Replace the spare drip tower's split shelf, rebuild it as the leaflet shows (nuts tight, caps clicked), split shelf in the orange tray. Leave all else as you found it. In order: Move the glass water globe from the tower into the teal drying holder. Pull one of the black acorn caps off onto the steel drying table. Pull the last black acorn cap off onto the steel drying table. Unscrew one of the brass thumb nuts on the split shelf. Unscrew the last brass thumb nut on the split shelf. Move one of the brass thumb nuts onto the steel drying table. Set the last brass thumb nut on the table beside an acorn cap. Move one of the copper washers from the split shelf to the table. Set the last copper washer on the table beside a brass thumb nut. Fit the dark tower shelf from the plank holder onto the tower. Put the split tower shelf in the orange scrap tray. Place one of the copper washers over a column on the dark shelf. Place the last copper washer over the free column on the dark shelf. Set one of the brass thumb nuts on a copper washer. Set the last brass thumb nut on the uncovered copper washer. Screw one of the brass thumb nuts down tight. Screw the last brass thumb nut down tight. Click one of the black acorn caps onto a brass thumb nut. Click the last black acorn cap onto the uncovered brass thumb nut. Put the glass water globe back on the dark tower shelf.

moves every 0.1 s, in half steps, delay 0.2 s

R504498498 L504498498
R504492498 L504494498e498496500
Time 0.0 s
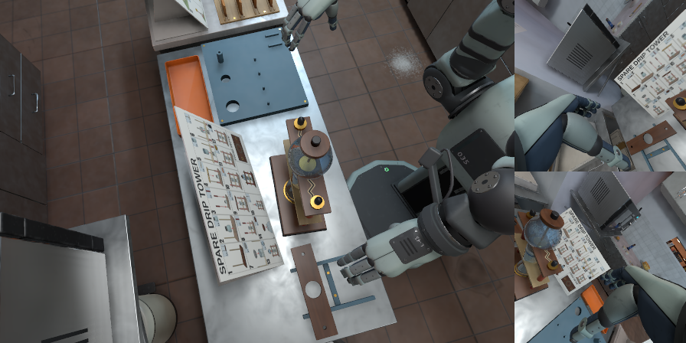C571 R525628367501600500411500454081t513490603i518589604m503590605r489590602e602590355 L540627261501600500589499546081t513510603i518411604m503411605r489410602e626599267

R504478498e498480500 L504480500e498482500
R504464500e498466500 L504464500e498466500
R504458500e498458500 L504456500e498460502
R504460500e496460498 L504460498e498462498
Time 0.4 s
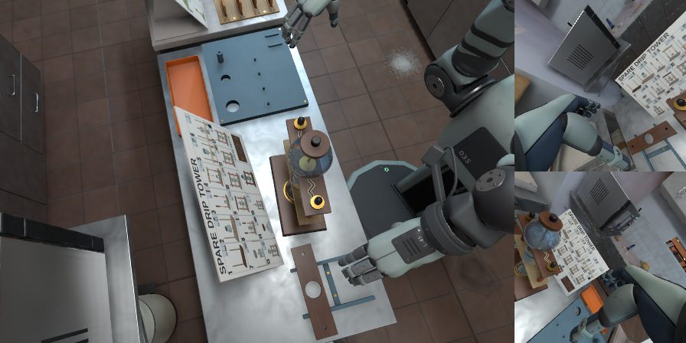C571 R525624367501600500411501454081t513490603i518589604m503590605r489590602e602588355 L540624261501600500589499546081t513510603i518411604m503411605r489410602e626597267

R502474498e496474498 L502474498e496474498
hold
R502498498
hold
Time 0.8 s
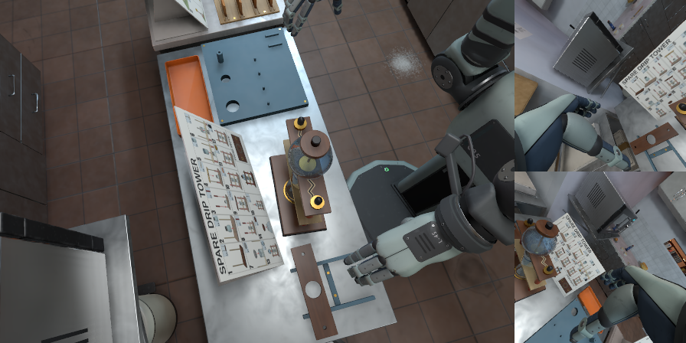C571 R525618367501600500411501454081t513490603i518589604m503590605r489590602e602580355 L540617261501600500589499546081t513510603i518411604m503411605r489410602e625589267

hold
hold
B500495500
B501485501
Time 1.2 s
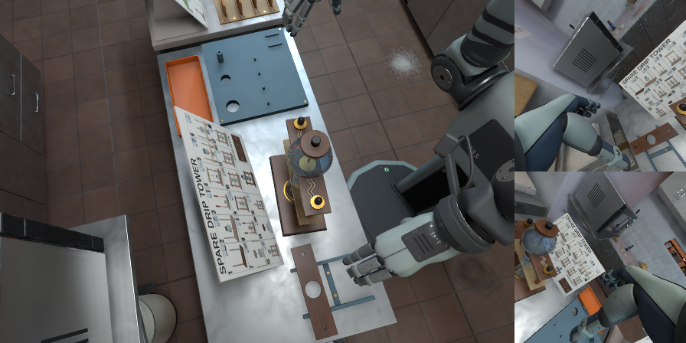C571 R525618367501600500411501454081t513490603i518589604m503590605r489590602e602580355 L540617261501600500589499546081t513510603i518411604m503411605r489410602e625589267

B501473503
B502463504
B503454505
B503448505
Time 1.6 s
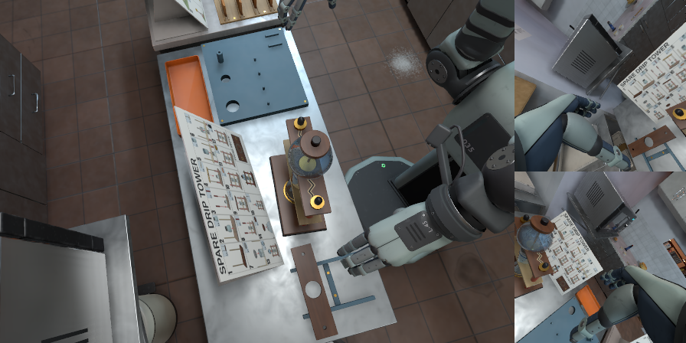C571 R519617374501600500412501453081t513490603i518589604m503590605r489590602e596580364 L536617268500600501588499547081t513510603i518411604m503411605r489410602e620589276

B502447505
B502448505
B503452505
B502459504
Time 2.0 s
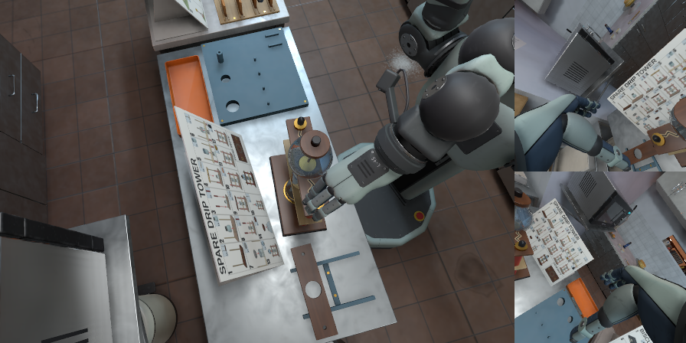C571 R506618394501600499412501452081t513490603i518589604m503590605r489590602e584580383 L524617288501600500588499548081t513510603i518411604m503411605r489410602e609589296

B501468503
B501479502
B501491501
hold
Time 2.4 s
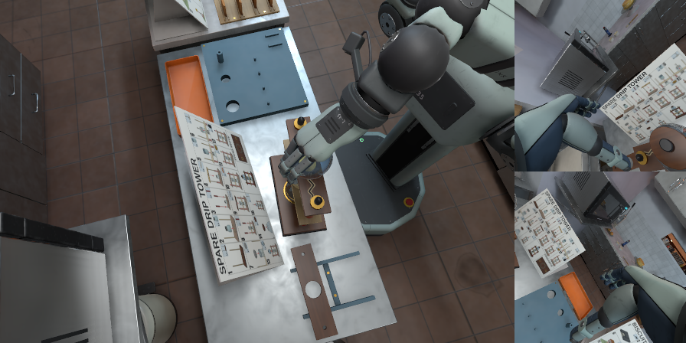C571 R498618405501600499413501451081t513490603i518589604m503590605r489590602e576580395 L517617299501600500587499549081t513510603i518411604m503411605r489410602e603589307

hold
hold
hold
hold
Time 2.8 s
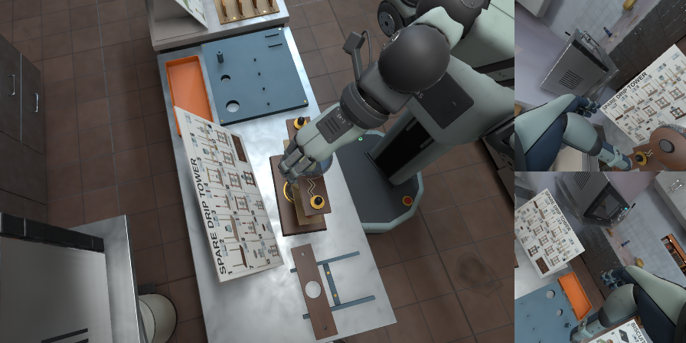C571 R498617403501600500413500451081t513490603i518589604m503590605r489590602e576580395 L518617298500600501587499549081t513510603i518411604m503411605r489410602e602589308

hold
hold
hold
R507500485494500497500
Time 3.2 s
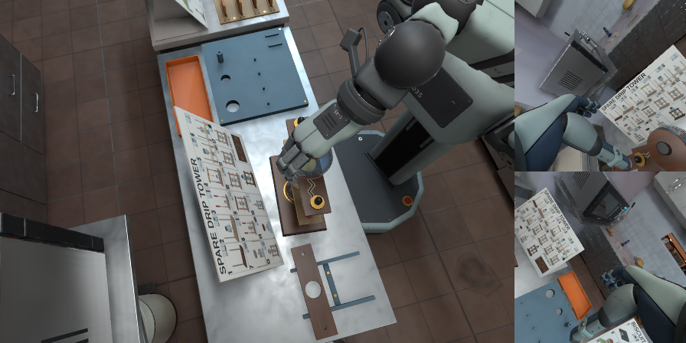C571 R498618405501600499413501451081t513490603i518589604m503590605r489590602e576580395 L517617299501600500587499549081t513510603i518411604m503411605r489410602e602589308

R508504473491502493500
R507506468489502493500
R509506467489502493500e495502492
R511504463487502493500
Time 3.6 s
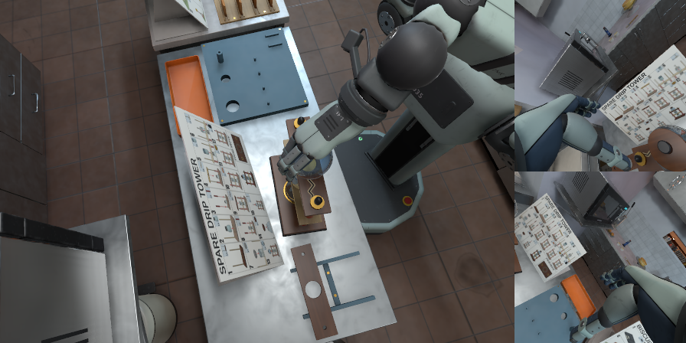C571 R499619400505600494412501452081t513490603i518589604m503590605r489590602e576580395 L517617299501600500587499549081t513510603i518411604m503411605r489410602e602589308

R509504461487502493500
R512508457485502491500
R512510453483504491500
R512508457485504491500
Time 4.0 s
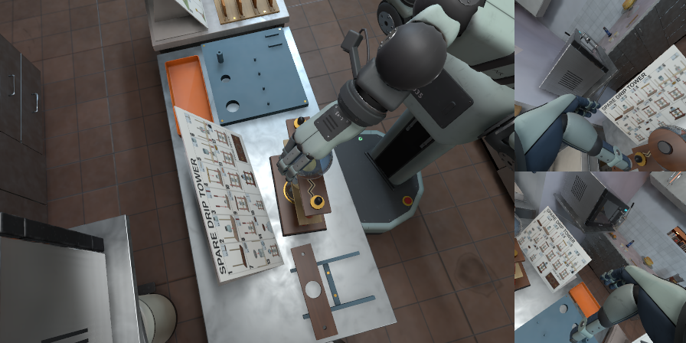C571 R501620391511598483412502453081t513490603i518589604m503590605r489590602e576580394 L517617299501600500587499549081t513510603i518411604m503411605r489410602e602589308

R511506461487502493500
R512508455483502492500e495502490
R514510449481502488500
R512510453483502491500
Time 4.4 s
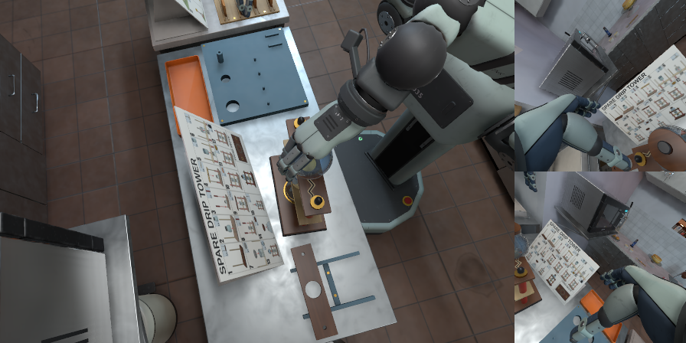C571 R503622381517594471411502455081t513490603i518589604m503590605r489590602e576580392 L517617299501600500587499549081t513510603i518411604m503411605r489410602e602589308

R511510461485504493500
R514510455483504491500
R515512447481502488500
R514512451483502491500
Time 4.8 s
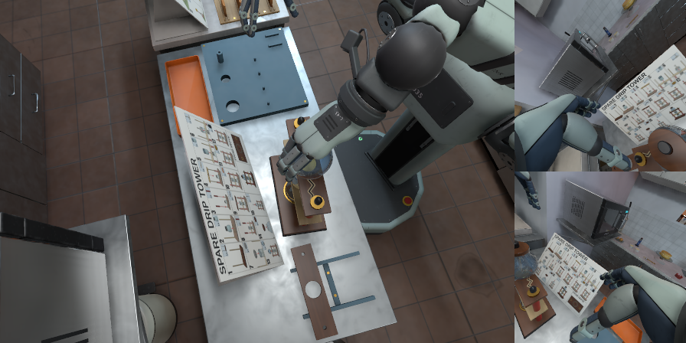C571 R505624370523588458410503457081t513490603i518589604m503590605r489590602e577580390 L517617299501600500587499549081t513510603i518411604m503411605r489410602e602589308

R512510459485502493500
R514512455483504492500
R516514451481504490500
R516514453481502490500
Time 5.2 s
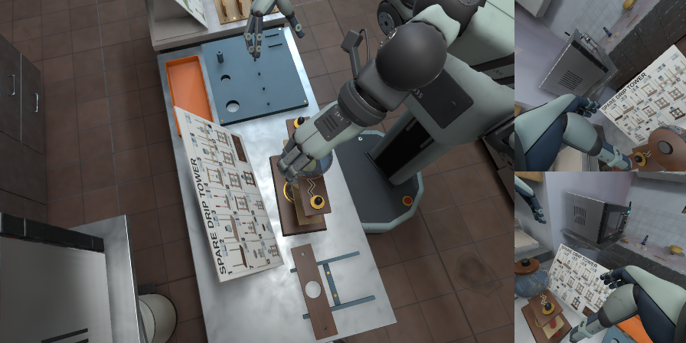C571 R508627359528580447409504458081t513490603i518589604m503590605r489590602e577581388 L517617299501600500587499549081t513510603i518411604m503411605r489410602e602589308

R514514455483502491500
R514514457483504491500e501502494
R516514455483504492500e500500498
R516514455483502492500e498502496
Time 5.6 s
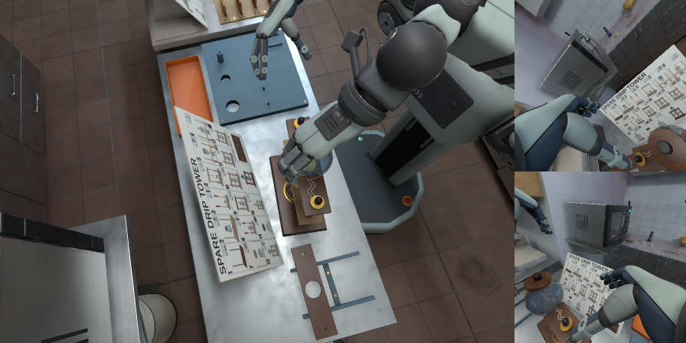C571 R510630348533569436409505459081t513490603i518589604m503590605r489590602e578581386 L517617299501600500587499549081t513510603i518411604m503411605r489410602e602589308

R516514455483502491500e496502498
R516516457483504491500e496500502
R518518457483504492500e494500503
R523524444479504490500e488504495
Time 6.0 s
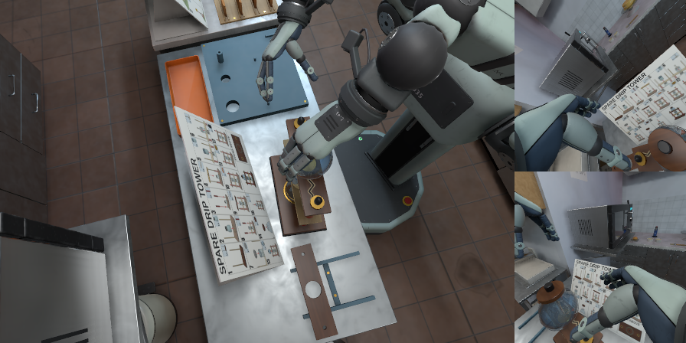C571 R513633339536559428408506460081t513490603i518589604m503590605r489590602e578582386 L517617299501600500587499549081t513510603i518411604m503411605r489410602e602589308

R528530434475504488500e483506492
R527528442483502492500e486504497
R519520462e495502492
R512508481
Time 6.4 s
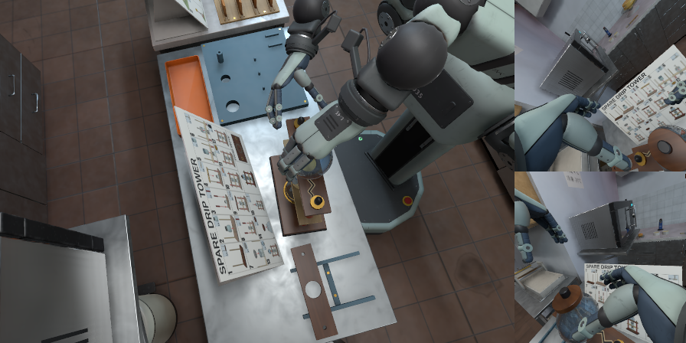C571 R518639325538543418408507462081t513490603i518589604m503590605r489590602e575582385 L517617299501600500587499549081t513510603i518411604m503411605r489410602e602589308

hold
hold
hold
hold
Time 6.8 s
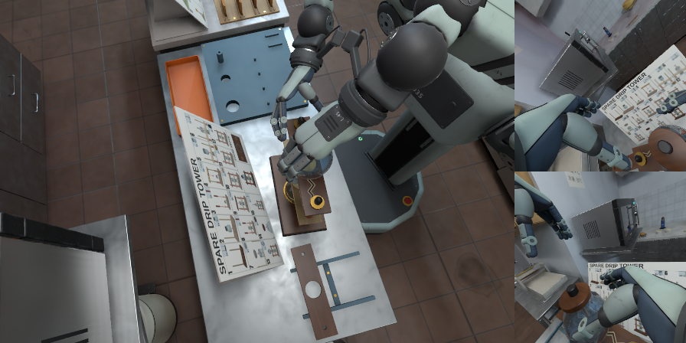C571 R520640323538543418408507462081t513490603i518589604m503590605r489590602e575582384 L517617299501600500587499549081t513510603i518411604m503411605r489410602e602589308

hold
R504498500
R506496501
hold
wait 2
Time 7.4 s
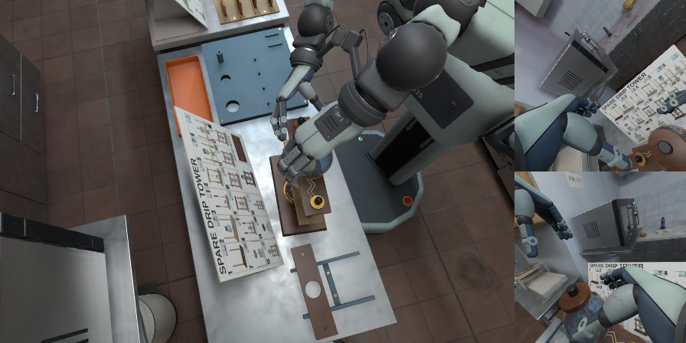C571 R520640323538543418408507462081t513490603i518589604m503590605r489590602e576582384 L517617299501600500587499549081t513510603i518411604m503411605r489410602e602589308

R503510490
R506518478
R513520469
R515518467e497506486
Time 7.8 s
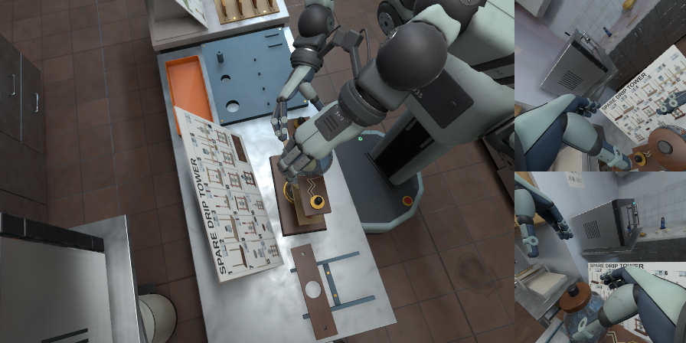C571 R520641321538543418408507462081t513490603i518589604m503590605r489590602e575583382 L517617299501600500587499549081t513510603i518411604m503411605r489410602e602589308

R516516471e496500500
R514512477e494498505
R509506489e496500506
R504500496
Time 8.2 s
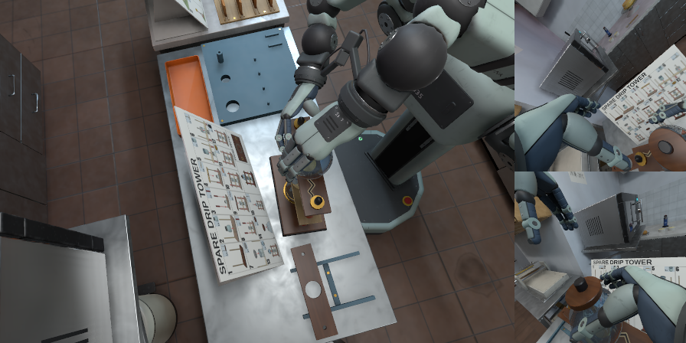C571 R523645314538543418408507462081t513490603i518589604m503590605r489590602e575583381 L517617299501600500587499549081t513510603i518411604m503411605r489410602e602589308

hold
hold
Rt501505501i500498500
Rt503516502i500495502
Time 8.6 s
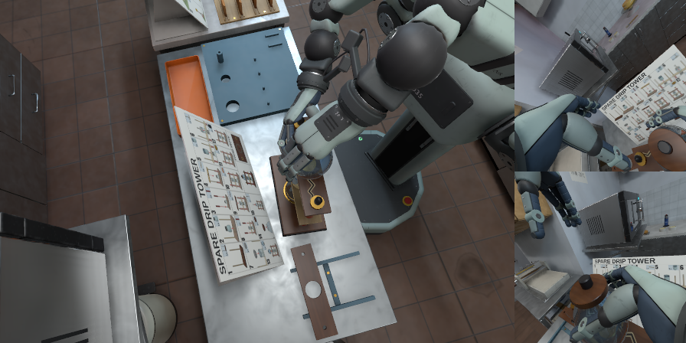C571 R523646313538543418408507462081t513490603i518589604m503590605r489590602e575583381 L517617299501600500587499549081t513510603i518411604m503411605r489410602e602589308

Rt503517501i501482504
Rt502513500i501482503
Ri500485502
Rt501506499i499491500
Rt501509499i499488500
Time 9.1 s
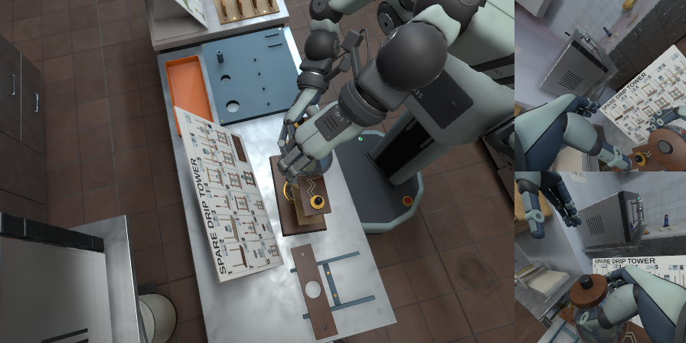C571 R523646313538543418408507462063t515505605i519573608m503590605r489590602e575583381 L517617299501600500587499549081t513510603i518411604m503411605r489410602e602589308

Rt502511498i499486499
Rt502513499
Rt502515499
Rt502516500
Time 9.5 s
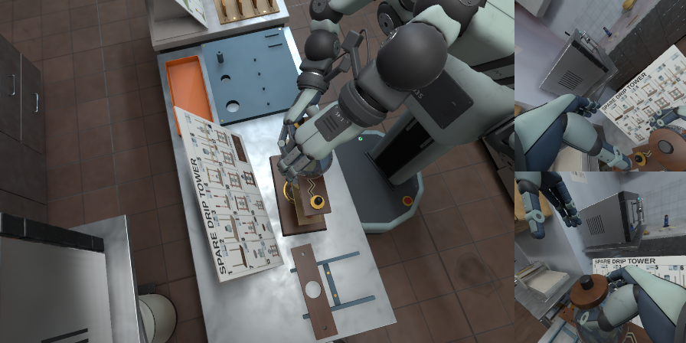C571 R523646313537543418408507462061t516506604i519570608m503590605r489590602e575583381 L517617299501600500587499549081t513510603i518411604m503411605r489410602e602589308

Rt502517500
R502498502
R502484502e501494514
R500470502e511492513
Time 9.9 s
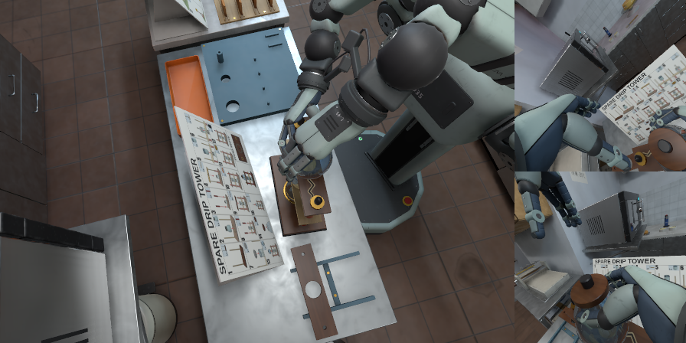C571 R523646313538543418408507461060t516508605i519571608m503590605r489590602e575583381 L517617299501600500587499549081t513510603i518411604m503411605r489410602e602589308

R497456506e526502480
R493448515e529510464
R481444535e507502493
R467444553e484492525
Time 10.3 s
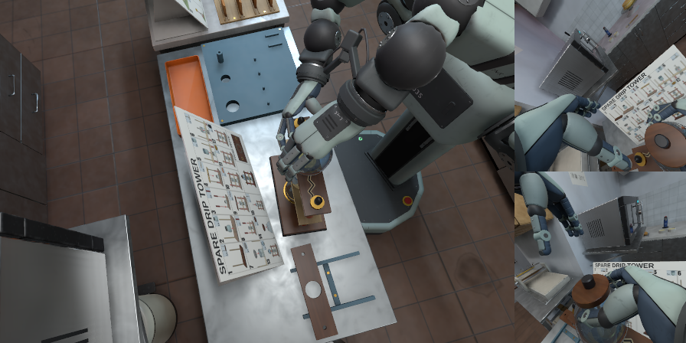C571 R522637315537543418408507462060t515508605i518572608m503590605r489590602e580583379 L517617299501600500587499549081t513510603i518411604m503411605r489410602e602589308

R463458559
R465476553
R472486542
R479494536
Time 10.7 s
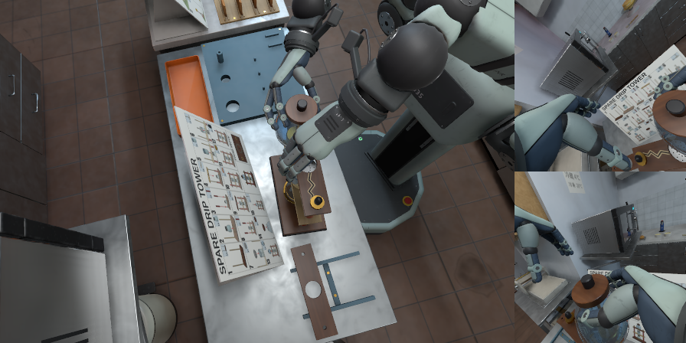C571 R514629327537543418408507462060t515508605i518572608m503590605r489590602e576581386 L517617299501600500587499549081t513510603i518411604m503411605r489410602e602588308

R477500540
R470506548
R474508544
R479510536
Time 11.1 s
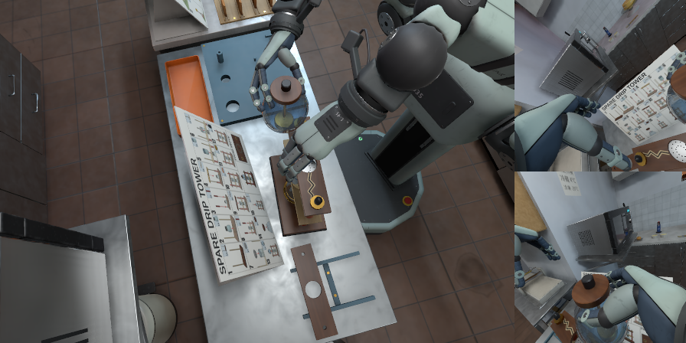C571 R508629336538543418408507462060t515508605i518572608m503590605r489590602e569581393 L517617299501600500587499549081t513510603i518411604m503411605r489410602e602588308

R476518540
R472526546
R472524542
R479520532
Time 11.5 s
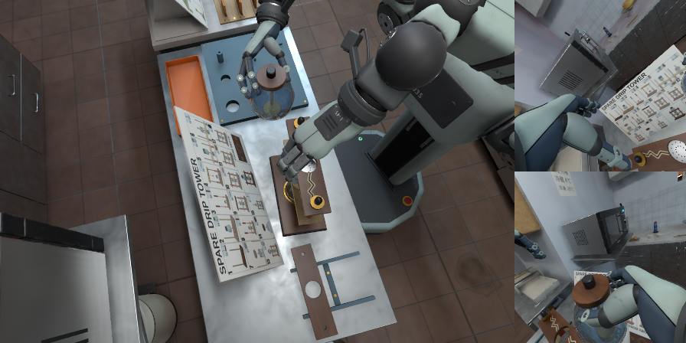C571 R501634345538543418408507462060t515508605i518572608m503590605r489590602e562583399 L517617299501600500587499549081t513510603i518411604m503411605r489410602e602588308

R481524533e469514537
R479530536
R476536542
R474538542
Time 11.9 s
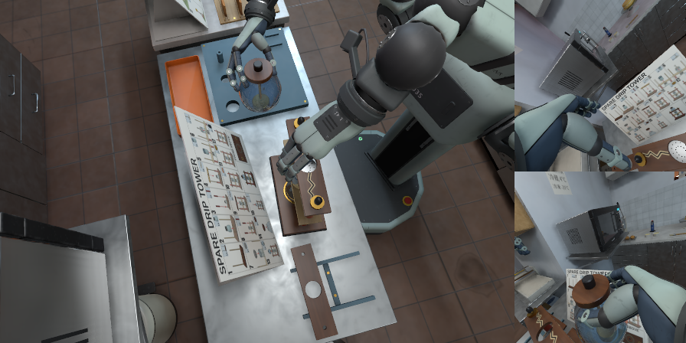C571 R496640353538543418408507461060t515508605i518571608m503590605r489590602e554586407 L517617299501600500587499549081t513510603i518411604m503411605r489410602e602589308

R479532532
R484526525
R483534531e469526539
R478546540e464536551
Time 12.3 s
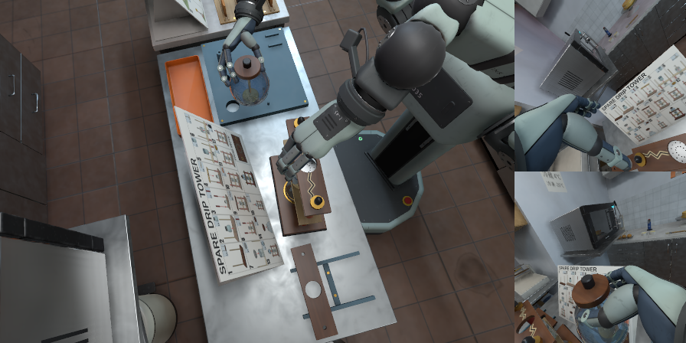C571 R490648361538543418408507462060t515508605i518571608m503590605r489590602e547591412 L517617299501600500587499549081t513510603i518411604m503411605r489410602e602589308

R479542538
R482534529
R484534523
R486538525
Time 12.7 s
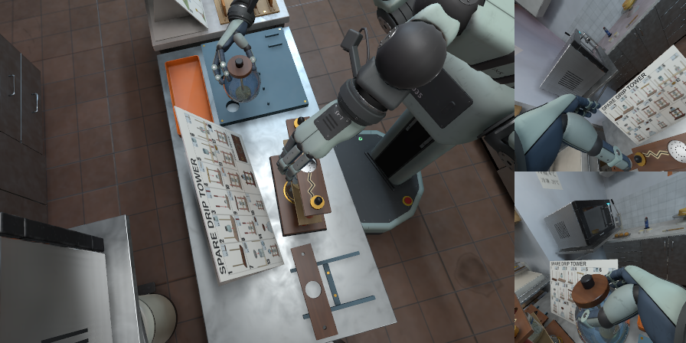C571 R485658369538543418408507462060t515508605i518571608m503590605r489590602e540598420 L517617299501600500587499549081t513510603i518411604m503411605r489410602e602589308

R483542531e473542540
R481546535e474546546
R484540529
R488532521 L504500500
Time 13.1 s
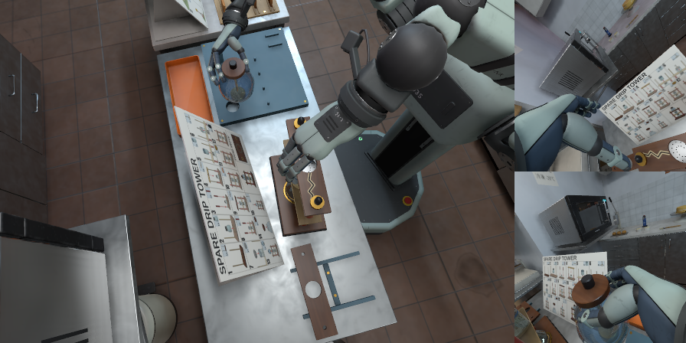C571 R480668375538543418408507461060t515508605i518571608m503590605r489590602e534606428 L517617299501600500587499549081t513510603i518411604m503411605r489410602e602589308

R488536521
R484544525
R486540523
R490534519
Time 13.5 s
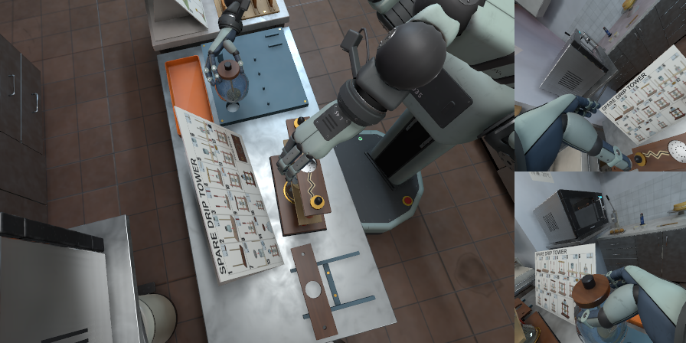C571 R476677381538543418408507461060t515508605i518571608m503590605r489590602e529615432 L517617299501600500587499549081t513510603i518411604m503411605r489410602e602588308

R490542519
R488552521
R493550513
R499538506
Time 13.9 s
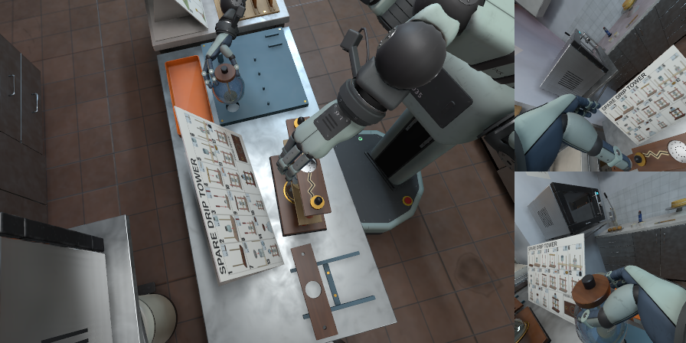C571 R473688386538543418408507462060t515508605i518571608m503590605r489590602e526624435 L517617299501600500587499549081t513510603i518411604m503411605r489410602e602588308

R502518500
R504502498
hold
hold
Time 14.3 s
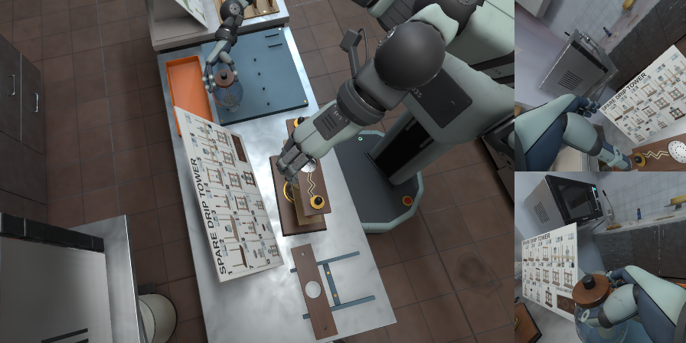C571 R473694386538543418408507462060t515508605i518571608m503590605r489590602e524629436 L517617299501600500587499549081t513510603i518411604m503411605r489410602e602588308

hold
hold
hold
R504496498
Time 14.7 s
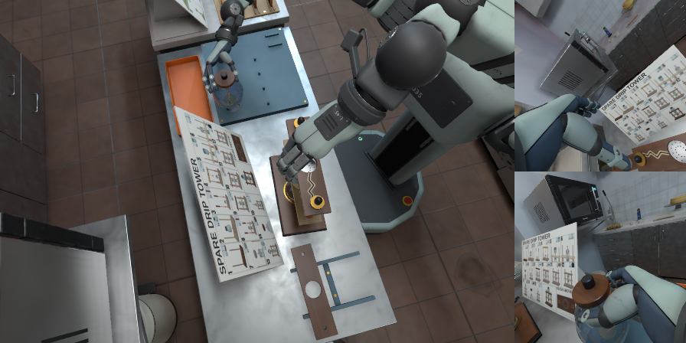C571 R473694386537543418408507462060t515508605i518571608m503590605r489590602e524629436 L517617299501600500587499549081t513510603i518411604m503411605r489410602e602588308

R504496498498500500500
hold
hold
hold
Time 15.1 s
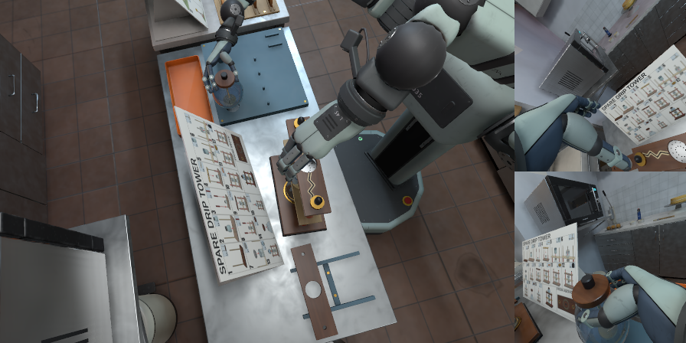C571 R473694386538542417408507462060t515508605i518571608m503590605r489590602e524629436 L517617299501600500587499549081t513510603i518411604m503411605r489410602e602588308

R508502501
R512510501502500502500
R512514501
R510516501
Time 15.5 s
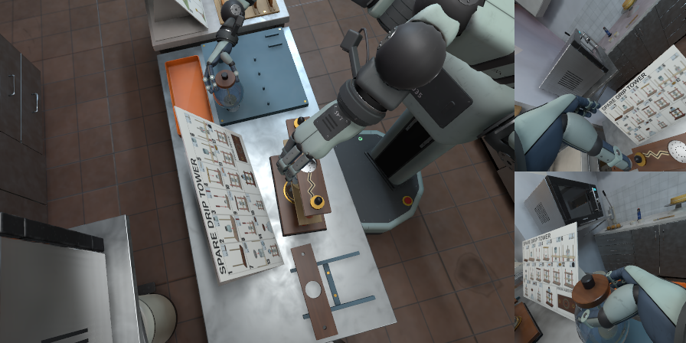C571 R474695387537543418408507462060t515508605i518571608m503590605r489590602e524630436 L517617299501600500587499549081t513510603i518411604m503411605r489410602e602588308

R506516501
R502516500
R502514500
R504510498
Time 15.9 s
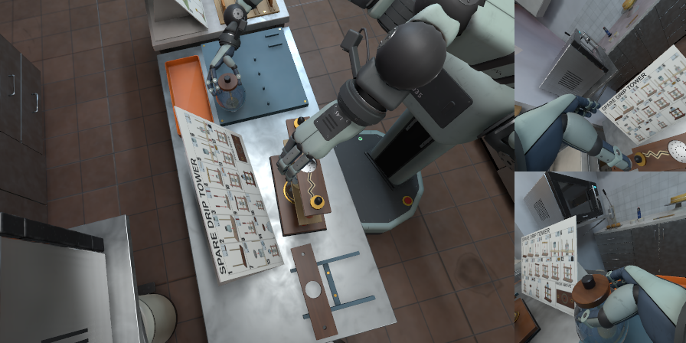C571 R474699387537543418408507462060t515508605i518571608m503590605r489590602e523633436 L517617299501600500587499549081t513510603i518411604m503411605r489410602e602588308

R504504498
hold
hold
R504502500
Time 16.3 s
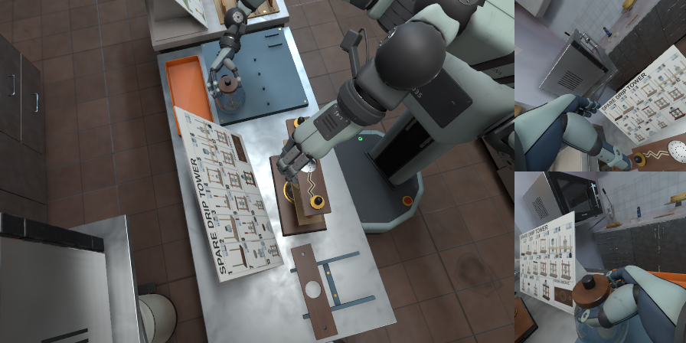C571 R474701387537543418408507462060t515508605i518571608m503590605r489590602e523634436 L517617299501600500587499549081t513510603i518411604m503411605r489410602e602588308

R504508498
R502510498
R502510500
hold
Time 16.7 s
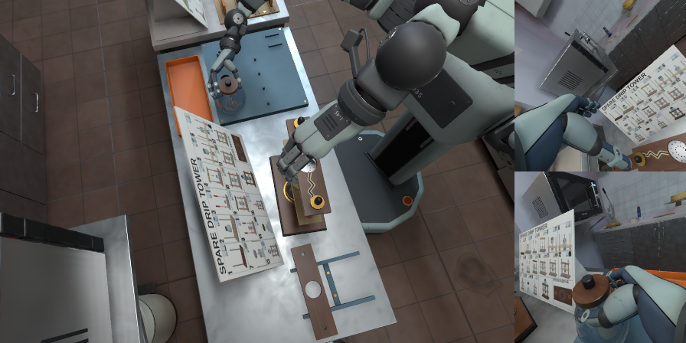C571 R474703387537543418408507462060t515508605i518571608m503590605r489590602e522636436 L517617299501600500587499549081t513510603i518411604m503411605r489410602e602588308

hold
hold
R504498498t500500499i500493500
Rt501500500i500499500
Rt501500500i500501500
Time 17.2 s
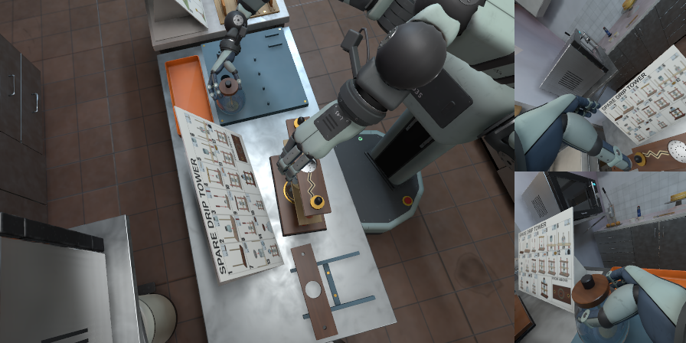C571 R474704387537543418408506462060t515508605i519571608m503590605r489590602e522637436 L517617299501600500587499549081t513510603i518411604m503411605r489410602e602588308

Rt500501500
Rt500501500i500502500
Rt500499500
Rt501496500i500504500
Rt501496500
Rt500496500i500503500
Rt498494500i499505499
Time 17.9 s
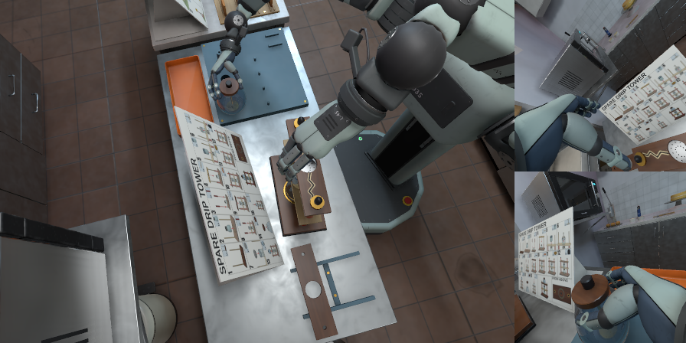C571 R474704387537543418408507462068t516503605i519577608m503590605r489590602e522636436 L517617299501600500587499549081t513510603i518411604m503411605r489410602e602588308

Rt498492500i499506499
Ri499506499
Rt499497500
hold
R499494508t499500500m500499500r500499500
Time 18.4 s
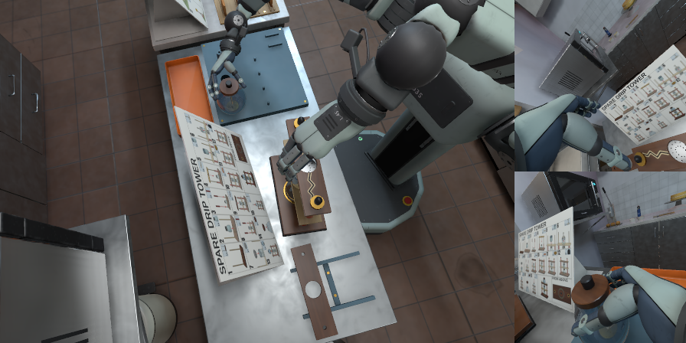C571 R474704387537543418408507462079t513494605i518583606m503590605r489590602e522636436 L517617299501600500587499549081t513510603i518411604m503411605r489410602e602588308

R494486522m500498500r500498500
R487476537m500497500r500497500e515508531
R479468552m500497500r500497500e521514542
R477466554m500497500
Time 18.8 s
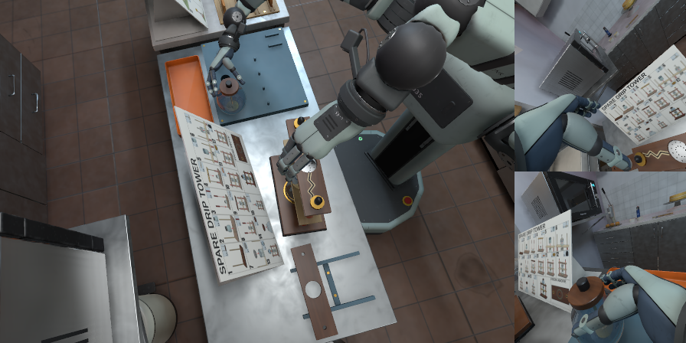C571 R472702391537543418408507462078t513494605i518583606m503588605r490588602e524637440 L517617299501600500587499549081t513510603i518411604m503411605r489410602e602589308

R482472543i500502499r500498500
R492482525r500499500
hold
R504496500
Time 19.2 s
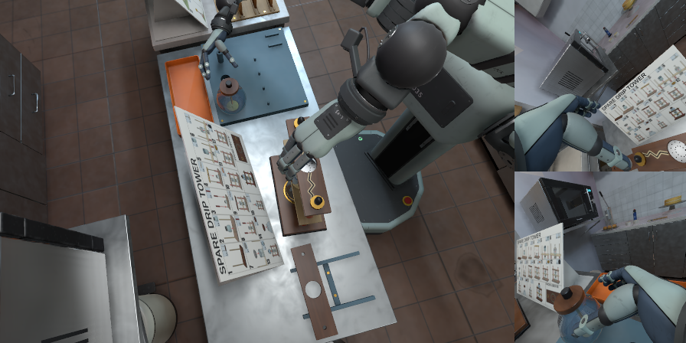C571 R468696401537543418408507462077t513494605i518582606m503585605r490585602e526640446 L517617299501600500587499549081t513510603i518411604m503411605r489410602e602588308

hold
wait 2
Li501500500r500507501
Lm501500500r500532497
Li502500500m502500500r501553476
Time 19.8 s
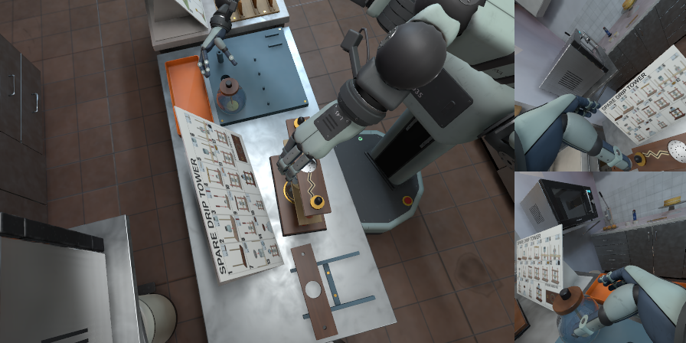C571 R468696401537543418408507462076t513494605i518581607m503585605r490585602e527640446 L517617299501600500587499549081t513510603i518411604m503411605r489410602e602588308

Lr502546460
Lr501523459
hold
Lr501500490
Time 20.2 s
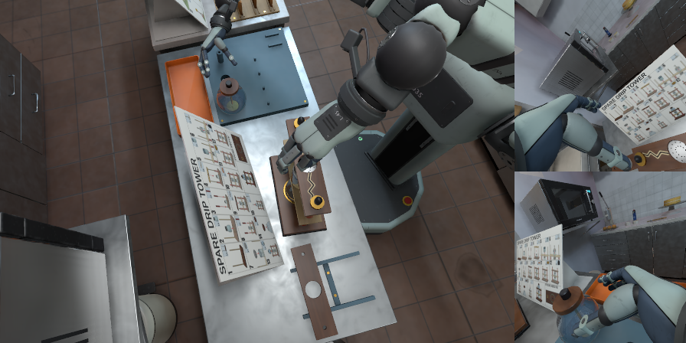C571 R468696401537543418408507462076t513494605i518581607m503585605r490585602e527640446 L517617299501600500587499549081t513510603i520411604m505411605r491466566e602588308

hold
Lr500500498
Rt500499499i501505498r500493500 Lr500500499
Rt500497499i501507498m501502500r500470495
Rt500496499i502508498m502504500r501454476
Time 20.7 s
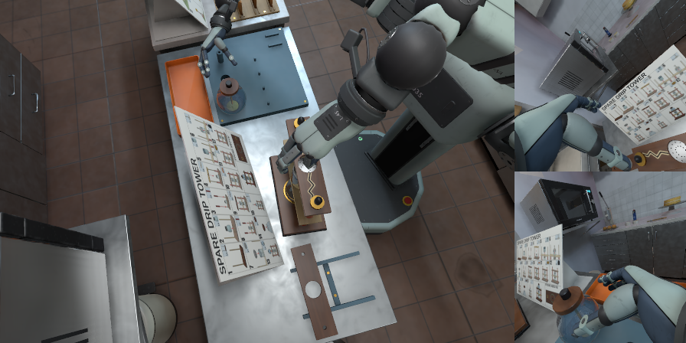C571 R468696401537543418408507462076t513494605i518581607m503585605r490585602e527640446 L517617299501600500587499549081t513511603i520411604m505411605r492466556e602588308

Rt500496499m502504500r502459457
Rm501503500
hold
Rr501499494
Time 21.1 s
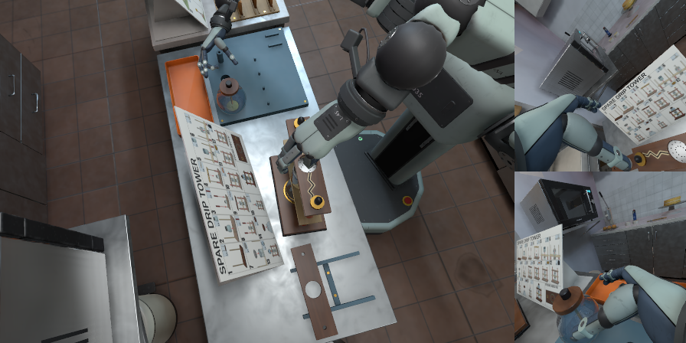C571 R468696401537543418408507462081t513490603i520589604m505589605r491535570e527640446 L517617299501600500587499549081t513511603i520411604m505411605r492466556e602588308

Rr500500495
hold
hold
hold
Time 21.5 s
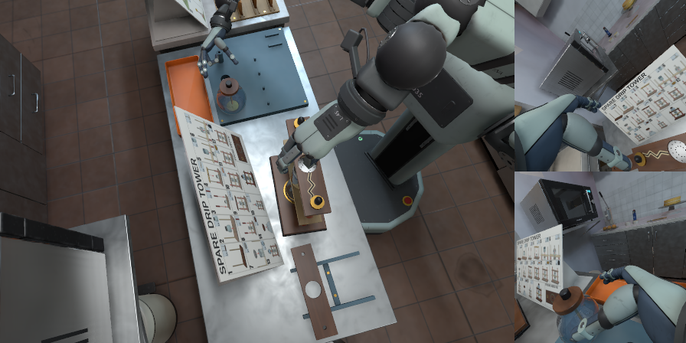C571 R468696401537543418408507462081t513490603i520589604m505590605r492534557e527640446 L517617299501600500587499549081t513511603i520411604m505411605r492466556e602588308

hold
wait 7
Re503504506
Re513502517
Re518502526
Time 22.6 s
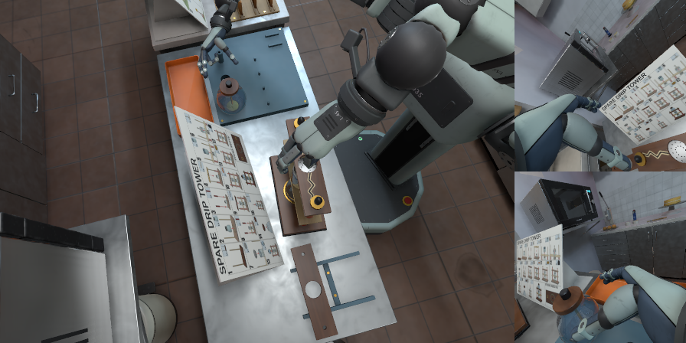C571 R468696401537543418408507462081t513490603i520589604m505590605r491534555e527640446 L517617299501600500587499549081t513511603i520411604m505411605r492466556e602588308

R502496500e520506528
Re520508526
Re520508524
Re520508522
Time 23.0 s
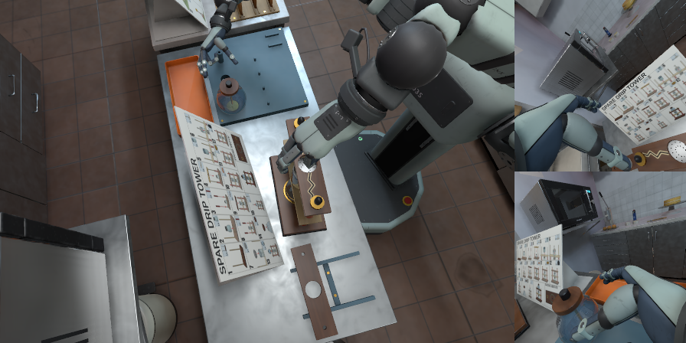C571 R468696401537543418408507462081t513490603i520589604m505590605r491534555e531641452 L517617299501600500587499549081t513511603i520411604m505411605r492466556e602589308

Re518510520
R504496500e516512519
R504496500502502500500e516510519
Re515512517
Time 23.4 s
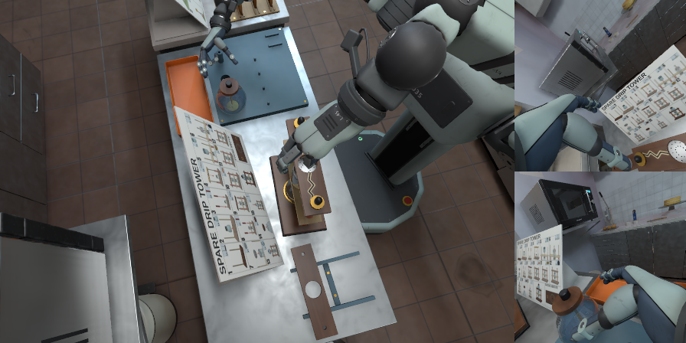C571 R468696401538543418408507461081t513490603i520589604m505590605r491534555e535643457 L517617299501600500587499549081t513511603i520411604m505411605r492466556e602589308

Re515518515
R504498500e513520513
Re509516509
Re505514506
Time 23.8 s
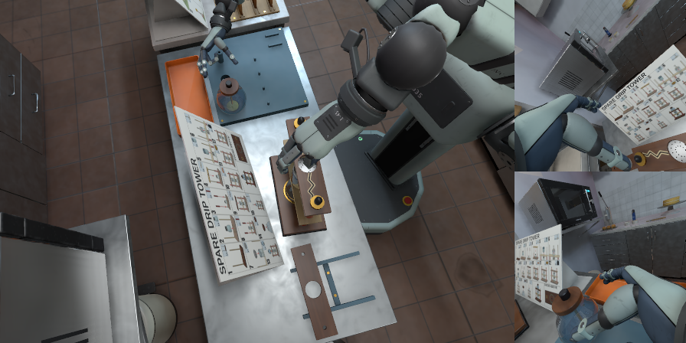C571 R468696401537543418408507462081t513490603i520589604m505590605r491534555e539646461 L517617299501600500587499549081t513511603i520411604m505411605r492466556e602589308

Re501516506
R506498499e503514506
Re500514504
hold
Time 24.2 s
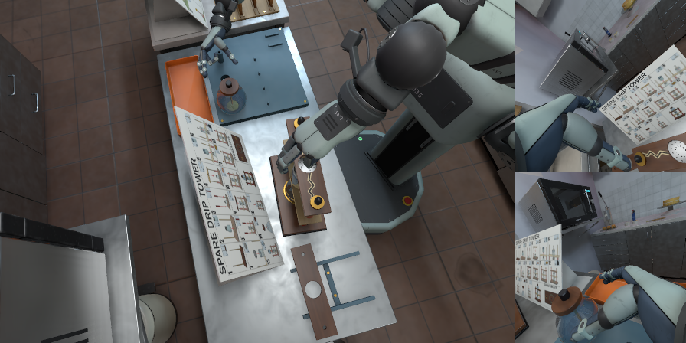C571 R468696401537543418408507462081t513490603i520589604m505590605r491534555e541650463 L517617299501600500587499549081t513511603i520411604m505411605r492466556e602589308

R504498498e498510498
R504496496500498500500t500505501i500496501m500499500e498512500 Lt500499500i500504501m500501500e496500502
R511488491t500509501i500493501m500495500 L506504497500504500500t500495501i500507501m500505500
R520476482502498502500t500511501i500490501m500492500 L509508493500510500500t500492501i500510501m500508500
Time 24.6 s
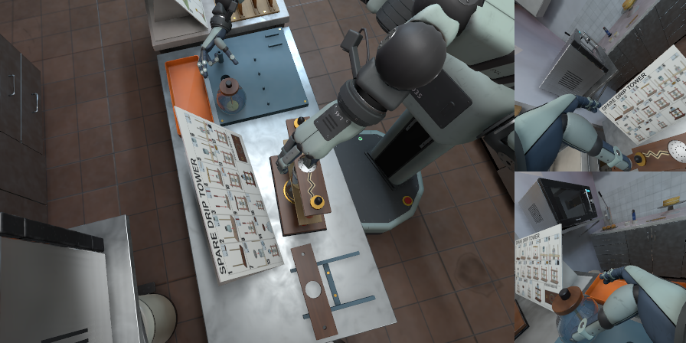C571 R468696401537543418408507462081t513491604i520588605m505590605r491534555e541652463 L517617299501600500587499549081t513510603i520412605m505411605r492466556e602589308

R531456465506498504500t500511500i500490500m500490500 L511512491500512500500t500490501i500510500m500510500
R542440449508498505500t500511500i500490500m500489500 L511512493500514500500t500490500i500511500m500511500
R551428438510496505500t500511500i500490500m500489500 L509512493500516500500t500489500i500511500m500511500
R556422433512494505500t500512500i500489500m500489500 L509514493500516500500t500489500i500511500m500511500
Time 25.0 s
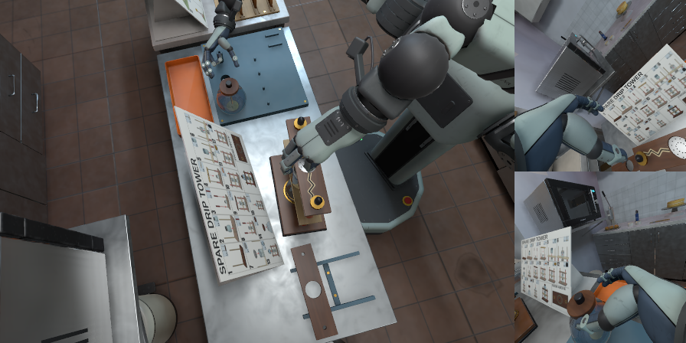C571 R474688394537547420408506461060t513505604i520575605m505579605r491534555e545653466 L518620298501600500591499541064t513500605i520425605m505422605r492466556e605588301

R551432438511494507500t500507500i500489500m500489500 L509516491500516500500t500489500i500511500m500511500
R540446449511494507500t500504500i500495500m500489500 L511514491500516500500t500489500i500505500m500511500
R529460462510494505500t500503500i500495500m500495500 L511514493500516502500t500491500i500505500m500505500
R524470472508494505500t500503500m500495500 L511516493502518502500t500497500m500505500
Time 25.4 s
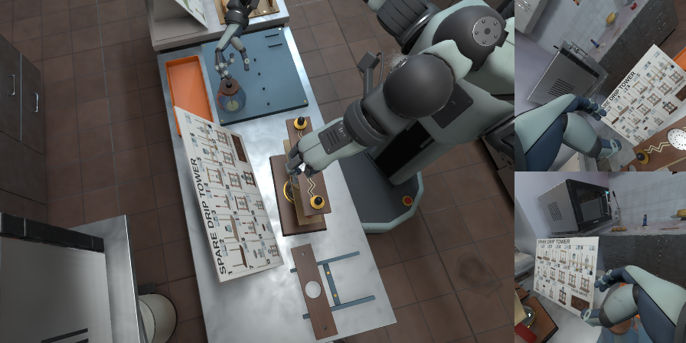C571 R484674381538555426410506457037t513515605i520563606m505565605r491534555e546651467 L520623296501600500596499530038t513487605i520438606m505435605r492466556e609588294

R529466468511494507500t500503500i500497500 L511516493502518500500t500497500
R534456457515492509500t500507499i500495499m500495499 L511514493500516500500t501489497i500507498m500507498r500500499
R538452451517490509500t500501500i500499500m500499500 L511516491500518500500t499500500i500501500m500501500r500501500
R538456453517490511500t500501500 L511518491500520500500t500501500i500499500r500500501
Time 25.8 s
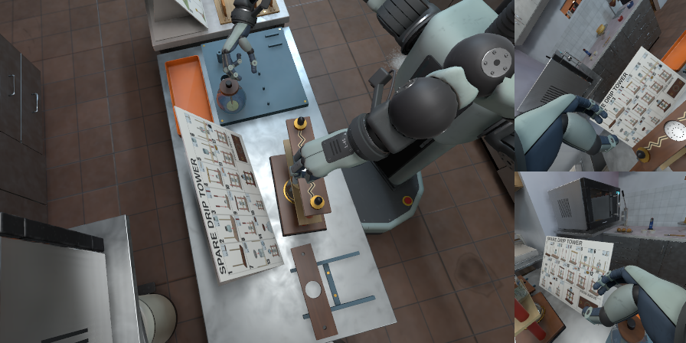C571 R490666373539563433412505453028t513519604i520559605m505560605r491534555e542646464 L521627295500600500599500517026t513480604i520442605m505441605r492466555e612589286

R531464463515492511500t500499500 L509516491500518500500r500500501
R524472472511494507500 L509512493500516500500
R529470466515492509500 L508516495500518500500
R536462457519490514500 L511520493500520500500
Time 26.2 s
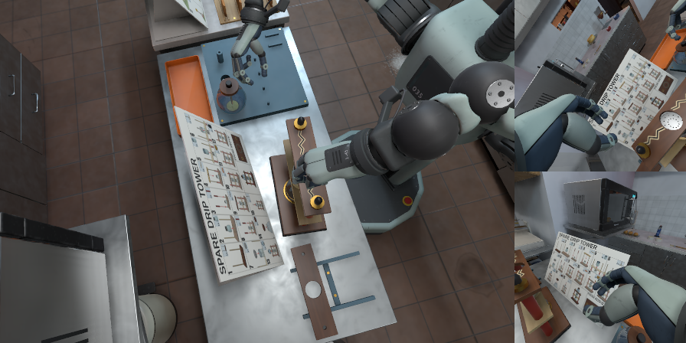C571 R497659365538573443414504449027t513520604i520559606m505559605r491534555e539638459 L523630293500600500600500503027t513481604i520441605m505441605r492466556e614591280

R536464455519490514500 L511518489500520500500
R531470463517490513500 L511514489500516500500
R529474466515490513500 L508516495500516500500
R531474467517490513500 L508518497500520500500
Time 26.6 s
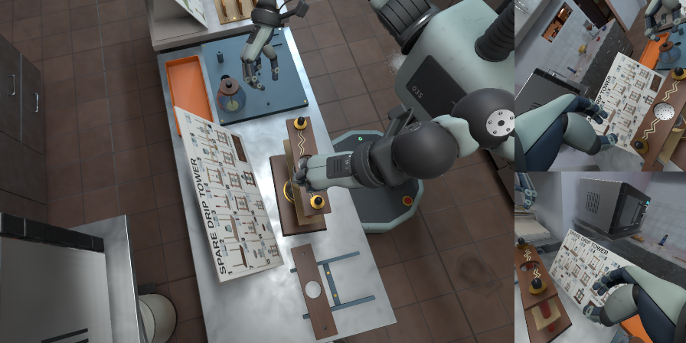C571 R503652357533584457418503443027t513519604i520559606m505560605r491534555e535626451 L524634291501600500599499488028t513481604i520441605m505441605r492466556e616593275

R531474465517490515500e492454453 L508518495500520500500
R529478462517490515500 L509516491502516502500
R529480462517490515500 L509516491502516502500
R531480465517490515500 L509516493500518500500
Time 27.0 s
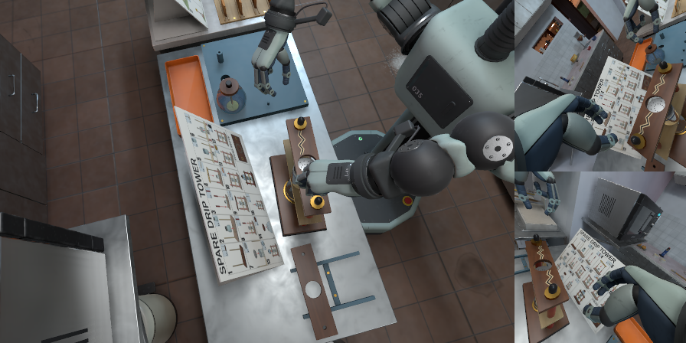C571 R509647350526592471422502437027t513519604i520559606m505560605r491534555e534616442 L525638290500600500597500475028t513481604i520441605m505441605r492466556e617596270

R529484470515490515500 L508516495500518500500
R526488472513490513500 L508516497500518500500
R526492472513492513500 L506516497500518500500
R527496470515492515500 L506516497500516500500
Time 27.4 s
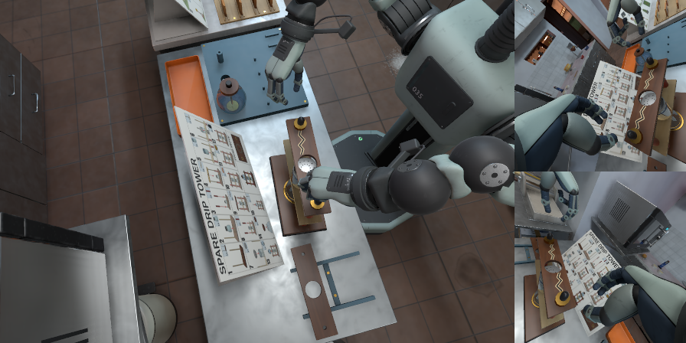C571 R514644343517597483427501431027t513519604i520559606m505560605r491534555e536606432 L527642289500600500592500461028t513481604i520441605m505441605r492466556e618598267

R524500472515490515500 L506516497500516500500
R522506476513490515500 L504516498500514500500
R517514483511492515500 L504518500500512500500
R513522489509492513500 L504522500500510500500
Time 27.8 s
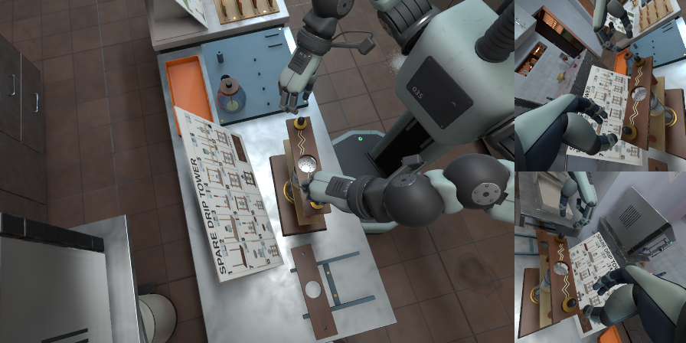C571 R519644337507600495432501427027t513519604i520559606m505560605r491534555e539600424 L527646288500600500587500451028t513481604i520441605m505441605r492466556e617601265

R508528495505494508500 L502522500500506500500
R504530498504498504500 L502518500
R502520500 L502510502e493510491
hold
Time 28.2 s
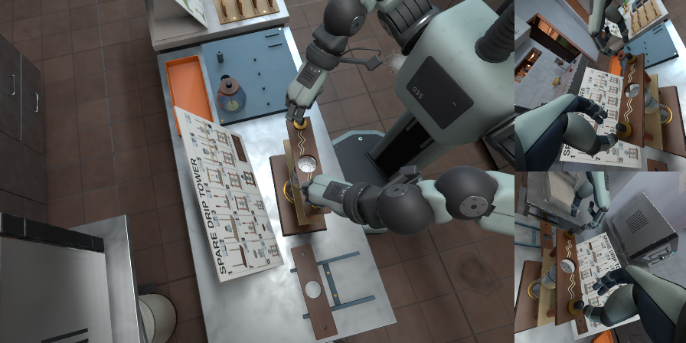C571 R520650335500600500435500424027t513519604i520559606m505560605r491534555e538599420 L528651288500600500584500446028t513481604i520441605m505441605r492466556e617602263

hold
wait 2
R502498502
R502500504 L504498502
L504496502
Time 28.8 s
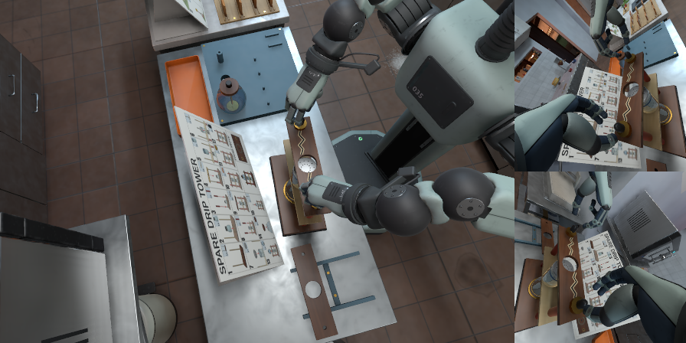C571 R520651335500600500435500424027t513519604i520559606m505560605r491534555e538599420 L528651288500600500584500446028t513481604i520441605m505441605r492466556e617603262

hold
hold
hold
R504510502 L501512506
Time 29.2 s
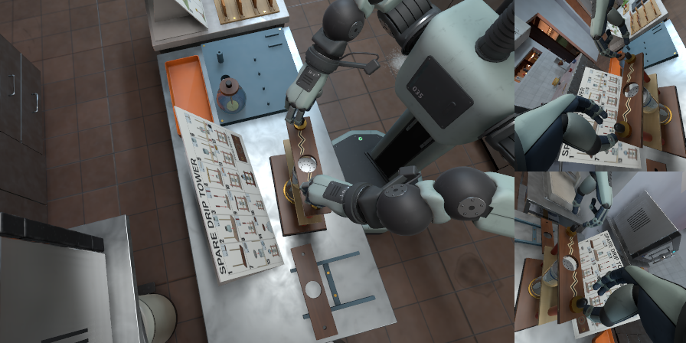C571 R520651336500600500435500424027t513519604i520559606m505560605r491534555e538599420 L528651288500600500584500446028t513481604i520441605m505441605r492466556e617603262

R506522503 L501524510500502500500
R504526502500502500500e484514497 L501530506
R502528502 L502532502
R502526500 L502530500
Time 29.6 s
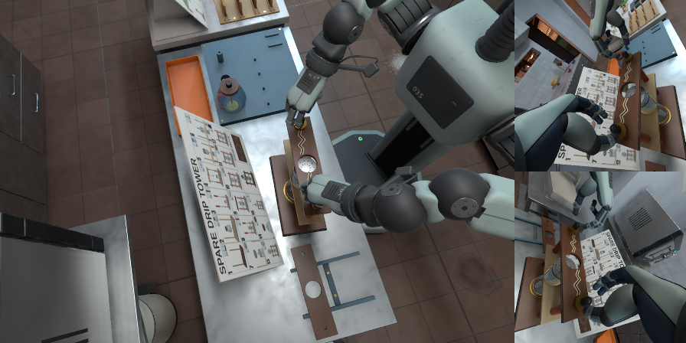C571 R521655336500600500435500424027t513519604i520559606m505560605r491534555e536601420 L528655290500600500584500446028t513481604i520441605m505441605r492466556e616605261

R502522502 L504526502
R504512502 L504514502
hold
hold
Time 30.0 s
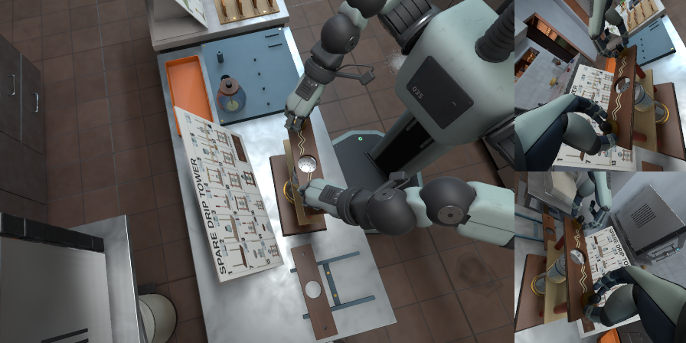C571 R521660336500600501434500425027t513519604i520559606m505560605r491534555e535602420 L528661290500600500584500446028t513481604i520441605m505441605r492466556e616607259

L502500500
hold
hold
hold
L502500500
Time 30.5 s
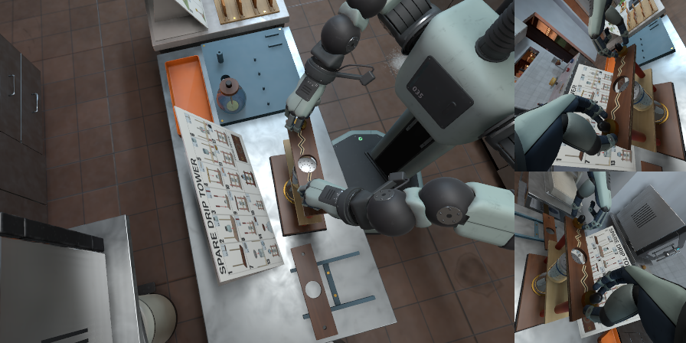C571 R521660336500600500434500425027t513519604i520559606m505560605r491534555e535602420 L528661289500600500584500446028t513481604i520441605m505441605r492466556e616607259

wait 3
Lt500497500i500503500m500504500
Lt500496500i500505500m500505500
Lt500496500m500505500
Lt500496500i500505500m500505500
Li500505500m500500499
Lt500497500i500505500m500500499
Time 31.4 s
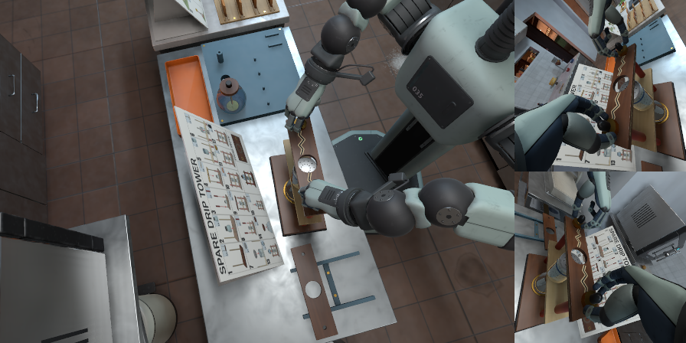C571 R521660336500600500434500425027t513519604i520559606m505560605r491534555e535602420 L528661289500600501584500446021t513477604i520444605m505444606r492466556e616607259

Lt500497501i500505500
L502500500t500496500i500505499
Lt500495500i500503499
Lt500495499i499504499m500501500r500500499
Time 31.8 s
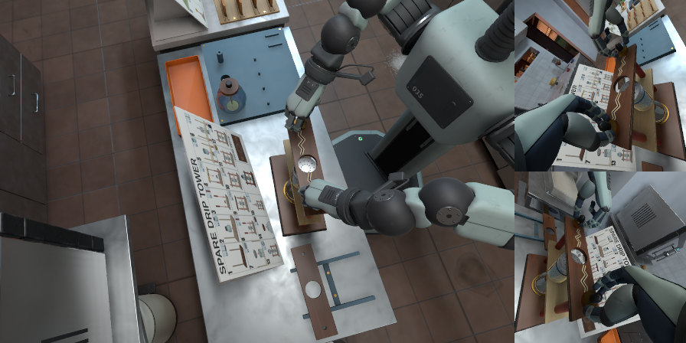C571 R521660336500600500434500425027t513519604i520559606m505560605r491534555e535602420 L528661290500600501584501446015t513474605i520449606m505445605r492466556e616607259

Lt501484495i498510497m500506498r500500498
Lt502475489i497515494m500511495r500500497
Lt503472486i497517493m499511495
Lt503472487r500500498
Lr500500498
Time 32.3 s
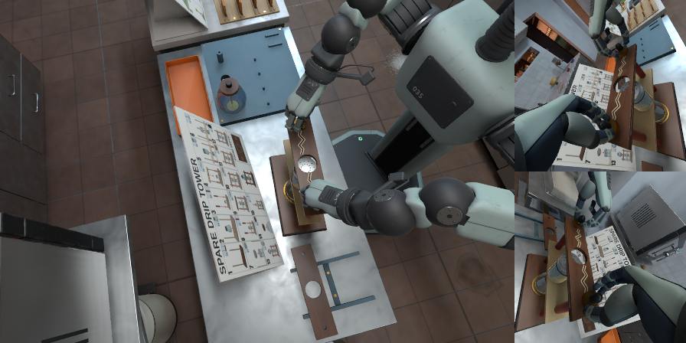C571 R521660336500600500434500425027t513519604i520559606m505560605r491534555e535602420 L528661289500600501584501446011t513473605i521448606m505450603r492466554e616607259

Lm500505498r500500498
Lr500500498
hold
L502496502r500500498
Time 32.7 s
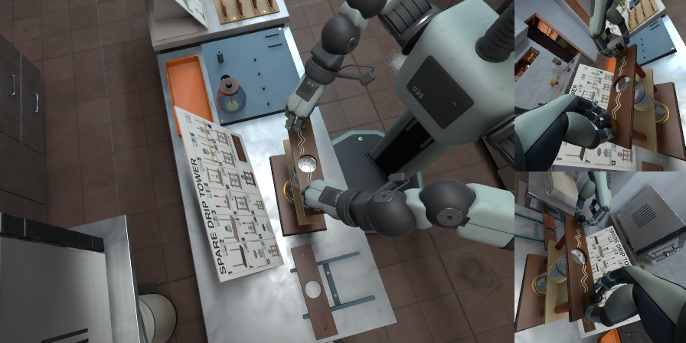C571 R521660336500600501434500425027t513519604i520559606m505560605r491534555e535602420 L528661289500600501584501446009t513472605i522449606m504453602r492466551e616607259

L502488502
L502480502
R502498502 L502472504t503475488r500499498
L502472504
Li496514494m500508496
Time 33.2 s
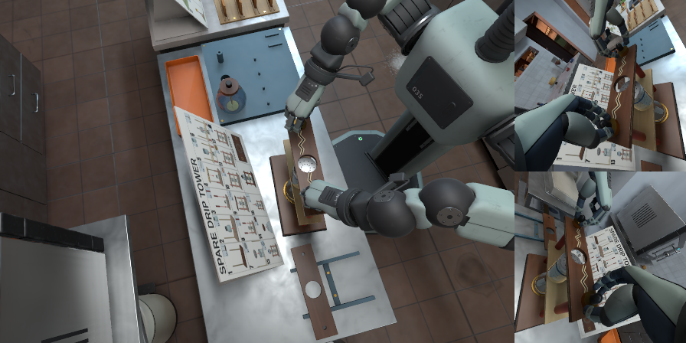C571 R521660336500600501434500425027t513519604i520559606m505560605r491534555e535602420 L528659289500600501584500446005t513469604i521451605m504452603r492466549e616606260

hold
Lt506479490m500510495r500499499
hold
L504494502t505482492i496512495m500508496
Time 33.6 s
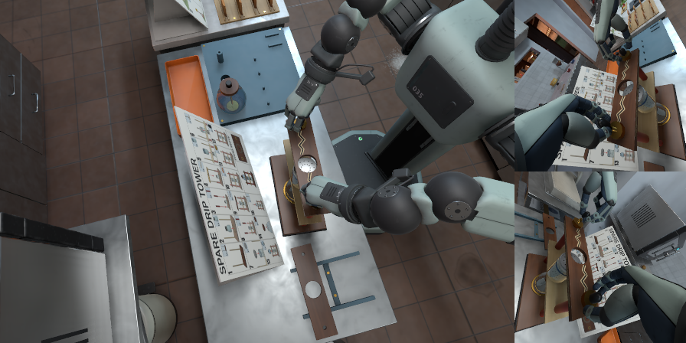C571 R521660336500600500434500425027t513519604i520559606m505560605r491534555e535602420 L528657289500600500584500446005t511468603i521450605m504450603r492465548e616605261

L504484502t505485494i497511496m500507497r500499500
L502478502t504487495i497511496m501505497
L502478500t503488496i498511497m501505498
L502482500t503489496i497510497m501504499
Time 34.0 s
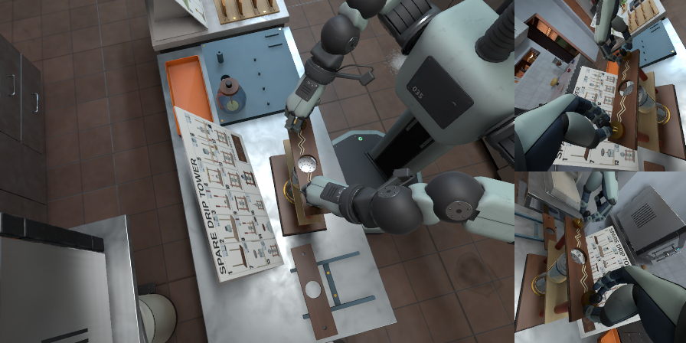C571 R521660336500600500434500425027t513519604i520559606m505560605r491534555e535602420 L528655289500600500584500446006t513468603i521449606m504451603r492464547e617604262

Lt502489496m500503499
Li498509497
Lt502489496
hold
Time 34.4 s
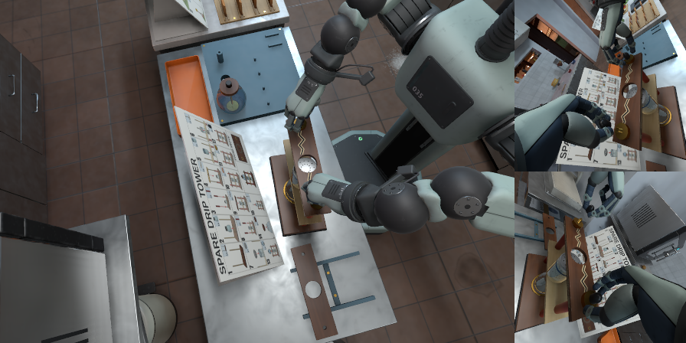C571 R521660336500600500434500425027t513519604i520559606m505560605r491534555e535602420 L528652289500600500584500446007t513469604i520449606m505451603r492464547e617603262

Rt500503500i500496500m500496500 Lt502490497i498508497
Rt500504500i500494500m500495500
Rt500504500m500495500
Rt500504501i500494500m500495500
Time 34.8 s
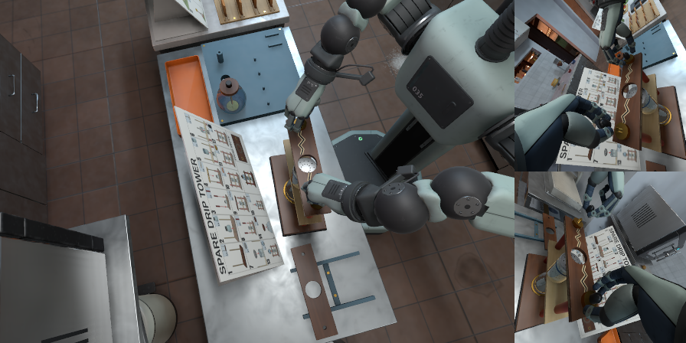C571 R521660336500600500434500425024t513521604i520557606m505558605r491534555e535602420 L528652289500600500584500446007t513470604i521450606m505451603r492464547e617603262

Ri500494500m500495500
Rt500504500i500494500m500495500
Rt500506500i500499500m500495500
Rt500505499i500496499m500498499
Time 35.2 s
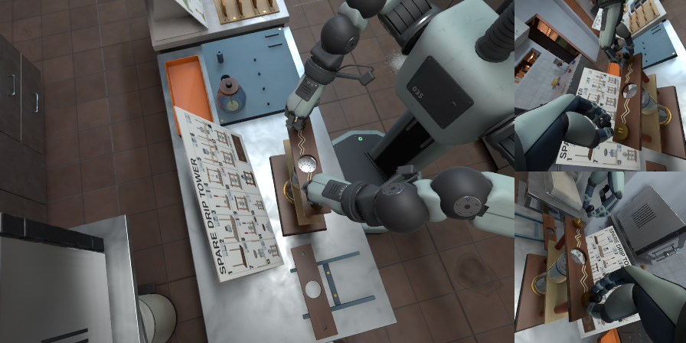C571 R521660336500600500434500425014t513525605i520551606m505551605r491534555e535602420 L528652289500600500584500446007t513470604i521450606m505451603r492464547e617603262

Rt500508497i499494498m500497498r500500499
Rt500511497i499491498m500494498r500500498
Rt500511497m500494498r500500497
Rt500512497i498491497m500494498
Rt500513496m499493497r500500498
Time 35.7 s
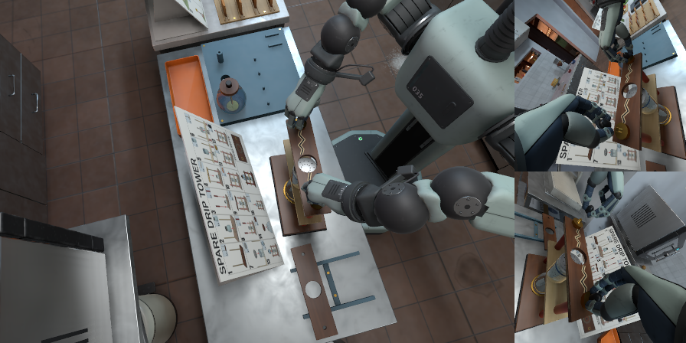C571 R521660336500600500434500425009t513528605i520548606m506549606r491534553e535602420 L528652289500600500584500446007t513470604i521450606m505451603r492464547e617603262

Rt501514495i498493497m499492496r500501498
Rt501515495i499492497
Rt501516494
R502496502t501517494i498491497m500491496r500501499
R502488502t501518493
R502480502t501519493i498490496m500490495r500500499
R502474500
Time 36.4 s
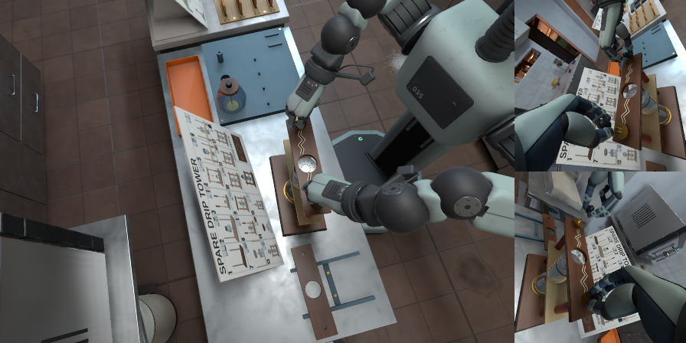C571 R521660336500600501434500425007t513529605i520548606m505549606r491535550e535602420 L528652289500600500584500446007t513470604i521450606m505451603r492464547e617603262

R502482502t501521492i498490496m499488494r500500499
R502492502t501522491
Rt501522490m498486493
Rt501523490m499485492r500500499
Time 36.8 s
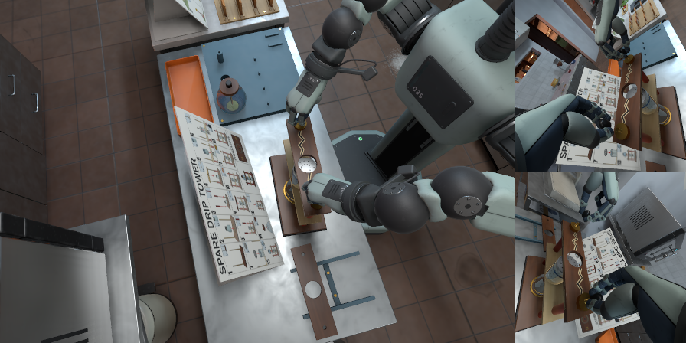C571 R521656336500600500434500425004t514530604i520543604m506550606r491535549e536601420 L528652289500600500584500446007t513470604i521450606m505451603r492464547e617603262

hold
R502494500t500521491m500487493r500501498
R502484500t500519492i499495498m497487494
R502478500t501517493i499498499m497487494
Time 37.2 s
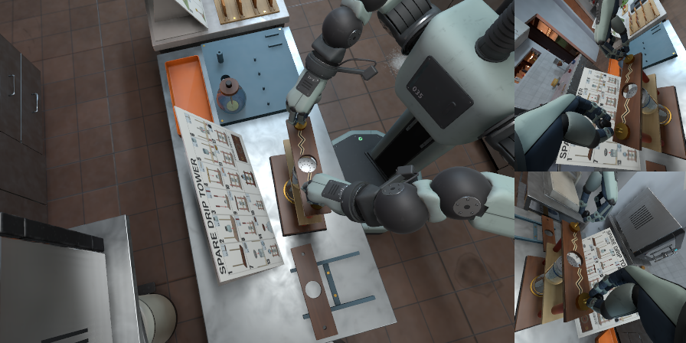C571 R521656336500600500434500425004t513531604i520543604m508551606r491535548e536601420 L528652289500600500584500446007t513470604i521450606m505451603r492464547e617603262

R502478500t501515494m499488494
R504484502t501514494i499499499
Rt501513495
R502496500
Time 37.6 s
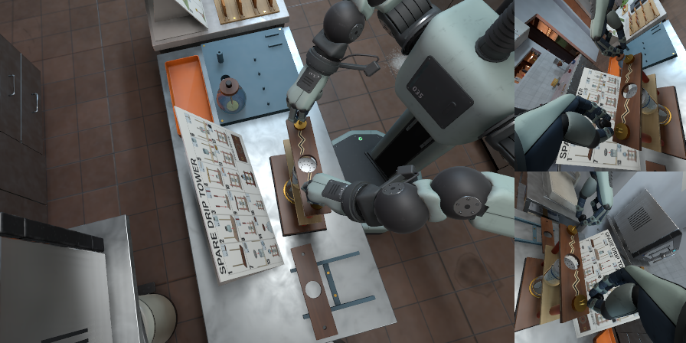C571 R521652336500600500434500425004t513531604i520544605m506552606r491536547e538599420 L528652289500600500584500446007t513470604i521450606m505451603r492464547e617603262

Ri500498500m498489495
Rt501513496
R501498510500498500500t501511496i500498500 L512496501500502500500t502491497i498506498m500503498
R502494526500494500500t500510496 L526492498500506500500t502492497
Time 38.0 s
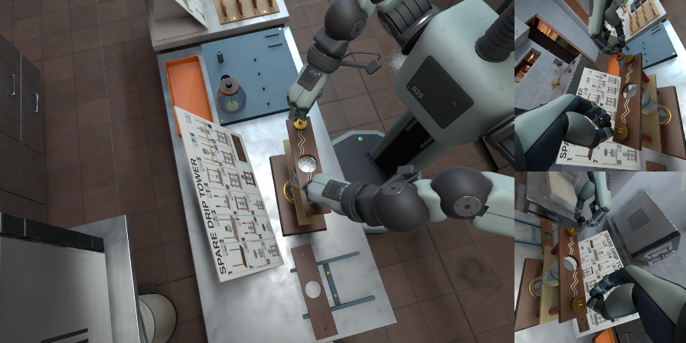C571 R521651336500600500434500425005t513531604i520545605m505551606r491536547e538599420 L528652289500600500584500446007t513470604i521450606m505451603r492464547e617603262

R503492538500490500500t499510497i499498499 L539492495500510500500m500502499
R502492544500488500500t498506498i499500500m500491496 L547494496500512500500
R502496544500488500500 L547498496500512500500t502492498
R502502542500490500500 L543504494500510500500
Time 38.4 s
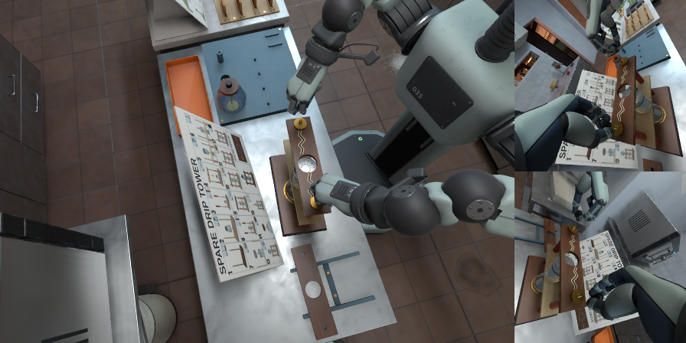C571 R521650342500600500439500421005t514530604i520545605m504551606r491536547e538602429 L534651289500600500581500441007t513470604i521449606m505451602r492464547e623603260

R501508536500490500500t498507498 L537508493500510500500t502493498i499506498
R501514530500490500500 L533514495500510500500
R500518528502490500500 L528518496500508500500
R500522524502492500500 L524520498500508498500
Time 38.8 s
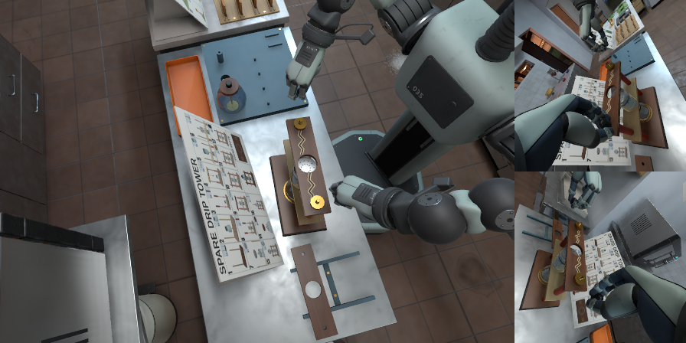C571 R521651350500600500445500416006t514529604i520545605m504550606r491536547e538607438 L542652287500600500576501435007t514470604i521450606m505451602r492464547e630605257

R502528522500492500500 L522526498500510498500e507518485
R502534522500490500500 L522536498500512500500e508524483
R502538518500488500500 L520540498500512500500e507520485
R503538514500488500500 L518538498500510500500e503516488
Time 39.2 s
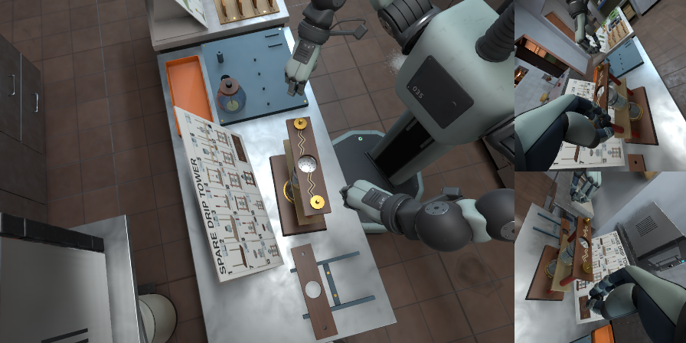C571 R521657356500600500452500413006t514529604i520545605m504550605r491536547e537613444 L548658287500600501571500429007t514470604i522450606m505451602r492464547e632609253

R501538514500490500500t497507498 L514536499500510500500e501516488
R501538512500490500500 L512538499500512500500
R501540510500488500500 L510542499500512500500
R501546508500486500500 L510546499498512500500
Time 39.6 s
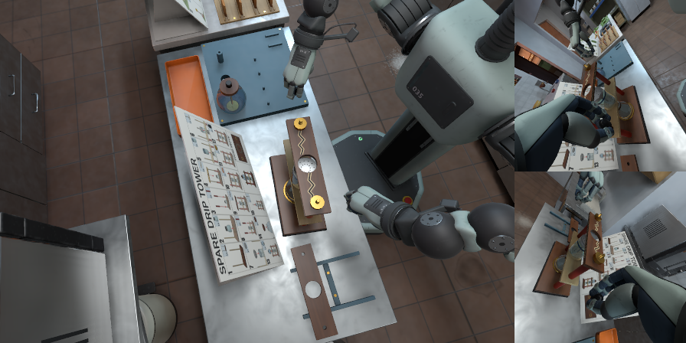C571 R521666359500600500459500409006t513529605i519545605m504550605r491536547e536620448 L551667286500600501565500424007t514470604i522450606m505451602r492464547e633612251

R503548508500488500500 L510548499498512500500
R503546508500488500500 L508548499500512500500
R501544506500488500500 L508546501500512500500
R502544504500488500500 L506544501500512500500
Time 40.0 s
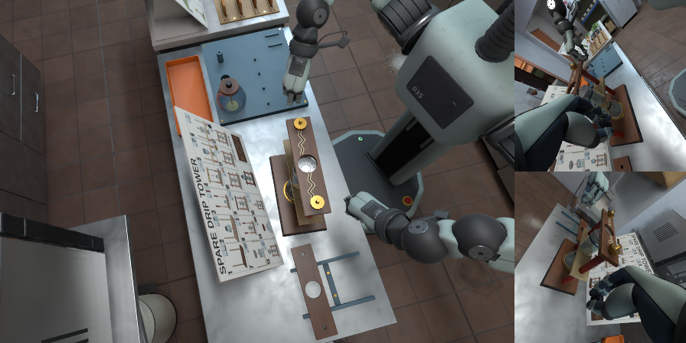C571 R521676361500600500468500405006t512529605i519545605m504550605r491536547e535626451 L553677286500600500557500418007t514470604i522450606m505451602r492464547e631616249

R501548506500486500500 L506548499500514500500
R501558506500484500500 L506558499500516502500
R502556504500486500500e490534503 L506556501500514502500
R502542502500488500500 L504544500500510500500
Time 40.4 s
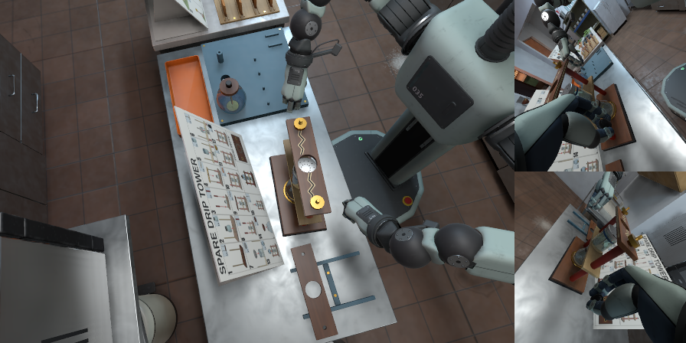C571 R521687362500600500479500402006t512529605i519545605m504550605r491536547e533632452 L554688286500600500548500412007t514470604i522450606m505451602r492464547e628619248

R502544502500488500500 L504546500500512500500
R502562502500484500500 L504562500500516500500t500493498i498505499m500501500e468528495
R502582502500478500500 L504582498500522500500e456538496
R500600502498472500500 L502600498500526500500e446542501
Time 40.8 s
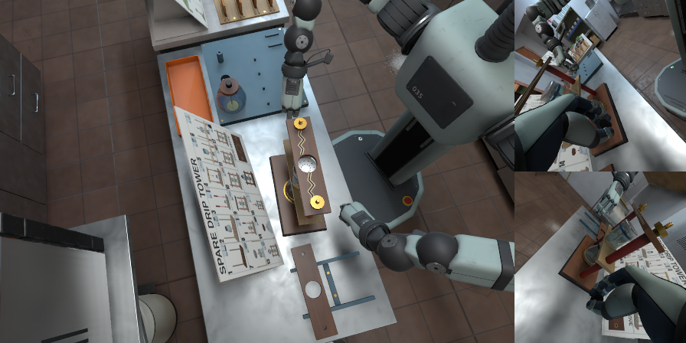C571 R521699362500600501489501401006t512529605i519545605m504550605r491536547e531638452 L554700286500600500539500408007t514470604i522450606m505451602r492464547e623624247

R500600502498476500500t499509497 L502600500500524500500e443546505
R502584502500486500500 L502584502498514502500
R504558502t499510497m500491496 L504560500498506502500
R504536500t499508497 L504536500
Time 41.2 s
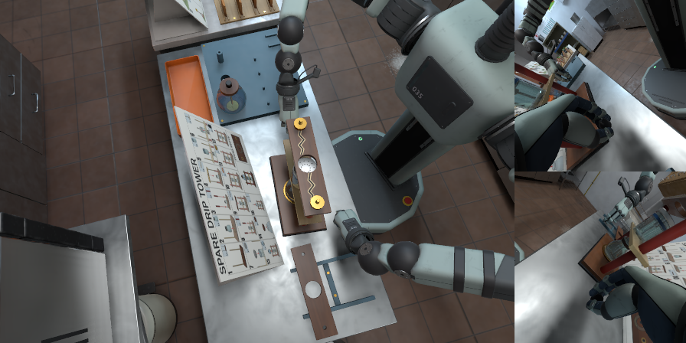C571 R520720362500600500506500400006t512529605i519545605m504550605r491536547e527644448 L554721286500600500523500403008t513470604i521449606m505451603r492464547e612633247

R504518500 L504518500
L504512498
R500502500500500500500m501492496 Lt503492497i499503498
Rt499510497
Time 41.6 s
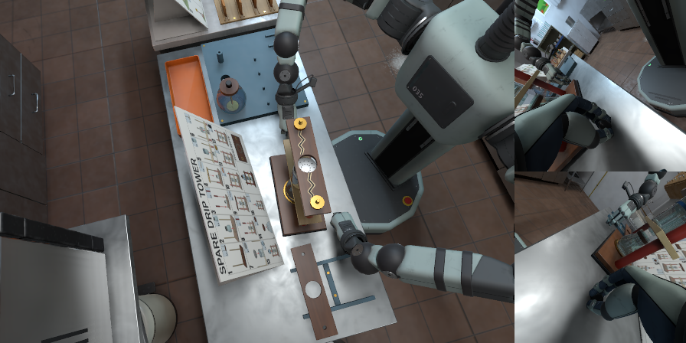C571 R521727363500600500507500400006t512529604i519545605m504550605r491536547e526646447 L554727286499600500521501402007t512471604i521451606m505451603r492464547e610635247

Rt499511497m500491496
Rt499506499m499495498 Lt502496499i500502500m500501500
Rt500500499m499500500 Lt500500501i500501501m500501500
Rt500499500i500501500 Lt500501501i500500501m500499500
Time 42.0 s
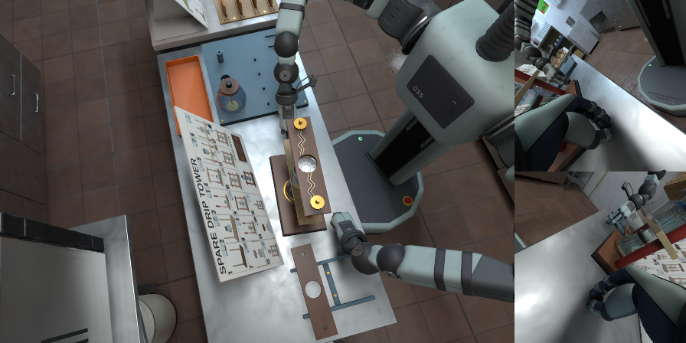C571 R521727363500600500508500400006t512529604i519545605m505550605r491536547e526646447 L554727286499600500521501402007t512471604i521451605m505451603r492464547e610635247

Rt500499500i500501500m500501500 Lt500501500i500499500
Rt500499500i500502500 Li500498500m500498500
Rt500498500i500502500m500502500 Lt500502500i500497500m500498500
Rt499494500i500507500m500506500 Lt500507500i500493500m500494500
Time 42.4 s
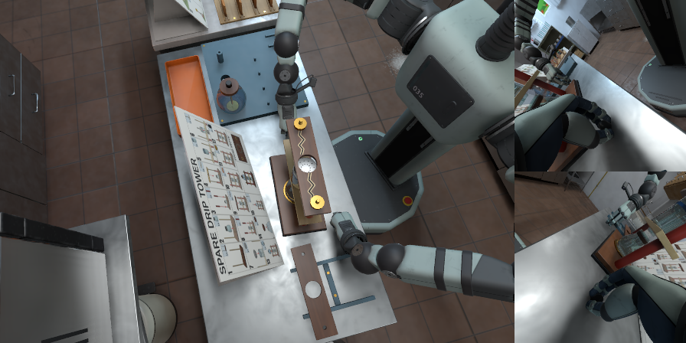C571 R520727363500600500508500400008t513528604i519545605m504551605r491536547e526646447 L554727286499600500521501402009t512472605i521451605m505450603r492464547e610635247

Rt499489500i501515500m500510500r500499504 Lt501512500i500486500m500488501r500501504
Rt499484500i501520499m501514500r500498505 Lt501518500i500481500m501482502r500503505
Rt500482500i500521499m501515500r500498506 Lt501520501i499480501m501489502r500502506
Rt500485499i499516498m501512499r500499504 Lt501518500i498483500m500496501r500501504
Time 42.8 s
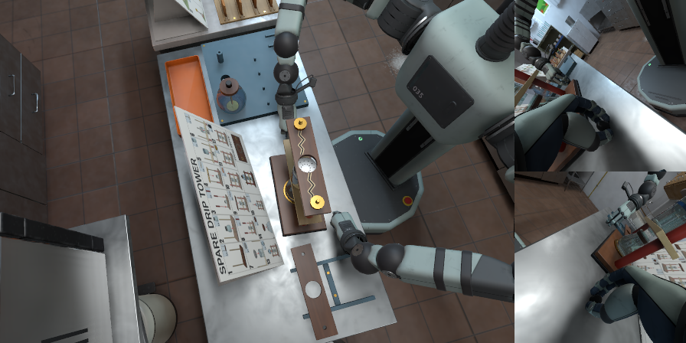C571 R520727362500600500508500400021t512522604i520554605m504558605r491535549e526646447 L554727286499600500521500402019t512475603i520446604m505441603r492464549e610635247

Ri500502501m501509500r500500503 Lt501512500i498487500m500499501r500500503
Rt500499500i500498501m501503500r500500502 Lt500503500i499495501r500500502
Rt500504501i500493502m500497501 Lt500496501i501503501m500502501
Li501506501r500500501
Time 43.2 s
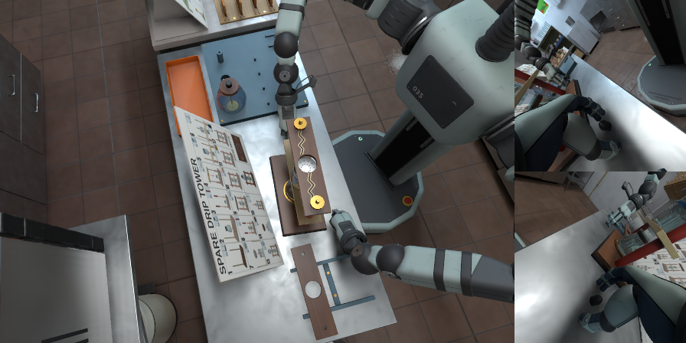C571 R520727363500600500507500400052t512506603i520571604m506571604r491534554e526646447 L554727286499600500521501402049t513494604i518429604m505434604r492466554e610636247

Rt500505501m499496501 Lt500494501
R502494502t500505500i500495500m500496500 L504502496
R502478502m500497500 L504490496
R502452498t501504500i500499500 L504468498t500499500i501500500
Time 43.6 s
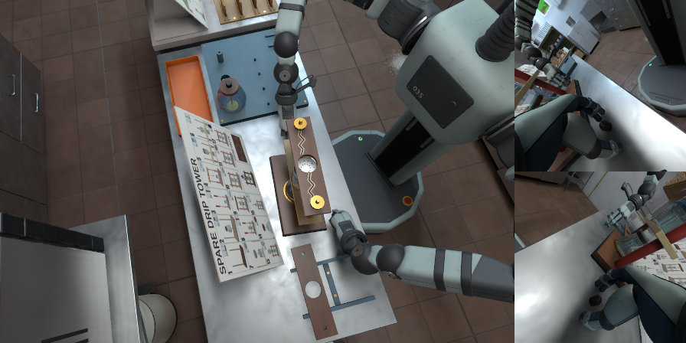C571 R520727363500600500507500400044t512511604i520567606m505567605r491534555e527646447 L554727286499600501521501402045t513491605i519431605m505435605r492466555e610635247

R502428498500506500500t501508499i500497499m500496499r500500498 L502442500500500500500t500495499i500502500m500503500r500500499
R504408498500512500500t501500500i500499500m500499500r500500501 L502422502500502500500t500491499i500504500m500505499r500500498
R502390498500518500500t500499500i500501500r500500501 L500406502500506500500t500498500i500502500m500499500r500500501
R502384496502526500500i500501500 L498404502500506500500r500500501
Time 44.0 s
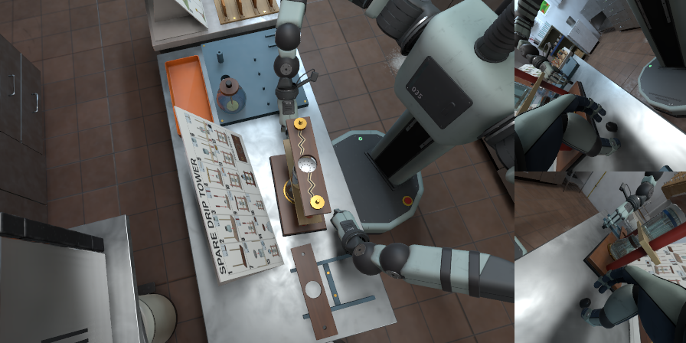C571 R520715362500600500504500400033t513517604i520563605m505563605r491534554e530641450 L554719285500600500521500402037t513486604i520435605m505437605r492466555e614629248

R503390492502530500500i500501500m500501500 L496412502500506500500e515462511
R503412492500528500500 L498430502e509476509
R501438492500524500500 L498450500502502500500
R501452494500524500500 L498460500500502500500
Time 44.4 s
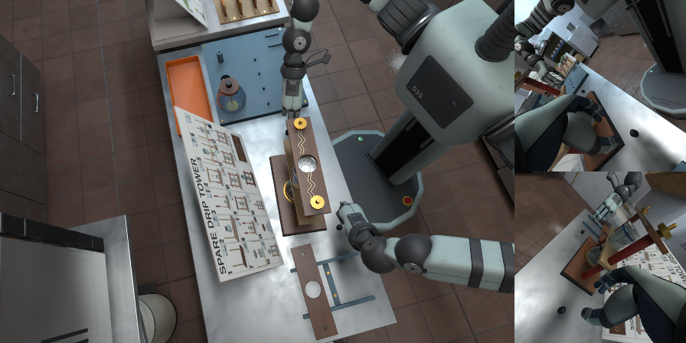C571 R521693361500600500488500401036t513515604i520564605m505564605r491534556e532634452 L554701286499600500517500401036t513485605i520436605m505436605r492466555e617621250

R503450494500526500500 L496458502500504498500
R503440490500532502500e500462480 L494450503
R503432488500540502500 L494444503500502500500
R503436486500540500500 L494446501
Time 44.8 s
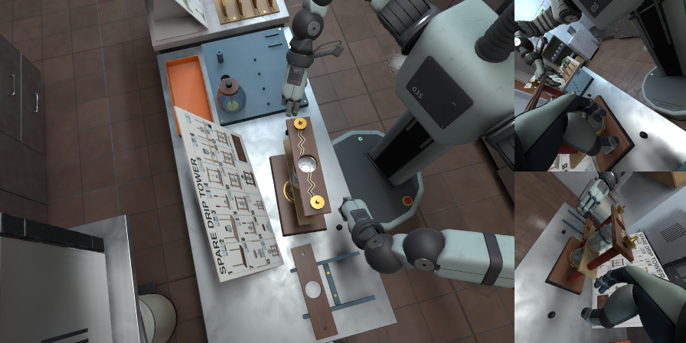C571 R520679360500600500465500406036t513515604i520564605m505564605r491534556e534625449 L552689286500600500514500401037t513485605i520436605m505436605r492466555e619616252

R503452488500532500500 L496458500500502502500
R503458488500534500500 L496464502
R501448484500542500500 L490454503500502500500
R504448482500544500500 L490450503
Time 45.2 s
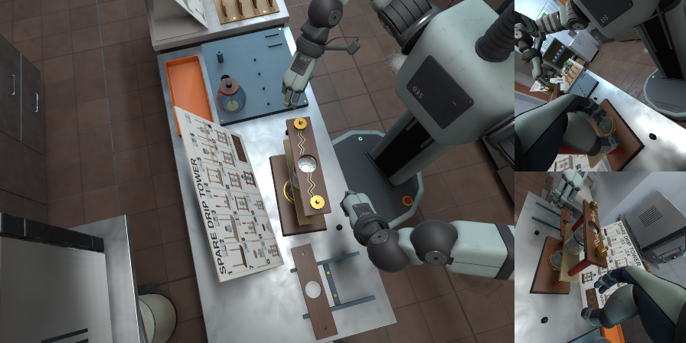C571 R521667357500600500441500419036t513515604i520564605m505564605r491534556e536613442 L551679286500600500513500401037t513485605i520436605m505436605r492466555e619611255

R503458484498538502500 L492456501500502500500
R503464486498534502500 L492462501
R501464484500536500500e534446449 L490462503
R502464482500538500500e543442443 L488460505500502500500
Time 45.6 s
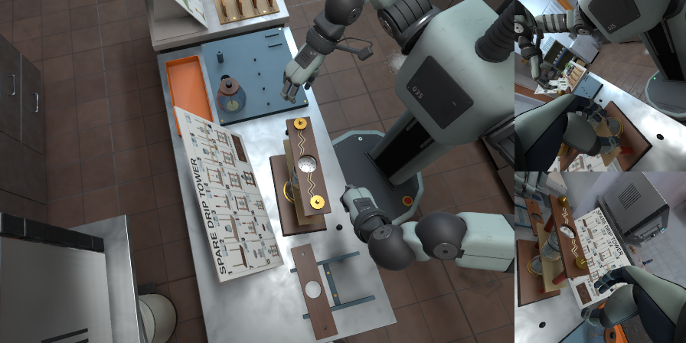C571 R521657353500600500419500442036t513515604i520564605m505564605r491534556e541601431 L548669286500600500512500401037t513485605i520436605m505436605r492466555e618607258

R504468480500536500500e543450443 L488460503
R504474480500534500500e545456444 L486462503
R502474480500536500500e549460440 L486464505
R502476480500534502500e545466440 L486468505
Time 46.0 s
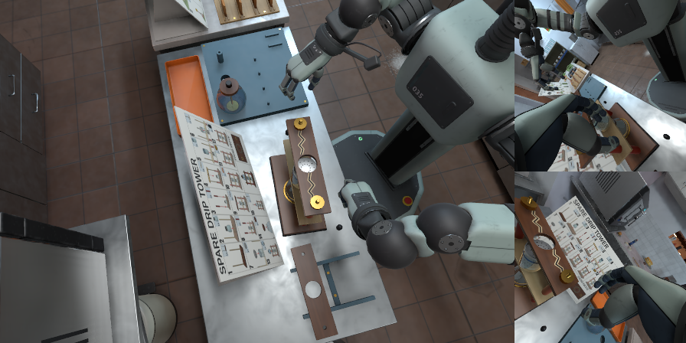C571 R521649349500600500406500466036t513515604i520564605m505564605r491534556e551589419 L545660287500600500511500401037t513485605i520436605m505436605r492466555e615604262

R502482480500528502500e541474445 L484470505
R502488480500528500500e535482445 L480470504
R502490478500532500500e532488436 L477470506500502500500
R500492476500532500500e534490433 L477474506
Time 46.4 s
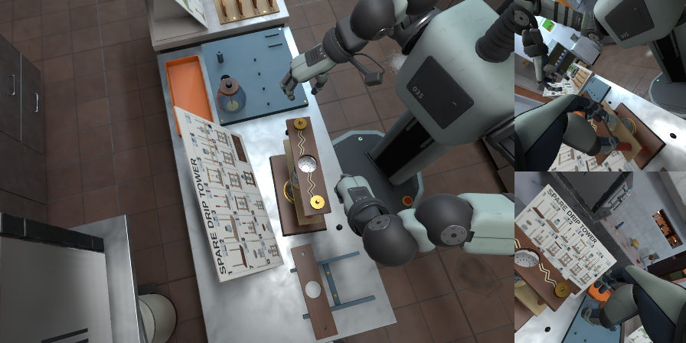C571 R521645344500600500400500491036t513515604i520564605m505564605r491534556e561583407 L541653287500600500511500401037t513485605i520436605m505436605r492466555e612602267

R502498478500530500500e535494437 L479480506
R504502480500528502500e533498443 L479484506
R501506484500524502500e525502448 L475488506
R501512488498524500500e518506453 L471496508
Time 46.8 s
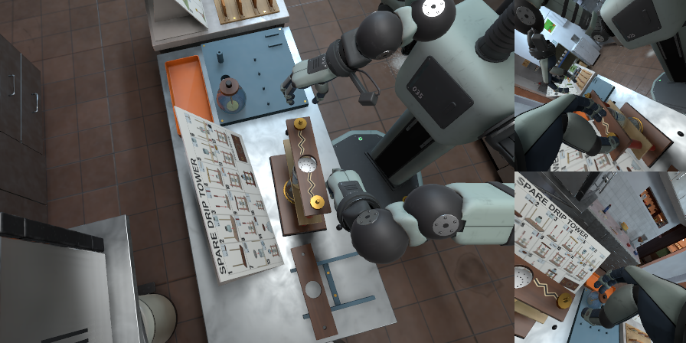C571 R521644339500600501401500515036t513515604i520564605m505564605r491534556e569582393 L536648288500600500510500400037t513485605i520436605m505436605r492466555e606601271

R501516492498524500500e516508455 L467508507
R500522496500520500500e509508463 L471516508
R500528498500512500500 L486524505
R502524500 L498520504
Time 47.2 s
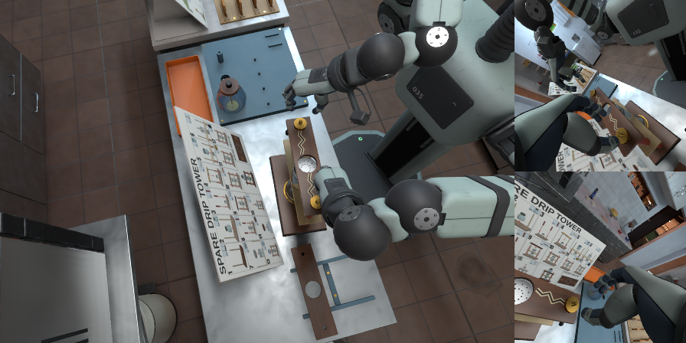C571 R521647336500600500405500533036t513515604i520564605m505564605r491534556e572583384 L529649289501600500510500400037t513485605i520436605m505436605r492466555e599604275

R504512502500502500500 L502508502
hold
hold
L502500502
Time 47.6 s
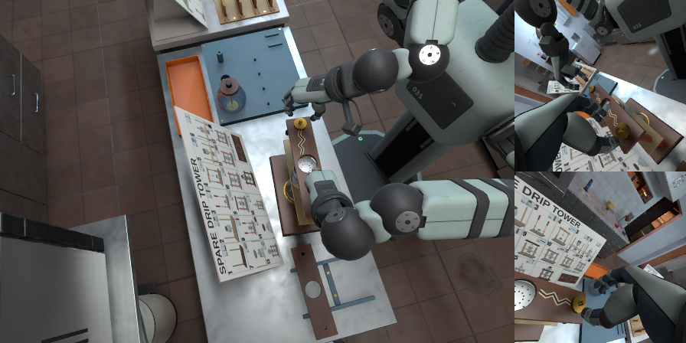C571 R521651336500600500407500537036t513515604i520564605m505564605r491534556e571583383 L528652289500600500510500400037t513485605i520436605m505436605r492466555e599605274

R500504502 L502508502500502500500
R502514502 L504520502500506500500
R502522504 L504526502500516500500
R502526504 L504528502500534500500
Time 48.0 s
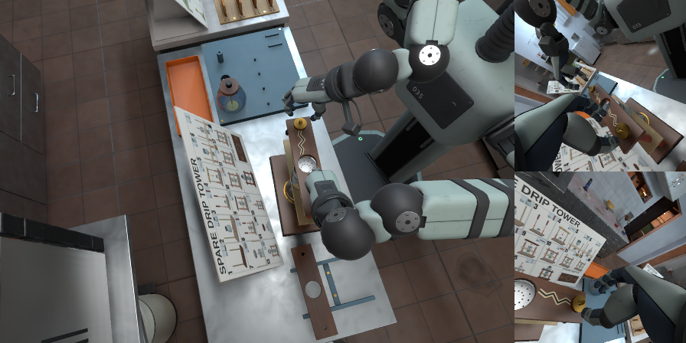C571 R521652336500600500407500537036t513515604i520564605m505564605r491534556e571584383 L528653289500600500509500400037t513485605i520436605m505436605r492466555e599605273

R502528502 L502530504500546502500
R500528502 L500528504500550502500
R502526502 L502524502498546500500
R502524502 L502518502498536500500
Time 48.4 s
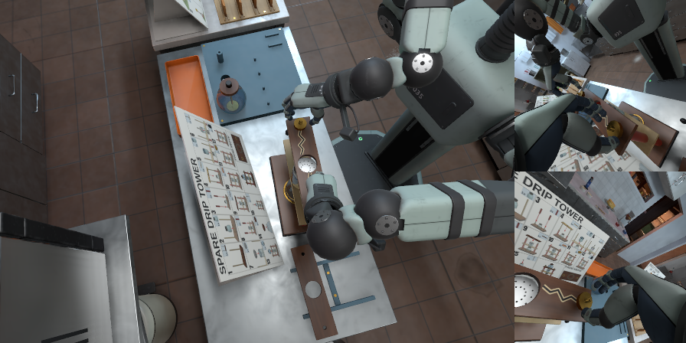C571 R521658336500600500407500537036t513515604i520564605m505564605r491534556e568585382 L528660289499600501481501402037t513485605i520436605m505436605r492466555e592608277

R502516502 L502512502500522500500
L504504502500510500500
hold
hold
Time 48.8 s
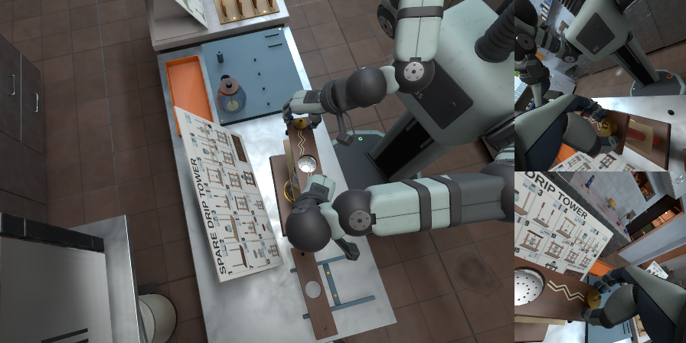C571 R521663336500600500407500537036t513515604i520564605m505564605r491534556e566586381 L528664289500600500459500409037t513485605i520436605m505436605r492466555e588611280

hold
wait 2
L502500504
hold
hold
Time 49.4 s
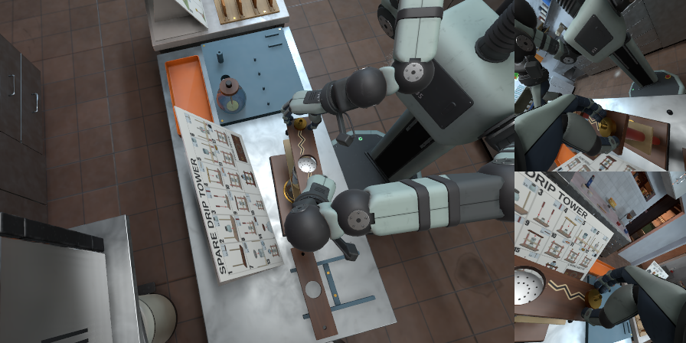C571 R521663336500600500407500537036t513515604i520564605m505564605r491534556e566586381 L528664289500600500459500409037t513485605i520436605m505436605r492466555e588610280

hold
Rt500503500i500497500m500497500 Lt500496500i500503500m500503500
Rt500507500i500493500m500494500 Lt500492500i500506500m500507500
Rt500510500i500490500m500491500 Lt500490500i500509500m500510500
Rt500511500i500489500m500489500 Lt500494500i500511500m500511500
Rt500501500i500500499m500501500 Lt500497499i500499500m500499500
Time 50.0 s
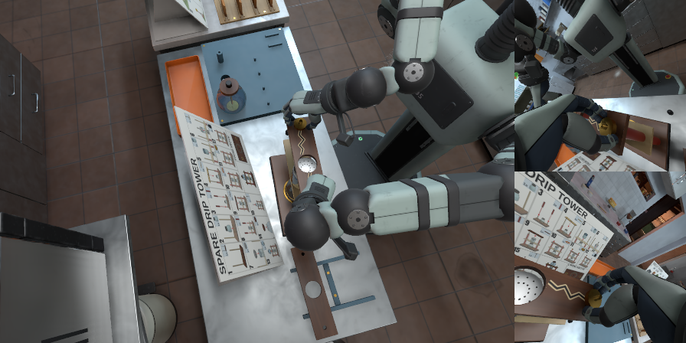C571 R521663336500600500407500537026t513520604i520558605m505559605r491534556e566586381 L528664289500600500459500409027t513481605i520441605m505442605r492466555e588610280

Rt501508497i499498498m500498498r500500498 Lt501489497i499501499m500501498r500500499
Rt501517494i499494497m499495496 Lt502480494i499504498m500504497r500500497
R502500502t502519494i499492498m499492497r500500497 Lt502478493i499507498m500507497
R502498504500476500500t502520494i499490498m500491497 L502498504500474500500t502478493i499510498m500509497
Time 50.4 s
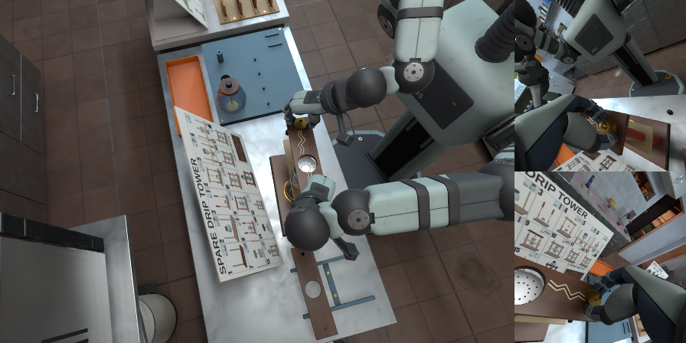C571 R521663336500600501407500537023t513522604i520557605m505557604r491534554e566586381 L528664289500600500459500409023t513479604i520443605m505443605r492466554e588611280

R500498504500436500500r500500498e470490568 L502498504500430500500r500500498
R502498502500410500500r500500498e441500601 L504498504500400500500m499510497r500500498
R502498502500402500500r500500498e420518614 L504500502500392500500r500500498
R500498502500402498500 L502500502500392500500r500500498e573522420
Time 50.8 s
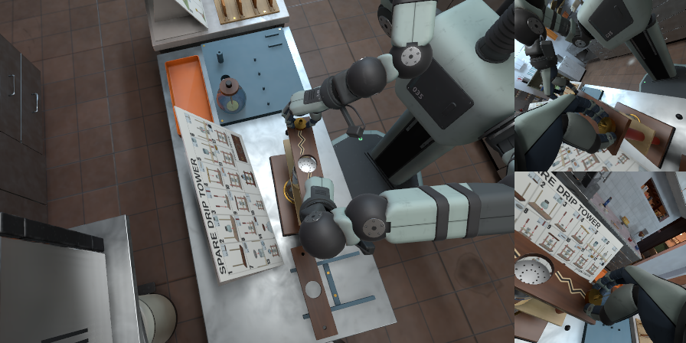C571 R521663336500600501400500496022t513522604i520557605m505557604r491534552e560585394 L528664289500600500503500400022t512478604i520444605m505444605r492466551e598608271

R500498502500402498500i499490497r500500498 L502500502500390500500
R500498502500402500500 L502500500500390500500t504478493m500509497r500499498
R502498502500400500500e443560585 L502502500502390500500
R502498502500400500500r500501498 L502502502502392500500
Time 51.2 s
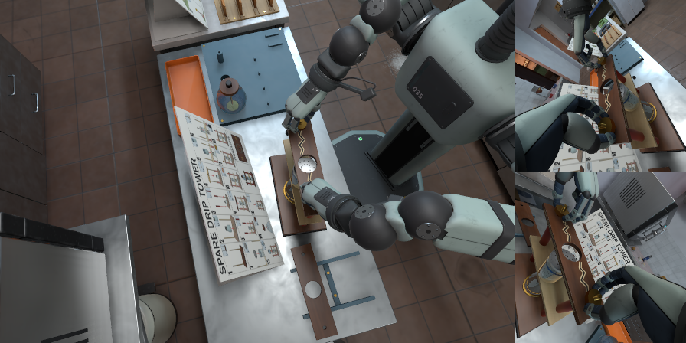C571 R521663336500600500430500429022t513522604i520557605m505557604r491534549e546593418 L528664290500600500576500435022t512478604i520444605m504443605r492466549e613612257

R502498502502400500500 L504500502500390500500i498509497r500499498
R502498500502400500500 L504500502498390500500
R502498500500402500500 L504500502500390500500
R502498500500402500500r500501499 L504500504500390500500e443444608
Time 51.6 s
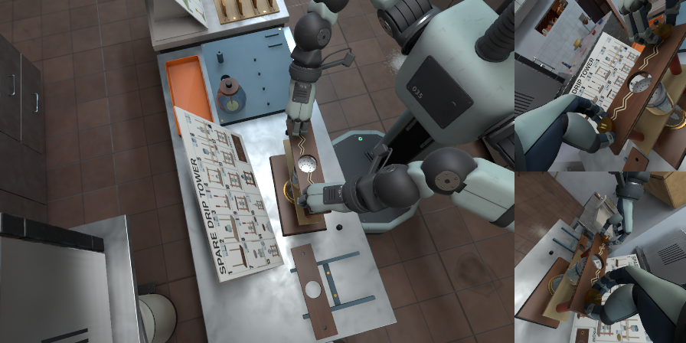C571 R521663336500600501499501400022t513522604i520557605m505557604r491535548e537603427 L528664290500600500599500513022t513477604i520443605m505443605r492465547e613605263

R502500500502400500500 L504500504500390500500e444440644
R504500500502400500500 L504498504500390500500e446454664
R504500500500400500500 L504498502500390500500e441482670
R504500500502402500500 L504498502500414502500t502481494i499511497m500511496r500499500e453504630
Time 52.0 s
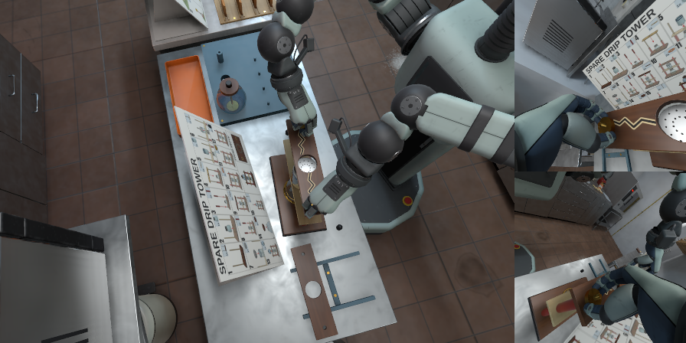C571 R520663336500600500568500427022t514522604i520557605m505557604r491536547e533603416 L528664290500600501557499582022t513477604i520442605m505443605r492464547e601593291

R504500500502402500500 L504496504498458502500
R504500500502424500500
R504500500502464500500 L504498502
hold
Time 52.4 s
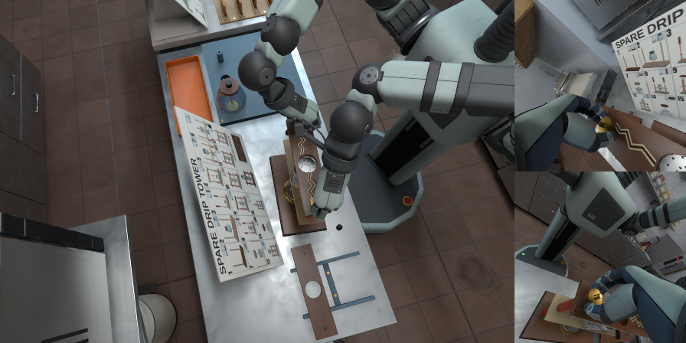C571 R520663336500600500599500487022t514523604i520557605m505557604r491536547e536600396 L528664289500600500521500598022t513477604i520442605m505443605r492464547e595593308

R504500502
R504500502500500500500
Rt500510498i499494499m500496499 Lt501490498i499506499m500506498
Rt500501500i500501500m500500501 Lt500499500i500500501m500501500
Rt500499500m500501500 Lt500501500i500499500m500499500
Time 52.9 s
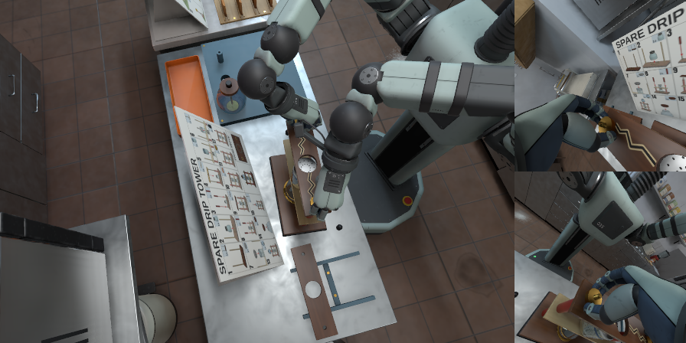C571 R520662336500600500600500491023t514521605i520557605m505557605r491536547e537600394 L528664289500600500521500598023t513477605i520441606m505442605r492463547e595593308

Ri500501500
Rt500500499i500501500m500501499 Lt500501499i500500499m500500499
Ri500502500m500501500 Lt500501500i500500499m500500499
Rt500495500i500505500m500505500 Lt500505500i500496500m500496500
Rt500493500i500505500m500507500r500499504 Lt500507500i499494500m500494500r500501504
Rm500506500r500498505 Lm501494500
Rt499498500m500502500r500498506 Lt499503500i500499500m501498500r500501504
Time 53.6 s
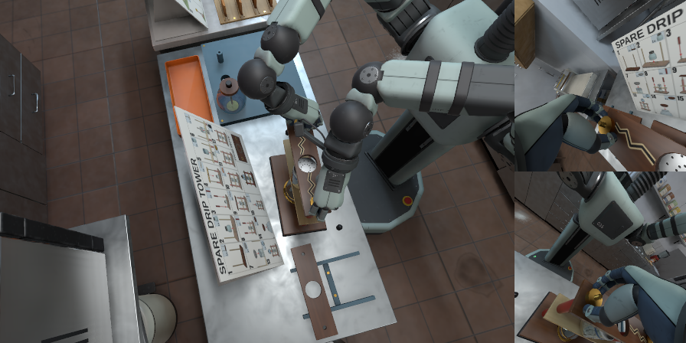C571 R520663336500600500600500491028t513519604i520561605m505560605r491536547e537600394 L528664290500600500522500598028t513480604i521439605m505439605r492463547e595593308

Rr500499505 Li500501500m500501500r500501504
Lm500502500r500501504
R504498498500522500500r500500502 L502498498500524500500i500501500r500501504
R504498500500562502500 L502498496500568500500
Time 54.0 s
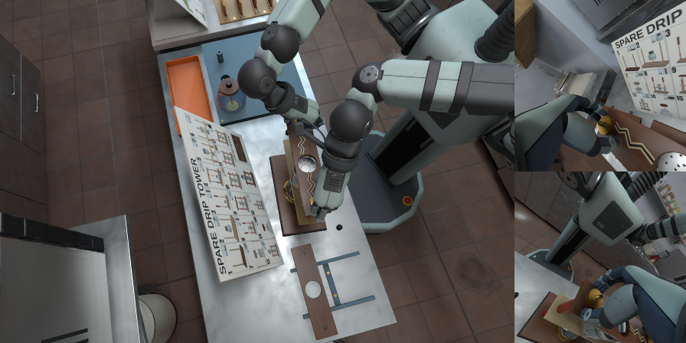C571 R520663336500600500600500491038t513514604i520564605m505565605r491534554e537600394 L528664290500600500522500598038t513485604i520435605m505435605r492465552e595593308

R504498500500590502500r500500501 L504498498500600500500
R504496500500598502500 L504498500500608500500
R502496500498600500500 L502500498500610500500
R500498500498600500500 L502500496500610500500
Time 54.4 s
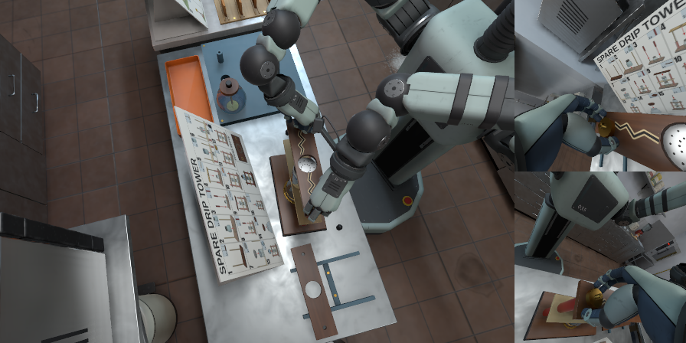C571 R521663336500600501583501444037t513514604i520564605m505565605r491534555e533603412 L528664290500600500570500572037t512485604i520436605m505436605r492466555e609588291

R500498500500600502500 L502502496500610500500
R502498498500598502500 L502502498500610498500
R502496498498598502500 L502500498500610500500
R502498500498598500500 L502500498500608500500
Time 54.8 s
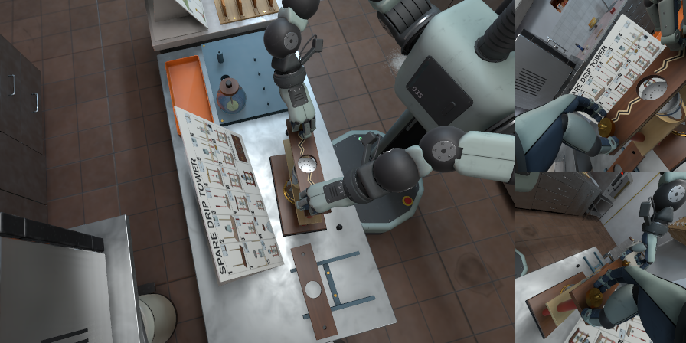C571 R520663336500600501521501402037t513514604i520564605m505565605r491534555e536604426 L528664290500600500600500496037t512485604i520436605m505436605r492466556e619594272

R502498500498600500500 L500500498500608500500
R502498500498600502500 L500500500500610500500
R502498500500598502500e543448421 L502500500500610498500
R502498500500598500500 L502498500500608498500
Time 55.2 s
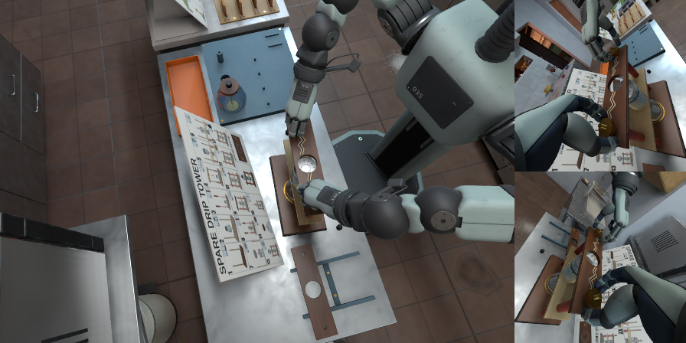C571 R521663336500600501456501410037t513514604i520564605m505565605r491534555e541598425 L528663290500600500572500430037t512485604i520436605m505436605r492466556e615600267

R502500500498600500500 L502500502500608500500
R502500500498600502500 L504500504500610500500
R502498500500598502500 L506498503498584498500
R502500500500598500500e548502384 L504498502498538498500
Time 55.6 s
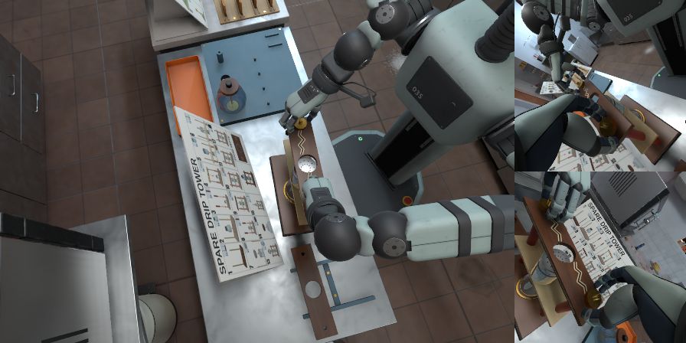C571 R520663336500600500403500474037t513514604i520564605m505565605r491534555e555586399 L528664290499600500485500401037t512485604i520436605m505436605r492466556e593611274

R504500500498576502500
R506498501500536502500 L506500501500500500500
R504500504500508500500
R500500504
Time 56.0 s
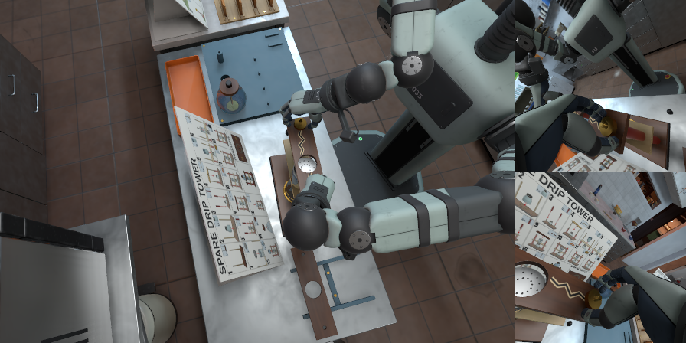C571 R520662336500600500406500533037t513515604i520564605m505565605r491534555e563586383 L528663289500600500458500409037t512485604i520436605m505436605r492466556e589613276

hold
hold
Rt500501500i500498500 Lt500498500i500502500m500502500
Rt500505500i500495500m500496500 Lt500495500i500506500m500505500
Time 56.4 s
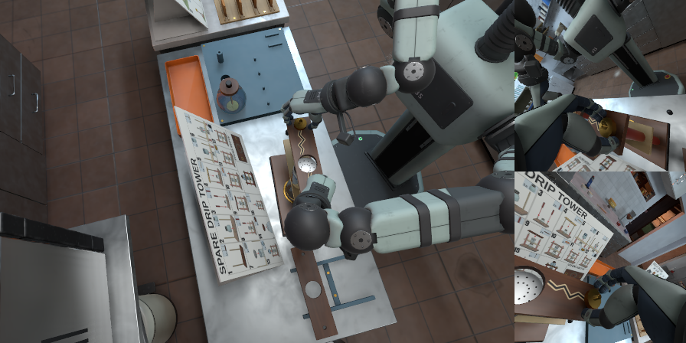C571 R521662336500600500407500537037t513515604i520564605m505565605r491534555e563587382 L528664290500600500458500409037t512485604i520436605m505436605r492466556e589613276

Rt500508500i500492500m500492500 Lt500492500i500509500m500508500
Rt500511500i500490500m500490500 Lt500490500i500510500m500510500
Rt500510500i500490500m500489500 Lt500499500i500506500
Rt500499500i500499500m500501501 Lt500499500i500502500m500501500
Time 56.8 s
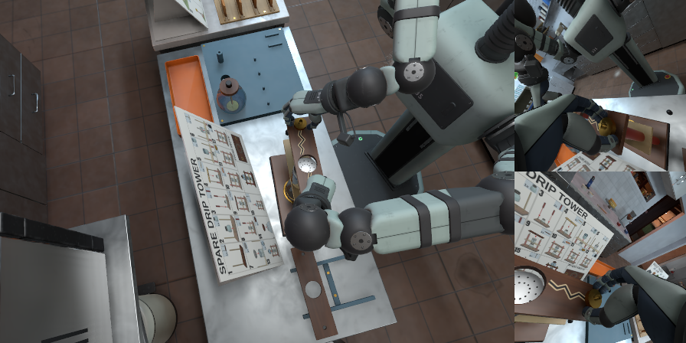C571 R521662336500600500407500536027t513519604i520558605m505559605r491534555e563587382 L528664289500600500459500409026t512481605i520443606m505442605r492466556e589613276

Rt501507498i499497499m500498499r500500499 Lt501490497i499505498m500503498r500500499
Rt501516495i498493497m500495497r500500497 Lt502481495i499508497m500506497r500500497
R502500502500494500500t502522493i498490497m499491496 L502498502500492500500t502476492i498511496m500509496
R502498504500458500500 L502498502500454500500
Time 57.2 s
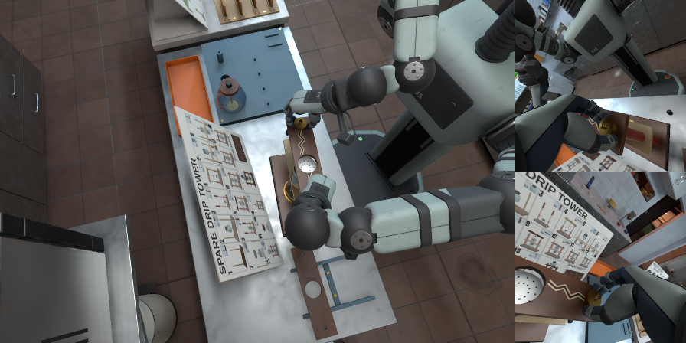C571 R521662336500600500407500536024t513520605i520556606m505557605r491534555e563587382 L528664289500600500459500409023t513481605i520445606m505444605r492466555e589613276

R500498504500420500500t502522493i498488496m500490496r500500498 L502498502500412502500t501481495i498510498r500500498
R502498504500404500500t501521493r500500498e449502606 L502498502500394502500t501484496i498509498m499509497r500500498
R502498504500400500500r500500498 L500498502500390500500t503482495i498510497m499510496r500500498e582466461
R500498504500400498500 L500498500502390500500t504479494i498511497m499511496r500500498
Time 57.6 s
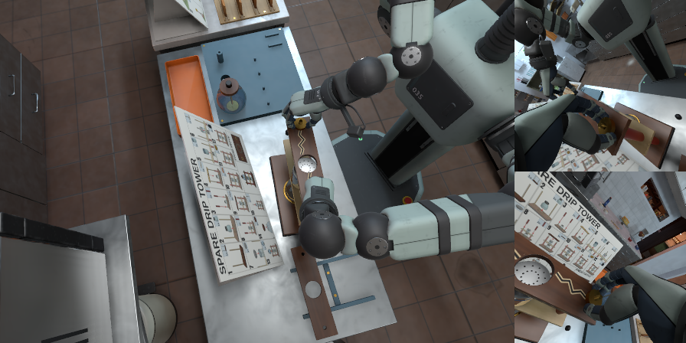C571 R521662336500600500400500496021t514522604i520555605m505556605r491534552e557585397 L528664289500600500503500400022t511479604i520445606m506444605r492466552e601606270

R500498504500402498500r500500498e437548607 L502498500500392502500t503481494i499509497m500509497r500500498
R500498504500400500500 L500498500500390502500t503479493i499511496m500510496r500500498
R500498504500400500500 L500498500500390500500t503479493r500499498
R500498502500400500500i499489497r500501498 L502498500500392500500m499511495
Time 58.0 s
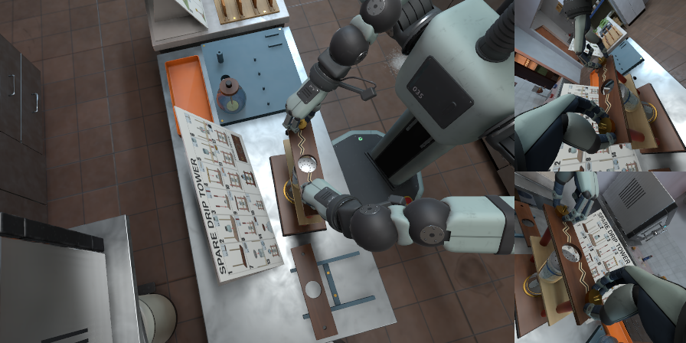C571 R521663336500600500430501429021t514522604i520555605m506556605r491534550e544594421 L528664290500600500576500435022t512479604i520445606m505444605r492466549e617600266

R500498502500400500500 L502498500500392502500r500499499
R500498502500400500500 L502498500500390502500r500499499
R500498500500400500500 L502496502500390500500
R500500500502400498500t499521493r500501499 L504496502500390500500t503485496i498508498m500508497
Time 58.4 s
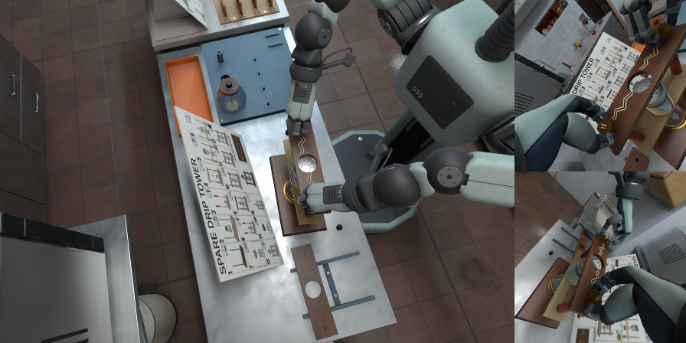C571 R521662336500600500498500400021t514522604i521555605m506556605r491535548e536603427 L528664290500600500599500513021t512478604i521445605m505444605r492465548e616591278

R502500500502400498500 L504496502500392502500t503484496m500509497
R502500500500400500500 L504496502502392502500t503482495i497510497m500510496
R502500500500400500500 L504498502502398502500t503480494i497512497m499511496
R502500498502400500500 L504498504500436500500t503479493i497513496m499512495
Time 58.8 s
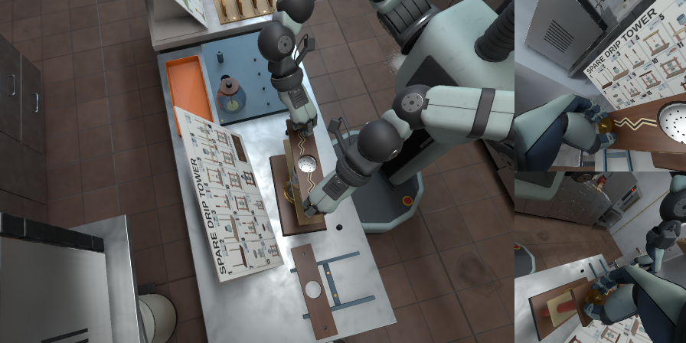C571 R521662336500600500567500426021t513522604i521555605m506557605r491536547e533602414 L528664289500600500557500582022t512478604i521445606m506443605r492464547e602590301

R502500498502406500500 L504498504500478500500i498513496
R504500498500442500500 L506498503
R504500498500480500500
hold
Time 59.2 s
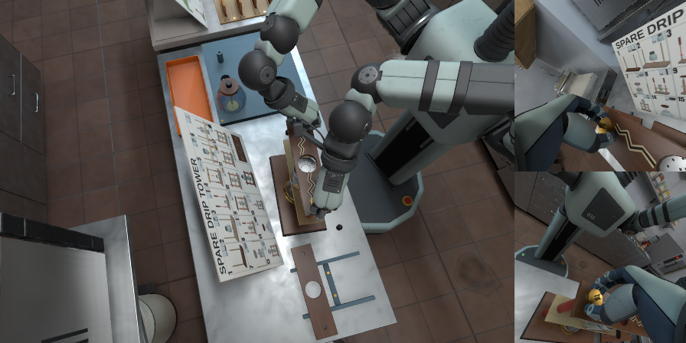C571 R520662336500600500599500487021t513522604i521555605m506557605r491536547e537599395 L528664289500600499521501598021t513478604i520444606m505443605r492464547e595593309

hold
Rt501516496i498492498m499492498 Lt502485496i498510497m500510497
Rt500505499i499497499m500497499 Lt501495499i499503499m500503499
Rt500499500i500501500m500501500 Lt500501500i500499500m500499500
hold
Ri500501500m500501500 Lt500501500
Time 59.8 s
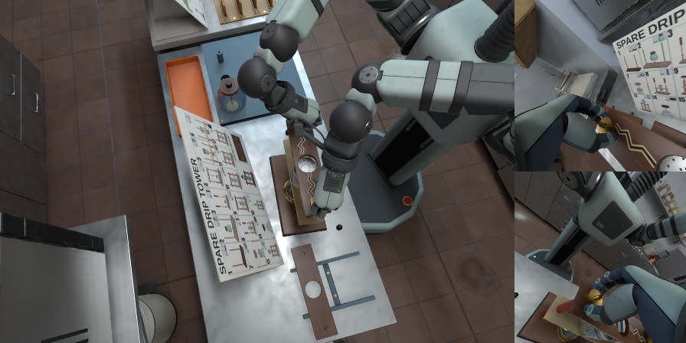C571 R520662336500600500600500490024t512520605i521556605m506557605r491536547e537599395 L528664289500600499521501598025t513479604i521442606m505441606r492464547e595593309

Rt500500499i500501500m500501500 Lt500501500i500500499m500500499
Rt500498500i500503500m500503500 Lt500503500i500498500m500498500
Rt500494500i500508500m500507500r500499502 Lt500506500i499493499m500494499r500501502
Rt500494500i499507500r500499504 Lt500506500i499492499m500493499r500501504
Rt500496500m500503500r500499504 Li499496499m500496499r500501504
Rt500499500i499501500r500499505 Lm500500501r500501505
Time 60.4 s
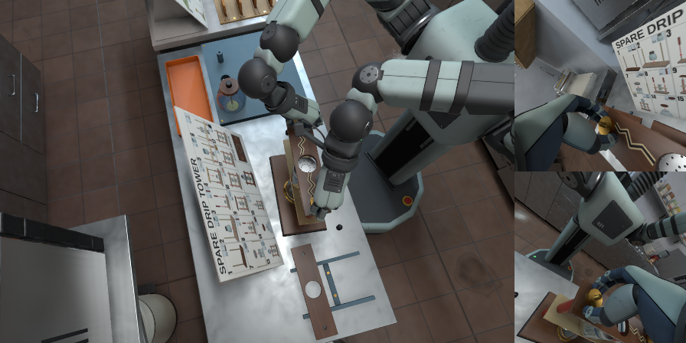C571 R520662336500600500600500490033t512516604i521562606m506563605r491535548e537600395 L528664290500600500522500598033t513483604i520437606m505437605r492465548e595593309

Rr500499505 Li500502500m500502500r500501504
R502498500500506500500t500501500 L502498498500508500500r500501504
R502498500500542500500 L502498498500546500500
R504498500500580502500r500500501 L502498498500588500500
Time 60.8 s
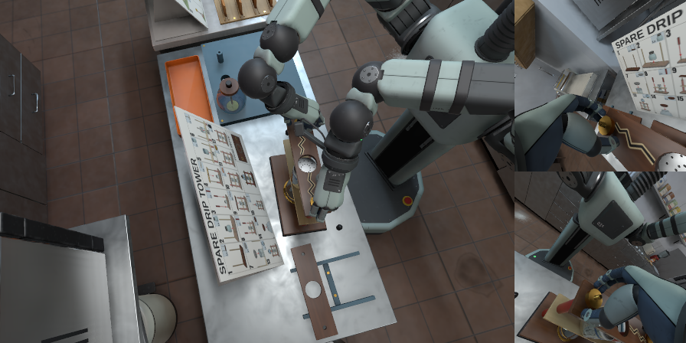C571 R520662336500600500599500490038t512514604i520564606m506564605r492534554e536600395 L528664290500600500522500597038t513485604i520435605m505436605r492466554e596593308

R506496501500596502500 L504498498500606500500e571482396
R504496500498598502500 L506500499500608500500
R500498500498598500500 L502500496500608500500
R500498500500598500500e506514571 L500500496500608500500
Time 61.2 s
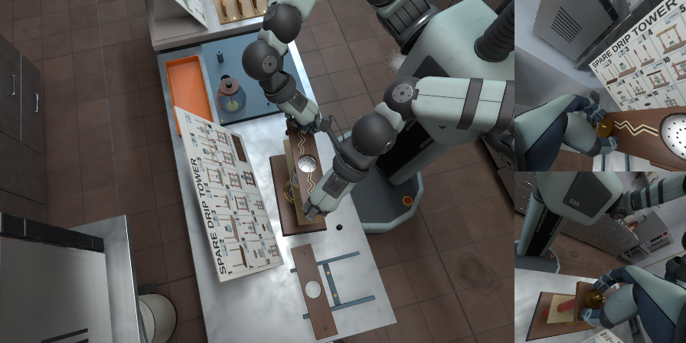C571 R521662336500600500577501436037t512514604i520564606m506564605r491534555e534602415 L528663290500600500577500564037t513486604i520436605m505436605r492467556e611589288

R502498498500600500500 L500502498500610500500
R502498498498600502500 L502500498500610500500
R502498500498598502500 L502500498500610498500
R502498502498598502500 L502500498500610498500
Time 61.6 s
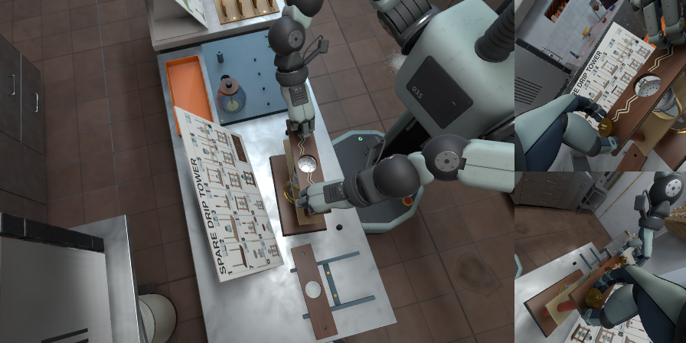C571 R521663336500600501511501401037t512514604i520564606m506564605r491534555e537603427 L528664290500600500599500486037t513486604i520436605m505436605r492467556e619596270

R500498500500598500500 L500500498500610500500
R500498498500598500500 L500500498500608500500
R502500500498600502500e546448412 L502500500500608500500
R504500500498600502500 L504500502500608500500
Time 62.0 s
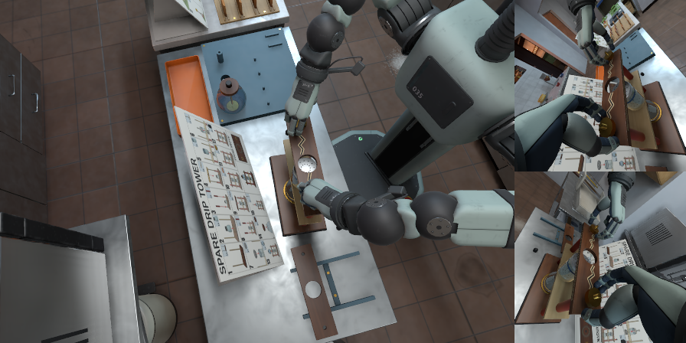C571 R520662336500600501440501420037t512514604i520564606m506564605r491534555e546593419 L528663290500600500555500417037t513486604i520436605m505436605r492467556e609603267

R502498500498598500500 L504500504500608498500
R502498500500598500500 L504498504498602498500
R502500502500600500500 L504498502498562500500
R504500500500592502500e545508393 L504500502500520498500
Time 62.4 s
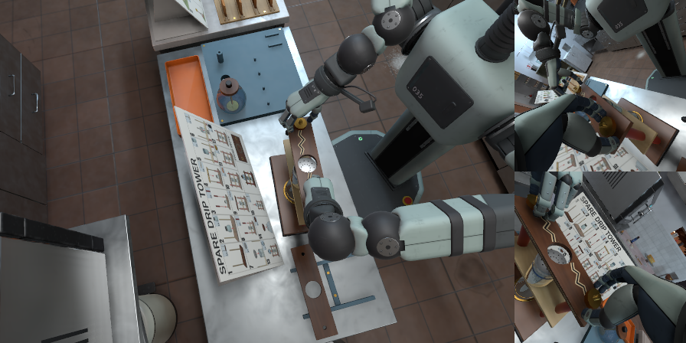C571 R520662336500600500401500483037t512514604i520564606m506564605r491534555e557585396 L528663289500600500476500403037t513486604i520436605m505436605r492467556e591612275

R506500499500556502500
hold
R500500504500502500500
hold
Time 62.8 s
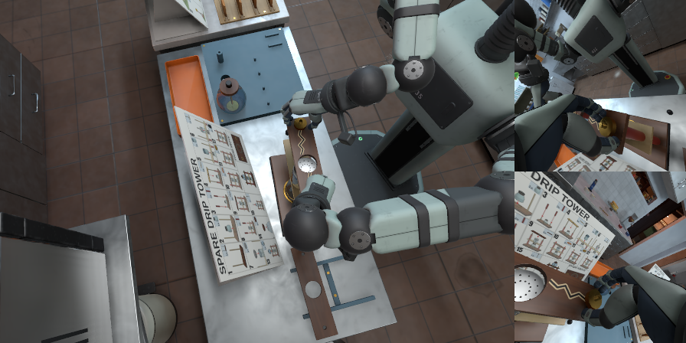C571 R521662336500600501407500536037t512514604i520564606m506564605r491534555e563586382 L528663289500600501458501409037t513486604i520436605m505436605r492467556e589613276

hold
hold
hold
L504498500
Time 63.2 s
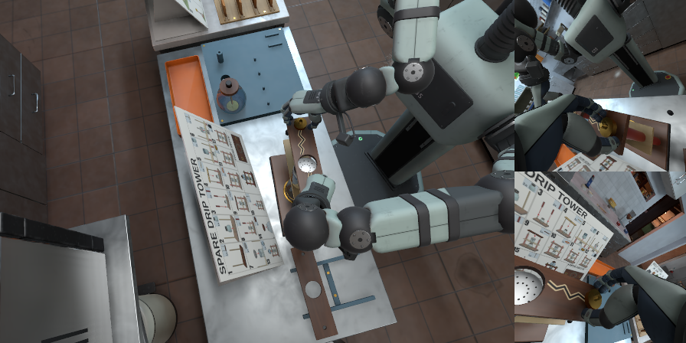C571 R520662336500600501407500537037t512514604i520564606m506564605r491534555e563586381 L528663290500600500458501409037t513486604i520436605m505436605r492467556e589613276

hold
hold
R502498502
hold
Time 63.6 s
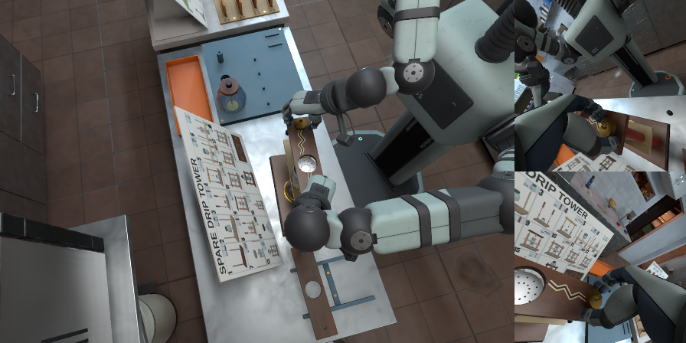C571 R520662336500600501407500536037t512514604i520564606m506564605r491534555e563586381 L528663289500600500459501409037t513486604i520436605m505436605r492467556e589613276

Rt500503500i500496500m499497500 Lt500497500i500503500m500503500
Rt500507500i500492500m499494500 Lt500493500i500506500m500506500
Rt500510500i500490500m500491500 Lt500490500i500509500m500509500
Rt500511500i500491500m500489500 Lt500489500i500510500m500511500
Rt500502500i500498499m500495500 Lt500499499i500499500m500499500
Rt501506498i499496498m500499498r500500499 Lt501492497i499501499m500501498r500499499
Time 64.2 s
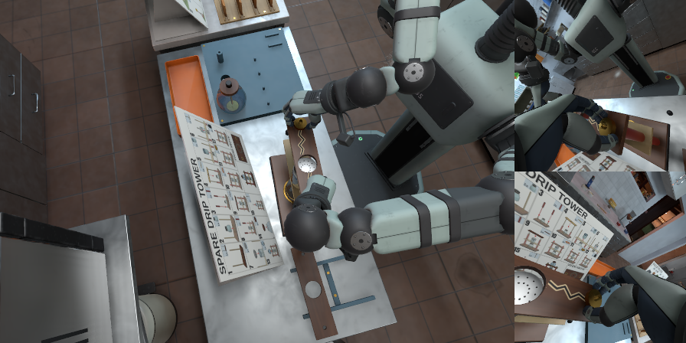C571 R520662336500600501407500536024t512520605i520557606m505558605r491534555e563586381 L528663289500600500459501409025t513480605i520443605m505443605r492467556e589613276

Rt502515495i498492497m500495497r500500498 Lt502483495i499504498m500505497r500500497
Rt502521493i498490497m500492496r500500497 Lt502480494i499508498m500508497
R502498504500478500500 L504498502500474502500r500500498
R502498504500438500500t502520494i499489497m499490497r500500498 L504498502500430502500t502480494i499510498m499510497r500500498
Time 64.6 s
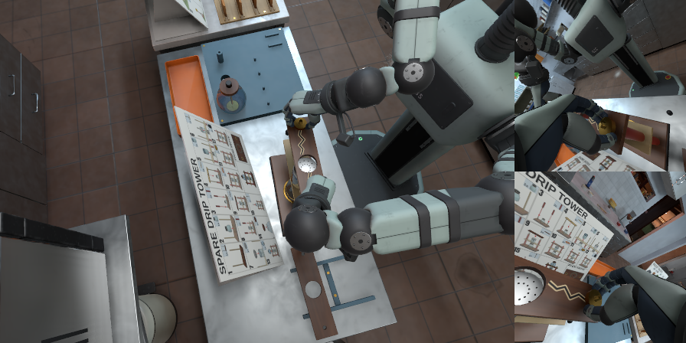C571 R520662336500600501407500536022t512521604i520555605m505557605r491534554e563586381 L528663289500600501459501409023t513478604i520443605m505443604r492466554e589613276

R502498504500410500500m499491497r500500498e455494601 L504498502500400500500r500500498
R502498504500400500500r500500498e436510615 L502498502500392500500t503481494r500500498
R500498504500400498500r500500498 L500500500500390500500r500500498e579472465
R500498504500400498500 L502500500500388500500
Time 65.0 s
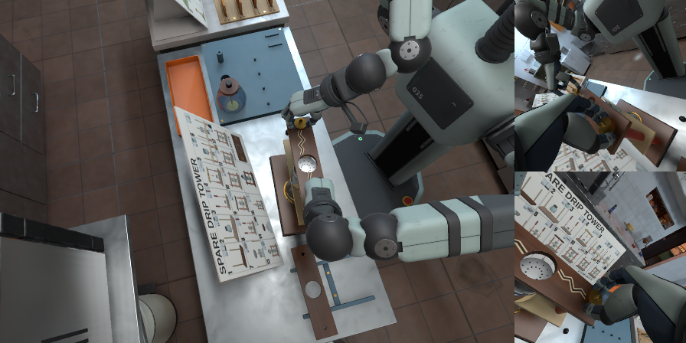C571 R521662336500600501401500487021t514522604i521555605m505556605r492534551e555586400 L528663289500600500513500401022t511478604i520444605m505444605r492466551e604605269

R500498502500400500500r500501498 L502500500500390500500r500500498
R500498502500400500500 L502500500500392500500
R500498502500400500500 L502500500500392502500
R500498502500400500500t499519494r500501499 L502500500500390502500t503481494i498510497r500499499
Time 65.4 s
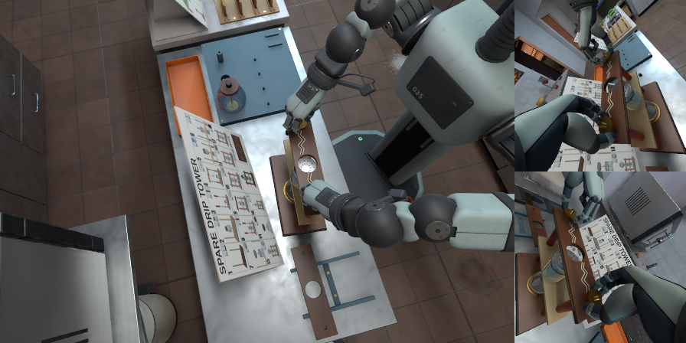C571 R521663336500600501437501422021t515522604i521555605m505556605r491534549e544595422 L528663289500600501583500444021t512477604i520443605m504444605r492466549e618599267

R500498502500400498500 L502498500500390500500
R500498502500400498500 L502498500500392500500e457466583
R500500500500400500500 L502498500500392502500
R500500500500398500500t498519494r500501499 L502498502500390502500r500499499
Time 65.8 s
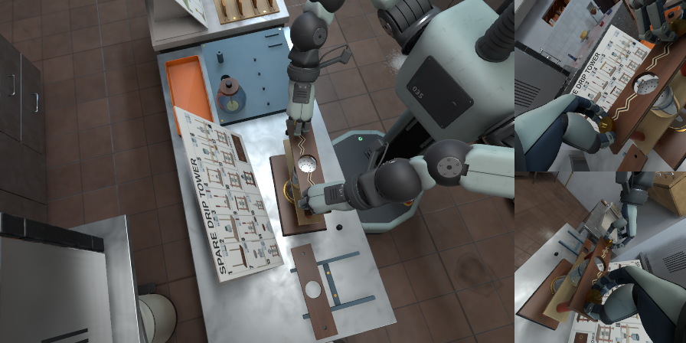C571 R521662336500600501507501400021t514523604i521555605m505556605r491535548e536603426 L528663289501600501597499523021t513478604i520443605m504444605r492465548e615590280

R500500500500400498500 L502498502500390500500
R500500500500400498500 L502498500502390500500
R502500498500398500500 L502498502502414502500
R502500498502400500500 L504498502500460502500
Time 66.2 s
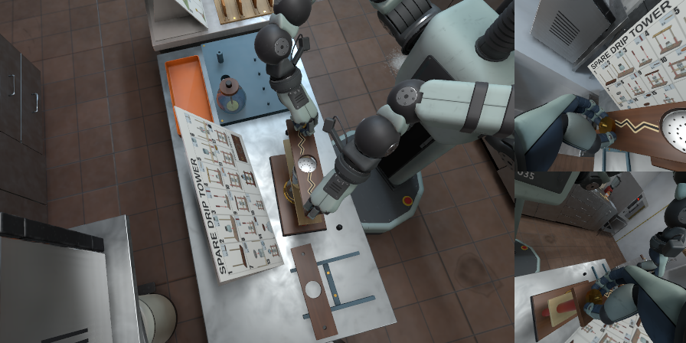C571 R521662336500600500574500433021t513523604i521555605m505557605r491536547e534602411 L528664289501600500548500588021t513478604i520443605m504444605r492464547e599591303

R502500498502422500500 L504498500
R504500498500462500500
hold
hold
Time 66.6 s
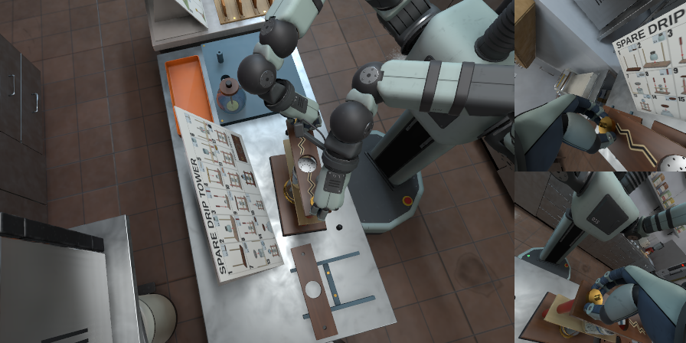C571 R520662336500600500599500489021t513522604i521555605m505557605r491536547e536600395 L528664289500600500521500598021t513477604i520443605m504444605r492464547e595593308

R502500498
Rt499510498i499495499m500495499 Lt501490498i499505499m500505499
Rt499500500i500499500m500499500 Lt499500500i500501500m500501500
Rt500499500i500501500m500501500 Lt500501500i500499500m500499500
hold
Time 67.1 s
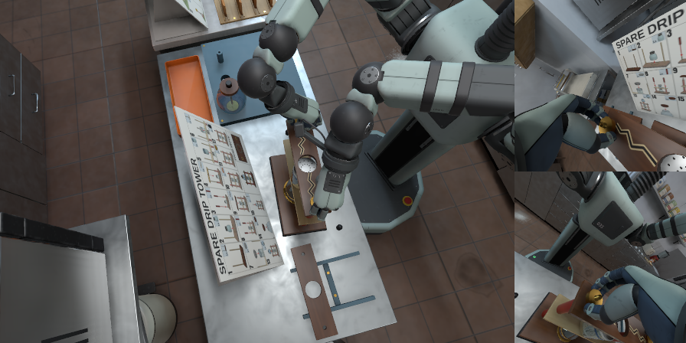C571 R520662336500600500600500490024t513520605i521556605m505557605r491536547e536600395 L528663289500600500522500598024t513479604i520442606m504443606r492464547e595593308

Rt500500499i500501500m500501500 Lt500501500i500499500m500499500
Rt500499500i500501500m500501500
Rt500495500i500505500m500505500 Lt500505500i500495500m500495500
Rt499493500i499509500m500508500r500499504 Lt500506500i500494500m501493499r500501504
Rt500495500i499507500m500506500r500497505 Li500496500r500502505
Rt500498500i499503500m501502500r500498506 Li500499500m501498500r500502506
Rr500499505 Lr500501505
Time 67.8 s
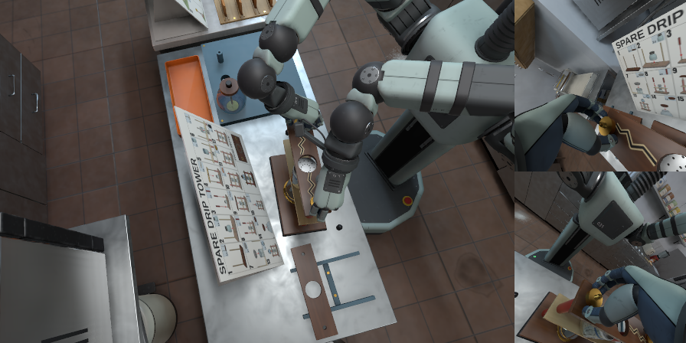C571 R520662336500600500600500490036t513515604i521563606m505564605r491536549e536600394 L528663289500600500522500598035t513484604i520436606m505437605r492465549e595593308

hold
R504498500500522502500m500499500r500500502 L502498498500524500500
R504498500500562502500 L502498496500568500500
R504496500500590500500 L504498498500600500500
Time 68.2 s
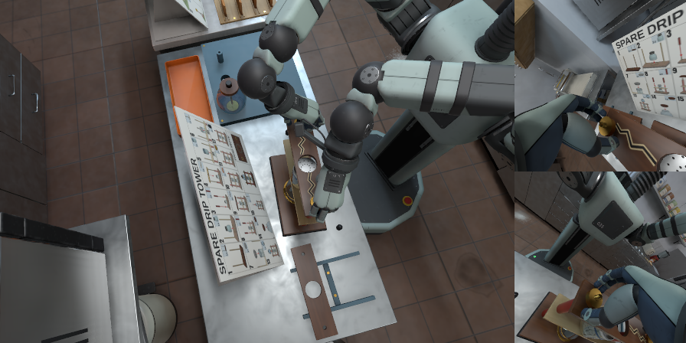C571 R520662336500600500600500490038t513514604i520564606m505565605r491534554e536600394 L528663289500600500522500598037t512485604i520436606m505436605r492467554e595593308

R504496500500598500500 L506498501500608500500
R502498500500600502500e494520590 L504500498500610500500
R500498500498600502500 L500502496500610500500
R500498500498598502500 L500502496500610500500
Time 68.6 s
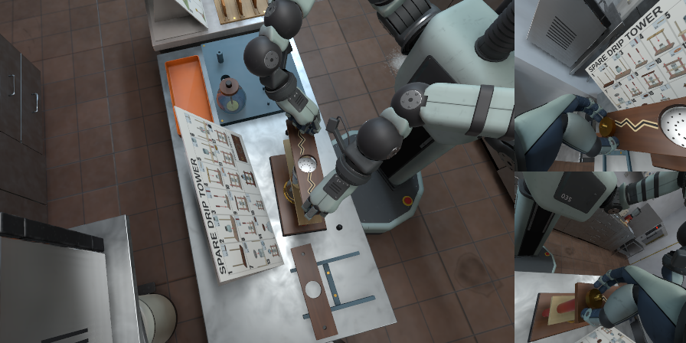C571 R521662336500600501570501429037t513514604i520564606m505564605r491534555e534603417 L528663290500600500583499556037t513485604i520436606m505436605r492467555e613589285

R502496498498598502500 L502502498500610500500
R502498498498600500500 L502500498500610500500
R502498500498598500500 L502500498500608500500
R502498500500598502500 L500500498500608500500
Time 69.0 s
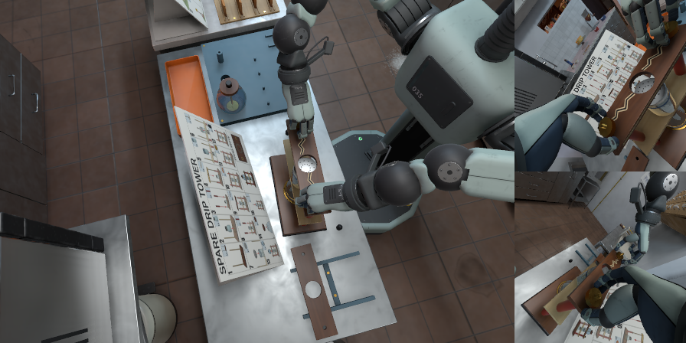C571 R521662336500600500502500400037t513514604i520564606m505564605r491534555e538602427 L528663290500600500597500475037t513485604i520436606m505436605r492467555e619596269

R502498500500600502500 L500500498500610500500
R502498500498598500500e543450423 L502500500500610500500
R502498500498598500500 L504500502500610500500
R502498500498600500500 L504500502498608498500
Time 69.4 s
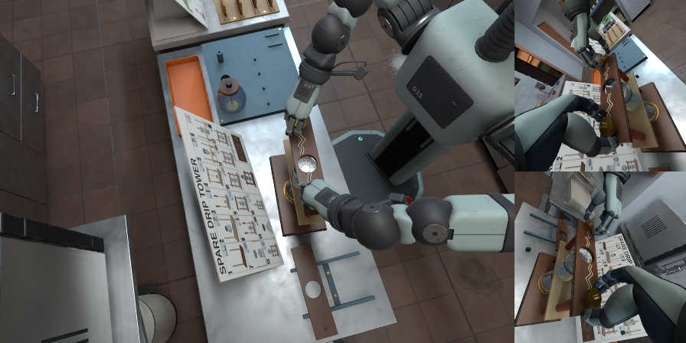C571 R521662336500600501433500426037t513514604i520564606m505564605r491534555e547591417 L528663289500600500546500411037t513485604i520436606m505436605r492467555e607603268

R502500500500600502500 L504498502498608498500
R502500500500598502500 L504498504500584498500
R502500500498598500500 L504500502500540498500
R504500500498576500500e538510413
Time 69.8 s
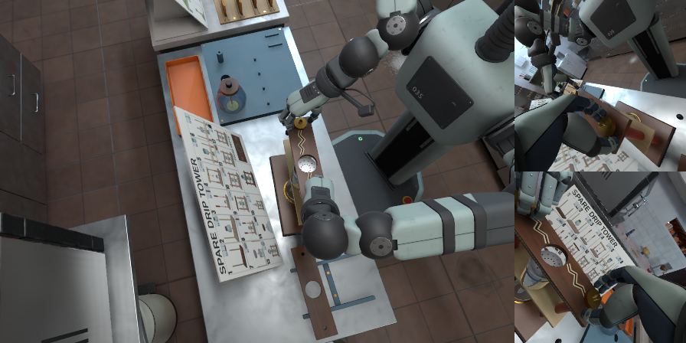C571 R520662336500600501400500493037t513514604i520564606m505564605r491534555e559585393 L528663289500600500467500405037t513485604i520436606m505436605r492467555e590613276

R506498501500536502500
hold
hold
hold
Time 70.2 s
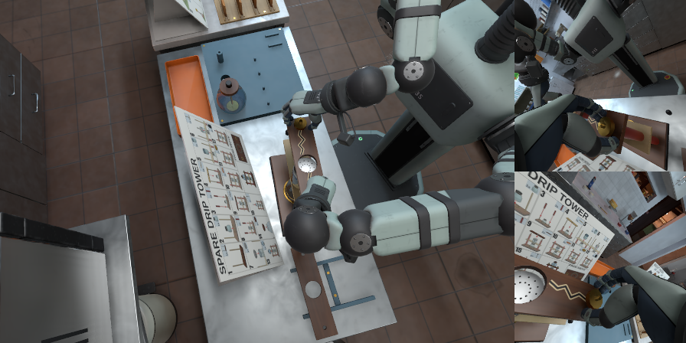C571 R521662336500600500407499537037t513514604i520564606m505564605r491534555e565586382 L528663289500600501458501409037t513485604i520436606m505436605r492467555e589613276

hold
R500500500
hold
hold
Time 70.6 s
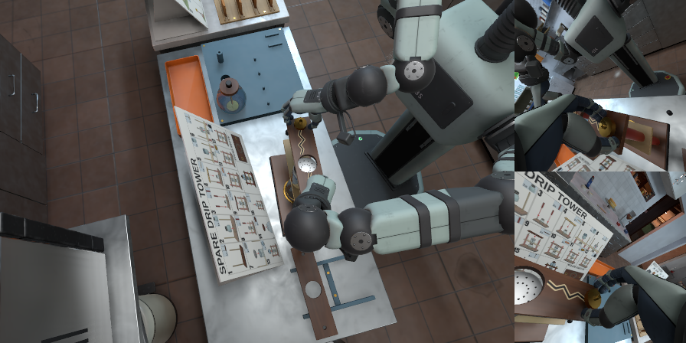C571 R521662336500600500407500537037t513514604i520564606m505564605r491534555e565586382 L528663289500600500459500409037t513485604i520436606m505436605r492467555e589613276

R502500502
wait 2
Rt500502500i500498500m500499500 Lt500498500i500503500m500502500
Rt500505500i500494500m500495500 Lt500495500i500506500m500505500
Rt500508500i500491500m500492500 Lt500491500i500509500m500508500
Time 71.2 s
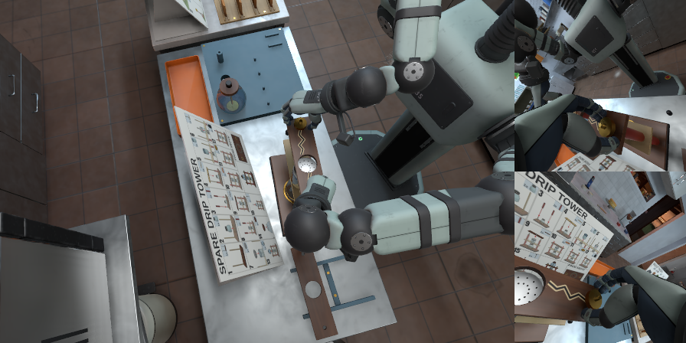C571 R520662336500600500407500536037t513515604i520564606m505564605r491534555e565586382 L528663289500600500459500409036t513485604i520436606m505436605r492467555e589613276

Rt500511500i500489500m500490500 Lt500489500i500510500m500510500
Rt500511500i500494500m500490500 Lt500490500i500504500
Rt500503499i499497499m500499499 Lt501497499i499503499m500502499
Rt501511496i499494497m500496497r500500499 Lt501488496i499507497m500505497r500499498
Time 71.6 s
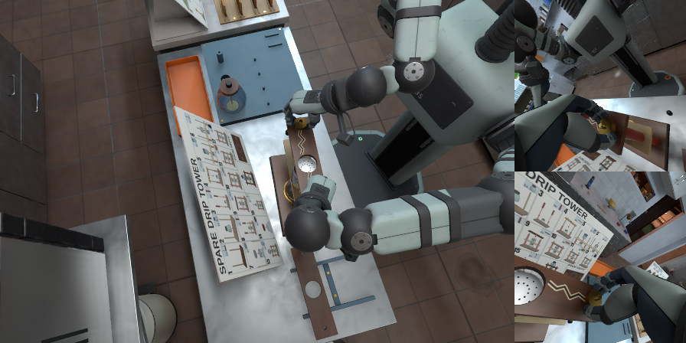C571 R520662336500600500407500536023t513520606i521556606m505556606r491534555e565586382 L528663289500600500459500409024t512479605i520443606m505443606r492467555e589613276

Rt501519493i498490496m499493495r500500497 Lt502480493i498511496m500509495r500500497
R500500502500494500500t502522493i498489497m499491497 L502500502500492502500
R500498502500458500500m500491497 L502498500500454502500t502480493i498513496m499511496r500500498
R502496502500420500500i499489497r500500498e469488586 L502498500500412500500r500500498
R502498502500404500500r500500498e441504607 L502498500500394500500t503483495i498512497m499510497r500500498
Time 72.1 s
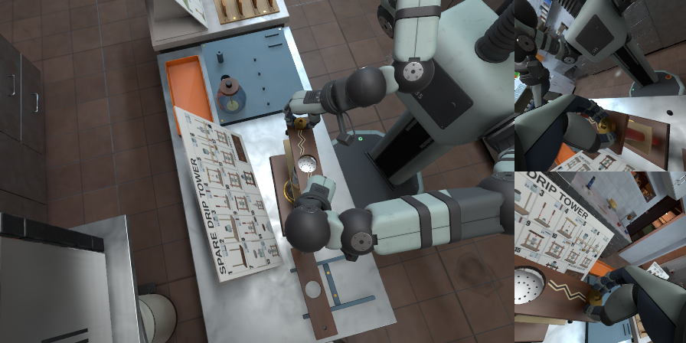C571 R520663336500600501405500531022t513521604i519555605m504555604r492534552e564585386 L528663289500600500466500406022t512478604i520443605m506443605r492466552e592611274

R500498502500402500500r500500498 L500498500500390500500t504481494i498513497m500510497r500500498
R500498502500400498500 L500498498500390500500t504480494r500500498e579470471
R502498502500402498500t501521493r500501498 L502498498500390502500i498513496r500499498
R500498502500402500500 L502500498500390502500
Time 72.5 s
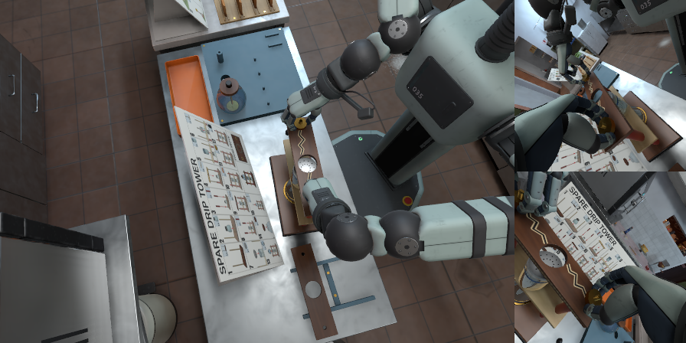C571 R520662336500600500405500468022t513521604i520555605m505555605r492534551e554586404 L528663289501600500533500406021t512477604i520443606m505444605r492466550e606604269

R502498502500400500500e446560574 L502498498500390502500
R500498502502402500500r500501498 L502498498500392500500r500499499
R500498502502402498500 L502498500500392500500
R502498500502400498500 L502498500500392502500t502483495i498512497m500508497
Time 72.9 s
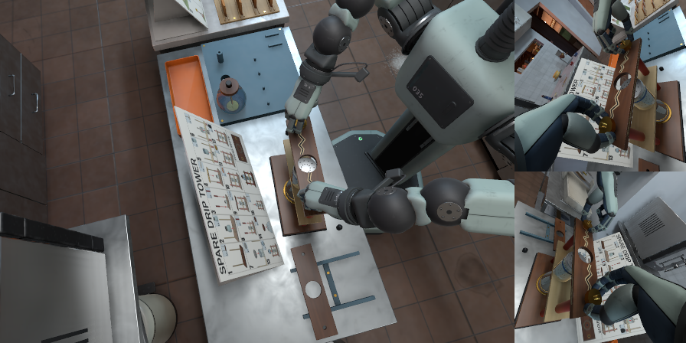C571 R521662336500600500462500408021t514522604i520556605m505556605r491535549e540599426 L528663289500600501596500472021t513477604i521443606m505444605r492465548e619595270

R502498500500400498500 L502498500500390502500t502486496i498510497m500506498r499499499
R502498500500400498500 L502498500500390500500
R502500500502400500500 L502498500500390500500
R502500500502400500500 L504498500500390502500
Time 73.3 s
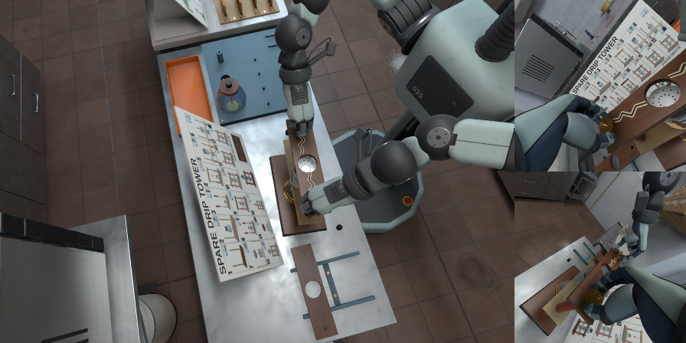C571 R520662336500600500536500407021t514522604i521556606m505556605r491536547e534603422 L528663289500600500585499552022t513478604i520444606m505444605r491464547e610588290

R502500500502400498500 L504498500500398502500t502484495
R502500500504402498500 L504498502500438502500t502485496
R502500500504408500500 L504498502500478502500
R504500500502442500500t500519494i498486496r500501500 Lt504484495i498511497m500508497
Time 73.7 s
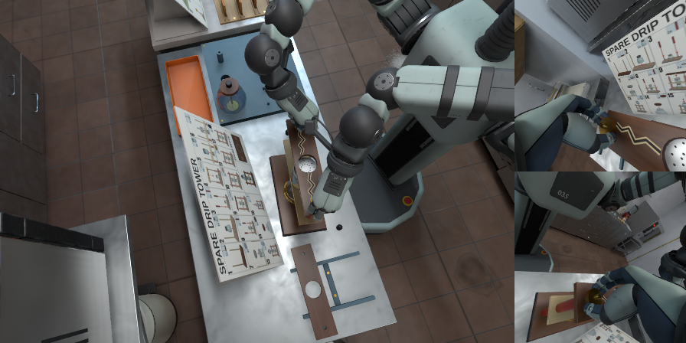C571 R520662336500600499590499457021t513523604i521557606m505556605r491536547e535600402 L528663289500600500525500597022t512478604i520444605m505444605r491464547e596593308

Lt504486496i498510497m500507497
Lt503483495i498511497
Lt503485495
Rt501515496i498491498m500493498 Lt502488497i499509498m500505498
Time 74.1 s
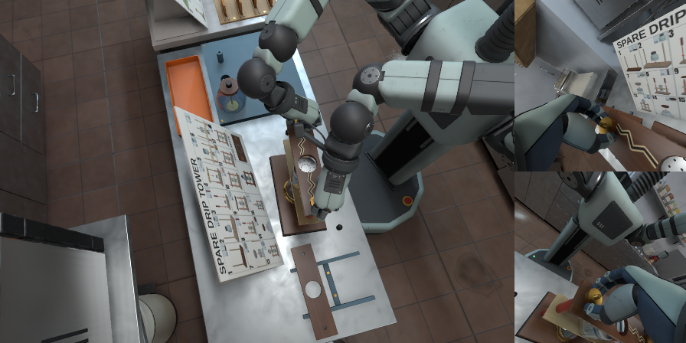C571 R520662336501600499600499491021t512522604i521556605m505556605r491536547e536600395 L528663289499600500521500598022t513478604i520443606m505444605r491464547e596593309

Rt501505499i499497499m500498499 Lt501496499i500503499m500502499
Rt501500500i500501500m500501500 Lt500501500i499500500m500499500
Rt500499500 Li499499500
Ri500501500m500501500 Lt500501500
Rt500499500i500501500 Lt500501500i500499500m500499500
Rt500497500i500503500m500503500 L502498500t500503500i500497500m500497500
R502498500t500493500i500507500m500507500r500499502 Lt500506500i500493499m500493500r500501502
Rt500495500i499506500m500508500r500498505 Li500495499r501502505
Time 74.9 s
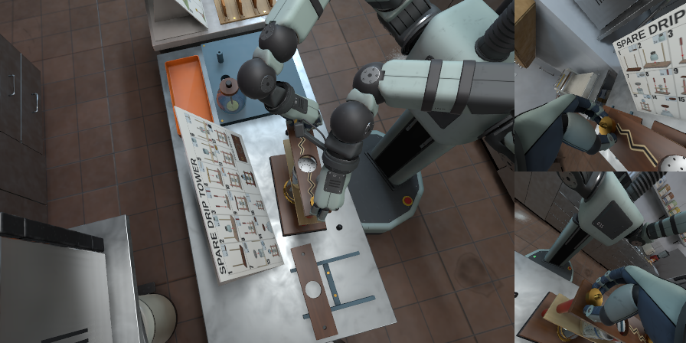C571 R520662336500600500600500490027t512519604i521559606m506559605r491536547e536600394 L528663289500600500521500598027t512480604i520440606m505441605r491464547e596593309

Ri499503500m500504500r500498506 Lr501502505
Rm499500500r500499505 Lm500499500r500501505
Rm500498500r500499504 Lr500501504
R504498500500506502500m500499500 L504500498500508500500i500501500
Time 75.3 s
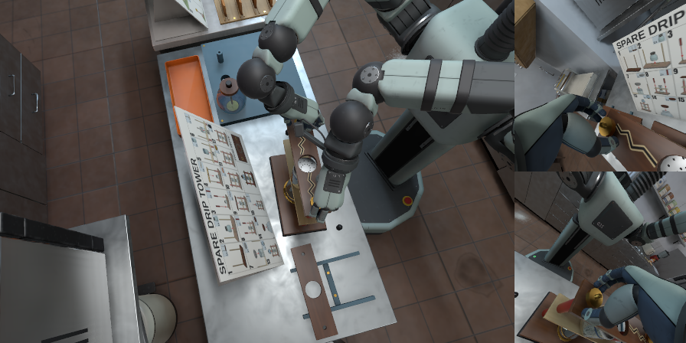C571 R520662336500600500600500490038t512515604i520564606m505565605r492534553e536600394 L528663289500600500521500598038t512485604i520435605m505435605r492466552e596593309

R502498500500542502500 L502500498500548498500r500500502e530486452
R504498500500580500500 L502498498500588498500
R504496500500596500500 L504496498500604500500
R504496500498598502500 L506498499500608500500
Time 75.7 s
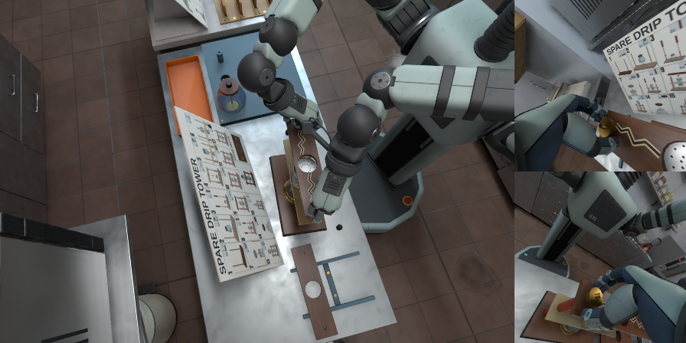C571 R520663336500600501592500460037t512514604i520564606m505564605r492534555e535601404 L528663289501600500554499584037t512486604i520436605m505435605r492466555e603589300

R502498500498598502500 L504500498500610500500
R500498500500600500500 L500500498500610500500
R500498498500600500500e514502553 L500500496500610500500
R502498498498598502500 L500500496502610500500
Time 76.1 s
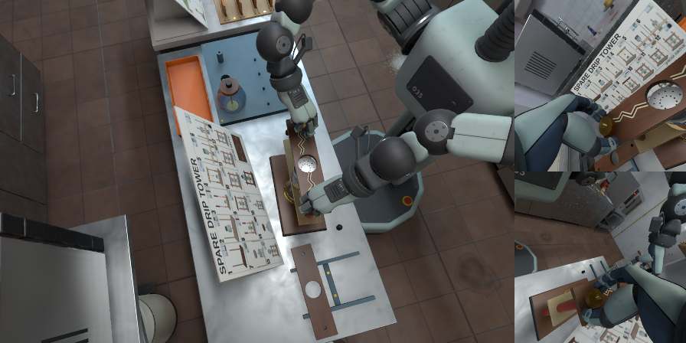C571 R520662336500600500548500412037t512514604i520564606m505564605r492534555e534602419 L528663290501600500596499527037t512486604i520436605m505435605r491466555e615589283

R502498500498598502500 L500500498502608500500
R502498502500598502500 L502500498500610500500
R502498500500598502500 L502500498500610500500
R502498500498598500500 L502500500500608500500
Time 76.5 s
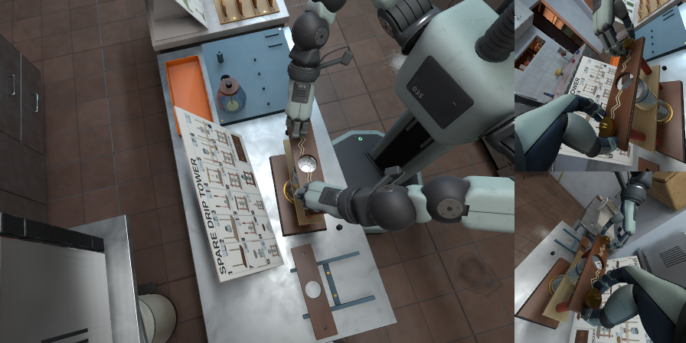C571 R520662336500600501465501406037t512514604i520564606m505564605r492534555e541598426 L528663289500600500578500438037t512486604i520436605m505435605r491466555e616599267

R502498500498598500500 L502500502500608500500
R502498500498600502500e549458396 L502500502498608500500
R502498500498600502500 L504498502498608498500
R502500500500598500500 L504498504500602498500
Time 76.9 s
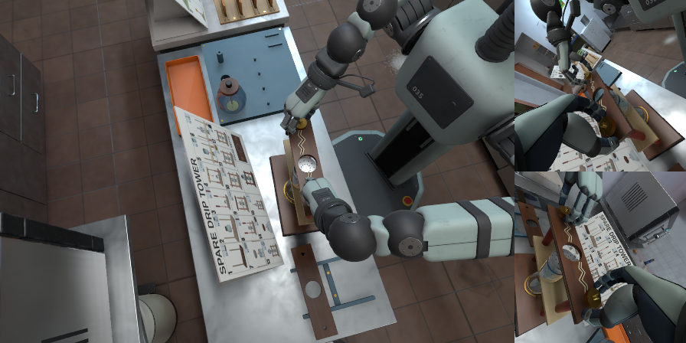C571 R520662336500600501415500448037t512514604i520564606m505564605r492534555e550589414 L528663289499600500517500401037t512486604i520436605m505435605r491466555e605604269

R502500500500598500500 L504500504500564498500
R504500500498592500500e545508391 L504500502
R506498501500556502500
R504498500500518502500
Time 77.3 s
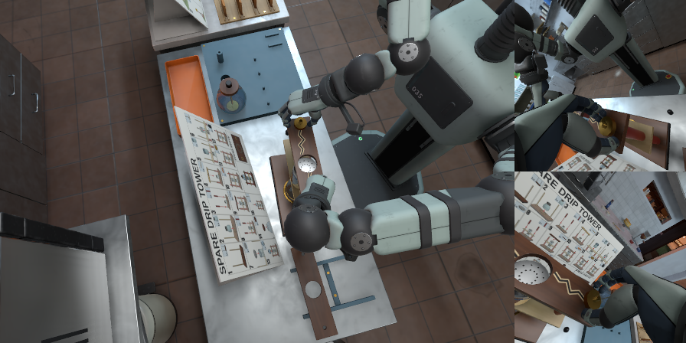C571 R520662336501600500404500529037t512514604i520564606m505564605r492534555e563585384 L528663289500600500458500409037t512486604i520436605m505435605r491466555e589613276

hold
hold
R500500502500500500500
hold
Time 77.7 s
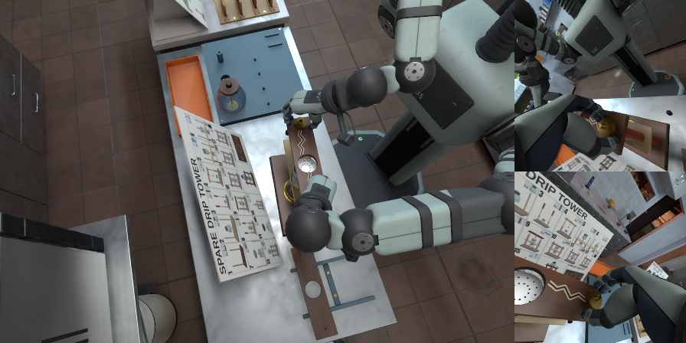C571 R520662336500600500407500536037t512514604i520564606m505564605r492534555e564586382 L528663289500600500459500409037t512486604i520436605m505435605r491466555e589613276

Rt500504500i500495500m500497500 Lt500497500i500503500m500504500
R504498502t500507500i500492500m500493500 Lt500493500i500506500m500507500
Rt500510500i500489500m500490500 Lt500490500i500509500m500510500
Rt500511500i500493499m500489500 Lt500489500i500510500m500511500
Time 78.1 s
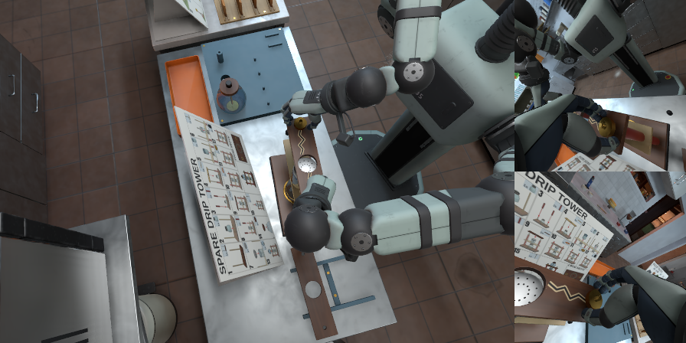C571 R520662336500600500407500536031t512517604i520560606m505561605r492534555e565586381 L528663289500600500459500409032t512483604i520439605m505439605r491466555e589613276

Rt500498500i500493500m500495500 Lt500493500m500501499
Rt500505499i499496499m500499499 Lt501494498i499501499m500503498r500500499
Rt501514496i499492498m500495497r500501498 Lt502485495i499504498m500507496r500500497
Rt502523493i498490496m499492496r500500497 Lt502480493i498508497m500511496
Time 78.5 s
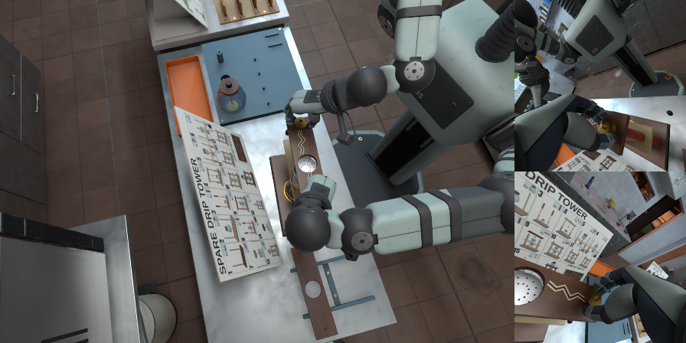C571 R520662336500600500407499537024t513518605i520555606m505556606r492534555e565586381 L528663289500600500459500409024t512479605i520443606m505442606r491466555e589613276

R502500502500478500500t502523492i498489496m499491496 L502498502500476502500
R500498504500438500500t502523492i498488496m499490496r500500498 L502498502500432502500t502480494i499511497m500513496r500500498
R502498504500410498500r500500498e451496600 L502498502500400500500t501481494r500500498
R502498504500400498500t501523493r500500498e434512613 L502498500500390500500r500500498
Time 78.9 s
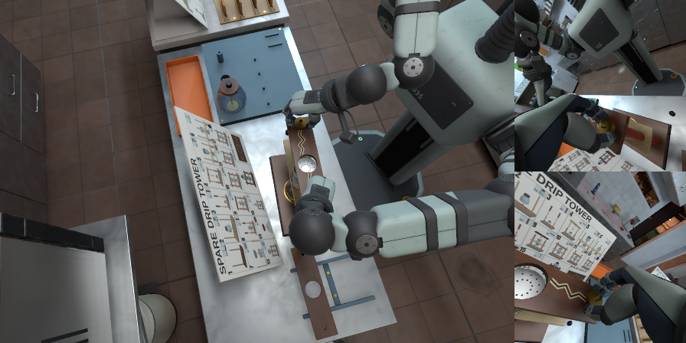C571 R520662336500600501403500524021t513521604i520554605m505555605r492534552e564585383 L528663289500600500473500404022t513477604i520443605m505443605r491466552e591612275

R500498504500400500500t500522493i498487496r500500498e420534618 L500500500500390500500e581470465
R500498504500400500500 L500500498500390500500m499513495r500499498
R500498504500400500500t499522493r500501498 L500500498500390500500
R500498504500402500500e445560586 L502500498500390502500
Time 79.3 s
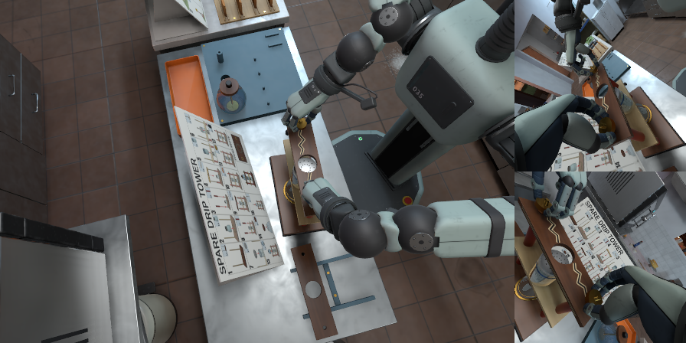C571 R521662336500600501418500443021t514522604i520555606m504555605r492534550e548590413 L528663289500600500561500420021t513477604i521444605m506443606r491466550e612602266

R498498502502402500500 L502500498500390502500t502480493r500499498
R498498502502400498500t499521493r500501498 L502498498500390500500
R498498502500400498500 L502498498500390500500
R498498502500400498500 L502498500500390500500
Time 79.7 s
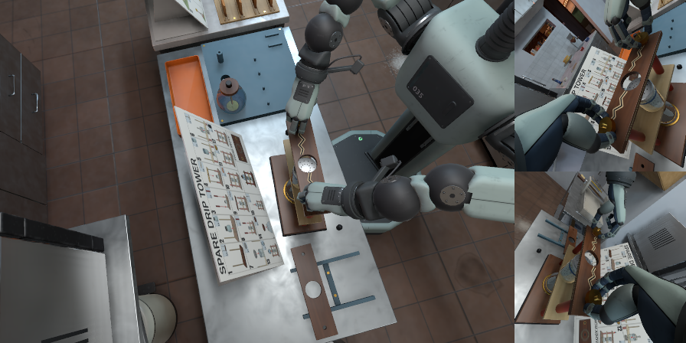C571 R521662336500600501479501402021t514522605i520555606m504556605r492535548e538602427 L528663290500600501600500492021t514477604i521444605m506443606r491464548e619594272

R498500502500400500500 L502498500500392502500
R498500500500400500500 L502498500500390502500
R498500500500400500500 L502498500500390500500
R498500500502400500500 L504498500500390500500
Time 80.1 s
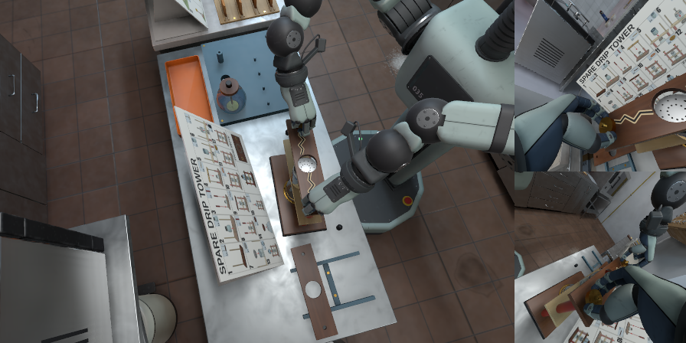C571 R521662336500600500544500410021t513522604i520555606m504556605r491536547e534604424 L528663289500600500580500560022t514477604i521444605m506443606r491464547e612589287

R500500498502400500500 L504498500500416502500
R500500498502400500500 L504498500500460502500
R500500498502422500500
R502500498502464500500
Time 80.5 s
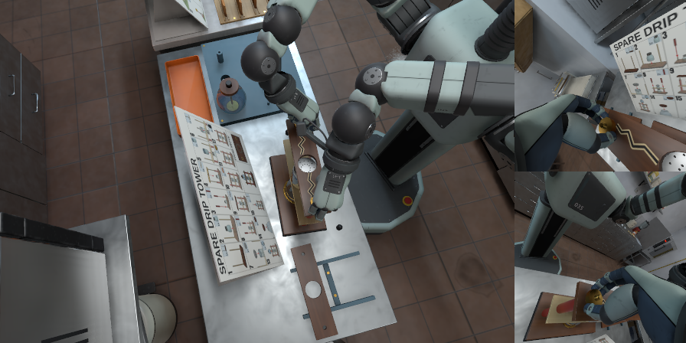C571 R520662336500600500597500475021t513522604i520555606m504556605r491536547e535600399 L528663289500600500521500598021t513477604i521444605m506443606r491464547e596593308

R500500498500490500500
hold
Rt499521493m501489496r500501500
Rt499511497i499493498m501494498 Lt500490498i499505499m499506498
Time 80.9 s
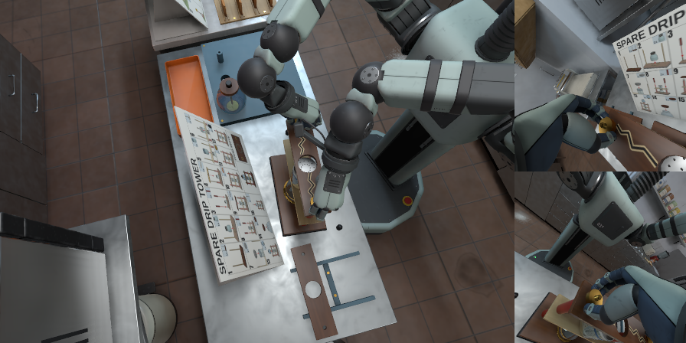C571 R520662337500600500600500491021t513522604i520555606m504556605r491536547e537600394 L528663289500600500521500598021t514477604i521444605m506443606r491464547e596593308

Rt501500500i500500501m499500500r500499500 Lt500499500i500501500m500501500
Rt500499500i500501500m499500500r500499500 Lt500501500i500499500m500499500
Rm499500500
Rt500499500i499500499m500501500 Lt500500499i500499500m500499500
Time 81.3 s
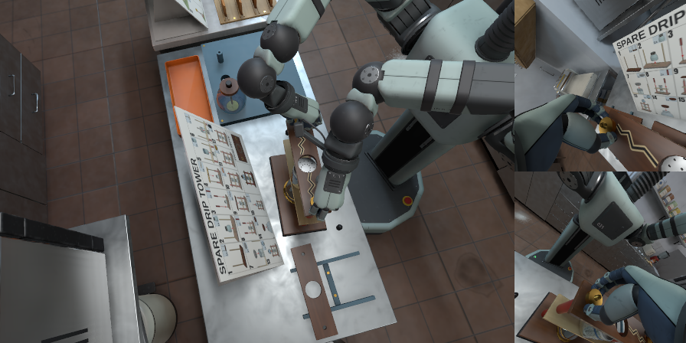C571 R520662336500600500600500491024t513520605i521557606m504558605r492535547e537600394 L528663289500600500521500598025t514479604i521442605m506441606r491464547e596593309

Ri499501500 Lt500501500
Rt500495500i499505500m500505500 Lt500505500i500495500m500495500
Rt500493500i499509499m500508499r500499504 Lt499507500i499493499m500494499r500501504
Rt500495500r500499506 Lt499505500i499494500
R504498500i500503499m501502500r500499507 Li499498500m500498499r500501505
Lr500501504
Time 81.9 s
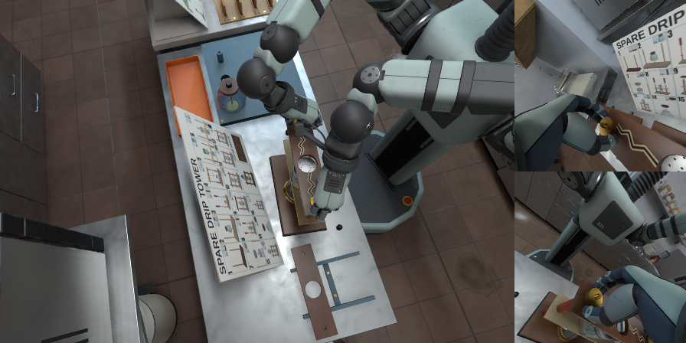C571 R520662336500600500600500491036t513515605i520563606m504564605r492535549e537600394 L528663289500600500522500598035t513484604i521436605m506436606r492465549e596593308

Rr500500503 Lm500501500r500501504
R504498500500524500500i500499500 L502498498500524500500
R502498500500564502500 L502498498500568500500e548480432
R504498500500590502500t500501500 L504498498500600500500
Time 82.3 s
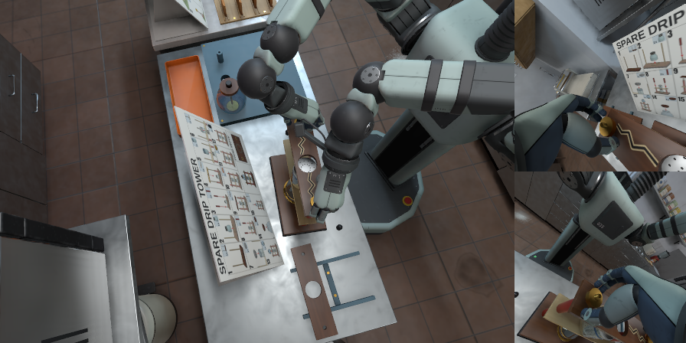C571 R520662336500600500599500488038t513514605i520565605m505564605r492534555e536600396 L528663289500600500524500597038t513486604i520435605m506436605r492466554e597592307

R504496500500598500500 L504498498500608500500
R502496500498598500500 L504500498500608500500
R502498500498598502500 L502500498500610500500
R502498500500600502500 L500502498500610500500
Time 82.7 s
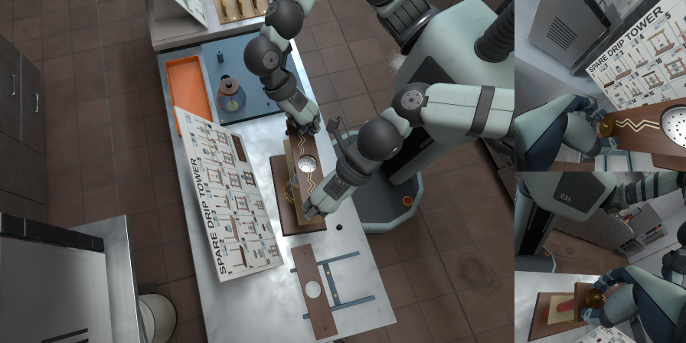C571 R520662336500600501570500429037t513514605i520564605m505564605r492534555e533604417 L528663289500600500583500556037t513486604i520436605m506436605r492466555e613589285

R502498500500600500500e514500543 L502502498500610500500
R500498500498598500500 L502500496500610500500
R500498500498598502500 L500500496500610500500
R502498500500600502500 L500500500500610498500
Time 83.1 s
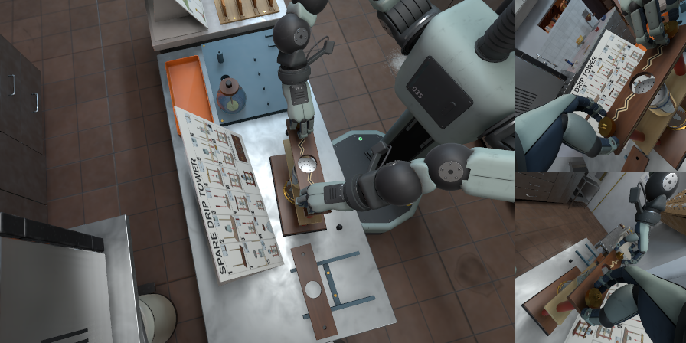C571 R520662336500600501502501400037t513515605i520564605m505564605r492534555e537603428 L528663290500600500597500476037t513486604i520436605m506436605r492466555e619597269

R502498500500600502500 L502500500500610498500
R502498500498598502500 L502500500500608500500
R502498498498598500500e544452405 L502500500500608500500
R502500498498598500500 L504498502500608500500
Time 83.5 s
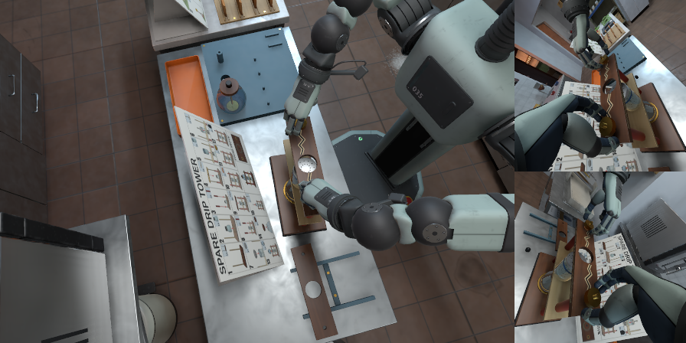C571 R520662336500600501433501426037t513515605i520564605m505564605r492534555e546592417 L528663289500600500546500411037t513486604i520436605m506436605r492466555e607603268

R502500500498598502500 L504498504500608500500
R504498500500600502500 L504500504498584498500
R504500502500600500500e556500382 L504500502498540498500
R504500500498576500500e550504410
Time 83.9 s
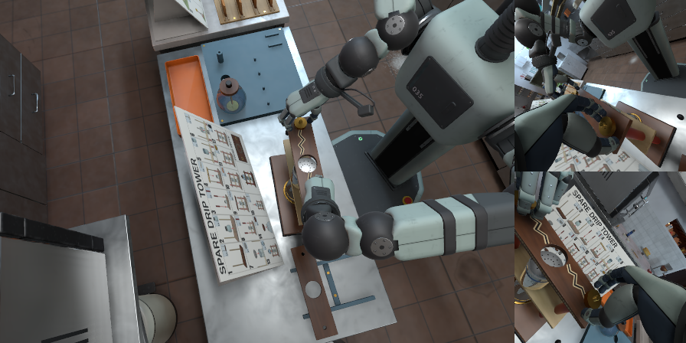C571 R520662336500600500400500492037t513515605i520564605m505564605r492534555e557586393 L528663289499600501467500405037t513486604i520436605m506436605r492466555e590612276

R504498500500536502500
hold
hold
hold
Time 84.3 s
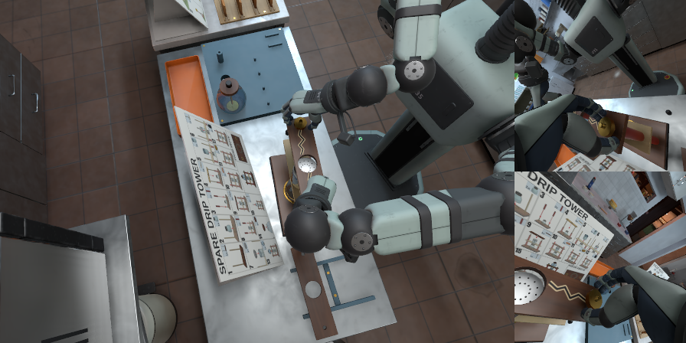C571 R521662336499600501407499537037t513515605i520564605m505564605r492534555e564586381 L528663289500600500458500409037t513486604i520436605m506436605r492466555e589613276

hold
Rt500502500i500499500m500498500 Lt500499500i500502500m500502500
Rt500505500i500496500m500495500 Lt500495500i500505500m500505500
Rt500509500i500492500m500492500 Lt500492500i500508500m500508500
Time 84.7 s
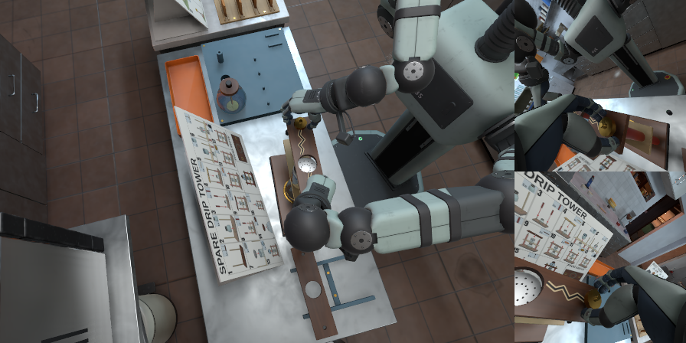C571 R520662336500600501407500537037t513515605i520564605m505564605r492534555e564586382 L528663289500600500458500409037t513486604i520436605m506436605r492466555e589613276

Rt499511500i500490500m500490500 Lt500489500i500510500m500510500
Rt499510500i500489500m500492500 Lt500489500i500510500
Rt500505499i500501500m500499499 Lt500501500i500501500m500501500
Rt501513495i499498498m500496497r500500498 Lt500493498i499503499m499504498r500500499
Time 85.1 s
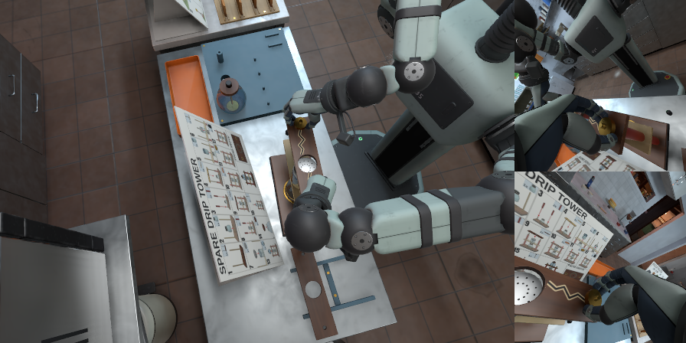C571 R520662336500600501407500536024t513520605i520557605m505557606r492534555e564586382 L528663289500600500459500409024t513479605i520444606m506443606r492466555e589613276

Rt502521492i498494497m499492495 Lt501484495i498507497m499508496r500500498
R500498502500494500500r500500498 L502500502500492500500t502479493i498510497m499511496r500500497
R500498502500458500500t502521493i499490498m499489496r500500498 L500500502500454500500m500510496
R500498504500420500500r500500498 L500498502500412500500t501479493i498511496m500512495r500500498
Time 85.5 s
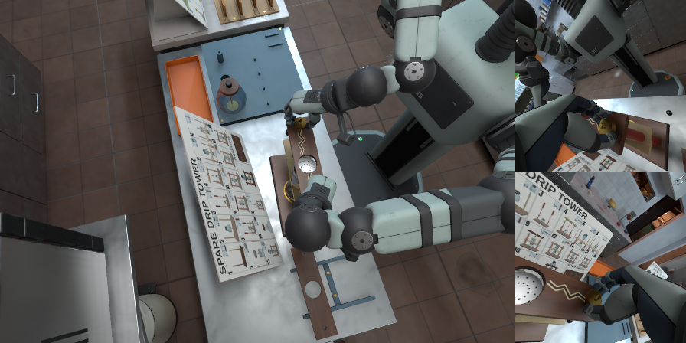C571 R521662336500600501407500536022t513522604i519557605m505557605r492534554e564586382 L528663289500600500459500409022t513478604i520444605m505443605r492466554e589613276

R500496504498404500500i499492498r500500498e440504611 L500498502500392502500m500513495r500500498
R500496502500400500500t499521493r500500498 L500500500500390502500r500500498e586466461
R498498502500400500500 L498500498500390500500i499511497r500500498
R498496502500400500500t498520493r500500498 L500498498500390500500
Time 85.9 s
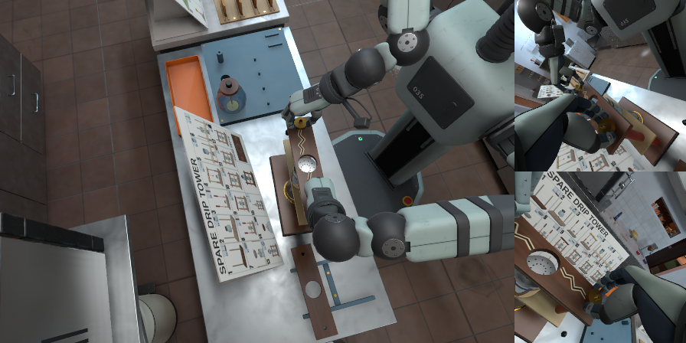C571 R521662336500600500402500478021t515523604i520556605m504556605r492534551e554586404 L528663289500600500523500403021t513477604i520445605m506443605r492466551e606604268

R498496502500400498500 L500500498500388502500r500499498
R498498502500400500500t497520493r500501498e445560578 L500500498500388502500
R498498502500400500500 L500498496500390500500
R498498502500400500500 L500498496500390500500
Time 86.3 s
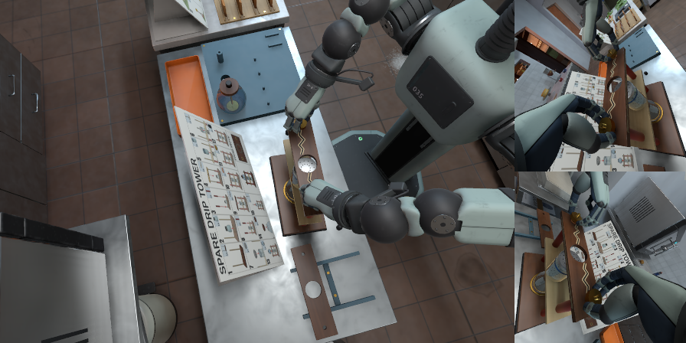C571 R521662336500600501444501417021t515523604i519556605m504556605r492534549e542597424 L528663290500600500588500452021t513477604i521445605m506443605r492466549e619598268

R500498500500400500500i499491497r500501499 L502498496500390502500t502480493r500499499e470464572
R500498500500400498500 L502498498500390502500
R500498500500400498500 L502498498500390500500
R500498500500400500500t496519494 L504498498500390500500
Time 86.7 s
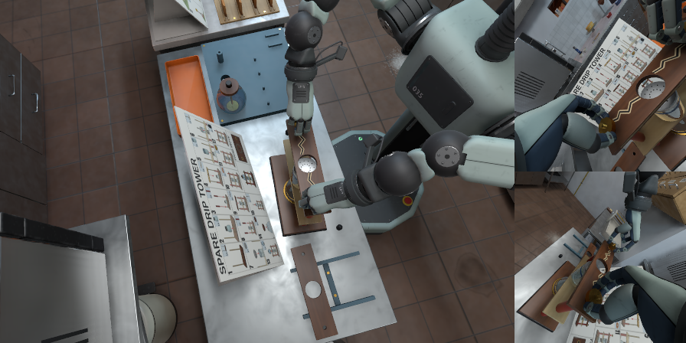C571 R521662336500600500507500400021t515523604i519557605m504556605r492535548e537603427 L528663290500600501597500523021t513478604i521445605m506443605r492465548e617591278

R500498498502400500500 L504498498500390500500
R500498498502398500500 L506498501500398500500
R502498498500398500500 L506498501500436502500
R502498498500406500500
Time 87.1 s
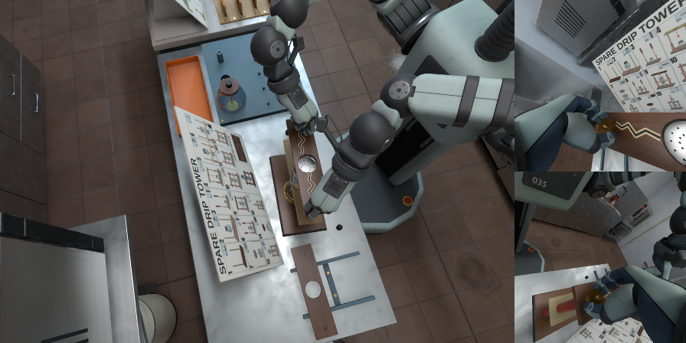C571 R520662337500600500580500440021t514523604i520557605m504557605r492536547e534601408 L528663289500600501539499592021t514478604i521445605m506444605r492464547e598592305

R504498496500442500500 L506498501
hold
R502498498500496502500
hold
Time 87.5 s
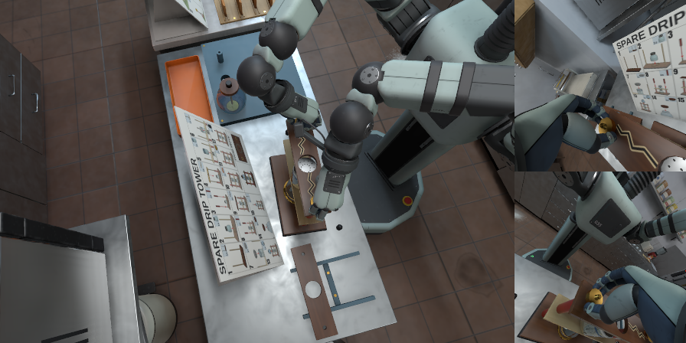C571 R520662336501600500599499489021t513523604i520557605m504557605r492536547e536600395 L528663289499600500521500598021t513478604i521445605m506444605r492464547e596593308

Rt497514495i499493498m501491497 Lt501484496i498508498m499509497
Rt499505499i500498500m500497500 Lt500495499i499503499m500503499
Rt500499500i500501500m499500500 Lt500501500i500499500m501500500
Rm499501500 Lm500499500
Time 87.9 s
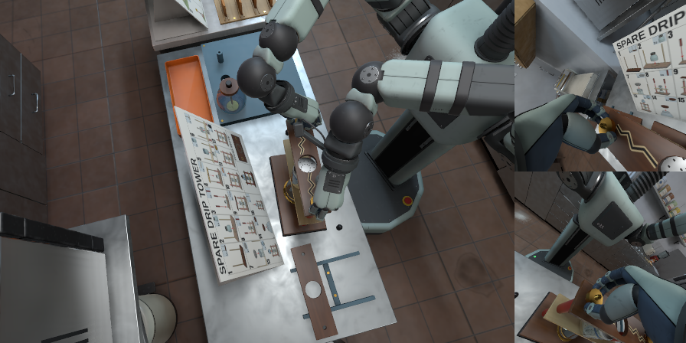C571 R520662336500600500600500491021t513523604i520557605m505557605r492536547e537600395 L528663289500600500521500598021t513478604i521445606m505443606r492464547e596593308

Rt500499500i500501500 L504498500t500501500
Rm500501500 Li500500499m500500499
Rt499497500i500503500m500503500 L504498500500500500500t500503500i500498500m500498500
R504500500t499492500i500507500m501506500r500499502 Lt500507500i499493500m500494500r500501502
Rt499493500i499508500m501505500r500499504 Lt499506500i499492500m499493500r500501504
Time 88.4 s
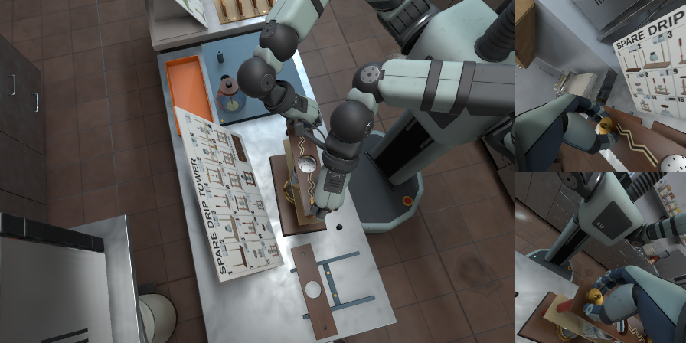C571 R520662336500600500600500491026t514521605i520559605m504559605r492536547e537600394 L528663289500600500521500598026t514480604i521442605m506441606r492464547e596593308

Rt500496500i500504500m501502500r500499504 Li499495500m499496500r500501505
Rt500499500i500500501r500499505 Lt499501500i499499500r500501505
Ri500498500r500499504 Lm500501500r500501504
R502498500500508500500i500498500 L502500498500508500500
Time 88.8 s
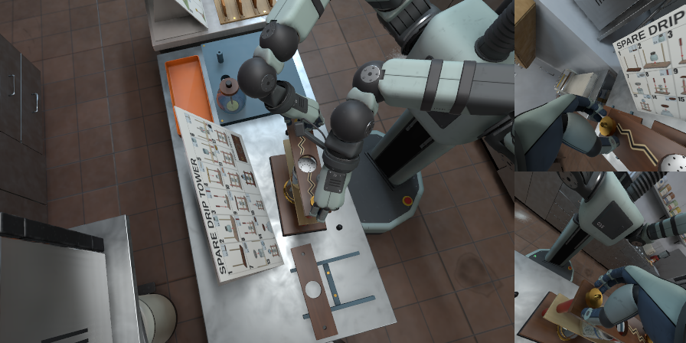C571 R520662336500600500600500491038t513514605i520566605m505564605r492535551e537600394 L528663289500600500521500598038t513486604i520435605m505435606r492466552e596593308

R502498500500542500500r500500502 L502500496500546500500
R504498500500580500500 L502498496498588500500
R506496501500596502500 L504498498500606500500
R504496500500598502500 L506498501500610500500
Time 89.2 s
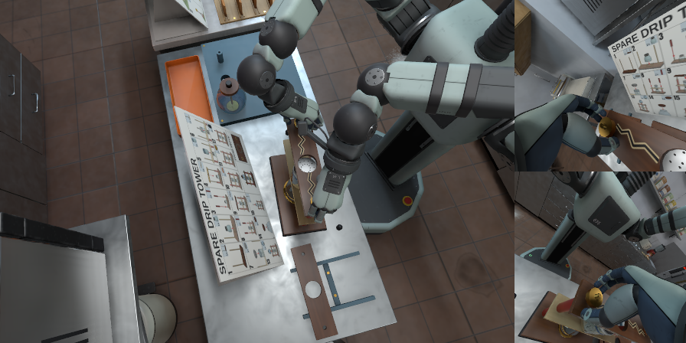C571 R520662336500600500595500469037t513514605i520564605m505564605r492534555e535601404 L527663289500600500545500590038t512486604i520436605m505436606r492467555e603589299

R502498500500598500500 L504500498500608500500
R500498498498598500500e506514571 L500502496500608498500
R500498498498600502500 L500502496500610498500
R500498500500600502500 L500500496500610500500
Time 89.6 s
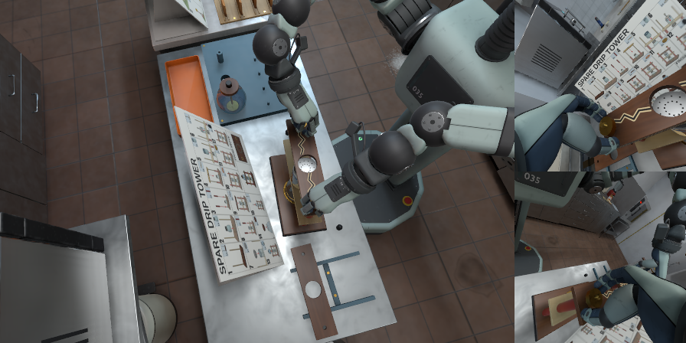C571 R520662336500600501548501412037t513514605i520564605m505564605r492534556e535603423 L528663290500600500596500528038t512486604i520436605m505436606r492467555e617591278

R502498500500598502500 L502498498500610500500
R502498500498598502500 L502500498500610500500
R502498500498598500500 L502500498500608500500
R502498500498598500500e540450435 L500500500500608500500
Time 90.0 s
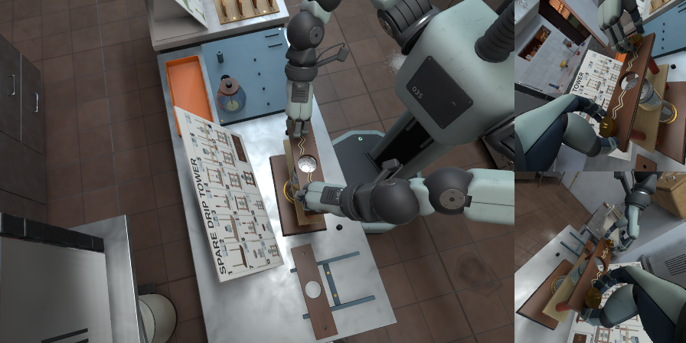C571 R520662336500600501474501404037t513514605i520564605m505564605r492534556e541598426 L528662289500600500584499446038t512486604i520436605m505436606r492467555e616599267

R502498500498598502500 L502500502500608500500
R502498500500600502500 L502500504500610498500
R502498500500600500500 L504500502500610498500
R502500500498598500500 L504500502500600498500
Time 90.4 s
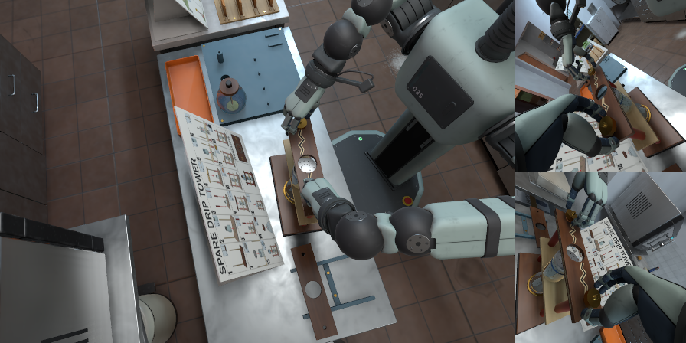C571 R520662336500600501415500448037t513514605i520564605m505564605r492534556e552587408 L528663289499600500517500401038t512486604i520436605m505436606r492467555e600606271

R504500500498598502500 L504498502500562498500
R504500500500592502500e543510391 L504498504
R506498501500558502500 L506498503500502500500
R504498500
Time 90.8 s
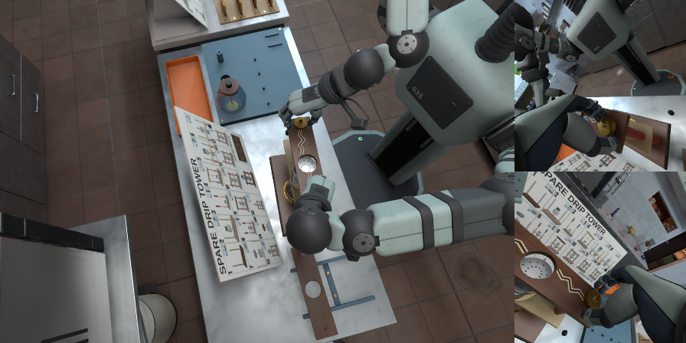C571 R520662336500600500402500520037t513514605i520564605m505564605r492534556e563586384 L528663289500600501458501409038t512486604i520436605m505436606r492467555e589613276

hold
hold
hold
hold
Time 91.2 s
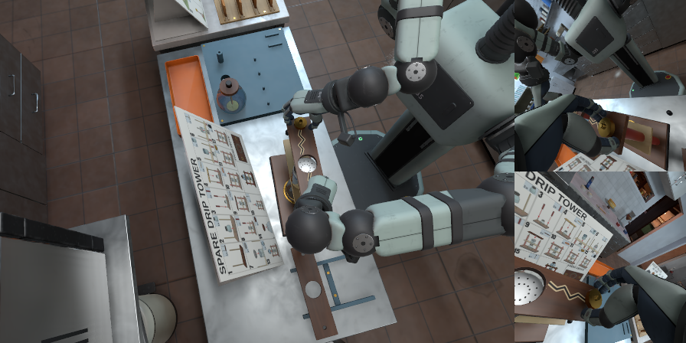C571 R520662336499600500407499537037t513514605i520564605m505564605r492534556e564586382 L528662289500600501459501409038t512486604i520436605m505436606r492467555e589613276

Rt500504500i500497500m501496500 Lt500497500i500504500m500504500
Rt500507500i500493500m501493500 Lt500493500i500507500m500508500
Rt500510500i500490500m500490500 Lt500490500i500510500m500511500
Rt500511500i500489500m500489500 Lt500489500i500511500
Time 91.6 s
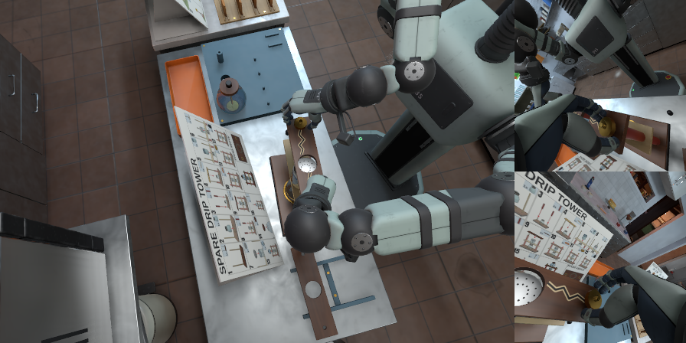C571 R520662336499600500407499536034t513516605i520563605m505562605r492534556e564586382 L528663289500600501459501409034t513485604i520438606m505438606r492467555e589613276

Rt500499500i500495500m500499500 Lt500495500i500504500m500501499
Rt500505498i500498499m500497498 Lt501493498i499503498m500505497
Rt501515496i499495498m499494497r500500498 Lt502485495i499507497m500508496r500500498
Rt502523493i498491497m499490496 Lt502479492i498511496m500512495
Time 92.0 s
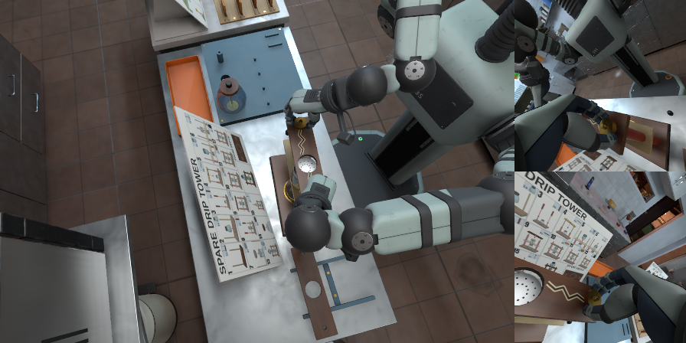C571 R520661336499600500407499536025t513519605i520555606m506556606r492534556e564586382 L528662289500600501459501409024t512480605i520444606m505443606r492467555e589613276

R502498502500478500500t502523493i498490497r500500497 L502498502500476500500t502480493r500500497
R502498502500438498500t502523493i499489497m500489496 L502498500500430500500t503479494i498512497m499512496
R502498502500410498500r500500498e451496598 L502498500500400502500t503480494r500500498
R502498502500402500500r500500498 L502498500500392502500r500500498
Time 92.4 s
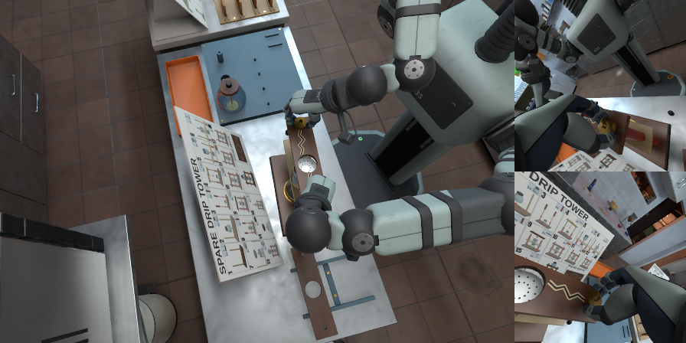C571 R520662336500600501403500523022t513521605i520555605m505555605r492534553e562585389 L528663289500600501473501404022t512478604i520444605m506444605r492467552e594610273

R500498502500402500500r500500498 L502500498500390500500e583466469
R500498502500402500500 L502500498500390500500r500500498
R500498502500400498500r500500498e437552601 L502500498500390500500
R500498502500402498500 L502500498500390500500
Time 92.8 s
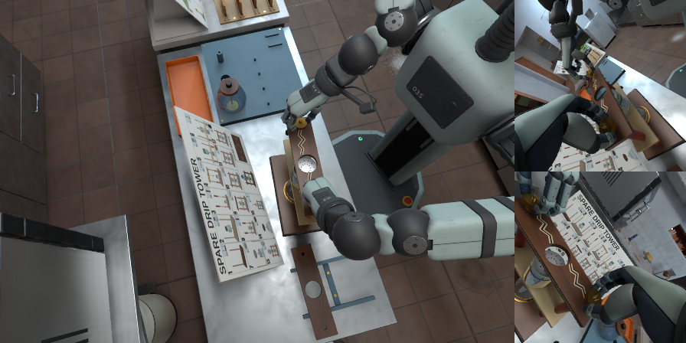C571 R520662336500600501413500451021t513521605i521556606m505555605r492534551e550589413 L528663289500600500552500415021t513478604i520444606m505445605r492467550e612601267

R500498502500402498500 L502500498500390500500r500499498
R502498502502402500500i497488496r500501498 L504498498500392502500e504466543
R502498500502400500500 L504498500500392502500
R502500500502400498500 L502498500500390500500
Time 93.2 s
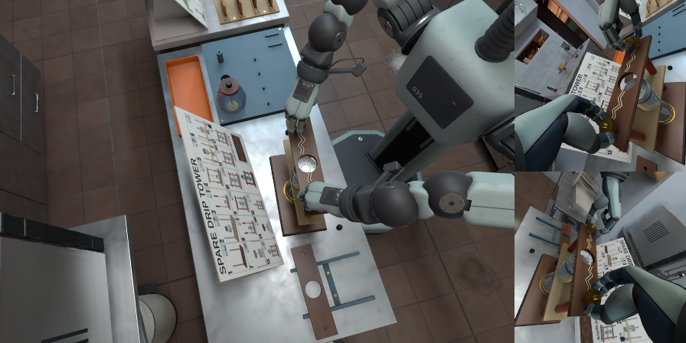C571 R520662336500600500470500405021t514522605i521556606m505555606r492534549e540600427 L528663289500600501598500482021t513478604i520444606m505445605r492466548e619594272

R502500502502400498500 L502498500500390500500t501479493m500510496r500499500
R502500502502400498500t500522493m500490496r500501499 L502498500500390502500
R502500500502402498500 L504498500500390502500
R502500500502400498500 L504498500502390502500
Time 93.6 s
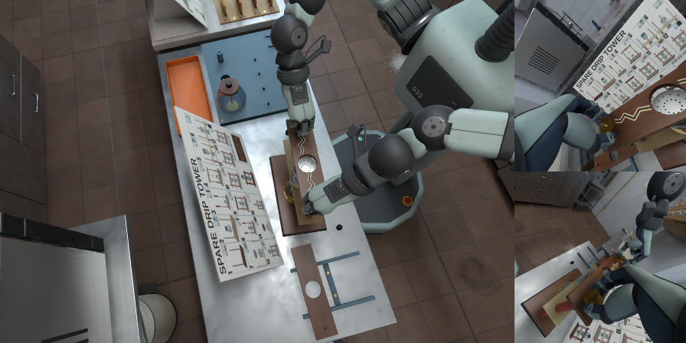C571 R520662336499600500545500410021t514522605i520556606m505555606r492535547e535603420 L528663289500600500580499561021t513478604i520444606m505445605r492465547e609588293

R502500500502400498500 L504498502502416502500
R502500500502400500500 L504498502500460500500
R502500500504424500500
R502500500504464500500
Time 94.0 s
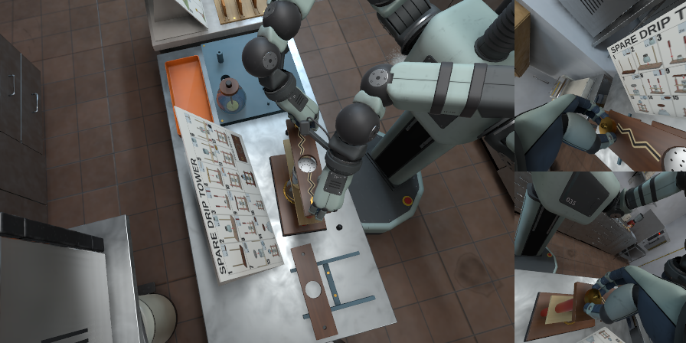C571 R520662336500600499594499466021t514523605i520557606m505556606r492536547e535600400 L528663289500600500522500597021t512478604i520444606m505445606r492465547e596593309

hold
R502500502
hold
Rt500511497i499493498m500494498 Lt501490497i499506498m500506498
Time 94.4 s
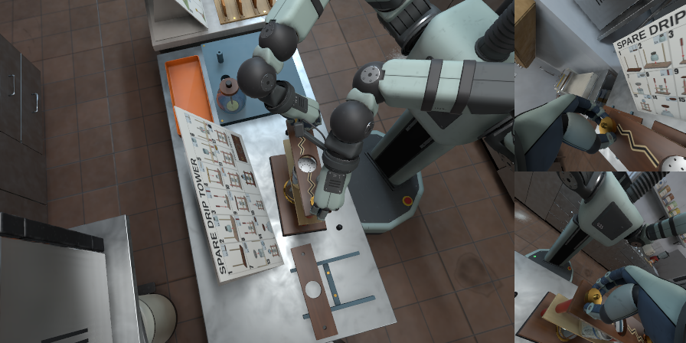C571 R520661336500600500600500491021t513523605i520557606m505556606r492536547e537600395 L528663289500600500521500598021t512478604i520444606m505445606r492465547e596593309

Rt501500500i500500501m500499500 Lt500499500i500500501m500501500
Rt500499500i500501500m500501500 Lt500501500i500499500m500499500
hold
Rt499500500i500501500m500501500 Lt500501499i500500499m500500499
Rt500499500i500501500 Lt500501500i500499500m500499500
Rt500495500i500505500m500505500 Lt500505500i499495500m500495500
Rt500493499i500506499m500508499r500499504 Lt500506500i499492499m500492499r500501504
Rt499495500m500508499r500498506 Li500495499m500494499r500502505
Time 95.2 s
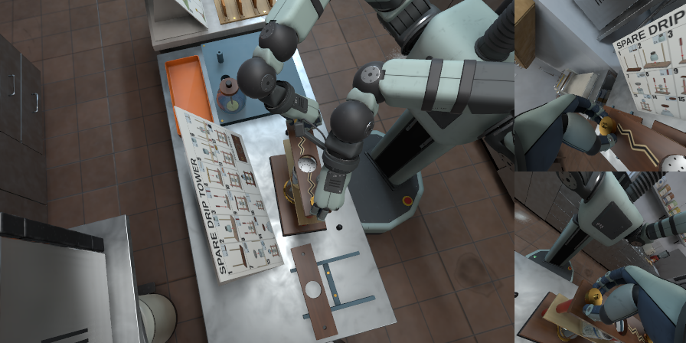C571 R520662336500600500600500491028t513519605i520560606m505559606r492536547e537600394 L528663289500600500521500598028t512481604i520440606m505441606r492465547e596593309

Ri500501500m500503500r500498507 Lt500502500r500502505
Lm500500501r500500504
Ri500499500m500498500r500500503 Li500501500m500501500r500500503
R504498500500522500500 L502498498500524500500
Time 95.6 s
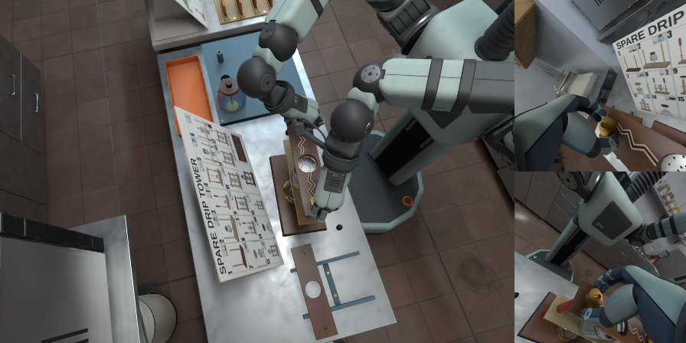C571 R520662336500600500600500491038t513514605i520564606m505566606r492534554e537600394 L528663289500600500522500598038t512486604i520435605m505435605r492467553e596593309

R504498500500564502500 L502498496500570500500e548476432
R504498500498590502500 L504498498500600500500
R504496500498598502500 L506498501500608500500
R502498500500598500500 L504498498500608500500
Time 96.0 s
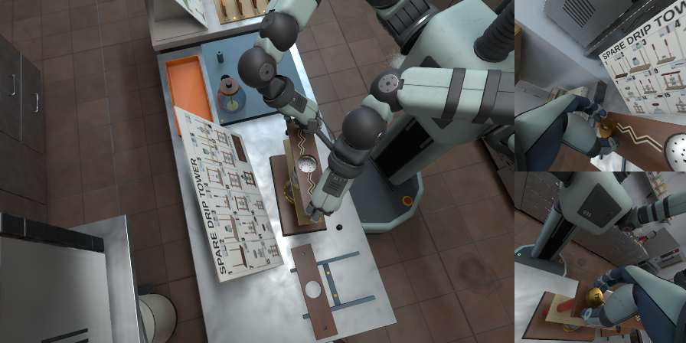C571 R520662336500600500587500451037t513514605i520564605m505564605r492534555e534601407 L528663289501600500562499578037t512486604i520436605m505436605r492467555e606588297

R502498500500598500500 L500500496500608500500
R500498498498598502500e511508563 L500502496500610500500
R500498498498598502500 L502502498500610500500
R502498500500598500500 L502500498500610500500
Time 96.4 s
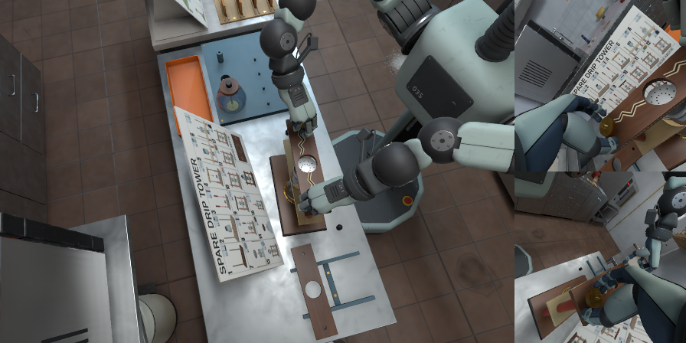C571 R520662336500600501539501408037t513514605i520564605m505564605r492534555e535602421 L528662289501600500599499517037t512486604i520436605m505436605r492467555e616590281

R502498500500600500500 L502500498500610500500
R502498500498600502500 L502500498500608500500
R502498500498598502500 L500500500500608500500
R502498500500598502500 L500500500500608498500
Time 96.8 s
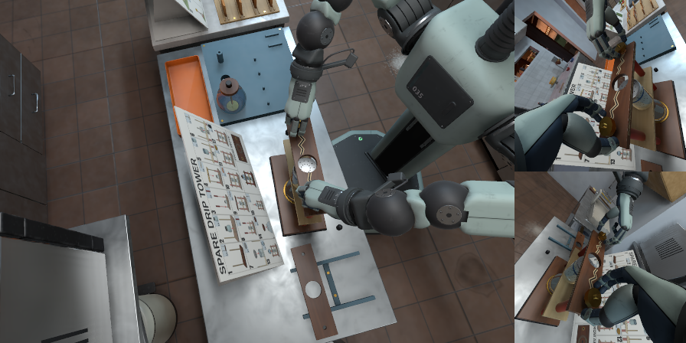C571 R520662336500600501456501410037t513514605i520564605m505564605r492534555e543596425 L528662289500600500572500430037t512486604i520436605m505436605r492467555e615599267

R502500500500598502500e548454404 L502500500500608498500
R502500500498598500500 L504500502500610500500
R502500500498600500500 L504498504500610500500
R502498500498600502500 L504498504498584498500
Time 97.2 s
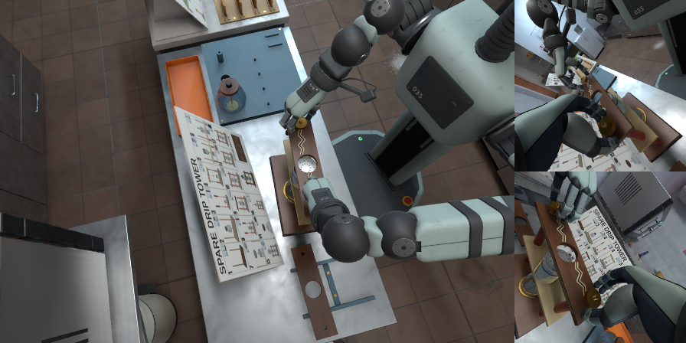C571 R520662336500600501406500465037t513514605i520564605m505564605r492534555e554586406 L528662289499600500496500400037t512486604i520436605m505436605r492467555e598608272

R504500500500598502500 L504500502498538498500
R506500501500576500500e540508409 L506498503500508500500
R506498501500536500500
R502498502 L504498502
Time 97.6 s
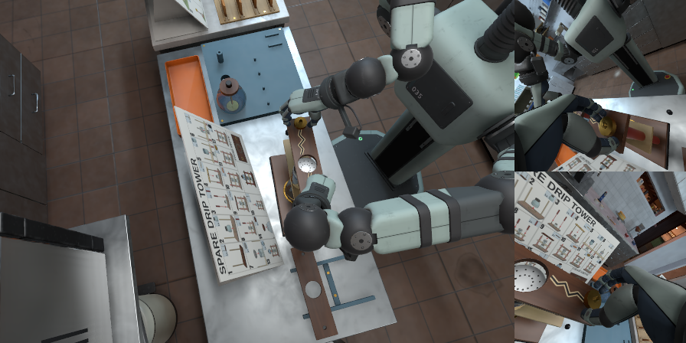C571 R520662336500600500406500533037t513514605i520564605m505564605r492534555e564586383 L528663289500600500458500409037t512486604i520436605m505436605r492467555e589613276

hold
hold
hold
Rt500503500i500498500m500498500 Lt500499500i500501500m500501500
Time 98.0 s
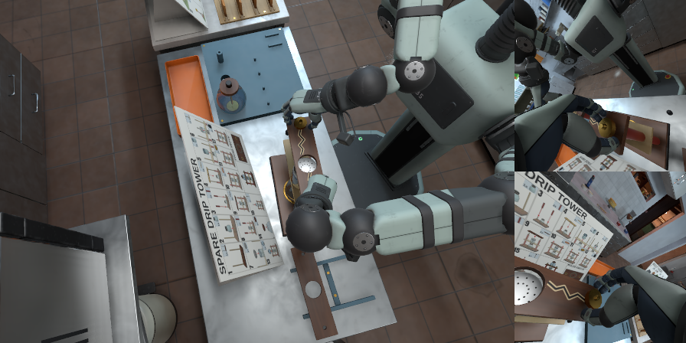C571 R520662336500600501407500537037t513514605i520564605m505564605r492534555e565586381 L528662289500600500459500409037t512486604i520436605m505436605r492467555e589613276

Rt500506500i500495500m500495500 Lt500495500i500505500m500505500
Rt500509500i500491500m500492500 Lt500492500i500508500m500508500
Rt500511500i500490500m501490500 Lt500489500i500510500m500510500
Rt500502499i500496500m501497500 Lt500489500i500510500m500510500
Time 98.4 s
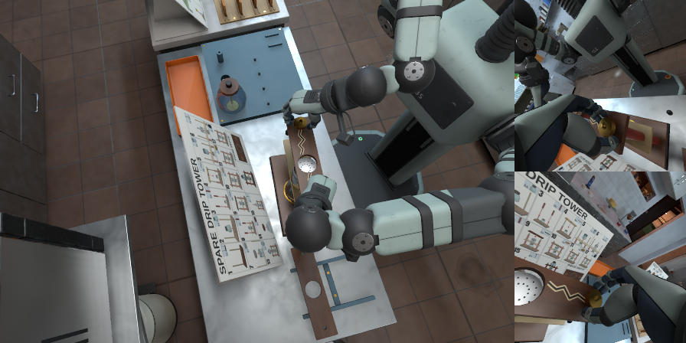C571 R520662336500600501407500536028t513519605i520559605m505560605r492534555e565586381 L528662289500600500459500409029t512482604i520440605m505440605r492467555e589613276

Rt500507498i499499499m500500499 Lt501498499i500501499m500501499
Rt501516495i499496498m499496497r500500498 Lt502489496i499503498m500504497r500499498
Rt502523492i499492497m499493496 Lt502481493i498507497m500508495r500500497
R500498502500494502500t502521493r500500498 L502500502500494500500
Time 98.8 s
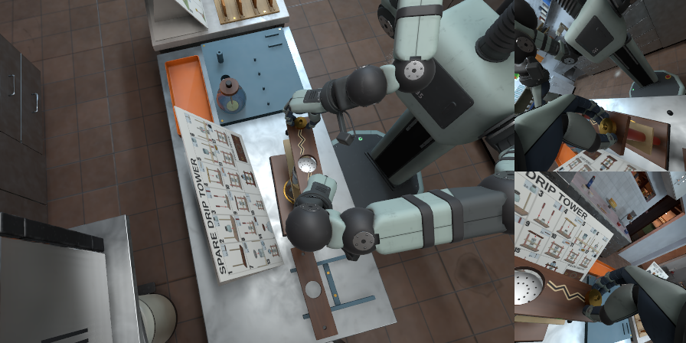C571 R521662336500600501407500536024t513520605i520556605m505557605r492534555e565586381 L528662289500600500459500409024t513479604i520443605m505442605r492466555e589613276

R500496504500458500500t501522493i499491497m500491497r500500498 L502498502500456500500t502482494i499511497m499511496r500500498
R500496504500418498500r500500498e460490593 L502498502500416500500r500500498
R500496504498400500500r500500498e432508619 L502498502500398500500r500500498
R500496504498396500500r500500498e415530625 L500498500500394500500i498511497m500510497r500500498
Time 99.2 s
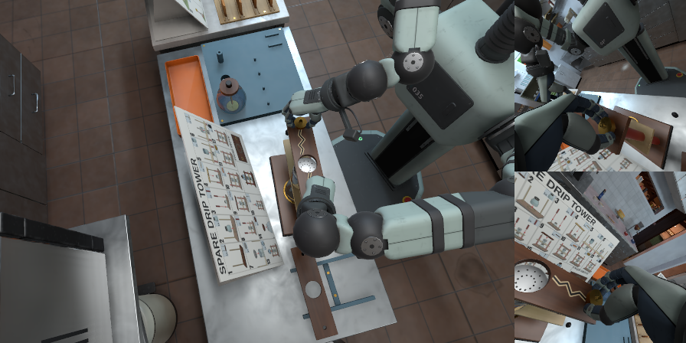C571 R521662336501600501400501505021t513522604i520555605m505556604r492534552e561584391 L528663289500600500490500400022t511477604i521443605m505443605r492466551e596608272

R500496504500396500500 L500498500500394500500e579472469
R498496504500396500500r500500498 L502498500500394502500r500499498
R498496502500396500500 L502498498500394502500
R498496502500396500500 L502498500500396500500
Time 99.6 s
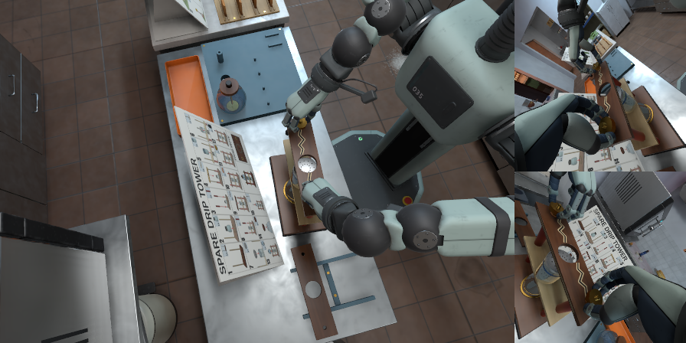C571 R521662336500600501426501433021t514522604i520556605m505556605r492534550e546592417 L528662289500600500565500424021t512477603i521443605m505444605r492466549e614601266

R498498502500396500500t499521493r500501498e454558546 L502498500500396500500
R498498502500396500500 L502498500500396502500r500499499
R498498500498394498500 L502498498500394502500
R498498500498402498500 L502498500500394500500
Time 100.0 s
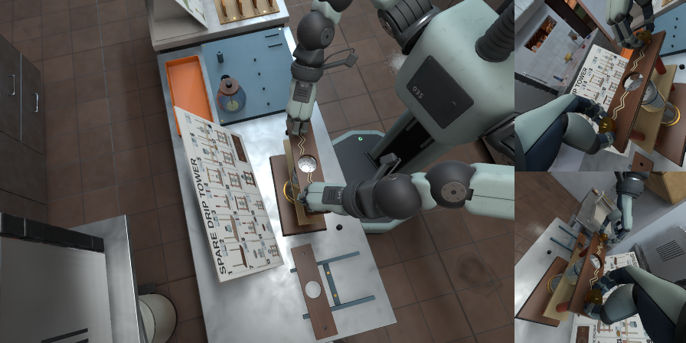C571 R521662336500600501495501400021t514522604i520556605m505557605r492535548e536603427 L528662290500600500600500494021t512477604i521443605m505444605r492465548e619594272

R498498500498440500500r500501499 L500498500500396500500
R500498500500478500500 L502496500500402502500
R500498500 L502496502500438502500
hold
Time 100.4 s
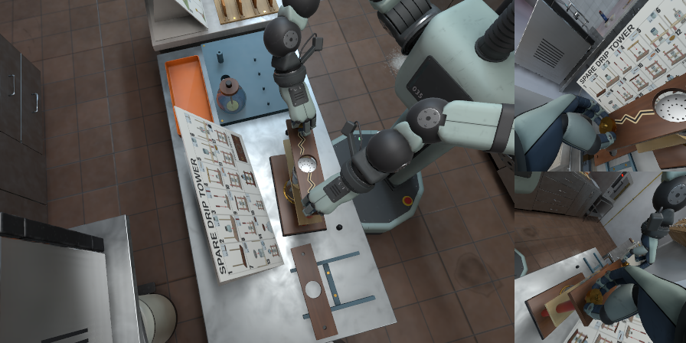C571 R521662336500600500541500409021t513523604i520556605m505557605r492536547e534605423 L528662289500600500575500567021t513478604i521443605m505445605r492464547e609588292

hold
L504500498500500500500
hold
hold
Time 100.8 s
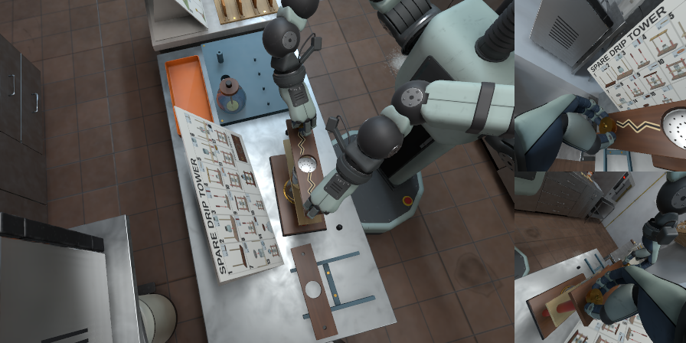C571 R521662336500600501542501409021t513523604i520556605m505557605r492536546e534605423 L528662289500600500568500573021t513477604i520443605m505445605r492464547e607588295

R500492498 L502494500
R500488498 L502488500
R500490498
hold
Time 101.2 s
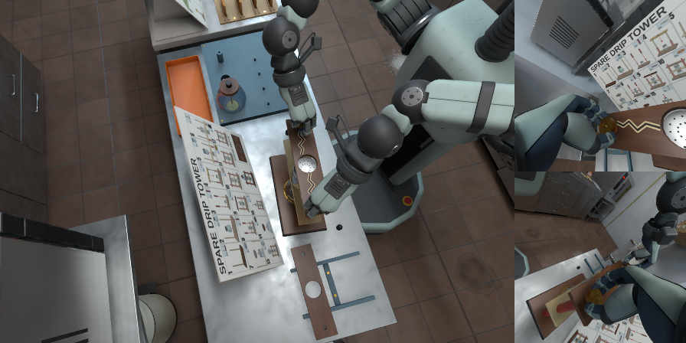C571 R521661336500600501542501409021t513523604i520556605m505557605r492536546e534604423 L528661289500600500568500573021t513477604i520443605m505445605r492464547e608588295

Rt500519494i498490498m500489496
hold
R500494498 L502496498
R500484498 L502486498
R500470498 L502472500
R500460500498502502500 L504462500
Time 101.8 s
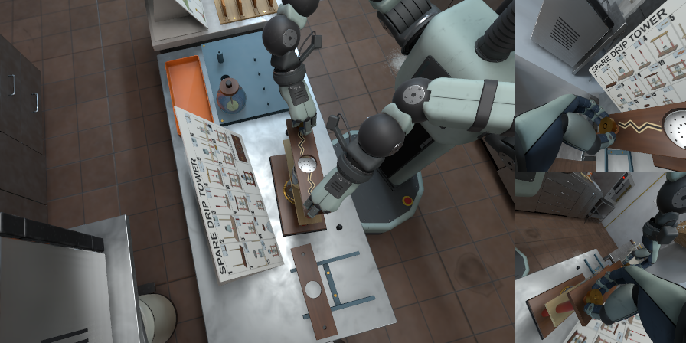C571 R521660336501600501542501409021t513523604i520556605m505557605r492536546e534604422 L528660289500600500568500573021t513478604i520443605m505445605r492464547e608588295

R500456502 L506460499500502500500
R497460506500506500500 L512464495500504500500e515494491
R495470510500510500500t503520494 L517472489500506500500
R491478515500512502500 L521480484502506500500
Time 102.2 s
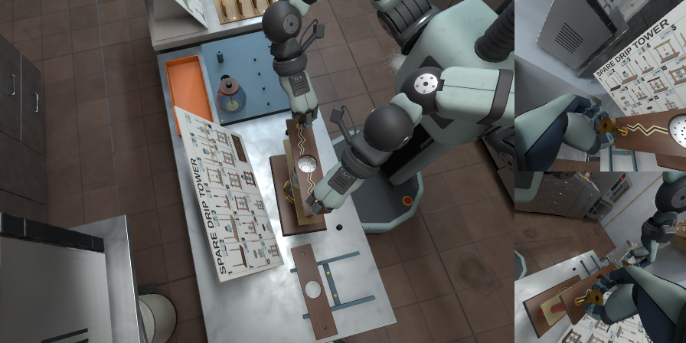C571 R520652337500600500540500408021t511523604i520555605m505557605r492536546e536602423 L528653289500600500569500572021t513477604i520443605m505445605r492464547e611586297

R488486521502512500500 L528486482500506500500
R484492525500512500500 L530492482500506500500
R482500527500514500500 L530498480500506500500
R484508527500514500500 L530506480500508500500
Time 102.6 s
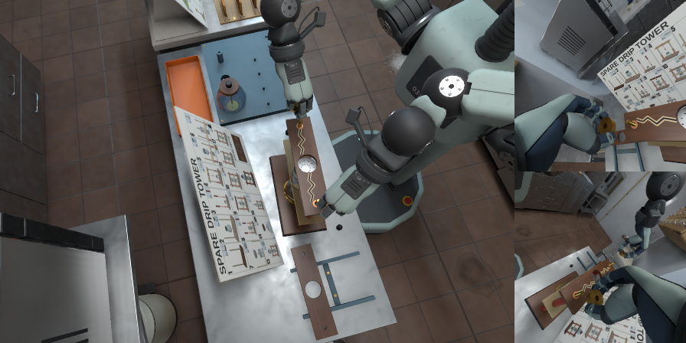C571 R516648341500600500531500405021t512523604i520555605m505557605r492536546e539601427 L534649285500600500573500569021t513477604i520443605m505445605r492464547e618585292

R484516525500514502500 L530514480500508500500t501482495i498512497m501508497r500499499
R486520521500512502500 L526518482500506500500e517512463
R488522519500512500500 L523522484500506500500e510518457
R486530519500516500500t504520494 L523532484500508500500e510518457
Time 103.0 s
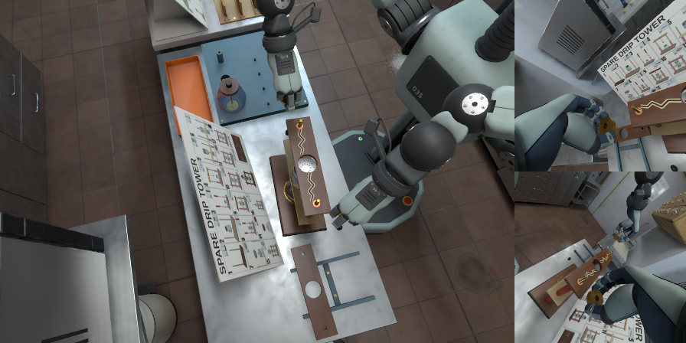C571 R512652347500600500521500402021t512523604i520555605m505557605r492536546e539603432 L539651281500600500577500564021t512478604i520444605m505445605r492464547e624586285

R488536519500518500500e490522519 L523538484500510500500
R491536517500516500500e489522517 L521536488500508500500t502480494i498510497
R493536515500516502500 L517536489500508500500
R493544515500518502500 L515544491500510500500
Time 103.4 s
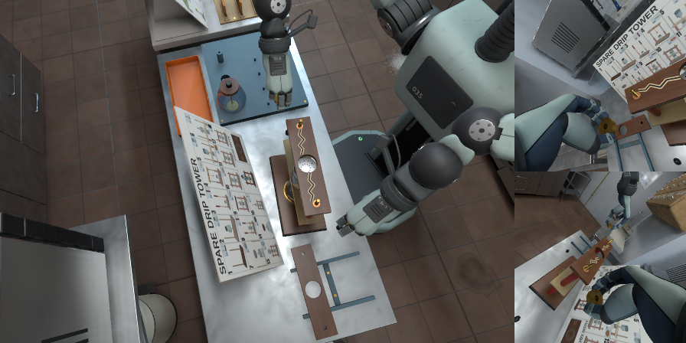C571 R509659351500600500508500400021t513523605i520555605m505557605r492536546e538607437 L544659278500600500581500559021t511478604i520444605m506445605r492463546e627589276

R491550513500520500500 L515552489500510500500
R493546511500518500500 L513548491500510500500
R495540510500516500500 L508542495500510500500
R495550510500520500500 L508552495500510500500t504480494
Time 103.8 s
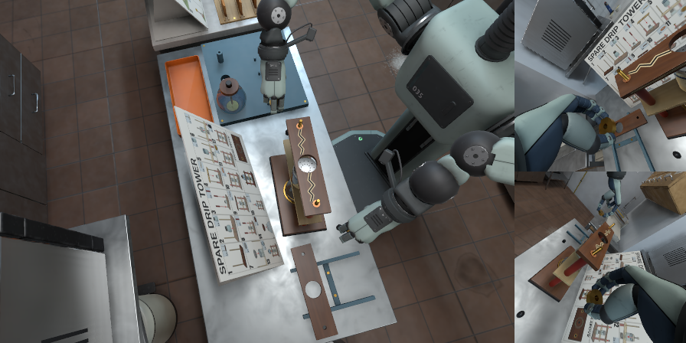C571 R507670354500600500494500400021t513522605i520555605m505557605r492536546e536612440 L547670276500600500585500553021t511478604i520444605m506444605r492463546e627593270

R495564512500526500500 L510564495500512500500
R497558510500524500500 L508560495500512500500
R497546506500518502500 L506550497500510500500
R498544504500518502500 L506546499500510500500
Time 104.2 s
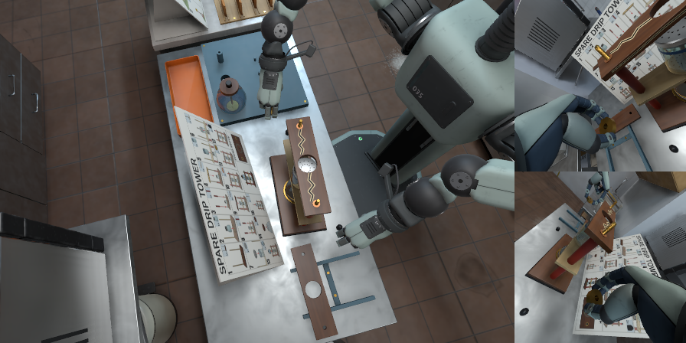C571 R505682356500600500477500403021t513522605i520555605m505557605r492536546e534616442 L548682275500600500589500545021t512478604i520444605m506444605r492463546e625598265

R499554506500520500500 L504554498500512500500
R499576506500528500500e477530490 L502578498500516500500
R497598506500538502500 L500600500500520500500
R498610504500542502500 L498612500500522500500
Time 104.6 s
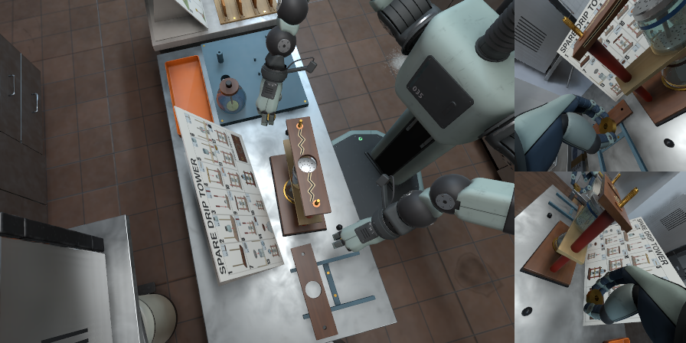C571 R505696357500600500461500408021t513522605i520555605m505557605r492536546e531621441 L549696275500600500593500537021t512478604i520444605m506444605r492463546e621605259

R500610502498540500500 L498612500500522500500
R502594502498528500500 L502598502500516502500
R502572502500514502500 L502574502500508502500
R502548502 L504550502
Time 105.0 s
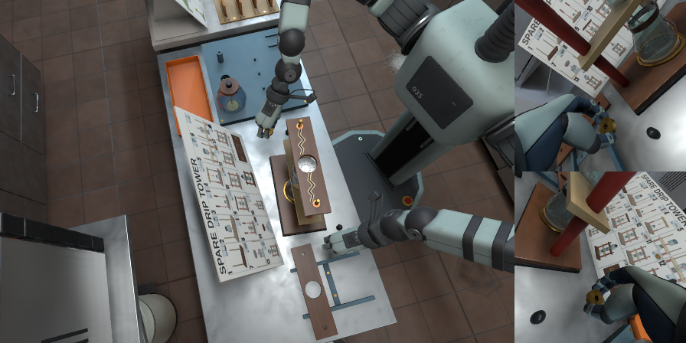C571 R504717358501600500438501421021t513522605i520555605m505557605r492536546e525627435 L548718275501600500597499523021t512478604i520444605m506444605r492463546e614617253

R502528502 L504528502
R502512502 L502512500
hold
hold
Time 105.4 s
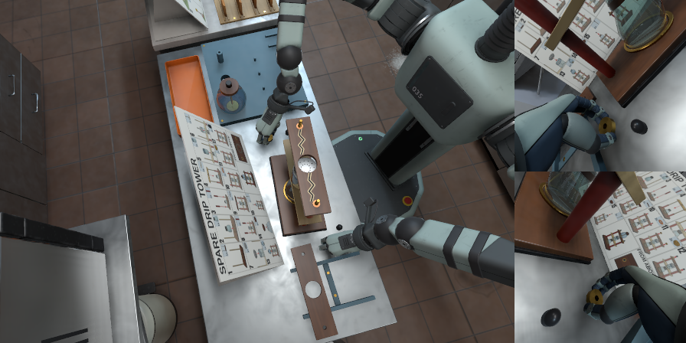C571 R504727358499600500435500424021t513523605i520555605m505557605r492536546e521633431 L548727275499600500598501521021t512478604i520444605m506445605r492463546e610626251

Rt501515496i499493498m500492497 Lt502485496i498508498m500505499
Rt500505499i500498499m500497499 Lt501495499i499503500m500502500
Rt500499500i500501500m500501500 Lt500501500i500499500m500499500
hold
Ri500501500m500501500 Li500499500m500499500
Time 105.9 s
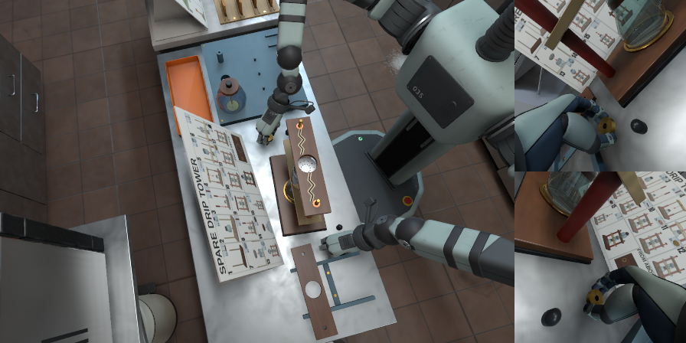C571 R504727358499600500435500424023t513521605i520556605m505557605r492536546e521633431 L548727275499600500598501522023t512479604i520443606m506444605r492463546e610626250

Rt500500499i500501500m500501500 Lt500501500i500499500m500499500
Rt500497500i500503500m500503500 Lt500503500i500496500m500497500
Rt500493500i500508500m500507500r500499503 Lt500507500i500492500m500492500r500501502
Rt500488500i499512500m500510500r500499504 Lt501512500i500487500m500490500r500502505
Rt499484499i499515499m500511500r500500505 Lt501516500i500484499m500489500r500502506
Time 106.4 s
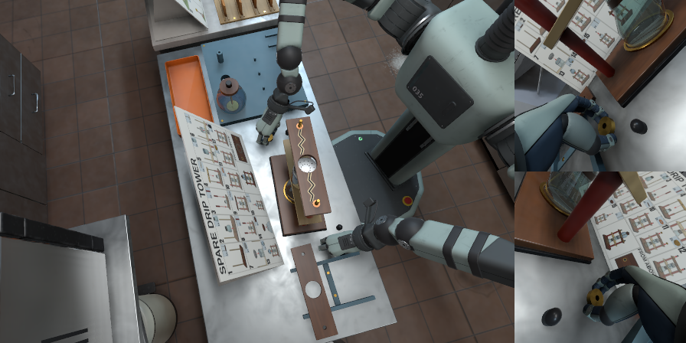C571 R504727358500600500435500424027t513520604i520558605m505560605r492536546e521633431 L548727275499600500598500521027t512480604i520441605m506441605r492463547e610626250

Rt499486499i499513499m500506500r500499505 Lt501515500i500485499r500502506
Rt499495500i500507499r500499504 Lr500501504
Rt500502500i501499500r500499503 L504500500t501507500i500501501
R502488500i501496501 L504490500t501500500m499501500
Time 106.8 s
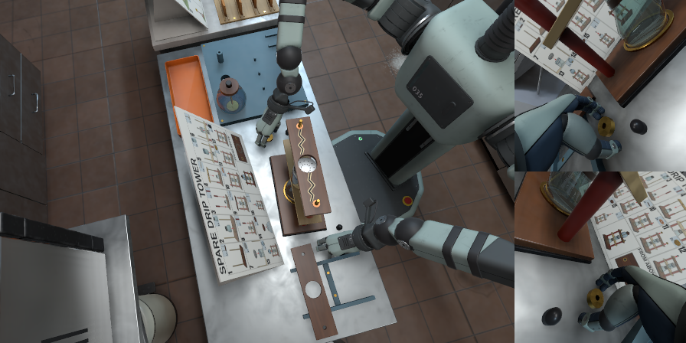C571 R504727358500600501435500424056t513504604i519575605m505570605r492535553e521633431 L548727275500600500598500521055t513495604i520424604m506430605r492466553e610626250

R502476500t500503500i500496501r500500501 L504478500t500486500i500509501m499505500
R502462500r500500501e509484511 L502462502t500476499i499511500m500509499r500500498
R502454500e511482513 L502452502t501475497i499511499m500509498
R502458500 L502458502t499505500i500498500m500495501r500500501
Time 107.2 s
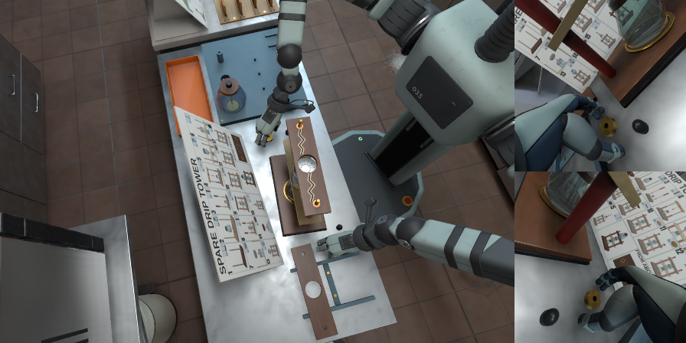C571 R504724358500600501435500424052t512507604i520572605m505571605r492534555e522631432 L548724275500600501598500521048t513491604i520429605m505432605r492466555e612623251

R502470500 L502470500
R500484500
L502496500
L502498500
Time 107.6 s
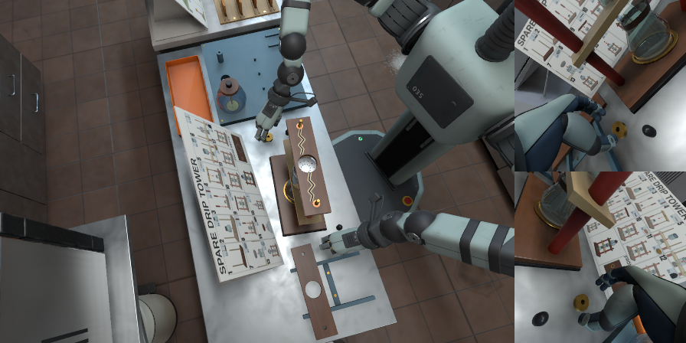C571 R504716358500600500435500424051t512507604i520571605m505571605r492534555e524627434 L548716275500600500598500521045t512488604i520431605m505431605r492466555e614618252

hold
hold
hold
R504498498
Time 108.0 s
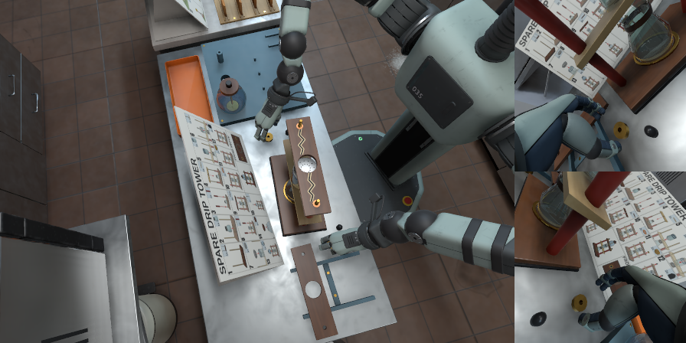C571 R504716358500600500435500424051t512507604i520571605m505571605r492534555e524627434 L548716275500600500598500521050t512491604i520430605m505429606r492466555e614618252

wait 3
Lt501501500i500499500m500501500
Lt501505501i499494501m500510496
Lt500511500i496488500m499526483
Lt500513500i495487499m500530468
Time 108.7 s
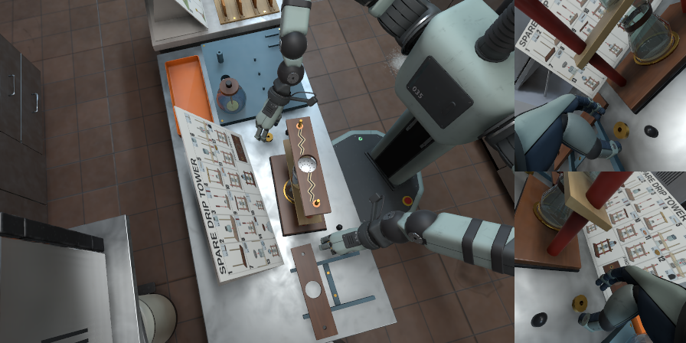C571 R504716358500600500435500424051t512507604i520571605m505571605r492534555e524627434 L548716275500600500598500521050t512492604i520429605m505430605r492466555e614618252

Lt500513499i495488498m500522466
Lt500510498i496492498
hold
Lm500501495
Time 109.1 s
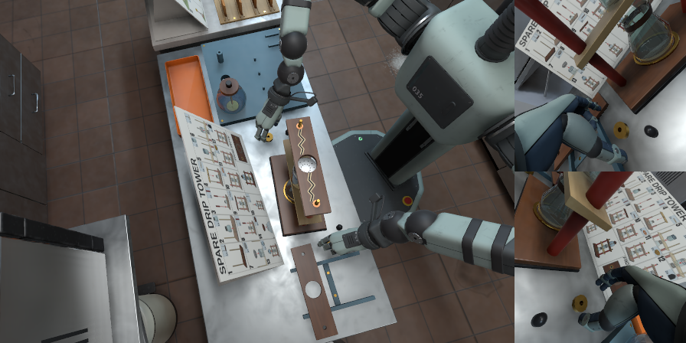C571 R504716358500600500435500424051t512507604i520571605m505571605r492534555e524627434 L548716275500600500598500521057t512507604i514413605m505462571r492466555e614618252

Lt500501500m501500496
Ri500501500m500499500
Rt500496501i498505501m499491498
Rt500490501i496512500m499473483 Lm500500499
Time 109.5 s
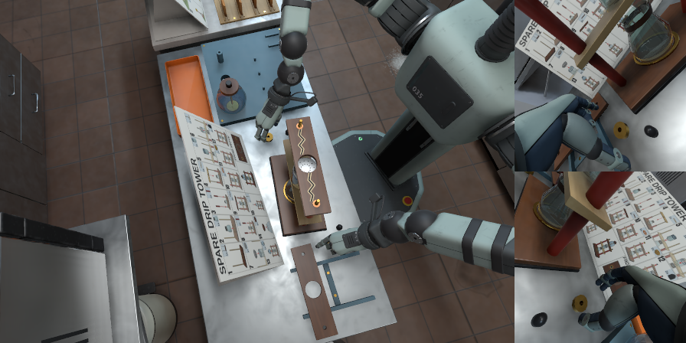C571 R504716358500600500435500424051t512507604i520571605m505571605r492534555e524627434 L548716275500600500598500521062t512511603i513411604m505463563r492466555e614618252

Rt500485500i494515499m500469467
Rt501487498i495512497m500478463
Ri497506498
hold
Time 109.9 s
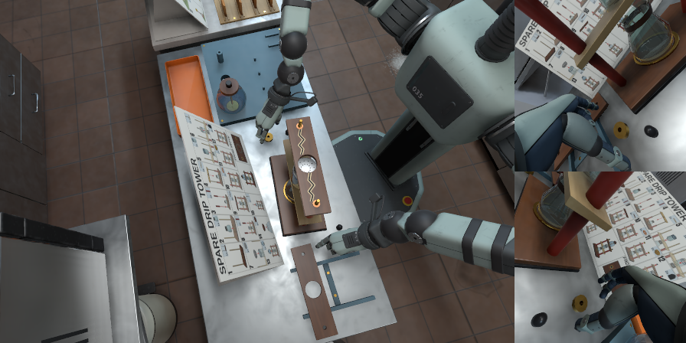C571 R504716358500600500435500424055t512495605i515585605m504541581r492534555e524627434 L548716275500600500598500521062t512511603i512411604m505463562r492466555e614618252

Rm500499496
hold
hold
hold
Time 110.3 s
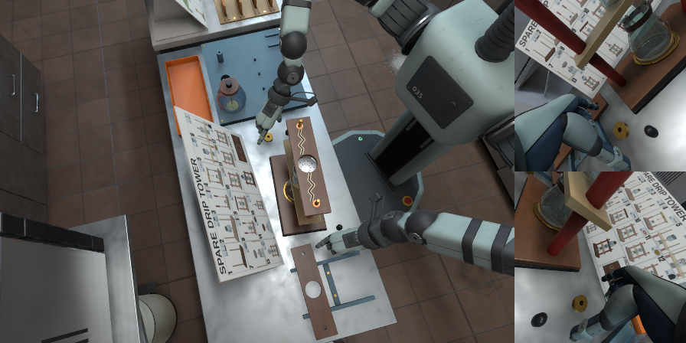C571 R504716358500600500435500424060t513490603i513589604m505537563r492534555e524627434 L548716275500600500598500521061t513511603i512411604m505463562r492466555e614618252

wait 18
R504484498t500508501i500492500 L494484497t500497501i500503501
R504466496t500511497i500488496 L484466495t500494502i500506502
R506444495t499514491i499487491 L477446492500502500500t500492500i500509499
R509424493500502500500t500512488i500489488 L473436490500504500500t500490496i500510495
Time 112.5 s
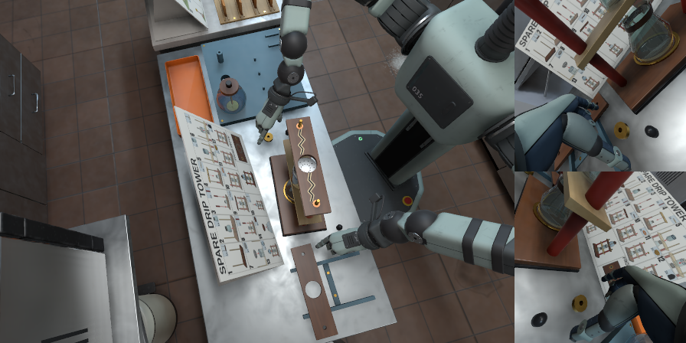C571 R504714357500600500435500424053t513494604i513583604m505536563r492534555e525625434 L547714275500600500598500521059t513509604i513412604m505463562r492466555e615616253

R509406491t500511490i500490492 L479444490500504500500t500489490i500510490
R511400489t501510495i501490496 L486456495500504500500t500489487i500509487e510488505
R511412489t501510498i501490499 L484454495500506500500t500490490i500509492
R509428489t500503499i501497499 L482446496500508500500t501490494i501509496
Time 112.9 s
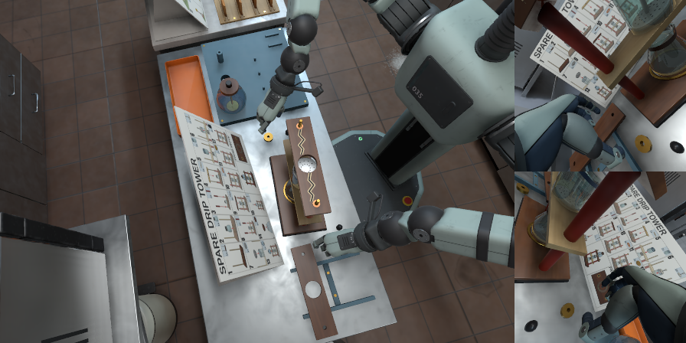C571 R506696355500600500435500424029t513510592i513568592m505536563r492534555e531614435 L541702273500600500598500519038t513496599i513426598m505463562r492466555e618611256

R507448493t500506498i501495498m500500498r500500499 L484450499500508500500t501490498i501510499
R506462495t499500500i500498500m501500500r500499500 L488456499500508500500t500497499i500503499
R507456493t500501500r500500501 L488452501500510500500t500495499i501505498m500500498r500500499
R509444489t501501500m500500501r500500501e514482495 L486446501500512500500t500501500i500502500m499500500r500500501
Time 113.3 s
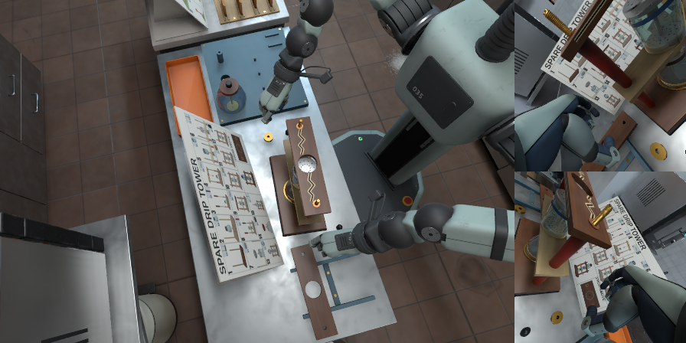C571 R507682353500600500435500424018t514518590i514560591m505536562r492534555e536608435 L537692272500600500599500513021t514484591i514438592m505463562r492466555e621607258

R511440489t501503499i501496499m500500499r500500499 L488448501500512500500t500499500m500500501
R511444489t500501500i500499500m499500500r500500499 L492454501500510500500t500499500m500500501r500500501
R509456489t500501500i500501500 L490452503500512502500t500498499i500504499r500500499
R509466491m500500501r500500501 L490450505500514500500t501493498i502508497m500500497r500500497
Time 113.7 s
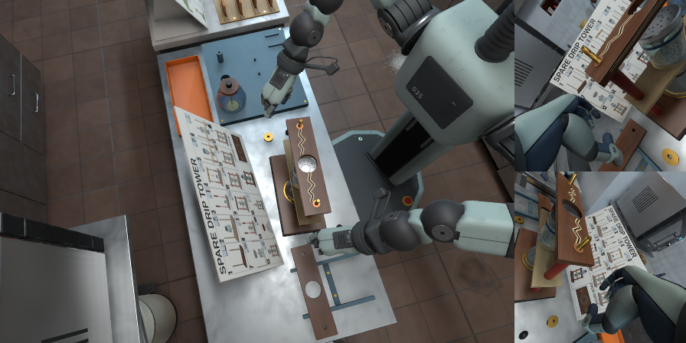C571 R509670351500600500435500424015t514519590i514557591m505536562r492534555e540603434 L534681272500600500600500504018t513483591i514440591m505463562r492466556e623604260

R509458489 L490452505500516500500t501500500i500501500m500501500r500500499
R513452487e507486487 L491454507500516500500t500500501i499497501m500500501r500500501
R513458485e497496488 L493452509500516500500t500502501i499495502
R511468487e497496488 L491450509500516500500
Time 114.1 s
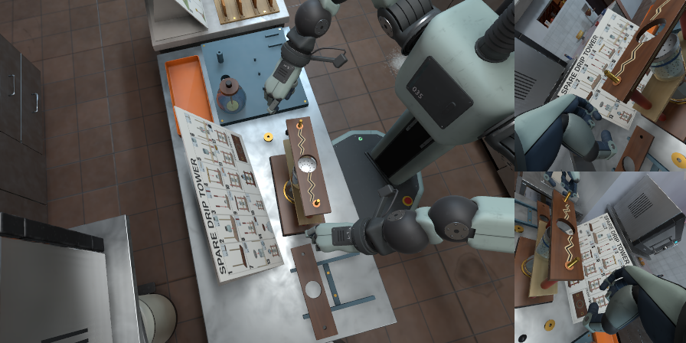C571 R510661348500600500435500424015t514520590i514559591m505536563r492534556e543600432 L532671273500600500600500493012t514479590i515445590m505464561r492466554e623601262

R511468487 L491456509500516500500
R515466483 L493460511500516500500
R516468481 L495458516502518500500
R516474481 L494456518502520500500
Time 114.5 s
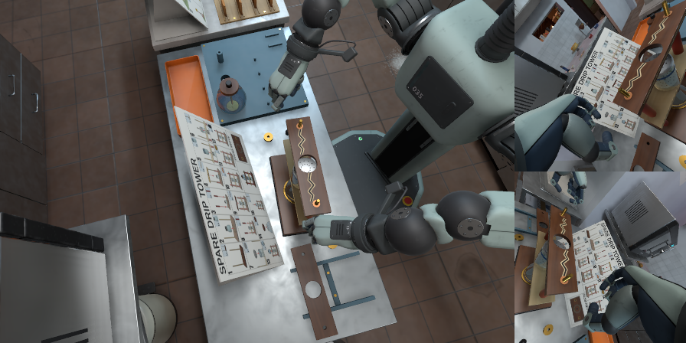C571 R513653345500600500435500424015t514520590i514559591m505536563r492534556e544597429 L529661274500600500598500481016t514480590i514441592m505463563r492466556e623599265

R516482481 L494460520500520502500
R518488481 L496468522500518502500
R518494479 L498476526500516500500
R518502479 L497482530500518500500
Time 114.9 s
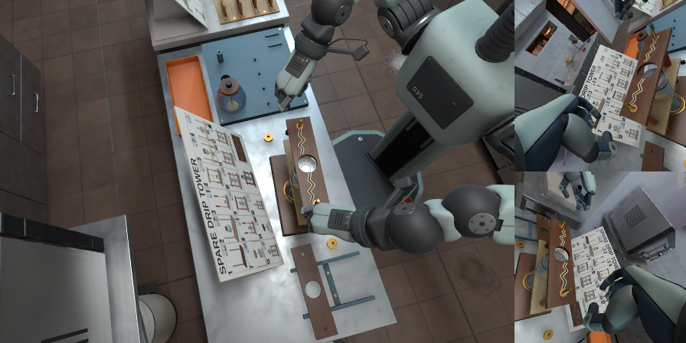C571 R516648341500600500435500424015t514520590i514559591m505536563r492534556e546594425 L528652278500600500594501466016t514480590i514441592m505463563r492466556e622597267

R513508483 L499496540500524500500
R509512489 L500510546500526500500
R506520495 L501522534500518500500
R504524498 L501528516500508500500
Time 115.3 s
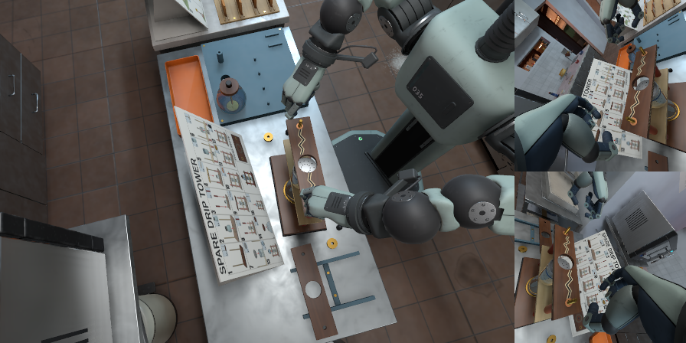C571 R519649336500600500435500424015t514520590i514559591m505536563r492534556e546593422 L527650286500600500587500451016t514480590i514441592m505463563r492466556e619597269

R502516500 L501520506
hold
L504500500500500500500
R504498502 L504498500
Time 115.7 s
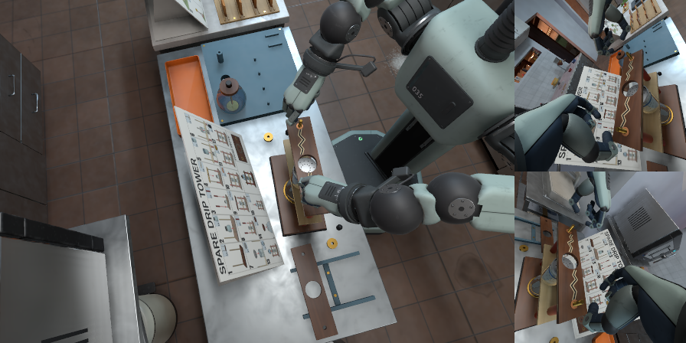C571 R519653336500600500435500424015t514520590i514559591m505536563r492534556e545594421 L527655289500600500584500446016t514480590i514441592m505463563r492466556e618598268

hold
hold
R502510502 L500510502
R502522502500502500500 L500520502e491512489
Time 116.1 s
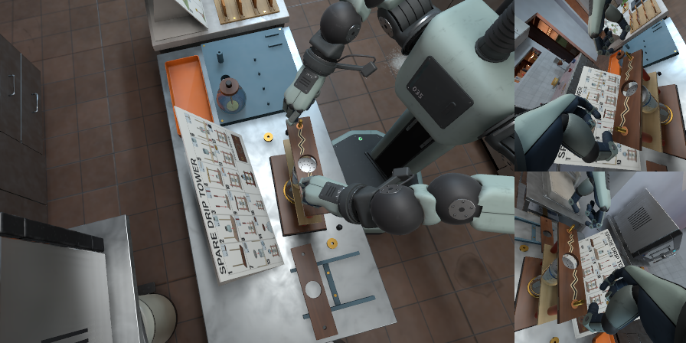C571 R519653336500600500435500424015t514520590i514559591m505536563r492534556e545594421 L527654289500600500584500446016t514480590i514441592m505463563r492466556e618598268

R502526500 L500526502
R502528500 L502528502
R502530502 L502526502
R502528502 L504526502
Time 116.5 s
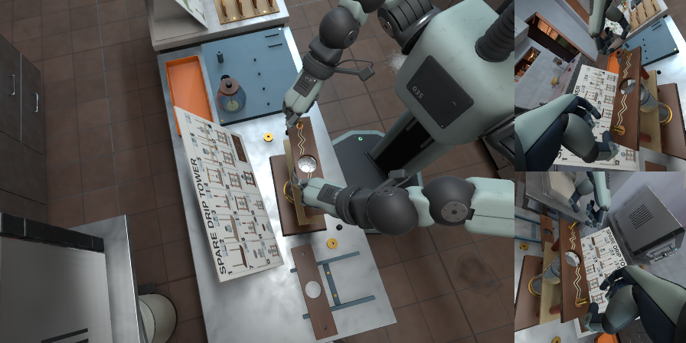C571 R519658336500600500434500425015t514520590i514559591m505536563r492534556e543595420 L527659289500600500584500446016t514480590i514441592m505463563r492466556e617600266

R504526502 L502526502
R502526500 L502526500
R502526500 L502526500
R502522500 L502522500
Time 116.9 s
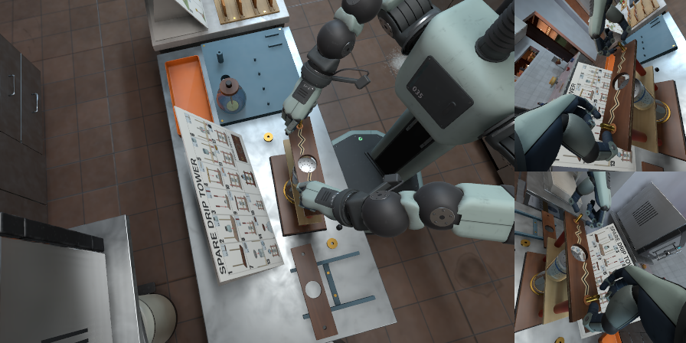C571 R520664336500600500434500425015t514520590i514559591m505536563r492534556e541596419 L527665290500600500584500446016t514480590i514441592m505463563r492466556e616602264

R502512500 L502510500
R504504502
hold
Rt500499501i500500501 L502504500
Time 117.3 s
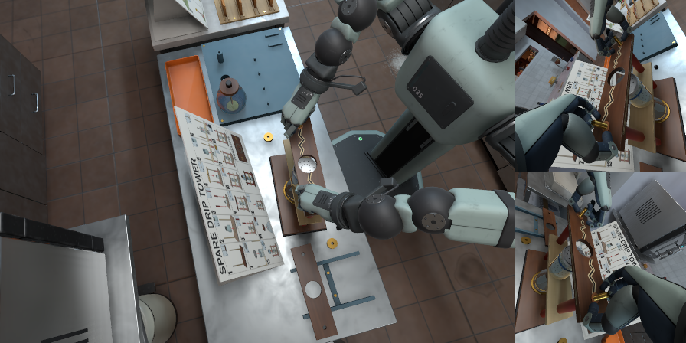C571 R519668336500600500434500425015t514520590i514559591m505536563r492534556e540597419 L527668290499600501584501446016t514480590i514441591m505463563r492466556e615603264

Rt500501501i500499501 Lt500498500i500501500
Rt500505500i500496501 Lt500495500i500504501
hold
Ri500496501 Li500504501
Ri500496501 Li501504500
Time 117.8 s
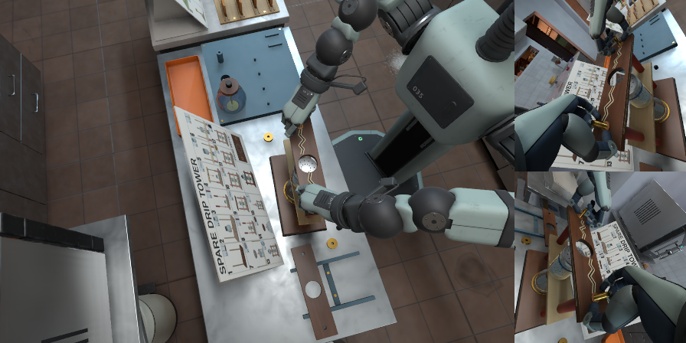C571 R519668336500600500434500425011t514523590i514557591m505536563r492534556e540597419 L527668290499600501584501446011t514477590i514444591m505463563r492466556e615603264

Rt500497501i500496501 Lt500503500i500504500
Rt500496500i500496500 Li500504501
Ri500496500 Li500504501
Ri500496501 Li500504501
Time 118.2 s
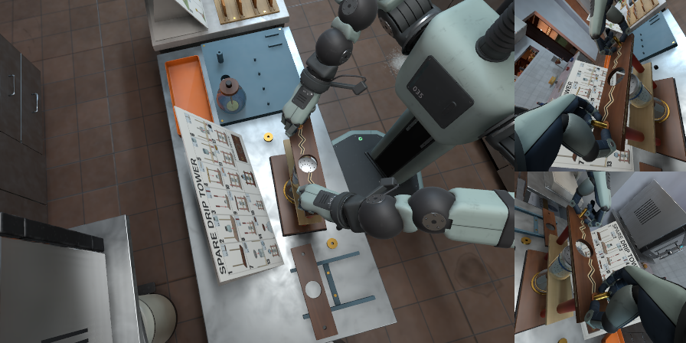C571 R519668336500600500434500425009t514523590i515553591m505536563r492534556e540597419 L526668290499600501584501446010t514478590i515448591m505463563r492466556e615603264

Ri500496501 Li500504501
Ri500496501 Li500504500
Ri500496501 Li500504500
Ri500496501 Li500504500
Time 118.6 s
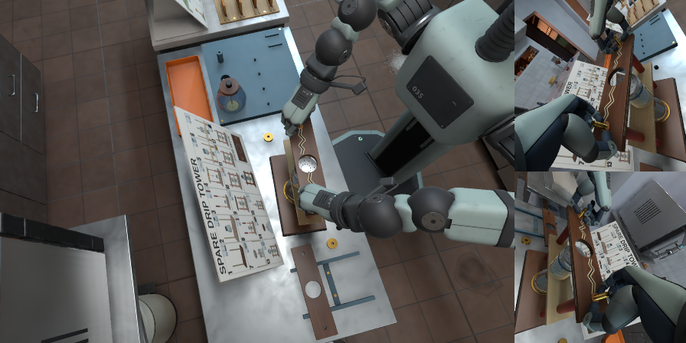C571 R519668336500600500434500425009t514521590i515548591m505536563r492534556e540597419 L526668290499600501584501446009t514479590i515452591m505463562r492466556e615603264

Ri500496500 Li500504501
Rt500502500i500499500m500500499r500500499 Lt500498500i500501500
Rt500504499i500498498m500500498r500500498 Lt500496499i500502498m500500497r500500498
Rm500500497r500500497
Rt501503499i501496499m500500497 Lt501496499i501504499r500500497
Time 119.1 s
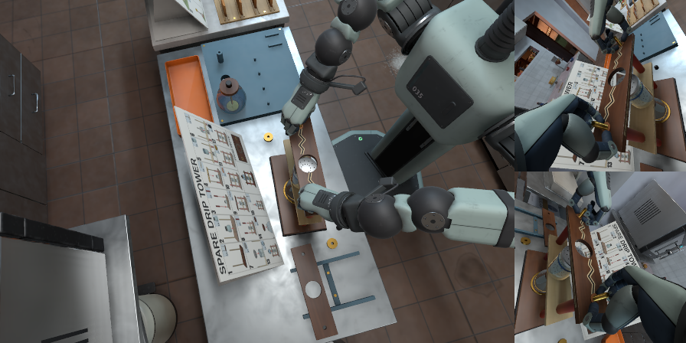C571 R519668336500600500434500425007t514521590i516546591m505536562r492534555e540597419 L526668290499600501584501446007t514479590i516455591m505463562r492466556e615603264

Rm500500497r500500498 Lm500500497
Rm500500497r500500498 Lr500500498
Rt500502499r500500498 Lm500500497r500500498
R502498502m500500497r500500498 L502500500
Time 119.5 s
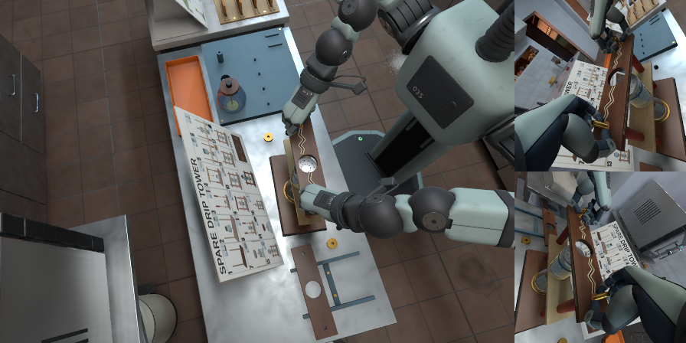C571 R519668336499600500434500425006t514523590i516547591m505536558r492534552e540597419 L527668289499600501584501446006t514476591i516453592m505463558r492466553e615602264

R502494502 L502494500t500498498m500500497r500500498
R502488502r500501498 L502488500
R504482500 L502482502t499499498i500505497r500499498
R504480500i500495497m500501499 L504480502t499500499i500504497m500500501r500499499
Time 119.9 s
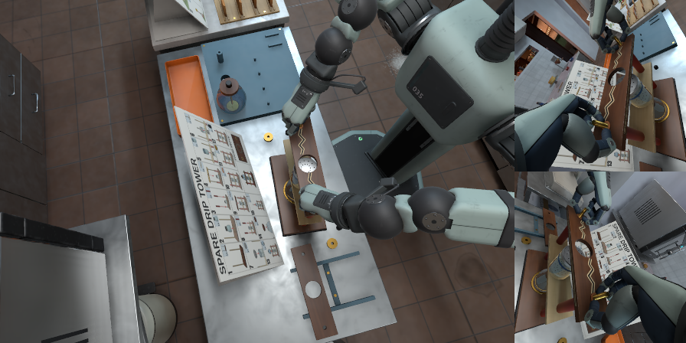C571 R519667336500600501434500425005t514524591i516547592m505536555r492534550e540597419 L527668289500600501584500446006t515476591i516453593m505463555r492466550e615602264

R502480502e498502504 L504482502r500499500
R502482502t500501499i501496497r500501499 L502482500m500500502
R502484502t500500499i501497498m500500501r500501500 L502482500r500500501
R504482500m500500502r500500501 L504482502
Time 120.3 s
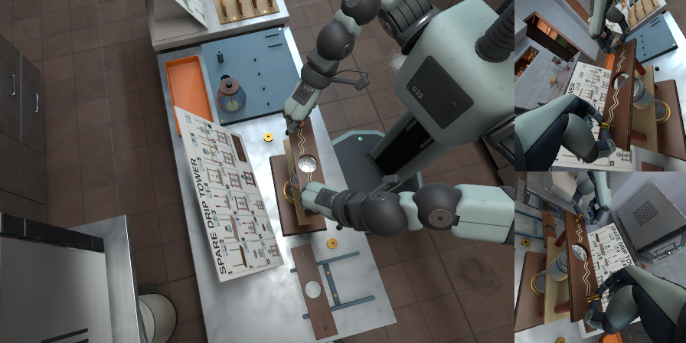C571 R519663336500600500434500425006t514524591i515547592m505537554r492535549e541596420 L527664289500600500584500446006t514477590i515453592m505463555r492465549e616601265

R504480500t500502499i500496499 L504480502t501498499i501503499m500500501r500500501
R504476500r500499502 L504476500
R504474502m500500501 L504474500
R502484502 L502484502
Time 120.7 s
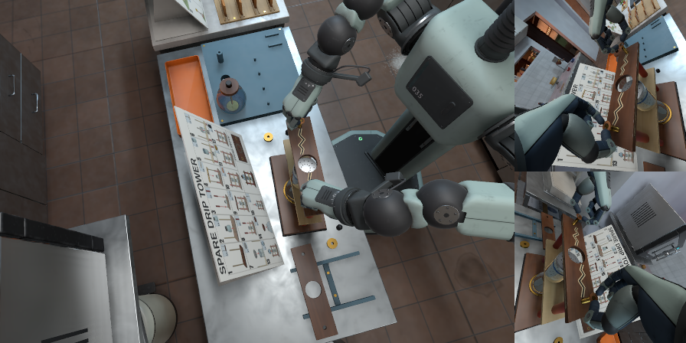C571 R519659336500600500434500425006t514524590i516546592m505537556r492535550e543595421 L527660289500600500584500446005t514477590i516454592m505463557r492465550e617599266

hold
R500500500t500502499i500497498
Ri500498499
Rt500502501i500499501m500499506r500499505
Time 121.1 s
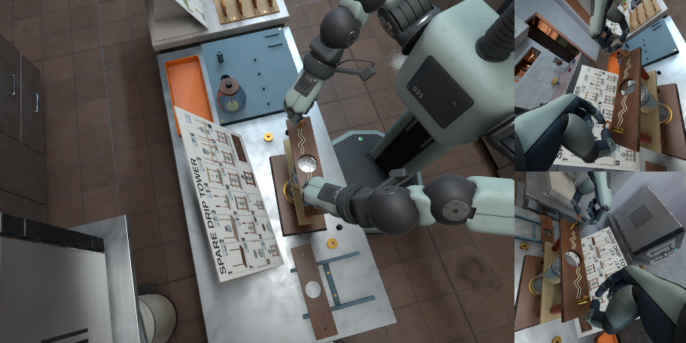C571 R520656336500600500434500425002t514525589i516543591m505537557r492534551e543595421 L527657289500600500584500446005t514476590i516454592m505463557r492465551e617599267

Rt500502501i499508501
R502498496500506500500t500499501i498512501
R503498488500512500500t500495500i499513500
R506498480500518500500t500492500i499511500
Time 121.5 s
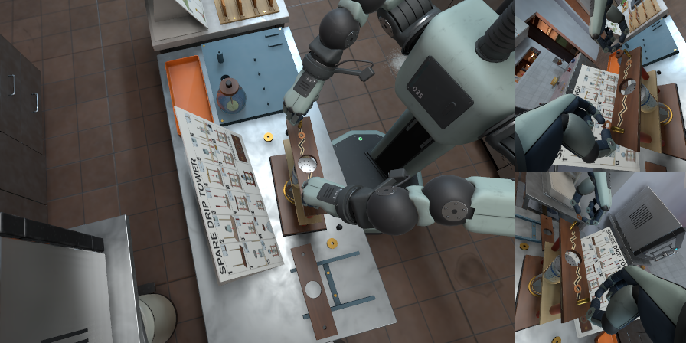C571 R519656336500600500434500425001t515527590i516546591m505536562r492533555e544594420 L527657289500600500584500446005t514476590i516454592m505463557r492465551e617599267

R506498476498524500500
R506498478498522502500
R505498484500516502500
R503498494500510500500
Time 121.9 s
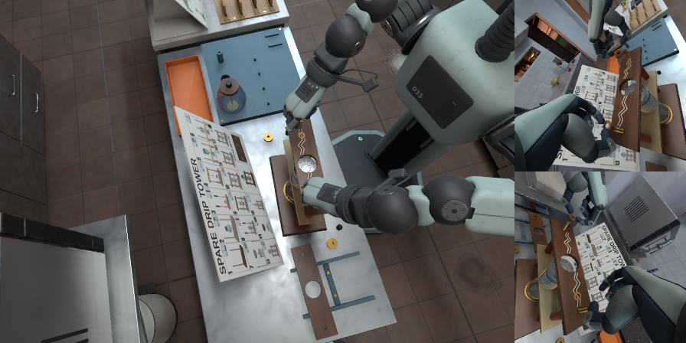C571 R520656331500600500423500436015t514520590i514559592m505536562r492533556e546591412 L527657289500600500584500446005t514476590i516454592m505463557r492465551e617599267

L502498502
R502500502
hold
hold
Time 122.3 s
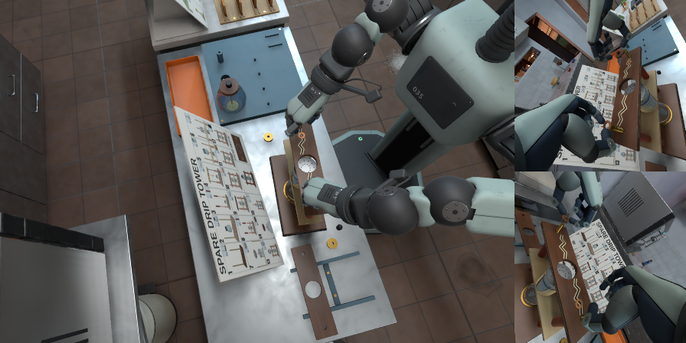C571 R520656330500600500419500441016t514520590i514559592m505536562r492533556e547590409 L527657289500600500584500446005t514476590i516454592m505463557r492465551e617599267

R502510502
R502520504
R500526504
R500528502
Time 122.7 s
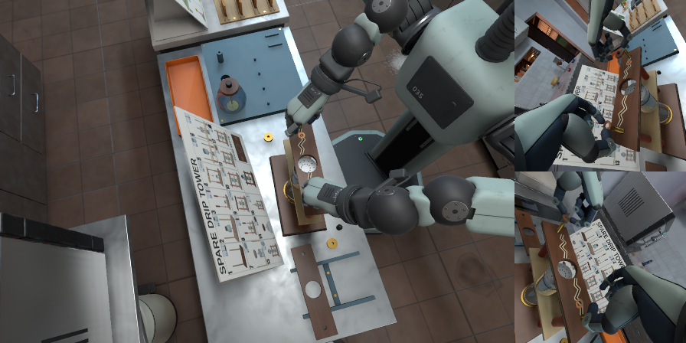C571 R520658330500600500419500441016t514520590i514559592m505536562r492533556e546591409 L527657289500600500584500446005t514476590i516454592m505463557r492465551e617599267

R502530502
R502528500
R502526500
R502524502 Lt500499500i500504498
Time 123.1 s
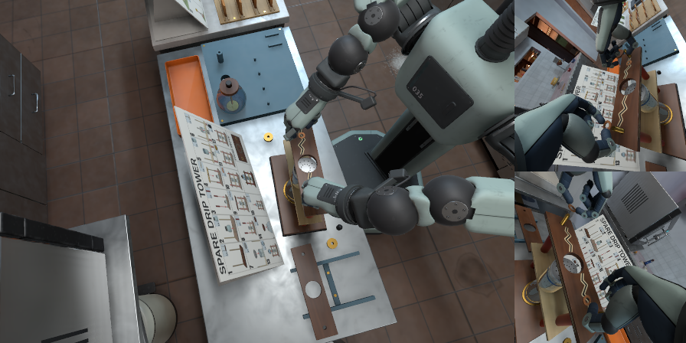C571 R520664330500600500419500441016t514520590i514559592m505536562r492533556e544592408 L527657289500600500584500446005t514476590i516454592m505463557r492465551e617599267

R502514502
hold
Rt499500501
Ri499500501
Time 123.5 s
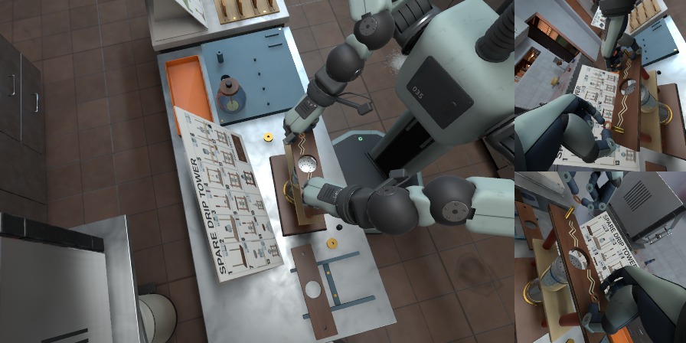C571 R520668330500600500419499441016t514519590i514559591m505536562r492533556e543593407 L527657289500600500584500446005t514476591i516454592m505463557r492465551e617599267

Rt499501501
Rt500504500i500496501
Rt500505500
Ri501496500
Ri501496500
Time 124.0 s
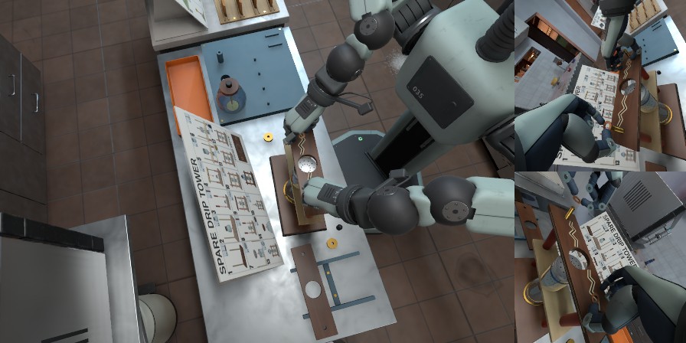C571 R520668330500600500419499441013t514521590i514558591m505536562r492533556e543593407 L527657289500600500584500446005t514476591i516454592m505463557r492465551e617599267

Ri500496501
Rt500501501i500496501
Rt500502501i500496501
Rt501503501i501496501
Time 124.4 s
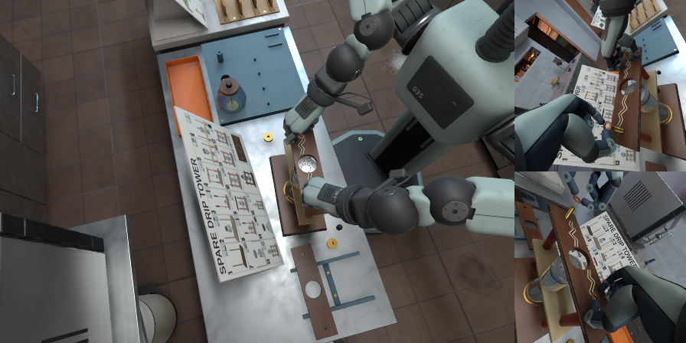C571 R520668330500600500419500441008t514524590i515554591m505536562r492533556e543593407 L527657289500600500584500446005t514476591i516454592m505463557r492465551e617599267

Rt501503500i501496501
Rt500503500i500496501
Rt501501499i500499499m500500499r500500499
Rt501503498i500497498m500500498r500500498
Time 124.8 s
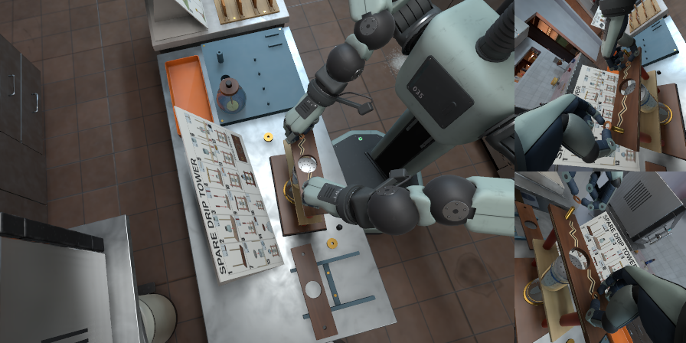C571 R520668330500600500419499441004t514526591i516549592m505536562r492533556e543593407 L527657289500600500584500446005t514476591i516454592m505463557r492465551e617599267

Rm500500497r500500497
Rt501504499i501496499m500500497
R502498502m500500497r500500498
R502492502m500500497r500500498
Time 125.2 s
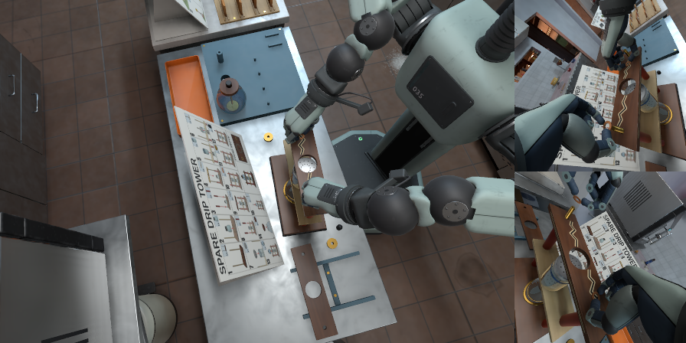C571 R520668330500600500419500441004t514526590i515549591m506536560r492534553e543593407 L527657289500600500584500446005t514476591i516454592m505463557r492465551e617599267

R502484502
R502476502i500496498m500500497r500500498
R502470502r500500498
R502466502m500501498r500501498
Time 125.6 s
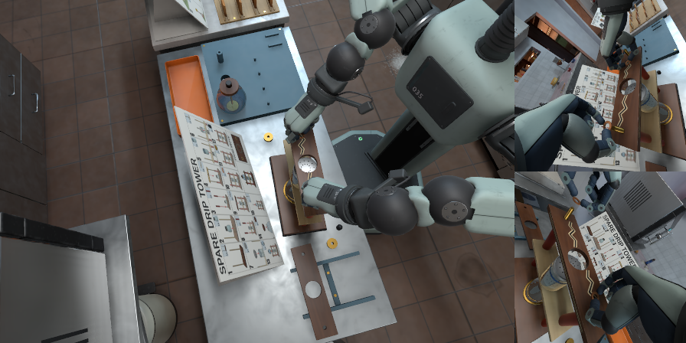C571 R520666330500600500419500441004t515526590i516549592m506536557r492534551e544592408 L526657289500600500584500446005t514476591i516454592m505463557r492465551e617599267

R502464500i501497498
R502466500t500503499i501498499m500501500
R502478502m500500501r500501501
Ri500498499m500500502
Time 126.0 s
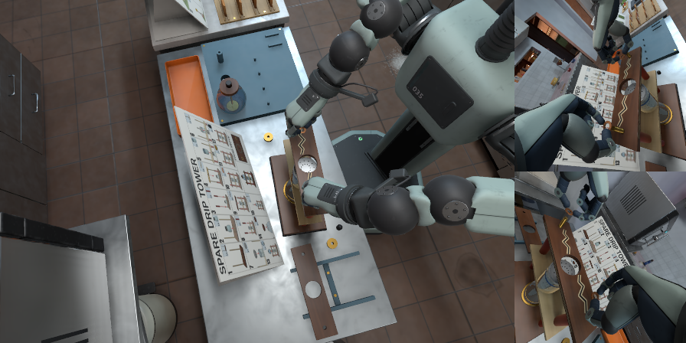C571 R520658330500600500419500441005t515526591i515549591m506537554r492534549e547590409 L527657289500600500584500446005t514476591i516454592m505463557r492465551e617599267

Rr500500501
hold
hold
hold
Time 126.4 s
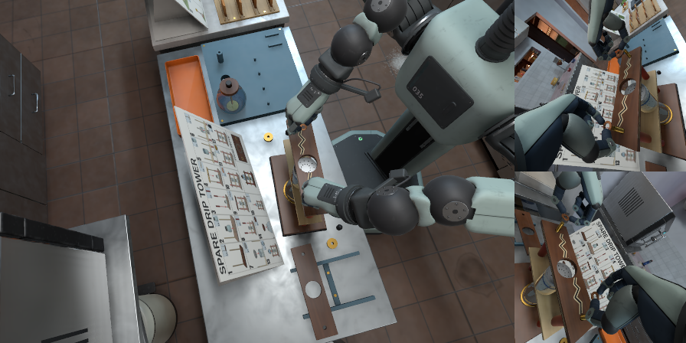C571 R520656330500600500419500441005t515526591i515549592m506537556r492535550e547590410 L527657289500600500584500446005t514476591i516454592m505463557r492465551e617599267

Lt499499498
R502500502e492506497
hold
hold
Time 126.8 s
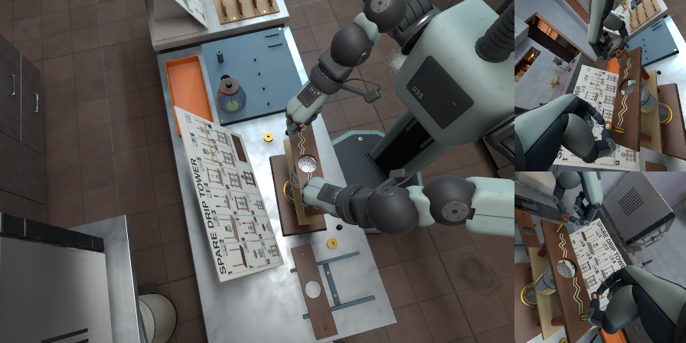C571 R520657330500600500419500441005t515526591i515549592m506537556r492535550e547590410 L527657289500600500584500446005t514477591i516454592m505463557r492465551e617599267

R502498502
hold
R499494506 L501500494
R491488513 L496506482500496500500
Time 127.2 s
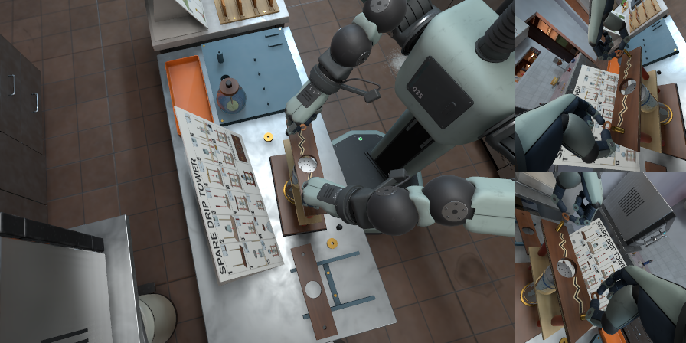C571 R520657330500600500419500441005t515526591i515549592m506537556r492535550e547591410 L527657289500600500584500446005t514477590i516454592m505463557r492465551e617599267

R484482523500498500500 L489512467500490500500
R480480528 L486520457500486500500
R477484530500496500500 L485524459500486500500
R477492530 L489522465500488500500
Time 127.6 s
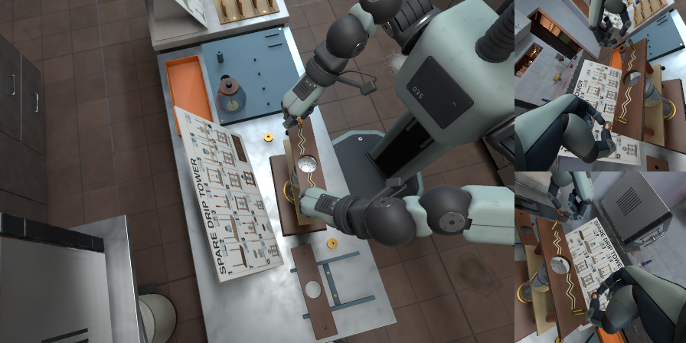C571 R517653334500600500420500440005t515526591i515549592m506537556r492535550e547591415 L524660282500600501588500452005t514477590i516454592m505463557r492465551e616601266

R480500528 L490522471498488500500
R484506525502498500500 L491530467498488500500
R486510523 L489534465500488502500
R484516521500498500500 L490530471500488502500
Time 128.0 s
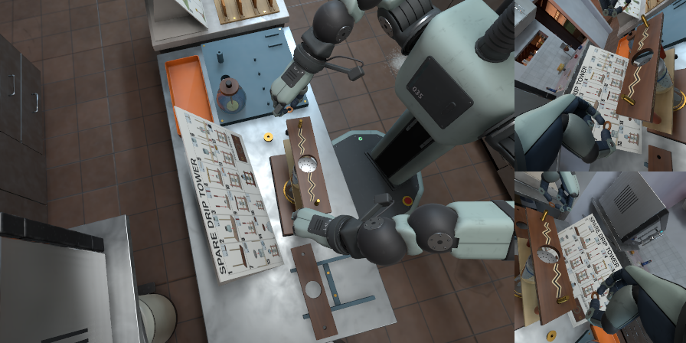C571 R512653340500600500421500438005t515526591i515549592m506537556r492535550e545593421 L521666275500600500592500460005t514477590i516454592m505463557r492465551e613603264

R484524523500496500500 L492528473500488500500
R484528525 L491536469500486500500
R484528523500498502500 L491540467500486500500
R489526517 L492534473500490500500
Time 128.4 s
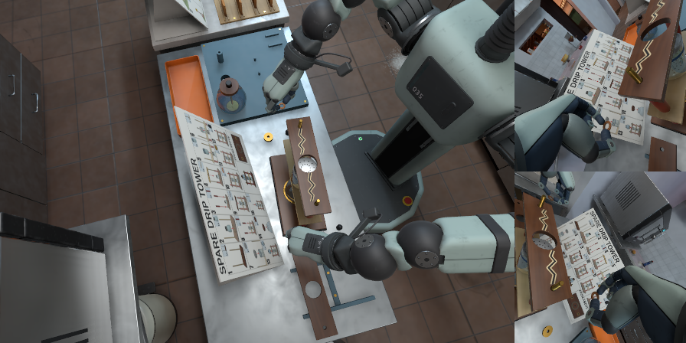C571 R508658345500600501423501437005t515526591i515549592m506537556r492535550e543597425 L519674268500600500595500469005t514477590i516454592m505463557r492465551e611607262

R489528515500498500500 L494532475500490502500
R488536519500496500500 L493538469498486502500e483530487
R488540519500496500500 L491544467498484500500
R489536515 L490538475500488500500
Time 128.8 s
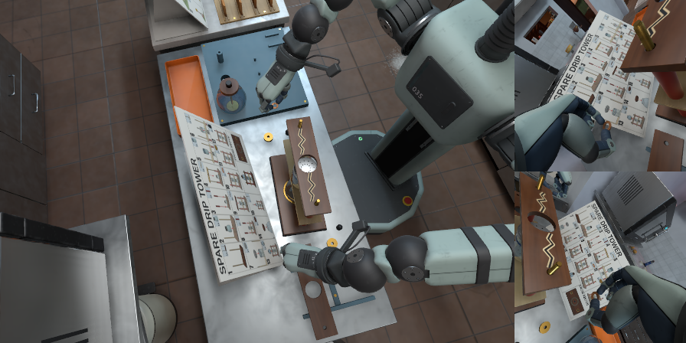C571 R505666349500600501424500435005t515526591i515549592m506537556r492535550e540601429 L517682261500600500598500479005t514477590i516454592m505463557r492465551e608612259

R491534515500498500500e479526512 L492534477500490500500
R491536515500496500500 L494538475500488500500
R491542517500496500500 L494540473500486502500
R489546517500496500500 L492542473500486502500
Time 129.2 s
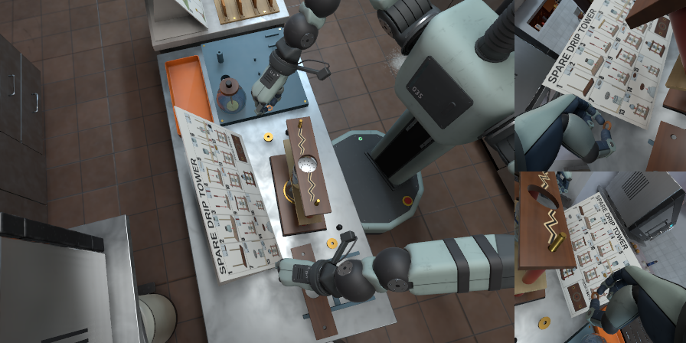C571 R502674352500600501426500433005t515526591i515549592m506537556r492535550e536606432 L514691255500600500599500488005t514477590i516454592m505463557r492465551e605617258

R491544515 L492540475500488500500
R493538511500498500500 L494538479500488500500
R493538511500496500500 L494536477498488500500
R491550515500496502500 L494540475498488500500
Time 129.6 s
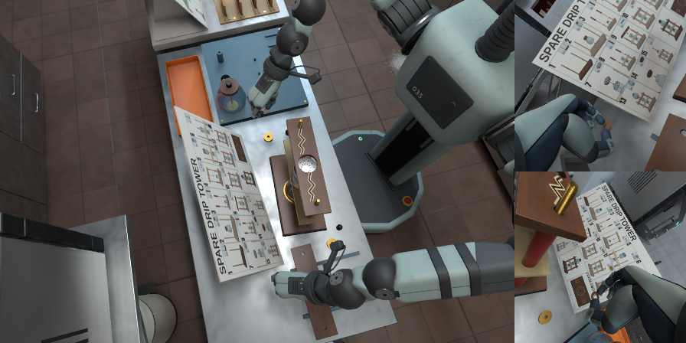C571 R499684355500600501427501431005t515526591i515549592m506537556r492535550e533612435 L512700249500600501600500498005t514477590i516454592m505463557r492465551e602623257

R489556517498496502500 L494542477500488502500
R491548513498496500500 L494536481500488502500
R493540511500496500500 L496534482500488500500
R495536510 L496538482500488500500
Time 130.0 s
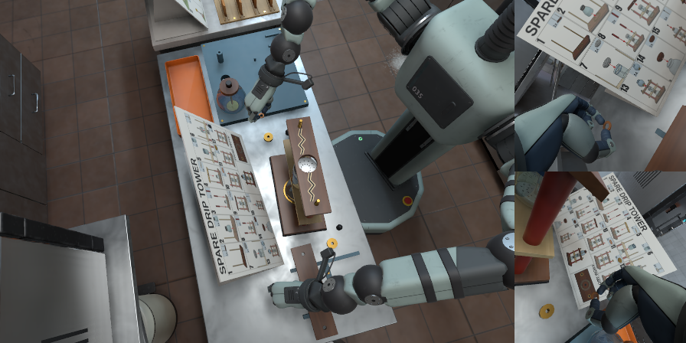C571 R497695358500600500429500429005t515526591i515549592m506537556r492535550e530619437 L510709244500600500600500507005t514477590i516454592m505463557r492465551e598629256

R493548511500496500500 L496540482500488500500
R489568515500494500500 L495536484500490502500
R484584521500494500500e481554506 L497534486500490502500
R486592521500494500500 L499530490500492500500
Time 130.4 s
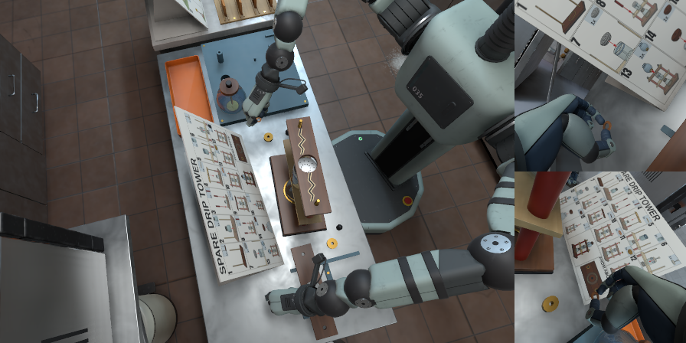C571 R494707361500600500432500427005t515526591i515549592m506537556r492535550e527625438 L509718240500600500599500516005t514477590i516454592m505463557r492465551e595635257

R489588517500494500500 L501532494498494500500
R495572510 L500544496498496500500
R500554504 L502546498500498500500
R502534500 L502536498
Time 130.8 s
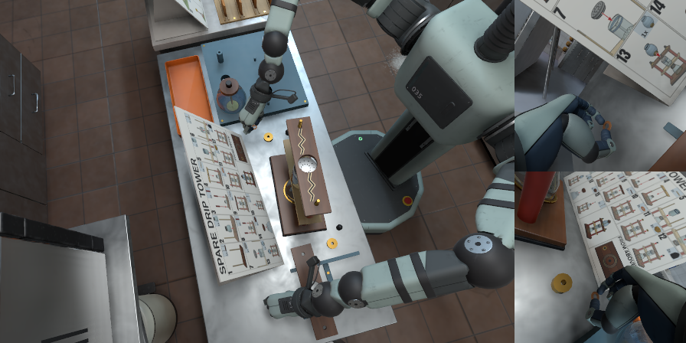C571 R491726365500600501435501424005t515526591i515549592m506537556r492535550e523635438 L508726238500600500598500521005t514477590i516454592m505463557r492465551e592641258

R504518500 L502520498
hold
Rt499502499m500500501r500500501 L504502502
R502502500
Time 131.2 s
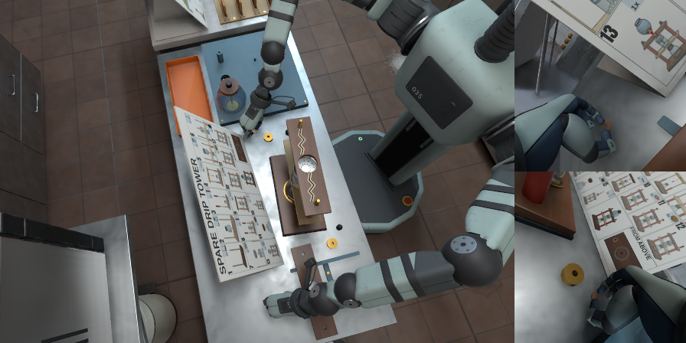C571 R491731365499600500435500424005t515526590i515549591m506537556r492535550e522638437 L508731238500600500598500521006t514477590i516454592m505463557r492465551e591645258

Ri501497499 Lt500498500i501504498
Rt500503499i501496499m500500499r500500499 L504504502m500500499
Rt500504499 L504506502t500497499i501505497r500500499
Rm500500498r500501498 L502508502m500499498
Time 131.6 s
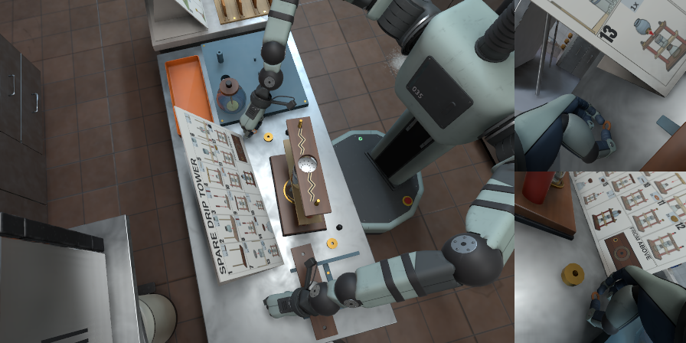C571 R491731365500600500435500424005t514526590i516549591m506537557r492535551e522638436 L508731238500600500598500521005t514476591i516454592m505463557r492465551e591645258

Lr500499498
Ri500496498
Rm500500499r500500499 Lm500500499
hold
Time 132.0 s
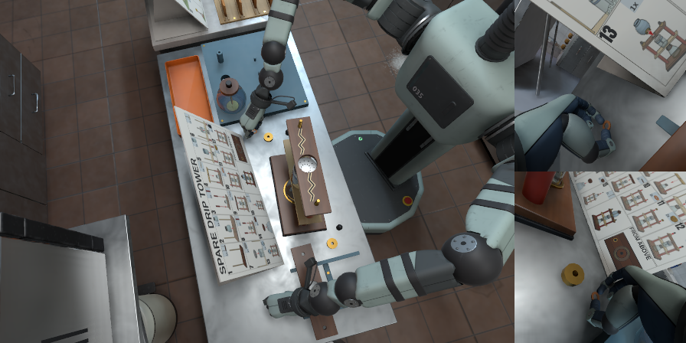C571 R491731365499600500435500424005t514526590i516549591m506537555r492536549e522638436 L508731238500600500598500521005t514476591i516454592m505462555r492465549e591646258

Rt500502499i500498499 Lt500499499i500503499
Rt500501500i500499500r500500501 Lt500499500i500501500
Rt500499500i500501500m500500501 L504508500t500501500i500499500m500500501
hold
Rt500498500i500502500 Lt500502500i500498500
Lt500502501
Rt499494501i499506501 Lt499506501i499494501
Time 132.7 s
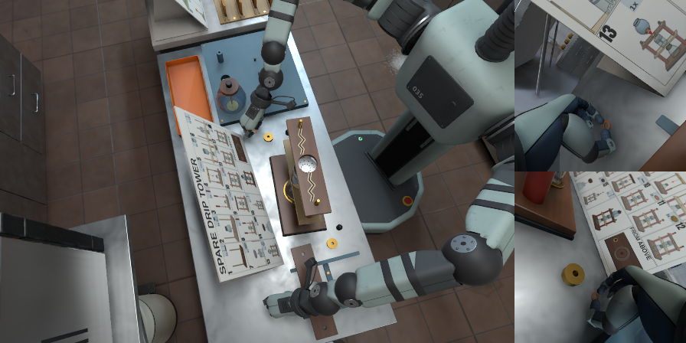C571 R491731365500600500435500424005t514525590i515549591m506537555r492536549e522638436 L508732238500600500598500521006t514476590i516454591m505463555r492464548e591646258

Rt499490501i498513501m500500503r500499502 Lt499511501i498485501m500501503r500501503
Rt500488502i498515501m500500505r500499504 Lt499513501i497481500m500501504r500502505
Rt500491500i498513500r500499504 Lt500511500i498483500m500500505r500502505
Rt501494500m500500504r500499504 Lt500508500i498488500m500500504r500501504
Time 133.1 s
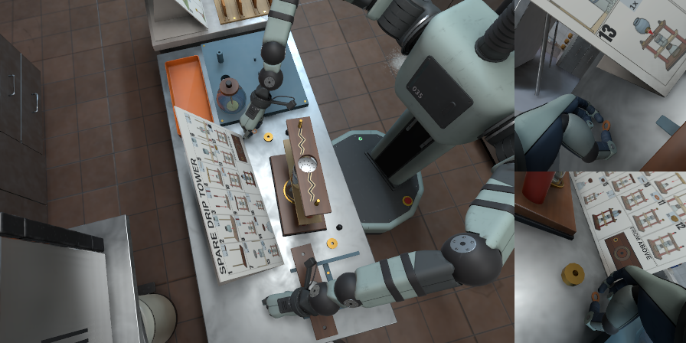C571 R491731365500600500435500424016t513519590i514557591m506537557r492535550e522638436 L508732238500600500598500521016t513482590i515446590m505463557r492465550e591646258

Rt501501500i500500501 Lt501501501i500500501m500500503
Ri500497500 Lt501497500
Rt501504500i501494500m500500498r500500498 Lr500500501
Rt500503500 Lt501496500i500505501
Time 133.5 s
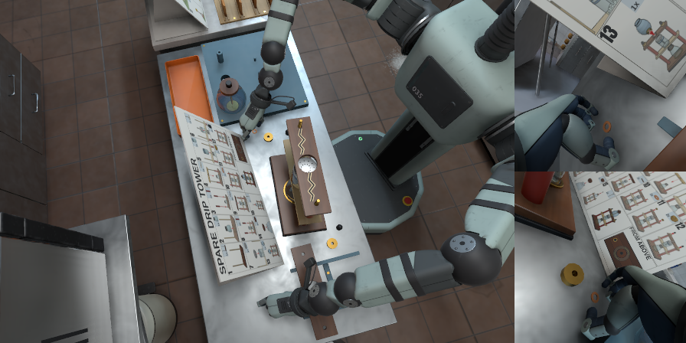C571 R491731365500600500435500424025t513514590i513565591m506537562r492534555e522638436 L508731238500600500598500521027t512487590i513433591m505463562r492466555e591646258

Rt500503500m500500497
Rt500503500i500497500m500500497r500500498
Rr500500498
Rt500503500i500497500m500500497r500500498
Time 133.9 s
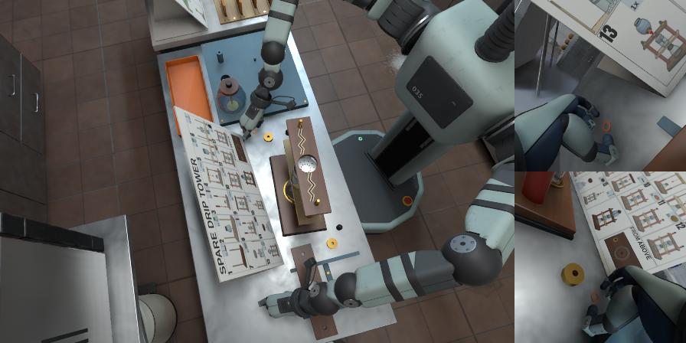C571 R491731365500600500435500424018t514518590i514560590m506537559r492534553e522638436 L508732238499600500598501521020t513484590i514438591m505463562r492466556e591646258

Rt500503500r500500498 Lt500499500
Ri500499500m500500498 Lt500503500
Rt501501500i500501501r500501499 Lt500501500i500503500m500500499r500500499
Rt501499500m500500501 Lt500499499i500505499m500500497r500500497
Rm500500502r500501501 Lt500497500
R502496500t500498501i500502501m500500503r500500502 L504502502t500497500i500503500m500500497
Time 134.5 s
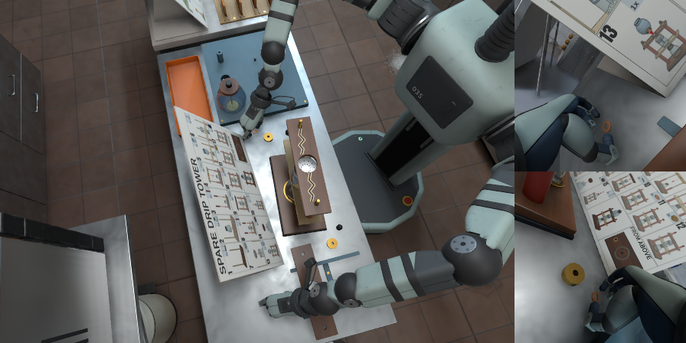C571 R491731365500600500435500424013t514521590i514557590m506537555r492534550e522638436 L508732238499600500598501521020t513484590i514439591m505463562r492466555e591646258

R502486500 L504490500t501497500m500500497r500500498
R502470500i499502501m500500505r500499505 L504474500r500500498
R502456500t499498500i499502500 L504456500t500501501i499496501m500500504r500500503
R504454502 L504452502
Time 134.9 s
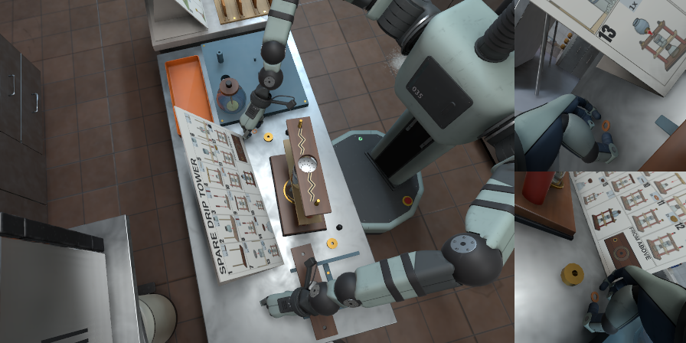C571 R491729365500600501435500424016t514520590i514559591m506537558r492534552e523636437 L508731238500600500598500521015t514481590i514443590m505463557r492466552e592644258

R504462502t500499500i500501500 L504462500
R502476500 L502476500
hold
hold
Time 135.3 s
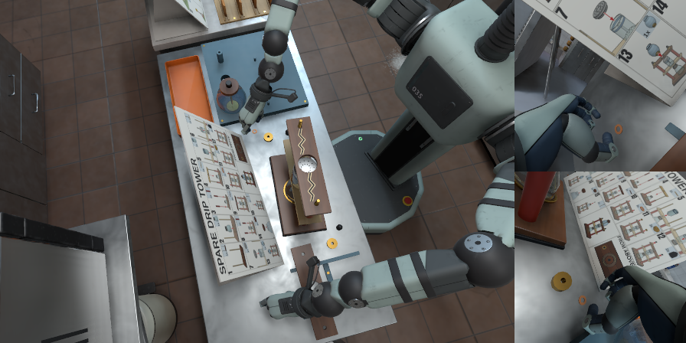C571 R492721365500600500435500424018t514518590i514561591m506537562r492534556e525633440 L508722238500600500598500521018t513482591i514439591m505463562r492466555e593638258

R502498500
hold
Rt500499501i500501502m500500501
Rt500496506i500506508m499501506
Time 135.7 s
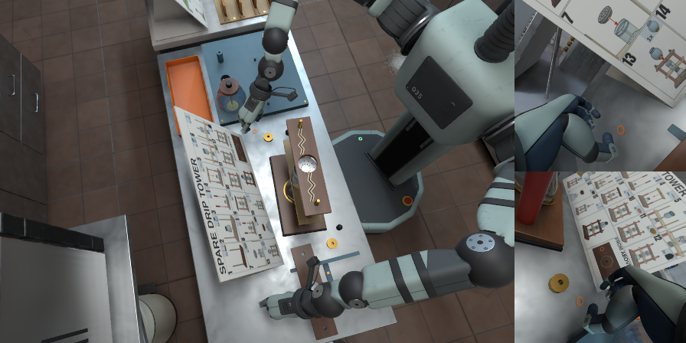C571 R491720365500600500435500424018t514518590i514561591m506537562r492534556e525632439 L508721238500600500598500521018t513482591i514439591m505463562r492466555e593638258

Rt501488512i501516513m498508526
Rt501478513i503525510m499531540
Rt500479507i504518505m500544535
Rt499484501i505508501m501540517
Rt498493498i504503499
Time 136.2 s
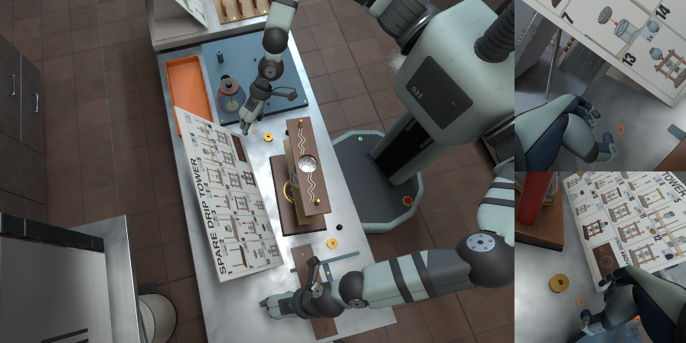C571 R491720365500600500435500424054t515501605i515583605m503553597r492534556e525632439 L508721238500600500598500521018t513482591i514439591m505463562r492466555e593638258

Rm501513499
Rt499498499
Ri500501500
Rt500499500i500499501m500502500 Lt501502503i500498504m500500504
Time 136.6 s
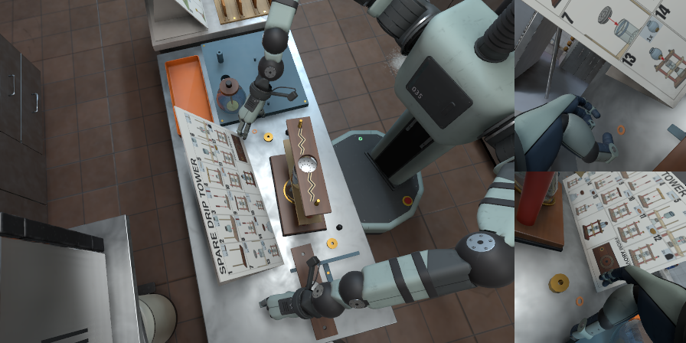C571 R491720365500600500435500424081t513491603i520588604m505586605r492534556e525632439 L508721238500600500598500521018t513482591i514439591m505463562r492466555e593638258

Ri500500501 Lt501509510i501488512m499497518
Rt500499500 Lt502516513i503477512m498479536
Lt501523509i505476507m499459537
Lt499520504m501452524
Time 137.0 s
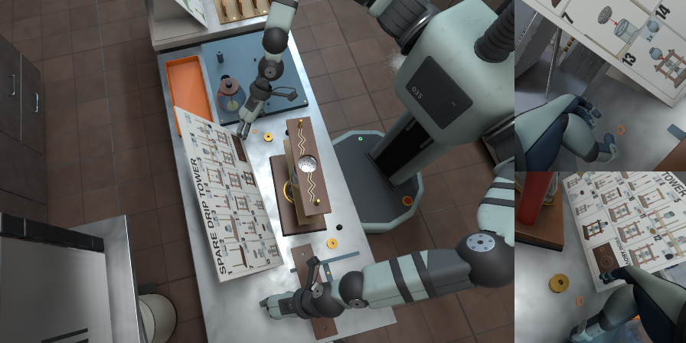C571 R491720365500600500435500424081t513490603i520588605m505590605r492534556e525632439 L508721238500600500598500521028t514487597i514431600m505463574r492466555e593638258

Li504495500m502466508
Lt498505499
Lm500494499
Lt499501500
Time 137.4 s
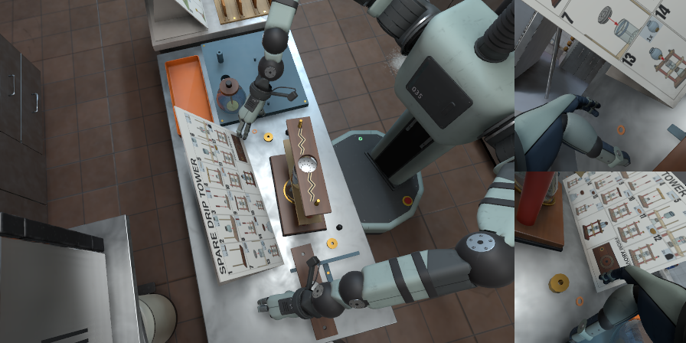C571 R491720365500600500435500424081t513489603i520587605m505590605r492534556e525632439 L508721238500600500598500521081t514509603i519411604m505414606r492466555e593638258

Li500499500
Lm500499500
hold
R502496500t500506501i500498500m500498500 L504496500t500498500i500504501m500502500
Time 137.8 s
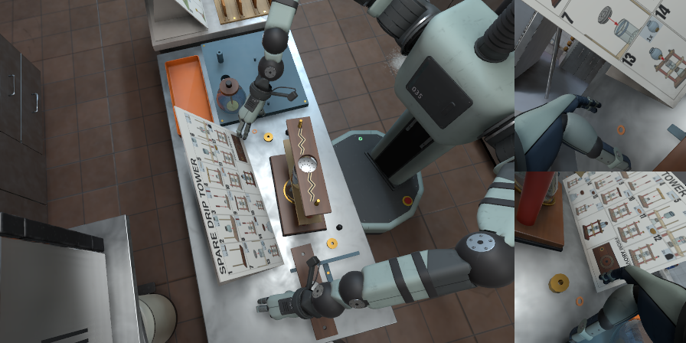C571 R491720365500600500435500424081t513489603i520587605m505590605r492534556e525632439 L508721238500600500598500521081t513511603i520411604m505411605r492466555e593638258

R502482498500502500500i500496500m500495500 L508484503500498500500t500495501i500505501m500505500
R504464498500506500500t500505501i500497500m500495500e504490502 L514472503i500505501m500505500e513488491
R506438497500512500500t500503501i500503499m500499500 L520470504t500496501i500501500m500501500e519484490
R506414495500516502500t500507501i500502499m500498500r500500499 L524472504t500492502i500503501m500502501r500500499
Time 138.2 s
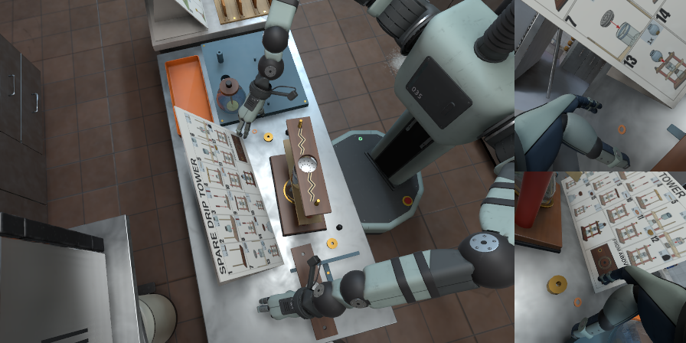C571 R491716364500600500433500426076t513495604i519581607m505586605r492534556e526631440 L509718239500600500598500522079t513507604i520416605m505414605r492466555e595636257

R509398489500518502500t499500500i500499499r499500500 L524474506t500498500i500501500m500502500r500500501
R511392487500518500500t500498500i500499500 L526476506502498500500t500498500i500501500r500499500
R511410487500516500500i501504498 L526478506t500495501i500502501m500503500r500499498
R509430487500514500500i501506498 L528478506t500502500i500500499m500501500r499500500
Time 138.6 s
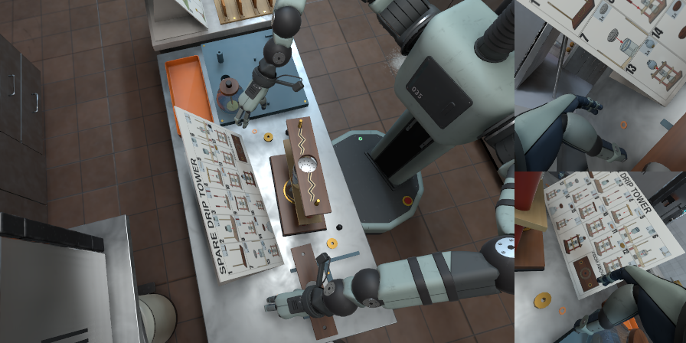C571 R493695362500600500424500435072t512496605i519578607m505584605r491534555e530620440 L514713240500600500597500523073t513502605i520417606m505417605r492466555e600630255

R509450489502510500500r501500500 L530478507r500501501
R507458491502508500500i500500499 L531478509500498500500i500499499
R511448485500510500500i500504498 L531478509
R516434479500512500500i500500499 L533480509
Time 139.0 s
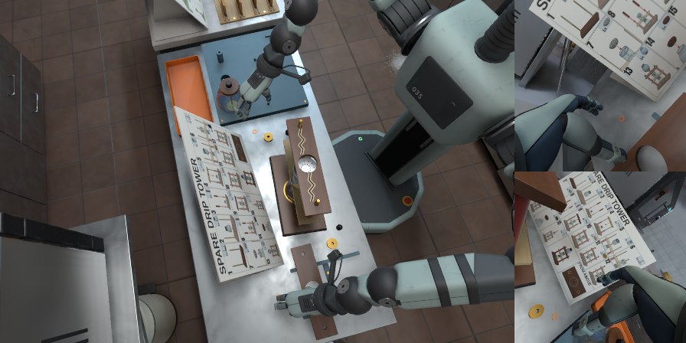C571 R494683360500600500419500442074t513495605i520579607m505584605r492534555e533612436 L520708241500600500597500523073t513503605i520418605m505418605r491467556e606625253

R518438477500512500500i500506498 L533482509
R516448477500510500500 L534486507500498500500
R514458481500508500500 L532490507
R513462483500508500500 L527494508
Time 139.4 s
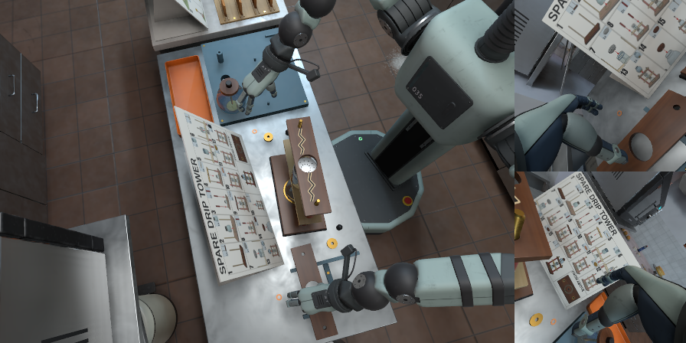C571 R497671355500600500414500448074t513495605i519578607m505584605r492534555e537605431 L526705243500600500597500524074t513504605i520417605m505418605r492467556e612622252

R518454475500510500500i500500499e511474467 L523502508
R523450468500512500500i501504499 L520512506
R521458470500510500500i500500499 L512522501
R518468475500508500500i501505498 L506528501
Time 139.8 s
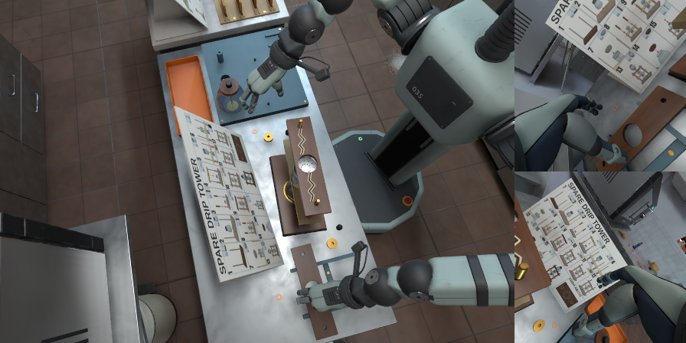C571 R501660349500600500410500456074t513495605i519579607m505584605r492534555e541597423 L532705244500600500597500525074t513504605i520417605m505418605r492467556e617621250

R518470471500508500500 L502518502
R523466466500510500500
R525468466500510500500i500500499
R525474470500508500500i500504498
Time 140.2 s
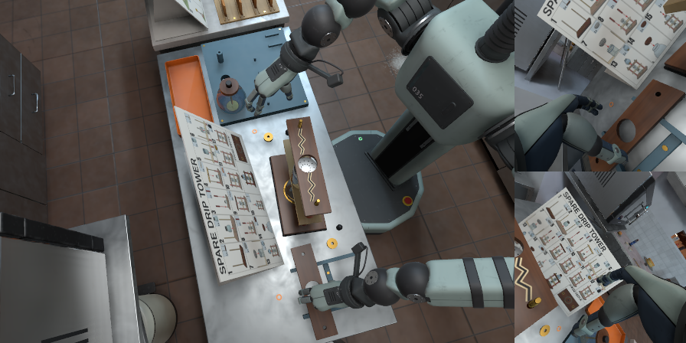C571 R505653342500600500407500462075t513495605i520580607m505584605r492534555e546592414 L532709244500600500597500524074t513504605i520417605m505418605r492467556e617623249

R523478468500508500500i500500499
R523478466498508500500i500506498
R523482466500508502500
R525484466500508502500
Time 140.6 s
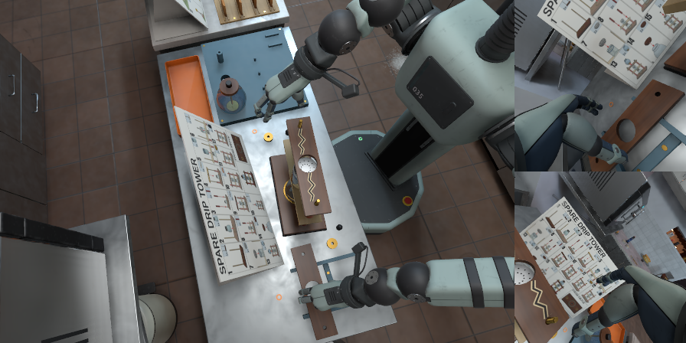C571 R510648335500600500405500469073t513495605i519577607m505584605r492534555e550588405 L533709244500600501597500524074t513504605i520417605m505418605r492467556e617622249

R525486464500508500500
R525490466500508500500i500500499
R523494468500508500500i501504498
R521496468498508500500i500500499
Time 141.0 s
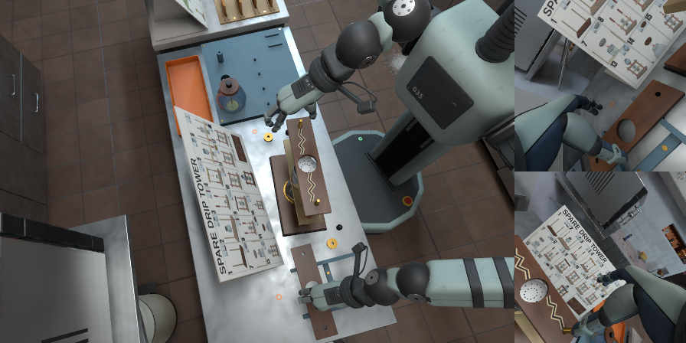C571 R515645326500600501403500475074t513495605i519579607m505584605r492534555e555586395 L533709244500600501597500524074t513504605i520417605m505418605r492467556e617622249

R523500468498508500500i501506498
R525502468500508500500e528500454
R523504470500506500500e528502456
R518508475500506500500i500500499
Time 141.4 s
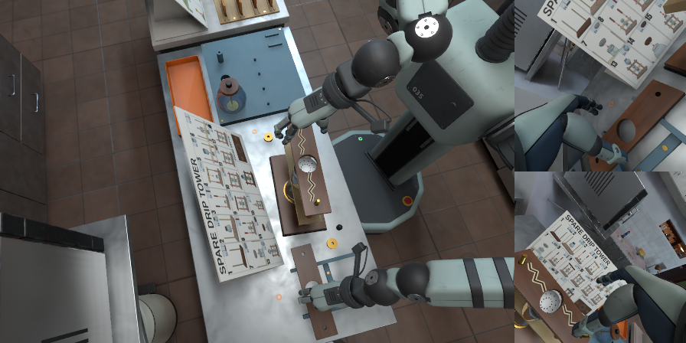C571 R520645318500600500402500481074t513495605i520579607m505584605r492534555e561586386 L533709244500600501597500524074t513504605i520417605m505418605r492467556e617622249

R514514481500506500500i500504499
R511518485500504500500i500500499
R509526491i500505498
R504528498498502500500i500504498
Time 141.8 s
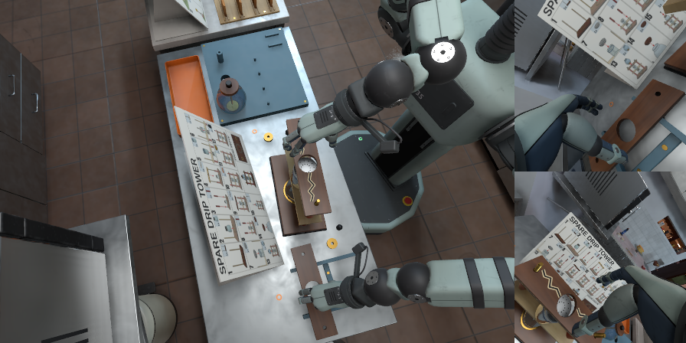C571 R524648313500600501401500485075t513495605i520580607m505584605r492534555e563587379 L533709244500600501597500524074t513504605i520417605m505418605r492467556e617623249

R502518502
Ri500500499
Ri501504498
Ri500500499
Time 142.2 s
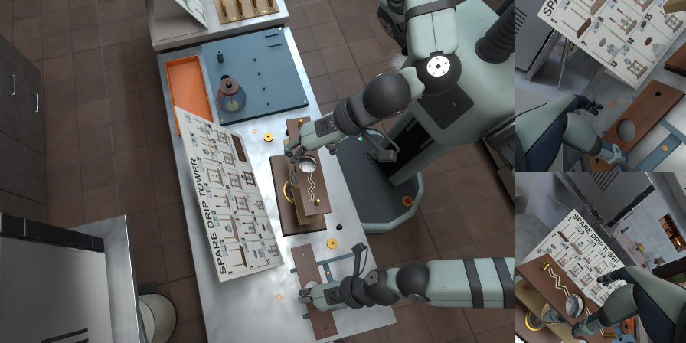C571 R524652312500600500401500486074t513495605i519579607m505584605r492534555e562588378 L533709244500600501597500524074t513504605i520417605m505418605r492467556e617623249

Ri501506498
hold
L500498504
R499498506i500505498
Ri500500499 L500496504
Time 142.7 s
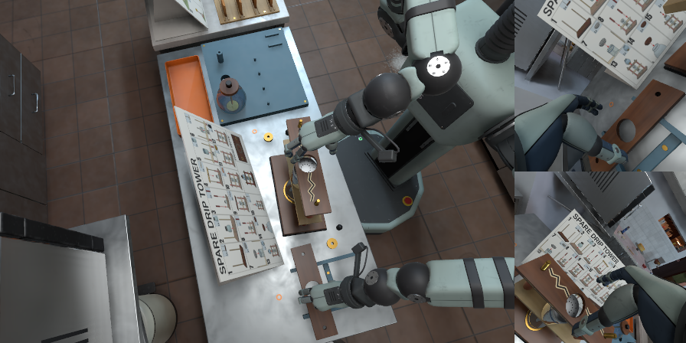C571 R524652312500600500401500486074t513495605i520579607m505584605r492534555e562588378 L533709244500600501597500524074t513504605i520417605m505418605r492467556e617623249

Ri500504498
Ri500500499
Ri500505498
R502506502 L500506502
R502518502 L498520504
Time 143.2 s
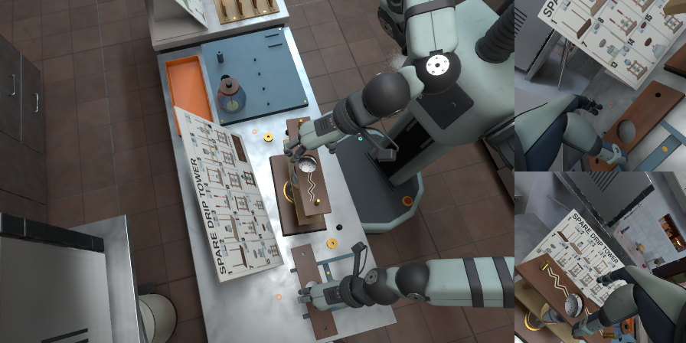C571 R524652313500600500401500486074t513495605i519578607m505584605r492534555e562588379 L532709245500600501597500524074t513504605i520417605m505418605r492467556e617622249

R502530504i501505498 L496530506498498500500
R500534504 L498536504
R500536504i500500499 L500536502500500500500e489528493
R502536504i500504498 L502536502
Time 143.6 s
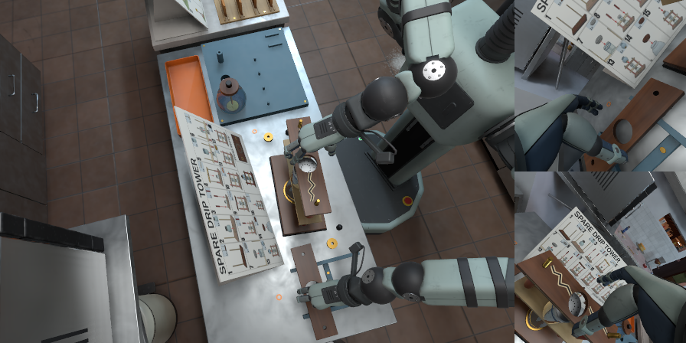C571 R524656313500600500401500486075t513495605i520580607m505584605r492534555e560589378 L532714245500600500597500525074t513504605i520417605m505418605r492467556e614625249

R502534502i500500499 L502534502
R502530502i501506498 L502532502
R502522504 L502524502
hold
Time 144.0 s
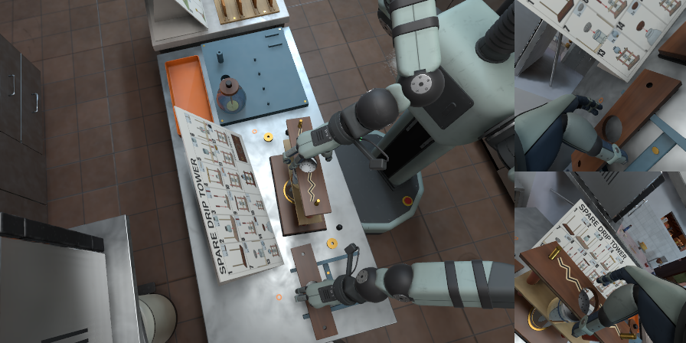C571 R524664312500600500401500486074t513495605i519578607m505584605r492534555e557591376 L532722245500600501597500525074t513504605i520417605m505418605r492467556e612631248

Ri500500499
Ri500504498
Ri500500499
Ri500506498 Lt502489500i498509501m498512500
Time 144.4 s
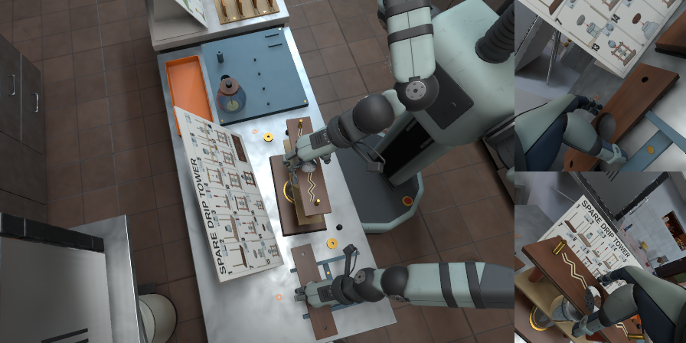C571 R524666313500600500401500486074t513495605i520578607m505584605r492534555e557592376 L532725245500600500597500525074t513504605i520417605m505418605r492467556e611631248

Lt503480501i498514502m498513500
Lt503479500i498514501m499512500
Ri500500499 Lt502481499i499511500m500511500
Ri501504498 Lt503475497i499513500m500512499
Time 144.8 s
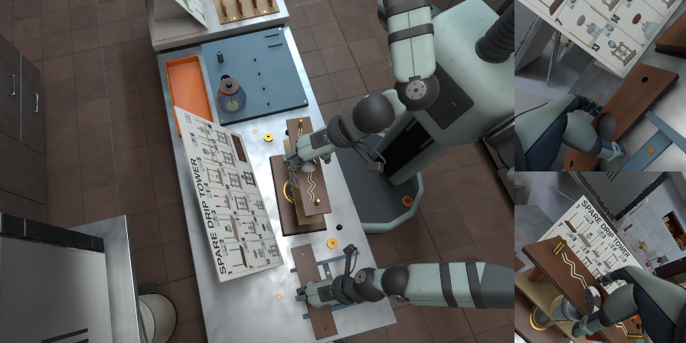C571 R524666313500600500401500486074t513495605i519580607m505584605r492534555e557592376 L532725245500600500597500525055t515493606i518426607m503427606r492467556e611631248

Ri500500499 Lt502472497
Ri501506498 Lt501472496
Li500513499
Lt499474496i500514499
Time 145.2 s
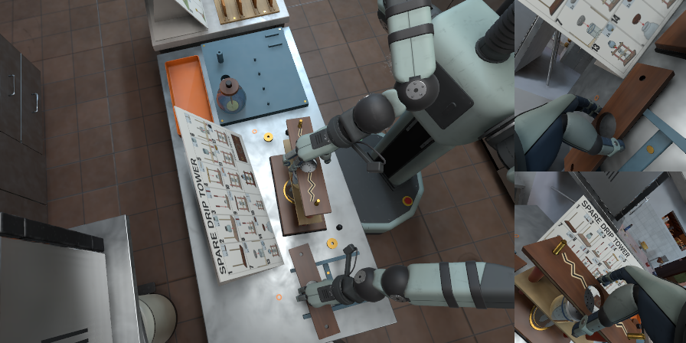C571 R524666313500600500401500486074t513495605i519578607m505584605r492534555e557592376 L532724245500600500597500525052t517492606i517427607m503428606r492467556e611631248

Ri500500499
Ri500504498
Ri500500499
Ri500506498
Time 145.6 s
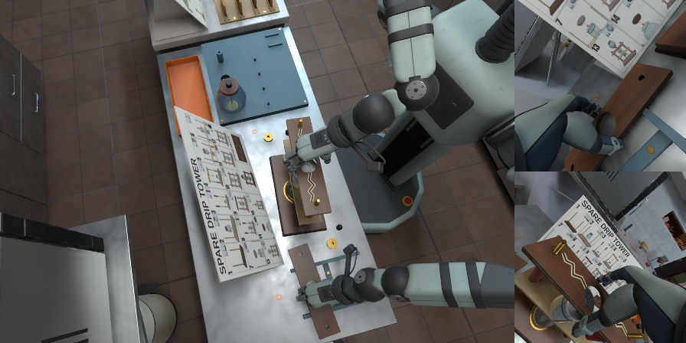C571 R524666313500600500401500486074t513495605i520578607m505584605r492534555e557592376 L532725245500600500597500525052t517492606i517427607m502428606r492467556e611631248

Rt500503500m500496500
Rt500506500i500503498m500493500
Rt500509500i500498498m500490500
Rt500510499i501496498m500489500
Rt500510500m500489500
Rt500510500i500496499
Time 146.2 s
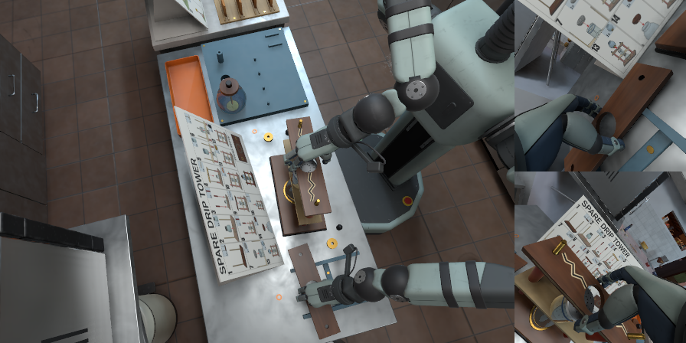C571 R524666313500600500401500486061t513502605i519577607m505576605r492534555e557592376 L532725245500600500597500525052t517492606i517427606m502428606r492467556e611631248

Rt500498500i500494500m500501500
Ri500491500
Rt500505500i500498500m500497499
Rt501519499i499494500m500491499r500500498
Rt501528496i499488499m500486497
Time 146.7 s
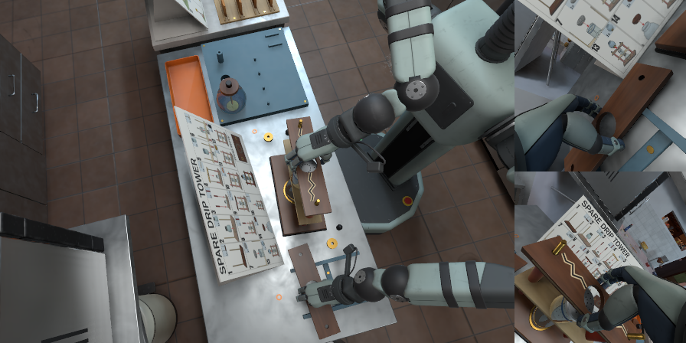C571 R524666313500600500401500486056t513504605i520572605m505573605r492534555e557592376 L532725245500600500597500525052t517492606i517427606m502428606r492467556e611631248

Rt502530495i499485499m500485497r500500497
Ri499484499m500484497
Rr500500498
Ri499484498r500500498
Rr500500498
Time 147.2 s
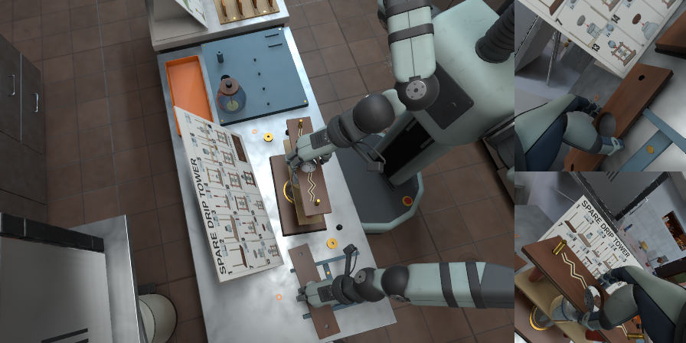C571 R524666313500600500401500486052t513507605i520571605m506572605r492534551e557592376 L532725245500600500597500525052t517492606i517427606m502428606r492467556e611631248

hold
Rt502530494r500500498
L500490502
L500476502
R502492502r500501498 L498460504
R502482504 L496446504
R502472504 L482434504
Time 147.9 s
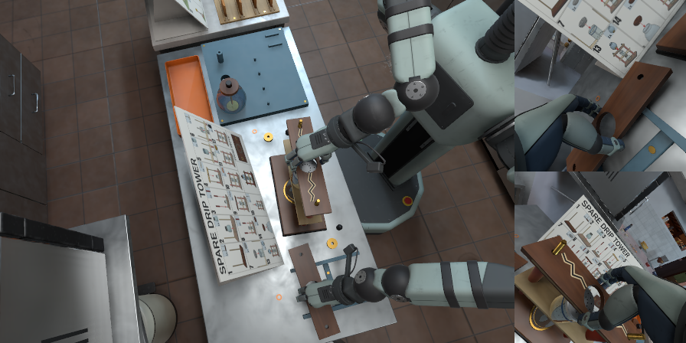C571 R524666313500600500401500486052t513507605i520571605m506572605r492534549e557592376 L532721245500600500597500525052t516492606i517427606m502427606r492467556e612629248

R502466502 L461420505500502500500
R500466502r499501499 L451416506500504500500
R500468504 L455424508500504500500
R499460506 L465440509
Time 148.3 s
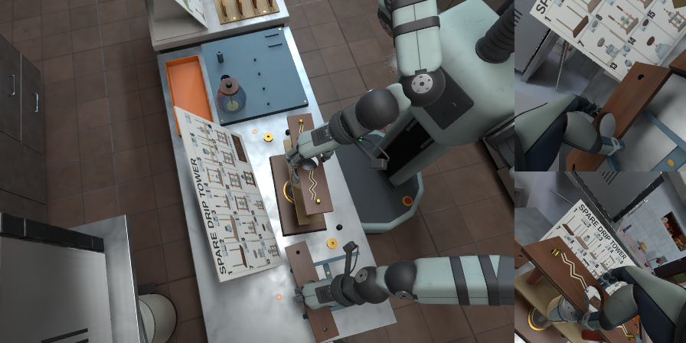C571 R524660312500600500401500486052t513507605i520572605m506572605r492535547e559590377 L526706245500600500597500524052t516492606i517427606m502428606r492467556e610621253

R497448508 L477458510
R487444517 L481458512500502500500
R471446532500498500500 L477448516e485490517
R465458539 L474444520500502502500
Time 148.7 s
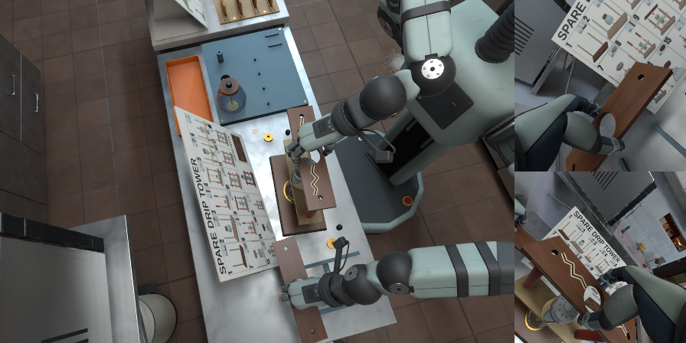C571 R523651313500600500401500486052t513507605i520571605m506572605r491536546e562587380 L518695247500600501597500522052t516492606i517427606m502428606r492467556e607617257

R469476535500498500500 L476450522
R469486533 L480456520498502500500
R462490541500498502500 L484460521
R460492545 L484456523500502500500
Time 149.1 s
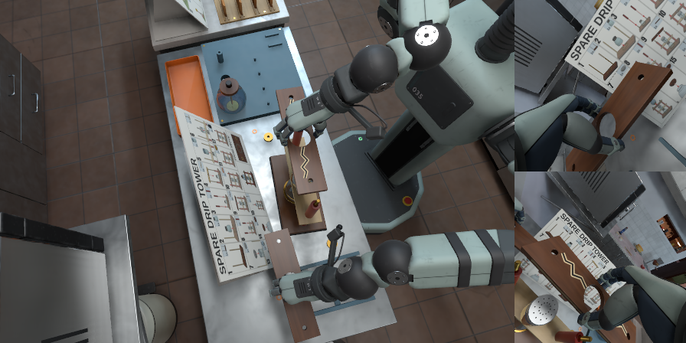C571 R516644321500600500401500484052t513507605i520571605m506572605r491536546e561586387 L513684250500600500598500521052t516492606i517427606m502428606r492467556e604613261

R466496541500498500500 L483448531
R467498537500498500500 L483450533500502500500
R462500541e471508530 L488462527500502500500
R458504547500498500500 L492466527500502500500
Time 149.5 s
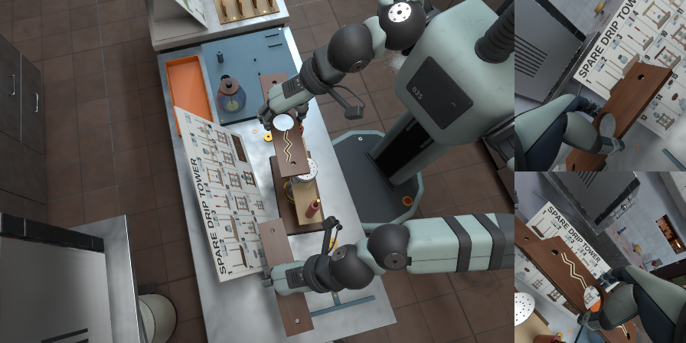C571 R507643329500600500401500483052t513507605i520571605m506572605r491536546e557586395 L509674255500600500598500519052t516492606i517427606m502428606r492467556e602609267

R452508550 L489456535500504500500
R456508548500498500500 L491452539
R469506537 L493460536
R471506536 L497466532500502502500
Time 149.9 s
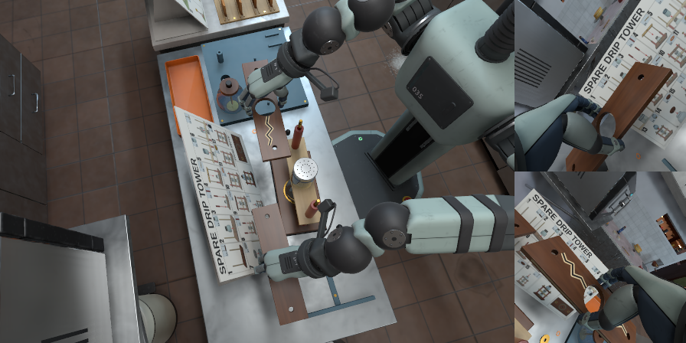C571 R497644339500600500402500482052t513507605i520571605m506572605r491536546e551588404 L506666262500600500599500517052t516492606i517427606m502428606r492467556e600605272

R458512543500498502500 L499466536
R451516552 L499466540500502500500
R451518554500498500500 L498466544
R458516545 L500468542500502500500
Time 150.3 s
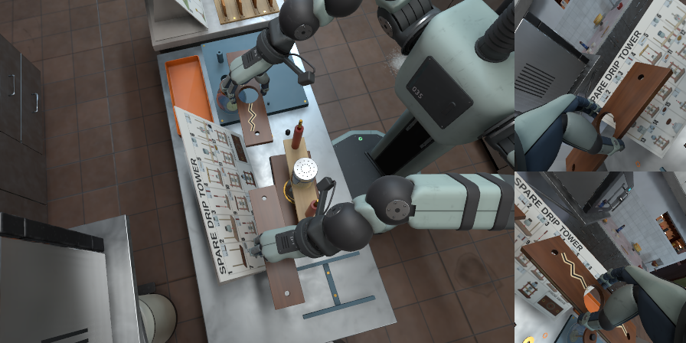C571 R488647348500600500402500480052t513507605i520571605m506572605r491536546e547590411 L505658270500600500599500516052t516492606i517427606m502428606r492467556e599602277

R471512534 L505474539
R471514532500498502500 L507476537500502500500
R458522545 L510474545
R449528552 L510474549500502500500
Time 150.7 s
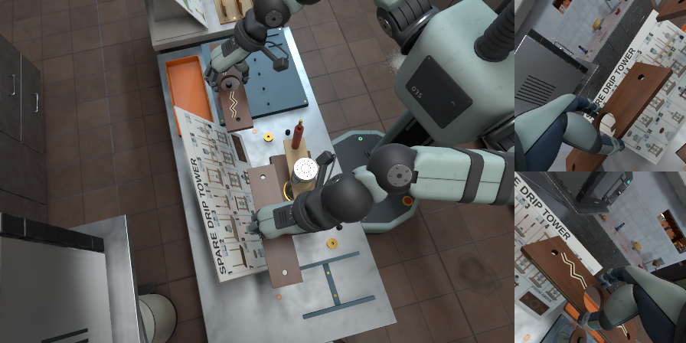C571 R479651357500600500402500479052t513507605i520571605m506572605r491536546e544594417 L504652279500600500599500515052t516492606i517427606m502428606r492467556e600599281

R454530550500498500500 L510482543500502500500
R462526541 L513486541
R476518528 L520486548502502500500
R474520528e479524512 L522488546e505494506
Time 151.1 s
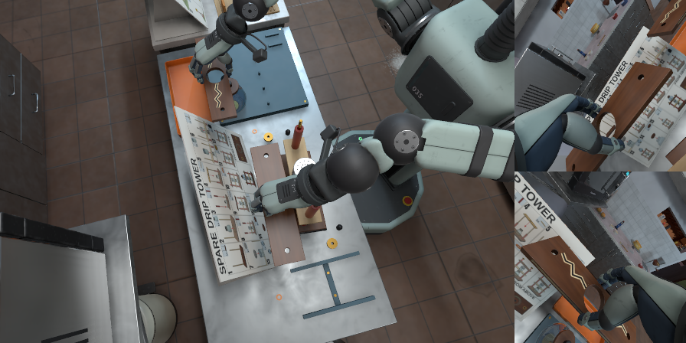C571 R468657368500600500403500478052t513507605i520571605m506572605r491536546e539599422 L506648289500600500599500513052t516492606i517427606m502428606r492467556e601595285

R462532541 L521492536500502500500
R456542546500498500500 L521498540500502500500
R458540543 L528502553500502500500
R469532535 L537506559500504500500
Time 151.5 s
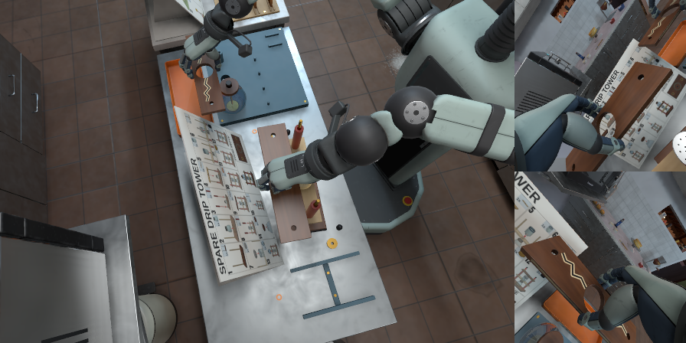C571 R460664376500600500403500477052t513507605i520571605m506572605r491536546e535604426 L510646298500600500599500512052t516492606i517427606m502428606r492467556e603593287

R480524526 L541510558
R478530524 L535516541
R467546531 L520522522
R465554535500498500500 L507520507
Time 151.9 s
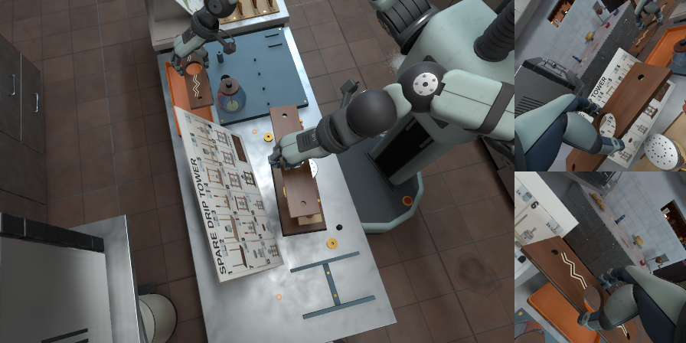C571 R453672383500600500403500477052t513507605i520571605m506572605r491536546e532609428 L517648311500600500600500510052t516492606i517427606m502428606r492467556e607591288

R469550531
R480540524 L502500500500502500500
R487534517
R487546517
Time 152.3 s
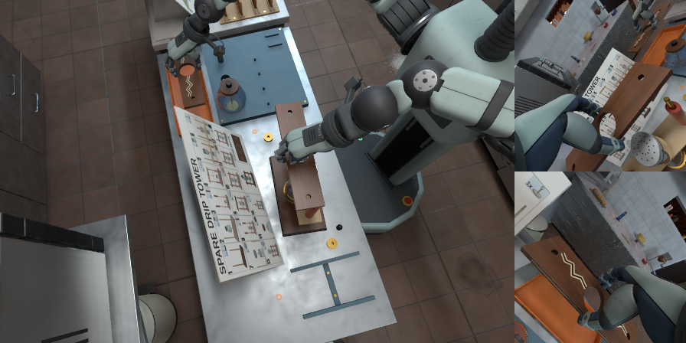C571 R446682390500600500403500476052t513507605i520571605m506572605r491536546e528615429 L518651313500600500600500510052t516492606i517427606m502428606r492467556e606591288

R480572522
R476592524 L502500498
R480598520
R491582513
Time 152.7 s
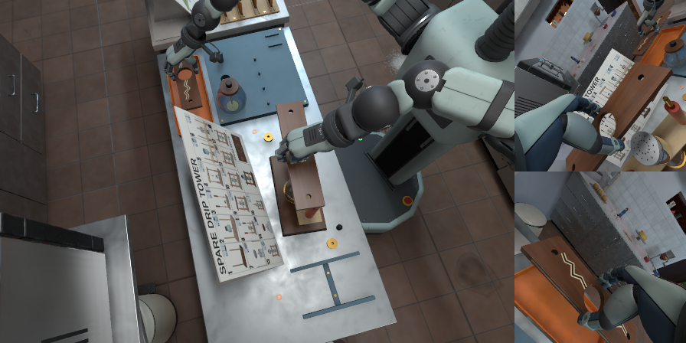C571 R441697395500600500403500476052t513507605i520571605m506572605r491536546e523624429 L518651313500600500600500509052t516492606i517427606m502428606r492467556e607591287

R497556506
R504530500
R504510498
hold
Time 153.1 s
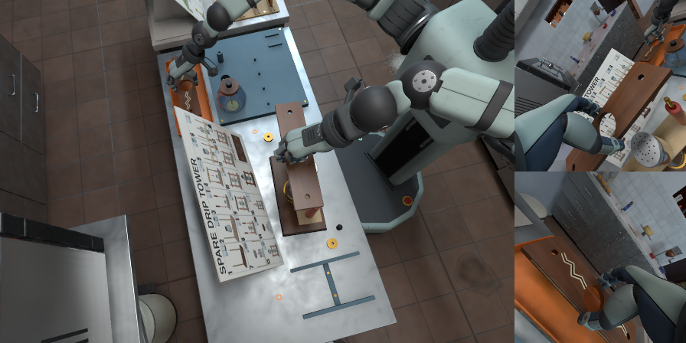C571 R438714398500600500403500476052t513507605i520571605m506572605r491536546e520632428 L518651313500600500600500509052t516492606i517427606m502428606r492467556e607591287

hold
hold
hold
R504494498
R506494497 L506500497
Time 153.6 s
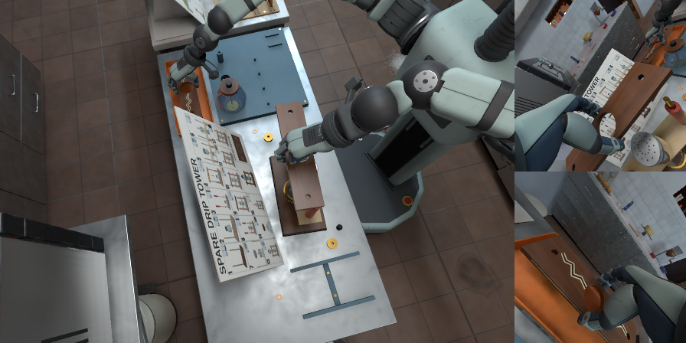C571 R438715398500600500403500476052t513507605i520571605m506572605r491536546e520632428 L518651313500600500600500509052t516492606i517427606m502428606r492467556e607591287

hold
R504496498
hold
hold
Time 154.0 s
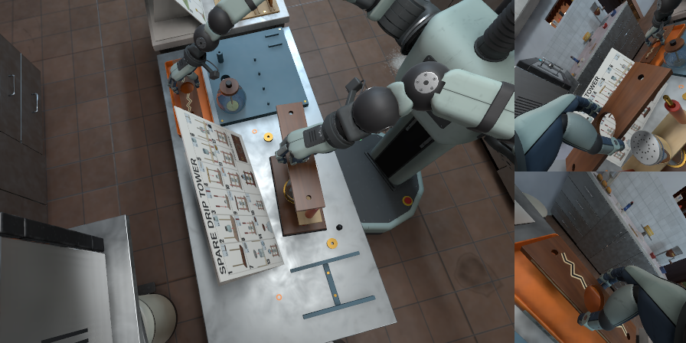C571 R439714397500600500403500476052t513507605i520571605m506572605r491536546e520632428 L518651312500600500600500509052t516492606i517427606m502428606r492467556e607591287

R502508500 L512502501
R502520502 L524510502498500500500
R504526500 L530514501496500500500
R504528500 L530516501496500498500
R502528500 L522516502
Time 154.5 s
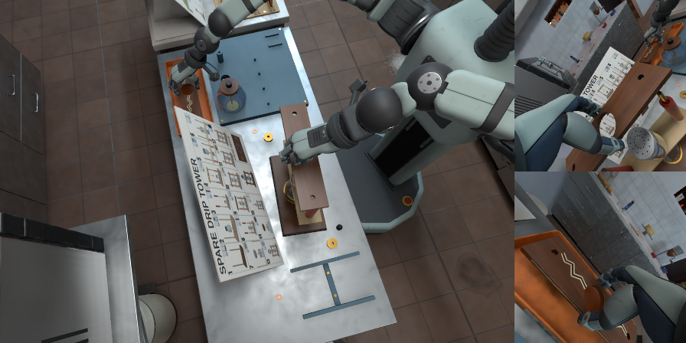C571 R438718397500600500403500476052t513507605i520571605m506572605r491536546e519634427 L522654313500600499600500509052t516492606i517427606m502428606r492467556e609591286

R502528498e492528495 L512516501
R502526498 L506516501
R504520500 L504514498
R504510500 L504510498
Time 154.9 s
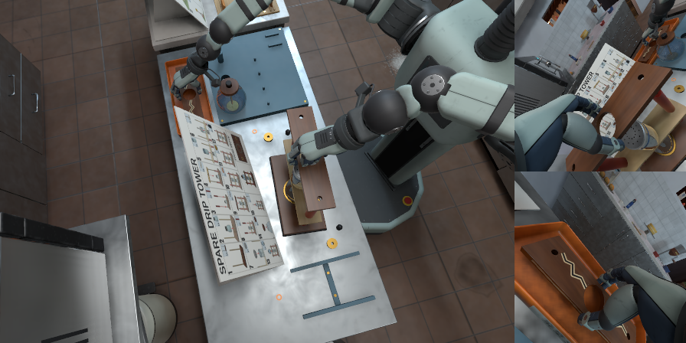C571 R438725397500600500403500476052t513507605i520571605m506572605r491536546e518639426 L525658313502600498600499509052t516492606i517427606m502428606r492467556e609591285

L504508498
R504500500500500500500 L502506500
L502502500
hold
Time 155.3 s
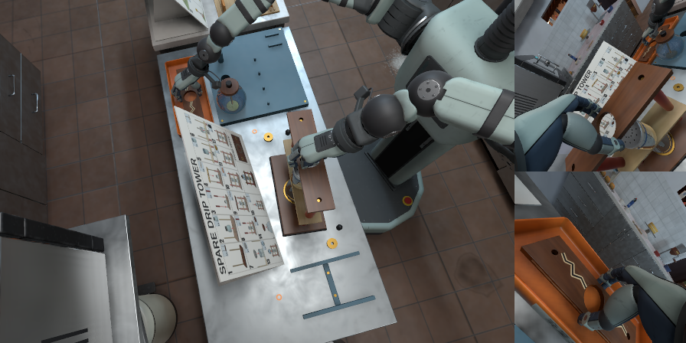C571 R438726397500600500403500476052t513507605i520571605m506572605r491536546e518640426 L525660313501600498600499509052t516492606i517427606m502427606r492467556e609591285

hold
R504502500t501515499i499493500m499492499 L502508498
Rt500499500i500499500m500499500 L502518500
Ri500501500m500501500 L502522500
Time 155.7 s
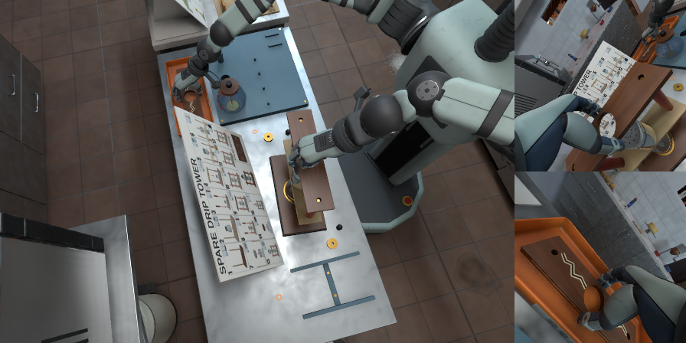C571 R438726397500600500403500476052t513507605i520571605m506572605r491536546e518640426 L525661313501600498600499509052t516492606i517427606m502427606r492467556e608592285

R504500500 L502522498
R504488500t500501500i500501500m500502500 L502518498
R504474500t500499500i500501500 L502514500
R502456500t500496500i500505500m500505500
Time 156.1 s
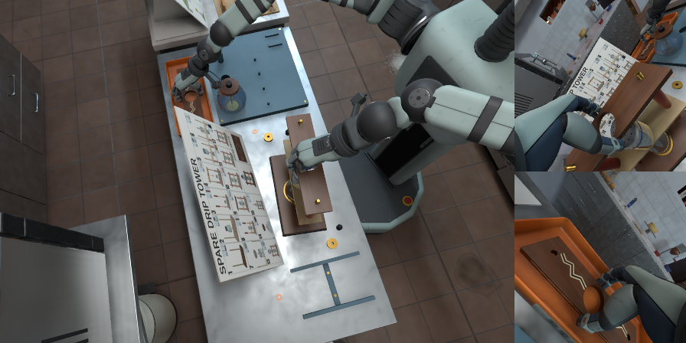C571 R438726397500600500403500476057t513504605i520573605m505573605r491536546e518639426 L525666313502600498600499509052t516492606i517427606m502428606r492467556e606593284

R502448500m500504500r500499504
R502454498t500498500i500502500m500502500 L504500498
R504466500r500499504
R504480500t500501500r500499505 L502500498498500500500
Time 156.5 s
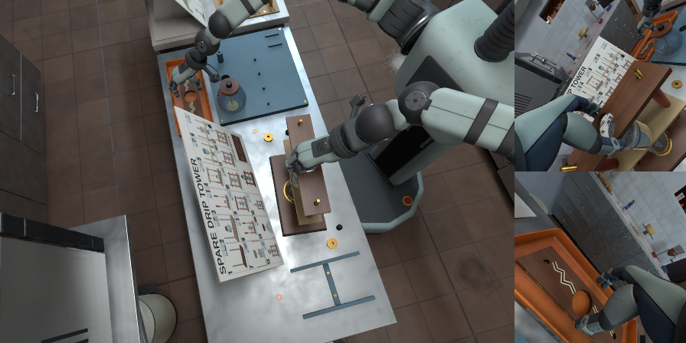C571 R438717397500600500403500476064t513501605i520577605m506577605r491535549e520634428 L525667313501600498600499509052t516492606i517427606m502427606r492467556e606593284

L502498500
Rr501499504
hold
R502496498
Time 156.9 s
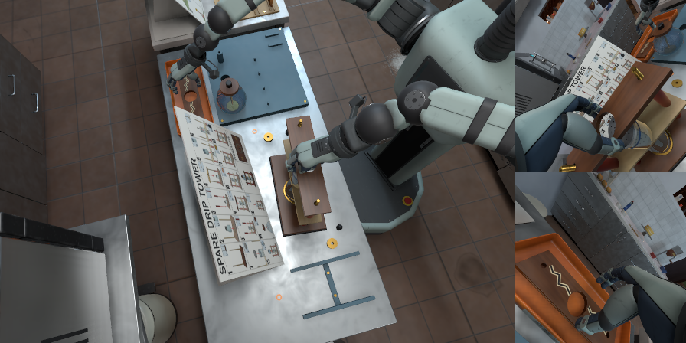C571 R439714398500600500403500476063t513501605i520576605m506577605r491534554e520632428 L525667313502600497600499509052t516492606i517427606m502427606r492467556e606593284

L504504498
L504508498
L502506498
L502502500
hold
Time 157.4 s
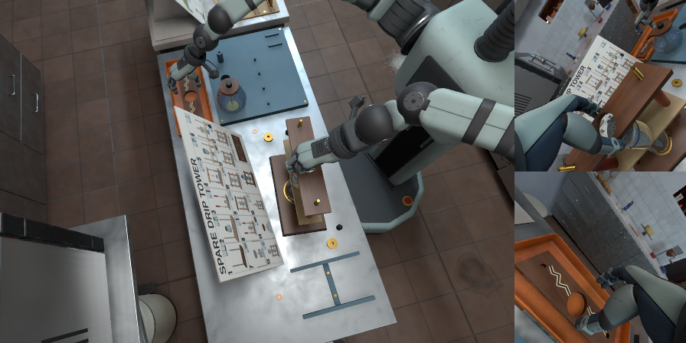C571 R438714397500600500403500476063t513501605i520576605m506577605r492533555e520632428 L525668313502600497600499509052t516492606i517427606m502427606r492467556e605594284

hold
Lt500480498i500510500m500508499
Lt500493500i500503500m500503500
Lt500501500i500499500m500499500
hold
L504498498
L504488498
L504474498e504498496
L504458500
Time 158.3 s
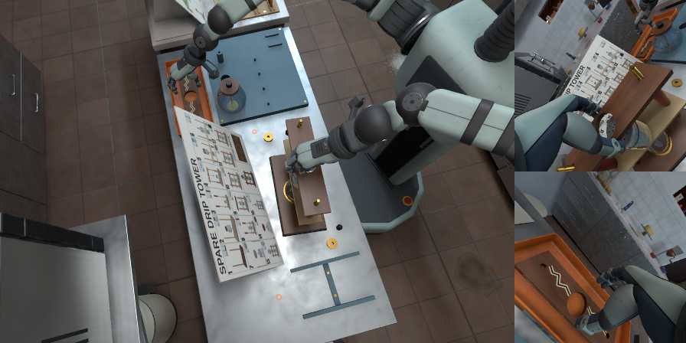C571 R438714397500600500403500476063t513501605i520576605m506577605r492533555e520632428 L525668313502600497600498509056t516494606i517425606m502426606r492467556e606593284

L504448500
L504454500t498503500i501497500m501496500
L502466500t497505499i502497499m502494499
L502482498t497506499i502496499m502495499
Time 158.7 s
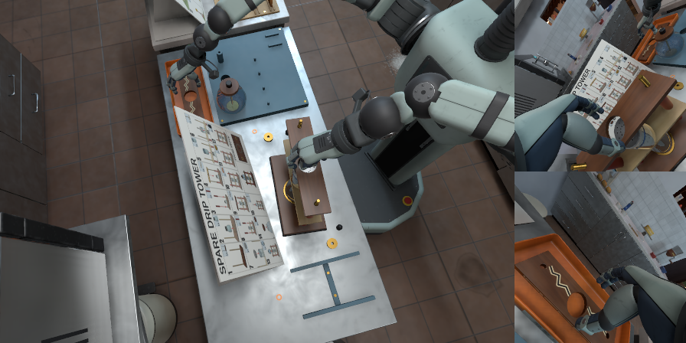C571 R438714397500600500403500476063t513501605i520576605m506577605r492533555e520632428 L525659313501600497600499509055t516493606i517426606m502426606r492467556e609591285

L502494498m502497499
Lt499503499
hold
Li500499500
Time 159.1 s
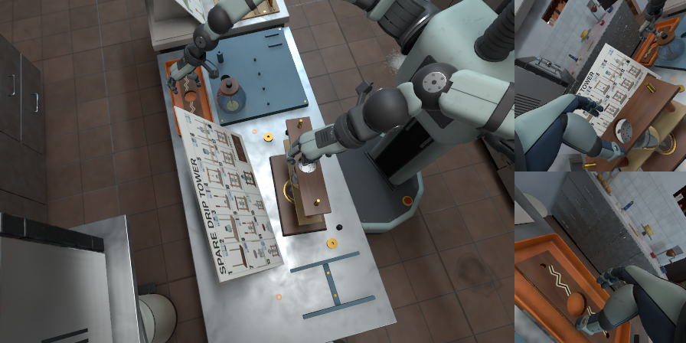C571 R438714397500600500403500476063t513501605i520576605m506577605r492533555e520632428 L525656313502600497600499509066t513500605i520421606m505420605r492467556e609590286

Lt500502500i500498500m500505499
Lt500504500i497495500m499522493
Lt500507499i495492499m499539475
Lt500508499i494493499m500536462
Li496496499m501520466
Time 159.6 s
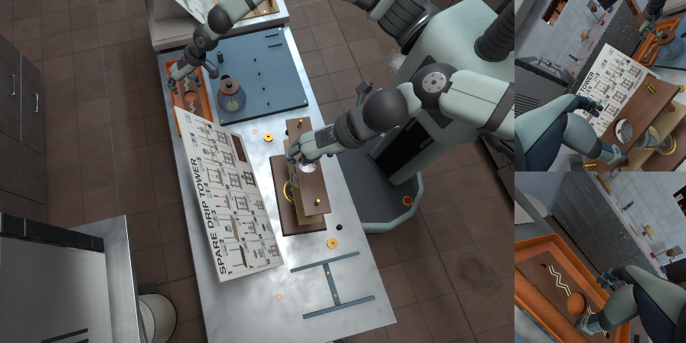C571 R438714397500600500403500476063t513501605i520576605m506577605r492533555e520632428 L525656313502600497600499509065t513503605i518417606m505435601r492467556e609590286

Li498498499m501506482
Lm501501493
Lm500500498
hold
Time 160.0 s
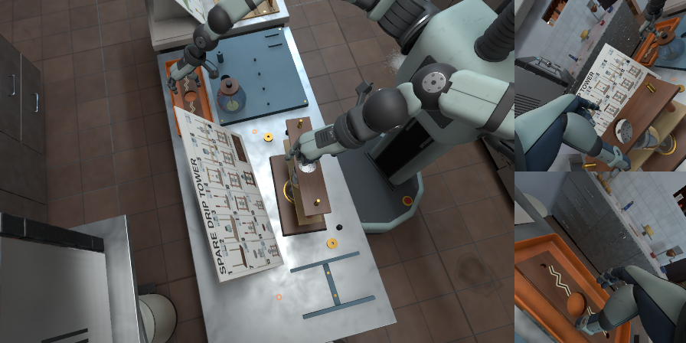C571 R438714397500600500403500476063t513501605i520576605m506577605r492533555e520632428 L525656313502600497600499509060t513510603i513411604m505464564r492467556e609590286

Rt500499500i499502500m499495499
Rt500496500i497506500m499478492
Rt500491499i494510499m499466477
Rt500490499i494510499m500468464
Rt500492499m501482470
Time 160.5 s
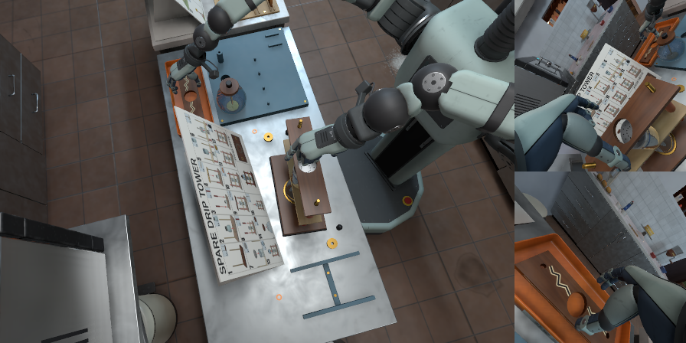C571 R438714397500600500403500476060t513499605i518581605m505562601r492533555e520632428 L525656313502600497600499509061t513510603i513411604m505463563r492467556e609590286

hold
Ri499501500m500498494
Rm500499495
R504496498t500501501i499493502m500500496 L504498496t500499501i500507502
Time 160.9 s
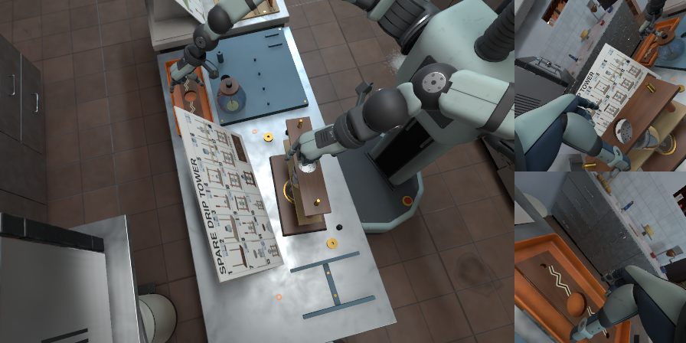C571 R438714397500600500403500476061t513490603i513589604m505537567r492533555e520632428 L525656313502600497600499509061t513510603i513411604m505463563r492467556e609590286

R507492491t500505501i500490498 L507492485t500496501i500510499
R512484479t500508501i500489494 L511486469t500492501i500512494
R521472466t500510497i500490489 L517482447502498502500t500490497i500511489
R528466458502498500500t500510494i500492488 L520480435t500490493i500509488
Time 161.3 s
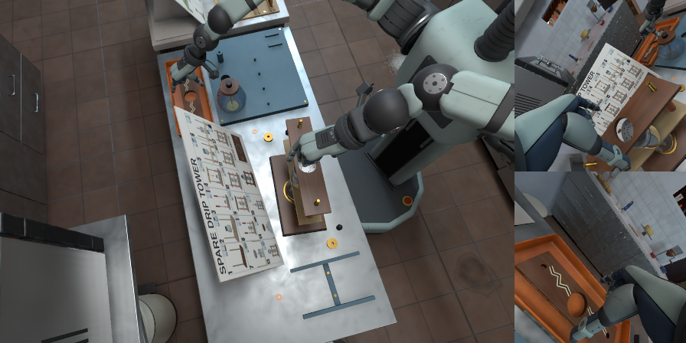C571 R439713396500600500403500476054t513492604i513579605m505537563r492533555e520631428 L525655311502600497600499509054t513508604i513420604m505463563r492467556e611590284

R525468460t500507494i500491492 L515482445500498500500i500509493
R521474468500496500500i501491496 L510488459i501509497
R516480475t501498492i501490499 L506494458500498500500t500502491i500509499
R516478477500498500500t500501488i501495500 L506496450t499499489i500505500
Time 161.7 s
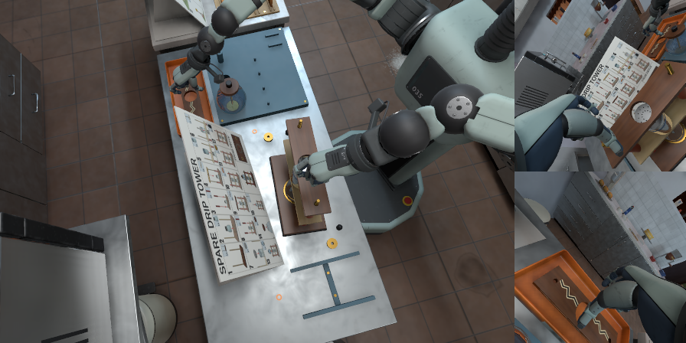C571 R444707387500600501403500475033t512506607i513567592m505537562r492533555e522626426 L528651299501600498599499510033t513493607i513433592m505463563r492467556e617591278

R522474474500496500500t500506491i501496500 L508500453t499495491i500504500
R525472470500494500500t500509493i500499500 L508502458500498500500t500491494
R522476476t501510497i500499500 L504506458t501490497
R520480482500496500500t500505500i500498500 L500512454500498500500t501494499i500502499
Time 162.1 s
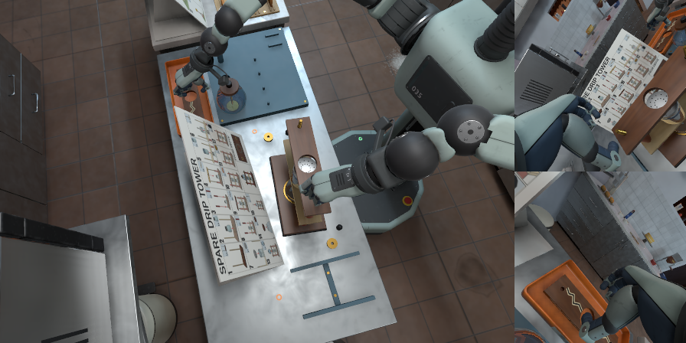C571 R447702382500600500404500472027t513509593i514560591m505537562r492533555e523622426 L529651289501600498599499511027t513491592i514440592m505463563r492467556e620593274

R524480480500494500500t500504499i501493498m500500498r500501499 L498516456t500496499i501506498m500500498r500499498
R526476474500494500500t500500499i499500500m501500500r500501500 L499516460500498500500t500501500i500499500m500500499r500499500
R526478478500494500500t501503499i500502500e504492500 L499518462t501498500i500498501m500500501e494520477
R526482482500494500500m500500501 L497524460502498500500t501497500m500500501r500500501
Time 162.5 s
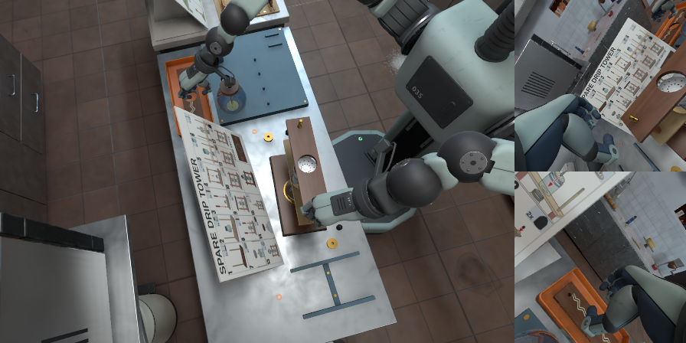C571 R452698377500600500405500468017t513517591i515556591m505537561r492534555e525619425 L528654279501600498599499512017t513483590i514444591m505463562r492466555e620595270

R528484480500494500500 L493528461
R530484480500494500500 L493528463500498502500
R530486482500494500500 L493530465
R527488484500492500500 L491534465500498500500
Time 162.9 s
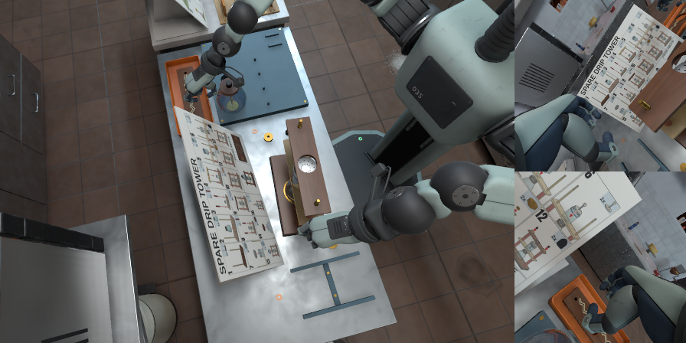C571 R458694372500600500407500464016t514519590i514559591m505537562r492534555e526616427 L527659271501600499599499514016t514481590i514441592m505463562r492466556e619600265

R529492484500492500500 L491534467500498500500
R533496485500492500500 L490534471
R535498487500492500500 L489540469500498500500
R535502489500490500500 L487544467
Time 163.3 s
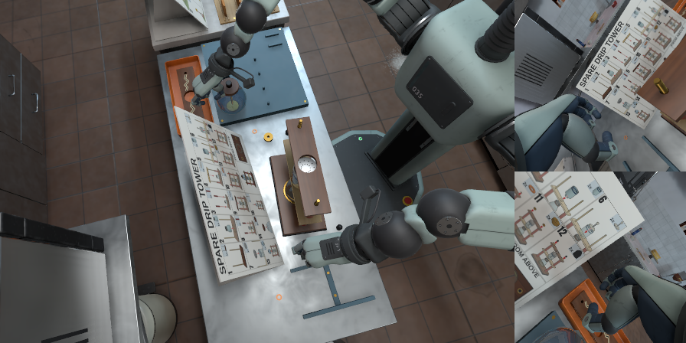C571 R464692369499600500409500459016t514519590i514559591m505537562r492534555e528614428 L524667263501600499599499515016t514480590i514441592m505463562r492466556e616604262

R533506491500490500500 L490540471500498502500
R533508491500490498500 L492534477500498502500
R533512493500490500500 L488542473
R535516493500490500500 L483554468500498500500
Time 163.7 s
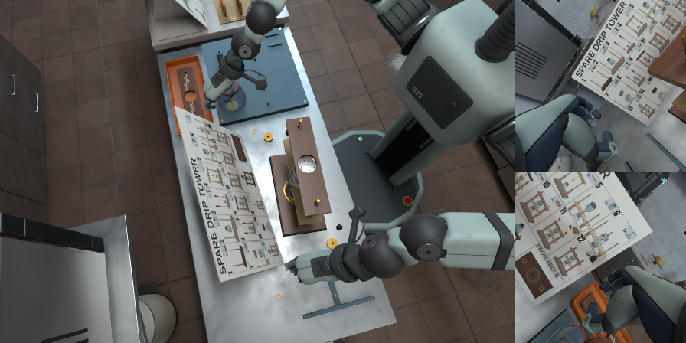C571 R471693366500600500412500452016t514519590i514559591m505537562r492534555e529614430 L521676257501600499599499516016t514480590i514441592m505463562r492466556e613609260

R535520495500488500500 L482552470
R530522497500488500500 L486542477500498502500
R530522499500488500500 L490540481500498502500
R530524499500486500500 L488544481500498500500
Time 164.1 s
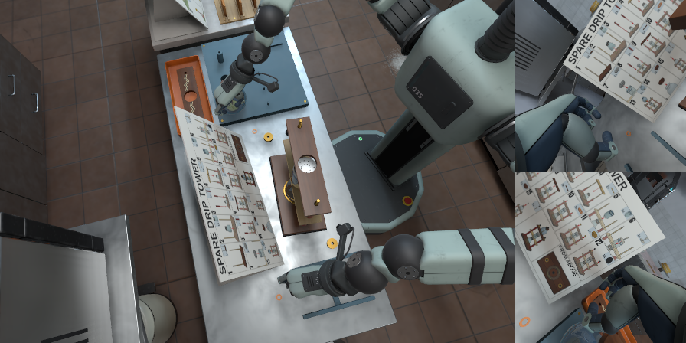C571 R478698365499600500417500445016t514519590i514559591m505537562r492534555e529616432 L517687250501600499598499517016t514480590i514441592m505463562r492466556e608615258

R536536497500482498500e491526513 L480562470500496500500
R542548500500476498500 L473582464
R544554500500474500500 L471592461500496502500
R540554499500476500500 L473586466
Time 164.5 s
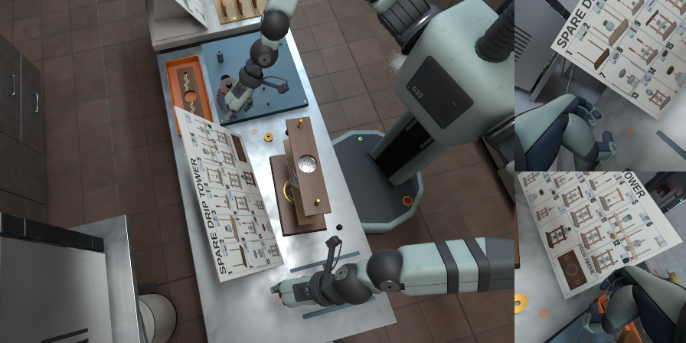C571 R485705364500600500424500435016t514519590i514559591m505537562r492534555e528620436 L513700245501600500598499520016t514480590i514441592m505463562r492466556e600625257

R526544500500484500500 L486564479500498502500
R510530501 L497542494
R504514500 L502520498
hold
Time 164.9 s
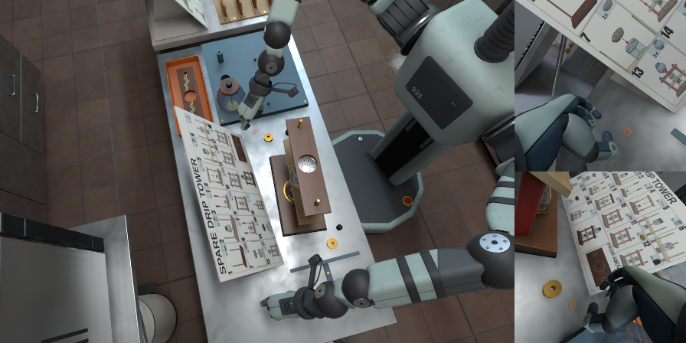C571 R491716364500600500435500424016t514519590i514559591m505537562r492534555e526626437 L508717238500600500598500522016t514480590i514441592m505463562r492466556e594636257

hold
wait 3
R502500502 L500496502
hold
hold
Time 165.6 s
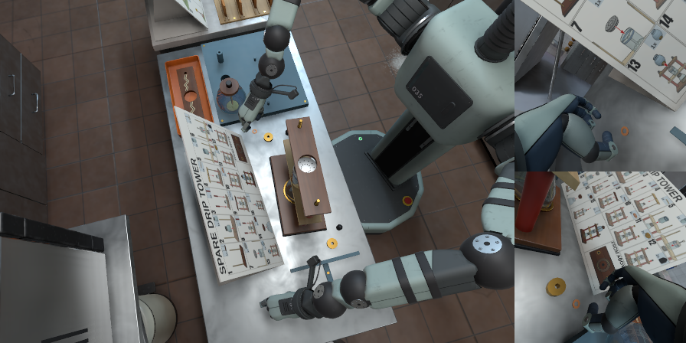C571 R492717364500600500435500424016t514519590i514559591m505537562r492534555e526626437 L508718238500600500598500522016t514480590i514441592m505463562r492466556e594637257

hold
R500512500 L504512502
R500526498 L504526502
R500532498 L504534502
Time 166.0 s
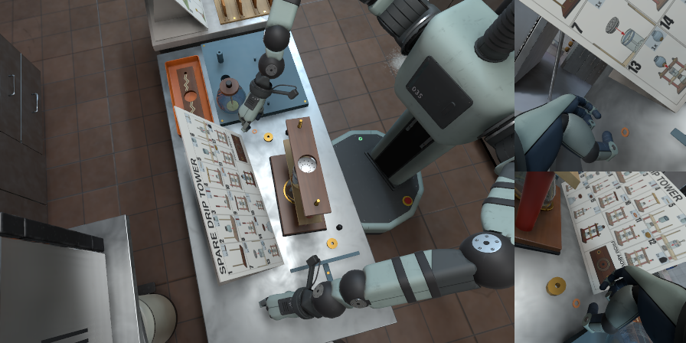C571 R492718364500600500435500424016t514519590i514559591m505537562r492534555e525627436 L508719239500600500598500522016t514480590i514441592m505463562r492466556e594637257

R500534500 L502534500
R502534500 L502532500e492534499
R502532500 L504532502
R502530500 L504530500
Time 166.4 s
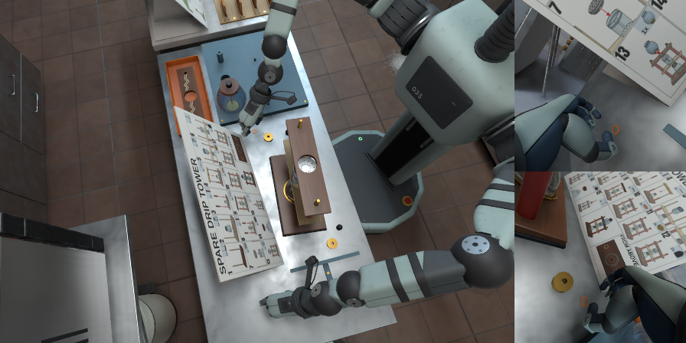C571 R491726364500600500435500424016t514519590i514559591m505537562r492534555e523630434 L508727239500600500598500522016t514480590i514441592m505463562r492466556e592642257

R504526500 L502526500
R502516500 L502514500
hold
hold
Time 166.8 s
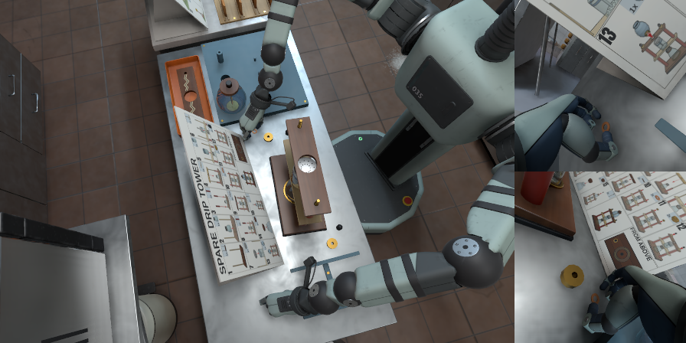C571 R491731364499600500435500424016t514519590i514559590m505537562r492534555e521633432 L508731239499600500598501522015t514480590i514442591m505463562r492466556e592646257

Rt499500501i499501502 Li499499501
Rt500501501i500500502 Lt500499500i500501501
Rt500504501i500496502 Lt500495500i500504501
Rt500505500i500496501 L504506500
Ri500496500 Li500505500
Ri500495500 Li500504500
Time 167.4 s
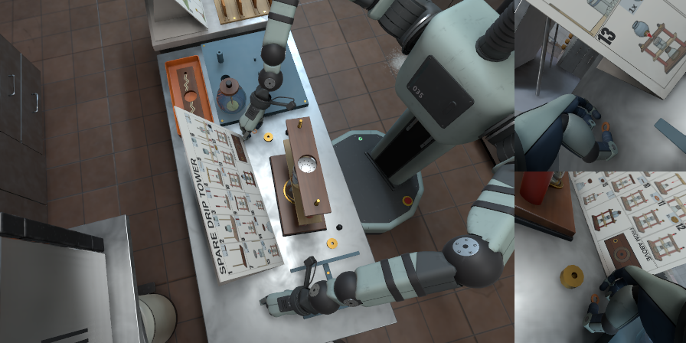C571 R491731364499600500435499424013t514521590i514557591m505537562r492534555e521633432 L508731239499600500598501522012t514478590i514443591m505463562r492466556e591646257

Li500504501
Rt500502501i500496501 Lt500498500i500504501
Rt500502501i500496501 Lt500497501i500504501
Rt500503501i500496501 Li500504501
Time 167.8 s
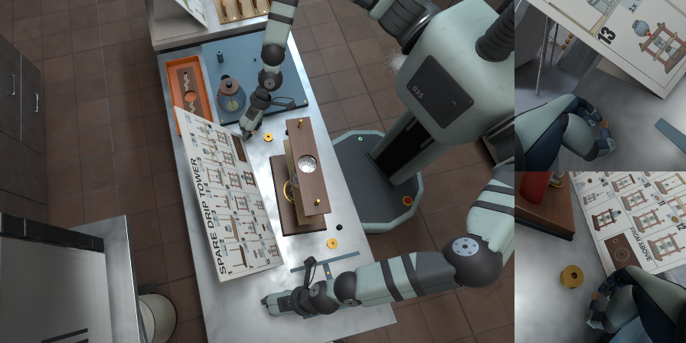C571 R491731364499600500435500424007t514524590i515552591m505537562r492534555e521633432 L508732239499600500598501522007t514475590i515448591m505464562r492466556e591646257

Rt500503500i500496501 Lt500497500i500504501
Rt501500500i500499500 Lt501500499i500501499
Rt501502498i501497498m500500498r500500498 Lt501498498i501503498m500500498r500500498
Rt501503498m500500497 Lt501497498m500500497
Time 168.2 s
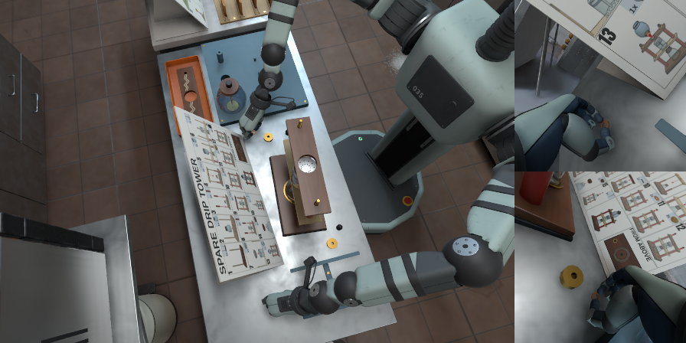C571 R491731364499600500435499424005t514526591i515549592m505537562r492534555e521633432 L508731239499600500598501522004t514474591i515451592m505464562r492466556e591646257

Rt501504499i501496499r500500498 Lt501496499i501504499r500500497
R504502502m500500497r500500498 L506504503m500500497
R504494502r500500498 L506496503
R504482502 L506484503i500504499m500500497r500500498
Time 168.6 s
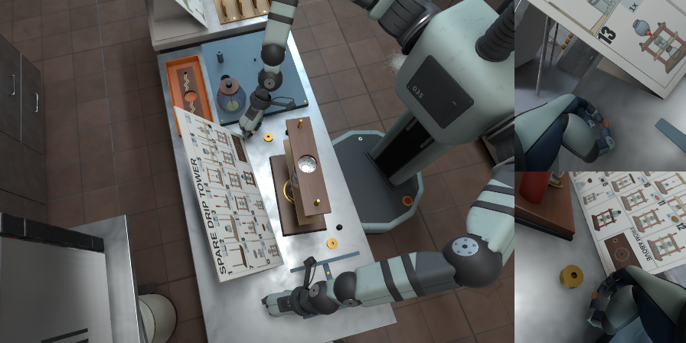C571 R491731364499600500435500424005t515526590i516549591m505537559r492534553e521633432 L508732239499600500598501522004t514474590i516451591m505463560r492466553e591646257

R504458500m500500497r500500498e513482517 L506458504500502500500
R506434499 L507434511500506500500
R513410493r500500498 L514416529500514500500m500500498r500500498
R517392487 L519404542500522500500
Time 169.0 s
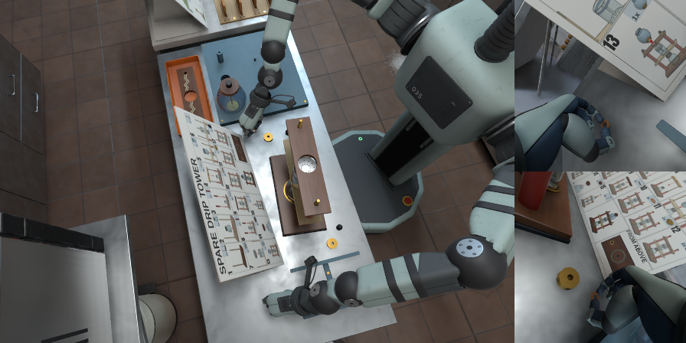C571 R491725364500600500435500424005t515526591i516549592m505537556r492534551e524629435 L508726240500600500598500520004t515474591i515451592m505463556r492466551e594640256

R519388484 L522396550500526500500
R520392482m500501499r499501499 L522396552502528498500t500496498m500499499r500499499
R517410483 L518410546502524498500
R513434489t500503499i500497499 L515428537500518500500
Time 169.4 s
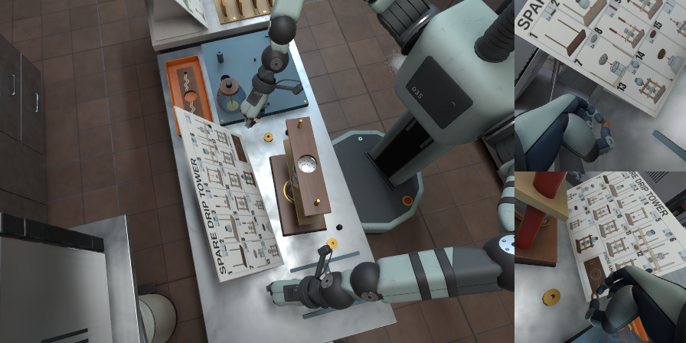C571 R495702361500600500435500424005t515526591i516549592m505537555r492534549e531616437 L512704249500600500600500504004t515474591i515451592m505463555r492466549e602624256

R509452491i500498499m500500501r500500501 L512448527500514500500t500497499
R509458491m500499502 L508462521502510500500t500498499i501502498m500500501
R515446487e514478495 L510456525502512500500m500501502r500500501e512486503
R519432484r500500501e519472494 L513444531500516500500e514478505
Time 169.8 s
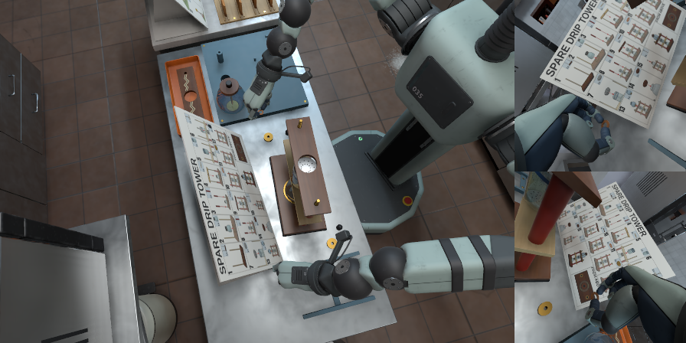C571 R497688358500600500435500424005t515526591i515549592m505538555r491535549e535610436 L514690257500600500600500490005t515474591i515451592m505462554r492465549e606616258

R519436486e519472490 L517436536500516500500i500502499m500500502r500500502e515472511
R517448487 L517438536500516500500
R515456487 L512452529500512498500
R513458487 L508462523500510500500
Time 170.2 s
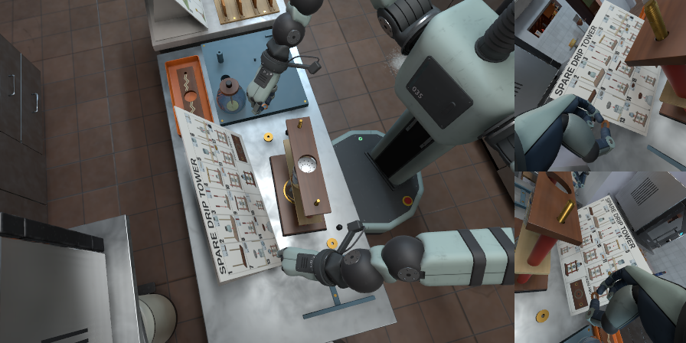C571 R500676355500600500435500424005t515526591i515549592m505537556r491535550e539605436 L517679262500600500598501480004t515474591i516451591m505463556r492465550e609612259

R517452483 L510458527500512500500
R522448480e509484487 L513448531500514500500
R522454482e499496490 L515452531500514500500
R517466485e493500489 L514462527500512500500
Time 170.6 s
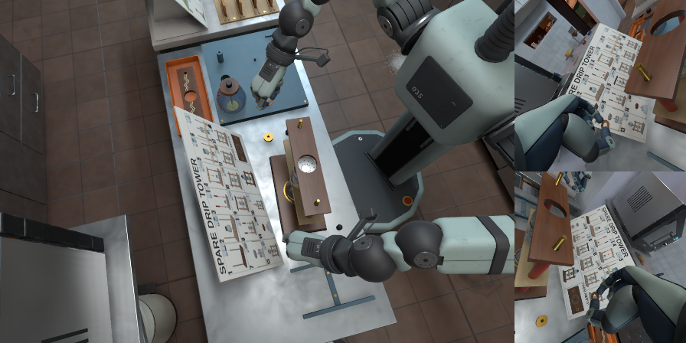C571 R503666352500600500435500424005t515526591i515549592m505537556r491535550e543600434 L519669268500600500596500471005t515474590i515451591m505463557r492465551e612607262

R517466483e495496486 L510464527502510500500
R522462480e504488482 L510460529502510500500
R524464478e508486481 L514464527500510500500
R524470480e502490480 L514468525500510500500
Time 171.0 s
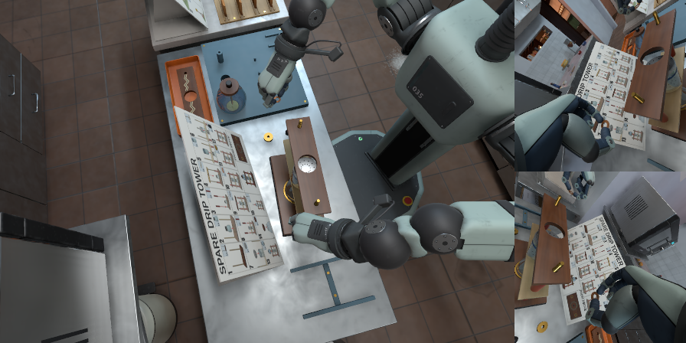C571 R508656348500600500435500424005t515526591i515549592m505537556r491535550e544598431 L521659276500600501592500461005t515474590i515451591m505463557r492465551e615602265

R524476480e496496482 L514470529500510500500
R522482480e498494480 L511470531500510500500
R522486480e502490478 L512476529500508500500
R526490478 L512482527500508500500
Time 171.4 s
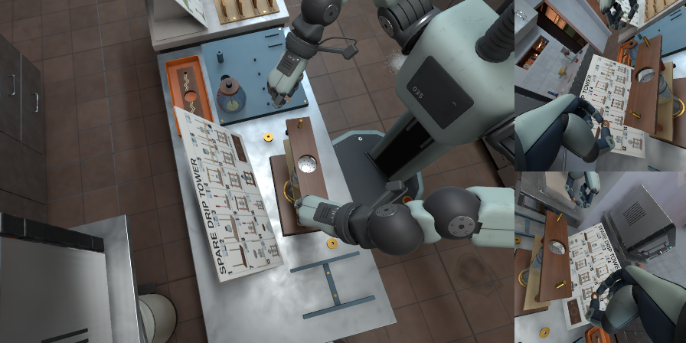C571 R512650343500600500435500424005t515526591i515549592m505537556r491535550e544596427 L524652282500600500589500454005t515474590i515451591m505463557r492465551e617599267

R526496476 L512490525500508500500
R524504480 L510502523500506500500
R517514485 L509514517500506500500
R513522489 L505522512500506500500
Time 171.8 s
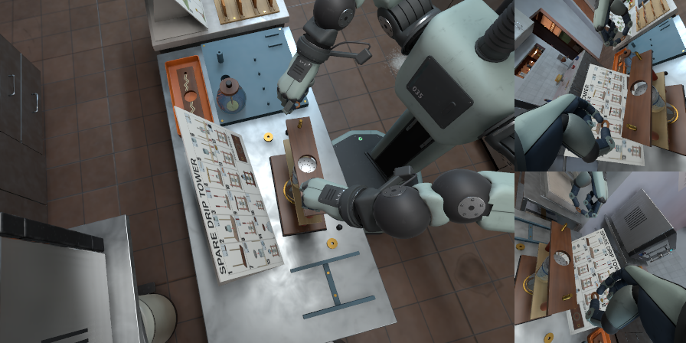C571 R517649338500600500435500424005t515526591i515549592m505537556r491535550e545594423 L526649287500600500586500449005t515474590i515451591m505463557r492465551e618598268

R508528495 L501528506
R504528498 L502530502
R502518500 L504518502
hold
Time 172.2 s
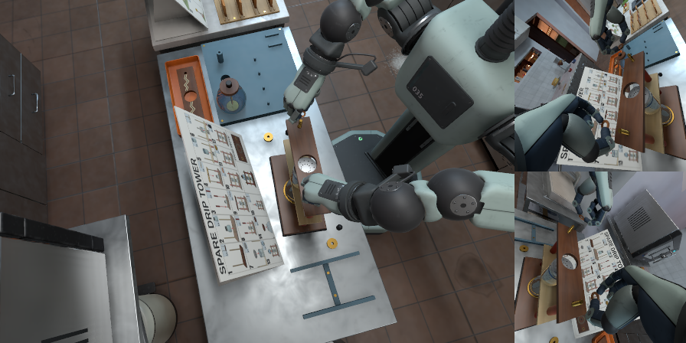C571 R519654336500600501435500424005t515526591i515549592m505537556r491535550e544595421 L526654289500600500584500446005t515474590i515451591m505463557r492465551e617599266

hold
L502500500
R502500502
R504506502 L504508498
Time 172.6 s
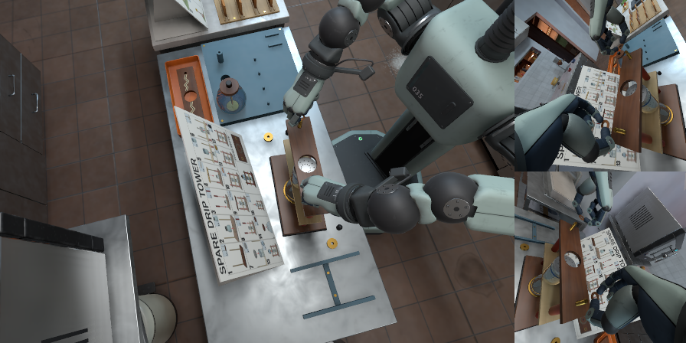C571 R519656336500600500435500424005t515526591i515549592m505537556r491535550e543595421 L527656290500600500584500446005t515474590i515451591m505463557r492465551e617599266

R506512504 L506516499
R504516504 L506520499
R502514502 L504516500
R502508502 L502510502
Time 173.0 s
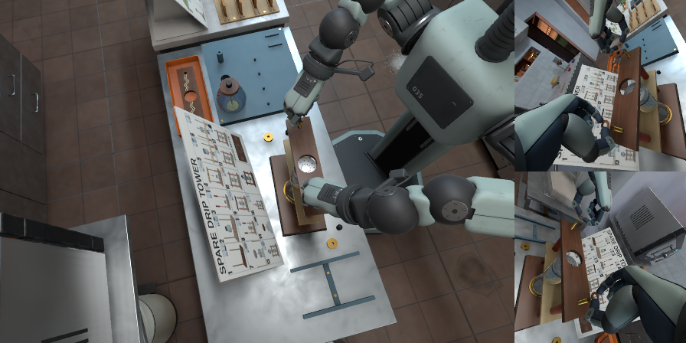C571 R520657336500600500435500424005t515526591i515549592m505537556r491535550e543595421 L527658289500600500584500446005t515474590i515451591m505463557r492465551e617600265

hold
hold
hold
R502502500 L504502500
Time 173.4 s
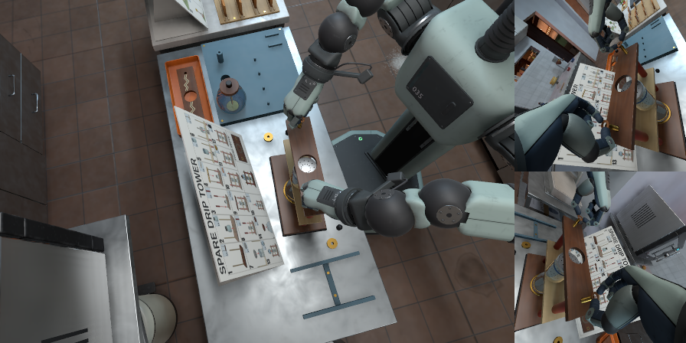C571 R520659336500600500435500424005t515526591i515549592m505537556r491535550e542596421 L527661289500600500584500446005t515474590i515451591m505463557r492465551e617601265

R502508500 L504506500
R502512500 L502512500
R502514500 L502516500
R502518500 L502522500
R502522500 L502522500
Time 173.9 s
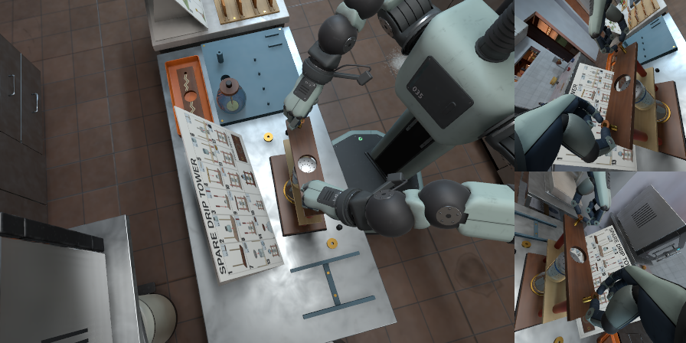C571 R520661336500600500435500424005t515526591i515549592m505537556r491535550e541596421 L527662289500600500584500446005t514474590i515451591m505463557r492465551e617602264

R502524500 L504522500
R502522502 L502518502
R502512502 L502510502
hold
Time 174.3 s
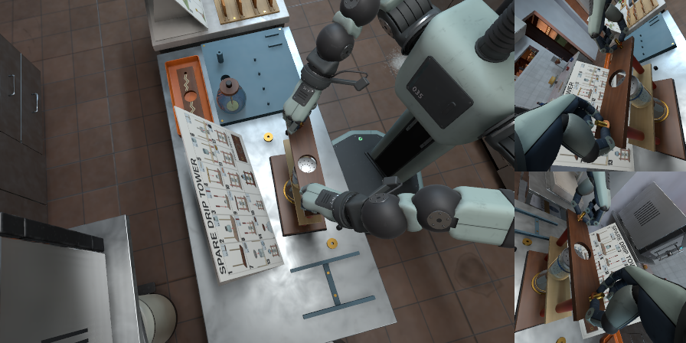C571 R520666336500600501435500424005t515526591i515549592m505537556r491535550e539598420 L527667289500600500584500446005t514474590i515451591m505463557r492465551e616603263

hold
hold
Rt499501499m500500501 Lt499498499
Rt500501500i500499500m500500501 Lt500499500i500501500
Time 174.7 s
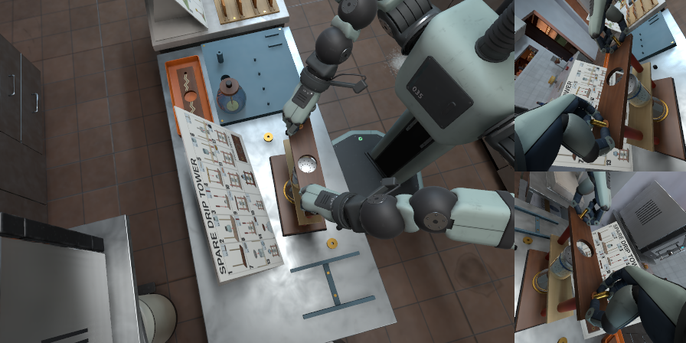C571 R520667336500600500435500424005t515526591i515549592m505537556r491535550e539598420 L527668289500600500584500446004t514474590i515451591m505463557r492465551e616603263

Rt500499500i500501500m500500499 Lt500501500i500499500
Rm500500499
Rt500499500i500502500 Lt500502500i500498500
Rt500496500i499506500m500500503r500499502 Lt500504500i499495500m500500502r500501502
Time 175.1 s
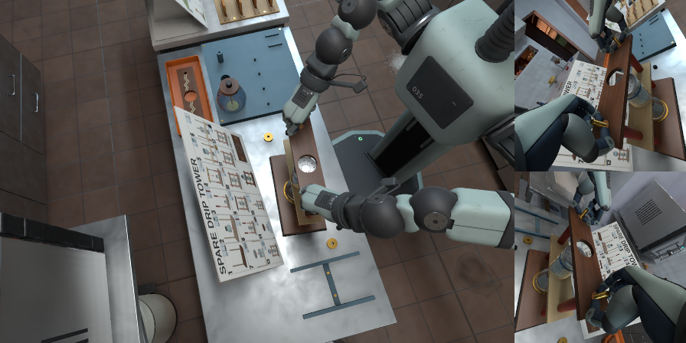C571 R520667336500600500435500424005t514525591i515549592m505537556r491535550e539598420 L527668289500600500584500446005t514474590i515450591m505463557r492465551e616603263

Rt500493501i499509500m500500505r500499503 Lt500507501i499491500m500501504r500501503
Rt500494500i499508500m500500505r500499504 Lt500506500i499492500m500501504r500501504
Lm500500503
Rm500500502r500500502 Lt500501500m500500502
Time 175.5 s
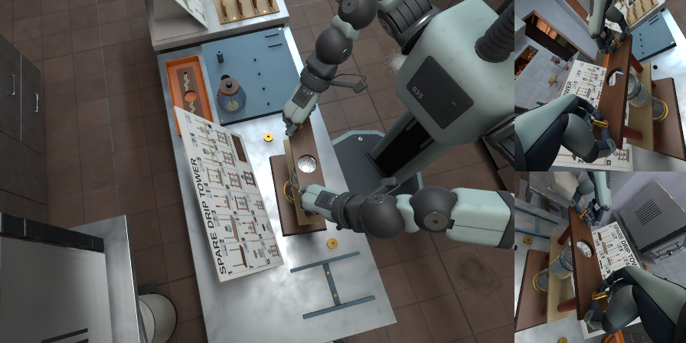C571 R520667336500600500435500424013t514520591i515556592m505536560r491534553e539598420 L527668289500600500584500446013t514479591i514444591m505463560r492466553e616603263

Rt500500499 L502500500
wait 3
R502498500t500500501 L502496500
R502486500 L502486500
R502470500 L502470502
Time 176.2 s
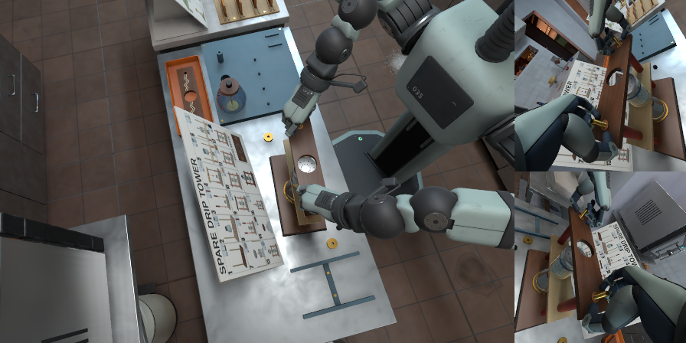C571 R520667336500600500435500424017t514519590i514559592m505536562r491534555e539598420 L527668289500600500584500446016t514481591i514441591m505464562r492466555e616603263

R502454502 L504454502e503492506
R504446502 L504444502
R504452500 L502452502
R502464500 L502464500
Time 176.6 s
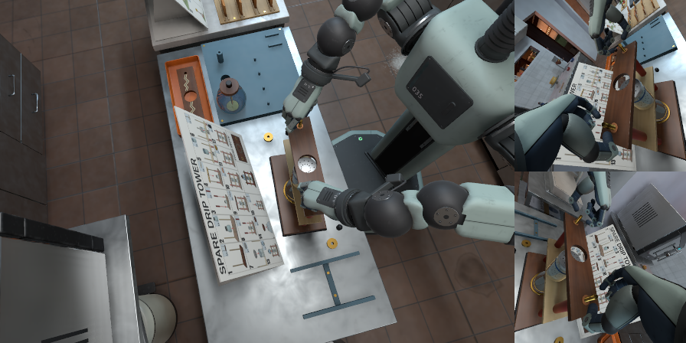C571 R520659336500600500435500424017t514519591i514559592m505536562r491534555e543595421 L527659289500600500584500446016t514481591i514441591m505464562r492466555e617601264

R500480500 L502480500
hold
hold
hold
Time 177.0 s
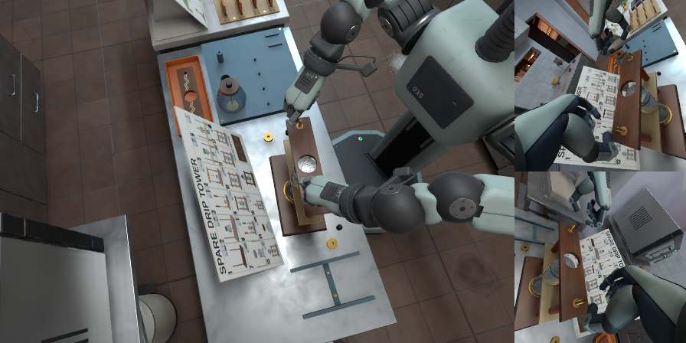C571 R520654336500600500435500424017t514519591i514559592m505536562r491534555e545594421 L527655289500600500584500446016t514481591i514441591m505464562r492466555e618599266

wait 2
Lt500500501i500499502m500500501
Lt500505507i500493509m499499510
Lt500515512i501482513m499492527
Lt501525511i504476510m499468539
Lt499524506i505480504m501448532
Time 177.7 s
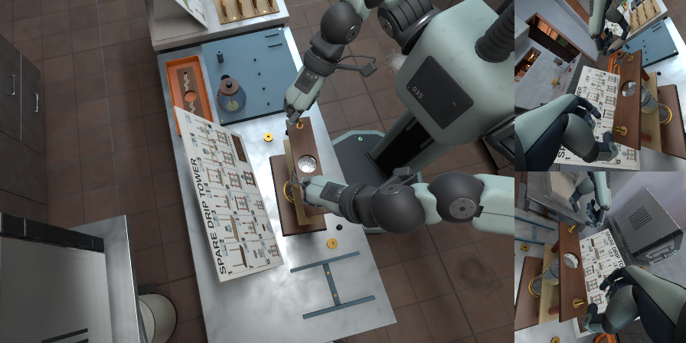C571 R520654336500600500435500424017t514519591i514559592m505536562r491534555e545594421 L527655289500600500584500446021t514484595i514436598m505464568r492466555e618599266

Li505489500m501457516
Li503496499m501474502
hold
hold
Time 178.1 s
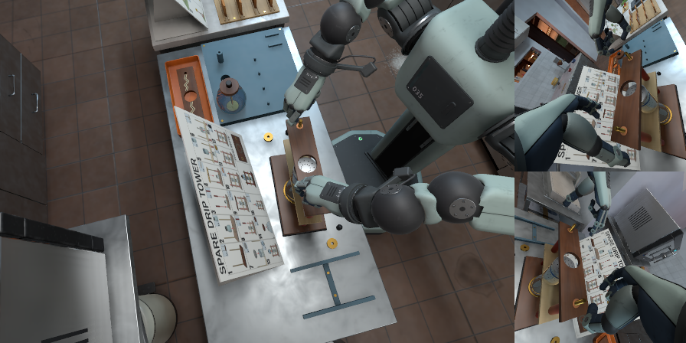C571 R520654336500600500435500424017t514519591i514559592m505536562r491534555e545594421 L527655289500600500584500446081t513509604i519412604m505416606r492466555e618599266

Li500499500
Rt500498504i499504505m500500505
Rt500490511i501514512m499505521
Rt501478513i503523512m499523537
Rt501475508i505521507m500542535
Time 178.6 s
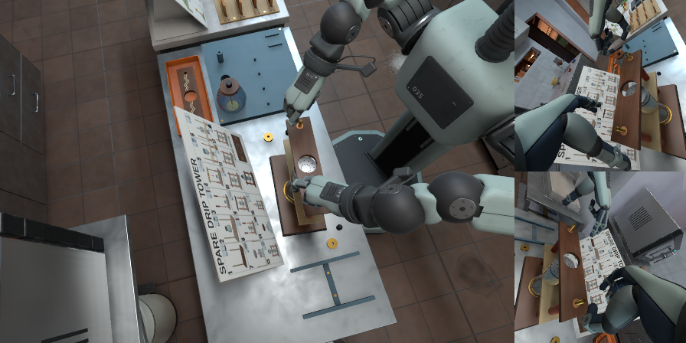C571 R520654336500600500435500424019t514518593i514562595m505536565r491534555e545594421 L527655289500600500584500446081t513510603i520410604m505410605r492466555e618599266

Rt498481502i505515501m501544521
Rt498490499m501530506
Rm501517501
hold
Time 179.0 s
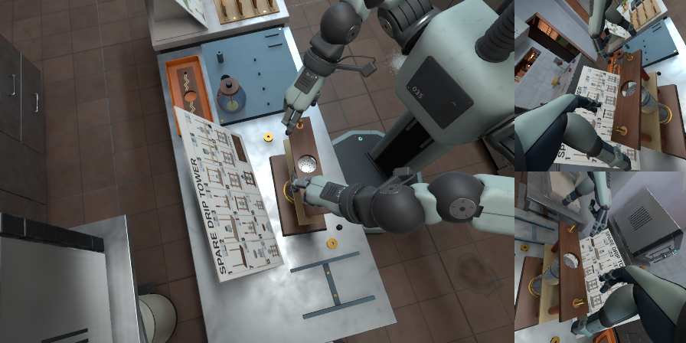C571 R520654336500600500435500424079t514491604i519588605m505578605r491534555e545594421 L527655289500600500584500446081t513510603i520411604m505410605r492466555e618599266

hold
hold
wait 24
R493500513t500508501i500497501m500497500 L495492488500492500500t499493501i500507501m500503500
R486500525t500511501i500494501m500493500e488514521 L490486473500482500500t499489501i500510501m500507500
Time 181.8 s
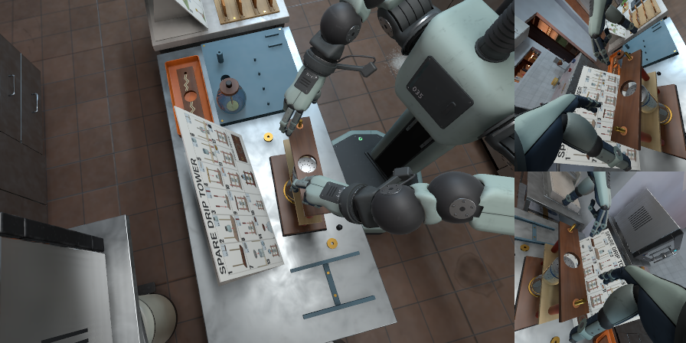C571 R520654336500600500435500424081t513489603i520589604m506590606r491534555e545594421 L527655289500600500584500446081t513510603i520411604m505410605r492466555e618599266

R484502529t500513501i500491501m500490500 L493488467500480500500t500487501i500512501m500510500
R484504527t499512500i500490500m500489500 L499492470500482500500t500488500i500511500m500511500
R484506525t499512500i500490500m500489500 L505498468500482500500t500489500i500511500m500511500
R486508523t500506500i500489500m500489500 L511504469500482500500t500494500i500510500m500511500
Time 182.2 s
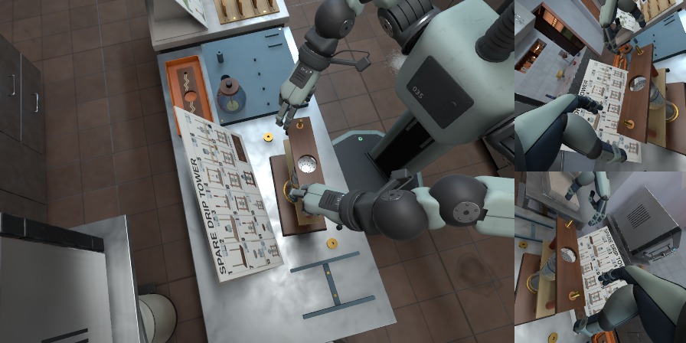C571 R516654341500600500435500424067t513501604i519581606m505581606r491534555e543597427 L526653283500600500590500457065t513498605i520422605m505419605r492466555e618599266

R486512523t500506500i500490500m500490500 L516510471500482500500t500494500i500505500m500511500
R486516523t500507500i501500500m500499500 L518516473500482500500t500496500i500504500m500505500
R486522523t500501500i501500500m500499500 L520522478500484500500t500499500i500501500m500500499
R486526523t500501500i500498500m500497500 L524528482500482500500t500495500i500504500m500501500r500500499
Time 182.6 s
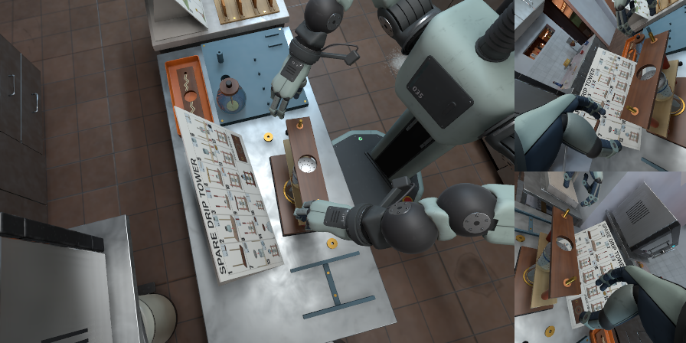C571 R513657346500600500435500424045t513511604i519568606m505568606r491534555e542600431 L528654277500600501595500470045t513489605i520433605m505432605r492466555e622599264

R488528521t500501500i500497500m500497500 L523530484498482500500t500500499i500501500r500500501
R490528519t500507499i499496499m500496499r500500498 L521530488498484500500t500498500i500501500
R493530515t501500500i500498500m500499500r500500501 L519532492500486500500t500501500i500499500r500500501
R493532513t500498500r500500501 L521536494500486500500m500501500
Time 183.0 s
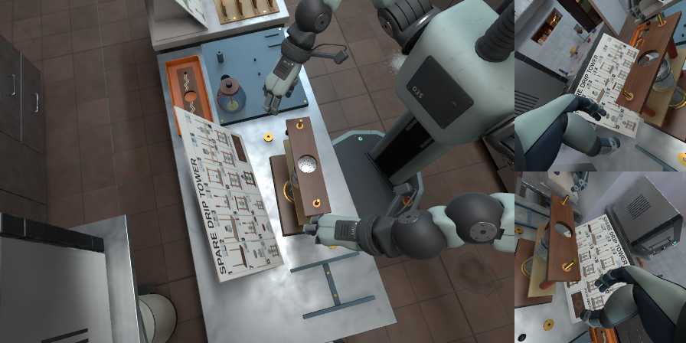C571 R509663350500600500435500424041t513513604i520567606m505567606r491534555e539604435 L532661272500600500598500483040t513486604i520435605m505433605r492466555e626601261

R493538513 L521542494500484500500
R493542513 L522544496500482502500e506518482
R495540512 L520544498500484500500
R495536510 L518542498500488500500
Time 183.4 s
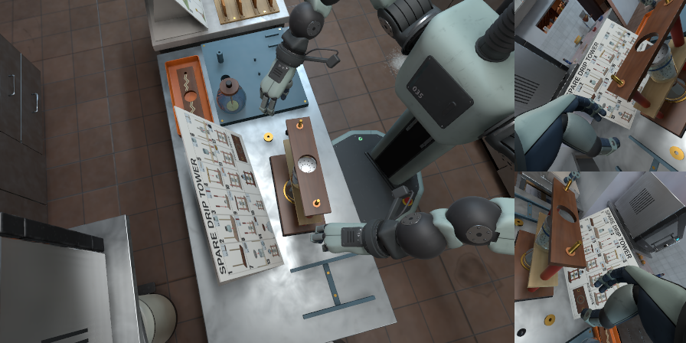C571 R507671353500600500435500424040t513513604i520566606m505566606r491534556e537608437 L536669271500600500600500495040t513487604i520435605m505434605r492466556e629603258

R495542510 L518544500500488500500
R497548508 L518548502500486500500
R497550508e482530502 L518552504500486500500
R497546508e482530502 L516554505500488500500
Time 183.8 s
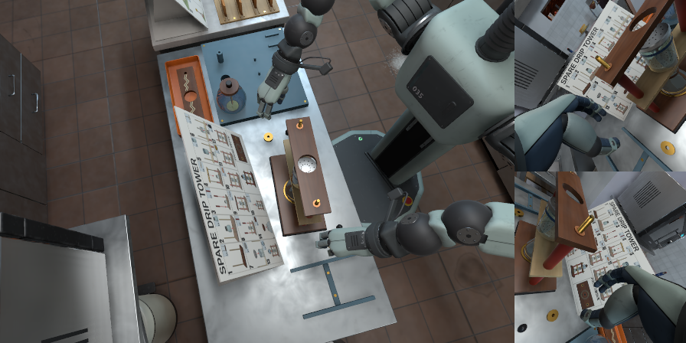C571 R506681355500600500435500424040t513513604i520566606m505566606r491534556e534613438 L540679271500600501600500505040t513487604i520435605m505434605r492466556e628606256

R497542506 L514548505498490500500
R500542504 L514542505498492500500
R500562504 L517560509500492500500
R500582504 L519582514500492500500
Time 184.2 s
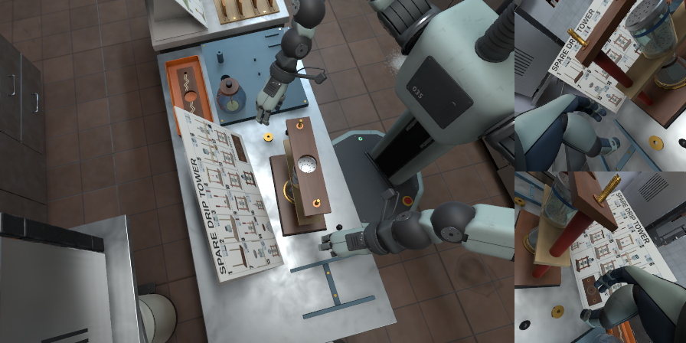C571 R505691357500600500435500424040t513513604i520566606m505566606r491534556e531618438 L543691271500600500599500514040t513487604i520435605m505434605r492466556e626609254

R498590504 L519594514500492500500
R498584504 L517590513500494502500
R502564502 L513570511e469544487
R504540502 L508546505500498500500e479534490
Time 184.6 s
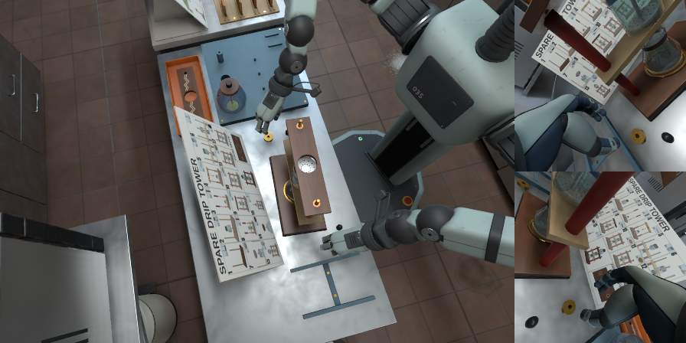C571 R504709357500600501435501424040t513513604i520566606m505566606r491534556e525627436 L547709274500600500598500520040t513487604i520435605m505434605r492466556e617617252

R504518500 L504520500
L502504500
hold
hold
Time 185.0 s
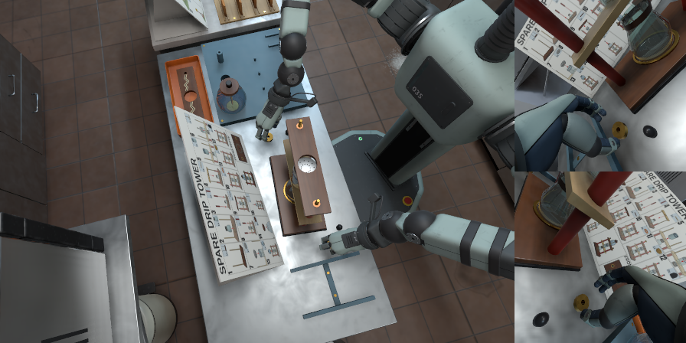C571 R504717358500600501435500424040t513513604i520566606m505566606r491534556e523630435 L548717275500600500598500522040t513487604i520435605m505434605r492466556e615621251

R498510502 L500510502
R496522502 L500522502
R498528502 L500528500
R500530500 L502528500
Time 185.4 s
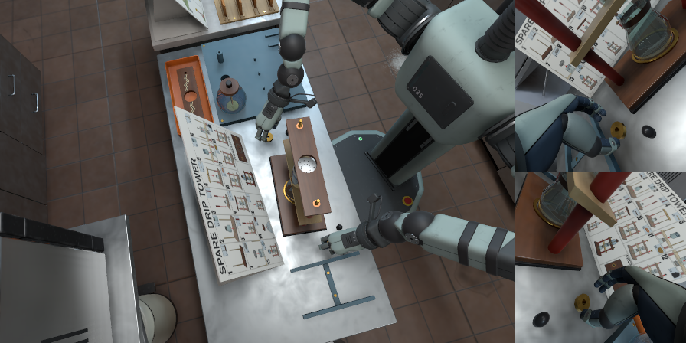C571 R504720358500600500435500424040t513513604i520566606m505566606r491534556e523631434 L548720275500600500598500522040t513487604i520435605m505434605r492466556e613623250

R502528500 L502526500
R502522500 L502522500
R502512500 L504514500
hold
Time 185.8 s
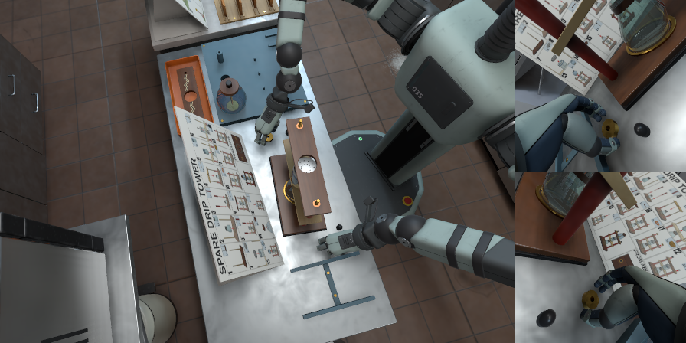C571 R503726358500600501435500424040t513513604i520566606m505566606r491534556e521634433 L547726275500600500598500522040t513487604i520435605m505434605r492466556e611627250

hold
hold
Rt500503500i500496500m500496500 Lt500497500i500504500m500504500
Rt500507500i500492500m500492500 Lt500493500i500507500m500507500
Rt500510500i500490500m500490500 Lt500490500i500510500m500510500
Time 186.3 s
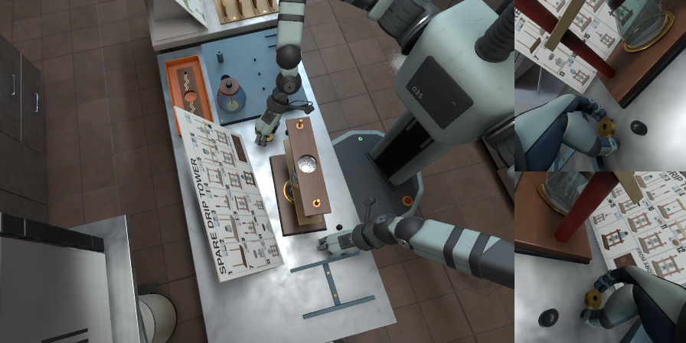C571 R503726358500600501435500424039t513513604i520565606m505565606r491534556e521635432 L548727275500600500598500522039t513487604i520435605m505435605r492466556e611627250

Rt500511500i500489500m500489500 Lt500489500i500511500m500511500
Rt500511500i500494500m500494500 Lt500490500i500506500m500505500
Rt500502499i500497499m500498499 Lt500497499i500502499m500501499
Rt501509497i499495498m500496497r500500498 Lt501490497i499504498m500503498r500500498
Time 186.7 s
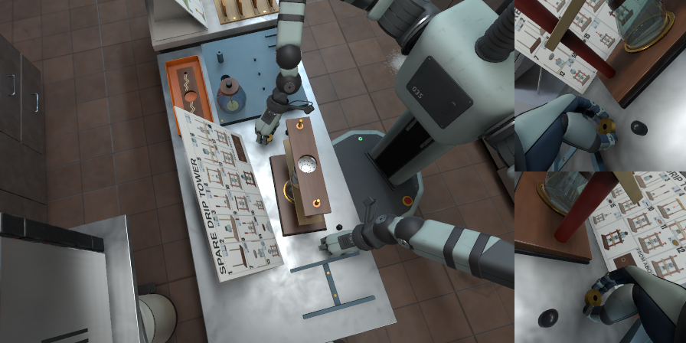C571 R503726358500600500435500424023t513520605i520556606m506556607r491534556e521635432 L547726275500600500598500522023t513480605i520444606m505444606r492466556e611627250

Rt502515495i498492497m499492496 Lt502484494i498508497m500507496
Rt502517495r500500497 Lt502483495m500508497r500500497
Rt502518495i499491497m499491497 Lt502483495i499511497m500509497
R502492500m500491497r500500498 L502494502r500500498
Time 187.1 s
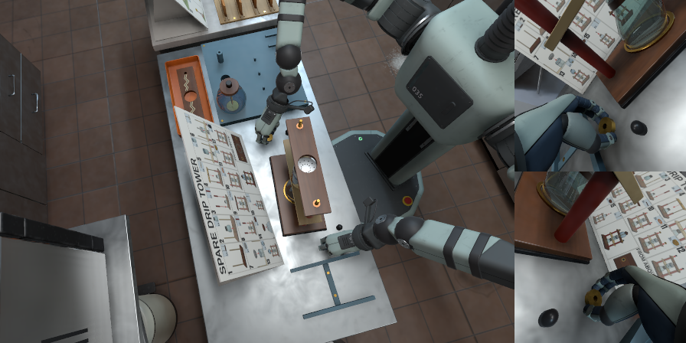C571 R503726358500600501435500424022t513521604i520555605m505556605r491534554e521635432 L548727275500600501598500522022t513478604i520444605m505444605r492466554e611627250

R502484500t501517495r500500498e503500508 L502484502r500500498
R502468500500496500500r500500498e507492511 L500468500r500500498
R504448502500490500500 L500450500500498500500
R504426500500474500500r500500498 L502428500500488500500r500500498
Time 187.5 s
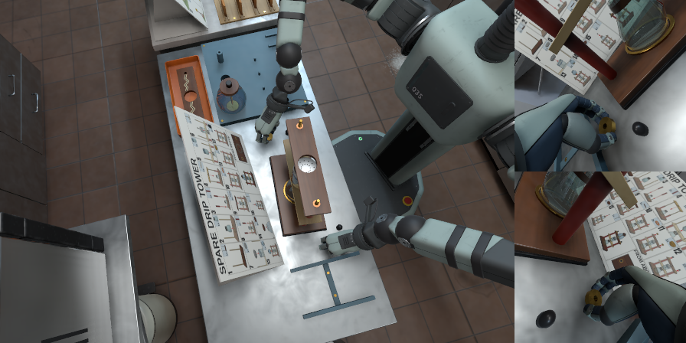C571 R503723358500600500436500423021t513521604i521555605m505555605r491534551e522634434 L547723276500600501598500522022t513478604i521444605m505444605r492466551e612625250

R504408498500450500500 L502404504500474500500
R504396498500432500500 L497390506500466502500
R504394498502428500500r500501498 L497386506500462500500r500499498e510424553
R504402496502432500500 L498398504500464500500
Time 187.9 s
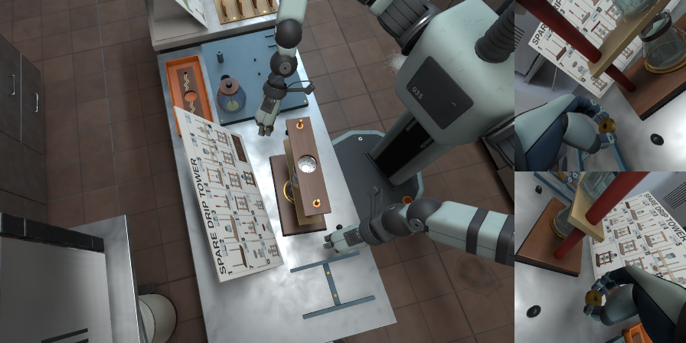C571 R504707357500600500459500409021t513521604i521555605m505556605r491534549e526629440 L547707276500600501594500534022t513478604i521444605m505445605r492466549e614615254

R507416493502442498500 L498418502500472500500
R507434493500456498500 L498438504500480500500
R506454495500468500500r500501499 L498456502500484500500r500499499
R506456495502470500500 L498456504500486500500
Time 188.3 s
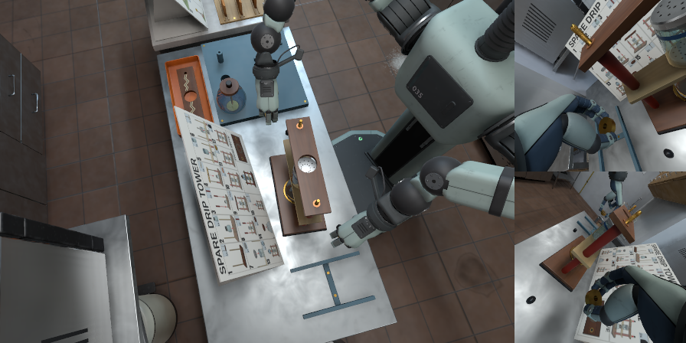C571 R505687356500600500506500400021t512521604i521555605m505556605r491535548e531621441 L546687276500600500583500555022t513478604i521444605m505445605r492465548e617600265

R509442491502460498500 L496440506500482500500
R511434489500454500500e497470460 L495434508500478500500
R511438489500456500500 L495438508500478500500
R511450491500464498500 L495448508500482500500
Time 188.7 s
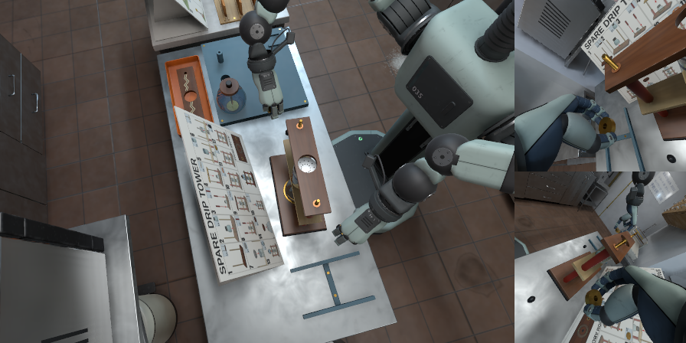C571 R506673355499600500538500407021t512521604i521555605m505556605r491536547e531613434 L545674277500600500573500568022t513478604i521444605m505445605r492464547e619592274

R509456491500470500500 L496458506500486500500
R511456489500470500500 L494458505500486500500
R513448485502462500500 L491448509500484502500
R515448485502462500500 L491448511500484502500
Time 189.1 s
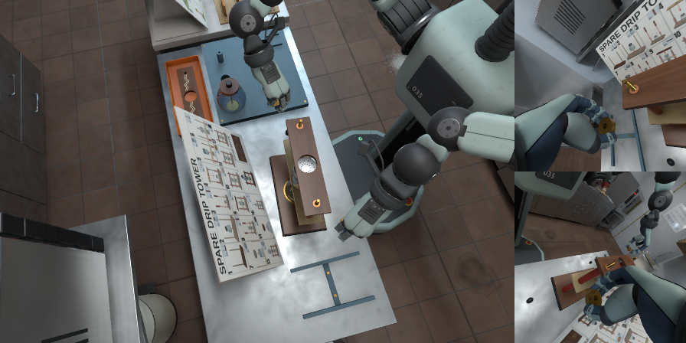C571 R508663353500600500560500420021t512521604i521555605m505556605r491536547e533607426 L543664279500600500564500577022t513478604i521444605m505445605r492464547e618589281

R513458485500470500500 L493460507500486500500
R513464485500474500500 L491464509500486500500
R516462481500468500500 L485458513500484500500
R520462480500468500500 L485460515500486500500
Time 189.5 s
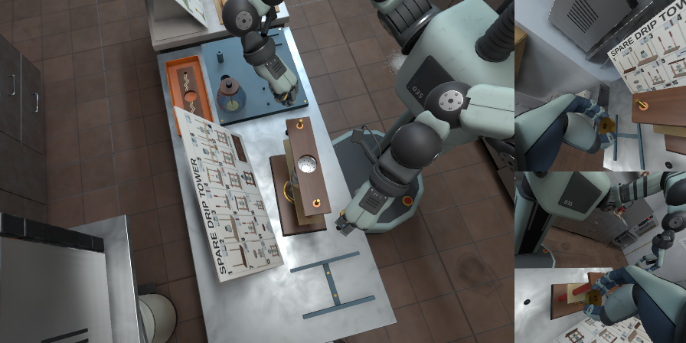C571 R510653349500600500579500438021t512521604i521555605m505556605r491536547e536600415 L540654281500600500555500584022t513478604i521444605m505445605r492464547e617586289

R520466482502472500500 L487468513500488500500
R520472482502474500500 L489472513500488500500
R520478480500476500500 L487476515500490500500
R520484478500478500500 L483480517500490502500e476504544
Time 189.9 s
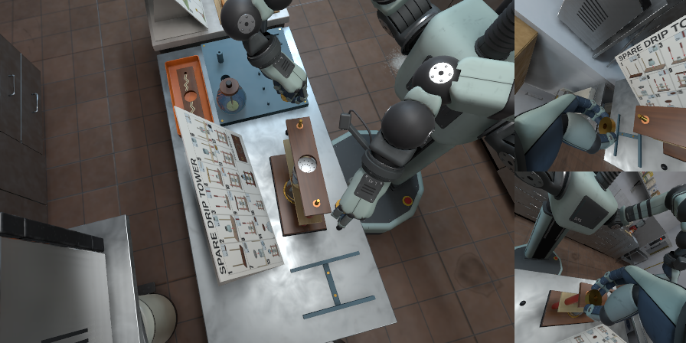C571 R514646345500600500591501458021t512521604i521555605m505556605r491536547e539596406 L536647284500600500546500589022t513478604i521444605m505445605r492464547e612585297

R520488476500476500500 L479484516500488502500t503483495i498510497e472506544
R520492476500476500500t503518495i498491498 L479490516500490500500e469510539
R520500476500478498500 L481502516500490500500e469512535
R520510480500480498500 L485510515500490500500e473514530
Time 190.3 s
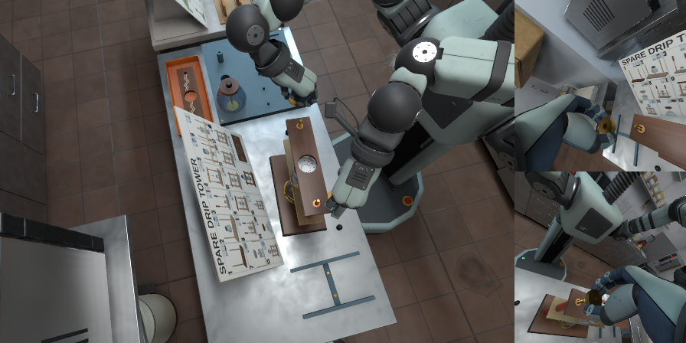C571 R517643340499600500596501473021t513521604i521555605m505556605r491536547e541595400 L532643287500600500539500592022t513478604i521444605m505445605r492464547e609586304

R515518485500480500500 L489518511500492500500e478512520
R513524491500484500500 L496524506500494500500e483510509
R508530495500492500500 L500528502
R504524498 L502524500500498502500
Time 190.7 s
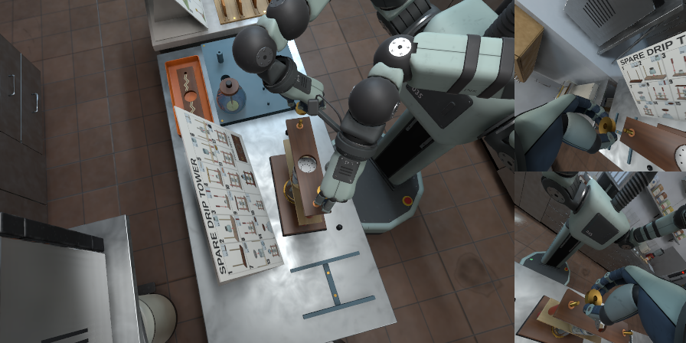C571 R520647336500600500599500489022t514521604i520555606m505555605r491536547e541596393 L528647290500600500532500595022t514479604i521444605m505445605r492464547e602588311

R502510500
L504502500500500500500
Rt501518495 L504498500
hold
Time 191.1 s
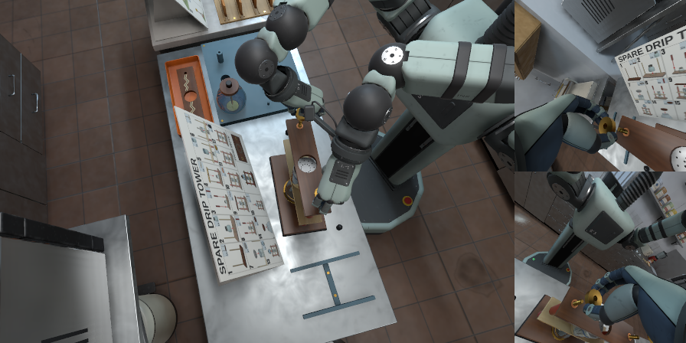C571 R520650336500600500600500490022t514521604i520555606m505555605r491536547e540597393 L528651290500600500531500595022t514479604i521444605m505445605r492464547e602589310

R502504500t501521493i498489496m500490496 L502504498t501479494i498512497m500509497
R504514500 L502516496t502479493
R504520500t501522493 L502524496
R504520500 L502526496i498512496
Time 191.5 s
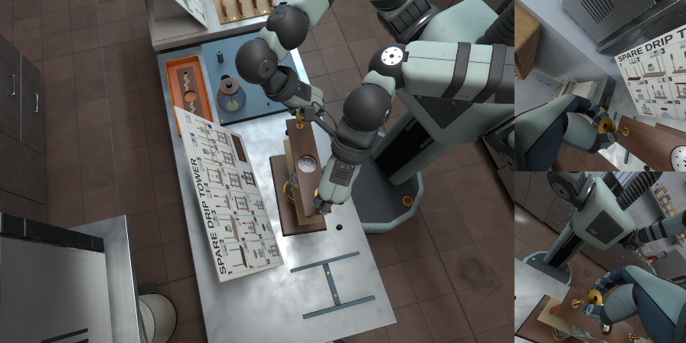C571 R521652336500600500600500490021t513521604i520554605m505555605r491536547e539597393 L528652289500600500532500595021t514478604i521444606m506445605r492464547e601589309

R504518500 L504522496t502479493
R504514500 L504516498m499510496
R504510500 L504512500
R504510500 L502510500
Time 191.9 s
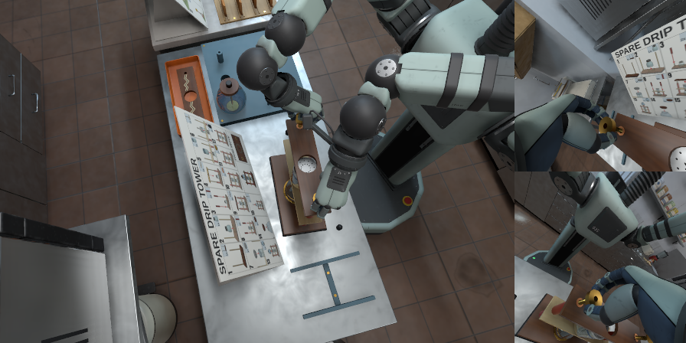C571 R521656336500600500600500490021t512521604i520554605m506555605r491536547e538598394 L528657289500600500532500595021t514478604i521444606m506445605r492464547e600590307

R504508500 L502508500
hold
hold
hold
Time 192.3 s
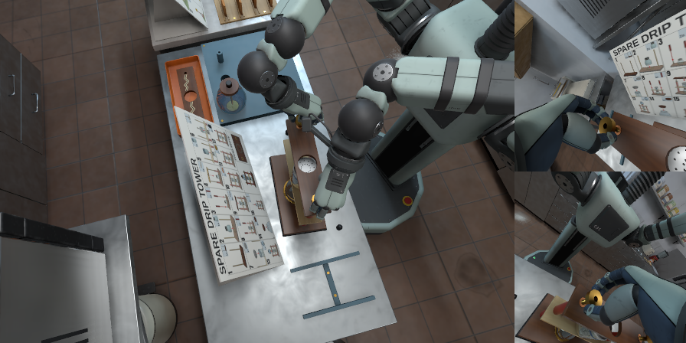C571 R521658336500600500600500490021t512521604i520554605m506555605r491536547e538599394 L528659289500600500532500595021t514478604i520444605m505445605r492464547e600590307

hold
hold
R504498498 L504500498
hold
hold
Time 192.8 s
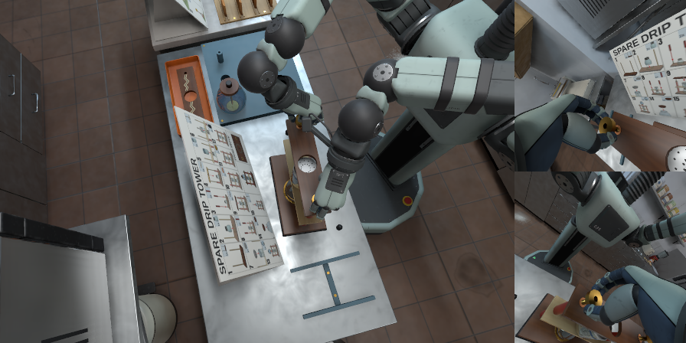C571 R521658336500600500600500490021t512521604i520554605m506555605r491536547e538599394 L528659289500600500532500595021t514478604i520444605m505445605r492464547e600590307

L504498498
hold
R504500498 L504500498
R504506498 L504506498
R504514498 L504514498
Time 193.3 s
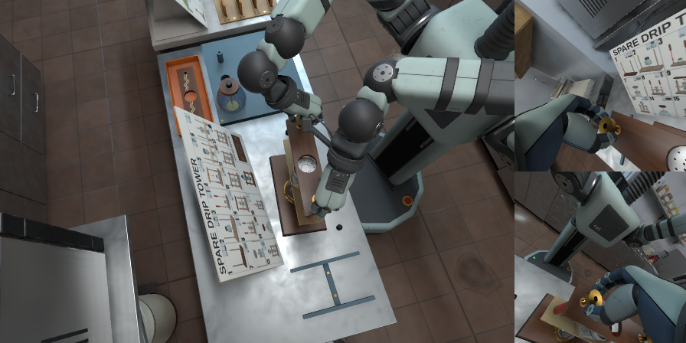C571 R521658336500600500600500490021t512521604i520554605m506555605r491536547e538599394 L528660289500600500532500595021t514478604i520444605m505445605r492464547e600590307

R504518498 L504518498
R504516498 L504516498
R504510498 L504510498
hold
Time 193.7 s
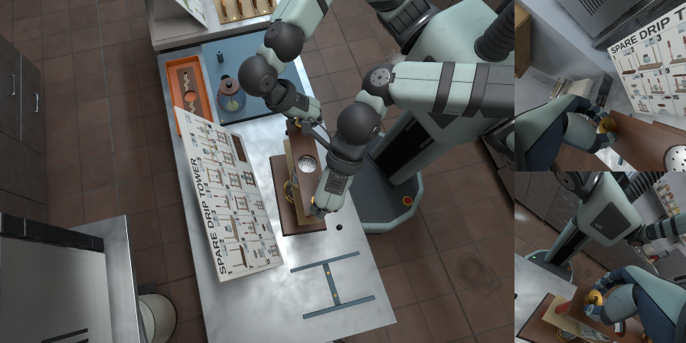C571 R521661336500600500600500490021t512521604i520554605m506555605r491536547e537599394 L528663289500600500532500595021t514478604i521444605m505445605r492464547e599591306

Lt501479493m500508497
hold
R504500496500506500500 L504502498500508500500
R504500496500542500500 L504502496500544498500
R504500496500580500500 L503502494498584498500
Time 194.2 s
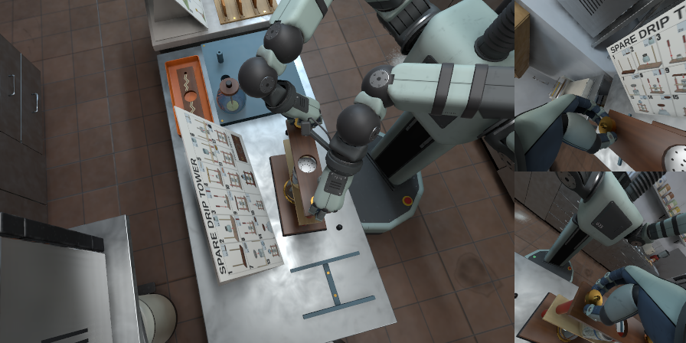C571 R521662336500600500599500490021t513521604i520554605m506555605r491536547e537600394 L528663289500600500532500595021t514478604i521444605m505445605r492464547e599591305

R504500496500596500500e463538603 L503502494498604500500
R504500498498600500500t503522493i499491498 L503504494500608500500
R504498498500600500500 L503504494500606498500
R502498498500600500500 L503504494500606498500
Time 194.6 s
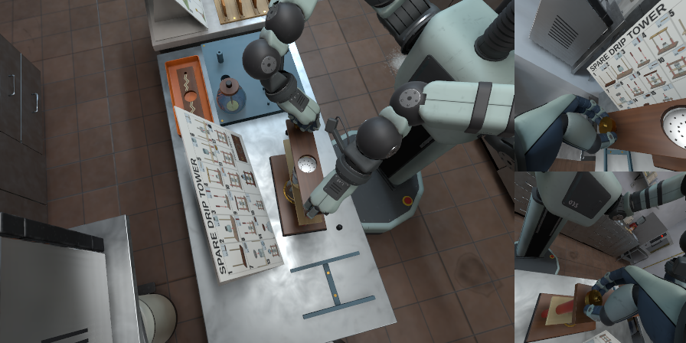C571 R521662336500600500577500436021t512521604i520554605m506555605r491536547e530606415 L528663289500600500582500558021t514478604i521444605m505446605r492464547e613588287

R502498498498600502500 L503504494500608500500e526544412
R504498498498598502500 L503504494500608500500
R504498498498598500500t505522493m499489496 L502506496500606500500t499479493i498513496
R502498500500598500500 L502506496500606500500
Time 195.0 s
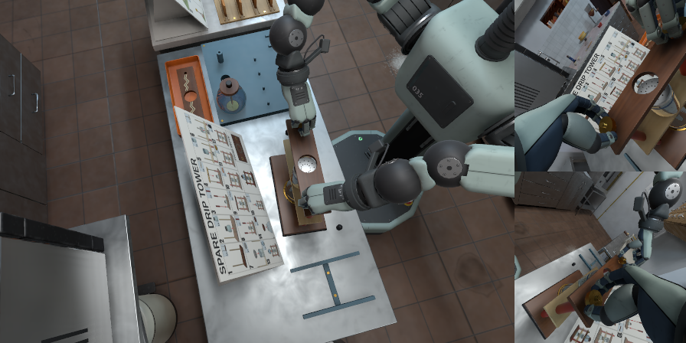C571 R521662336500600500511500401021t511521604i520554606m506556605r491536547e532608428 L528663289500600500598500481021t514478604i521444605m505445605r492464547e619596269

R504498500500600500500e528454456 L504504496500608500500
R504500498500600502500i498490497 L502504496500608500500
R504500498500598502500 L502504498500606498500
R504498498500598500500 L504504498500606500500
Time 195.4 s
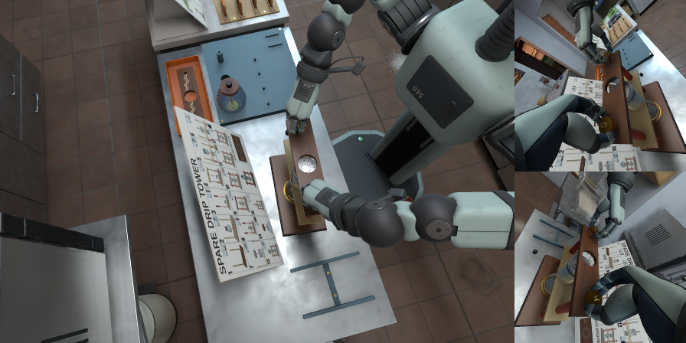C571 R521662336500600499440500420021t513522604i520555606m505556606r491536547e539598420 L528663289499600500553500415021t513478604i521444605m505445605r492464547e609603267

R504500500500600500500 L504504498500608500500
R504500500502600500500e581458376 L504504500498602500500
R504500500502600500500e595468376 L504504500498562500500
R506500501502594502500e584490387 L504502498500522500500
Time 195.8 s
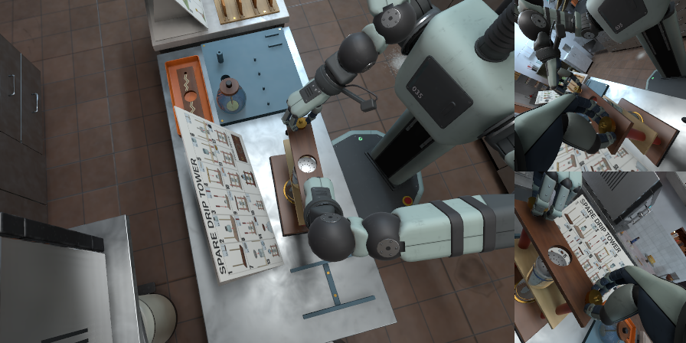C571 R521662336500600499401500483021t513522604i520555606m505556606r491536547e553587396 L528663289500600501476501403021t512478604i521444605m505445605r492464547e591612275

R506500501500558502500
Rt502520493i498488496
R504500500 Lt504480494i497513496m500511496
hold
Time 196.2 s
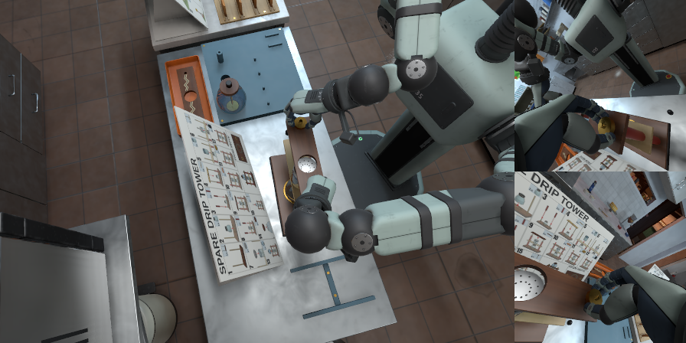C571 R521662336499600500407499536021t514523604i520556606m505556606r491536547e564586382 L528663289500600501459501409021t511477604i521444605m505444605r492464547e589613276

Rt501515495i499491497m500491496 L502504500t503485496i498510497m500508497
Rt500505499i500497499m500497499 Lt501495499i500503499m500503499
Rt500499500i500501500m500501500 Lt499500500i501500500m499500500
Li500499500m500499500
Rt500499500 Lt499500500i500499500m500499500
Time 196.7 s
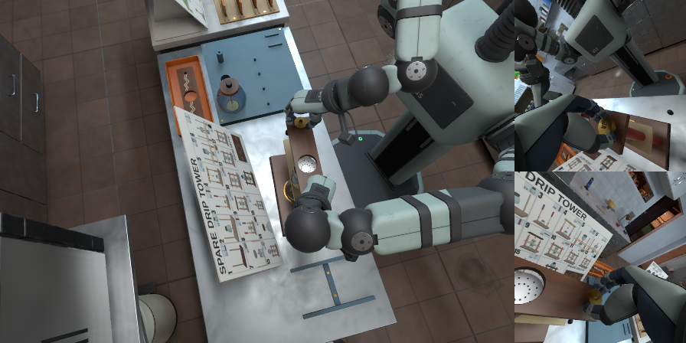C571 R521662336499600500407499536023t514522604i520557606m505558606r491536547e564586382 L528663289500600501459501409023t511479604i521443605m506444605r492464547e589613276

Rt500499500i499500500m500500499 Lt500501500i500499500m500499500
Rt500497500i500502500m500502500 Lt500503500i500497500m500497500
Rt500494500i500507499m500506499r500499502 Lt501506500i500493500m500493500r500501502
Ri500509499m500507499r500499504 L504498500i499494500m500493500r500502505
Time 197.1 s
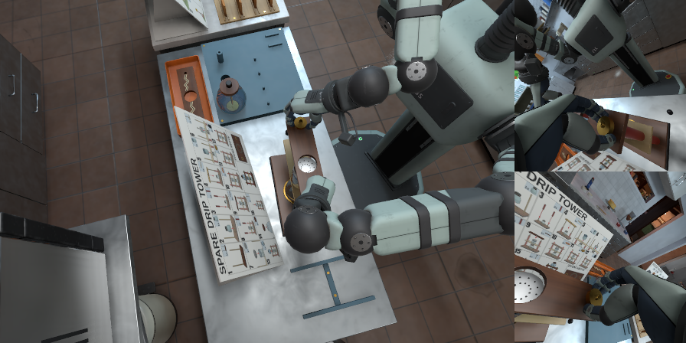C571 R521662336499600500407499536026t514521604i520558606m505559606r491536547e564586382 L528664289500600501459501409026t510480604i521442605m505442605r492464547e589613276

Rt499496500i500505499m500504499r500500505 Lt502504500m500496500r500502505
Ri500501500m500501500r500499505 Li499500500r500501505
Rr500499504 Lm500501500r500500504
R500498502500494500500i500499500r500499503 L502498502500492500500
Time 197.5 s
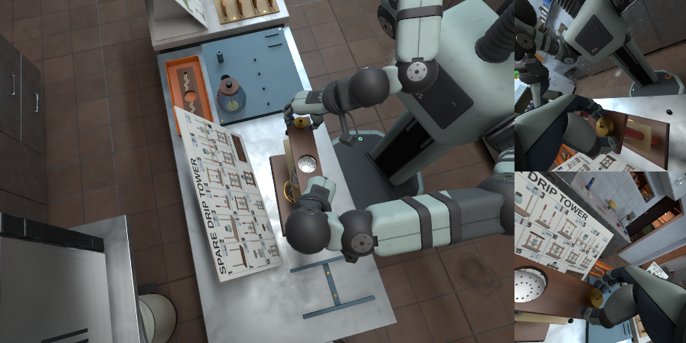C571 R521662335499600500407499536038t513515604i520566605m505565605r491535552e564586382 L528664289500600501459501409038t512485604i520435605m506435605r492466552e589613276

R500498502502460500500i500499500m500499500r500499502 L502498502500454500500r500500502
R502498502502420500500 L502498500500412500500
R506498504500404498500e444502610 L504498500500394500500
R504498504498402498500 L504498502500390500500
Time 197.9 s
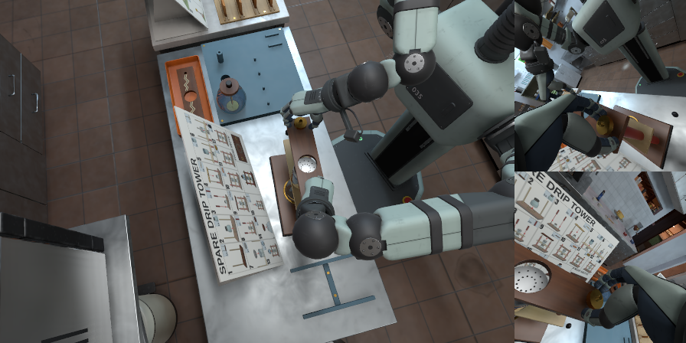C571 R521662335499600501400499506037t513515604i520564605m505564605r491534555e562584391 L528664288500600501492501400037t512486604i520436606m506436605r492466555e597608272

R498498504500402500500 L500498502500392502500e579470473
R498500502500402500500 L498498500500392502500
R500500502500402498500e438556593 L500498498500392500500
R502498502502402500500 L502496500500392500500
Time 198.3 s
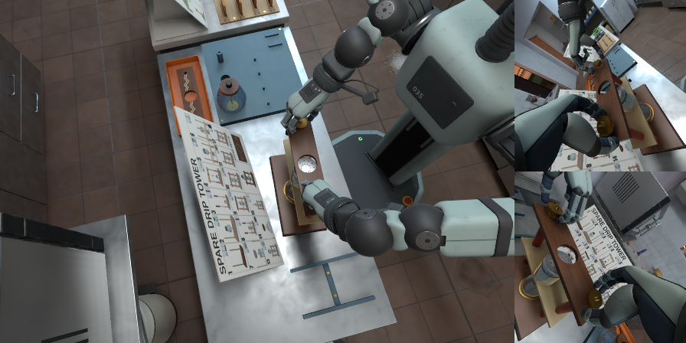C571 R521662336499600500418500443037t513515604i520564605m505564605r491533555e551588410 L528664289500600500561500421037t512486604i520436605m506436605r492466555e611602267

R502498502502402500500 L502496502500392502500
R502498502500400500500 L502496502498390502500
R500500502500400500500 L502496502500390502500
R500500502502400500500 L500496502500392502500
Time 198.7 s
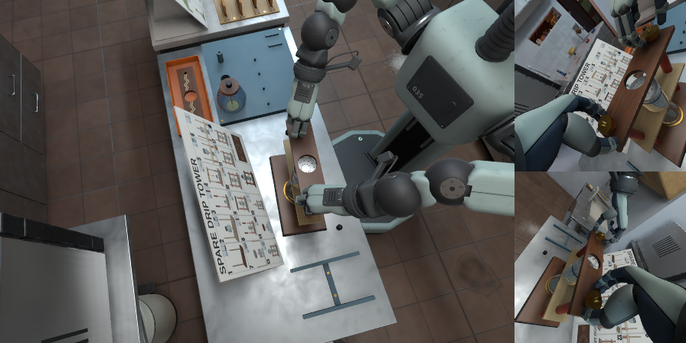C571 R521661336500600500489500401037t513515604i520564605m505564605r491533555e538601427 L528663289501600500600499503037t512486604i520436605m506436605r492466555e619592274

R502500500502400500500 L500498502500392502500e435486599
R502500498500402498500 L502498502500390500500
R502500498500402498500 L502500502502390500500
R504500498502400500500 L502500504502398502500
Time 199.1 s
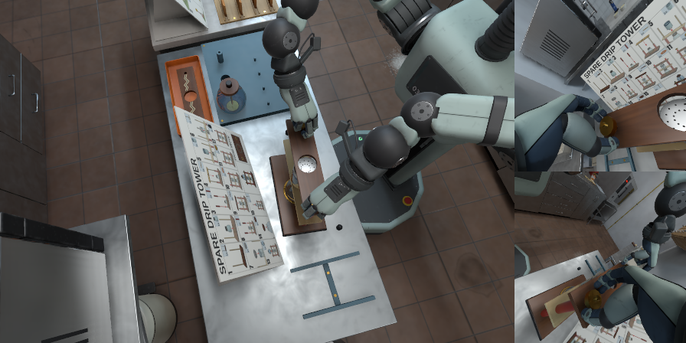C571 R521662336500600500561500420037t513515604i520564605m505564605r491533555e534603418 L528663289500600500565500576037t512486604i520436605m506436605r492466555e607588295

R506500499502402500500 L504500504500438500500
R506498499502408500500 L506500503500478500500
R508498499500444500500
R506498499500480500500
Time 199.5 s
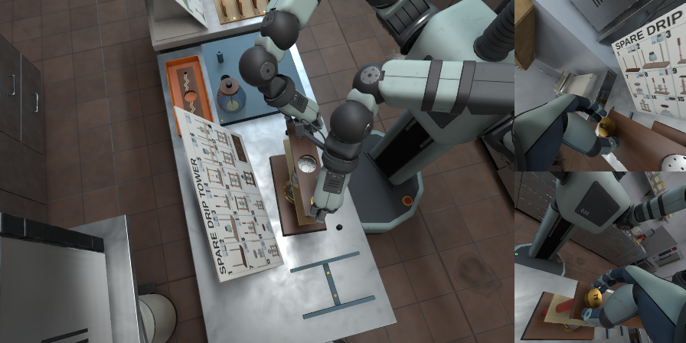C571 R520662336500600500598500482037t513515604i520564605m505564605r491533555e536600397 L528663289500600500521500598037t512486604i520436605m506436605r492466555e596593308

hold
hold
L500500500
hold
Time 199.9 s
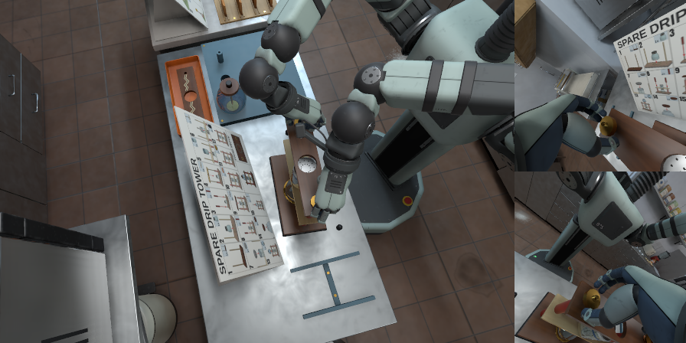C571 R521662336500600500600500491037t513515604i520564605m505564605r491533555e537600394 L528663289500600500521500598037t512486604i520436606m506436605r492466555e596593309

Rt500503500i500497500m500497500 Lt500497500i500504500m500504500
Rt500507500i500493500m500493500 Lt500493500i500508500m500507500
Rt500510500i500490500m500490500 Lt500490500i500510500m500510500
Rt500511500i500489500m500489500 Lt500489500i500509500m500511500
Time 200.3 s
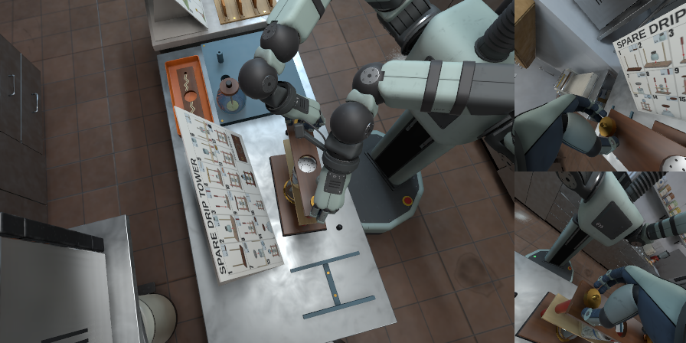C571 R521662336500600500600500491032t513517604i520561605m505561605r491533555e537600394 L528663289500600500521500598031t513483604i520440606m505439606r492466555e596593309

Rt500501500i500501500m500501500 Lt500502500i500501500m500506500
Rt501508497i499499498m500500498r500501499 Lt501495498i499504498m500502498
R504500500t502517494i499495497m500497496r500500497 Lt502486496i499508497m499505496r500500498
Rt502520494i499492498m500493497 Lt502478493i498511496m499508495
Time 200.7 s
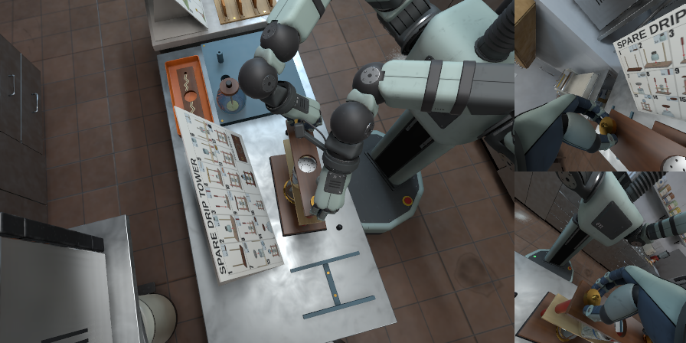C571 R521661336500600500600500491024t513520605i520557605m505556605r491534555e537599394 L528663289500600500521500598025t512481605i520444606m506445606r492466555e596593308

R506498501500524500500t502520494i499490498m500493498r500500498 L504498500500526500500t503478493i498511497m499509496r500500497
R506496501500564500500m500493498r500500498 L504498498500570500500
R506496501500590502500r500500498 L502498498500598500500r500500498
R506498501500598502500t504520494r500500498 L502498496500608500500t502481495m500507498r500500498
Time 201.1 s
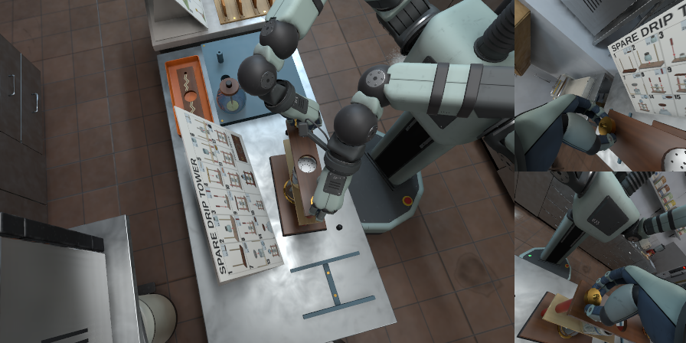C571 R520662336500600500595500469021t511522604i520555605m505555604r491534552e535600401 L528663289500600500545500589021t513479604i520444605m504446604r492466553e602590302

R504498500500600500500t505520494r500500498 L502498496500610500500t500484495i499510497m501506498r500500498e564508389
R504496500498602500500 L502500498500610500500t500485496m501505498r500500498
R506496501498600502500t506520494r500501498e511510565 L502500498500608500500t500483495m500506498r500500498
R506496501498600502500 L504500498500608500500t500480494i499511497m500507497r500499498
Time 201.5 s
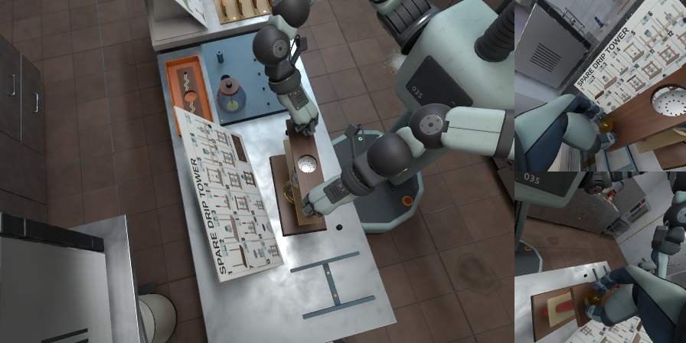C571 R520662336500600501548501412021t510521604i520555605m505555604r491534549e535602421 L528663289500600500596500527022t514479604i520444605m505446605r492466550e616590280

R506496501500600500500 L504500498500610500500t500479494i499512497m500508497
R506496501500600500500 L504500498500610500500r500499499
R506496499498600502500t507520494r500501499 L504500498500610498500t500483495i498511497m500507497r500499499
R506496499498600502500 L506500501498610500500t500482494i498513496
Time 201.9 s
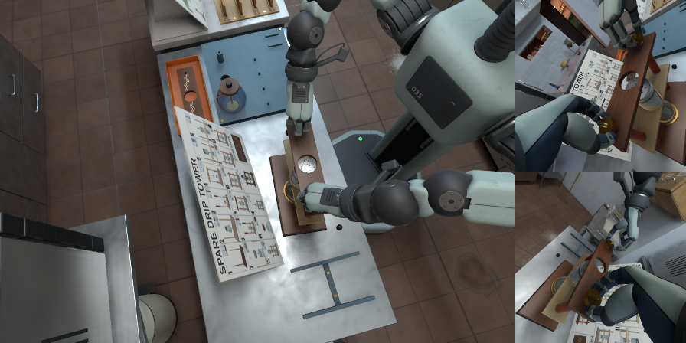C571 R520662336501600501474501403021t510522604i520555605m505555604r491535548e540599427 L528663289500600501585500447021t513478604i521444606m505446605r492465548e618598267

R506496499498600502500 L506500501498610500500t501481494m499509496r500499499
R506496497500600502500e550452402 L506500501500608500500
R506496497500600502500 L506500501500608498500
R506498497500600502500 L506500501498610498500
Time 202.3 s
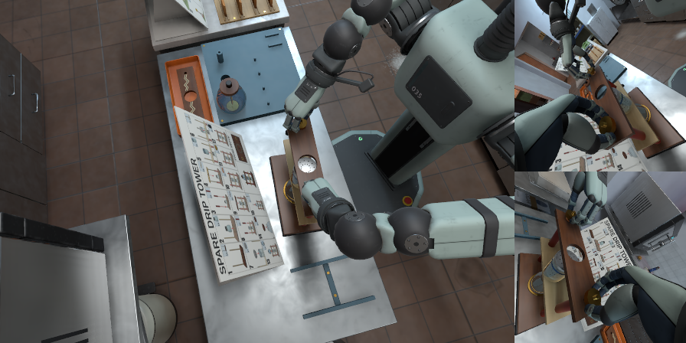C571 R520662336501600500415501448021t512522604i520556605m505555604r491536547e551588412 L528663289499600500517500401021t511478604i520444606m505445605r492464547e603605269

R504498496500600502500 L506500499498584500500
R504498496500600502500 L506500499500540500500
R506498495500578502500e542508407
R504498494500538502500
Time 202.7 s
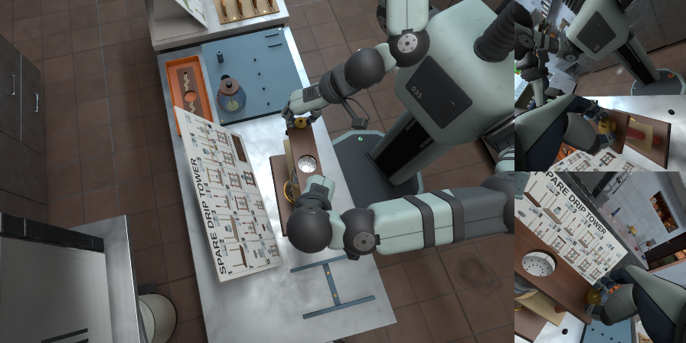C571 R521662337501600500402501520021t512522604i520556605m505555604r491536547e561586387 L528663289499600500459500409021t511478604i520444606m505445605r492464547e589613276

hold
Rt506518494i498489496m499491497
hold
Rt503509498i499494499m500496499 Lt502490498i499507499m500505499
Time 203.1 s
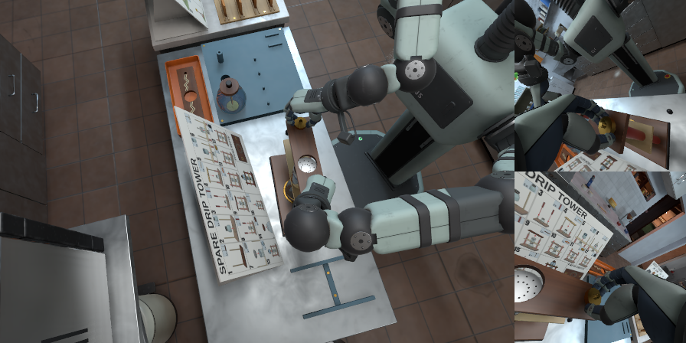C571 R521662336500600500407500536021t512523604i520557605m505556604r491536547e565586382 L528663289499600501458500409021t511478604i520444606m504445605r492464547e589613276

Rt499500500i501500500m501501500 Lt500501500i500501500m500501500
Rt499500500i501500500 Li500499500m500499500
Rt499499500i500501500m500501500
Rm500501500 Lt500500499i500499500m500499500
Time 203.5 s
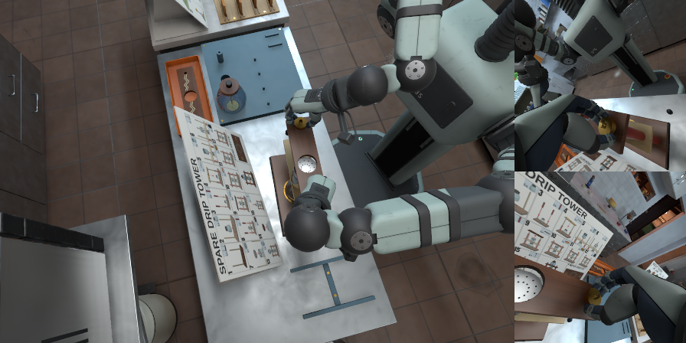C571 R521662336500600500407500537024t512521604i521558605m505557605r491536547e565586381 L528663289499600501458500409024t511480604i521443606m504444605r492464547e589613276

Rt500499500i500501500 Lt500501500i500499500
Rt501495500i500505500m501504500 Lt501505500i500495499m500496499
Rt501494500i500507500m501507500r500499504 L504498500t501507500i499493499m501493499r500501504
R502498500i500504500m500508500 Lt502505500i499495499m501492499
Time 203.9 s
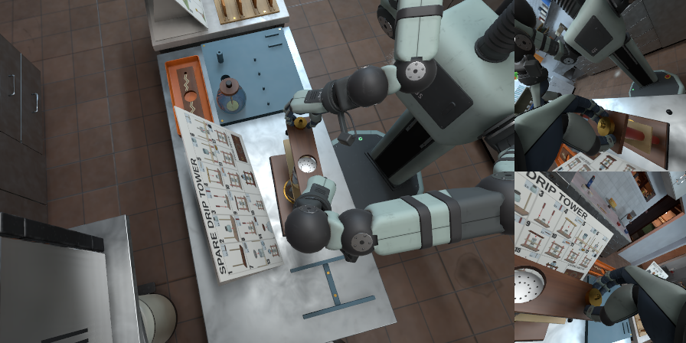C571 R521662336500600500407500536028t512520604i520560605m505559605r491536547e565586381 L528663289500600500459500409028t511481604i521441606m504441605r492464547e589613276

Rm500505500r500499505 Li500498500m501496500r500501504
Rm499500500r500499504 Lr500501504
Rm500498500r500499504 Lm500501501r500501504
R502498502500478500500 L502498502500474500500
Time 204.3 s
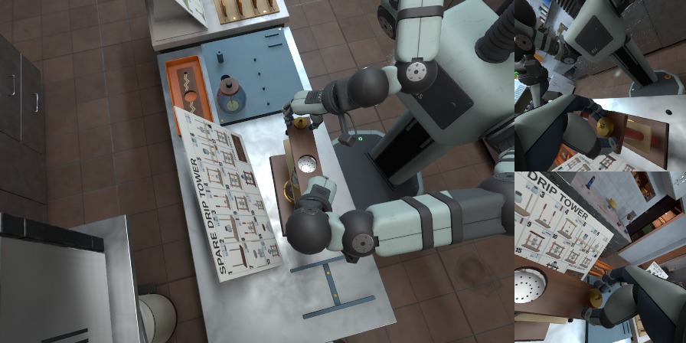C571 R521662335500600500407500536038t512515604i520564605m505566605r491534553e565586381 L528663289500600501459500409038t512486604i520436605m505435605r492465552e589613276

R502498502500438500500 L502500500500430500500r500500502
R504498504500410500500e451494600 L504498500500402500500
R504498504500402500500e432510613 L504496502500392500500
R500500504500402498500 L500498504500392500500e579470467
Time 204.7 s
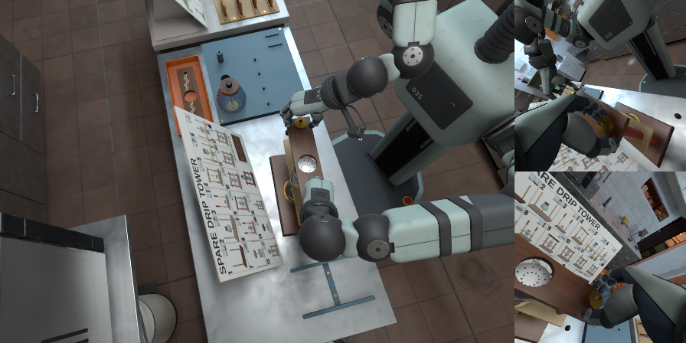C571 R521661335500600501400500496037t512515604i520564605m506564605r491534555e560584394 L528663288500600500503500400038t512486604i520436605m505436605r492466555e599607271

R498500504500402498500 L498500502500392502500
R500500502500402500500 L500498498500390502500
R502500502500402500500 L502496500500390502500
R502498502502402500500 L502496502500392502500
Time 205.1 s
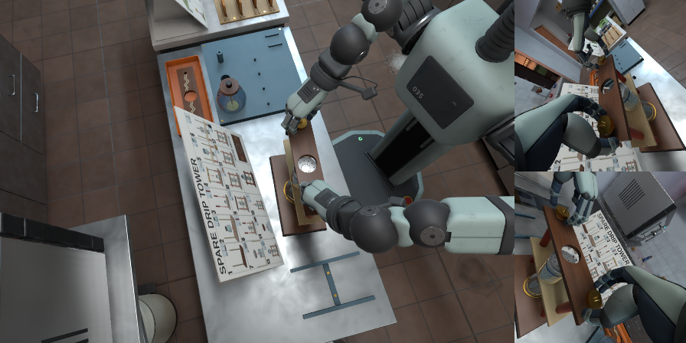C571 R521662336500600500430500429037t512515604i520564605m506564605r491534555e547591418 L528663289501600500576500436038t512486604i520436605m505436605r492466555e616600266

R500498502502400500500 L500498502500392502500
R500500502500400500500e459544513 L500498500500392502500
R500502502500402498500 L500498502500392500500
R502500500500400498500 L500496504500390500500
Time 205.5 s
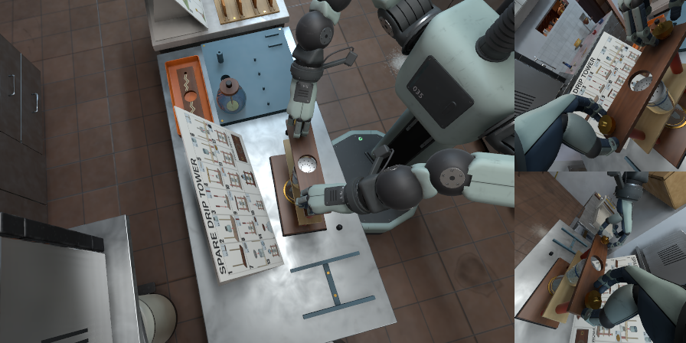C571 R521662336500600500499500400037t512515604i520564605m506564605r491534555e538602427 L528663289500600500599500513038t512486604i520436605m505436605r492466555e618592276

R502500500500400500500 L500496502500390502500
R502500500500400500500 L502498502500390502500
R504500498502402500500 L504500502502390500500
R504500498502402500500 L502500504502416500500
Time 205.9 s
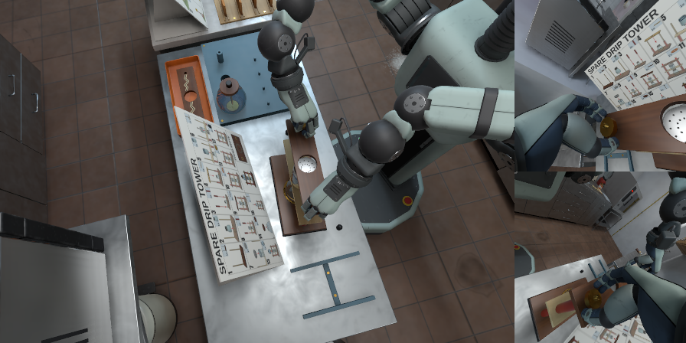C571 R521662336500600500568500427037t512515604i520564605m506564605r491534555e534603415 L528663289500600500557500582038t512486604i520436605m505436605r492466555e604589298

R504500498500402500500 L502502504500460500500
R506498499500424500500
R508498499502464500500
hold
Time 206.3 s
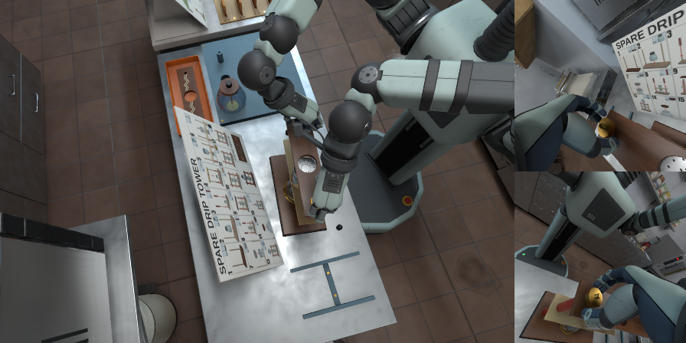C571 R520662336500600500599500487037t512515604i520564605m506564605r491534555e536600396 L528663289500600500521500598038t512486604i520436605m505436605r492466555e596593309

hold
hold
hold
hold
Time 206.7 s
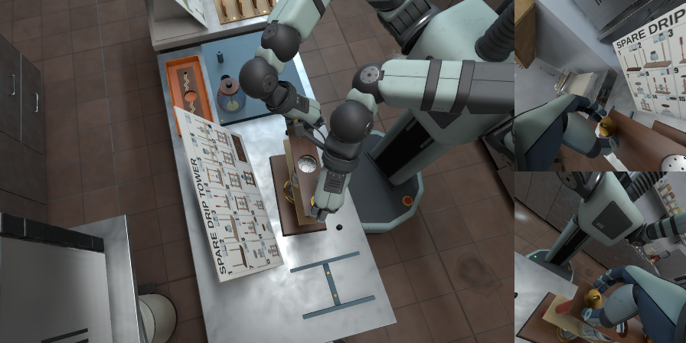C571 R521662336500600500600500491037t512515604i520564605m506564605r491534555e537599394 L528663289500600500521500598038t512486604i520436605m505436605r492466555e596593309

hold
hold
L502500500
hold
hold
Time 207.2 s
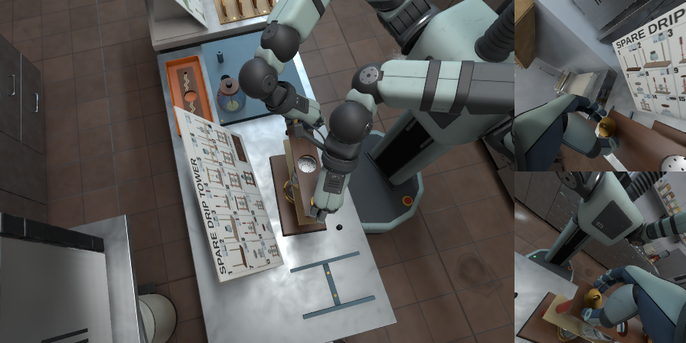C571 R521662336500600500600500490037t512515604i520564605m506564605r491534555e537599394 L528663289500600500521500598038t512486604i520436605m505436605r492466555e595593309

Rt500501500i499498500m500499500 Lt500499501i499501500m500502500
Rt500505500i499494500m500495500 Lt500495501i499505500m500506500
Rt500508500i500491500m500492500 Lt500492500i500508500m500509500
Rt500511500i500489500m500490500 Lt500490500i500511500m500510500
Rt500511500i500494500m500490500 Lt500489500i500510500m500506500
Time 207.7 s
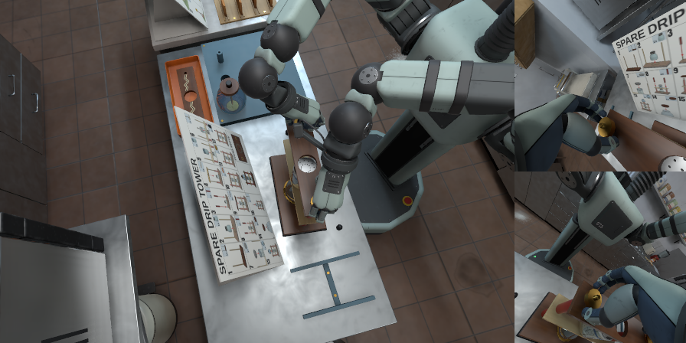C571 R521662336500600500600500490029t513518604i520559606m506560605r491534555e537599394 L528663289500600500521500598029t512482605i520440605m505441606r492466555e595593309

Rt500501500i500498500m499500500 Lt500499500i499500500m500502499
Rt501508497i499495498m499497498 Lt501492497i499502498m500505497r500500499
Rt502517495i498491497m499494497r500500498 Lt502484494i499507497m500509496r500500497
R502498500500506500500t502523492i498488496m500490496 L504498498500508500500t502479493i499510497m499511496
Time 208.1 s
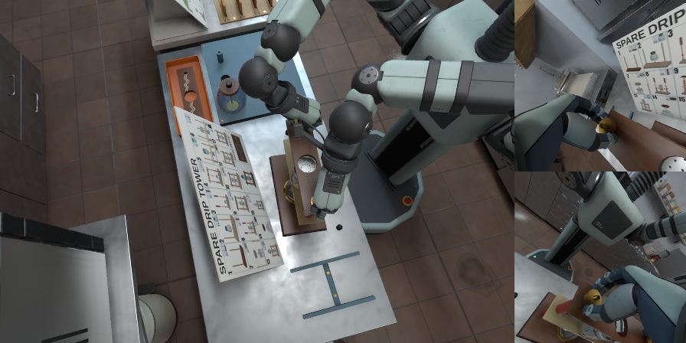C571 R521662336500600500600500490024t512520605i520556606m505557605r491534555e537599394 L528663289500600500521500598024t513480605i520443606m505443606r492466555e595593309

R504498500500542500500t502521493r500500497 L504498496500546500500m499511496e532484451
R504498498500580502500t502521493i498487496m500490496 L502498496500588500500i498510498m499512496r500500498
R504496498500596502500r500500498 L504498496500606500500t500479493m500510496r500500498
R502496498498598500500r500500498 L504498496500608500500r500500498
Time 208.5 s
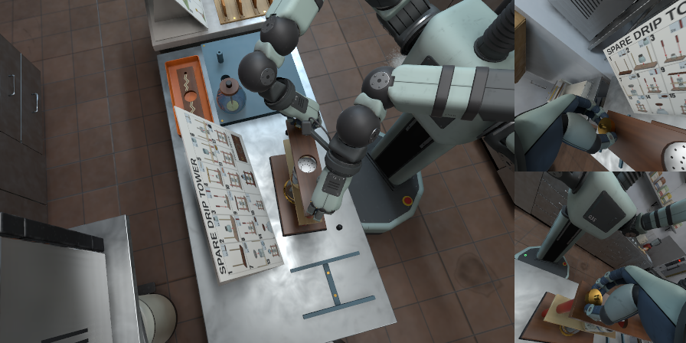C571 R521662336500600501592501460022t512522604i520555605m505556605r491534552e535601404 L528663289501600500554500584021t514479604i520445605m504445605r492466552e603590299

R502496500498598500500 L502500496500610500500
R502496500500600502500r500500498 L503500494500610500500t499479493i499509497r500500498
R502496500500600502500 L503500494500610500500
R502496500498598502500t504521493m500489496r500501498 L503500494500610500500
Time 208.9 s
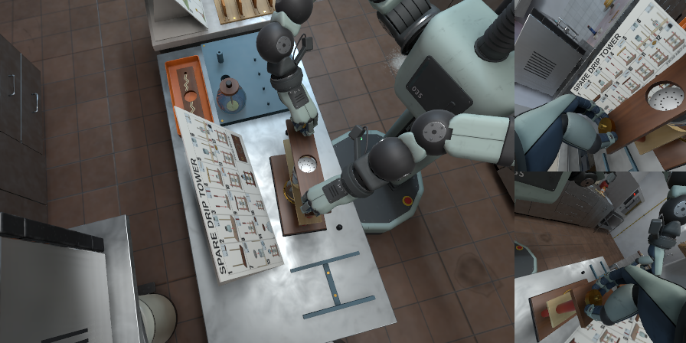C571 R521662336500600501539501408022t511522604i520555605m505557605r491534550e535603423 L528663290501600500598499517021t515479604i519445605m505445605r492466550e617591278

R502496500498598502500 L503500494500610500500t498479493r500499498e489546445
R502496500500600500500 L501500494500610500500
R502496500500598500500r500501499e536454457 L501500494500610500500
R502496500500598502500 L500500496500610500500
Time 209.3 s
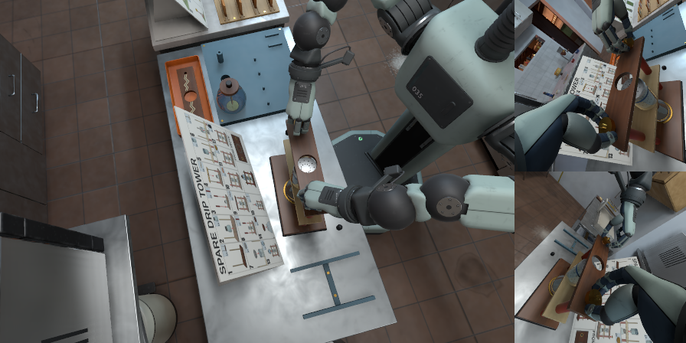C571 R521662336500600500465500406022t512522604i520556606m505557605r491535548e542598426 L528663290500600500579500439021t515478604i520444605m505445605r492465548e616600266

R502496500500598502500 L500500496500610500500t497480494i499510497r499499499
R504496500500600502500 L500500498500610500500
R504496500500600502500 L500500500500610500500
R502498500500600500500e546486382 L502500500498604500500t496481494m500512496
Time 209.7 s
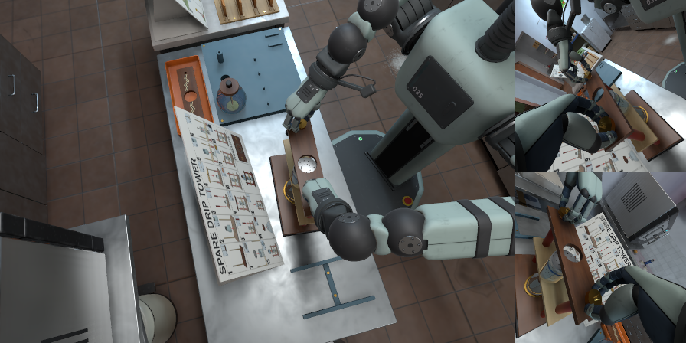C571 R521662336500600500410500456022t512522604i520556606m505557605r491535548e553587408 L528663289500600500507500400021t514477604i521444605m505444605r491464547e600607270

R502498500500600500500 L502500500498564500500
R504498500500592500500e547508392 L500500500500522500500
R504496500500558502500 L500500500500504500500
R504496500
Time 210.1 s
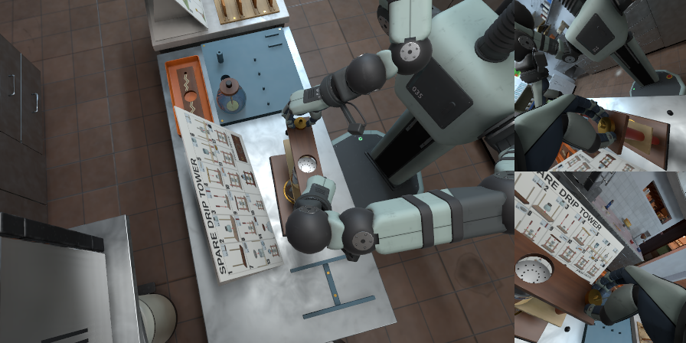C571 R521662336500600500404500528022t512522604i520556606m505556605r491535548e563586384 L528663289500600501459501409021t513477604i521444605m505443606r491464546e589613276

L500500502498500500500
hold
Rt502515496i498490497m500491497r500501499 Lt499486496i498508498m500510496
Rt501505499i499497499m500497499r500501500 Lt500495499i499503500m500504499
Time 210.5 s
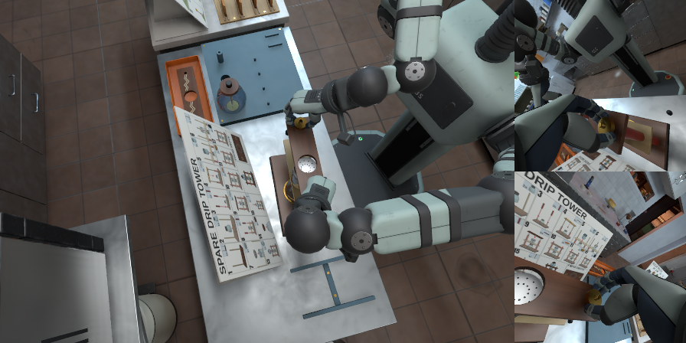C571 R521662336499600500407499537023t512522604i520556606m505557606r491536547e565586382 L528663289500600500459500409022t512478604i520444605m505443606r491464546e589613276

Rt500499500i500501500m500501500r500499500 Lt500501500i500499500m500499500
Rr500499501
Rt500499500 Lt499501500m500499500
Ri500500499m500500499 Li500499500
Rt500497500i500502500m500502500 Lt499503500i500497500m500498500
Rt500494500i500507500m500506500r500499502 Lt500506500i500493500m500494499r500501502
Ri499507500m500507500r500499504 Li499493500m500493499r500501504
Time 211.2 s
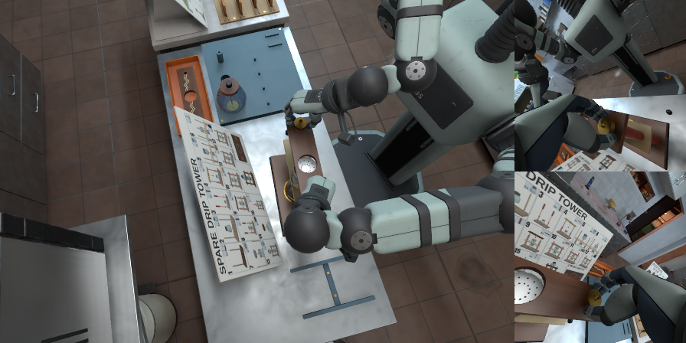C571 R521662336500600500407500536027t512520604i520559605m505560606r491535548e565586382 L528663289500600500459500409027t512480605i521441606m505440606r491464546e589613276

Ri499504499m500503499r500499505 Lt501504500i499497500m500496499r501501504
R502500502r500500505 Lm500499500r501501505
Rm500499500 Lm500501500r500501505
R502500502500494500500r500500502 L502498502500492500500r500501504
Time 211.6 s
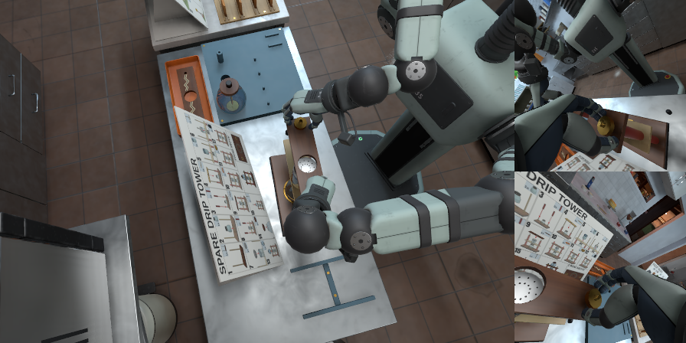C571 R521662336500600500407500536037t512515604i520565605m505565605r491534553e565586382 L528663289500600500459500409038t512485605i520435606m505435605r492465551e589613276

R502500502500458500500 L502498500500454500500m500501500
R502498502500420498500e465490585 L504498500500412500500r500500501
R504496504500404498500e443502606 L504496502500394502500
R504496504500402500500e420526612 L502496502500392502500
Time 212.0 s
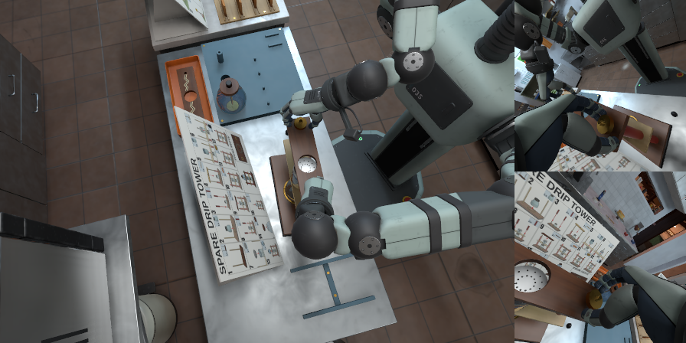C571 R521662336500600500400500505038t512514604i519565605m505564605r491534555e561584391 L528664288501600500493500400037t513485605i520436606m505436605r492466555e596608272

R500500502500402500500 L500498502500392500500
R498500502500402500500e433552605 L500500500500392500500
R500500502500402500500 L500498500500390502500e557476493
R502498502502402500500 L502496500500390502500
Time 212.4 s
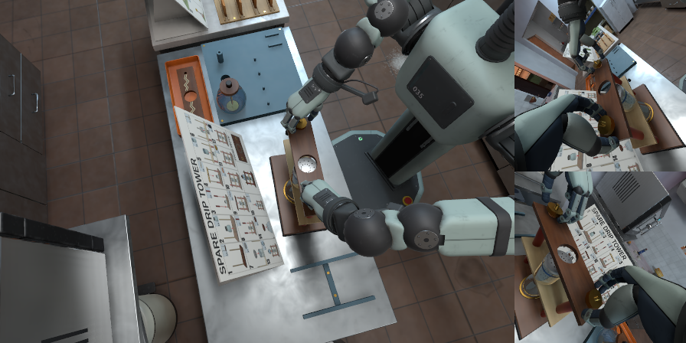C571 R521662336500600500424500436038t512514604i519565605m505564605r491534555e546592416 L528664289501600500569499427037t513485605i520436606m505436605r491466555e614601267

R502498502502400500500 L502496500500392502500
R502500502500400498500 L502498502500392502500
R500500502500402498500 L500498502500392502500
R500500500500402500500 L500498502500390502500
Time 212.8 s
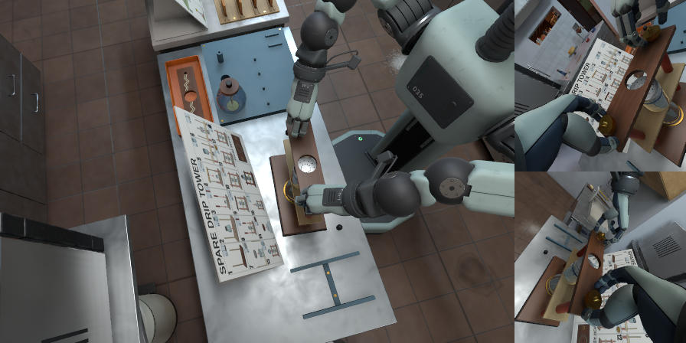C571 R521662336500600500489500401038t512514604i519565605m505564605r491534555e537603428 L528663289501600501600499503037t513485605i520436606m505436605r491466555e618593273

R502500498500400500500 L500498502500390502500
R502500500502400500500 L502496502500392500500
R504500498500400500500 L504498502500390500500
R504500498500402500500 L504500504502398500500
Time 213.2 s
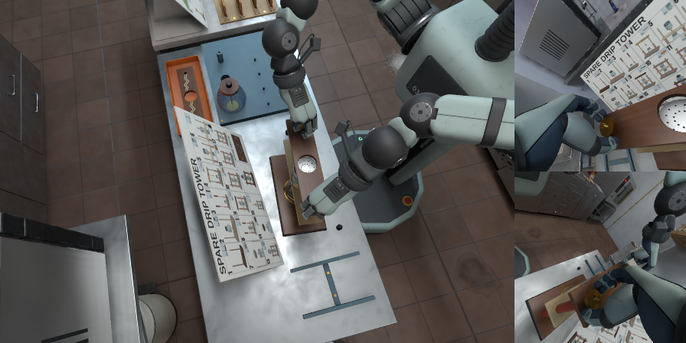C571 R521662336500600500561500421038t512514604i519565605m505564605r491534555e533604418 L528663289500600500565500576037t513485605i520436606m505436605r491466555e606589295

R504500500502402500500 L502502504502438500500
R506498499502408500500 L502500502500478500500
R508496497502444500500
R506498499500480500500
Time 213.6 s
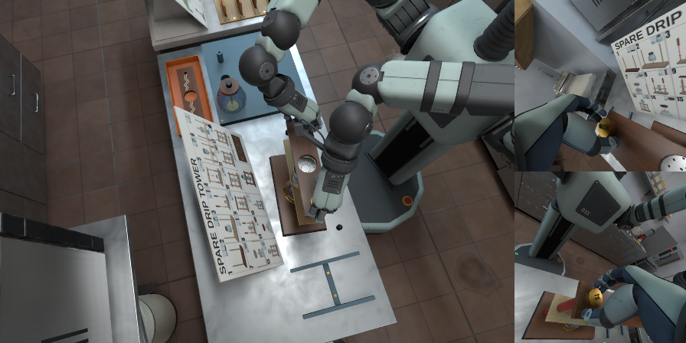C571 R520662336500600500598500482038t512514604i519565605m505564605r491534555e536600397 L527663289500600500521500598037t513485605i520436606m505436605r491466555e595593308

hold
hold
hold
hold
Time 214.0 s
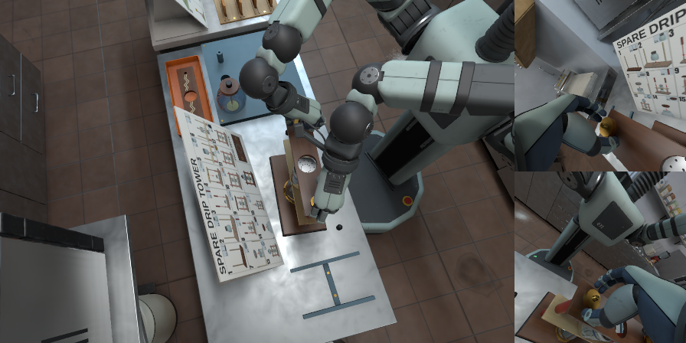C571 R521662336500600500600500491038t512514604i519565605m505564605r491534555e537599394 L528663289500600500521500598037t513485605i520436606m505436605r491466555e595593308

Rt500503500i500498501m500496500 Lt500496500i500504500m500504500
R504498500t500507500i500494501m500493500 Lt500493500i500508500m500507500
Rt500510500i500491500m500490500 Lt500490500i500510500m500510500
Rt500511500i500489500m500489500 Lt500489500i500511500m500511500
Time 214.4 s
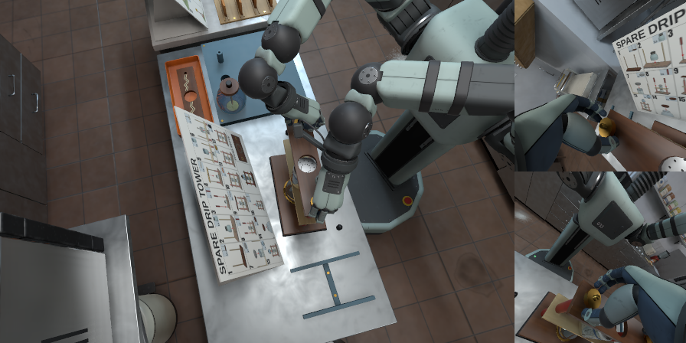C571 R521662336500600500600500491032t512517604i519563606m505561605r491534555e537599394 L528663289500600500521500598031t513482605i520439606m505439606r491466555e595593308

Rt501498500i500494500m500494500 Lt500499500i500502500m500501500
Rt501504499i500498500m500497499 L504500500t501492497i499504498m500503497r500500499
Rt502514496i499496498m500495497r500500499 Lt502483494i498507497m500507496r500500497
Rt502523494i499493497m499492496r500500497 Lt502478492i498511496m499510495
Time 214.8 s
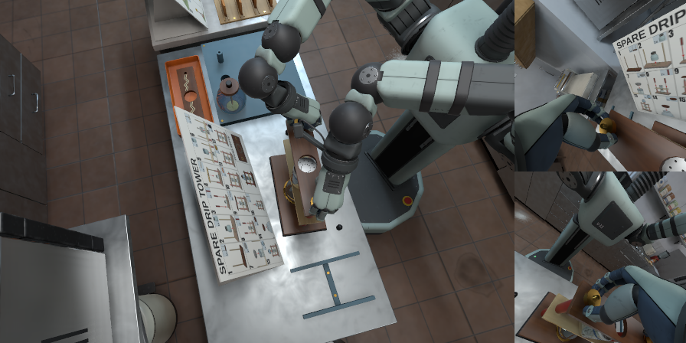C571 R521662336500600500600500491025t512518605i520556606m505555606r491534555e537599394 L528663289500600500521500598024t513480605i520443606m505443606r491466555e595593308

R502500500500524500500t502524493i499491497m499490496 L502498498500526500500
R504498500500564500500i499490497m499489495 L502498496500570500500i498512496m500511496r500500498
R504498500500590502500t502519495i499491498m500490496r500500498 L504498496500598500500i499511497r500500498
R504498498500598502500t502517495i499493498m500491496r500500498 L504498496500608500500t500479493i499510497m500509497r500500498
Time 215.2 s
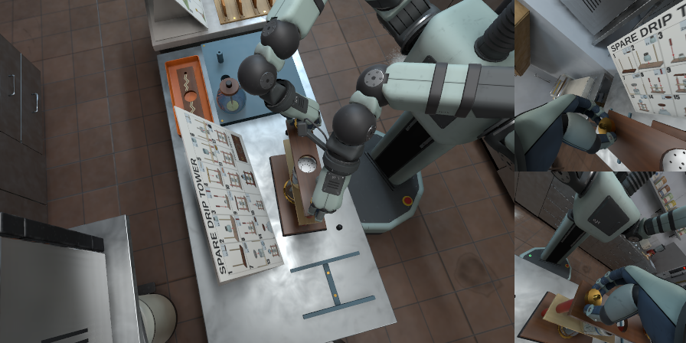C571 R521662336500600500595500469022t512521604i520555605m505555606r491534552e535600401 L528663289501600500545499590021t514478604i520445605m504444604r491466552e601590302

R502498498500600500500t503519495i499492498m500489496r500500498 L502500496500610500500
R502498500498600500500t503521493i499491497r500500498e499520580 L502500496500610500500m500509497r500499498
R502496500498600500500t504522493m500488495r500501498 L503500494500612500500
R502496500500598500500r500501498 L503500494500612500500
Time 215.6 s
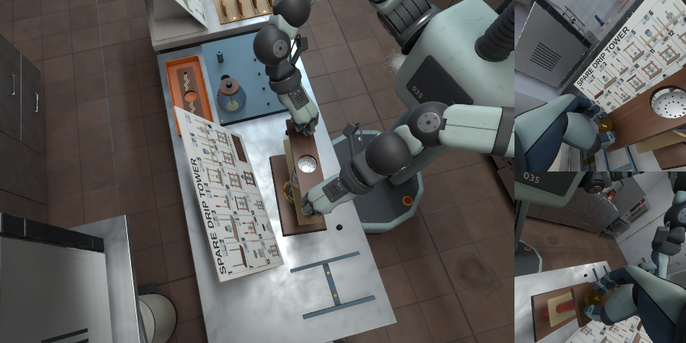C571 R521662336500600500547500412022t511521605i520555605m505556606r491534550e533604421 L528663290501600500596499528021t515478604i521445605m505444605r491466550e616590281

R502498500500598502500i498490497r500501498 L503500494500610502500t498479493r500499498
R504496500500600502500 L501500494500610500500
R504496500500600502500e533460471 L500500496500610500500
R504498500500598502500 L500502496500610500500
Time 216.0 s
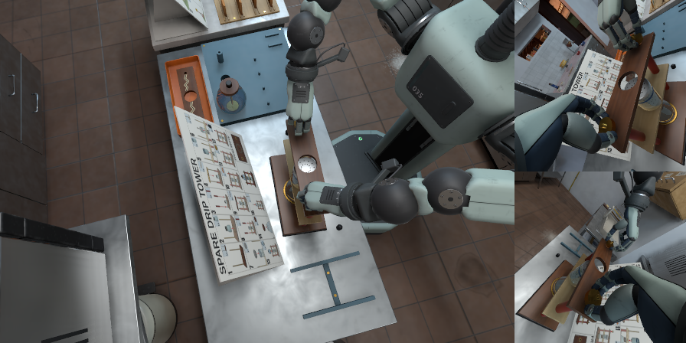C571 R521662336500600500474501404022t512522604i520555605m506556606r491535547e539601427 L528663290501600500585499447021t515478604i521444605m505444605r491465547e617598268

R504496500500598502500 L500500496500610500500
R502496500500598502500 L500500496500610500500
R504498500500600502500 L500500498500612500500t497480493r500499500
R504498498500600500500 L502500500500612500500
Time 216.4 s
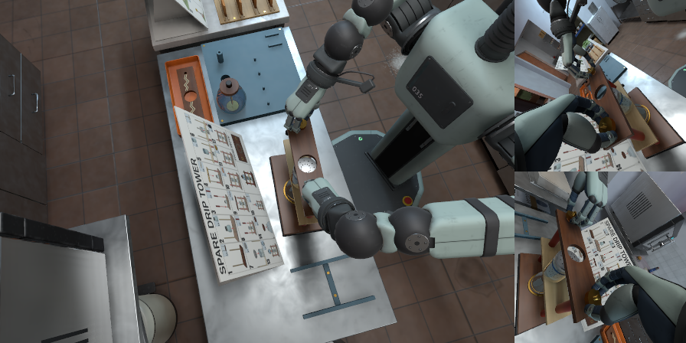C571 R521662336500600500415500448022t512522604i520556605m506556606r491535547e549590412 L528663289500600500518500402021t515477604i521444605m505443605r491464547e602605270

R502498500500600500500t503519494i498490497r500501499 L502500500500586500500
R504498500500600502500t504521493e554498382 L500500500498540500500
R504498500500576502500e550504410 L502500500498510500500
R504498500500536502500t503518494i498491497m499489495 L502500500500502500500
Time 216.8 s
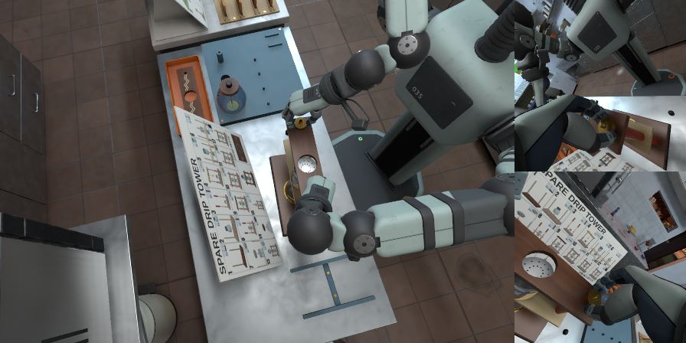C571 R521662336500600500402500521022t512521604i520555605m506556606r491536547e561586387 L528663289500600500460500409021t514477604i521444605m505443605r491463547e589613276

Rt503520494i498490497m499487495 Lt498482494m500512496
Ri498489496
Rt502518495i499490497m499488495
Rt502515496i499492498m499489496
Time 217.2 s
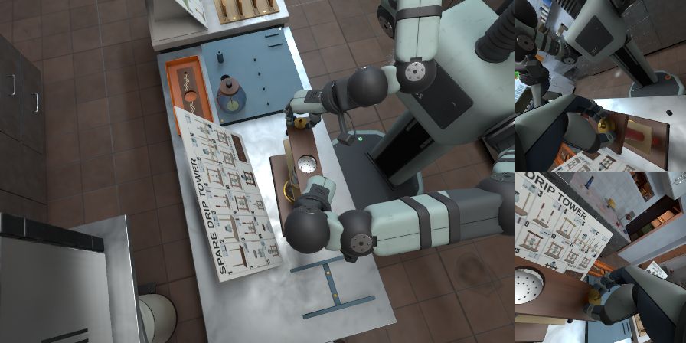C571 R521662336499600500407499537022t513522604i520556605m506556606r491536546e564586381 L528663289500600501459501409021t512477604i521444605m506442605r491463547e589614276

Rt502513497i499493498m499491497 Lt499486496i498508498m499509497
Rt501504499i499498499m500497499 Lt500495499i499503499m500503499
Rt500499500i499500500m501500500 Lt500501500i500499500m500499500
R502498500i500501500m501501500
Lt500501500i500499500
Rt500499500i500501500m500501500 Lm500499500
Rt500497500i500503500m500502500 Lt500503500i500498500m500497500
Rt500494500i500507500m499507499r500499503 Lt500507500i500494500m500494500r500501502
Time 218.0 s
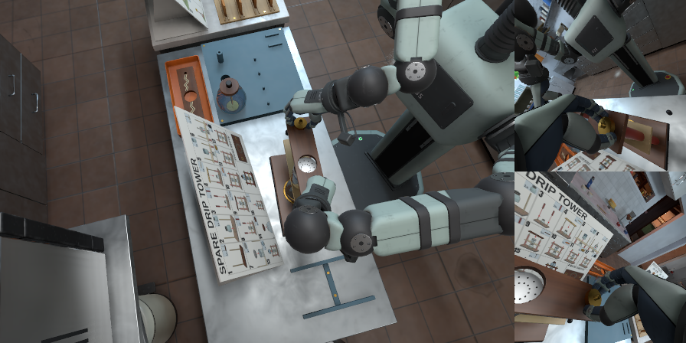C571 R521662336499600500407499536027t513520604i520559606m506559606r491536546e564586381 L528663289500600500459500409026t513479604i521441605m506440606r491463547e589614276

Ri500506500r500498505 Lt500506500i499493500r500502505
Rt500497500i500503500m499504499r500498506 Li499495500m500498500r500502506
Rr500499505 Li499499500r500501505
Rm500499500r500500504 Lr500501504
R502498502500494500500r500500503 L502498502500492500500i500501500
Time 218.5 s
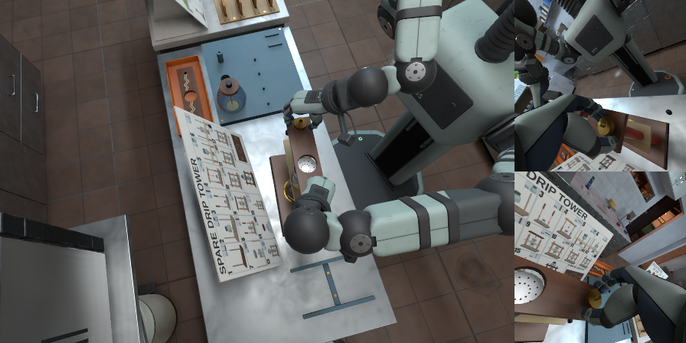C571 R521662336500600500407499536038t512515604i520564606m505565605r491534552e564586381 L528663289500600500459500409038t513485604i520435605m506435606r492466552e589614276

R502498502500458498500 L502498502500454500500
R502500502500420498500 L502498500500412500500
R504498504500404500500e441504607 L504498500500394502500
R504496504500402500500 L504498502500392502500
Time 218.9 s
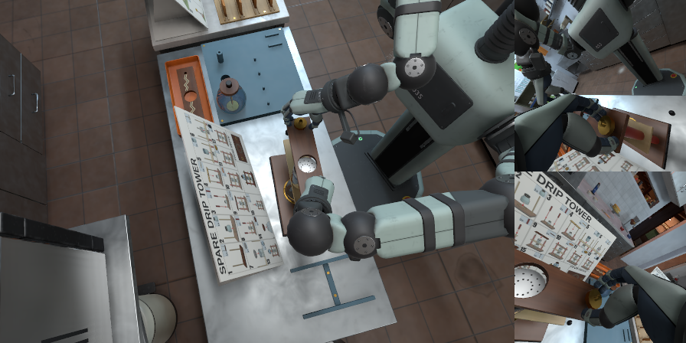C571 R521662336500600501401500515037t512514604i520564606m505564605r491534555e562584391 L527664288500600500482500402037t513485604i520435605m506435606r492466555e596609272

R500500502500402500500 L502498502500392500500e577470472
R498500502500402498500 L500500500500392500500
R500500502500402498500 L500500498500392502500
R502500502500402500500 L500498500500392502500
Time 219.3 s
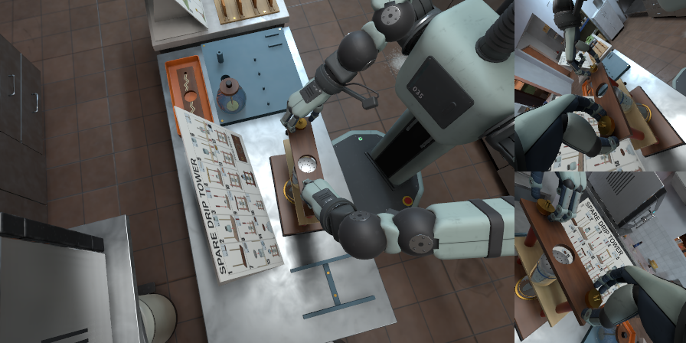C571 R521662336500600501418500443037t512514604i520564606m505564605r491534555e548590416 L528663289501600500561500421037t513485604i520435605m506435606r492466555e614601266

R502498502500402500500e452556550 L502496502500390502500
R500498502500402500500 L502496502500390502500
R500500502502400500500 L500496502500392502500
R500500500502400500500 L500498502500392502500
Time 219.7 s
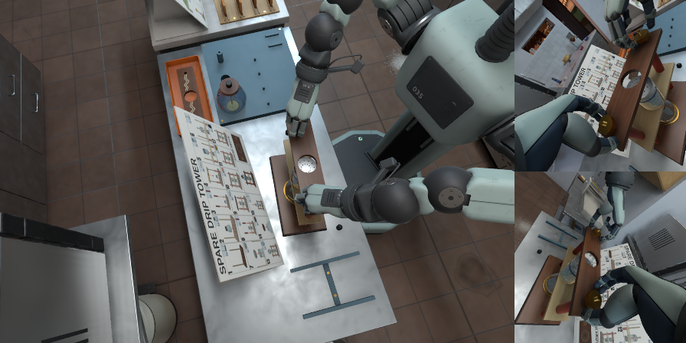C571 R521662336500600500479500402037t512514604i520564606m505564605r491534555e538602427 L528664289501600501600499493037t513485604i520435605m506435606r492466555e619593274

R502500498500400500500 L502498502500390500500
R504500498500400500500 L502498502500390500500
R504500500502402500500 L502498504500390502500
R504500500502402498500 L502500504502398502500
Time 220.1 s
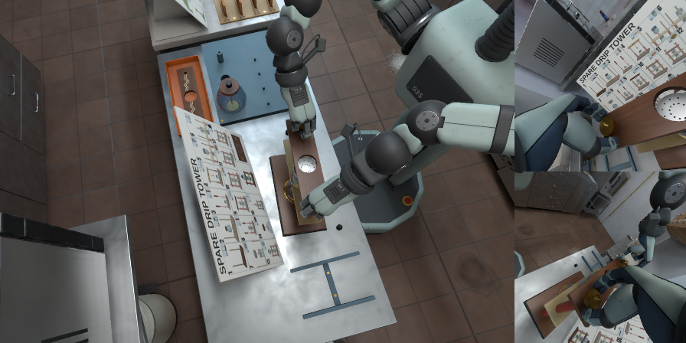C571 R521662336500600500553500415037t512514604i520564606m505564605r491534555e534603418 L528663289500600500573500569037t513485604i520435605m506435606r492466555e606588296

R504500498500400498500 L502502504502438500500
R504500496500408500500 L504502502500480500500
R508498499502444500500 L506500499500496500500
R508498501502482500500
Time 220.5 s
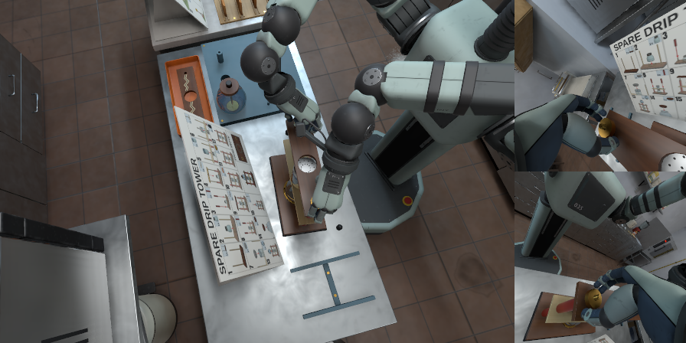C571 R520662336500600500597500475037t512514604i520564606m505564605r491534555e536600397 L527664289500600500522500598037t513485604i520435605m506435606r492466555e596593309

hold
hold
R500500500500500500500
hold
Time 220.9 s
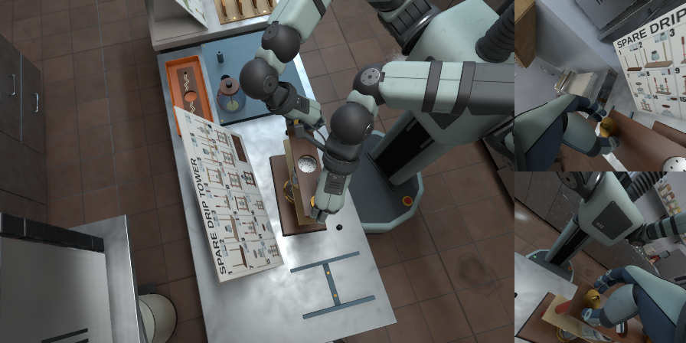C571 R521662336500600500600500491037t512514604i520564606m505564605r491534555e537599394 L528663289500600500521500598037t513485604i520435605m506435606r492466555e596593309

Rt500504500i500496500m500496500 Lt500497500i500504500m499504499
Rt500507500i500492500m500493500 Lt500493500i500507500m499508499
Rt500510500i500489500m500490500 Lt500490500i500510500m500511500
Rt500511500i500491500m500489500 Lt500489500i500511500m500511500
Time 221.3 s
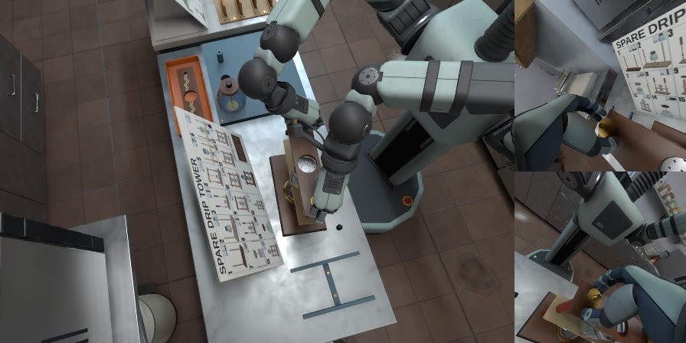C571 R521662336500600500600500491034t512516605i520562606m505562605r491534555e537600394 L528664289500600500521500598034t513484604i520438605m505437605r492466555e596593309

Rt500499500i500494500m500494500 Lt500501500i500506500m500502500
Rt501505499i499496499m500498499 Lt501494498i499503499m500503498
Rt502514496i499493497m500495497r500500498 Lt501485495i498506497m500506496r500500498
Rt502523493i498490496m499492496 Lt502481494i498508497m500507497
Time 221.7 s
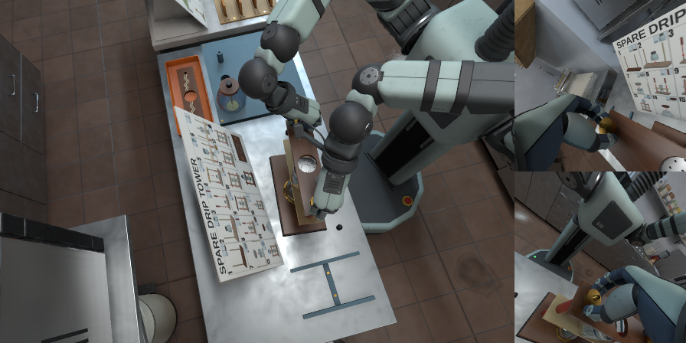C571 R521662336500600500600500491024t512519605i521555606m505555606r491534555e537599394 L528663289500600500521500598024t513481605i521444606m505444606r492466555e596593309

R502498500500524500500t502523492i498489496m499491495r500500497 L502498498500526500500t501485496i499506498m500505498r500500497e515492471
R504498500500564502500t503523492i498487496m499490495 L502498498500570500500i499507498m500506498
R504498500500590502500m500490496r500500498 L502498496500598500500t502484496i499508498r500500498
R504496500498598500500t504522493r500500498 L502498496500608500500t502482495m500507498r500500498
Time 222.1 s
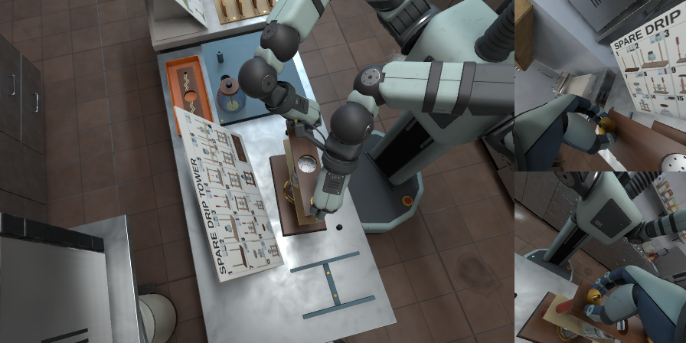C571 R521662336500600500597500477021t511521604i520555606m505554605r491534553e535600401 L528664289501600500536500593022t512479604i520444605m505444605r492466553e601590302

R502496500498598500500r500500498 L502498496500610500500t502481494i499509497m499507497r500500498
R502496500500600500500 L502500496500610500500t501479493m499508497r500500498
R504496500500600502500t506522493r500501498 L502500496500610500500r500499498e541538399
R504496502500598502500 L502500496500610500500i498510497m500507497r500499498
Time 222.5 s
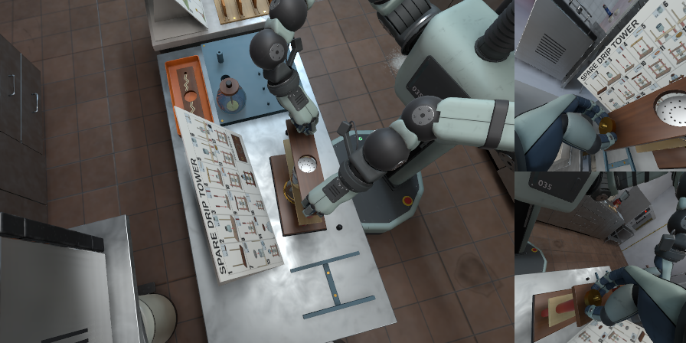C571 R521662336500600500556500417021t510521604i521555606m505555605r491534550e534603421 L528664289501600500593499537022t514479604i520444605m505445605r492466550e616590281

R504496502498600502500e522488524 L500500496500610500500
R504496502498600502500r500501498 L502500498500610500500
R504496500498598500500 L502500498500610500500t499481494r500499499
R504496500500598500500 L502500498500610500500
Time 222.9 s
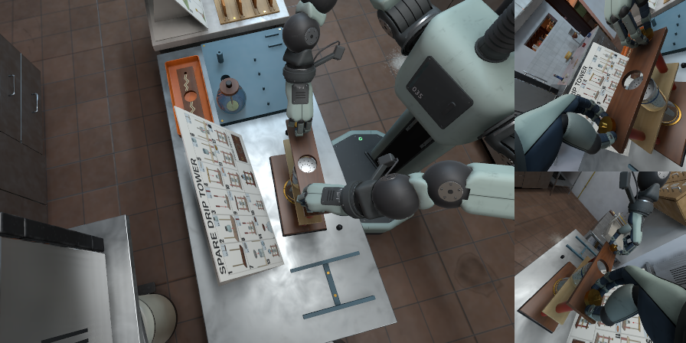C571 R521662336500600500483500401021t510522604i521555606m505555605r491535549e539600427 L528663289501600500590499456021t514478604i520443605m505446604r492465548e617598267

R504496500500600502500 L502500498500610500500
R504496500500600502500 L502500498500610500500
R504496498500598502500 L502500498500610500500
R504498498500600502500e548476382 L502498500500612498500
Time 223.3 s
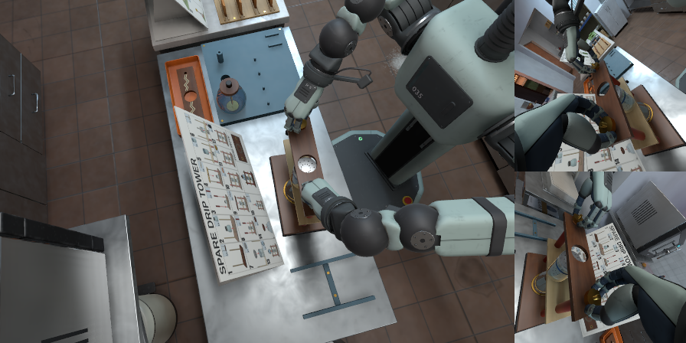C571 R520662336500600500420500440021t511522604i521555606m505555605r491536547e550588412 L528663289500600500528500404021t514478604i520443605m505445604r492464547e603605270

R504498498500600502500 L504498500498586498500
R504498498500600500500 L502500500498540500500
R506498499500578502500t506523493i497487496e546508408 L504498498500510500500t499482494r500499499
R504498498500536502500
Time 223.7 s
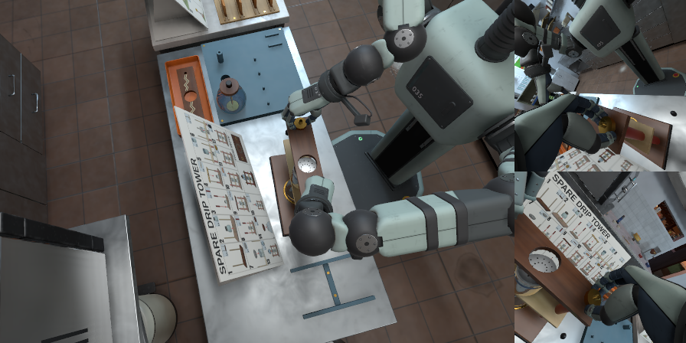C571 R520662336500600500401500511021t511521604i521555606m505554605r491536547e560586387 L528664289500600500460500408021t513477604i520443605m504445604r492464547e589613276

hold
hold
L502498500
hold
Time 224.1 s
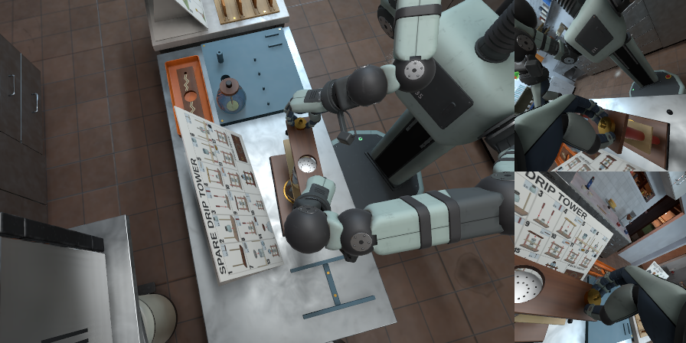C571 R521662336499600500407500536021t513522605i520555606m505554605r491536547e564586382 L528664289500600501459501409021t512477604i520443605m504444605r491464547e589613276

Rt503517495i499489497m500492497 Lt500487496i499509498m500507498
Rt501506499i500496499m500497499 Lt500496499i500503499m500502499
Rt500499500i500501500m500501500 Lt500501500i500499500m500499500
hold
Rt500499500i499501500m500501500 Lt500501500i500499500m500499500
hold
Rt501497500i500503500m500502500 Lt500503500i500497500m500497500
Rt501494499i500507499m500507499r500499502 Lt500506500i499494500m500494500r500501502
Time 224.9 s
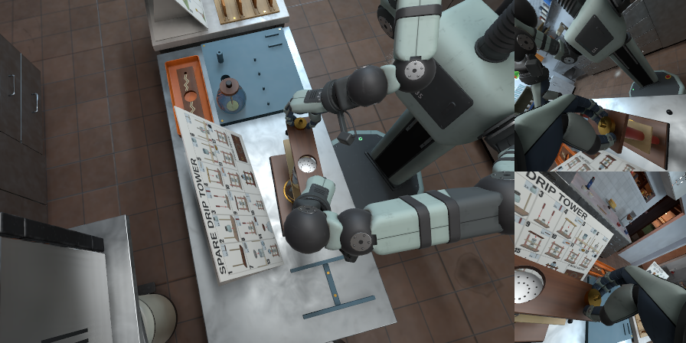C571 R521662336499600500407500536026t512519605i520558606m505557606r491536547e564586382 L528663289500600500459500409026t512479604i520440605m504441605r491464547e589614276

R504498500500502500500t500494500i500507499m500509499r500499504 Lm501493500r500502505
Rt500497500i500504499m500506499r500499504 Li500498500m501497500r500502506
Rm500502500r500499505 Lt501502501r500502505
Rr500499504 Lr500501504
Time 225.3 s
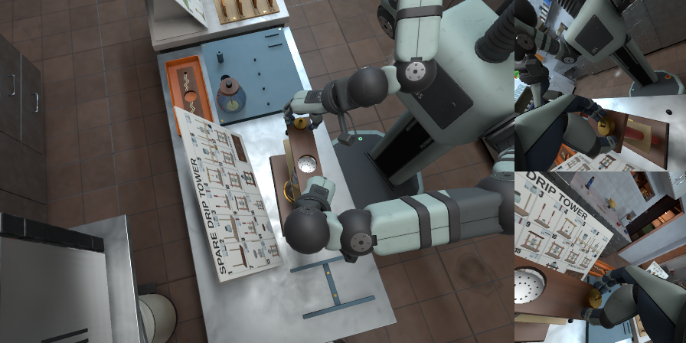C571 R521662336500600500407500537038t513514605i520564605m505565605r491535551e565586381 L528663289500600500459500409037t512484604i519435605m505435605r492465551e589613276

R500500502500492500500m500499500r500500504 L502500502500492500500
R500500502502458500500r500500502 L502500502500454500500r500500502
R502498502502420498500 L502498502500412500500
R506496504500404498500e440502609 L504496502500394502500
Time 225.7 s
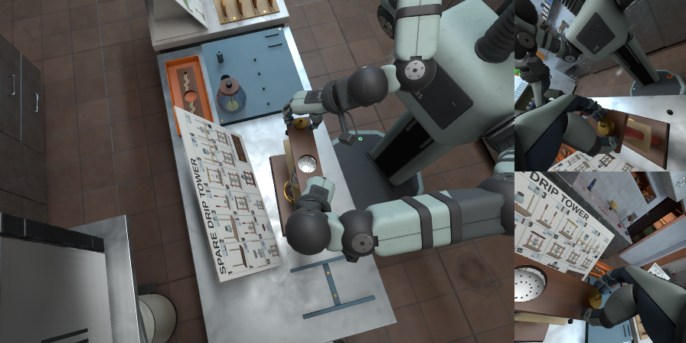C571 R520662336500600501403499523038t513514605i520564605m505565605r491534555e564585385 L527664289500600500473501404037t512485605i520436605m505436605r492467555e592611274

R504496504498402500500 L504498502500392502500
R498500504500402500500 L500500500500392500500e577472470
R498500502500402500500 L500500500500392500500
R500500500500402498500 L500498498500392502500
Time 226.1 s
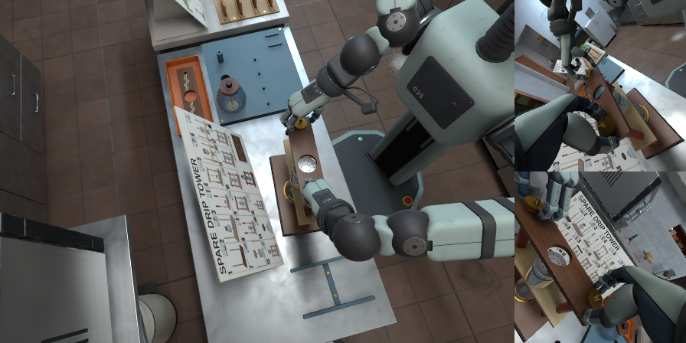C571 R521662336500600501413500451038t513514605i520564605m505564605r491534555e552587410 L528664289501600500553500415037t513485605i520436605m505436605r492466555e610602267

R502500502502402498500e444560573 L500496500500390502500
R502500504502400500500 L502496502500390502500
R500500502500400500500 L502498502500392502500
R500500502500402500500 L500496502500392502500
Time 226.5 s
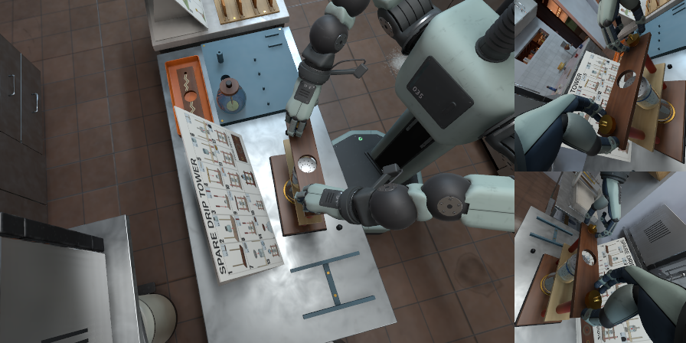C571 R521662336500600501471501404038t513514605i520564605m505564605r491534555e540599426 L528664289501600500598499482037t513485605i520436605m505436605r492466555e619595270

R502500500500402500500 L500498502500390500500
R502500500500400500500 L502498502500390500500
R502500500502400500500 L502498502500392502500
R504500498502402500500 L502500502500392502500
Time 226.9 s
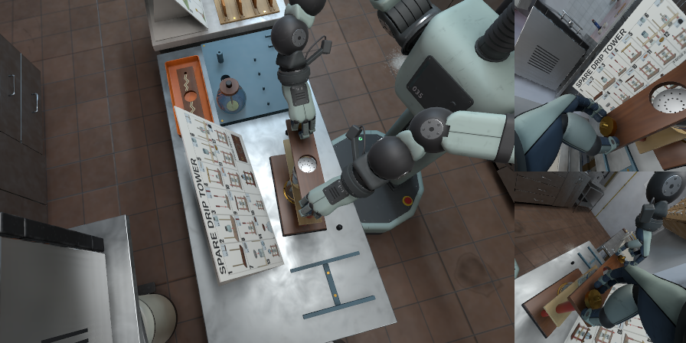C571 R521662336500600500536500407038t513514605i520564605m505564605r491534555e535603425 L528664289501600500585499553037t513485605i520436605m505436605r492466555e614589284

R504500496500402498500 L504500502502398500500
R504500498500400498500 L504500504502436500500
R504498498502408500500
R508498499502444500500
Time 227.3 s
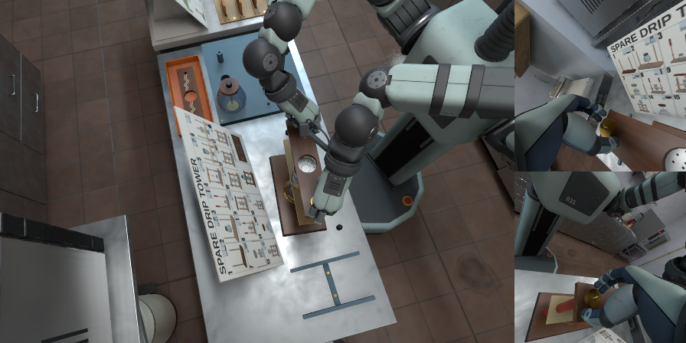C571 R520662336500600499594500466038t513514605i520564605m505564605r491534555e535601402 L527664289500600500523500597037t513485605i520436605m505436605r492466555e596593308

L506498499500500500500
R504498504500498500500
hold
hold
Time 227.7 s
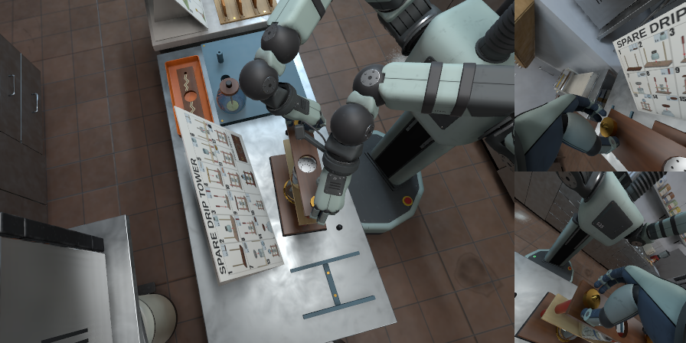C571 R521662336500600500600500491038t513514605i520564605m505564605r491534555e537600394 L528664289500600500521500598037t513485605i520436605m505436605r492466555e596593309

hold
R504500496
hold
hold
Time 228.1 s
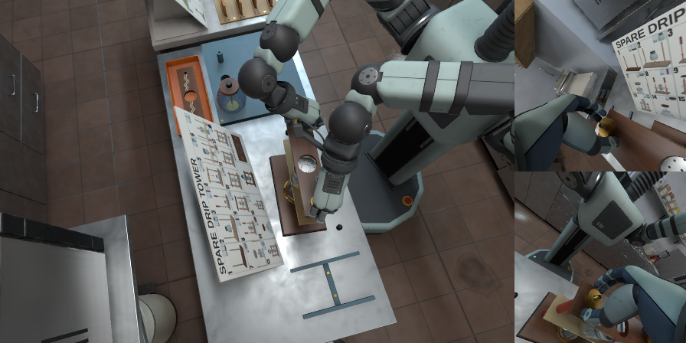C571 R521662336500600500600500491038t513514605i520564605m505564605r491534555e537600394 L528664289500600500521500598037t513485605i520436605m505436605r492466555e595593309

hold
Rt500504500i500497500m500497500 Lt500496500i500504500m500503500
Rt500507500i500494500m500493500 Lt500492500i500507500m500507500
Rt500510500i500491500m500491500 Lt500489500i500510500m500510500
Rt500511500i500489500m500489500 Lt500489500i500511500m500511500
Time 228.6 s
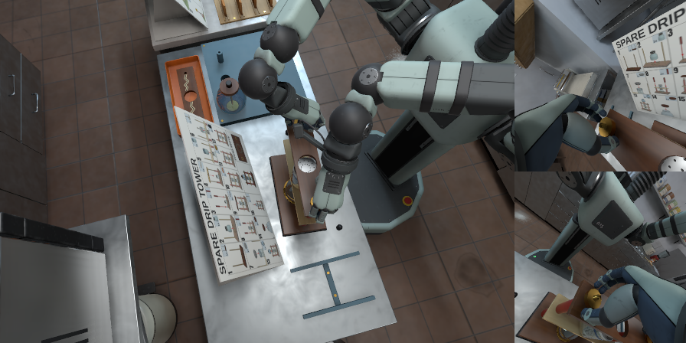C571 R521662336500600500600500490032t513517605i520562605m505561605r491534555e537600394 L528664289500600500521500598031t513482605i520439606m505439605r492466555e595593309

Rt500501499i500501500m500501500 Lt500497499i500501500m500499500
Rt501509497i500499499m500499498r500500499 Lt501489496i499503498m500501498r500500498
Rt502517494i499496498m500496497r500500497 Lt502481493i498506497m500505496
Rt502521494i499492498m500492497 Lt503478493i498509497m500508497r500500497
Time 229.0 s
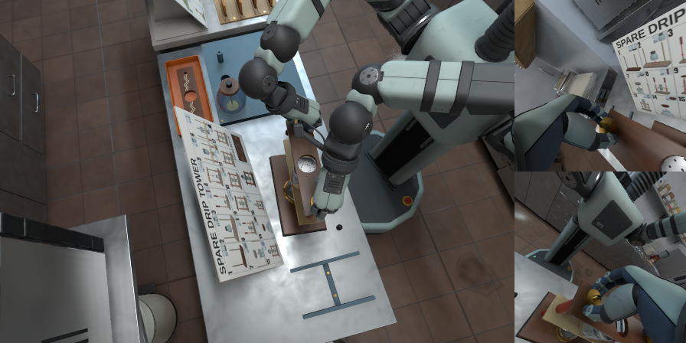C571 R521662336500600500600500490025t513520605i520558605m505557605r491534555e537600394 L528664289500600500521500598024t512480605i520443606m505443605r492466555e595593309

R504498498500522500500t502519494i499492498 L502498496500524500500t503478493i499510497m500509497e513494471
R504498498500562502500t502520494i499490497m500491497r500500498 L503498494500570500500r500500498
R504498500500590502500r500500498 L502498496500600500500r500500498
R504496500500600500500r500500498 L502498496500608502500m499507498r500500498
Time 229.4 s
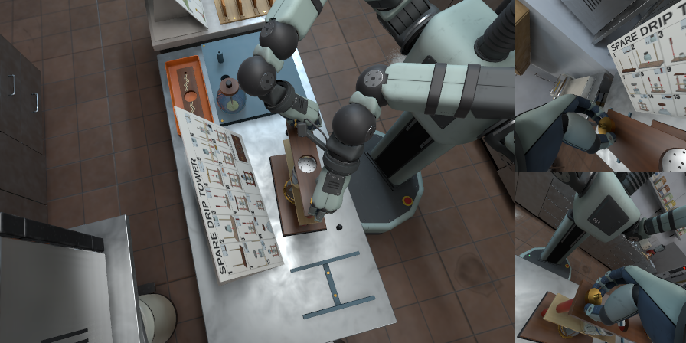C571 R520663336500600500595500469021t512522604i520557605m505555604r491534552e535600401 L528664289501600500544499590022t512479604i520444605m505445604r492466552e601591302

R504496500500600500500r500500498 L500498496500610502500
R504496500498600502500 L500500496500610500500r500500498
R504496500498602502500t506520494r500501498 L500500496500612500500
R504496500498600500500e518498546 L502500496500612500500
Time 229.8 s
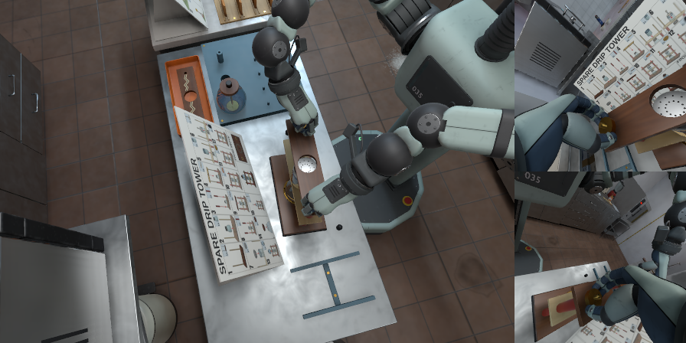C571 R520663336499600500548501412021t510522604i520556604m505555604r491534550e535603421 L528664289501600500596499528021t514479605i520444605m504445604r492466550e616590280

R504496498498600500500 L502500496500610502500r500499498
R504496498500600502500i498491498r500501499 L500500498500610502500
R504496498500600502500 L502500498500610500500
R504496498498600502500e539452447 L502500498502612500500t499478493r500499499
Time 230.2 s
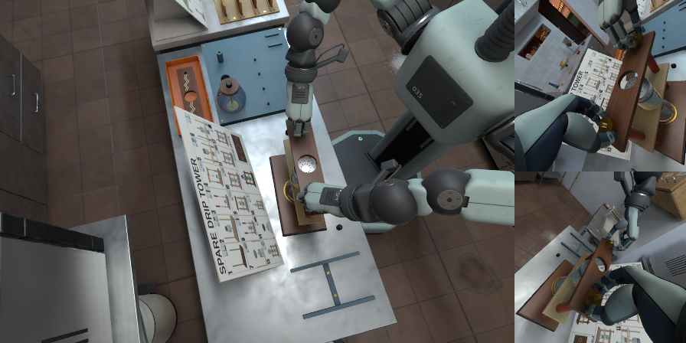C571 R521663336500600501474501403021t511522604i520557605m505556604r491535548e540599426 L528664289500600500585499447021t514478604i520444605m504445604r492466548e617598267

R504496498498600502500 L502500498502612500500
R504496498498600502500t506520493r500501499 L502500500500610500500
R504496498498600502500 L502500500500610500500
R502496496500600502500 L502500500500612500500
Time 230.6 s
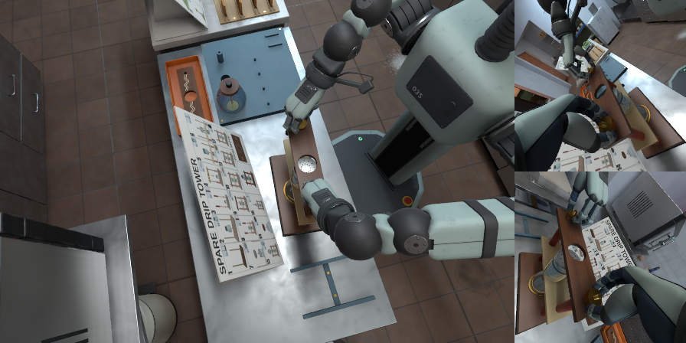C571 R521663336501600501415501448021t511523604i520557605m505556604r491536547e550588411 L528664289500600500518500402021t514477604i520443605m504444605r492465547e602605269

R502496496500600502500 L504500500498588500500
R502498496500600502500 L504500500498542500500t500481494i498512497m501508497r500499500
R502498496500578504500e540510409
R502496496500538504500
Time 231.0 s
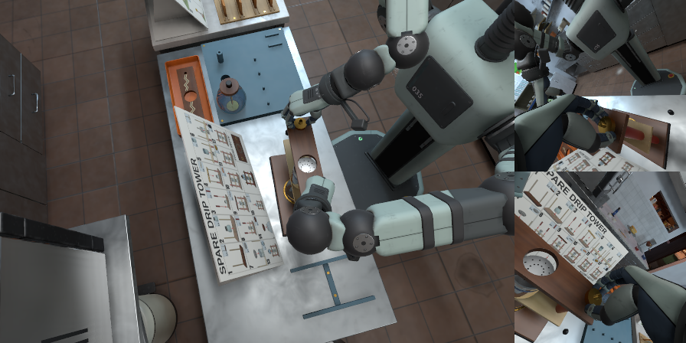C571 R521663336501600501402501520021t512522604i520557605m505555604r491537547e561586387 L528664289500600500459500409021t513477604i520443605m505444605r492464547e589613276

R502496498
Rt507519494i499489497m500491497
hold
Rt503510498i499495499m500496499 Lt501490497i499506498m500504498
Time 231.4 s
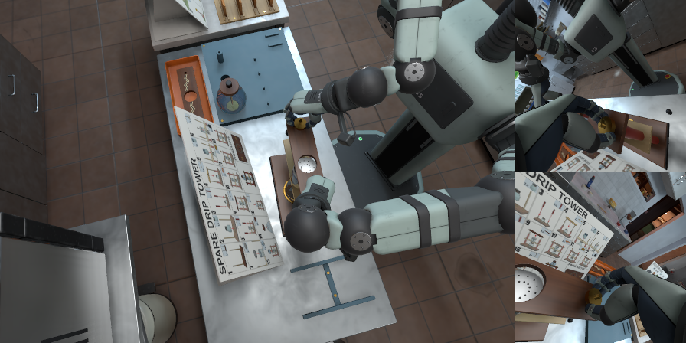C571 R521663336500600501407500536021t512523604i520557605m505556605r491537547e565586381 L528664289500600500459500409021t512477604i520443605m505444605r492464547e589613276

Rt499500500i499500500m500501500 Lt501500500i500501500m500501500
Rt499500500i500501500 Lt500501500i500499500m500499500
Rt500500499i500501500m500501500
Rt501500500i500501500m500501500 Lt499500500i500499500m500499500
Rt501499500i500501500 Lt500501500i500499500m500499500
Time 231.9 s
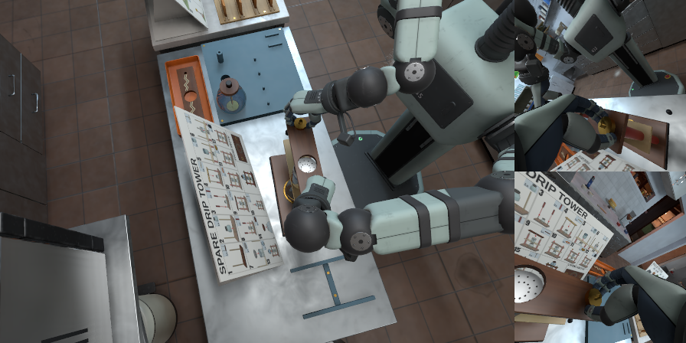C571 R521662336500600500407499536025t511521604i520559605m505558605r491537547e565586381 L528664289500600500459500409025t512479605i520441605m505442605r492464547e589613276

Rt501495500i500505500m500505500 Lt500505500i500495500m500496500
Rt501493500i500505500m501507500r500499504 Lt501507500i500493500m500493500r500501504
Rt501495500m501507500 Lt501505500i500495500m500493500r500503505
Ri500501500m500502500r500499504 Li500499500m500497500r500502506
Rr500499504 Lm500501500r500501505
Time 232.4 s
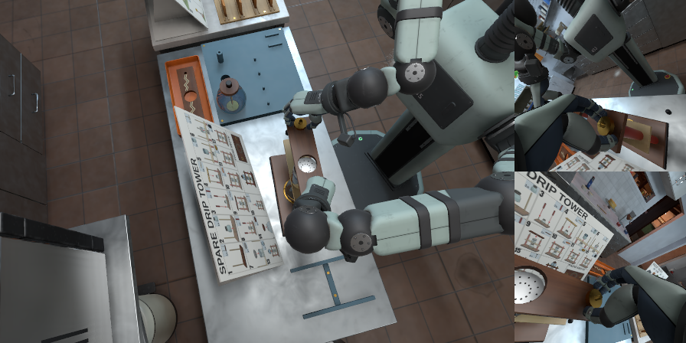C571 R521662335499600500407499536035t512516604i520564606m505564605r491536549e565586381 L528664288500600500459500409036t512484605i520436605m505436605r492465549e589613276

Rr500499504
R500500502500478500500m500499500 L502498502500476500500r500500502
R500500502500438498500r500499502 L502498502502432500500
R504498502500410498500e449496600 L502498502500400500500
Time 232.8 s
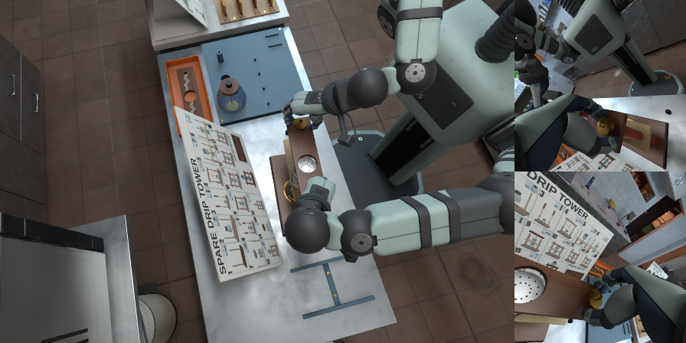C571 R521662335499600501406499534037t513514604i520564606m505565605r491535554e564586383 L528664289500600500461500408037t512485605i520436605m505436605r492466554e590612275

R506496504500402500500 L504498502500392502500
R502498504500402500500 L502498502500390502500e581468465
R500498502500402498500 L500498500500390500500
R498500502500402498500e435552603 L500498498500392500500
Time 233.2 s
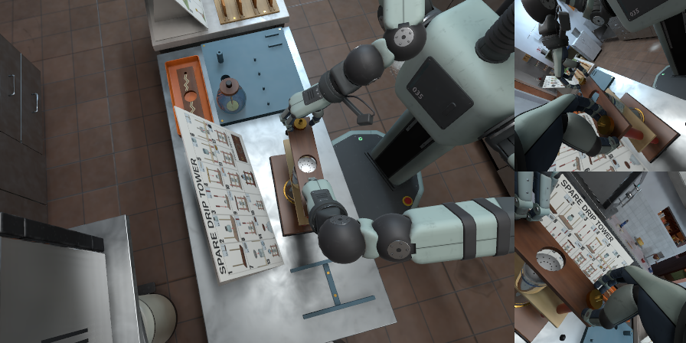C571 R521662336500600501405500468037t513514604i520564606m505564605r492534555e554586406 L528664289500600500534500406037t512485605i520436605m505436605r492466555e608603267

R500500502500400500500 L500498500500392502500
R500500504500402500500 L500498502500392502500
R502498504502402500500 L502496502500392502500
R502498500502400500500 L502496502500392502500
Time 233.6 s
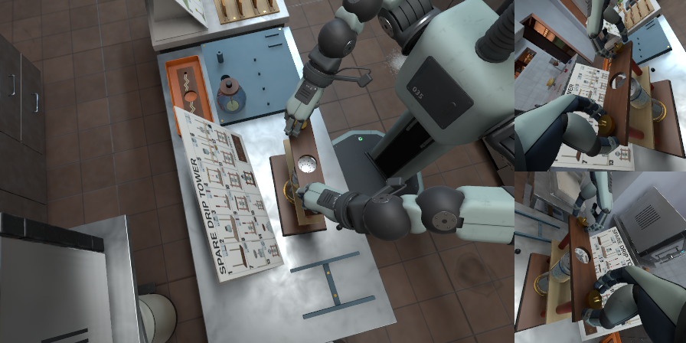C571 R521662336500600500453500412037t513514604i520564606m505564605r492534555e542598425 L528664289501600501593499462037t512485605i520436605m505436605r492466555e619597269

R500500500500400500500 L500496500500390502500
R500500500500400498500 L500498502500390502500e440476595
R502500500500402498500 L500498502500392500500
R504500498500402500500 L502498502500392500500
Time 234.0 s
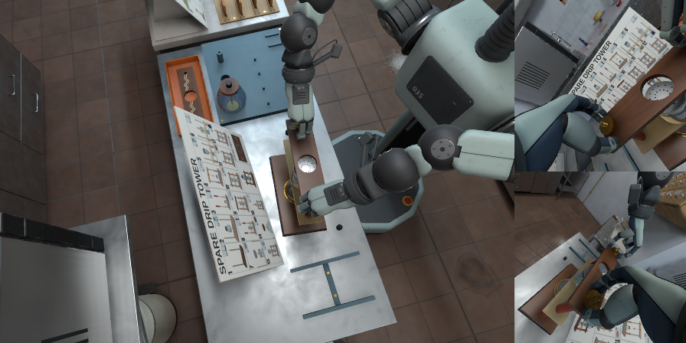C571 R521662336500600500527500404037t513514604i520564606m505564605r492534555e535603423 L528664289500600500590500543037t512485605i520436605m505436605r492466555e612589286

R504500498502400500500 L504500504500390500500
R504500498502400500500 L504500504502414500500
R506500499500402500500 L502500504502460502500
R508500499500424500500
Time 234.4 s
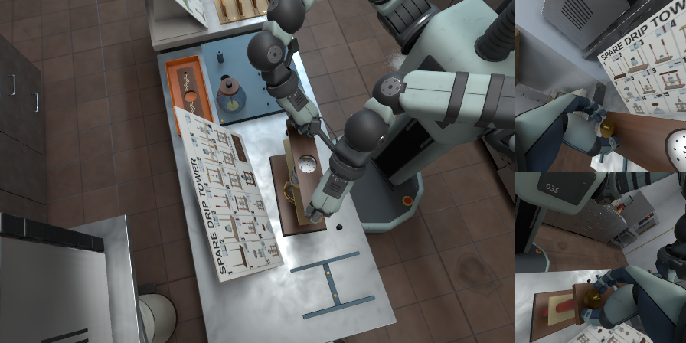C571 R520662336500600500586500449037t513514604i520564606m505564605r492534555e534601404 L528664289500600500531500595037t512485605i520436605m505436605r492466555e596593306

R506498499502464500500 L506500499500500500500
hold
R502498504
hold
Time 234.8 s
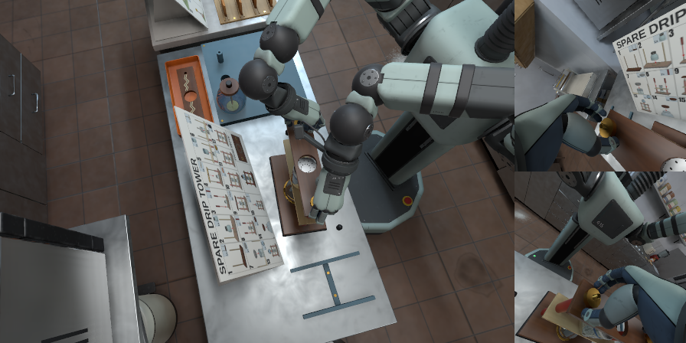C571 R521662335500600500600500491037t513514604i520564606m505564605r492534555e537600394 L528664288500600500521500598037t512485605i520436605m505436605r492466555e595593307

hold
Rt500501500i500498500m500498500 Lt500498500i500502500m500502500
Rt500505500i500494500m500495500 Lt500495500i500506500m500505500
Rt500508500i500491500m500492500 Lt500491500i500509500m500508500
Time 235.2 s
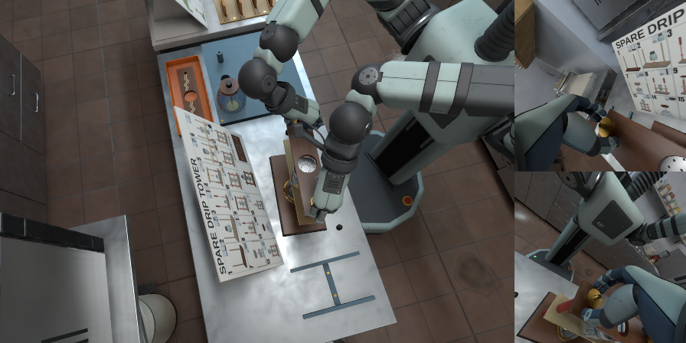C571 R520662336500600500600500491037t513514604i520564606m505564605r492534555e537600394 L528664289500600500522500598037t512485605i520436605m505436605r492466555e595593308

Rt500511500i500489500m500490500 Lt500489500i500510500m500510500
Rt500510500i500494500 Lt500497500i500506500m500505500
Rt500499500i500497499m500499500 Li500502499m500501499
Rt501507498i499494498m500496498 Lt501490497i499505498m500504498r500500499
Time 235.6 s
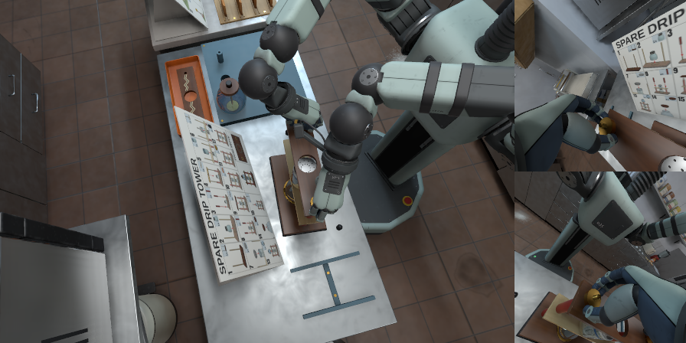C571 R521662336500600500600500490024t512520605i520556606m505556606r492534555e537599394 L528664289500600500522500598024t512480605i520444606m505443606r492466555e595593308

Rt502516495i498491497m500493496r500500498 Lt502481494i498508497m499507497r500500498
R502500500500506500500t502522493i498488497m500490496 L502498500500508500500t502477492i498511497m499510496
R502500498500542500500i498488496r500500497 L502498498500546500500r500500498
R502498498500580502500t502521493i498487496m500489496 L502498496500586500500i499511497m500510496r500500498
R502498500500596502500r500500498 L504498496500606500500t501478493r500500498
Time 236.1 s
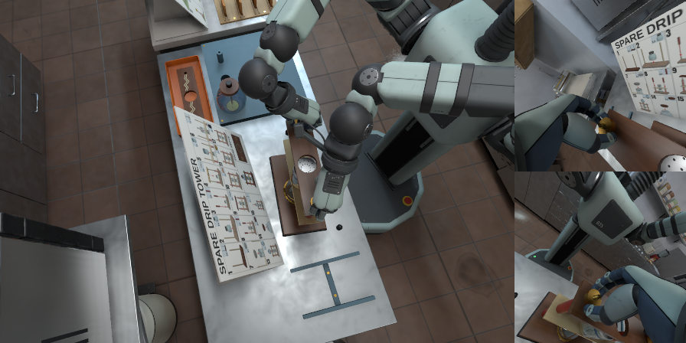C571 R521662336500600501599500484022t513521604i520555606m505555605r492534553e536600398 L527664289500600500529500596021t513478604i520445605m505444605r492466553e598591304

R502498498498598500500m499489496r500500498 L502498496498610500500r500500498
R502498498498600500500 L503500494498610500500
R502498500500600502500r500500498e510510573 L503500494500610500500r500500498
R502498500500600502500 L503500494500610500500
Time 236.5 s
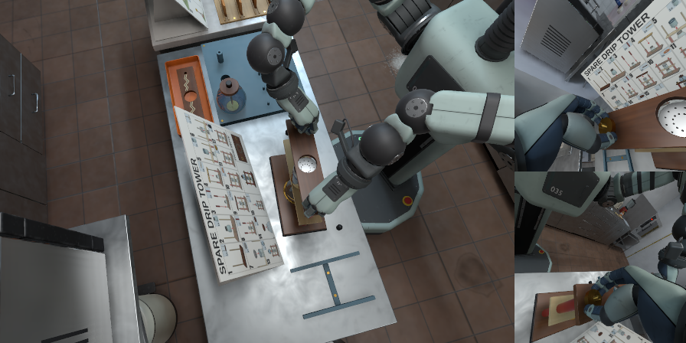C571 R521663336500600500563500423021t512521604i520555606m505555605r492534551e534602419 L528664289501600500588500547021t514479604i520445605m505445605r492466551e614589283

R502498500500598502500r500501498 L503500494500612500500
R502498500500598502500 L501500494500610500500t500478493r500499498
R502498500498598500500 L501500494500610500500
R502498500498598500500 L500500496500610500500
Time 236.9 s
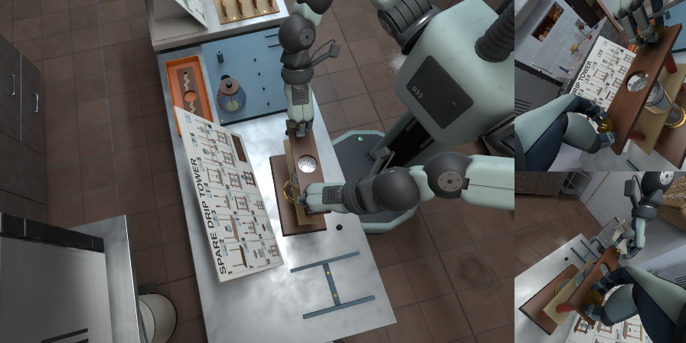C571 R521663336500600501492501400021t512521604i520555606m505556605r492534549e539600427 L528664290500600500594500466021t514479604i521445605m505445605r492466549e618597268

R502498500500598502500r500501499 L500500496500610500500
R502498500502600502500e550446408 L500500496500610500500t498479493r500499499
R502498500500600500500 L500500498500612500500
R502498500500600500500 L500500500500610500500
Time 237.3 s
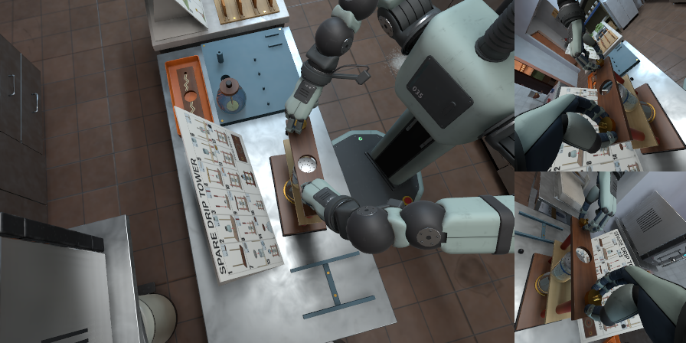C571 R521663336500600500426500433021t512521604i520555606m505556605r491535548e549589414 L528664289500600500538500407021t515478604i521444606m505444605r492465548e605604269

R504498500500600502500 L502500500498602500500
R504498500500598502500 L502500500498564500500
R504498500498592500500 L502500500500524500500
R504498498500556500500 Li498513496m500511496
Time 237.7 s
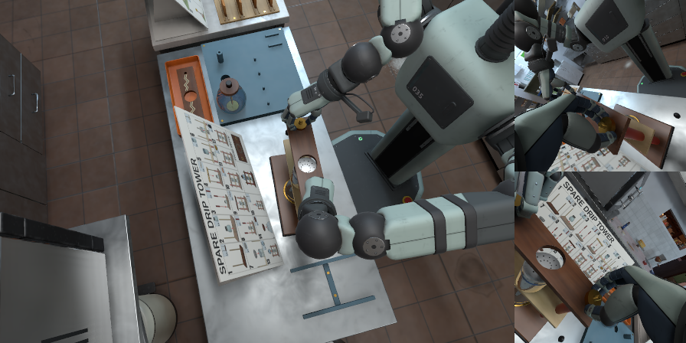C571 R521662336500600500400500503021t512521604i520555606m505556606r491536547e561585389 L528664289500600500463500407021t513477604i521444606m505444605r492464547e589613276

R504498498500520500500
Rt505520494m500488495r500501499
R504498500500498500500
Rt503515496i499490497m500491496 Lt499485495i498509497m500509497
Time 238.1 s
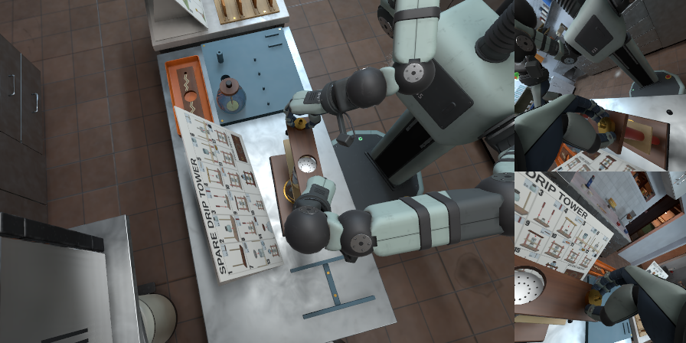C571 R521662336500600500407500538021t511522604i520555606m505556606r491536547e563587381 L528664289500600501459501409021t513477604i521444605m505443605r492464547e589613276

Rt500505499i500497499m500497499r500499501 Lt500495499i499503499m500503499
Rt499500500i499500500m500501500r500499501 Lt500501500i500499500m499500500
Rt499500500i499501500 Lm500499500
Rt499499500m500501500 Li500499500
Ri500500499 Lt500501500m500499500
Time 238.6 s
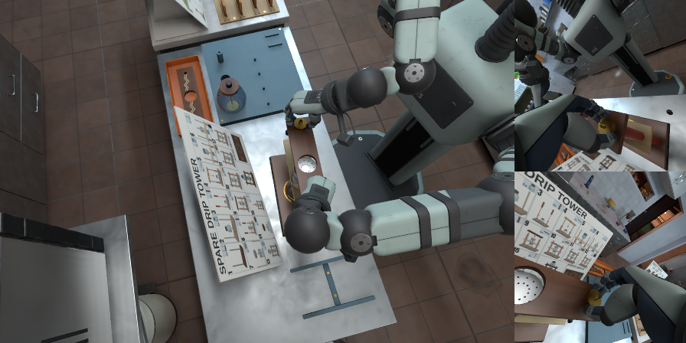C571 R521662336500600500407500537026t512520604i520558606m505559606r491536547e563586381 L528664289500600501459501409025t513479604i521442606m506441605r492464547e589613276

Rt500497500i500502500m500502500 Lt500503500i500498500m500497500
Rt500494499i500507499m500506499r500499502 Lt500507500i500493500m500493500r500501502
Rt501494500i500508500m500507499r500499504 Lt500506500i499492500r500501504
Rt501497500i500505499m500504499r500499505 L502498502i499496500m500497500r500500505
Ri500501500m500501500r500499505 Lt500501500r500501505
Rr500499504 Lm500501500r500501504
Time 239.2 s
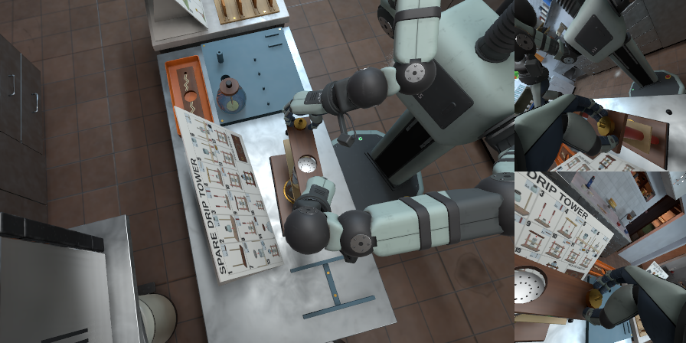C571 R521662335500600500407500537037t512515604i520564605m505564605r492535550e563586381 L528664289500600501459501409038t513485604i521435606m506435606r492465549e589614276

R500500502500494500500 L502498502500492500500r500501503
R500500502500458500500 L502500502500454500500r500500502
R502498502500420500500r500500501 L502500500500412500500
R506496504500402500500e446502610 L504496500500394502500
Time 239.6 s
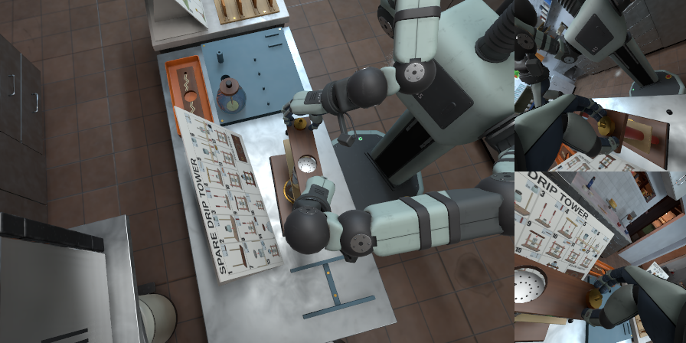C571 R520663335500600501405500531037t512515604i520564605m505565605r492533555e562585385 L528664289500600501466501406038t513486604i520435606m506435606r492466554e592611274

R504498504500400500500 L504496502500392502500
R500500504500402498500 L500498502500392500500e577470472
R498500502500402498500 L498500500500392500500
R500500500500400500500e440558595 L500500500500390502500
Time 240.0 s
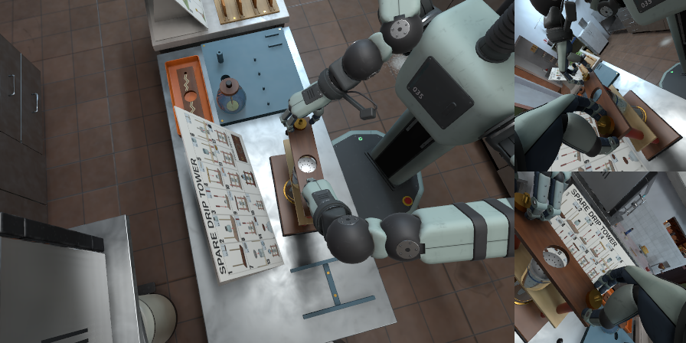C571 R521662336500600500409500459037t512515604i520564605m505565605r492534555e551588410 L528664289500600500543500410038t513485604i520435606m506436606r492466555e610602267

R502498502502400500500 L502498502500392502500
R502498504502400500500 L502496502500392502500
R500500502500400500500 L500496500500390502500
R500500502500400498500 L500496502500390502500
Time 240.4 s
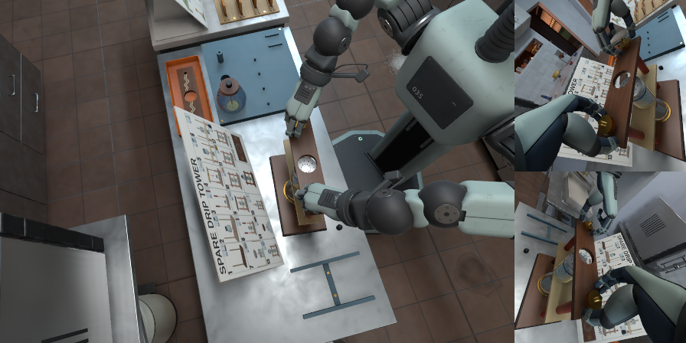C571 R521662336500600501463501407037t512515604i520564605m505565605r492534556e540600426 L528664289501600501596500471038t513485604i520435606m506436606r492466555e619595270

R500500500500400500500 L500498502500392500500
R502500498500400500500 L502498502500392500500
R504500498502400500500 L502498502500390502500
R504500498502400500500 L502498504500390502500
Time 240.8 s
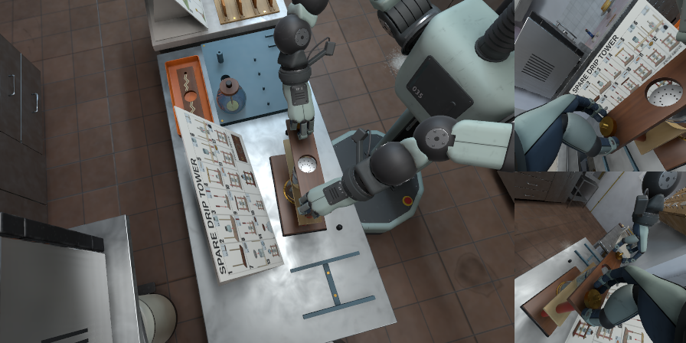C571 R521662336500600500538500407037t512515604i520564605m505565605r492534556e534603421 L528664289501600500585499552038t513485604i520435606m506436606r492466555e610588290

R504500500500406500500 L502500504502398500500
R504500500500442498500 L502502504502438500500
L504502504500480500500
L506498501500496500500
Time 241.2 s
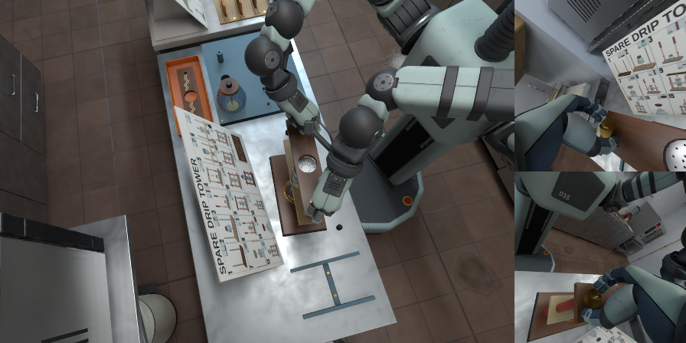C571 R520663336500600500589500454037t512515604i520564605m505565605r492534556e534601405 L527664289500600500525500597038t513485604i520435606m506436606r492466555e596593308

R506496501500500502500 L506498501
hold
hold
hold
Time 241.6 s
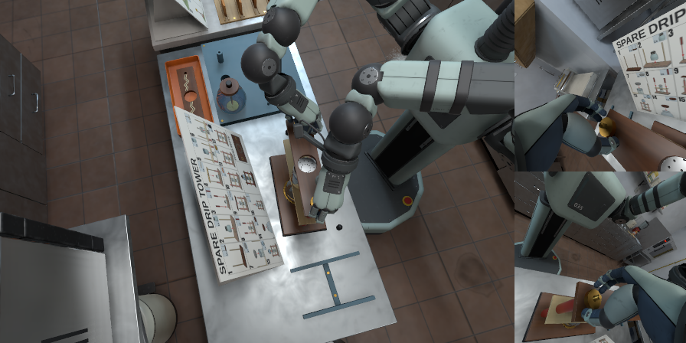C571 R521662336500600500590500457037t512515604i520564605m505565605r492534556e534601405 L528664289500600500521500598038t513485604i520435606m506436606r492466555e596593309

hold
Rt500503500i500496500m500497500 Lt500497500i500505500m500504500
Rt500506500i500493500m500493500 Lt500493500i500508500m500508500
Rt500510500i500490500m500490500 Lt500490500i500511500m500510500
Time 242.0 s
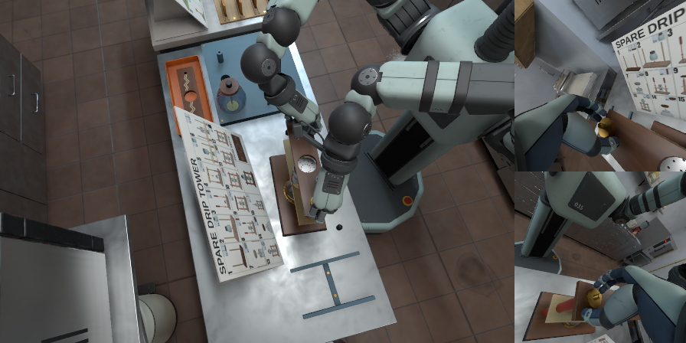C571 R520663336500600500590500457037t512515604i520564605m505564605r492534556e534601405 L528664289500600500521500598037t513485604i520436606m506436606r492466555e595593309

Rt500511500i500489500m500489500 Lt500489500i500507500m500511500
Rt500502501i500497500m500495500 Lt500499500i499502499m500501499
Rt500504499i499498499m500498499 Lt501492497i499505498m499504497r500500499
Rt501513496i498494498m500495497r500500498 Lt502484495i498508497m499508496r500500497
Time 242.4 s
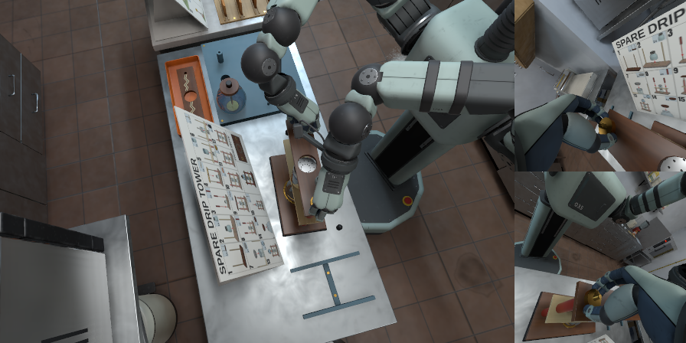C571 R521662336500600500590500457023t512520605i521556606m505556606r492534556e534601405 L528664289500600500521500598024t512479605i521444606m506443607r492466555e595593309

Rt502521493i498490497m500492496 Lt502480494i498511497m499511496
R504500498500524500500m500490495r500500497 L502498498500524500500m500510496e512492473
R504500498500566500500t502521493i498487496m500488495 L502498496500568500500t502480494i498512497m500512496r500500498
R504498498500596502500r500500498 L504498496500596500500m500511496r500500498
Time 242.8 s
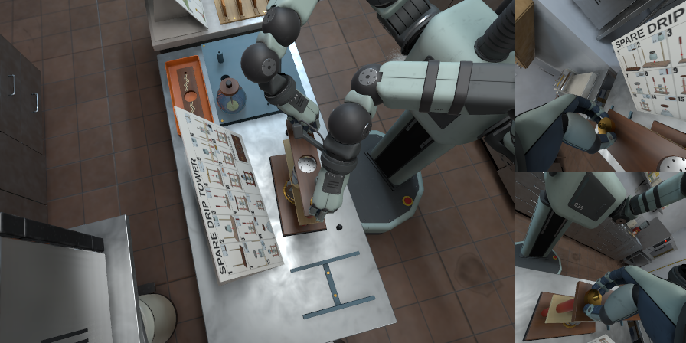C571 R520663336500600500589500455022t513522604i520556606m505556605r492534554e534601407 L527664289500600500524500597022t513478604i520444605m505443605r492466552e597592307

R502498498500604502500m499489496r500500498 L504498496500604500500t500479493i499509497r500500498
R502498500500604500500r500500498 L502500496500606500500
R502498500498606500500 L503500494500608500500i499510497m500509497r500500498
R502498498498606502500m500488496r500500498e524484522 L503500494500606500500e543534401
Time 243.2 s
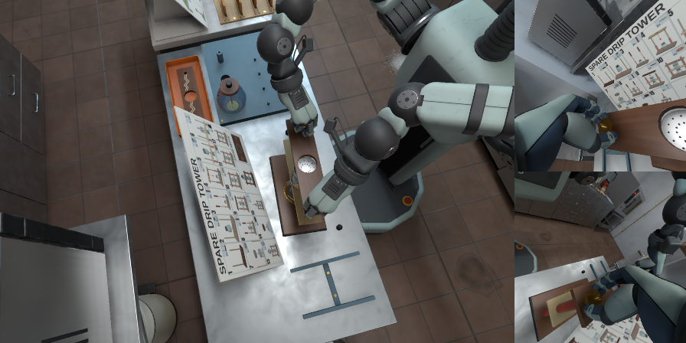C571 R521663336500600501538501408022t512522604i520555605m505556605r492534551e535603424 L528664290501600500582499558021t515478604i520445605m505445605r492466550e612589287

R502498500500604502500 L503500494500606500500
R502498500500604500500 L501502494500608500500t498480493m500510496r500499498
R502498500500604500500r500501498 L501502494500606500500
R502498500500604502500 L501500494500606500500
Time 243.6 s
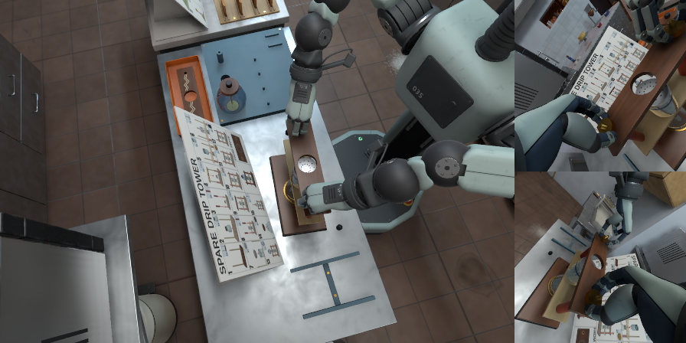C571 R521663336500600500460500409021t511522604i520556605m505557606r492534549e542596424 L528664290501600500598499480021t515478604i520445605m505444605r492466549e619596269

R502498500500606502500 L500500496500608500500
R502498500500606502500e555468378 L500500496500608500500t496480493r500499500
R502498500500604500500t505521494m500487495r500501499 L498500498500606500500
R502498500500582500500 L498500498500606500500
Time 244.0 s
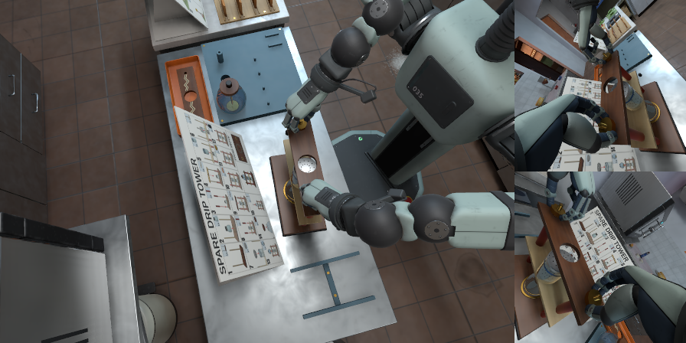C571 R521663336500600500406500465021t510522604i520555605m505557606r492535547e555586401 L528664290500600500553500415021t515478604i520445605m505444605r492465547e608603268

R504498498500540502500t509520493m500489495r500501500 L500500500498606500500
Rt511520493r500501500 L500500500498584500500
L500500500498540500500t495481493
Rt512521493 L500500500
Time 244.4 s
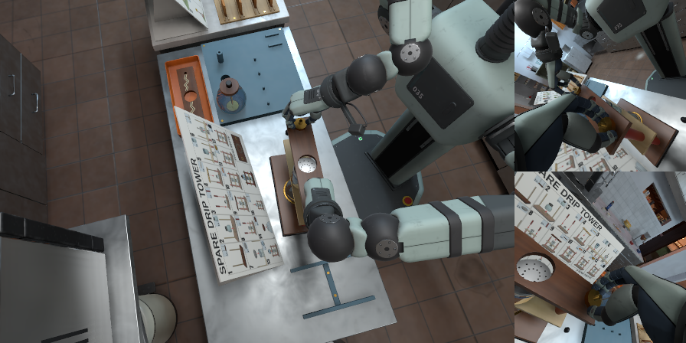C571 R521663336499600500401499512020t507523604i520555605m506555605r492536547e560585389 L528664289500600501477500403021t515477604i520444606m505444605r492464547e592611274

L500500500500502500500
Lt493481493
Rt512521493
Rt507511498i499494499m499494498 Lt496490497i499506498m500505498
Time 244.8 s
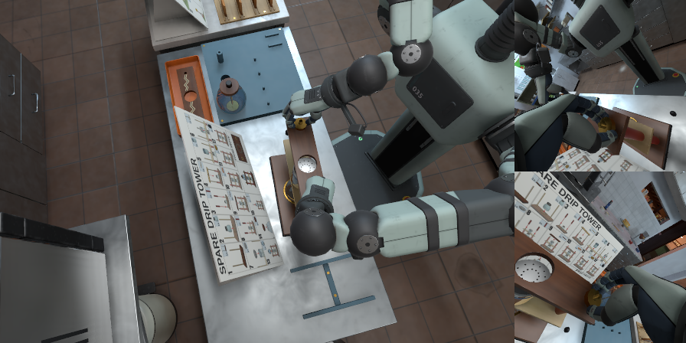C571 R521663336499600500401499512020t508523604i520555605m506555605r492536547e560585389 L528664289500600501468501405021t516477604i520444606m505444605r492464547e591612275

Rt499500500i500499500m500499500 Lt501500500i500501500m500501500
Rt500499500i500501500m500501500 Lt500501500i500499500m500499500
hold
Rt501500500i500501500m500500499 Lt499501500i500499500m500499500
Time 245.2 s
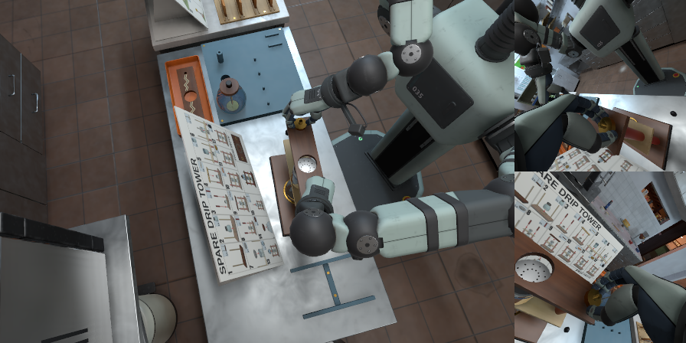C571 R521662336499600500401499512022t507522604i521556606m505556606r492536547e560585389 L528664289500600501468501405023t517478604i521443606m505443605r492464547e591612275

R502500500t501499500m500501500 Lt499501500m500499500
Rt501498500i500502500m500502500 Lt499502500i500499500m500498500
Rt501497500
Rt500498500 Lt500501500
Rt500500499
Rt502501500r500499504 Li499500499
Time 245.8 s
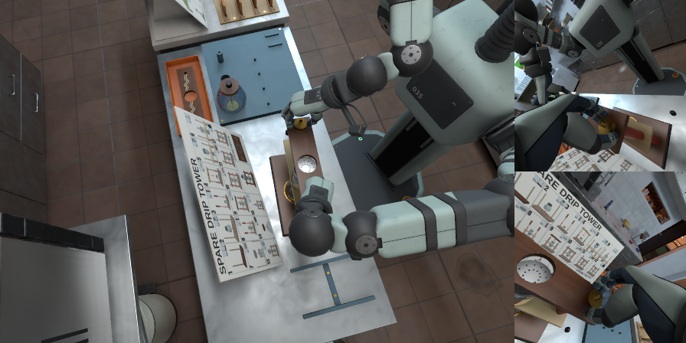C571 R521663336499600500401499512029t508518604i521559606m505560606r492536547e560585389 L528664289500600501468500405028t516481604i521440606m505440606r492464547e591612275

Rt503501501r500497505 Lm500501500
R502490502t503501501i499500500r500498506 L504494502500494500500
R502474502r500499505 L502486502500484500500
R502460502500498500500t502500500 L502474500500468500500
R502456504500496500500 L504462500500450500500i500501501
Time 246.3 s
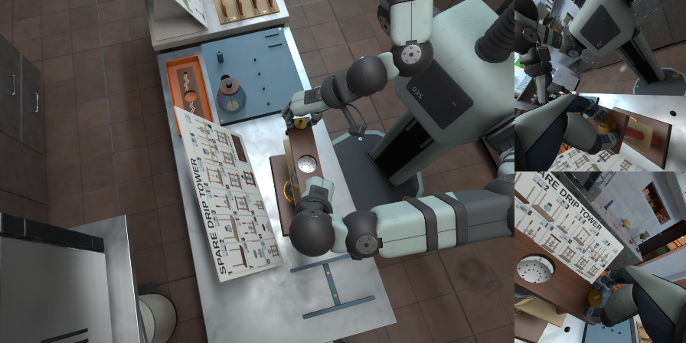C571 R521661336500600500401500512028t511519604i520559606m505560606r492534552e561585390 L528663289500600501471501404028t516481604i520440605m505441606r492464547e592611274

R501462508500490500500t501500500r500500501 L512454501500450500500t499500500i500500501r500501502
R503476512500484500500 L522452500500462500500t498500500r500501504
R500486518500478500500 L528460500500478500500t497500500i500501499r500502505
R500488522500472500500 L528472498500490500500r500501505
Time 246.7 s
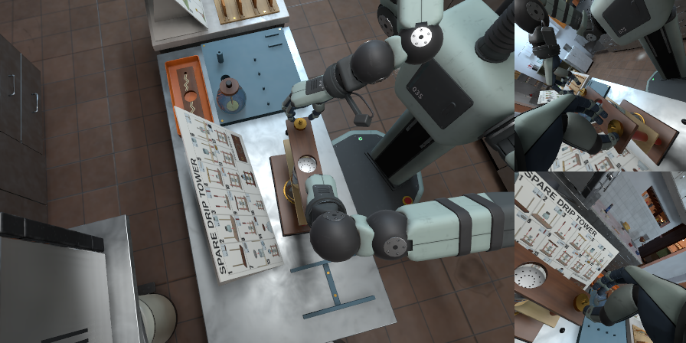C571 R521653336500600500400500508028t512519604i520559606m505560606r492534555e563583393 L528656289500600500500500400028t516481604i520440606m505441606r492464548e599606272

R500490522500472500500e477506554 L528486498r500501504
R500492522500474500500e466512551 L530496499r500500503
R500494522500474500500e468514551 L532504499500500500500
R500498524500474500500 L532510497
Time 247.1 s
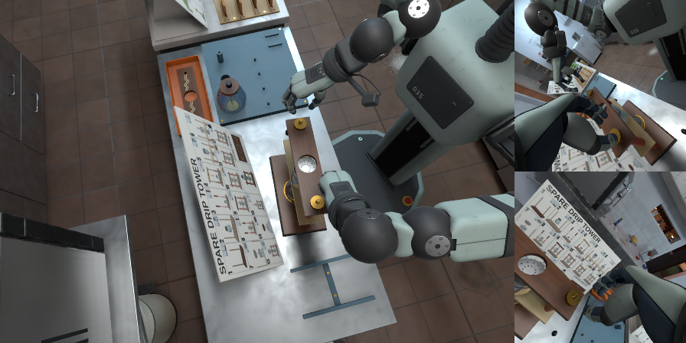C571 R521651341499600500401499486028t512519604i520559606m505560606r492534555e559584407 L535650288500600500511500401027t513481604i520441605m505441606r492466554e610600270

R502502526500472500500 L532518497500498500500
R502504528500468500500e465530559 L530524499
R500510528500468498500e457538559 L526526500500498500500
R498514524500472498500e464536549 L518526500
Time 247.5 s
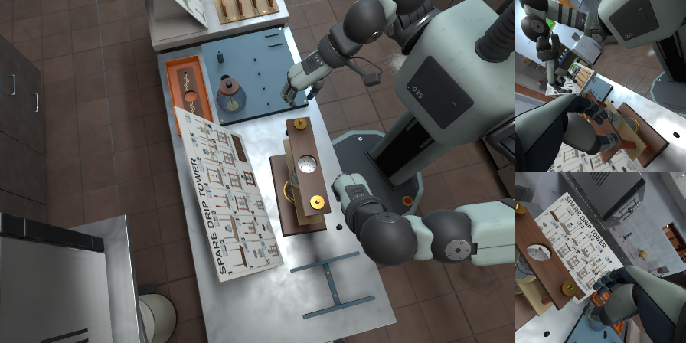C571 R521651346499600500406499465028t512519604i520559606m505560606r492534555e553588420 L542653287500600500512500401027t513481604i520441605m505441606r492466555e616598268

R500518520500470500500e462540545 L518530498
R502522522500468500500e462546547 L520538498500498500500e511506489
R502526522500466500500e466550547 L520538498e509508487
R500530520500466500500e464556543 L516534499e505506492
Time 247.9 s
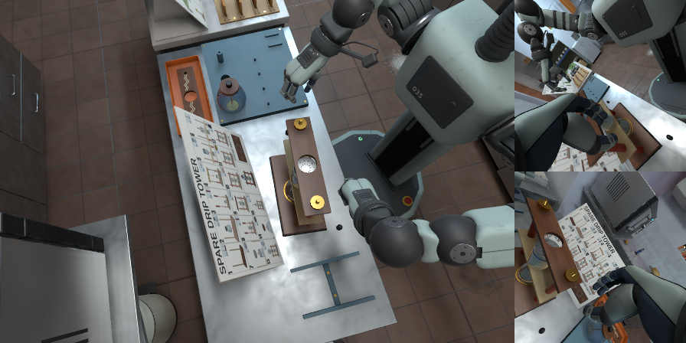C571 R520654351500600500417500444028t512519604i520559606m505560606r492534555e545597432 L546660287500600501513501401027t513481604i520441605m505441606r492466555e619599266

R500534518500466500500e467558539 L514536499498498500500e501506494
R500540518502462500500e475558540 L514548499
R501542516500464500500 L514548499500498500500
R501540512500468500500 L512538499
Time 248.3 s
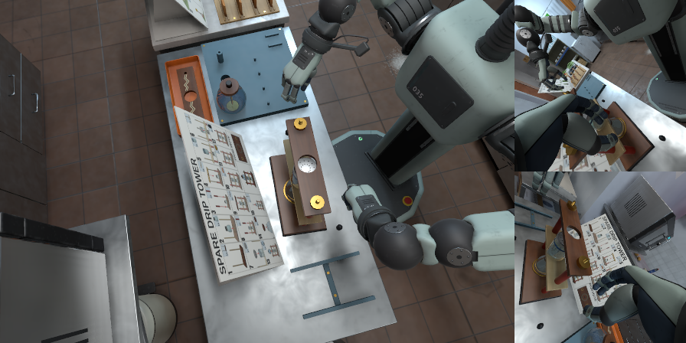C571 R520662355500600500436500424028t512519604i520559606m505560606r492534555e538610441 L550669287500600500515500401027t513481604i520441605m505441606r492466555e620600264

R503544512500466500500 L512538499500498500500
R501558514500460500500 L512552499
R501560512502462500500 L510556499500498500500
R499546508502472500500 L508548499
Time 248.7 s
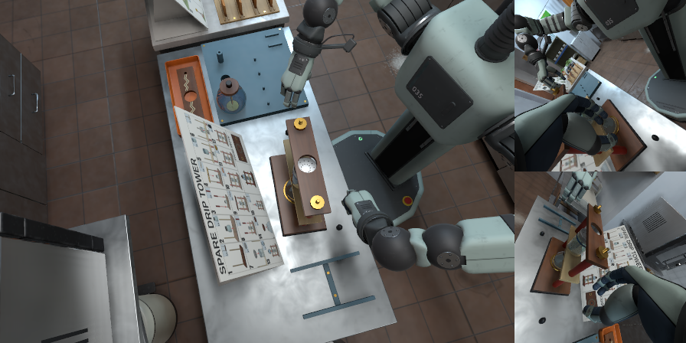C571 R520672358500600500459500409028t512519604i520559606m505560606r492534555e536621448 L552679286500600500516500401027t513481604i520441605m505441606r492466555e619602262

R501542506500476500500 L508542499500498502500
R503554506500474500500 L508542499500498502500
R501576508500472500500 L508556499500496500500
R501598508500470500500 L506578501
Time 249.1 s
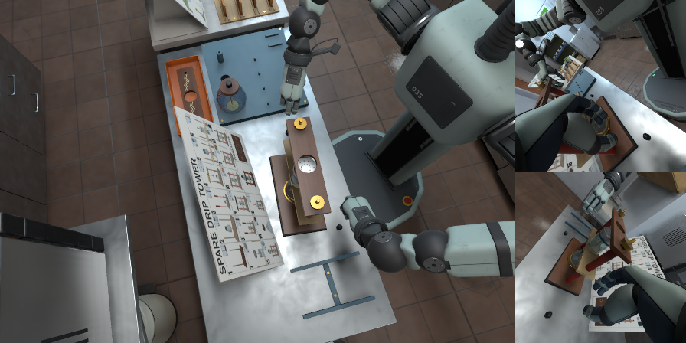C571 R520684360499600500481500402028t512519604i520559606m505560606r492534555e534628450 L553690286500600500518500402027t513481604i520441605m505441606r492466555e617605260

R501608506500472500500 L504590500500496500500
R500602504500476500500 L504590498
R502582502500484500500 L506576499
R504556502500492500500 L506552501
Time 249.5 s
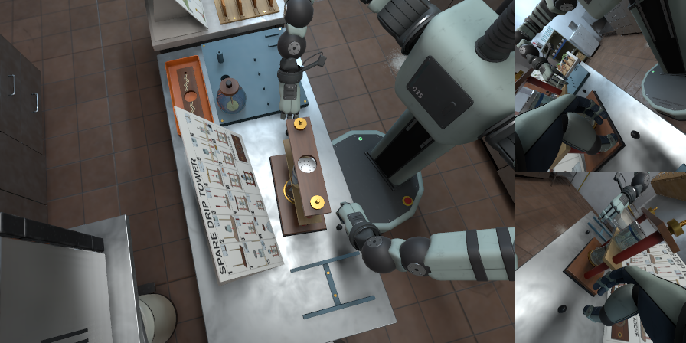C571 R519706361500600500502500400028t512519604i520559606m505560606r492534555e530636449 L554707286500600501521501402027t513481604i520441605m505441606r492466555e609614258

R504532502 L504528500498498500500
L504510500
R502500500
hold
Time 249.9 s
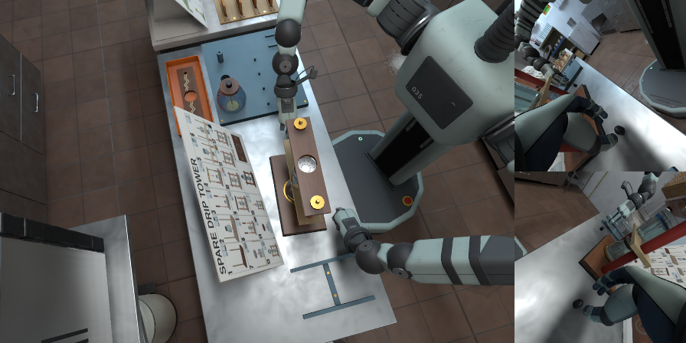C571 R519717362500600500508500400028t512519604i520559606m505560606r492534555e528639447 L555718286501600500522500402027t513481604i520441605m505441606r492466555e606618257

hold
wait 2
R502498502 L500498500
hold
L502498502
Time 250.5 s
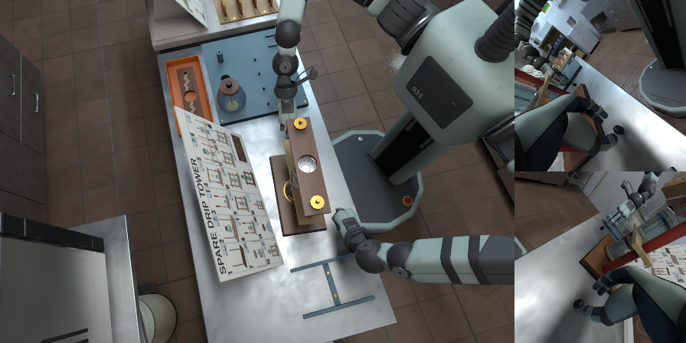C571 R519717362500600500508500400028t512519604i520559606m505560606r492534555e528639447 L555717286500600500522500402027t513481604i520441605m505441606r492466555e606618257

R502498500
hold
R502500500 L502502500
R502510502 L502510500
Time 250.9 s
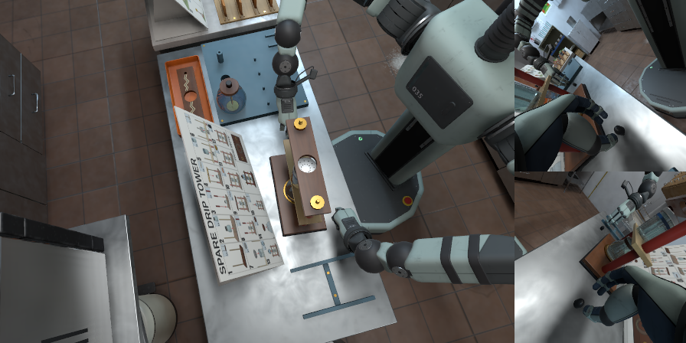C571 R519717362500600500508500400028t512519604i520559606m505560606r492534555e528639447 L555717286501600500522500402027t513481604i520441605m505441606r492466555e606618257

R501522506 L502522500
R502530504 L500528500
R502530502 L500528500
R502528500 L502528500
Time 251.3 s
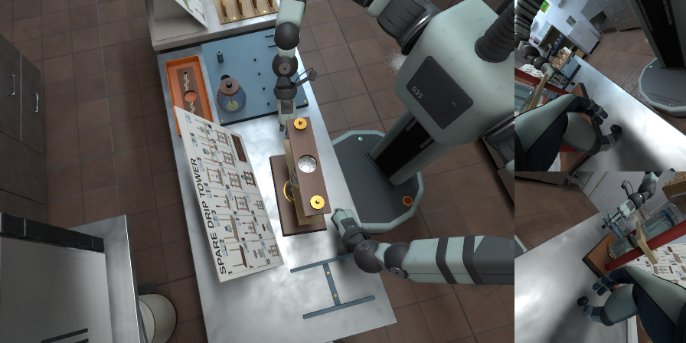C571 R519721363500600500508500400028t512519604i520559606m505560606r492534555e527640447 L554722286501600500522500402027t513481604i520441605m505441606r492466555e604620257

R502524500 L504524500
R504514500 L502512500
L502502500
hold
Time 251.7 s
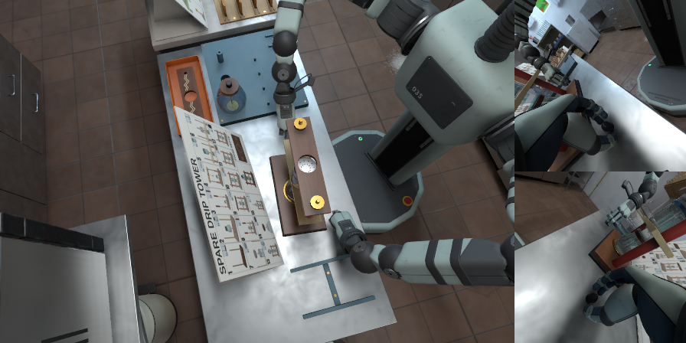C571 R519726363500600501508501400028t512519604i520559606m505560606r492534555e526642445 L554727286501600500522500402027t513481604i520441605m505441606r492466555e602624256

hold
Rt500502500i500496499m500497499 Lt499499500m500502499
Rt500505500i500493499m500494499 Lt499496500i500503500m500506499
Ri500494500 Lm500505500
Rt500505500i500496500m500495500 Lt500496500i500503500m500504500
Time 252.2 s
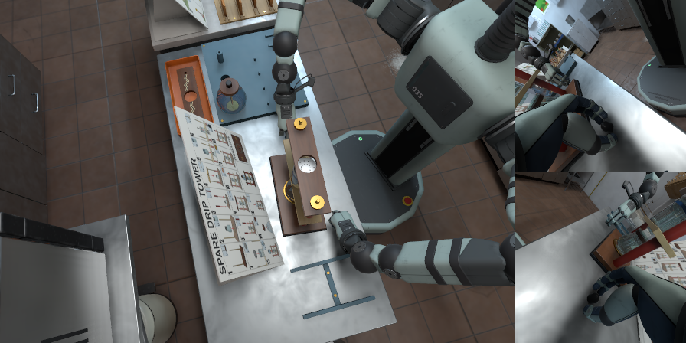C571 R519726363500600500508500400025t512520604i520557605m505558605r492534555e526642445 L554727286501600500522500402026t513480604i520441605m505442605r492466555e602624256

Rt500504500i500496500m500496500 Lt500496500i500503500m500504500
Rt500504500i500495500m500496500 Li500503500m500505500
Rt500504500i500495500m500495500 Lt500497500i500503500
Rt500501500i500499500m499500500 Lt500496500i500504500m500504500
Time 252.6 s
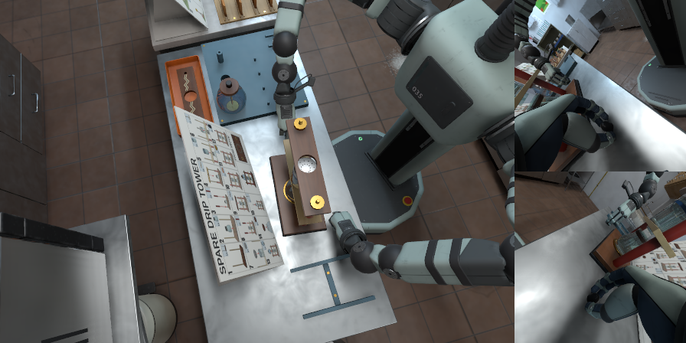C571 R519726363500600500508500400013t513526605i520551605m505552605r492534555e526642445 L554727286501600500522500402016t512475604i520445605m505448605r492466555e602624256

Rt501507498i499498499m500498499r500500499
Rt501512496i499496498m500496498r500500497 Lt500501500i500504500m501500500
Rt501514495i499494497m500494497 Li500504501
Lt500494499i500501500m500503499
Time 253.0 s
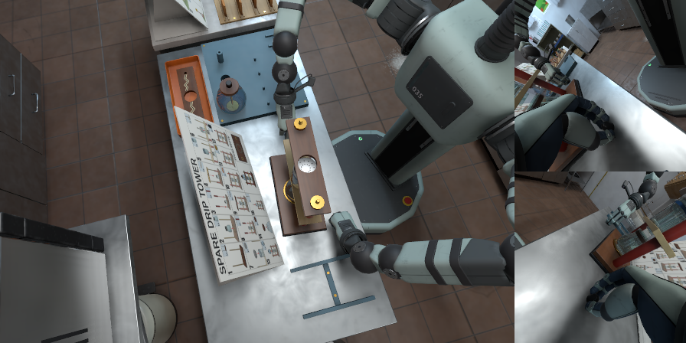C571 R519726363500600500508500400010t513527605i520550606m505551605r492534555e526642445 L554727286500600500522500402011t513474605i520449605m505451606r492466555e602624256

Rt501513496i499492498m499493497r500500498 Lt501488497i499502499m499506498r500500498
Rr500500498 Lt501487497
Rr500500498 Li499504498m500506498r500500497
Li499505498
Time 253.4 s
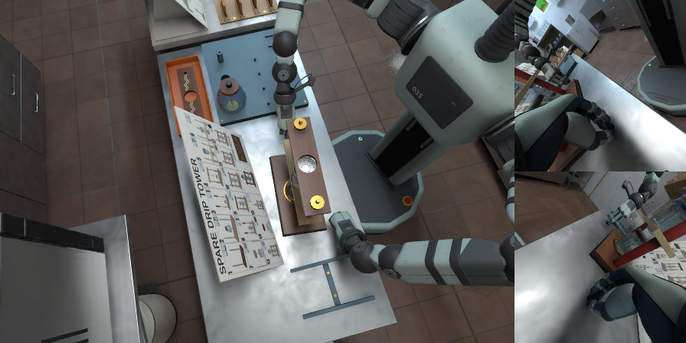C571 R519726363500600500508500400009t513529604i520549605m505550605r492534552e526642445 L554727286501600500522500402010t513472604i520449606m505452606r492466554e602624256

Rr500500498 L502498500i499506498m500507497r500500498
R500490500 L502490500r500500498
R500478500 L502478500e512492495
R502458500500502500500r500501499 L502458500500498502500r500500498e522480496
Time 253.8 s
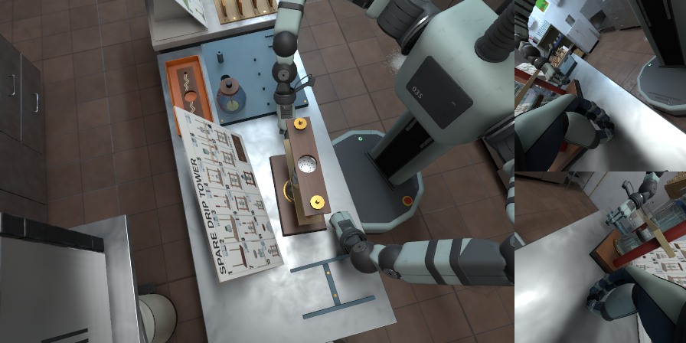C571 R519726363500600501508501400008t513529604i520549605m505550605r492534549e526642446 L554726286501600500522500402009t513472605i520450605m506452606r492466552e602623256

R504438500500506500500 L504436498500494502500
R504416498500514500500 L506410501500486500500i499504499m499506498r500499498
R502398496500524500500r500501499 L508392501502476500500
R502390496500528500500 L506388501502472500500t500489496i499505498m500506497r500499498
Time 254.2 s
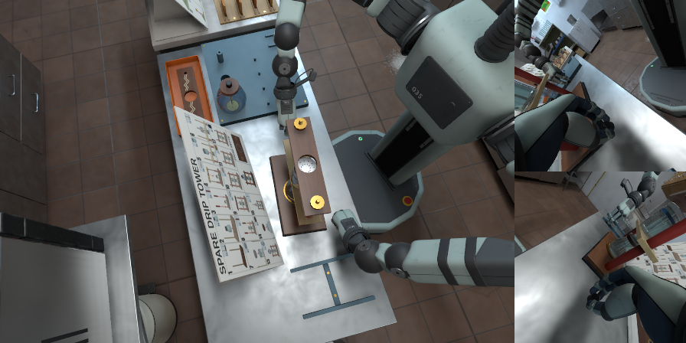C571 R519715362500600500504500400008t513529604i520548605m505550605r492535548e530638449 L554715286500600500525500403009t513472605i520450605m506452606r492466549e610615256

R503390494500528500500 L504392500500474500500t500488496i499506498m500506497
R503408492500524500500e510466497 L502410500500478500500t500486496m500507497r500499499
R503430492502518500500 L500434500500484500500t500485495i499506498m499507496
R501450494502512500500 L498450500500488500500
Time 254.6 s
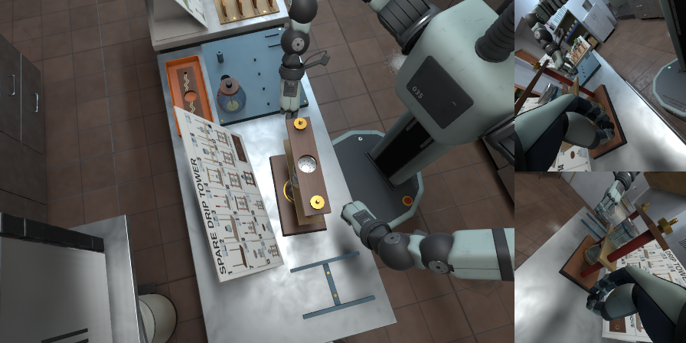C571 R519692361500600500484500401008t513529604i520548605m504550605r492536547e534630451 L555691286499600500544500410009t513472604i519450605m505453606r492465547e625604259

R501460494500510500500 L498456500500490500500
R503448492500512500500 L496444502502488500500m500507497
R503434490500516502500 L494430503502484500500
R505436488500516502500 L494438501500484500500
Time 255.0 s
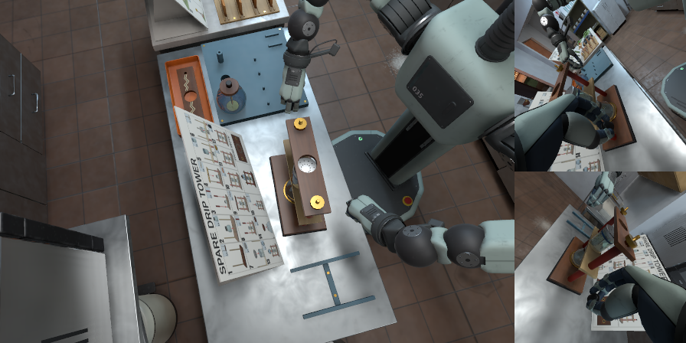C571 R519681360500600500474500403008t513529604i520548605m504550605r492536547e535624450 L554680286500600500552500415008t513472604i519450605m505453605r492464547e631600261

R505444488500514500500 L494452501500488500500
R503454490500512500500 L492456501500488500500e507494507
R501460488500510500500 L488452501500488500500e507494507
R501454486500512500500 L486450503500488500500
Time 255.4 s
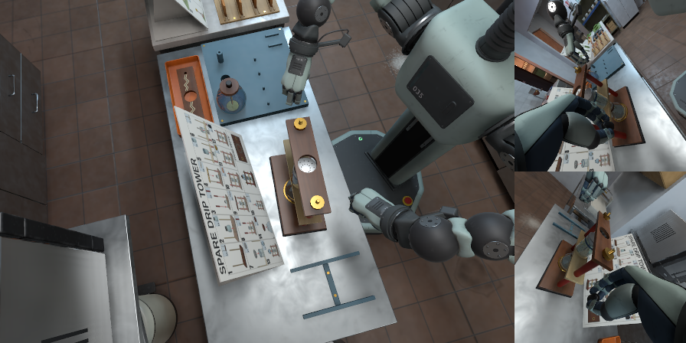C571 R520667357500600500463500407008t513529604i520548605m504550605r492536547e538616446 L553667286500600500561500421008t513472604i520450605m505452605r492464547e635597263

R504446482500514500500 L484450503500488500500
R506454482500512500500 L486456503500488500500
R503464486500510500500 L484460503500490502500
R504464482498510500500 L480464504500490502500
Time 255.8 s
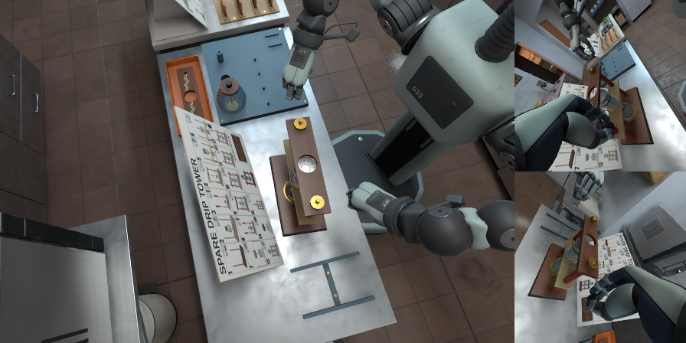C571 R520657354500600500455500411008t513529604i520548605m504550605r492536547e540608442 L549657287500600500568500427008t513472604i520450605m505452605r492464547e635595266

R504458476498510502500i498493497r500501499 L478466504500490500500
R504462476500510502500 L474470504500490500500
R504470478500510500500e503478468 L472472504500490500500
R502478476500510500500 L472478504500490500500
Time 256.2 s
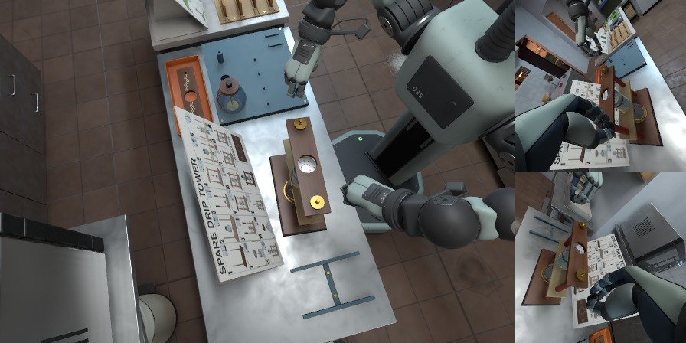C571 R520649349499600500448500415008t513529604i520548605m504550605r492536547e543602436 L544649287500600500574500433008t513472604i520450605m505452605r492464547e632593269

R502482474500508500500 L472484504500490500500
R504484472500508500500 L471490506500492502500
R504488472500508500500 L471496506500492502500
R504498472500508500500 L472502504500492500500
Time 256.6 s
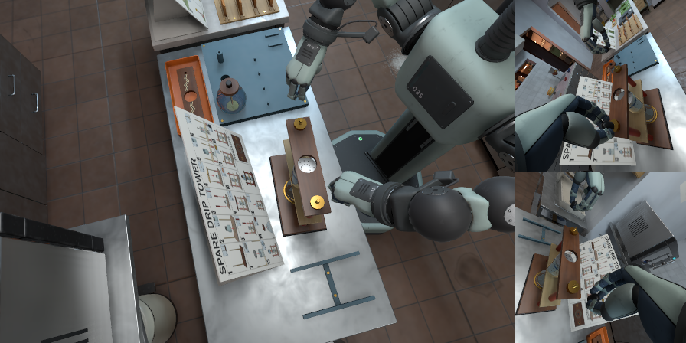C571 R520645345500600500442500418008t513529604i520548605m504550605r492536546e543599431 L537645288501600500578500438008t513472604i520450605m505452605r492464547e628592271

R504506474500508502500 L472506504500492500500
R504514480500508502500 L478516504500492502500
R503522486498506500500 L486522503500492502500
R503528492 L492528501
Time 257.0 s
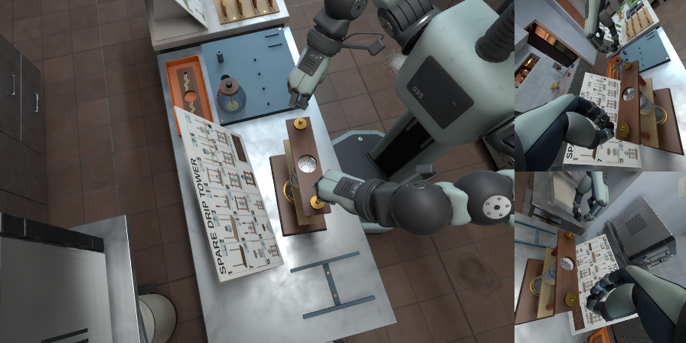C571 R521644338499600501437500423008t513529604i520548605m504550605r492536546e544595423 L530646289500600500582500443008t512472604i520450605m505452605r492464547e622593273

R502528498500502500500 L498528502
R502516500 L502518502
hold
R504500502
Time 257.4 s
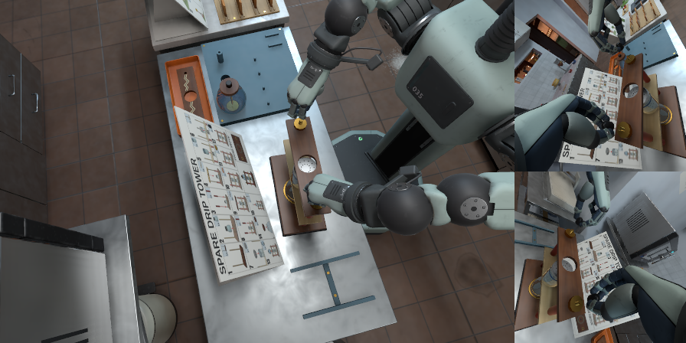C571 R521650336500600500434500425008t513529604i520548605m504550605r492536546e542596421 L528652289500600500584500446008t512472604i520450605m505452605r492464547e620594272

hold
hold
hold
R502510500t501518493i498490496m500492497 L500508502496500496500t500481493i499510497m499509496
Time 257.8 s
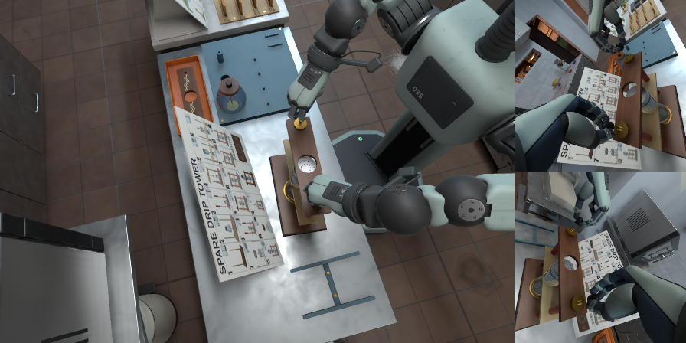C571 R521650336500600500434500424008t513529604i520548605m504550605r492536546e542596422 L528652289500600500584501446008t512472604i520450605m505452605r492464547e620594272

R504520500t501519492i498489495m500491496 L500518504493500493500t500480492i499510496m499510495
R502524500t501520492 L500520504493500493500t501480492
R502520500 L500518504i498510496m500510495
R502516500 L502514502
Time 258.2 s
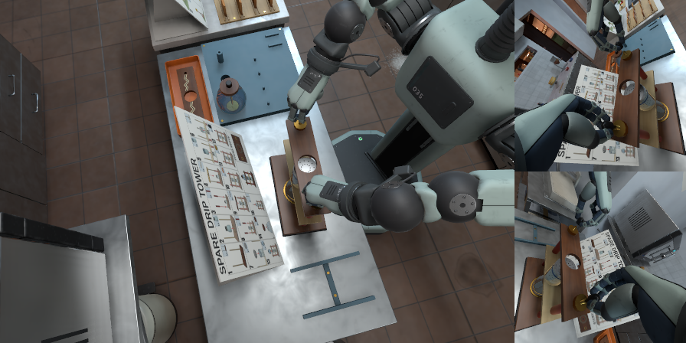C571 R521654336500600500434500424007t512529604i520548605m504550605r492536546e541597421 L528656289504600496584495446007t511471604i521450605m504453605r492464547e617593274

R502512500 L504510500498500500500
hold
hold
L500498500
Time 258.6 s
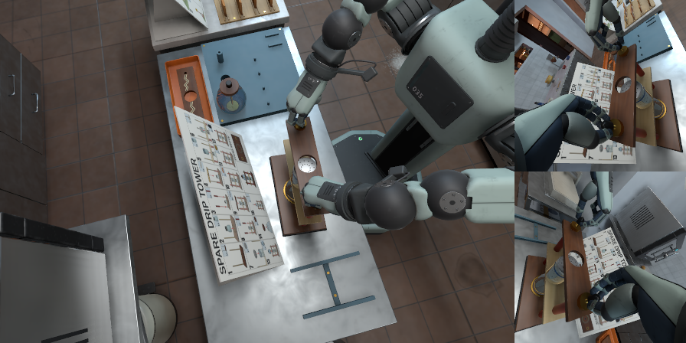C571 R521657336500600500434500424007t511529604i520547604m504550605r492536546e540598421 L528658289504600495584494446006t511470604i521450605m504453605r492464547e616593274

hold
R502500500t503520492m500490495 L502500500t504480492i497511496
R502508500m500489495 L502508500m500511495
R502518500 L502516500
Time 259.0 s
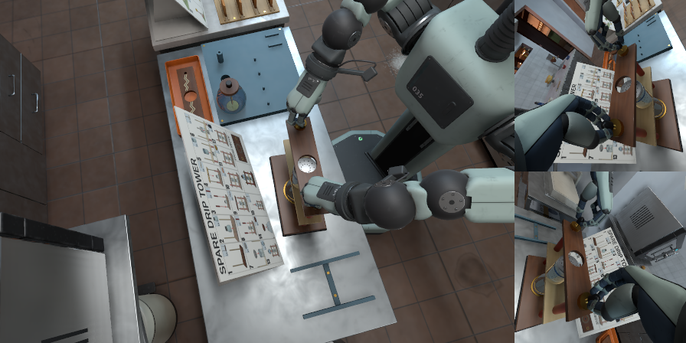C571 R521657336500600500434500424007t511529604i520547604m504550605r492536546e540598421 L528658289504600495584494446006t511470604i520450605m504453605r492464547e616594274

R502520500t504521492 L502520500
R502522502 L502522500
R502522502 L502520500
L502518500
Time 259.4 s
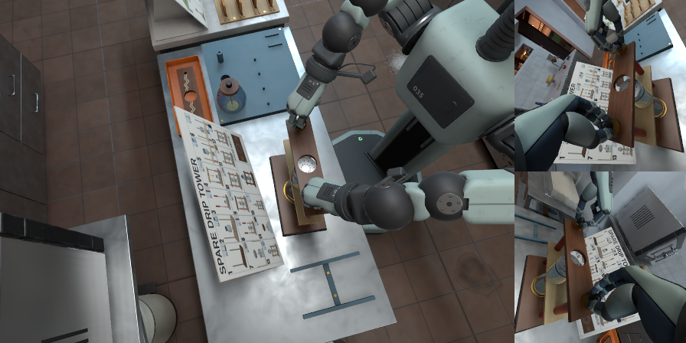C571 R521660336499600500435499424005t513530604i520545604m505550605r492536546e539598420 L528660289503600495584495446006t512471604i520450605m504455605r492464547e616594273

Rt500519491i499495498m500488494 Lt502479491m500508495
hold
hold
R498506504 L502508500
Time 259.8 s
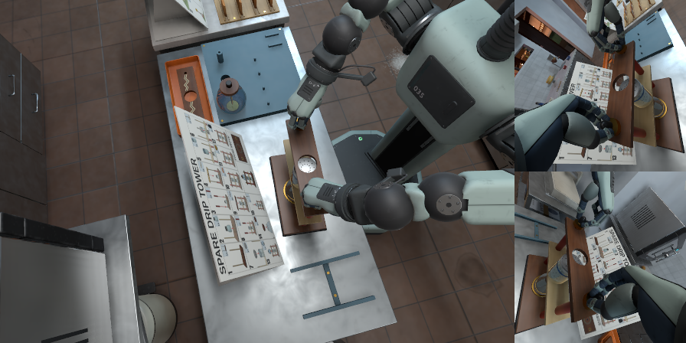C571 R522660336499600500435499424004t514531604i519544603m505551605r492536546e539599420 L528661289503600495584495446006t513471604i520450605m504455604r492464547e616594273

R498500504e494506499 L502502500m500507497
R498494502 L500498500
R500492504 L500492500
R500492504
Rt499518492
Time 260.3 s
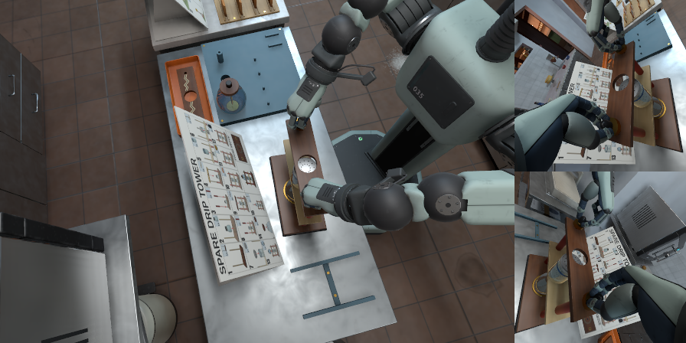C571 R521660336500600500435500424004t514531603i520544603m505551605r492536546e538599420 L528660289504600495584494446006t513471604i520450605m505454605r492464547e616594274

L502494502t501480492i498513495
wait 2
Rt499510497i499497499m500493497 Lt501490497i498507498m500505498
Rt500499500i500499500m500499500 Lt501500500i499500500m499500500
Ri500501500m500501500 Lt502501500i500499500m500499500
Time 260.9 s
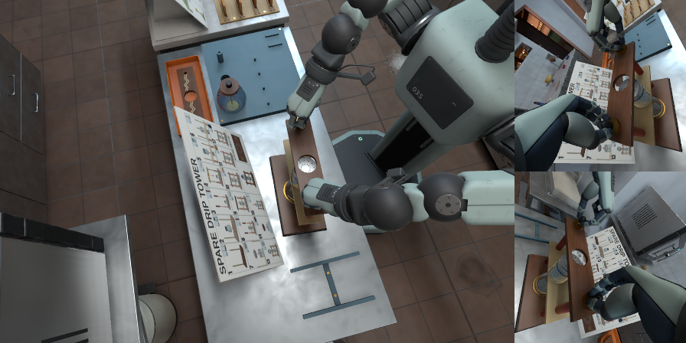C571 R521660336500600501435500424005t514531603i520545603m505551605r492536546e538599421 L528660289504600495584494446006t511470604i521450605m505454605r492464547e616594274

Lm500499500
Rt500500499i500501499m500501499 Lt501500500i500499500m500499500
Rt500499500 Lt500501500m500499500
Rt500495500i500505500m500504500 Lt500505499i499495499m500494499
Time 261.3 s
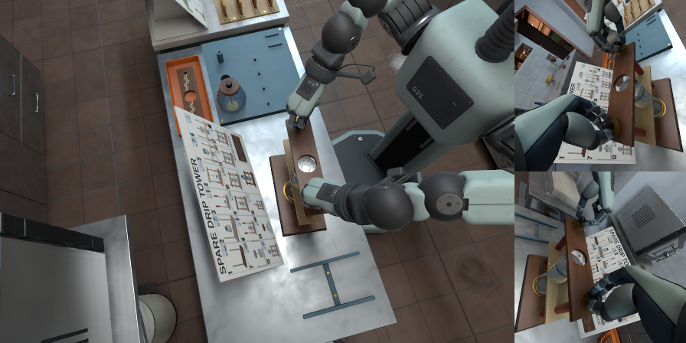C571 R521659336500600500434500424009t514528604i520547604m506553605r492536546e538599421 L528659289504600495584494446010t512473604i521447606m504452606r492464547e616594274

Rt499490500i500512501m500509500r500499504 Lt500509499i499491499m500489499r500501504
Ri499515501 Lt500509500i500491500m501489500
Rt499494501i499510501m500504500r500499504 Lt500505501i500496501r500501504
Ri500503501r500499505 Lt500502501r500501504
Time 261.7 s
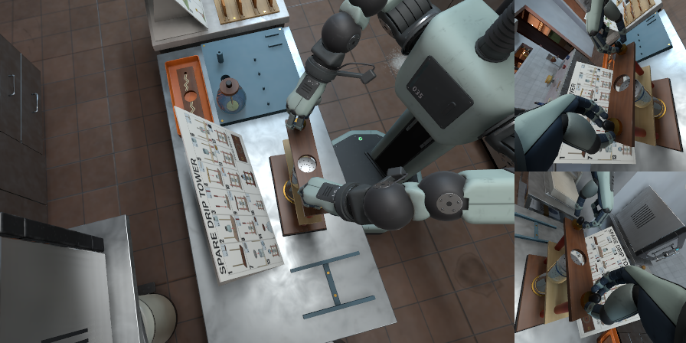C571 R521659336500600500434500425026t513520604i520558605m506560605r492536549e539599421 L528659289504600495584494446026t512480604i520440605m504443605r492465550e616594274

Li500501500r500501504
Rr500499504
Lr500500502
hold
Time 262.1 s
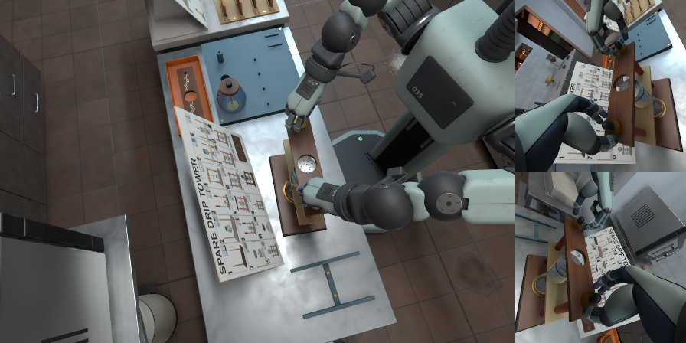C571 R521659336500600500434500425031t513518605i520561606m506561605r492534555e539599421 L528660289504600495584494446030t512482605i520439606m505440605r492466555e616594274

hold
R502490500 L502490500
R502476500 L502476500
R502466500 L504466502504500502500
R500462500 L506462503507498507500
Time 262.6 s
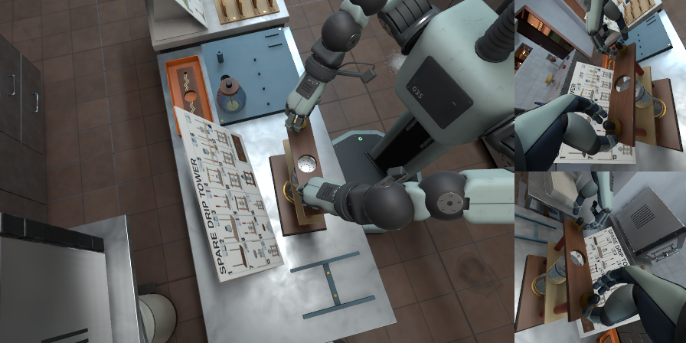C571 R521657336500600500434500424030t513518605i520561606m506561605r492534555e539598421 L528657289504600495584494446030t512482605i520439606m505440605r492466555e617593274

R500470500 L506472503507498509500
R500486500 L504488500506500504500
hold
hold
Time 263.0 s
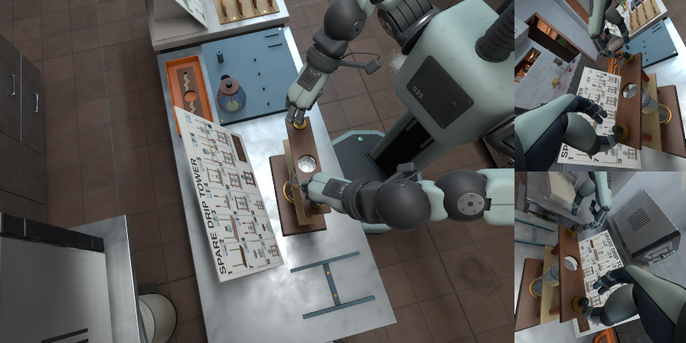C571 R521651336500600500434500424030t513518605i520561606m506561605r492534555e541596421 L528652290500600500584500446030t512482605i520439606m505440605r492466555e620593273

hold
R504498502
hold
R504498502 L504500502
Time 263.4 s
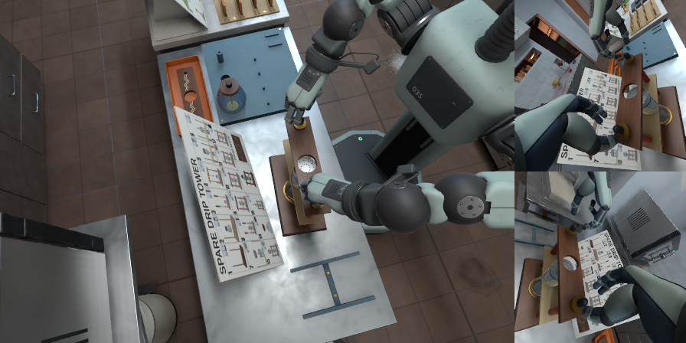C571 R520651336500600500434500424030t513518605i520561606m506561605r492534555e541596421 L528652290500600501584500446030t512482605i520439606m505440605r492466555e620593273

hold
hold
hold
Rt500499500i500501500
Rt500493501i499508501m500504501r500499504
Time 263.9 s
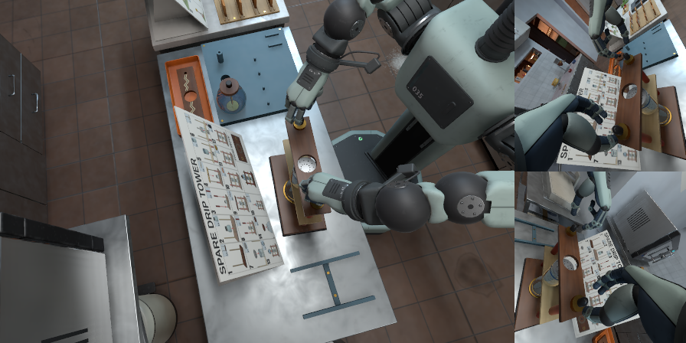C571 R521651336500600500434500424031t513518605i520561606m506561605r492534555e541596421 L528652290500600501584500446030t512482605i520439606m505440605r492466555e620593273

Rt500483501i499518501m499514502r499501522
Rt500476499i498522500m498523501r498523543
Rt500478497i498520497m498523499r498546541
Rm499516498r499554523
Rr500533505
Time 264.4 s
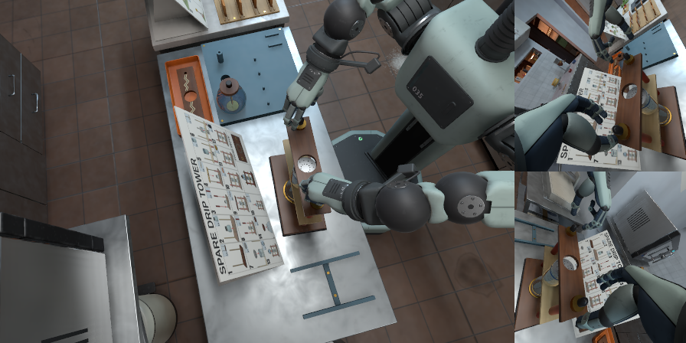C571 R521651336500600500434500424075t513496605i518585606m504582607r490552598e541596421 L528652290500600501584500446030t512482605i520439606m505440605r492466555e620593273

Rt500498500r500515499
Rr500506499
hold
hold
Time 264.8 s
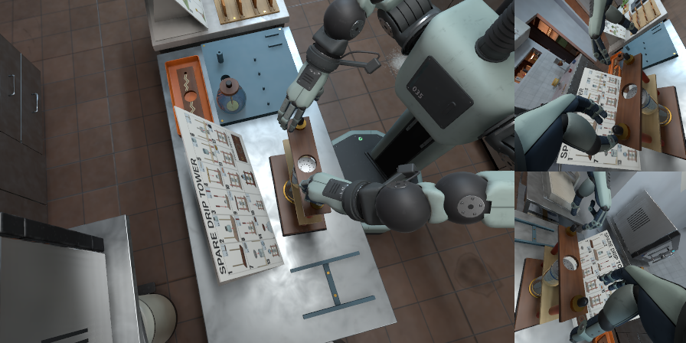C571 R521651336500600500434500424081t512489603i518586605m504590605r490587603e541596421 L528652290500600501584500446030t512482605i520439606m505440605r492466555e620593273

R493500515496502496500r500501500 L504498498
R479500532493504491500 L506496495
R459502555487508485500 L509494491
R446506574482512480500 L509492485
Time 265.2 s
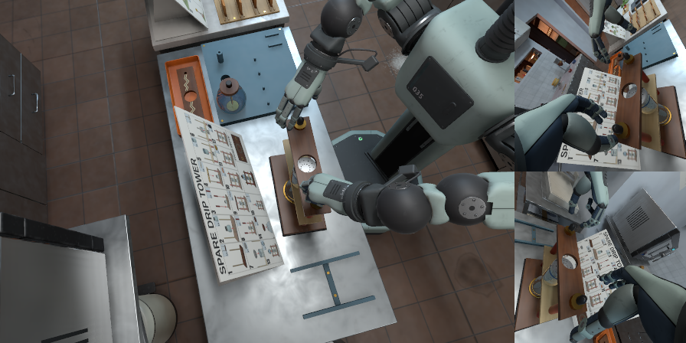C571 R518651339503600498433500425081t512490603i517586605m504590605r490590602e540599426 L529652289500600501584500446030t512482605i520439606m505440605r492466555e620593272

R439508581480514478500 L512492479
R441510579480514478500 L514492475
R455510560485510483500 L516492475
R470508542489508489500 L516492475
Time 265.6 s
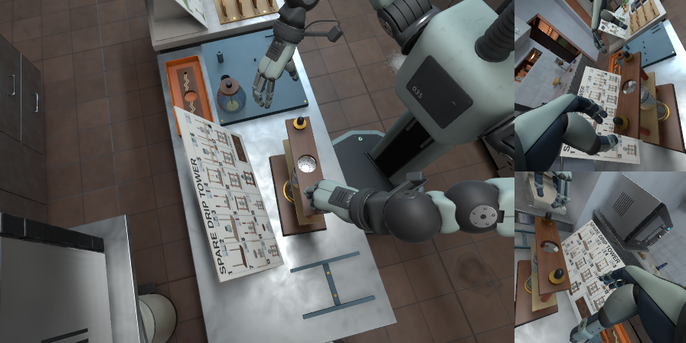C571 R507653353517597484427501431081t512490603i517586605m504590605r490590602e538609440 L530650285500600500584500446030t512482605i520439606m505440605r492466555e622593271

R475508536491508491500 L514492477
R470510542489508491500 L511494483
R464516551487508487500 L509496489
R459520557485508485500 L507496491
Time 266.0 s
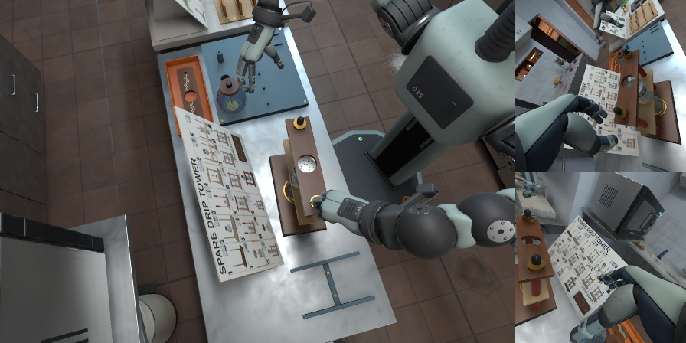C571 R499655364525593472423502437081t512490603i517586605m504590605r490590602e538621451 L533649280500600501584500446030t512482605i520439606m505440605r492466555e625594270

R466516547487508489500 L509494487
R477512534491508493500 L511494483
R477516536489508491500 L514494481
R470522544485508489500 L514496481
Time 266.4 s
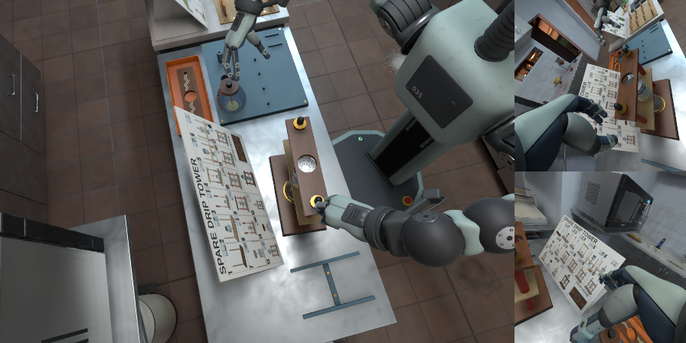C571 R491659374531587461419503441081t512490603i517586605m504590605r490590602e539630457 L534648277500600500584500446030t512482605i520439606m505440605r492466555e627594269

R468524545485508489500 L509496487
R470524542487508489500 L507496491e501506492
R477522536489506491500 L509496487
R479522532489506493500 L511496483
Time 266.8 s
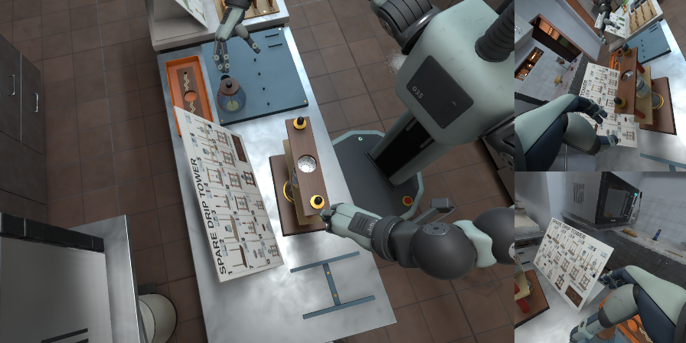C571 R484664384536579450416504446081t512490603i517586605m504590605r490590602e541637461 L536647274500600500584500446030t512482605i520439606m505440605r492466555e628594268

R477526534489508491500 L512494481
R475530538487508491500 L511494485
R477528534487506493500 L509496489
R482526529489506493500 L509498489
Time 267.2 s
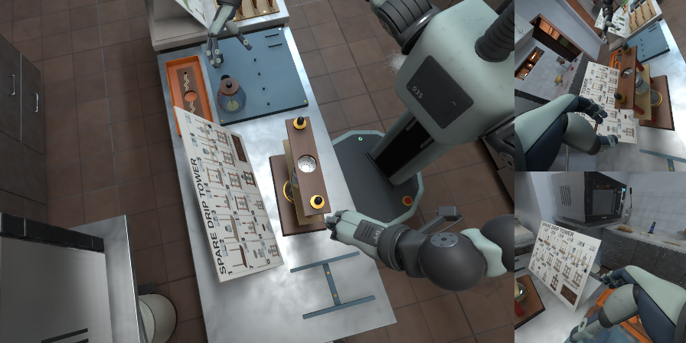C571 R478670391539571441414505450081t512490603i517586605m504590605r490590602e541642463 L538646270500600500584500446030t512482605i520439606m505440605r492466555e630595267

R482528527489506493500 L509496485
R479534530487508493500 L511496483
R482534529487508493500 L511498487
R486528523489506493500 L509496489
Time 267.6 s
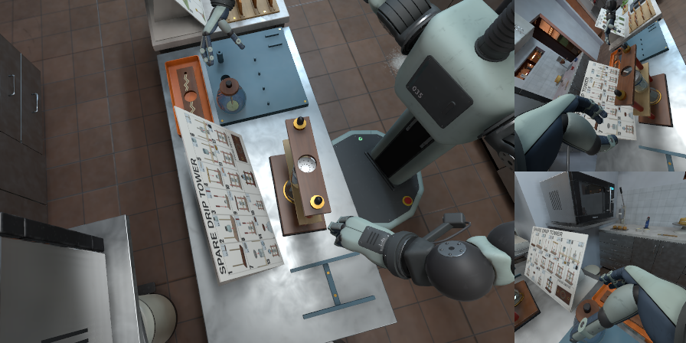C571 R473677398539562432412505454081t512490603i517586605m504590605r490590602e542645463 L539646267500600500584500446030t512482605i520439606m505440605r492466555e631595267

R488530519489506493500 L509496489
R486534519489506493500 L509498487
R488536519488506495500 L509498487
R491534515488506495500 L507496489
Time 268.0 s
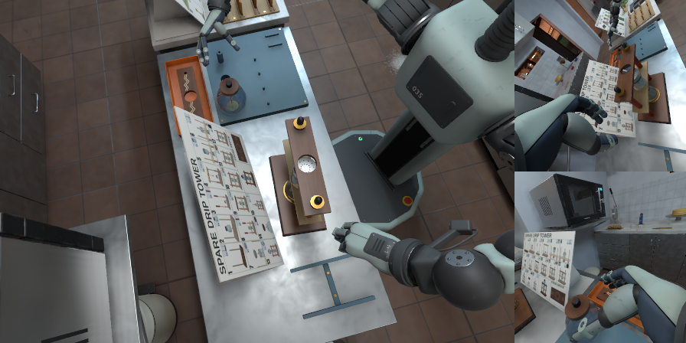C571 R469684402539554425410507457081t512490603i517586605m504590605r490590602e541648463 L541645265500600500584500446030t512482605i520439606m505440605r492466555e632595266

R493532511490506495500 L509496489
R497530506490506495500 L509498489
R502528496490504495500 L509498489500498500500
R507526487492504497500 L509498489
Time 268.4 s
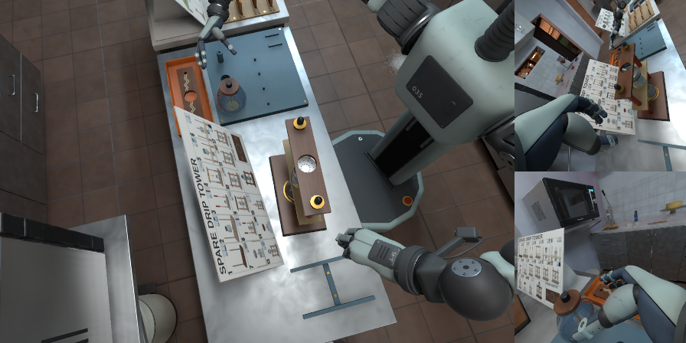C571 R467692405538546420408507461081t512490603i517586605m504590605r490590602e541650463 L542645263500600500584500446030t512482605i520439606m505440605r492466555e632595266

R512520477 L507500491
R514514475 L507500493
R511506483
L504498498
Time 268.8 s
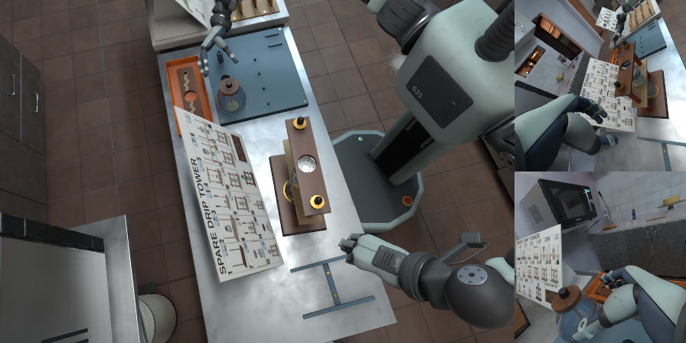C571 R468697401537543418408507462081t512490603i517586605m504590605r490590602e541652463 L543645261500600500585500447030t512482605i520439606m505440605r492466555e633595266

hold
R502498500
hold
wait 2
L504500496
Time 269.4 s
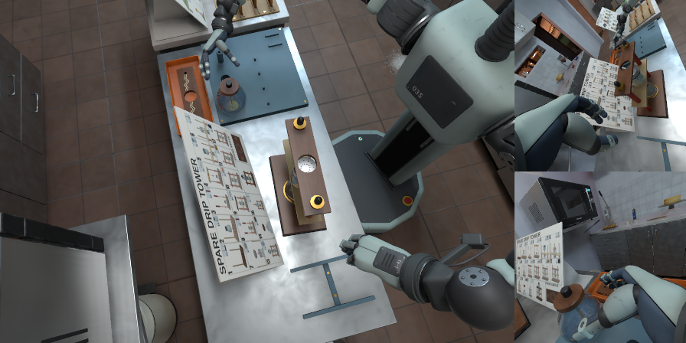C571 R469697400537543418408507462081t512490603i517586605m504590605r490590602e541652463 L543645260500600500585500447030t512482605i520439606m505440605r492466555e633595266

R502496496
hold
hold
hold
R507504489
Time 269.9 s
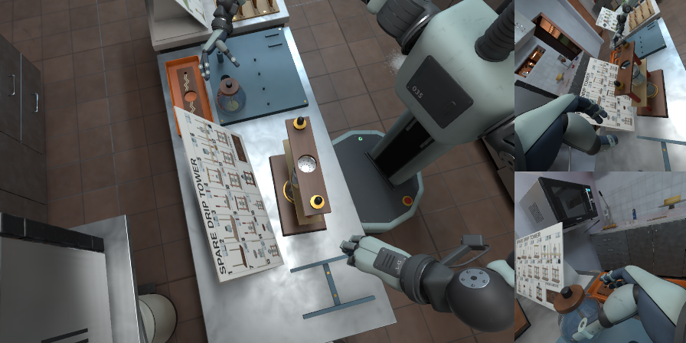C571 R469697400537543418408507462081t512490603i517586605m504590605r490590602e541652463 L543645260500600500585500447030t512482605i520439606m505440605r492466555e633595266

R512512477
R517516467
R519518463
R519516465
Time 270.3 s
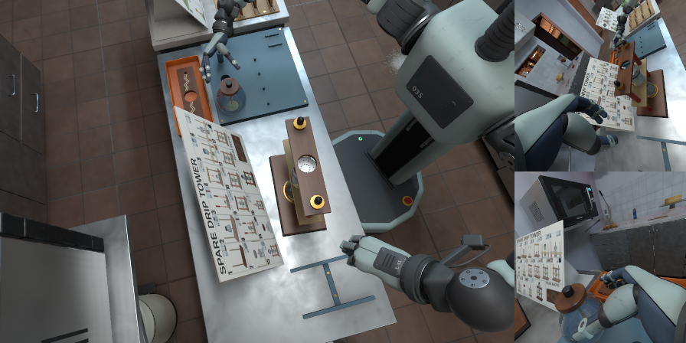C571 R470699397537543418408507462081t512490603i517586605m504590605r490590602e541652463 L543645260500600500585500447030t512482605i520439606m505440605r492466555e633595266

R517514469
R514512473
R514510477
R509504487
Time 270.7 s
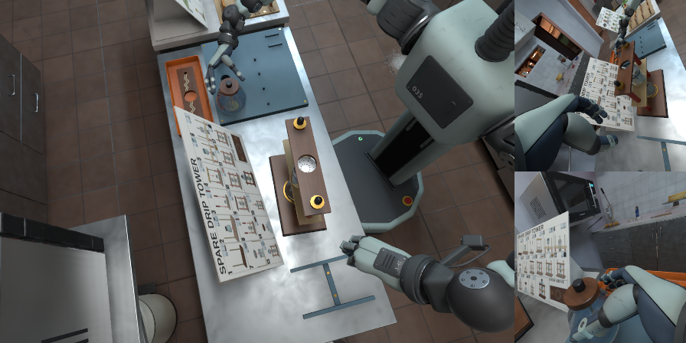C571 R473703389537543418408507462081t512490603i517586605m504590605r490590602e540652462 L543645260500600500585500447030t512482605i520439606m505440605r492466555e633595266

R504500496
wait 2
Rt502512501i501503499
Rt503517501i501492502
Rt503516501i501486503
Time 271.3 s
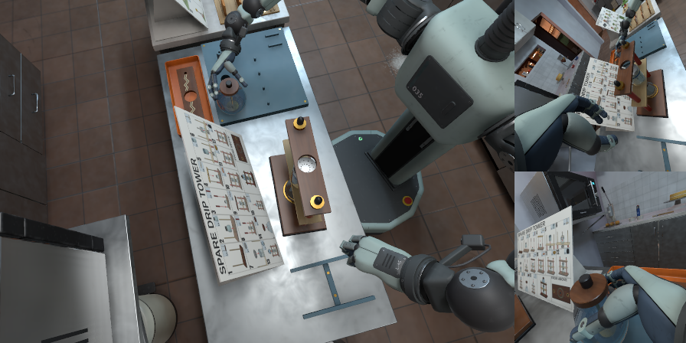C571 R474704387537543418408507462081t512490603i517586605m504590605r490590602e539652462 L543645260500600500585500447030t512482605i520439606m505440605r492466555e633595266

hold
Rt501505500
Rt501508499i500498500
Rt501510498
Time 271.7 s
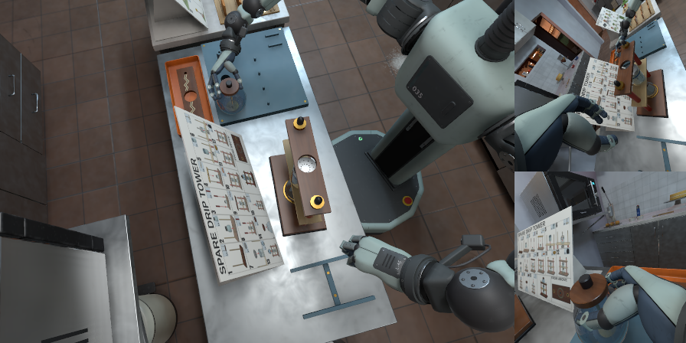C571 R474704387537543418408507462064t516506605i519574608m504590605r490590602e539652462 L543645260500600500585500447030t512482605i520439606m505440605r492466555e633595266

Rt501512498
Rt501514498
Rt501515499
Rt500515500
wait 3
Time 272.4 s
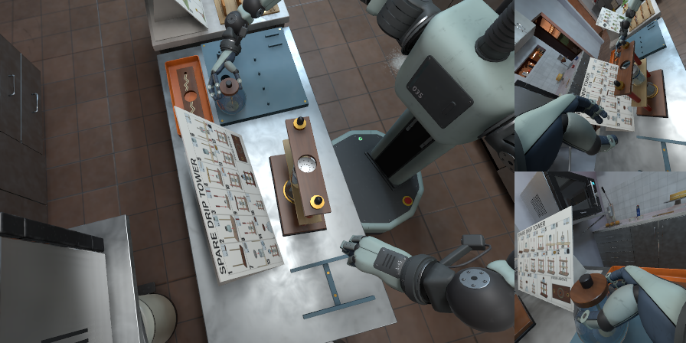C571 R474704387537543418408507462062t516508604i519576608m504590605r490590602e539652462 L543645260500600500585500447030t512482605i520439606m505440605r492466555e633595266

R502482498
R502468498
R504452496
R509440493
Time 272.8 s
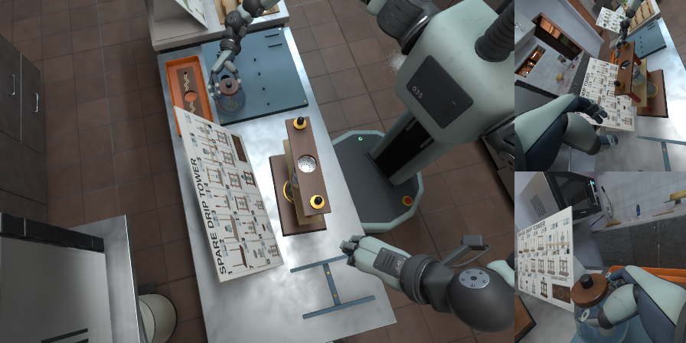C571 R474703387537543418408507462062t515509605i518576608m504590605r490590602e540652463 L543645260500600500585500447030t512482605i520439606m505440605r492466555e633595266

R518424481
R524412472
R527404466
R527404462
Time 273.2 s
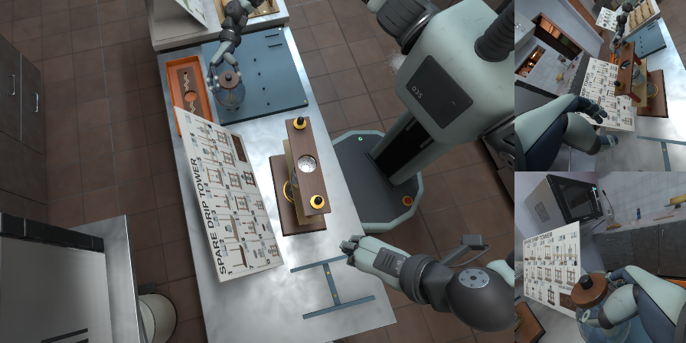C571 R476691385537543417408507462062t514509605i518576608m504590605r490590602e544652465 L543645260500600500585500447030t512482605i520439606m505440605r492466555e633595266

R529410460
R529420464
R522440472
R516456479
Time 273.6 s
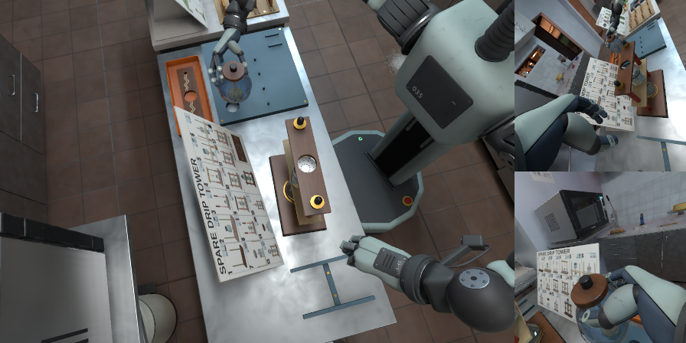C571 R481671377537543418408507462062t514509605i518576608m504590605r490590602e545651466 L543645260500600500585500447030t512482605i520439606m505440605r492466555e633595266

R518458477
R522450472
R527440464
R532436459
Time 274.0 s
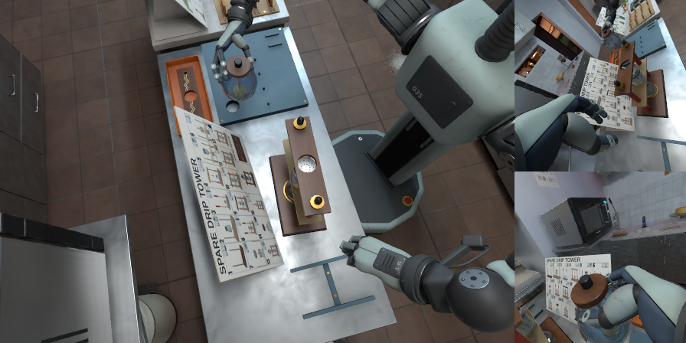C571 R486659370537543418408507462061t514509605i518576608m504590605r490590602e543647465 L543645260500600500585500447030t512482605i520439606m505440605r492466555e633595266

R529450464
R522462472
R520464472
R525458466e485480485
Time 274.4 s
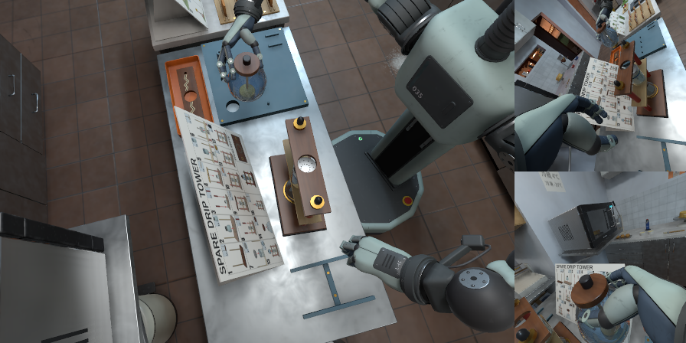C571 R491648362537543418408507462061t514509605i518576608m504590605r490590602e541642463 L543645260500600500585500447030t512482605i520439606m505440605r492466555e633595266

R531456461e486474481
R534458457e488468481
R529464462
R524474472
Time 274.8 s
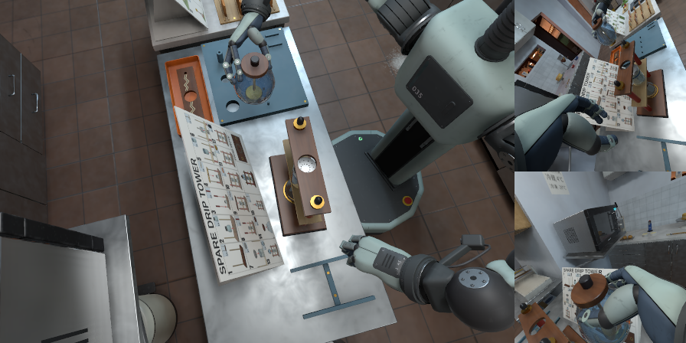C571 R497639354538543418408507462061t514509605i518576608m504590605r490590602e539636459 L543645260500600500585500447030t512482605i520439606m505440605r492466555e633595266

R527472466
R532468457
R532472457
R529480464
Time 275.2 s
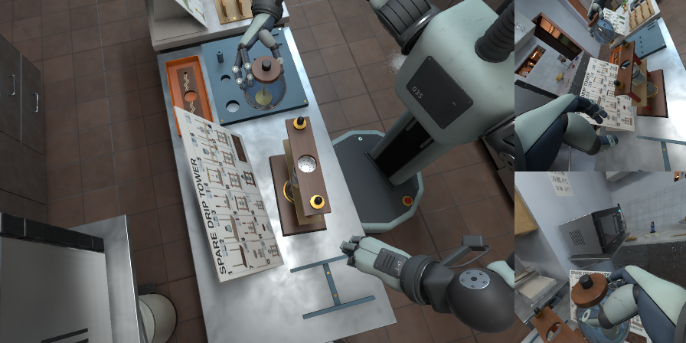C571 R501634348537543418408507462061t514509605i518577608m504590605r490591602e537632456 L543645260500600500585500447030t512482605i520439606m505440605r492466555e633595266

R529482464
R529482460
R529484460
R529488462
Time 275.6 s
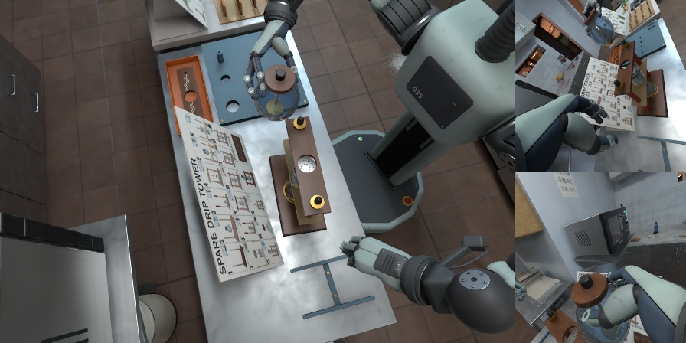C571 R508628338537543418408507462061t514510605i518577608m504590605r490591602e535623449 L543645260500600500585500447030t512482605i520439606m505440605r492466555e633595266

R529490462
R529494464498500500500
R529496466
R527498466
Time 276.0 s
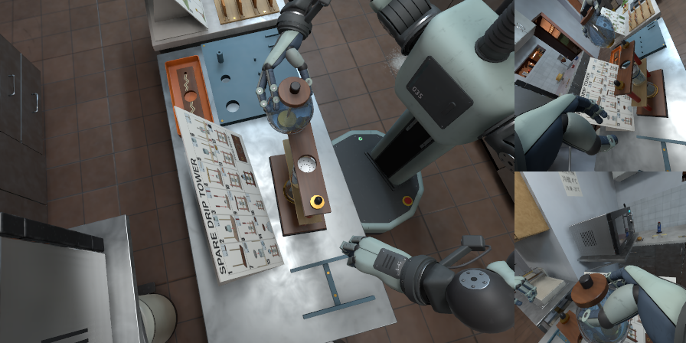C571 R513627330537543418408507462061t514510605i518577608m504590605r490591602e534619445 L543645260500600500585500447030t512482605i520439606m505440605r492466555e633595266

R527502466e489486467
R527506466
R525508470
R522508474
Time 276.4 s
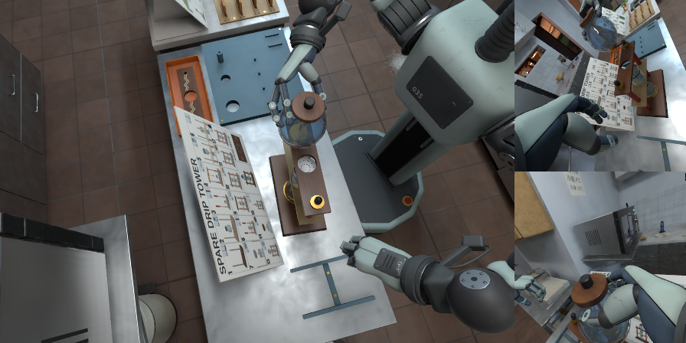C571 R519627322537542418408507462061t514510605i518577608m504590605r490591602e533615439 L543645260500600500585500447030t512482605i520439606m505440605r492466555e633595266

R518512479
R513518485
R509526491
R504528496
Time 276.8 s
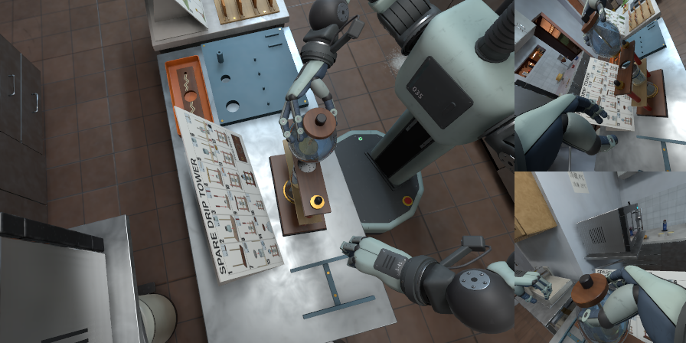C571 R524630315537542417408507462061t514510605i518577608m504590605r490591602e531612433 L543645260500600500585500447030t512482605i520439606m505440605r492466555e633595266

R502518502
hold
R504498502
hold
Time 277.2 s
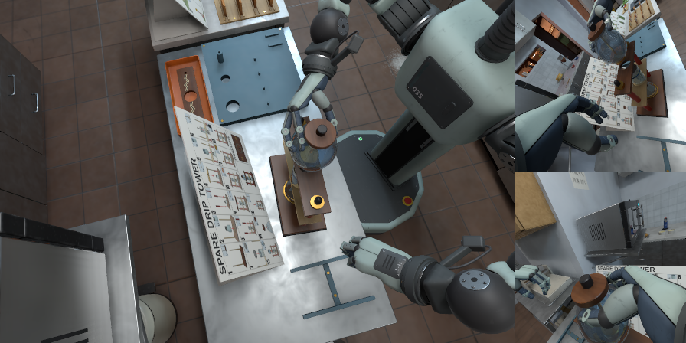C571 R524635314537542417408507462061t514510605i518577608m504590605r490591602e530614432 L543645260500600500585500447030t512482605i520439606m505440605r492466555e633595266

hold
R502506498
R502514496498500498500
R502518498
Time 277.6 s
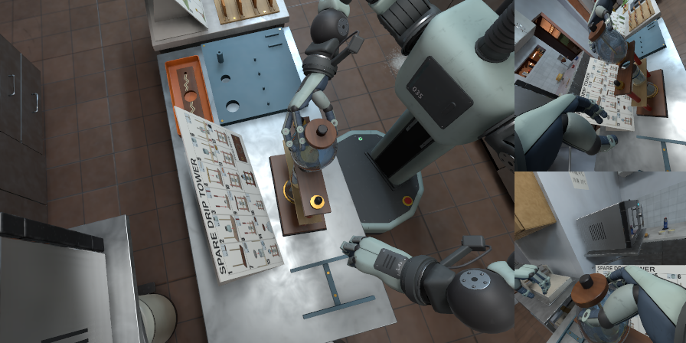C571 R525635314537542417408507462061t514510605i518577608m504590605r490591602e530614432 L543645260500600500585500447030t512482605i520439606m505440605r492466555e633595266

R502516500498500498500
R502518500
R502516502
R502514502
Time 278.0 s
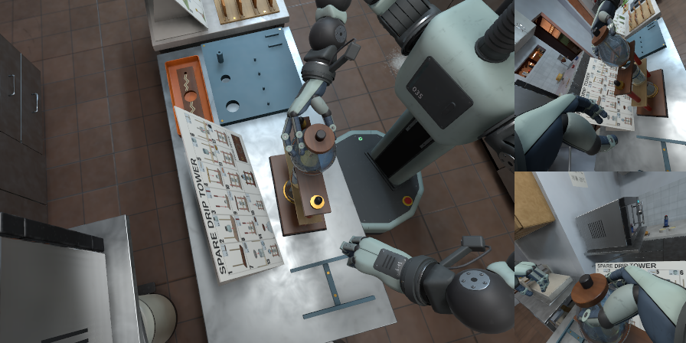C571 R525639313538541417408508462061t514510605i518577608m504590605r490591602e529616431 L543645260500600500585500447030t512482605i520439606m505440605r492466555e633595266

R502512502
R502508502
hold
hold
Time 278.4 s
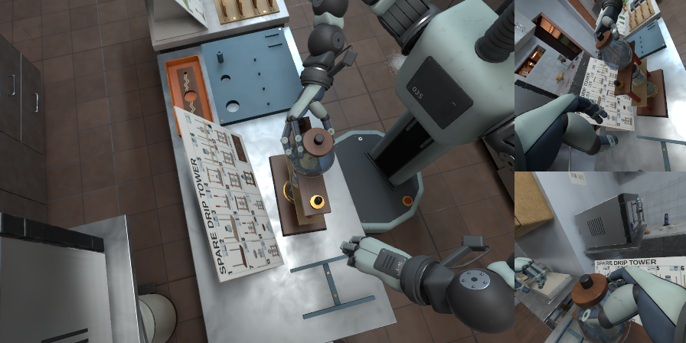C571 R524643313538541417408508462061t514510605i518577608m504590605r490591602e528617431 L543645260500600500585500447030t512482605i520439606m505440605r492466555e633595266

hold
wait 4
R502502502
R502508502
R502512502
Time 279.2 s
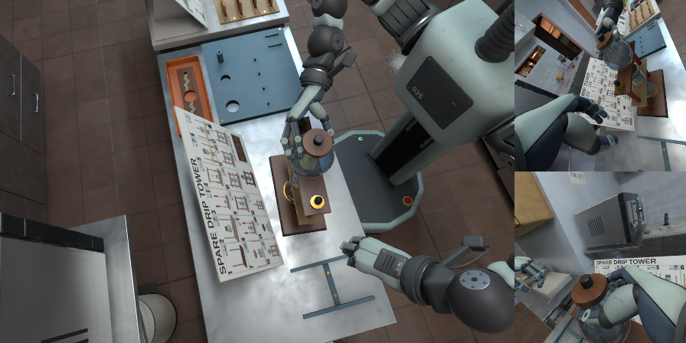C571 R524643313538541417408508462061t514510605i518577608m504590605r490591602e528617431 L543645260500600500585500447030t512482605i520439606m505440605r492466555e633595266

R502512502
hold
hold
hold
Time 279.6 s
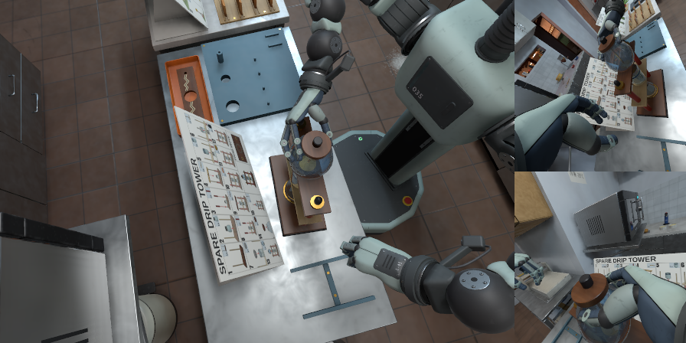C571 R524646313538541417408508462061t515510605i519577608m504590605r490591602e527618431 L543645260500600500585500447030t512482605i520439606m505440605r492466555e633595266

Rt500499500i500497501
R502500500i500499500
Ri500501500r499500500
Rr499500500
Rt501500500i500501500r501500500
Rt500499500r501500500
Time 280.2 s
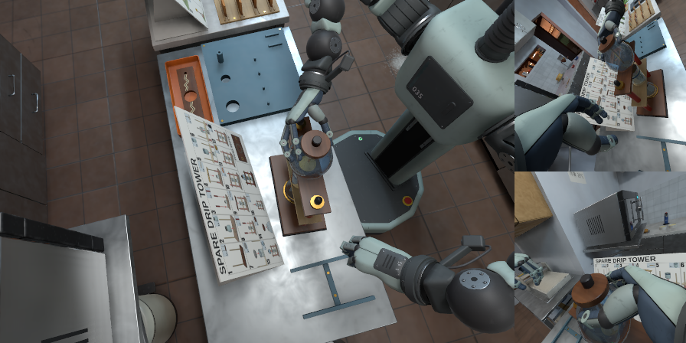C571 R524646313538541417408508462063t515508605i519578607m504590605r489591602e527618431 L543645260500600500585500447030t512482605i520439606m505440605r492466555e633595266

Rt500497500
Rt499493499i500503499r500499500
Rt499491499i499508498
Rt498491500i499511497
Rt499491500i499510497
Ri500505498
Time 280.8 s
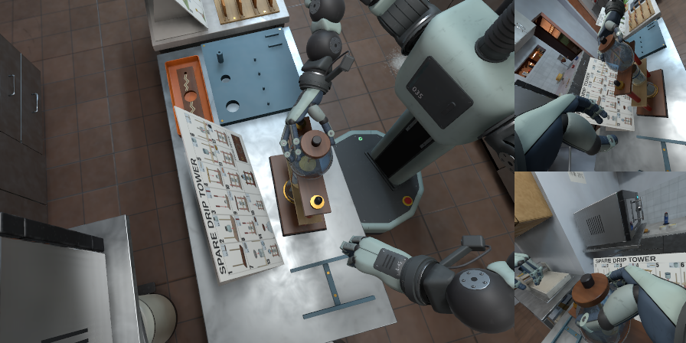C571 R524646313538541417408508462073t514501604i518583606m504590605r490591602e527618431 L543645260500600500585500447030t512482605i520439606m505440605r492466555e633595266

Ri500501500r499498501
Rt499500500
R502498504
R497494514
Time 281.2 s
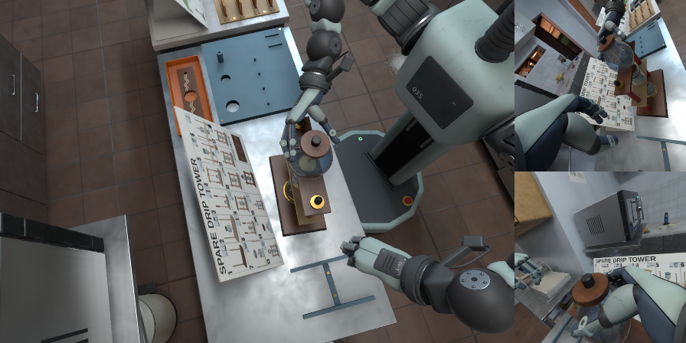C571 R524646313538541417408508462081t513494604i518589604m504590605r490591602e527618431 L543645260500600500585500447030t512482605i520439606m505440605r492466555e633595266

R492488525
R484478541 L502498502
R477472552
R475468560i500499500r500501500
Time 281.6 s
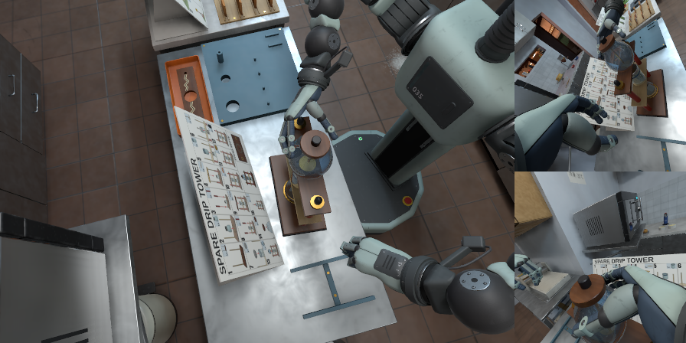C571 R523644317538541417408508462081t512494604i518589604m504590605r489590603e529620437 L543645260500600500585500447030t512482605i520439606m505440605r492466555e633596266

R475468560i500498501
R475468558i500498501
R477470554i500497501
R482476543
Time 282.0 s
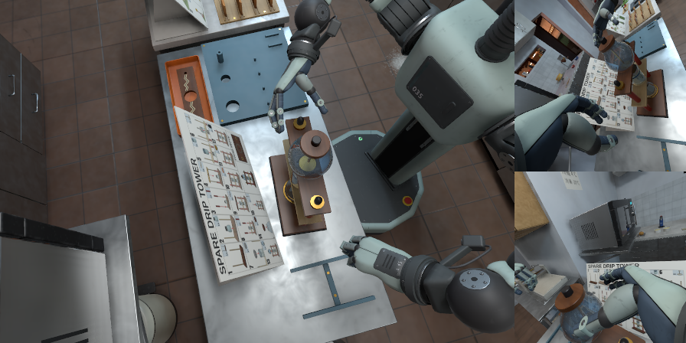C571 R517638330538541417408508462081t512494604i518588605m504590605r489590603e534625448 L543645260500600500585500447030t512482605i520439606m505440605r492466555e633596266

R489484529
R495492516m500499500
Rm500498500
R502498500m500497500r501499500
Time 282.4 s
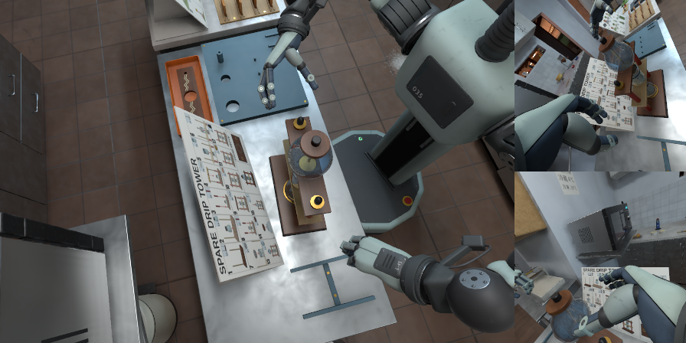C571 R513633338538540417408508462081t512494604i518585606m504590605r489591603e536627453 L543645260500600500585500447030t512482605i520439606m505440605r492466555e633596266

Rm500497500r501498500
Rm500497500r500497500
Rm500497500
Rr500498500
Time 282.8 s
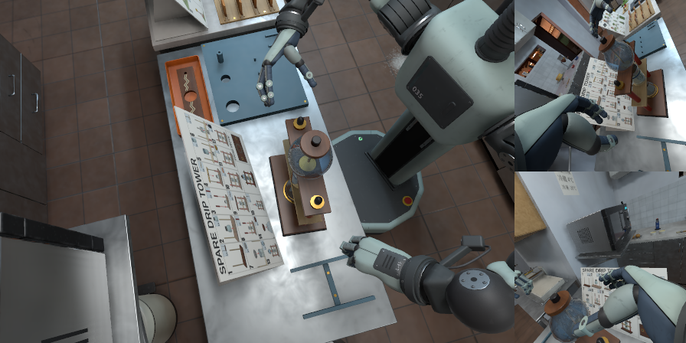C571 R513633338538541417408508462079t512494604i518585606m504587605r490589603e536627453 L543645260500600500585500447030t512482605i520439606m505440605r492466555e633596266

Rr500498500
hold
hold
hold
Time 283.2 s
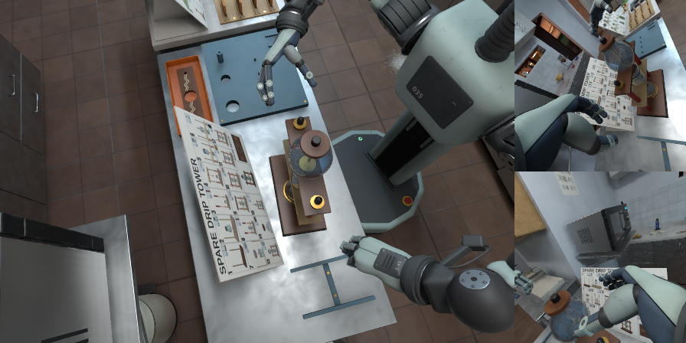C571 R513633338538541417408508462078t512494604i518585606m504585605r489586603e536627453 L543645260500600500585500447030t512482605i520439606m505440605r492466555e633596266

done
